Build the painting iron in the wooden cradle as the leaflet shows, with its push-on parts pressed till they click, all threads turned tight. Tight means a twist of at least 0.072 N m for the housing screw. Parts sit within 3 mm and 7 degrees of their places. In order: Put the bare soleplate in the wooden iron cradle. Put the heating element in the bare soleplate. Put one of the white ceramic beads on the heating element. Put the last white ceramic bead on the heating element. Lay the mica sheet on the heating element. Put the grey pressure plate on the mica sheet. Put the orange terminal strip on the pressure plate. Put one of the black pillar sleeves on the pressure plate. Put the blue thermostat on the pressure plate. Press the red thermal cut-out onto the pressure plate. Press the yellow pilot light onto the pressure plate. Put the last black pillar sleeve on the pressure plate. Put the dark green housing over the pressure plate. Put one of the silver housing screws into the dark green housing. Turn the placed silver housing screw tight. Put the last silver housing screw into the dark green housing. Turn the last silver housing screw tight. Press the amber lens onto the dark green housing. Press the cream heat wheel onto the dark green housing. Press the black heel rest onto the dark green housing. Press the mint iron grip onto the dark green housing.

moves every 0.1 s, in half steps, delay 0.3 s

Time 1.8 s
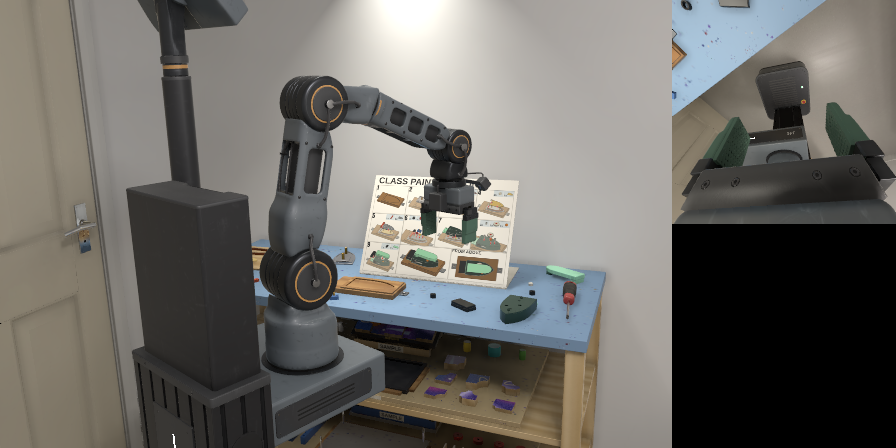C514 R563592592500600501569501427094e495516549

hold
R500496500
R500488500
R493476495
R485464490
R478450485
R475440482
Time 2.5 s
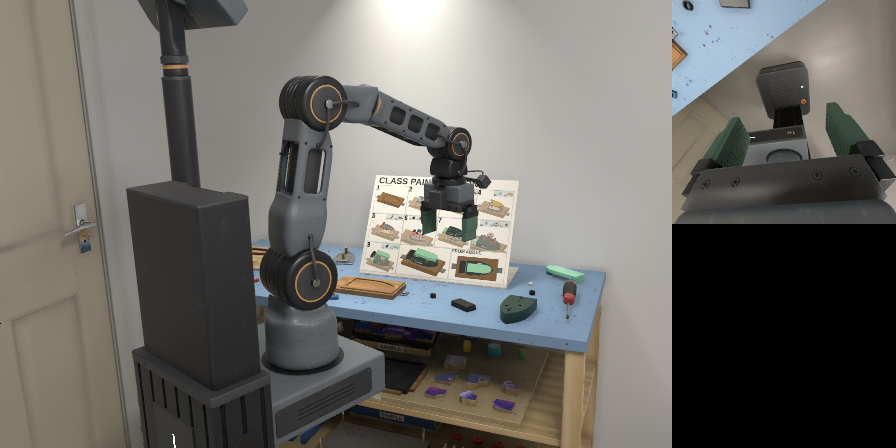C514 R563591592500600501569501427094e495515549

R475440482498500499500
R474454483
R477472487
R485488490
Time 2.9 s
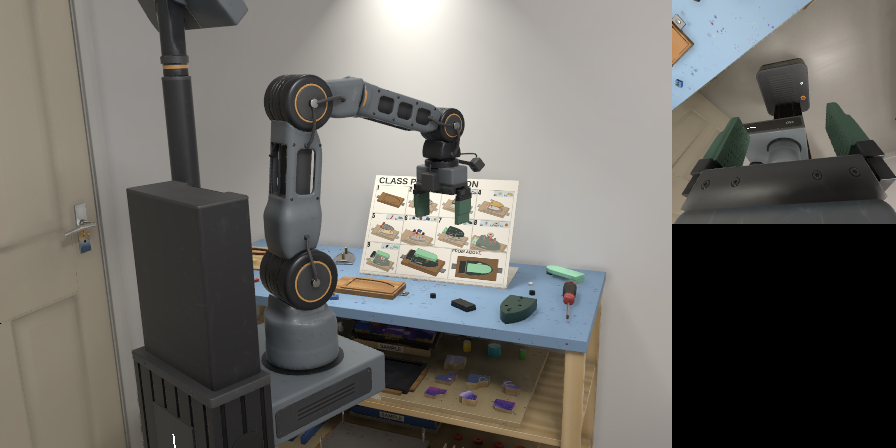C514 R558580589500600501569501428094e489515545

R492498493
R497500497
hold
hold
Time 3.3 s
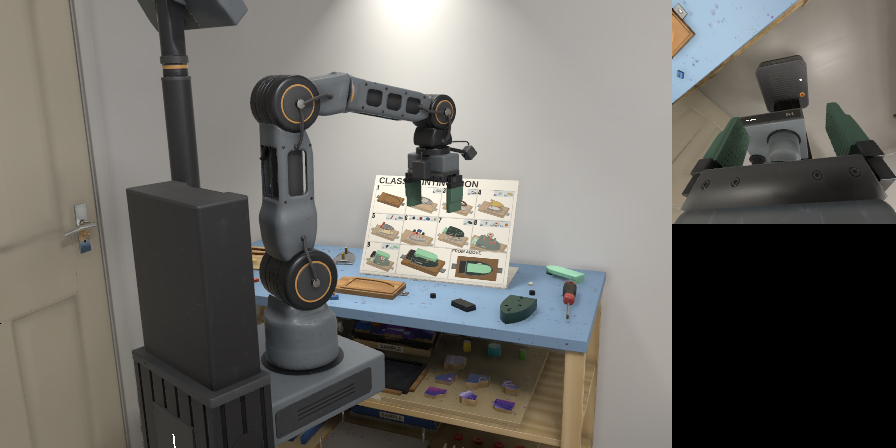C514 R554574587501600500569500428094e483515541

hold
B497500503
B489500511
B477500523
R496498499 B465499535
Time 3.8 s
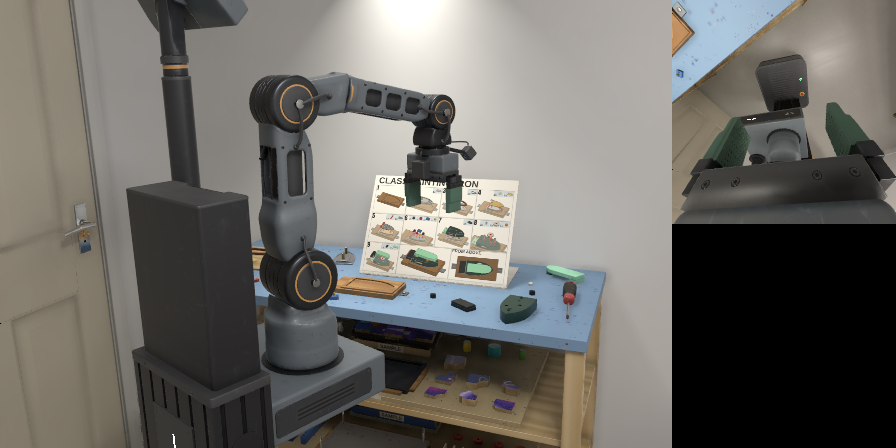C514 R554574586500600500569500428094e483515541

B456498545
B447497552
R498500499 B441497556
B436496561
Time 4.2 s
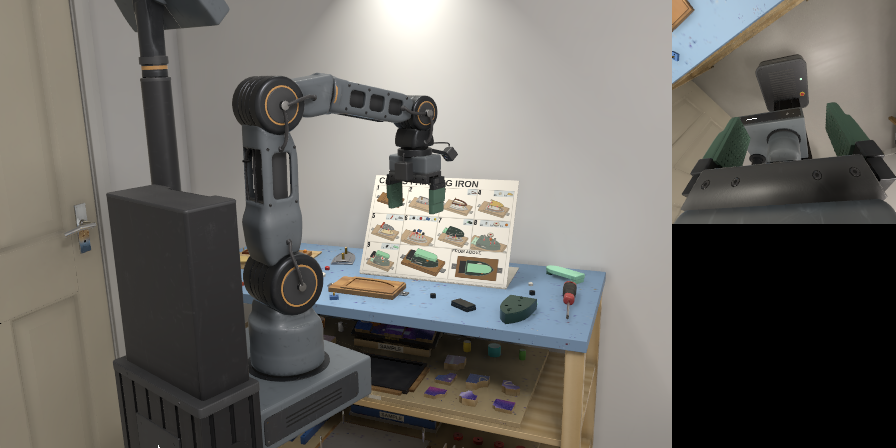C514 R542574585500600500574500433094e476515535

B434496564
B432496565
B434496562
B438496559
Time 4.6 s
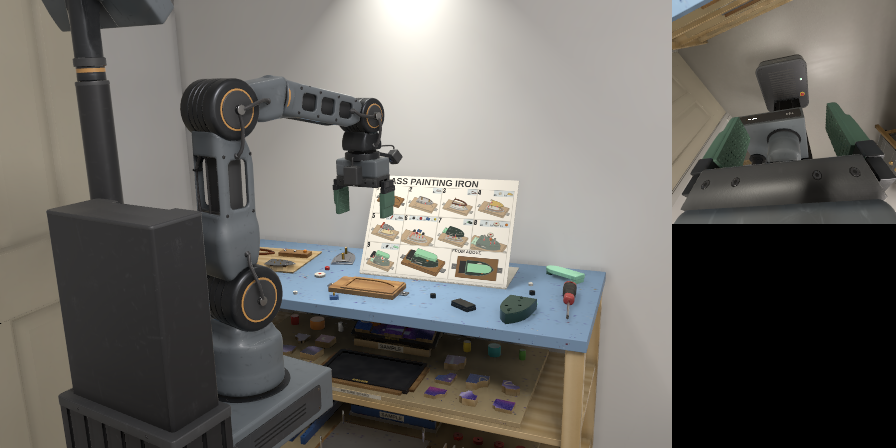C514 R514574577500600500585500447094e459515517

B444497553
B452498545
B461498537
B470499528
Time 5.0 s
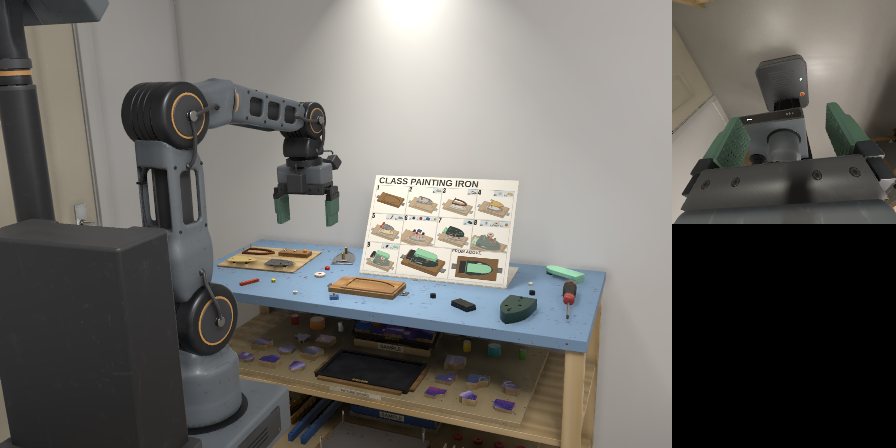C514 R487574563500600500593500464094e444515494

R502500501 B482499516
B494499507
R503502503 B506500509
B518500519
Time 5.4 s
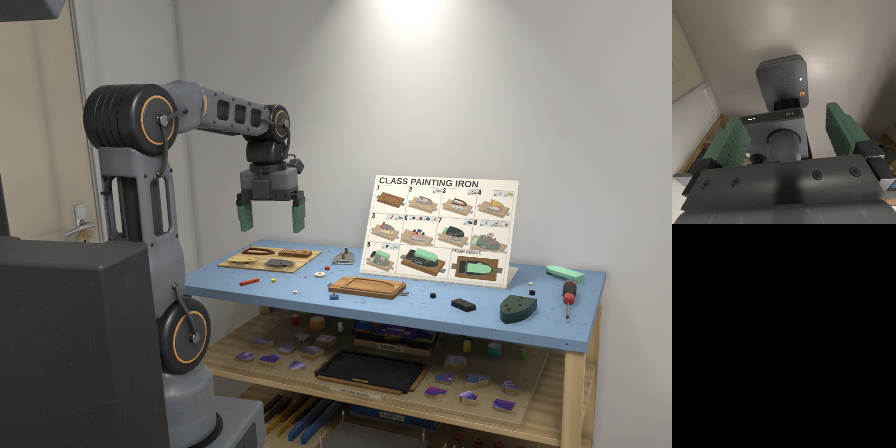C514 R473574552500600501596500473094e436515477

B531500534
B541501546
B550502557
R499500504 B557503564
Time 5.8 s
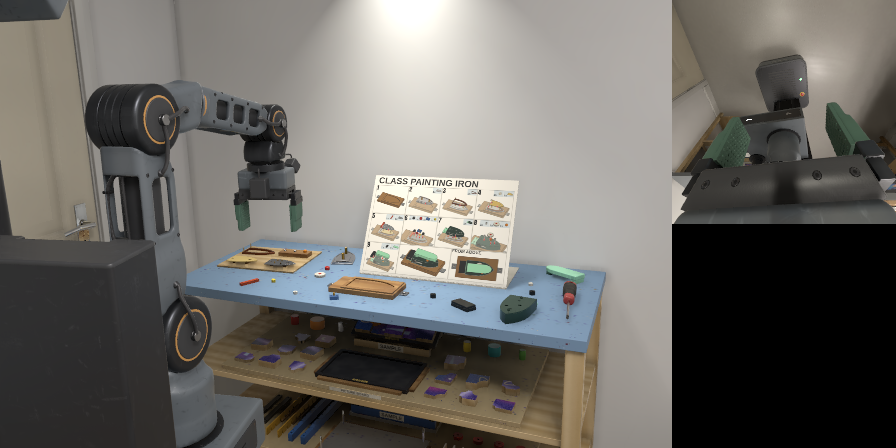C514 R472574557500600501597500476094e436515479

B563504569
B565505570
B567505570
R498500499 B564505566
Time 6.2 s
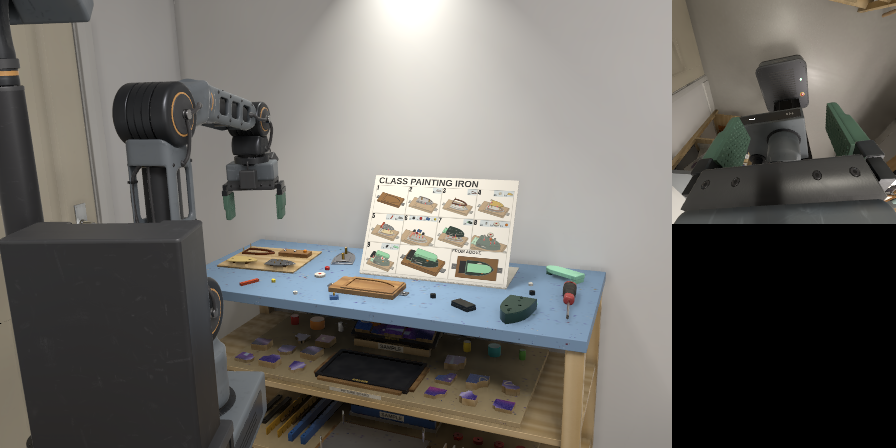C514 R460574584500600501600500493094e438515499

B561504562
B554504554
B546503545
B537502536
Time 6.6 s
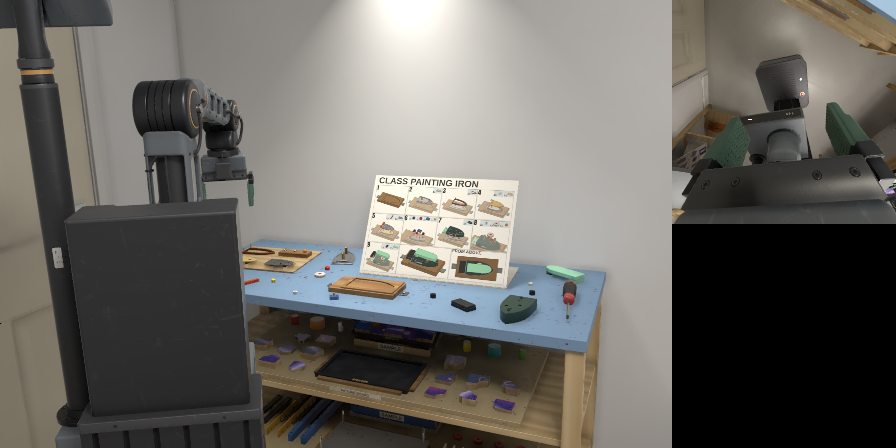C514 R440575615500600500599500513094e435515527

R502500501 B524502523
R503498497 B513501511
R503498497 B505501499
B506501487
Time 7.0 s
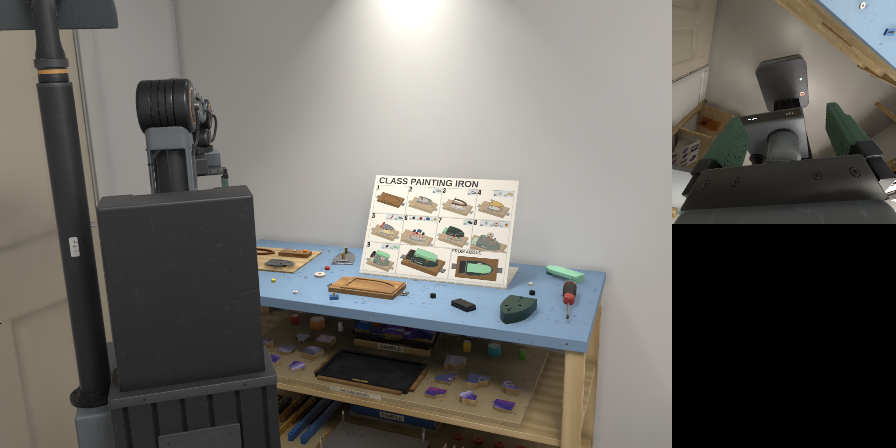C514 R423575633500600500597500526094e430515547

B512501475
B520500462
R500502504 B525500449
B531499439
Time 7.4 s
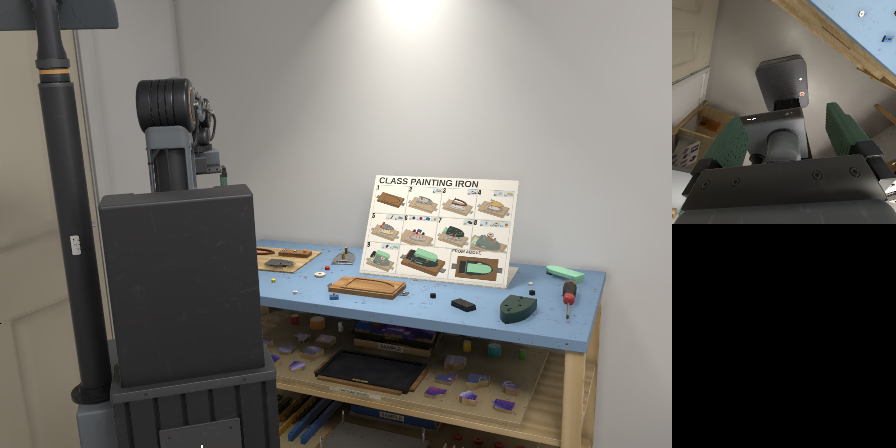C514 R424574635500600501597500525094e429515551

R502500501 B534499430
R502500501 B539498422
B541497417
B542497414
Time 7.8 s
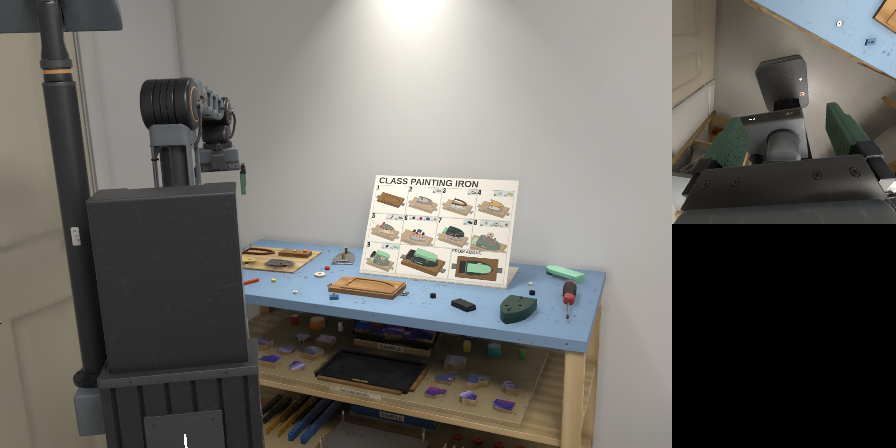C514 R435574647500600501599500511094e428515561

B542497416
B541497419
B539497422
B536497428
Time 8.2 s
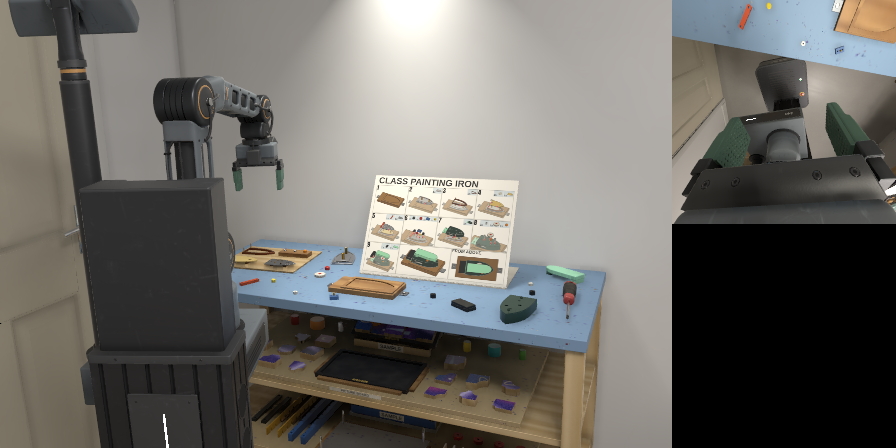C514 R458574661500600500599500488094e431515578

B533497436
B528498446
B523498458
B516498471
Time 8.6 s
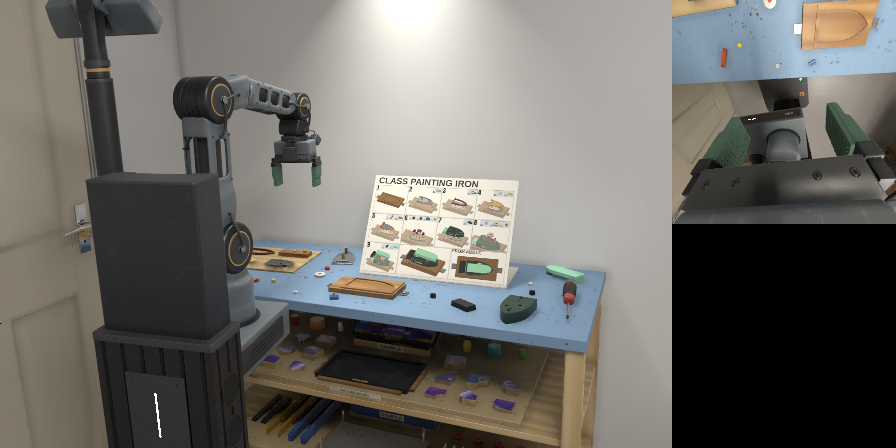C514 R481574669500600500594500467094e437515594

B509499483
R497500501
hold
hold
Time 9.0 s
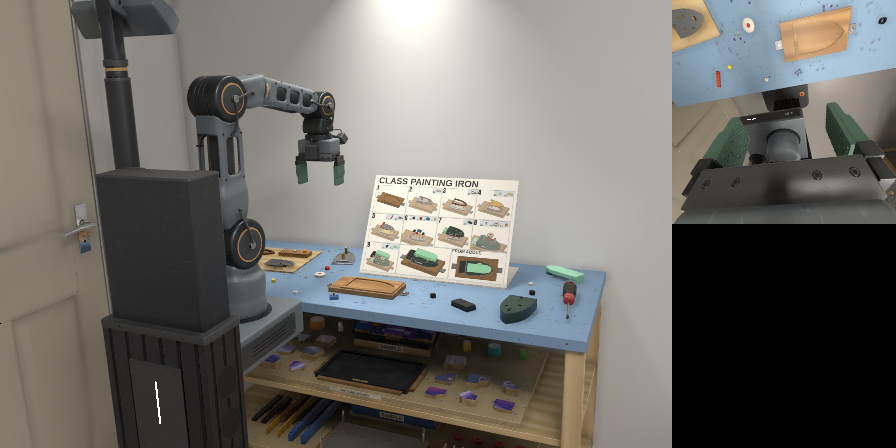C514 R494575671500600500590500456094e442515603

hold
hold
hold
R501500509500504500487 B500500500
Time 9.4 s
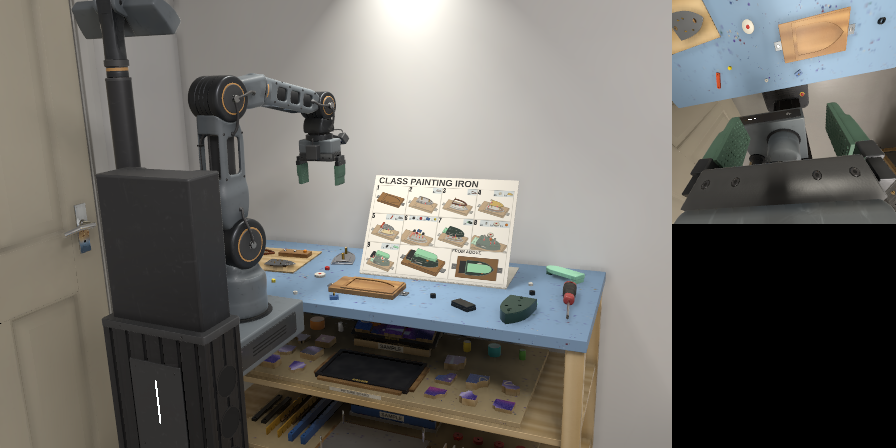C514 R494575671500600500590500456094e443515603

R503502520500510500500
R507506542500518500500
R511514560500528500500
R514530580500536500500
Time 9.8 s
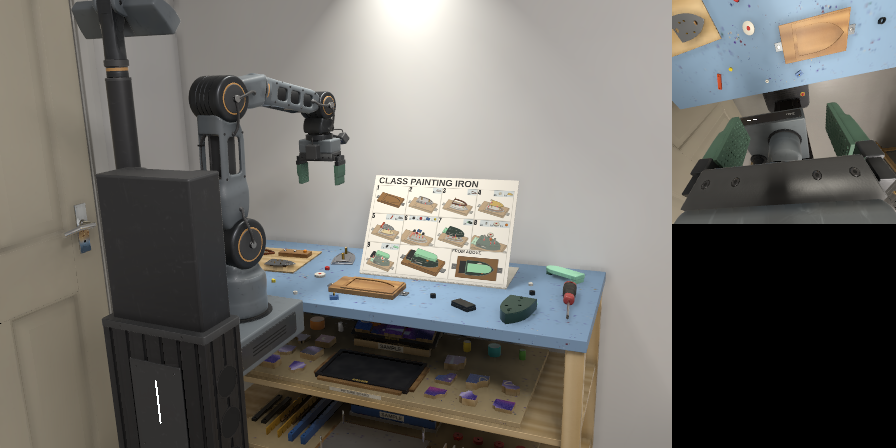C514 R494574672500600500589500454094e443515604

R515546594500544500500
R516560596501546498500
R515572594503544499500
R513580587503542499500
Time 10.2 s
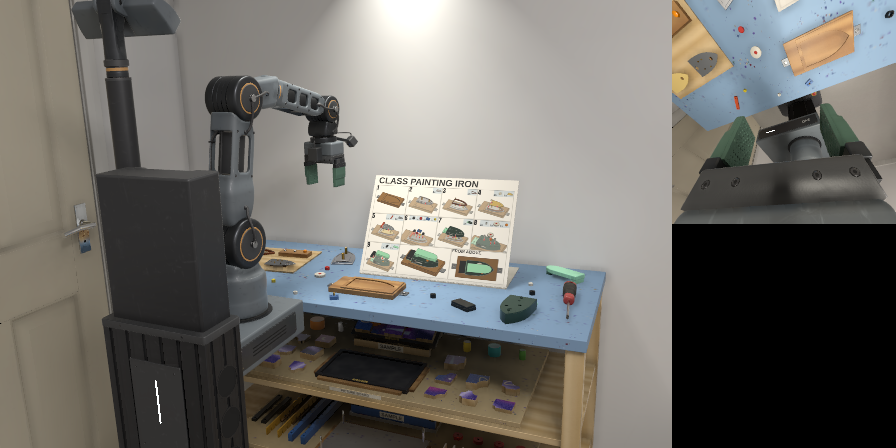C514 R496579686500600500577500436081e449515614

R514582585502542501500
R515584588502542501500
R515582588503542499500
R514578591501542498500
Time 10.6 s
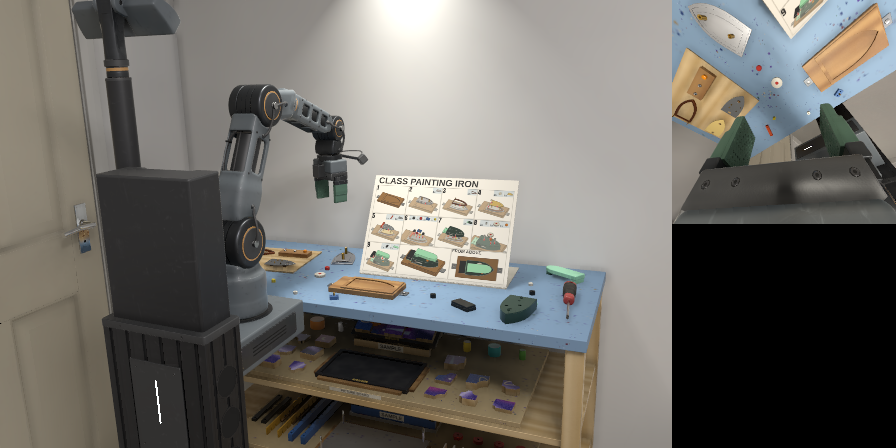C514 R500595706500600500552499414081e459521632

R515572594501544498500
R516566601503548499500
R518562597503546499500
R513570576502538501500
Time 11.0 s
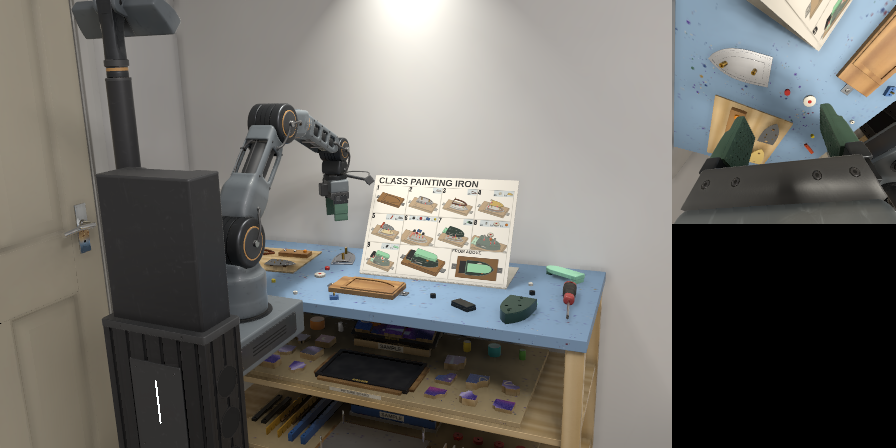C514 R503612725500600499523499403081e466533651

R508580550502528501500
R505574526503518499500
R504558512503512499500
R502540505
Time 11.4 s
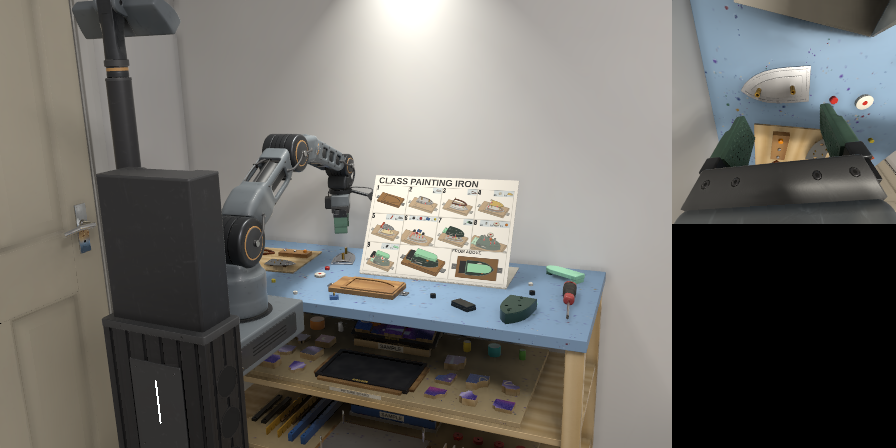C514 R506627742500600499492499400081e471553667

R502524501500504500500
R500508500
R500502500
hold
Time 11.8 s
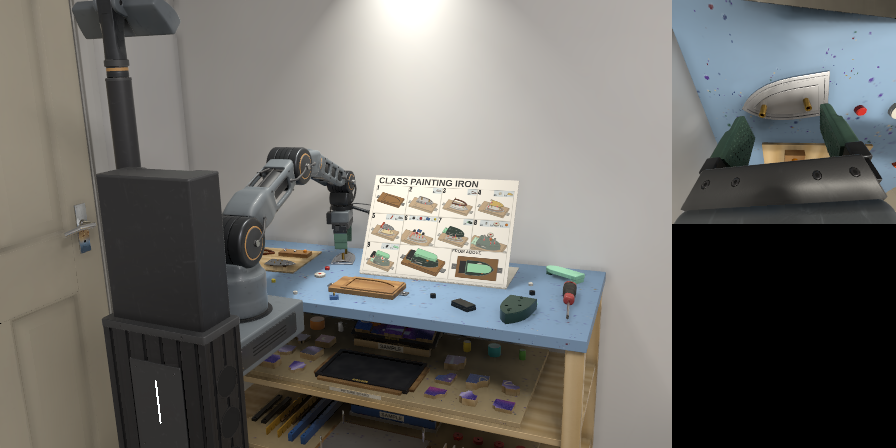C514 R507638745500600500484500401081e473562671

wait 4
R501508498
R503516497
R503526497
R503530499
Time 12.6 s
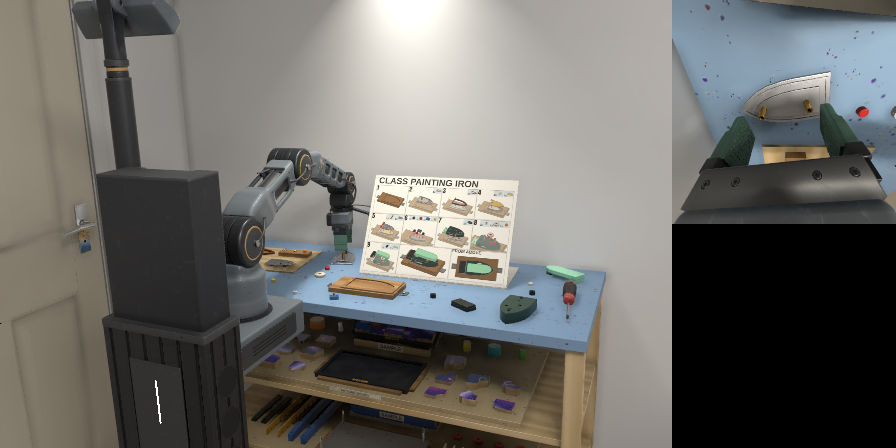C514 R507639745500600500483500401081e473563672

R500524500
R500514500
hold
hold
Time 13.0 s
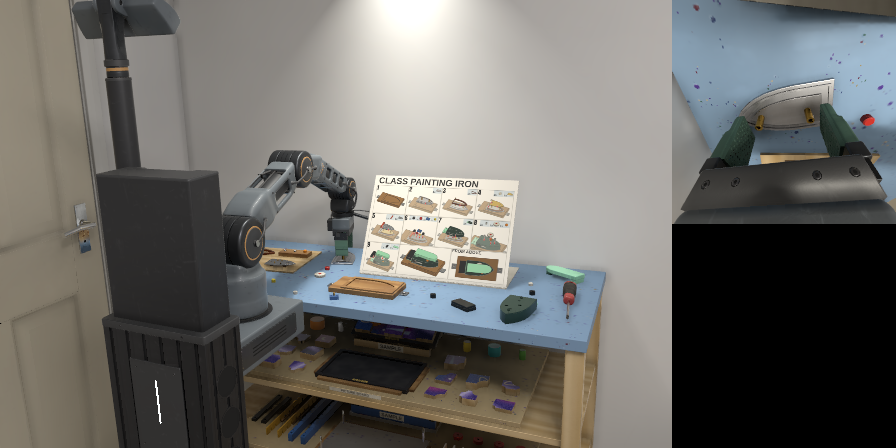C514 R507643745500600500483500401081e473565672

hold
R500498500502500501460
R500500500500500500460
R500500500500500500460
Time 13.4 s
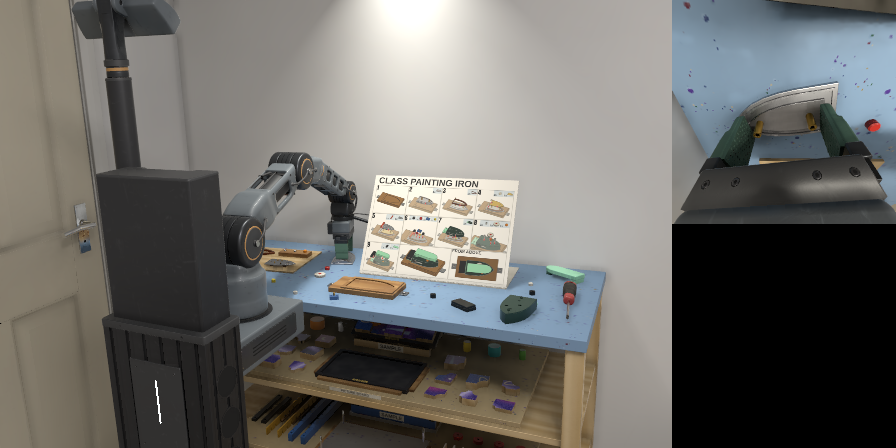C514 R507645745500600500483500401081e473565673

hold
R500498500500500500460
R500500500500500500460
R500500500500500500490
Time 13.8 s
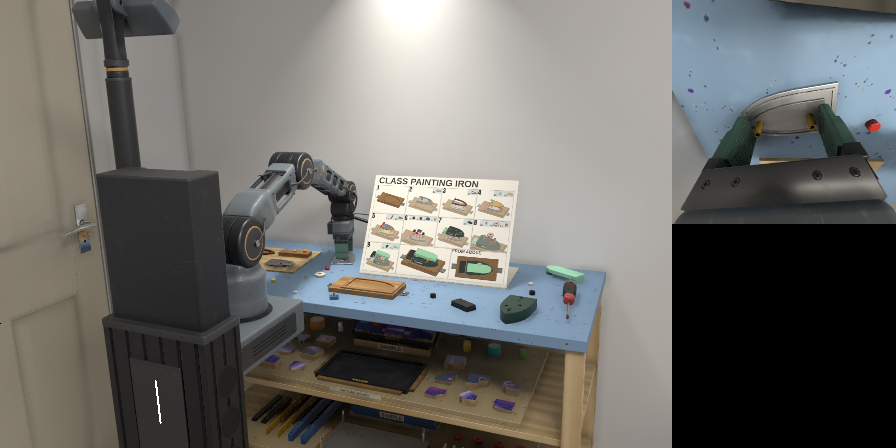C514 R507645745500600500483500401073e473565672

R500500500500500500490
R500500500500500500490
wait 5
R500490500
R498478495500504500500
R490464481500514500500
R479456462500528500500
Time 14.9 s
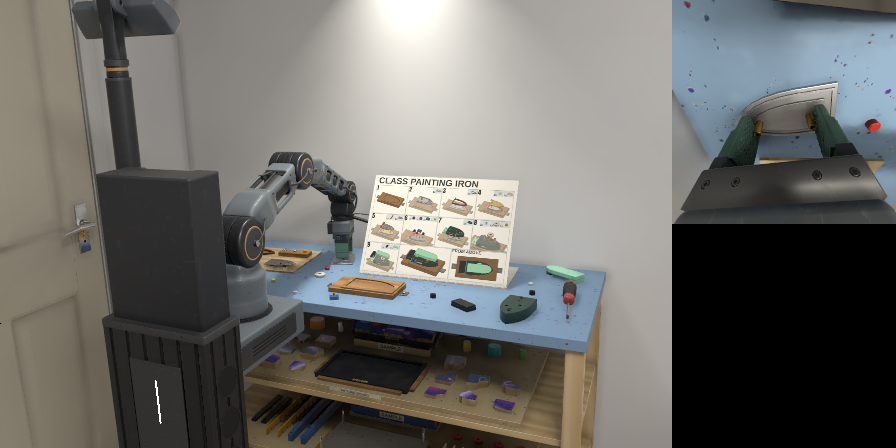C514 R507645745500600500483500401068e473565672

R463462434500546500500
R451476406500562500500
R450490386500570500500
R457496378500572500500
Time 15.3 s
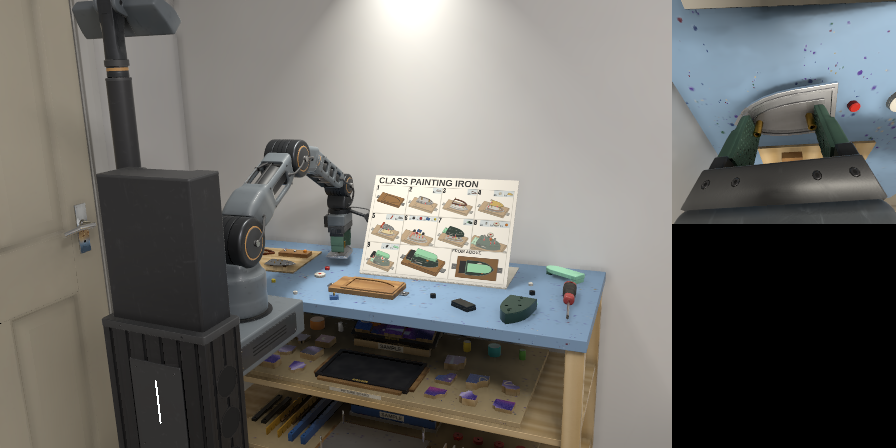C514 R504638739500600501469501405068e472557669

R476500375499574502500
R496500374499574502500
R526500379499574502500
R551500385497574501500
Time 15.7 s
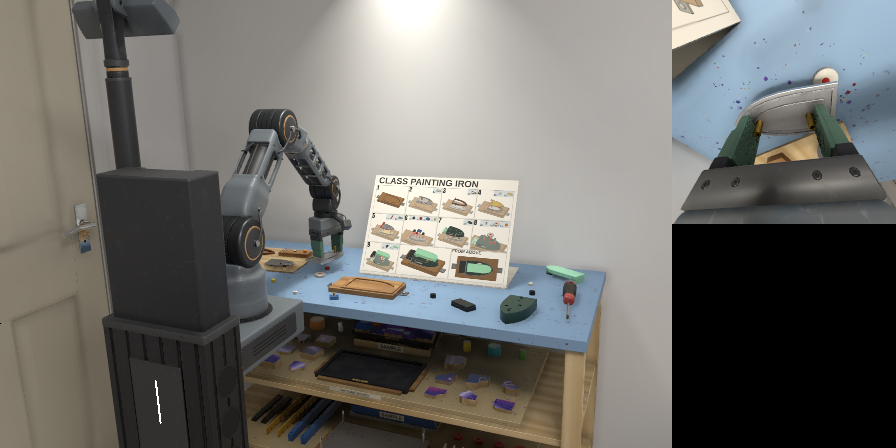C514 R494636715500600501426501433068e466536655

R574500398497574501500
R589500410500572500500
R592500424500568500500
R589504436498562499500
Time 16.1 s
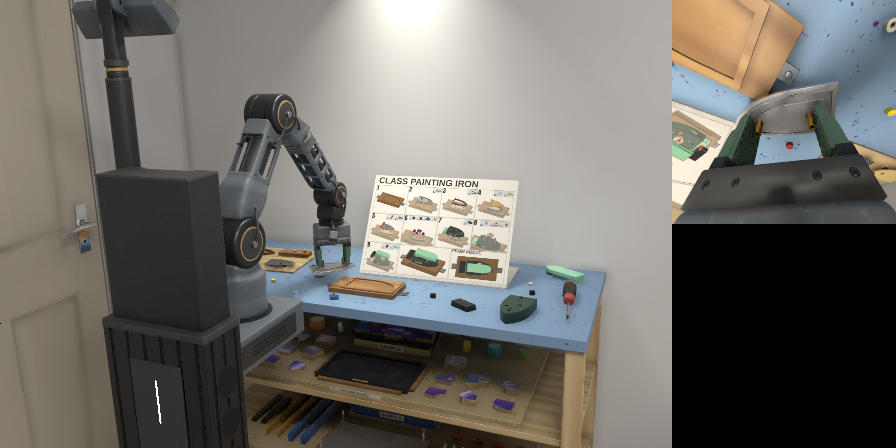C514 R500636690499600501402500481068e466527641

R574508454498550499500
R558514467498538499500
R538516480501522498500
R519514490501510498500
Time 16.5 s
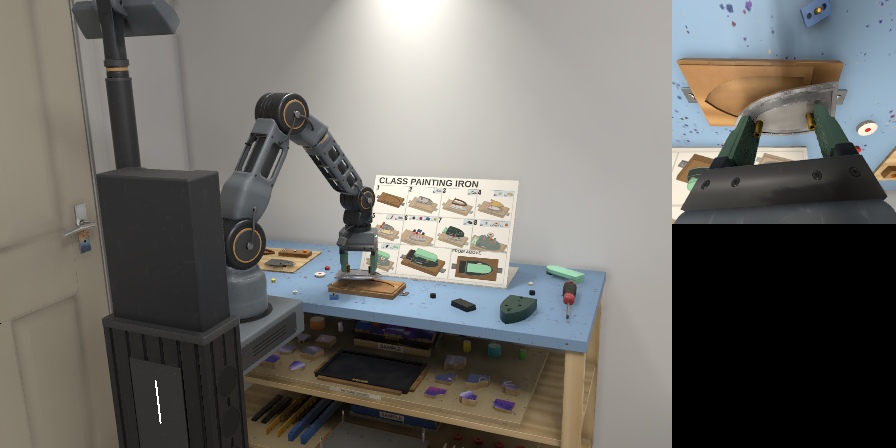C514 R518636674499600501404499529068e473526634

R507506498500504500500
R502502501
hold
hold
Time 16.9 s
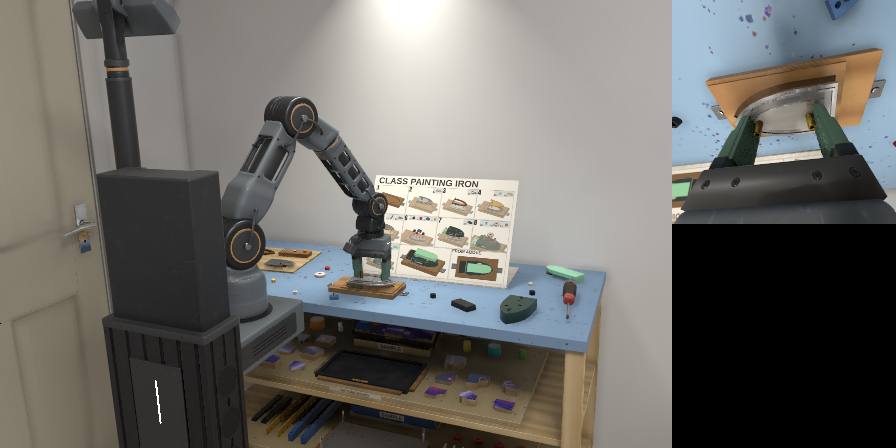C514 R525639670500600501409500542068e478528633

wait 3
R498500495
R497500492500502500500
R496498494
R499498497
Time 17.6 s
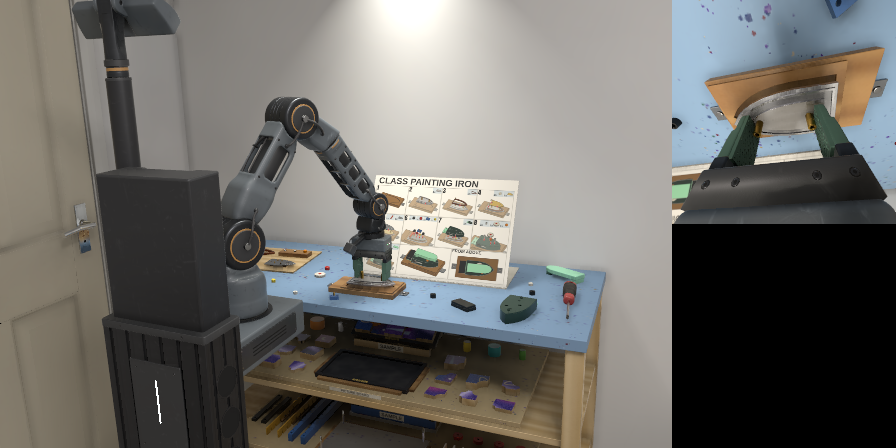C514 R525640671500600501410499543068e479529634

hold
hold
hold
R500500500
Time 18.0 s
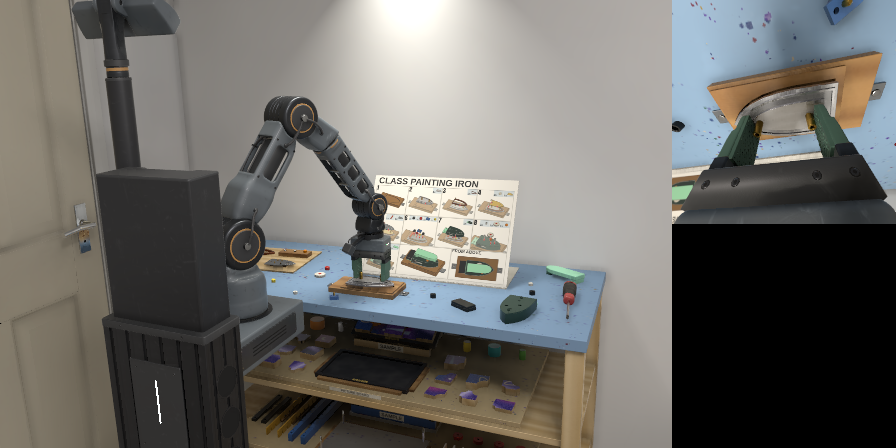C514 R524640669500600501410499544068e478528633

R500504500
R500506500
R500508500
R500508500
hold
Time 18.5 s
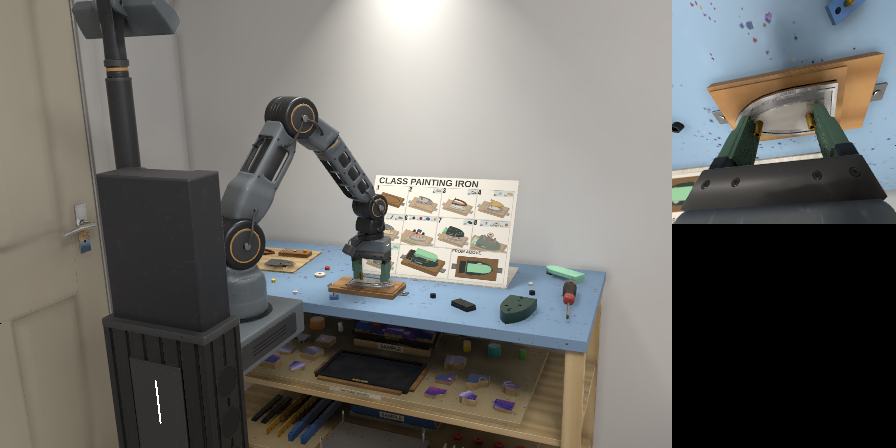C514 R524640669500600501410499544068e478528633

hold
R500502500500500500510
R500502500500500500507
hold
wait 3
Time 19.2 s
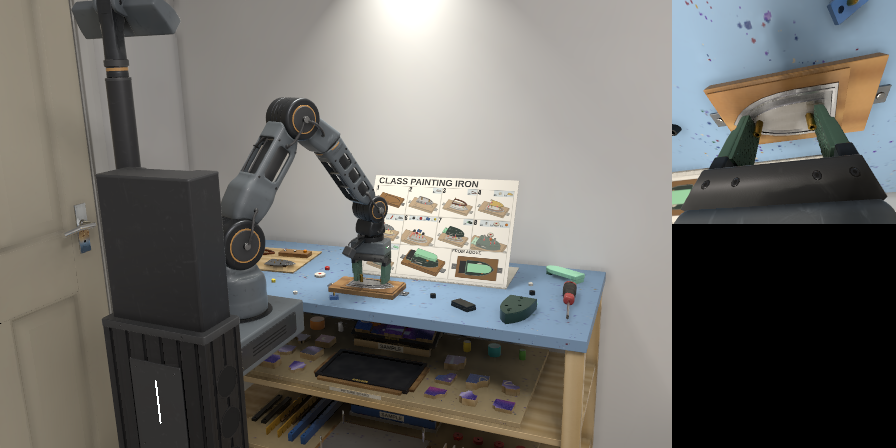C514 R524642669500600501410499544068e479529634

hold
hold
R500490500
R499478502
R489462511500494500500
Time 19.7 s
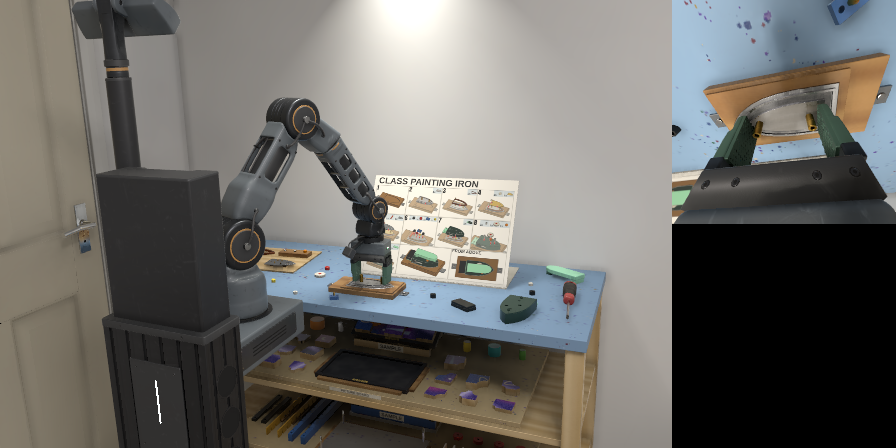C514 R524642669500600501410499544075e479529634

R475454525500486500500
R450464551500474500500
R427482577500462500500
R414494593500454500500
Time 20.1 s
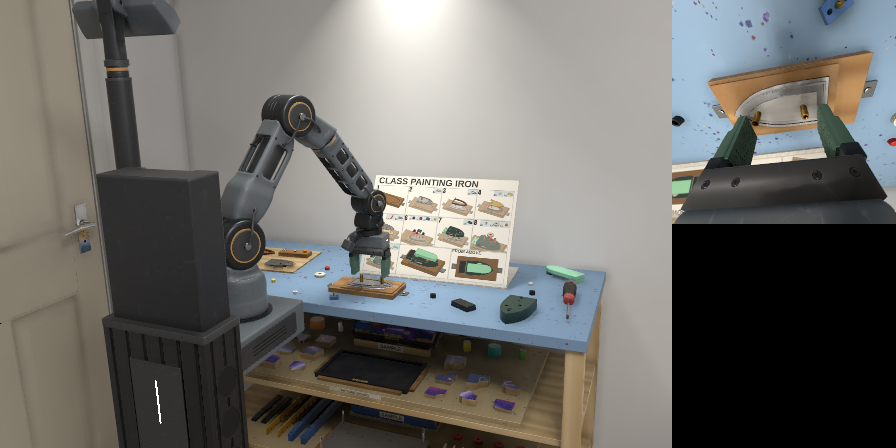C514 R523636671500600501409499541075e477527632

R412498594500454500500
R409502595500454500500
R409502595500454500500
R409502595499452502500
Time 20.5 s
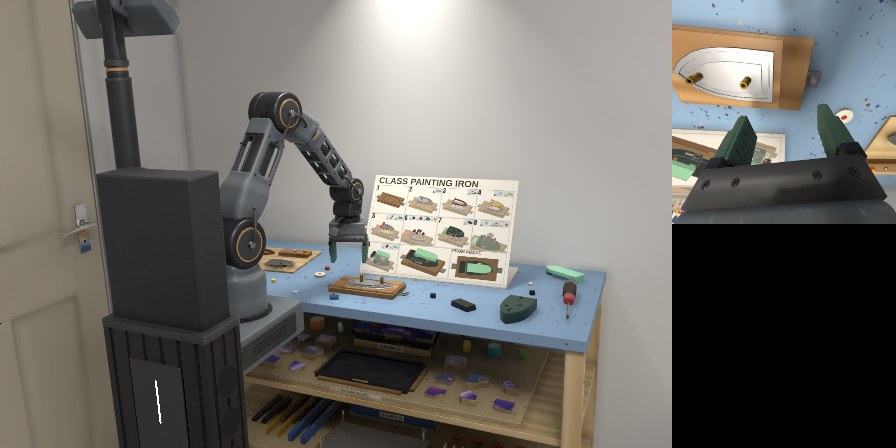C514 R508632688500600501401500514075e469525636

R410500594499452502500
R410500594502454501500
R409502595502454501500
R409502595500454500500
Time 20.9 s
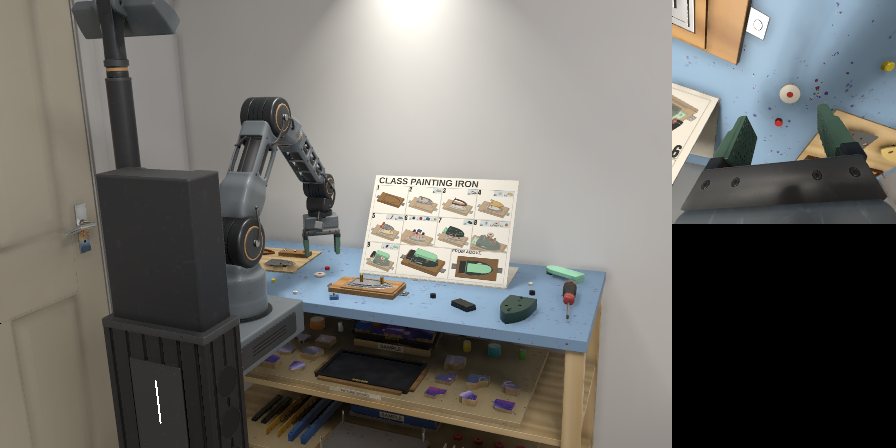C514 R489632708500600500402500479075e462529646

R408502597500452500500
R409500595500452500500
R412500594499454502500
R411502596501454503500
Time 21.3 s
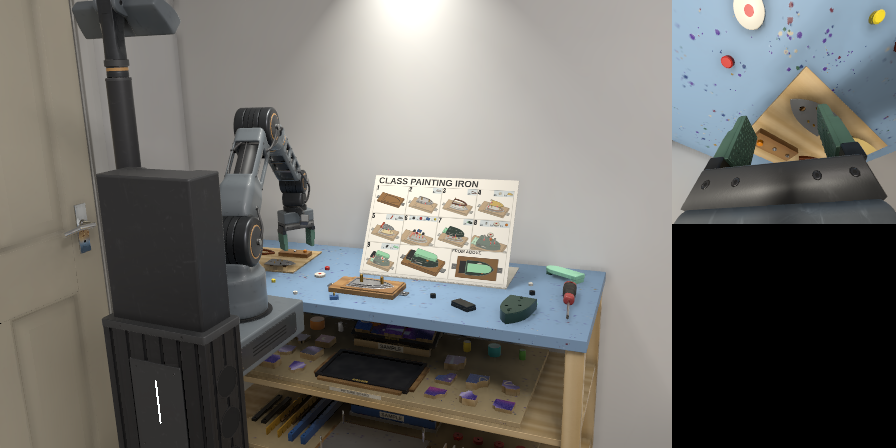C514 R469632728500600500415500447075e455535657

R412504594502454501500
R418504588502458501500
R428508579500462500500
R444520560500470500500
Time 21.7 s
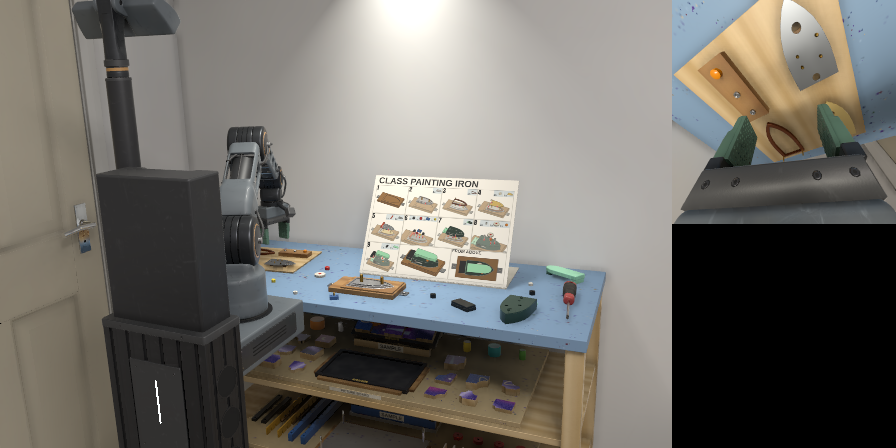C514 R450632749500600500438500422075e447548669

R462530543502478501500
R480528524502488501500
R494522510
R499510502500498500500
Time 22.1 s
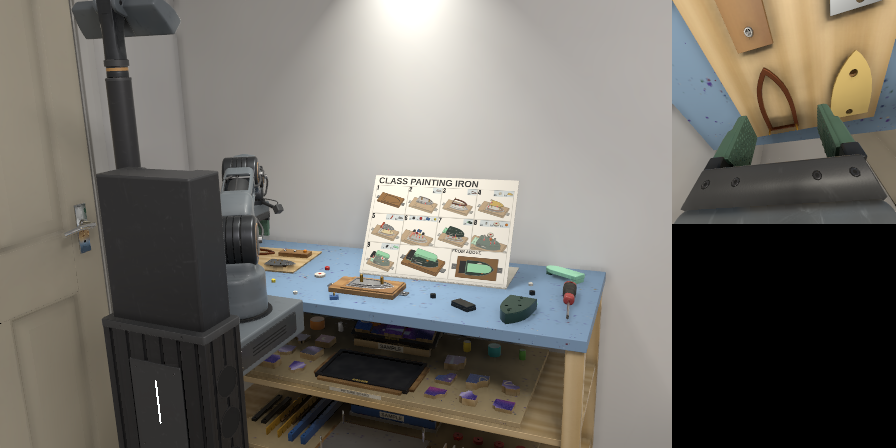C514 R436635764500600499460500408075e440568680

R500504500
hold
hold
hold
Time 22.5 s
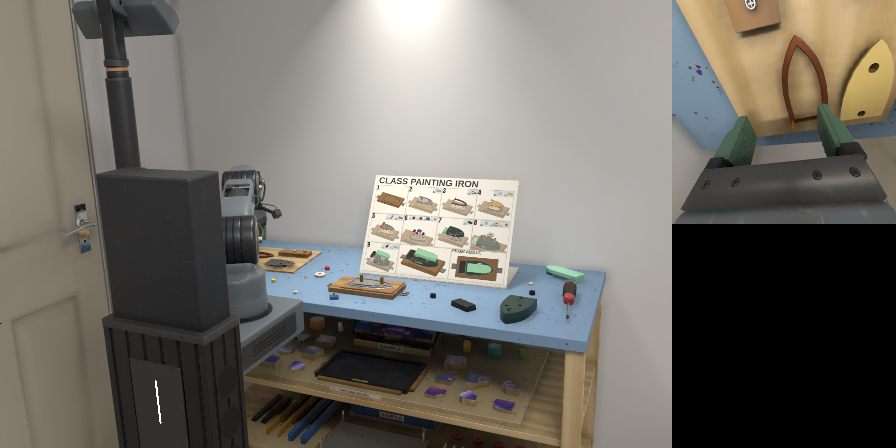C514 R434639766500600500464500407075e438578682

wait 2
R501494498500500500491
R504488495
R510486480500496500500
R516492463500492500500
R517498457500490500500
R515506463500492500500
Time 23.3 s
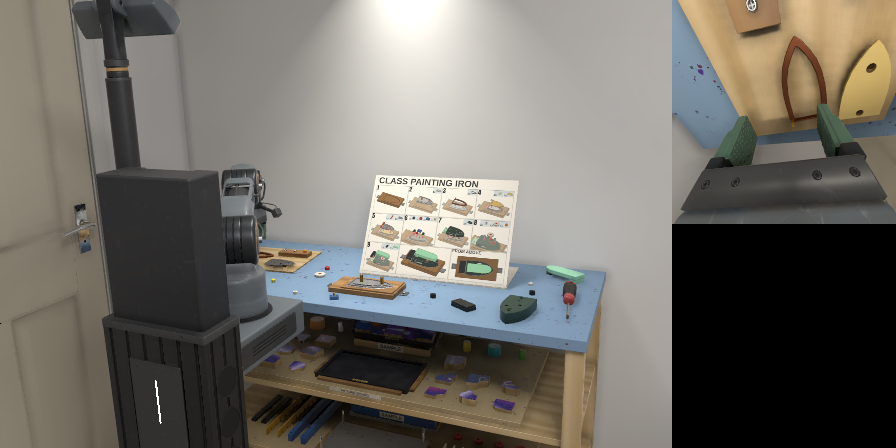C514 R435638766500600500464500407070e439576682

R509510478500494500500
R504510491
R501508498
hold
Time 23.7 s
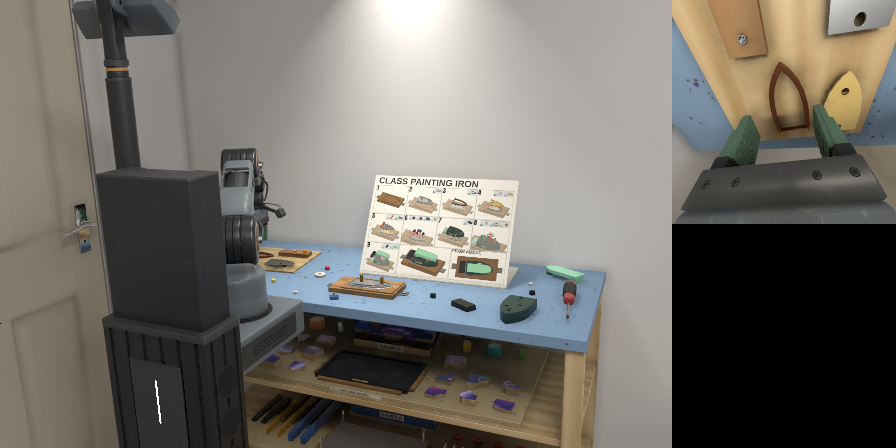C514 R438637758500600500470500405066e440561677

hold
hold
hold
hold
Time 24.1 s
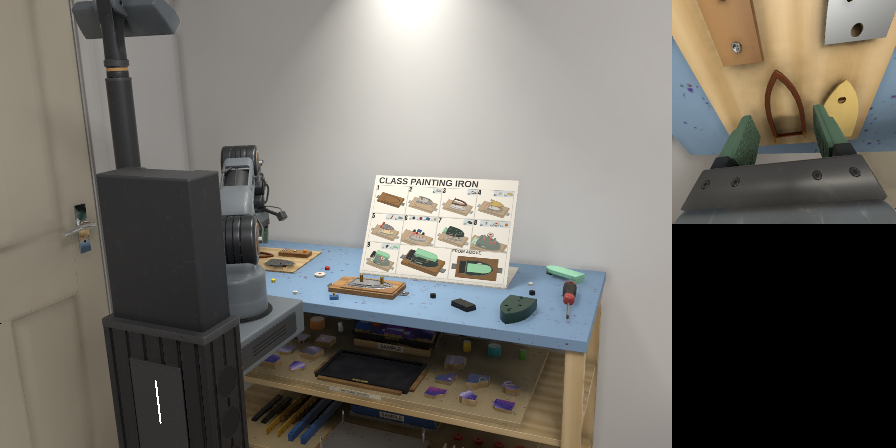C514 R438639757500600500471500404066e440560677

hold
R500508500
R500518500
R500530500
R500536500
R500528500
R500514500
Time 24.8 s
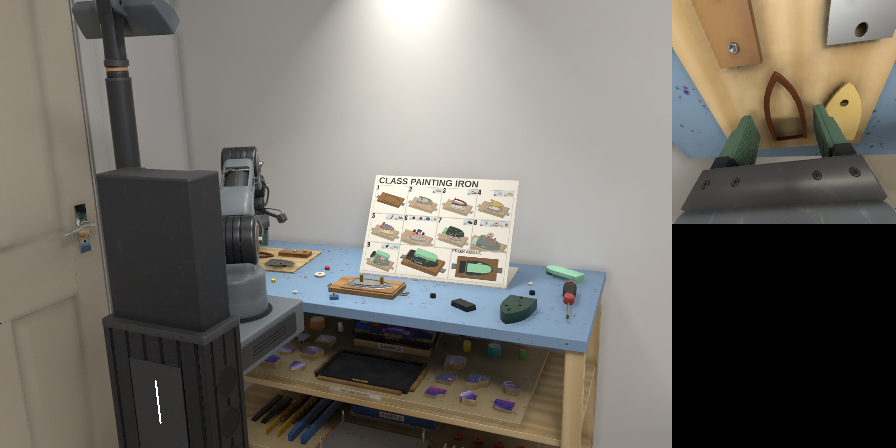C514 R438641757500600500471500404066e440561677

hold
hold
hold
R500500500500500500460
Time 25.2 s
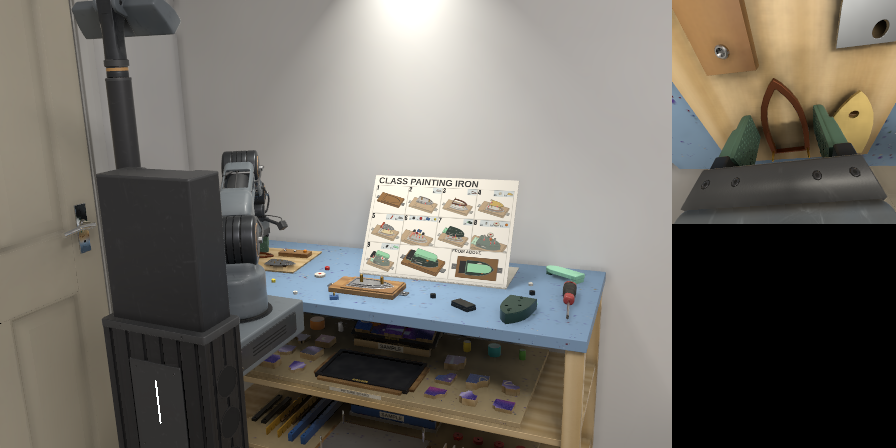C514 R438646757500600500471500404066e440564678

R500500500500500500460
R500500500500500500460
hold
R500500500500500500460
R500500500500500500460
R500500500500500500490
R500500500500500500490
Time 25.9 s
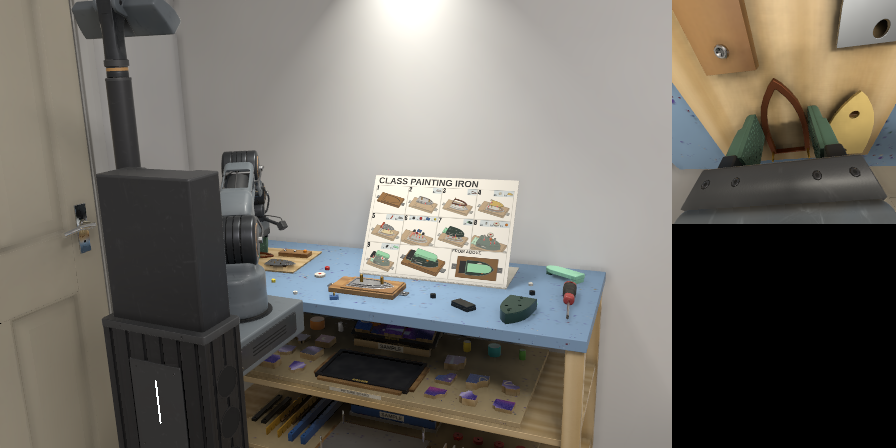C514 R438646757500600500471500404055e440564678

R500500500500500500490
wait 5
R500490500
R501478498
R503456497
R507434494500502500500
R521416480
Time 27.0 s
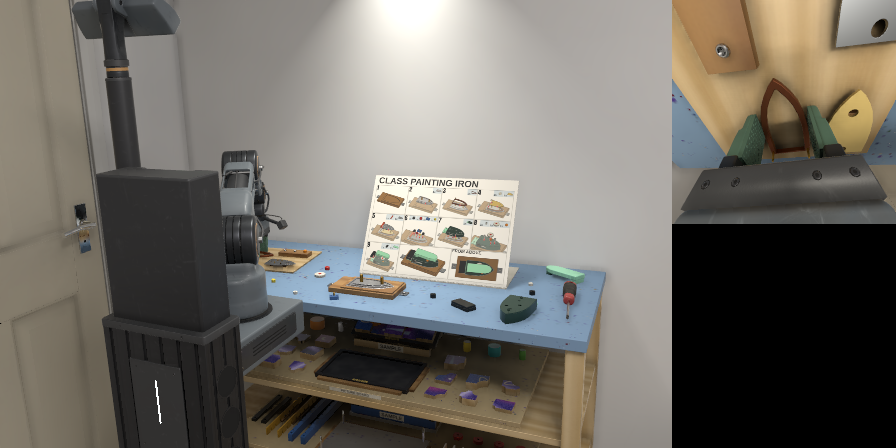C514 R438645757500600500471500404054e440564678

R539412460499502502500
R563436439499504502500
R580470422
R590492413498504499500
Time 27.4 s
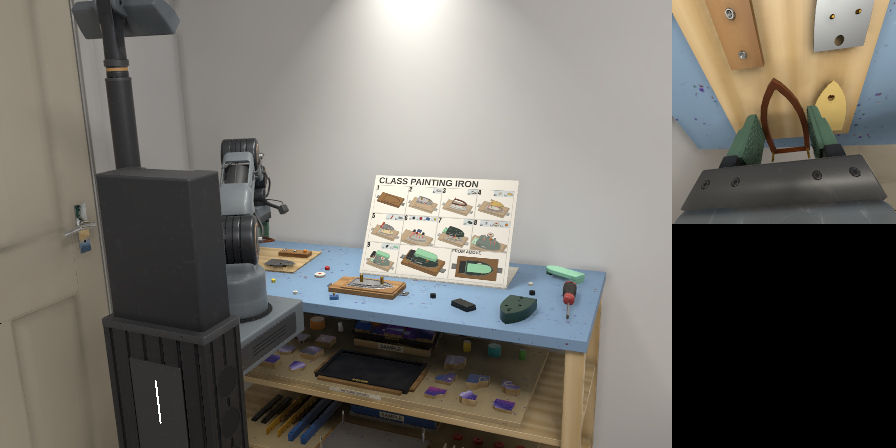C514 R441631754500600500470500405054e441556674

R591498409
R591500411500504500500
R590500413500504500500
R590500413498504499500
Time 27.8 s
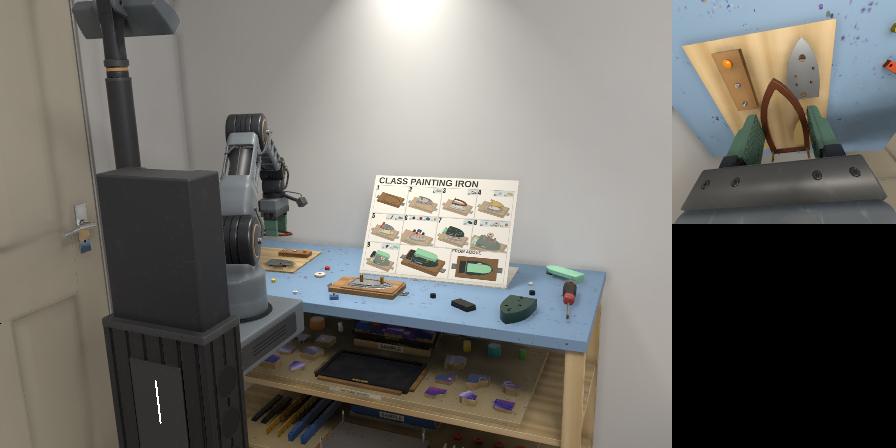C514 R458624737500600500467500406054e448539662

R591500411498504499500
R591500411498504499500
R591500411500504500500
R590500413500504500500
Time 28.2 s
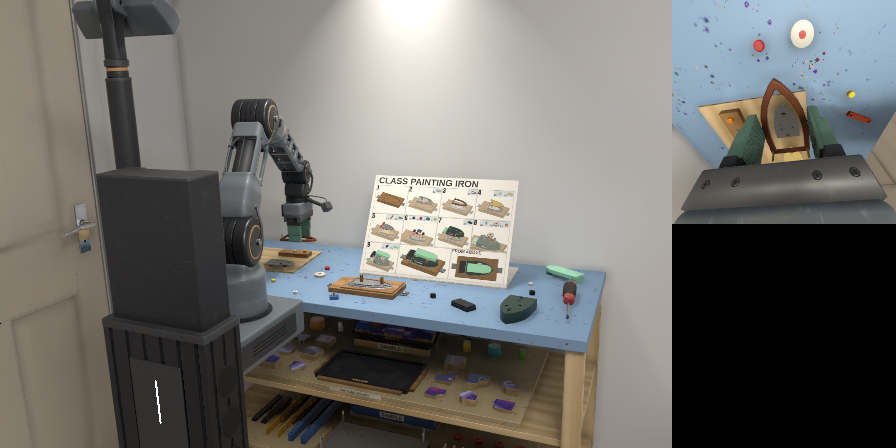C514 R477624718500600500465500406054e455530650

R591500411498504499500
R590500413498504499500
R590500413499506497500
R593504412
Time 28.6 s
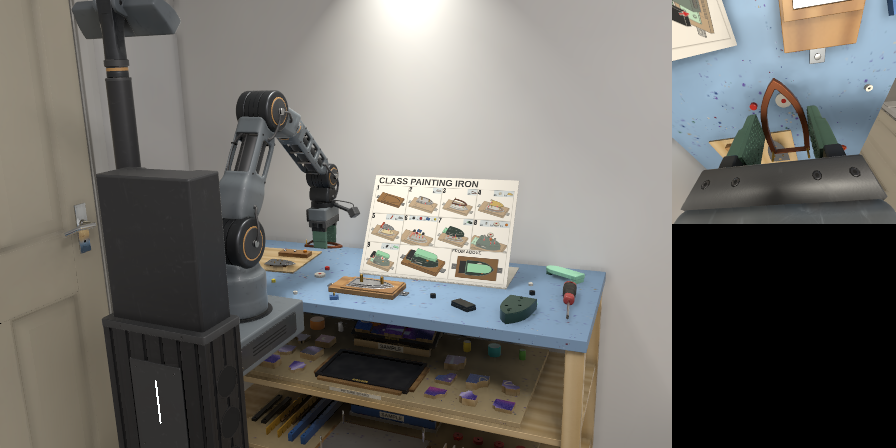C514 R496624698499600501462501408054e461525639

R589510415500504500500
R573534430
R555556448498502499500
R532566472498502499500
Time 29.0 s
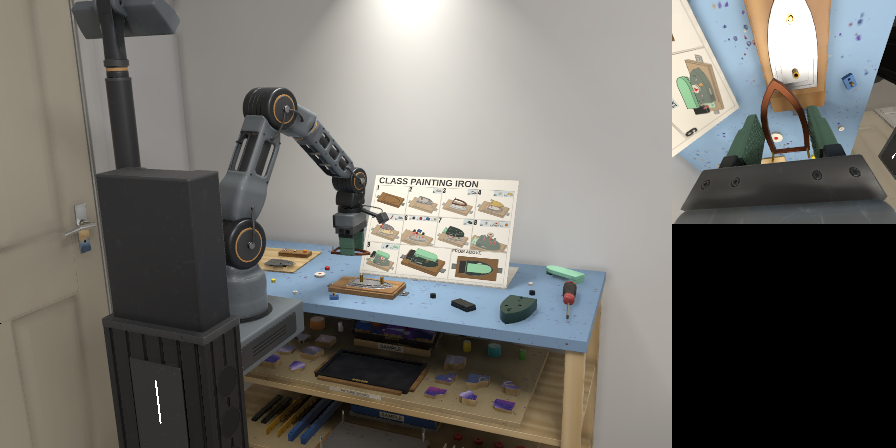C514 R515625679500600501459501409054e467523631

R517560489
R506542496
R503526499
R500510500
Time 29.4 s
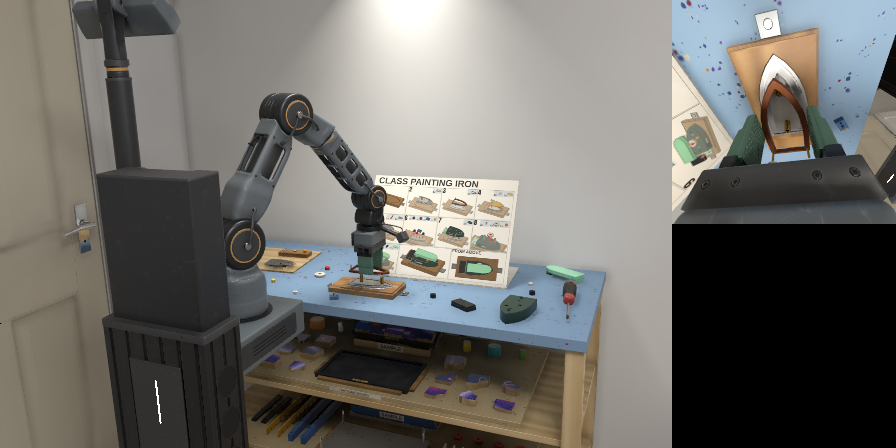C514 R524636669500600500457500410054e476526631

hold
hold
R500500500
hold
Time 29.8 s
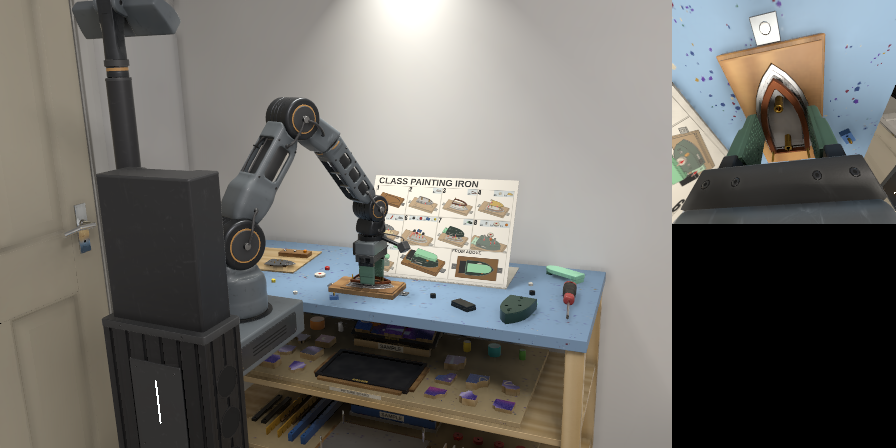C514 R525641669500600500457500410054e479529634

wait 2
R500502500
R500504500
R500506500501500498500
R500506500
R500508500
R500508500
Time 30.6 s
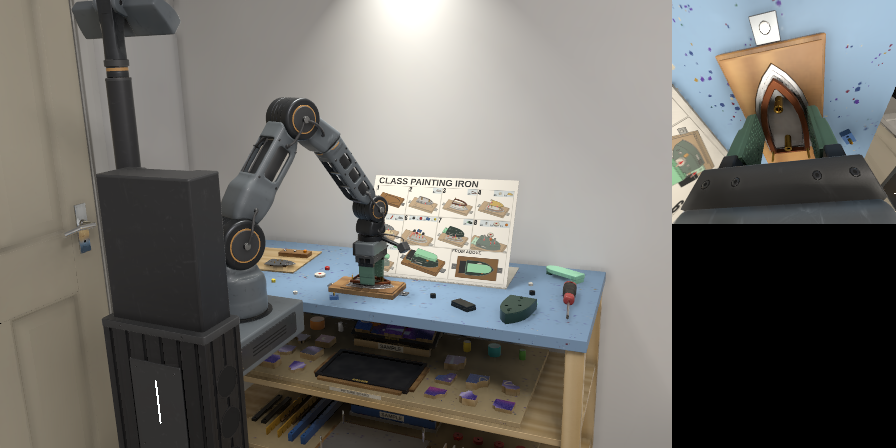C514 R525642669500600500457500410054e479529634

R500506500
hold
hold
R500500500
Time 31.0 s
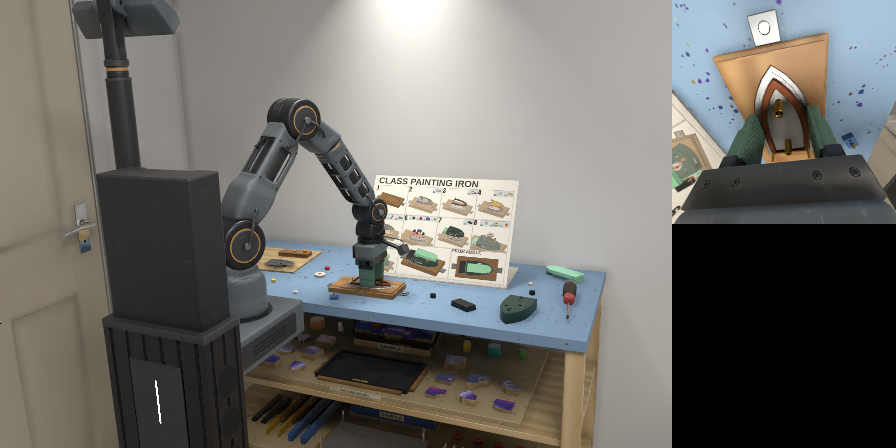C514 R525643669501600500457501410054e480529634

hold
hold
hold
R500500500500500500510
R500500500500500500507
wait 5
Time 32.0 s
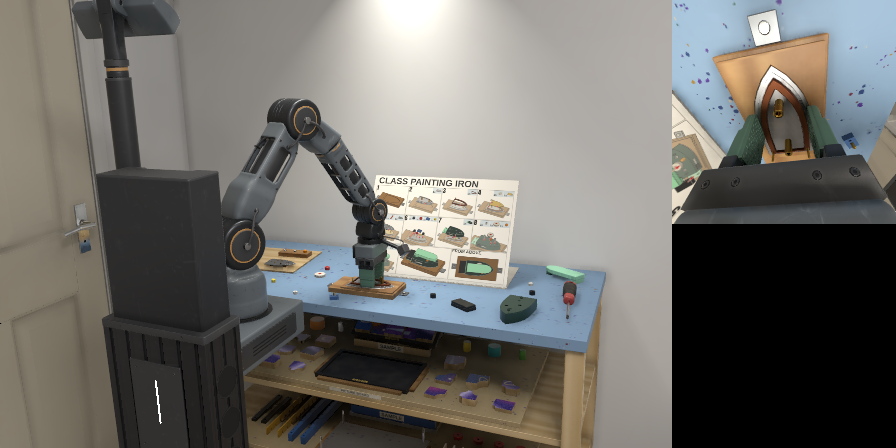C514 R525643669501600500457501410058e480529634

hold
R500492500
R500482500
R496462500
R486446499500498500500
R450448496500490500500
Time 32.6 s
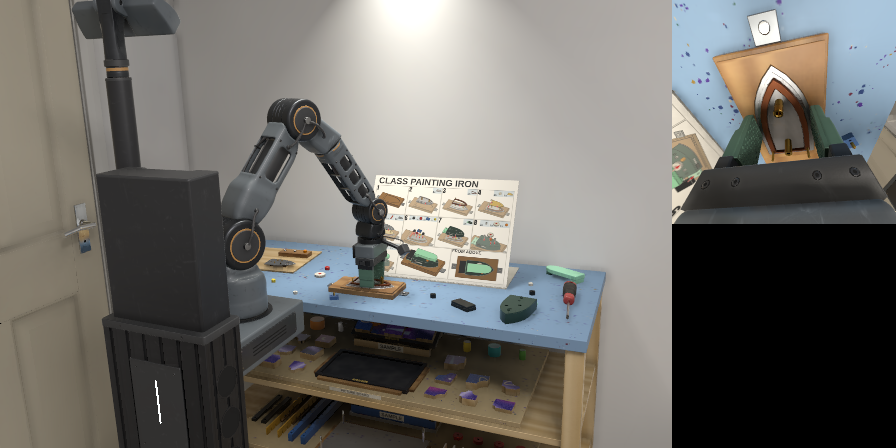C514 R525643669501600500457501410061e479529634

R414462494500484500500
R390480496499480502500
R382494495499478502500
R380502494499478502500
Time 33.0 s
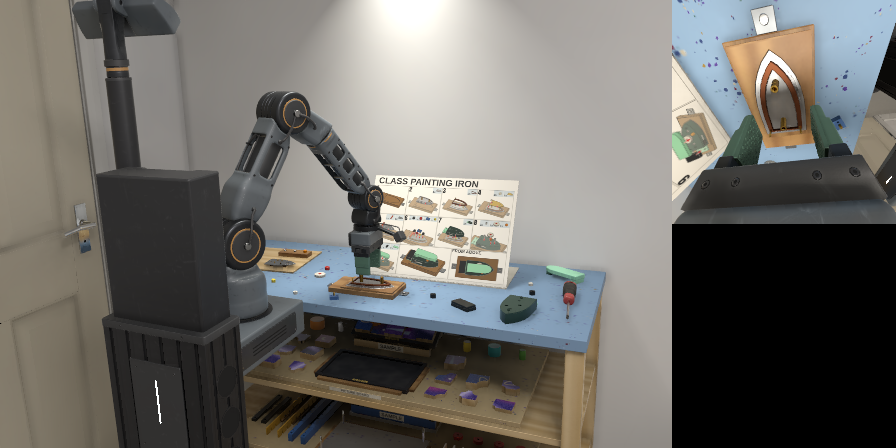C514 R520633669501600501460501408061e472524630

R383504493499478502500
R394518495499480502500
R413534496500482500500
R445546498502488501500
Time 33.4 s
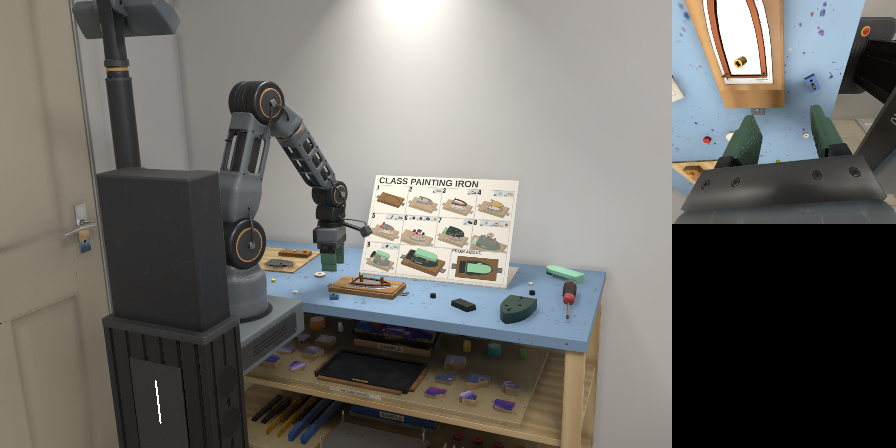C514 R496631668501600500474500403061e459518624

R470548499501494503500
R489538500
R497524501499498502500
R500512500
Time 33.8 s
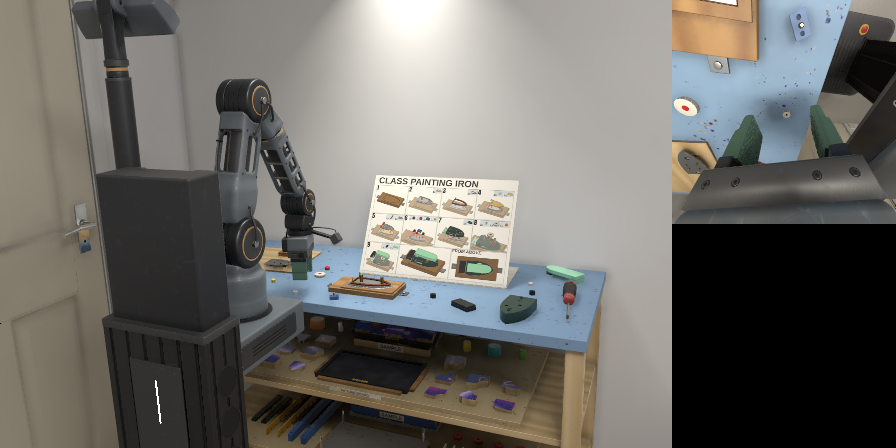C514 R478637667501600500487501401061e454517624

R500504500
hold
hold
hold
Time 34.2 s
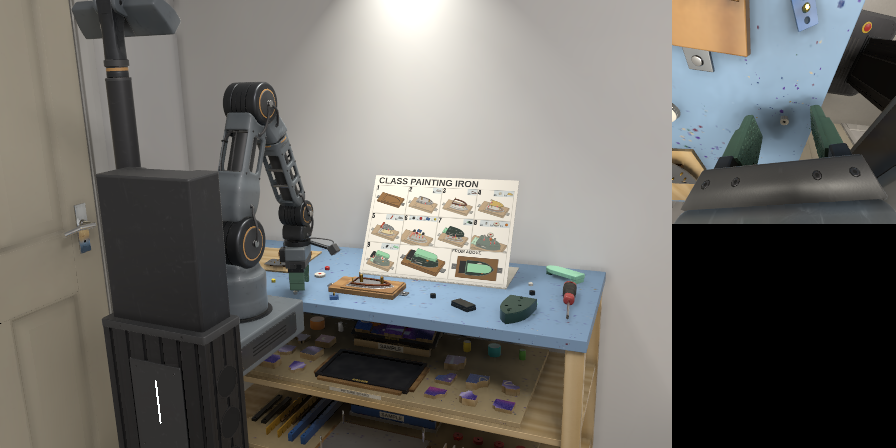C514 R476642667500600500488500401061e456519629

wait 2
R497506501500500500462
R497514503
R497522503
R499526504
R499520502
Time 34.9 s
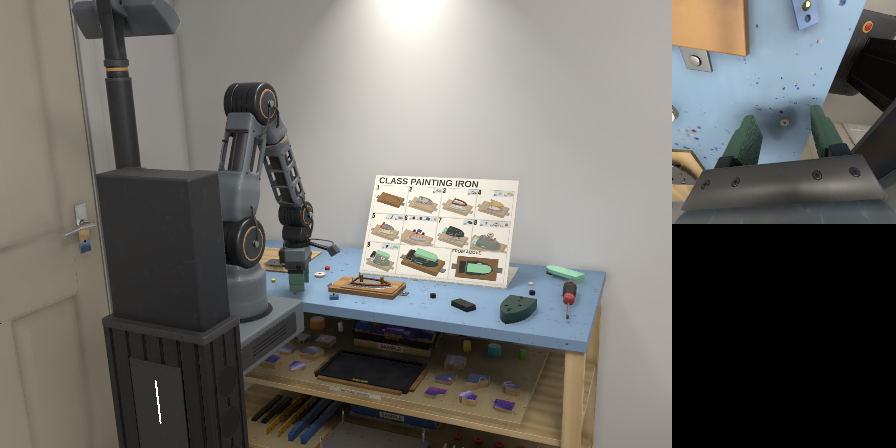C514 R476643667500600500488500401061e456519630

R500510500
R500502500
hold
hold
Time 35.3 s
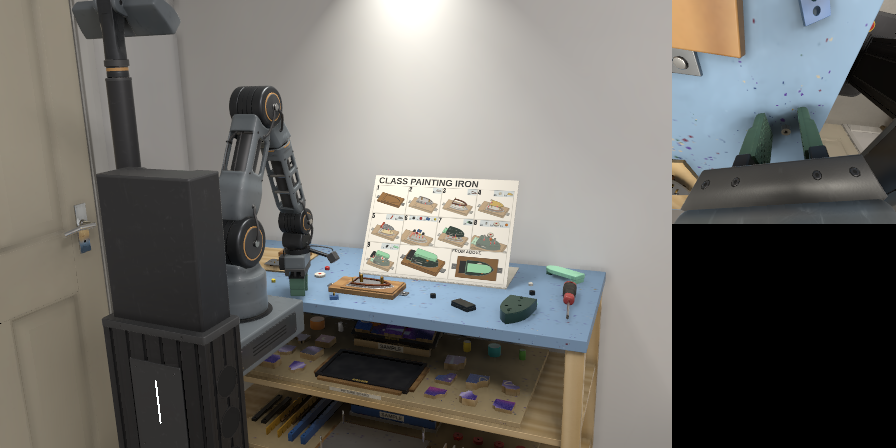C514 R476648668500600500488500401029e458522635

R500500500500500500477
hold
hold
hold
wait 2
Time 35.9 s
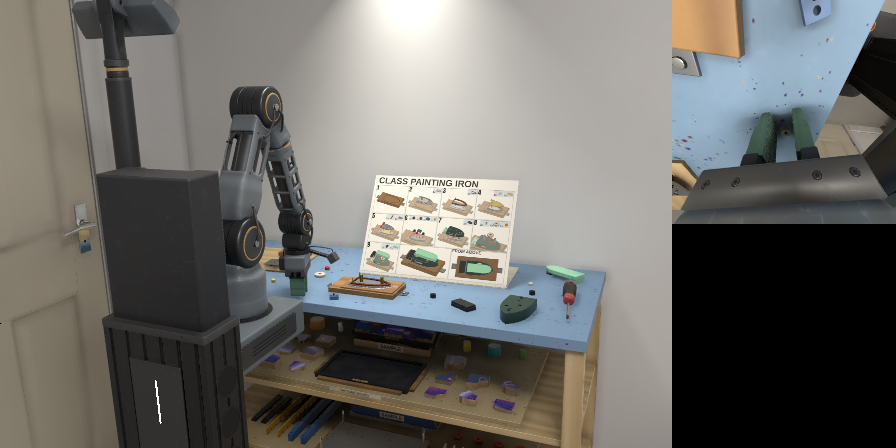C514 R475648668500600500488500401021e458522635

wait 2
R500492500
R500480500
R502460501
R510444502
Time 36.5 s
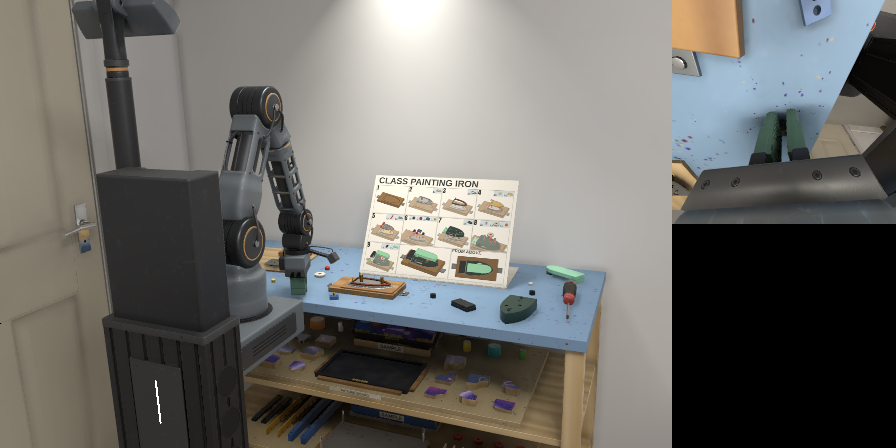C514 R475648668500600500488500401011e458522635

R531432508
R554432515
R580456521
R599482526
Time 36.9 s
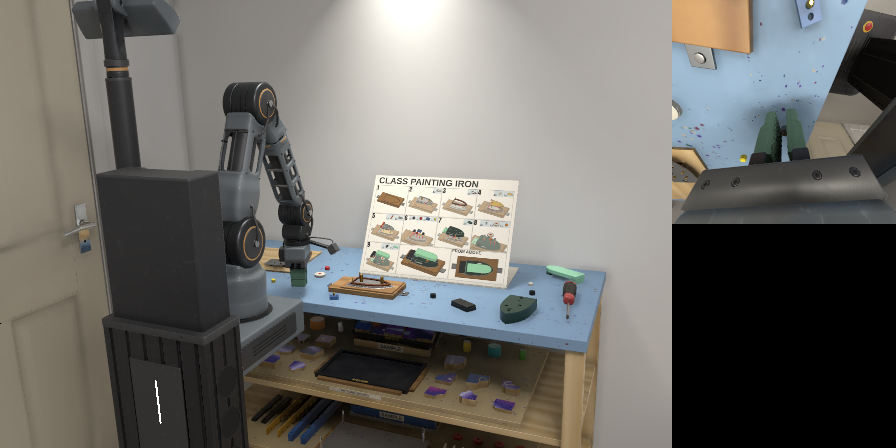C514 R476640668500600500488500401011e455519628

R609498530498498499500
R606502531
R599506528
R587510523
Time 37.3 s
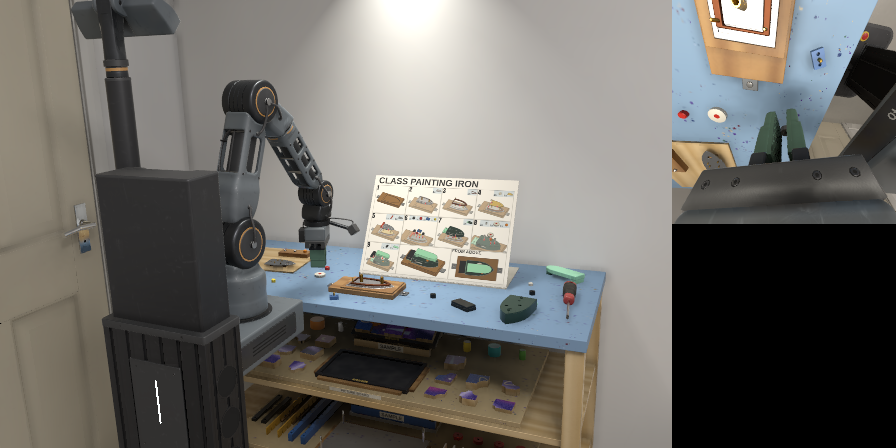C514 R492630672499600500488500401011e458518625

R566520517
R542530512
R523530507
R509520504
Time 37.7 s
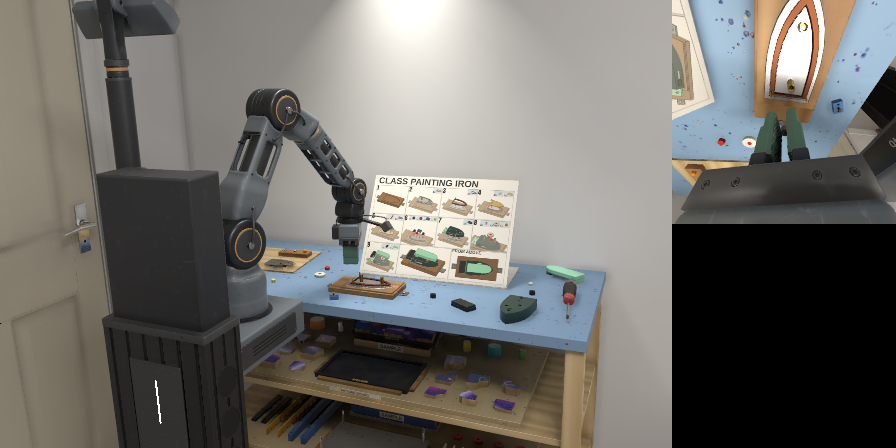C514 R513631677499600500489500401011e470524633

R502510501
R498504499
hold
hold
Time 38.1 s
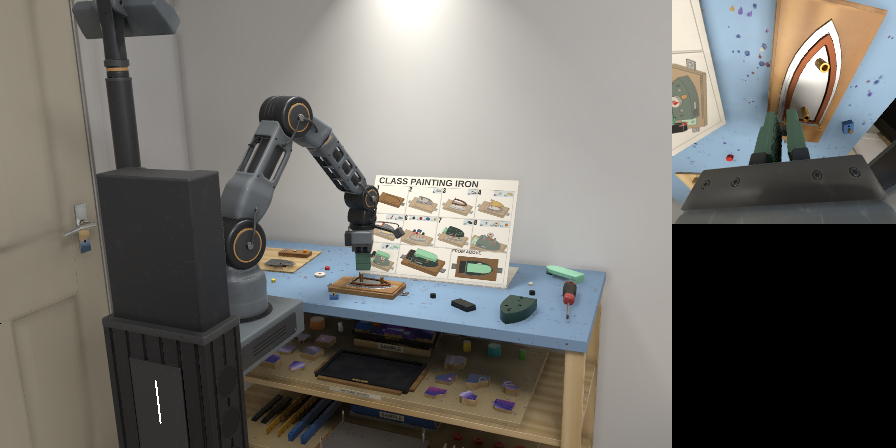C514 R520637679500600500489500401011e475528636

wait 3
R500502500500498500500
R500504500
R500506500
R500508500
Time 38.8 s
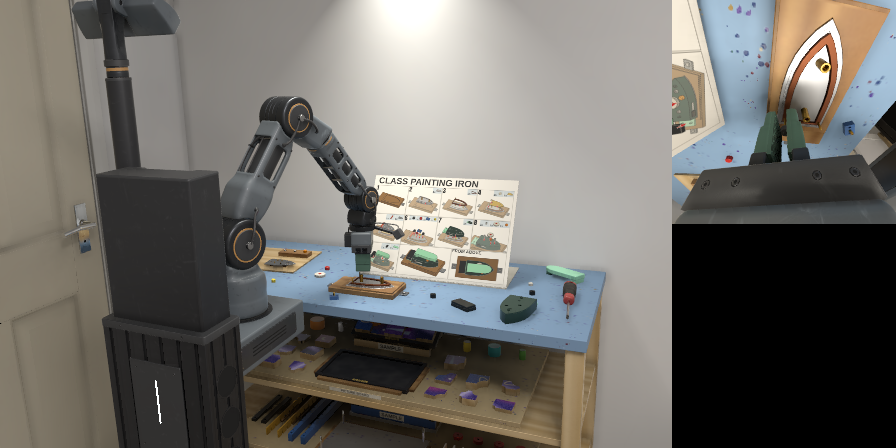C514 R519637679500600500489500401011e475528637

R500510500
R500510500
R500510500
R500510500
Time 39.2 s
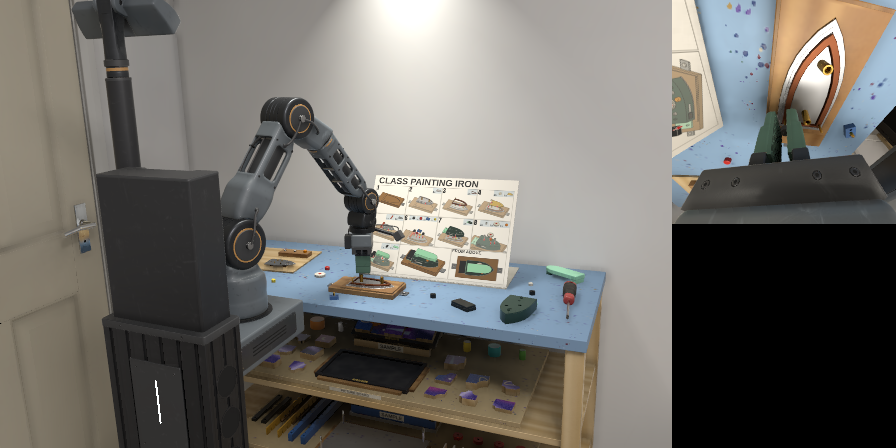C514 R519639679500600500490500400011e476529637

R500510500
R500510500
R500508500
hold
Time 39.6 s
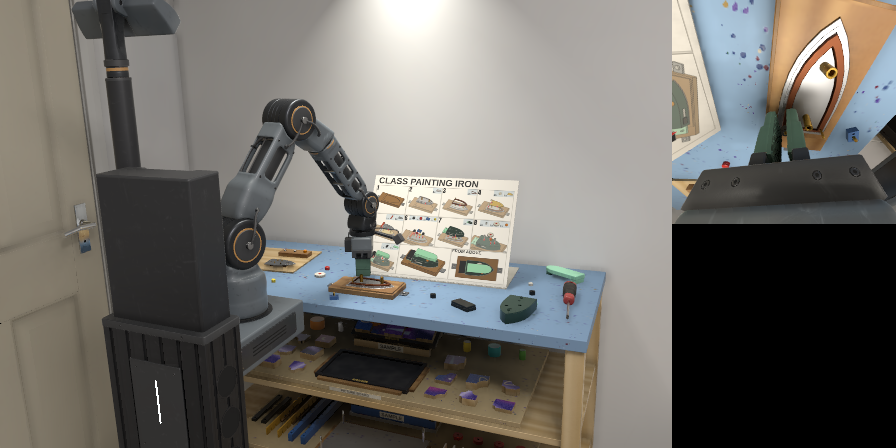C514 R519641679500600500490500400011e477530638

hold
R500500500
hold
hold
hold
R500500500500500500510
R500500500500500500507
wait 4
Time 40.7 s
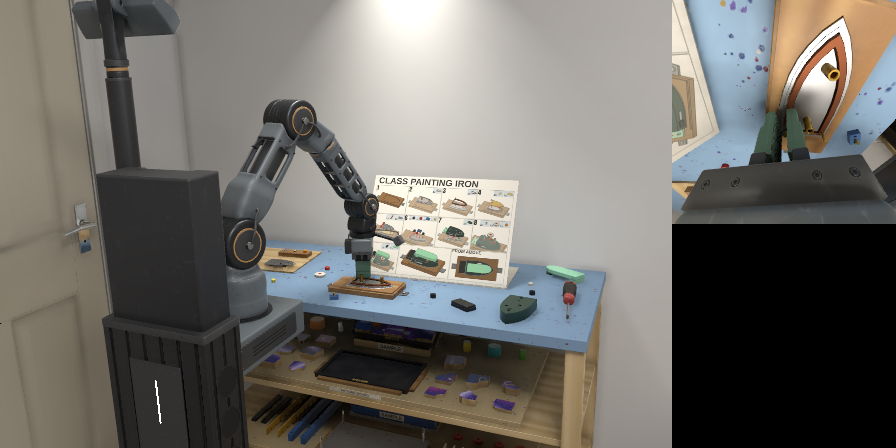C514 R519642679500600500490500400011e477530639

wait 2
R500492500
R500482500
R500464500
R499444497
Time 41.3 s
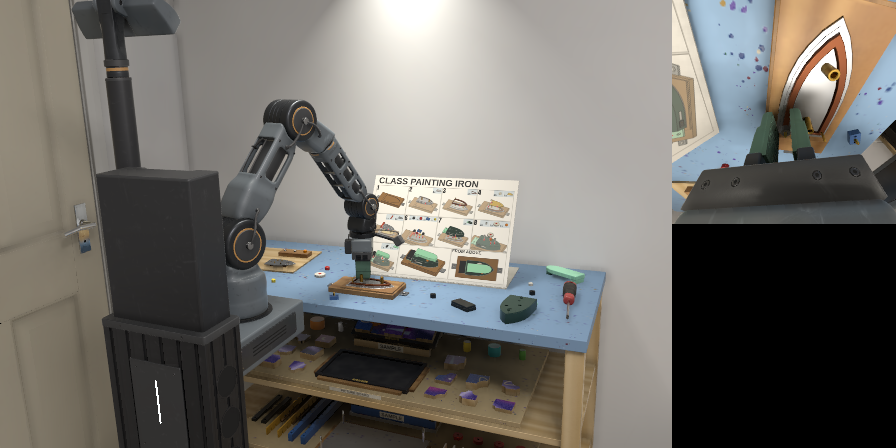C514 R519642679500600500490500400018e477530639

R494418493
R486402486
R475400475
R467400468500500500500
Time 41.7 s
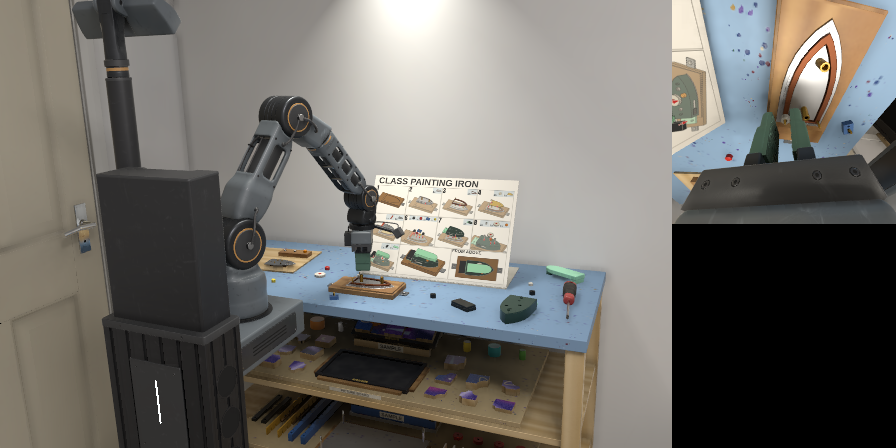C514 R519634679500600500490500400018e474527635

R469398469
R477394476
R484394481
R483392483
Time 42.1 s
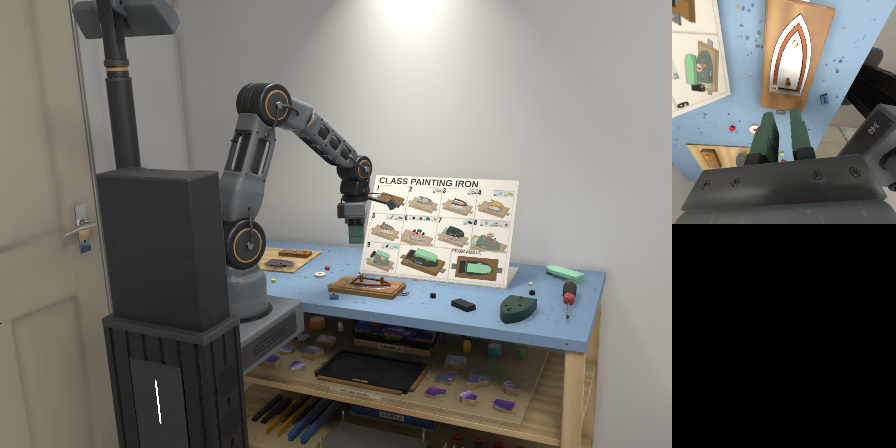C514 R514613674500600500490500400018e462519624

R481400482
R478414479
R477438476
R476458473
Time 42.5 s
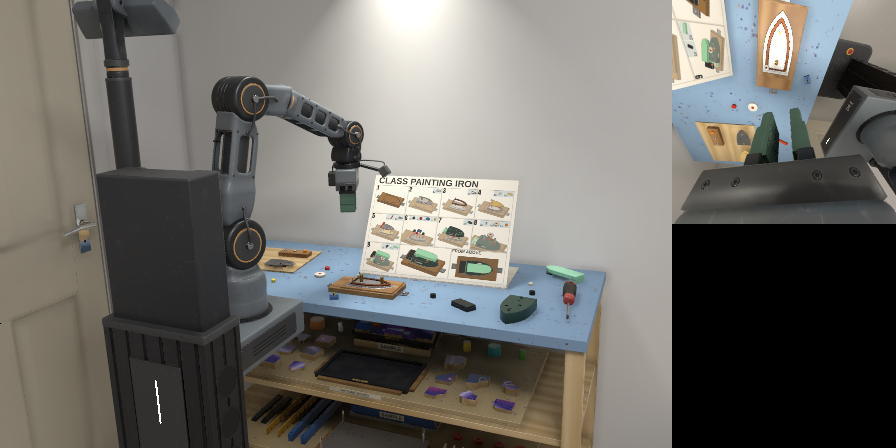C514 R510590670500600501491501400018e452515613

R480478479
R486492486
R494500493500500500500
hold
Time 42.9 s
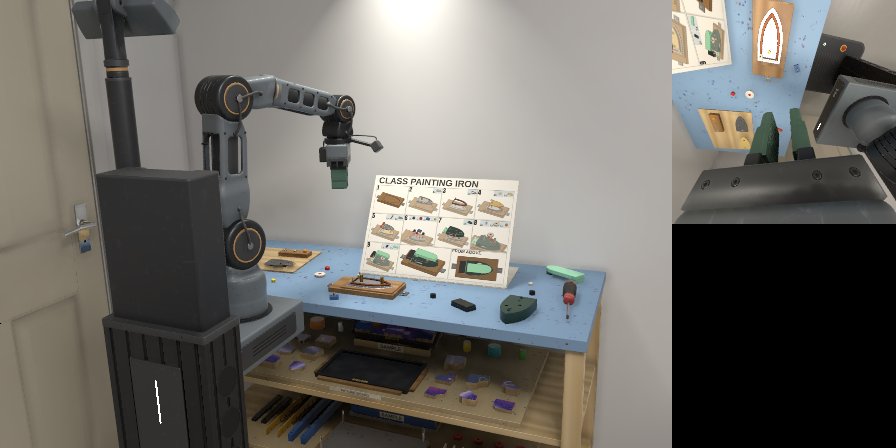C514 R505576665500600500491500400018e445515606

R500500500
hold
hold
B493500505
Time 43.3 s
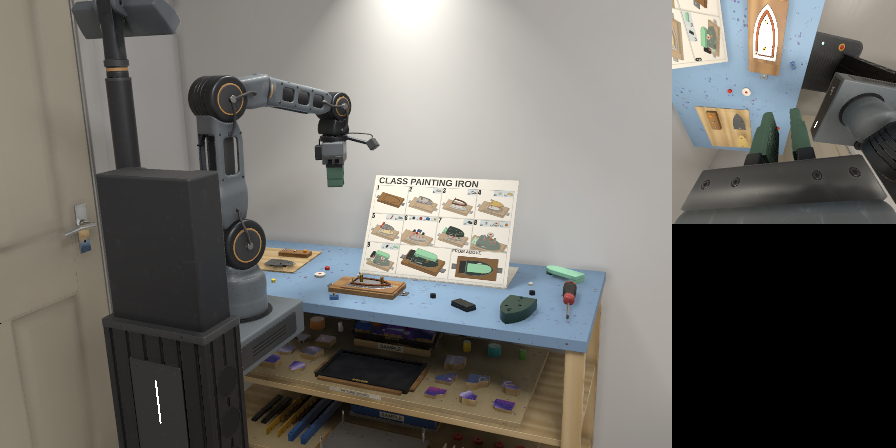C514 R503575663500600501491501400018e442515604

B482500514
B469499526
R497498497 B458499536
B448498542
B441497547
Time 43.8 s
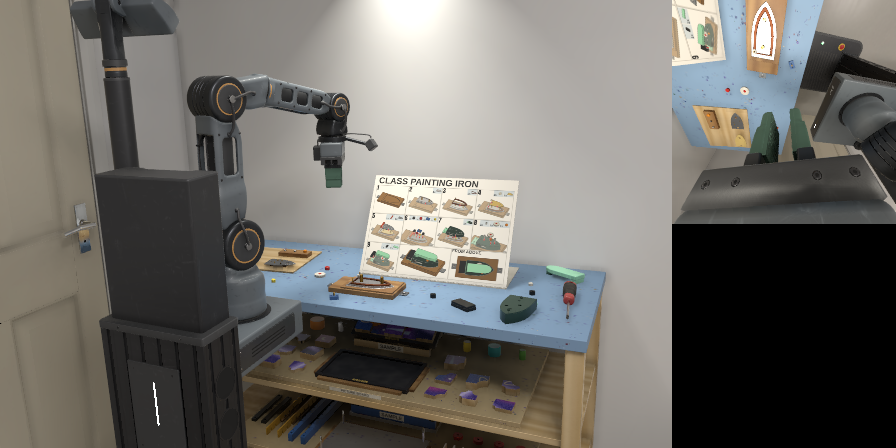C514 R501575661500600500492500400018e441515601

R499498497 B438497551
B436497550
R500500500 B437497549
B440497547
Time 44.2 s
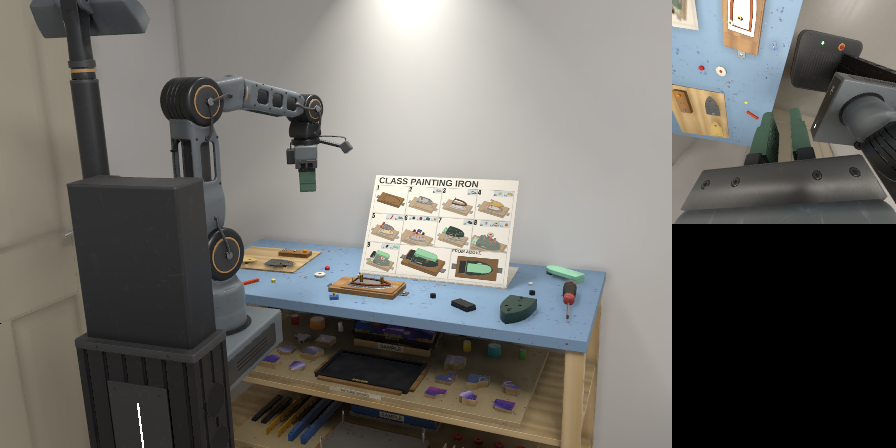C514 R483575649500600500504500400018e432515582

B447498541
B456498533
B467499526
B480499516
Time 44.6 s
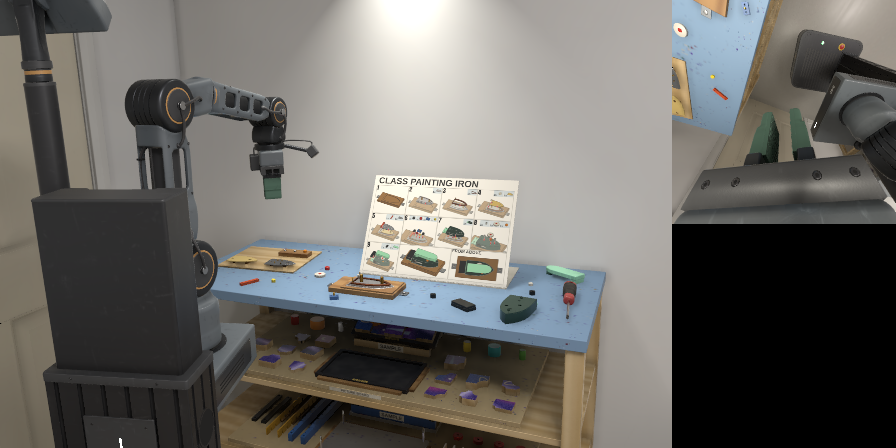C514 R464575630500600501519501402018e423515556

R503502503 B492500504
B499500494
B501500482
B501500469
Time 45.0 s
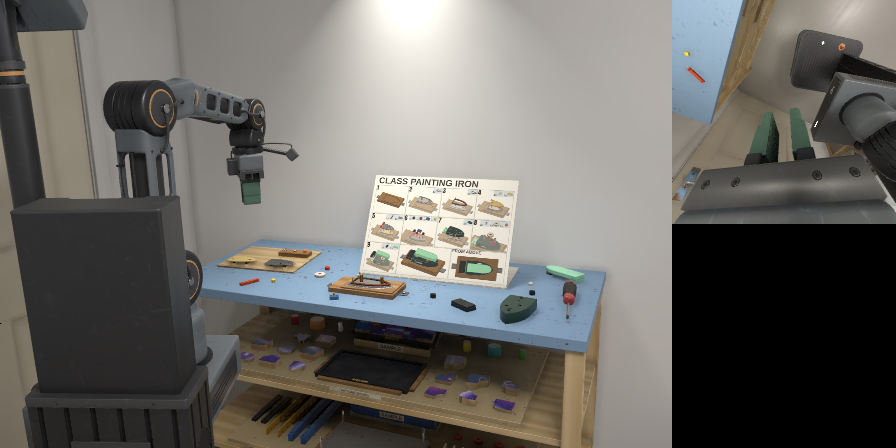C514 R455574618500600501527501404018e420515542

B500500458
R503500499 B500500448
B500500439
B500500431
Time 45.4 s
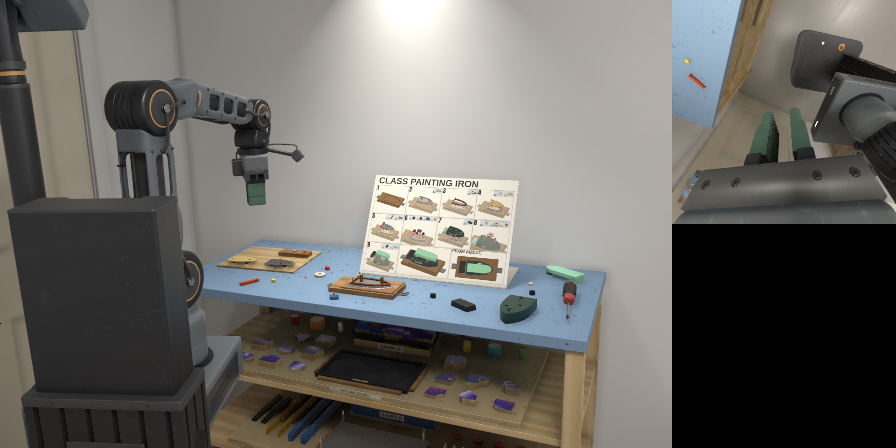C514 R459575617500600501523501403018e421515542

B500500427
R500498500500502500500 B500500422
B500500421
B500500420
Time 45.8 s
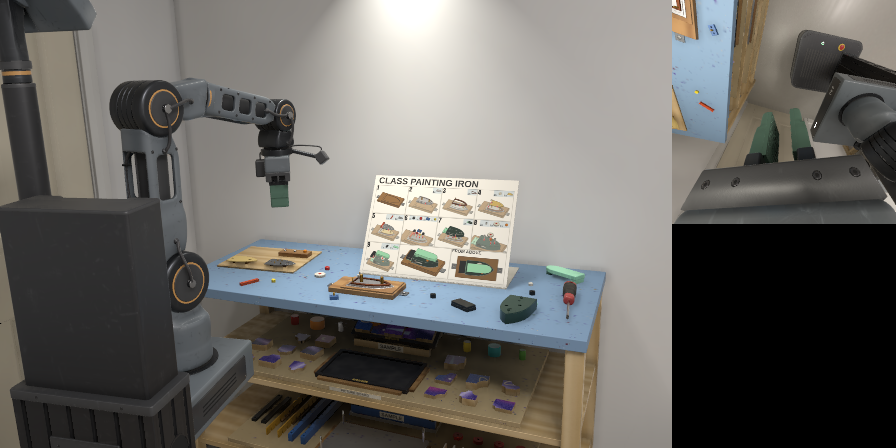C514 R474575608500600501506501400018e423515541

B500500422
B500500427
B500499433
B500499442
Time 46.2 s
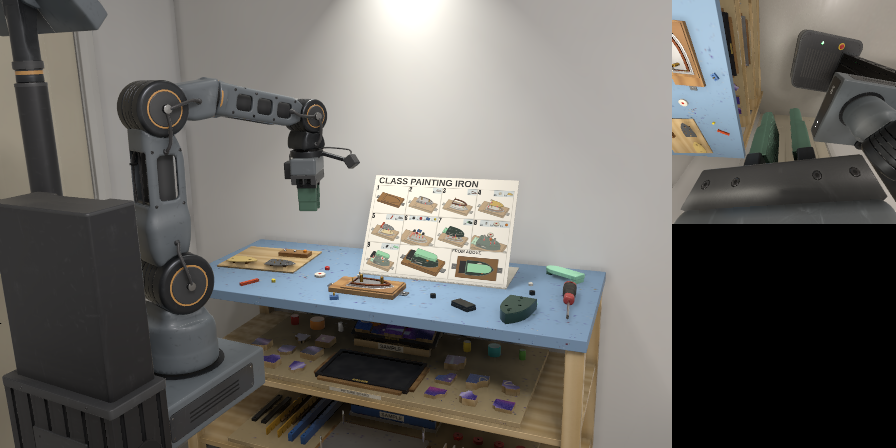C514 R491575594500600501481501402018e426515540

B500499451
B499499461
B499499472
B500499485
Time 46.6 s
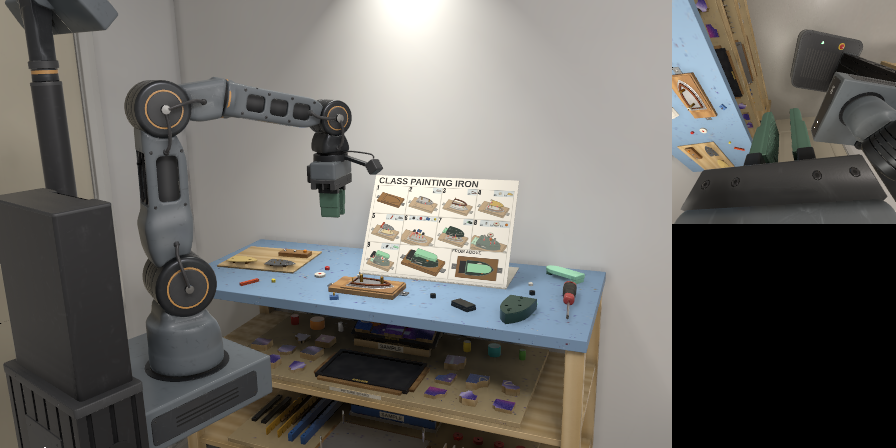C514 R503575578500600500462501407018e428515539

R499500502500498500500 B503499497
B511500510
B523500521
B535501534
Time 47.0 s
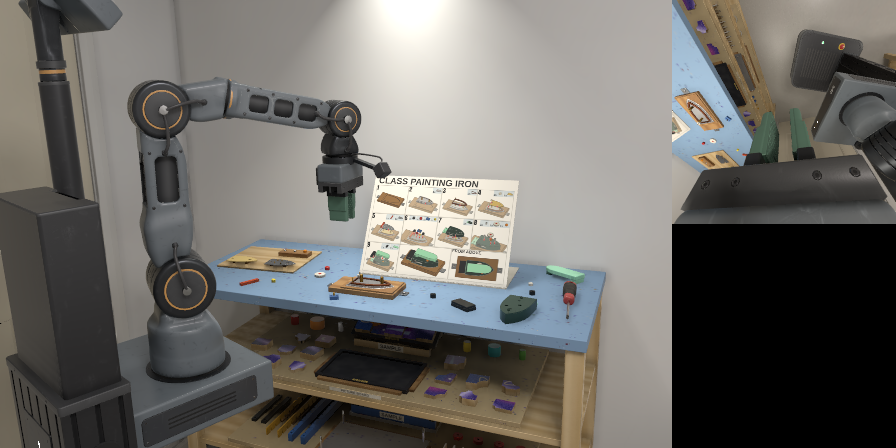C514 R507575570500600501454501411018e429515538

R502502505 B546502544
B555502551
B561503553
B564504557
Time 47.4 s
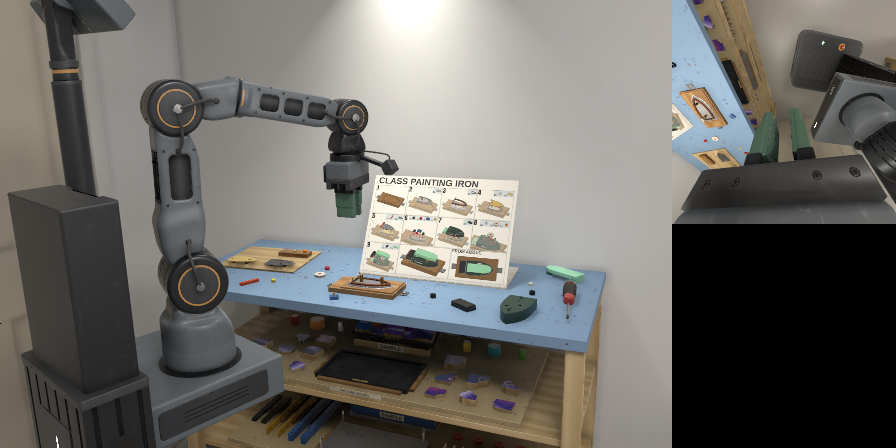C514 R511575580500600501459501409018e435515544

B565504558
B562504553
B556503547
B549503541
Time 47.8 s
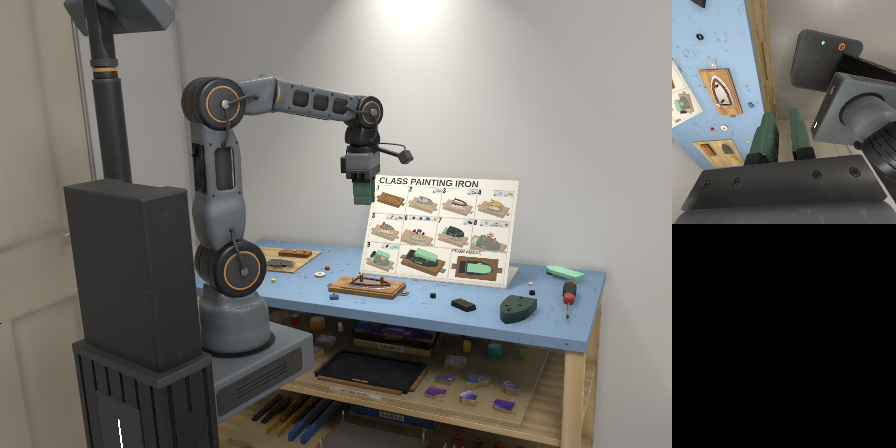C514 R520575612500600501473501404018e450515564

B539502531
B527502521
B514501510
hold
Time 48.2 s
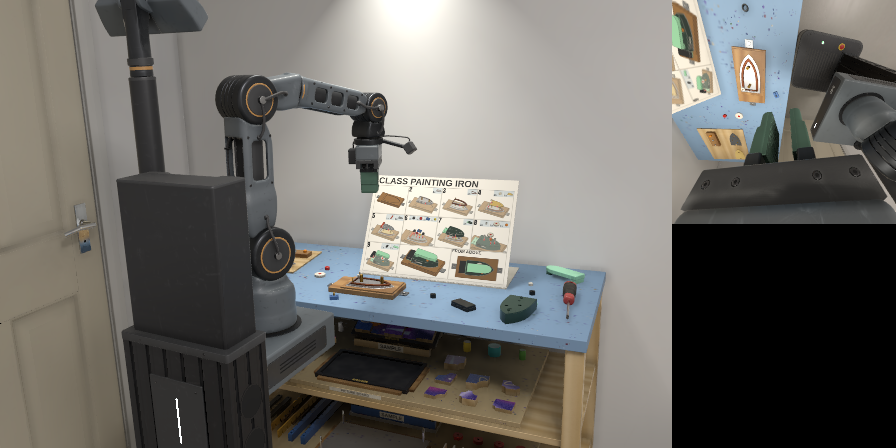C514 R524575643500600500487500401018e461515586

R500500496
R501500498
hold
hold
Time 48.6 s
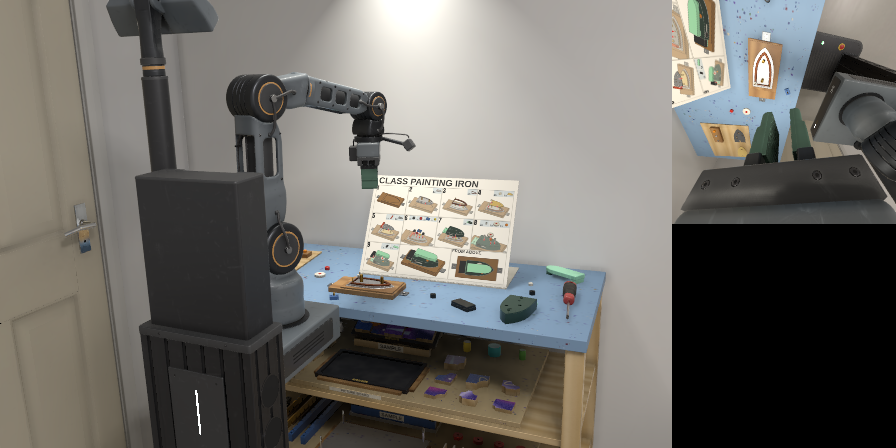C514 R524575653500600500491500400018e464515593

R501500498500500500506 B500500500
R510500497499504502500
R521502495500510504500
R540506492502520507500
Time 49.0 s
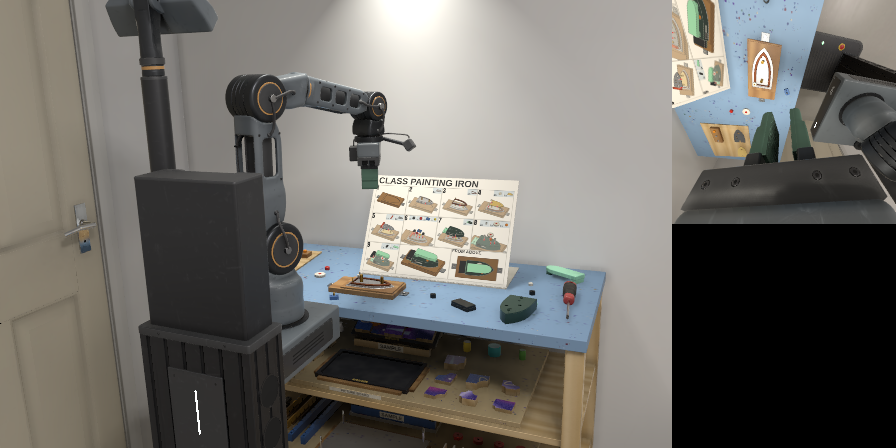C514 R524575652500600501491501400018e464515593

R559510491502532511500
R585520490504544517500
R604534493507552520500
R611546496510554519500
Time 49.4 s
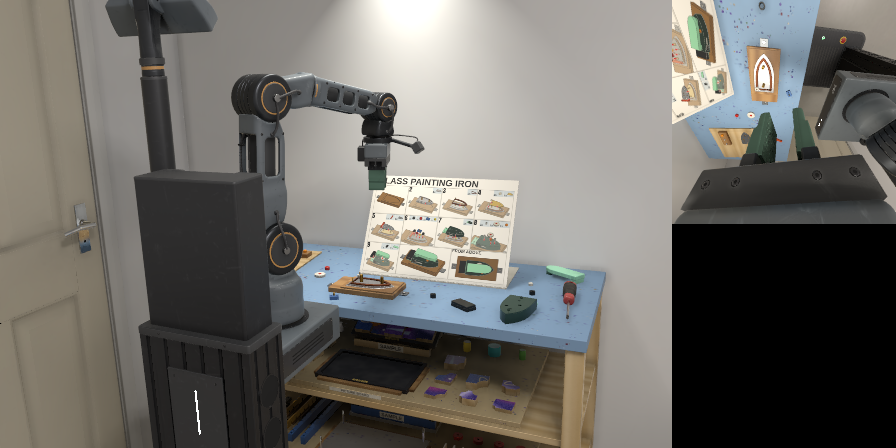C514 R530576650496600501480501402024e467515595

R609552502511554517500
R609556508513554516500
R609560512514554514500
R609562517516554513500
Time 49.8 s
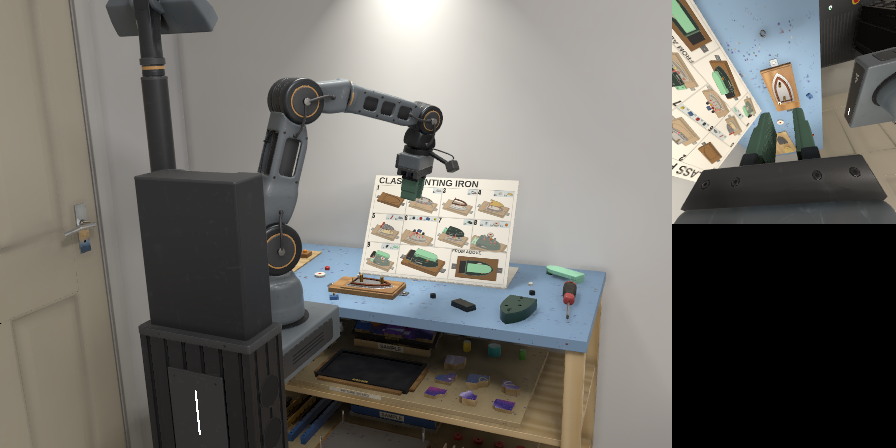C514 R552583649484598511446501416024e483517604

R608562521517554511500
R608562527518554509500
R610562532520554508500
R610562537521554506500
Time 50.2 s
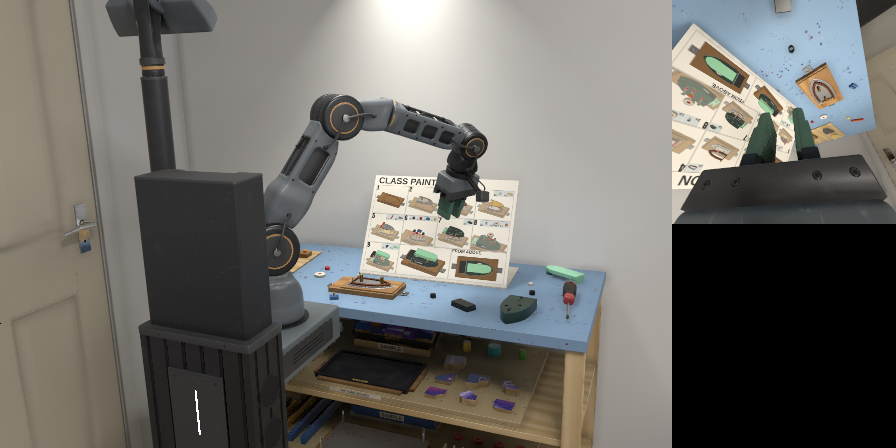C514 R575596651481594529417500444024e505527609

R610558537520556504500
R612554544522556500500
R612550548524556499500
R613548553525558497500
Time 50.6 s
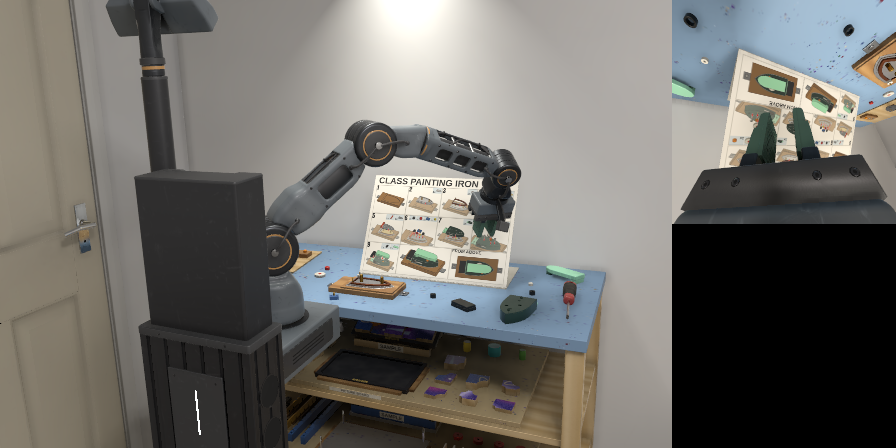C514 R599609657490587548402500480024e522542611

R606550554521556495500
R581562547517544494500
R553576536513534494500
R529572520508522495500
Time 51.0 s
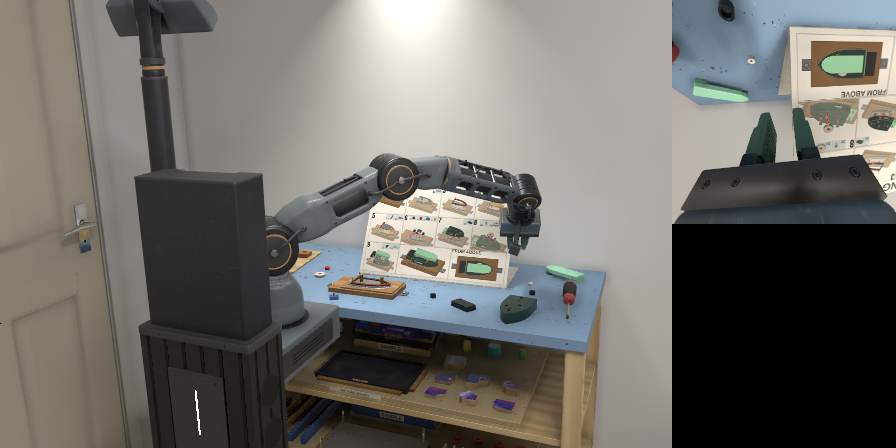C514 R622620666513578561402499521024e535561614

R513560511506514496500
R506542507503508497500
R500524504
R499510502501502498500
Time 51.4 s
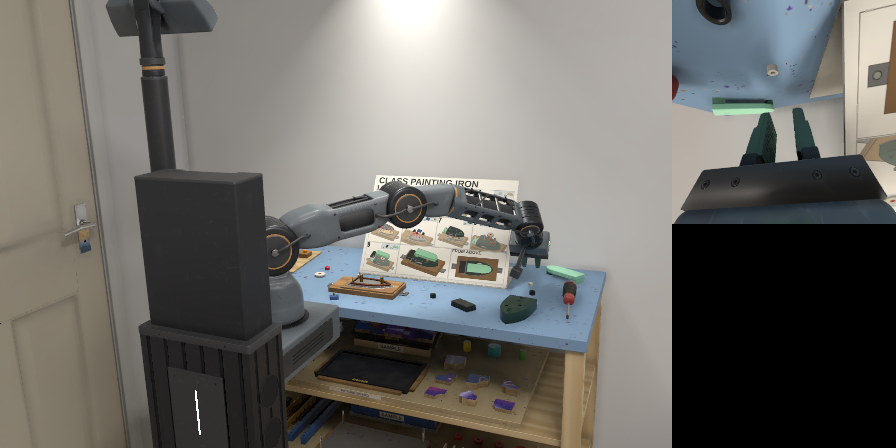C514 R633635672528573562409500542024e539578617

hold
hold
hold
hold
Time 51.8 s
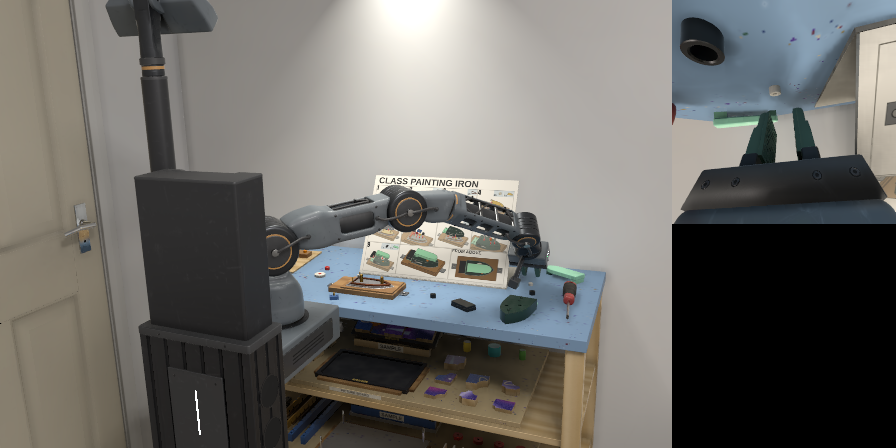C514 R633640672531572562411500545024e539580618

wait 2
R498504493
R498510489
R498520489
R499526491
R498522495
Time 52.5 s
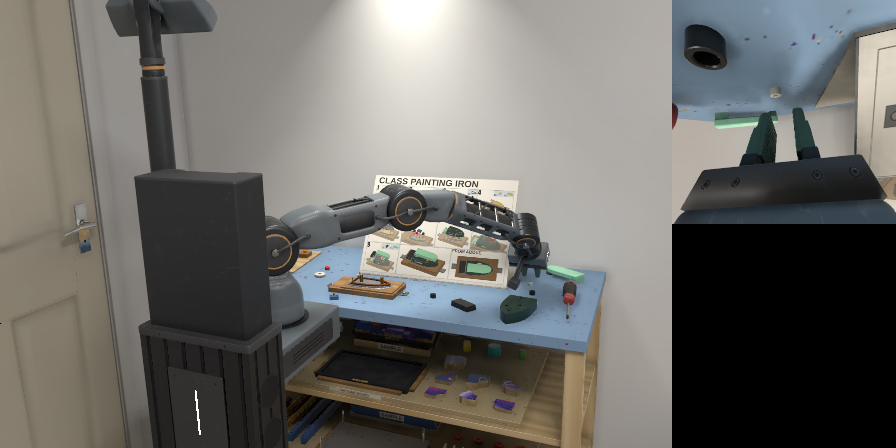C514 R633640671531572562411500545024e539580618

R499512497
hold
hold
hold
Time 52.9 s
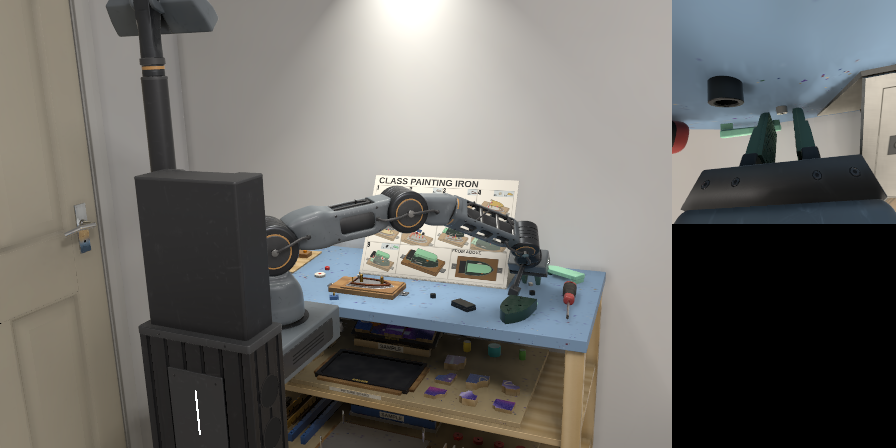C514 R632645670531572562411500545024e540581617

R499500502500500500476
hold
hold
hold
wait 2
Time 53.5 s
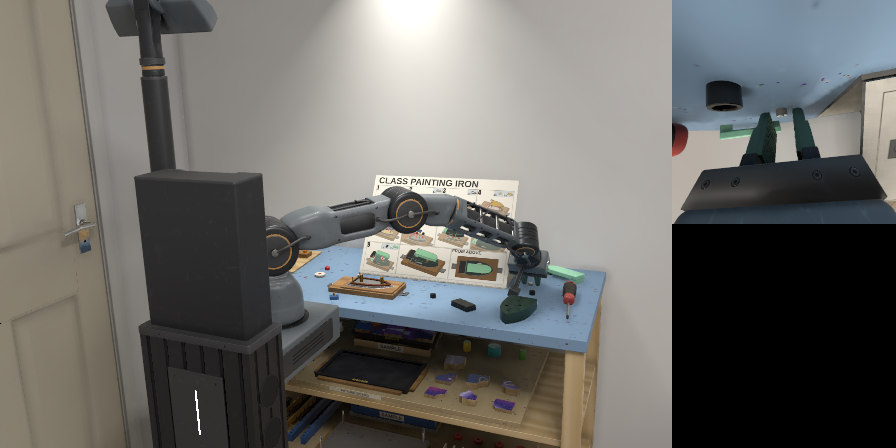C514 R632645670531572562411500545021e540581617

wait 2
R500490500
R497480497500498500500
R485462488500494500500
R471450476500488500500
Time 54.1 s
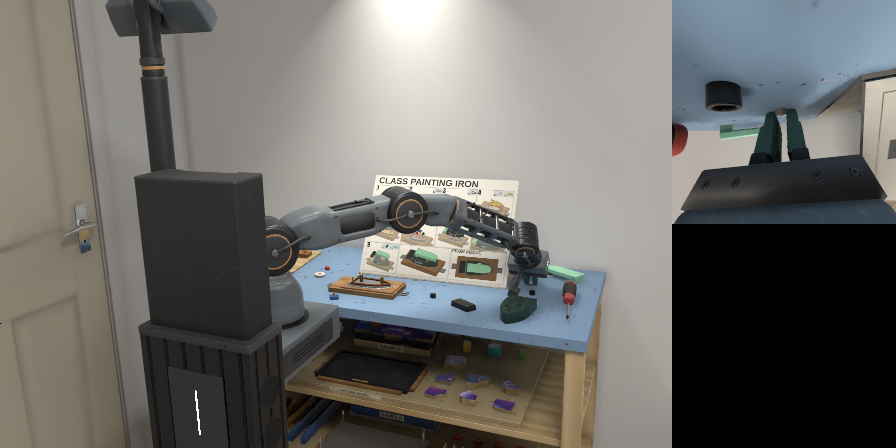C514 R632645670531572562411500545011e540581617

R442456456500480500500
R414472439500472500500
R394486435499466502500
R383494442499464502500
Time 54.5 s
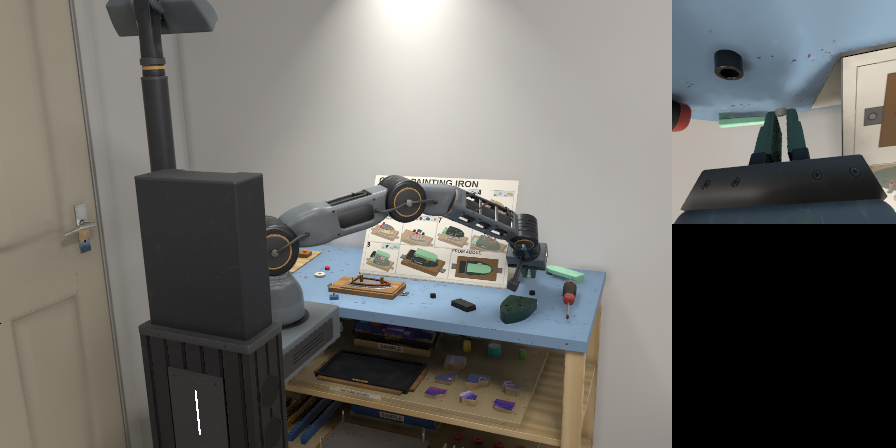C514 R629638667529572564409500541011e538572615

R379500453499464502500
R376500460499464502500
R370500469499464502500
R371500478499466502500
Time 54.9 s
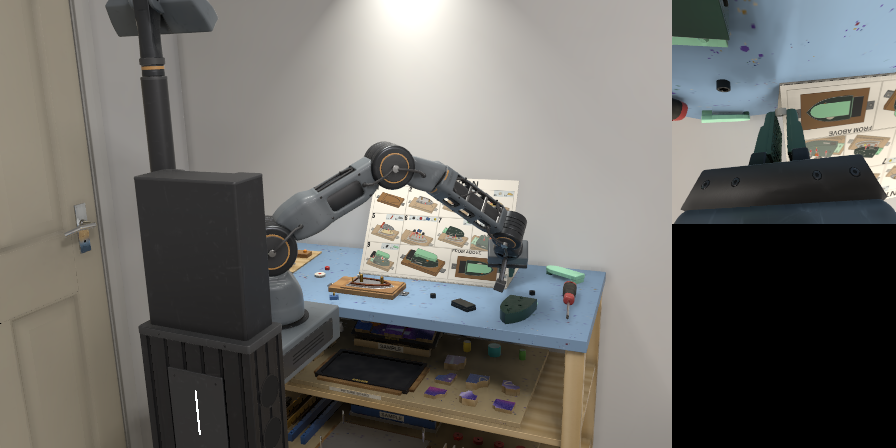C514 R608634655514572568402501520011e531552608

R370502486499464502500
R369502494499464502500
R369500505501464503500
R368500513502464501500
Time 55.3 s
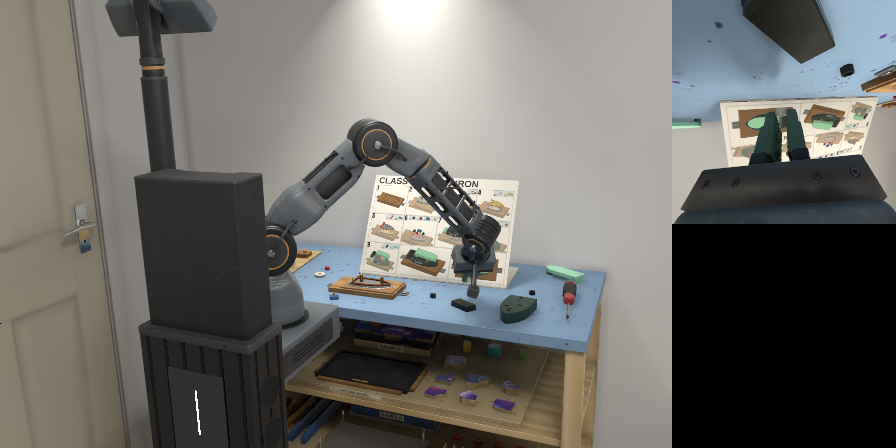C514 R582634649497572569400501495011e522539604

R371500523500464500500
R374500532499464502500
R376500542499464502500
R382500548500466500500
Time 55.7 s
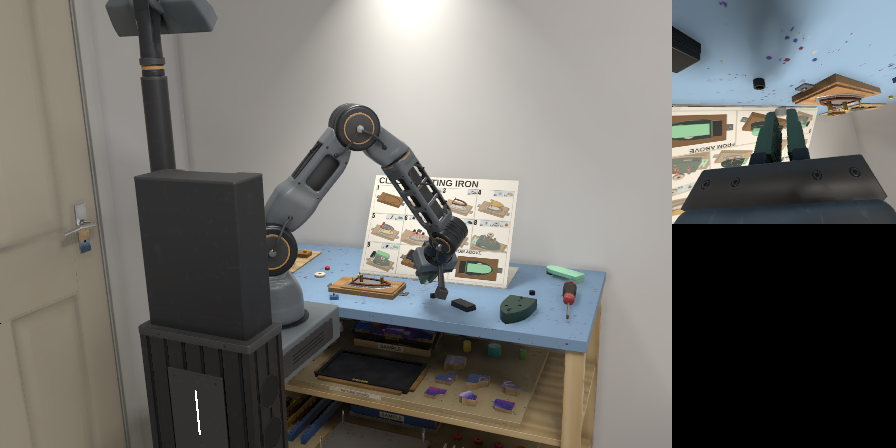C514 R554634650480572567405501470011e512531605

R393500553500468500500
R408500554500470500500
R427500549499476502500
R445500541499482502500
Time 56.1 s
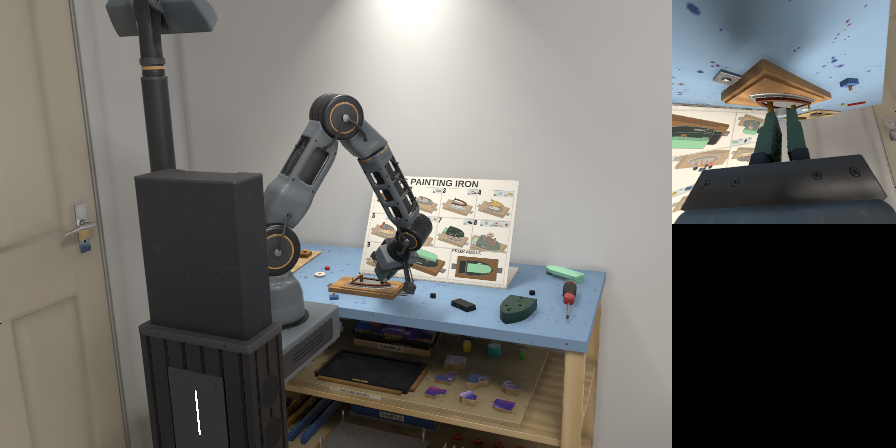C514 R528634658464572559415501447011e503526611

R467500530502488501500
R482500519502492501500
R493500508
hold
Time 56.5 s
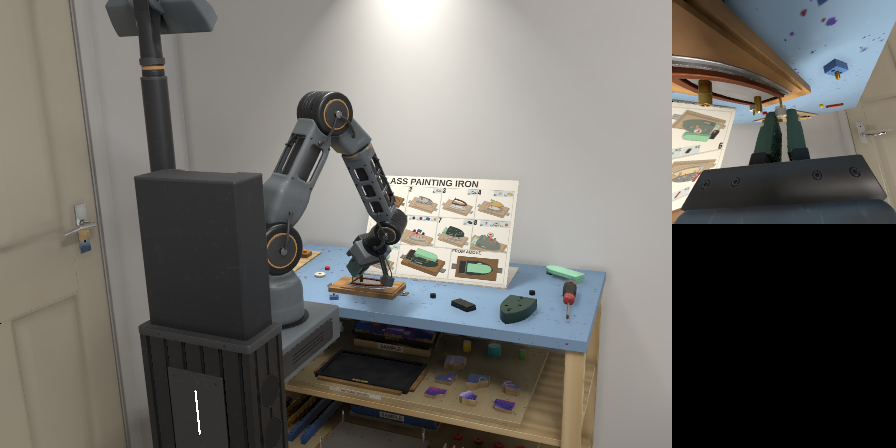C514 R512634669454572551426500433011e498525617

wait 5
R500502500
R501504503
R503506503
R504508501
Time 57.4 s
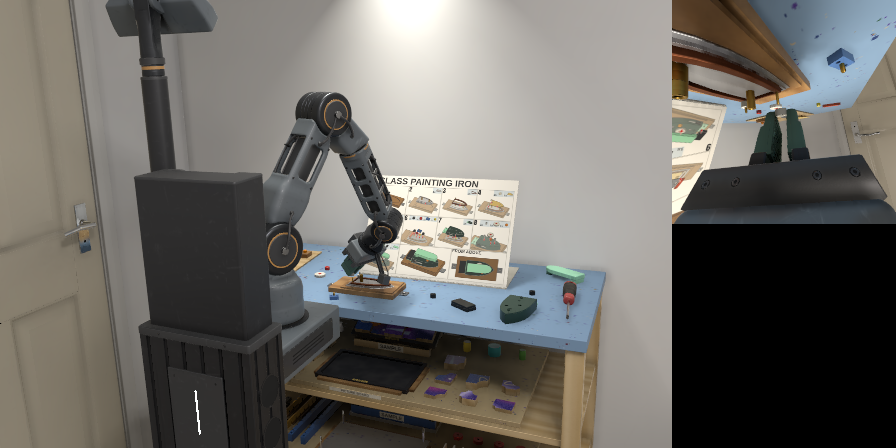C514 R509634671452572550428500430011e497526619

R502510501
R500510500
R500510500
R500510500
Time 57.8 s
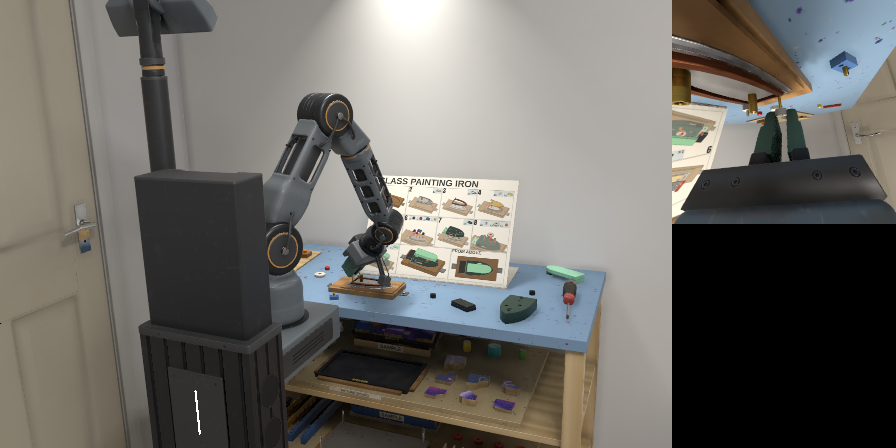C514 R510635671451572550428500430011e498527620

R500510500
R500510500
R500508500
hold
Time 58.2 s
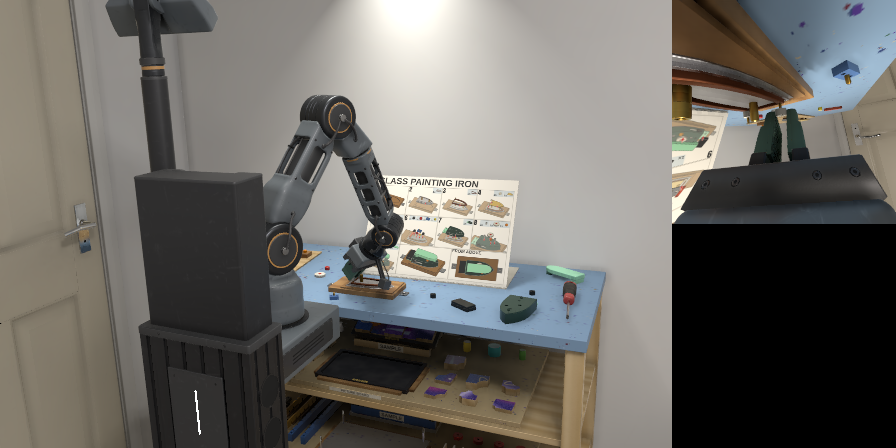C514 R510637671452572550428500430011e500528621

hold
R500502500501500498510
R500502500501500498507
R500500500500500500500
hold
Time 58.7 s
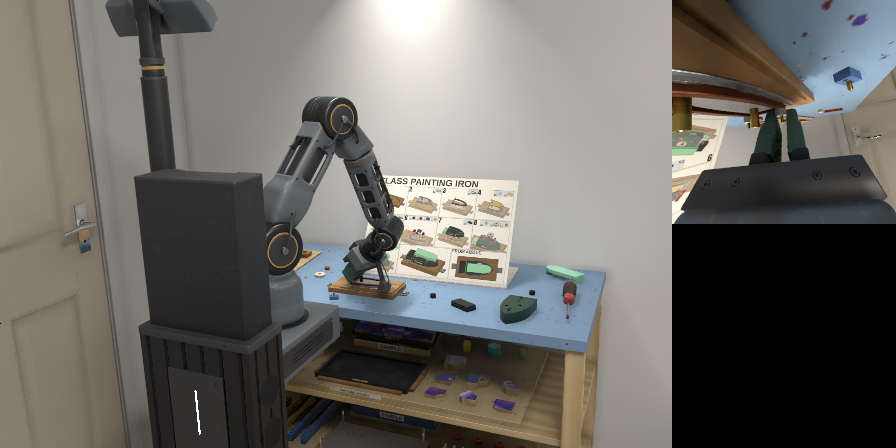C514 R510639671452572550428500430011e501529622

hold
R500500500
hold
hold
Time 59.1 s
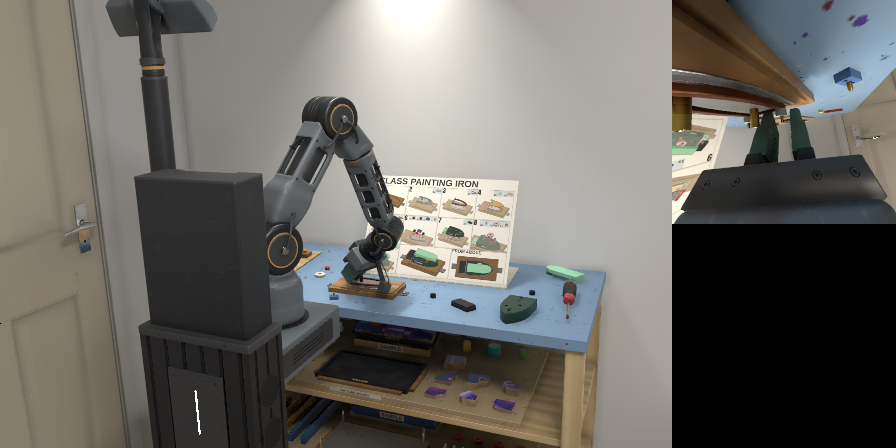C514 R510639671452572550428501430018e501528622

hold
hold
R500494500
R500486500
R500482500
R500480500
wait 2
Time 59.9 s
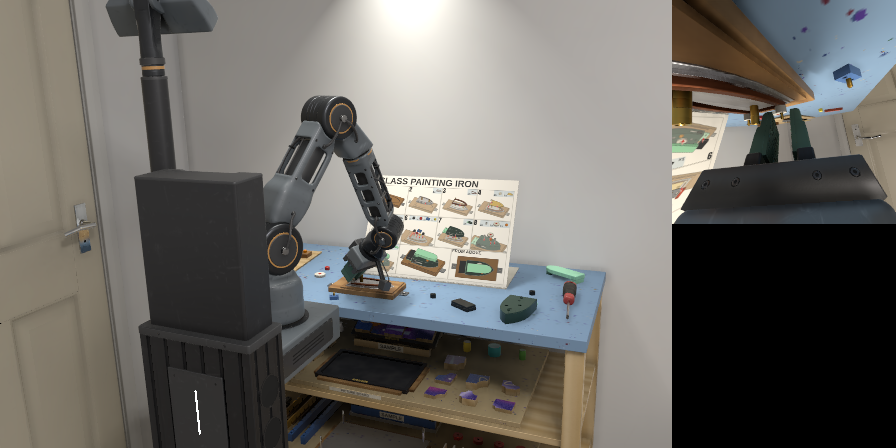C514 R510637671452572550428501430018e500528621

R500500500
hold
R500498500500500500540
R497492503498500499540
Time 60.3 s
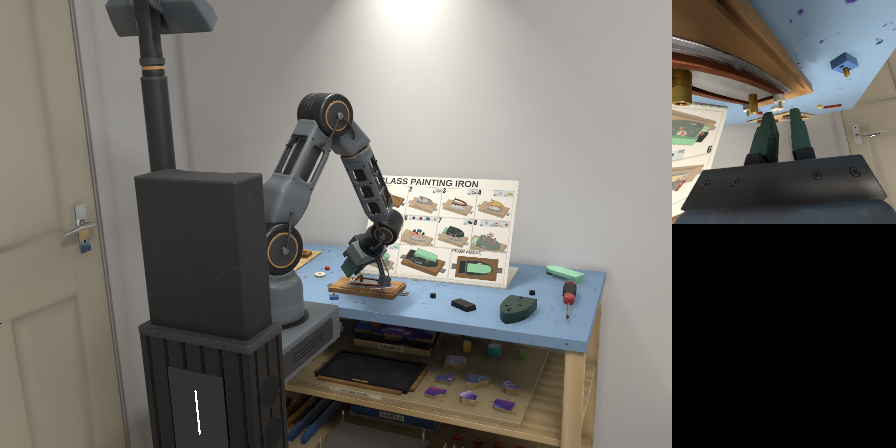C514 R510635671452572550428501430018e498526620

R490488509499498497540
R472486521496496494540
R452490535492494493540
R433496551487490489537
R417500564487488484500
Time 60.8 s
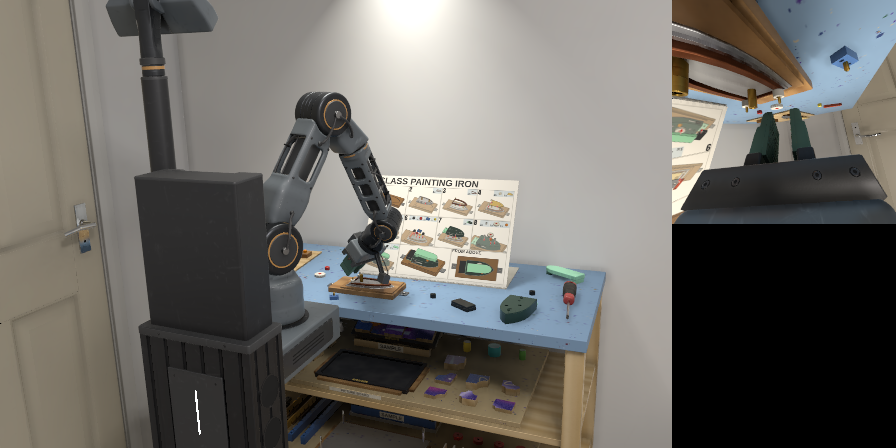C514 R509633672452572550429501430021e497526619

R410500572486488482500
R408500571486488482500
R408502571486488482500
R410502572488486482500
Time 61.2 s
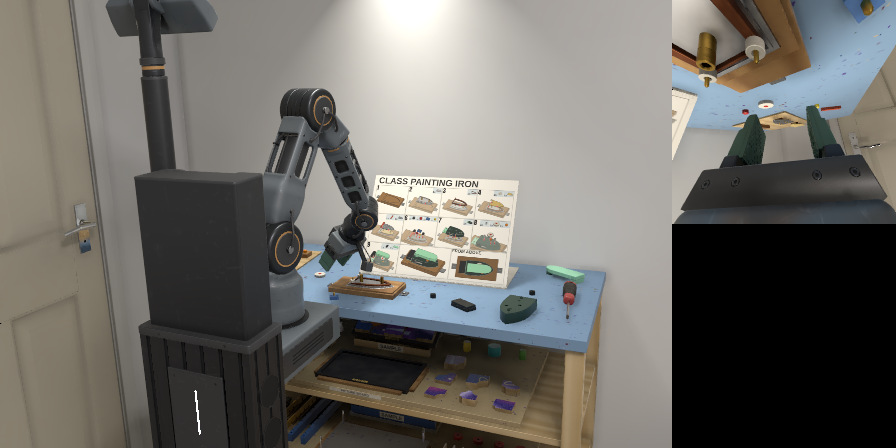C514 R496632683456580540434501425057e487523623

R409502574488486482500
R410502572488488482500
R407502573488488480500
R409502574488488480500
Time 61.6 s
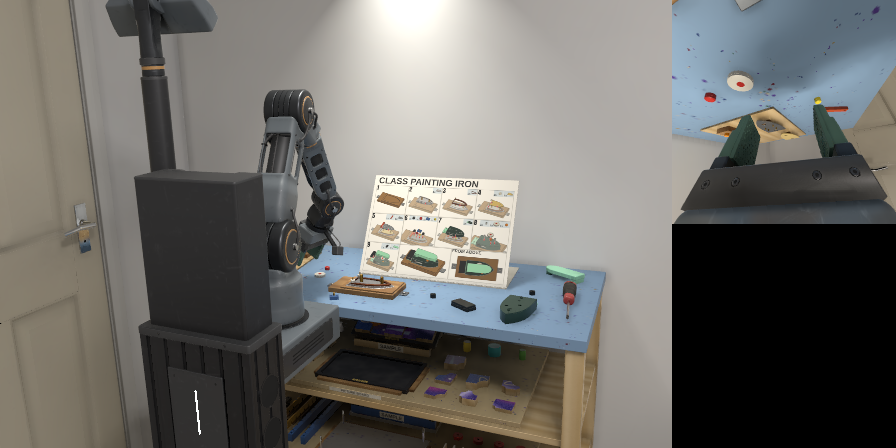C514 R476632699464589527441501419067e477525631

R409502574488488480500
R411500573489488479500
R411500573491488479500
R411502573491488479500
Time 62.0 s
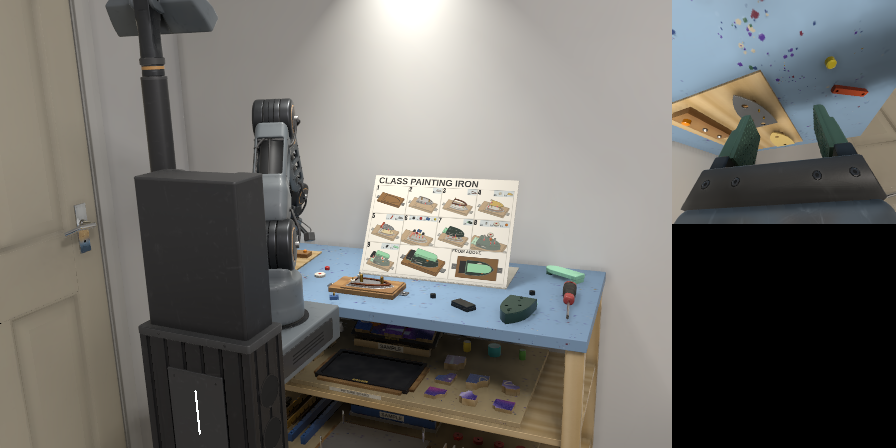C514 R456633714475595515449500414067e466531642

R417504569492488482500
R425508561494490483500
R443518547496492488500
R463526533497494490500
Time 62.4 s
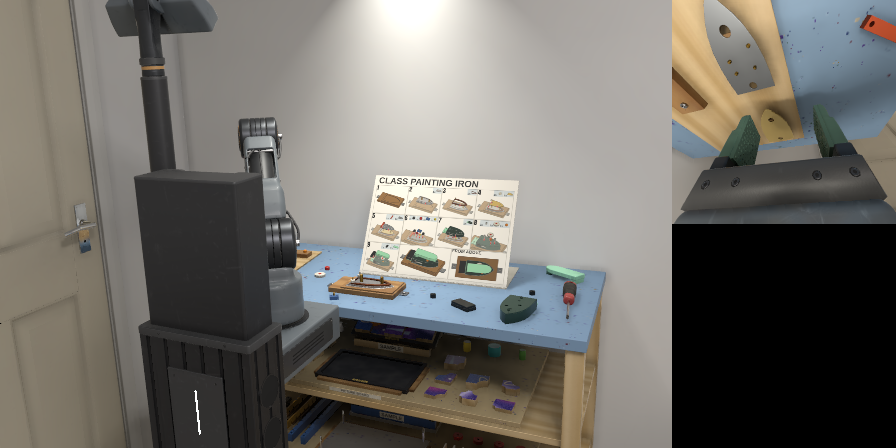C514 R437633730488599505458500409067e455543654

R482524519
R493518508501498498500
R499508502
hold
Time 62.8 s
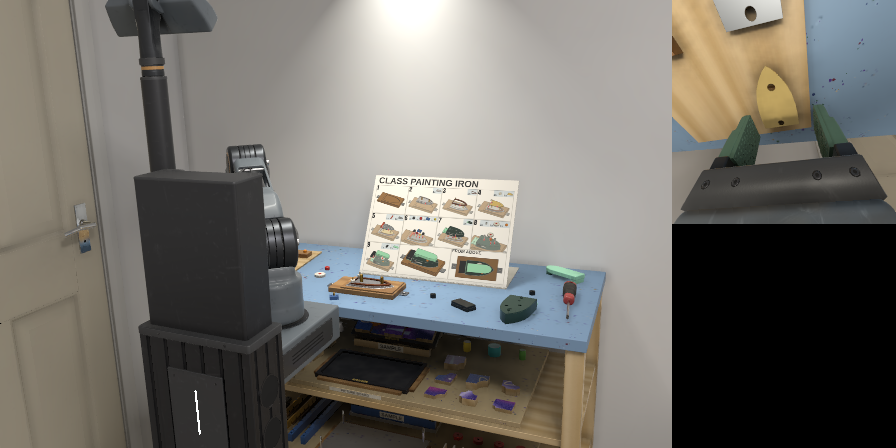C514 R425637740499600500464500407067e446560662

R500500500
hold
hold
hold
hold
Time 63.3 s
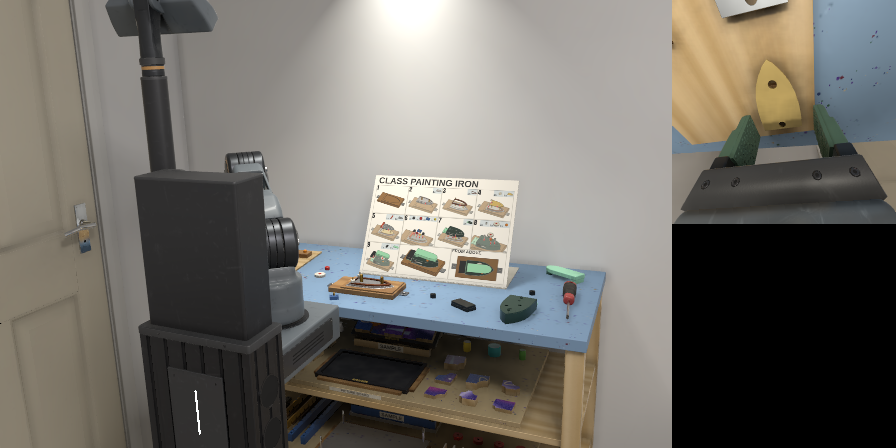C514 R424640741500600500465500406067e445563663

R502506505
R503512508500502500500
R503522508
R502526505
R501520503
R500510500
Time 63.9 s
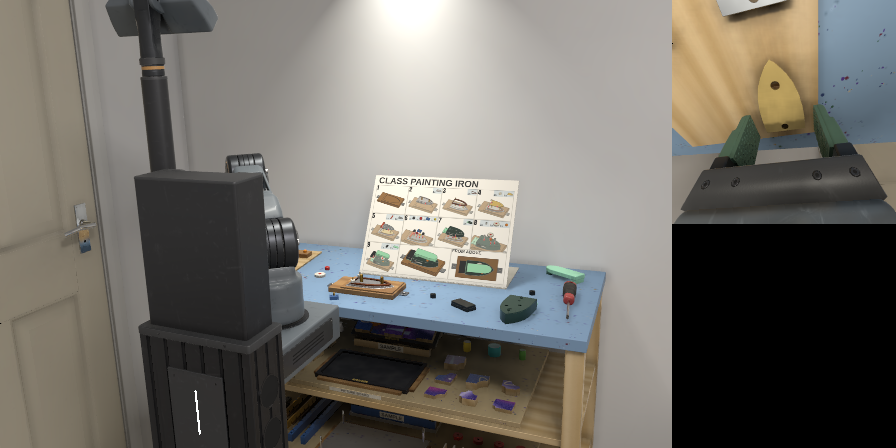C514 R424641743500600500464500407067e445564664

R500504500
R500502500
hold
hold
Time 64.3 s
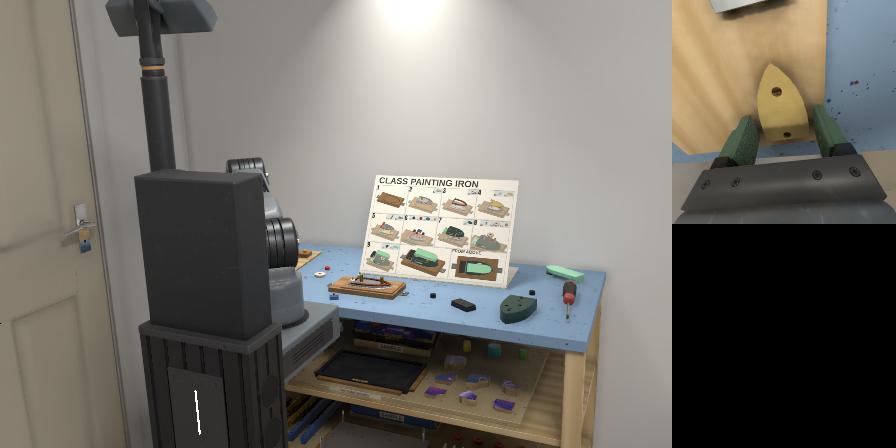C514 R424645743500600500464500407067e445567665

R500500500500500500460
R500500500500500500460
R500500500500500500460
hold
R500500500500500500460
R500500500500500500460
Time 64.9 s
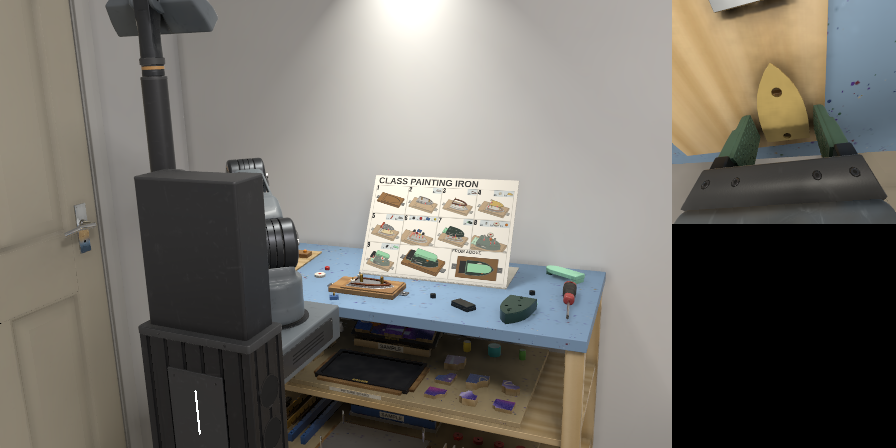C514 R424645743500600500464500407067e445568665

R500500500500500500490
R500500500500500500490
R500500500500500500490
hold
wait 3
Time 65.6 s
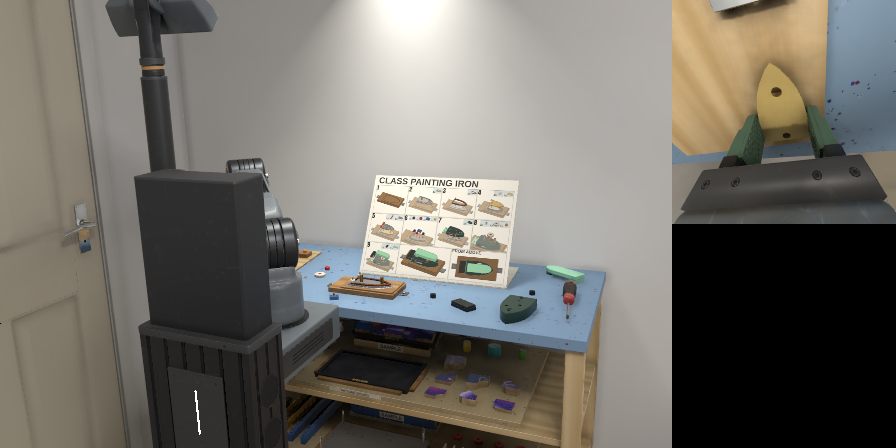C514 R424645743500600500464500407054e445568665

hold
R500490500
R503478499
R507458494
R516442487500502500500
R542440469
R572454449
R591472437
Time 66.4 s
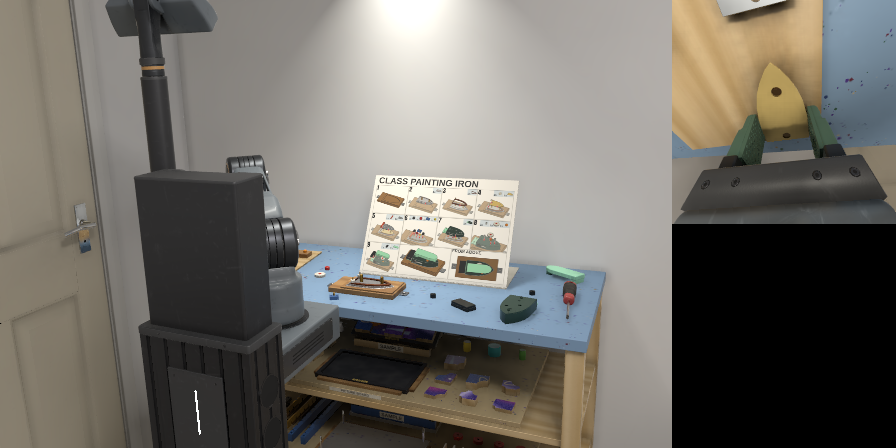C514 R425641743500600500464500407054e445564664

R598488431498502499500
R599498427
R602500426498502499500
R601500428500502500500
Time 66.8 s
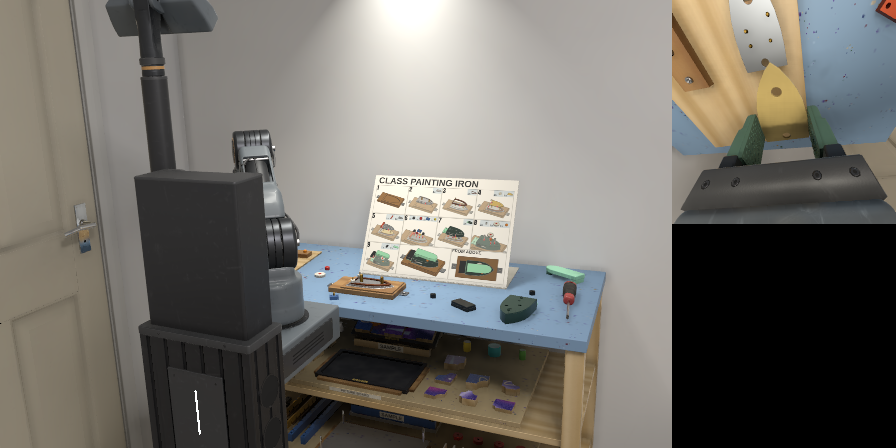C514 R438631733500600501463501407054e452547656

R601502428500502500500
R599500429498502499500
R601500428498502499500
R601500428
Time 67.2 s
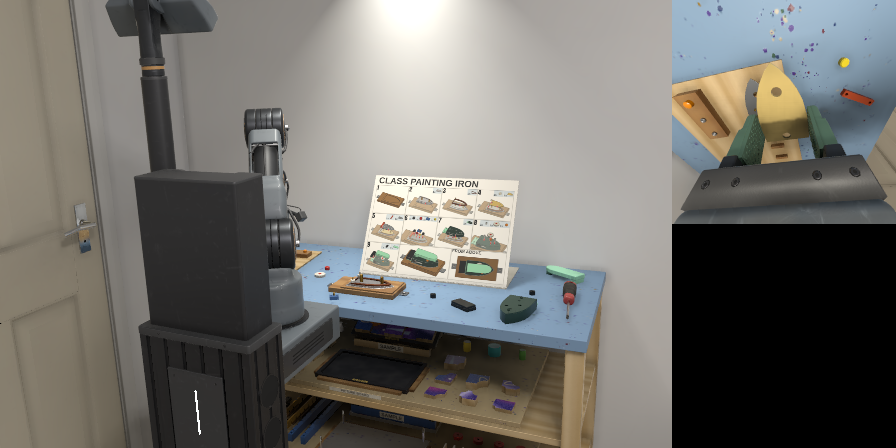C514 R459630717500600501461500408054e462534646

R601500428498502499500
R600500430
R600500430501502498500
R601500428501502498500
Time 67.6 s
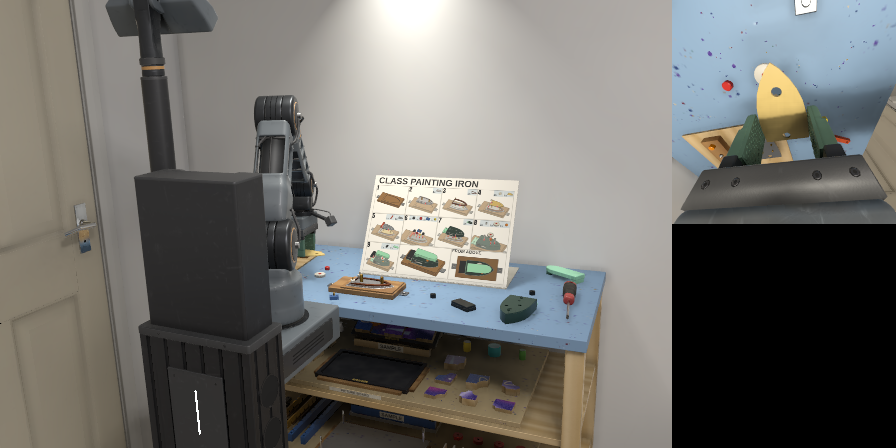C514 R481630701499600501460500408054e471527636

R601500428498502499500
R594504436498502499500
R583508442
R562518456
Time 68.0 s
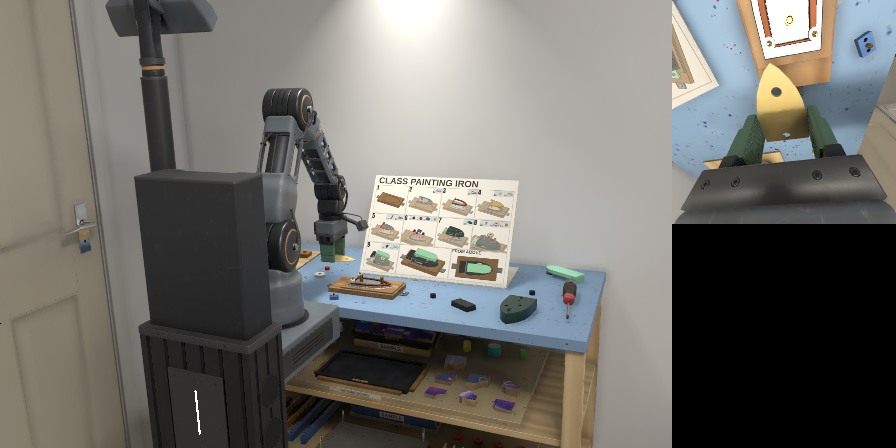C514 R502630685500600501459501409054e478523627

R544528470
R525526486498502499500
R510518495500502500500
R503510499
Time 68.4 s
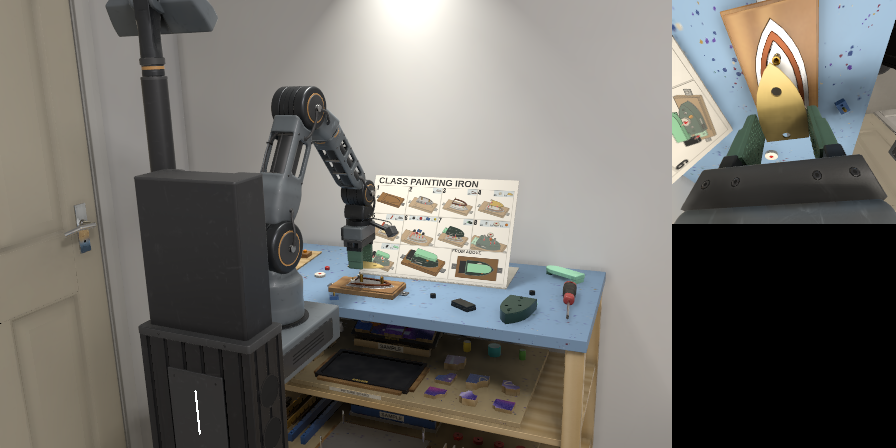C514 R519632673500600501458501409054e484523623

hold
hold
hold
hold
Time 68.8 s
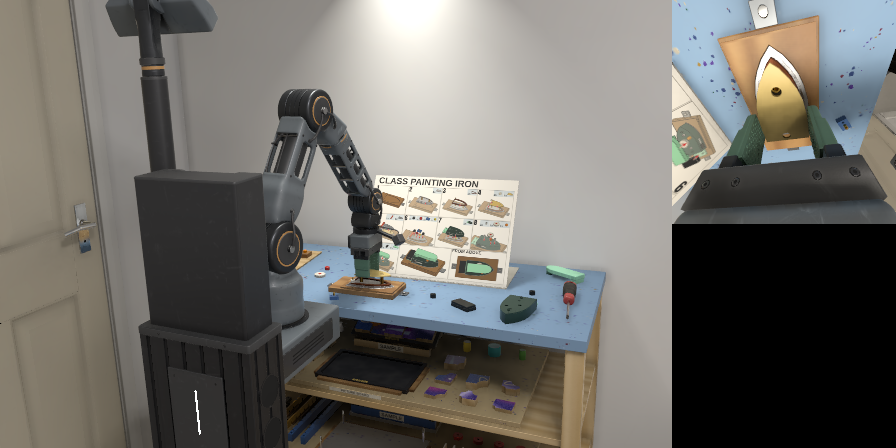C514 R522637670500600500457500410054e487524624

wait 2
R499502502
R499504502
R499506502
R500510500
R500512500
R500512500
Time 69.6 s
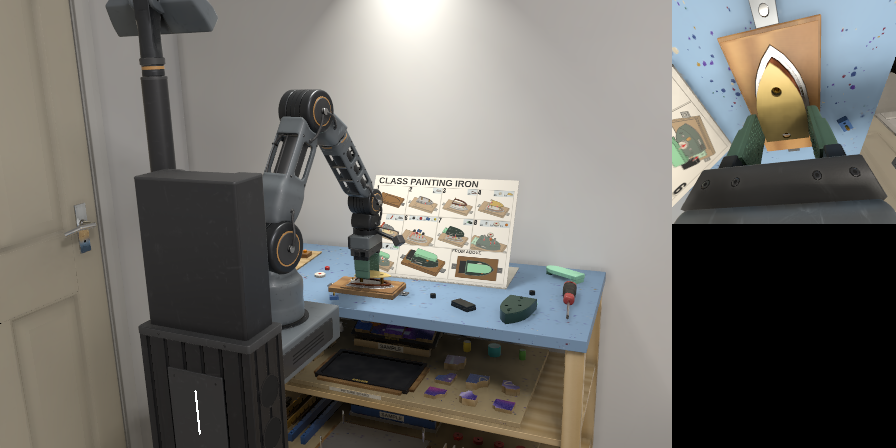C514 R522637671500600500457500410054e488524625

R500510500
R500510500
R500510500
R500510500
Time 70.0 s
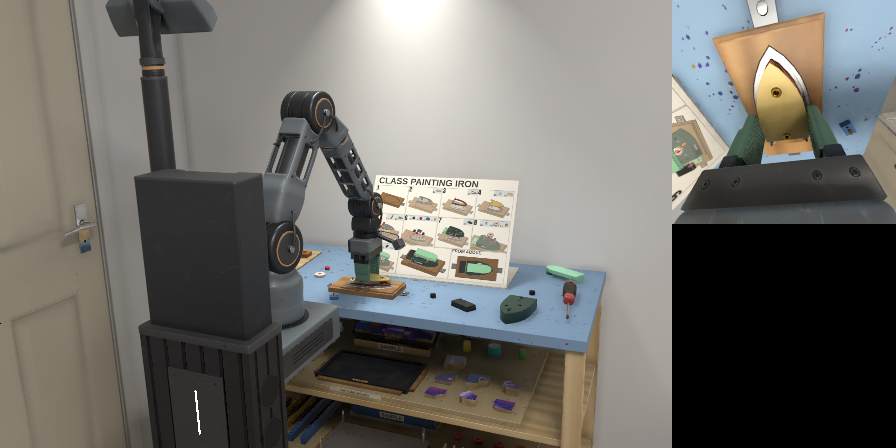C514 R522640671500600500457500410054e488525626

R500508500
R500504500
hold
hold
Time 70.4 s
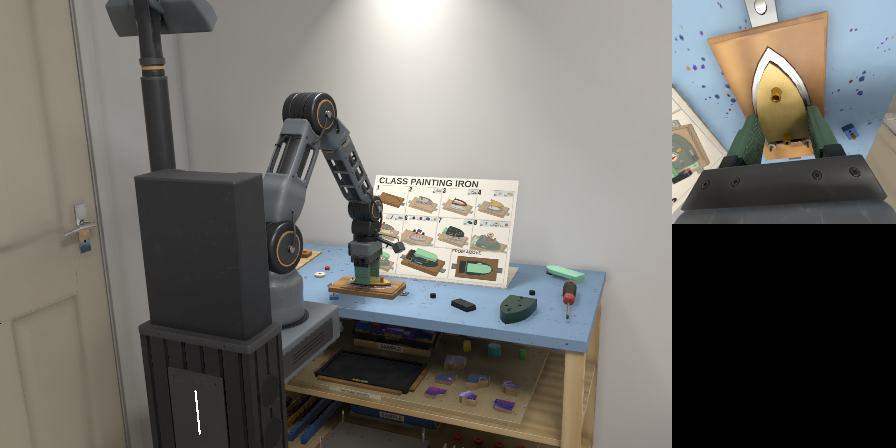C514 R522642671500600500457500410054e489526627

R500502500500500500510
R500502500500500500507
hold
hold
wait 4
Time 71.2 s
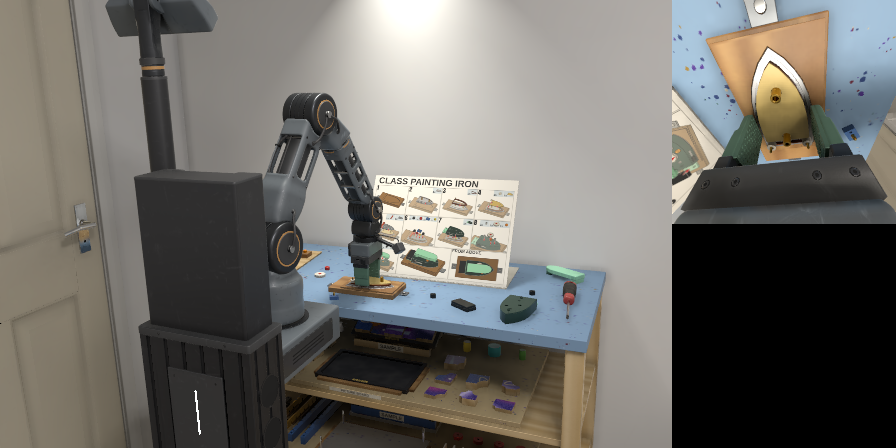C514 R522642671500600500457500410061e490526628

R500490500500500500506
R497480501
R484466513
R466462527500498500500
R441470552
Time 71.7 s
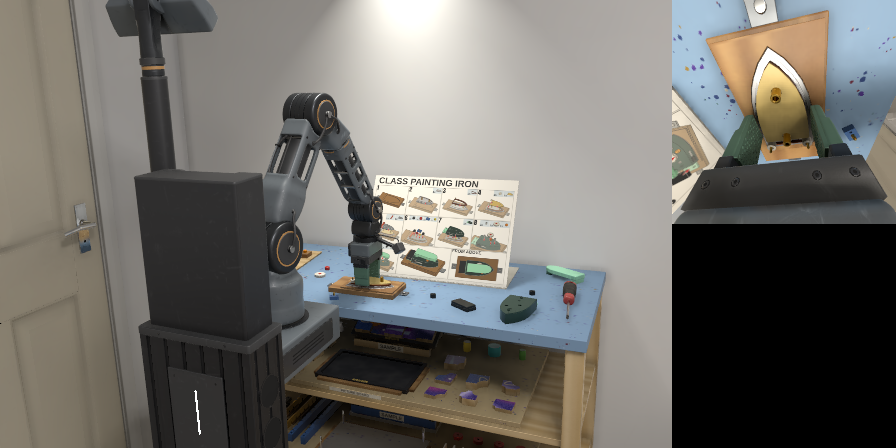C514 R522642671500600500457500410061e489526627

R419486569500498500500
R407496579500496500500
R404500581
R403502582499498502500
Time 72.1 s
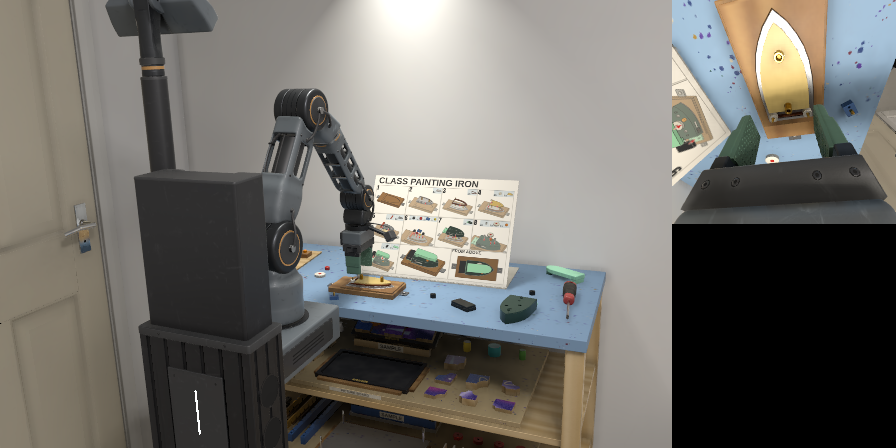C514 R515635677500600501458501409067e484524626

R403502584499496502500
R403502584
R403500582502498501500
R403500582502498501500
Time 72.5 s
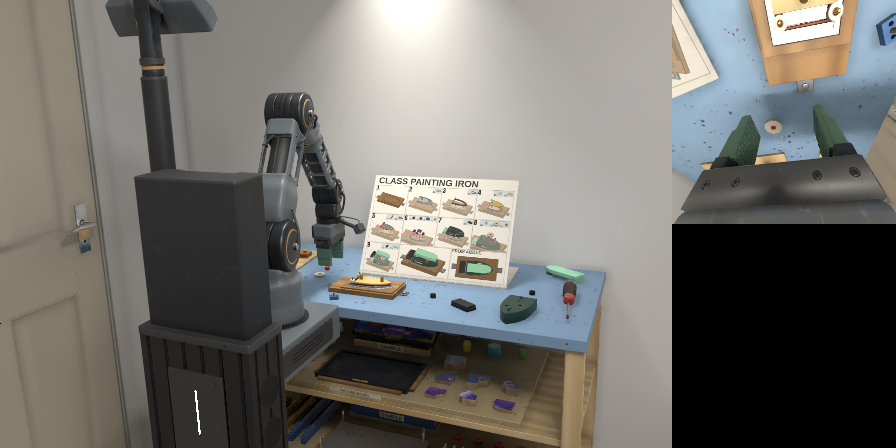C514 R495634694500600500460500408067e477527634

R404502581502496501500
R410504576
R419506569
R438514555499498502500
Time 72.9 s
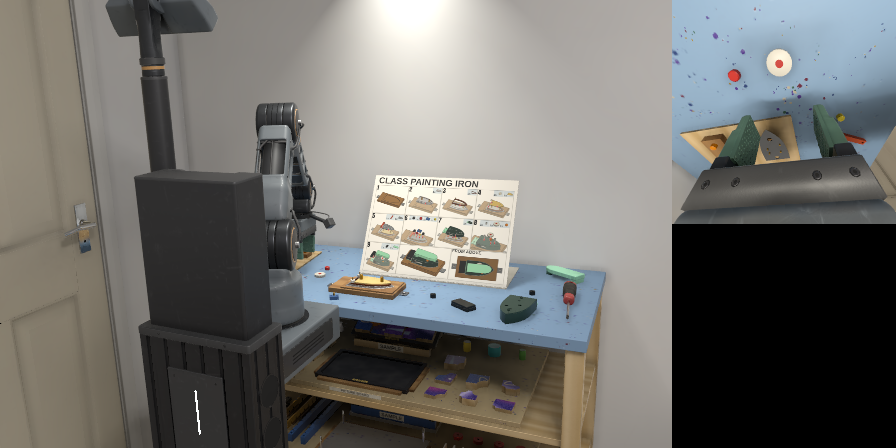C514 R474634712500600500462500408067e468533645

R457522539
R477524521502498501500
R490520509
hold
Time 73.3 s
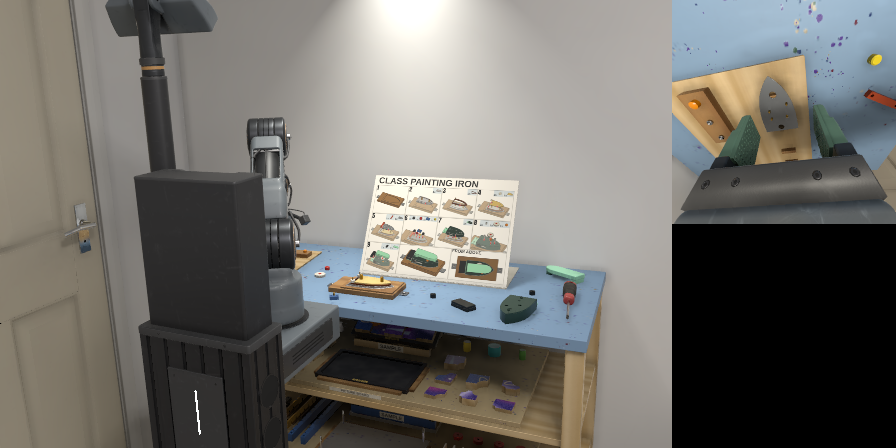C514 R457636727500600500464500407067e461543654

hold
hold
hold
hold
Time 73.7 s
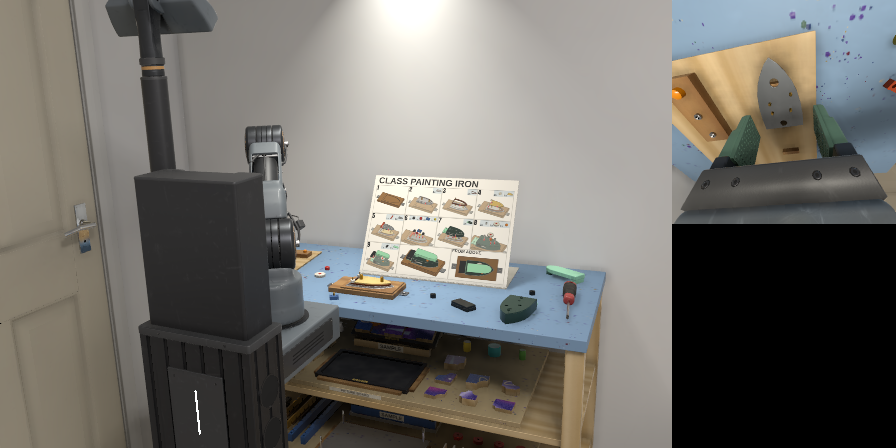C514 R454639730500600500464500407067e459546657

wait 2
R501506503
R502514505500502500500
R502524505
R501526503
R499520502
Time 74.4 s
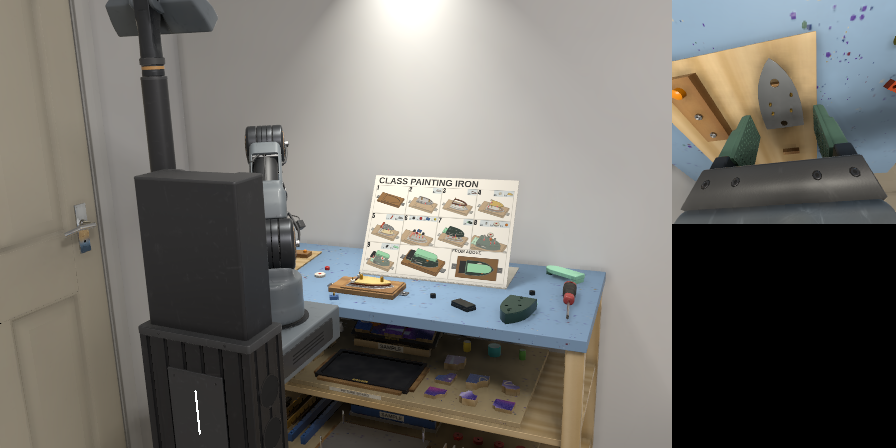C514 R454640730500600501464500407067e459547657

R500510500
R500504500
hold
hold
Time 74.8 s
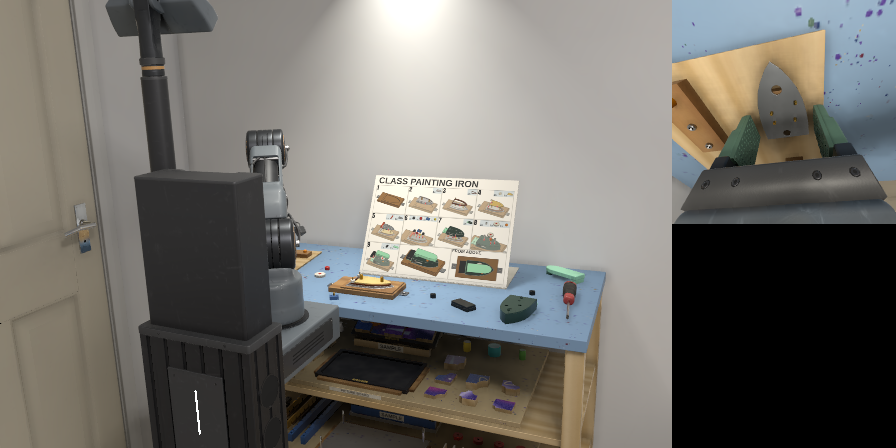C514 R454645731500600500463500407067e459549659

R500500500500500500460
R500500500500500500460
R500500500500500500460
hold
R500500500500500500460
R500500500500500500490
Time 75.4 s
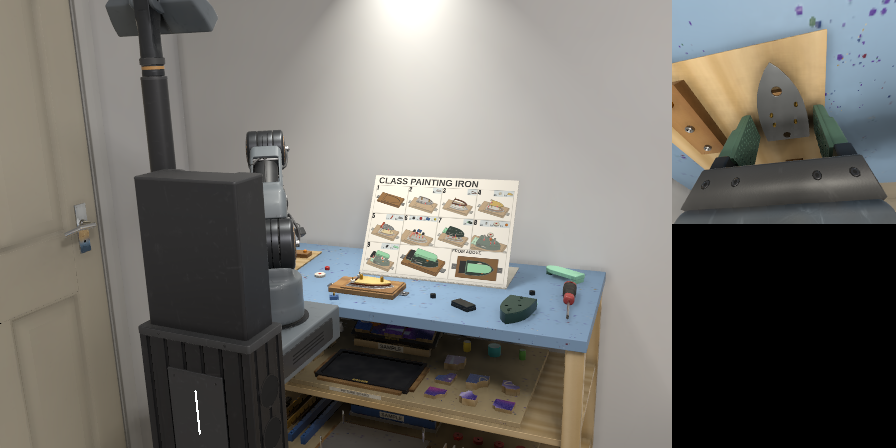C514 R454645731500600501463500407067e459550659

R500500500500500500490
R500500500500500500490
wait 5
R501490498
R503478499
R506458496
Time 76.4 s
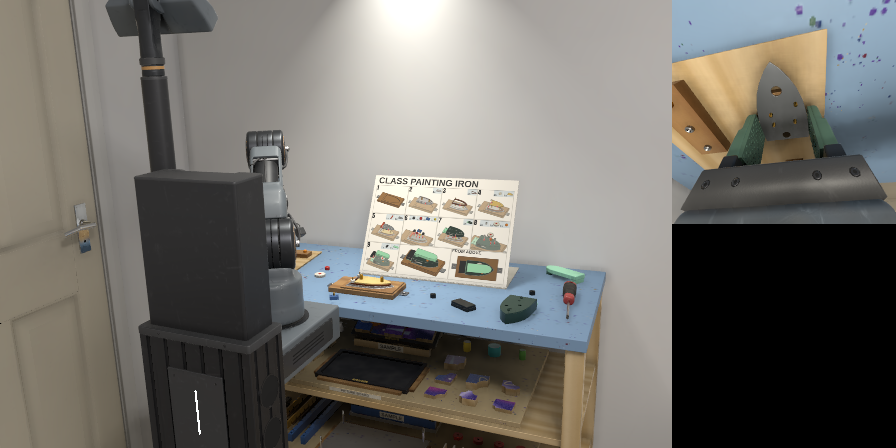C514 R454645731500600501463500407054e459550659

R513444488500502500500
R537442467
R562452447
R578470432498502499500
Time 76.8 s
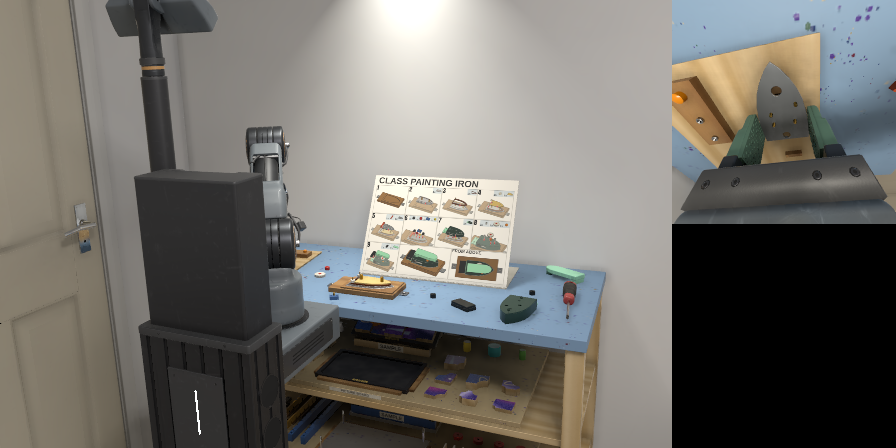C514 R455639730500600501463501407054e460547657

R585488426
R588500423500502500500
R591500422500502500500
R591500422498504499500
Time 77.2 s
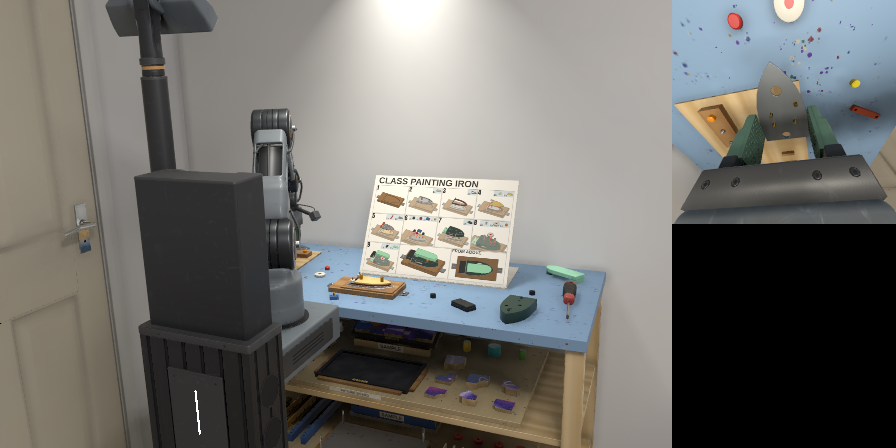C514 R468630718500600501462500408054e465536648

R588500423
R588500423500502500500
R591500422500502500500
R591500422
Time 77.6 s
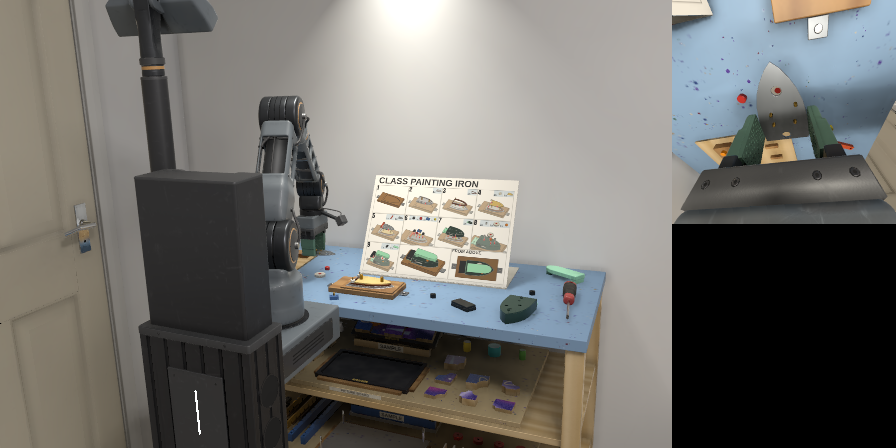C514 R487630701499600501460500408054e473528637

R590500424498502499500
R583502430
R572508438499502497500
R555518453
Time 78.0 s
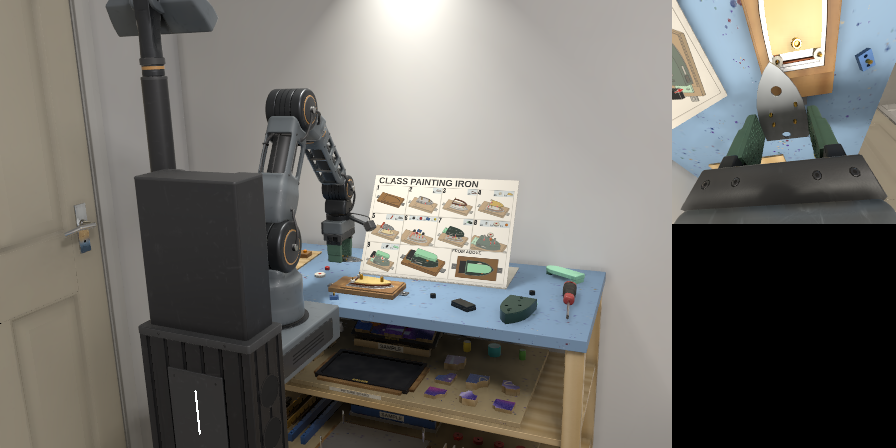C514 R506630684499600501459501409054e479524628

R538528468
R522528483
R508520495500502500500
hold
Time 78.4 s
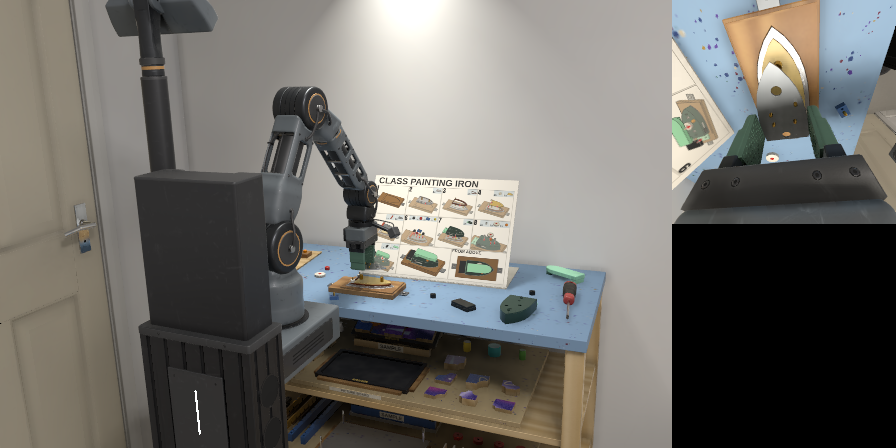C514 R520633672500600501458501409054e485523623

R500502500
hold
hold
hold
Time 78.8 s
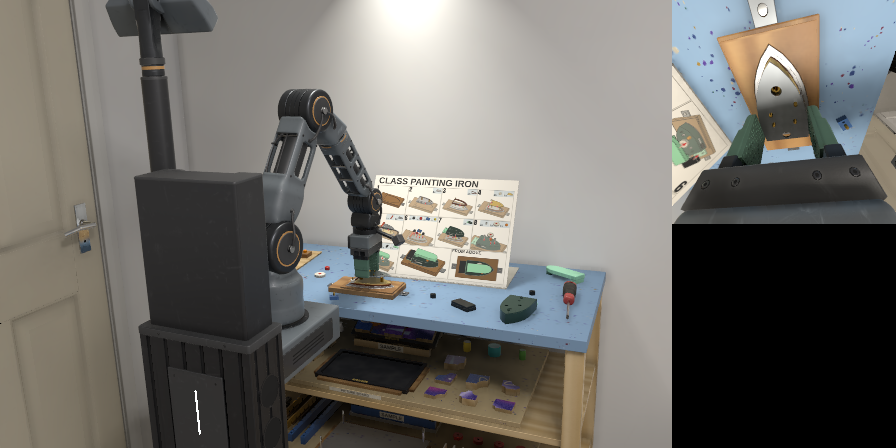C514 R522637671500600501457501410054e487524624

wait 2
R500502500
R500504500
R500506500500498500500
R500508500
R500510500
R500508500
R500508500
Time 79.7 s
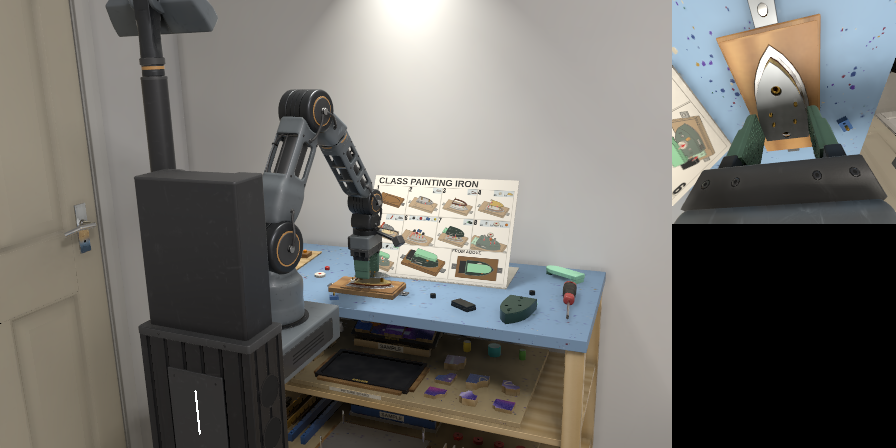C514 R522638671500600501457501410054e488524625

R500508500
R500510500
R500510500
R500506500
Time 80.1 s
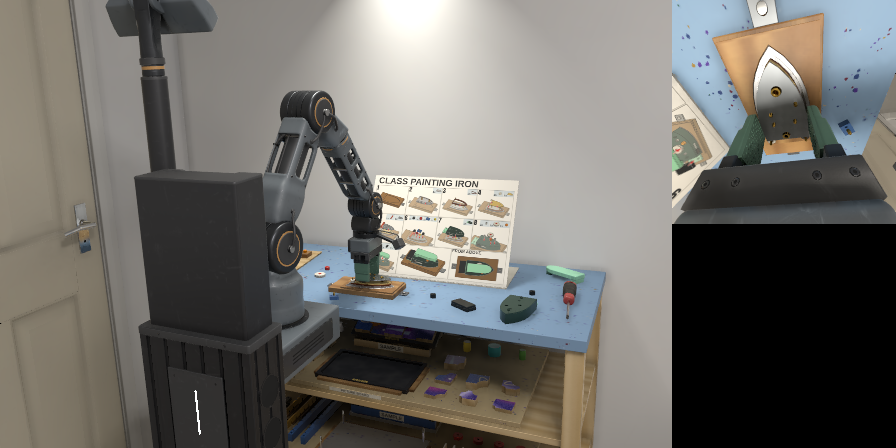C514 R522639671500600501458501409054e488525626

hold
R500502500
hold
hold
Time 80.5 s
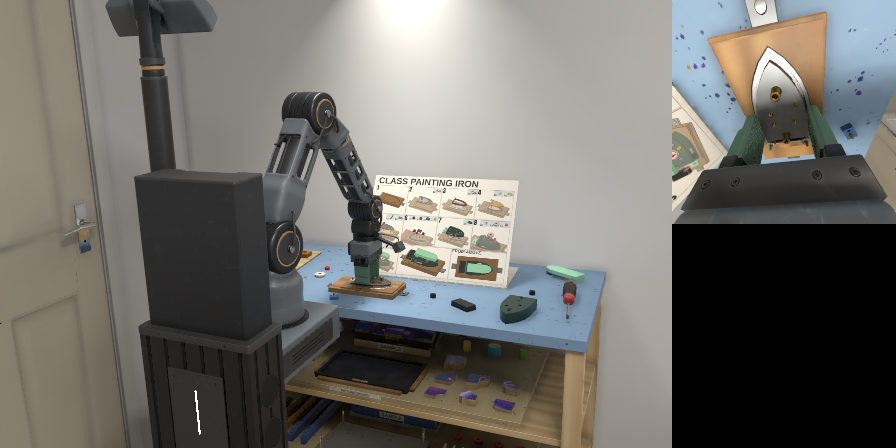C514 R522641671500600501458501409054e489526627

R500502500500500500510
R500502500500500500507
hold
hold
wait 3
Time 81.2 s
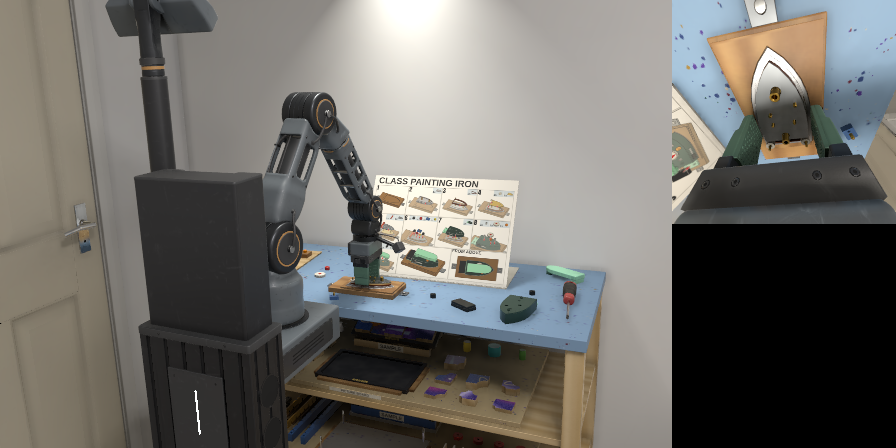C514 R522642671500600501458501409061e489526627

hold
R500490500500500500509
R497478501
R488458504500504500500
R471446508500506500500
R434456515500512500500
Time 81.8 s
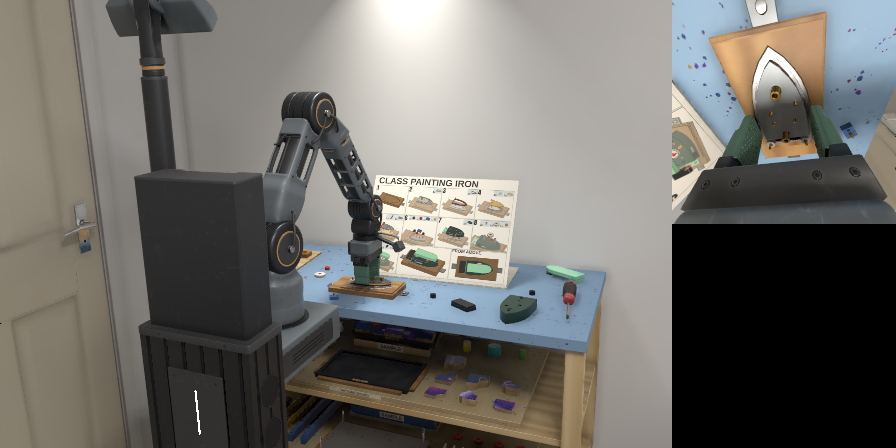C514 R522640671500600501458501409061e489526627

R401476523500516500500
R381490531500518500500
R374498532499520502500
R372500531499522502500
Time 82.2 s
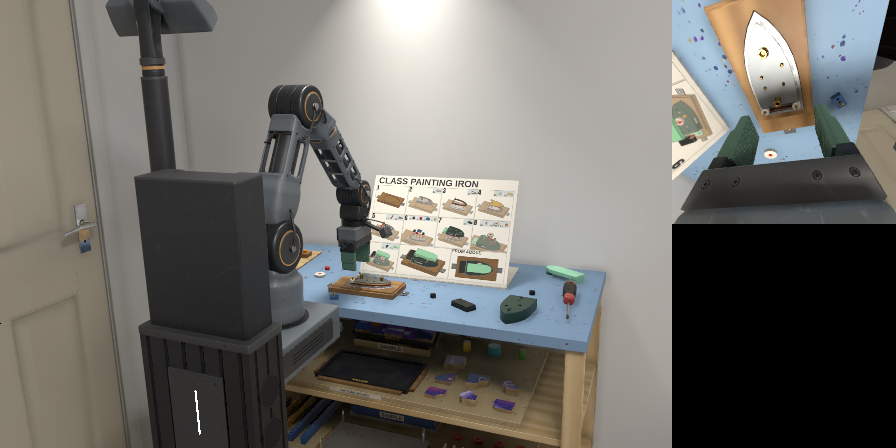C514 R512631673500600501452501412070e482521622

R372502531499520502500
R372502530500520500500
R374502530502520501500
R372500531501520503500
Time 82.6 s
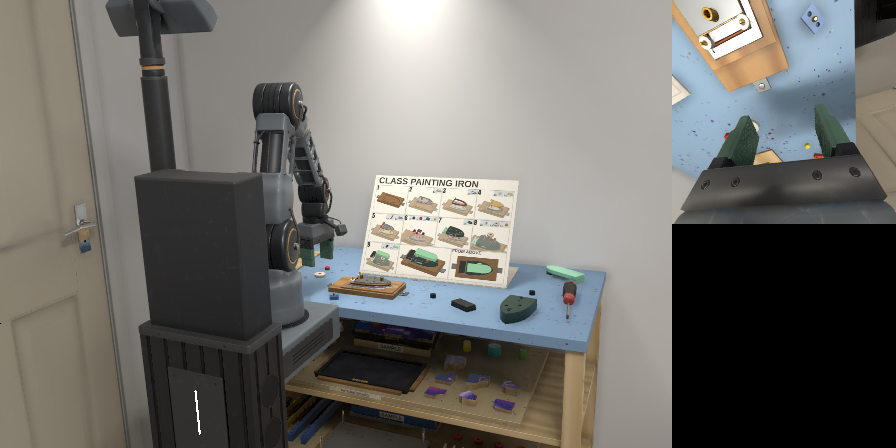C514 R485630681500600500439500421070e472520622

R374502532499520502500
R386516528499518502500
R404530525501516503500
R435544518501512503500
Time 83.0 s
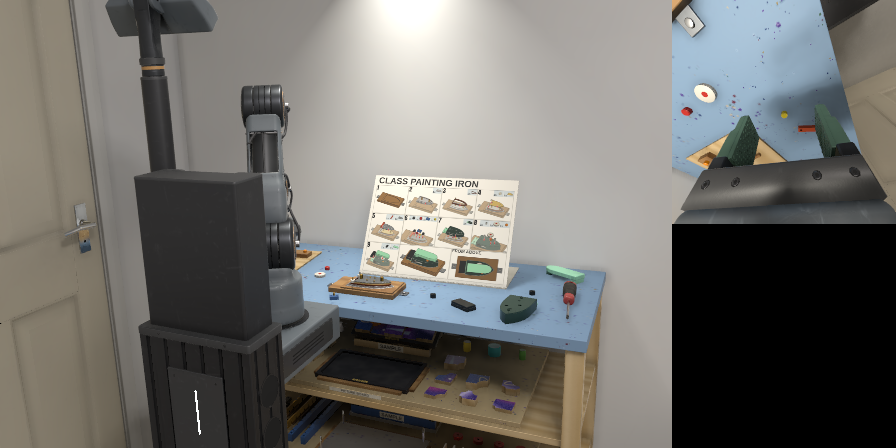C514 R458630687500600500429500430070e464521625

R466552510500508500500
R488544504
R495526502
R500510500501500503500
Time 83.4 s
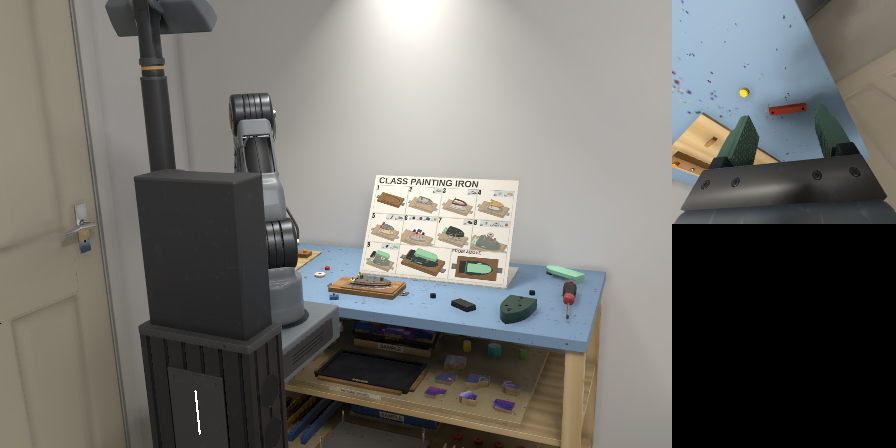C514 R441637692500600500422500438070e455526633

R500504500
hold
hold
hold
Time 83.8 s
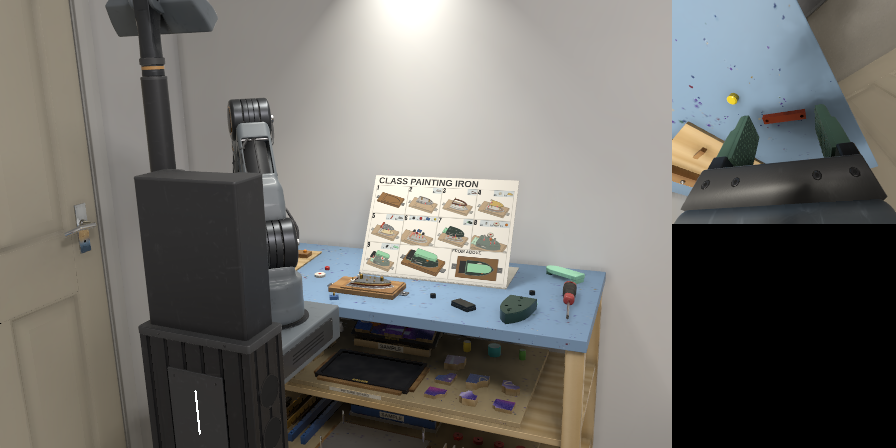C514 R440642692499600500421500439070e454529637

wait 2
R499506502
R500514504
R500522504500502500500
R499526502
R500520500
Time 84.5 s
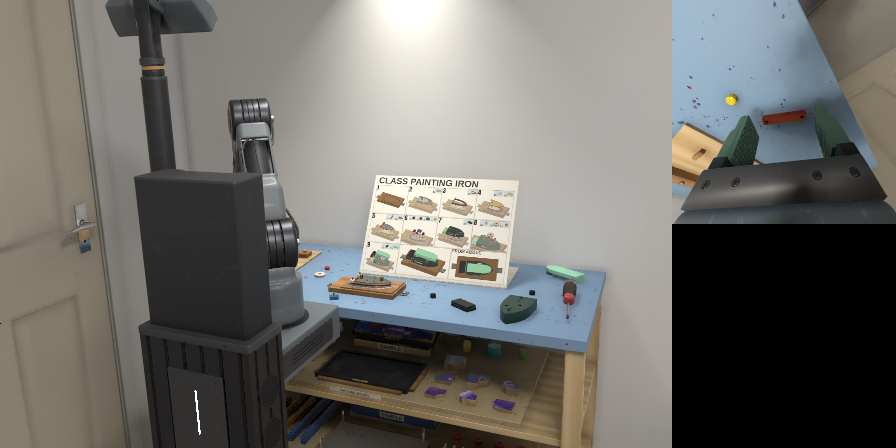C514 R440643692499600500421499439070e454529638

R500510500
hold
hold
hold
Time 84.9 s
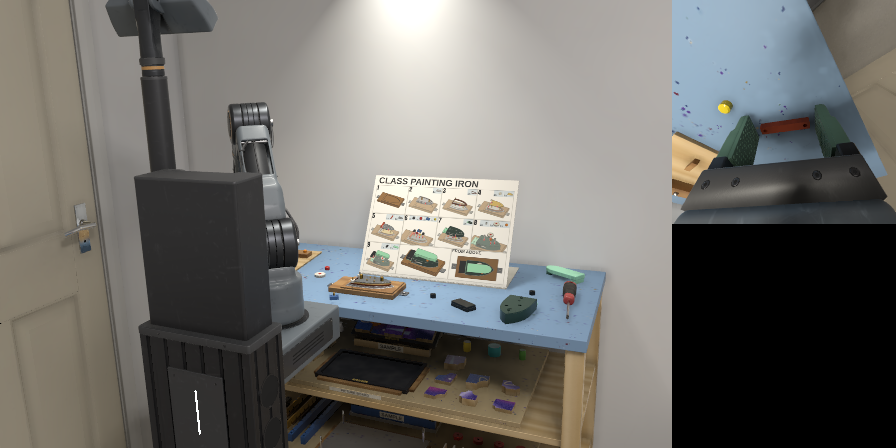C514 R440648693499600500420499439070e453531641

R500500500500500500460
R500500500500500500460
R500500500500500500460
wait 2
R500500500500500500460
R500500500500500500490
R500500500500500500490
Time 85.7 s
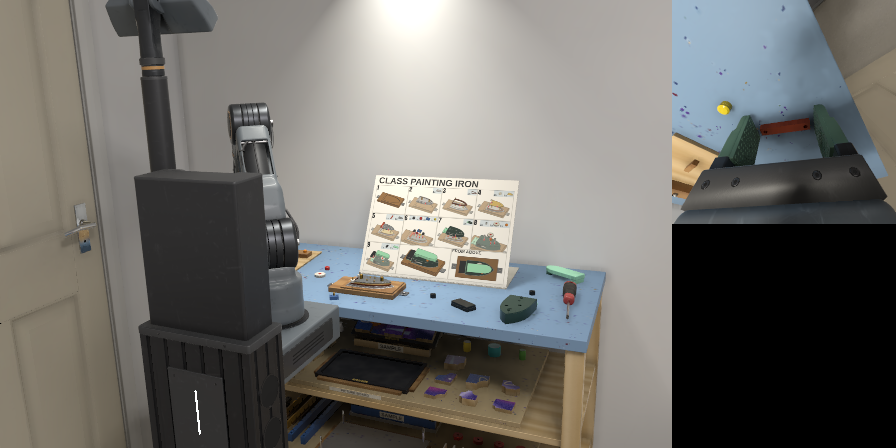C514 R439648693499600500420500439063e453532641

R500500500500500500490
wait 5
R500490500
R503478499
R505458498500498500500
R512440496500494500500
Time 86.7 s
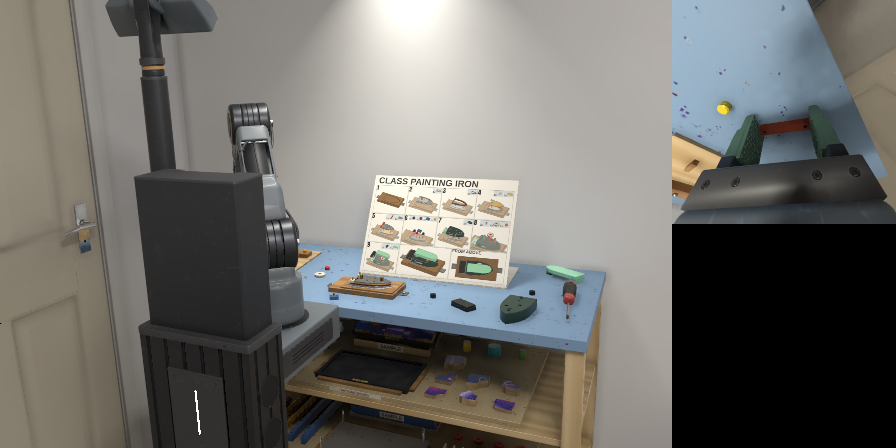C514 R439648693499600500420500439057e453532641

R540432492500490500500
R570436485500488500500
R597458478500484500500
R612484473498480499500
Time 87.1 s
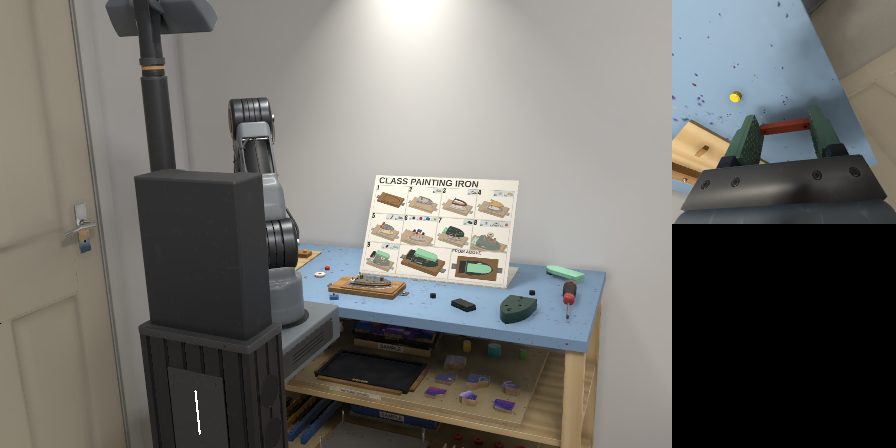C514 R441639693499600500422500438057e455527636

R620498472498480499500
R620502472501480498500
R619502471501480498500
R620500472499480497500
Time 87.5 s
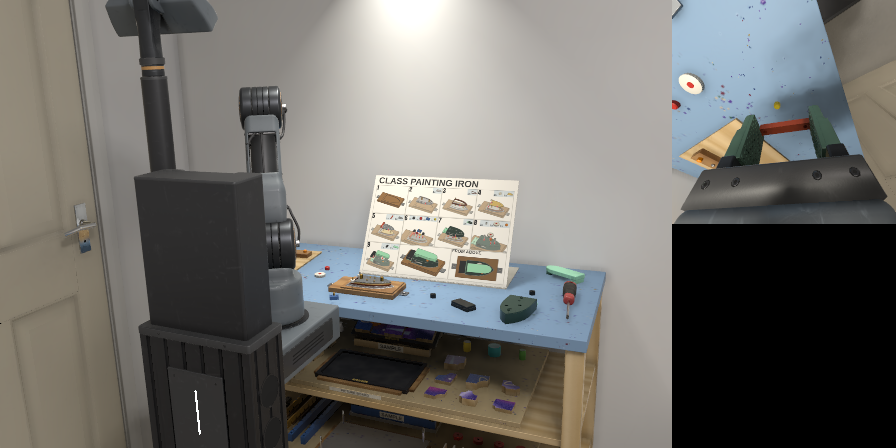C514 R459630688499600500429499429057e463522626

R622500473498480499500
R619502471500480500500
R609504474501480498500
R599508477499482497500
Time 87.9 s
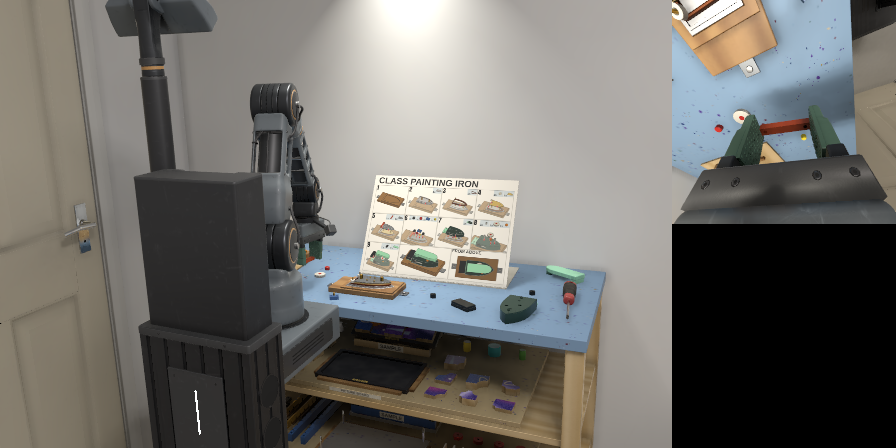C514 R485630682499600501441500420057e472520623

R576518482499488497500
R554528489500492500500
R530528495500494500500
R511522498
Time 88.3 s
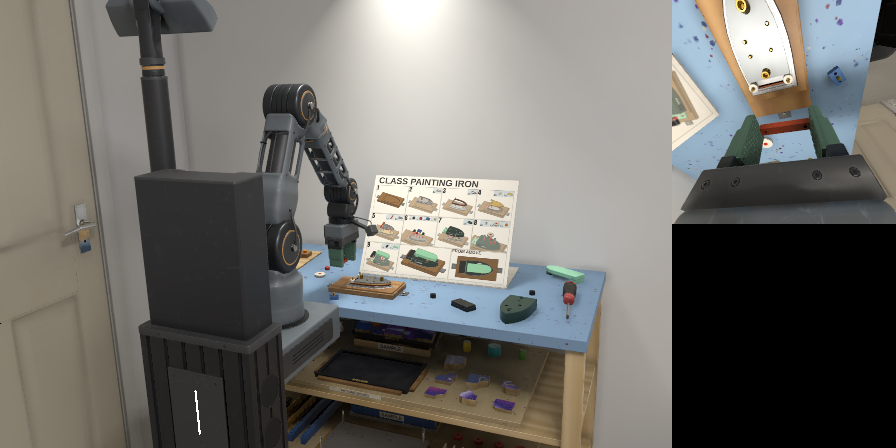C514 R508631676499600501452500412057e480521622

hold
R500504500
hold
hold
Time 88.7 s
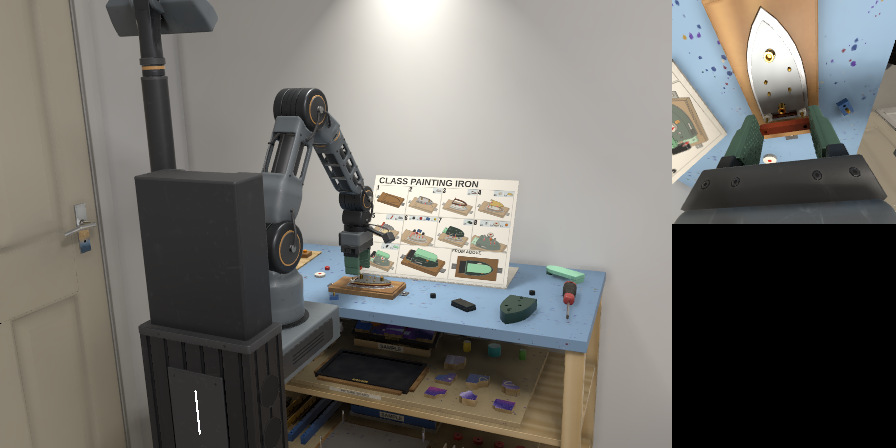C514 R515636674499600500456500410057e485524625

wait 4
R500504500
R500506500
R500508500
R500508500
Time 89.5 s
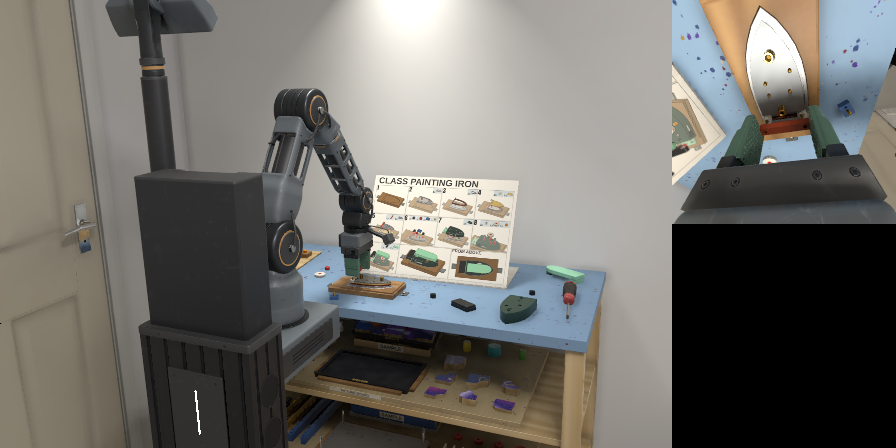C514 R515637674499600500456500410057e485524625

R500508500
R500508500
R500508500
R500506500
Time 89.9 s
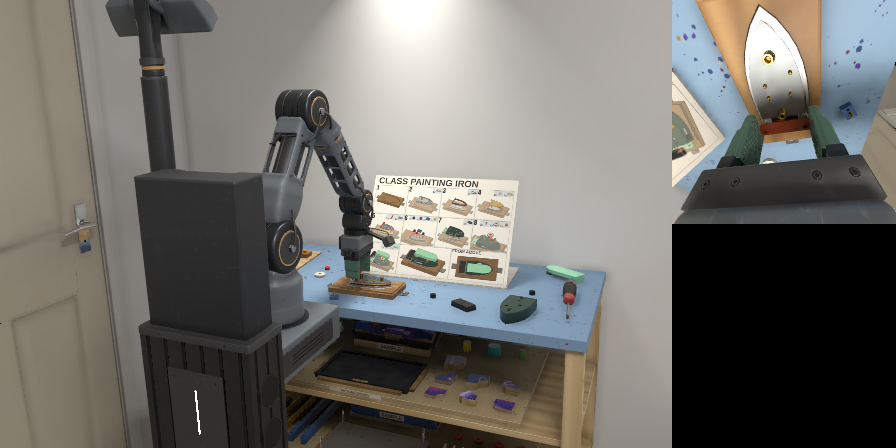C514 R516638674499600500456500410057e485524626

hold
hold
R500502500500500500510
R500502500500500500507
hold
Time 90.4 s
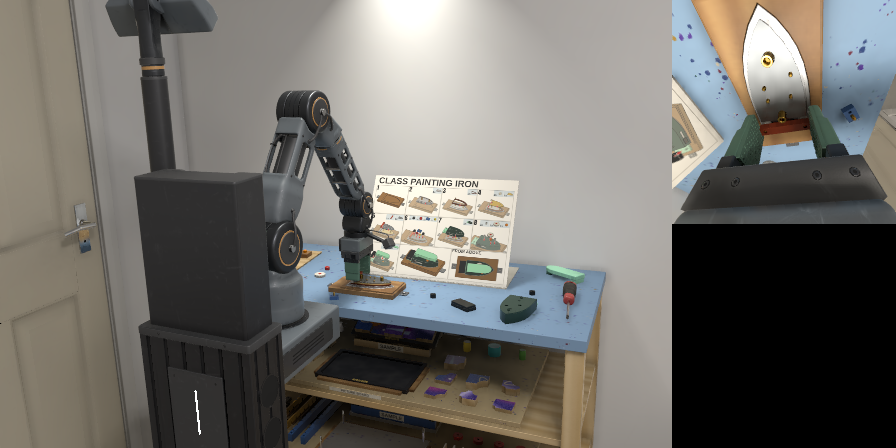C514 R516639674499600500456500410057e486525627

hold
hold
hold
hold
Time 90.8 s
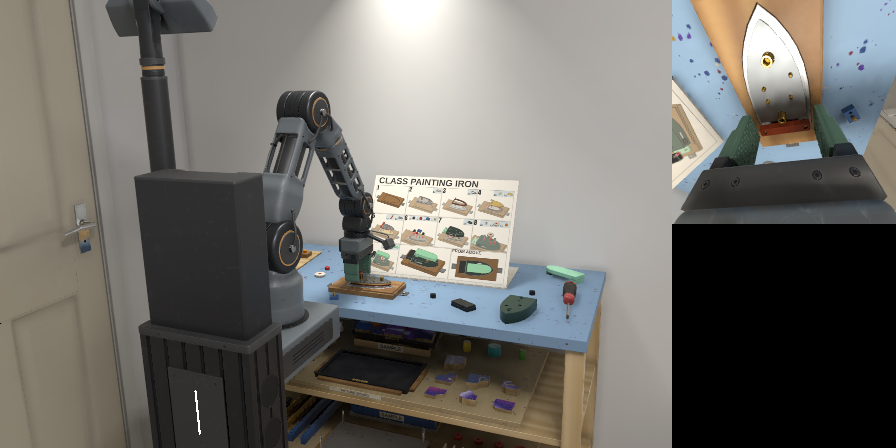C514 R516640674499600500456500410067e486525627

hold
R500490500
R503482499
R521478491499500497500
R544480481498500495500
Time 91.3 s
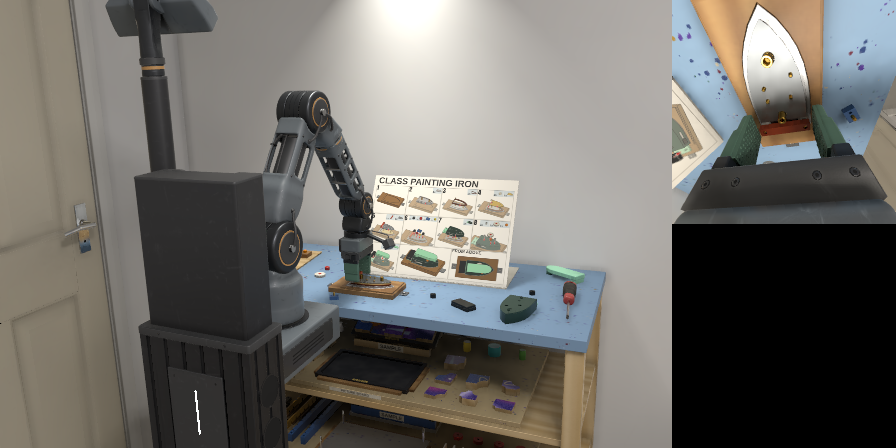C514 R515640674499600500456500410064e486525627

R572486470496500494500
R592494463497500492500
R602500458495500490500
R605500457495502490500
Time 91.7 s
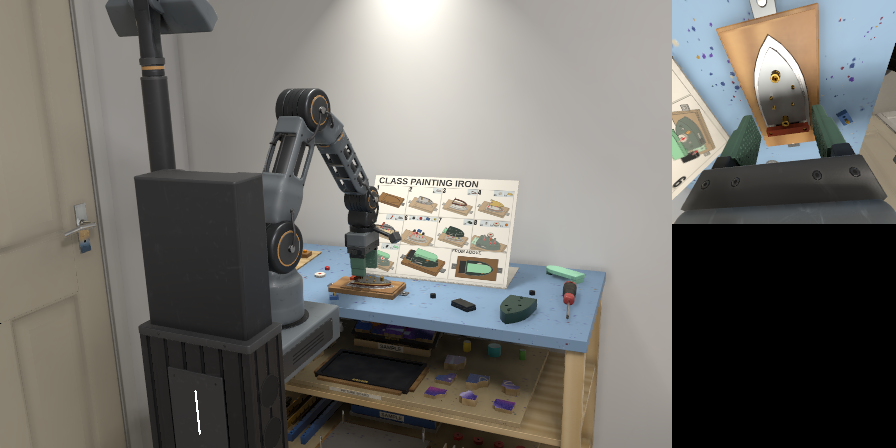C514 R522635671502600500456500410064e486524624

R604500455495502490500
R603500456495500490500
R598504459495500490500
R585508464497500492500
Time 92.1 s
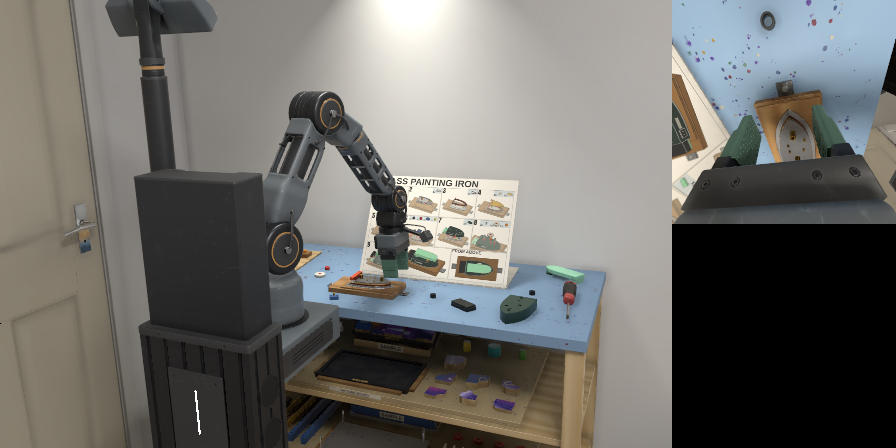C514 R543635662508600496456500410064e494525622

R564518473498500495500
R543528483498500495500
R523528492
R510520497
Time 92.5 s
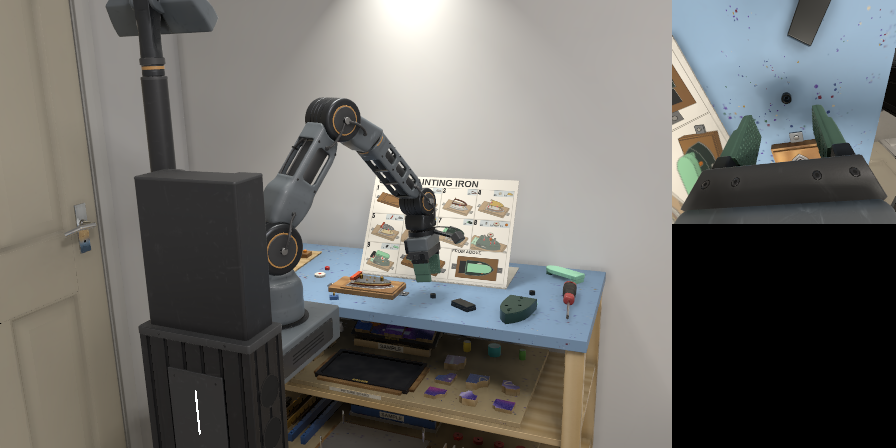C514 R562636653513599494456500410064e502529621

hold
hold
hold
hold
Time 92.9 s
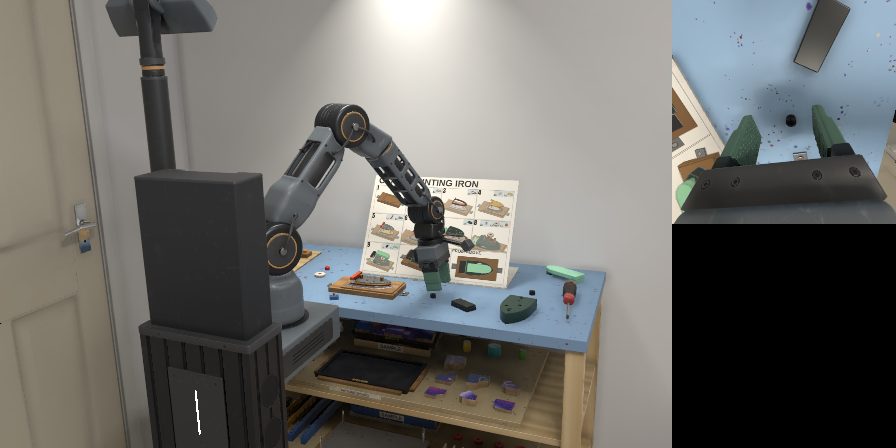C514 R567641651515599493456500410064e507533622

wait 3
R497506497500500500462
R494514493
R494522493
R497526497
R499520497
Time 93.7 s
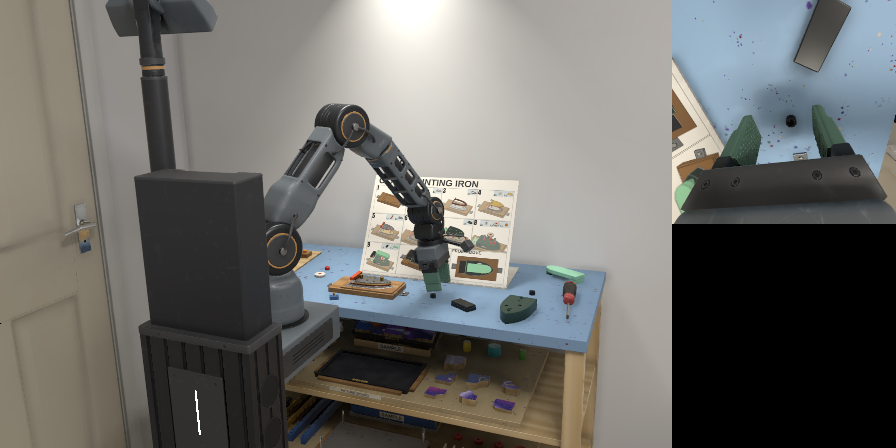C514 R567641651515599493456501410064e507533622

R499510497
R498504499
hold
hold
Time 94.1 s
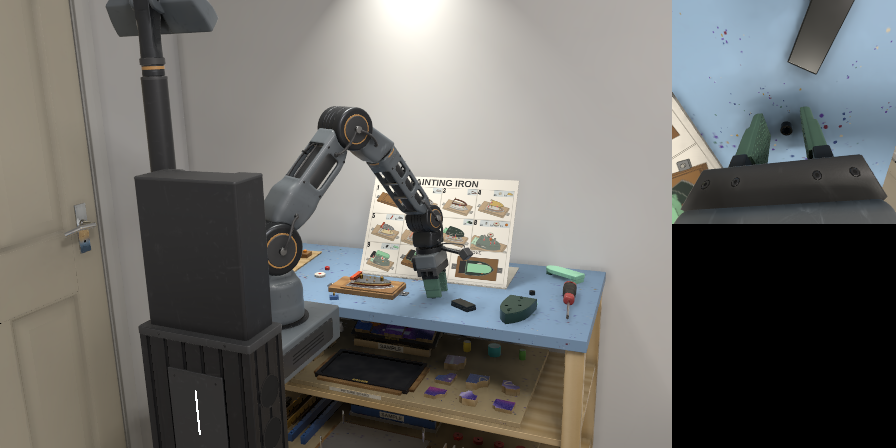C514 R566646650515599493456500410035e509535623

hold
R500500500500500500474
hold
hold
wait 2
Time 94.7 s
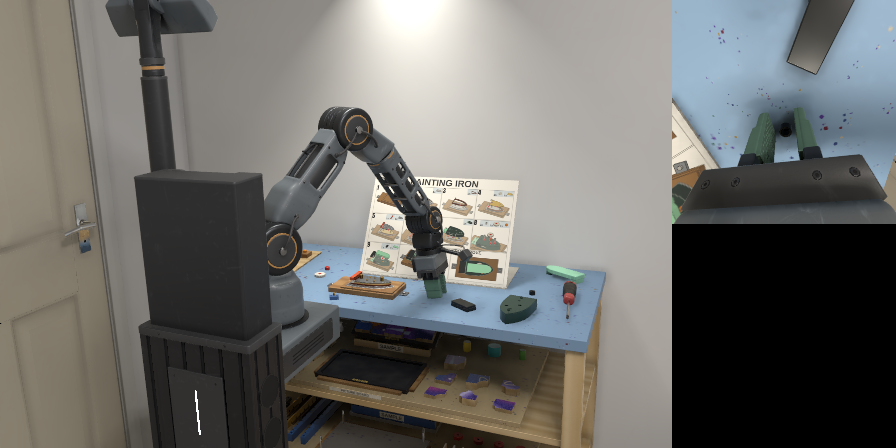C514 R565647650515599493456501410026e509535623

hold
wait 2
R500490500
R500478500
R497460501
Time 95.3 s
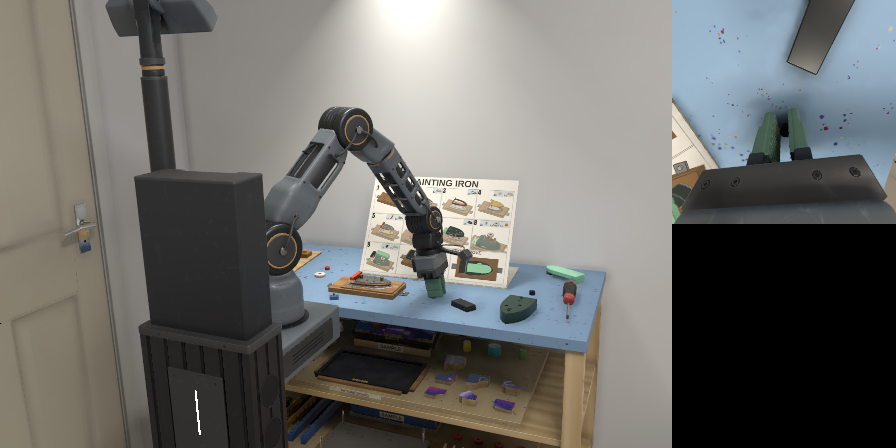C514 R565647650515599493456501410014e509535623

R489444506
R464436516
R438438527
R414462539
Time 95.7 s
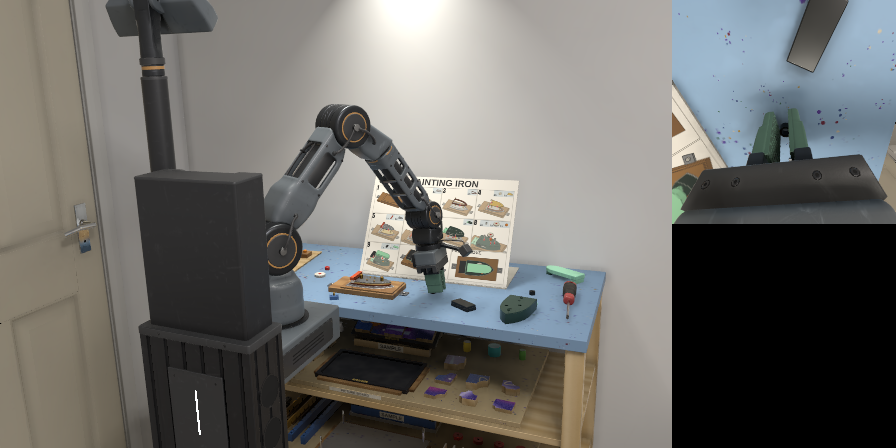C514 R565642650515599493455501410014e507532622

R401486545
R396500547
R398502548
R403502544
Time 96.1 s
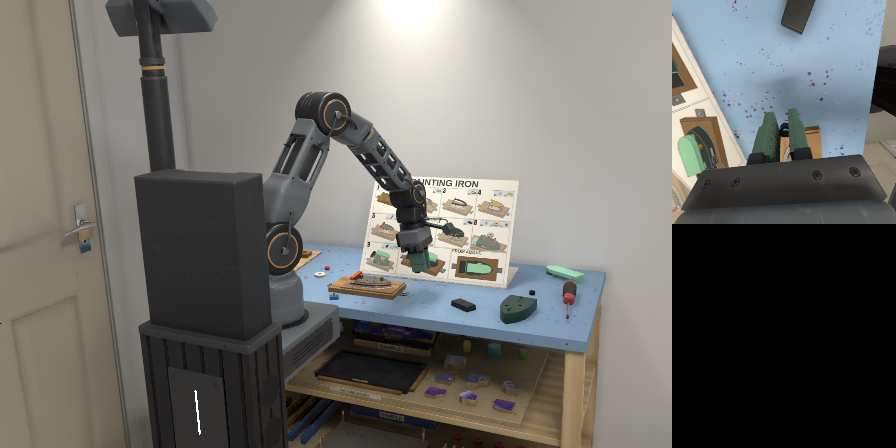C514 R553630656516599493456501410014e496525619

R412506539
R432514531
R450522523
R473522513500498500500
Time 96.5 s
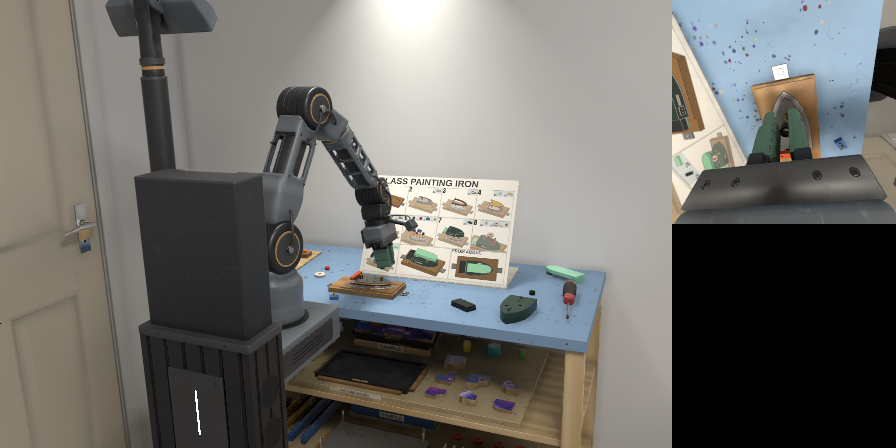C514 R532630666516598493456500410014e486522621

R490518505
hold
hold
R500500500
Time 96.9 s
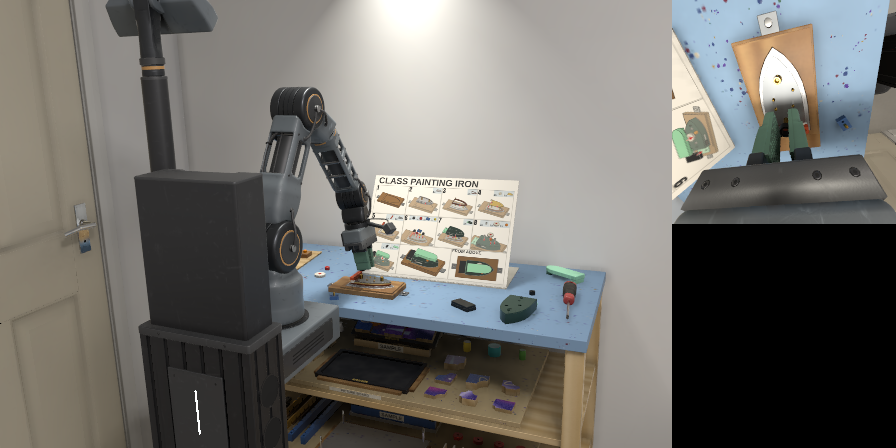C514 R520634671516599493456500410014e483523625

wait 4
R500502500
R500504500
R500508500
R500510500
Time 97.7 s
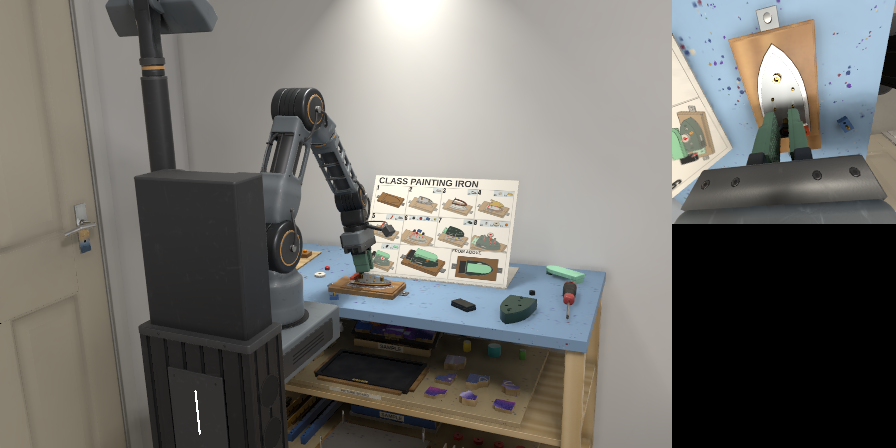C514 R520635671516599493456500410014e483523625

R500510500
R500510500
R500510500
R500510500
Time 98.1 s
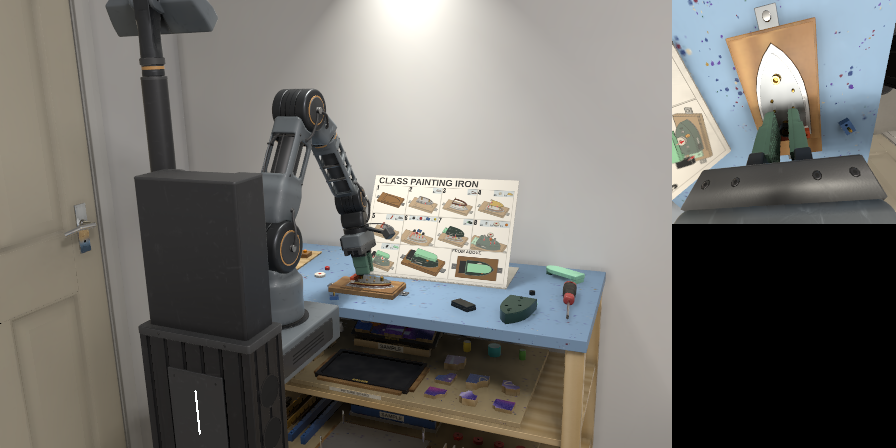C514 R520637671516599493456500410014e484524626

R500508500
hold
hold
R500500500
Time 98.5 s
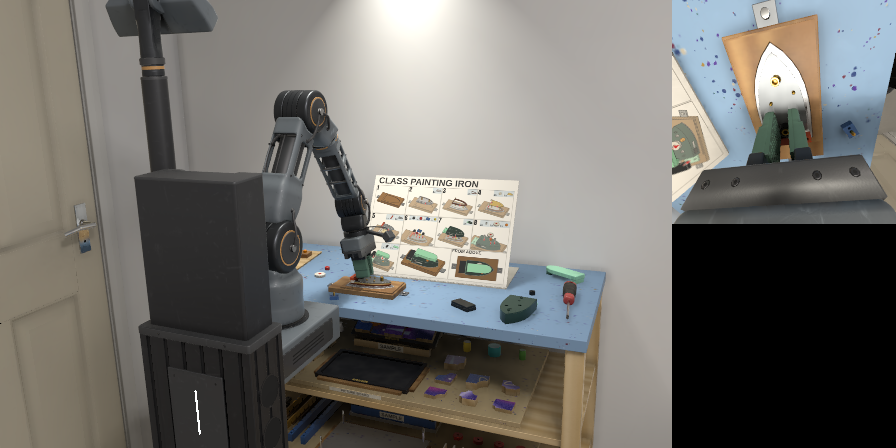C514 R520639671516599493456500410014e484525628

hold
hold
hold
R500500500500500500510
R500500500500500500505
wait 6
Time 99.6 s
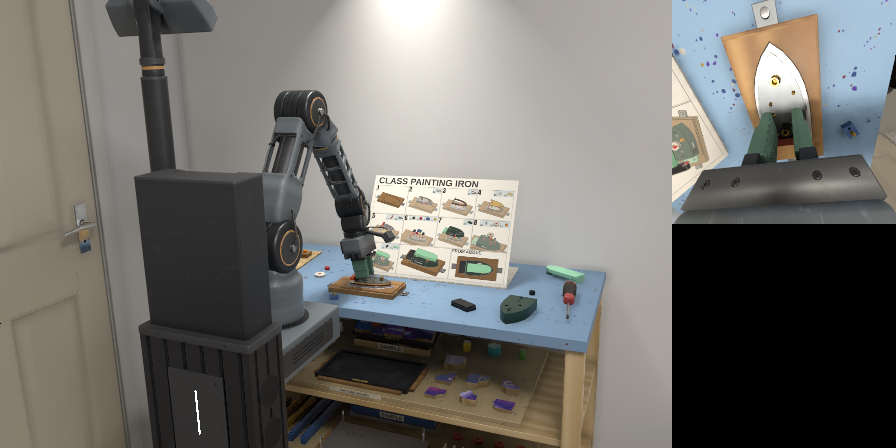C514 R520639671516599493456500410019e484525628

R500494500500500500509
R498486499501498503500
R488480491502490505500
R474476479502480507500
R452484464503466510500
R435494451503454514500
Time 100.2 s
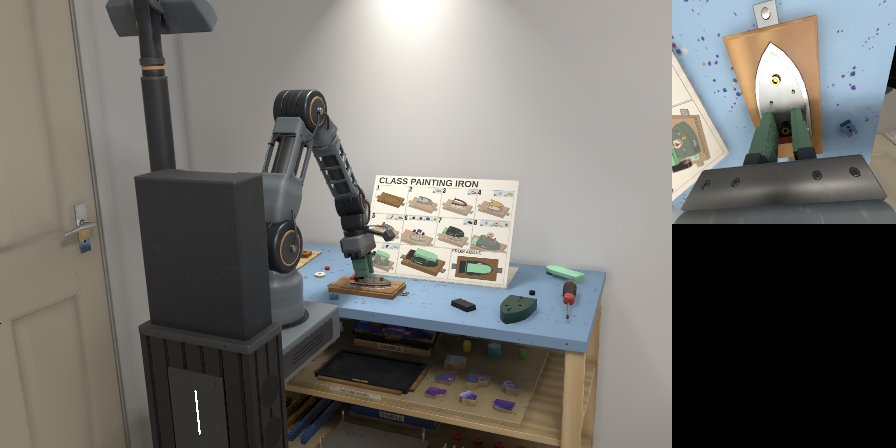C514 R520638671515599493457500410019e484524627

R433502446504450517500
R440508451502454516500
R456520465500466511500
R473530481499478508500
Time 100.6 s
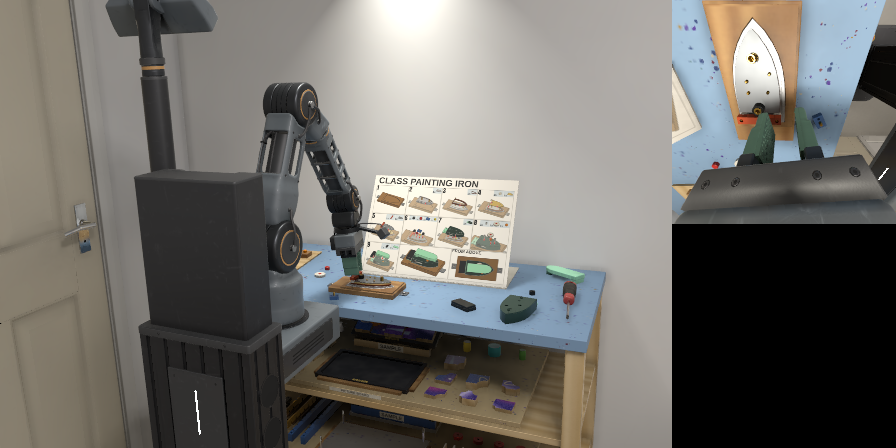C514 R511634665509600498479500402028e479519618

R490528492
R497518497499496502500
R498508499
hold
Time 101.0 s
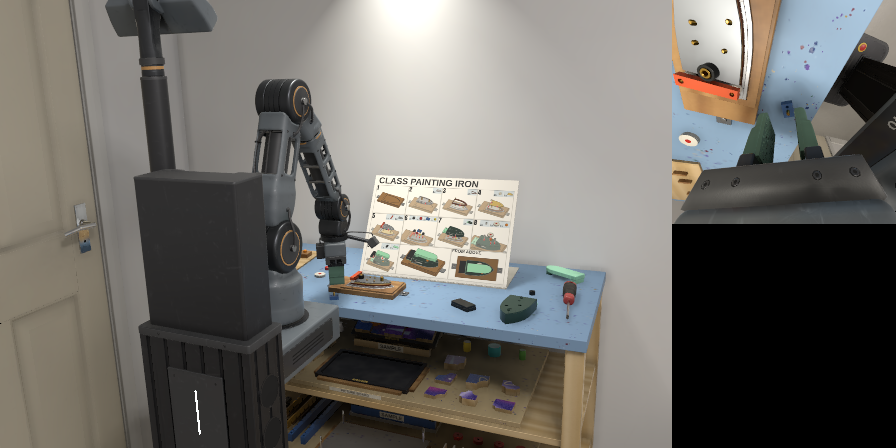C514 R501638657501600501505501400028e477518615

hold
hold
hold
hold
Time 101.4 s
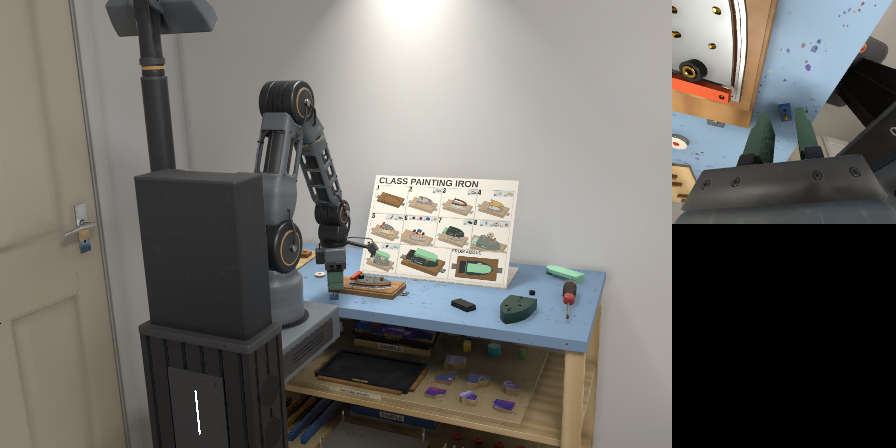C514 R500640657500600501507501400028e478519617

hold
R498508499
R499518497500502500500
R499528497500504500500
R498532499
R498526499
R500512500
R500504500
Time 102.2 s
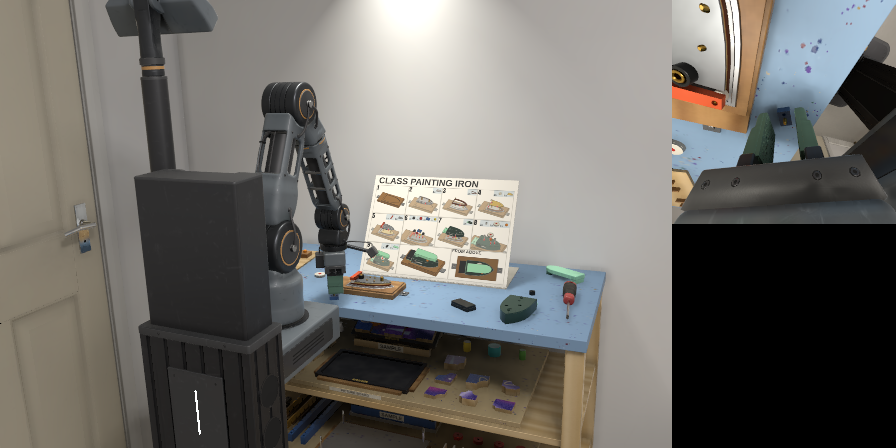C514 R500644656500600500506500400028e479520620

hold
hold
hold
R500500500500500500472
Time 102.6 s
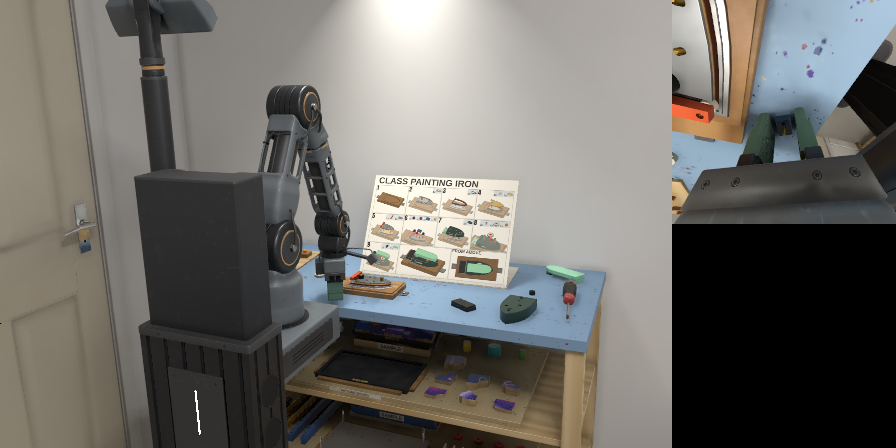C514 R500648656500600500505500400028e481522623

hold
hold
hold
hold
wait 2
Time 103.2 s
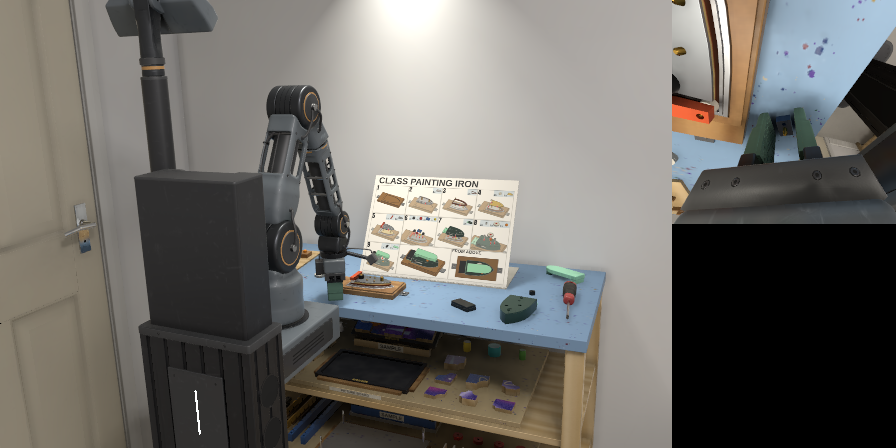C514 R500648656500600500505500400022e481522623

hold
R500492500
R500480500500502500500
R502462501500506500500
R506446502499510502500
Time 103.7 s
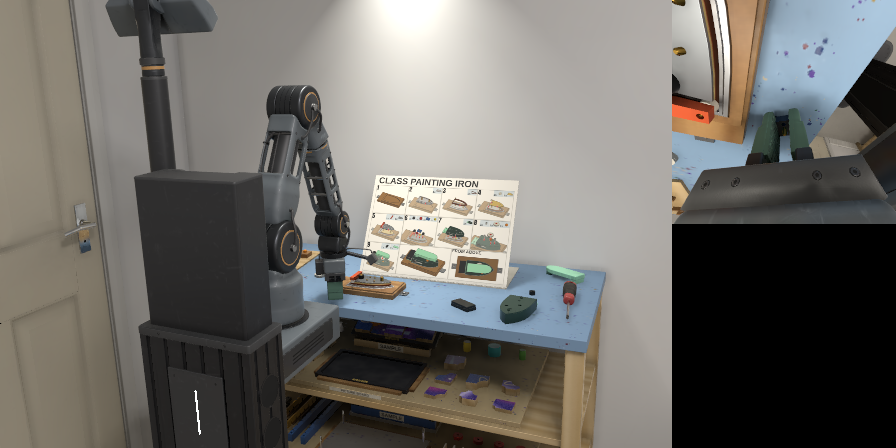C514 R500648656500600500505500400015e481522623

R521432512499516502500
R540430524500524500500
R565456538500534500500
R582484549500540500500
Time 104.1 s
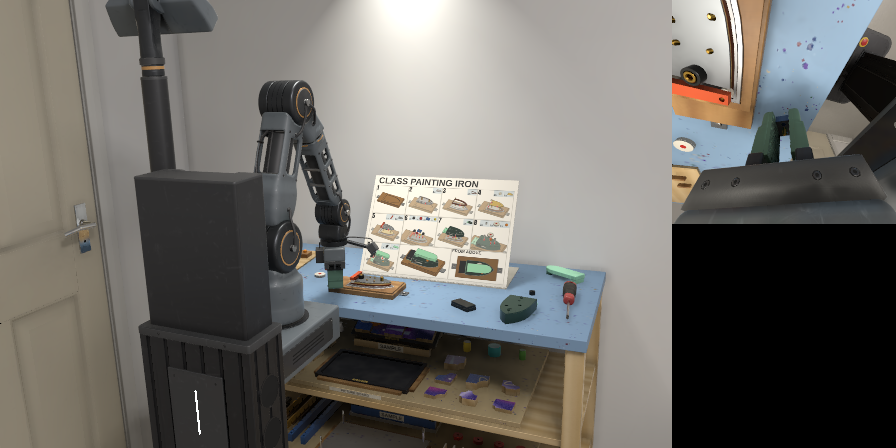C514 R501638657500600501500501400015e478519616

R583502552498540499500
R574506546499536497500
R553518534501528498500
R536528523503518499500
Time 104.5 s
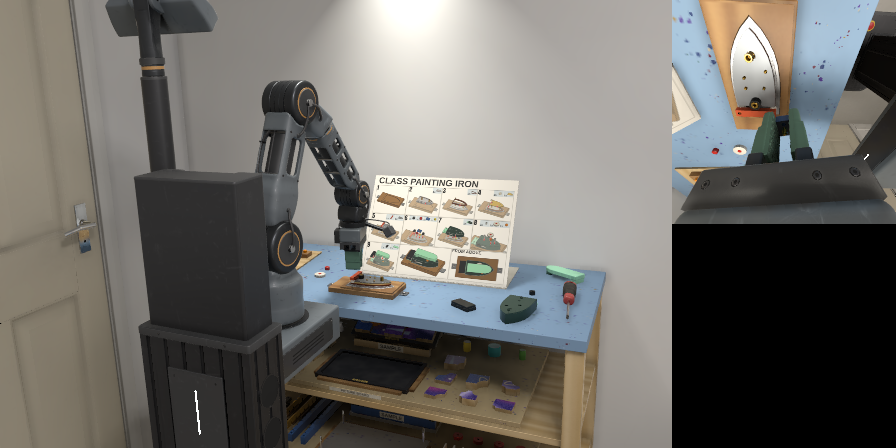C514 R515630665499600501474500403015e480519615

R517528511501510498500
R506518502500504500500
R500508500
hold
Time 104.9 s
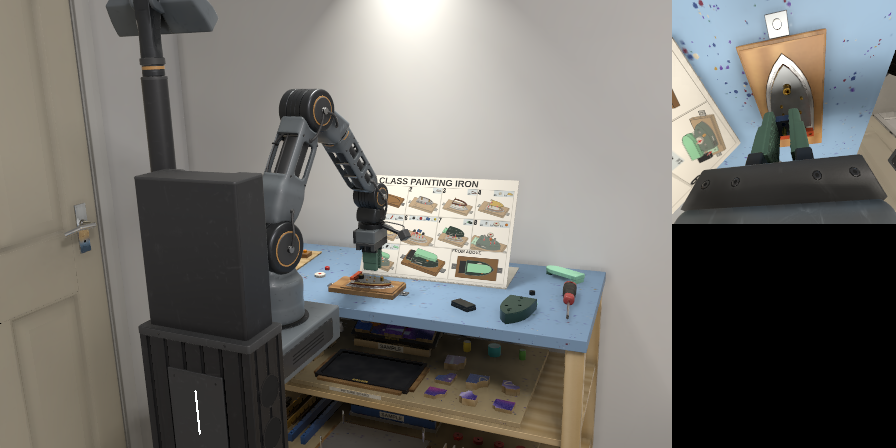C514 R526634672500600501457501410015e488524624

hold
hold
R500500500
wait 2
R500502500
R500506500
R500508500
R500510500
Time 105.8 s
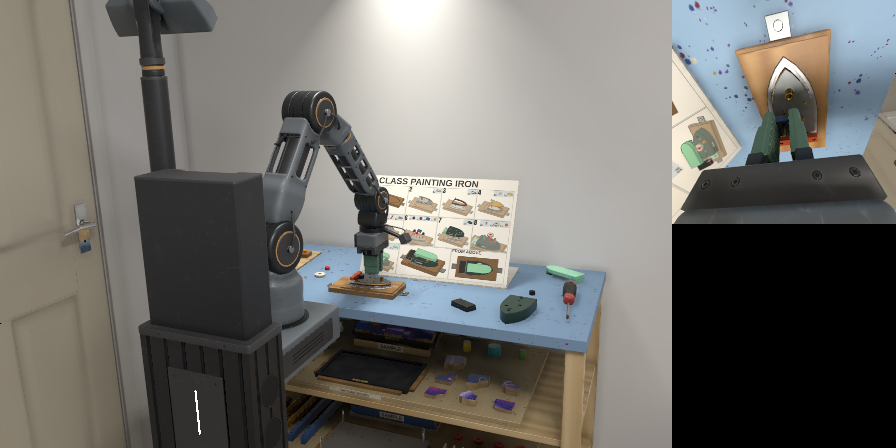C514 R526636672500600501456500410015e489525625

R500510500
R500510500
R500510500
R500510500
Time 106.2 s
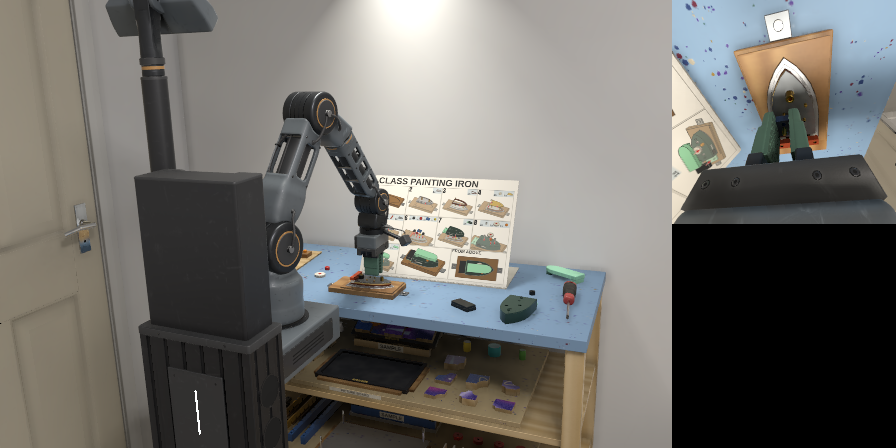C514 R526638672500600501456500410015e490526626

R500506500
hold
R500500500
hold
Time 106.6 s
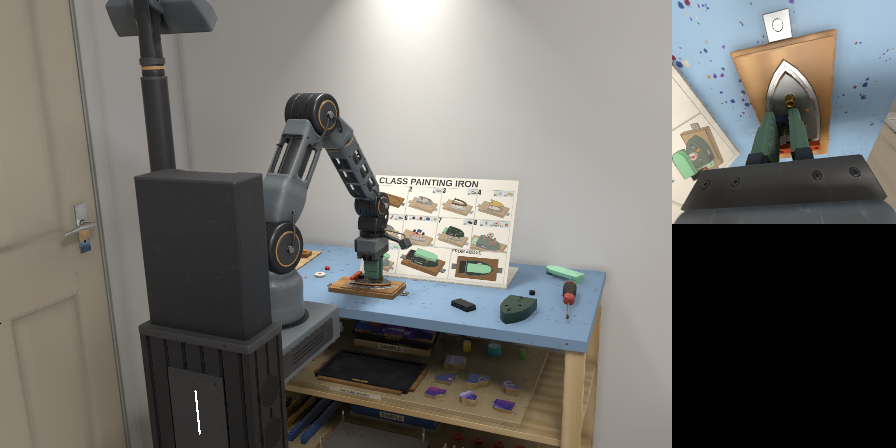C514 R526640672500600501456500410015e491527627

hold
hold
hold
hold
R500500500500500500510
R500500500500500500505
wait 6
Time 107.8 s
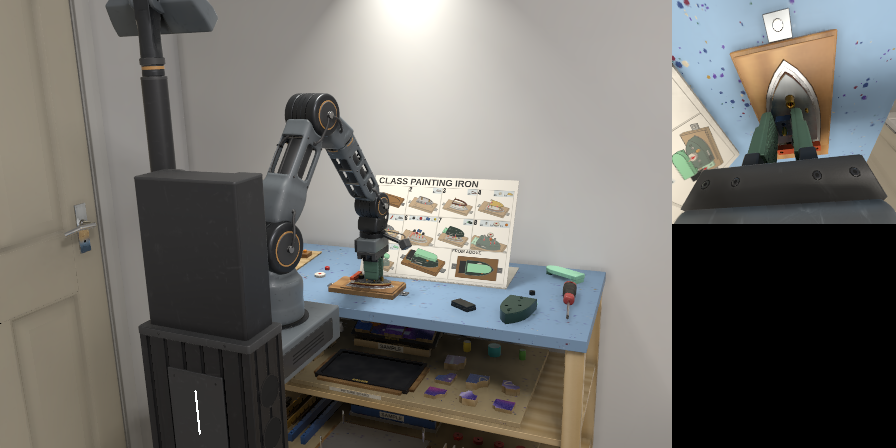C514 R526640672500600501456500410020e491527627

R500490500500500500506
R497478501
R494462509501500498500
R484452524499500497500
R464462555496500494500
R446480584495502492500
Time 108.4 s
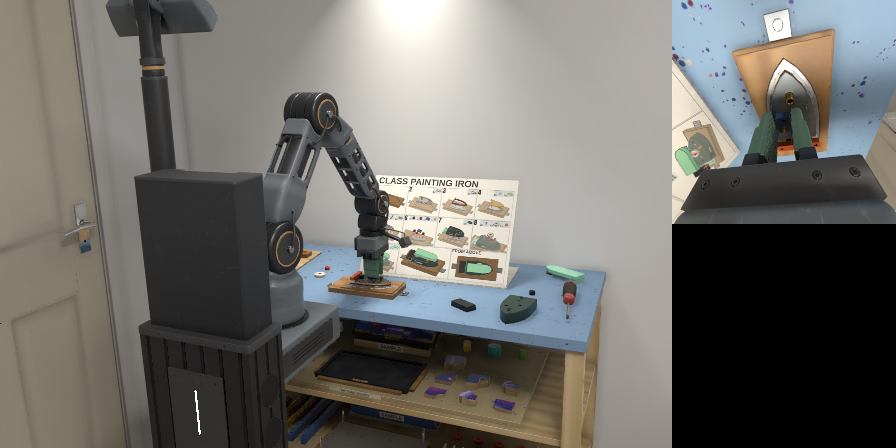C514 R526638672500600501456500410022e490526626

R435494601495502492500
R431498604497500490500
R430500603497500490500
R433502600495500492500
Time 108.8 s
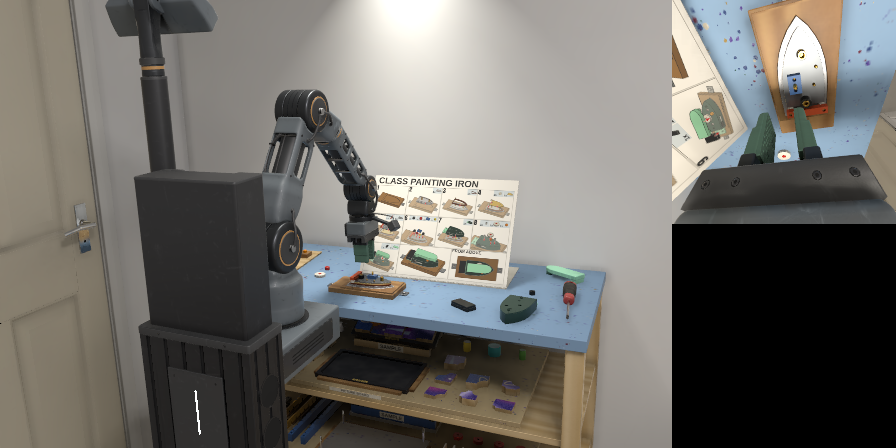C514 R519630683504600498456500410026e484525628

R438514592497500492500
R448528578498500493500
R464542553498500495500
R483550528499500497500
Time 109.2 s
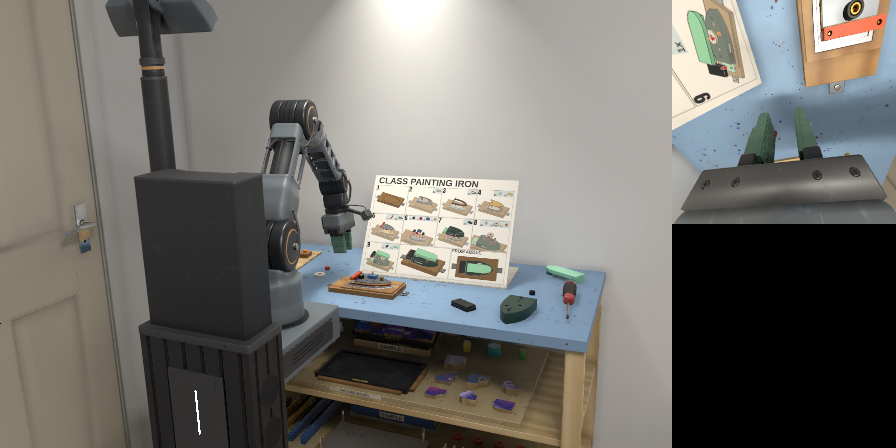C514 R504630705511599494456500410026e479532641

R496540509
R499524502
R500510500
hold
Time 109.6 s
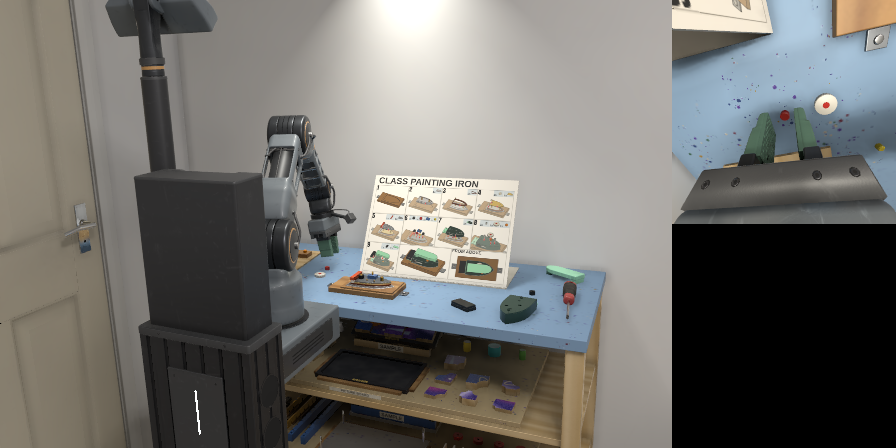C514 R496638717515599492456500410026e475541652

hold
hold
hold
hold
hold
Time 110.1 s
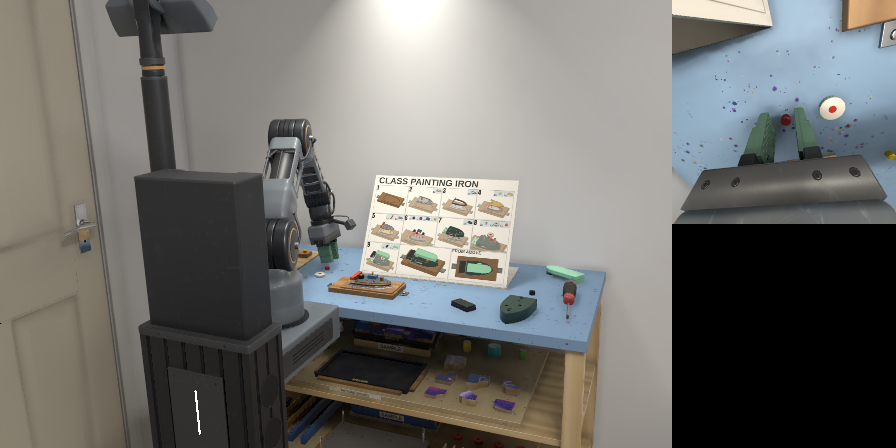C514 R496641718515599493456500410026e476543653

R503508499
R503514499
R502522501
R500526500
R500520500
R500510500
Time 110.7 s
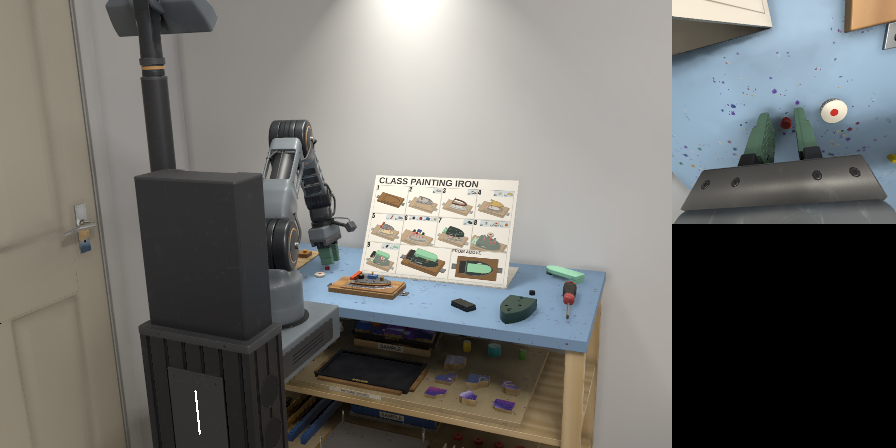C514 R497643717515599493456500410026e476543654

hold
hold
hold
R500500500500500500474
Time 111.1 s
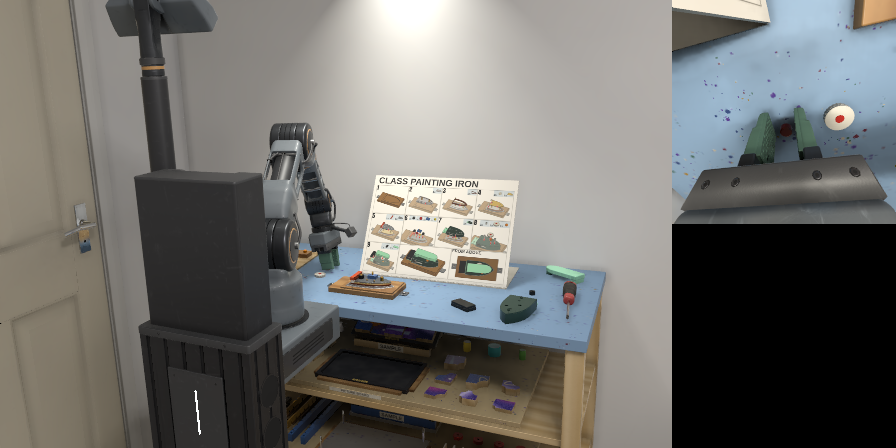C514 R497647717515599493456500410026e476545655

hold
hold
hold
hold
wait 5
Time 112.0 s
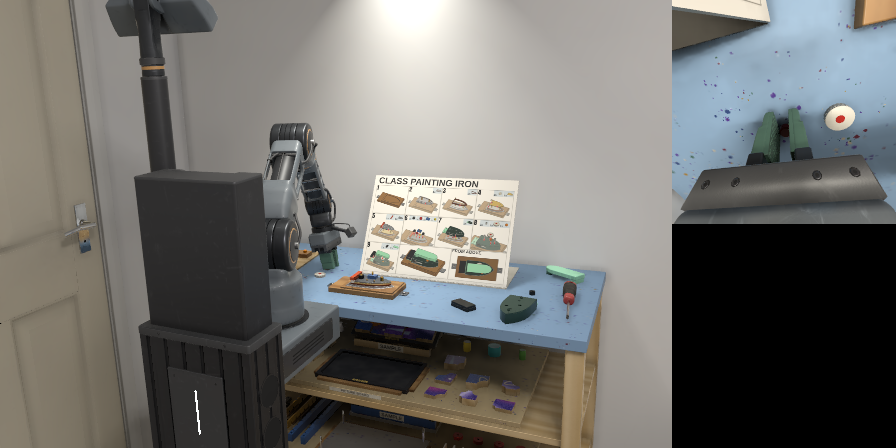C514 R497647718515599493456500410014e476545655

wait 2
R501490498500502500500
R501478498500504500500
R502456494500510500500
R508438486500518500500
R523434453500538500500
R538442420498558499500
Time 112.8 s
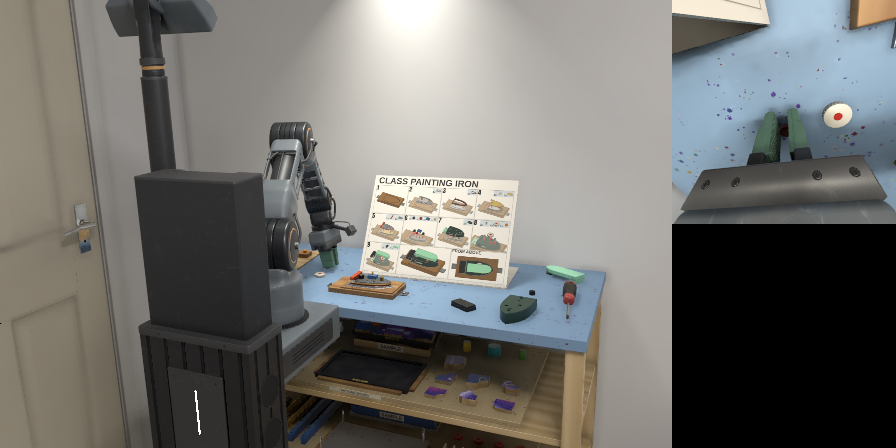C514 R497645717515599493454500411013e476544655

R547466396498572499500
R551488387500578500500
R555500382500582500500
R555500382500582500500
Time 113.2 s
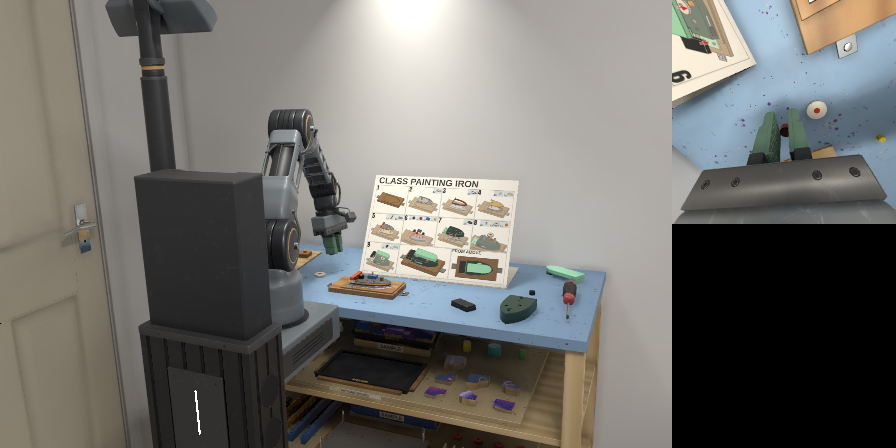C514 R501632708512599489432500426013e477535645

R551502391498576499500
R545504402498568499500
R536512424500554500500
R526520444500538500500
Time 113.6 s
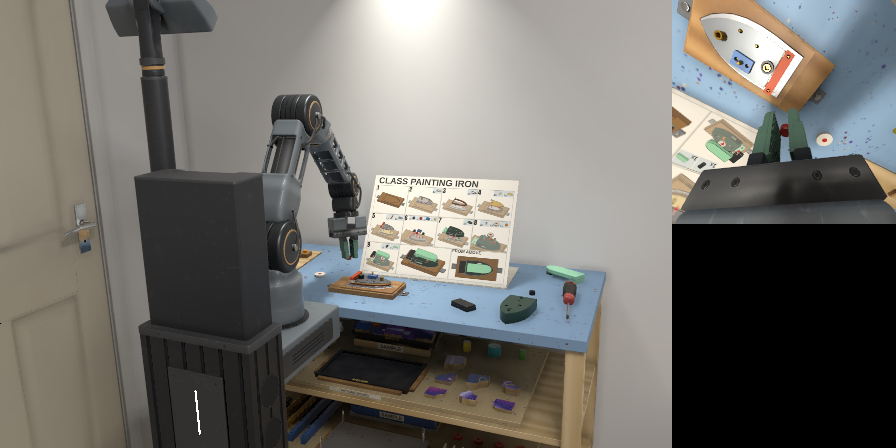C514 R512630683504599485403500477013e482526632

R514522469498522499500
R505520487498512499500
hold
hold
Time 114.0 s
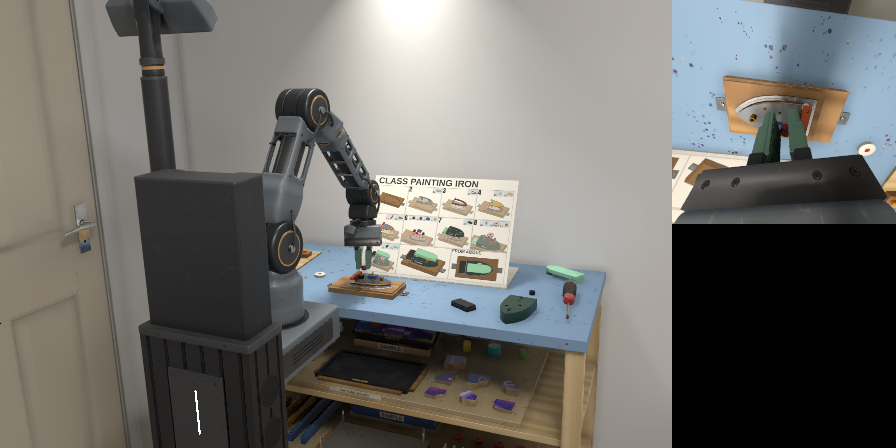C514 R520633666497599485402500518013e486524624

R500500500
hold
hold
hold
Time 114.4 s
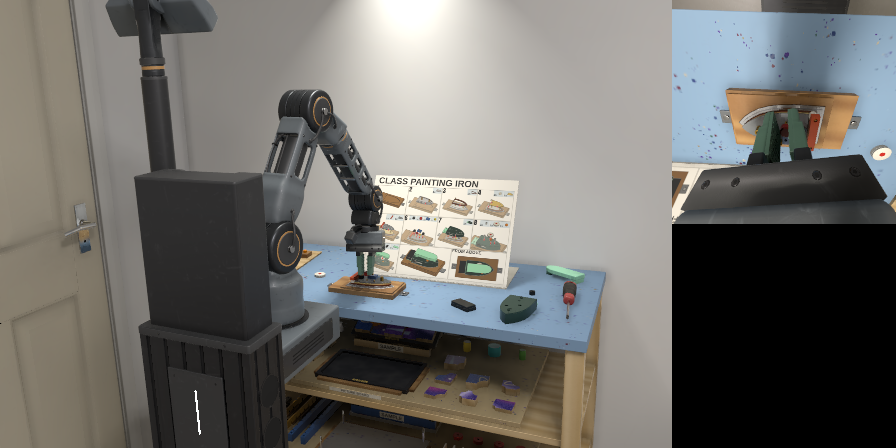C514 R520635664496599484403500523013e487524625

hold
R500502500
R502506501
R502508501
R500510500
R500510500
R500508500
R500508500
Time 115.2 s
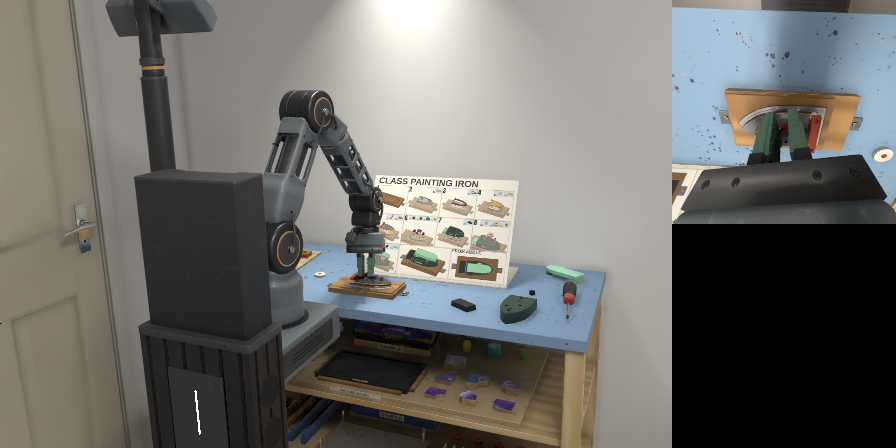C514 R520636664496599484403500523013e488525626

R500508500
R500506500
hold
hold
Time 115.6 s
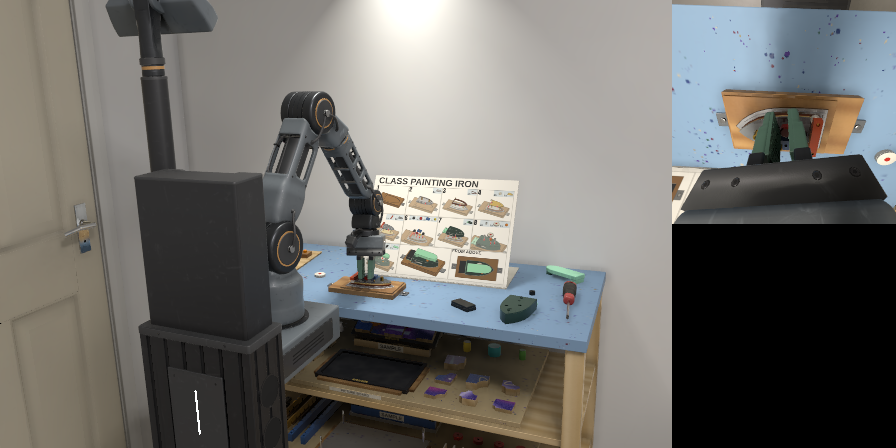C514 R520638664496599484403500523013e489526627

R500506500
R500510500
R500516500
R500520500
R500522500
R500522500
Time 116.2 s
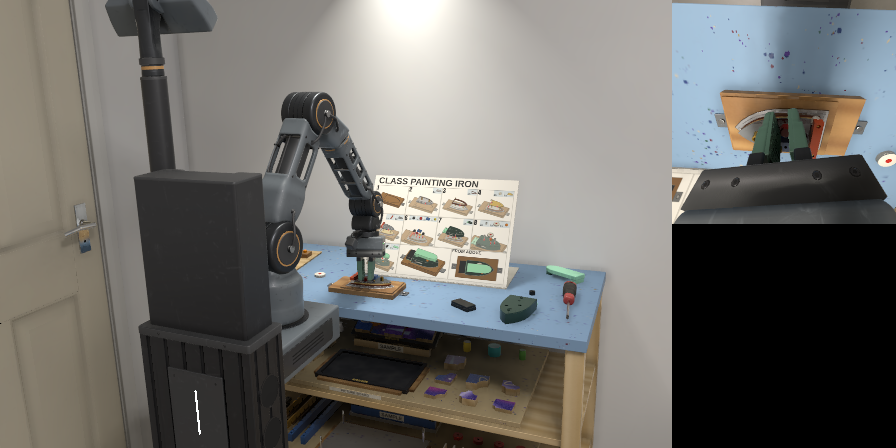C514 R520639664496599484403500523013e489526627

hold
hold
R500516500
R500510500
R500504500
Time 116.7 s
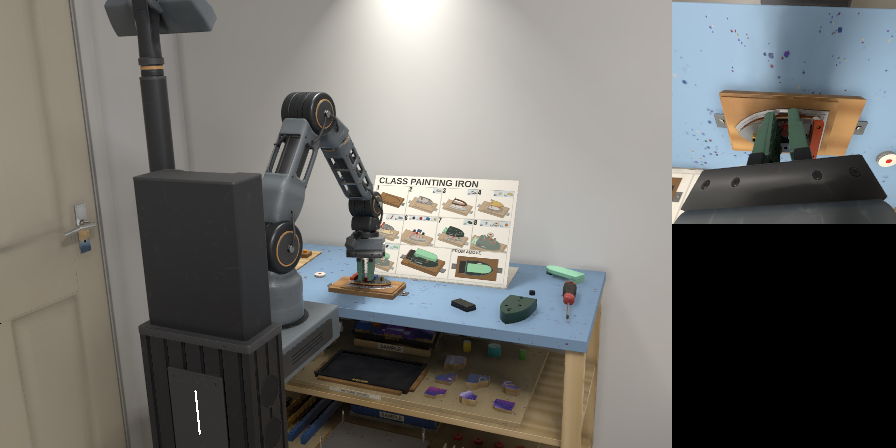C514 R520639664497599485403500523013e489526627

R500500500
hold
hold
R500500500500500500510
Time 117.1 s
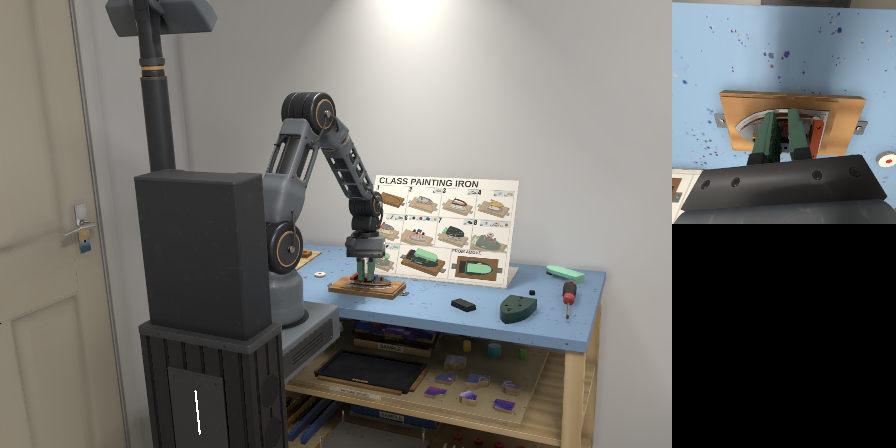C514 R520639664496599484403500523013e489526627

R500500500500500500505
hold
hold
hold
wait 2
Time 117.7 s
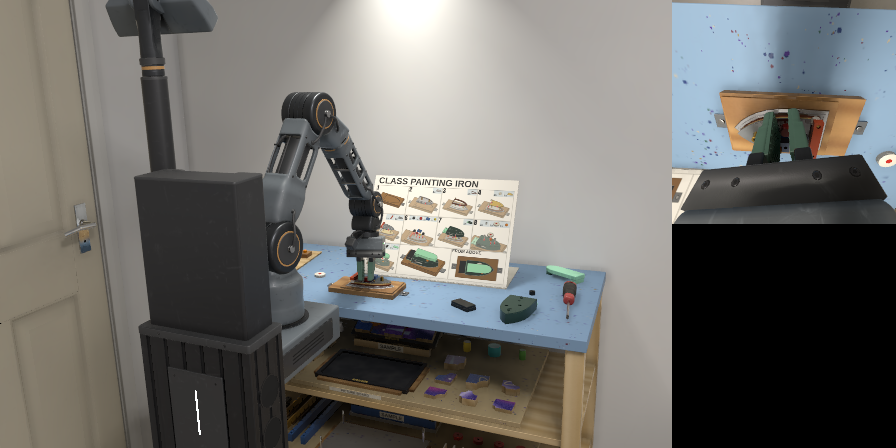C514 R520639664496599484403500523018e489526627

hold
R500490500500500500505
R497480501500498500500
R484466507502494501500
R464458514504488501500
R432468527504480500500
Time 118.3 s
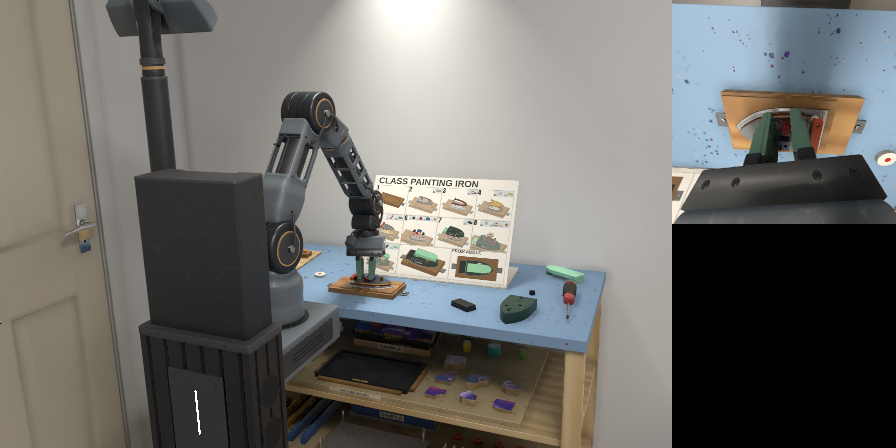C514 R520638664496599484403500523018e489526627

R406486538507474498500
R390496545509470499500
R386498545508468501500
R383500547508468501500
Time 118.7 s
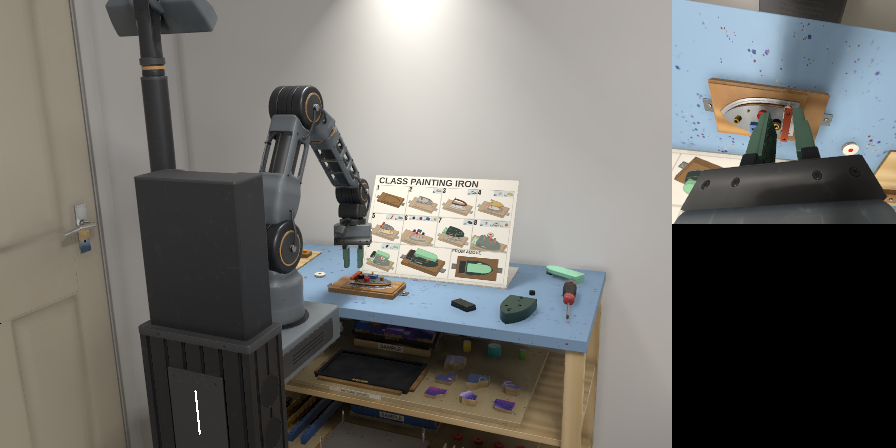C514 R510631669498599486401500511023e482522623

R385502547507468503500
R383502547509468504500
R385504547509468504500
R397516544507472503500
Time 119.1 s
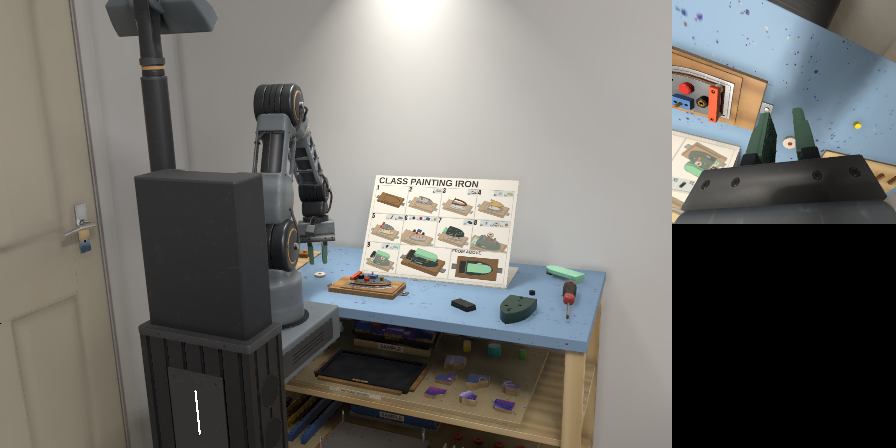C514 R486630679501600492401500488023e473521624

R413532537507476503500
R443546525505484504500
R472550512503490503500
R490540505
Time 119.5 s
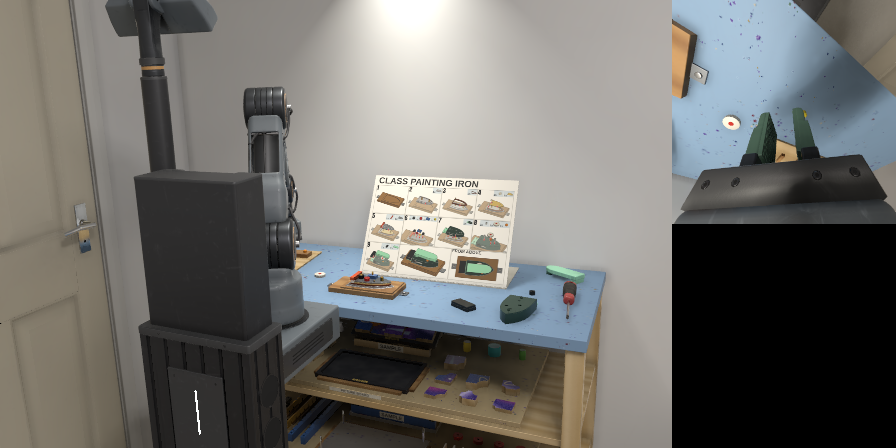C514 R463632689501600498406500467023e465522628

R497526501502498501500
hold
hold
R500500500
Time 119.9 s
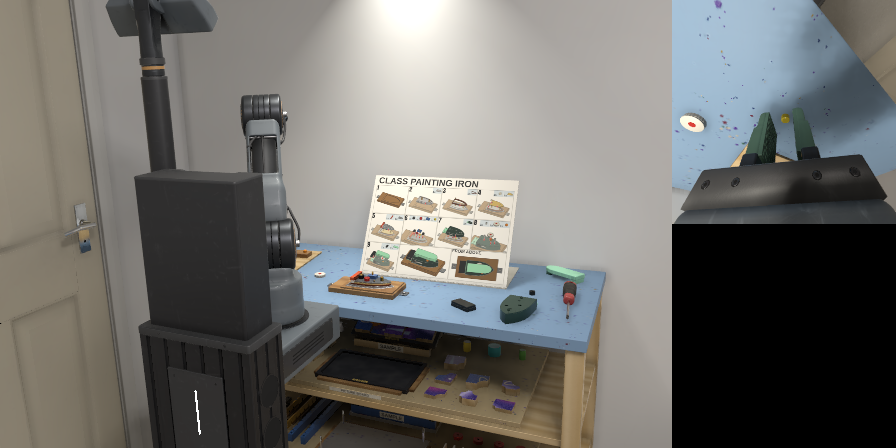C514 R457641691500600500408500461023e461527636

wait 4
R501506503
R500514504
R500522504
R501526503
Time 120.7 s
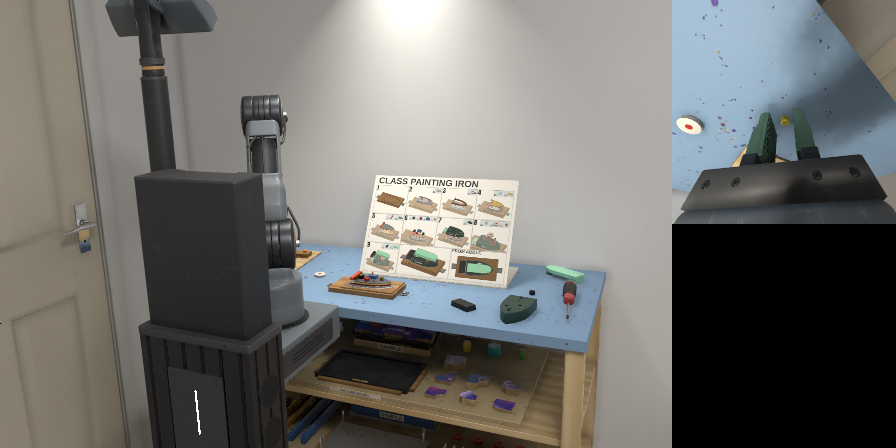C514 R457642691500600500408500460023e461527636

R500520500
R500510500
hold
hold
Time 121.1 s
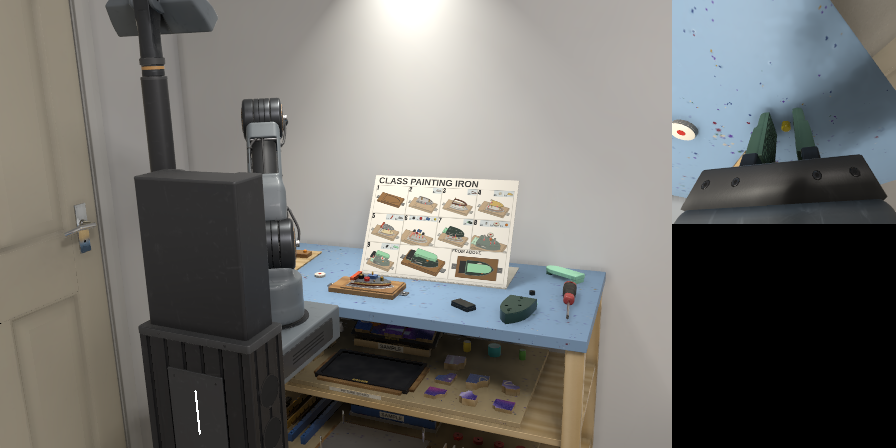C514 R457646692500600500408500460023e461529640

hold
R500500500500500500476
hold
hold
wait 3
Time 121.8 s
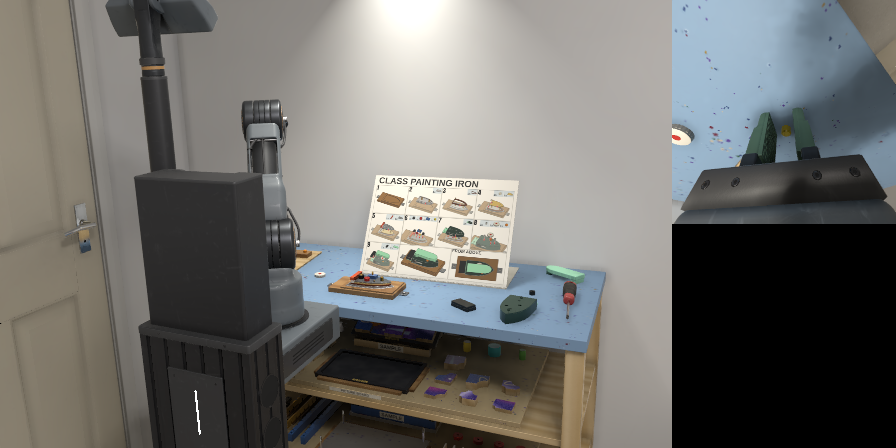C514 R457648692500600500408500460023e461530641

hold
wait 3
R500490500
R500480500
R505460498
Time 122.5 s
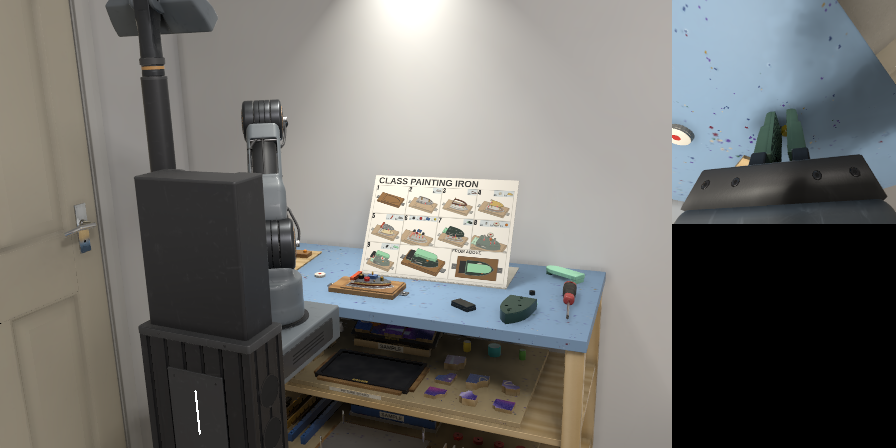C514 R457648692500600500408500460011e461530641

R513442494
R536432484
R562436473500502500500
R587458463
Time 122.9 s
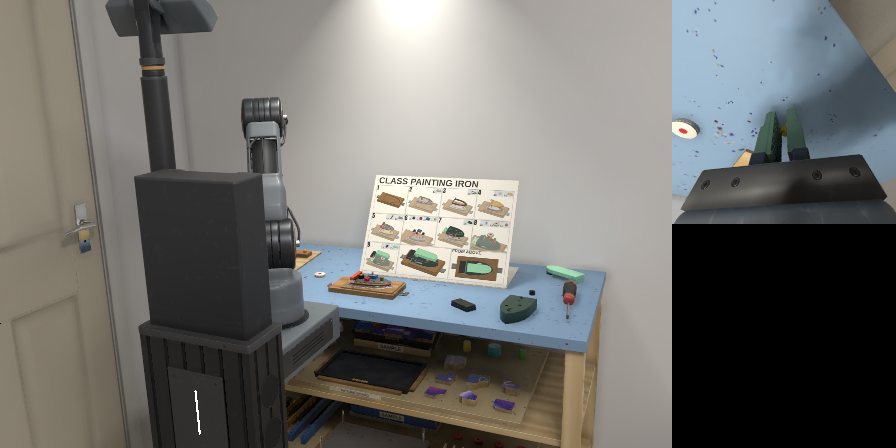C514 R457643692500600500408500460011e461528637

R605484457498502499500
R610498455498504499500
R612500456
R611502453
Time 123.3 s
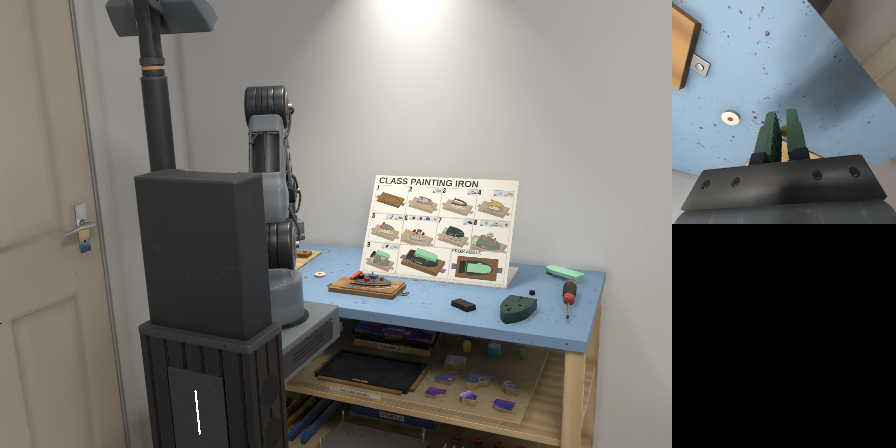C514 R469631687499600501408500461011e467521625

R611502453501502498500
R611502453
R611502453498504499500
R602504458
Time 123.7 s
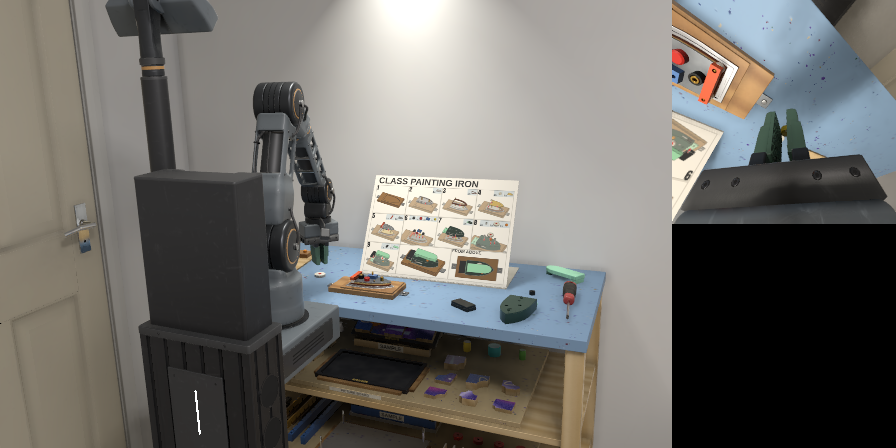C514 R493630676499600501407499463011e474519620

R592508463499502497500
R572518470
R549526478
R528526489
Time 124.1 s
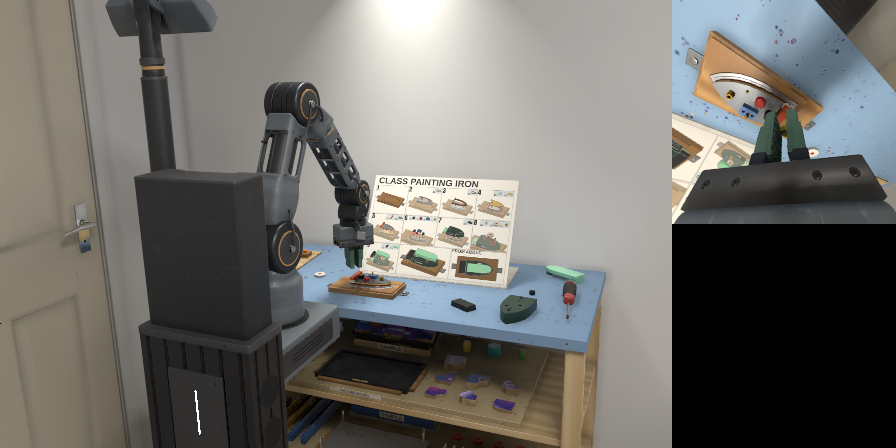C514 R515631666499600501406499465011e481520618

R511520498
hold
R500504500
hold
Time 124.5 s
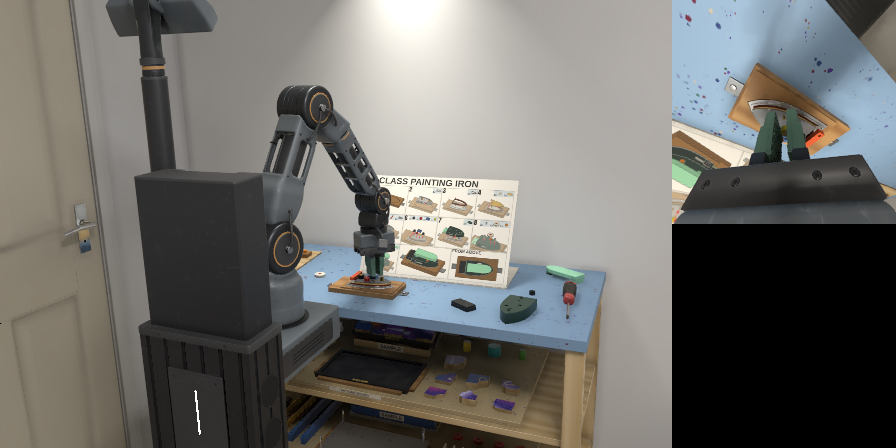C514 R527635661500600500406500465011e488522619

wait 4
R500502500
R500506500500502500500
R500508500
R500508500
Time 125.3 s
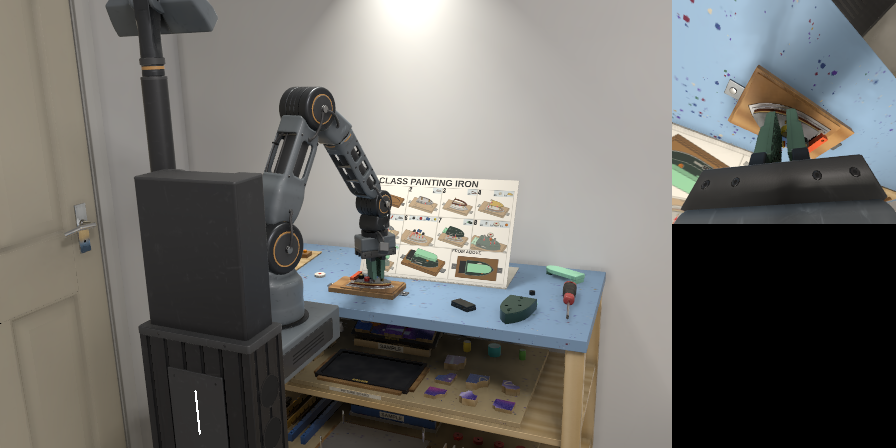C514 R527636661500600500406501465011e489523620

R500508500
R500510500
R500510500
R500508500
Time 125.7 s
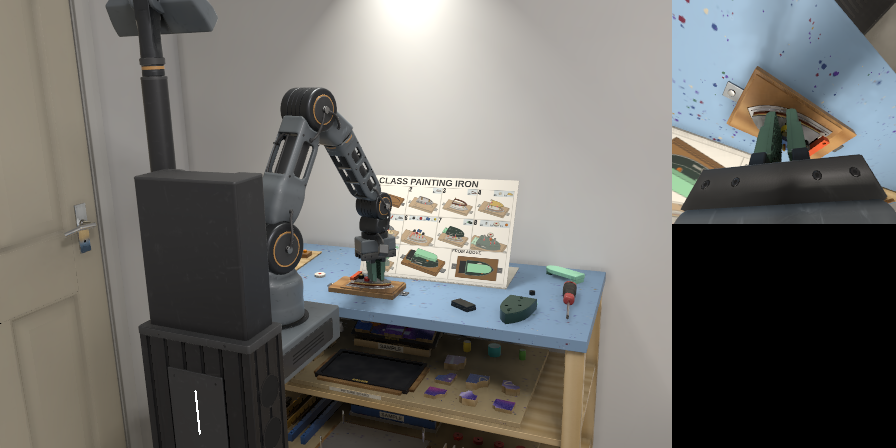C514 R527638661500600500406501466011e489523621

R500506500
hold
hold
R500508500
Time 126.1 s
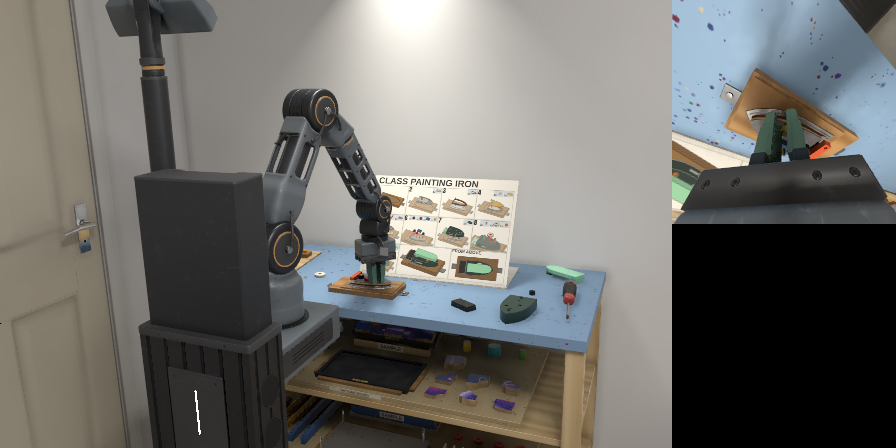C514 R527640661500600500406501466011e490524622

R500512500
R500516500
R500520500
R500522500
R502524501
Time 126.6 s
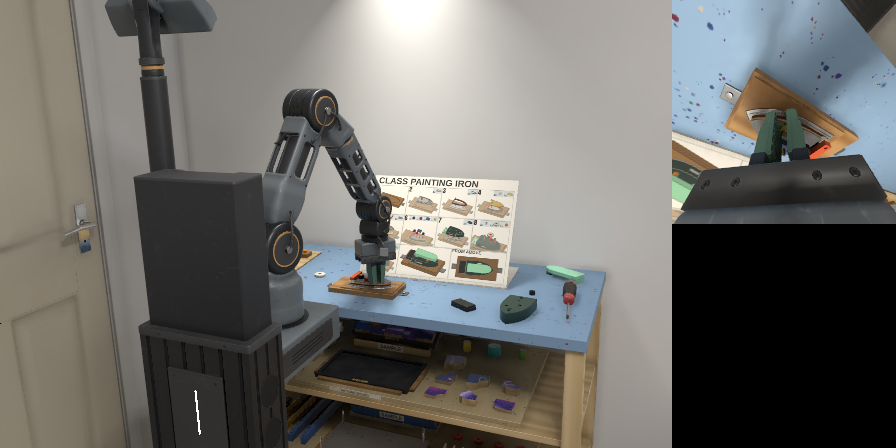C514 R527640661501600501406501466011e490524622

hold
hold
hold
R500516500
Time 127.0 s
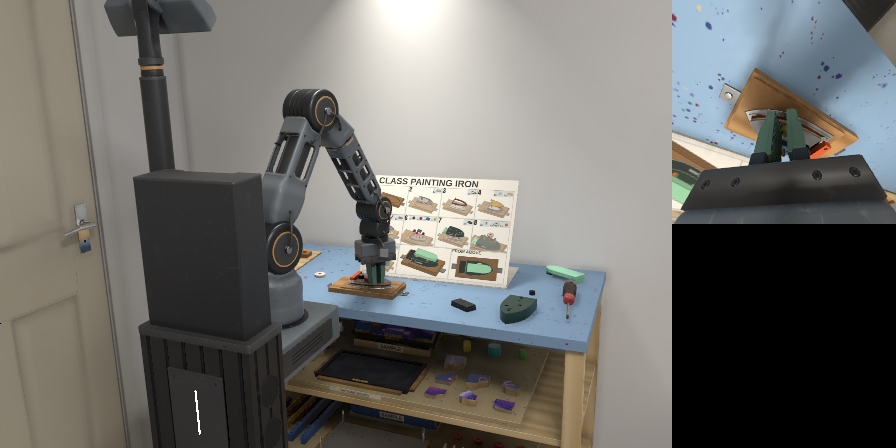C514 R527640661500600502406501466011e491524622

R500510500
R500506500
R500502500
R500500500
hold
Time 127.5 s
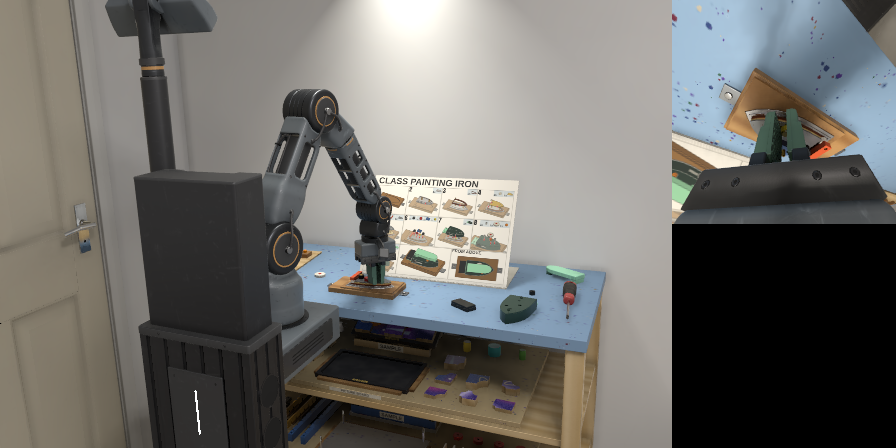C514 R527640661500600501406501466011e490524622

hold
R502500501500500500510
R502500501500500500505
hold
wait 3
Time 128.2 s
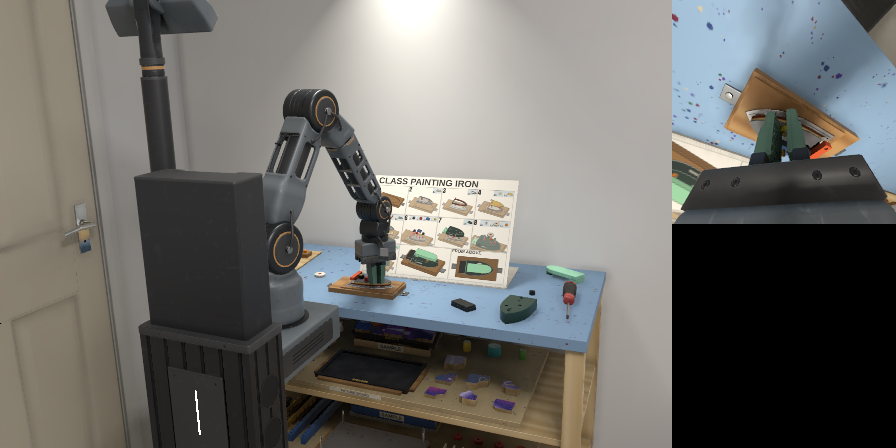C514 R527640662500600500406500466011e490524622

hold
hold
hold
hold
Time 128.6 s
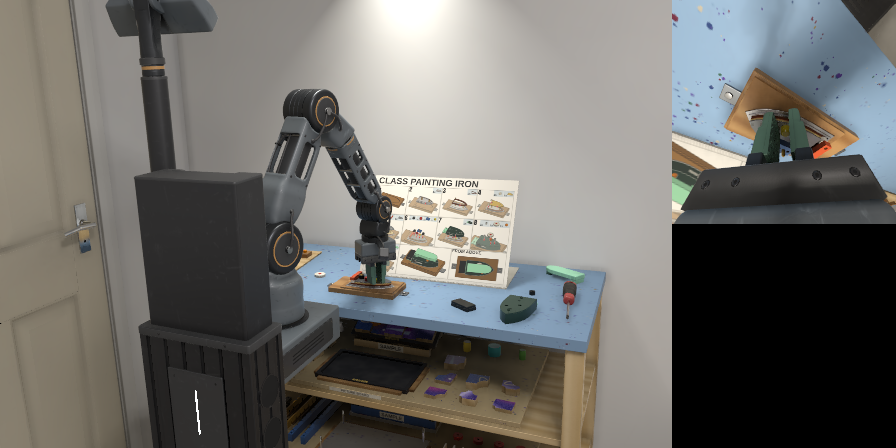C514 R527640662500600500406500466015e490524622

R500494500
R500488500
R500482500
R500480500
R501486498
hold
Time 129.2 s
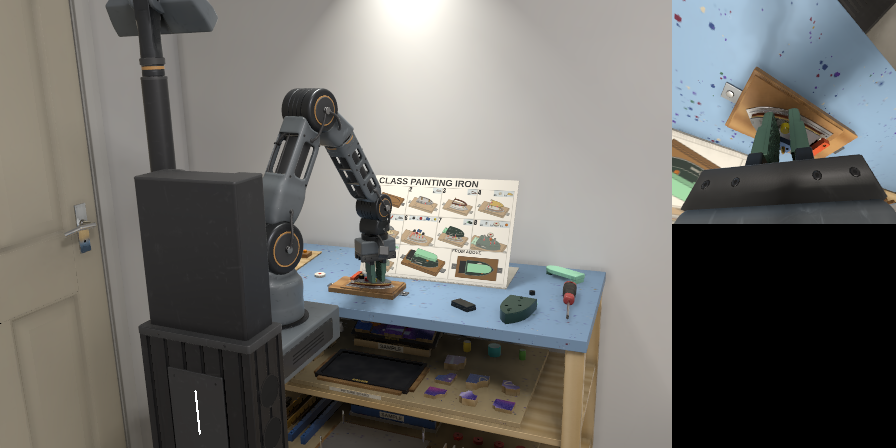C514 R527638662500600500406500466015e490524621

R500500500
hold
R502500501500500500511
R509498499500496500500
R518494498498492499500
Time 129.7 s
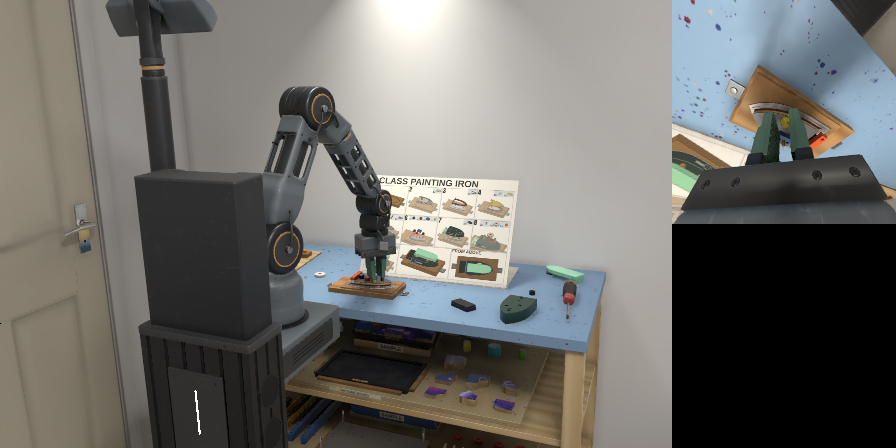C514 R527636661500600501406501466016e488522620

R538494496496486499500
R562496494494478498500
R589498492493470497500
R609500491491462494500
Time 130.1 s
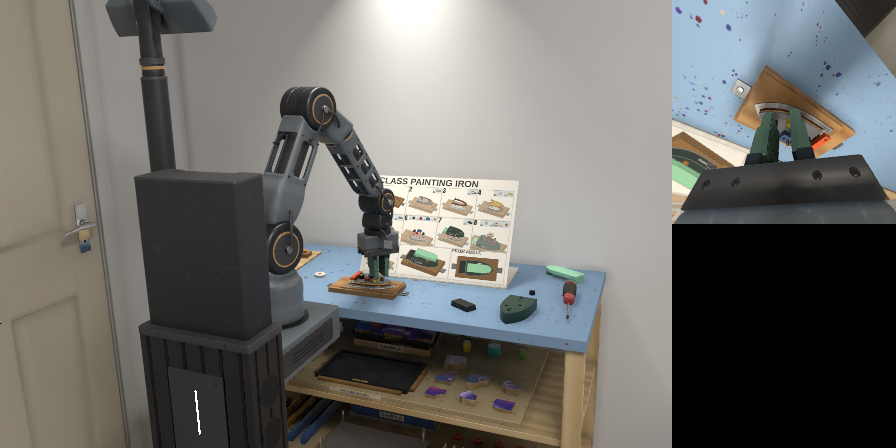C514 R530635661501600500407501462022e489523620

R620500491490458492500
R622500490490456492500
R625500489491456490500
R624500490491456490500
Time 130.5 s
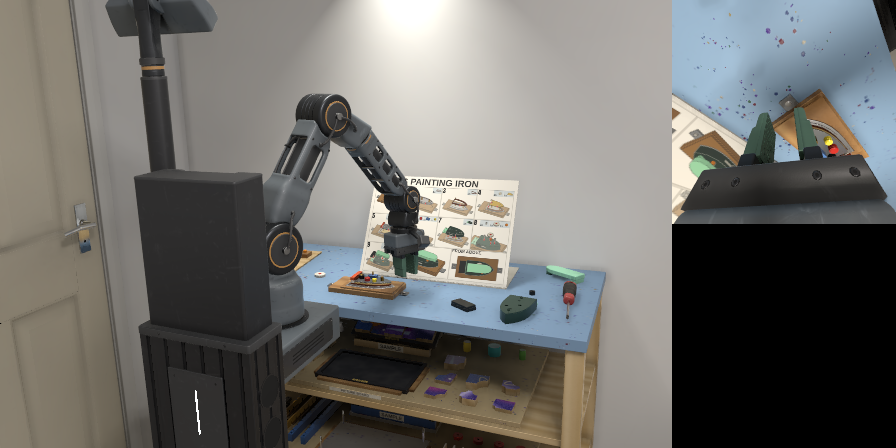C514 R550635659504600495419500441027e497527622

R624500490494456489500
R623500492494456489500
R625500493494456487500
R625500493496456488500
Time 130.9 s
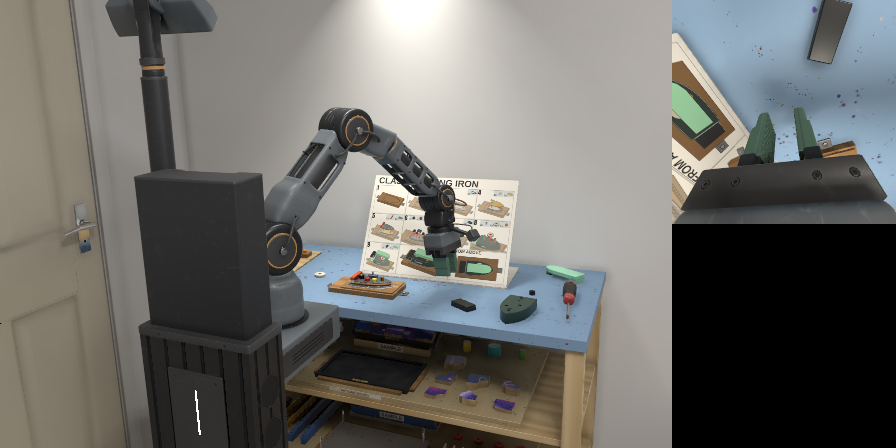C514 R576635657513599491442500418027e509535624

R623500492498456489500
R621500492498458489500
R614504495499460487500
R602508497501462487500
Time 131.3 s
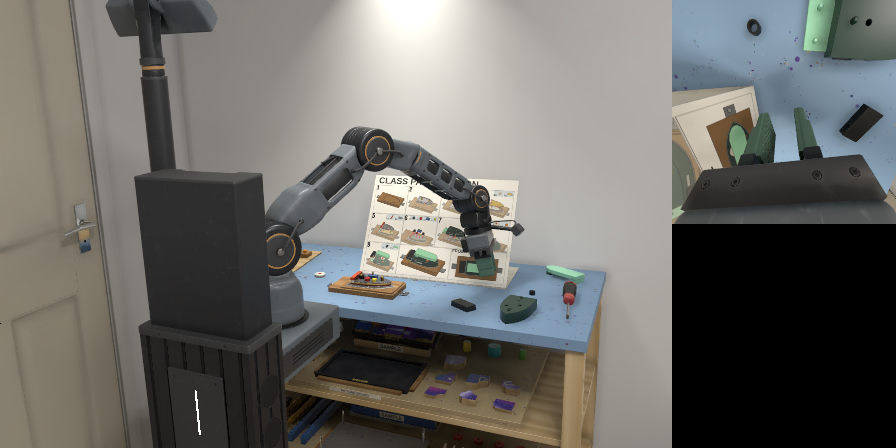C514 R602635654523597493471500404027e521547624

R578518498499472491500
R554526500500480494500
R527526502502488494500
R513518501
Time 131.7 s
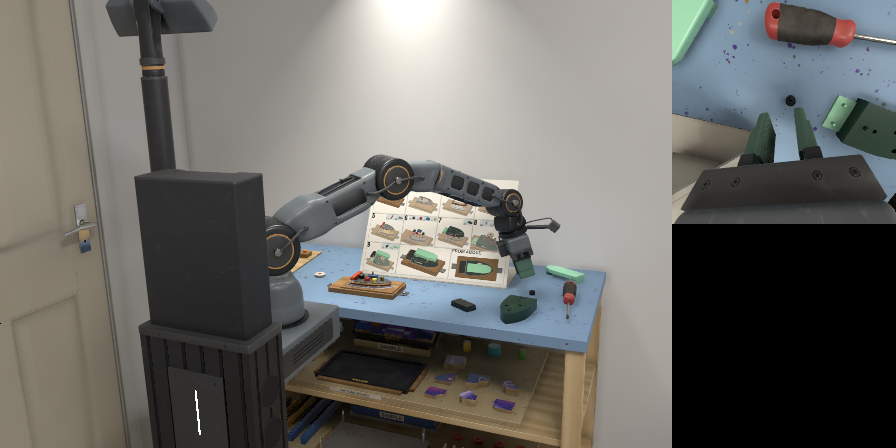C514 R625636652532595500499500400027e532563623

R504508501
R500504500500500500500
hold
R500500500
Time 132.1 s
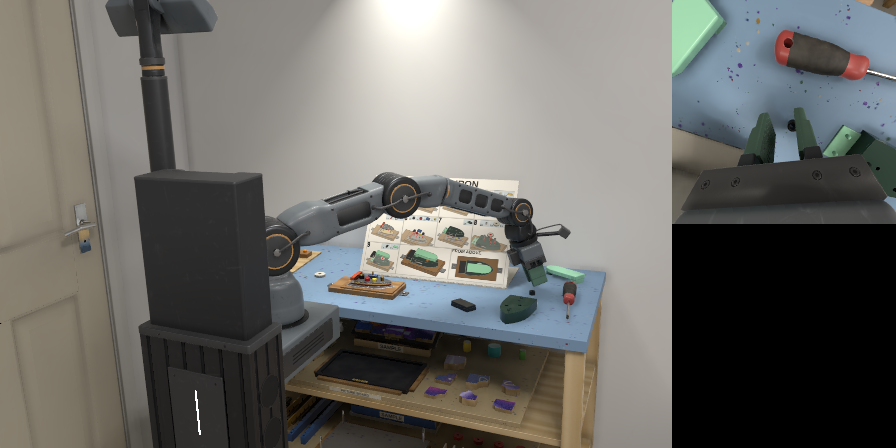C514 R631641652534594503506501400027e536574622

hold
hold
hold
R500506496
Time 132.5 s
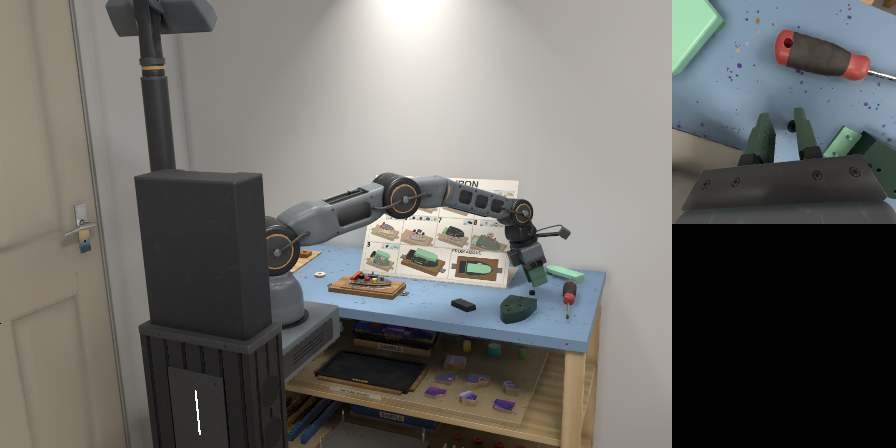C514 R631641652534594503507501400027e536574622

R499512491
R500520489
R498526493
R500522496
R501512498
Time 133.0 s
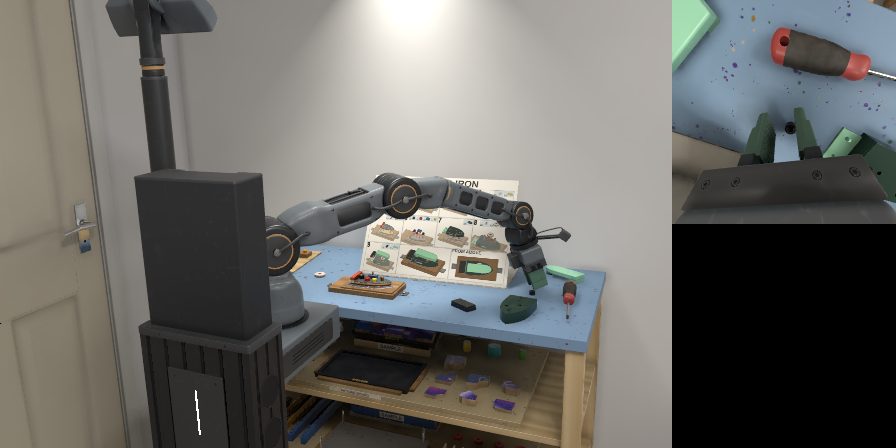C514 R631643651534594503506501400027e536574622

R500502500
hold
hold
hold
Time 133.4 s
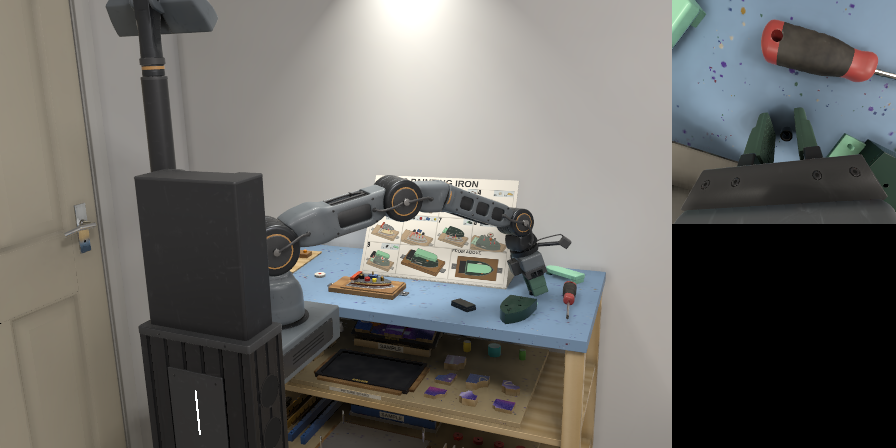C514 R630647650534594503506501400027e537575621

R500500500500500500473
hold
hold
hold
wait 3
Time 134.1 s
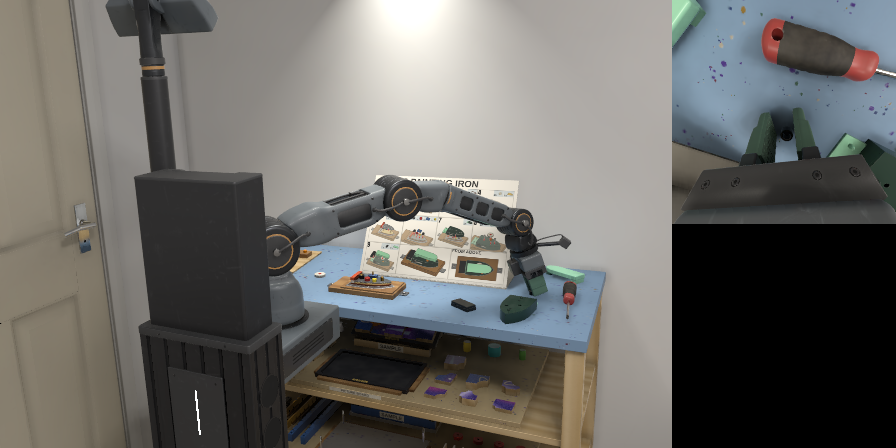C514 R630647650534594503506501400020e537575621

hold
R500490500
R498478499
R493456502
R484440502500498500500
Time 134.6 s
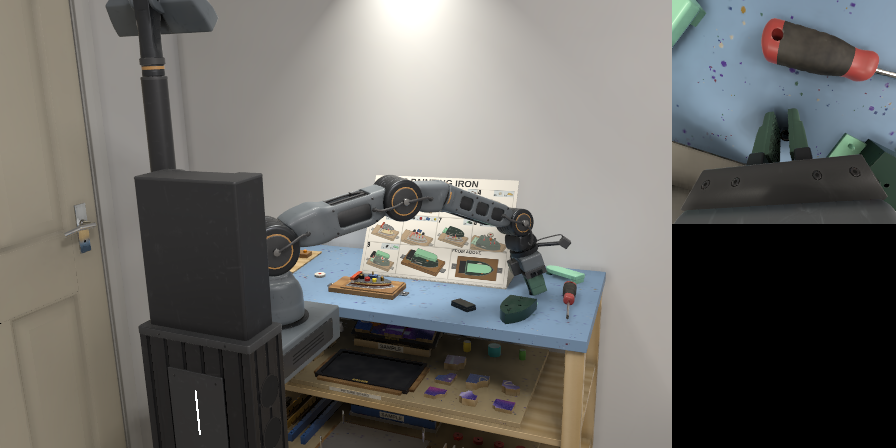C514 R630647650534594503506501400014e537575621

R453434510500496500500
R418444513500494500500
R390464517500494500500
R379486519499494502500
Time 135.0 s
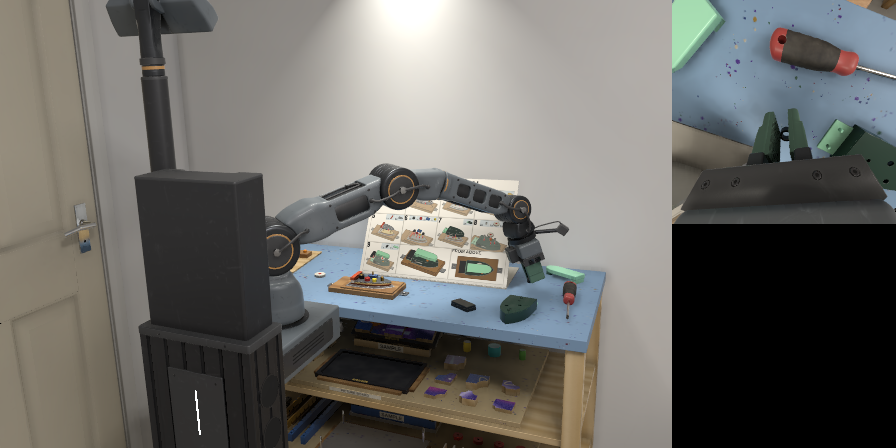C514 R628637651534594503507501400014e535568621

R374500520499494502500
R376502520499494502500
R374502521499494502500
R374502521499492502500
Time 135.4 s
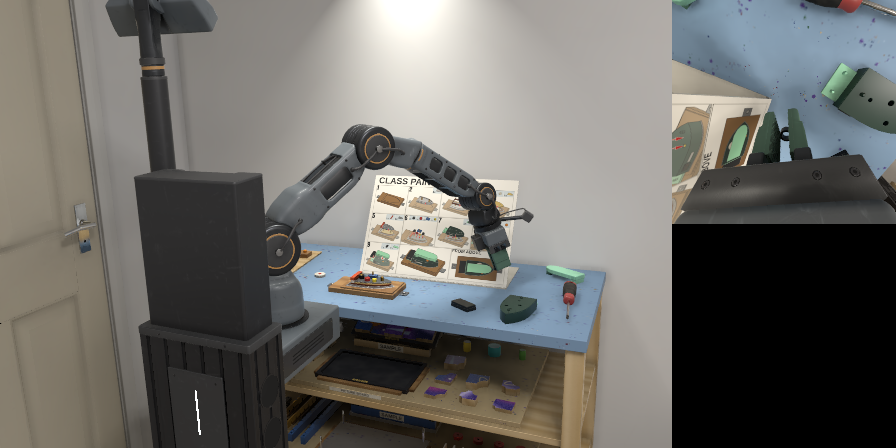C514 R605630655534594505512501401014e522545621

R374500520499492502500
R374500520500494500500
R375502522500494500500
R375502522499494502500
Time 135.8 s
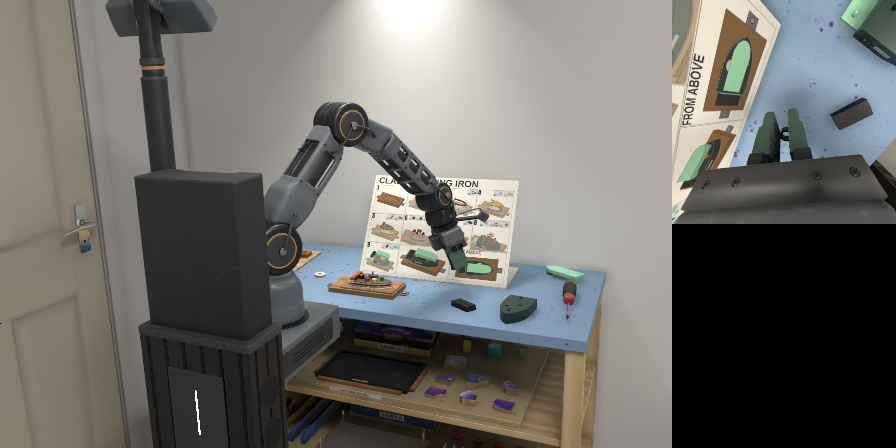C514 R578630660534594506517500401014e507532621

R385502519499494502500
R398506518499494502500
R419514516
R440520511502496501500
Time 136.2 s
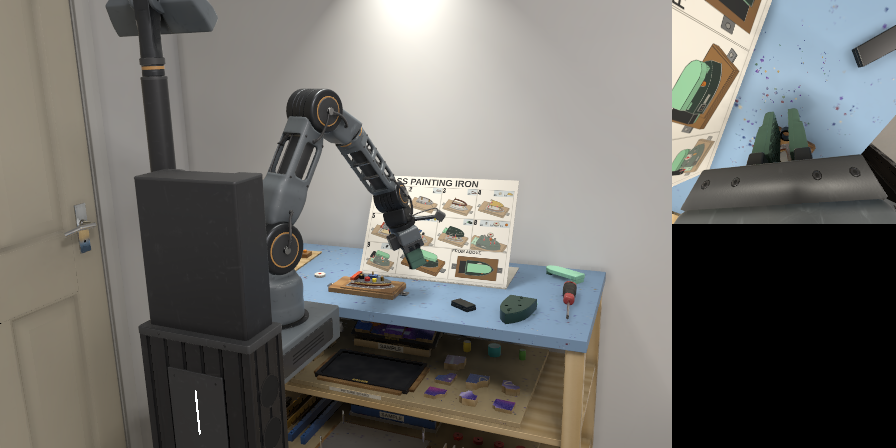C514 R552630664534594507521500402014e492524619

R467520507
R486518503
hold
R499504502
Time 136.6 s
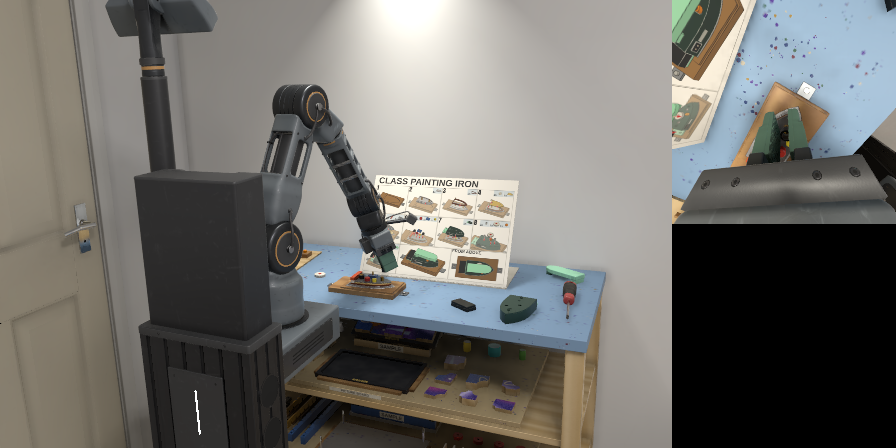C514 R536633667533594509525501403014e485521619

R500500500
hold
hold
hold
hold
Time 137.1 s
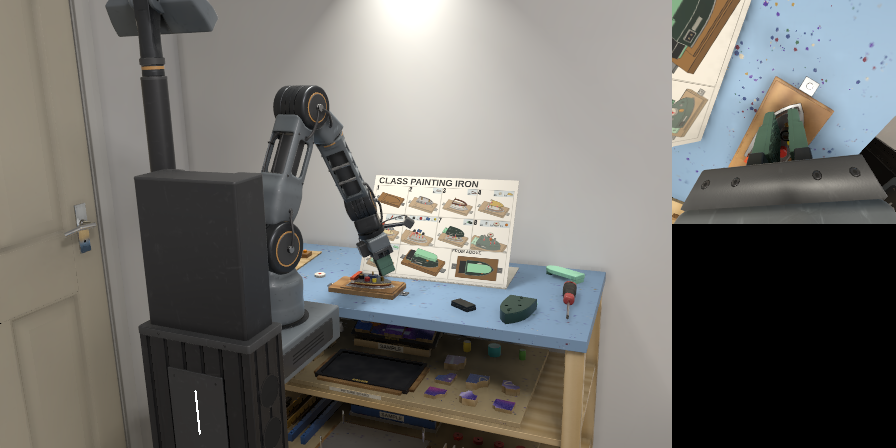C514 R535635667533594509524501403014e485522620

R500502500
R500504500
R500506500
R500510500
R500510500
R500510500
R500514500
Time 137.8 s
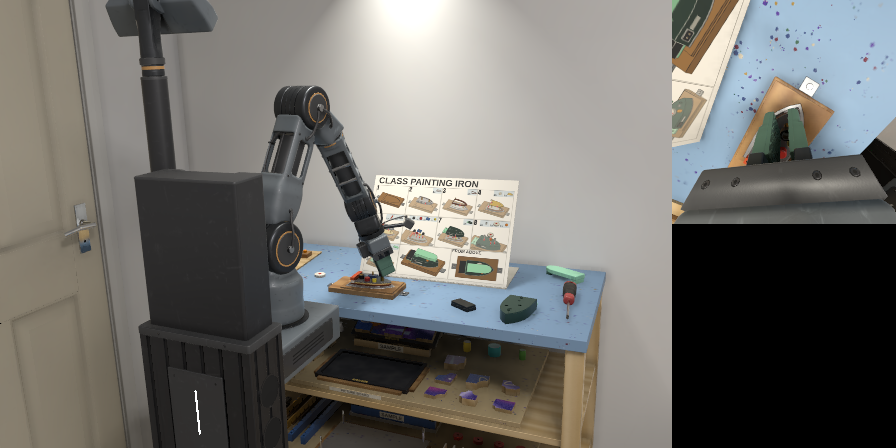C514 R535635667533594509525501403014e486522621

R500514500
R500508500
hold
hold
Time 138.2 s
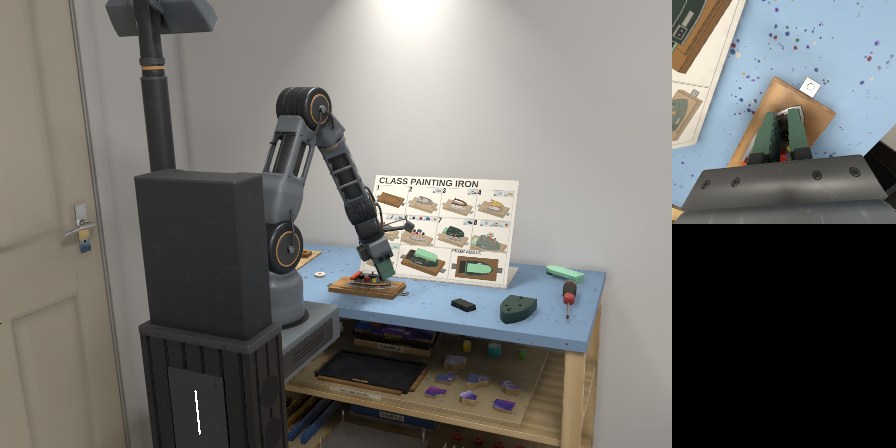C514 R535638667533594509524501403014e487523622

R500502500500500500510
R500502500500500500505
hold
hold
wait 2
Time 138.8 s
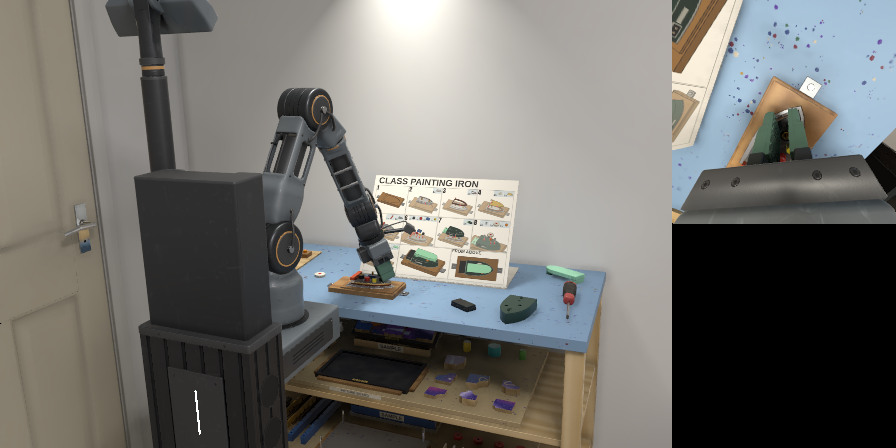C514 R535639667533594509525501403014e487523623

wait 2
R500492500
R500484500
R500480500
R500480500
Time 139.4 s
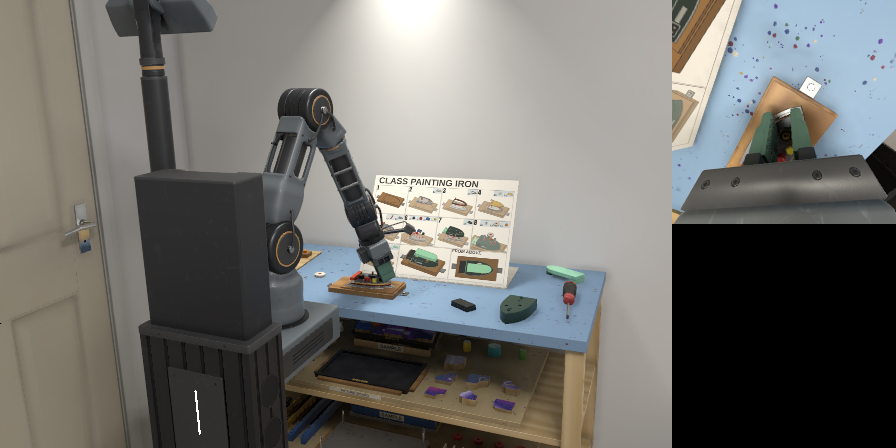C514 R535639667533594509525501403019e487523623

R500486500
hold
hold
hold
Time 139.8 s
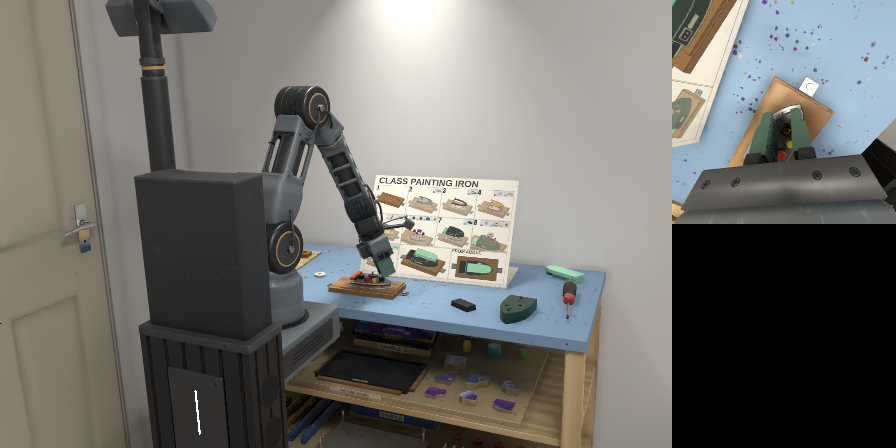C514 R535635667533594509525501403019e486522621

R503492499500498500540
R510484495499496502540
R530482484499492504540
R552486471497486507540
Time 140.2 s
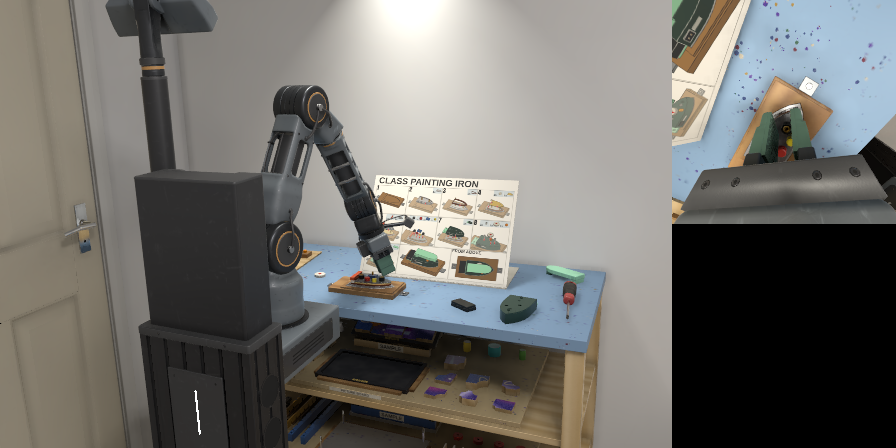C514 R535635667533594509525501403019e485522620

R575492456496480509540
R591498448496474511540
R600500442494472510540
R604500442493470512500
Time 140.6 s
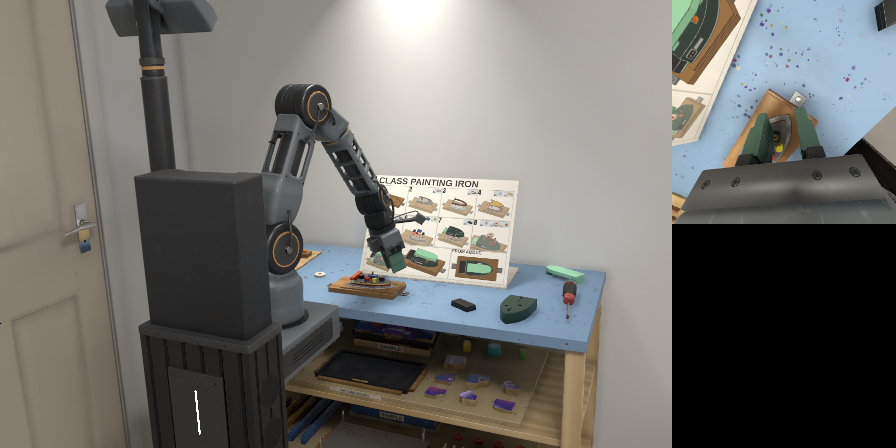C514 R543631663529595510532501405035e487521617

R605500440491470512500
R603502439492470510500
R603502439492470510500
R605500440490470509500
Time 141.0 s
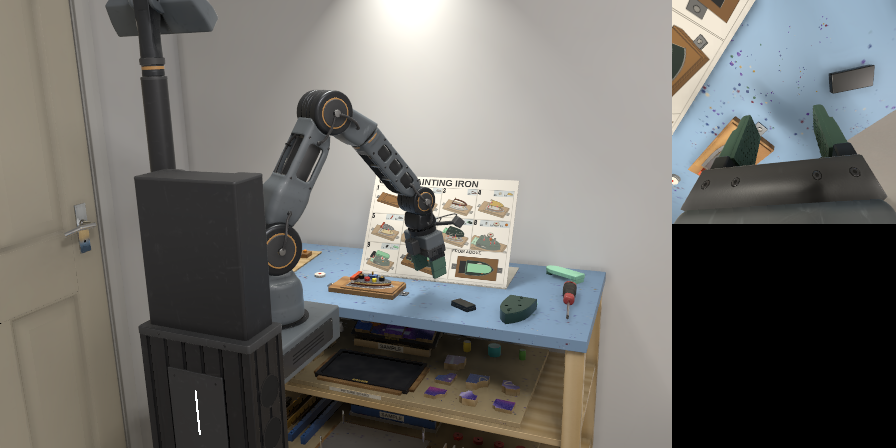C514 R564631650518598511551501414071e498525614

R605500440490470509500
R603502439490470509500
R597504444491472507500
R586508450490476505500
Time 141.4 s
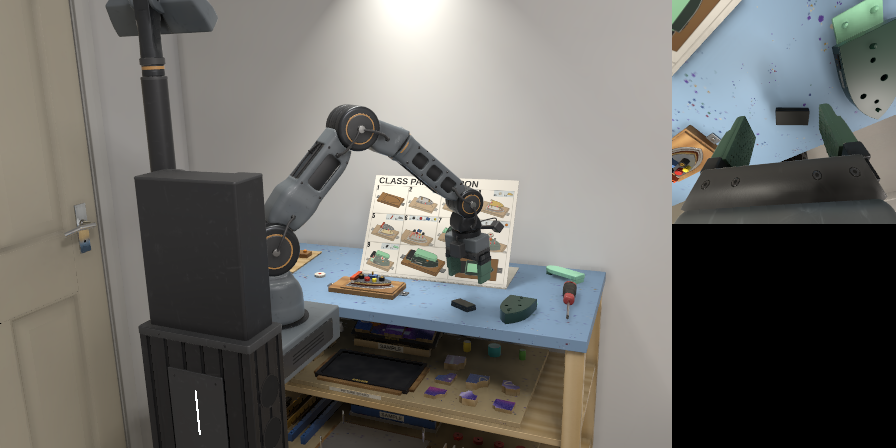C514 R587631637508599508568500427079e513533611

R565518461492482503500
R544528474495488502500
R525526486496492500500
R510520497
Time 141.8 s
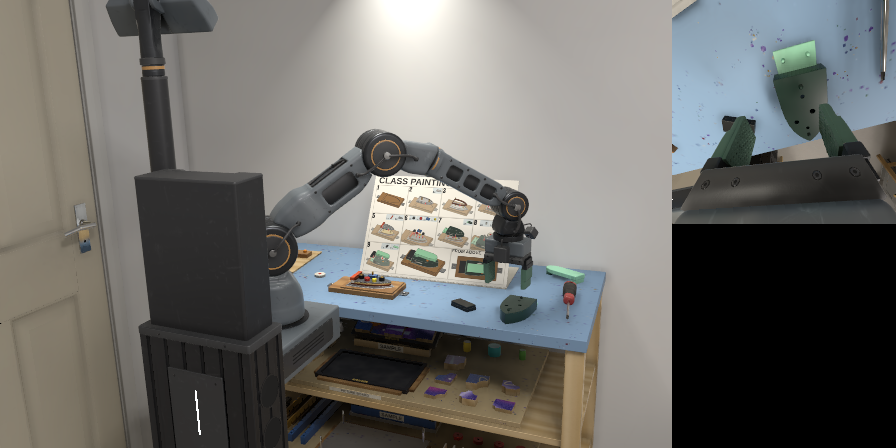C514 R606633625501600503581501442079e527547608

hold
hold
R500500500
hold
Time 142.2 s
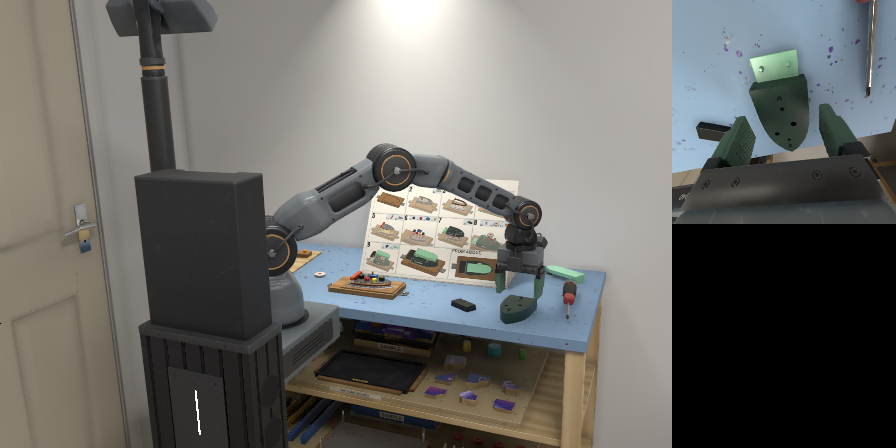C514 R610638622500600501584500446079e533555608

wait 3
R497510497
R493522495
R493536495
R497542497500502500500
R499532497
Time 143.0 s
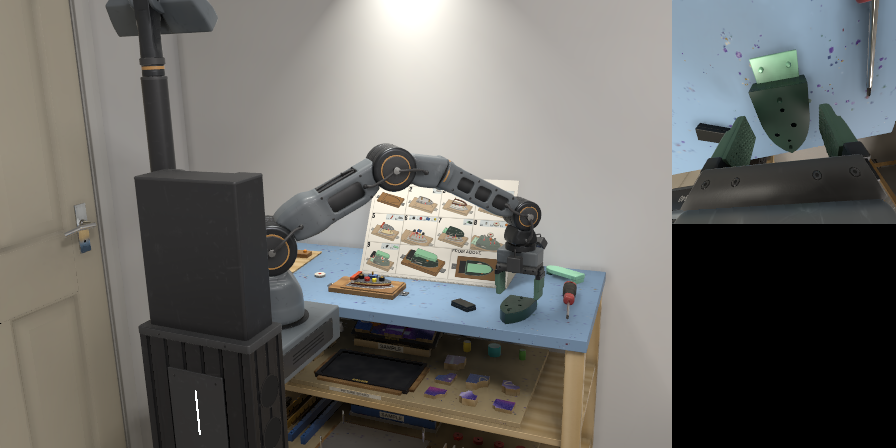C514 R610638622501600501584500445079e533555608

R501516498
R500506500
hold
hold
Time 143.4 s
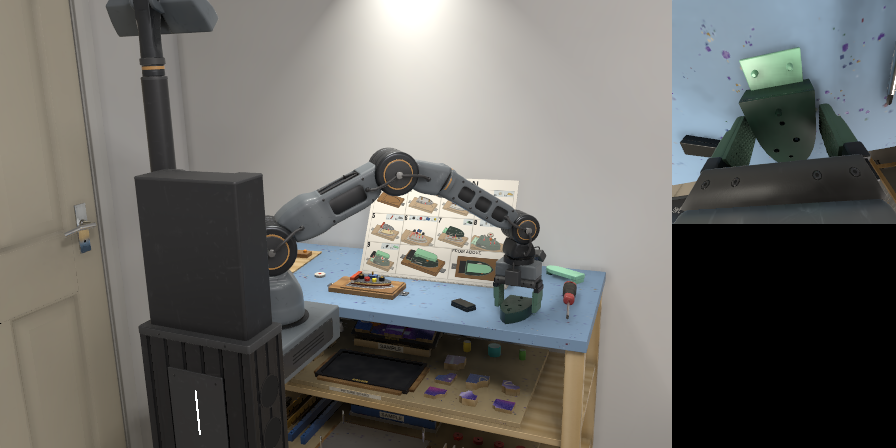C514 R609646621500600501583500445079e534558608

hold
R500498500500500500460
R500500500500500500460
R500500500500500500460
hold
R500500500500500500460
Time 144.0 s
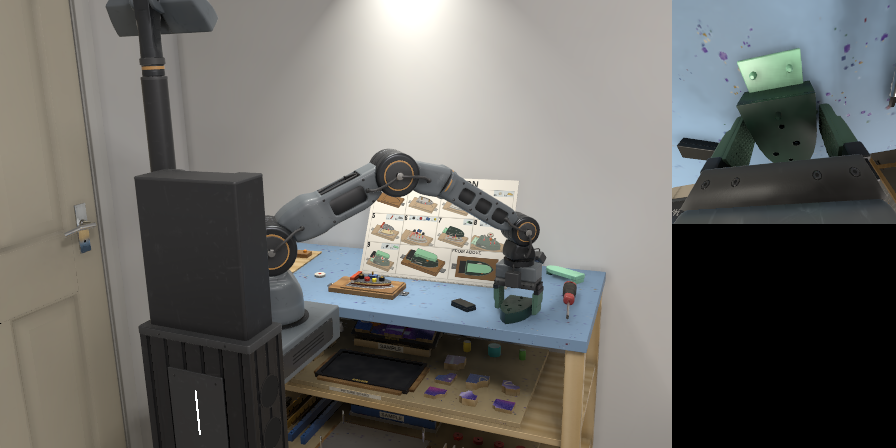C514 R609647621500600501583500445079e534558608

R500500500500500500490
R500500500500500500490
R500500500500500500490
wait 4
R500490500
R497478501500498500500
R495458502500492500500
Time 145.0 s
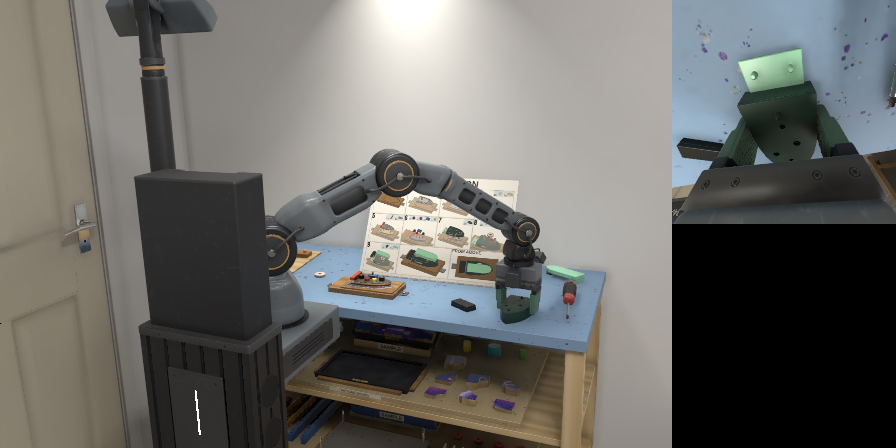C514 R609647621500600501583500445068e534558608

R487444506500486500500
R464436520500476500500
R437440535500464500500
R413462548500454500500
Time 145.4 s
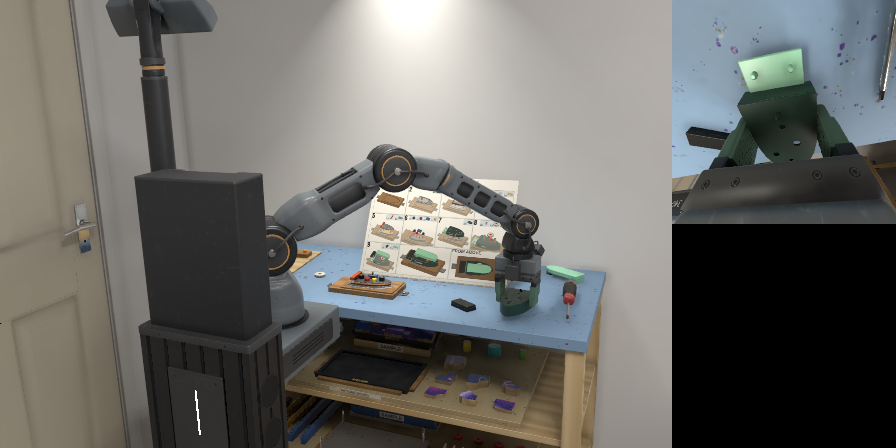C514 R609641621501600501585500448068e533555608

R402486554499448502500
R398498557499446502500
R398500557499444502500
R397500554500444500500
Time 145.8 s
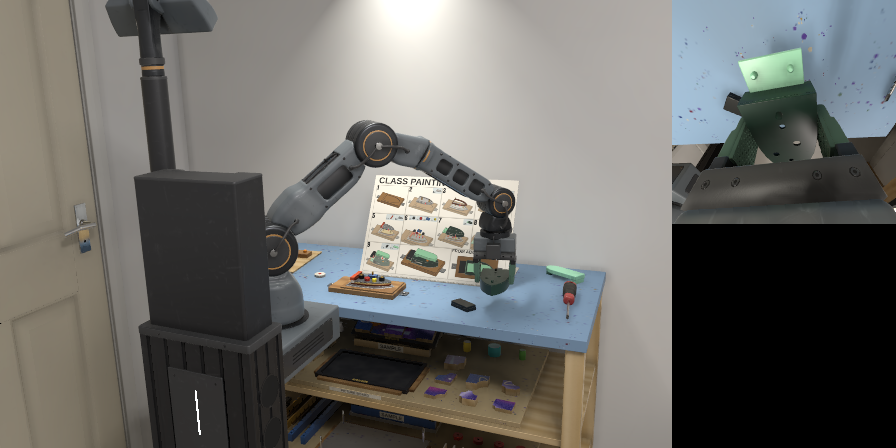C514 R594631629501600501597499474068e523542610

R397500554500446500500
R398498557499446502500
R398498557499446502500
R398500557502446501500
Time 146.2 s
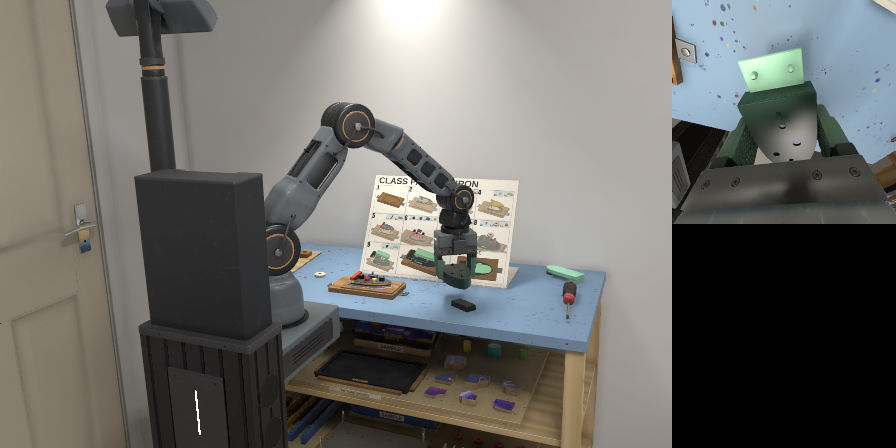C514 R572631642501600500599499515068e510532614

R396500556502444501500
R399500555500444500500
R401500556499446502500
R406500553501450503500
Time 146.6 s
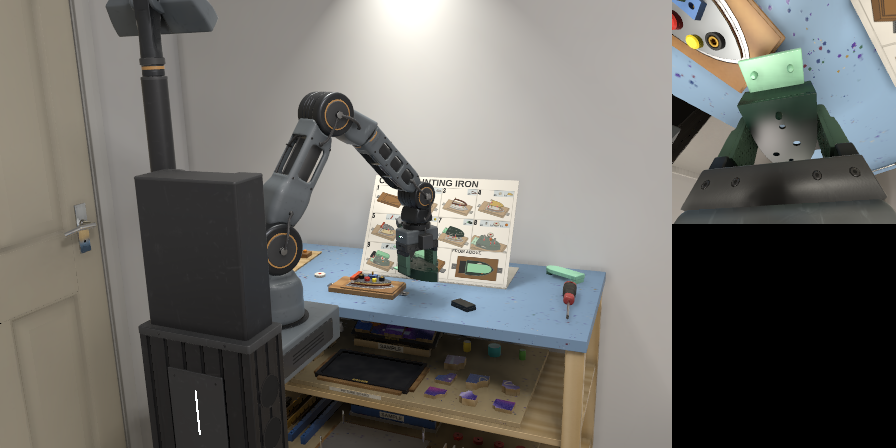C514 R551630654501600500585499552068e499526617

R415502548501456503500
R432506538500464500500
R448510529500472500500
R469512518500482500500
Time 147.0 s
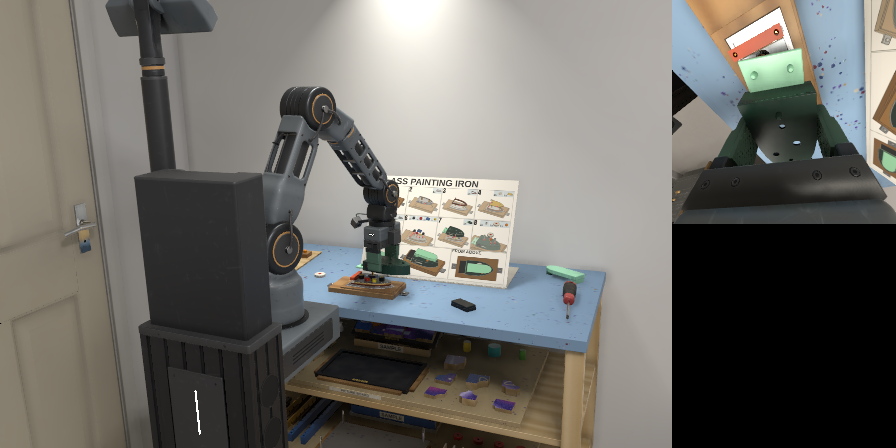C514 R530631666500600500559499581068e489523619

R486512509
R497508503502498501500
hold
R502498501500500500500
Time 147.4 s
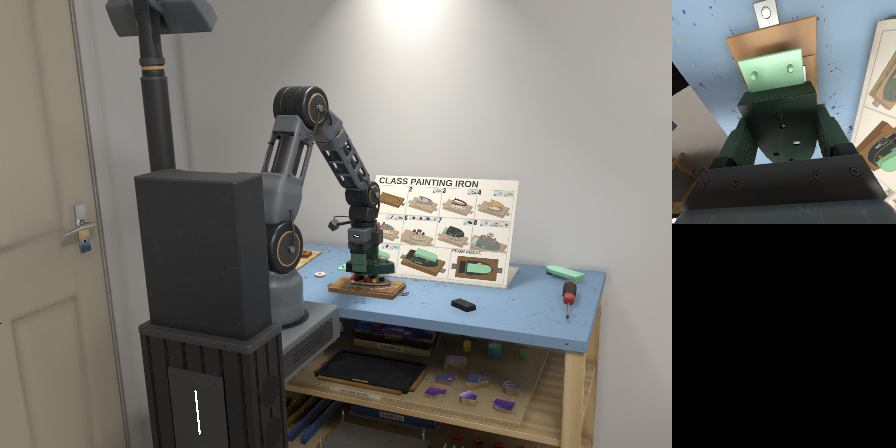C514 R520633671501600500544500590068e485522622

hold
hold
R500500500
hold
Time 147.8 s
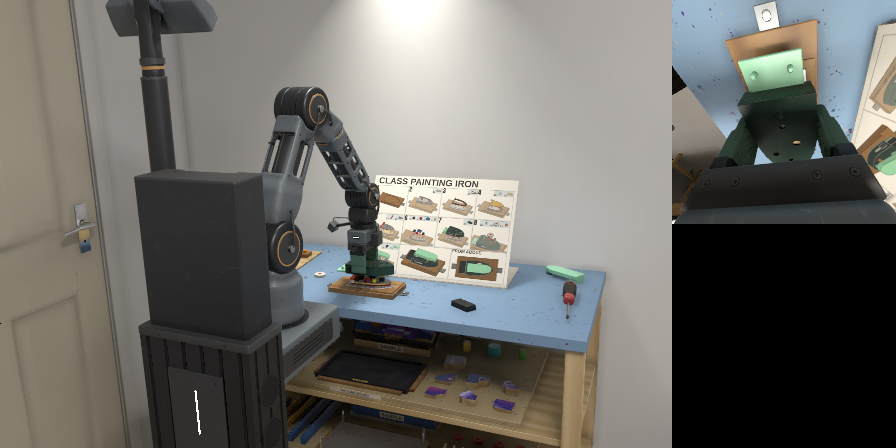C514 R520633671500600501543499590068e485523623

hold
R500502500
R500506500
R500508500
R500510500
R501510498
R500510500
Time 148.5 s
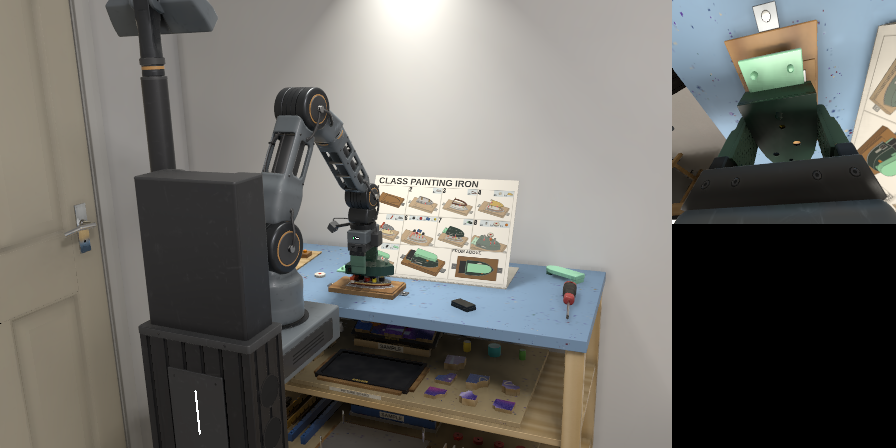C514 R520634672500600501543499590068e485523623

R500510500
R500510500
R500508500
R500508500
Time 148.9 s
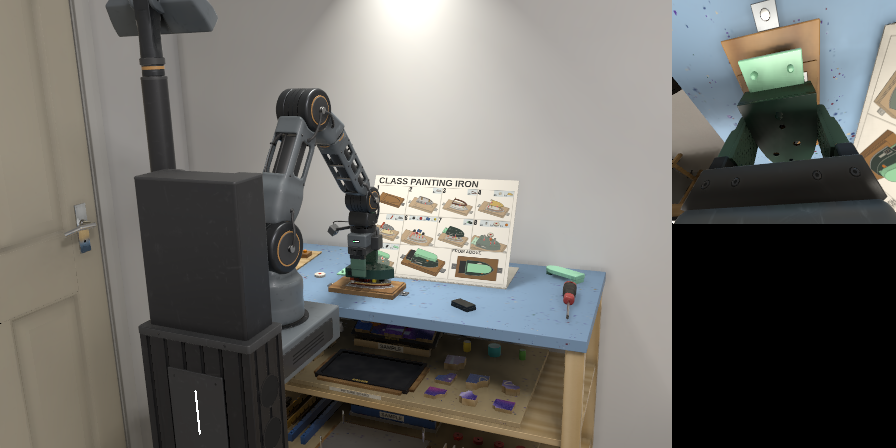C514 R520636671500600500543499590068e486524624

R500510500
R500510500
R500510500
R500510500
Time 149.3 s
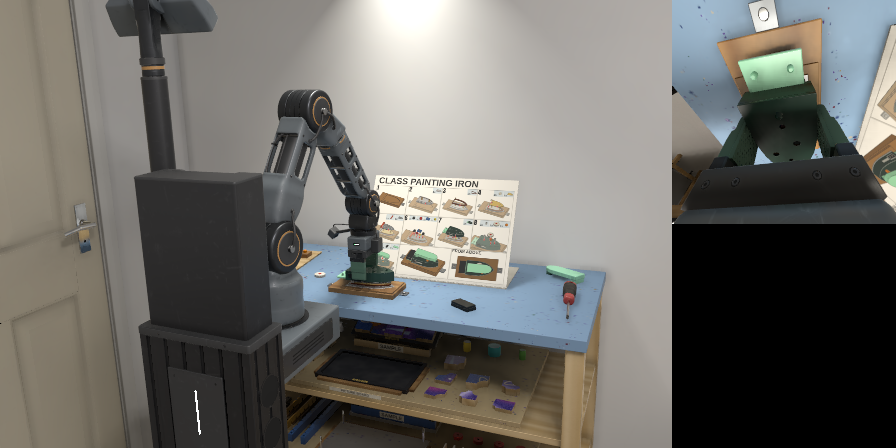C514 R520638672500600501543499590068e487525626

R500510500
R500510500
R500508500
hold
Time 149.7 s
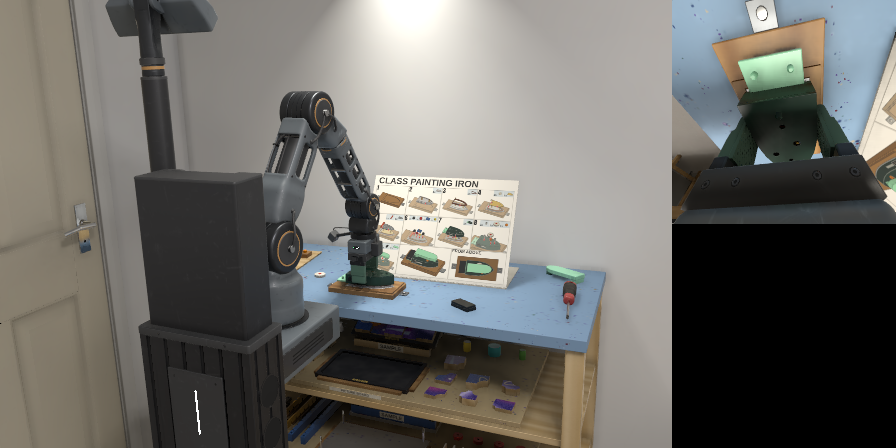C514 R520641672501600501543499590068e488525627

hold
R500500500
hold
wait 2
R500500500500500500510
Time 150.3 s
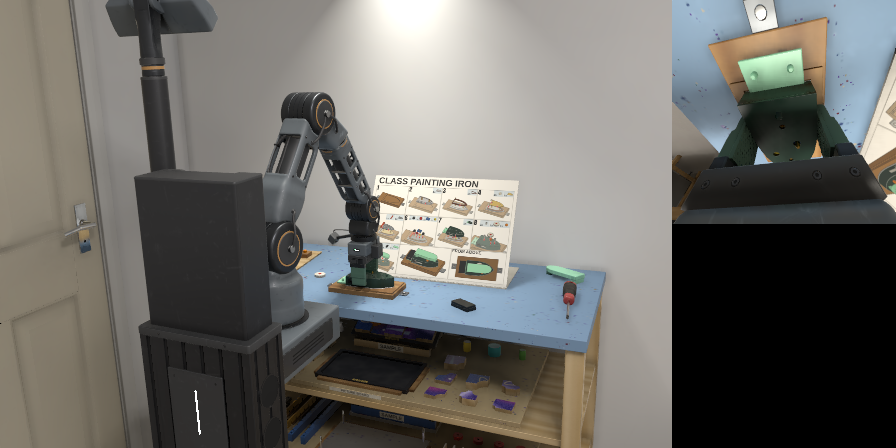C514 R520642672500600501543499590068e489526628

R500500500500500500506
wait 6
R500496500
R500488500
R500472500
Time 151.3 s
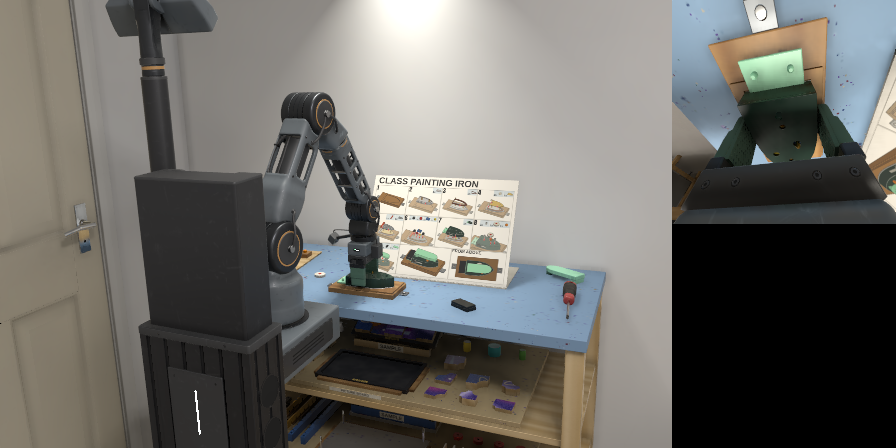C514 R520642672500600501543499590074e489526628

R500462500
R500464500
R500476500
hold
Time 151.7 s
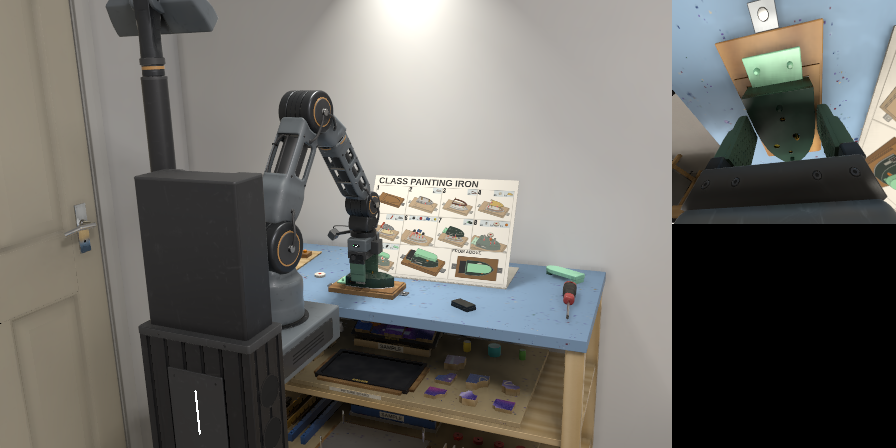C514 R520638672500600501543499590074e487525626

R500498500
hold
hold
R496494505500502500460
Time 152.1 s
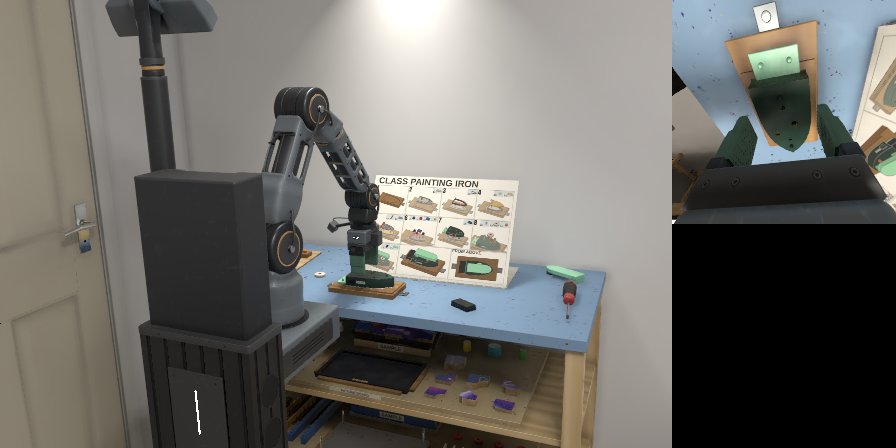C514 R520634672500600501543499590074e485523623

R490488513500508500460
R479486532501518503460
R464490553503530503500
R447494574502542505500
R435498590504552506460
R428500601506558507462
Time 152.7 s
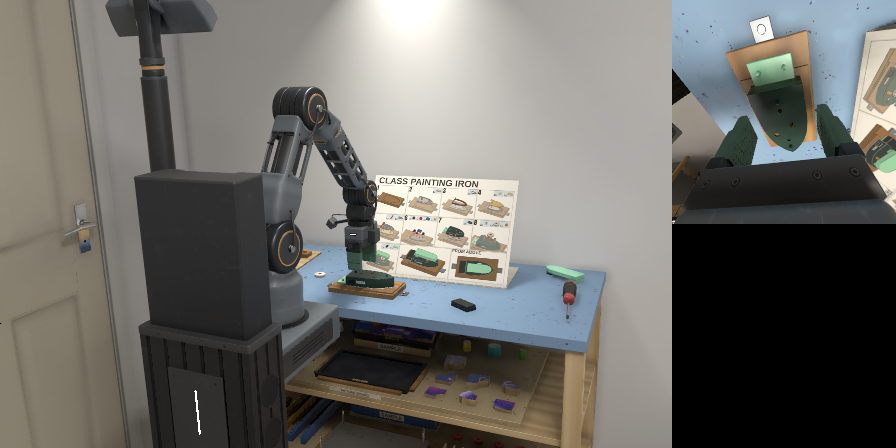C514 R518632675500600501549499587074e484523623

R428500603507560505500
R427500605507560505500
R427502605507560503500
R429502605507558503500
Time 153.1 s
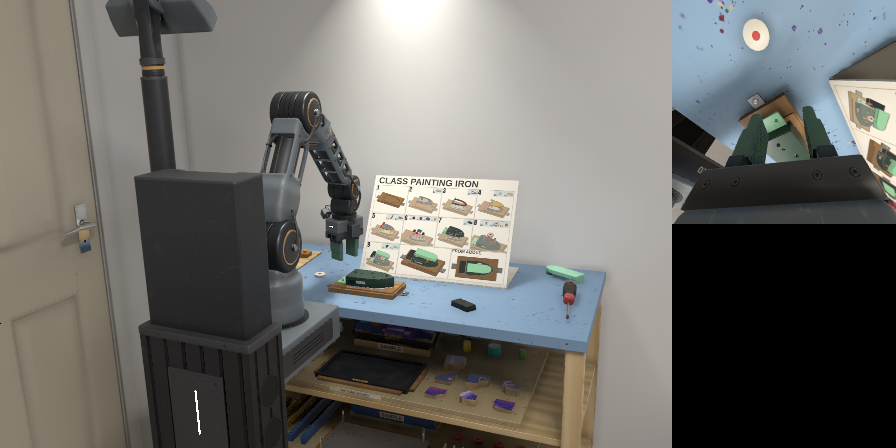C514 R505631694497600504577500564040e481526632

R428500607507560503500
R429500605508560501500
R429500605509560499500
R429500605509560499500
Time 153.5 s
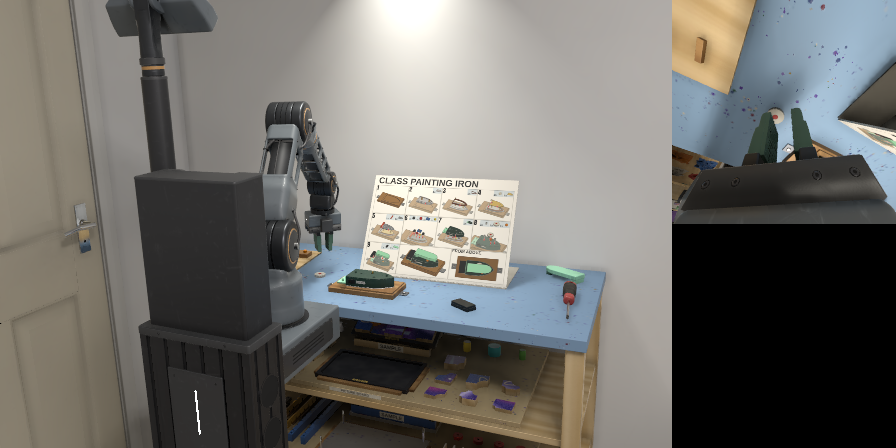C514 R490631716498599510597500525020e476533643

R430502603509560499500
R434504597509556499500
R442508587508550497500
R459518568505538498500
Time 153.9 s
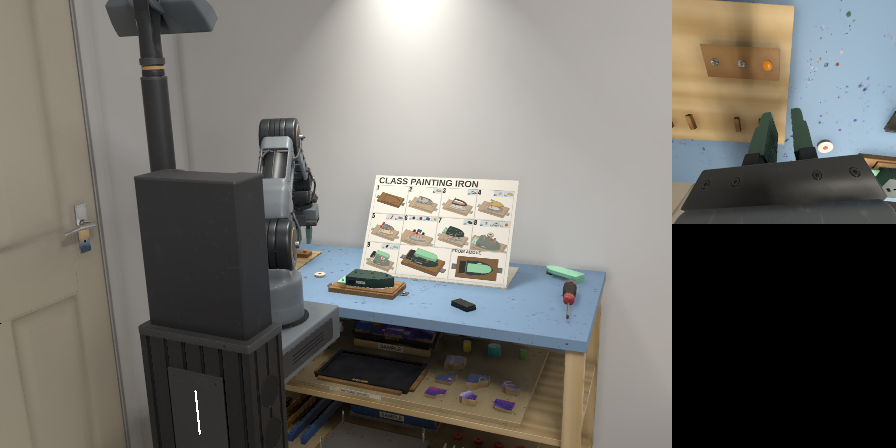C514 R475631738503599515598500481020e468544655

R474528546505526498500
R487526523504516500500
R494520509
R499510502500502500500
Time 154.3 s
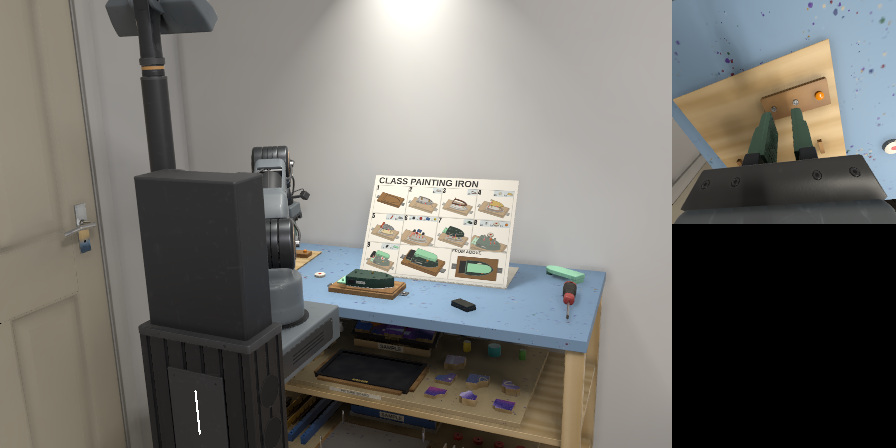C514 R463633757510598516585500448020e461563666

hold
hold
hold
hold
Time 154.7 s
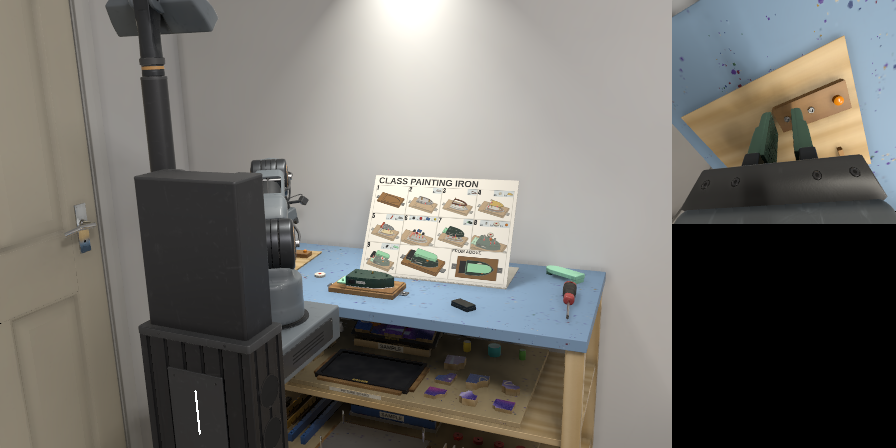C514 R461637760511598517581501441020e460569669

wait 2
R503506503
R506512507
R509522506
R506526502
R502522501
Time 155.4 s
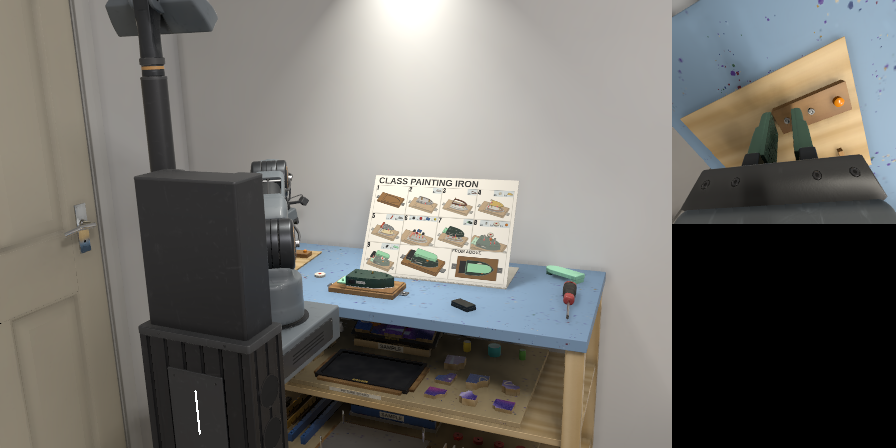C514 R461638760512598517581500441020e460570669

R501510503
hold
hold
hold
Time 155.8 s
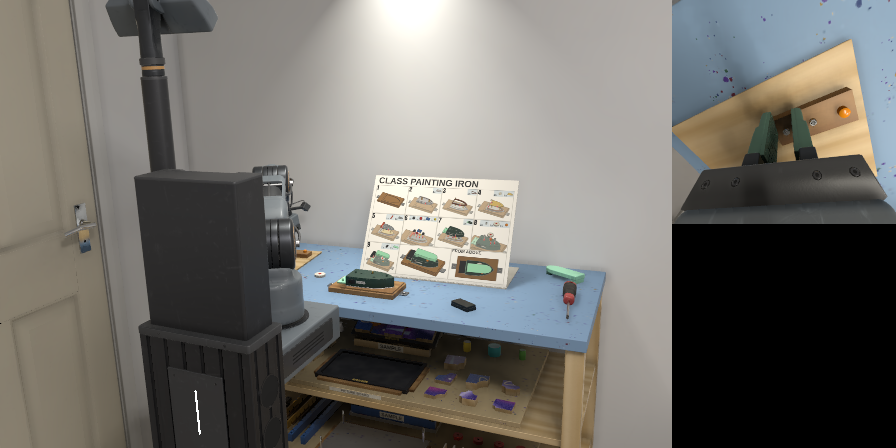C514 R462643761512598517581500441020e460573670

R500500500500500500480
hold
hold
hold
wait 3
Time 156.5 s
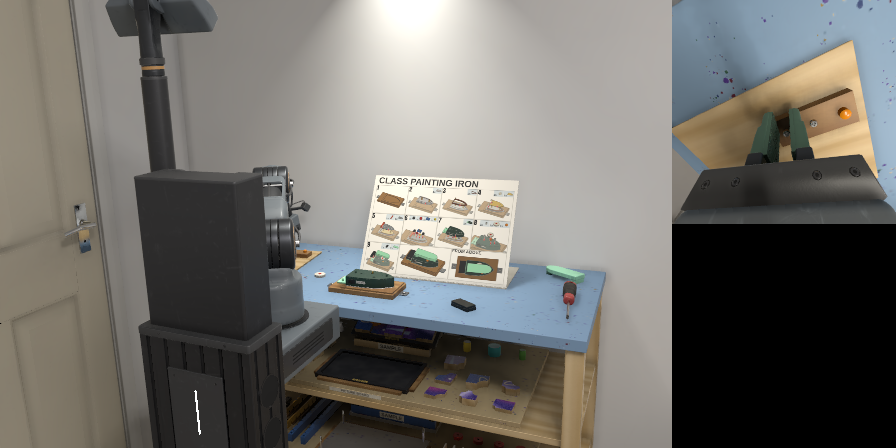C514 R462643761512598517581500441012e460574670

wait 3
R500494500
R501486498
R501468496
R506450491500502500500
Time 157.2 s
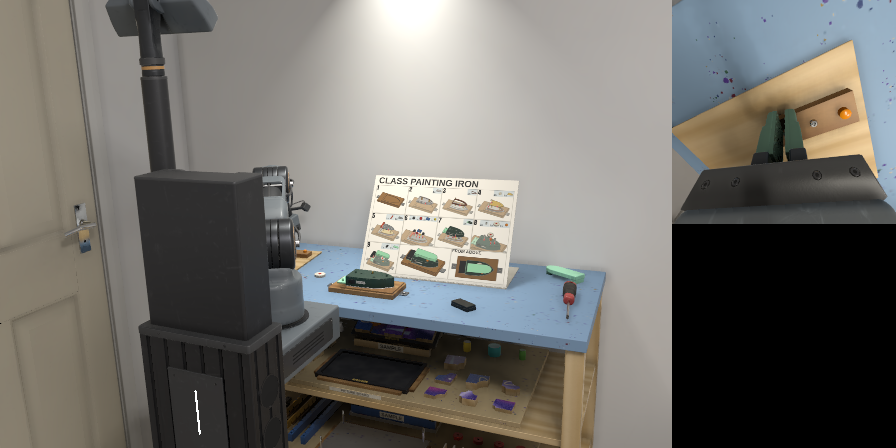C514 R462643761512598517581500441007e460574670

R522440470500504500500
R541442445500506500500
R557462419500508500500
R564486407500510500500
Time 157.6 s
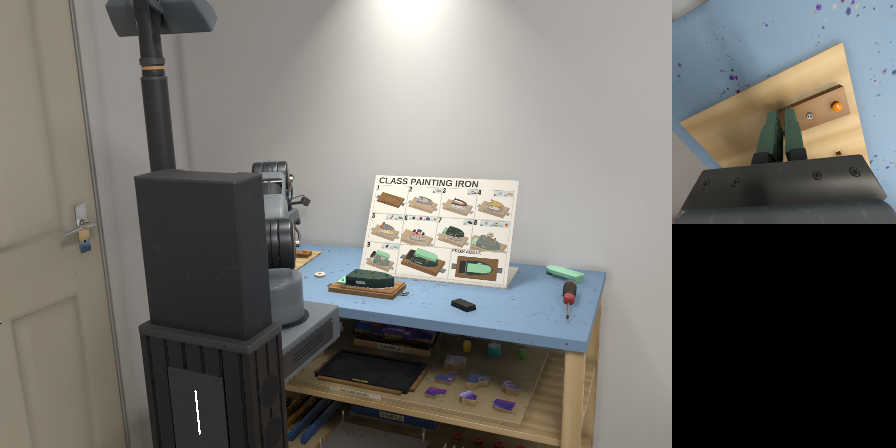C514 R463637760512598517581501441007e460569669

R568498402498510499500
R571500401498510499500
R572500399498510499500
R570502398497510501500
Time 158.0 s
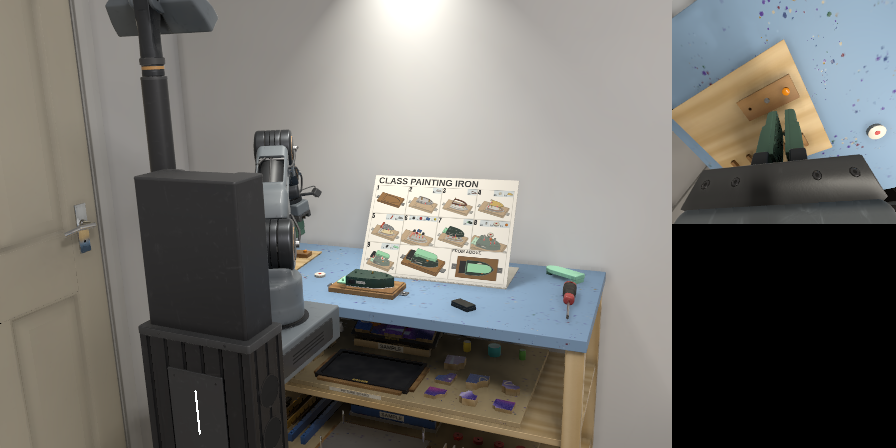C514 R473628745513598517577501436007e465547658

R570502398497510501500
R571502401498512499500
R570500403500512500500
R571500401500510500500
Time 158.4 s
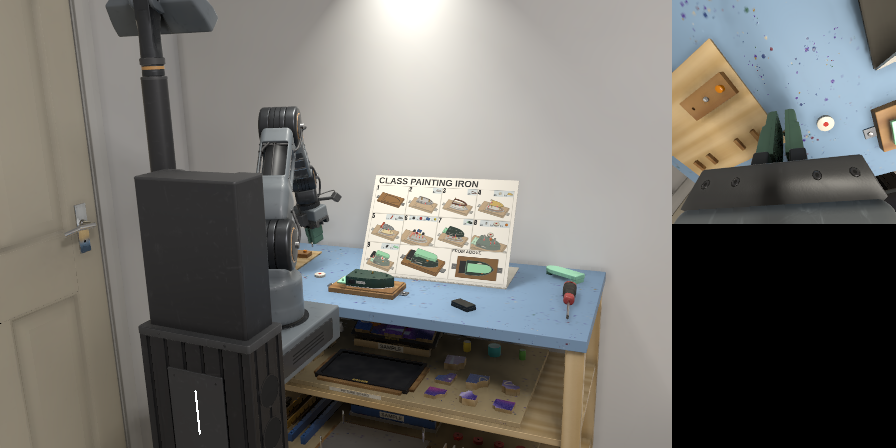C514 R488628723514598516572501431007e471533645

R571500401498510499500
R568500402498510499500
R563502411498510499500
R557504419498508499500
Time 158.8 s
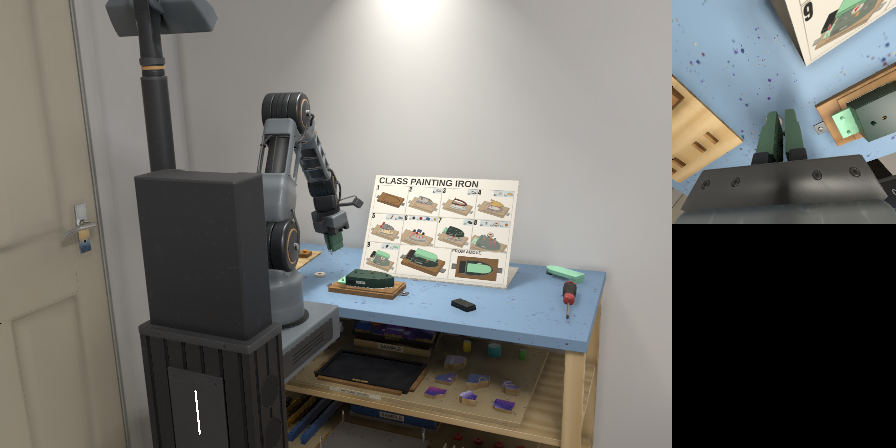C514 R503628702515598515567501425007e476525632

R546510436498506499500
R536516452500506500500
R521518474
R509516488
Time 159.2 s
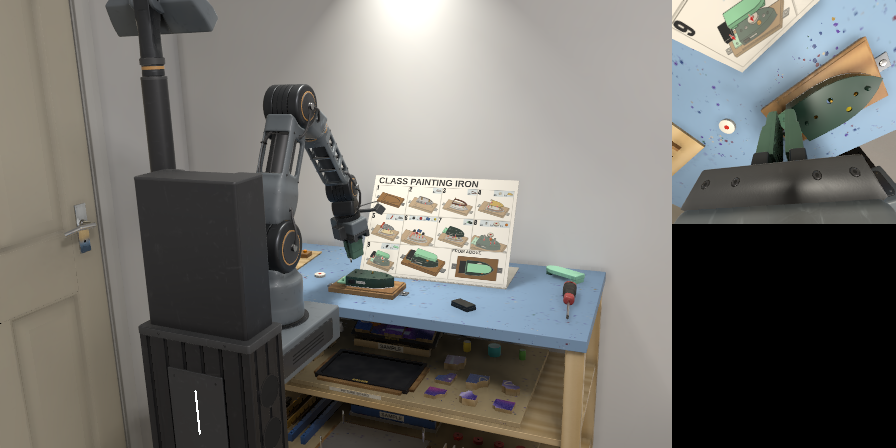C514 R516628682516598513561501421007e479521621

R501510496498500499500
hold
hold
hold
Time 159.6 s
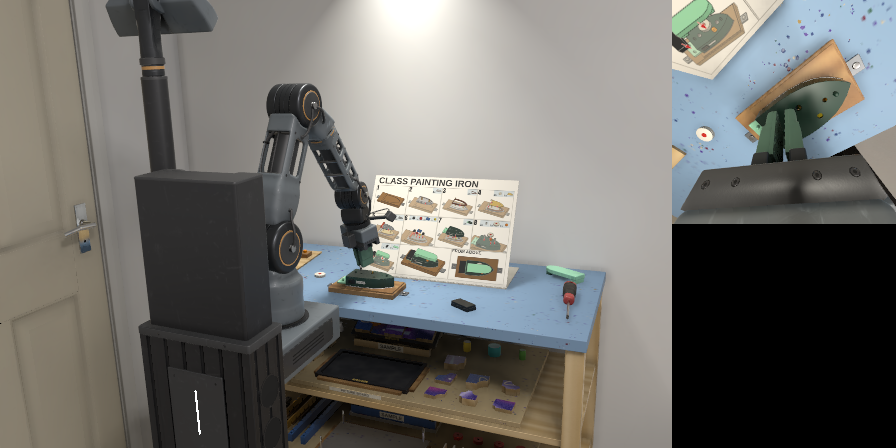C514 R521632675516598513559501419007e482521620

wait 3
R502502501499500502500
R501506503495500507500
R501510503492500510500
R502510501494500509500
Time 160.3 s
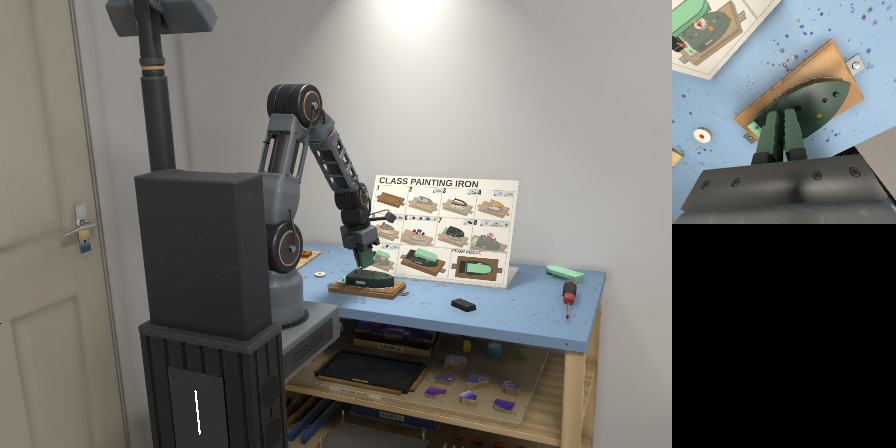C514 R521632675516598512559500419007e482521620

R502508501
R500508500
R500508500
R500508500
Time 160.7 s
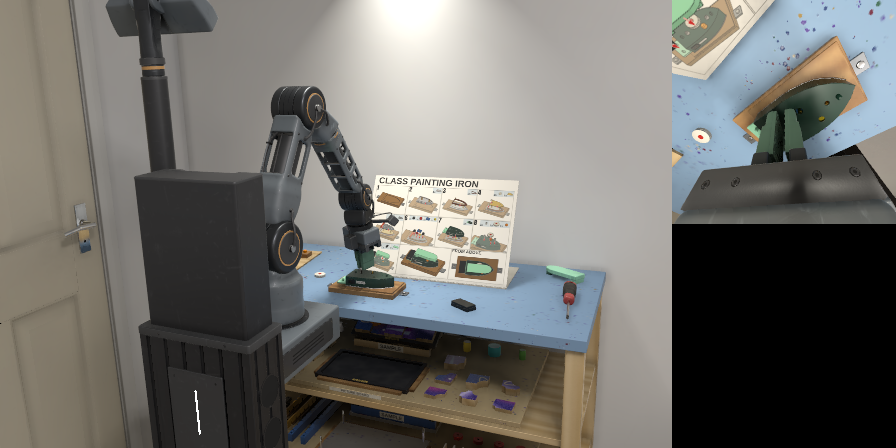C514 R521634676511599509559501419007e484522623

R502508501
hold
hold
R502500501
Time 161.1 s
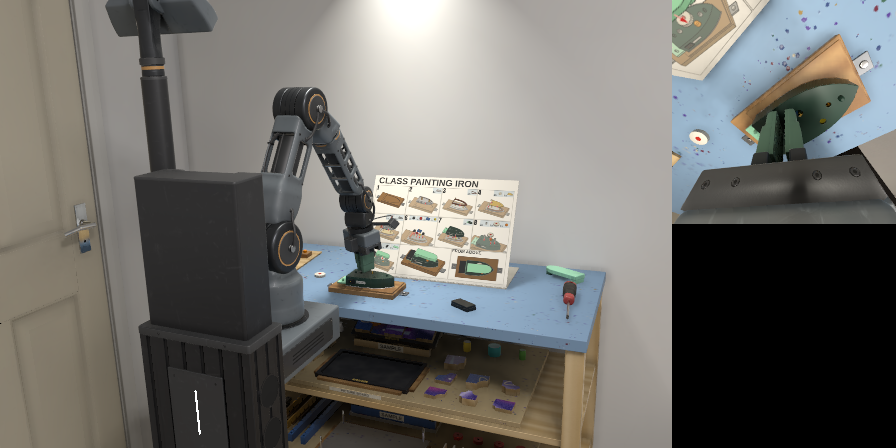C514 R521636675510599509559501419007e484523624

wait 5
R502502501
R502504501
R502506501
hold
hold
hold
R499506502
R501506503
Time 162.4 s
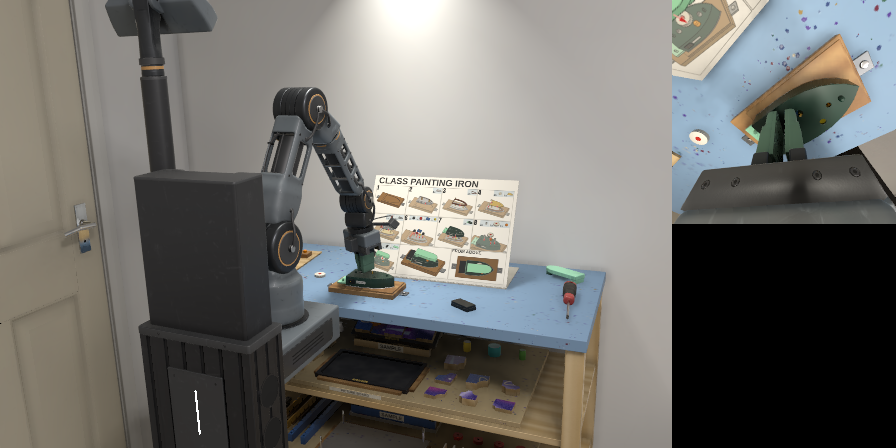C514 R521636675510599509559501419007e485523624

R504506501
hold
R503504499
R503506499
hold
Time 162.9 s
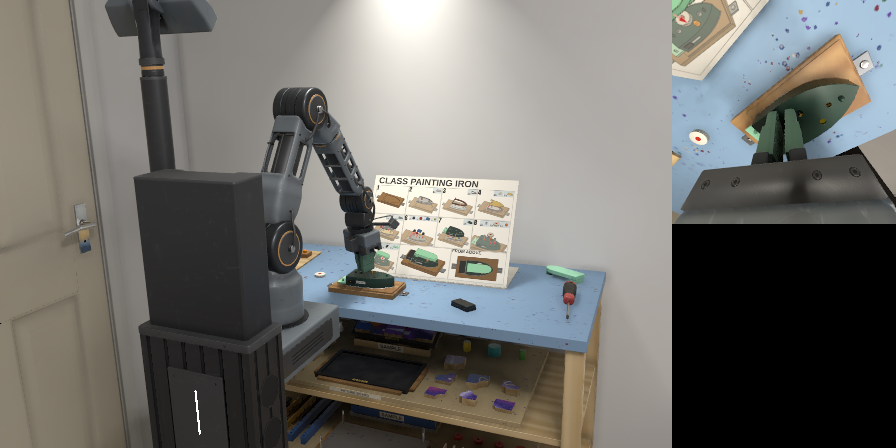C514 R521636675510599508559501419007e485523624

R501506498
hold
R498506499
hold
R497506501
hold
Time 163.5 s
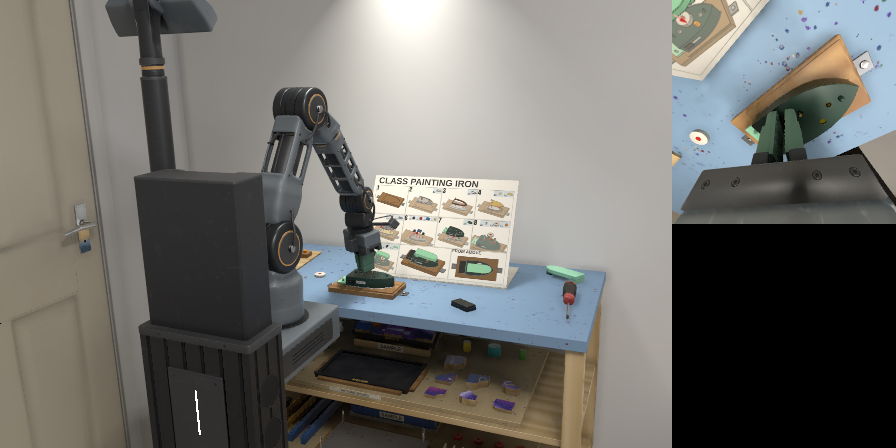C514 R521636675510599509559501419007e485523624

R499506504
hold
R500506504
R503506503
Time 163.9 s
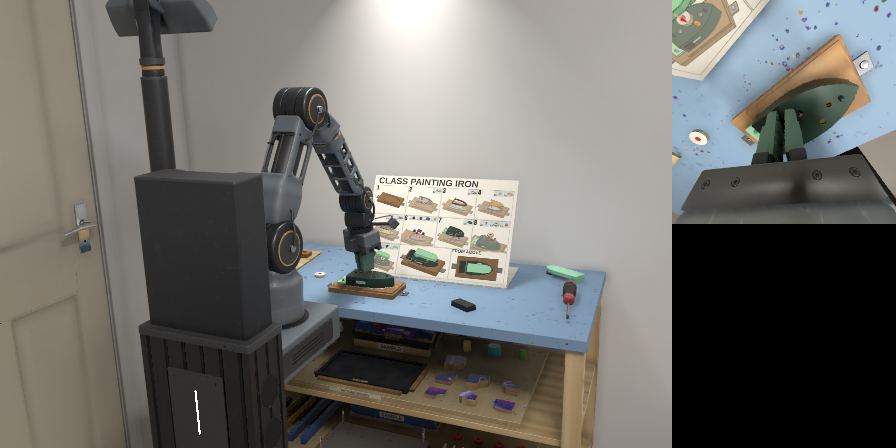C514 R521636675511599509559501419007e484523624

hold
R505506504
hold
R507506503
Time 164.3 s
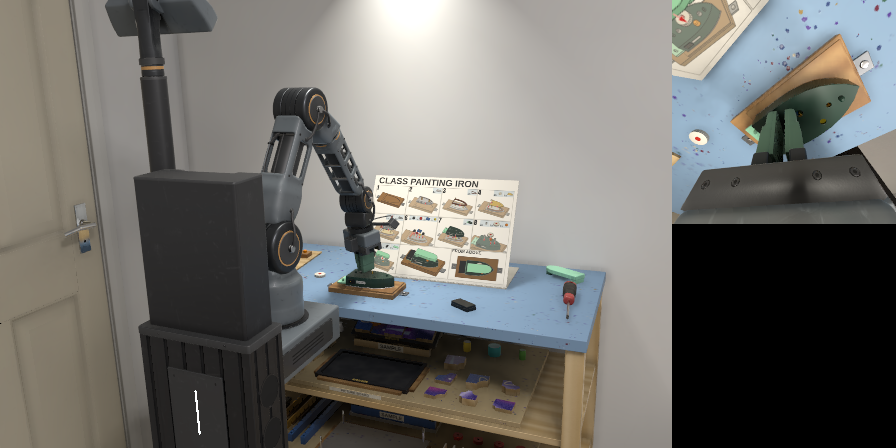C514 R521636675510599508559501419007e485523624

R508504501
R508504501
R507506498
hold
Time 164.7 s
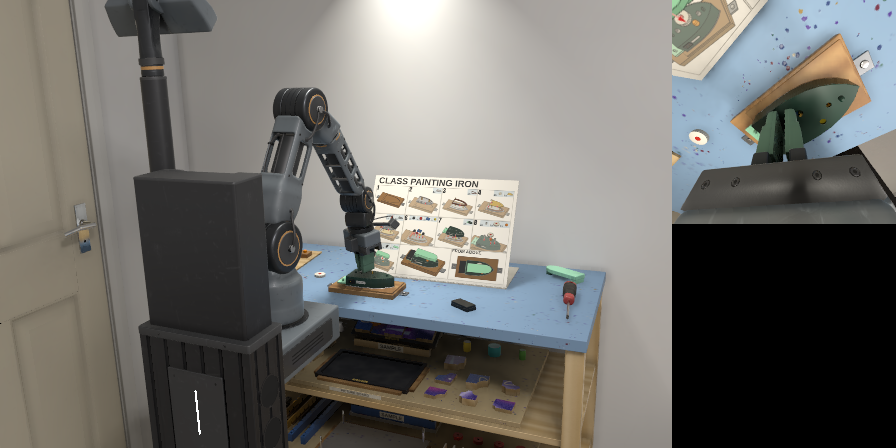C514 R521636675510599508559501419007e485523624

R508506497
R506506496
R504506495
R501506496499502497500
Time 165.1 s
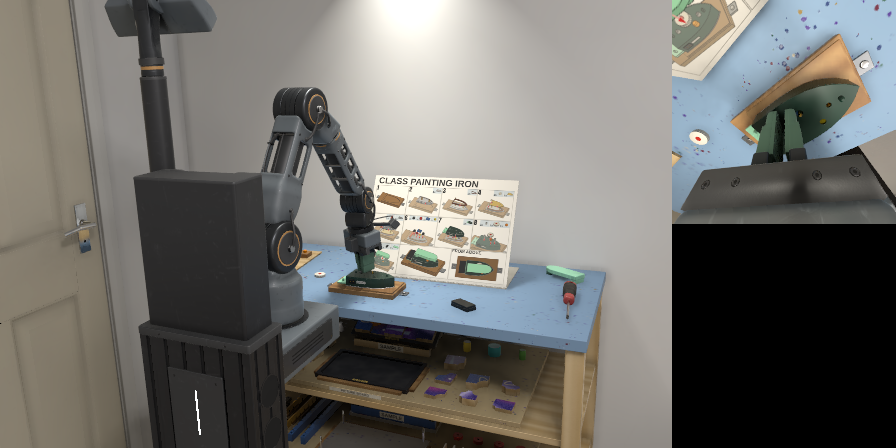C514 R521636675510599509559501419007e485523624

R499506497
R496506499498502499500
R494506500
R494506500500502500500
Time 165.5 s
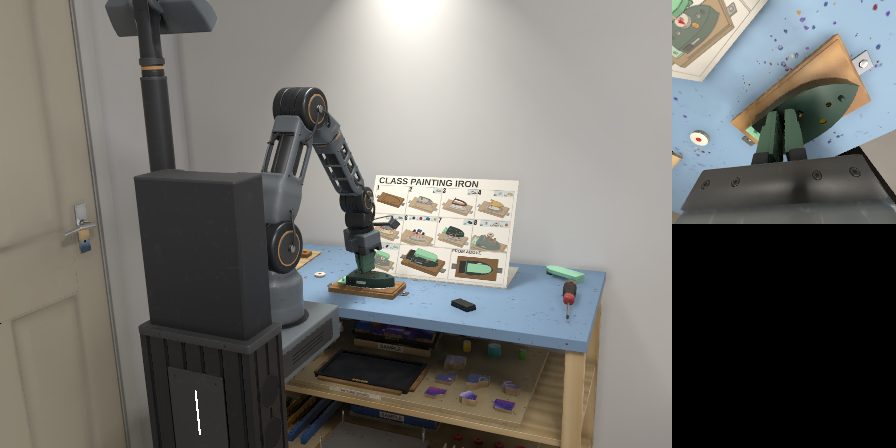C514 R521636675511599509558501419007e485523624

R496506500500502500500
hold
hold
R493508502
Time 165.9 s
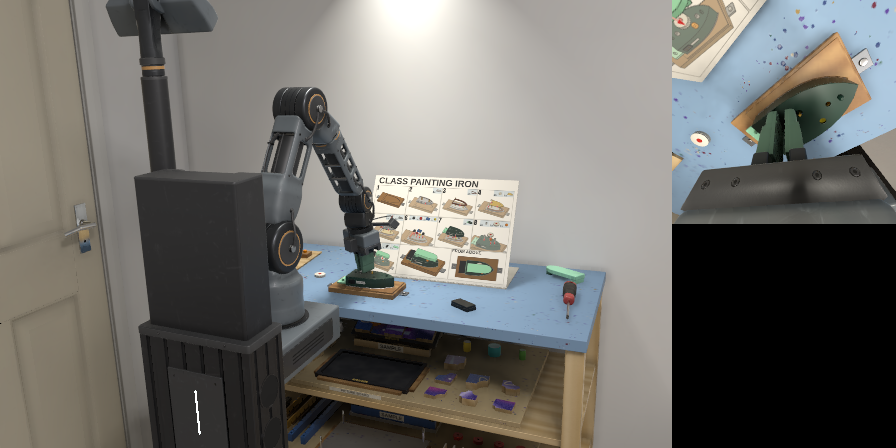C514 R521636675511599509557501418007e484523624

hold
R492506503
R499500502500500500500
hold
hold
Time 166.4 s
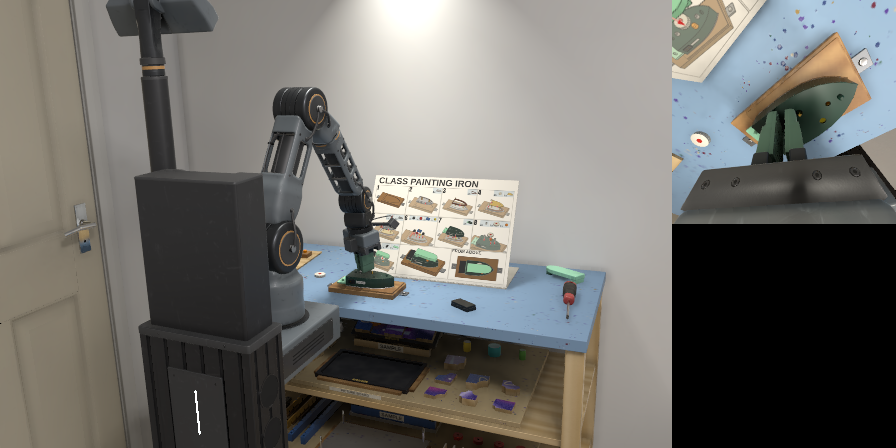C514 R521636675511599508557501418007e484523624

hold
hold
R499500502
R499496502
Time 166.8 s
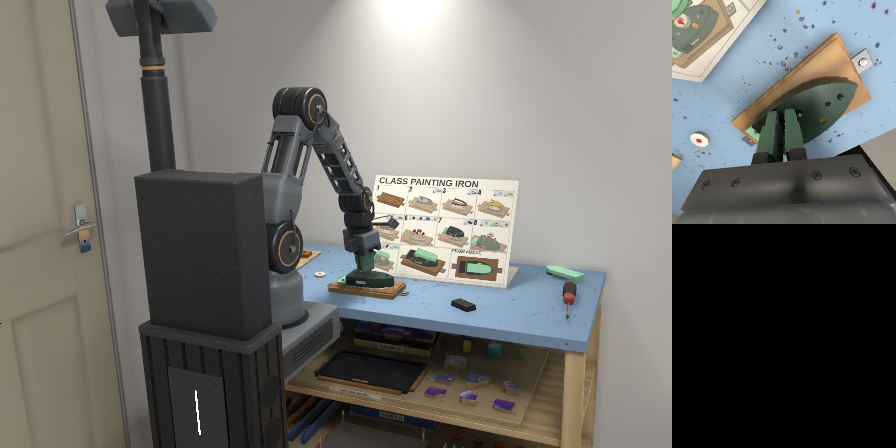C514 R521636675511599508557500418007e484523624

R499492502500500500500
R499486502500498500500
R499484502
R500488500500498500500
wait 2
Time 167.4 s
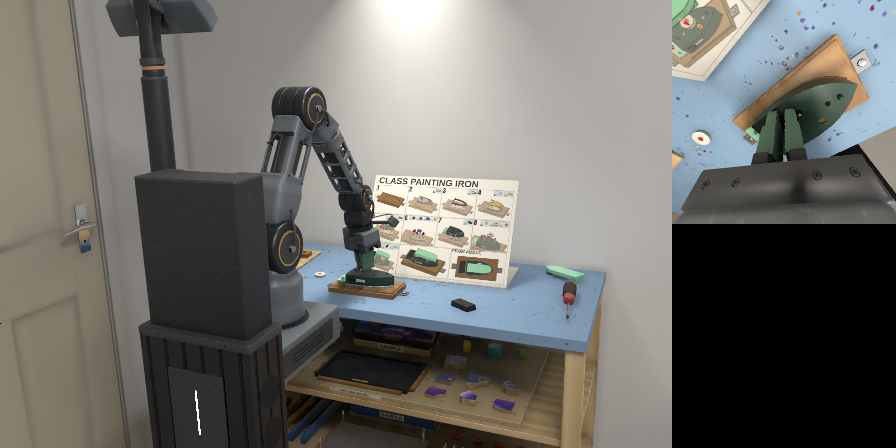C514 R521634676511599508558500418007e484523623

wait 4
R500502500499500502500
R500504500
R502506501499500502500
R502508501499500502500
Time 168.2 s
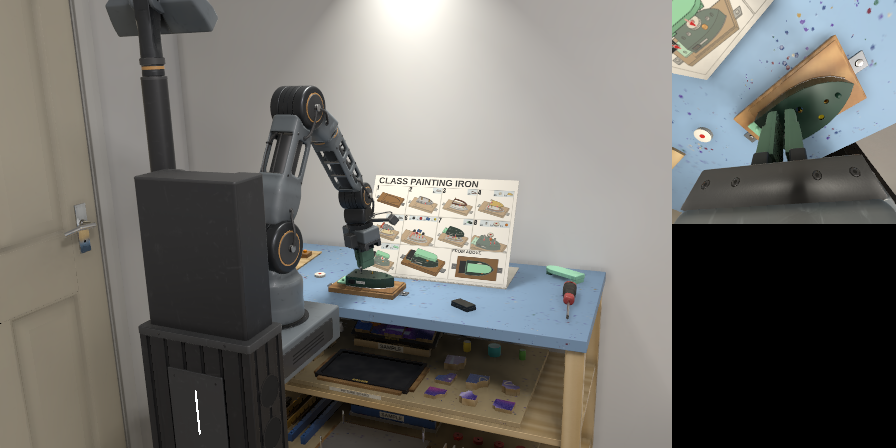C514 R521633676511599508558500419007e483522622

R500508500
R500508500
R500508500
R499510502
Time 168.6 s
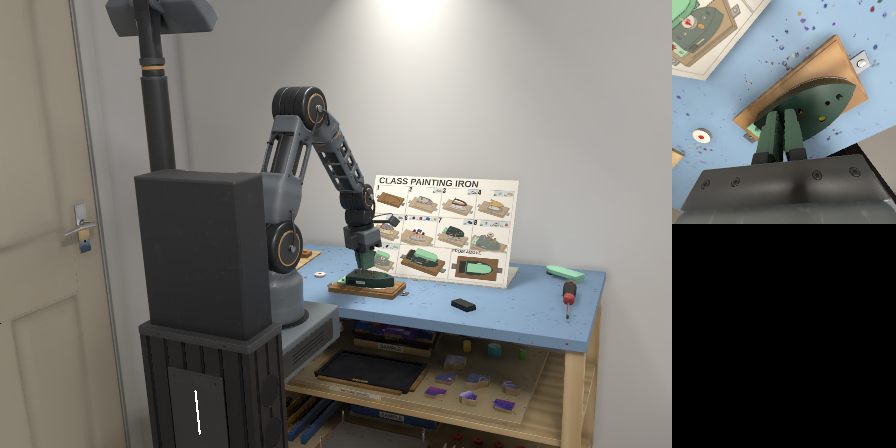C514 R521634676510599508558501419007e484523623

R499508502
R500500500
hold
hold
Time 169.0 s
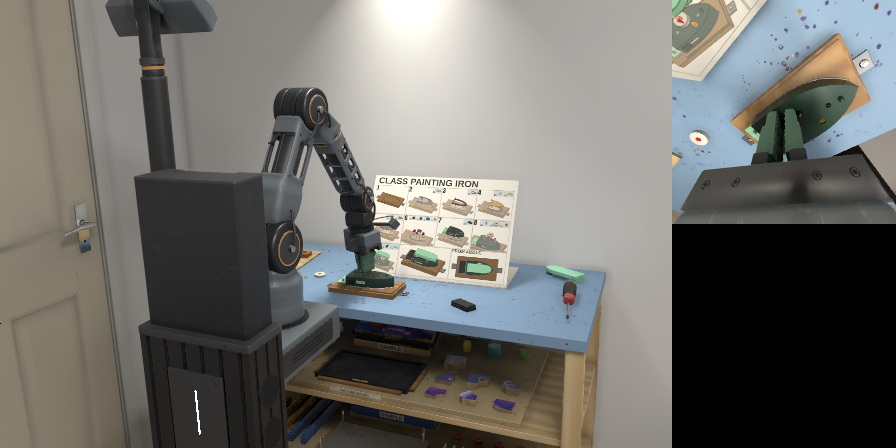C514 R521636675509599507559501419007e485523624

hold
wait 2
R502500494500550500500
R505500487500600500500
R503500482500618500500
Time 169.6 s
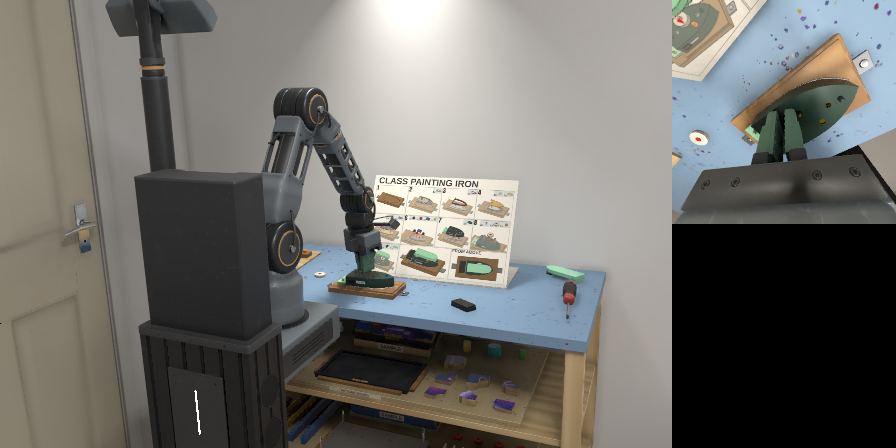C514 R521636675510599508559501419007e485523624

R499500480500620500500
R495500481500620500500
R491500484500622500500
R489500485500622500500
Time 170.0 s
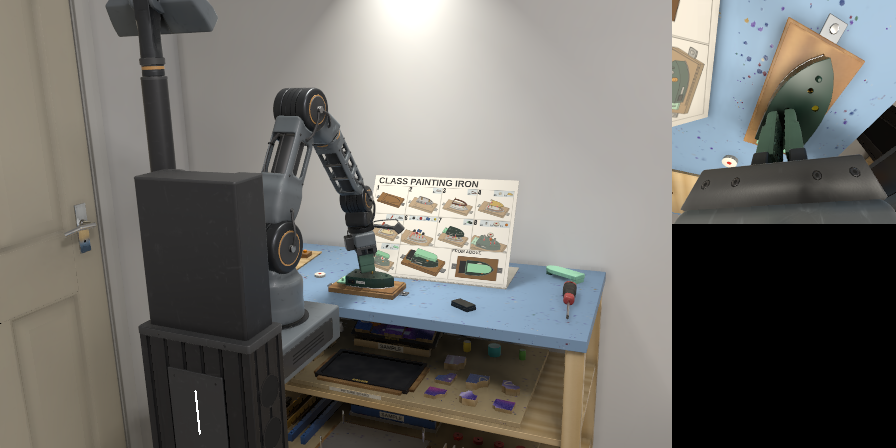C514 R522636673512599501505501400007e485523624

R485500488500620500500
R482500491500614500500
R483500495500600500500
R488500497500562500500
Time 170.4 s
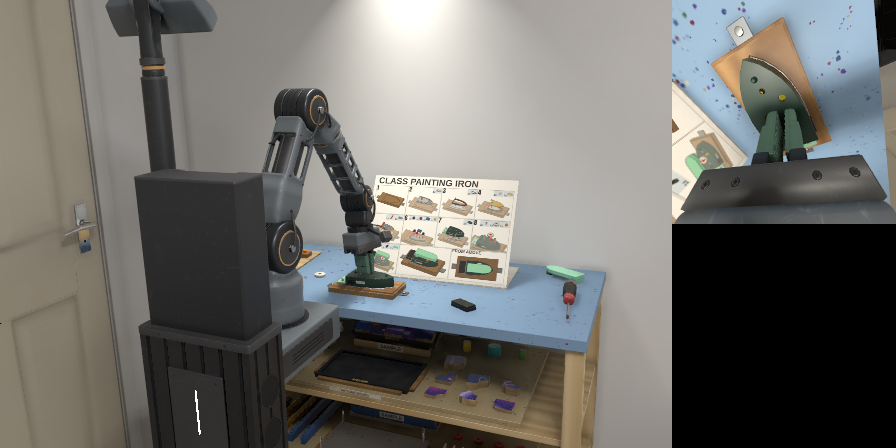C514 R520636669508599492425500433007e485524625

hold
hold
R498500499500500500500
hold
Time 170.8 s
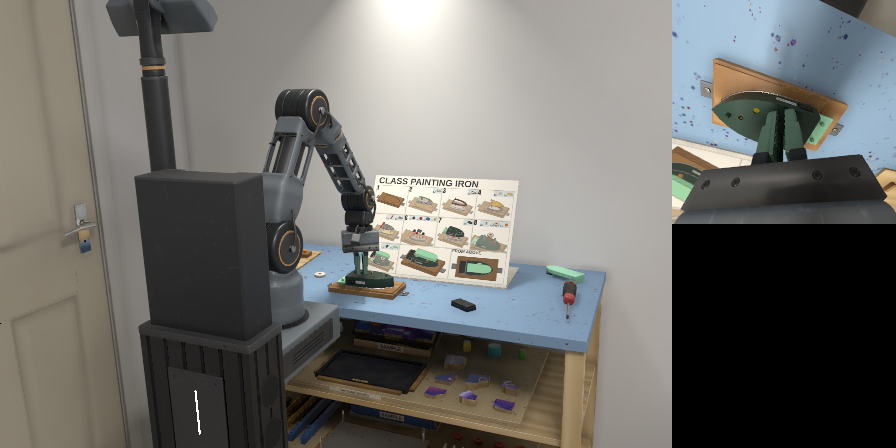C514 R518636668501599489400500496007e485524626

hold
R499498502491496501510
R500498504483484500506
R506498507486446499500
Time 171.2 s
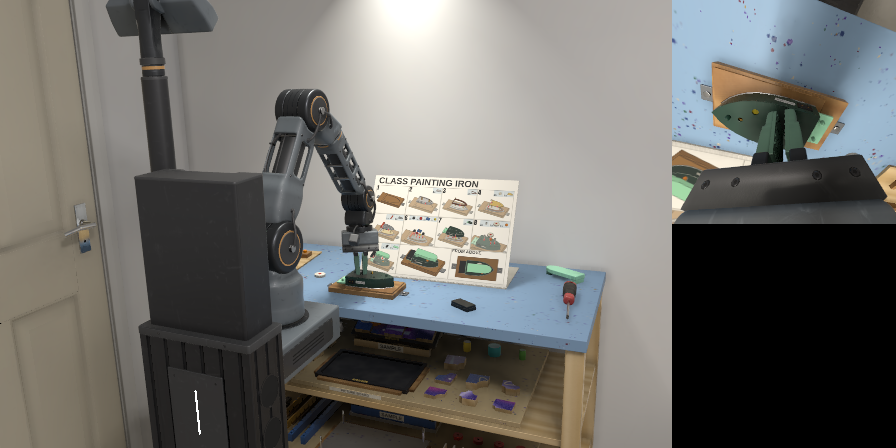C514 R517636668500599489400500498007e485524626

R512500509494406498500
R513500511500386500500
R513500511500380500500
R512500513500376500500
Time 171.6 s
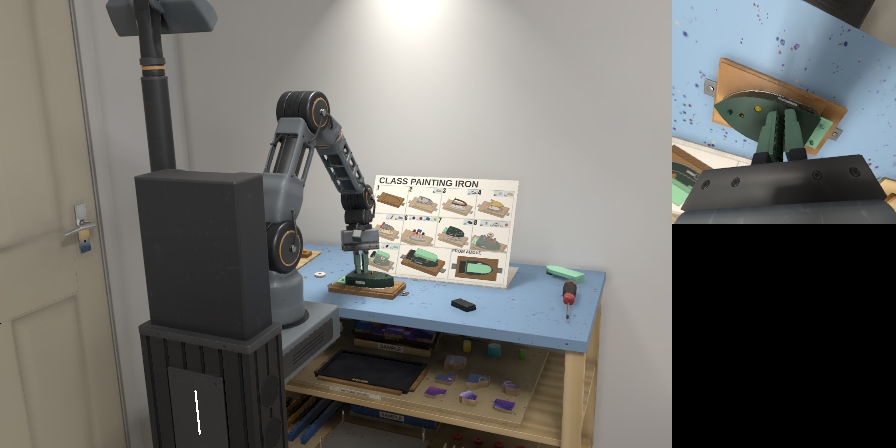C514 R518635668503598480402500481007e485525628

R507500516500380500500
R504500517500378500500
R500500515500380500500
R497500514500388500500
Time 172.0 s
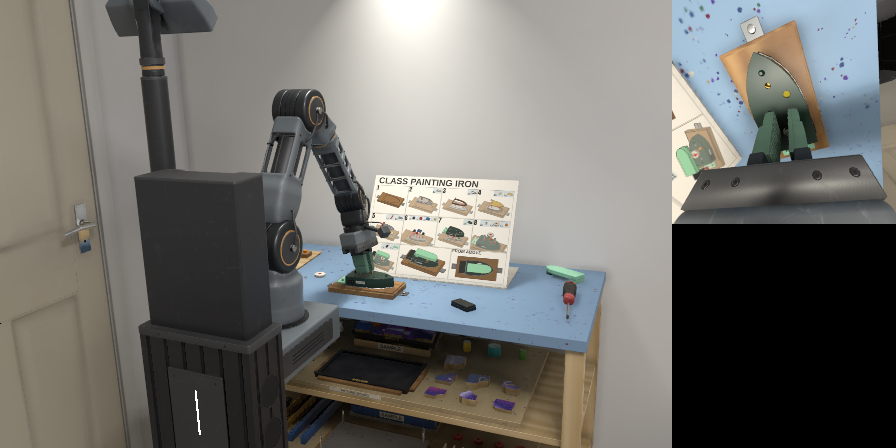C514 R521636671518598490451500413013e483524626

R495498513500402500500
R497500507500436500500
R499500502500474500500
R500500500
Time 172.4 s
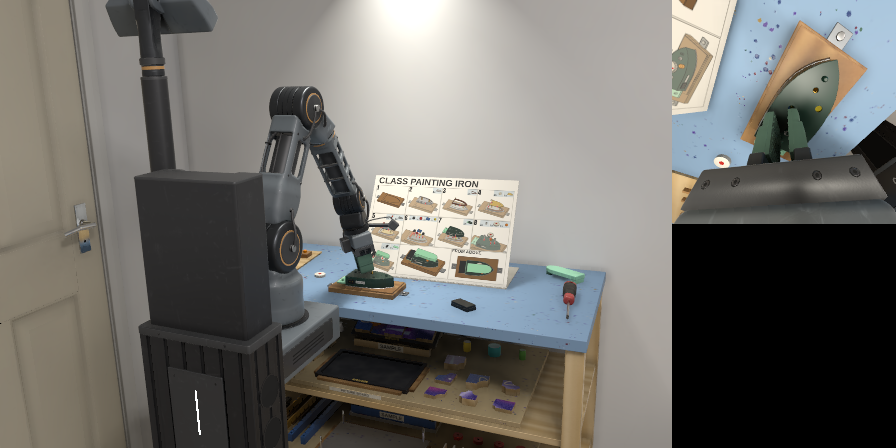C514 R521635674519598508534501406013e482522623

hold
R500500500500502500487
R500500500500504500500
R500500500500510500500
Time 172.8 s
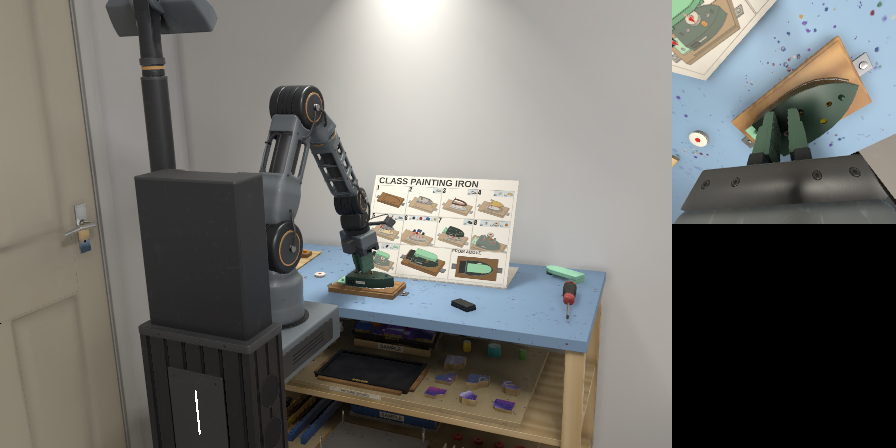C514 R521635675517598513559501420013e483522622

R501500496500540500500
R503500493500576500500
R503500488500602500500
R501500486500616500500
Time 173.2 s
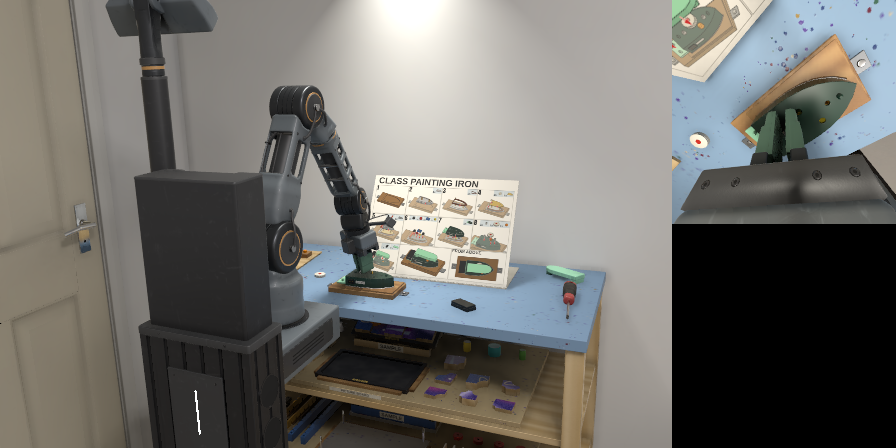C514 R521635675517598512556500417008e483522622

R497500486500620500500
R494500487500622500500
R490500487502624501500
R487500489503622499500
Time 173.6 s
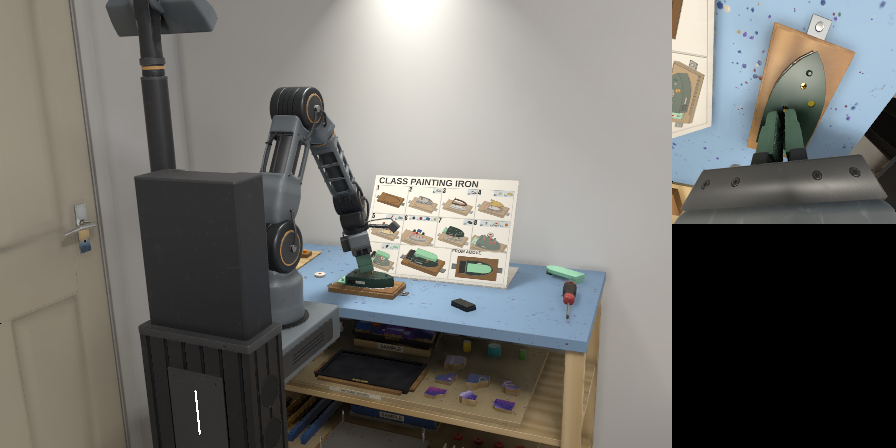C514 R521636672520598499493500400008e483523625

R486500492500618500500
R484500496500608500500
R487500499500578500500
R494500500500536500500
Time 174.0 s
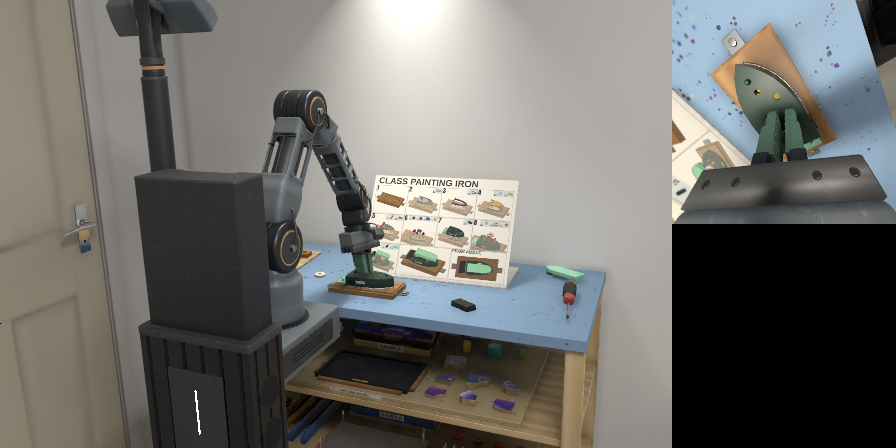C514 R520636670511598484418500443008e484525628

hold
hold
R499500502500496500510
R500500500500486500505
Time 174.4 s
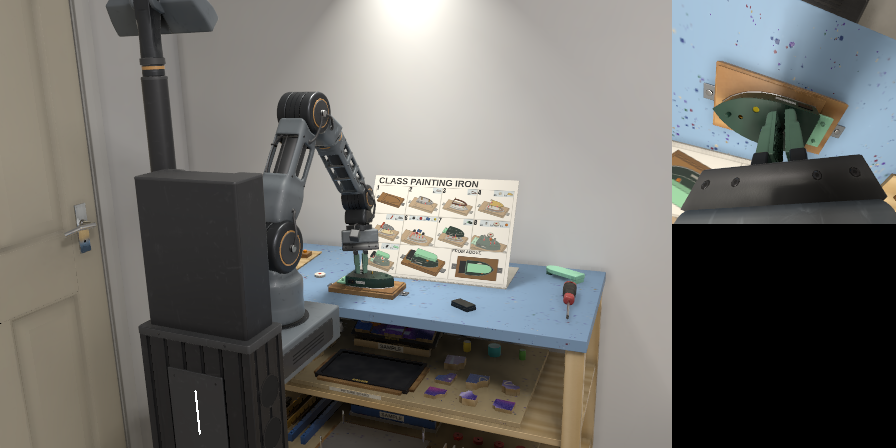C514 R518636669501598480400500496008e486526629

R506500502500448500500
R511500504500408500500
R514500508500386500500
R513500510500380500500
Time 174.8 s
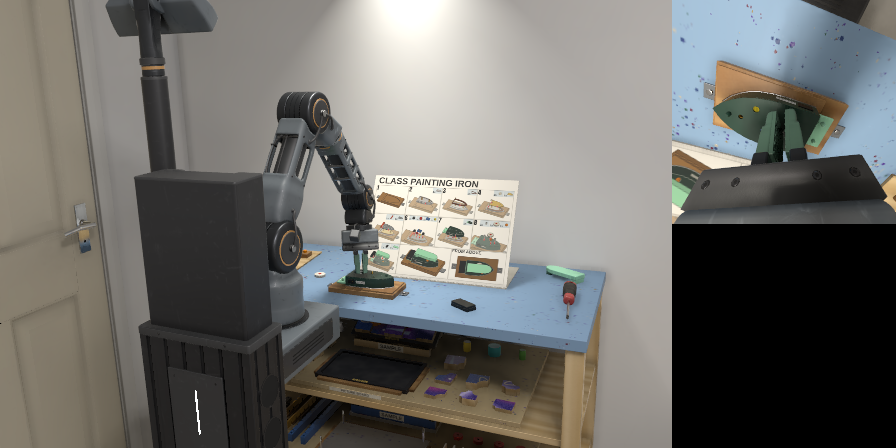C514 R518636669501598480400500493008e486526629

R510498513500378500500
R506500513500380500500
R504500517500380500500
R502500516500380500500
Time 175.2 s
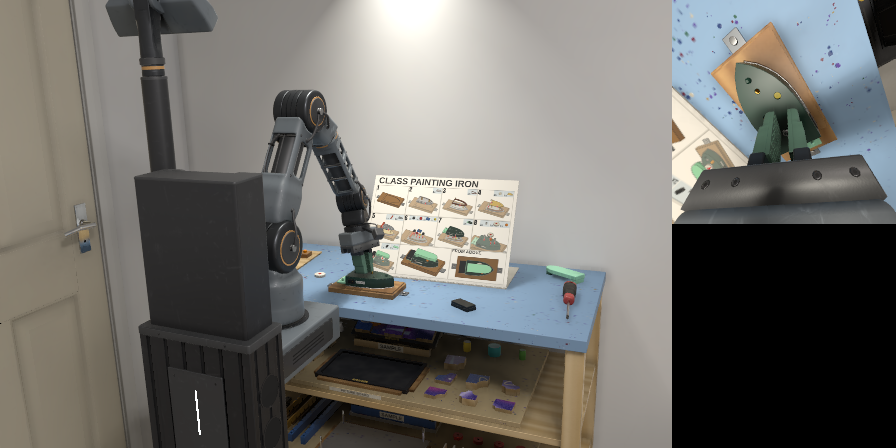C514 R520636670515598487433500426013e484524627

R497500514500390500500
R495498513500402500500
R497500507498436499500
hold
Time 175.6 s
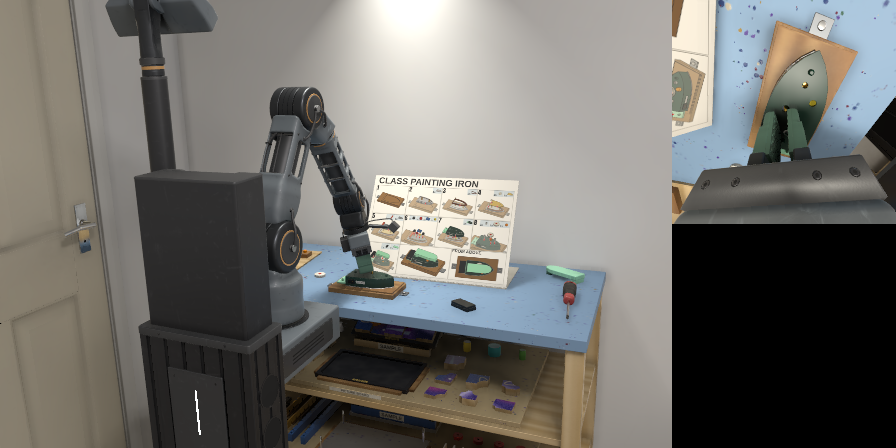C514 R521636674520598504515501401013e483522624

R500500500500496500500
hold
hold
R500500500500502500487
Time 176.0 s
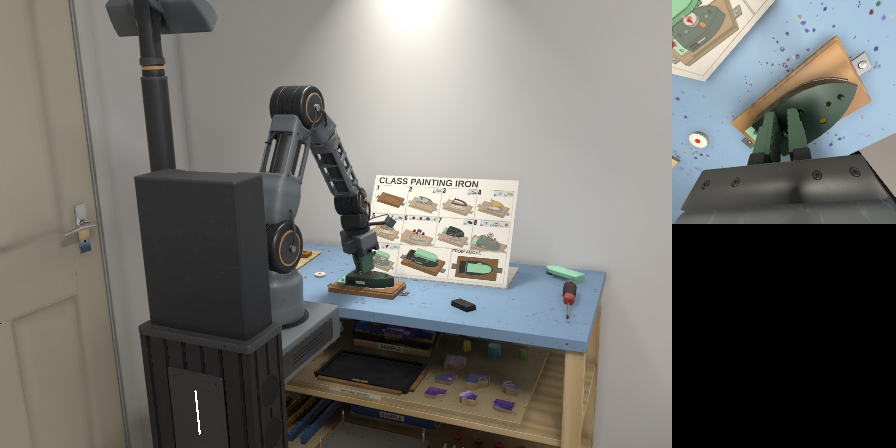C514 R521636675517598512559500419013e483522623

R500500500500512500500
R502500494500546500500
R504500491500580500500
R503500488500600500500
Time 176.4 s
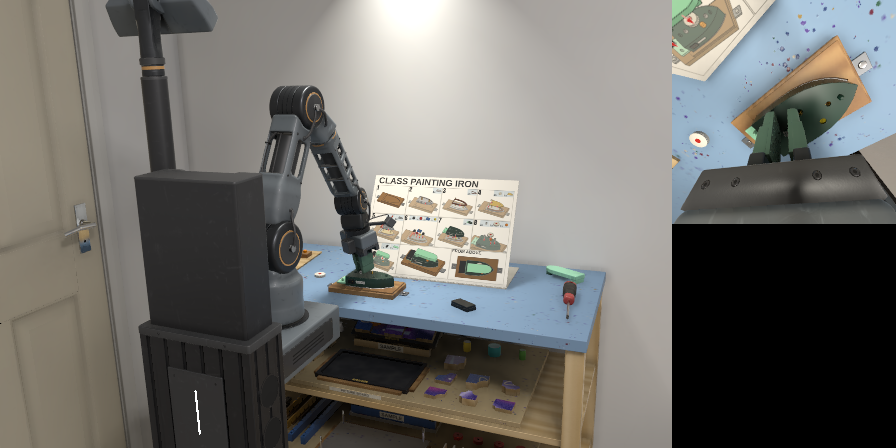C514 R521635675517598513558501419013e483522622

R501500487500612500500
R497500486500620500500
R493500484500622500500
R490500487500622500500
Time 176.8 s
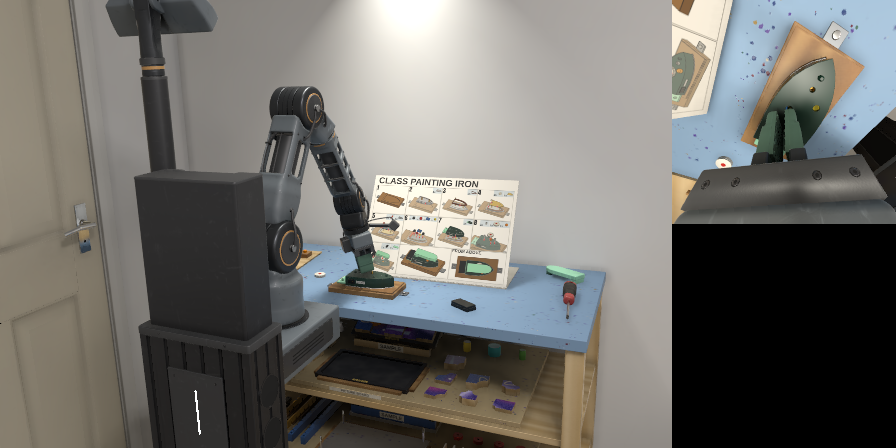C514 R521636673520598503512500401007e483523624

R487500489500620500500
R486500492500616500500
R485500494500608500500
R488500497500574500500
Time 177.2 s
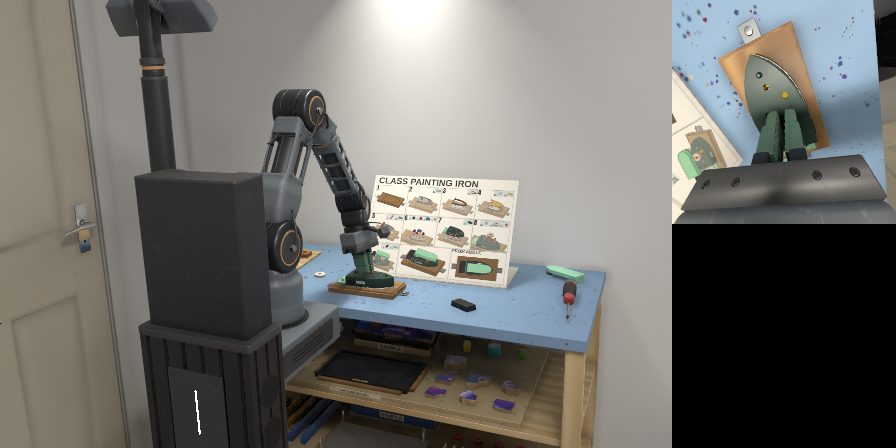C514 R520636670514598486430500428007e484524627

R494500500500532500500
hold
hold
R500500500500494500510
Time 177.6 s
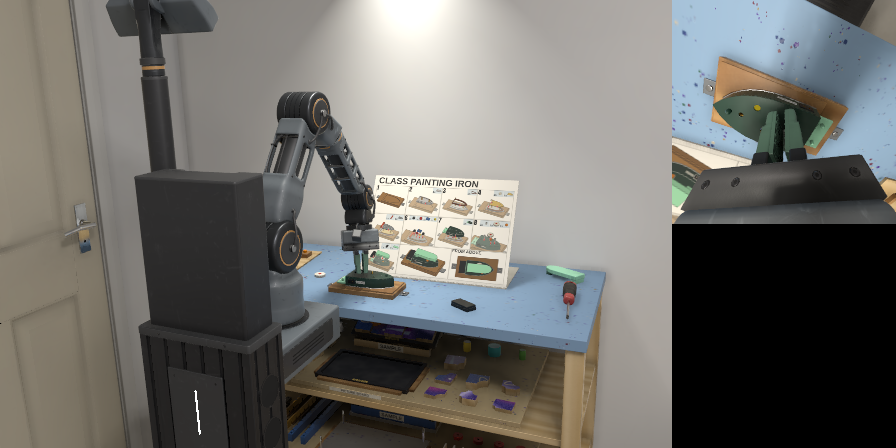C514 R518636669501598480400499493007e486526629

R502500501500484500506
R506500502500448500500
R511500504500408500500
R514500508500386500500
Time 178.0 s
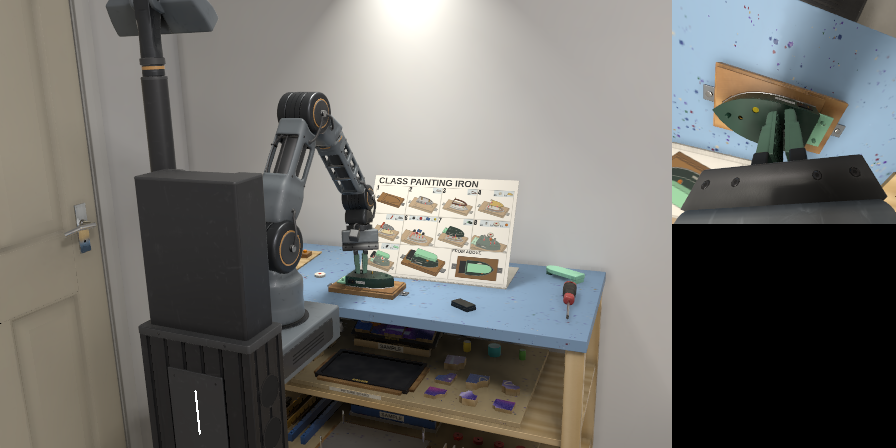C514 R518636669500598480400500496007e486526629

R513500510500380500500
R510500513500382500500
R508500514500380500500
R504498517500378500500
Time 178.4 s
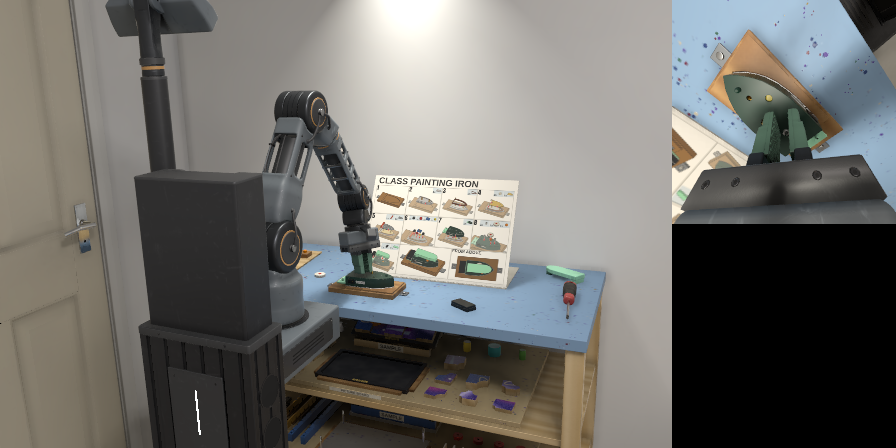C514 R519636670511598484419500442013e484525628

R500498515500380500500
R497500514500388500500
R495500513500402500500
R497500507500438500500
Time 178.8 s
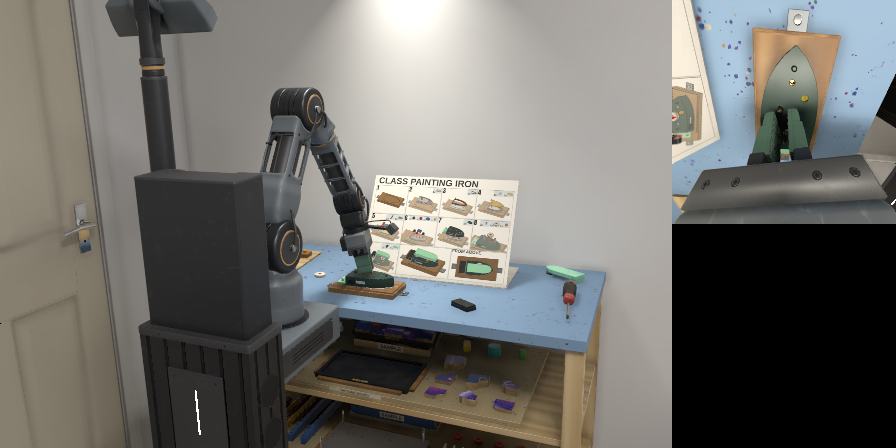C514 R521636673520598499493500400013e483523625

R499500502500474500500
hold
R500500500
R500500500500502500487
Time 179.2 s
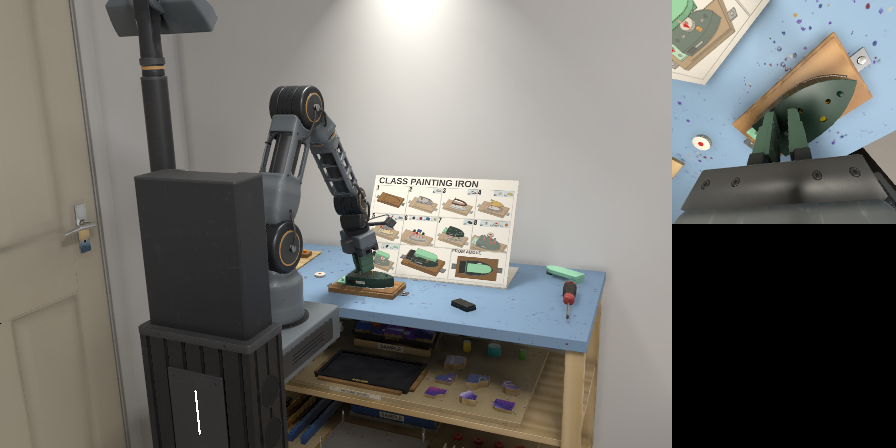C514 R521636675517598512557501418013e483522623

R500500500500504500500
R500500500500510500500
R502500494500540500500
R504500491500576500500
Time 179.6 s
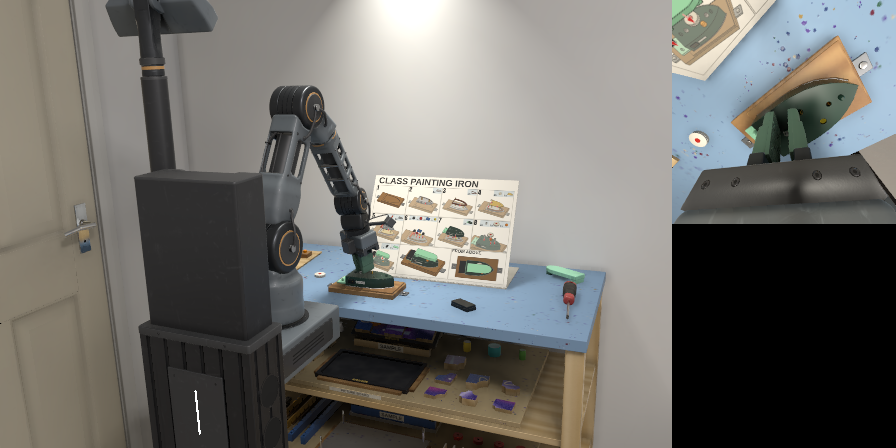C514 R521636675517598513559501419013e483522622

R503500488500602500500
R501500486500616500500
R497500486500620500500
R495500485500620500500
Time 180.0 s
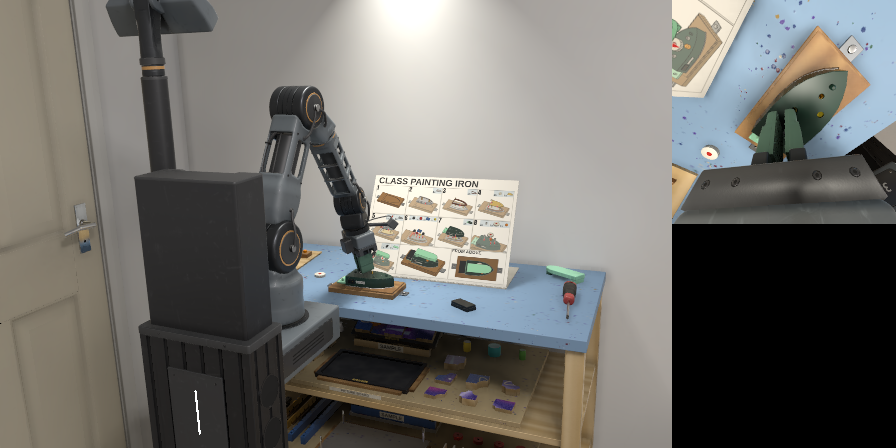C514 R521636674519598507534500406007e483522623

R490500487500620500500
R487500489500622500500
R486500492500618500500
R485500494500608500500
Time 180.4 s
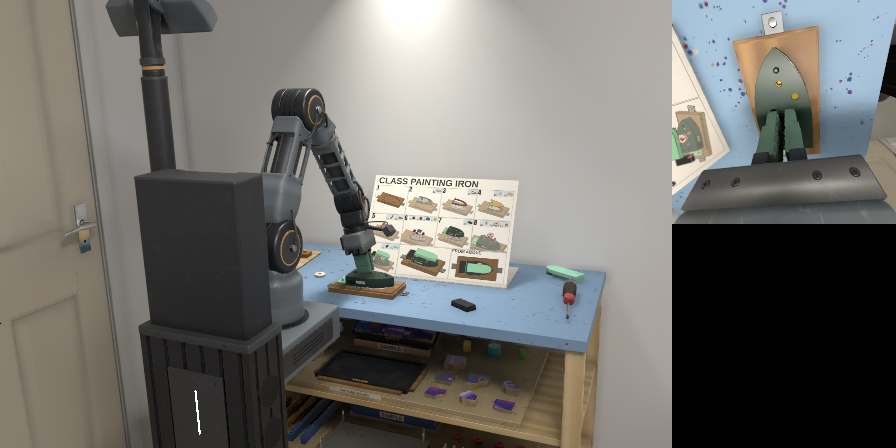C514 R521636671517598490450500413007e483524626

R488500497500578500500
R494500500500536500500
R497500501500508500500
hold
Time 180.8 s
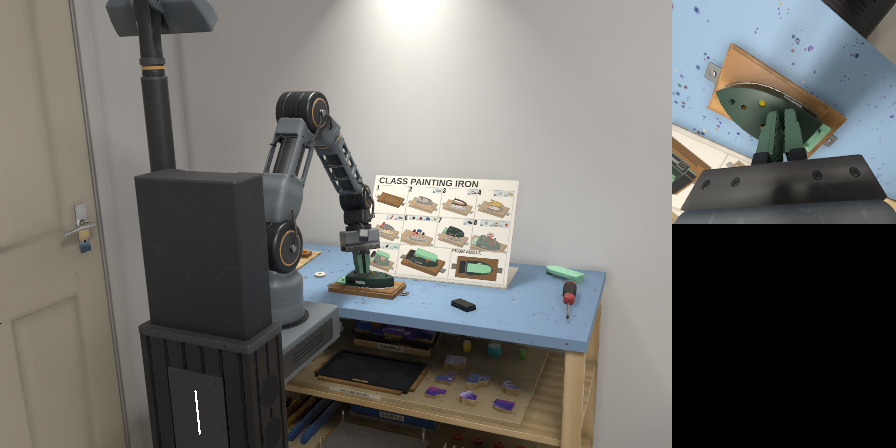C514 R518636669504598480402500480007e486525629

R500500500500500500500
hold
hold
hold
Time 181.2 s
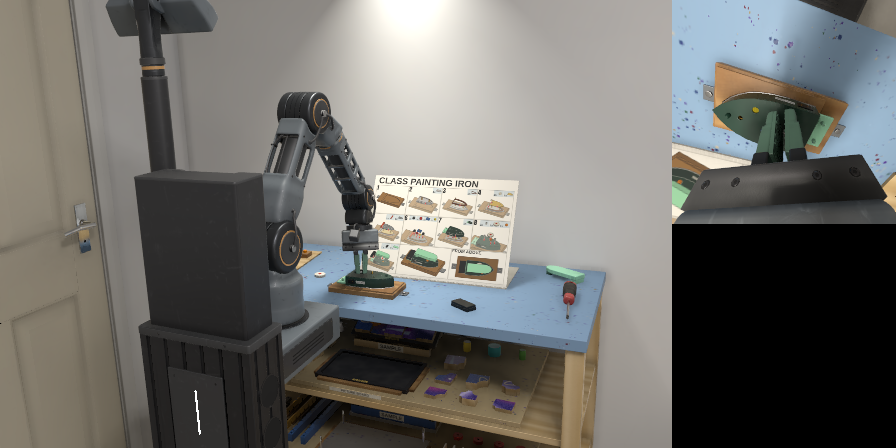C514 R517636669500598480400499497007e486526629

hold
R500500500500496500510
R500500500500486500506
R506500502500448500500
R511500504500408500500
R514500508500386500500
R513500510500380500500
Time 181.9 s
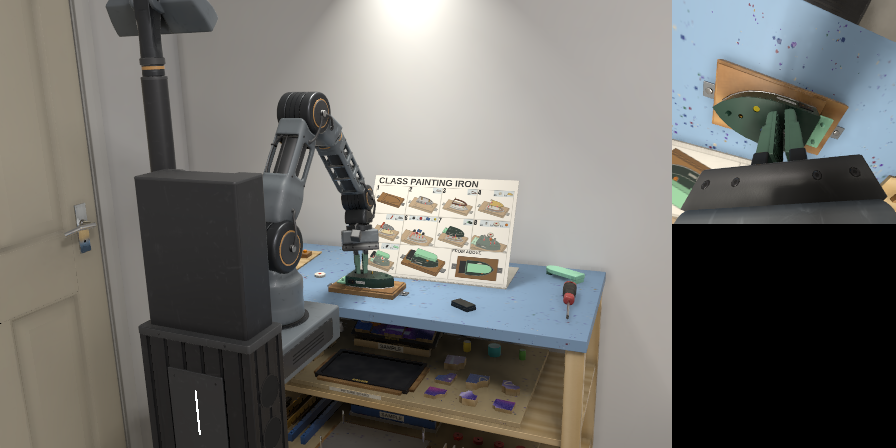C514 R518636669502598480401500488008e486526629

R510500513500380500500
R508500514500380500500
R504498517500380500500
R500498515500382500500
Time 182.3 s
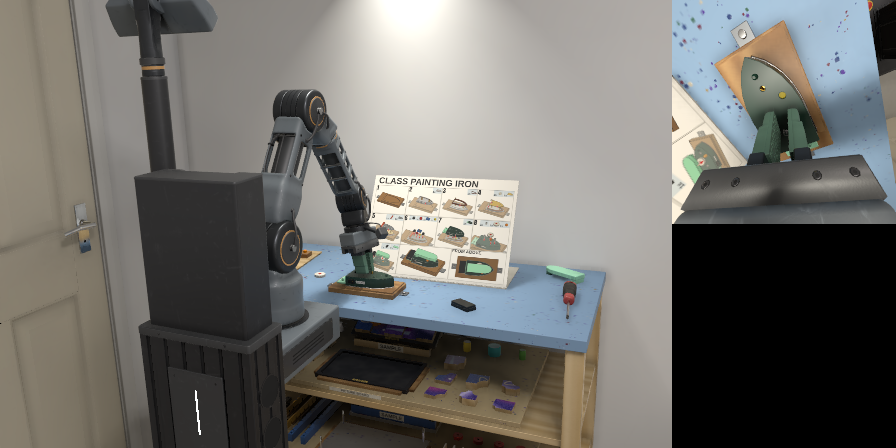C514 R520636671516598488442500419013e484524627

R497500514500388500500
R495500513500402500500
R497500507500438500500
R499500502500476500500
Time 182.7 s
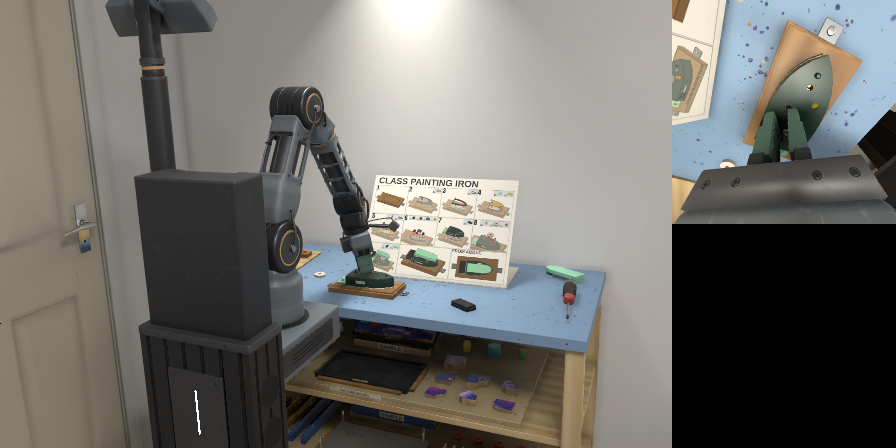C514 R521636674520598506525500403013e483523624

R500500500
hold
R500500500500500500487
R500500500500502500500
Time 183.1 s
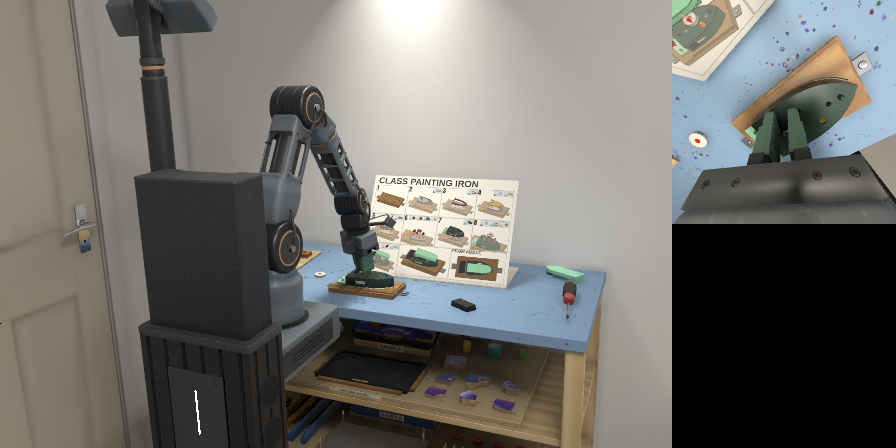C514 R521636675517598513559500419013e483522622

R501500498500510500500
R502500494500542500500
R504500491500576500500
R503500488500602500500
R501500486500614500500
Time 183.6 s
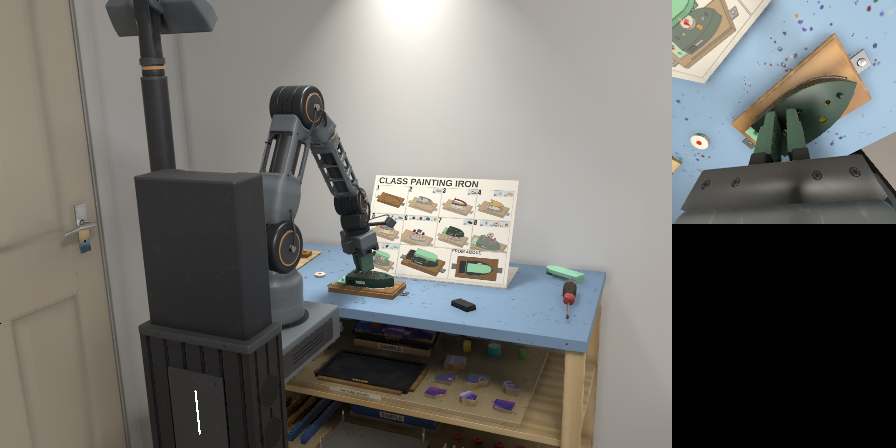C514 R521636675517598512554501416009e483522622

R498500484500620500500
R495500485500622500500
R492500488500620500500
R489500489500622500500
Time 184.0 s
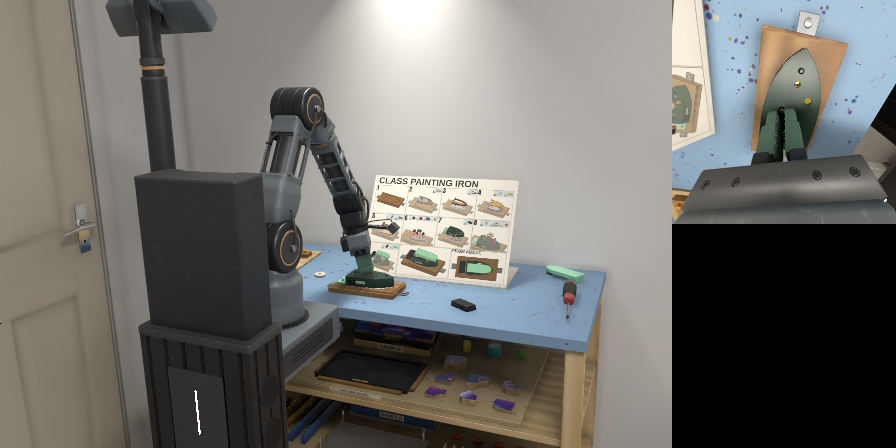C514 R521636672520598496481500402007e483523625

R486500492500618500500
R485500494500608500500
R488500497500578500500
R494500500500536500500
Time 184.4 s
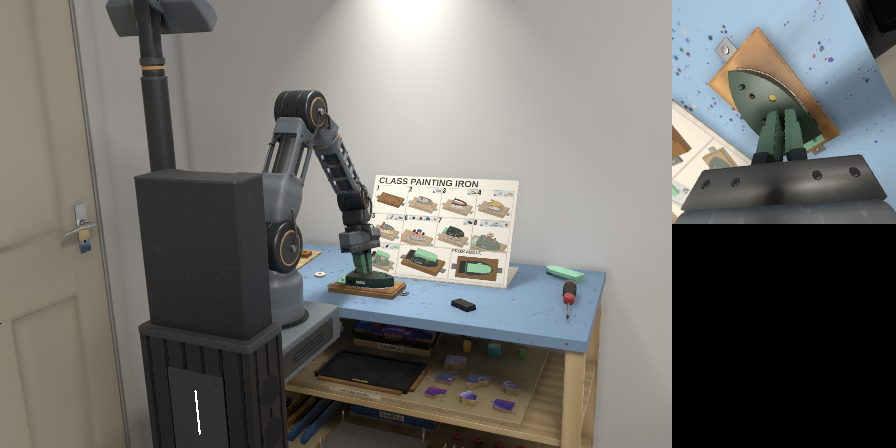C514 R519636669509598482412500452007e485525628

R498500499
R500500500500500500500
R500500500500500500510
R500500500500498500506
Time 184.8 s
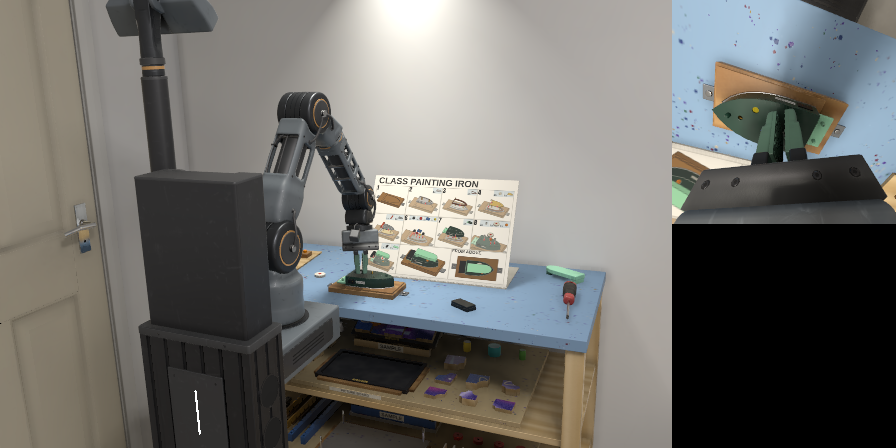C514 R518636669500598480400499497007e486526629

R500500500500494500500
R504500501500464500500
R510500502500422500500
R513500505500394500500
R513500510500382500500
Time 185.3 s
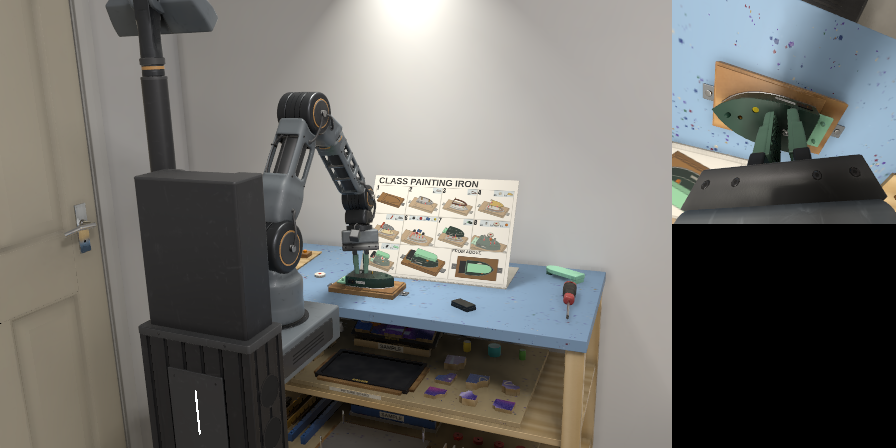C514 R517636669500598480400499495017e486526629

R513500511500380500500
R509498514501380498500
R505498515500380500500
R500500515500380500500
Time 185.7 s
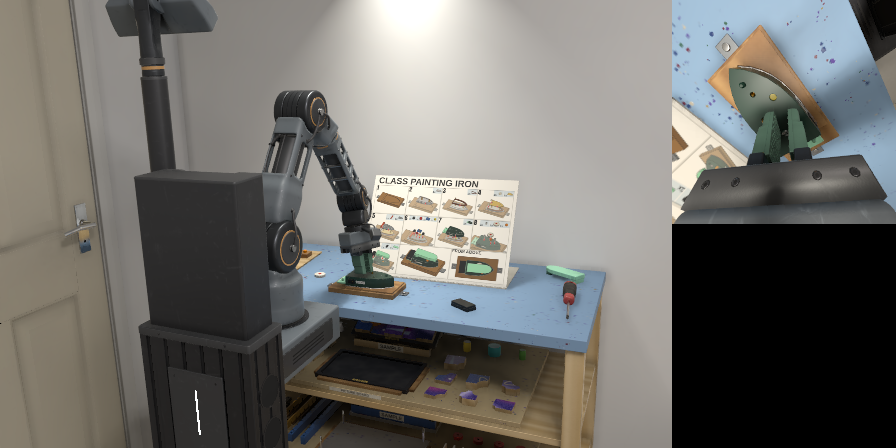C514 R520636670513598485427500432013e484525628

R499502514500386500500
R497500514500394500500
R496498509500422500500
R499500504500462500500
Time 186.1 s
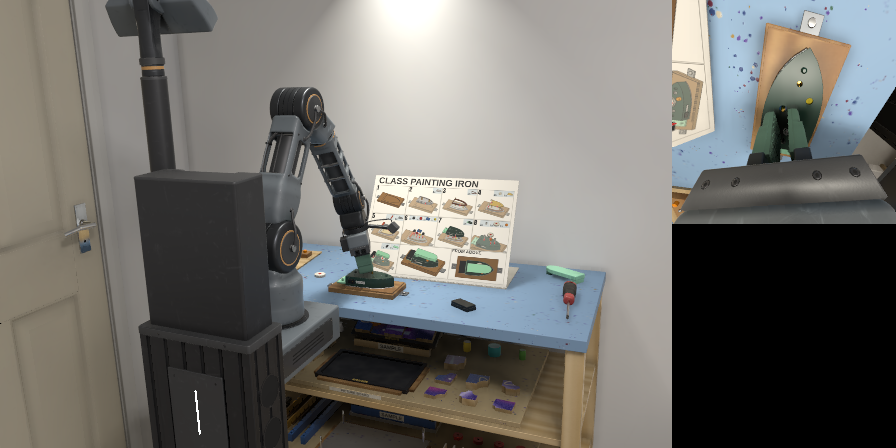C514 R521636673520598502507501400013e483523624

R499500502500488500500
hold
hold
hold
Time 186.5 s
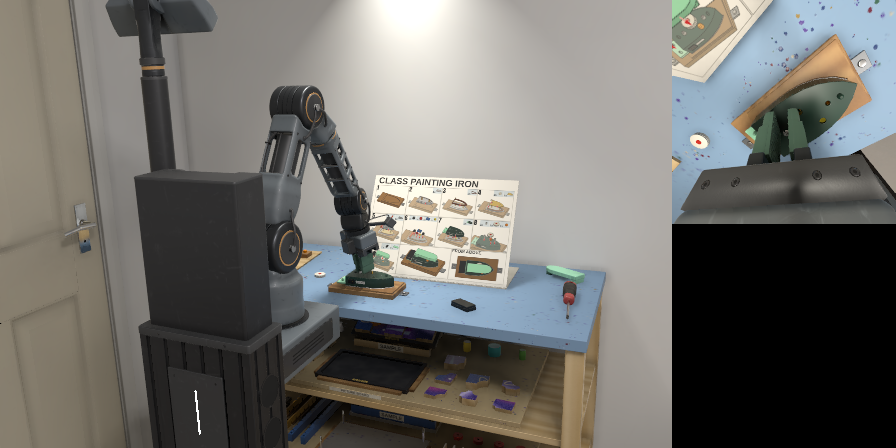C514 R521636675517598513558501419013e483522622

R500500500500504500487
R501500498500512500500
R502500494500546500500
R506500491500580500500
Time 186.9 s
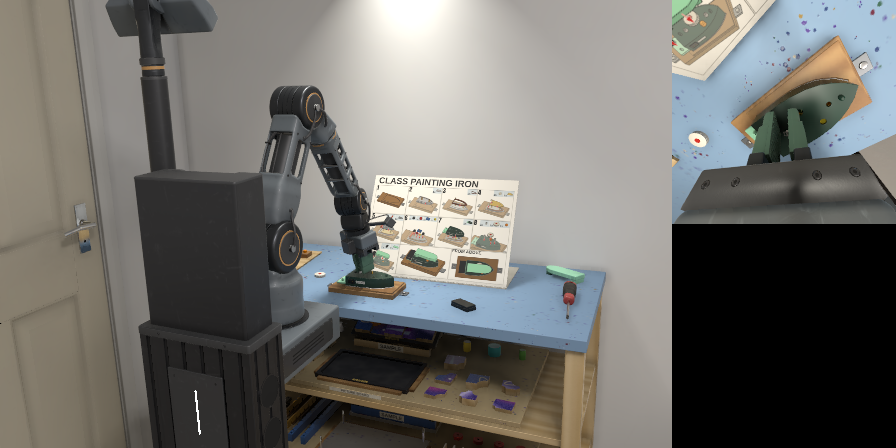C514 R521636675517598513559501419013e483522622

R505500487500602500500
R501500486500614500500
R498500484500620500500
R495500485500620500500
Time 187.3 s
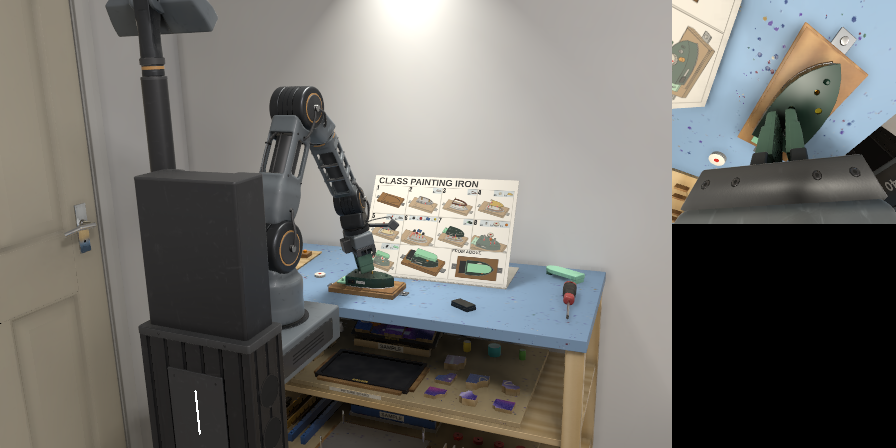C514 R521636674520598505522501402008e483522623

R491500486500620500500
R487500489500622500500
R486500492500614500500
R487500495500608500500
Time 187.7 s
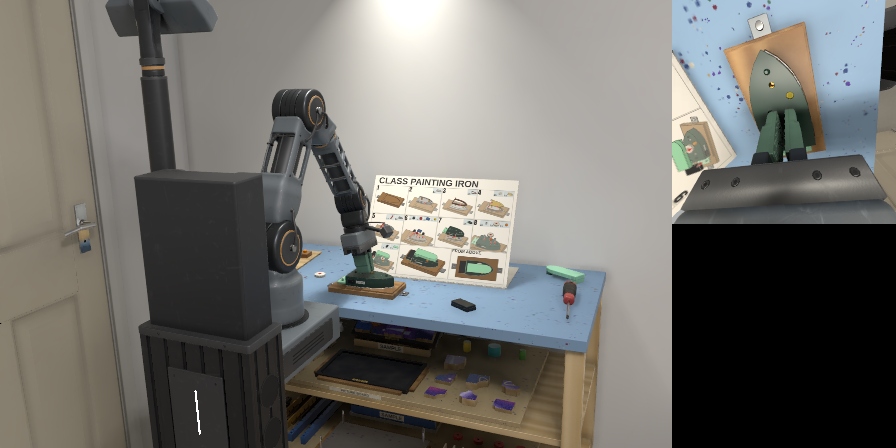C514 R520636670516598488439500421007e483524627

R490500498500574500500
R496500500500532500500
hold
R500500500
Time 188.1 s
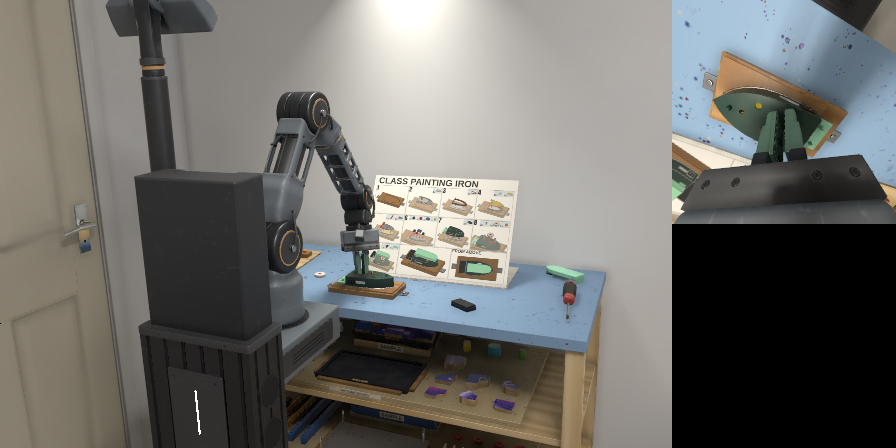C514 R518636669501598480401499490007e486526629

R500500500500498500510
R500500500500496500506
R500500500500494500500
R506500500500462500500
R512500503500418500500
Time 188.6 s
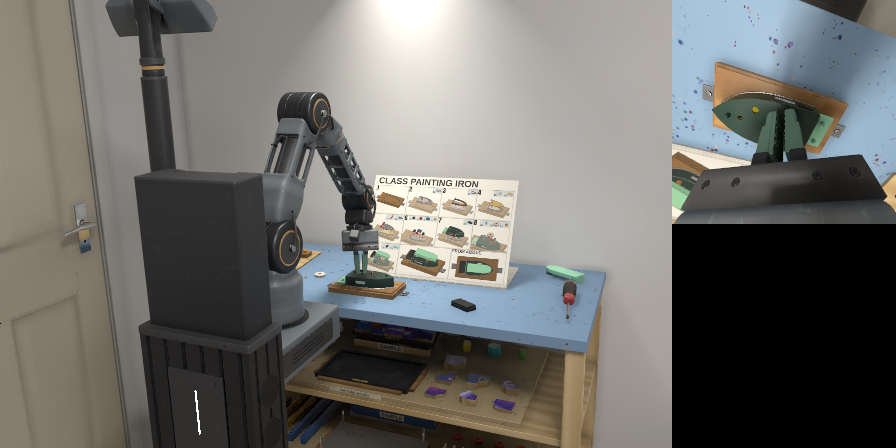C514 R517636669500598480400499497007e486526629

R513500505501390498500
R513500510501382498500
R510500513500380500500
R509500514500380500500
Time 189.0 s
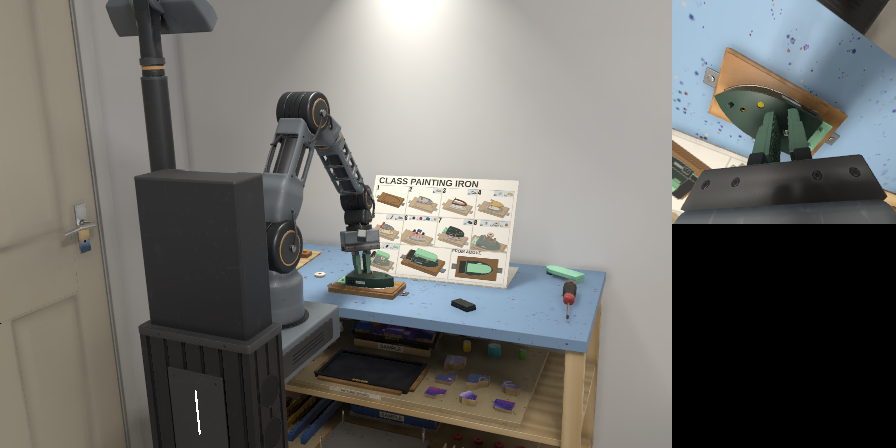C514 R519636669506598481405499467013e485525628

R505498515500380500500
R500498515500380500500
R499500514500386500500
R497500514500396500500
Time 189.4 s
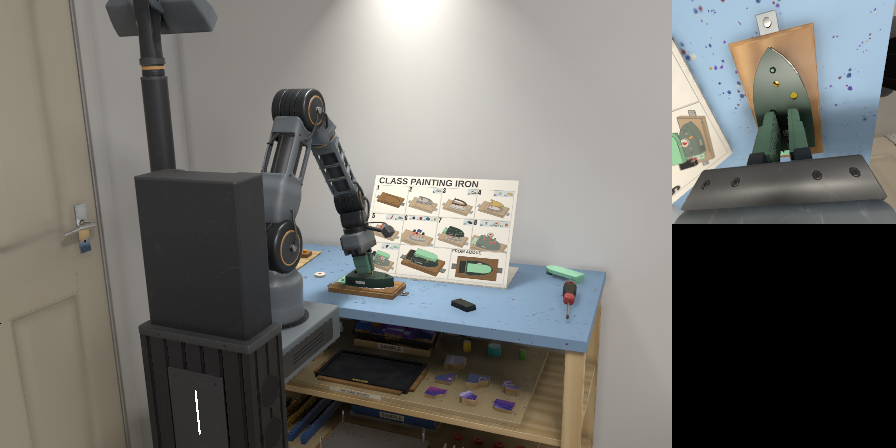C514 R521636672519598494465501406013e483524626

R496500509500426500500
R499500504500466500500
hold
hold
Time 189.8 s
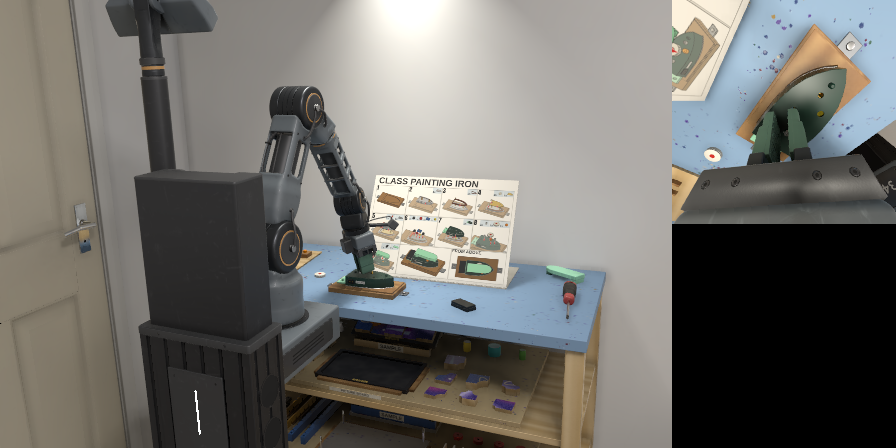C514 R521636675518598510546501411013e483522623

R500500500500504500487
R500500500500512500500
R502500494500544500500
R504500489498578499500
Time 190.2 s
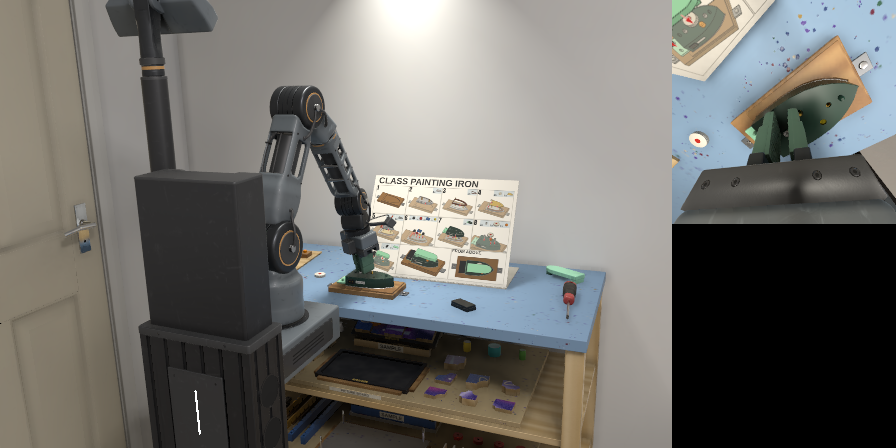C514 R521636675516598513559501419013e483522622

R505500487498602499500
R501500486500616500500
R497500486502620501500
R495500485500620500500
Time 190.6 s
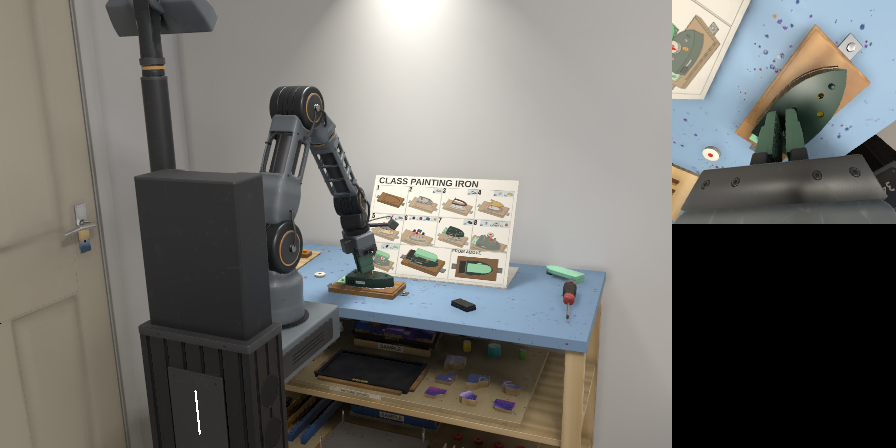C514 R521636674519598507531501405008e483522623

R490500487500620500500
R487500489500620500500
R486500492500616500500
R487500495500608500500
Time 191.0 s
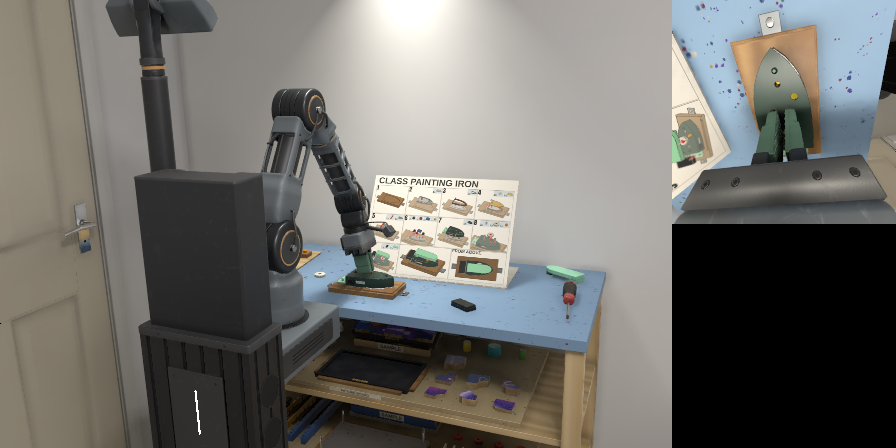C514 R521636671517598490448500414007e484524627

R490500498501574498500
R496500500501532498500
R500500500500508500500
R500500500
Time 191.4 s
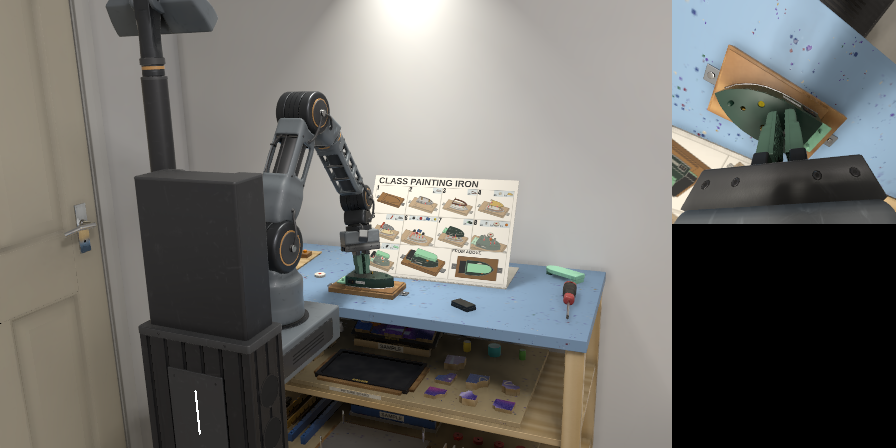C514 R518636669503598480402499482007e486526629

R500500500500500500510
R500500500500496500506
R500500500500492500500
R506500502500462500500
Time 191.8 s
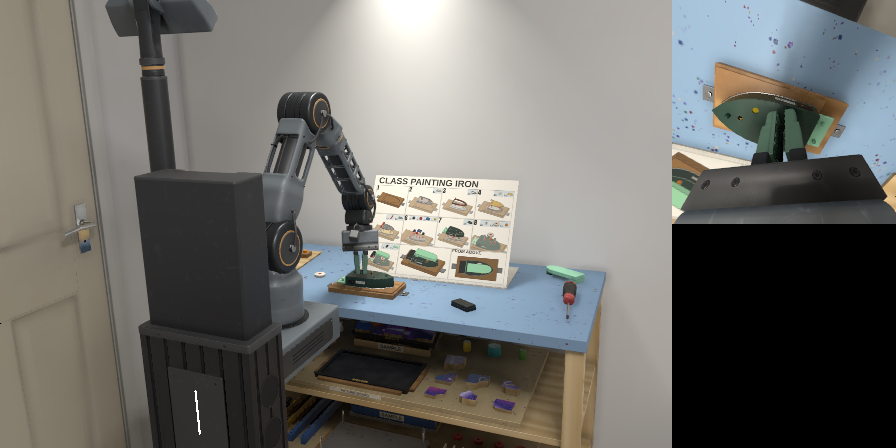C514 R517636669500598480400499497007e486526629

R509500504500420500500
R512500507500392500500
R513500510500382500500
R513500511500378500500
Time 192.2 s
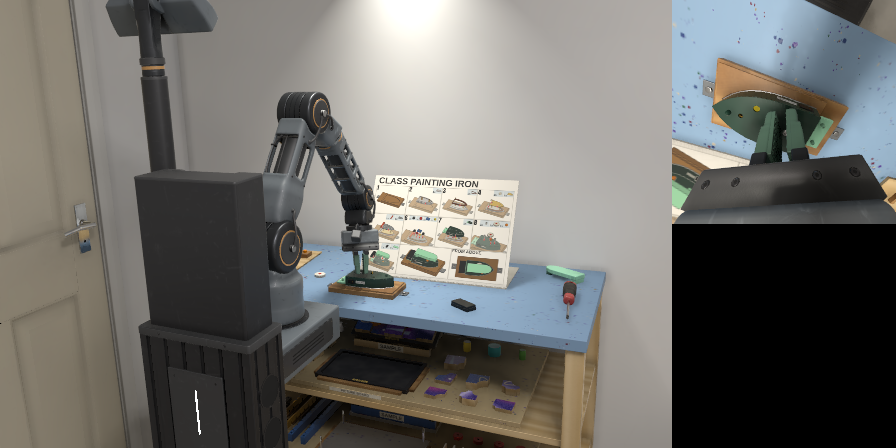C514 R518636669502598480401499485013e486526629

R509500514500378500500
R505500515500380500500
R500500515500380500500
R499498514500386500500
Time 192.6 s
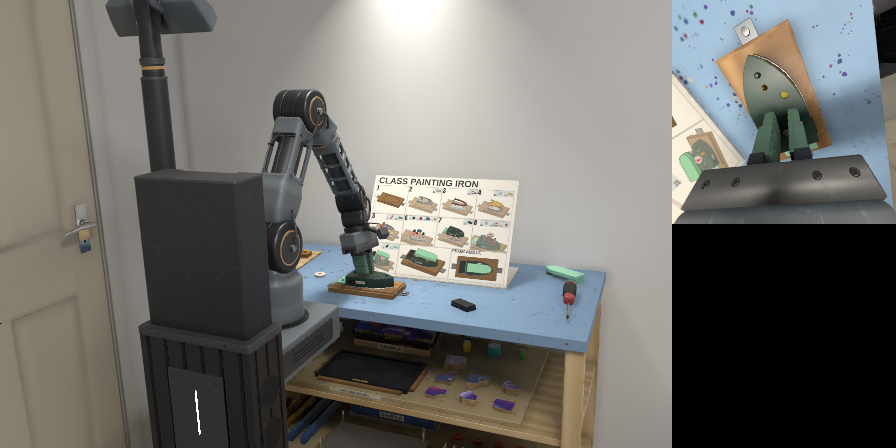C514 R521636671517598489445500416013e484524627

R497498514500396500500
R496500509501424498500
R499500504500466500500
R499500502500492500500
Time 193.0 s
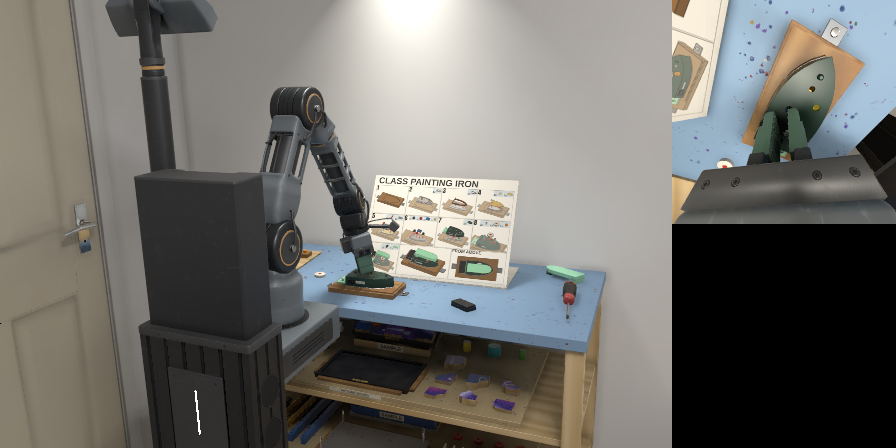C514 R521636674519598506528500404013e483522624

hold
R500500500500500500487
R501500498500502500500
R501500498500506500500
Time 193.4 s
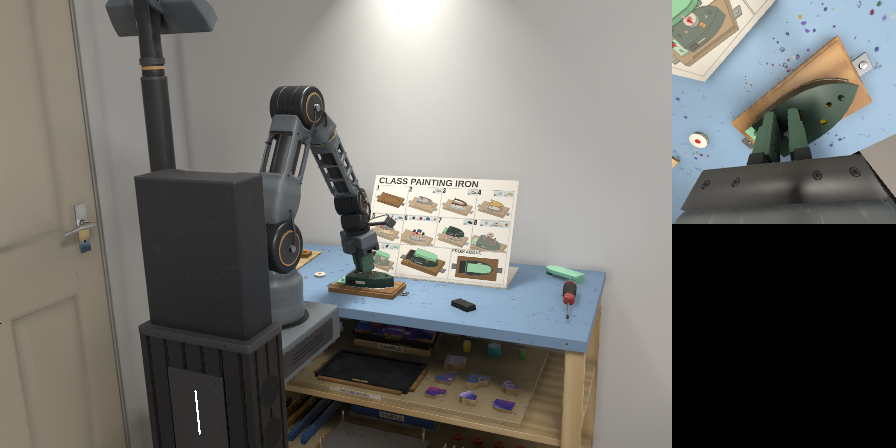C514 R521636675517598513559500419013e483522623

R501500496500530500500
R503500493500566500500
R503500488500594500500
R501500486500610500500
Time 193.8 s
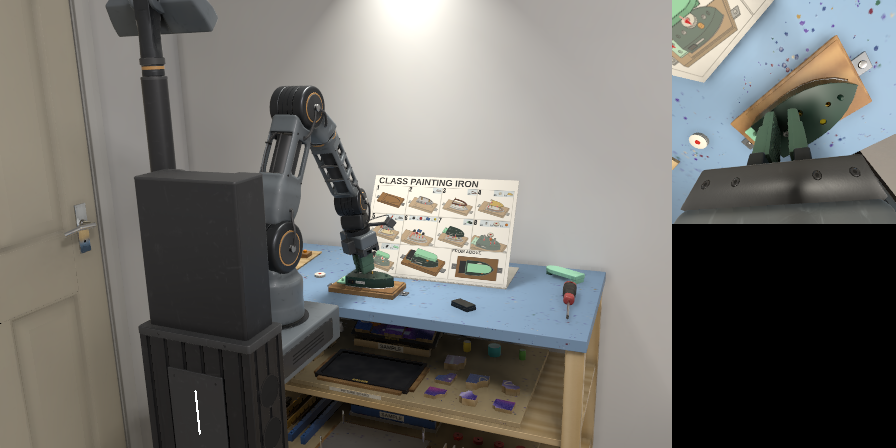C514 R521636675517598513557500418009e483522623

R498500484500620500500
R495500485502622501500
R492500488502622501500
R489500489500622500500
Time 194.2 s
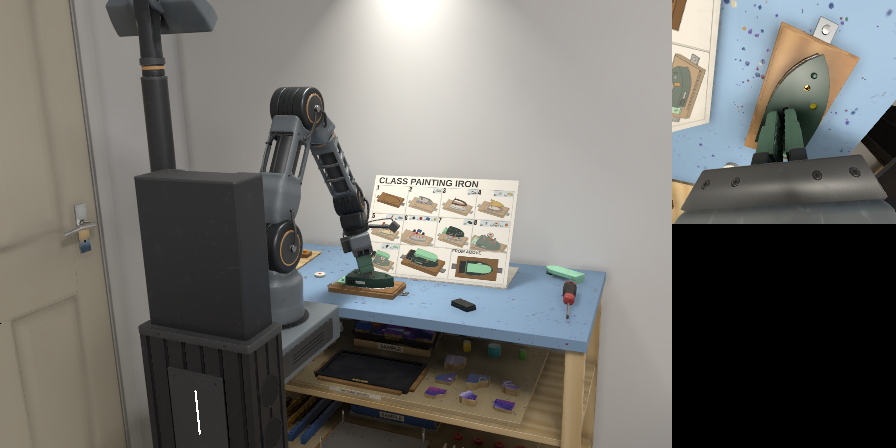C514 R521636673521598500499500400008e483523625

R486500492500620500500
R485500494500612500500
R486500497502592501500
R492500499500550500500
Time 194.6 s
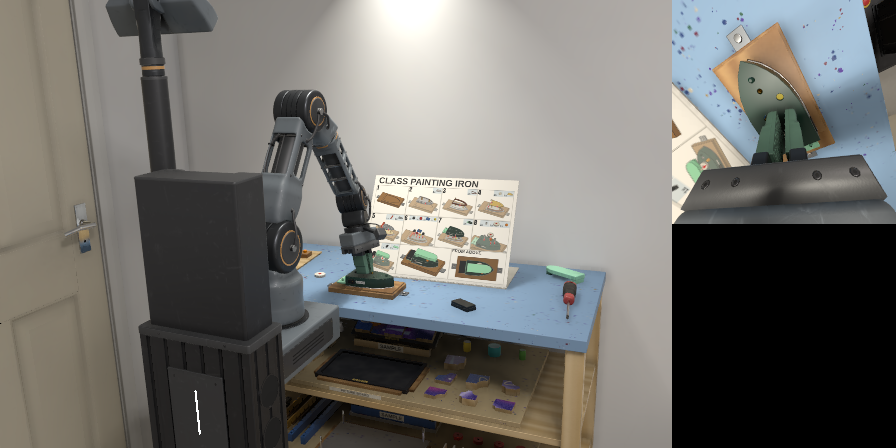C514 R520636670513598484422500438008e484525628

R497500501500516500500
hold
hold
R500500500500496500510
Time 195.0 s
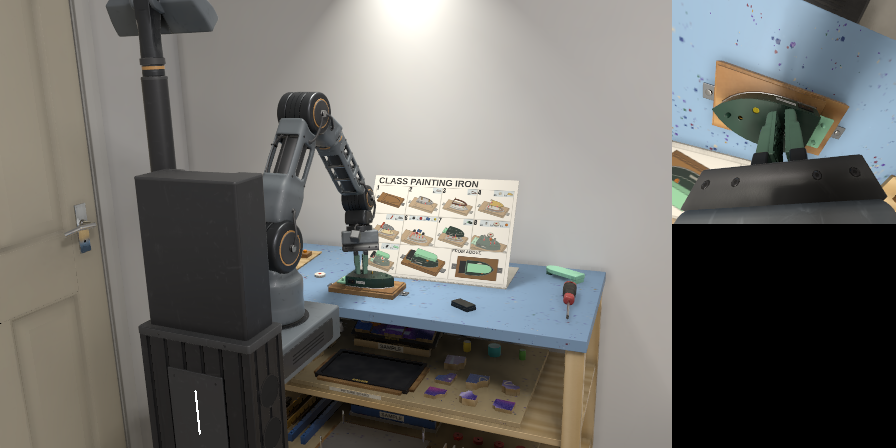C514 R518636669500598480400500496008e486526629

R502500501500486500505
R506500502502448501500
R511500504500408500500
R514500508500386500500
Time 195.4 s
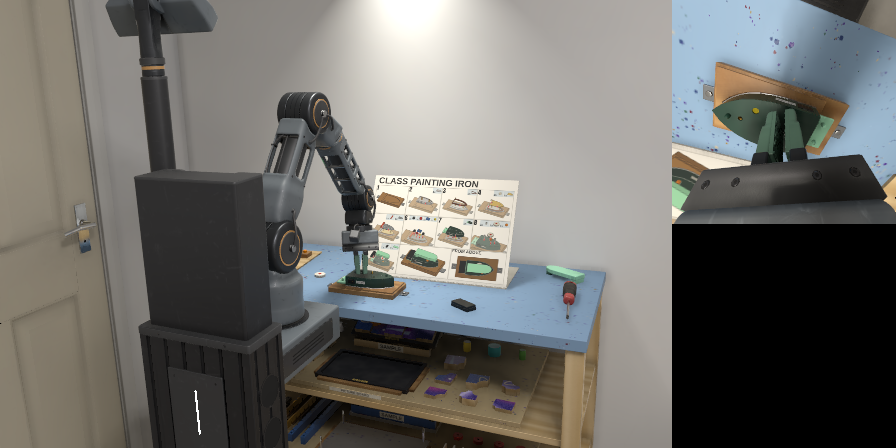C514 R518636669501598480400500495008e486526629

R513500510500380500500
R510498513500380500500
R508498514500380500500
R504500517500380500500
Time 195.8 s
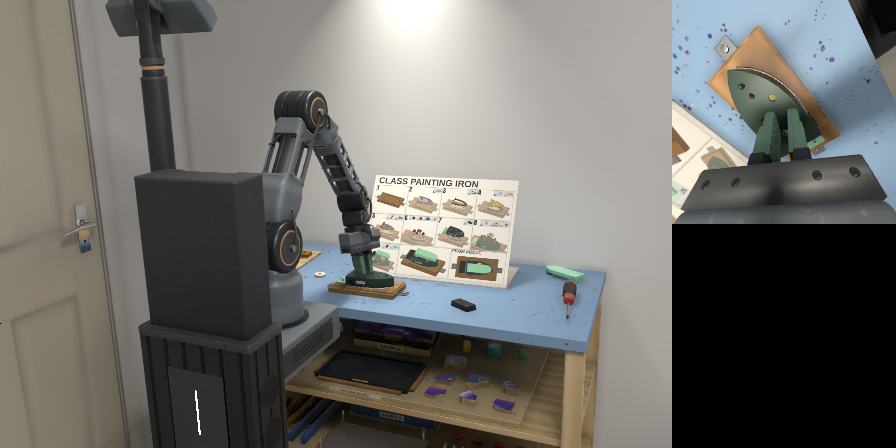C514 R520636670513598485425500434013e485525628

R500500515500380500500
R497500514500388500500
R495500513500400500500
R497500507500438500500
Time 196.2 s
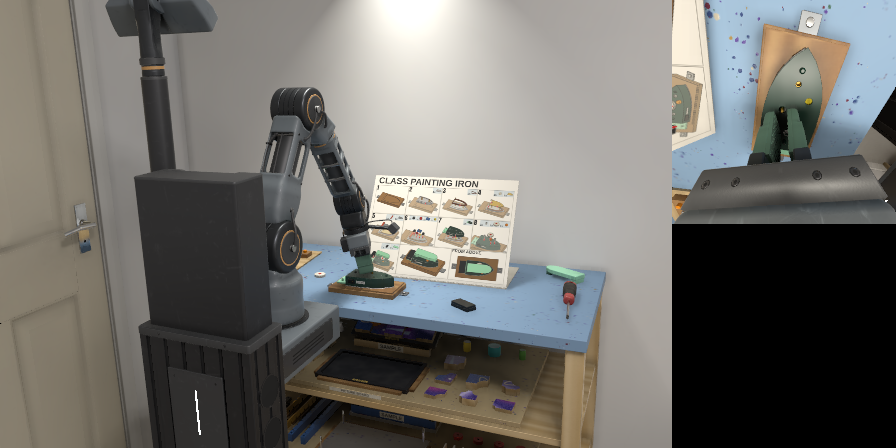C514 R521636673520598501504501400013e483523625

hold
R500500500500496500500
hold
R500500500500500500487
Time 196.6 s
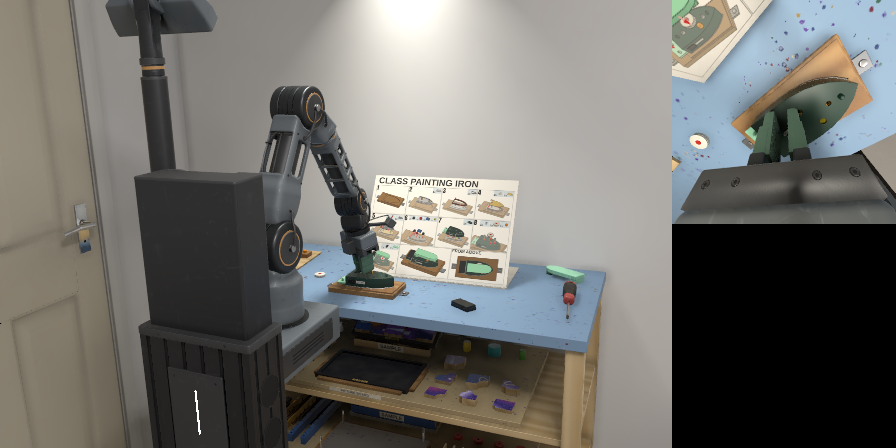C514 R521636675517598513559501419013e483522623

R500500500500504500500
R501500498500510500500
R502500494500540500500
R504500491500576500500
R503500488500600500500
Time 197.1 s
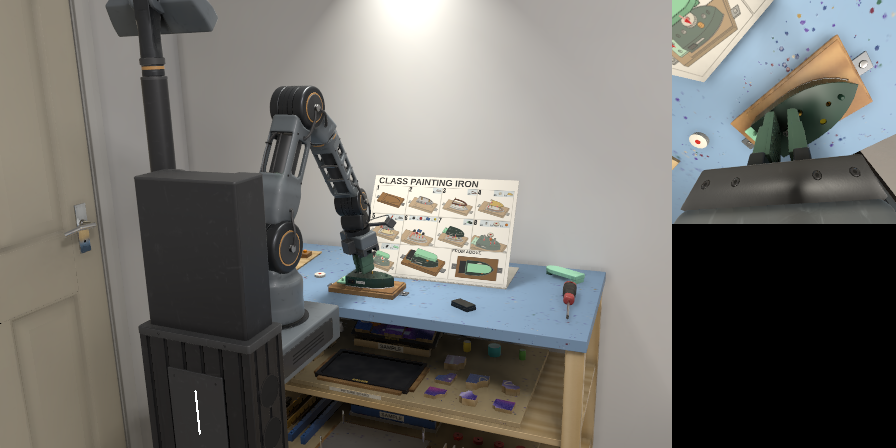C514 R521636675517598513557501418013e483522623

R501500486500612500500
R498500484500620500500
R495500485500622500500
R492500486500622500500
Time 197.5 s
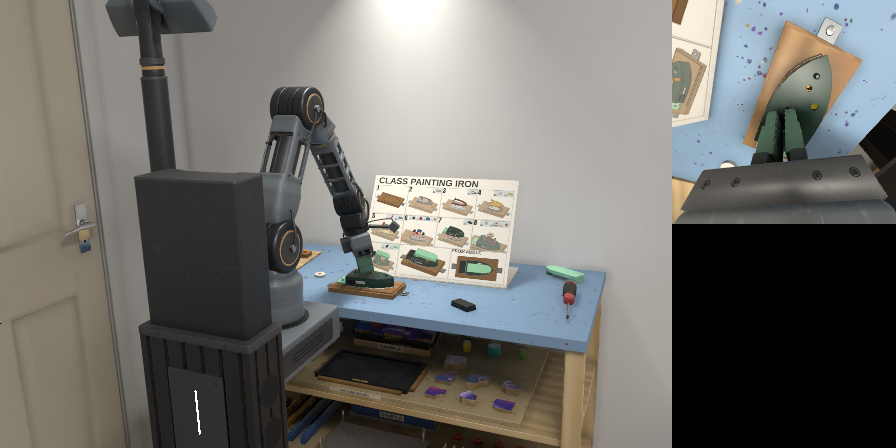C514 R521636673520598501503501400008e483523624

R489500489500620500500
R486500492500616500500
R485500494500610500500
R488500497500578500500
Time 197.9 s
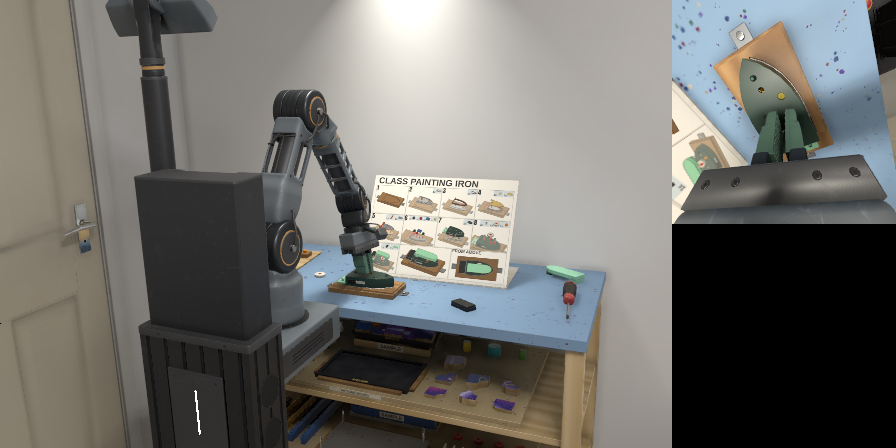C514 R520636670513598485425500434008e484524627

R494500500500536500500
hold
R500500500
R500500500500500500510
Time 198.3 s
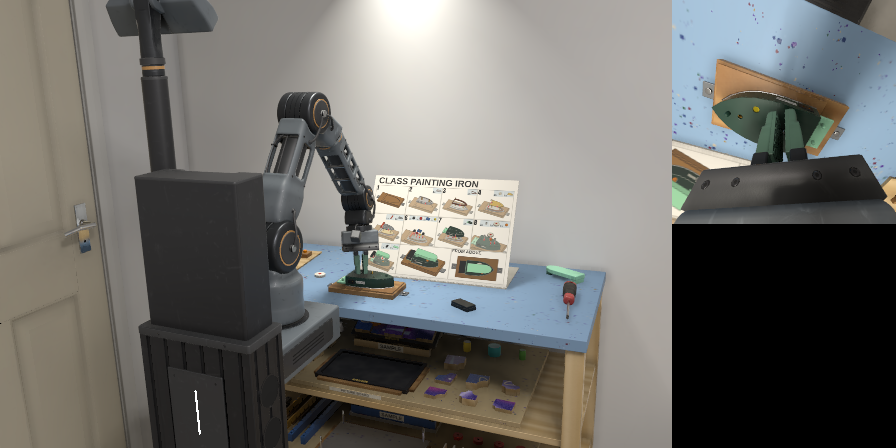C514 R518636669501598480400500496008e486526629

R500500500500498500505
R500500500500494500500
R504500500500464500500
R510500502500422500500
R515500506500394500500
R513500510500382500500
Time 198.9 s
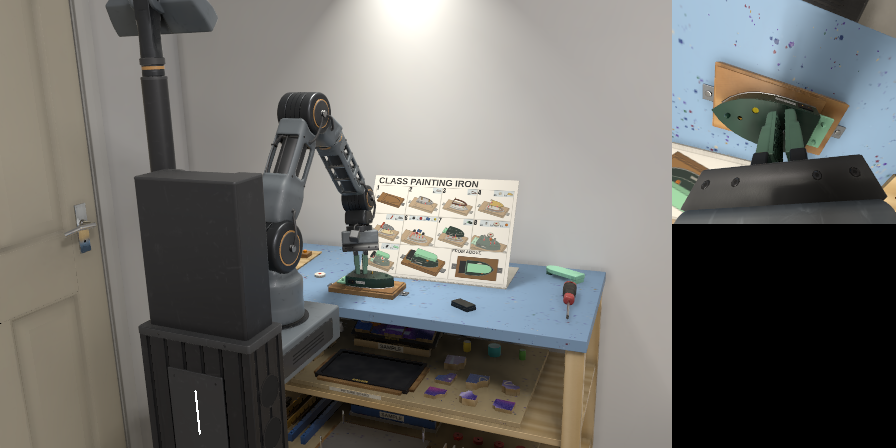C514 R518636669501598480400500495008e486526629

R510500513500380500500
R509498514500380500500
R507498516500380500500
R502500516500378500500
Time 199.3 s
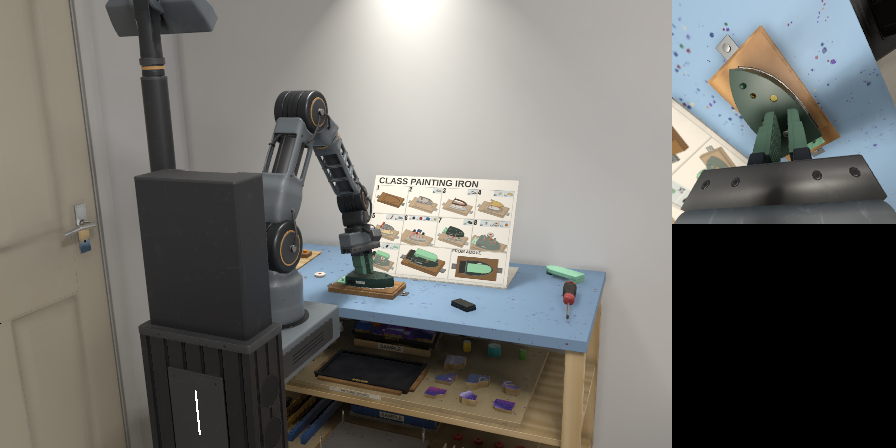C514 R520636670514598485426500432013e484525628

R499500514500384500500
R495500513500394500500
R496500509500422500500
R499500504500462500500
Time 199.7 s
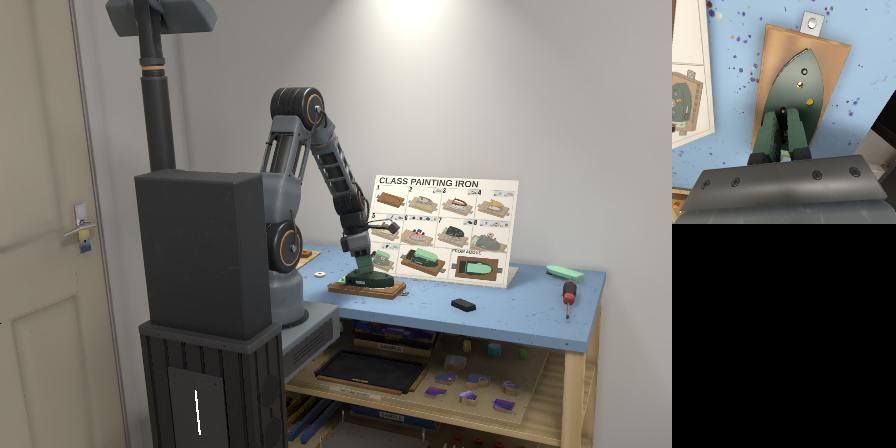C514 R521636673520598502506501400013e483523625

hold
hold
hold
R500500500500504500487
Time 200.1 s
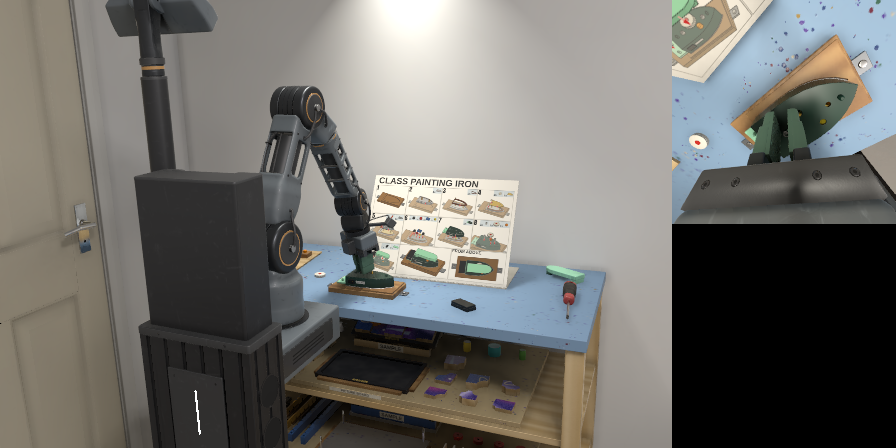C514 R521636675517598513558501419013e483522623

R500500500500512500500
R502500494500544500500
R504500489500580500500
R505500487500602500500
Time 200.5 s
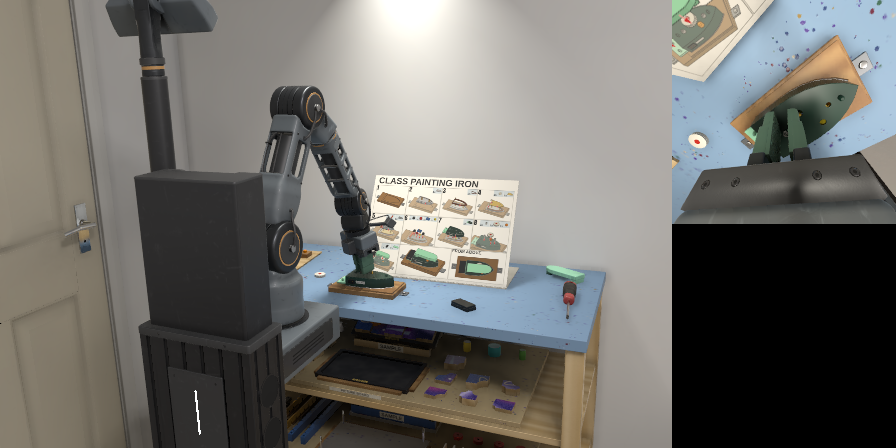C514 R521636675517598513558501418013e483522623

R501500486500614500500
R498500484500620500500
R495500485500622500500
R490500487500622500500
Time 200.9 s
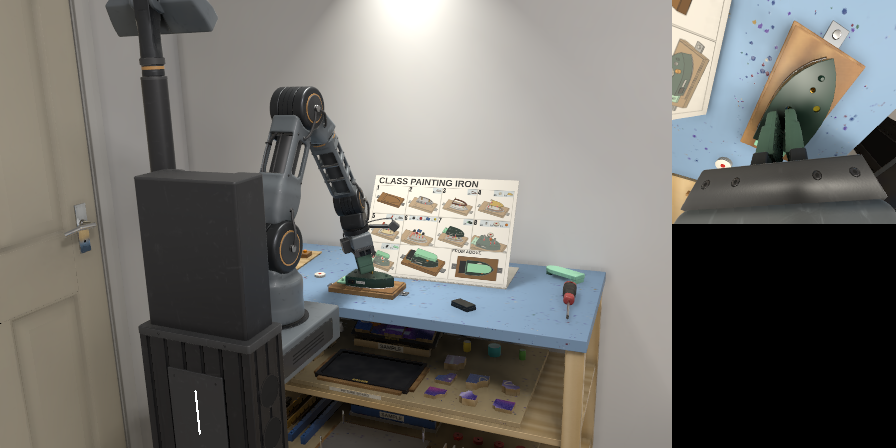C514 R521636673520598503511501401008e483523624

R489500489500622500500
R486500492500616500500
R487500495500608500500
R490500498500572500500
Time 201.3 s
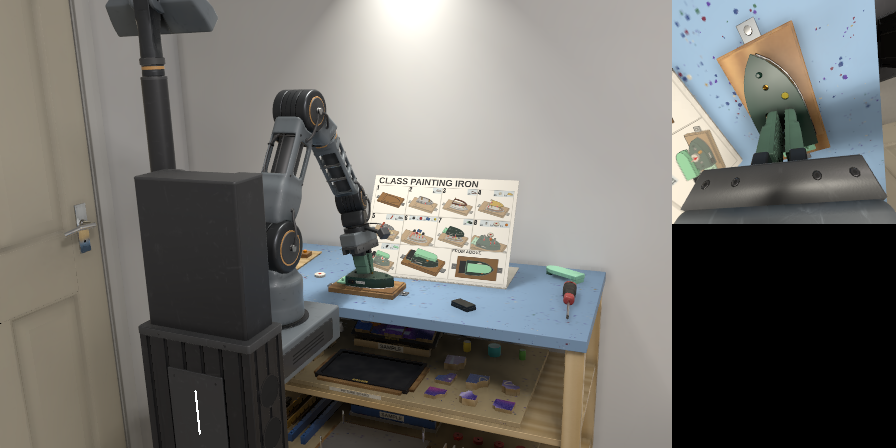C514 R520636670514598486431500428007e484525627

R496500499500532500500
hold
R500500500
R500500500500500500510
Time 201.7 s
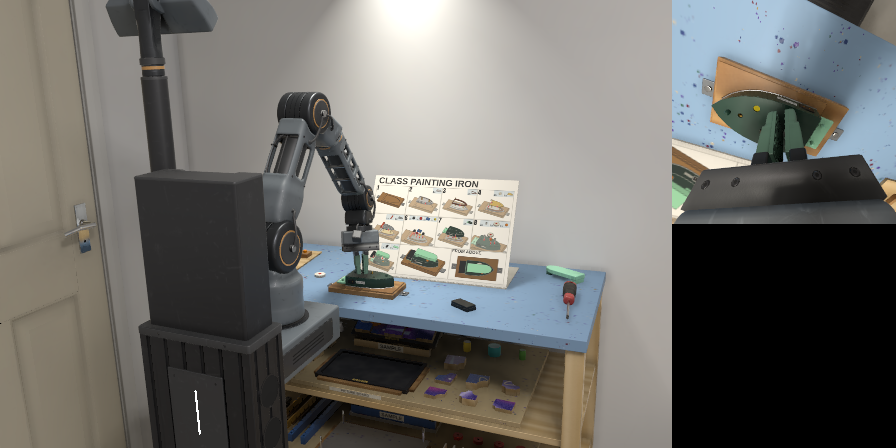C514 R518636669501598480400499493007e486526629

R500500500500498500506
R500500500500494500500
R506500500500462500500
R512500503500418500500
R512500507501390498500
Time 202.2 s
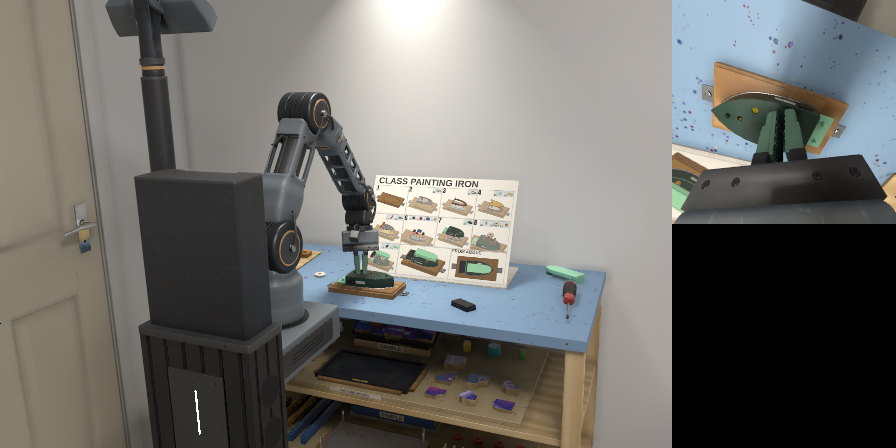C514 R518636669500598480400499496011e486526629

R512500509501382498500
R510500513500380500500
R509500514500382500500
R507500516500380500500
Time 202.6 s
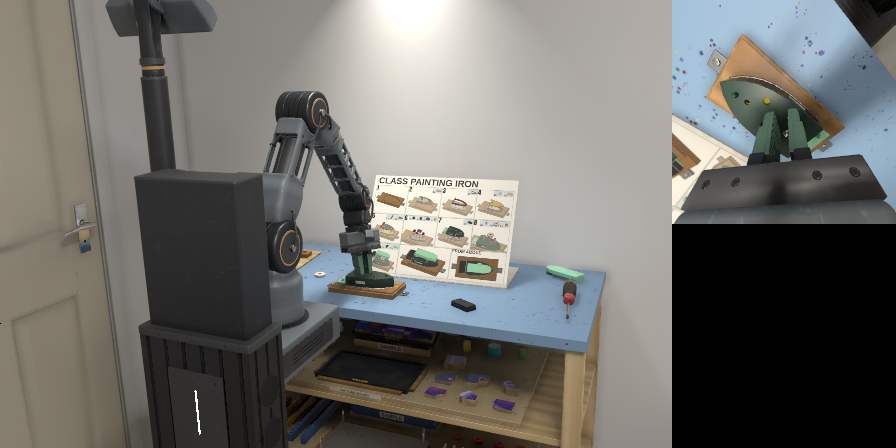C514 R519636670510598483415500448013e485525628

R503498514500380500500
R499500514500386500500
R494500515500394500500
R496500509500426500500
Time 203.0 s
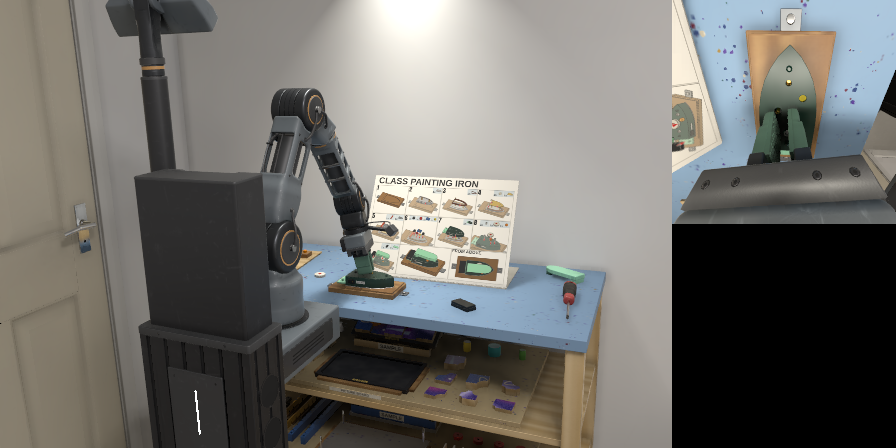C514 R521636672520598498486501401013e483523625

R499500504500466500500
R500500500500492500500
hold
R500500500500500500487
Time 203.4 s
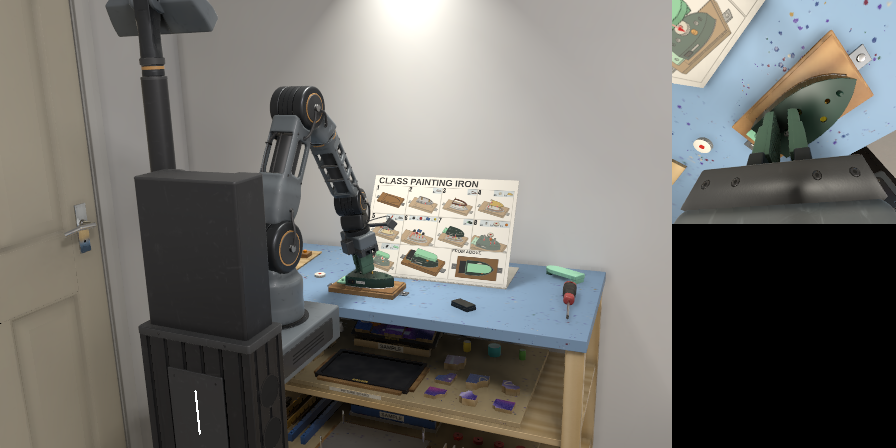C514 R521636675517598512556501417013e483522623

R500500500500502500500
R500500500500506500500
R501500496500530500500
R503500493500566500500
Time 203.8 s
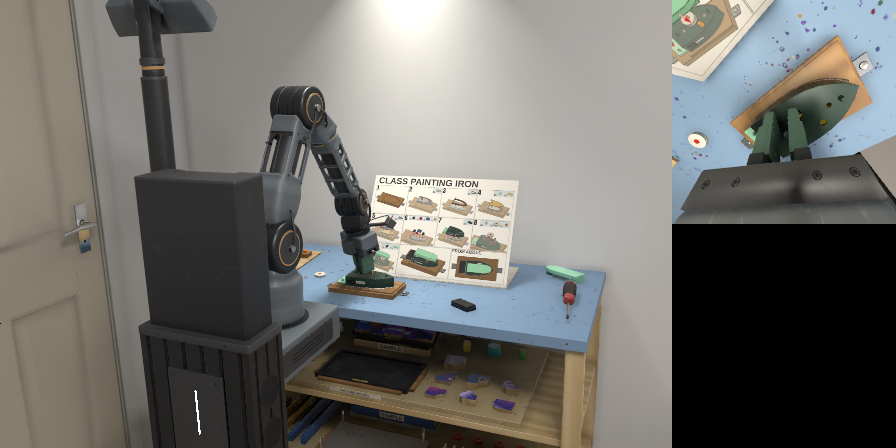C514 R521636675516598513559501419013e483522623

R503500488500594500500
R501500486500610500500
R498500484500618500500
R495500485500622500500
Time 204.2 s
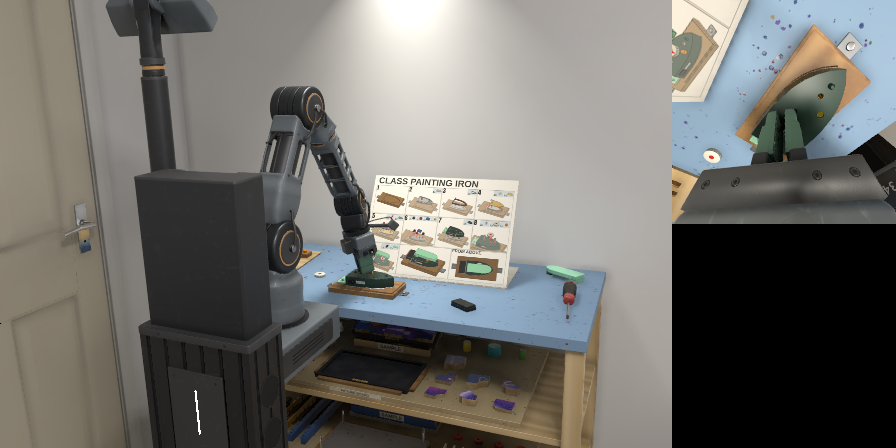C514 R521636674520598507529501404008e483522623

R492500486499622502500
R487500489499624502500
R486500492500618500500
R485500494500612500500
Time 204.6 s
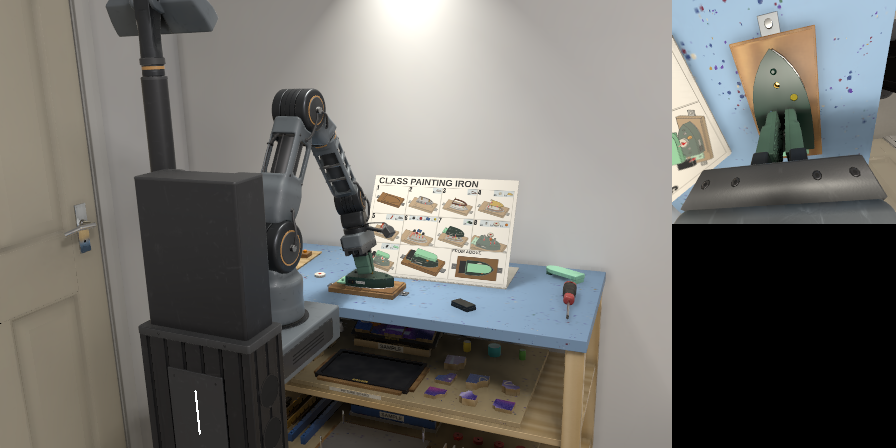C514 R521636671517598490447500415008e483524626

R488500497500590500500
R494500500500548500500
R497500501
hold
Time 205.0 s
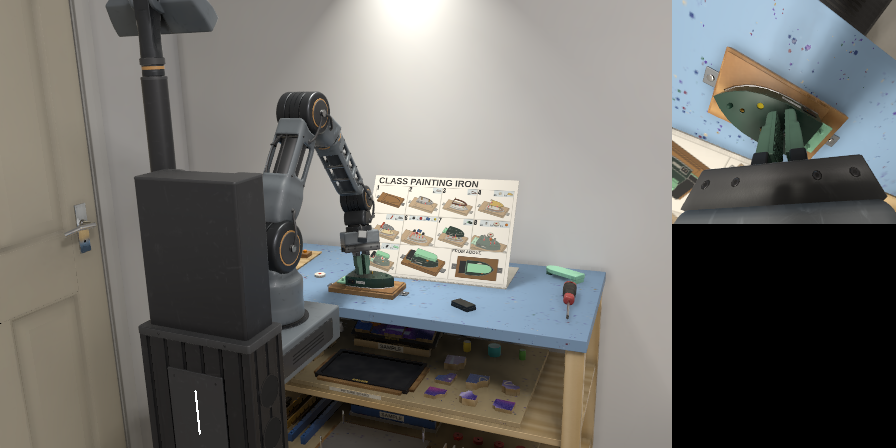C514 R518636669503598480401500484008e486526629

R499500502500500500500
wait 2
R500500500500496500510
R502500501500486500505
R506500502500448500500
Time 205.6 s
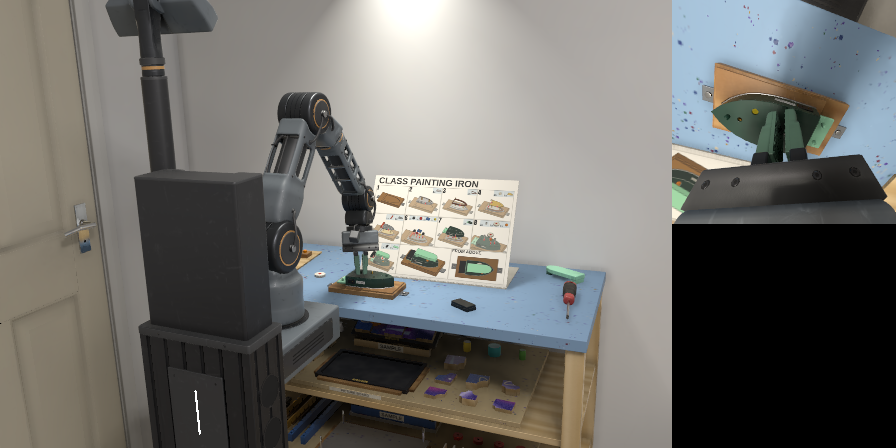C514 R518636669500598480400500497008e486526629

R511500504502408501500
R514500508500386500500
R513498510500382500500
R510498513500380500500
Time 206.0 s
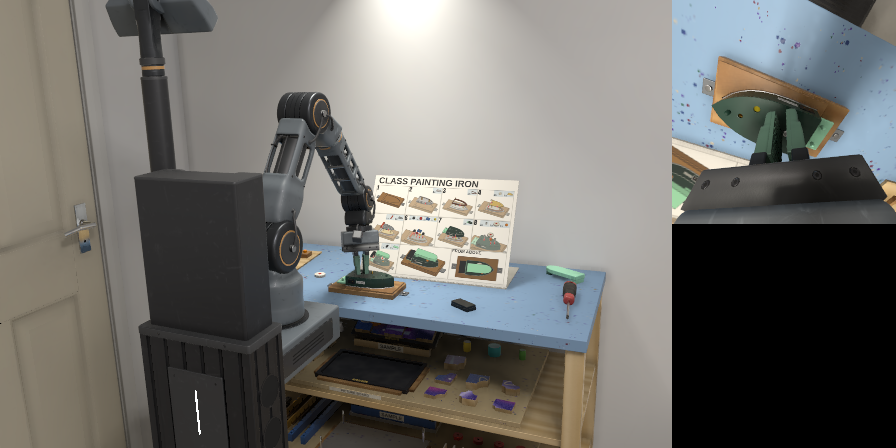C514 R518636669504598480402500481013e486526629

R508500514500380500500
R505500515500380500500
R500500515500380500500
R497500514500388500500
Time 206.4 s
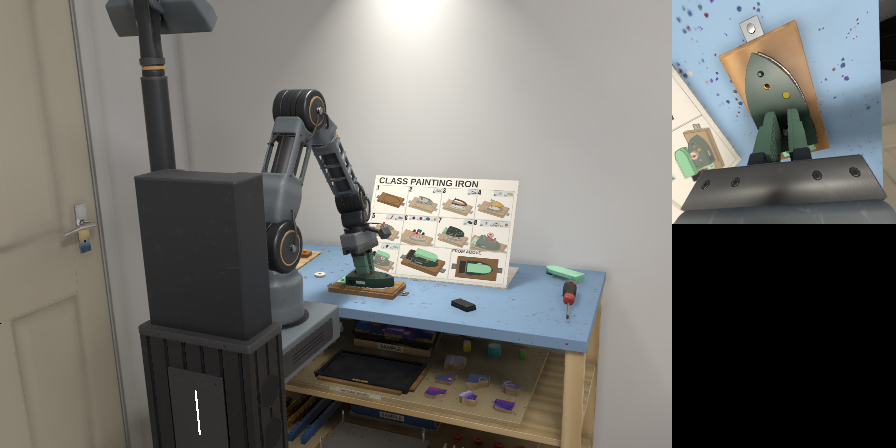C514 R521636671517598490451500413013e484524627

R495500513500402500500
R497500507500438500500
R499500504500476500500
hold
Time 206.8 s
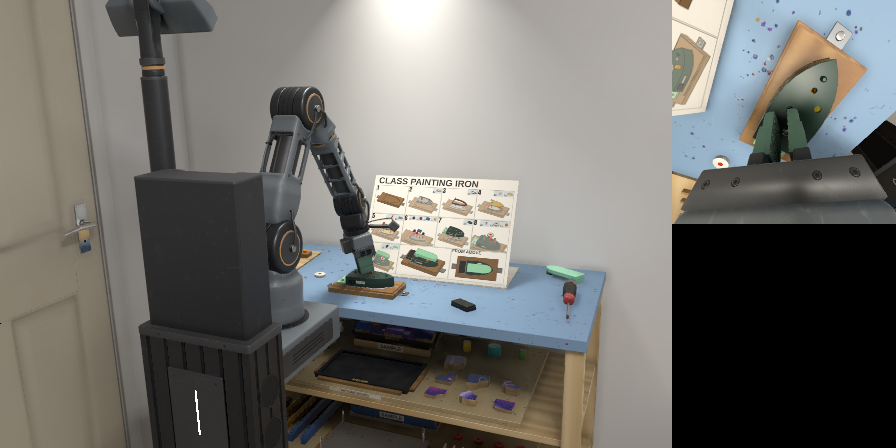C514 R521636674519598508534501406013e483522624

R500500500
R501500498500500500487
R501500498500502500500
R500500500500510500500
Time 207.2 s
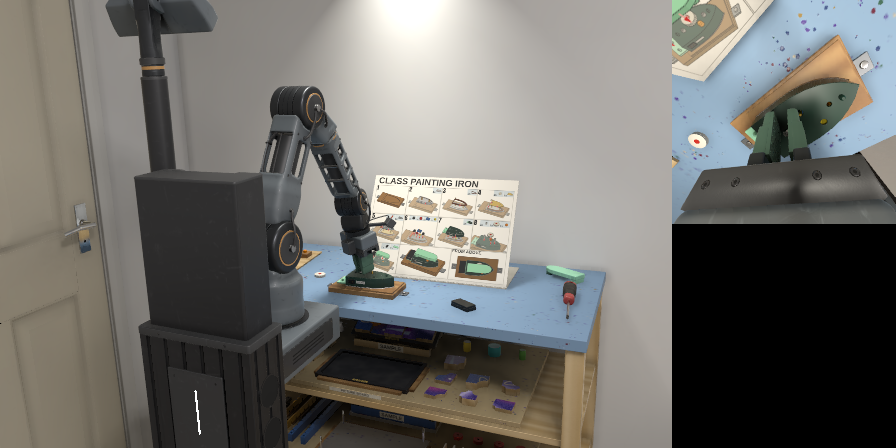C514 R521636675516598513559501419013e483522623

R501500496500542500500
R506500491500576500500
R503500486500602500500
R501500486500614500500
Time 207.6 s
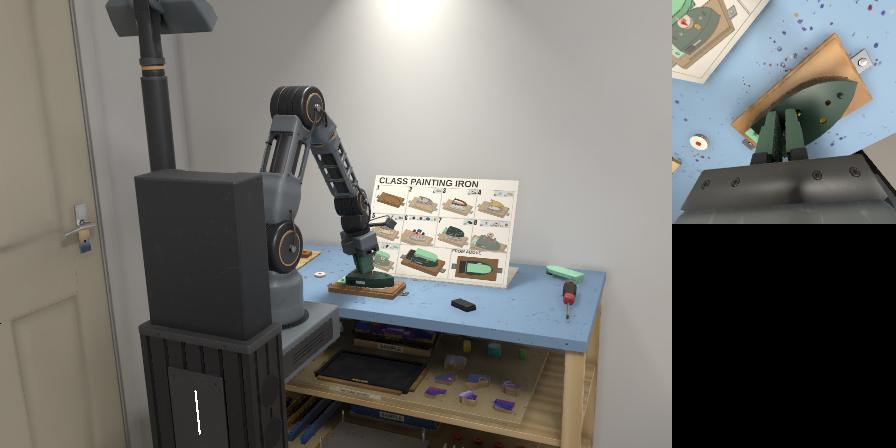C514 R521636675517598512553501416008e483522623

R498500484500620500500
R495500485500620500500
R492500486500622500500
R489500489500620500500
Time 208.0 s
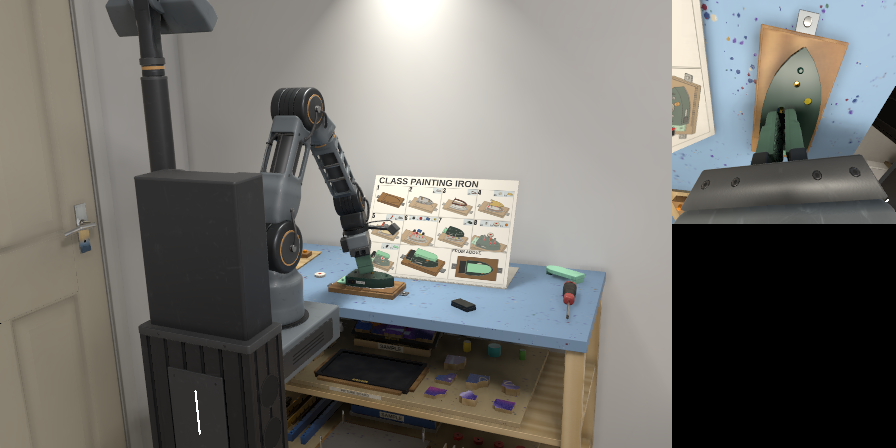C514 R521636672520598497481500402008e483523625

R487500490500616500500
R485500494500610500500
R491500496500578500500
R496500499500536500500
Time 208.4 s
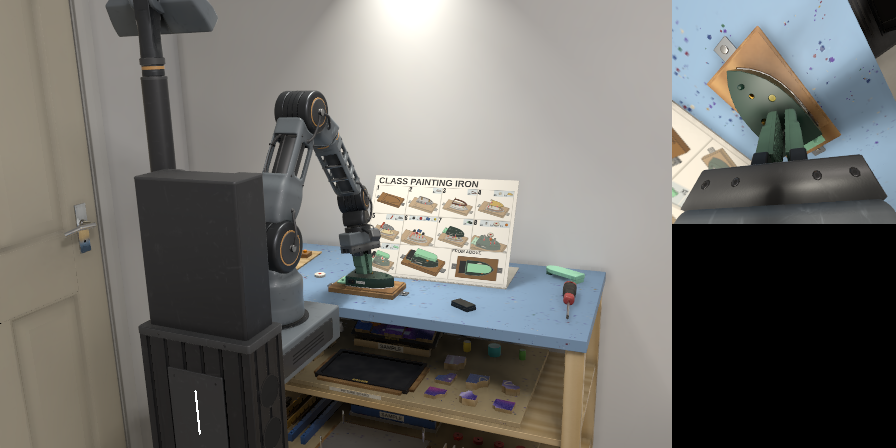C514 R519636669509598482412499453008e485525628

hold
R500500500
R500500500500500500510
R500500500500498500505
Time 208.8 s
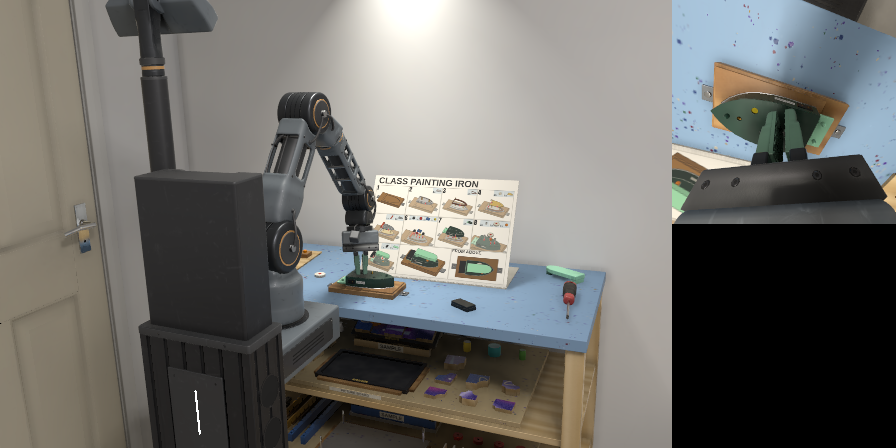C514 R518636669500598480400499497008e486526629

R500500500500494500500
R504500501500466500500
R509500504500424500500
R515500506500392500500
R514500508501382498500
R511500511501380498500
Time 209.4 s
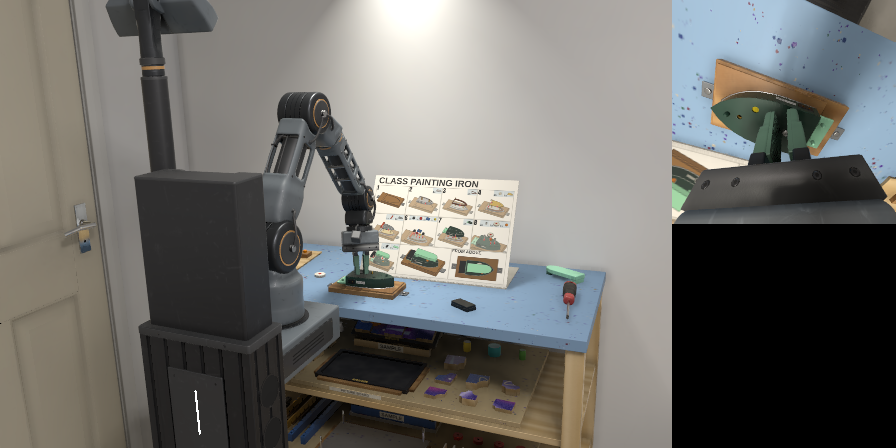C514 R518636669502598480401499487013e486526629

R508500514500380500500
R505500515500380500500
R502500516500380500500
R500500515500386500500
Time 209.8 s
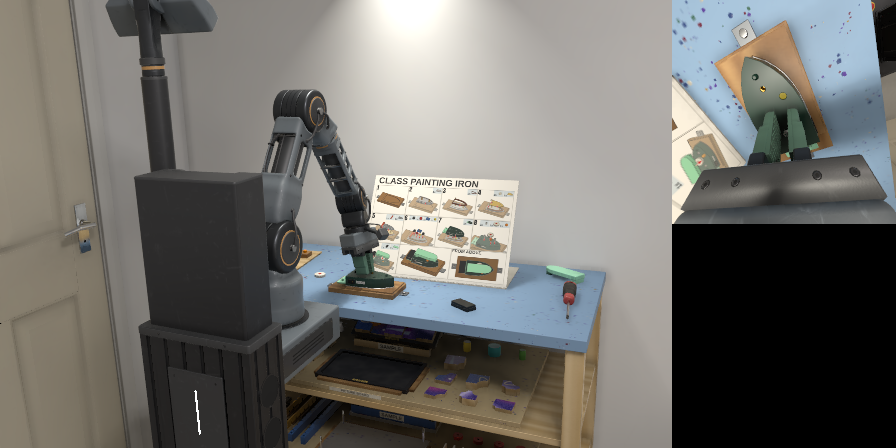C514 R521636671517598489444501417013e484524627

R497500514500394500500
R496500509501422498500
R498500506501462498500
R499500502500490500500
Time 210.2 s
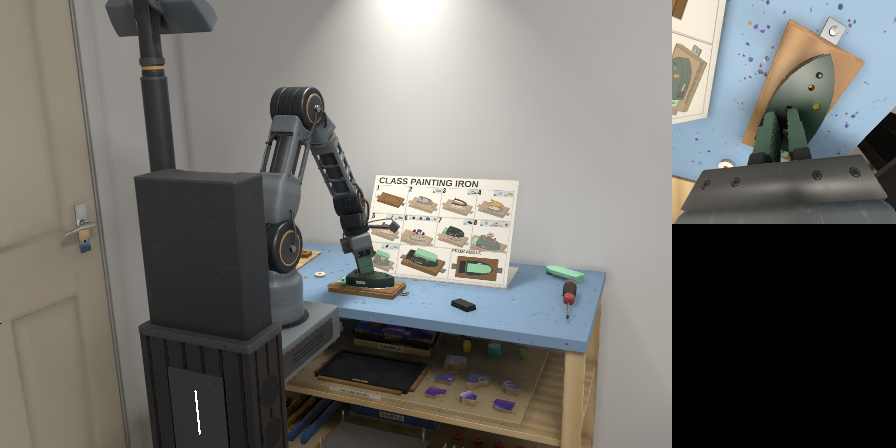C514 R521636674519598506527501404013e483523624

hold
hold
R500500500500502500487
R501500498500512500500
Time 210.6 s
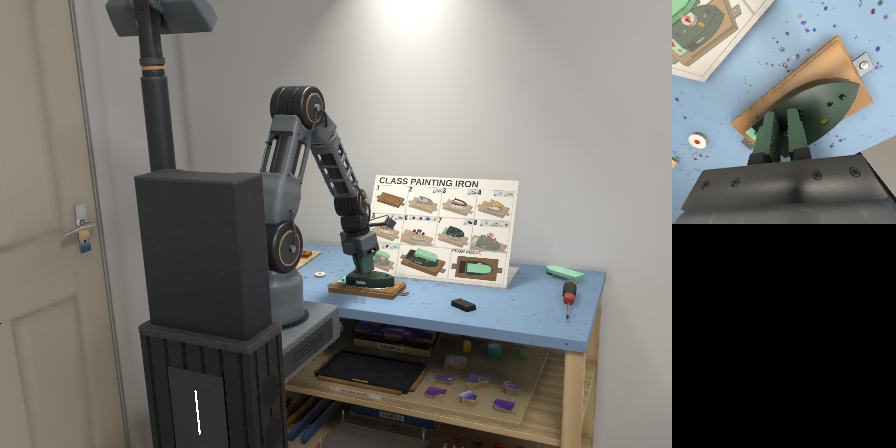C514 R521636675517598513559501419013e483522623

R502500494500546500500
R504500491499580502500
R504500489499602502500
R501500486500614500500
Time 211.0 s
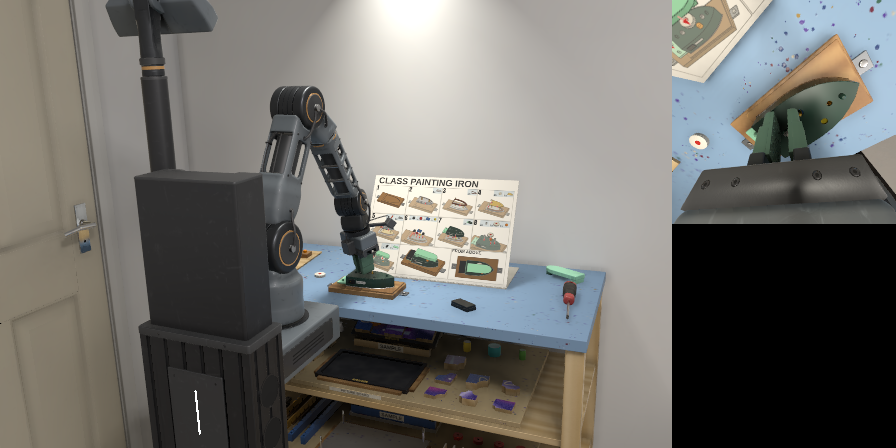C514 R521636675517598513556501417013e483522623

R498500484500620500500
R495500485500620500500
R500500500500494500500
hold
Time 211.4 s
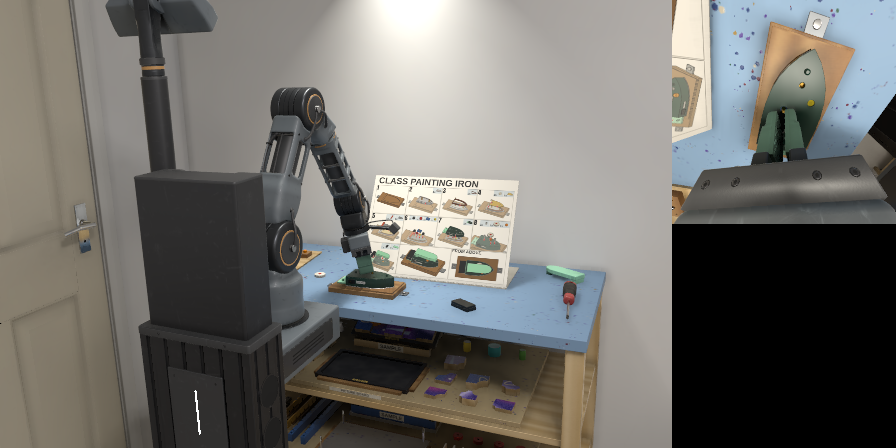C514 R521636672520598498489501401007e483523625

hold
hold
hold
R500500494498536499500
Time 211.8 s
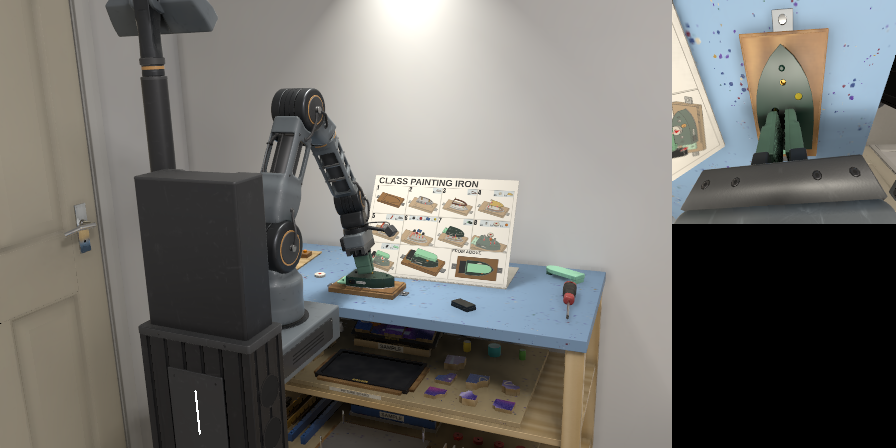C514 R521636672519598495471501404007e483523626

R500500489498572499500
R496500488498588499500
R494500489501586498500
R493500491501576498500
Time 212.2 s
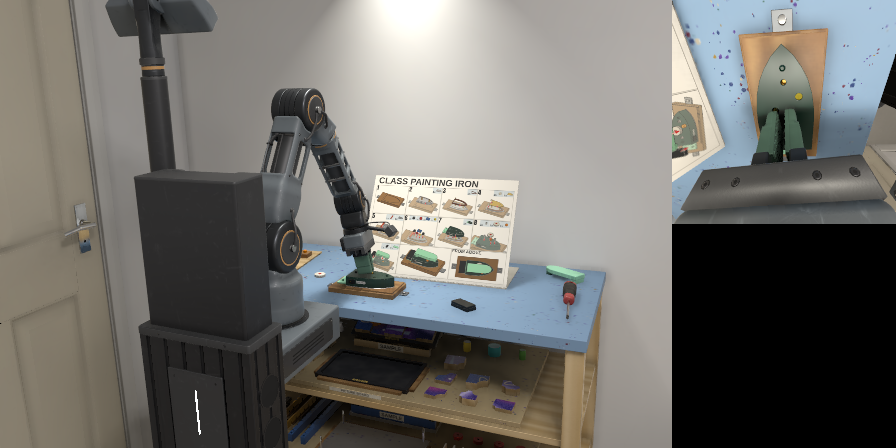C514 R521636671518598493462500407007e483524626

R494500493500566500500
R495500496497550501500
R497500497498536499500
R498502499500520500500
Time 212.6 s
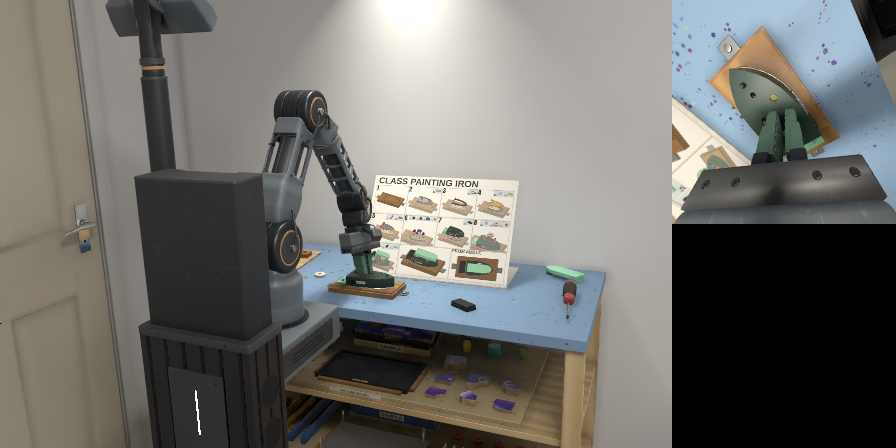C514 R520636669511598484416501445007e485525628

hold
hold
R500502500500500500510
R500502500500500500506
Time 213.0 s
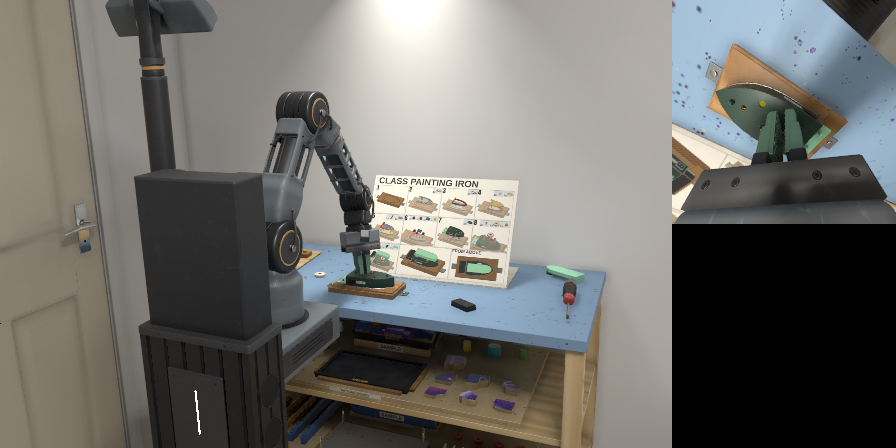C514 R519636669506598481405500470007e486525629

hold
hold
hold
hold
hold
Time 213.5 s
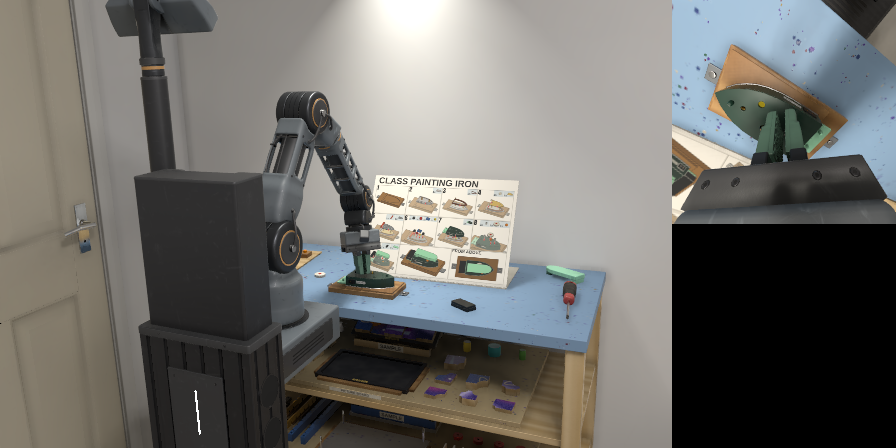C514 R519636669505598481404500471012e486525629

hold
R500490500500500500507
R497480503500498500500
R487474523502492501500
R473476547506484502500
R456486573509476504500
R443494591513470505500
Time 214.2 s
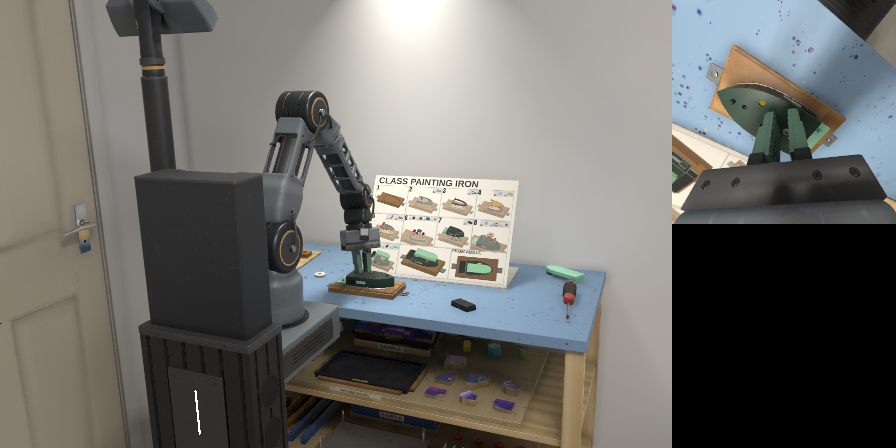C514 R519634669505598481404499471013e485525628

R436500604512468507500
R433500607512466509500
R433502607513466510500
R433502605513466510500
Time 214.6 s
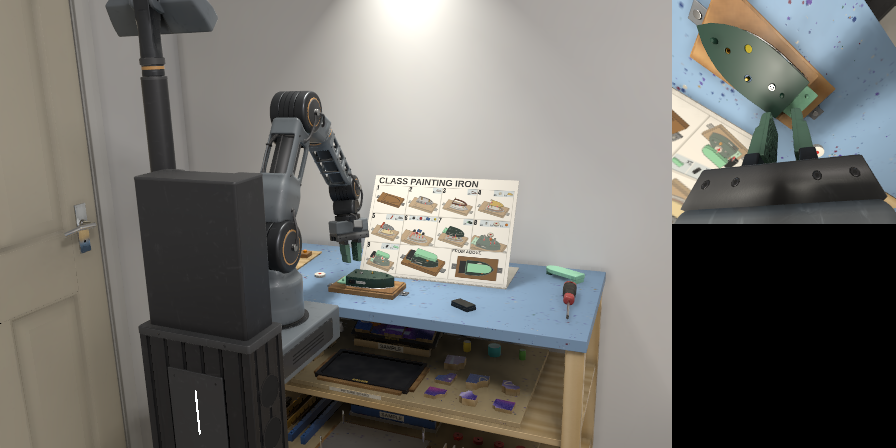C514 R510631683506599488411500455020e481526631

R433500605511466511500
R433500607511466511500
R433502607510464513500
R433502605510466513500
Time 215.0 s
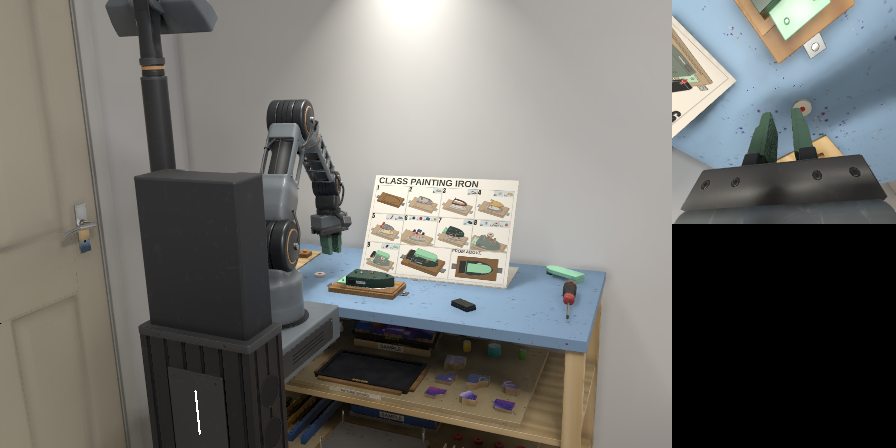C514 R496631706502600497425500434020e477531641

R433502607510466513500
R431502604509466514500
R436504597508468514500
R445508586506472511500
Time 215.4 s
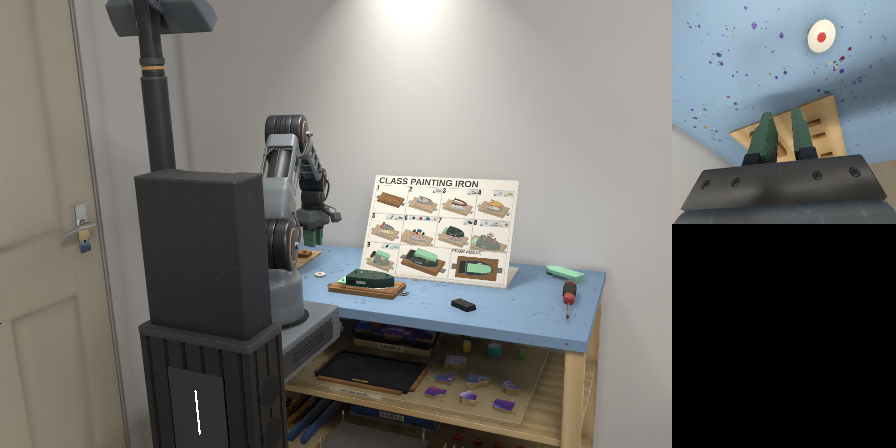C514 R482631729494600504443499418020e473542653

R457520565505478510500
R472528545503484508500
R486528525
R494520509501496503500
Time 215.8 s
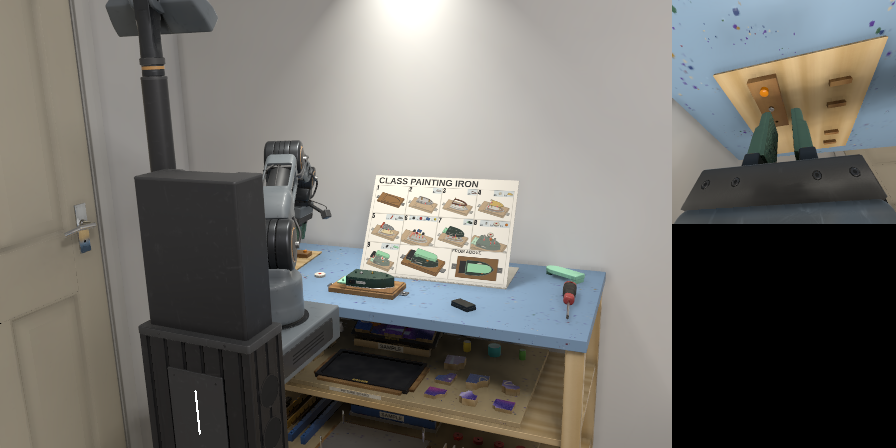C514 R469632749484598506464500407020e470559665

R499510502
hold
hold
hold
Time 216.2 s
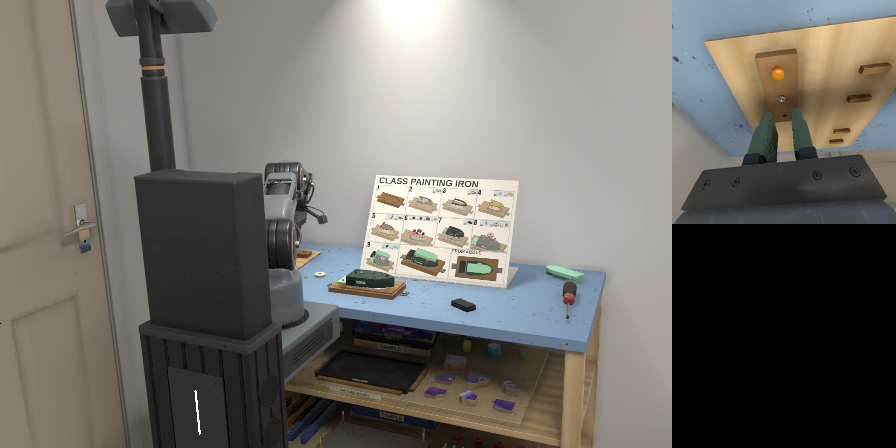C514 R465637756480598506472500404020e469572669

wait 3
R500506500
R498514499
R498522499
R498524499501500498500
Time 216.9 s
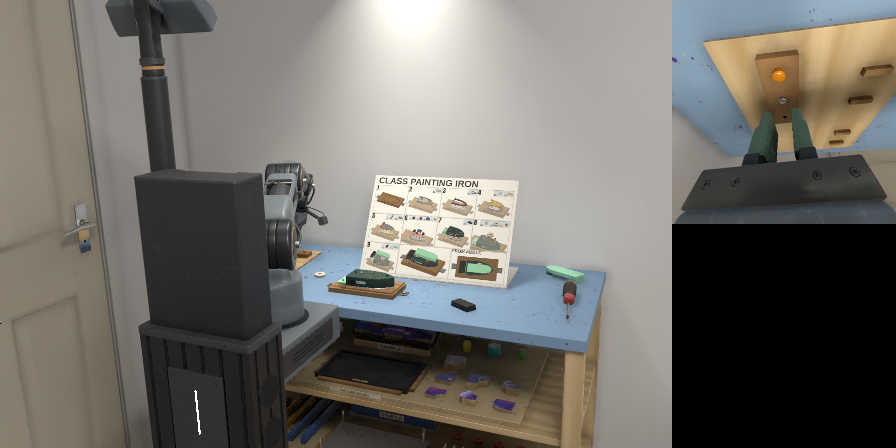C514 R465637756479598506472500404020e469572669

R500520500
R500510500
hold
hold
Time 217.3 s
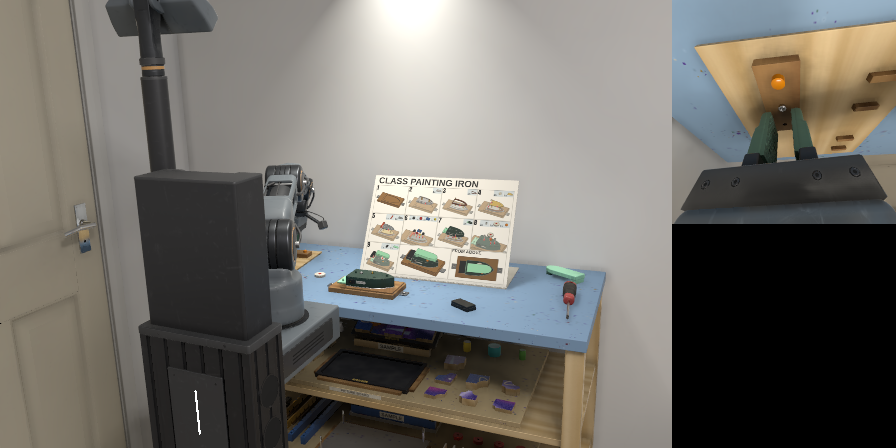C514 R464642756480598506472500404020e469573670

R500500500500500500480
hold
hold
hold
hold
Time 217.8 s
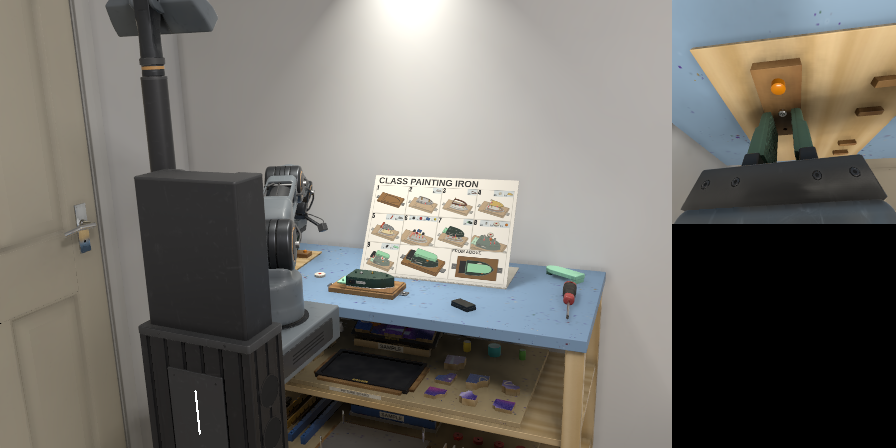C514 R464643756480598507472501404020e469574670

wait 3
R500494500
R500486500
R503464497500498500500
R508446490500494500500
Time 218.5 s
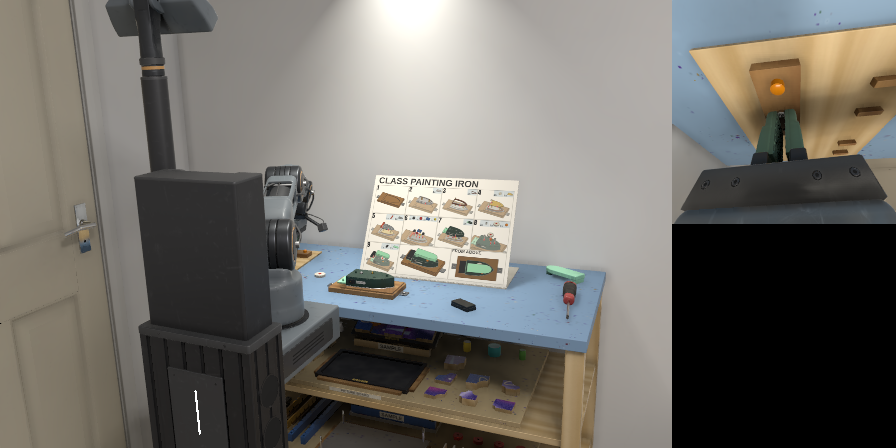C514 R464643756480598507472501404008e469574670

R526440467500488500500
R544446436500482500500
R562466413500476500500
R571486401500472500500
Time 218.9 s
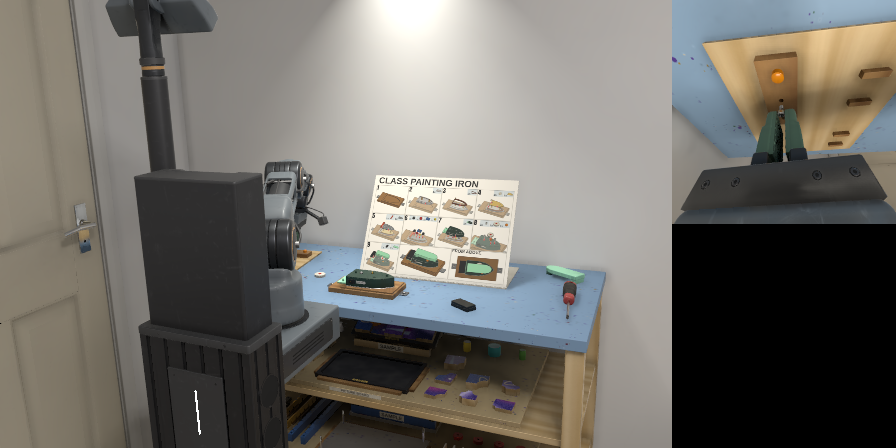C514 R465636755480598506474501404008e469570669

R574498398497472501500
R576500394498472499500
R576502394498470499500
R576500394498470499500
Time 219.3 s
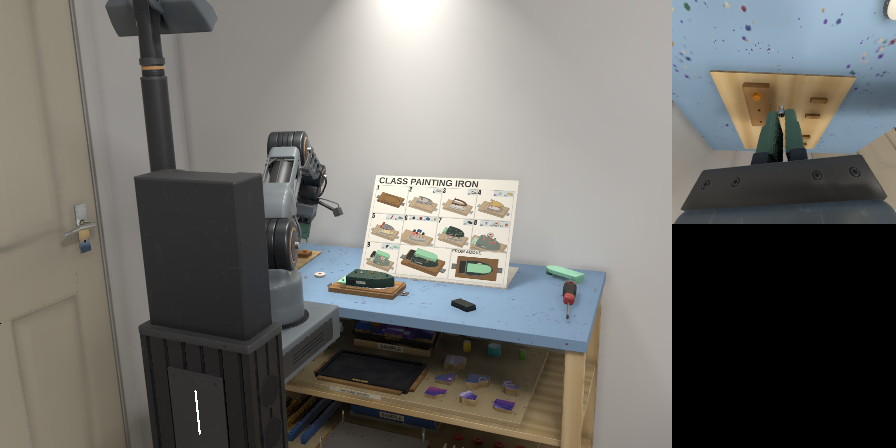C514 R477628738479598504490502401008e474548658

R576500394498472499500
R576500394498472499500
R578502395498470499500
R578502395498470499500
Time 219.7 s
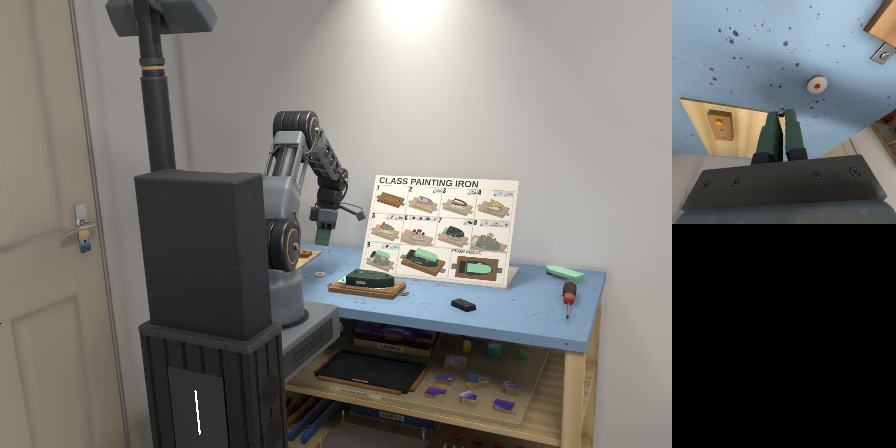C514 R492628715479598499511502401008e481536646

R577500397500470500500
R576500399500472500500
R572502404498474499500
R565504411498476499500
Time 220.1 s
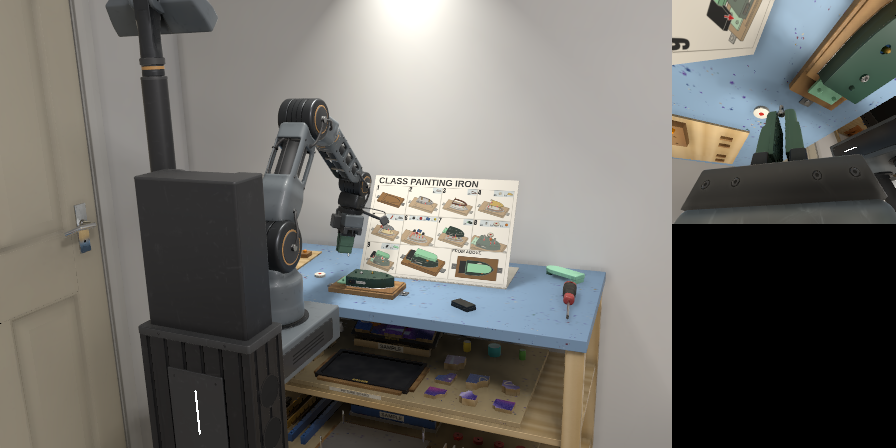C514 R508628692480598495532501405008e486529635

R551510430498480499500
R539516449498484499500
R524520473
R511518489501496498500
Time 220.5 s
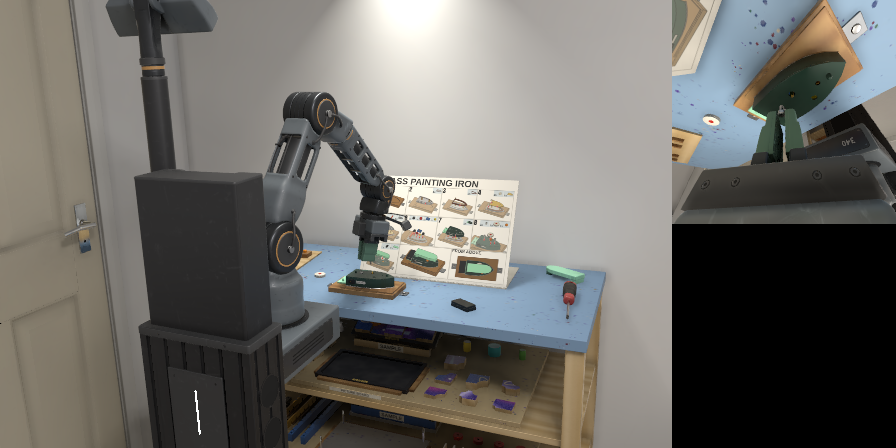C514 R523629672481598492549502413008e490525625

R503510497
hold
hold
hold
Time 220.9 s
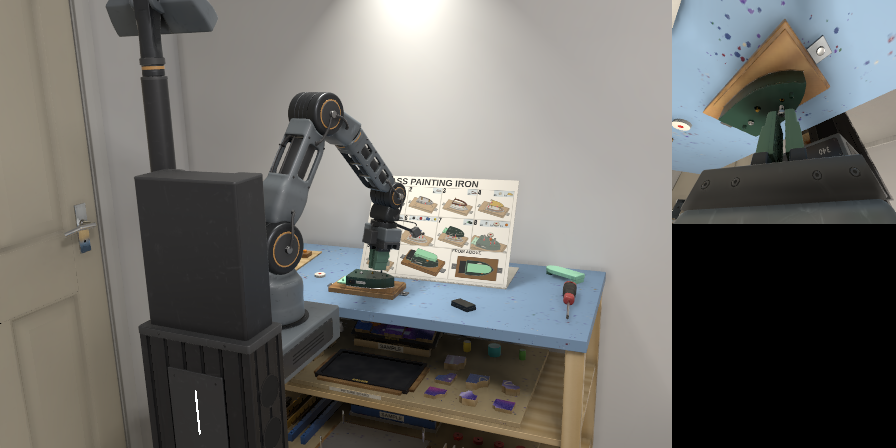C514 R528632664483598490556501417008e493526624

R500500500
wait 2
R500502500
R502504501
R502506501
R500508500
R500508500
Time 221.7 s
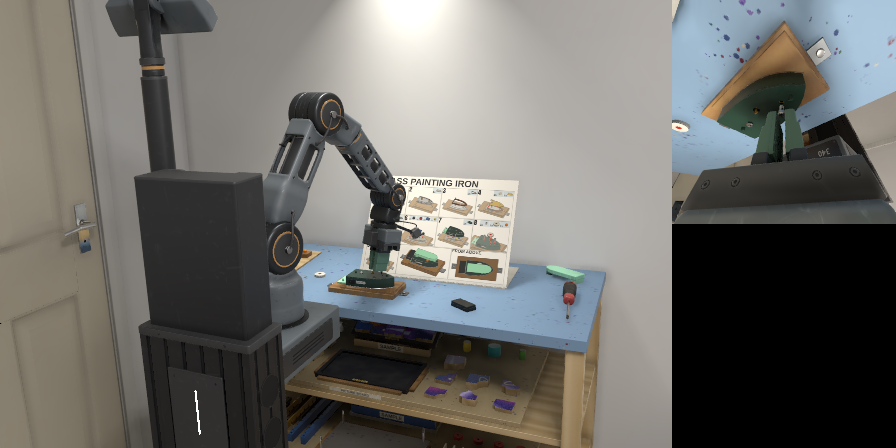C514 R528633664483598490556501417008e493526624

R500508500
R500508500
R500508500
R500508500
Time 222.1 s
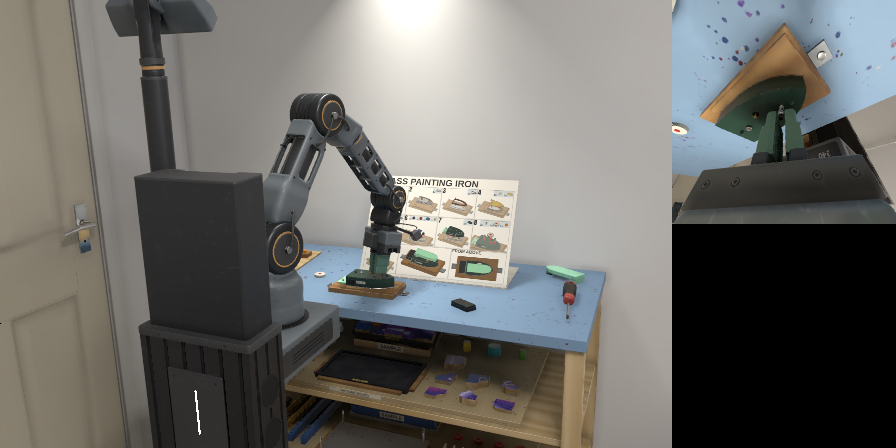C514 R528634664483598490556501417008e494527625

hold
hold
R497502507500548500500
R495502513500596500500
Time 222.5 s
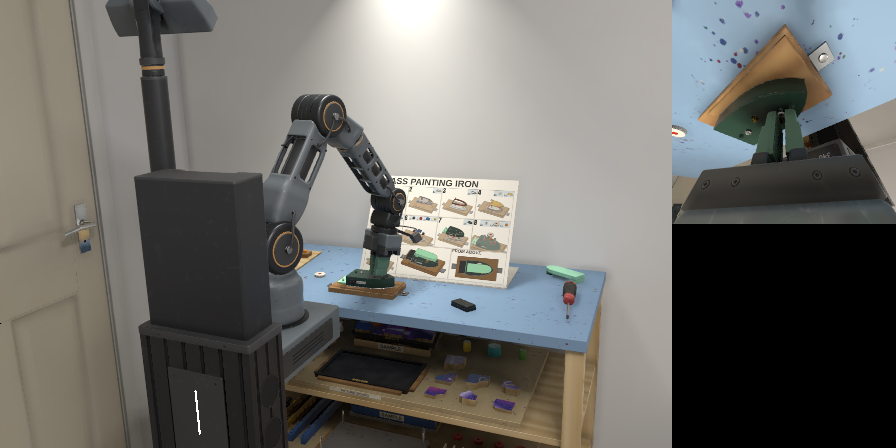C514 R528636664483598490556501417008e495527625

R498502516500614500500
R500502517500616500500
R503502519500618500500
R506502517500618500500
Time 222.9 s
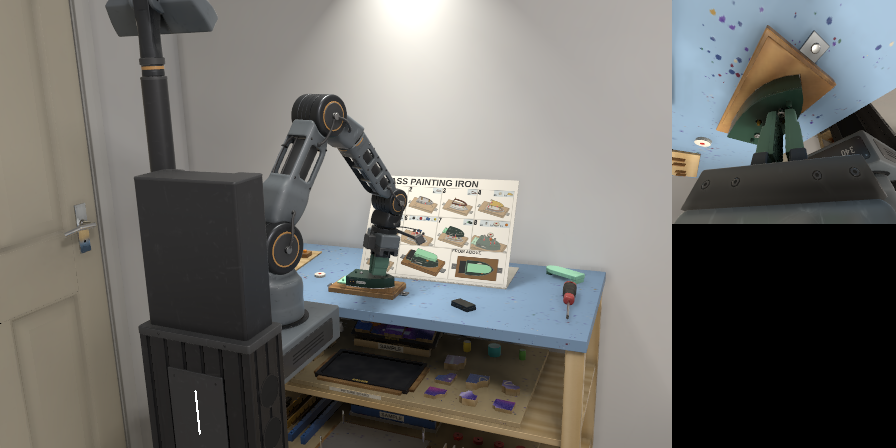C514 R528636665481598496525501403008e495527625

R511502517500620500500
R513502516502618501500
R515502512502610501500
R515502510503596499500
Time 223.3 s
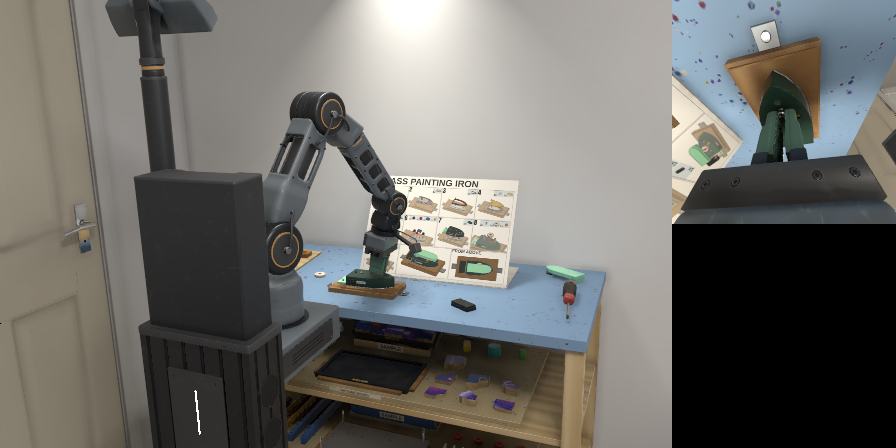C514 R528636668484598512444501417008e494525622

R510502506503562499500
R506502507
hold
hold
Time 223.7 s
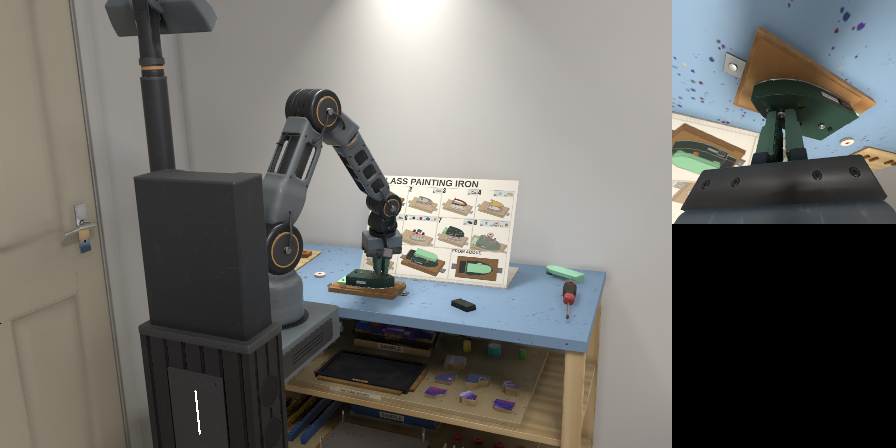C514 R531636670497598520402500482008e492524620

R502500505503498499510
R502498505502488501505
R497498503502450501500
R489500500502410501500
R488500493503390499500
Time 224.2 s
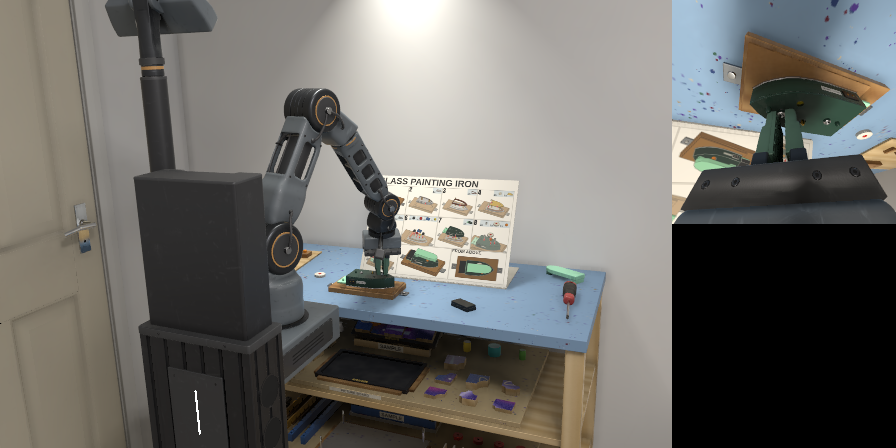C514 R531636670499598520400500492008e491524620

R488500491500384500500
R490500487500382500500
R492500486500384500500
R498500484500384500500
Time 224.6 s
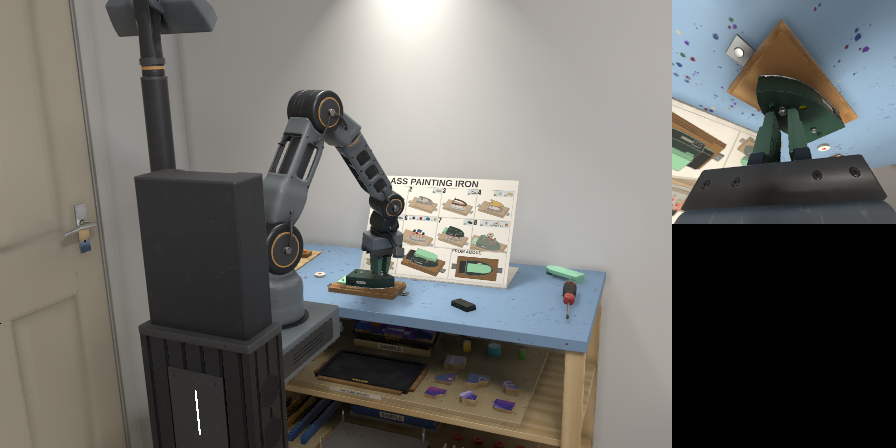C514 R529635670488598517419500441013e493525621

R500500485500384500500
R501500486500390500500
R505500487500404500500
R505500493500442500500
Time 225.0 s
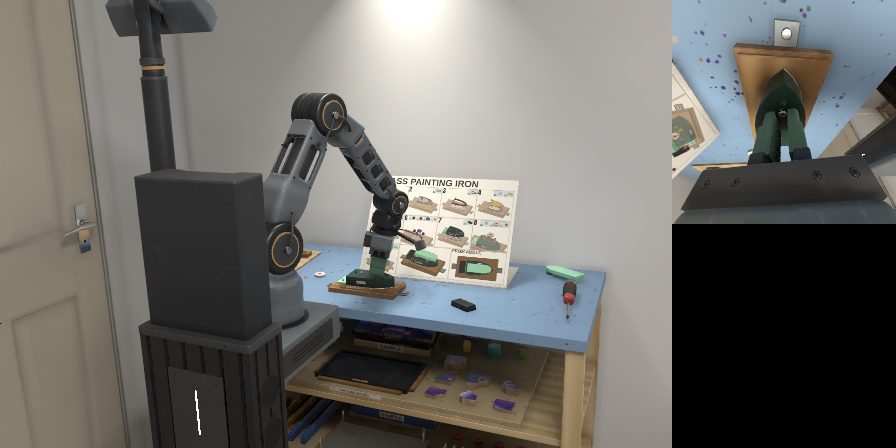C514 R528635667479598502492501400013e495527624

R501500498500478500500
R500500500
hold
R500500500500502500487
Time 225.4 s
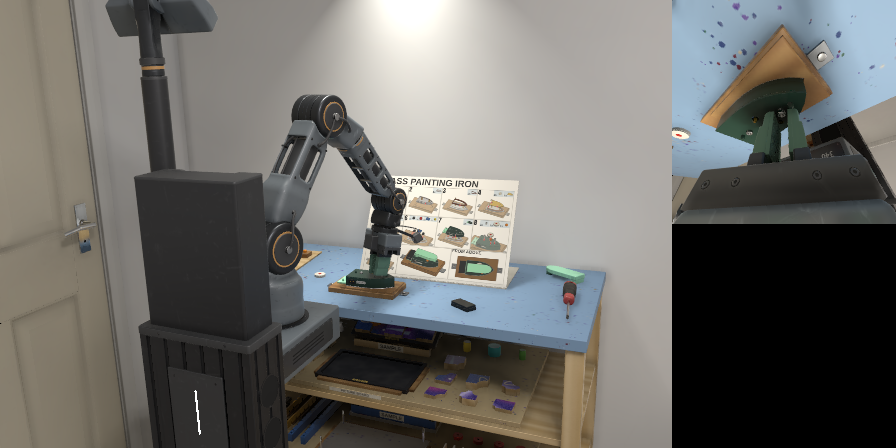C514 R528636664483598489555501417013e495527626

R500500500500504500500
R499500502500512500500
R498500506500550500500
R496500511500588500500
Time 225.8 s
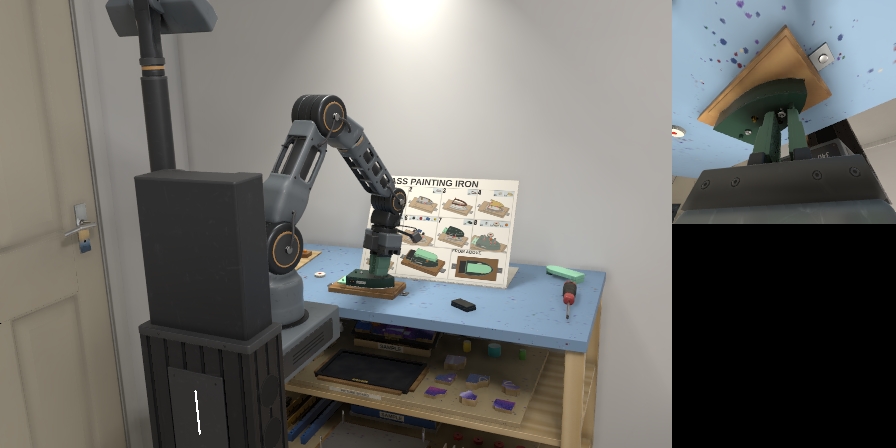C514 R528636664483598489557501418013e495527626

R496500516500610500500
R500500517500616500500
R504500517500616500500
R506500517500616500500
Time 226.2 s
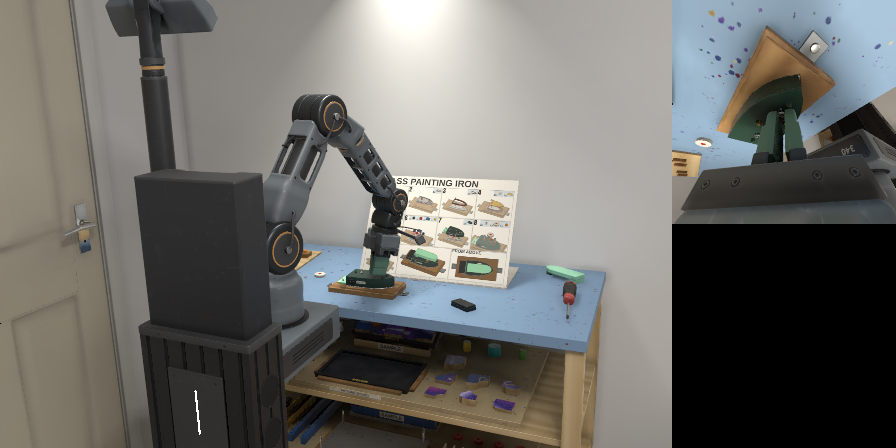C514 R528636665480598495525501403007e495527625

R509500516500616500500
R512500513501614498500
R515500512501608498500
R513500510503596499500
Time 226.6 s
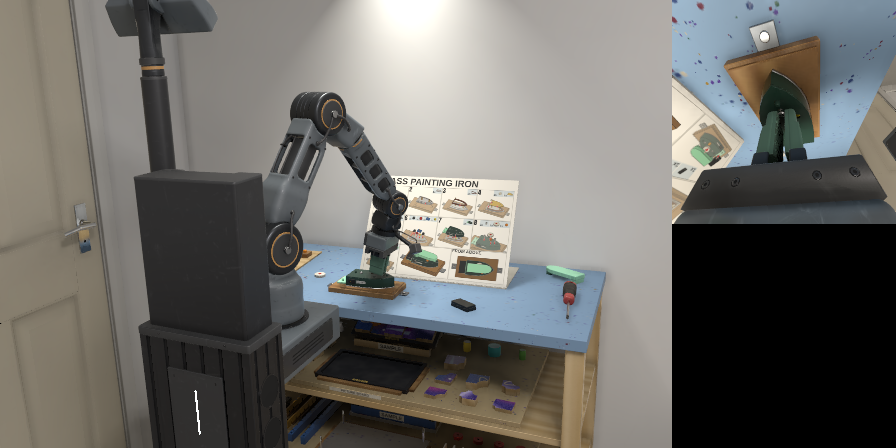C514 R528635668483598512443500418007e494526622

R510500506503558499500
R506500507503520499500
hold
R502500505501500498500
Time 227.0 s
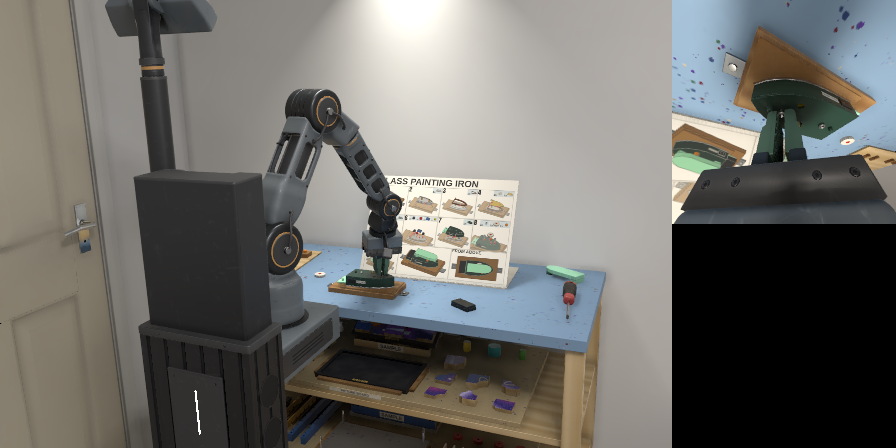C514 R531635670496598520401500483007e492524620

hold
hold
R500500500500500500500
hold
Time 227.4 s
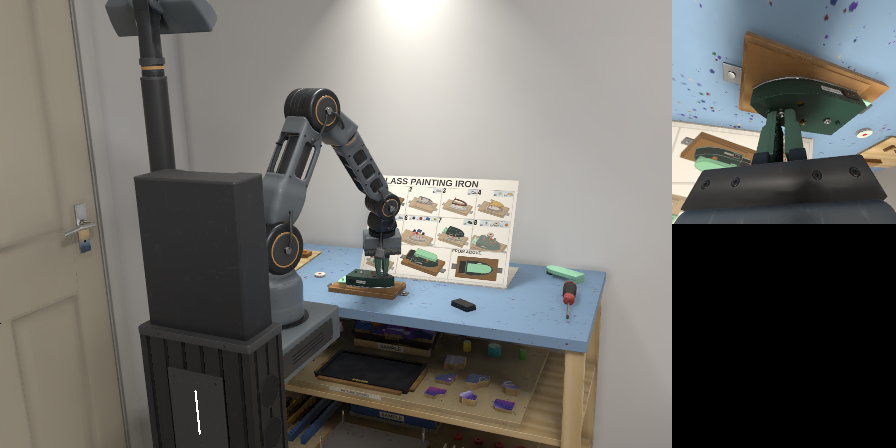C514 R531635670498598521400500493007e491524620

hold
hold
R501500503500496500510
R500500504501484498506
R497500503503448499500
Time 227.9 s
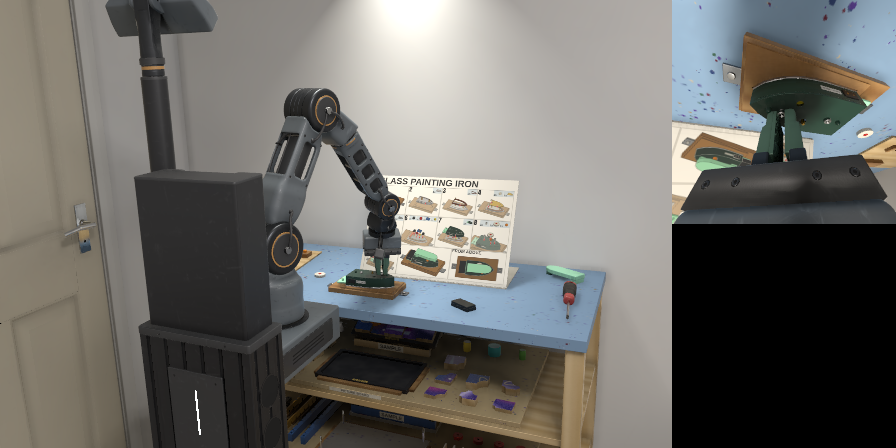C514 R531635670498598521400500494007e491523620

R491500501502410501500
R488500497502390501500
R488502491500384500500
R491500486500382500500
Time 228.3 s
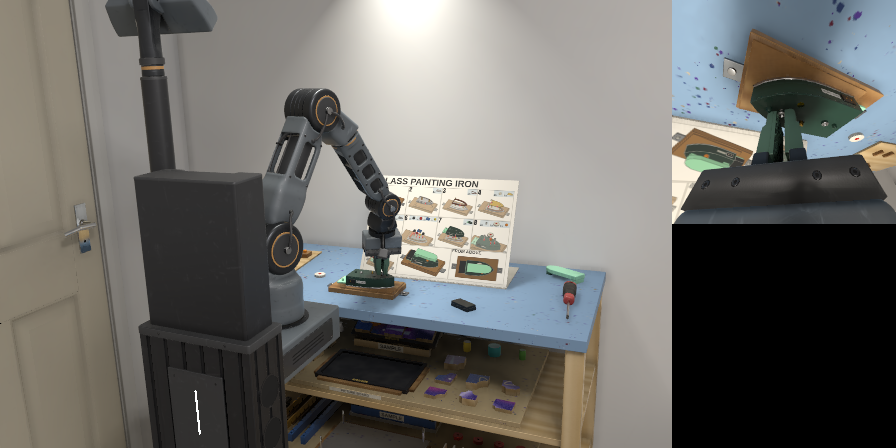C514 R531635670495598520403500477007e492524620

R493500484500382500500
R495500485500382500500
R500500485500384500500
R501500486500390500500
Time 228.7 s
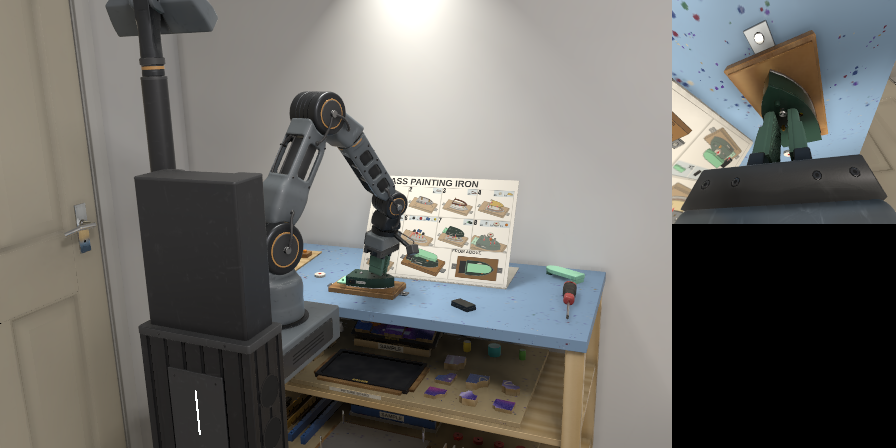C514 R528635668482598511451500413013e494526622

R505500487500404500500
R503500493500442500500
R501500498500478500500
R500500500
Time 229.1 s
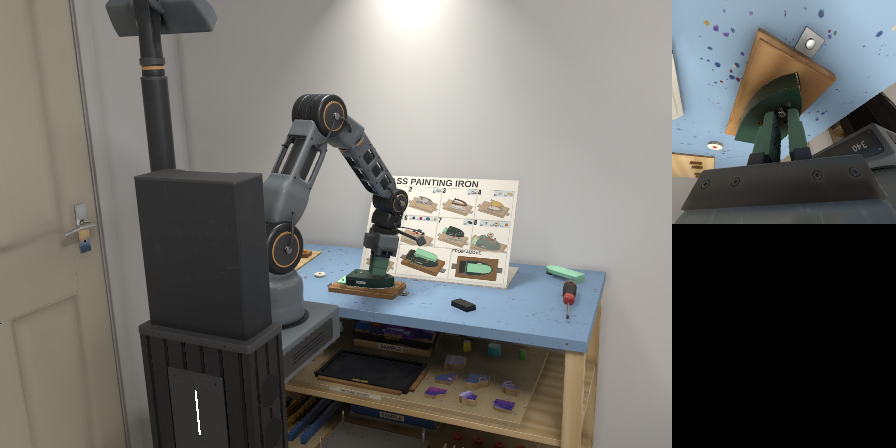C514 R528636665481598494533501406013e495527625

hold
R500500500500502500487
R500500500500504500500
R499500502500512500500
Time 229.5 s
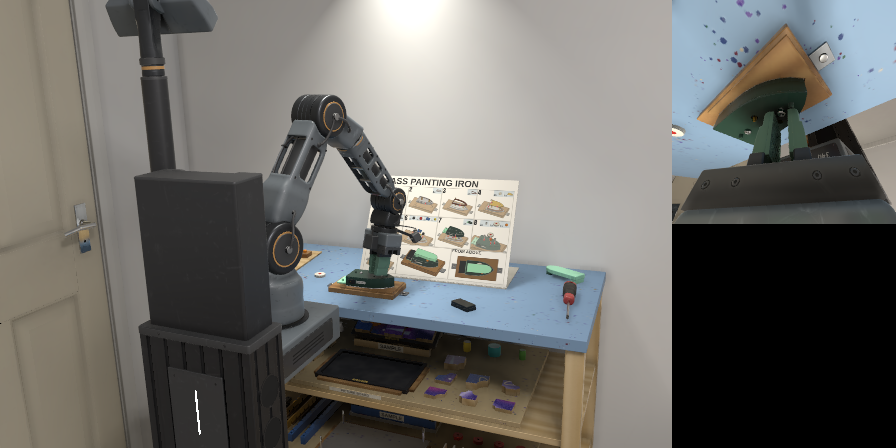C514 R528636664483598489557501418013e495527626

R498500506500550500500
R496500511500590500500
R496500516500610500500
R500500517500614500500
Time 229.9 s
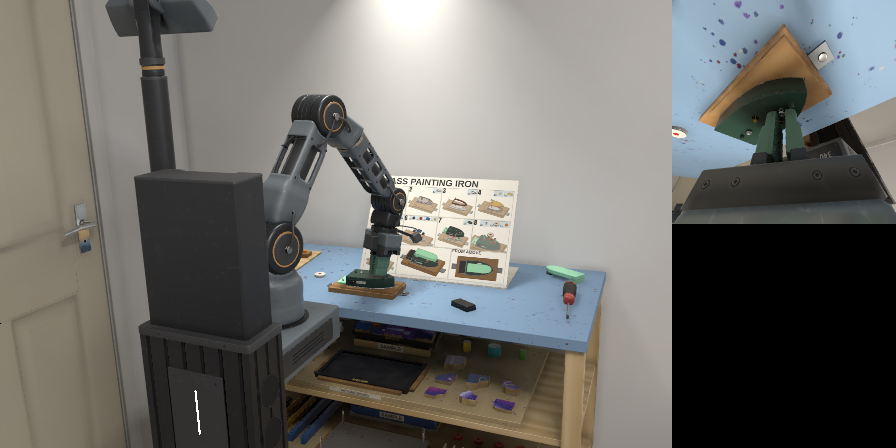C514 R528636664482598490554501416008e495527626

R504500517500616500500
R507500516500616500500
R509500514500616500500
R512500513501614498500
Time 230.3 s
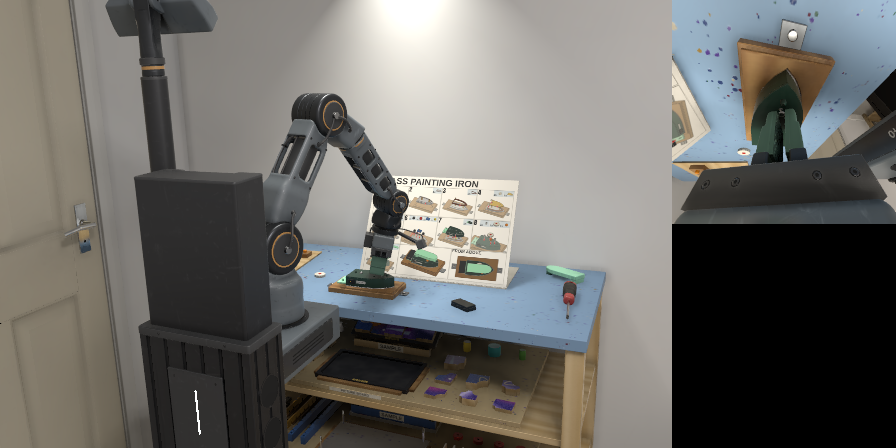C514 R528636667480598504482500402007e495526623

R515500510501608498500
R514500508500596500500
R510500506503560499500
R505500504503522499500
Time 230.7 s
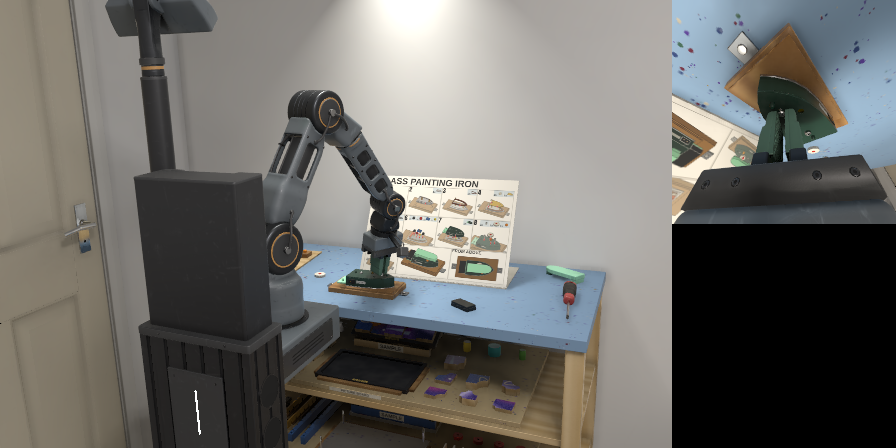C514 R530635669489598518414500449007e493524621

hold
hold
R500500500500500500500
hold
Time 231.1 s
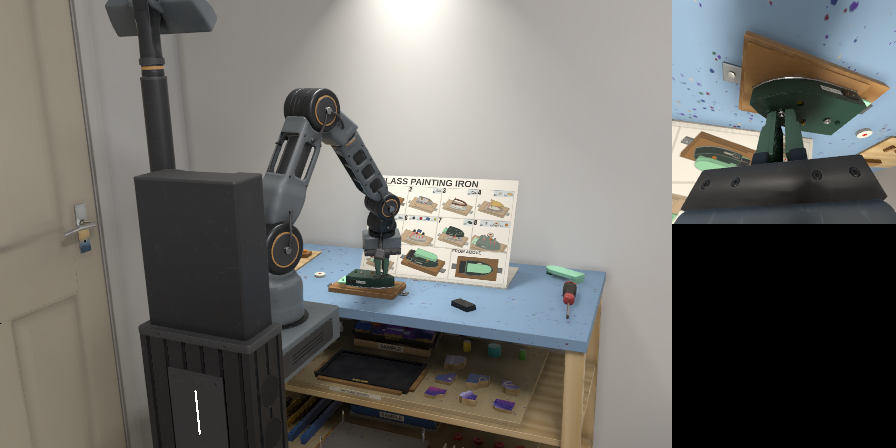C514 R531635670498598521400500493007e491524620

hold
hold
R501500503500494500510
R500500504500484500506
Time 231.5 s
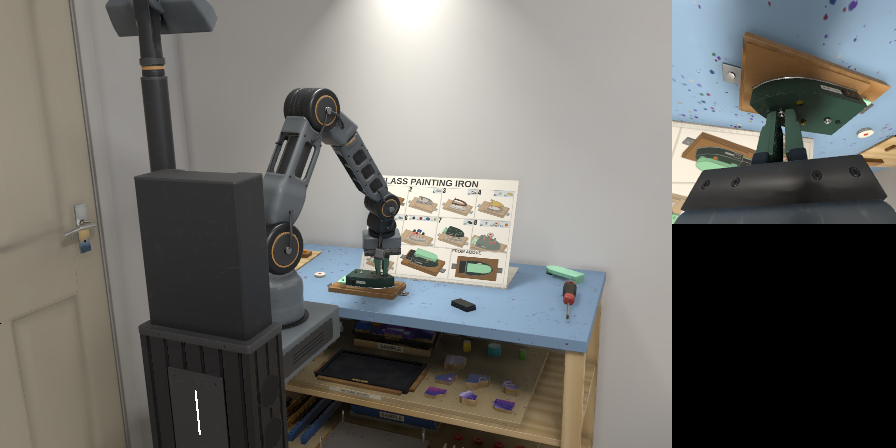C514 R531635670499598521400500494007e491523620

R495500502500450500500
R491500501500412500500
R488502493500390500500
R487500489502384501500
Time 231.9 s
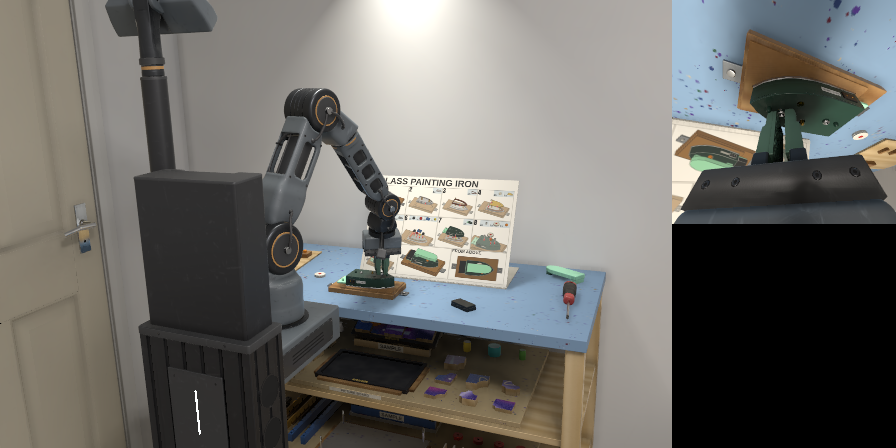C514 R531635670497598521401500485009e491524620

R490500487502384501500
R492500486500384500500
R497500486500384500500
R500500485500384500500
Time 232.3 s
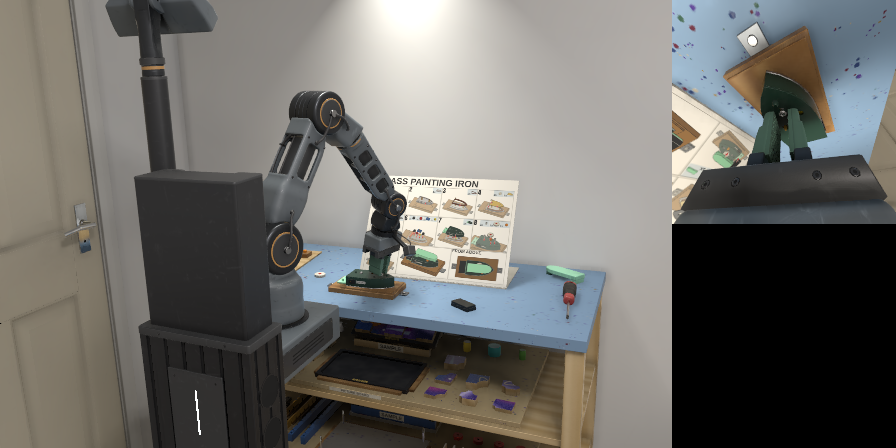C514 R528635669483598513442501418013e494525622

R502500484500388500500
R503500486500402500500
R503500493500442500500
hold
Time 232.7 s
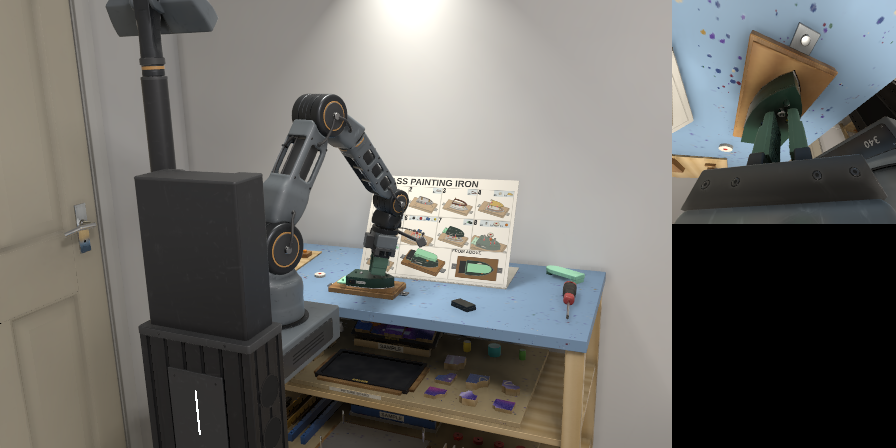C514 R528636666480598496524501403013e495527624

R500500500500498500500
hold
R500500500500502500487
R500500500500504500500
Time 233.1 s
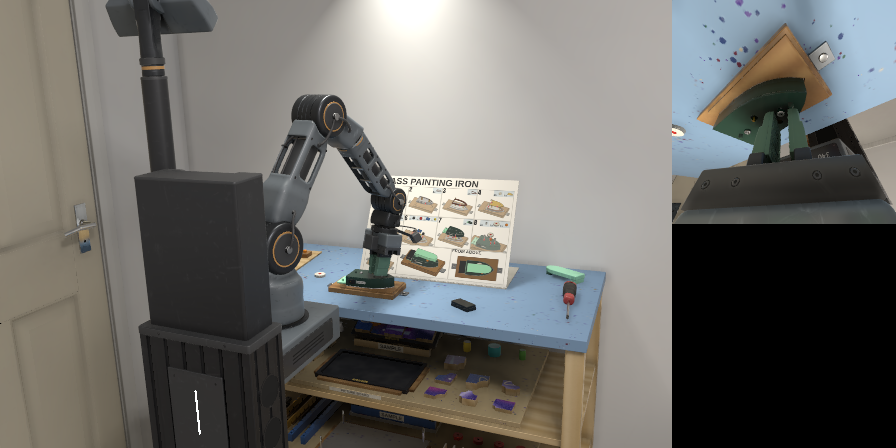C514 R528636664483598489557501418013e495527626

R499500502500512500500
R497500507500548500500
R496500511500588500500
R499500514500610500500
R500500517500616500500
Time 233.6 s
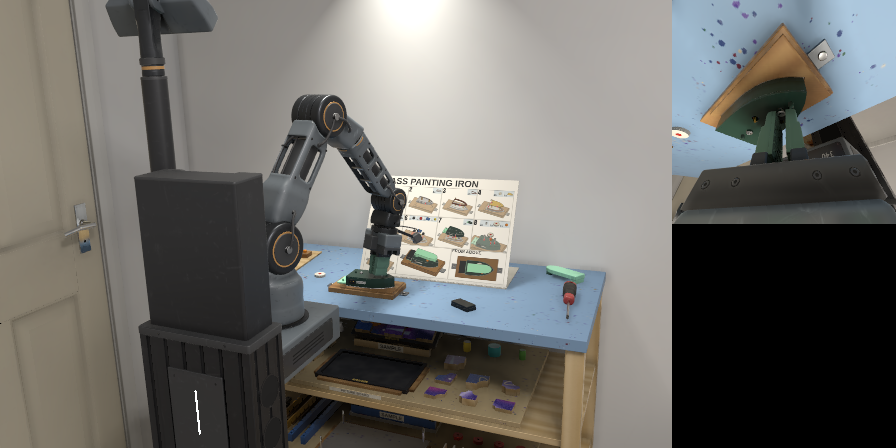C514 R528636665482598491550501413008e495527626

R504500517500616500500
R507500516500616500500
R511500515500618500500
R513500511500616500500
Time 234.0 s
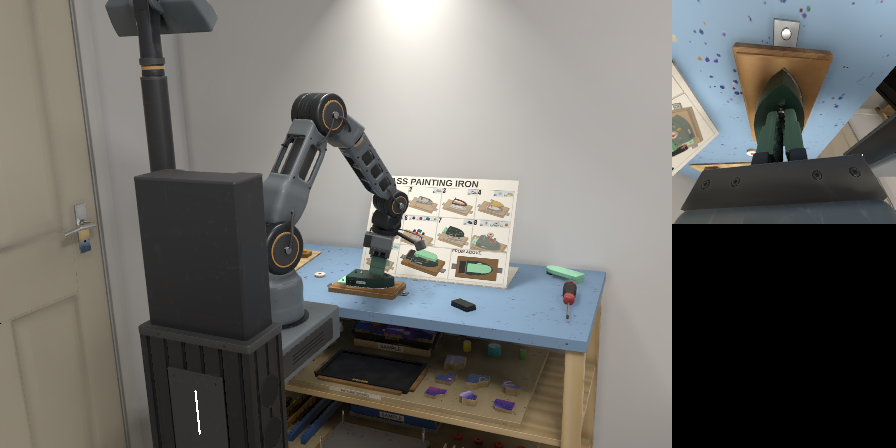C514 R528636667480598507473501404007e495526623

R513500510500610500500
R514500508500596500500
R509500506500558500500
R505500504
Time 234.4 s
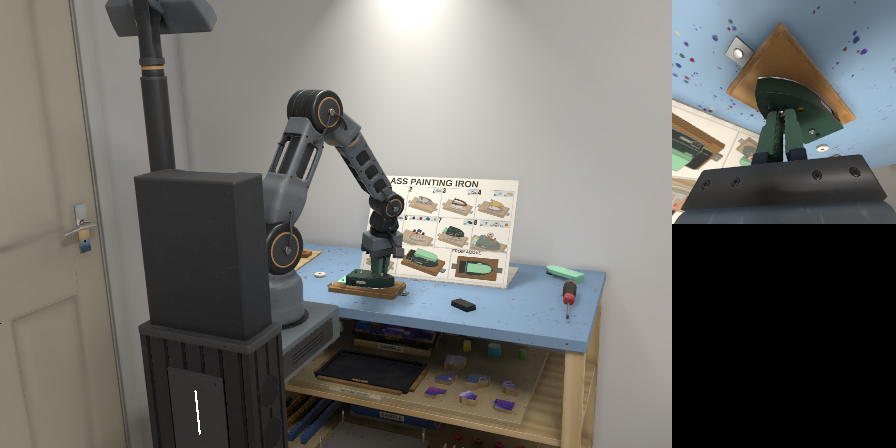C514 R530636670491598519409500458007e493524621

R503500503501502498500
hold
hold
R500500500500500500500
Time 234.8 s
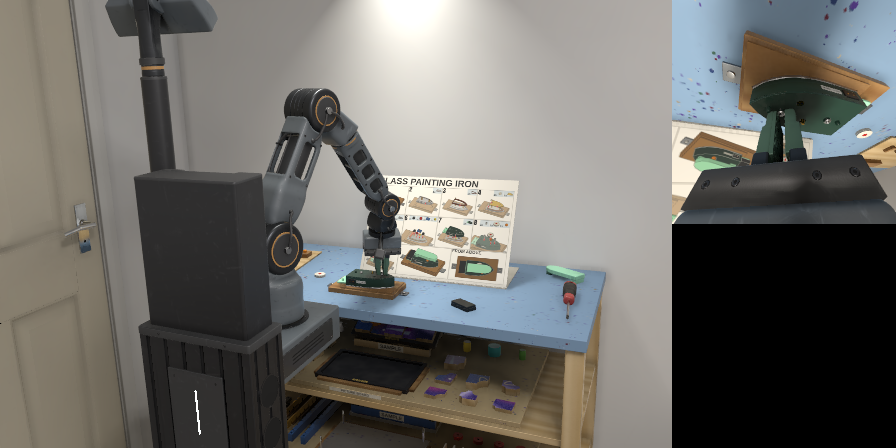C514 R531635670498598521400500493007e491524620

hold
hold
hold
R501500503500494500510
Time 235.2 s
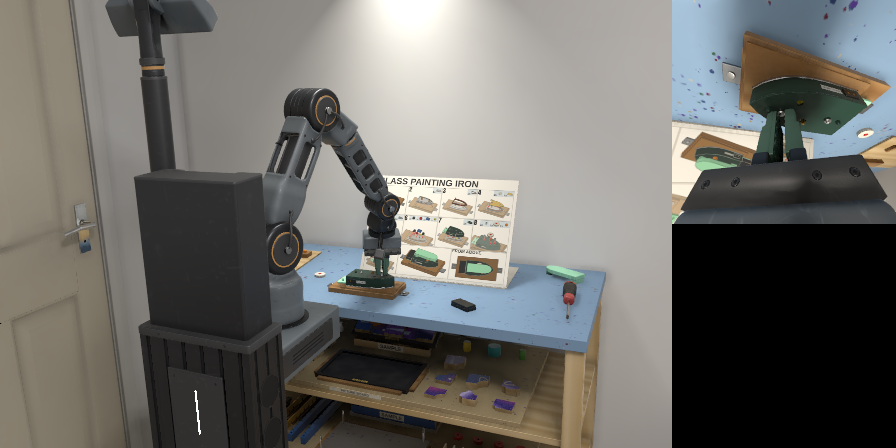C514 R531636670499598521400500494007e491524620

R499500502500484500506
R496500500500450500500
R488502497500412500500
R488500493502390501500
R489500489500384500500
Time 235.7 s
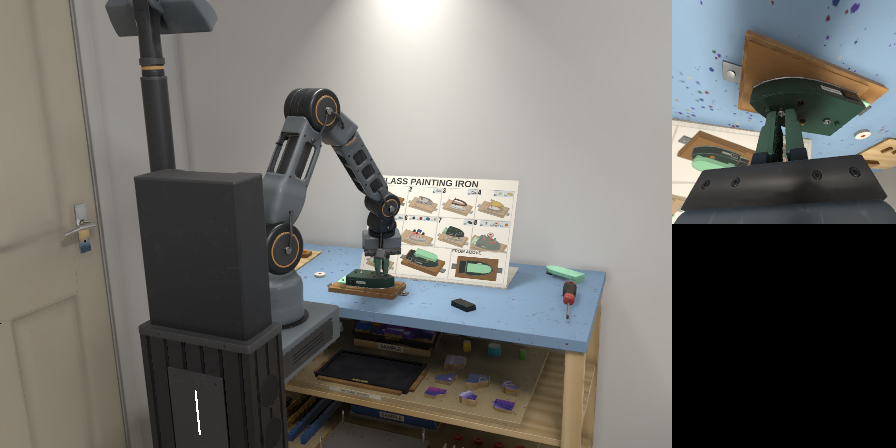C514 R531635670498598521401500489013e491524620

R490500487500384500500
R491500486500382500500
R495500485500382500500
R500500483500384500500
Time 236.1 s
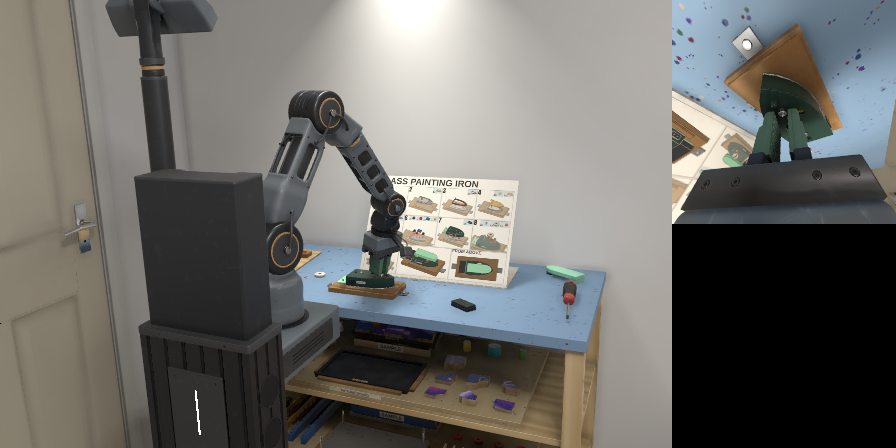C514 R529636669485598514434501425013e494525622

R503500486500392500500
R504500489499404502500
R503500493499440502500
R501500496500478500500
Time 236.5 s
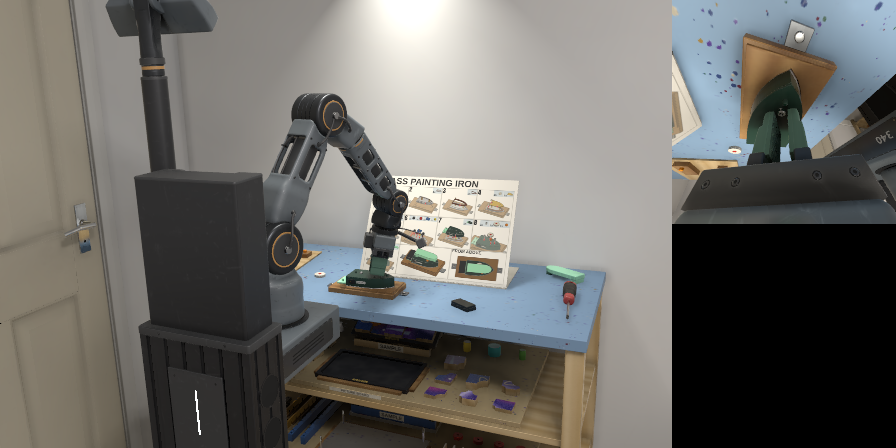C514 R528636666480598498514501401013e495527624

hold
hold
R499500502500504500487
R499500502500514500500
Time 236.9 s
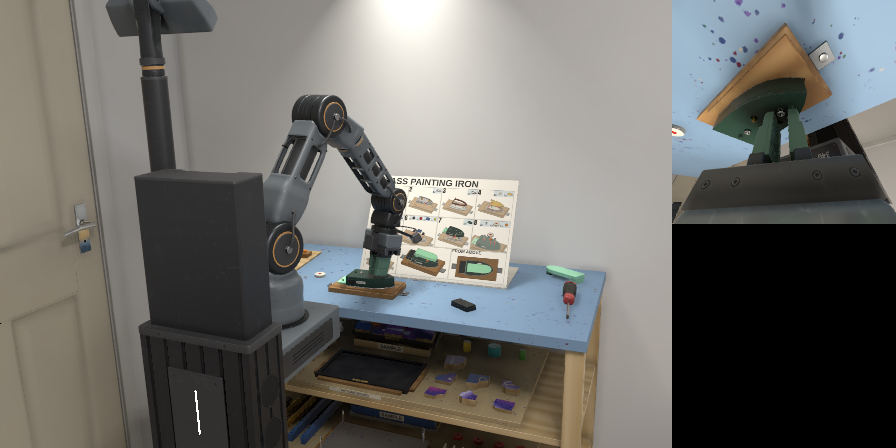C514 R528636664482598489557501418013e495527626

R498500506500550500500
R496500511500588500500
R497500514500610500500
R500500515500614500500
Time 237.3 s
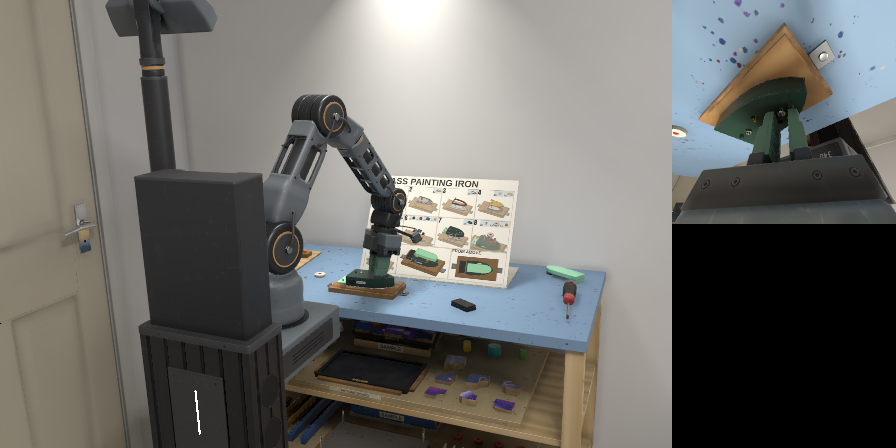C514 R528636664482598490553501415013e495527626

R504500517500616500500
R507500516500616500500
R509500514500616500500
R513500511500614500500
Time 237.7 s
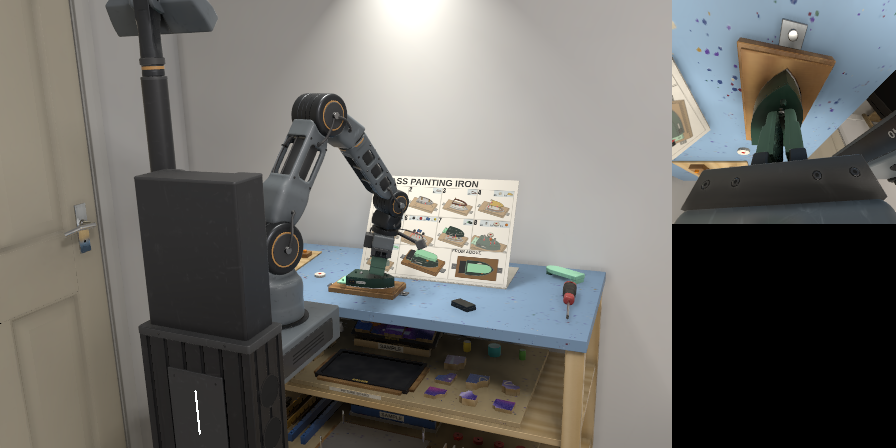C514 R528636667479598504483501401007e495526623

R513500510500610500500
R514500508500598500500
R509500504500558500500
R505500504500520500500
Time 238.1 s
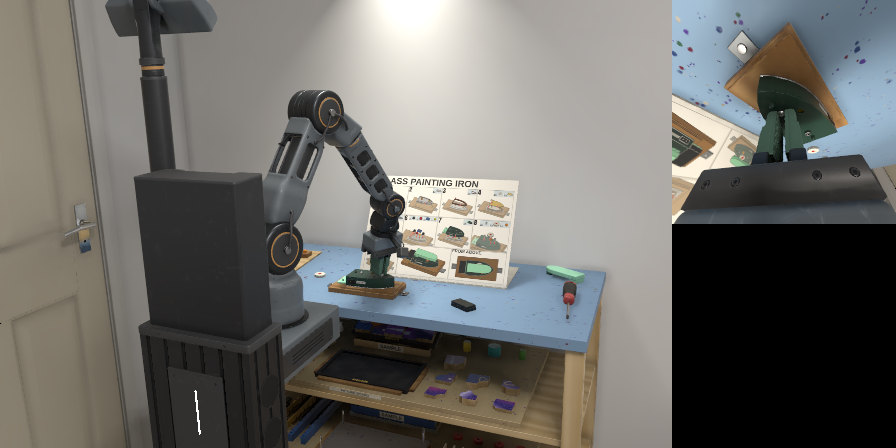C514 R529636669489598518414500448007e493524621

hold
hold
R500500500500500500500
hold
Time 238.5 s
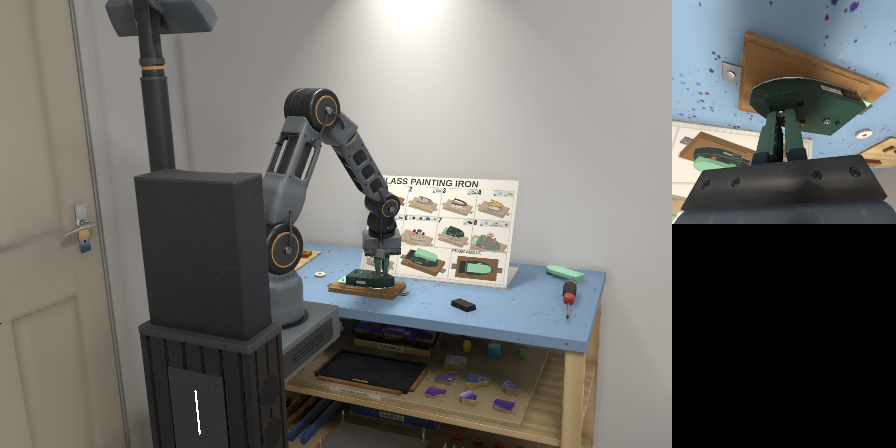C514 R531636670498598521400500493007e491524620

hold
hold
R499500502500494500510
R499500502501484498506
R496500500500450500500
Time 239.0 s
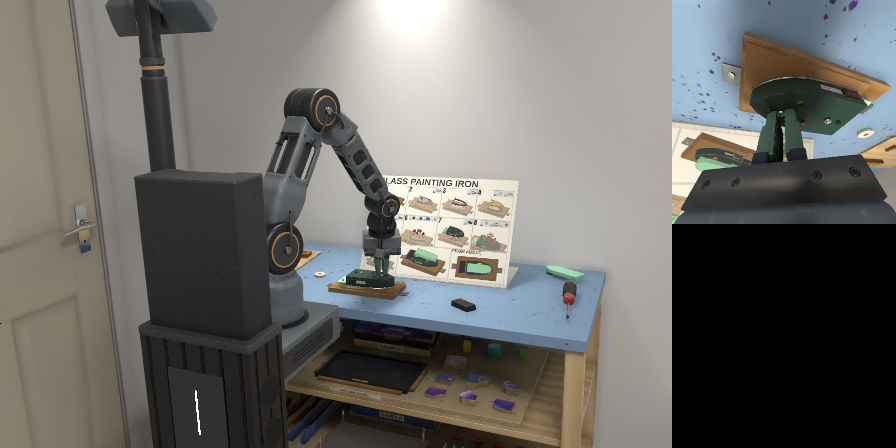C514 R531636670498598521400500494007e491524620

R488500497500412500500
R488500493500390500500
R487500489500384500500
R490502487499384502500
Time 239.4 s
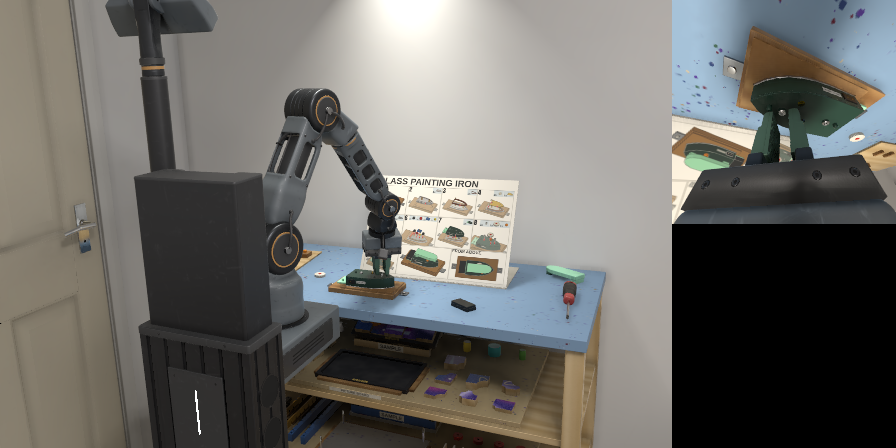C514 R531636670496598520403500477017e492524620

R492500486499382502500
R497500486500382500500
R500500485500384500500
R501500486500392500500
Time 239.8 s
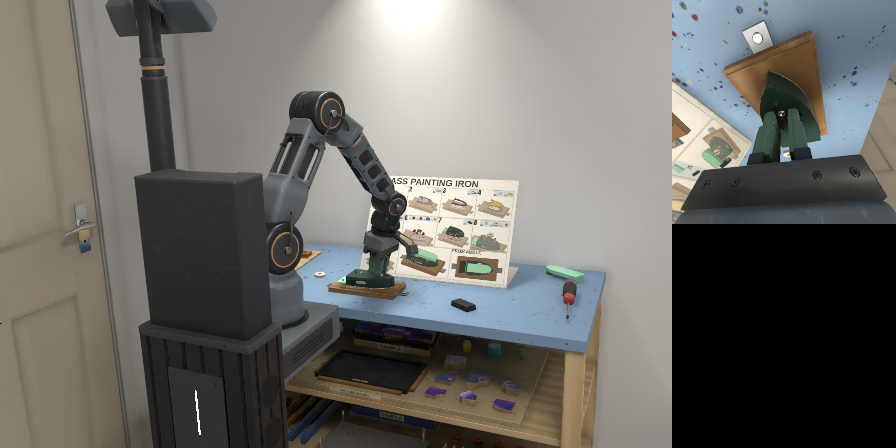C514 R528636668482598511451500413013e494526622

R505500487500404500500
R503500493500442500500
R501500496500478500500
R500500500
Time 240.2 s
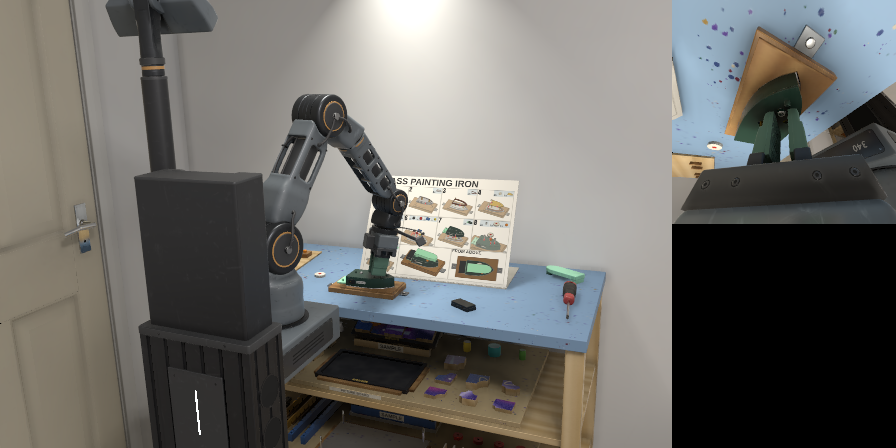C514 R528636665481598494533501406013e495527625

hold
R500500500500502500487
R500500500500504500500
R499500502500514500500
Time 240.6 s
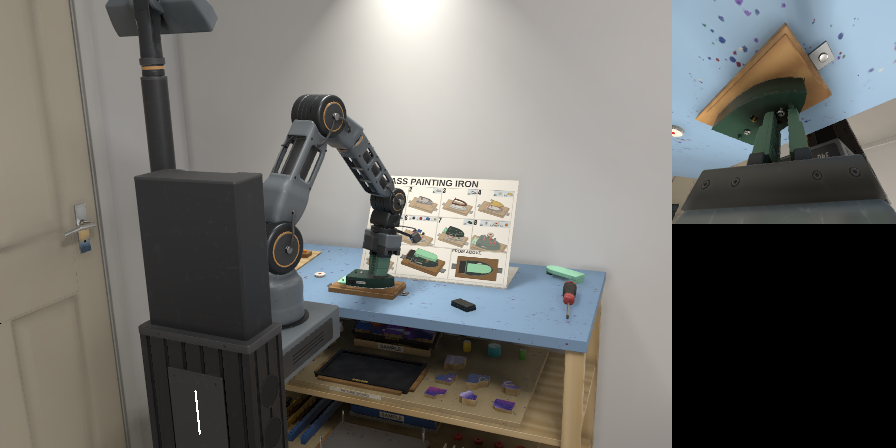C514 R528636664483598489557501418013e495527626

R497500507500550500500
R496500511500588500500
R497500514500610500500
R500500515500614500500
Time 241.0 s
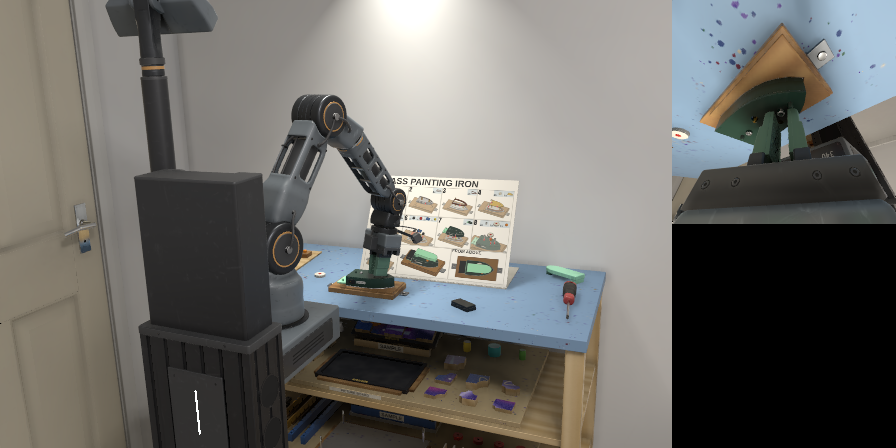C514 R528636665482598490549501413009e495527626

R502500516500616500500
R507500516500616500500
R509500514500616500500
R513500511500614500500
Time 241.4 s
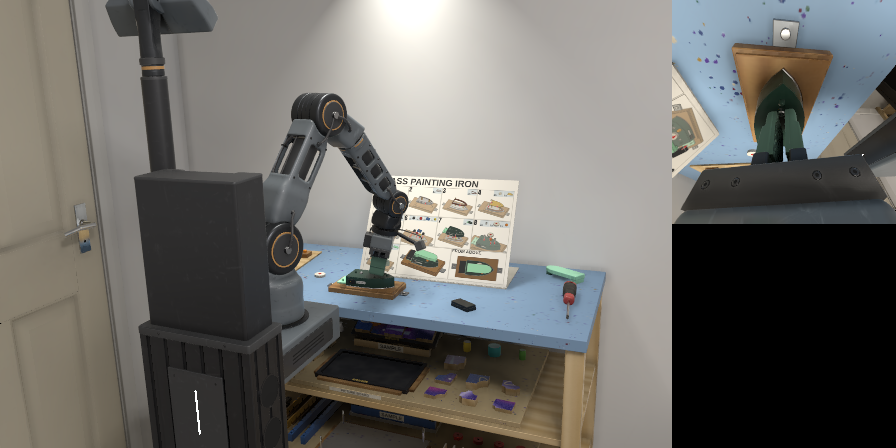C514 R528636667480598506472500404007e495526623

R513500510501608498500
R512500507501596498500
R509500504502560501500
hold
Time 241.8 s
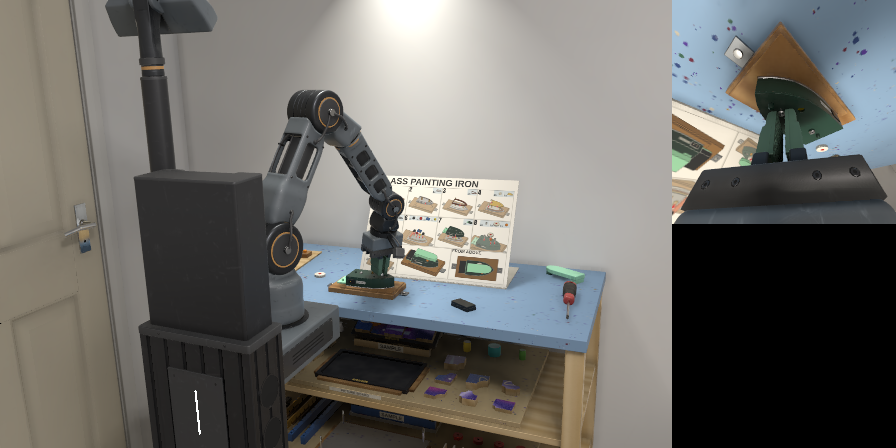C514 R530636670491598519409500458007e493525621

hold
R501500503
R501500503501498498510
R501500503501496498505
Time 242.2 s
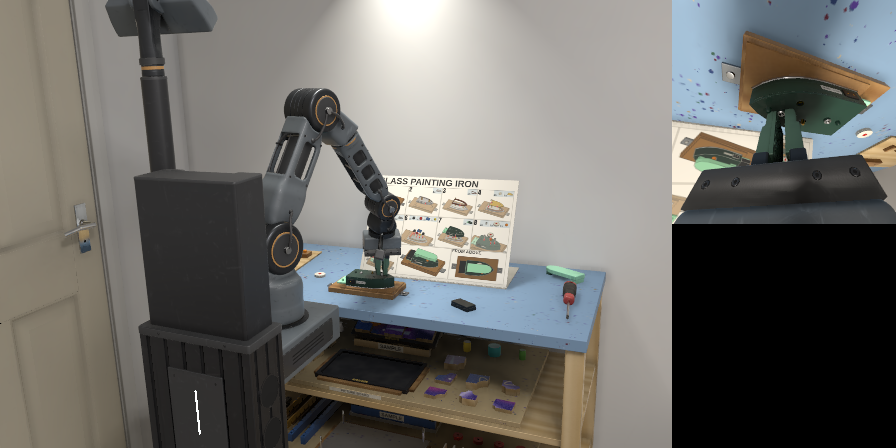C514 R531636670498598521400500493007e491524620

R499500502500486500500
R496500500500448500500
R489500496500410500500
R486500492500390500500
R487500490500384500500
R490500487500384500500
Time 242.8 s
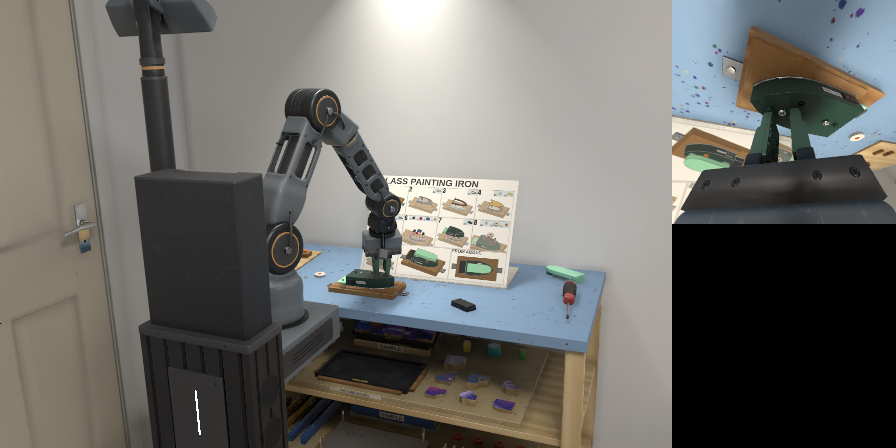C514 R531636670495598521403500477017e492524620

R492500486500384500500
R497500486500382500500
R500500485500384500500
R502500484500390500500
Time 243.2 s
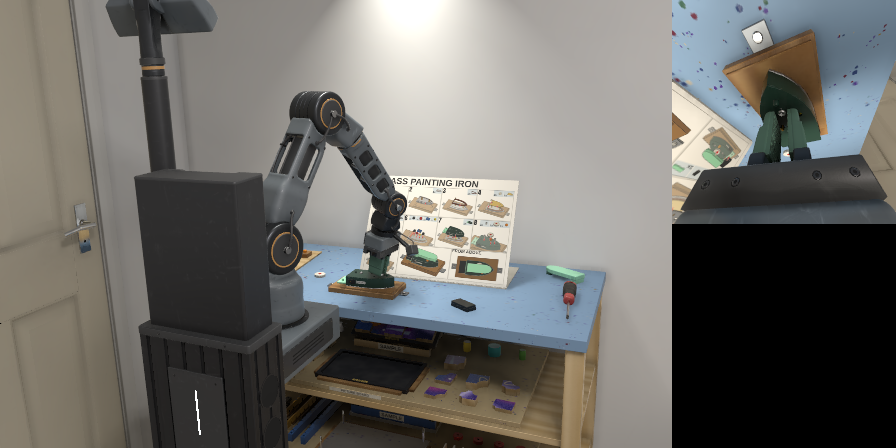C514 R528636668482598511451501413012e494526622

R503500486500404500500
R505500493500440500500
R503500499500478500500
hold
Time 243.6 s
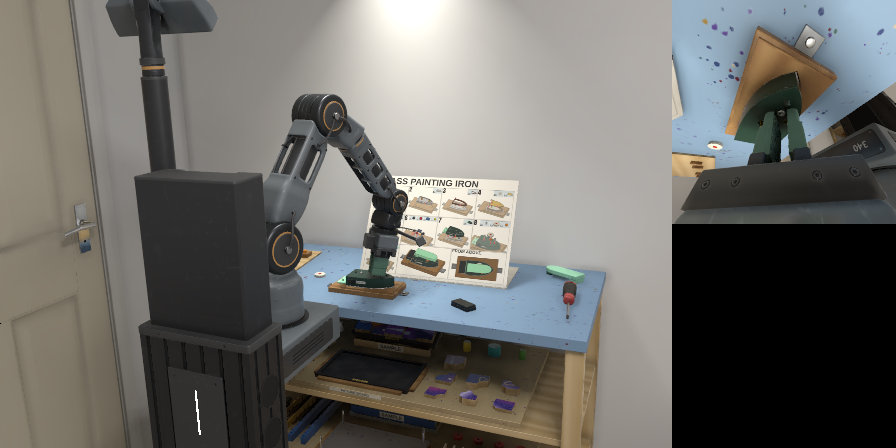C514 R528636665480598494533501406012e495527625

hold
R500500500500504500488
R499500502500514500500
R496500505500550500500
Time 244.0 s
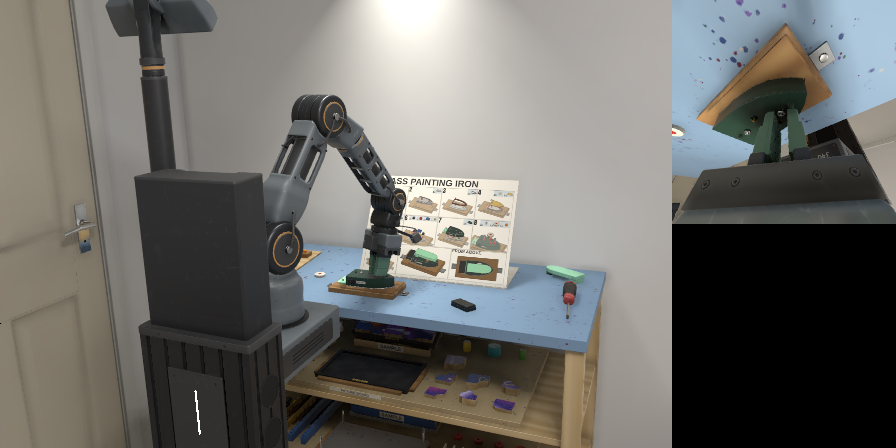C514 R528636664483598489557501418012e495527626

R496500511500588500500
R497500514500608500500
R500500515500614500500
R502500516500616500500
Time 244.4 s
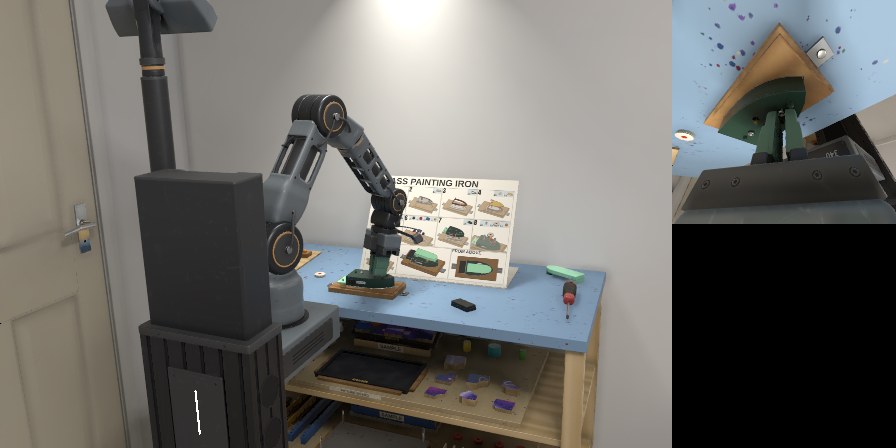C514 R528636665481598492543501410008e495527625

R507500516500618500500
R509500514500618500500
R513500511500616500500
R513500510500608500500
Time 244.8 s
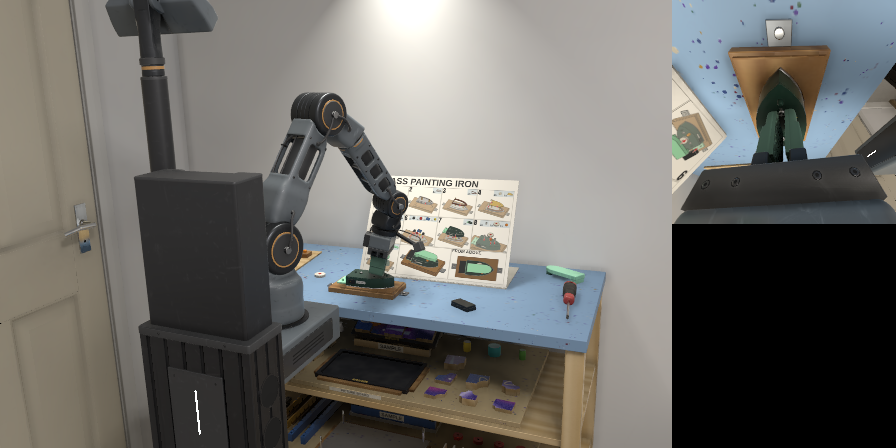C514 R528636668481598509462501407007e494526623

R513500505500596500500
R509500504500560500500
R503500503500522500500
R501500503
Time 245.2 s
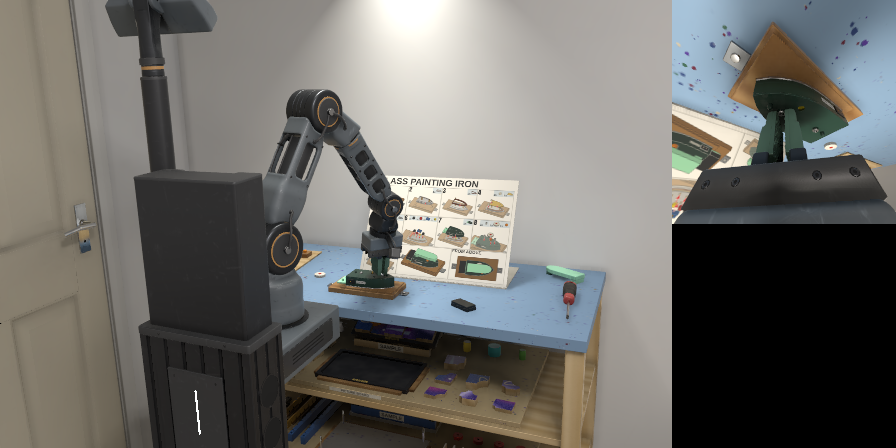C514 R530636670493598520406500466007e492524620

hold
R501500503500498500510
R501500503500496500506
R499500502502486501500
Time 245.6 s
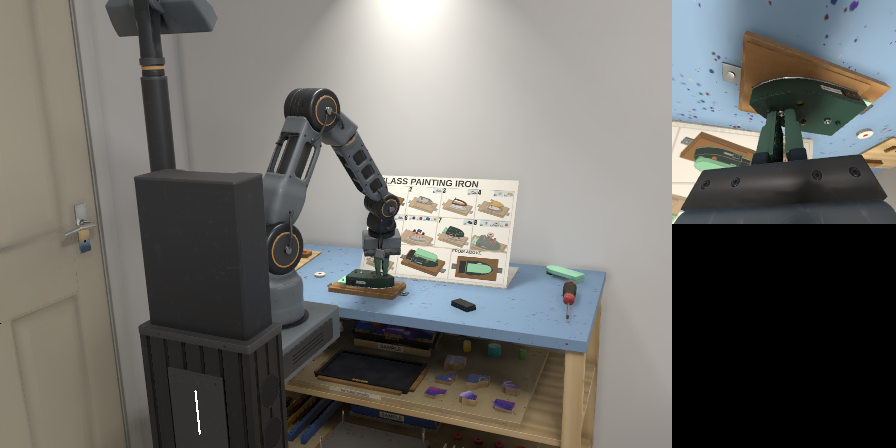C514 R531636670499598521400500493007e491524620

R494500500502448501500
R488500497500410500500
R488500493500390500500
R489500489500384500500
R490502487500382500500
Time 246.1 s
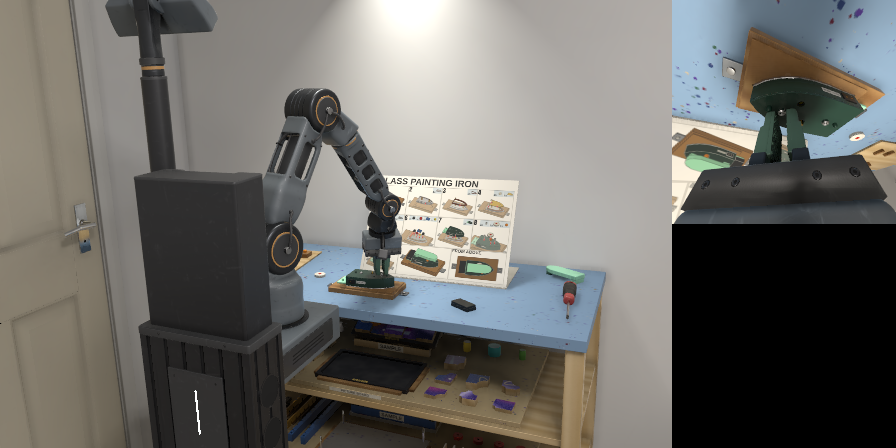C514 R531636670495598521403500477013e492524620

R492500486500384500500
R496500483500384500500
R500500483500384500500
R503500486500390500500
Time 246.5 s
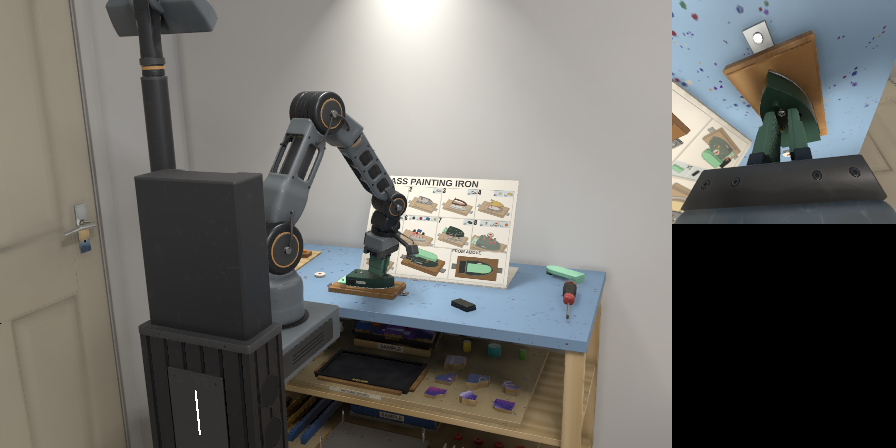C514 R528636668482598511452501413013e494526622

R503500488499404502500
R503500493499442502500
R501500498500478500500
R500500500
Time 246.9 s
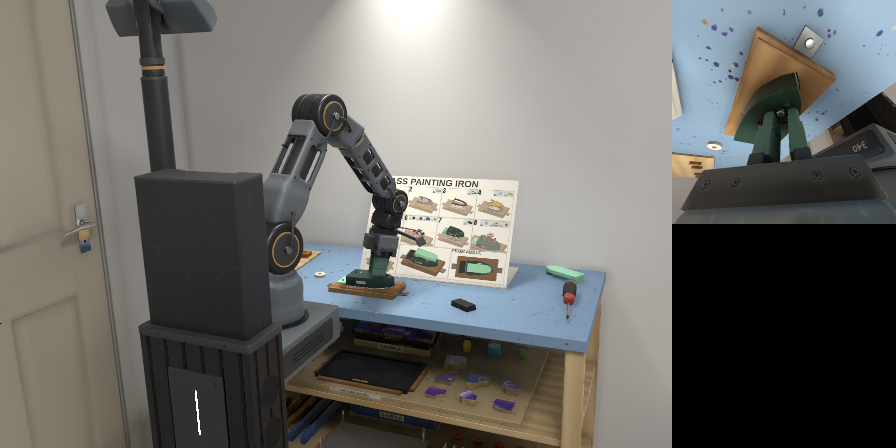C514 R528636665481598494533501406013e495527625

hold
R500500500500502500487
R500500500500504500500
R499500502500514500500
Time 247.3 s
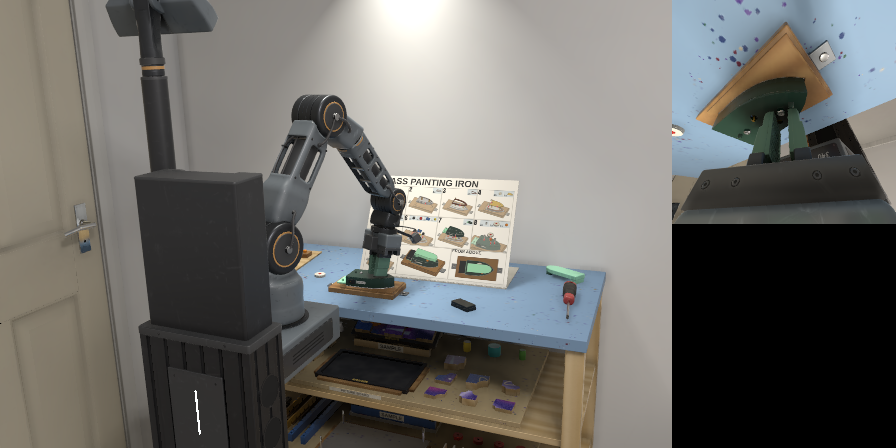C514 R528636664482598489557501418013e495527626

R498500506500550500500
R496500511500588500500
R497500514500610500500
R500500515500614500500
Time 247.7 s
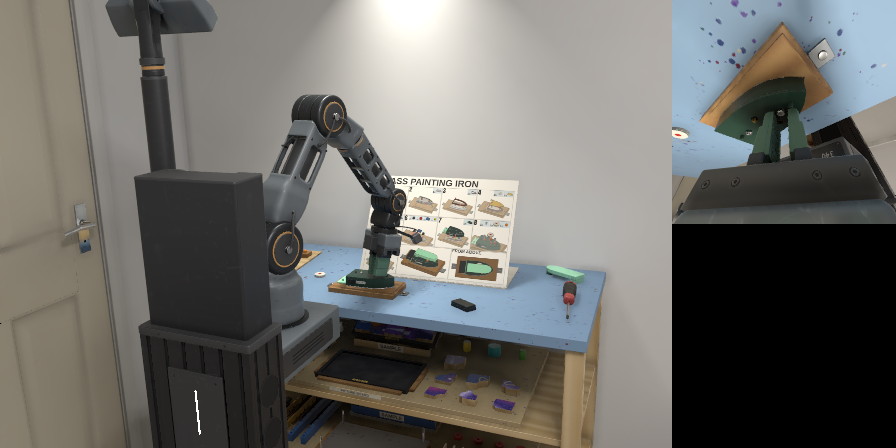C514 R528636664482598490549501413011e495527626

R502500516500614500500
R507500516500616500500
R510500513500616500500
R513500511500616500500
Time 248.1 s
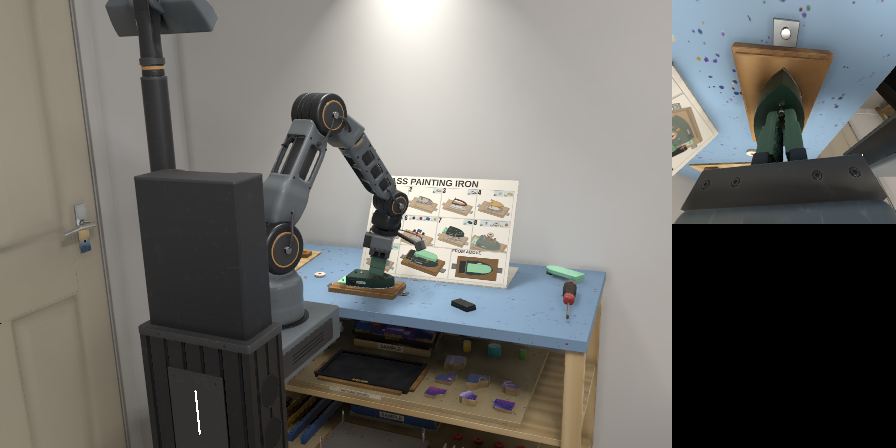C514 R528636667480598507472501404007e495526623

R514500508500608500500
R513500505500596500500
R509500504500558500500
R504500501500522500500
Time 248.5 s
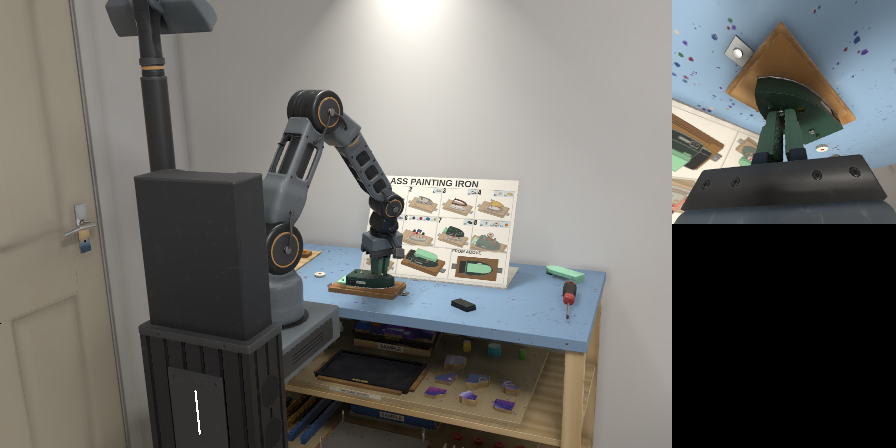C514 R530636670491598519409500458007e493525621

hold
hold
R499500502500496500510
R499500502500486500506
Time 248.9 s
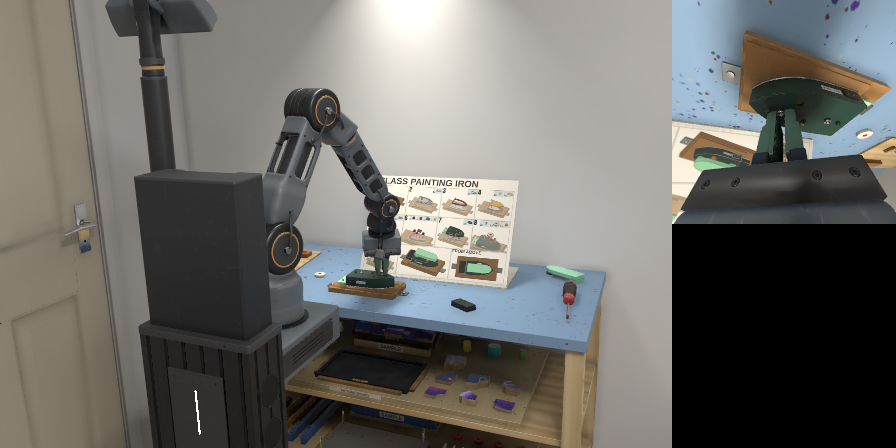C514 R531636670499598521400500493007e491524620

R494500500500450500500
R488500497500412500500
R488500493500390500500
R489500489500384500500
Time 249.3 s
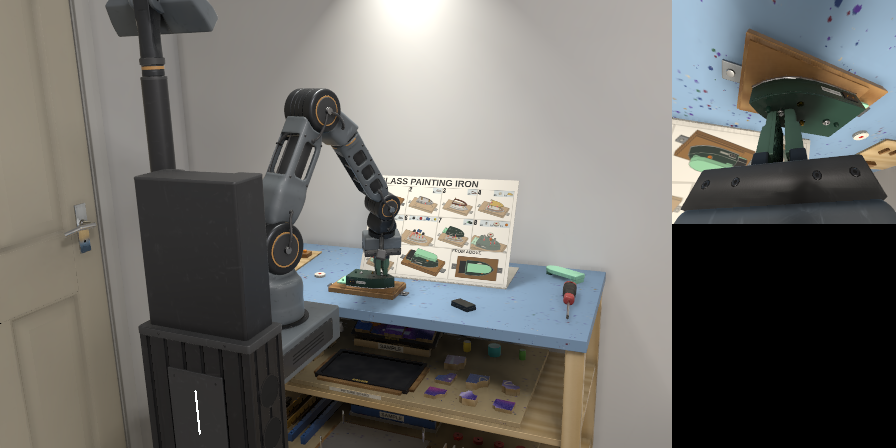C514 R531636670497598521401500485007e491524620

R490500487500384500500
R492500486500384500500
R495500485499384502500
R500500483499384502500
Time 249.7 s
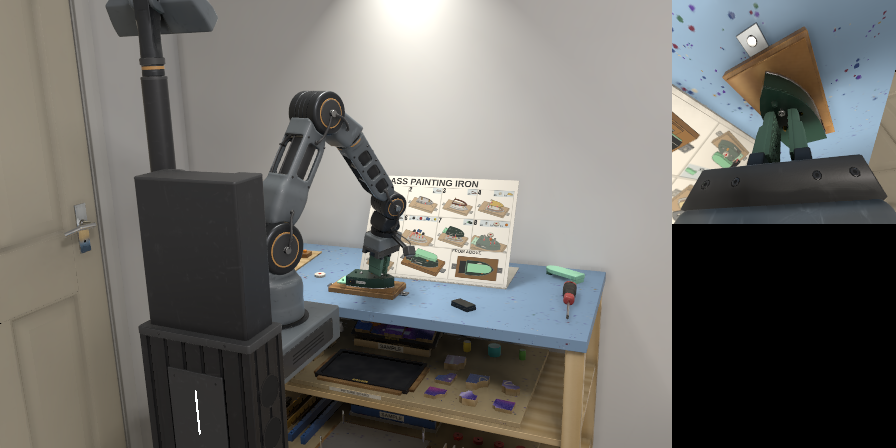C514 R528636669484598513442501418013e494525622

R503500486500390500500
R503500488500404500500
R503500493500440500500
R501500496500478500500
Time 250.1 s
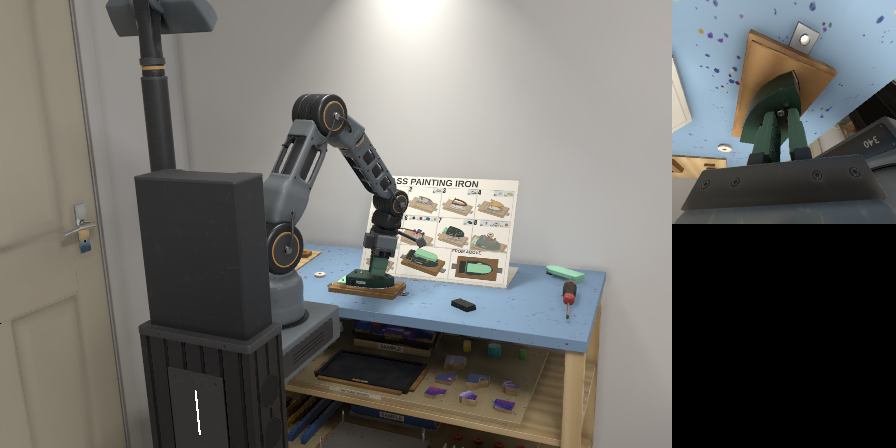C514 R528636665479598496523501403013e495527624

hold
hold
R499500502500504500487
R499500502500514500500
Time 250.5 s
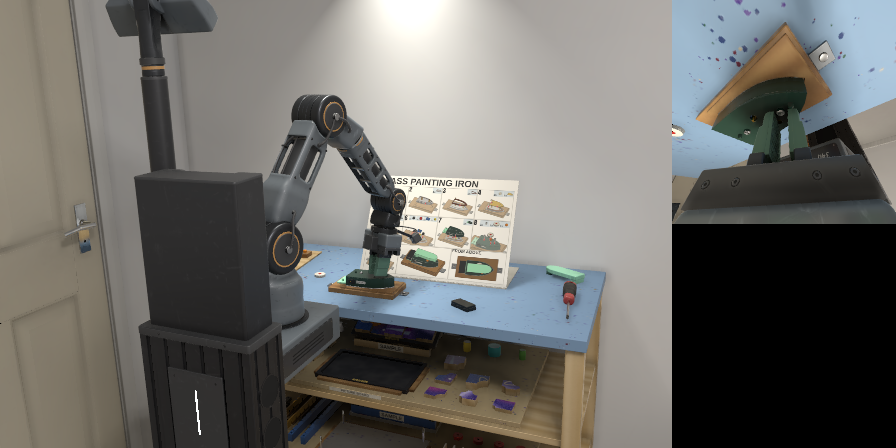C514 R528636664483598489557501418013e495527626

R498500506500550500500
R496500511500588500500
R499500514500608500500
R500500515500614500500
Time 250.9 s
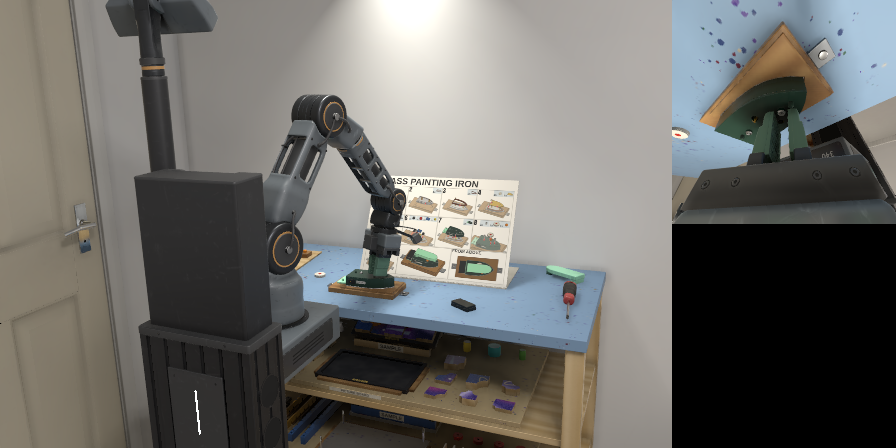C514 R528636664482598490549501413011e495527626

R504500517500618500500
R507500516500616500500
R510500513500616500500
R513500511500616500500
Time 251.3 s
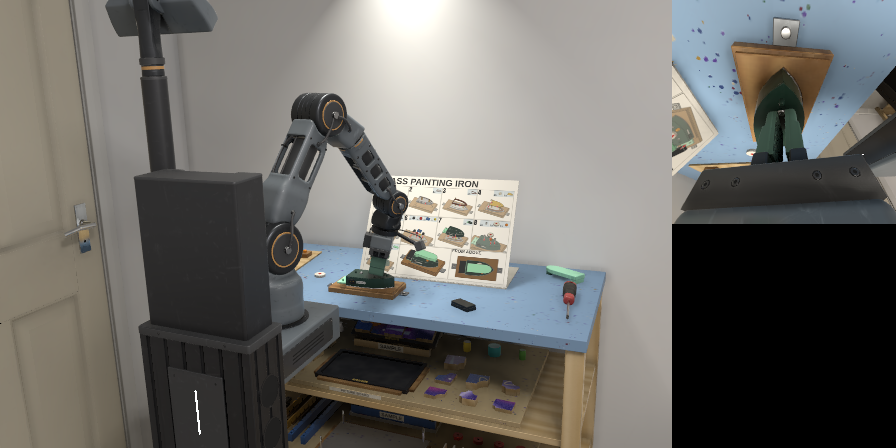C514 R527636667480598506472501404008e495526623

R514500508500608500500
R513500505500596500500
R507500503500560500500
R504500501
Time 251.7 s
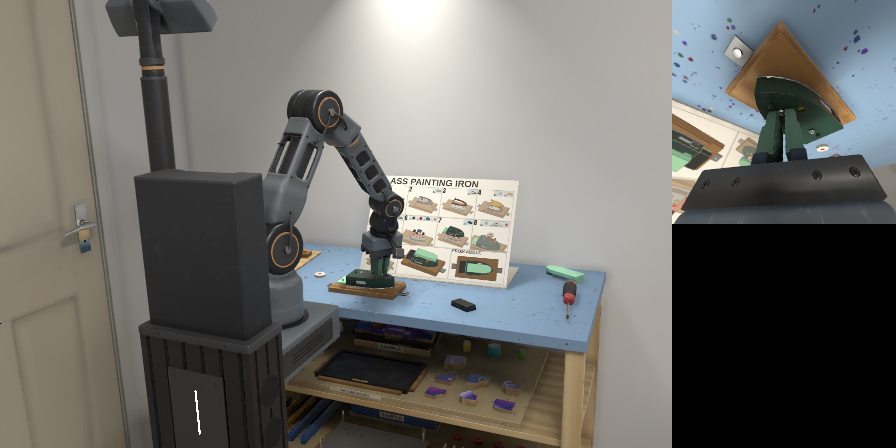C514 R530636670491598520409500458008e493525621

hold
hold
R500500500500498500510
R498500499500488500505
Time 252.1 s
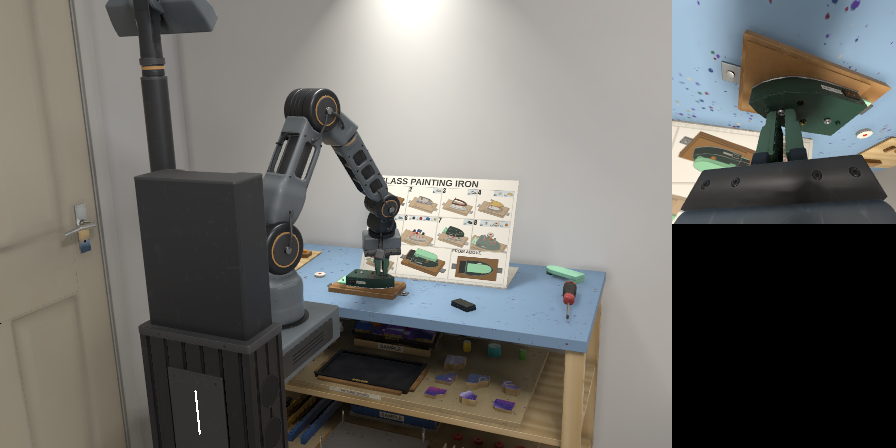C514 R531636670498598521400500492008e491524620

R494500500500450500500
R489500496500412500500
R488500493500392500500
R489500489500384500500
R490502487500382500500
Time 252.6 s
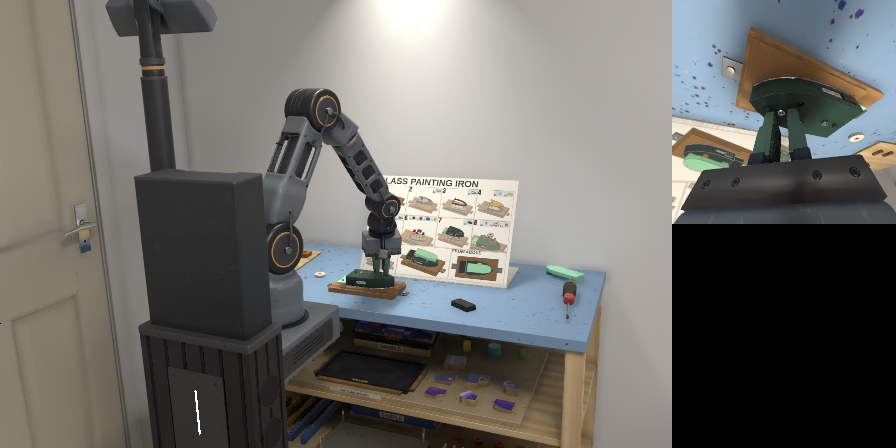C514 R531636670495598521403500477017e492524620

R492500486500382500500
R495500485500382500500
R500500485500386500500
R501500486500390500500
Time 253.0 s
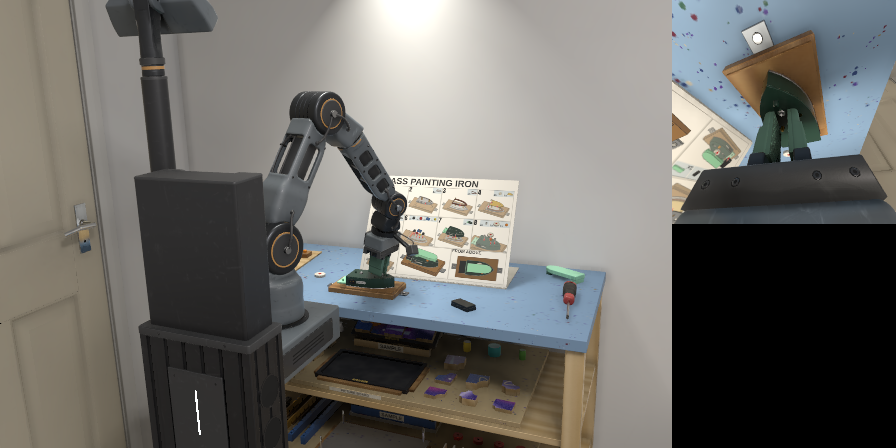C514 R528636668482598511451501413013e494526622

R503500486500404500500
R503500493500440500500
hold
hold
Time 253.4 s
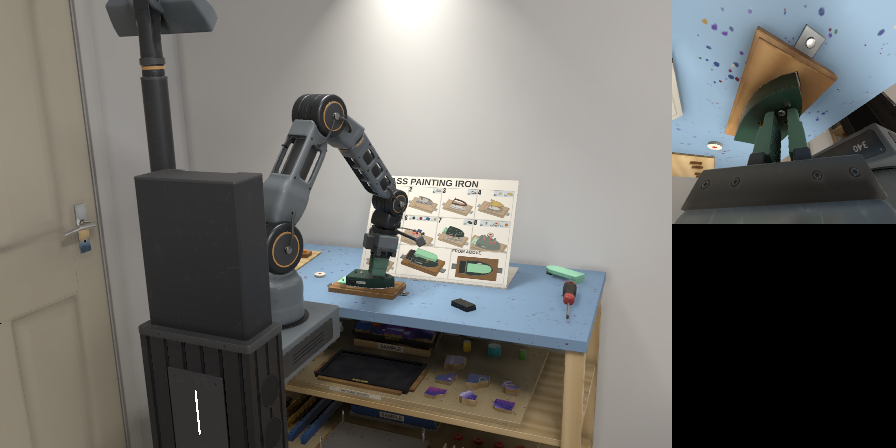C514 R528636665480598494533501406013e495527625

R500500500
R500500500500502500487
hold
R499500502500512500500
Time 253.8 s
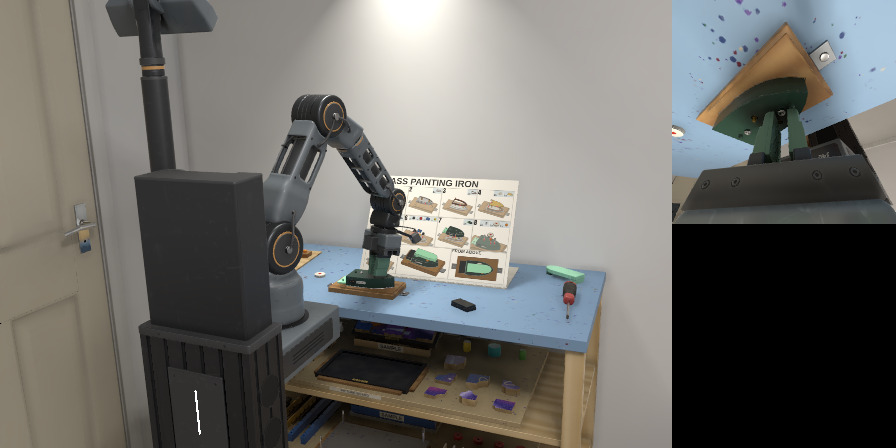C514 R528636664483598489557501418013e495527626

R498500506500550500500
R496500511500590500500
R499500514500608500500
R500500515500614500500
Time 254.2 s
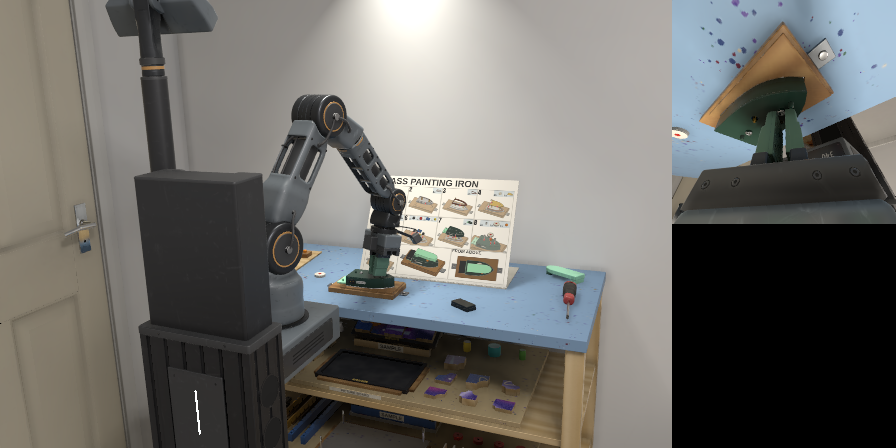C514 R528636664482598491549501413008e495527626

R504500517500616500500
R507500516500616500500
R510500513500618500500
R513500511500614500500
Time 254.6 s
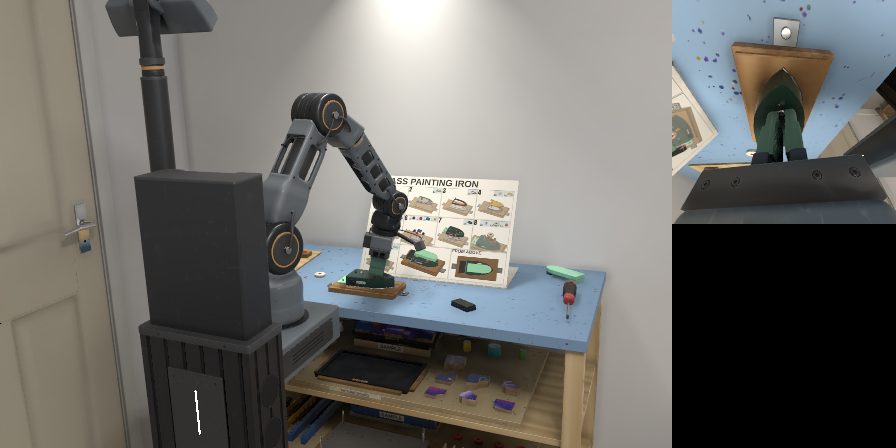C514 R527636667480598506473501404007e495526623

R514500508500608500500
R513500505500596500500
R507500503500560500500
R504500501
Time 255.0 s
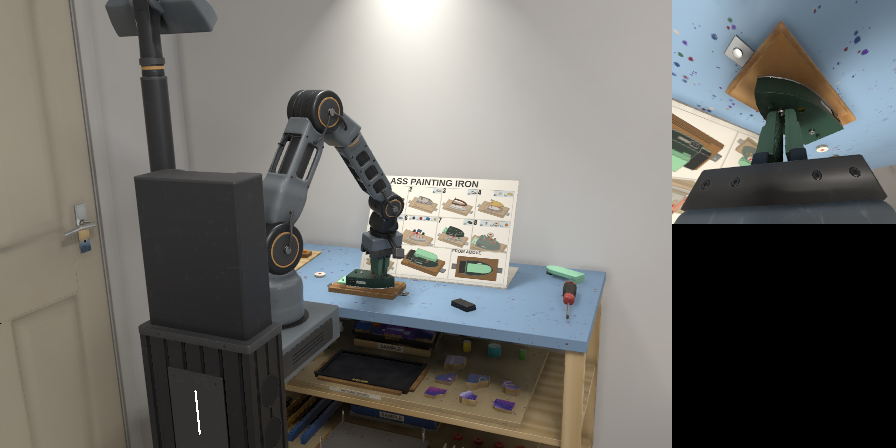C514 R530636670491598519409500458007e493525621

hold
hold
R500500500500498500510
R498500499500488500506
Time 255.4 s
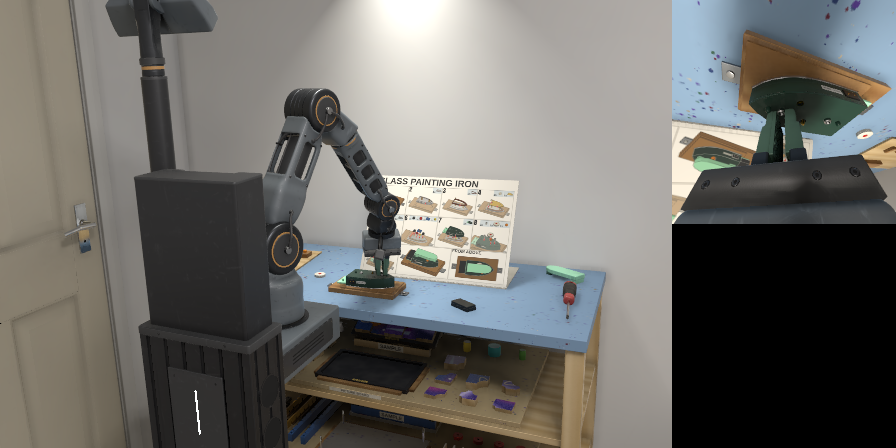C514 R531636670499598521400500492007e491524620

R494500500500450500500
R489500496500410500500
R488500493500390500500
R487500490500386500500
R490500487500384500500
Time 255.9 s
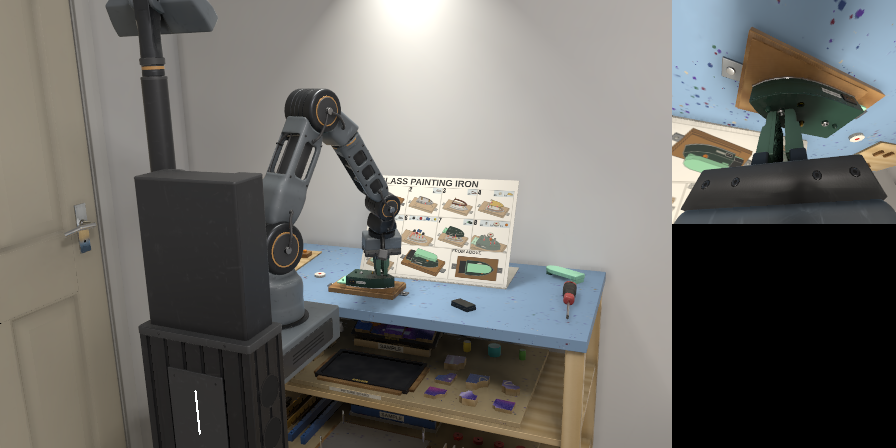C514 R530636670496598521403500477007e492524620

R492500486500382500500
R498500484499384502500
R500500485499386502500
R501500486500390500500
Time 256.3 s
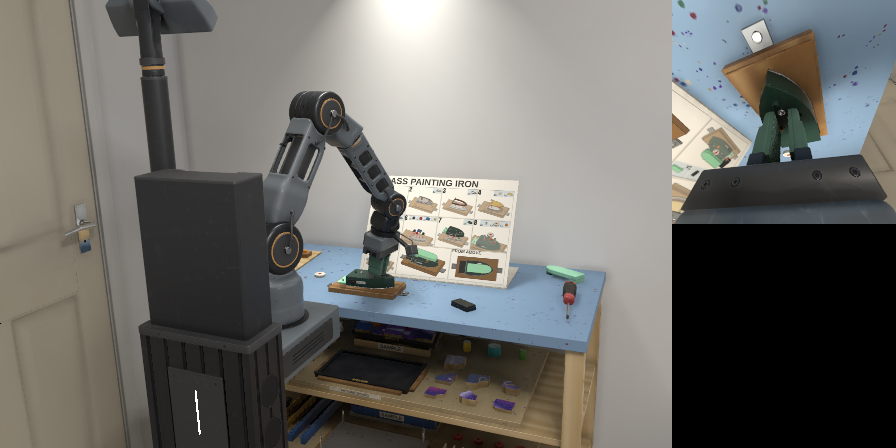C514 R528636668482598511451501413013e494526622

R503500486500402500500
R503500493500442500500
R503500499500480500500
hold
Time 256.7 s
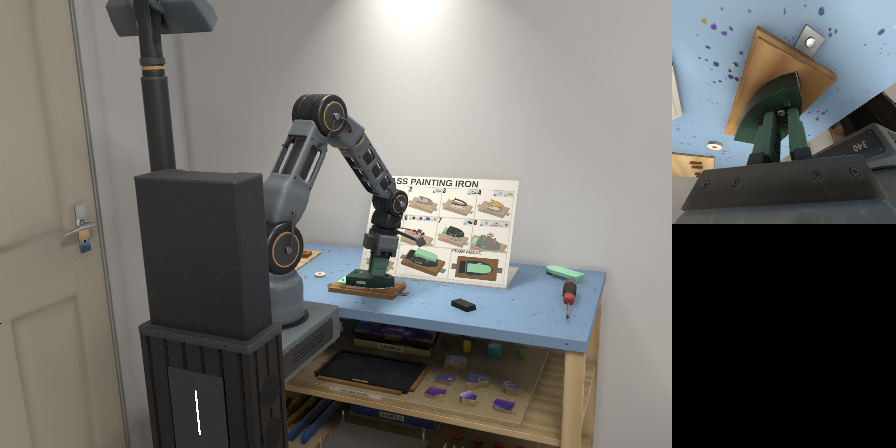C514 R527636665480598494533501406013e495527625

R500500500500500500500
hold
R500500500500502500487
R500500500500504500500
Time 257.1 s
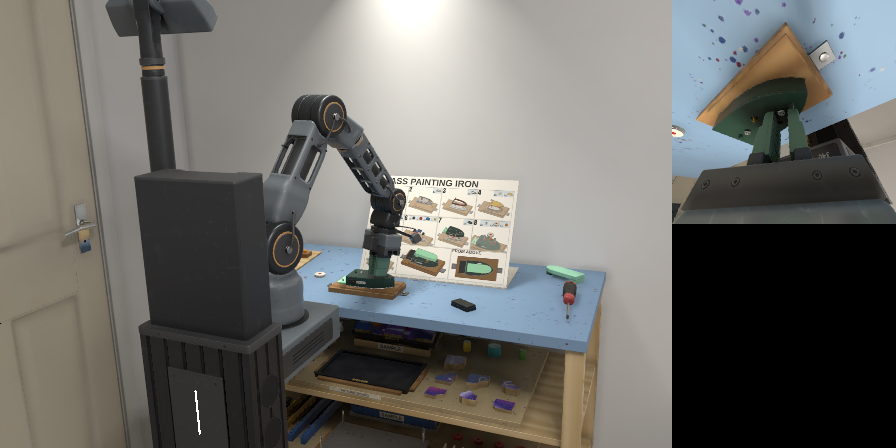C514 R528636664483598489557501418013e495527626

R499500502500512500500
R497500507500548500500
R496500511500588500500
R497500514500610500500
R500500515500614500500
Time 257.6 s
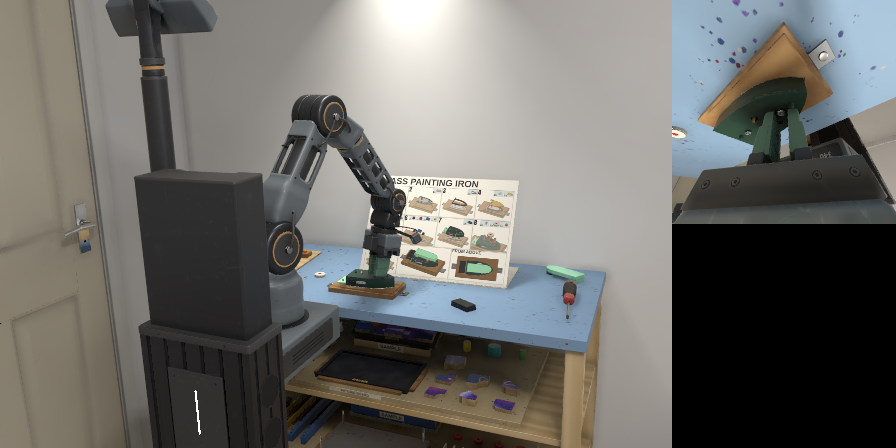C514 R528636664482598490553501415013e495527626

R502500516500616500500
R507500516500616500500
R510500513500616500500
R513500511500614500500
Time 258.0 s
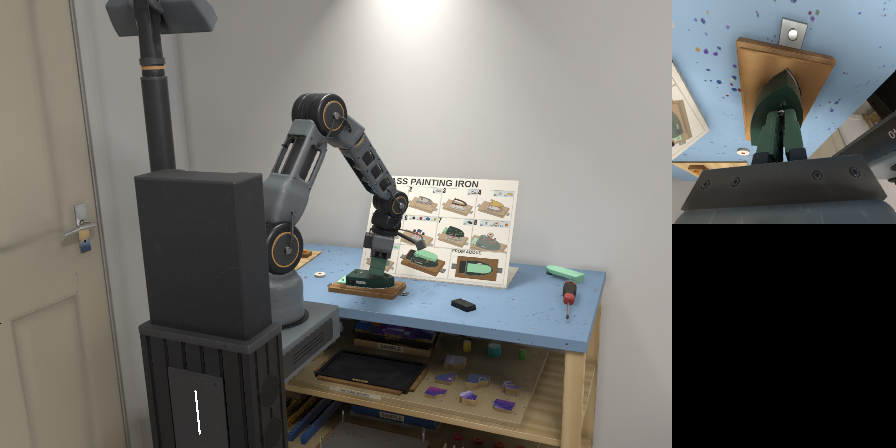C514 R527636667479598504483501401007e495526624

R514500508500610500500
R513500505500596500500
R507500503500560500500
R504500501500522500500
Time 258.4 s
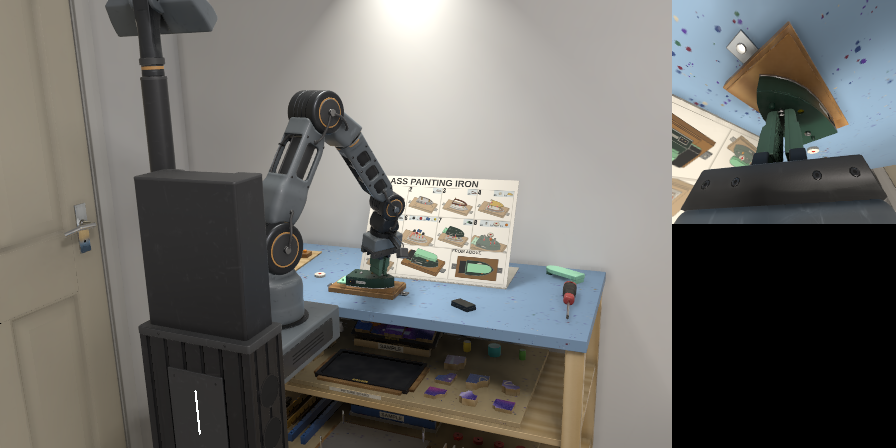C514 R529636670489598518414500449007e493525621

hold
hold
R499500502500496500510
R497500501500488500506
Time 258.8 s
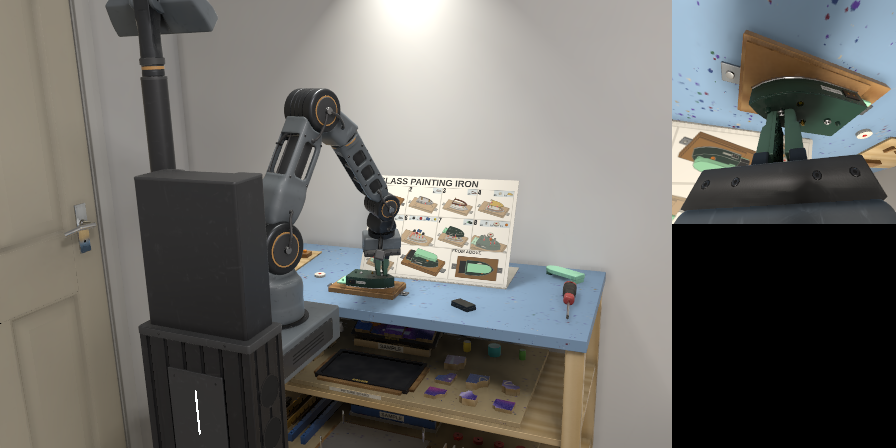C514 R531636670499598521400500493007e491524620

R494500500500450500500
R488500497500412500500
R488500493500390500500
R489500489500386500500
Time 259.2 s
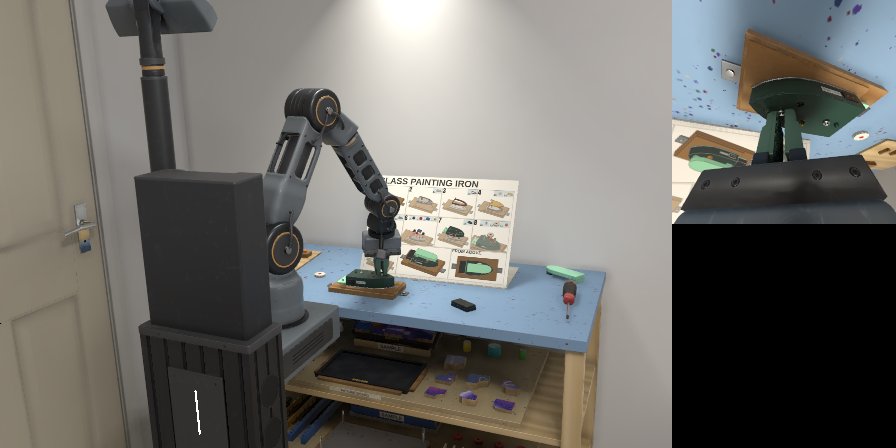C514 R531636670497598521401500485009e491524620

R491500486500382500500
R492500486500382500500
R495500485500384500500
R498500484499384502500
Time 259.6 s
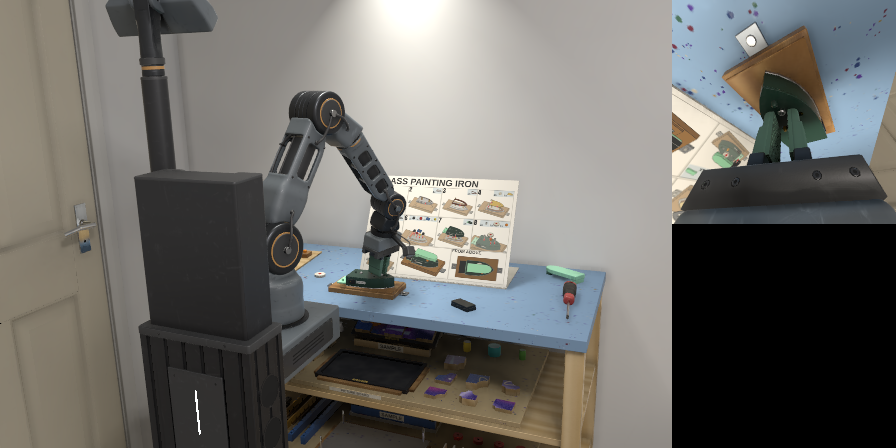C514 R528636669484598513442501418013e494525622

R502500484499390502500
R505502487500404500500
R505500493500442500500
R501500498500478500500
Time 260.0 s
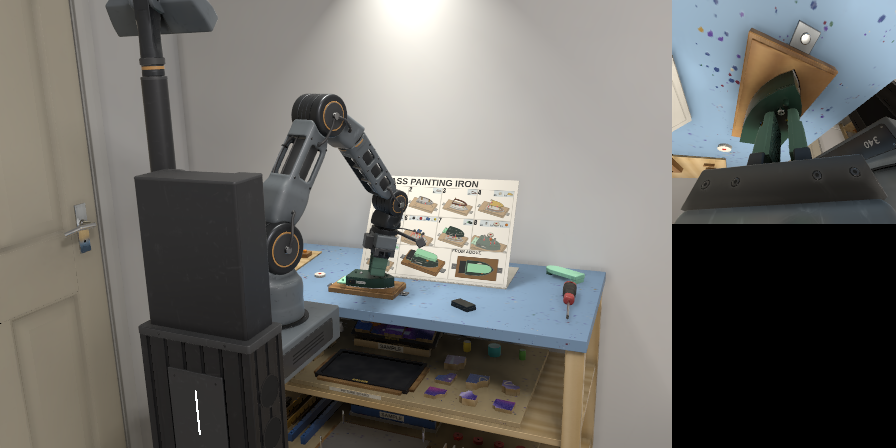C514 R527636665479598496524501403013e495527624

R500500500
hold
R500500500500502500487
R500500500500504500500
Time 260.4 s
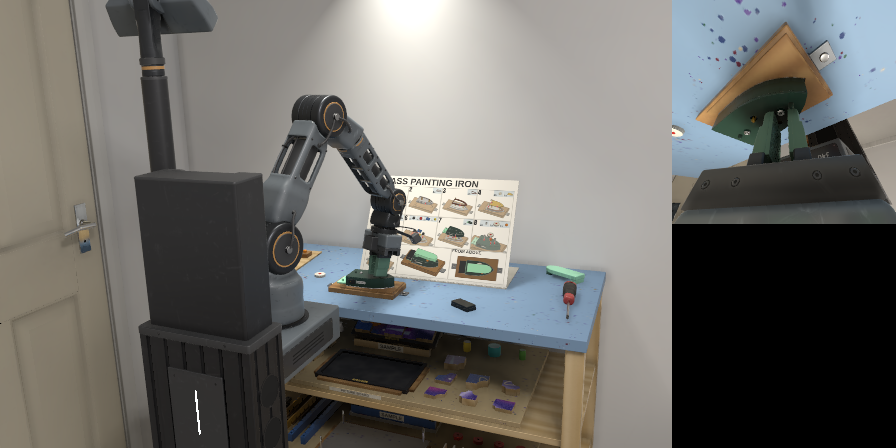C514 R528636664482598489557501418013e495528626

R499500502500514500500
R497500507500550500500
R496500511500588500500
R497500514500608500500
R500500515500616500500
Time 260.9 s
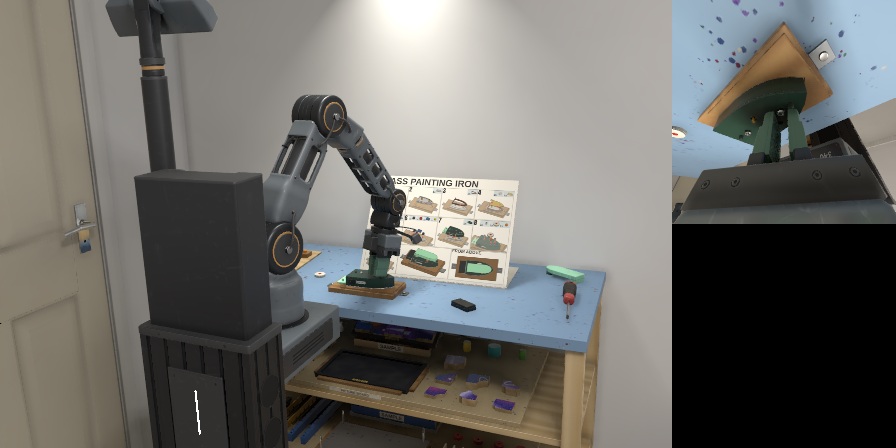C514 R528636664482598490553501415013e495528626

R502500516500616500500
R507500516500616500500
R510500513500616500500
R511500511500614500500
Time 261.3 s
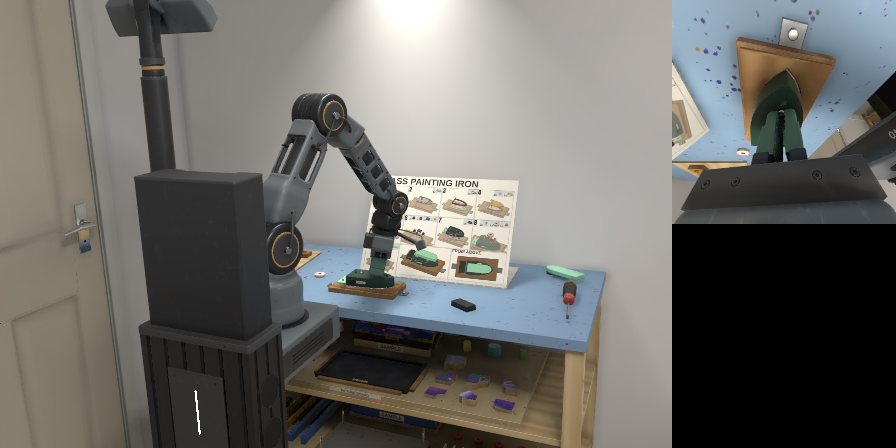C514 R527636667479598504483501402007e495526624

R512500507500610500500
R513500505500598500500
R507500503500560500500
hold
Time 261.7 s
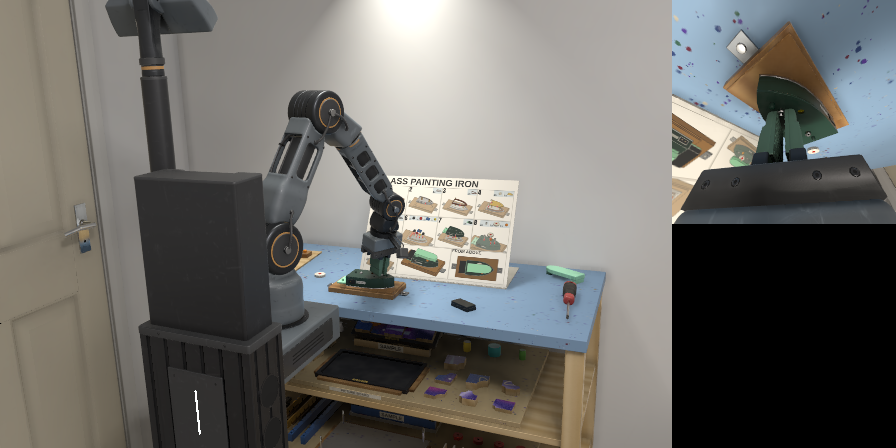C514 R529636670489598519414501448007e493525621

hold
R500498500500500500500
hold
hold
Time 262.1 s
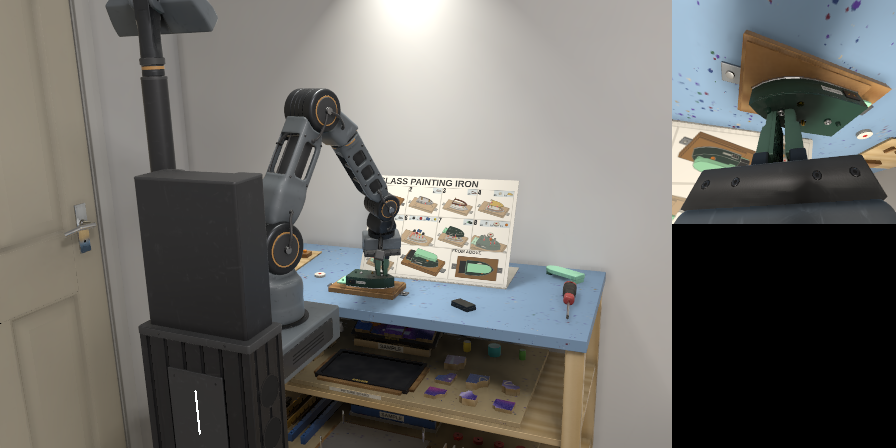C514 R531636670499598521400500492007e491524620

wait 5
R500498500500498500510
R498498499500488500506
R494498500500450500500
R489498496500410500500
R486500492499390502500
R489500489500386500500
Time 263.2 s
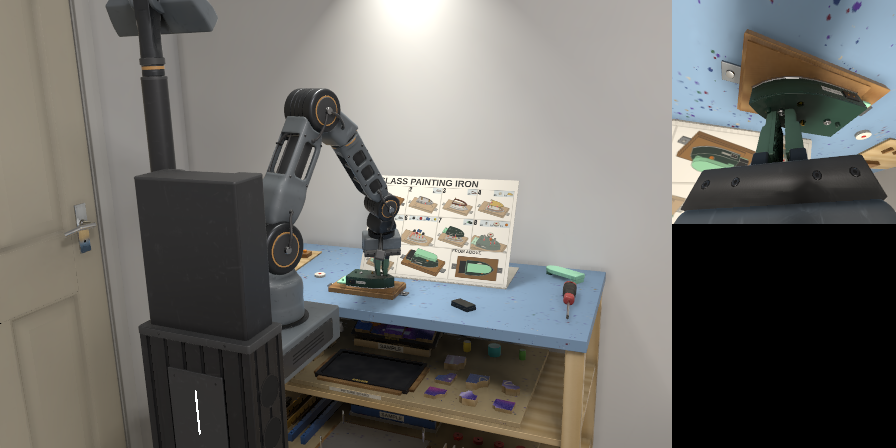C514 R531636670498598521401501489012e491524620

R490502487500384500500
R492500486500384500500
R495500485500384500500
R500500483500384500500
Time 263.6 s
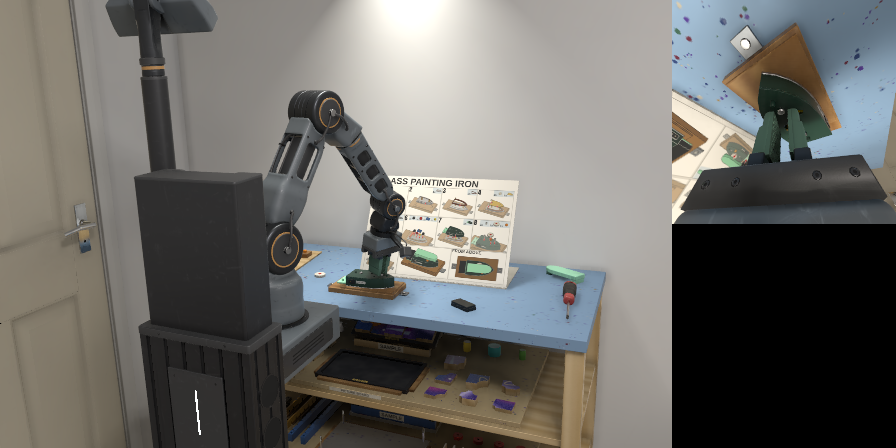C514 R528636669485598514434501425013e494525622

R503500486500390500500
R504500489499402502500
R503500493500442500500
R501500496500478500500
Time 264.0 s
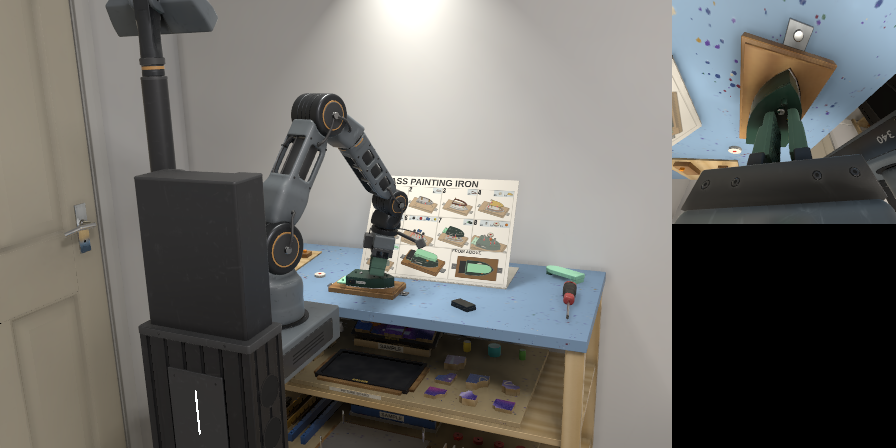C514 R527636666480598498513501401013e495527624

hold
hold
hold
hold
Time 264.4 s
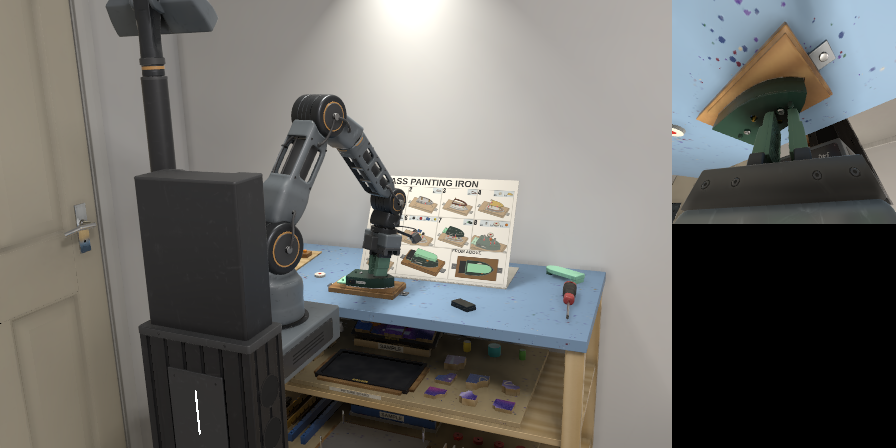C514 R528636664482598489557501418013e495527626

R500502500
hold
hold
hold
R500500500500504500487
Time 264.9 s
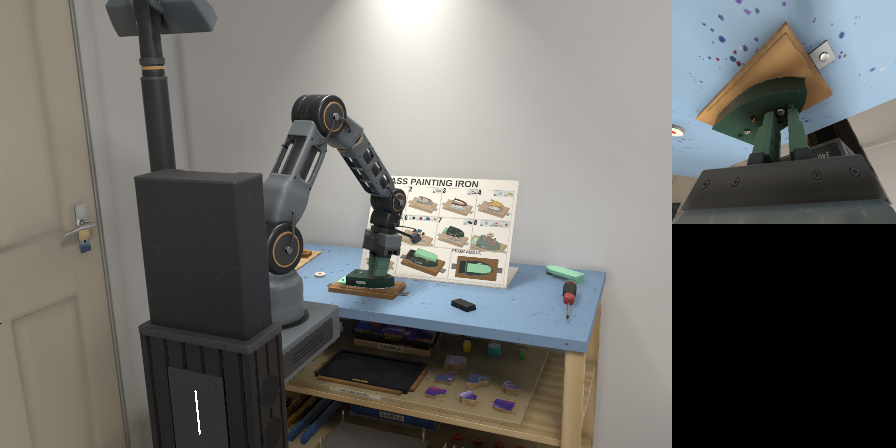C514 R528636664482598489557501418013e495527626

R499500502500514500500
R497500507500550500500
R496500511500588500500
R497500514500608500500
R500500515500614500500
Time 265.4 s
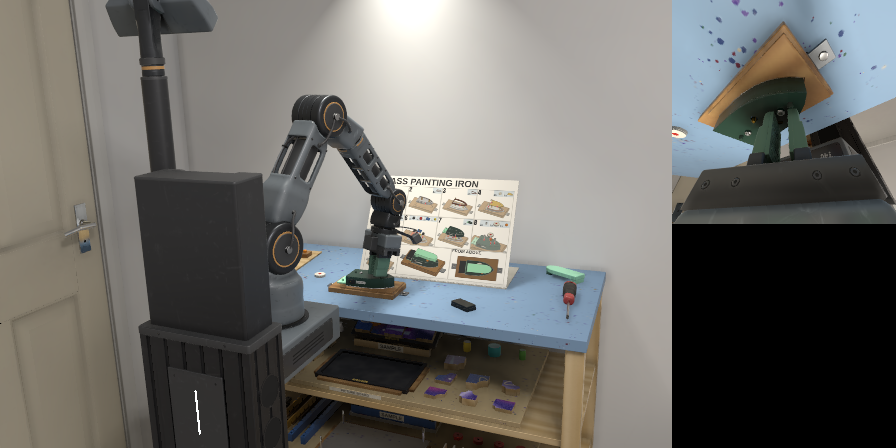C514 R528636664482598490553501415013e495528626

R502500516500616500500
R505500515500616500500
R510500513500616500500
R511500511500616500500
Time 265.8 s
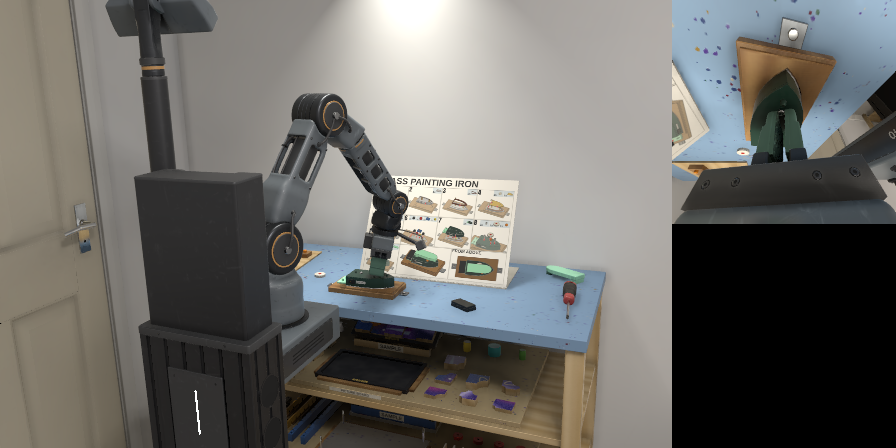C514 R527636667479598505483501401007e495526624

R512500507500610500500
R513500505500596500500
R507498503500558500500
R504498501500522500500
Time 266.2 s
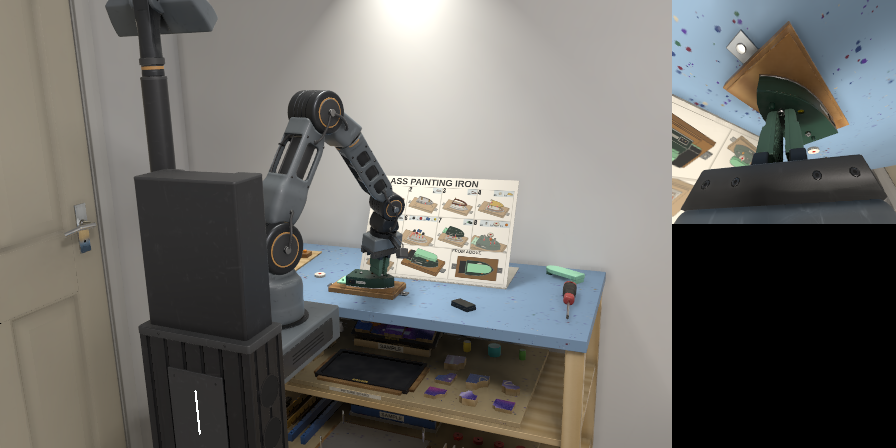C514 R529636670490598519414501449007e493525621

R502500501500504500500
R500500500500498500500
hold
hold
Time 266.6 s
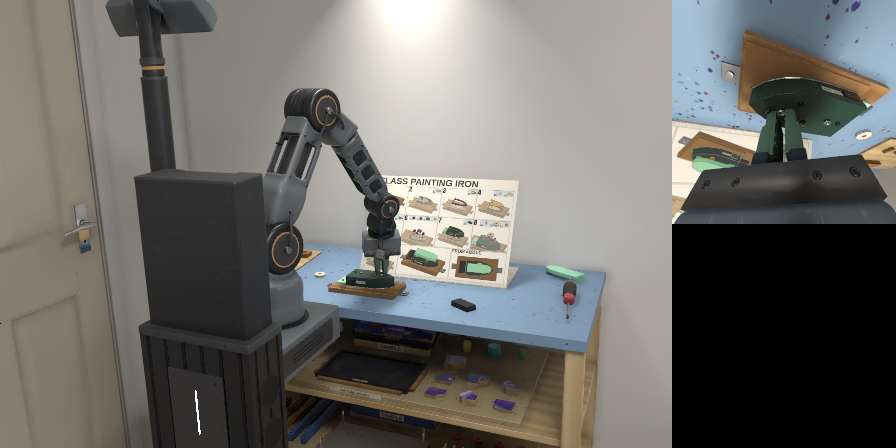C514 R531636670499598521400500492007e491524620

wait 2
R498500499500498500510
R497500497500490500506
R491500496500460500500
R489500496500426500500
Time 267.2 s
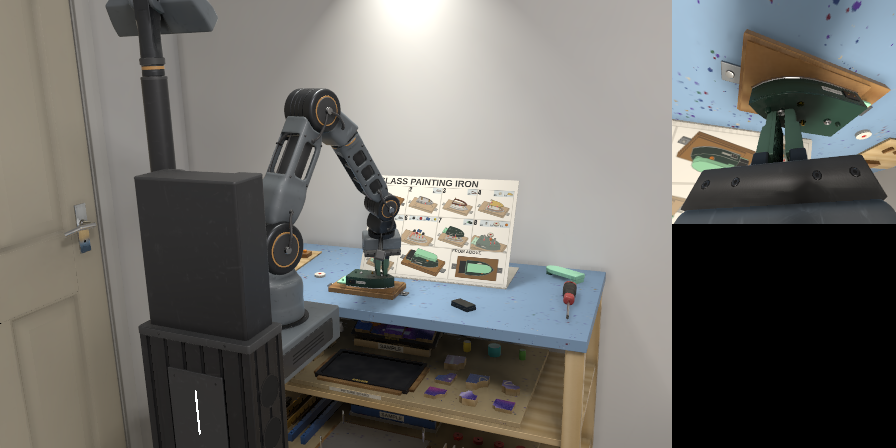C514 R531636670498598521400500491007e491524620

R490500494500408500500
R490500492500404500500
R491500490500404500500
R491500490500410500500
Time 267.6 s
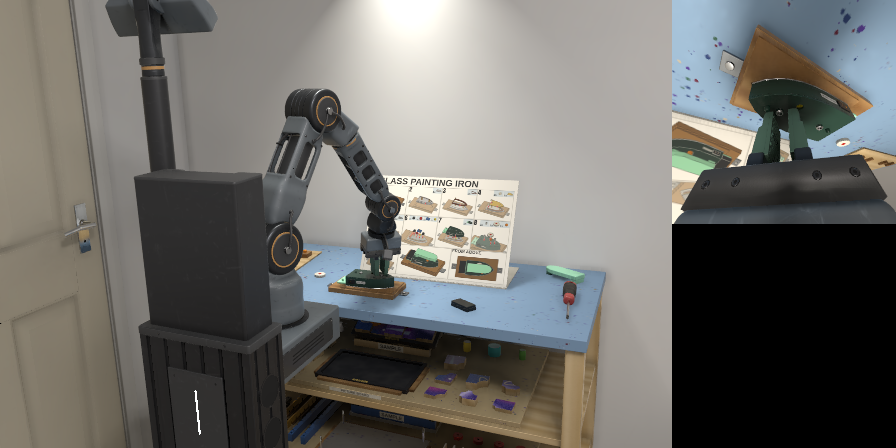C514 R529636670493598520407501464013e492524620

R496500494500442500500
hold
hold
hold
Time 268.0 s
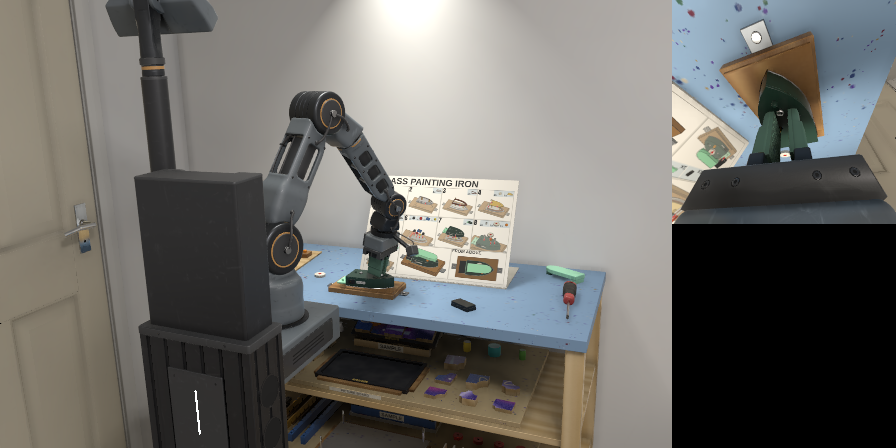C514 R527636668482598511452501413013e494525622

R500500500500504500487
R501500503500512500500
R502500505500536500500
R506500507500564500500
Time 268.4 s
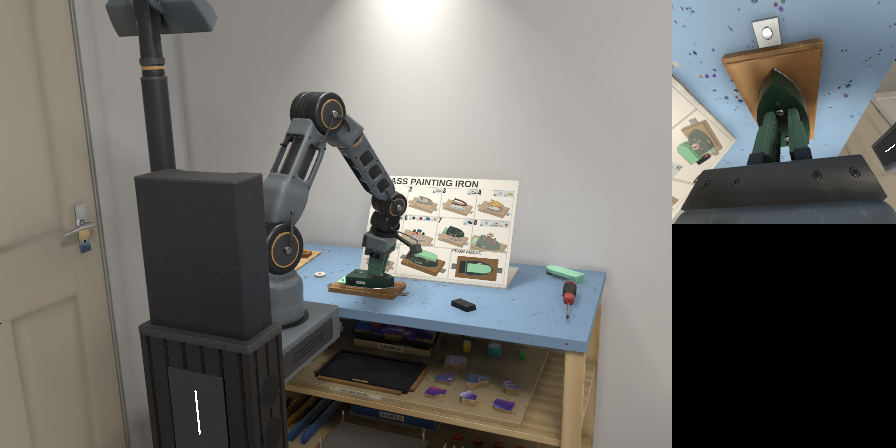C514 R527636668481598509460501409013e494526622

R508500507500580500500
R507500505500582500500
R507500505500574500500
R507500503500566500500
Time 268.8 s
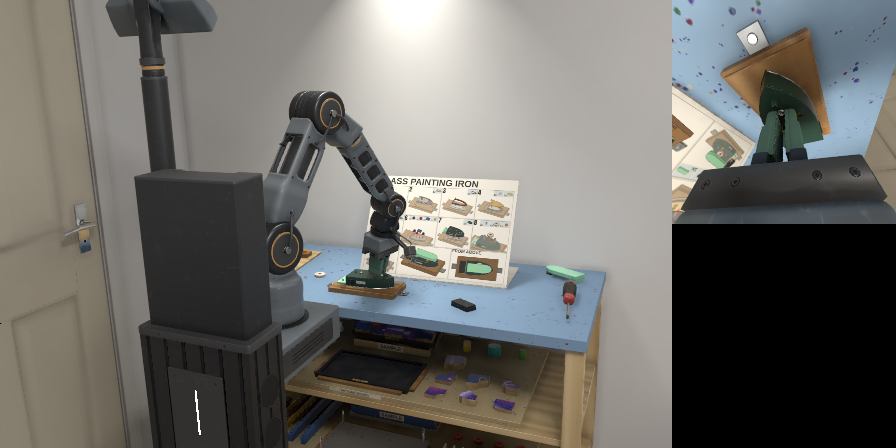C514 R528636669485598515432501427008e494525622

R506500502500550500500
R504500501500536500500
R500500500500520500500
R500500500500508500500
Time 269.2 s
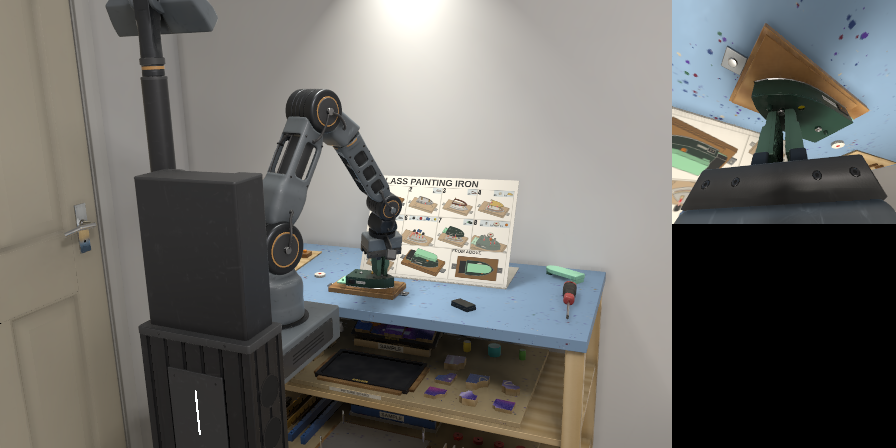C514 R530636670494598521405501470007e492524620

hold
R498500499
R498500499499500502510
R498500499499500502506
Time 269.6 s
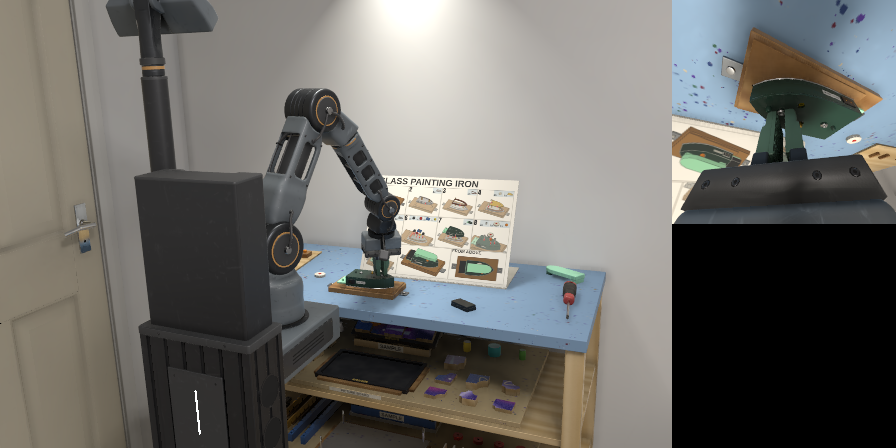C514 R531636670497598521402501482008e491524620

hold
hold
hold
hold
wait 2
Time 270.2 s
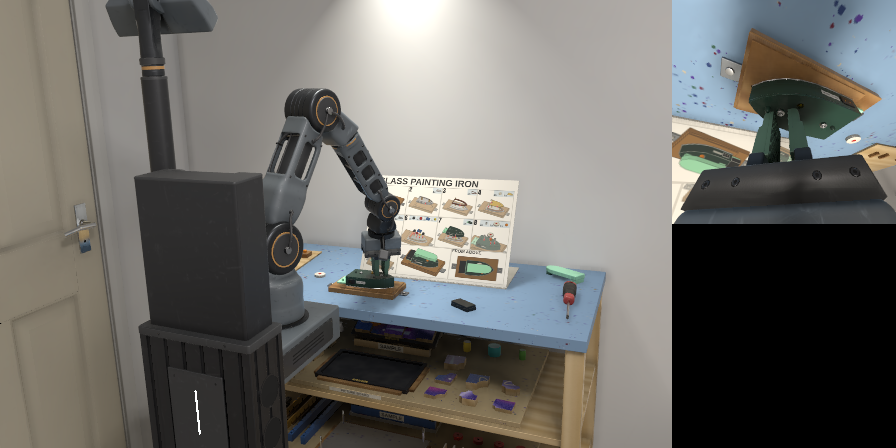C514 R530636670496598521402500482014e491524620

R496500499500464500500
R491500496500428500500
R490500494500412500500
R490500492500412500500
R493500491500412500500
R495500492500418500500
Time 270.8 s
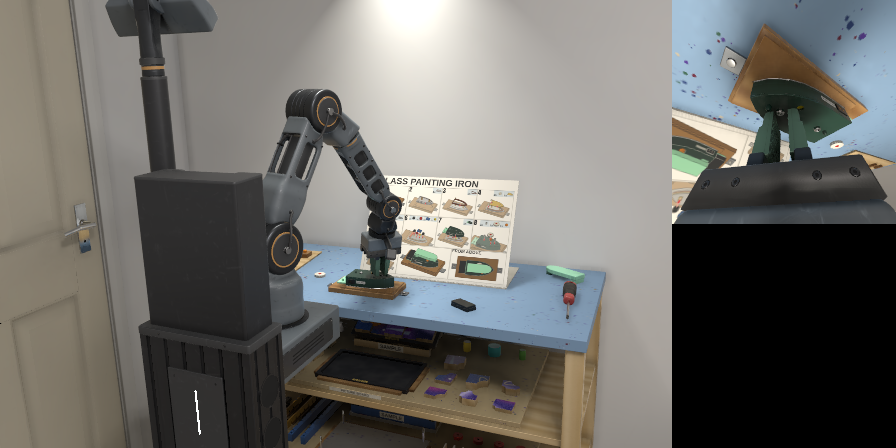C514 R529636669491598519409500458014e492524621

R496500494500448500500
R498500499500482500500
R500500500
hold
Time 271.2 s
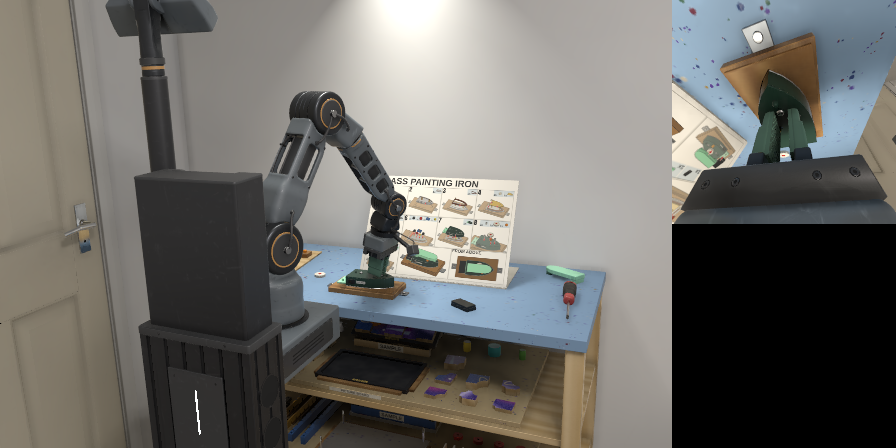C514 R528636668482598510453501412014e494526622

R500500500500500500486
R500500500500504500500
R499500502500512500500
R503500503500538500500
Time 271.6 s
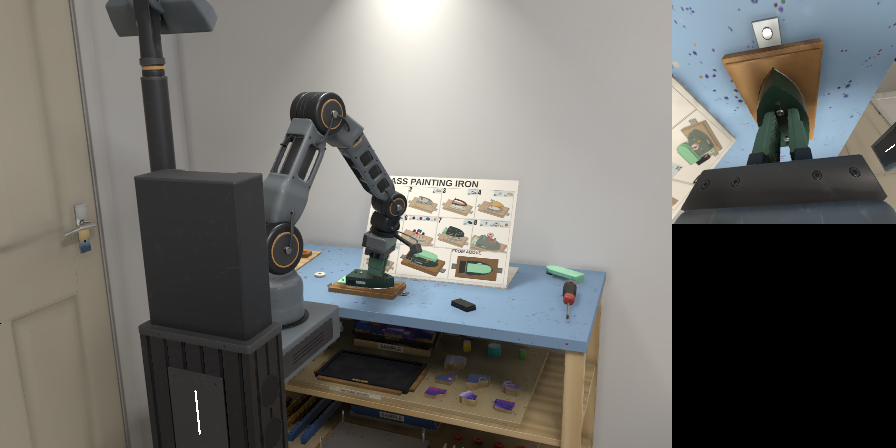C514 R527636667481598509460501408014e494526622

R504500506500564500500
R506500507500580500500
R509500506500584500500
R507500503500576500500
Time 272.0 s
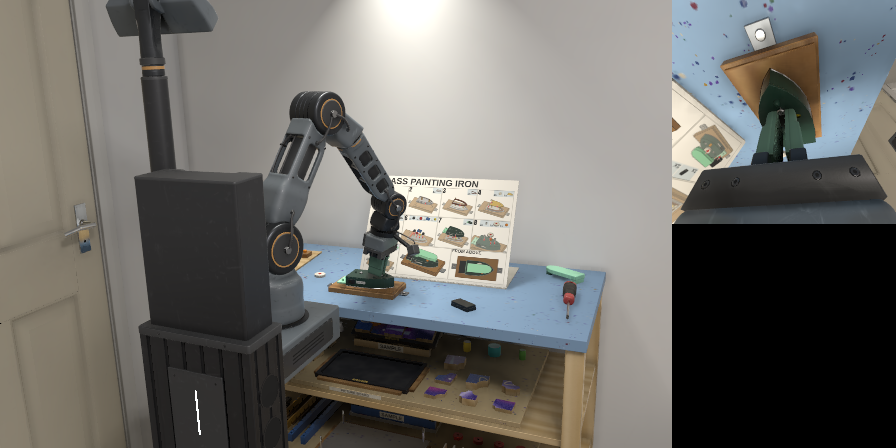C514 R528636668483598512444501417007e494525622

R506500502500564500500
R504500501499552502500
R504500501499540502500
R500500500500522500500
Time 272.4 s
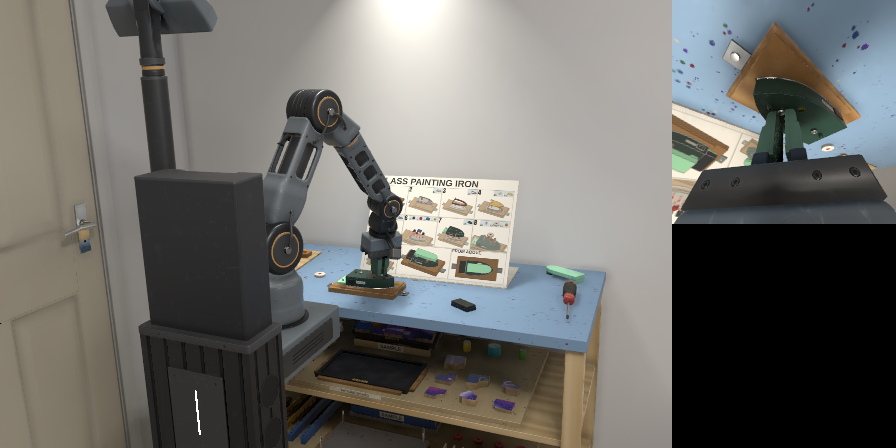C514 R530636670492598520409501459007e492524621

hold
hold
R498500499500500500510
R498500499500500500506
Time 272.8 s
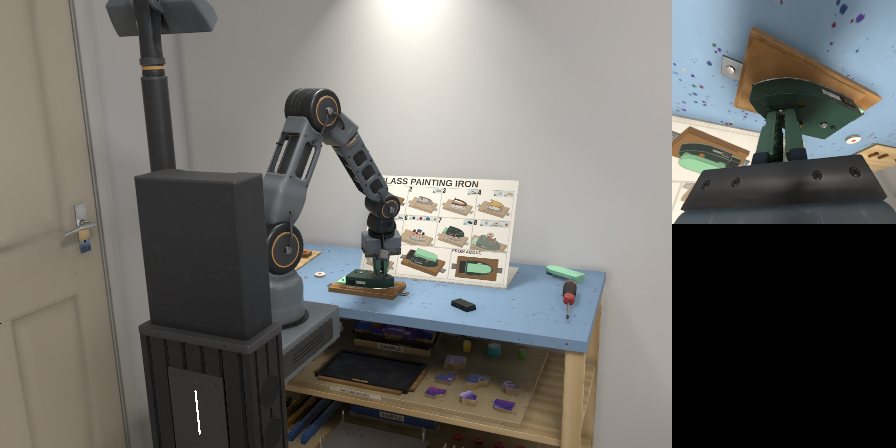C514 R530636670497598521402501482007e491524620

hold
hold
hold
hold
hold
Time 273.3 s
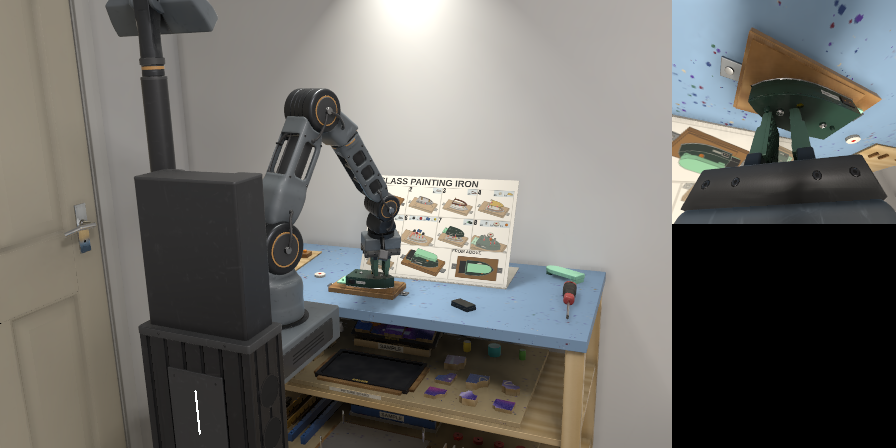C514 R530636670497598521402501482017e491524620

hold
R500492500500500500510
R497482503500498500500
R486478520497484501500
R472478545496468500500
R455486571494452498500
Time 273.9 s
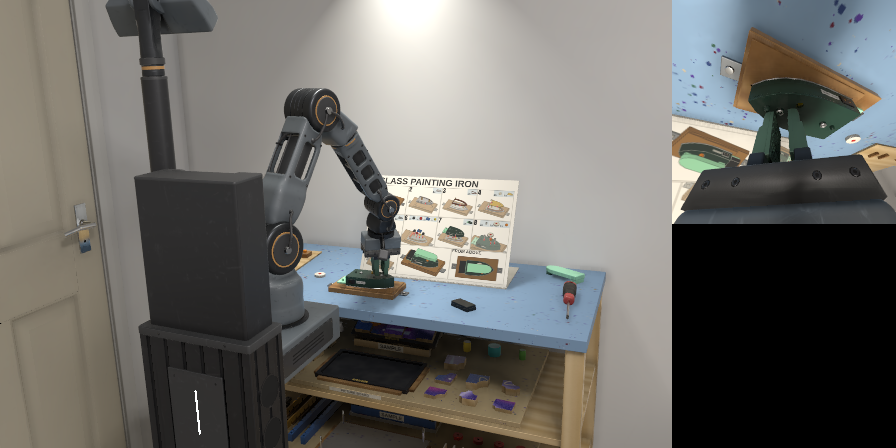C514 R530635670497598521402501482013e491523620

R442494587494440498500
R435500595494434498500
R436500597495432496500
R436500597496432494500
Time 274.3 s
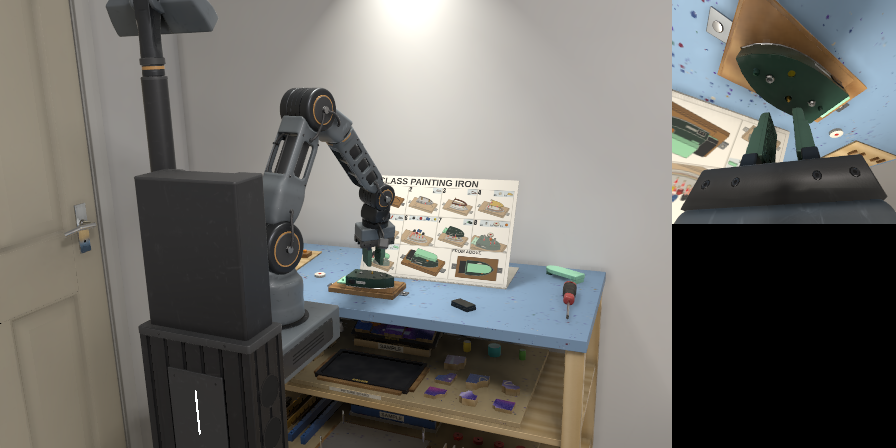C514 R525631679493598517408501461023e488524623

R435500599496432494500
R435502601498432495500
R437502602498432495500
R438500598498432493500
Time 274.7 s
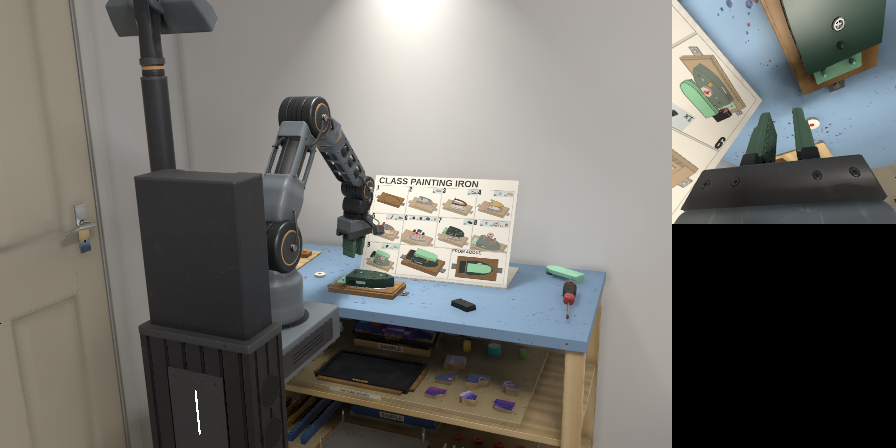C514 R511631700490599509438500422023e486529635

R437500600500430494500
R437500600502432494500
R439502601502432494500
R445504592502438494500
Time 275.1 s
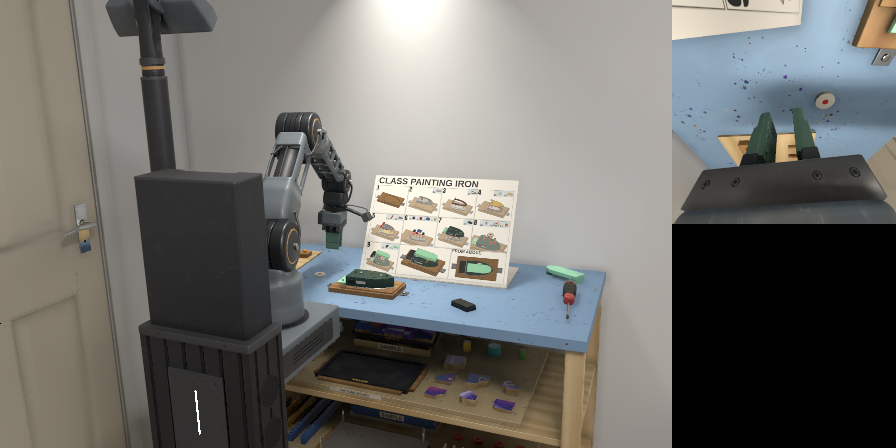C514 R498631721492600501484500401023e480540650

R451508582502446494500
R462518565504458495500
R474528544503470497500
R487526523503482499500
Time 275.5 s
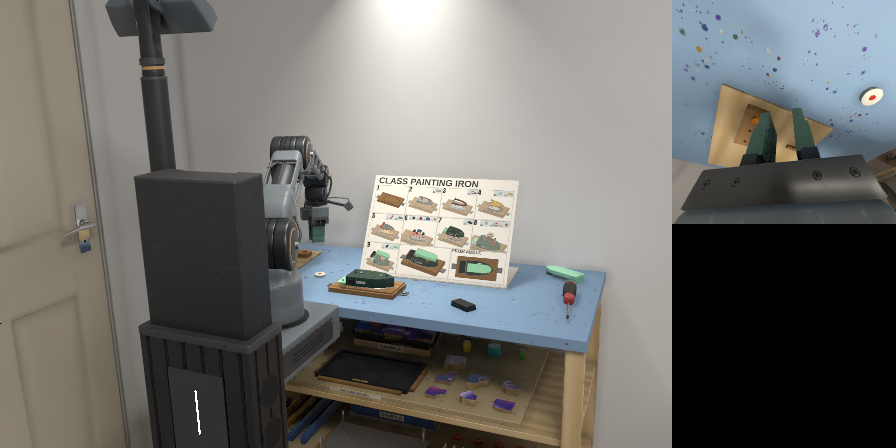C514 R485632742497600499533500406023e474556663

R494518509502492501500
R499508504
hold
R502500501
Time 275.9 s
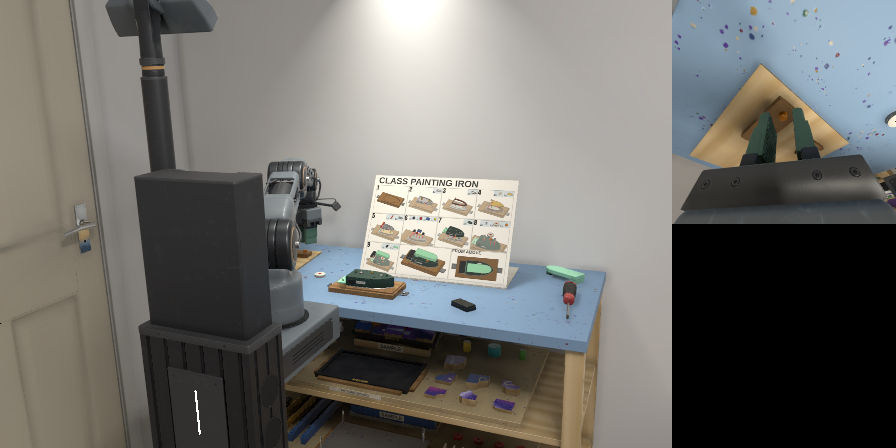C514 R479637752500600500555500417023e471571669

hold
hold
hold
hold
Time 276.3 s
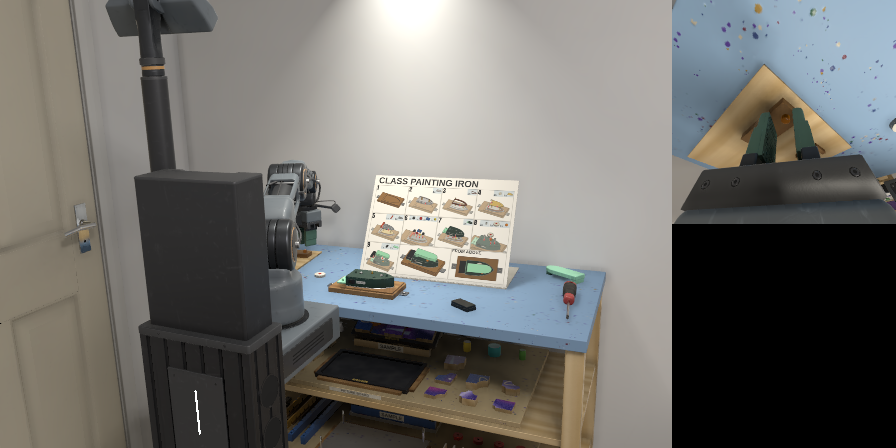C514 R479638753499600500556501417023e471572669

R500506500
R500514500
R500522500
R501526503
R501520503
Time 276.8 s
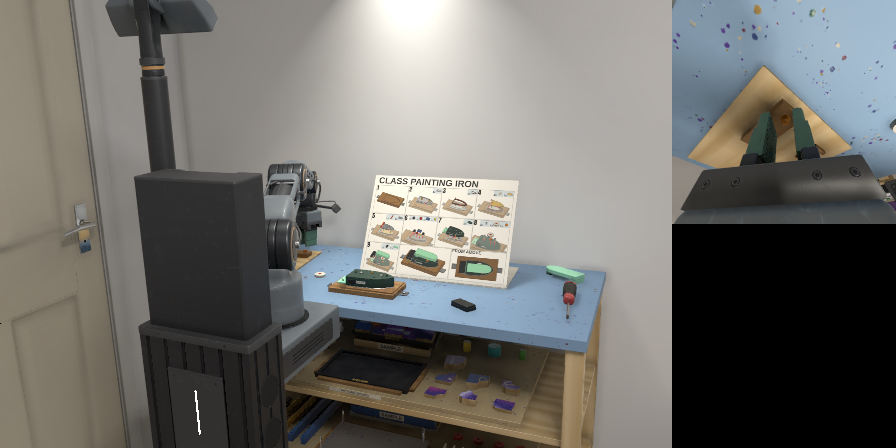C514 R479639753499600500556501417023e471572669

R500510500
hold
hold
R500500500
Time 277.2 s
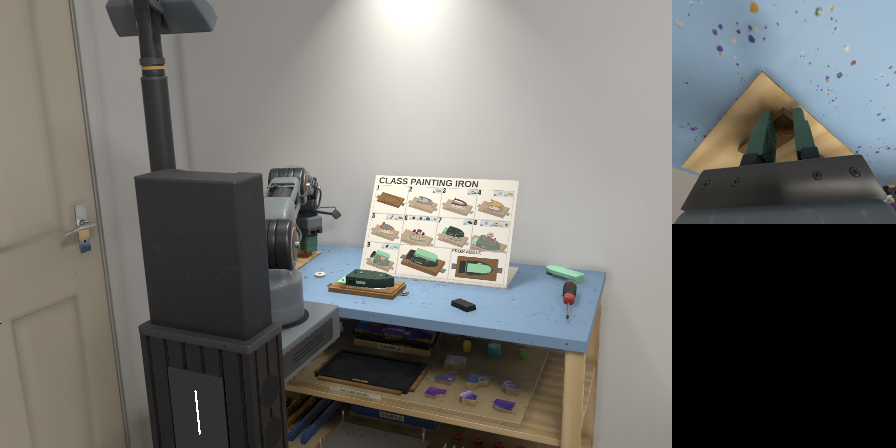C514 R479643753499600500556501417023e471575670

hold
R500500500500500500477
hold
hold
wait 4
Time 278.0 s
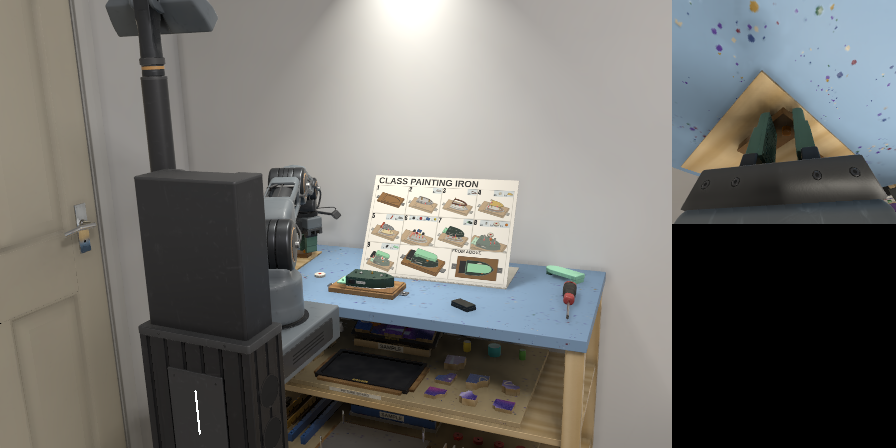C514 R479643753499600500556501417023e471575670

hold
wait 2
R500494500
R501484498500498500500
R505464493500492500500
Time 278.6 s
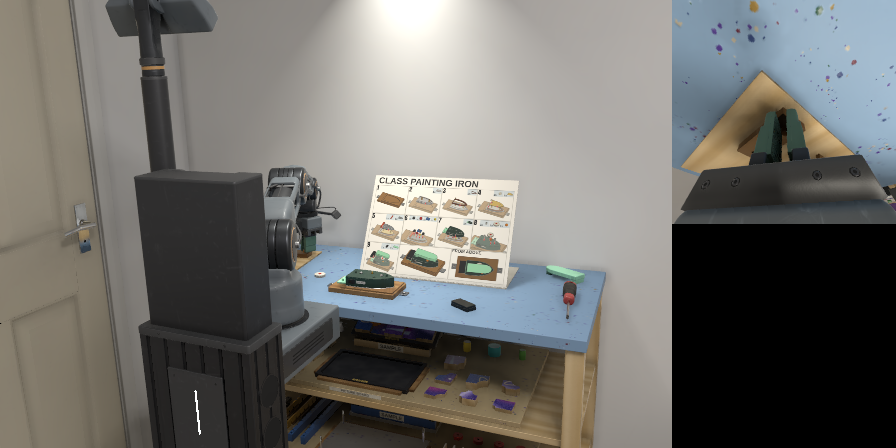C514 R479643753499600500556501417010e471575670

R508450484500484500500
R523448457500466500500
R538458429500448500500
R550474406500434500500
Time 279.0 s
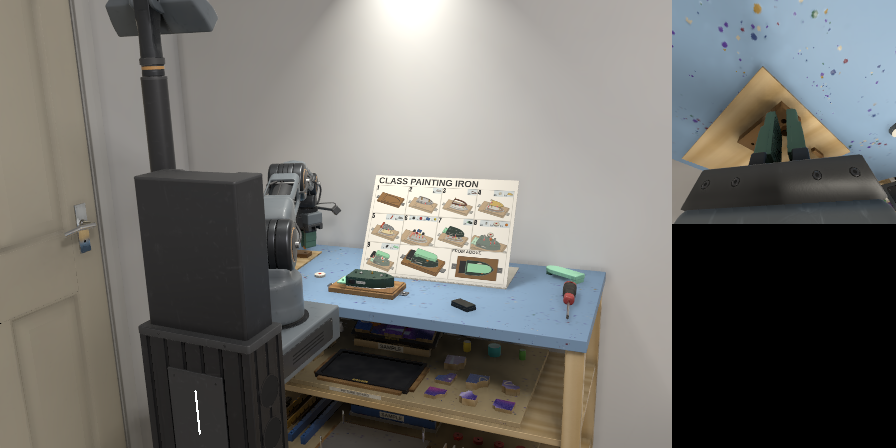C514 R479638752499600500559501419010e471572669

R555490393498428499500
R558500390498426499500
R559502388498424499500
R559502388498424499500
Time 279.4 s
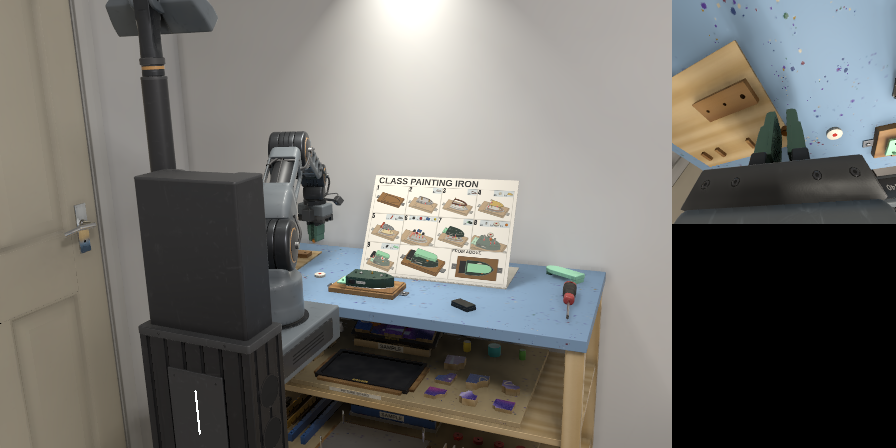C514 R487631736499600501586501449010e474551660

R559500388498424499500
R559500388498422499500
R558500390498422499500
R558502390498424499500
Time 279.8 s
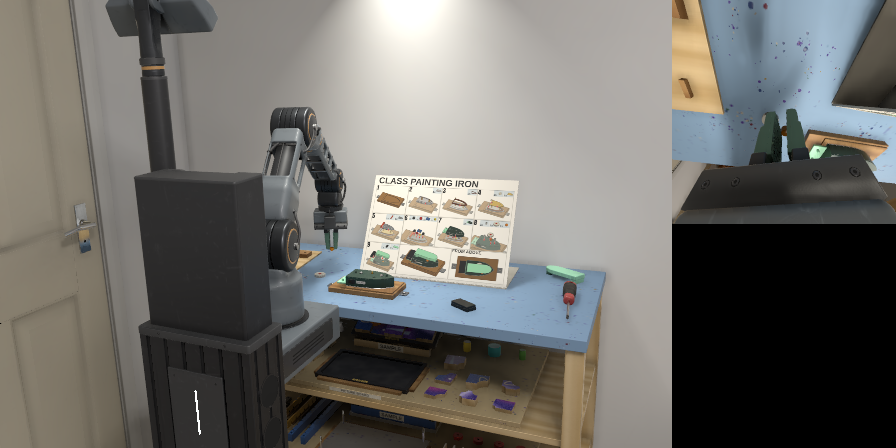C514 R500631712500600501600500503010e479535645

R558502390498426499500
R556502395498428499500
R552502406498434499500
R542506424498446499500
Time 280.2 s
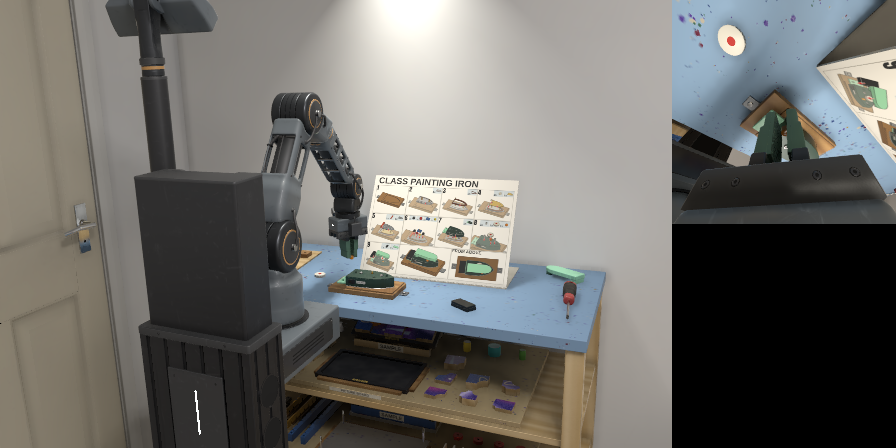C514 R512631688500600501583499556010e482526631

R531510441498460499500
R520514465498474499500
R511512483500486500500
R504508495
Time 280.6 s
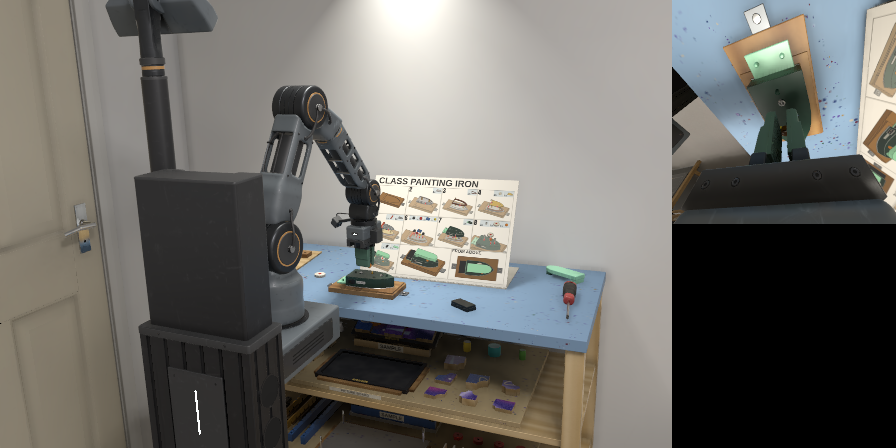C514 R521631669500600501551499586010e484522621

hold
hold
R500500500
hold
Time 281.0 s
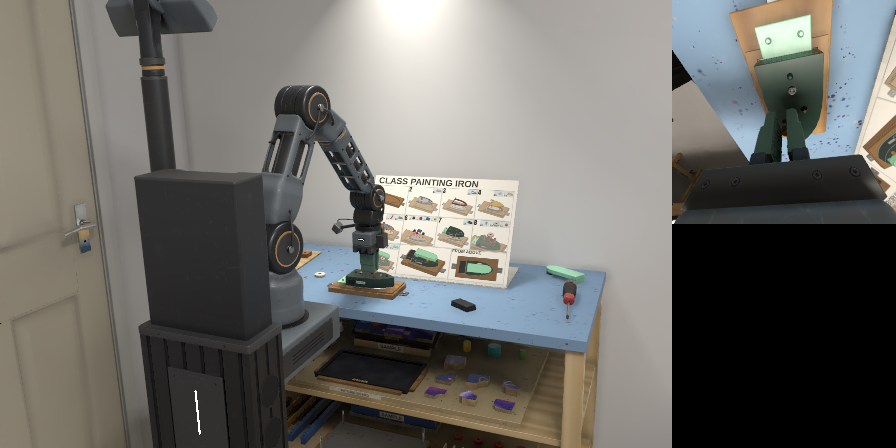C514 R523633666500600501543499590010e486522620

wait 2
R500502500
R500506500
R500508500
R500510500
R500508500
R500506500
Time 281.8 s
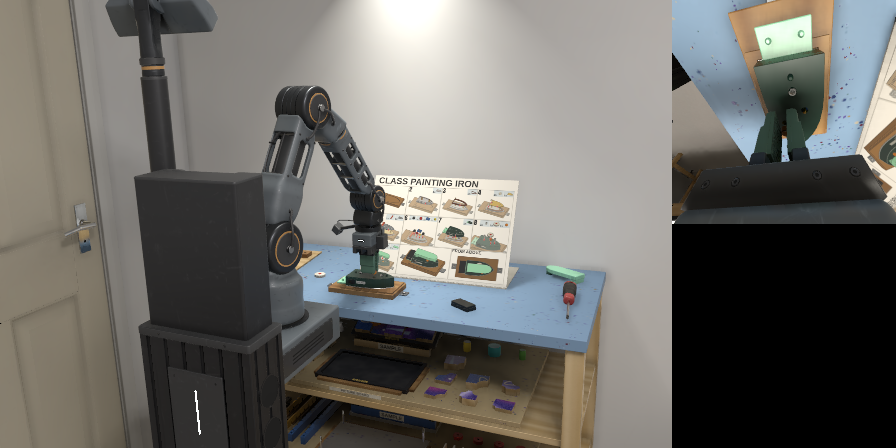C514 R523634666500600501543499590010e486522620

R500506500
R500506500
R500504500
hold
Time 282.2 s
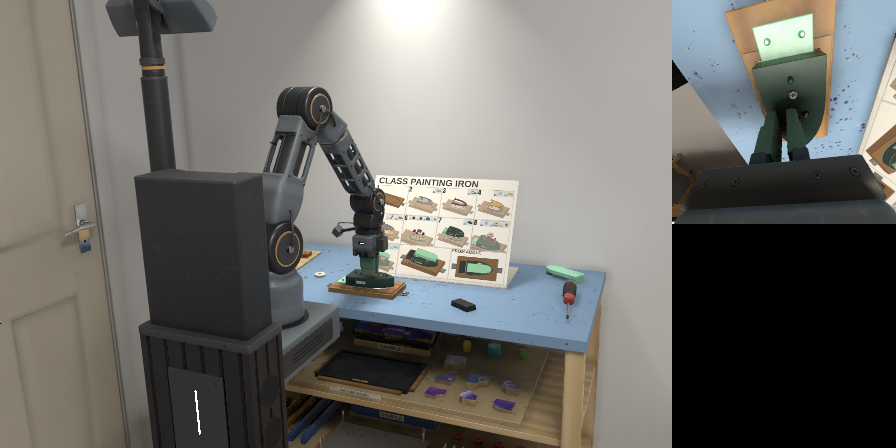C514 R523636666500600501543499590010e487523621

hold
R500506500
R500510500
R500514500
R498518499
R500518500
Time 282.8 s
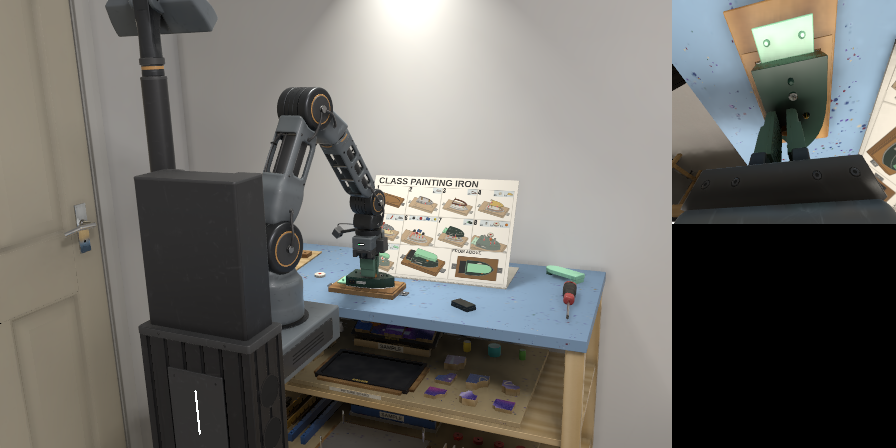C514 R523636666500600501543499590010e487523622

R500520500
hold
hold
R500514500
R500510500
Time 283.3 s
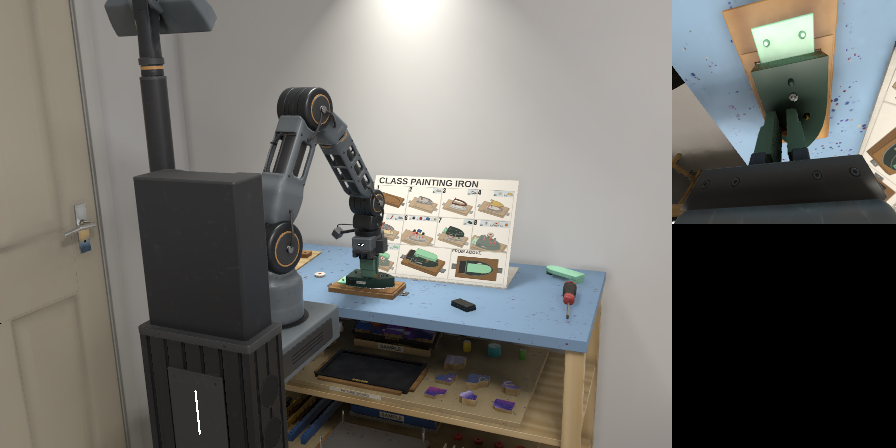C514 R523637666501600501544499590010e487523622

R500504500
R500498500
hold
hold
hold
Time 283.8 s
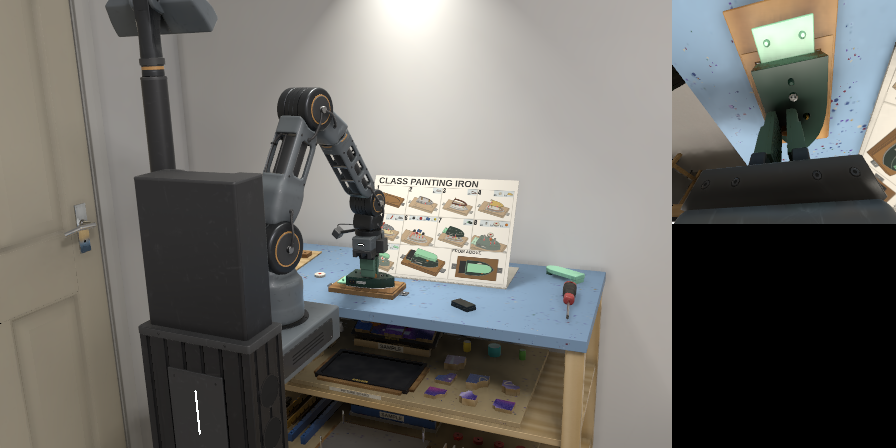C514 R523637666500600501543499590010e487523622

R500498500500500500510
R500498500500500500505
hold
hold
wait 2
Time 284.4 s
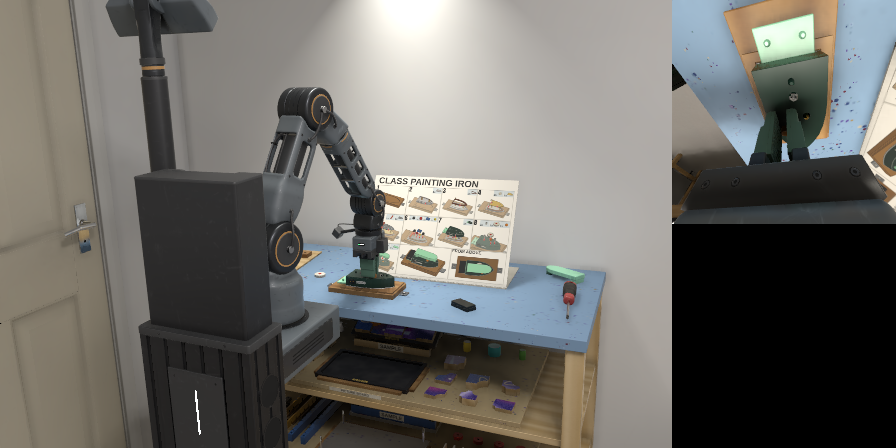C514 R523637666500600501543499590013e487523622

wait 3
R500490500500500500528
R497482503
R483474515
R467474534
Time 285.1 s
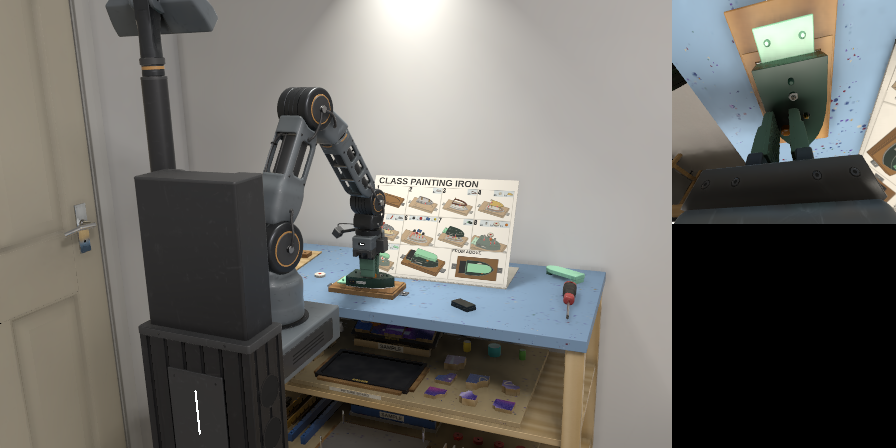C514 R523636666500600501543499590015e487523622

R446482556
R428492575
R419500582
R417500586500500500500
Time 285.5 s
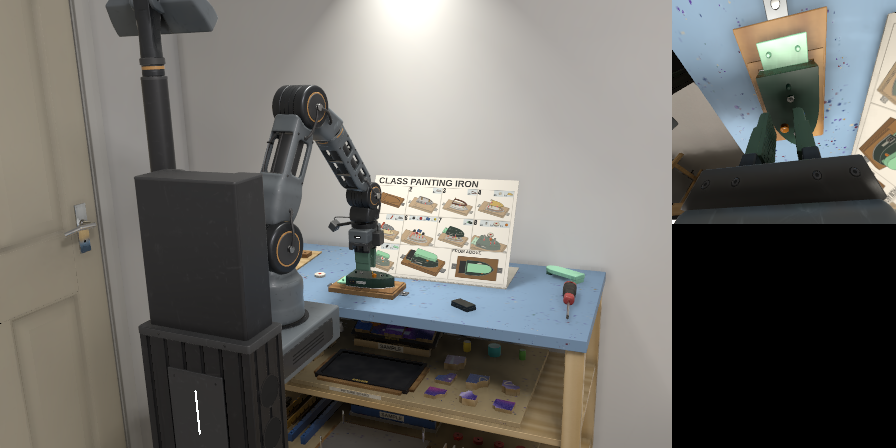C514 R520632669500600501543499590029e484521620

R418500584
R420504583
R428518575
R441534563
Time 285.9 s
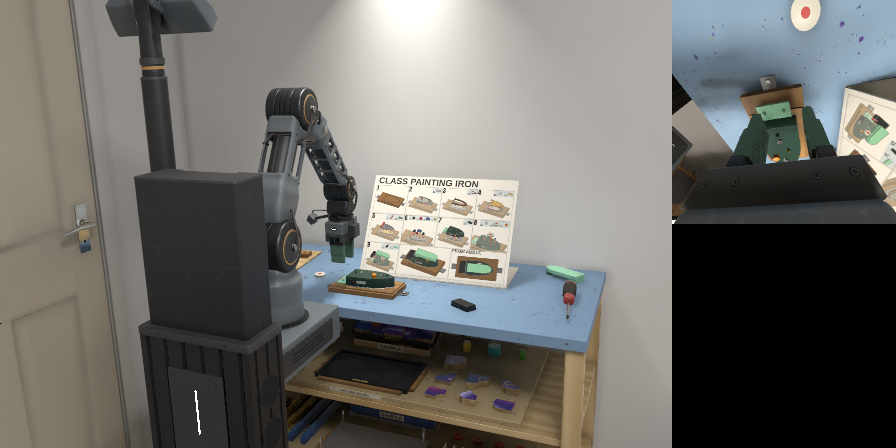C514 R503630686500600500543499590043e479524628

R461546540
R479550520
R495540507502502501500
R499524502
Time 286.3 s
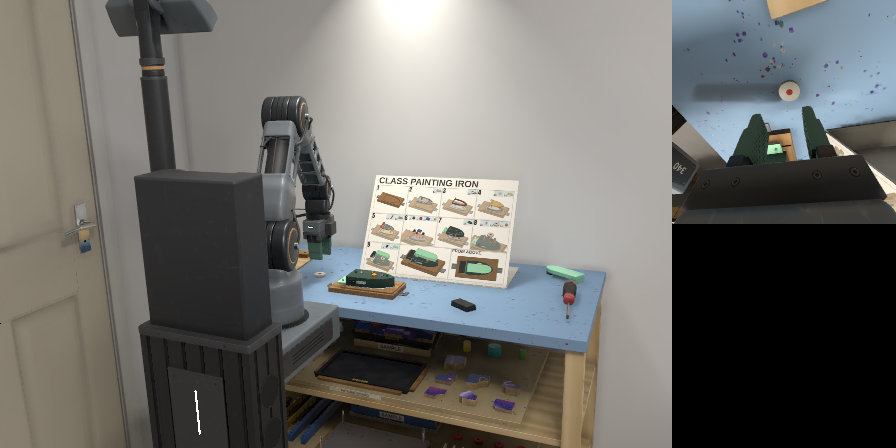C514 R488634702500600500543500590043e474529639

R500510500
hold
hold
hold
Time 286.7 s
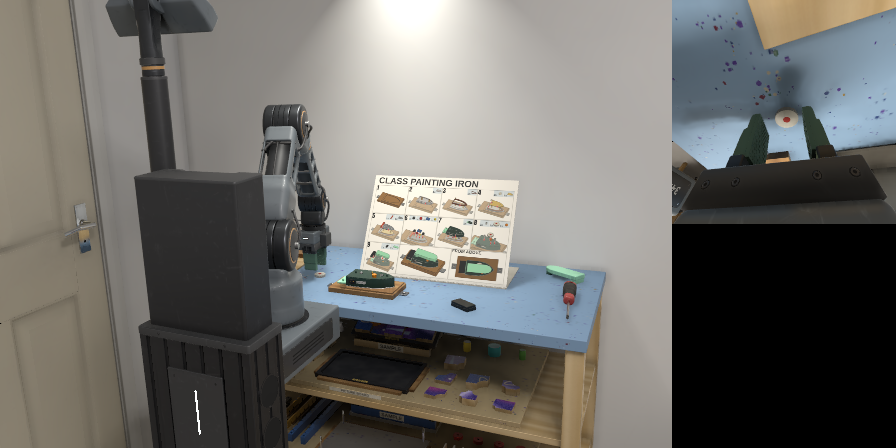C514 R486642705500600501544499590043e474533644

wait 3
R502506501
R501514503
R501524503
R500526500
R500520500
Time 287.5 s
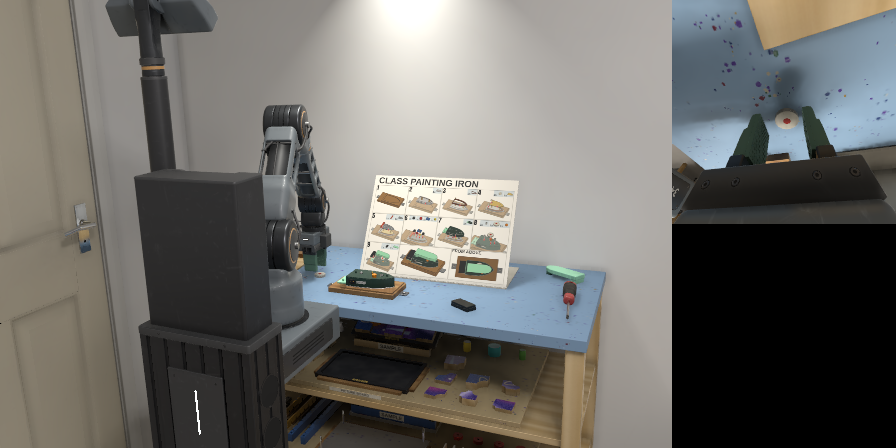C514 R486643705500600501544499590043e474534645

R500510500
hold
hold
R500500500
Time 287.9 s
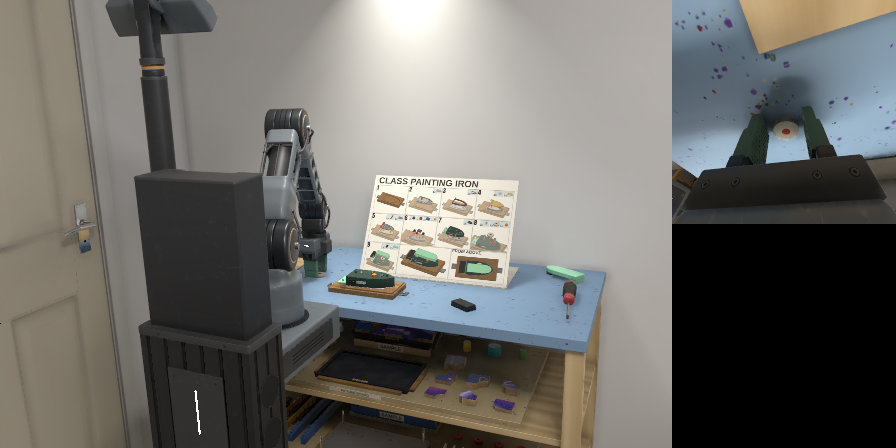C514 R486648705500600501544499590043e475536647

hold
R500500500500500500460
R500500500500500500460
R500500500500500500460
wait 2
R500500500500500500464
hold
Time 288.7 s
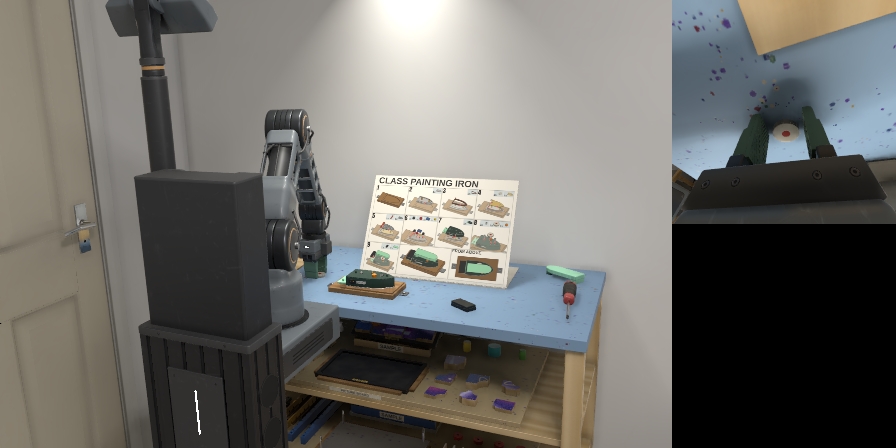C514 R486648705500600501544499590040e475536648

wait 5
R500492500
R501480498
R503460497
R509444493500498500500
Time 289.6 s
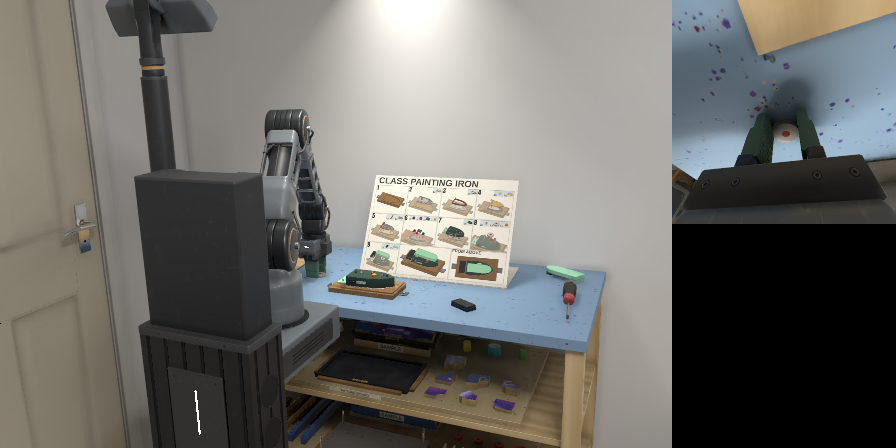C514 R486648705500600501544499590031e475536648

R525432480
R545432462500498500500
R565454444500496500500
R578482432498494499500
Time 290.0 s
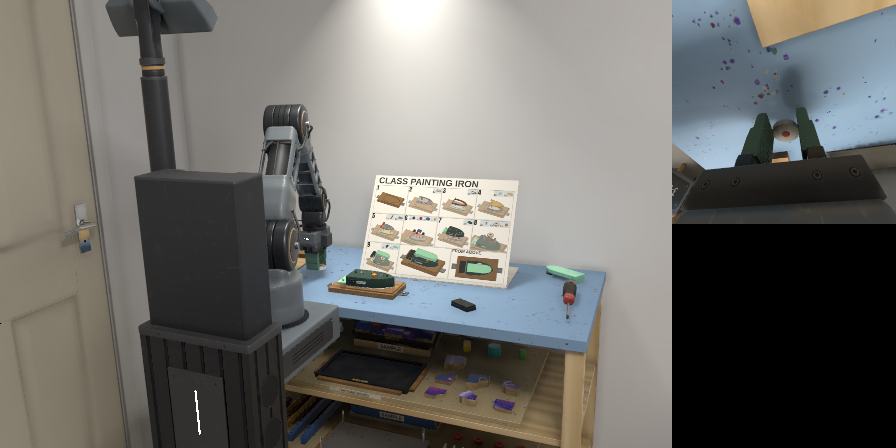C514 R487640705500600501544499590031e474532643

R586498428498494499500
R586502428
R578502432500496500500
R572502438
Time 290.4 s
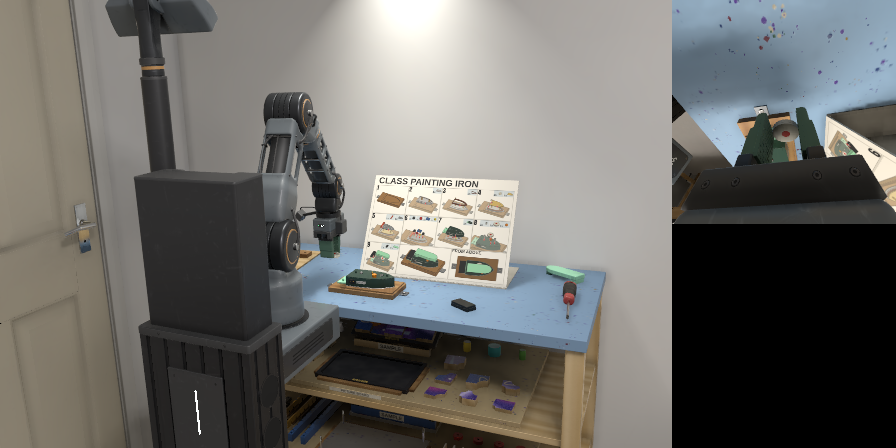C514 R499630694500600501541499591031e478525632

R558506452498496499500
R544512464
R526514478
R513514490
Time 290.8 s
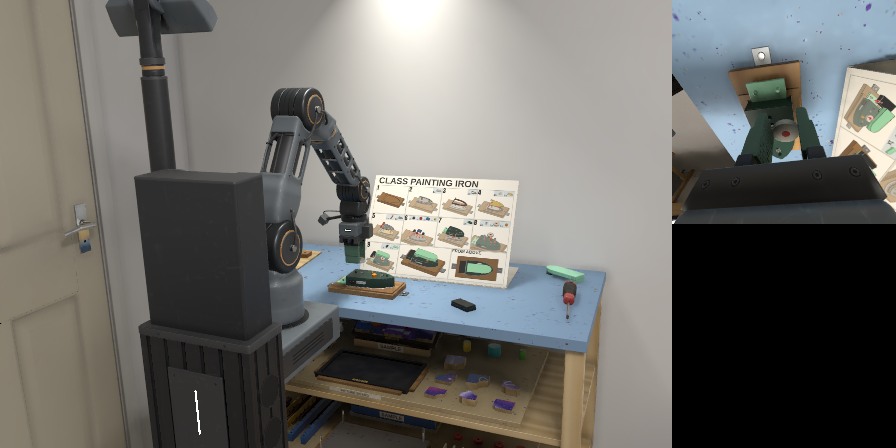C514 R516630679500600502538499592031e483523625

R503508497501500498500
hold
hold
R500500500
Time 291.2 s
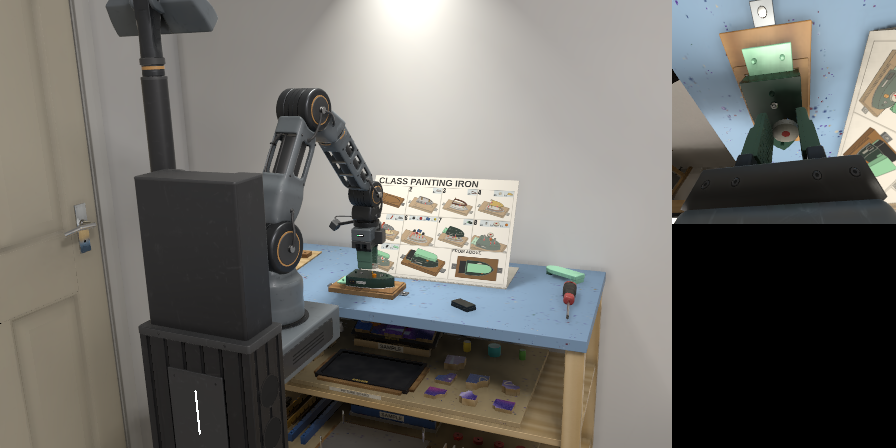C514 R522633673500600501537499593031e487524624

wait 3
R500502500
R500504500
R502506501
R501506503
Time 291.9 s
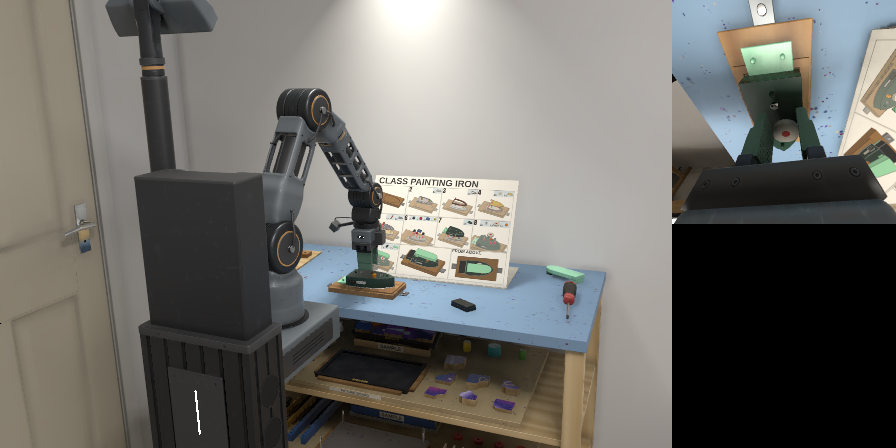C514 R522633673501600501537499593031e487524624

R499508502
R500508500
R501510498
R500510500
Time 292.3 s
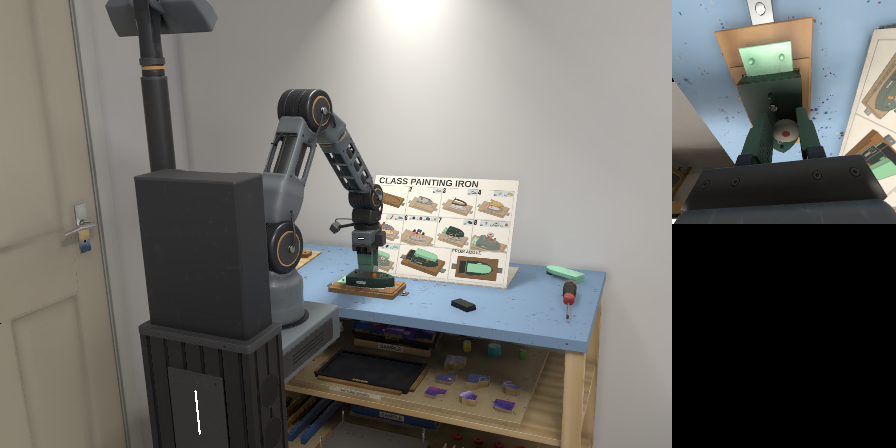C514 R523635673501600501537499593031e487524625

hold
R500500500
hold
hold
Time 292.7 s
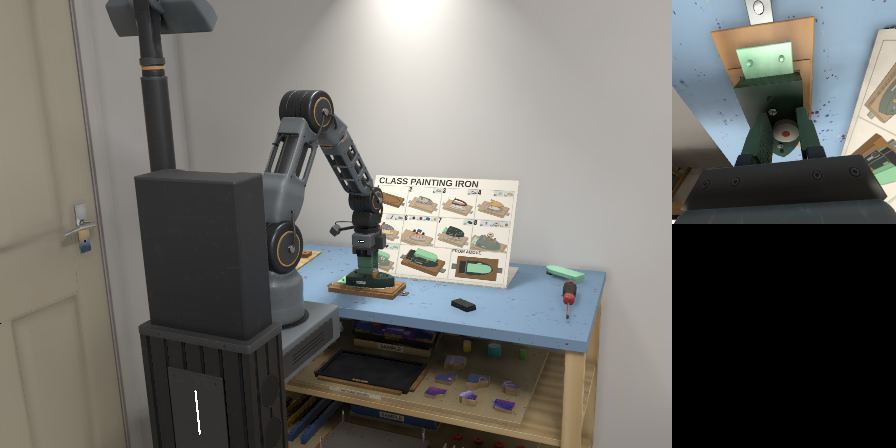C514 R523637673501600501537499593031e488525626

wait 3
R500506500
R500512500
R500516500
R500522500
R498524499
R498524499
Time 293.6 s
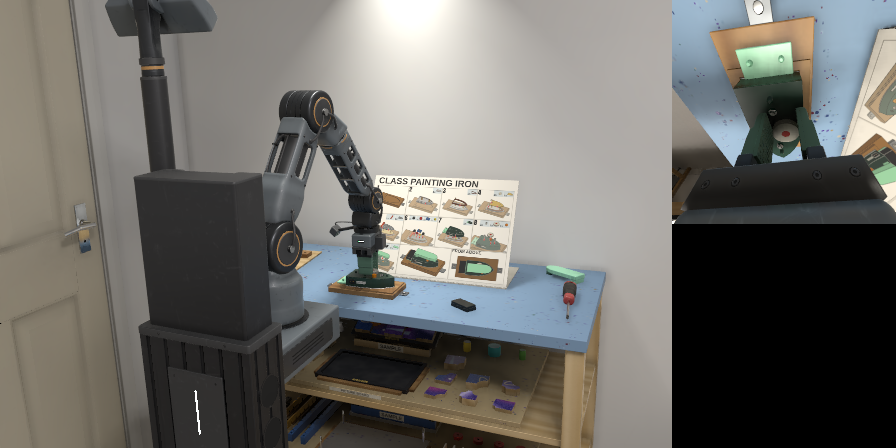C514 R523637673501600501537499593031e488525626

hold
R498526499
hold
hold
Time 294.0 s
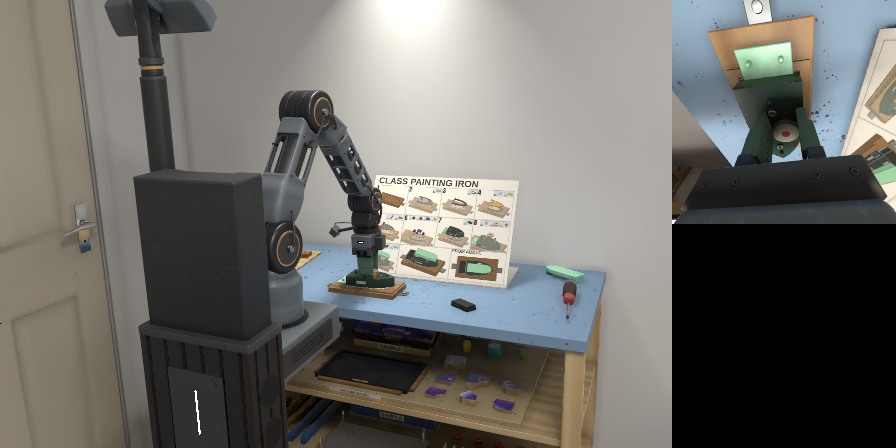C514 R523637673502600501537498593031e488525626

R498518499
R498510499
R498502499
R498496499
R500494500
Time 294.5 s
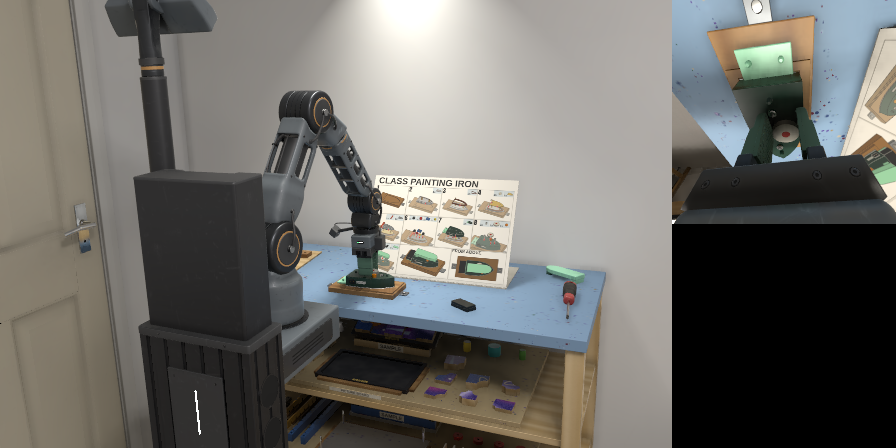C514 R523637673502600501537498593031e488525626

hold
hold
hold
R500498500500500500510
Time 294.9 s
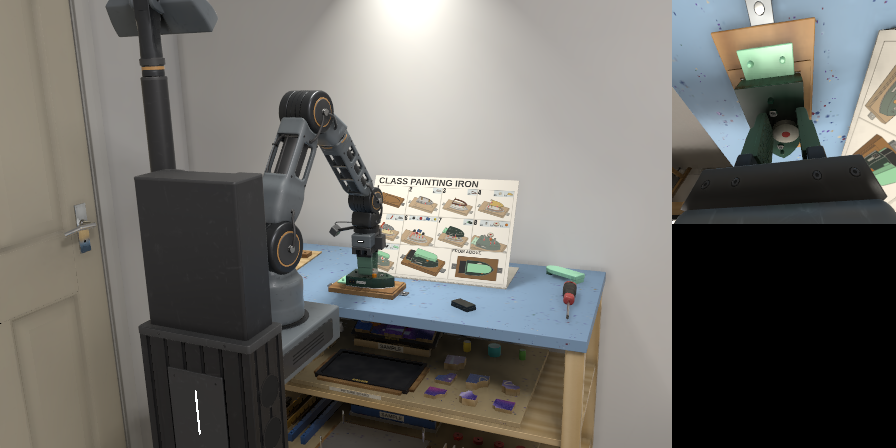C514 R522637673500600501537499593031e488525626

R500498500500500500505
hold
hold
hold
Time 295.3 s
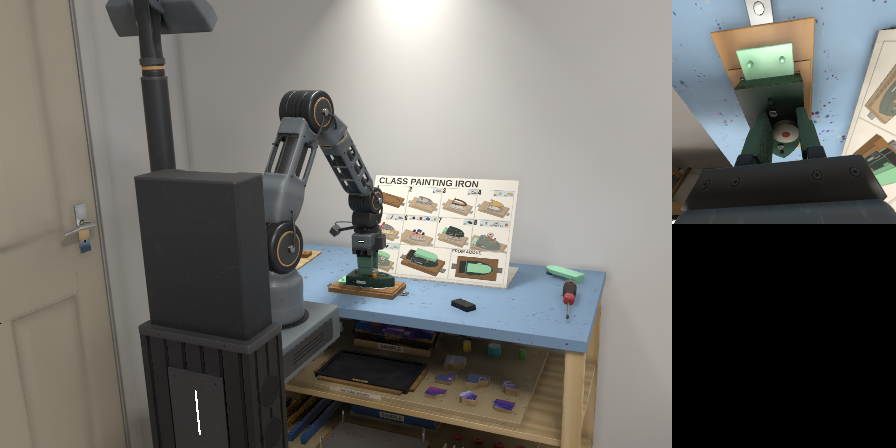C514 R522637673500600501537499593031e488525626

hold
hold
hold
hold
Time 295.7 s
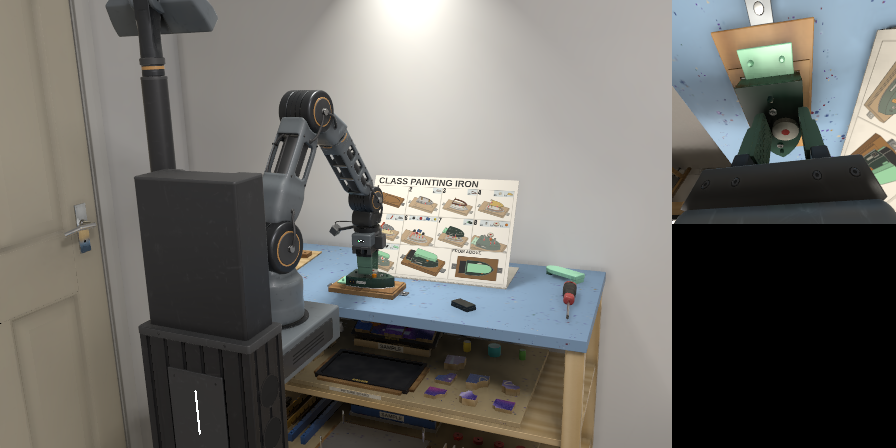C514 R522636673500600501537499593036e488525626

hold
R500492500500500500533
R503482499500504500500
R515474489500518500500
R532474478500534500500
R551482464500554500500
R562492456500568500500
R568498452500574500500
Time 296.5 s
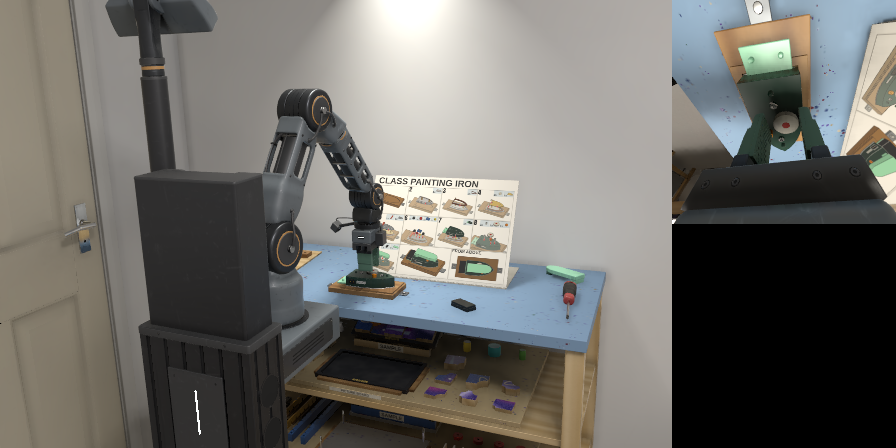C514 R524633673501600501542499591041e487524624

R569500450500576500500
R572500449500576500500
R572500449500576500500
R571500450500576500500
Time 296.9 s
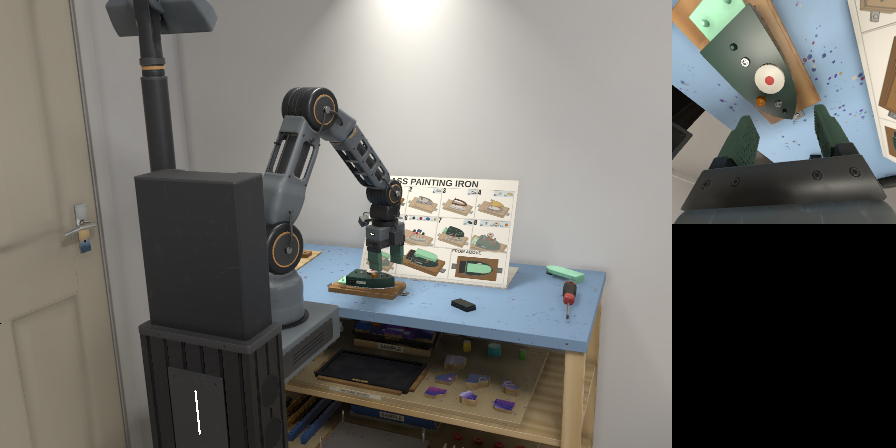C514 R536630664500600501578499562069e491523619

R569500450498576499500
R571500450498578499500
R571500450500576500500
R571502450500576500500
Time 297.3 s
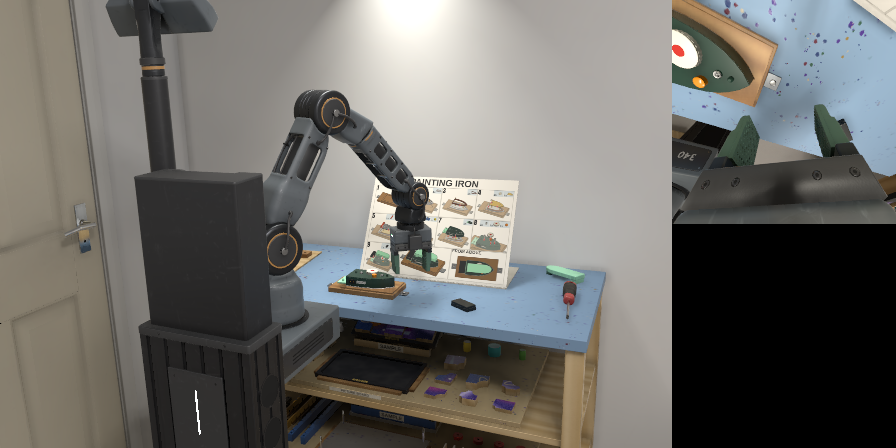C514 R551630652500600501599500510069e497525616

R569504450500576500500
R565516455500570500500
R556528460500562500500
R539542472498546499500
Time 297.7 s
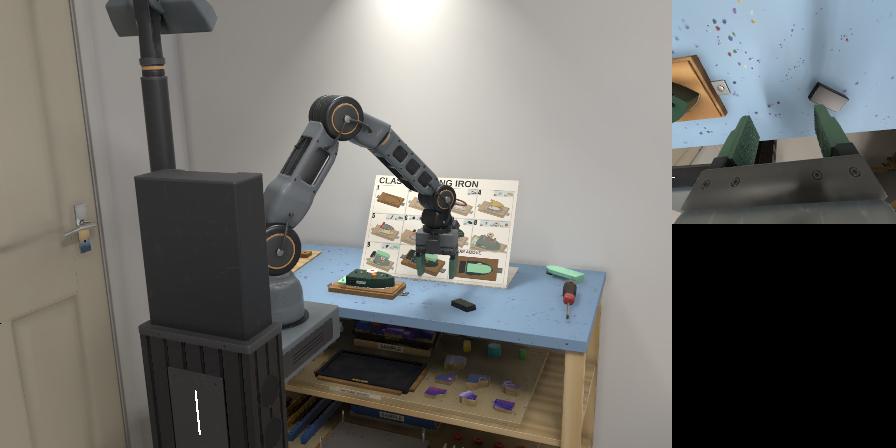C514 R566631641500600501589500455069e505528613

R521548485499530497500
R507538494501516498500
R503522499500508500500
R500510500
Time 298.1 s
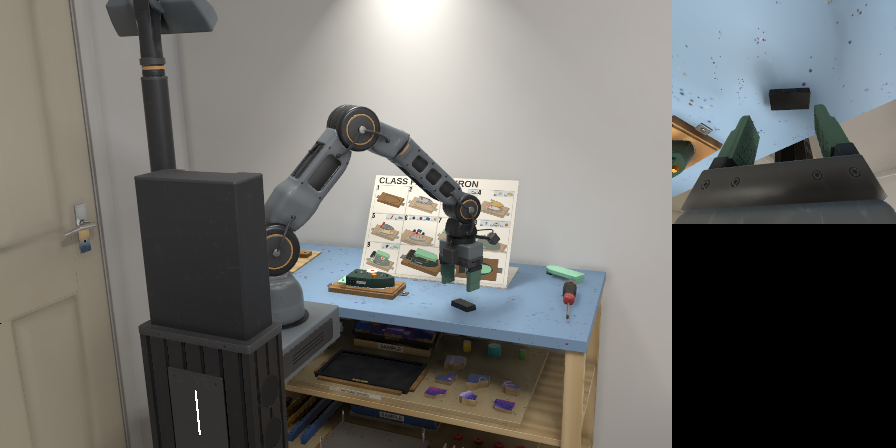C514 R578636633500600501560501420069e514534611

R499504502
hold
hold
hold
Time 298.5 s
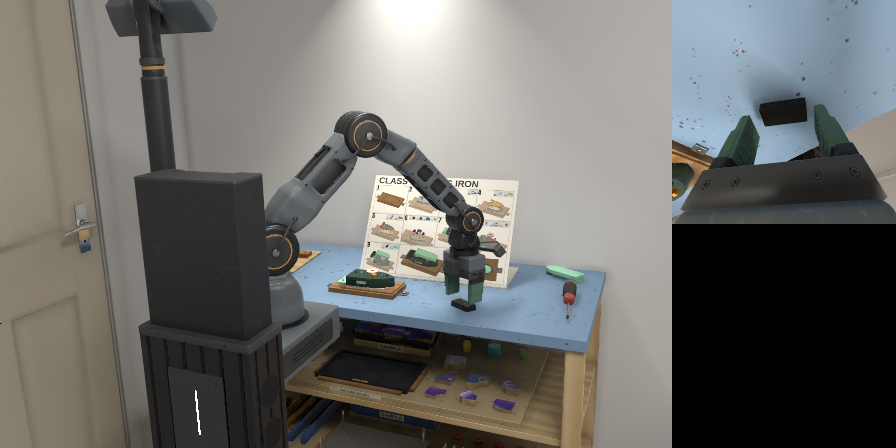C514 R579642632500600501553501415069e517537612

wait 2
R497506497500502500500
R495512496
R493522495500502500500
R494526498
R498520499
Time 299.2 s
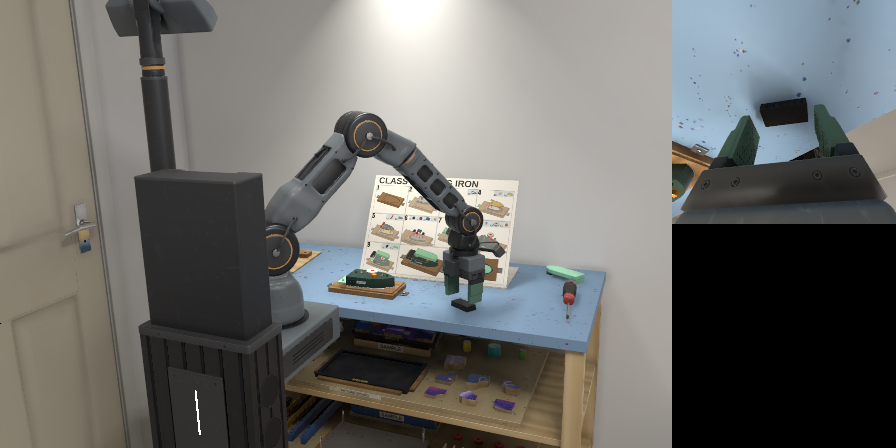C514 R579643632500600501553500415069e517537612

R500510500
hold
hold
hold
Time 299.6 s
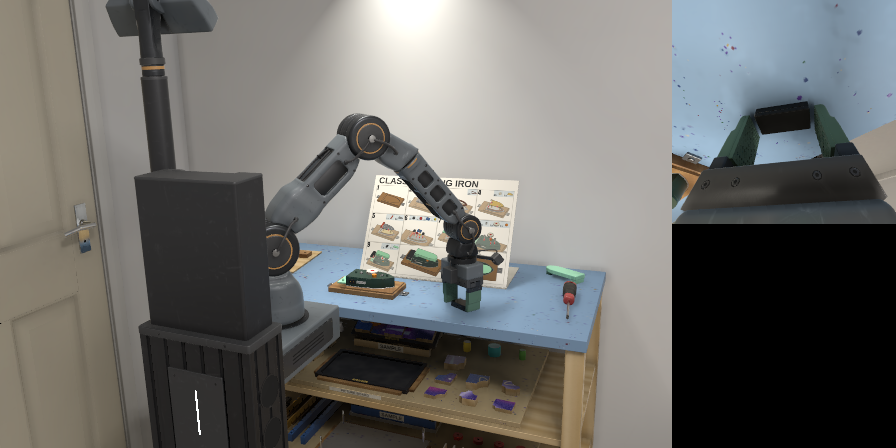C514 R577647631500600500552500415069e519538612

R500500500500500500460
R500500500500500500460
R500500500500500500460
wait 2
R500500500500500500460
R500500500500500500490
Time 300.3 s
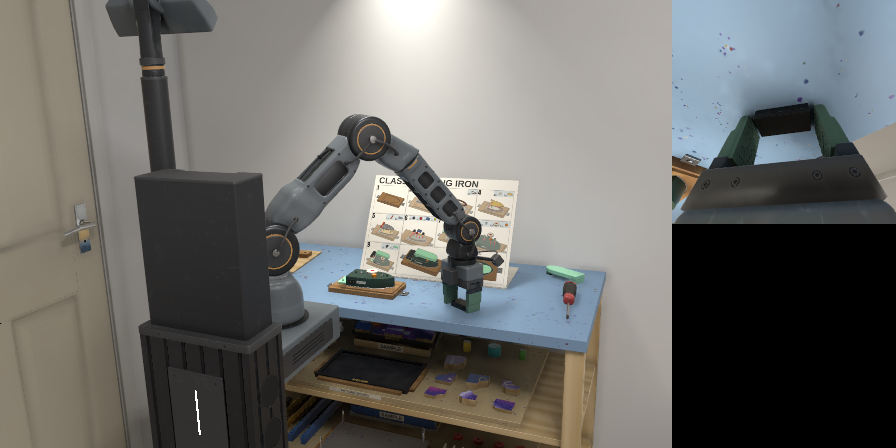C514 R578648631500600500552500415065e519539612

R500500500500500500490
R500500500500500500490
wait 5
R500490500500502500500
R499478502
R495454502500504500500
R486438508500510500500
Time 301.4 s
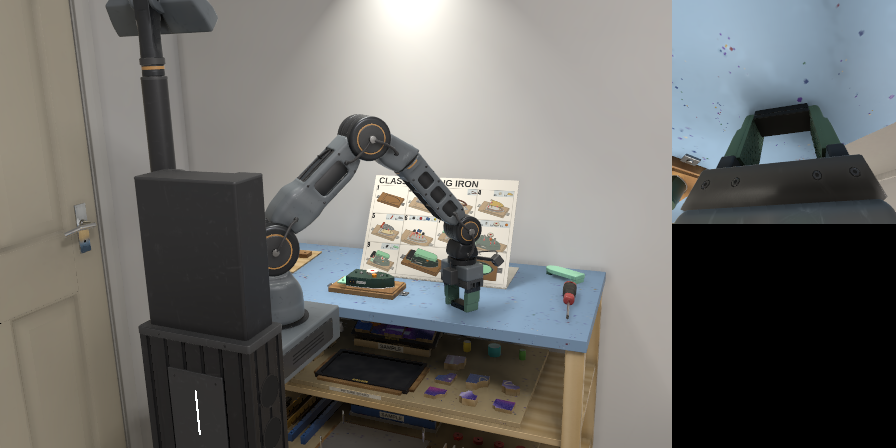C514 R578647631500600500552500415057e519539612

R459432527500520500500
R429440545500528500500
R406462560500536500500
R394486568500540500500
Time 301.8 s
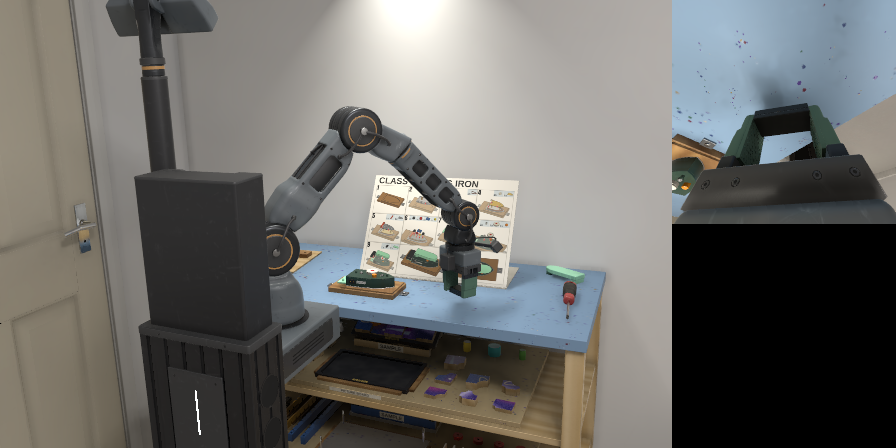C514 R575637632500600501547500412057e514534611

R388500572501542503500
R389502570501542503500
R391502569502542501500
R391500571500542500500
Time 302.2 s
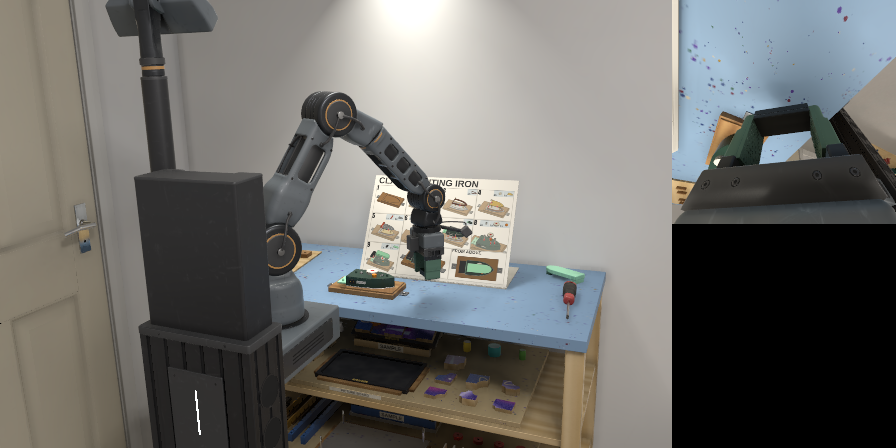C514 R555630646501600500522500402057e500525613

R388500572500542500500
R390502573502542501500
R398502568502540501500
R408504559501536503500
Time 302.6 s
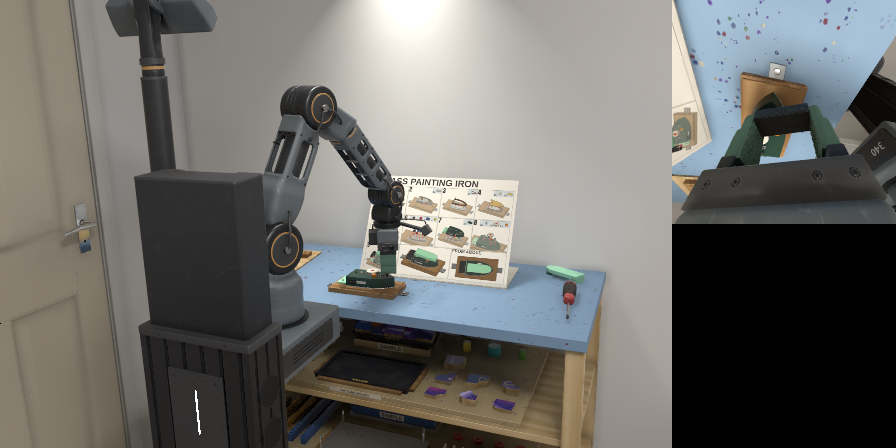C514 R532630661501600500491500400057e489522617

R426514546501528503500
R448522533501520503500
R470522521500512500500
R487518510500506500500
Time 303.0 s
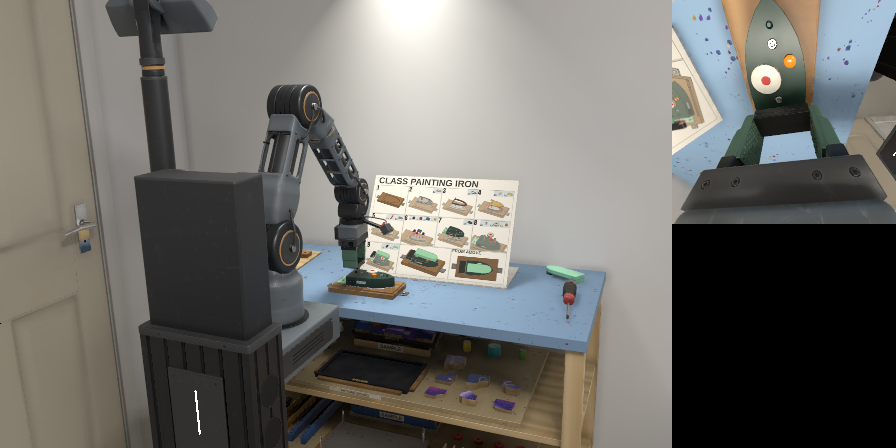C514 R511631675500600501464501407057e481521622

R497510503
R500504500
hold
hold
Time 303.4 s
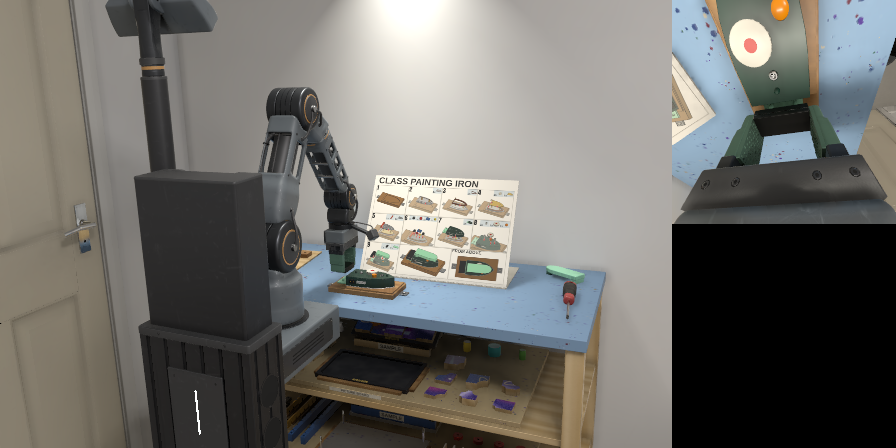C514 R506635679500600500457500410057e480523626

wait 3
R502502501
R502506501
R500510500
R500510500
R500510500
R500508500
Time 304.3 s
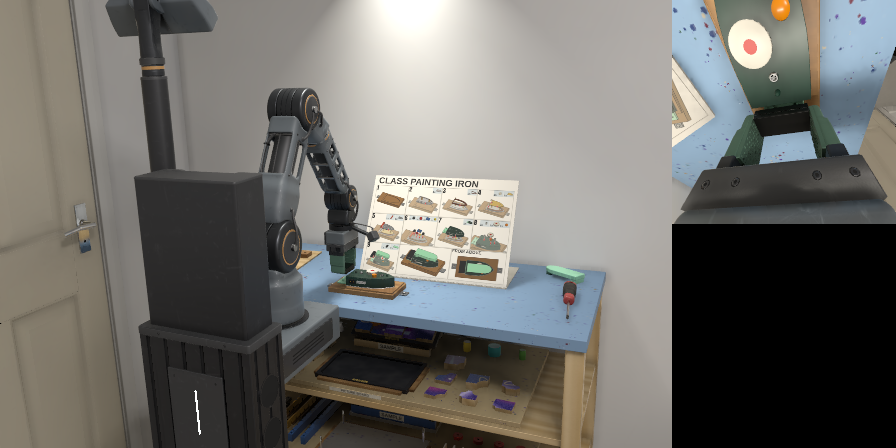C514 R506636679500600500457500410057e481523627

R500508500
R500510500
R500510500
R500510500
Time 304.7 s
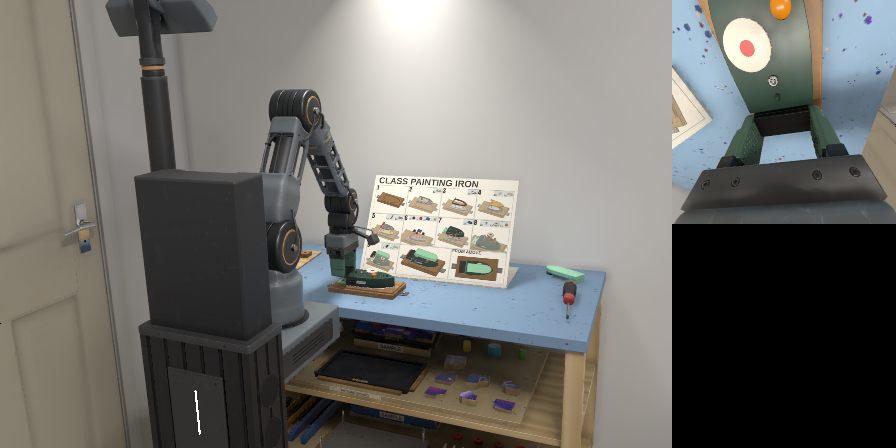C514 R506638679500600501457500410057e481524628

R500508500
R500510500
hold
R500504500
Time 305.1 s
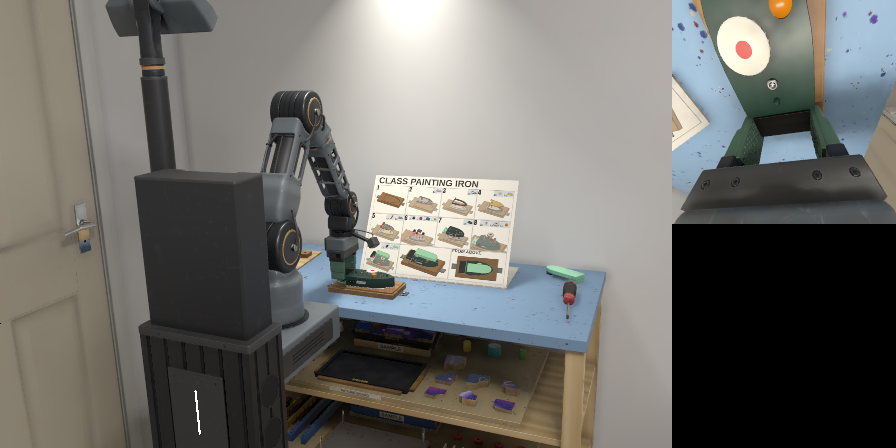C514 R506640679500600501457500410057e482525630

R500500500
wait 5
R503506499
R505512498
R508518497
R510524495
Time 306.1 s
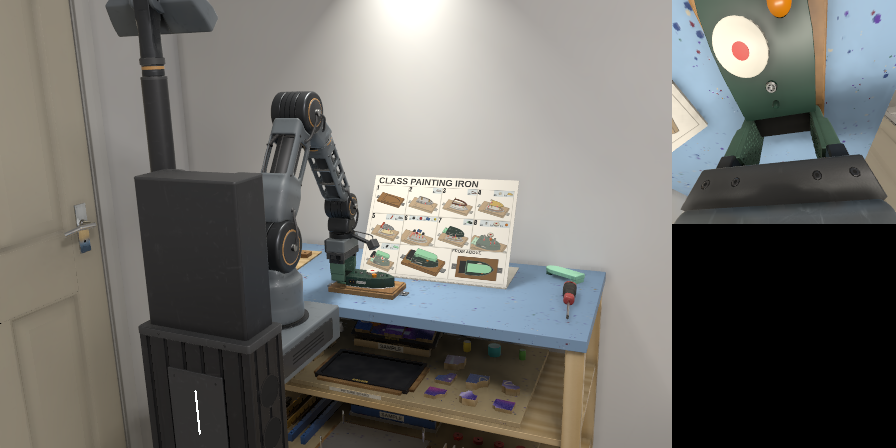C514 R506641679500600501457500410057e482525630

R510526495
R512528496
R513528494
hold
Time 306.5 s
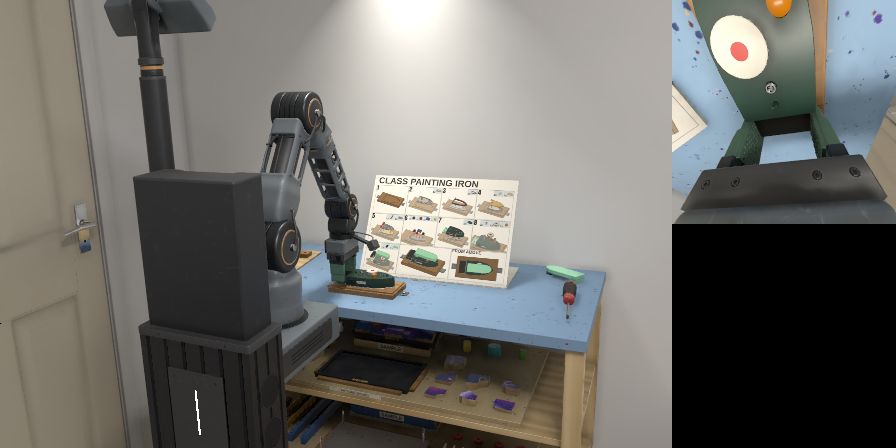C514 R506642679500600501457501410057e483526631

hold
R510520497
R507514498
R504508500
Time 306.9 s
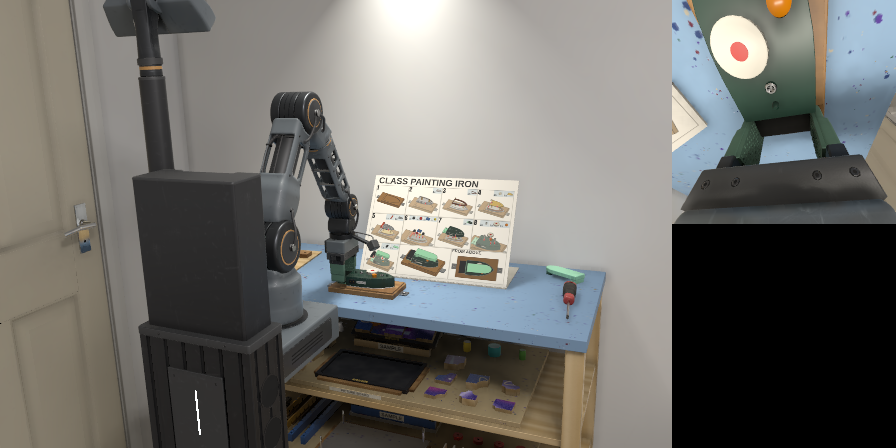C514 R506642679500600501457501410057e483526631

R502506501
R502506501
hold
R502506501
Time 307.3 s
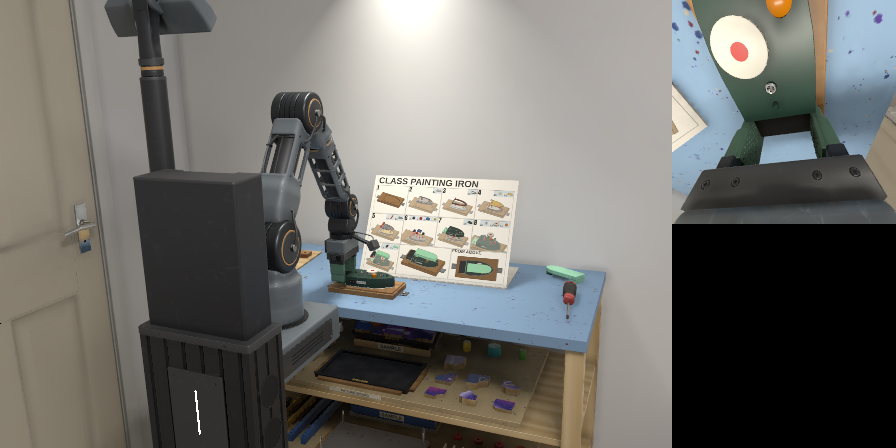C514 R506642679499600501457501410057e483526630

hold
R500500500500500500500 B500500500
hold
hold
hold
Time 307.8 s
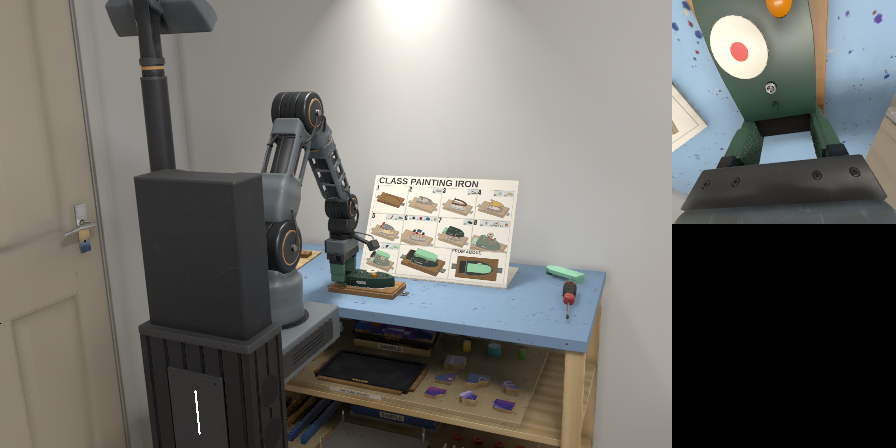C514 R506642679499600501457501410057e482526630

R502500501500500500510
R502500501500500500507
hold
hold
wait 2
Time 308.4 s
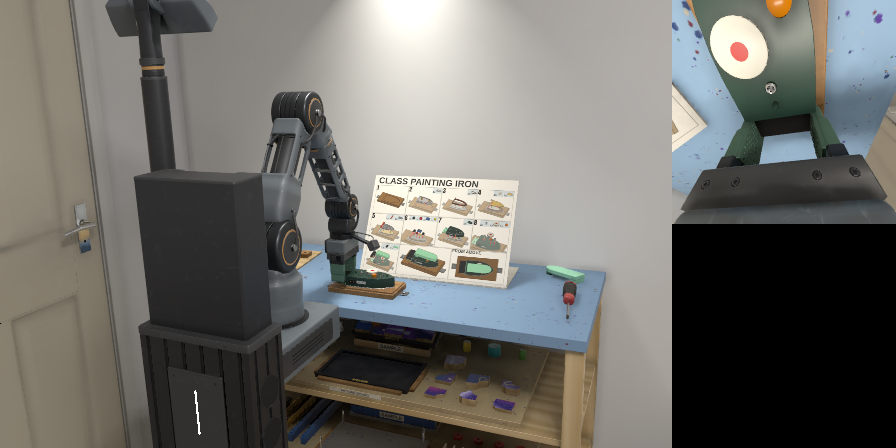C514 R506641679499600501457501410058e483526630

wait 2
R500494500
R500484500499500497500
R498460499
R498436499
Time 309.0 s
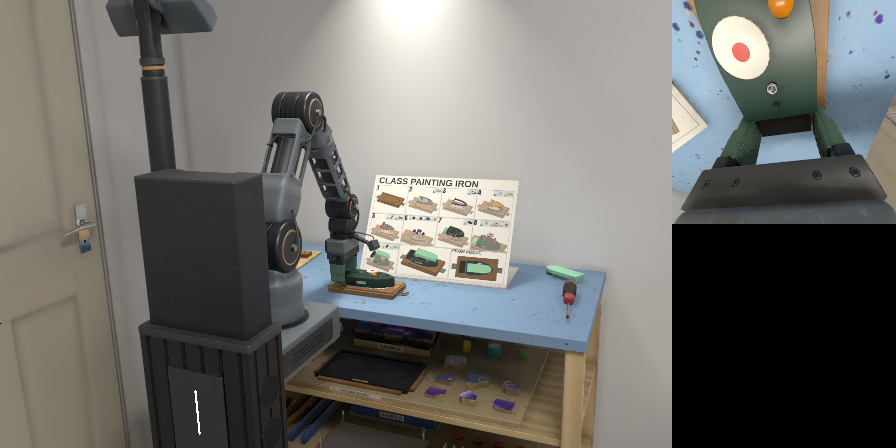C514 R506641679499600501457501410064e483526630

R498408495
R495390490
R492380482
R490378477
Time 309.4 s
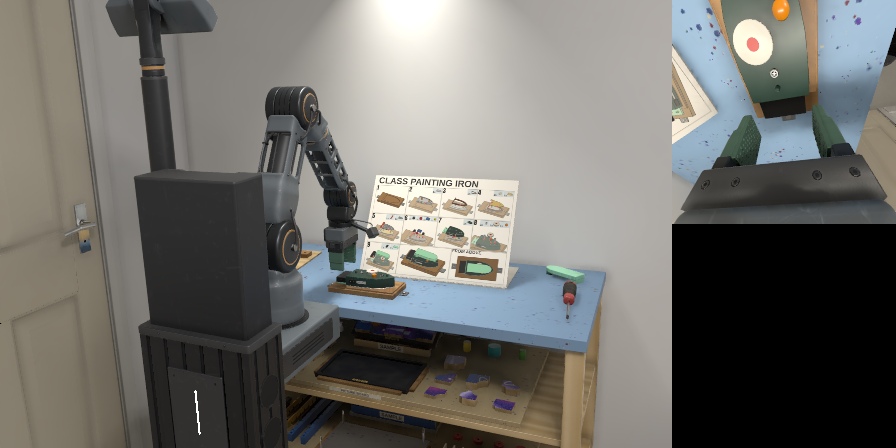C514 R506631679500600501457501410064e480522625

R490378481
R492378486
R494386489
R496396488
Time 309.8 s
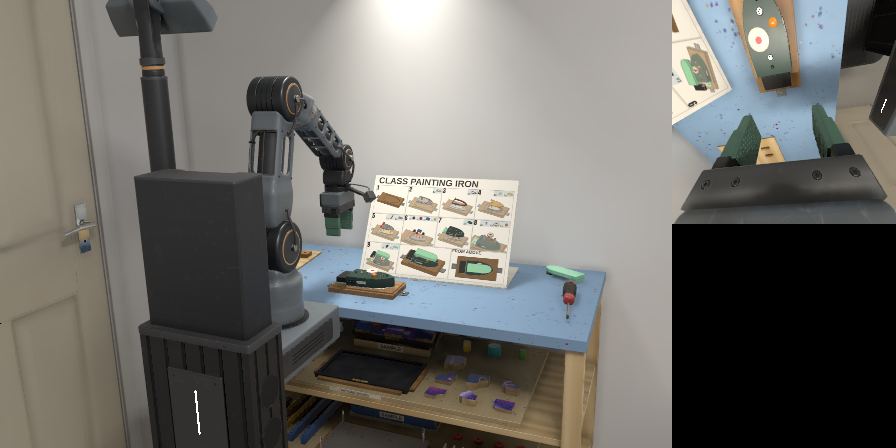C514 R504605675500600501457501410064e472516608

R495416485
R493436484
R492462486
R494482489
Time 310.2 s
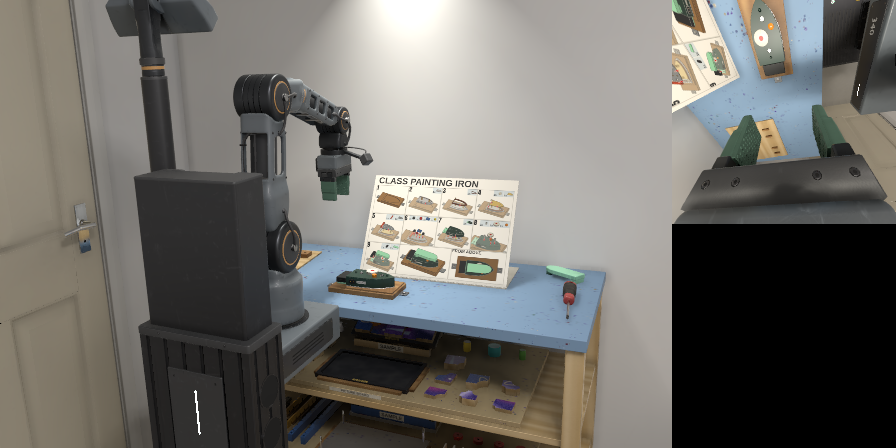C514 R503582672500600501457501410064e467515597

R497494492
hold
hold
hold
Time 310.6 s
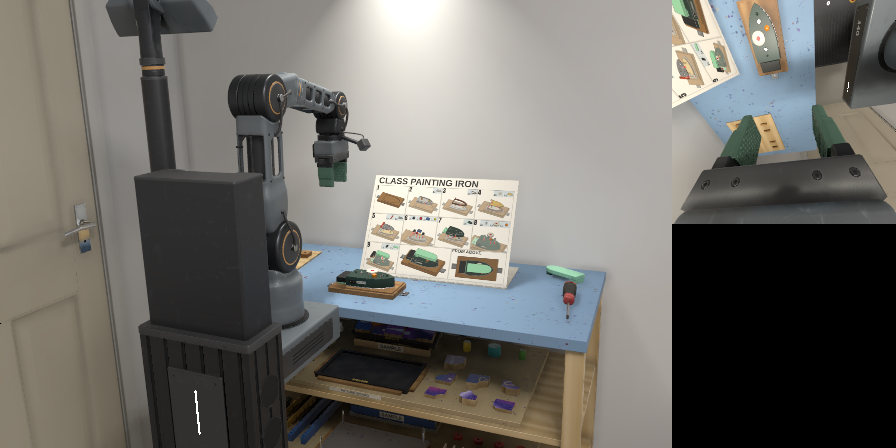C514 R501575669500600501457501410064e465515593

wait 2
B495500495
B486500485
R499500497 B476501473
B467501462
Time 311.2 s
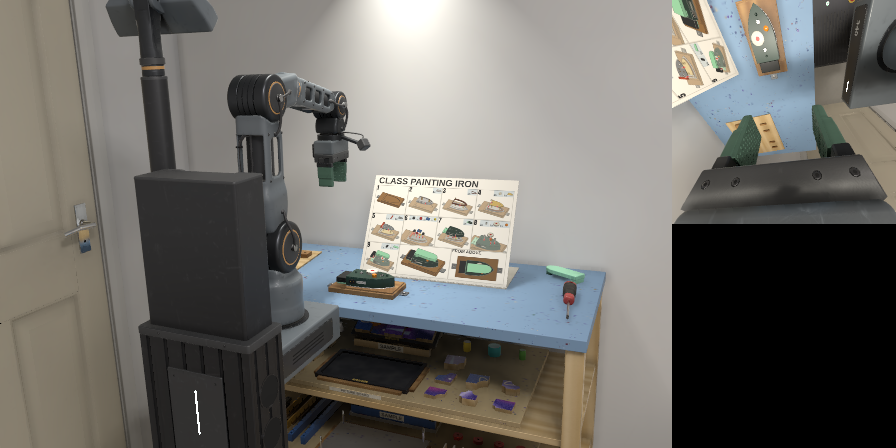C514 R501575669500600501457501410064e465515592

R501500498 B458502454
R501498498500502500500 B450502447
B443503439
R499500497 B438504434
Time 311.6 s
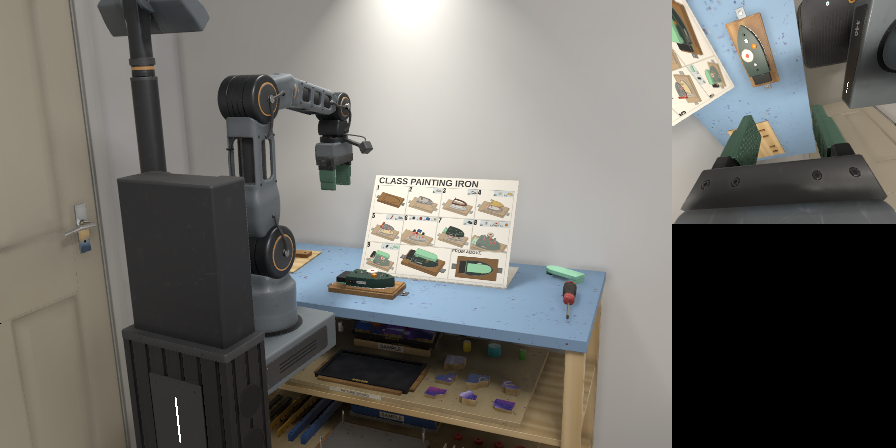C514 R503575655500600501450501414064e461515584

B434504429
B432505427
B430505425
B430505426
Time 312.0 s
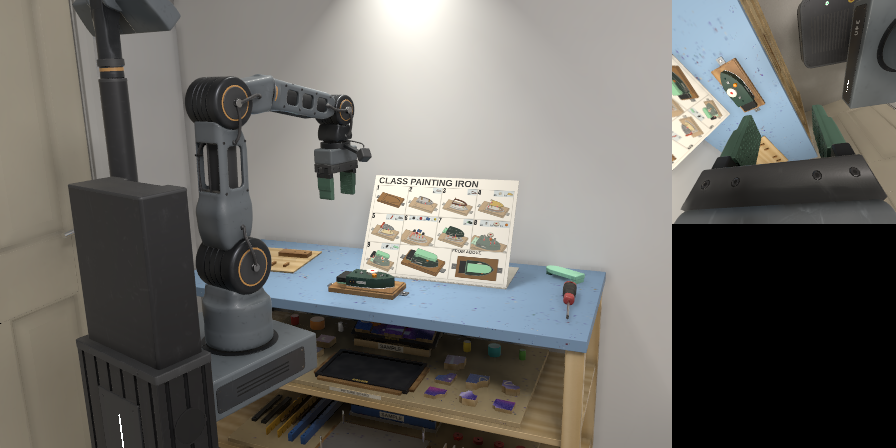C514 R504575624500600500434500425064e450515563

R500500500 B432505430
B436504432
B441504437
B447503444
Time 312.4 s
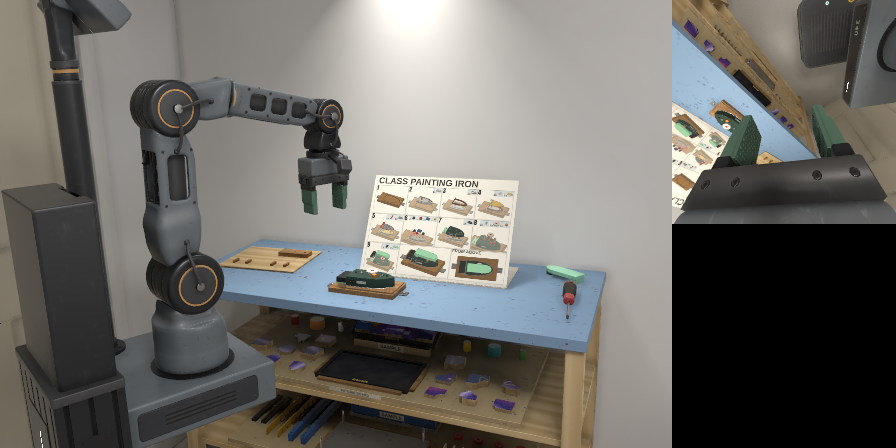C514 R496575588500600501419501442064e431515541

B453503451
R501500503 B461502461
B471502470
B481501480
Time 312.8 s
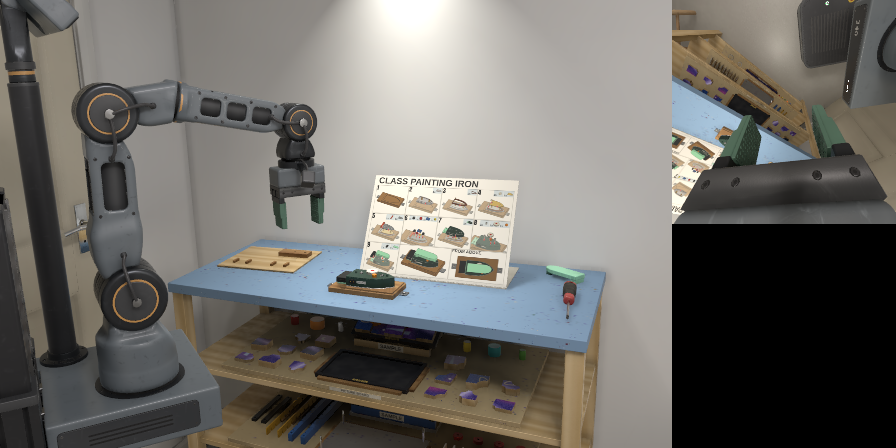C514 R484575560500600501409501458064e410515525

B491501491
R501500503 B501501495
B511501490
B520500479
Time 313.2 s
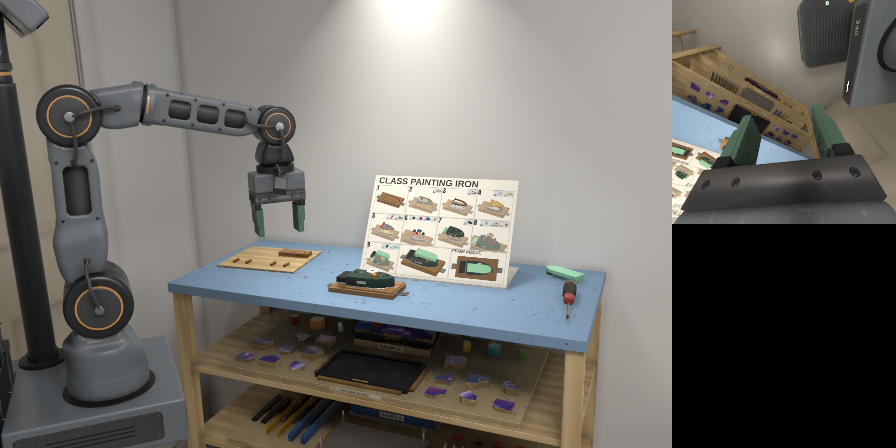C514 R477575548501600501406501465064e398515518

B530500467
R503502499 B538499457
B546498452
B553497445
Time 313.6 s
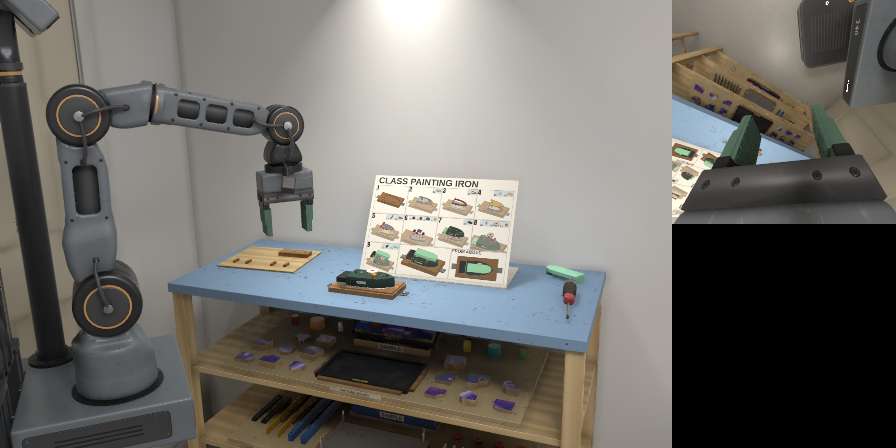C514 R483574548501600500405501468064e402515519

R503500499 B559497442
B564496438
B568495435
B571495433
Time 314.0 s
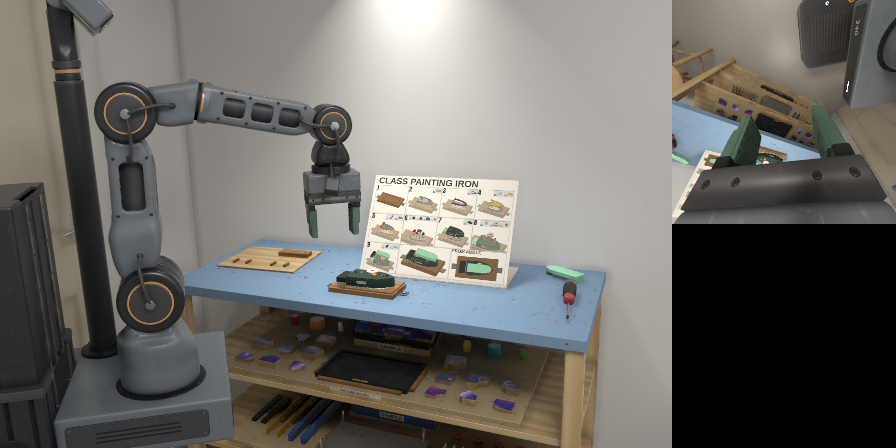C514 R506575540501600500402501481064e420515523

B571495435
B570495436
B568495439
B566495442
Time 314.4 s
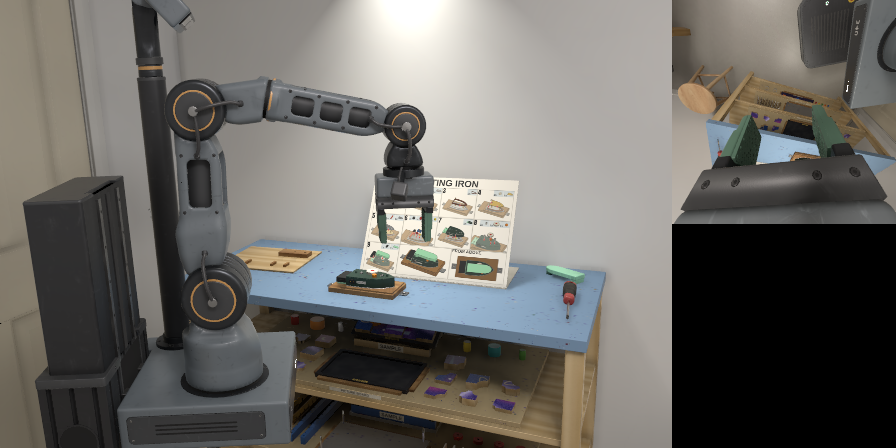C514 R537575525501600500400501499064e449515524

B560496448
B555497453
B548497460
B540498465
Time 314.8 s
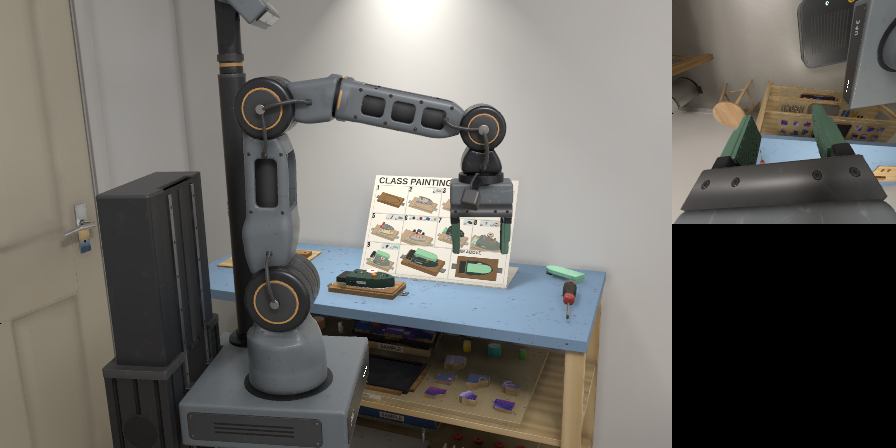C514 R565575504500600500402500518064e478515520

B532498473
B522499482
R497498503 B513499490
B505499498
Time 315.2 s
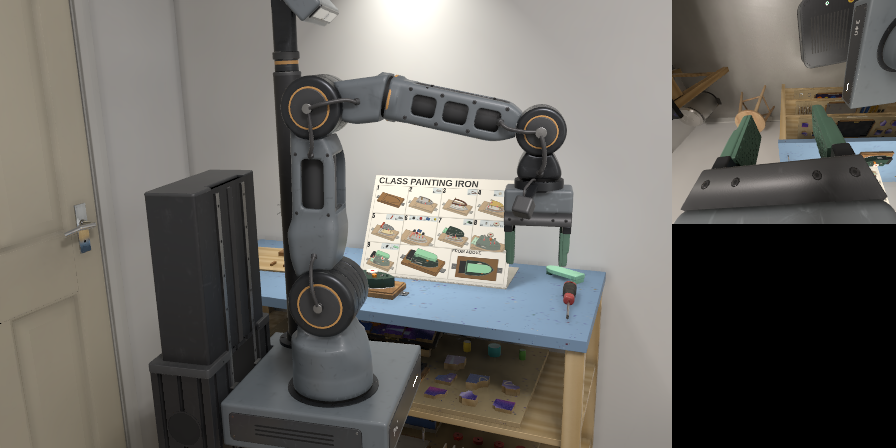C514 R581575488500600500405500530064e498515513

R499500502 B502499504
B503499511
B506499519
B508499527
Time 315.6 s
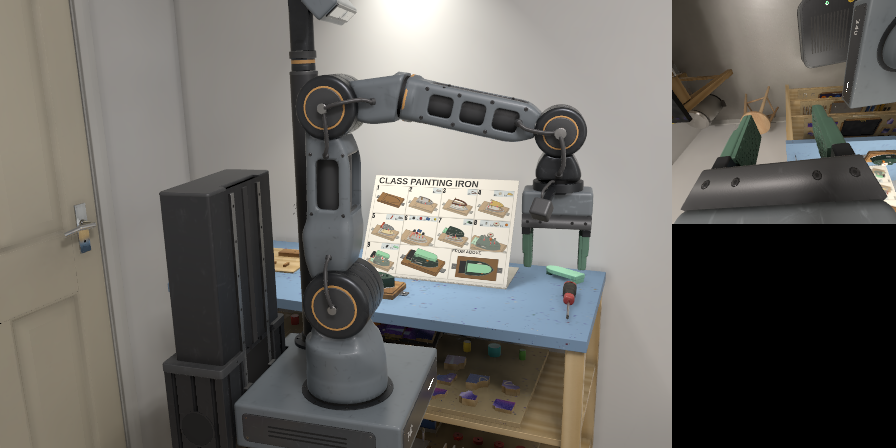C514 R585575485501600500405500532064e504515511

R500500500500498500500 B510499536
B513499543
B515500550
R502500501 B517500558
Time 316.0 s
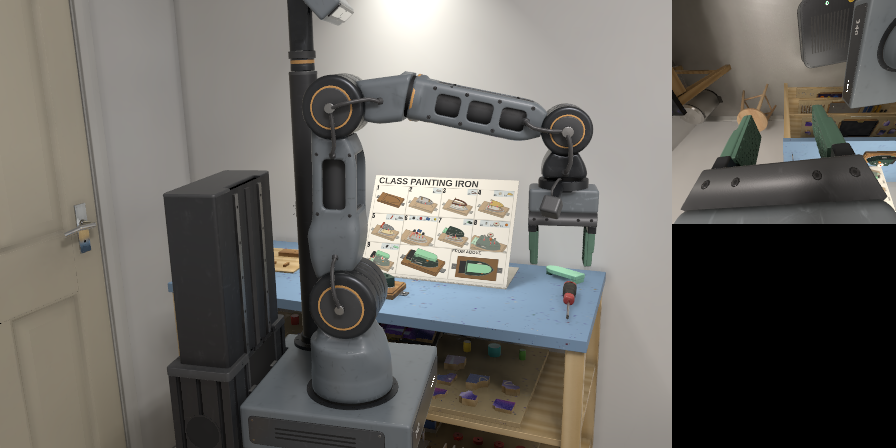C514 R589575489501600500403501526064e507515511

B518500564
B520500570
B522501577
R499500502 B523501582
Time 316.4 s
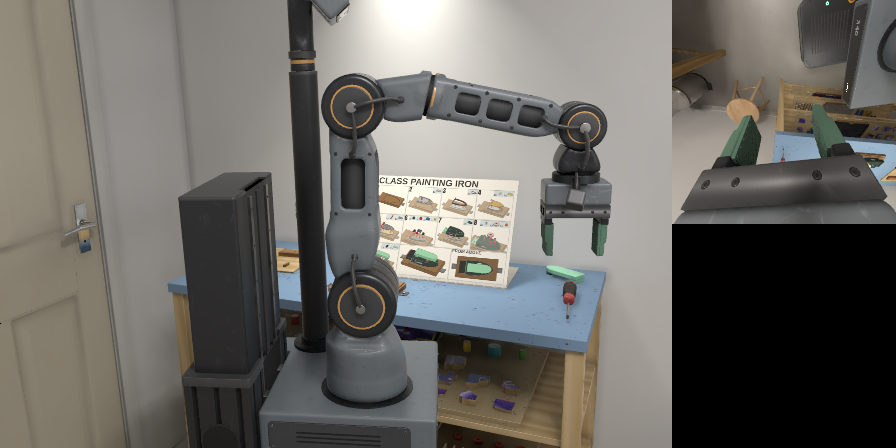C514 R598575502501600500401501512064e513515511

B524501586
B525502589
B526502592
B527502594
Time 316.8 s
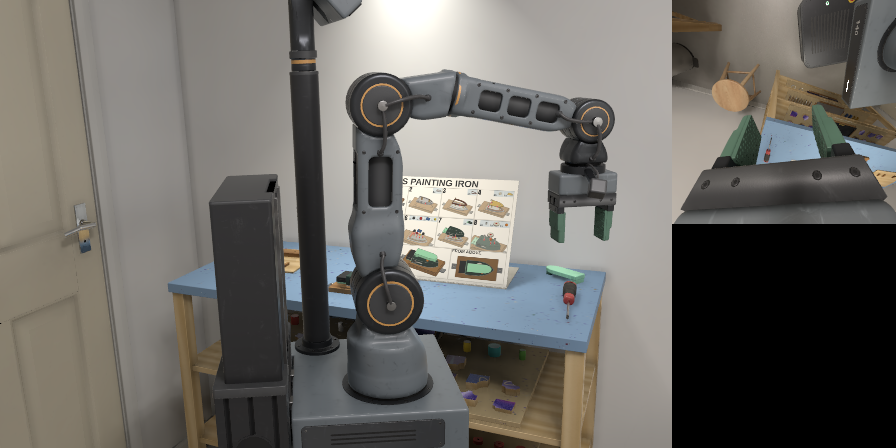C514 R607575522500600500400501491064e522515513

B527503594
B527503596
B527503594
B527503590
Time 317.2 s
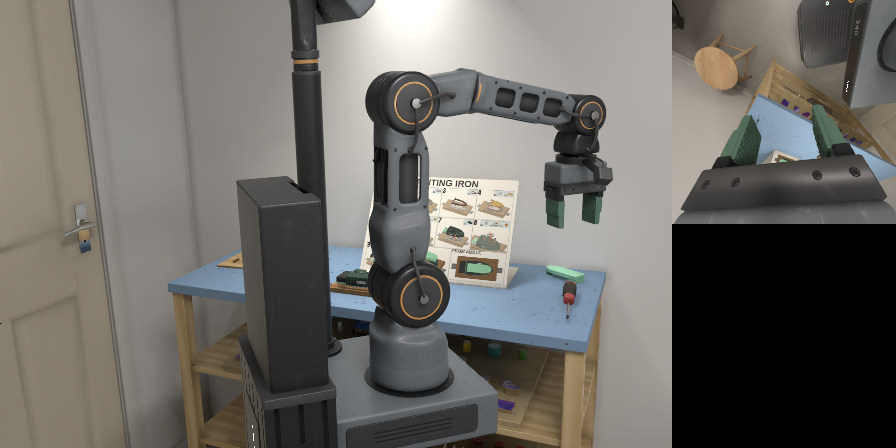C514 R613575548500600500406501467064e532515518

B527503589
B526503586
B525503582
B524503578
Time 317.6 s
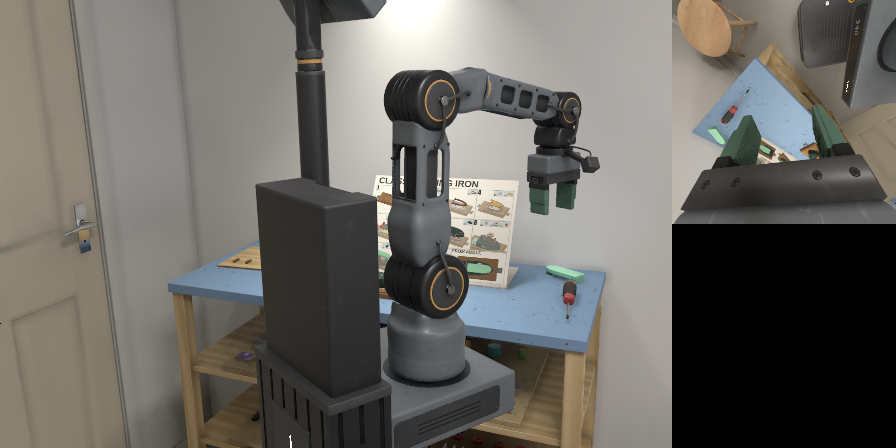C514 R611575576500600501418501443064e541515526

B522503572
B521502567
B519502561
B518502556
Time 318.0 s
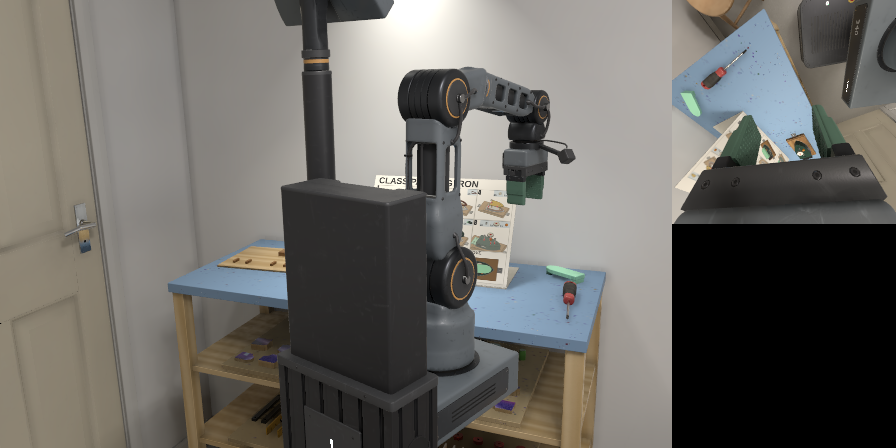C514 R604575600500600501433500426064e547515535

B516502550
B514502542
B511502535
B509502529
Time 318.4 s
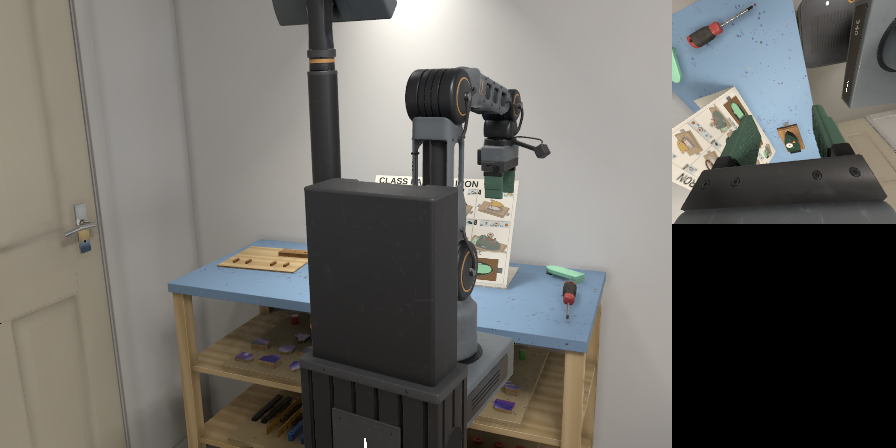C514 R594575617500600501448501415064e550515544

R503500499 B507502523
B505501515
B503501508
hold
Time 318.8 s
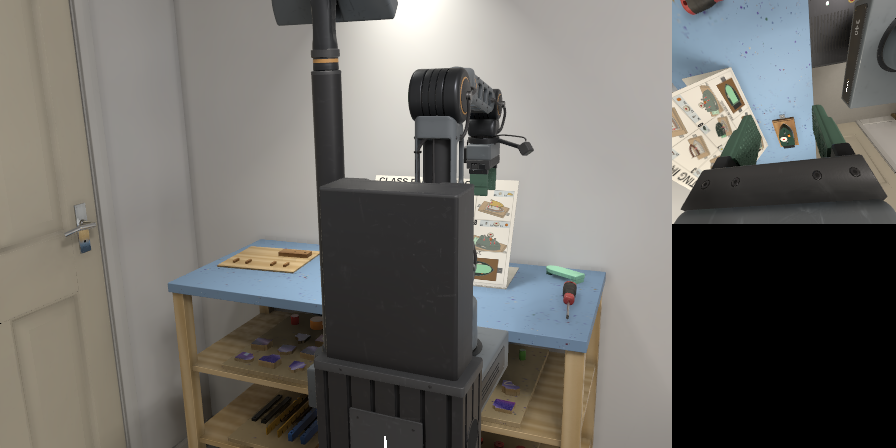C514 R588575626500600501457501410064e551515549

hold
hold
R507500505500494500487 B500500500
R515502510500486500500
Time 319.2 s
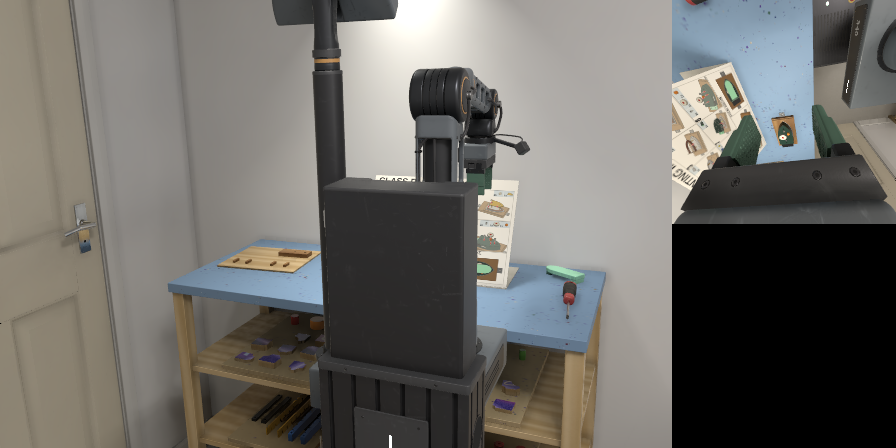C514 R587575628500600501459501409064e552515550

R528506522499472497500
R541510531500458496500
R560520545500442496500
R573532554500430494500
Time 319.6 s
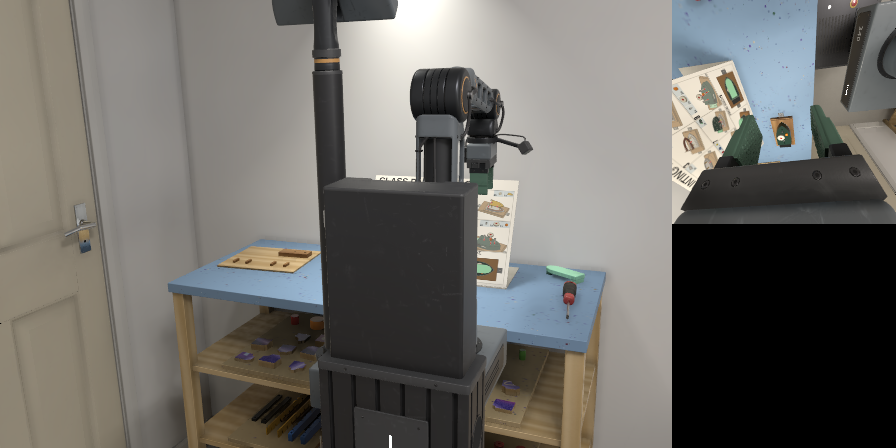C514 R589575629500600501465501406056e552515552

R578546558500422494500
R580556559500418494500
R580566559503418493500
R579572561505420493500
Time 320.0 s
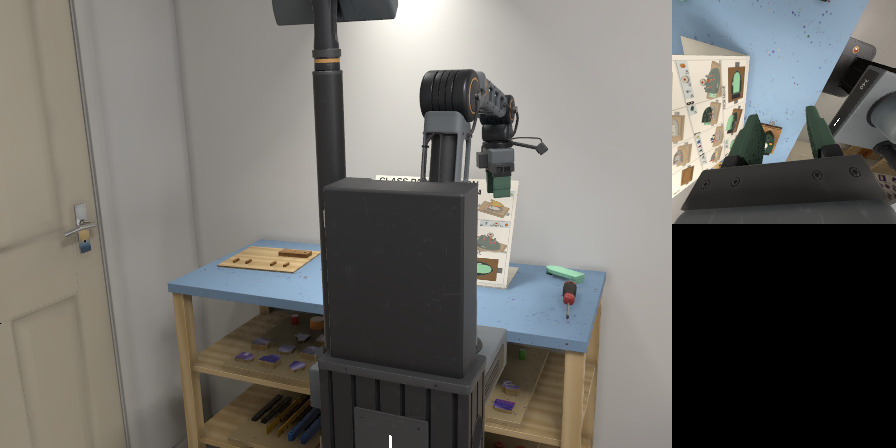C514 R602580639504600501510501400051e558516563

R577576560505420493500
R577576560507418494500
R577576560506418496500
R577572560508418497500
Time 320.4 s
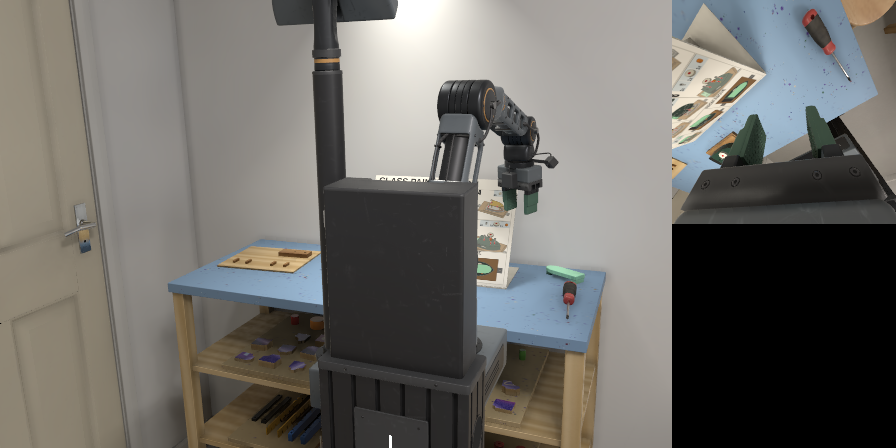C514 R619595651506600506564501424051e569521578

R577566562508420497500
R577560562507420498500
R570552557506424500500
R567546554508428501500
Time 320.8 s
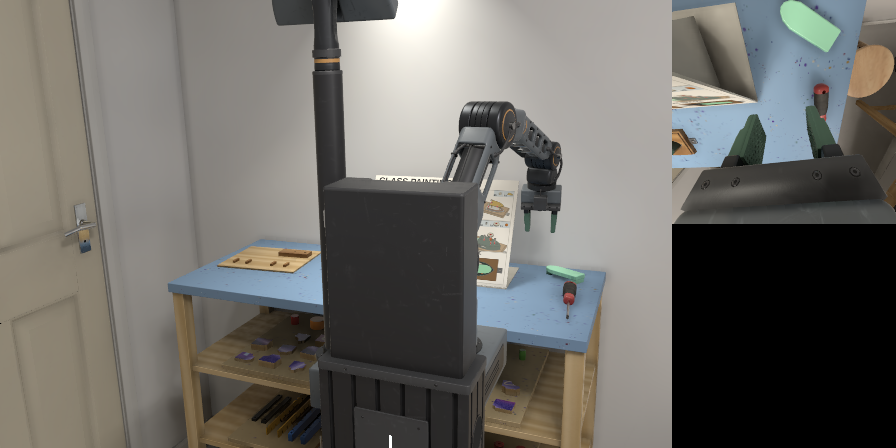C514 R636610664503599514597501474051e582533592

R555554545508438501500
R544572535506448500500
R528578522504460500500
R513572511502472501500
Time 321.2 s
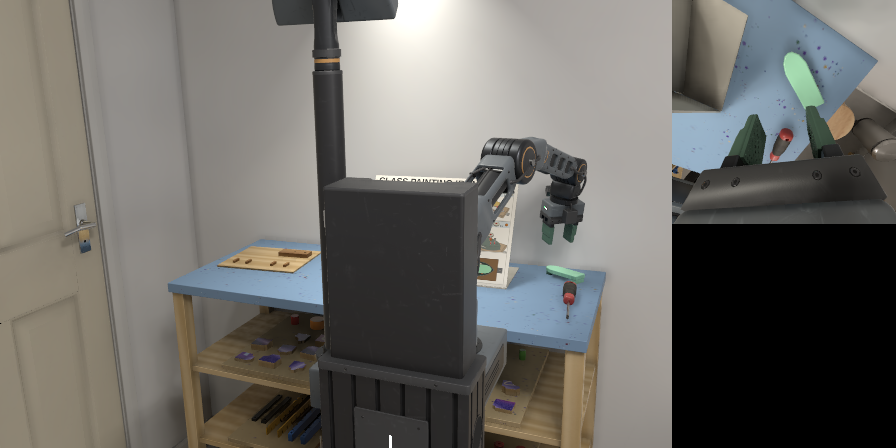C514 R651621675494598518596500528051e596553603

R504550506502484501500
R501530503502492501500
R502514501501496498500
R500506500
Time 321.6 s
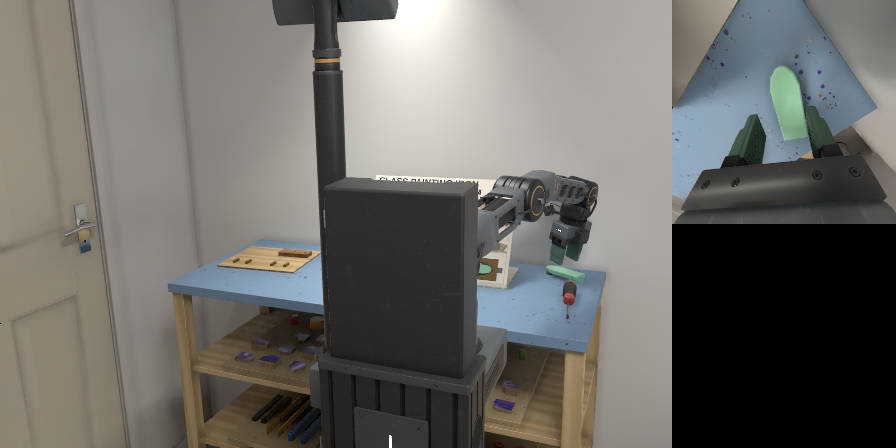C514 R656637679489598518585500552051e604575609

R498502499500500500500
hold
hold
hold
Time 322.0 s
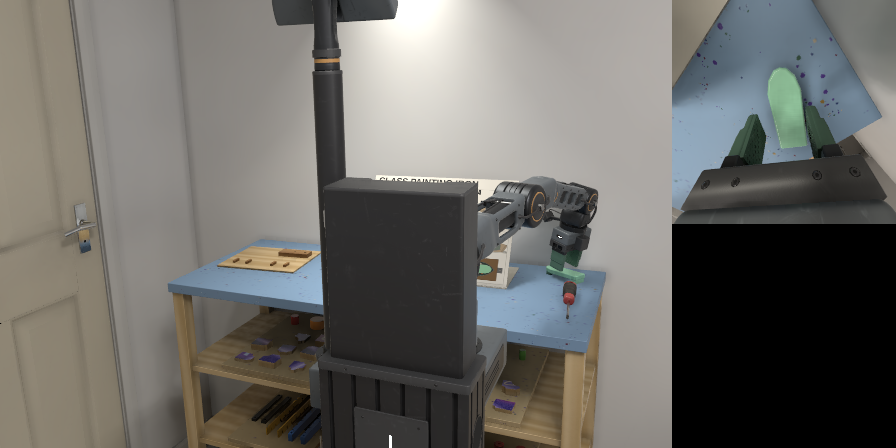C514 R656640679489598518584499555051e604579609

hold
R502504505
R503512508
R503524508
R502526505
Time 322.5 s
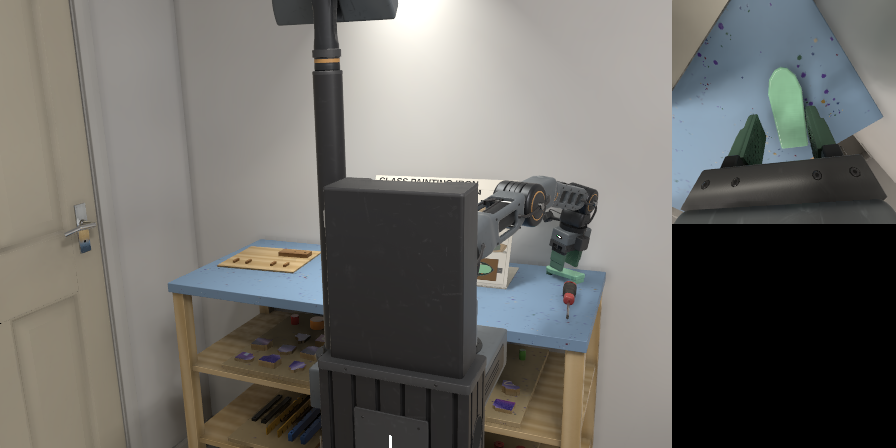C514 R656640679489598518584499555051e604578609

R501520503
R499510502
R500504500
hold
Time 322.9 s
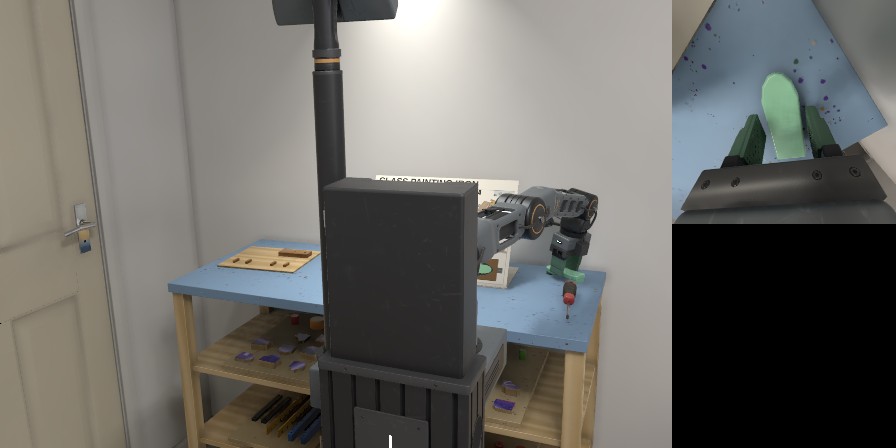C514 R657644681489598518584499555051e605586610

hold
R500498500500502500460
R500498500500502500460
R500500500500500500460
hold
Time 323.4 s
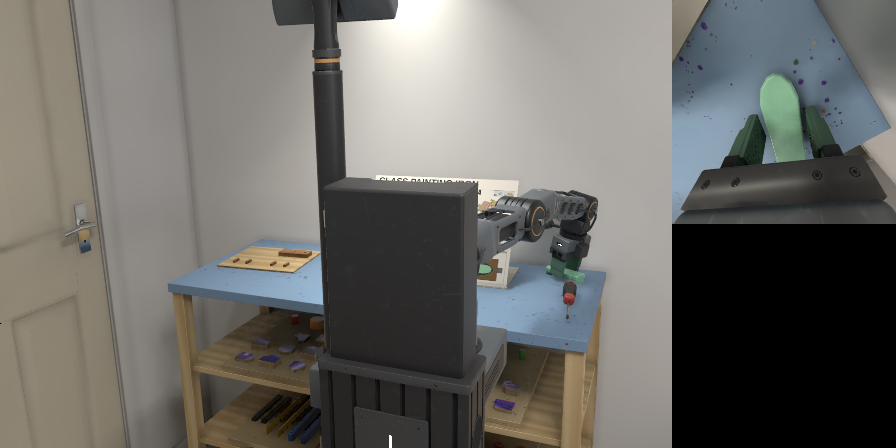C514 R657645681489598518584499555051e605587610

R500500500500500500460
R500500500500500500490
R500500500500500500490
R500500500500500500490
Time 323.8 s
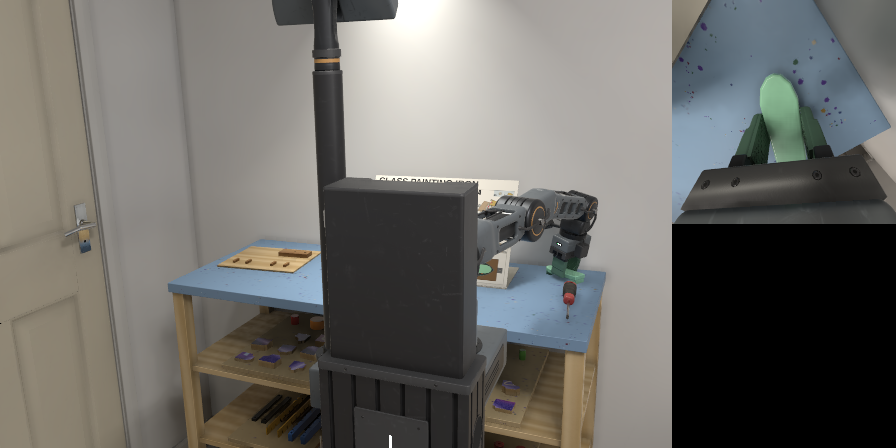C514 R657645681489598518584499554039e605587610

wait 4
R500490500
R498478499500502500500
R497456497500508500500
R494440493500512500500
R483432483500518500500
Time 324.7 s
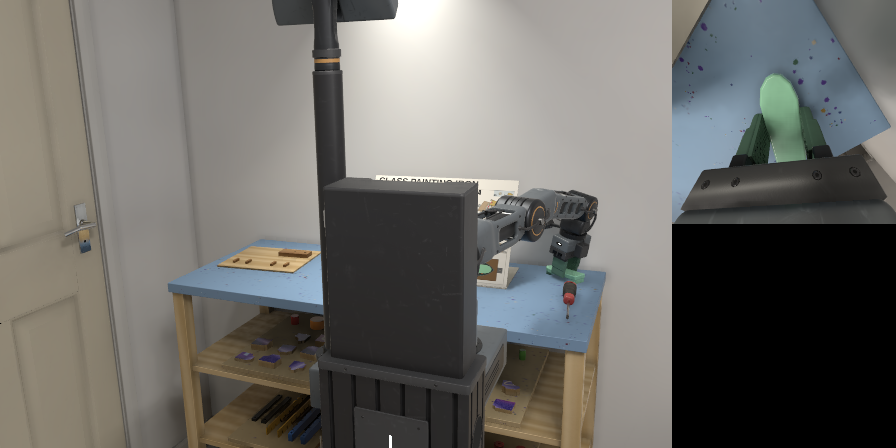C514 R657645681489598518584499554039e605587610

R470438471500524500500
R461442463500528500500
R447460454500536500500
R431480445499544502500
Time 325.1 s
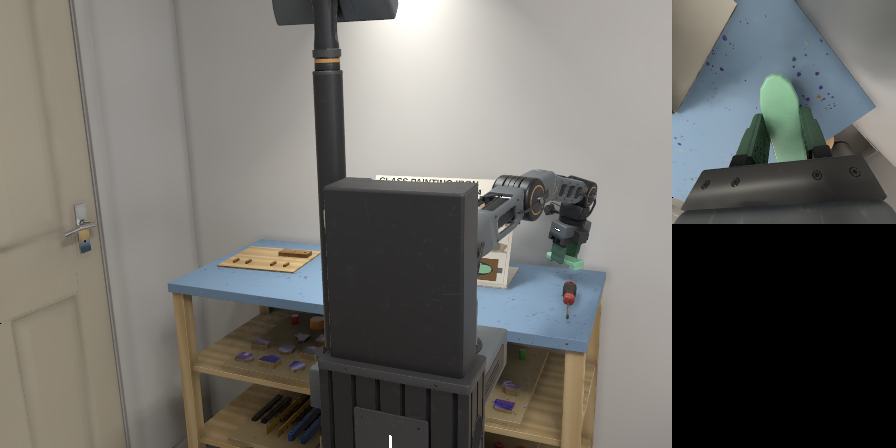C514 R655633679491598519589499546039e603571608

R414492441499552502500
R403496441497558501500
R391500444497560501500
R384502450497562501500
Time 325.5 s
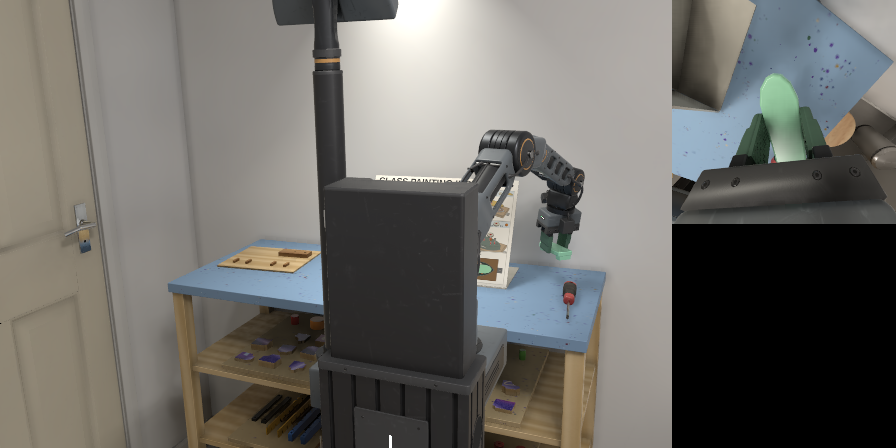C514 R644624670496597522598499521039e593546600

R382502460499562502500
R380502466499562502500
R380502472499562502500
R378502478499562502500
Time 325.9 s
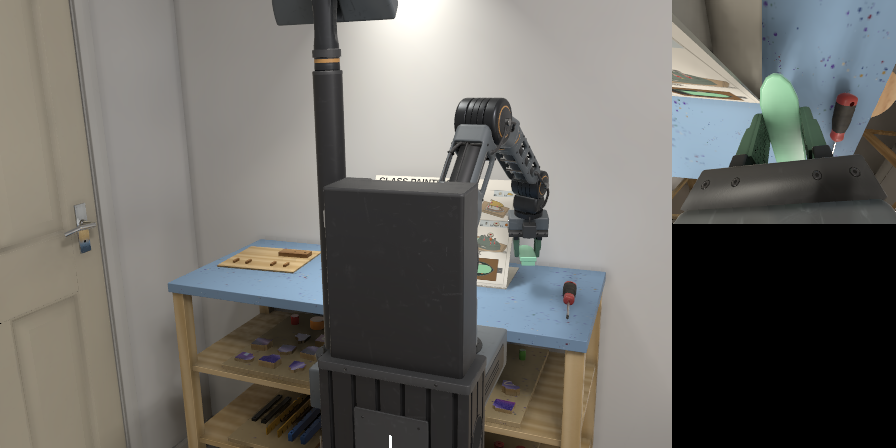C514 R622624659506598521597499477039e578529590

R377500486499562502500
R376500492499564502500
R376500499499564502500
R377502506499564502500
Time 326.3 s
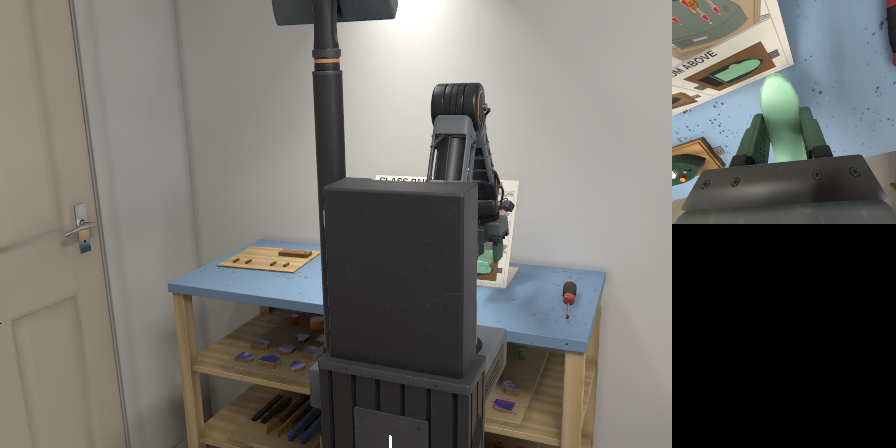C514 R596624653514598517577500437039e564522583

R379502513499562502500
R377502518499562502500
R378502527499564502500
R380502537499564502500
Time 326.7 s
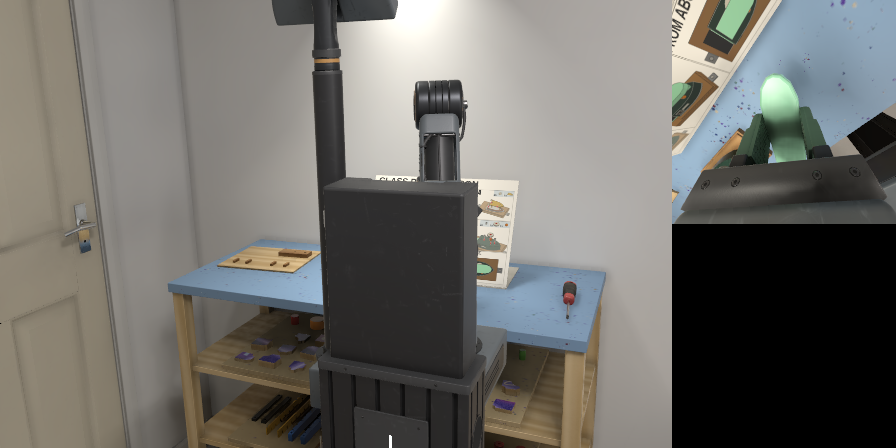C514 R569624653519598509541501409039e554521583

R388504544499560502500
R400508547499554502500
R418514545499546502500
R442524538500536500500
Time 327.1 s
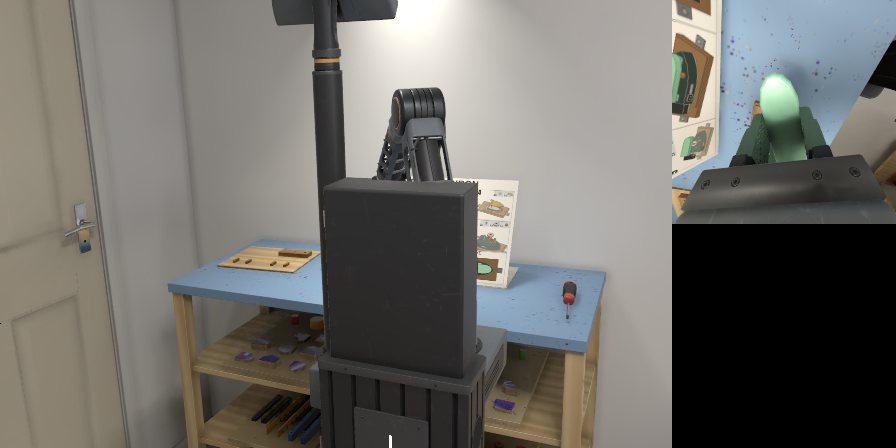C514 R543624659520598500495501400039e545525591

R465528525500524500500
R484524513499512502500
R496514505
R499506502500502500500
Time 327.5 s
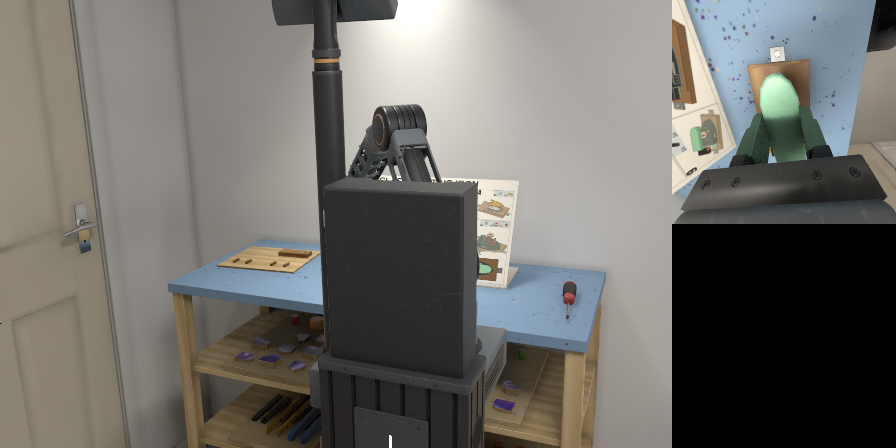C514 R526627668519598492462500407039e537534601

R500500500
hold
hold
hold
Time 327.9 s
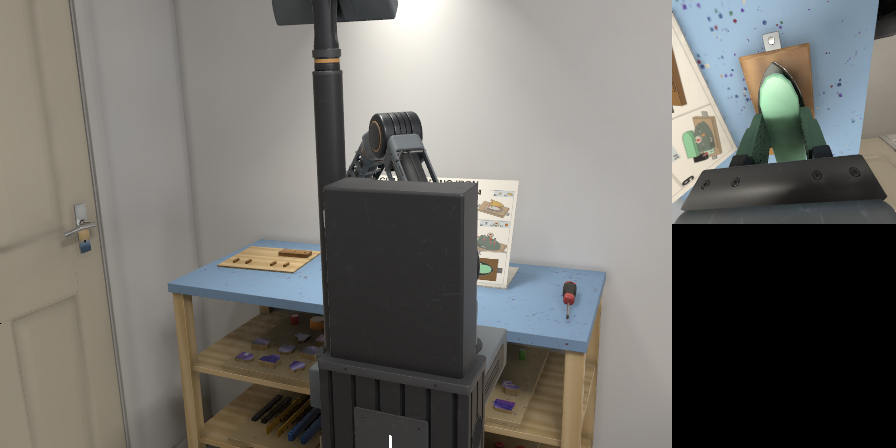C514 R524630670518598491457499410039e536537604

hold
hold
R503500503
R506500507
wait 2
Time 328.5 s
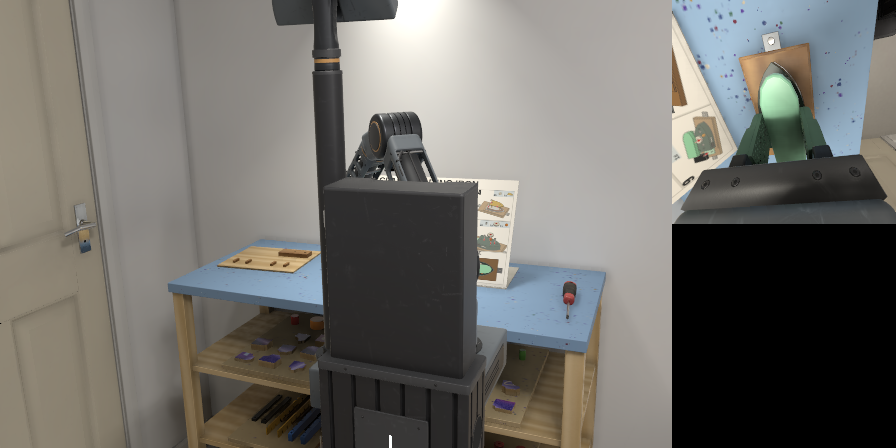C514 R524630670518598491457499410039e536537604

hold
hold
R500504500
R500506500
R500508500
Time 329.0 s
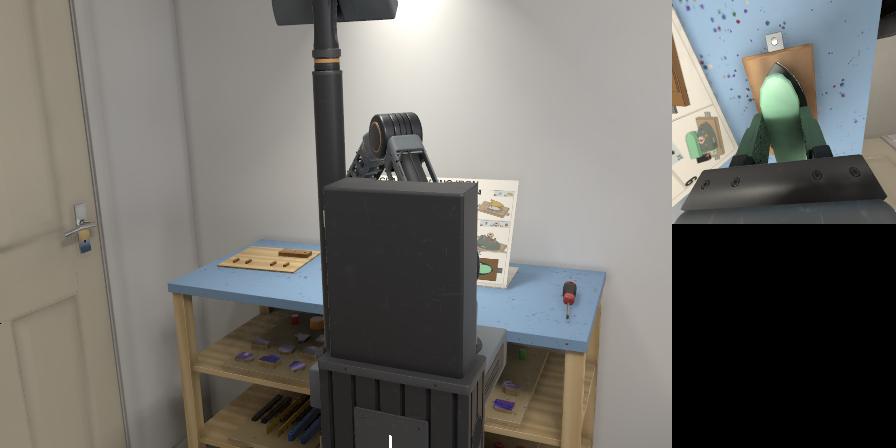C514 R525630670518598491457499410039e536538605

R500508500502498501500
R500508500
R500508500500500500500
R500508500
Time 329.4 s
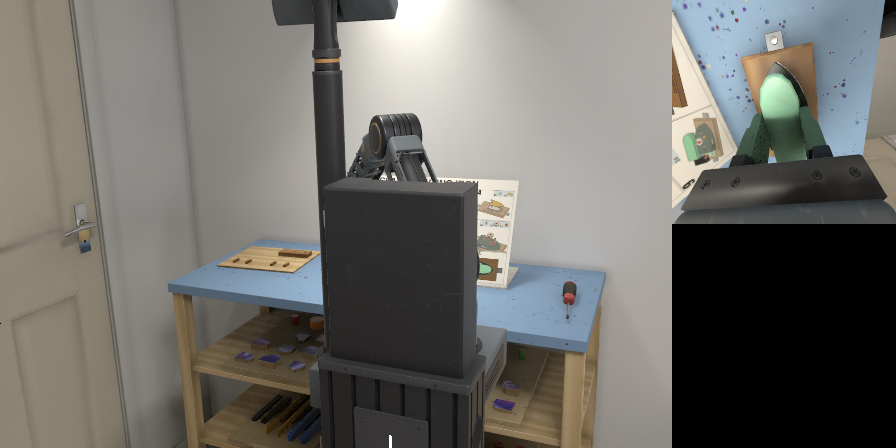C514 R525632671518598491457500410039e536538605

R500506500
hold
hold
R500506500
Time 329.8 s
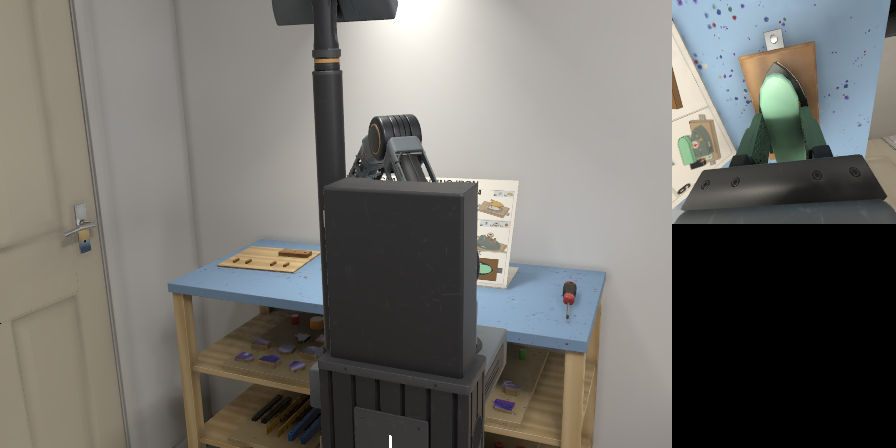C514 R525634671518598491457500410039e535539606

R500512500
R502516501
R502522501
R502524501
R500528500
hold
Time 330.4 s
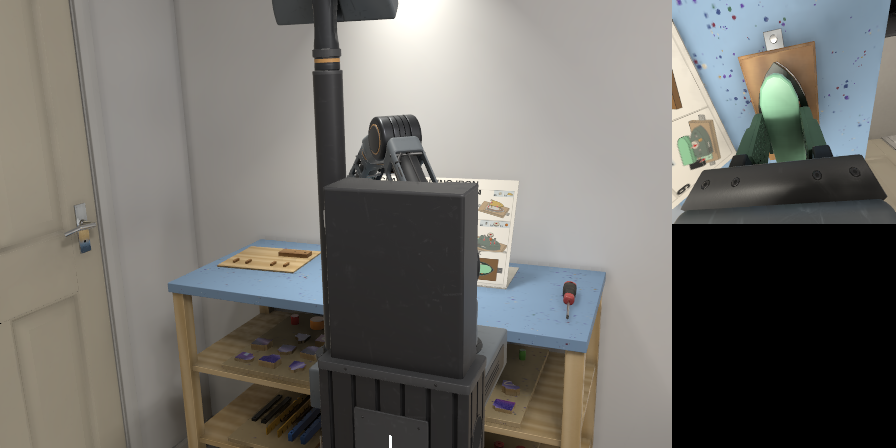C514 R524634670518598491457500410039e535539606

hold
R502530501
R502534501
hold
hold
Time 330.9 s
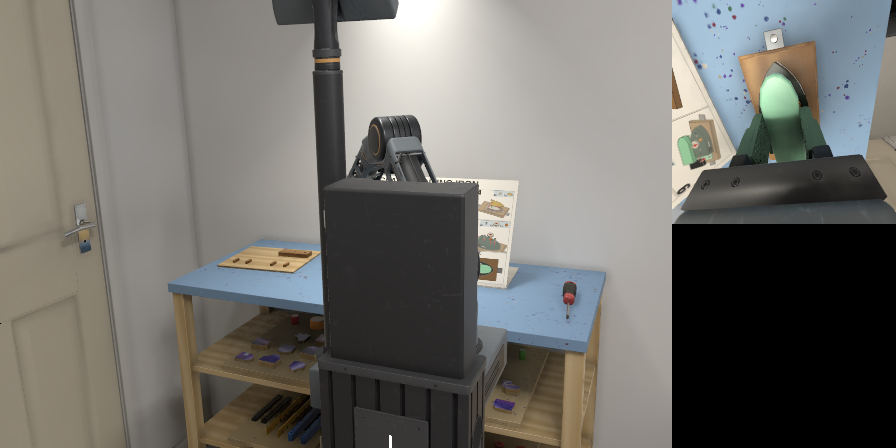C514 R524634671518598492457500410039e535539606

R502520501
R502510501
R502502501
R500496500
hold
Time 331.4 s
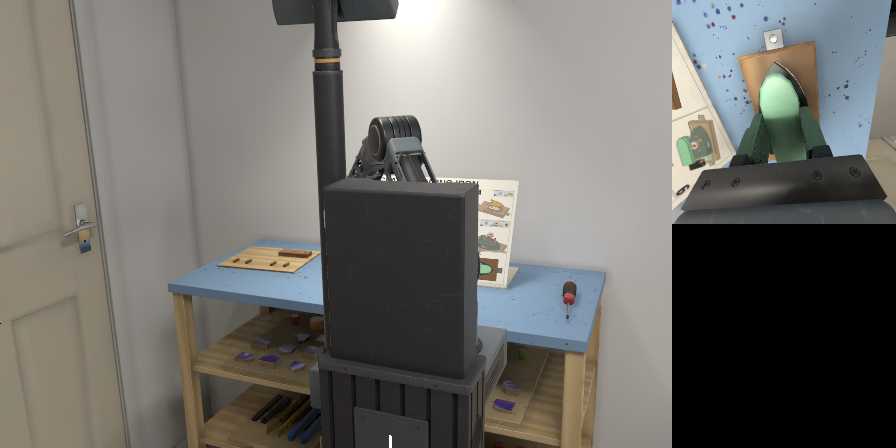C514 R524634670518598491457500410039e535539606

hold
R500500500
hold
hold
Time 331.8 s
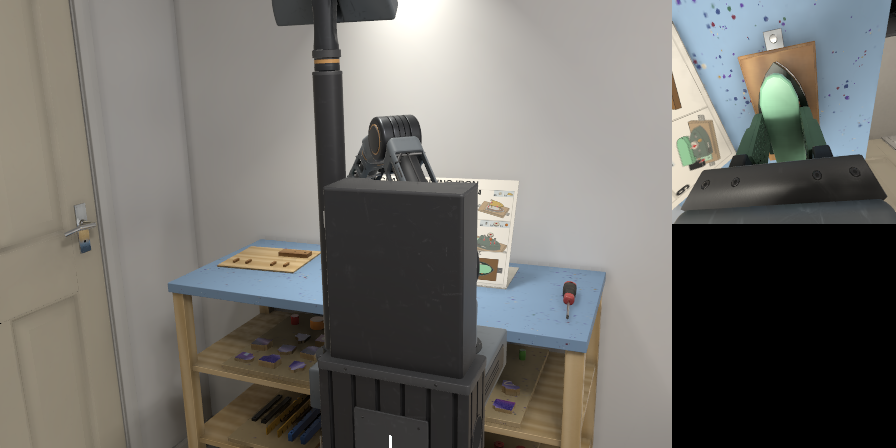C514 R524634670518598491457500410039e535539606

hold
R500500500500500500510
R500500500500500500507
hold
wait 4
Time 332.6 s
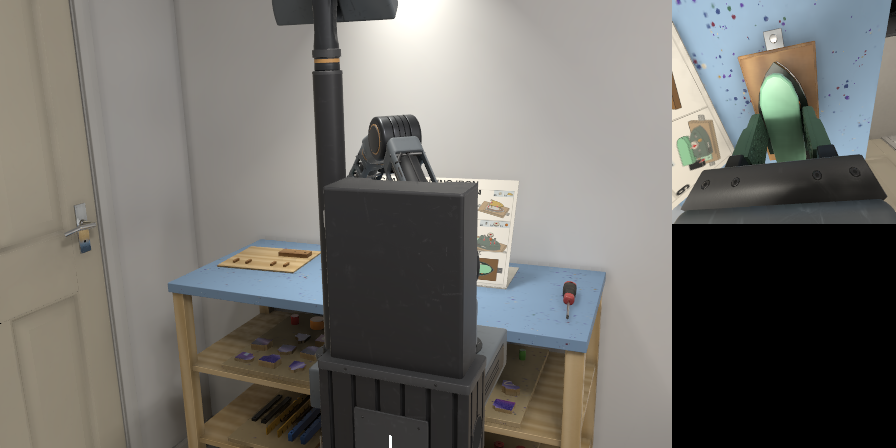C514 R524634671518598491457500410049e535539606

hold
R500490500
R502478501
R502460501
R501444498
R501424496
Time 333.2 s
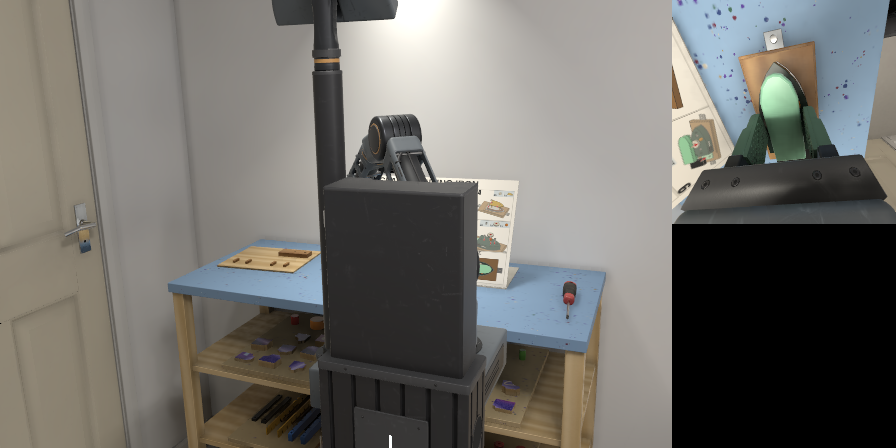C514 R524632671518598491457500410046e535539606

R503410488
R506414468
R510426446
R513440434
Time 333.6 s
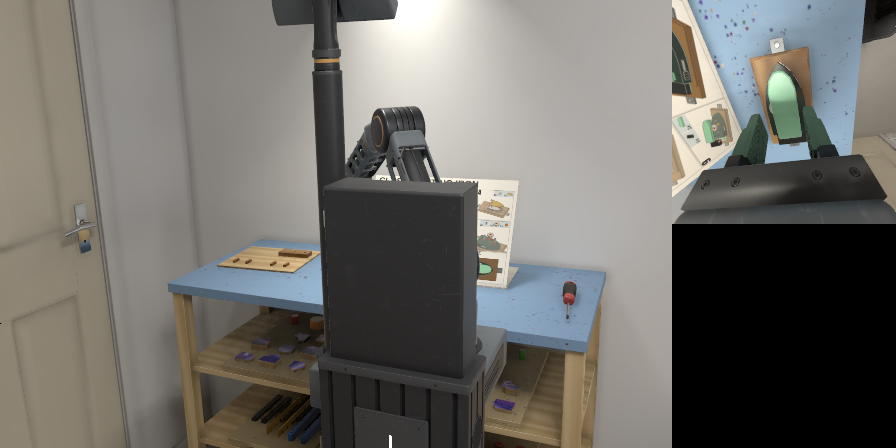C514 R525619670518598492457500410046e537534601

R512452432
R511470438
R509486450
R507496466
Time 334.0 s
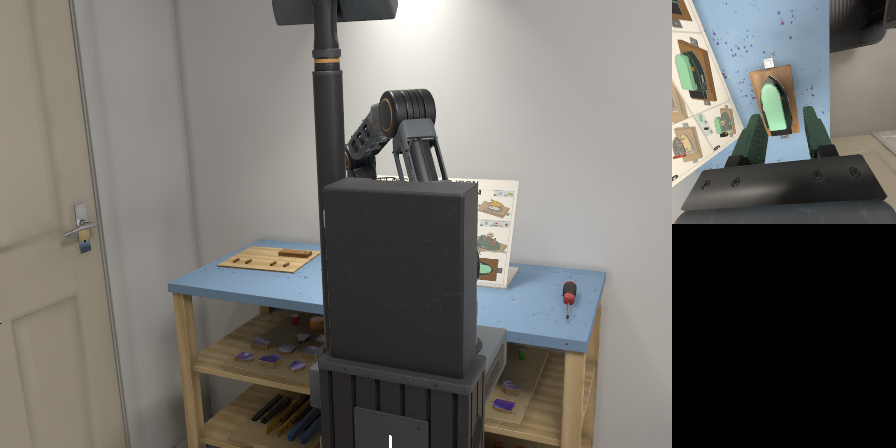C514 R527604659518598492457500410046e540525589

R504498480
R502500490
hold
hold
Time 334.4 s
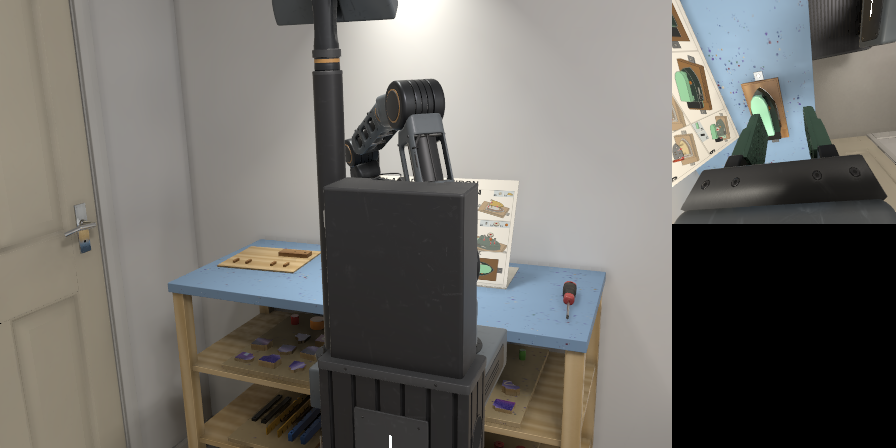C514 R528601649518598492457500409046e543520579

hold
hold
hold
hold
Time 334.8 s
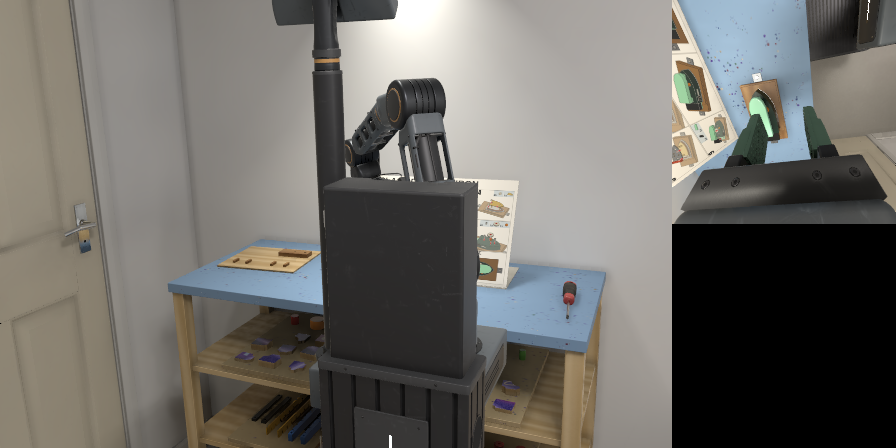C514 R528601648518598491457500410046e544519578

hold
hold
hold
hold
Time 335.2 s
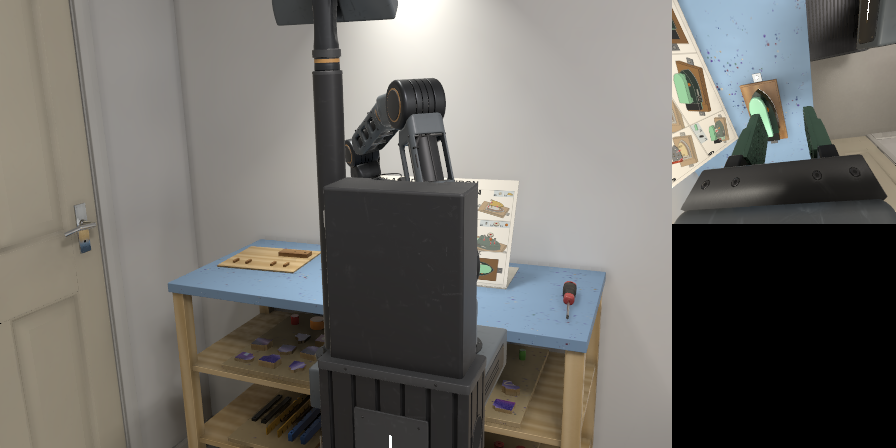C514 R528601648518598491457500410046e544519578

done
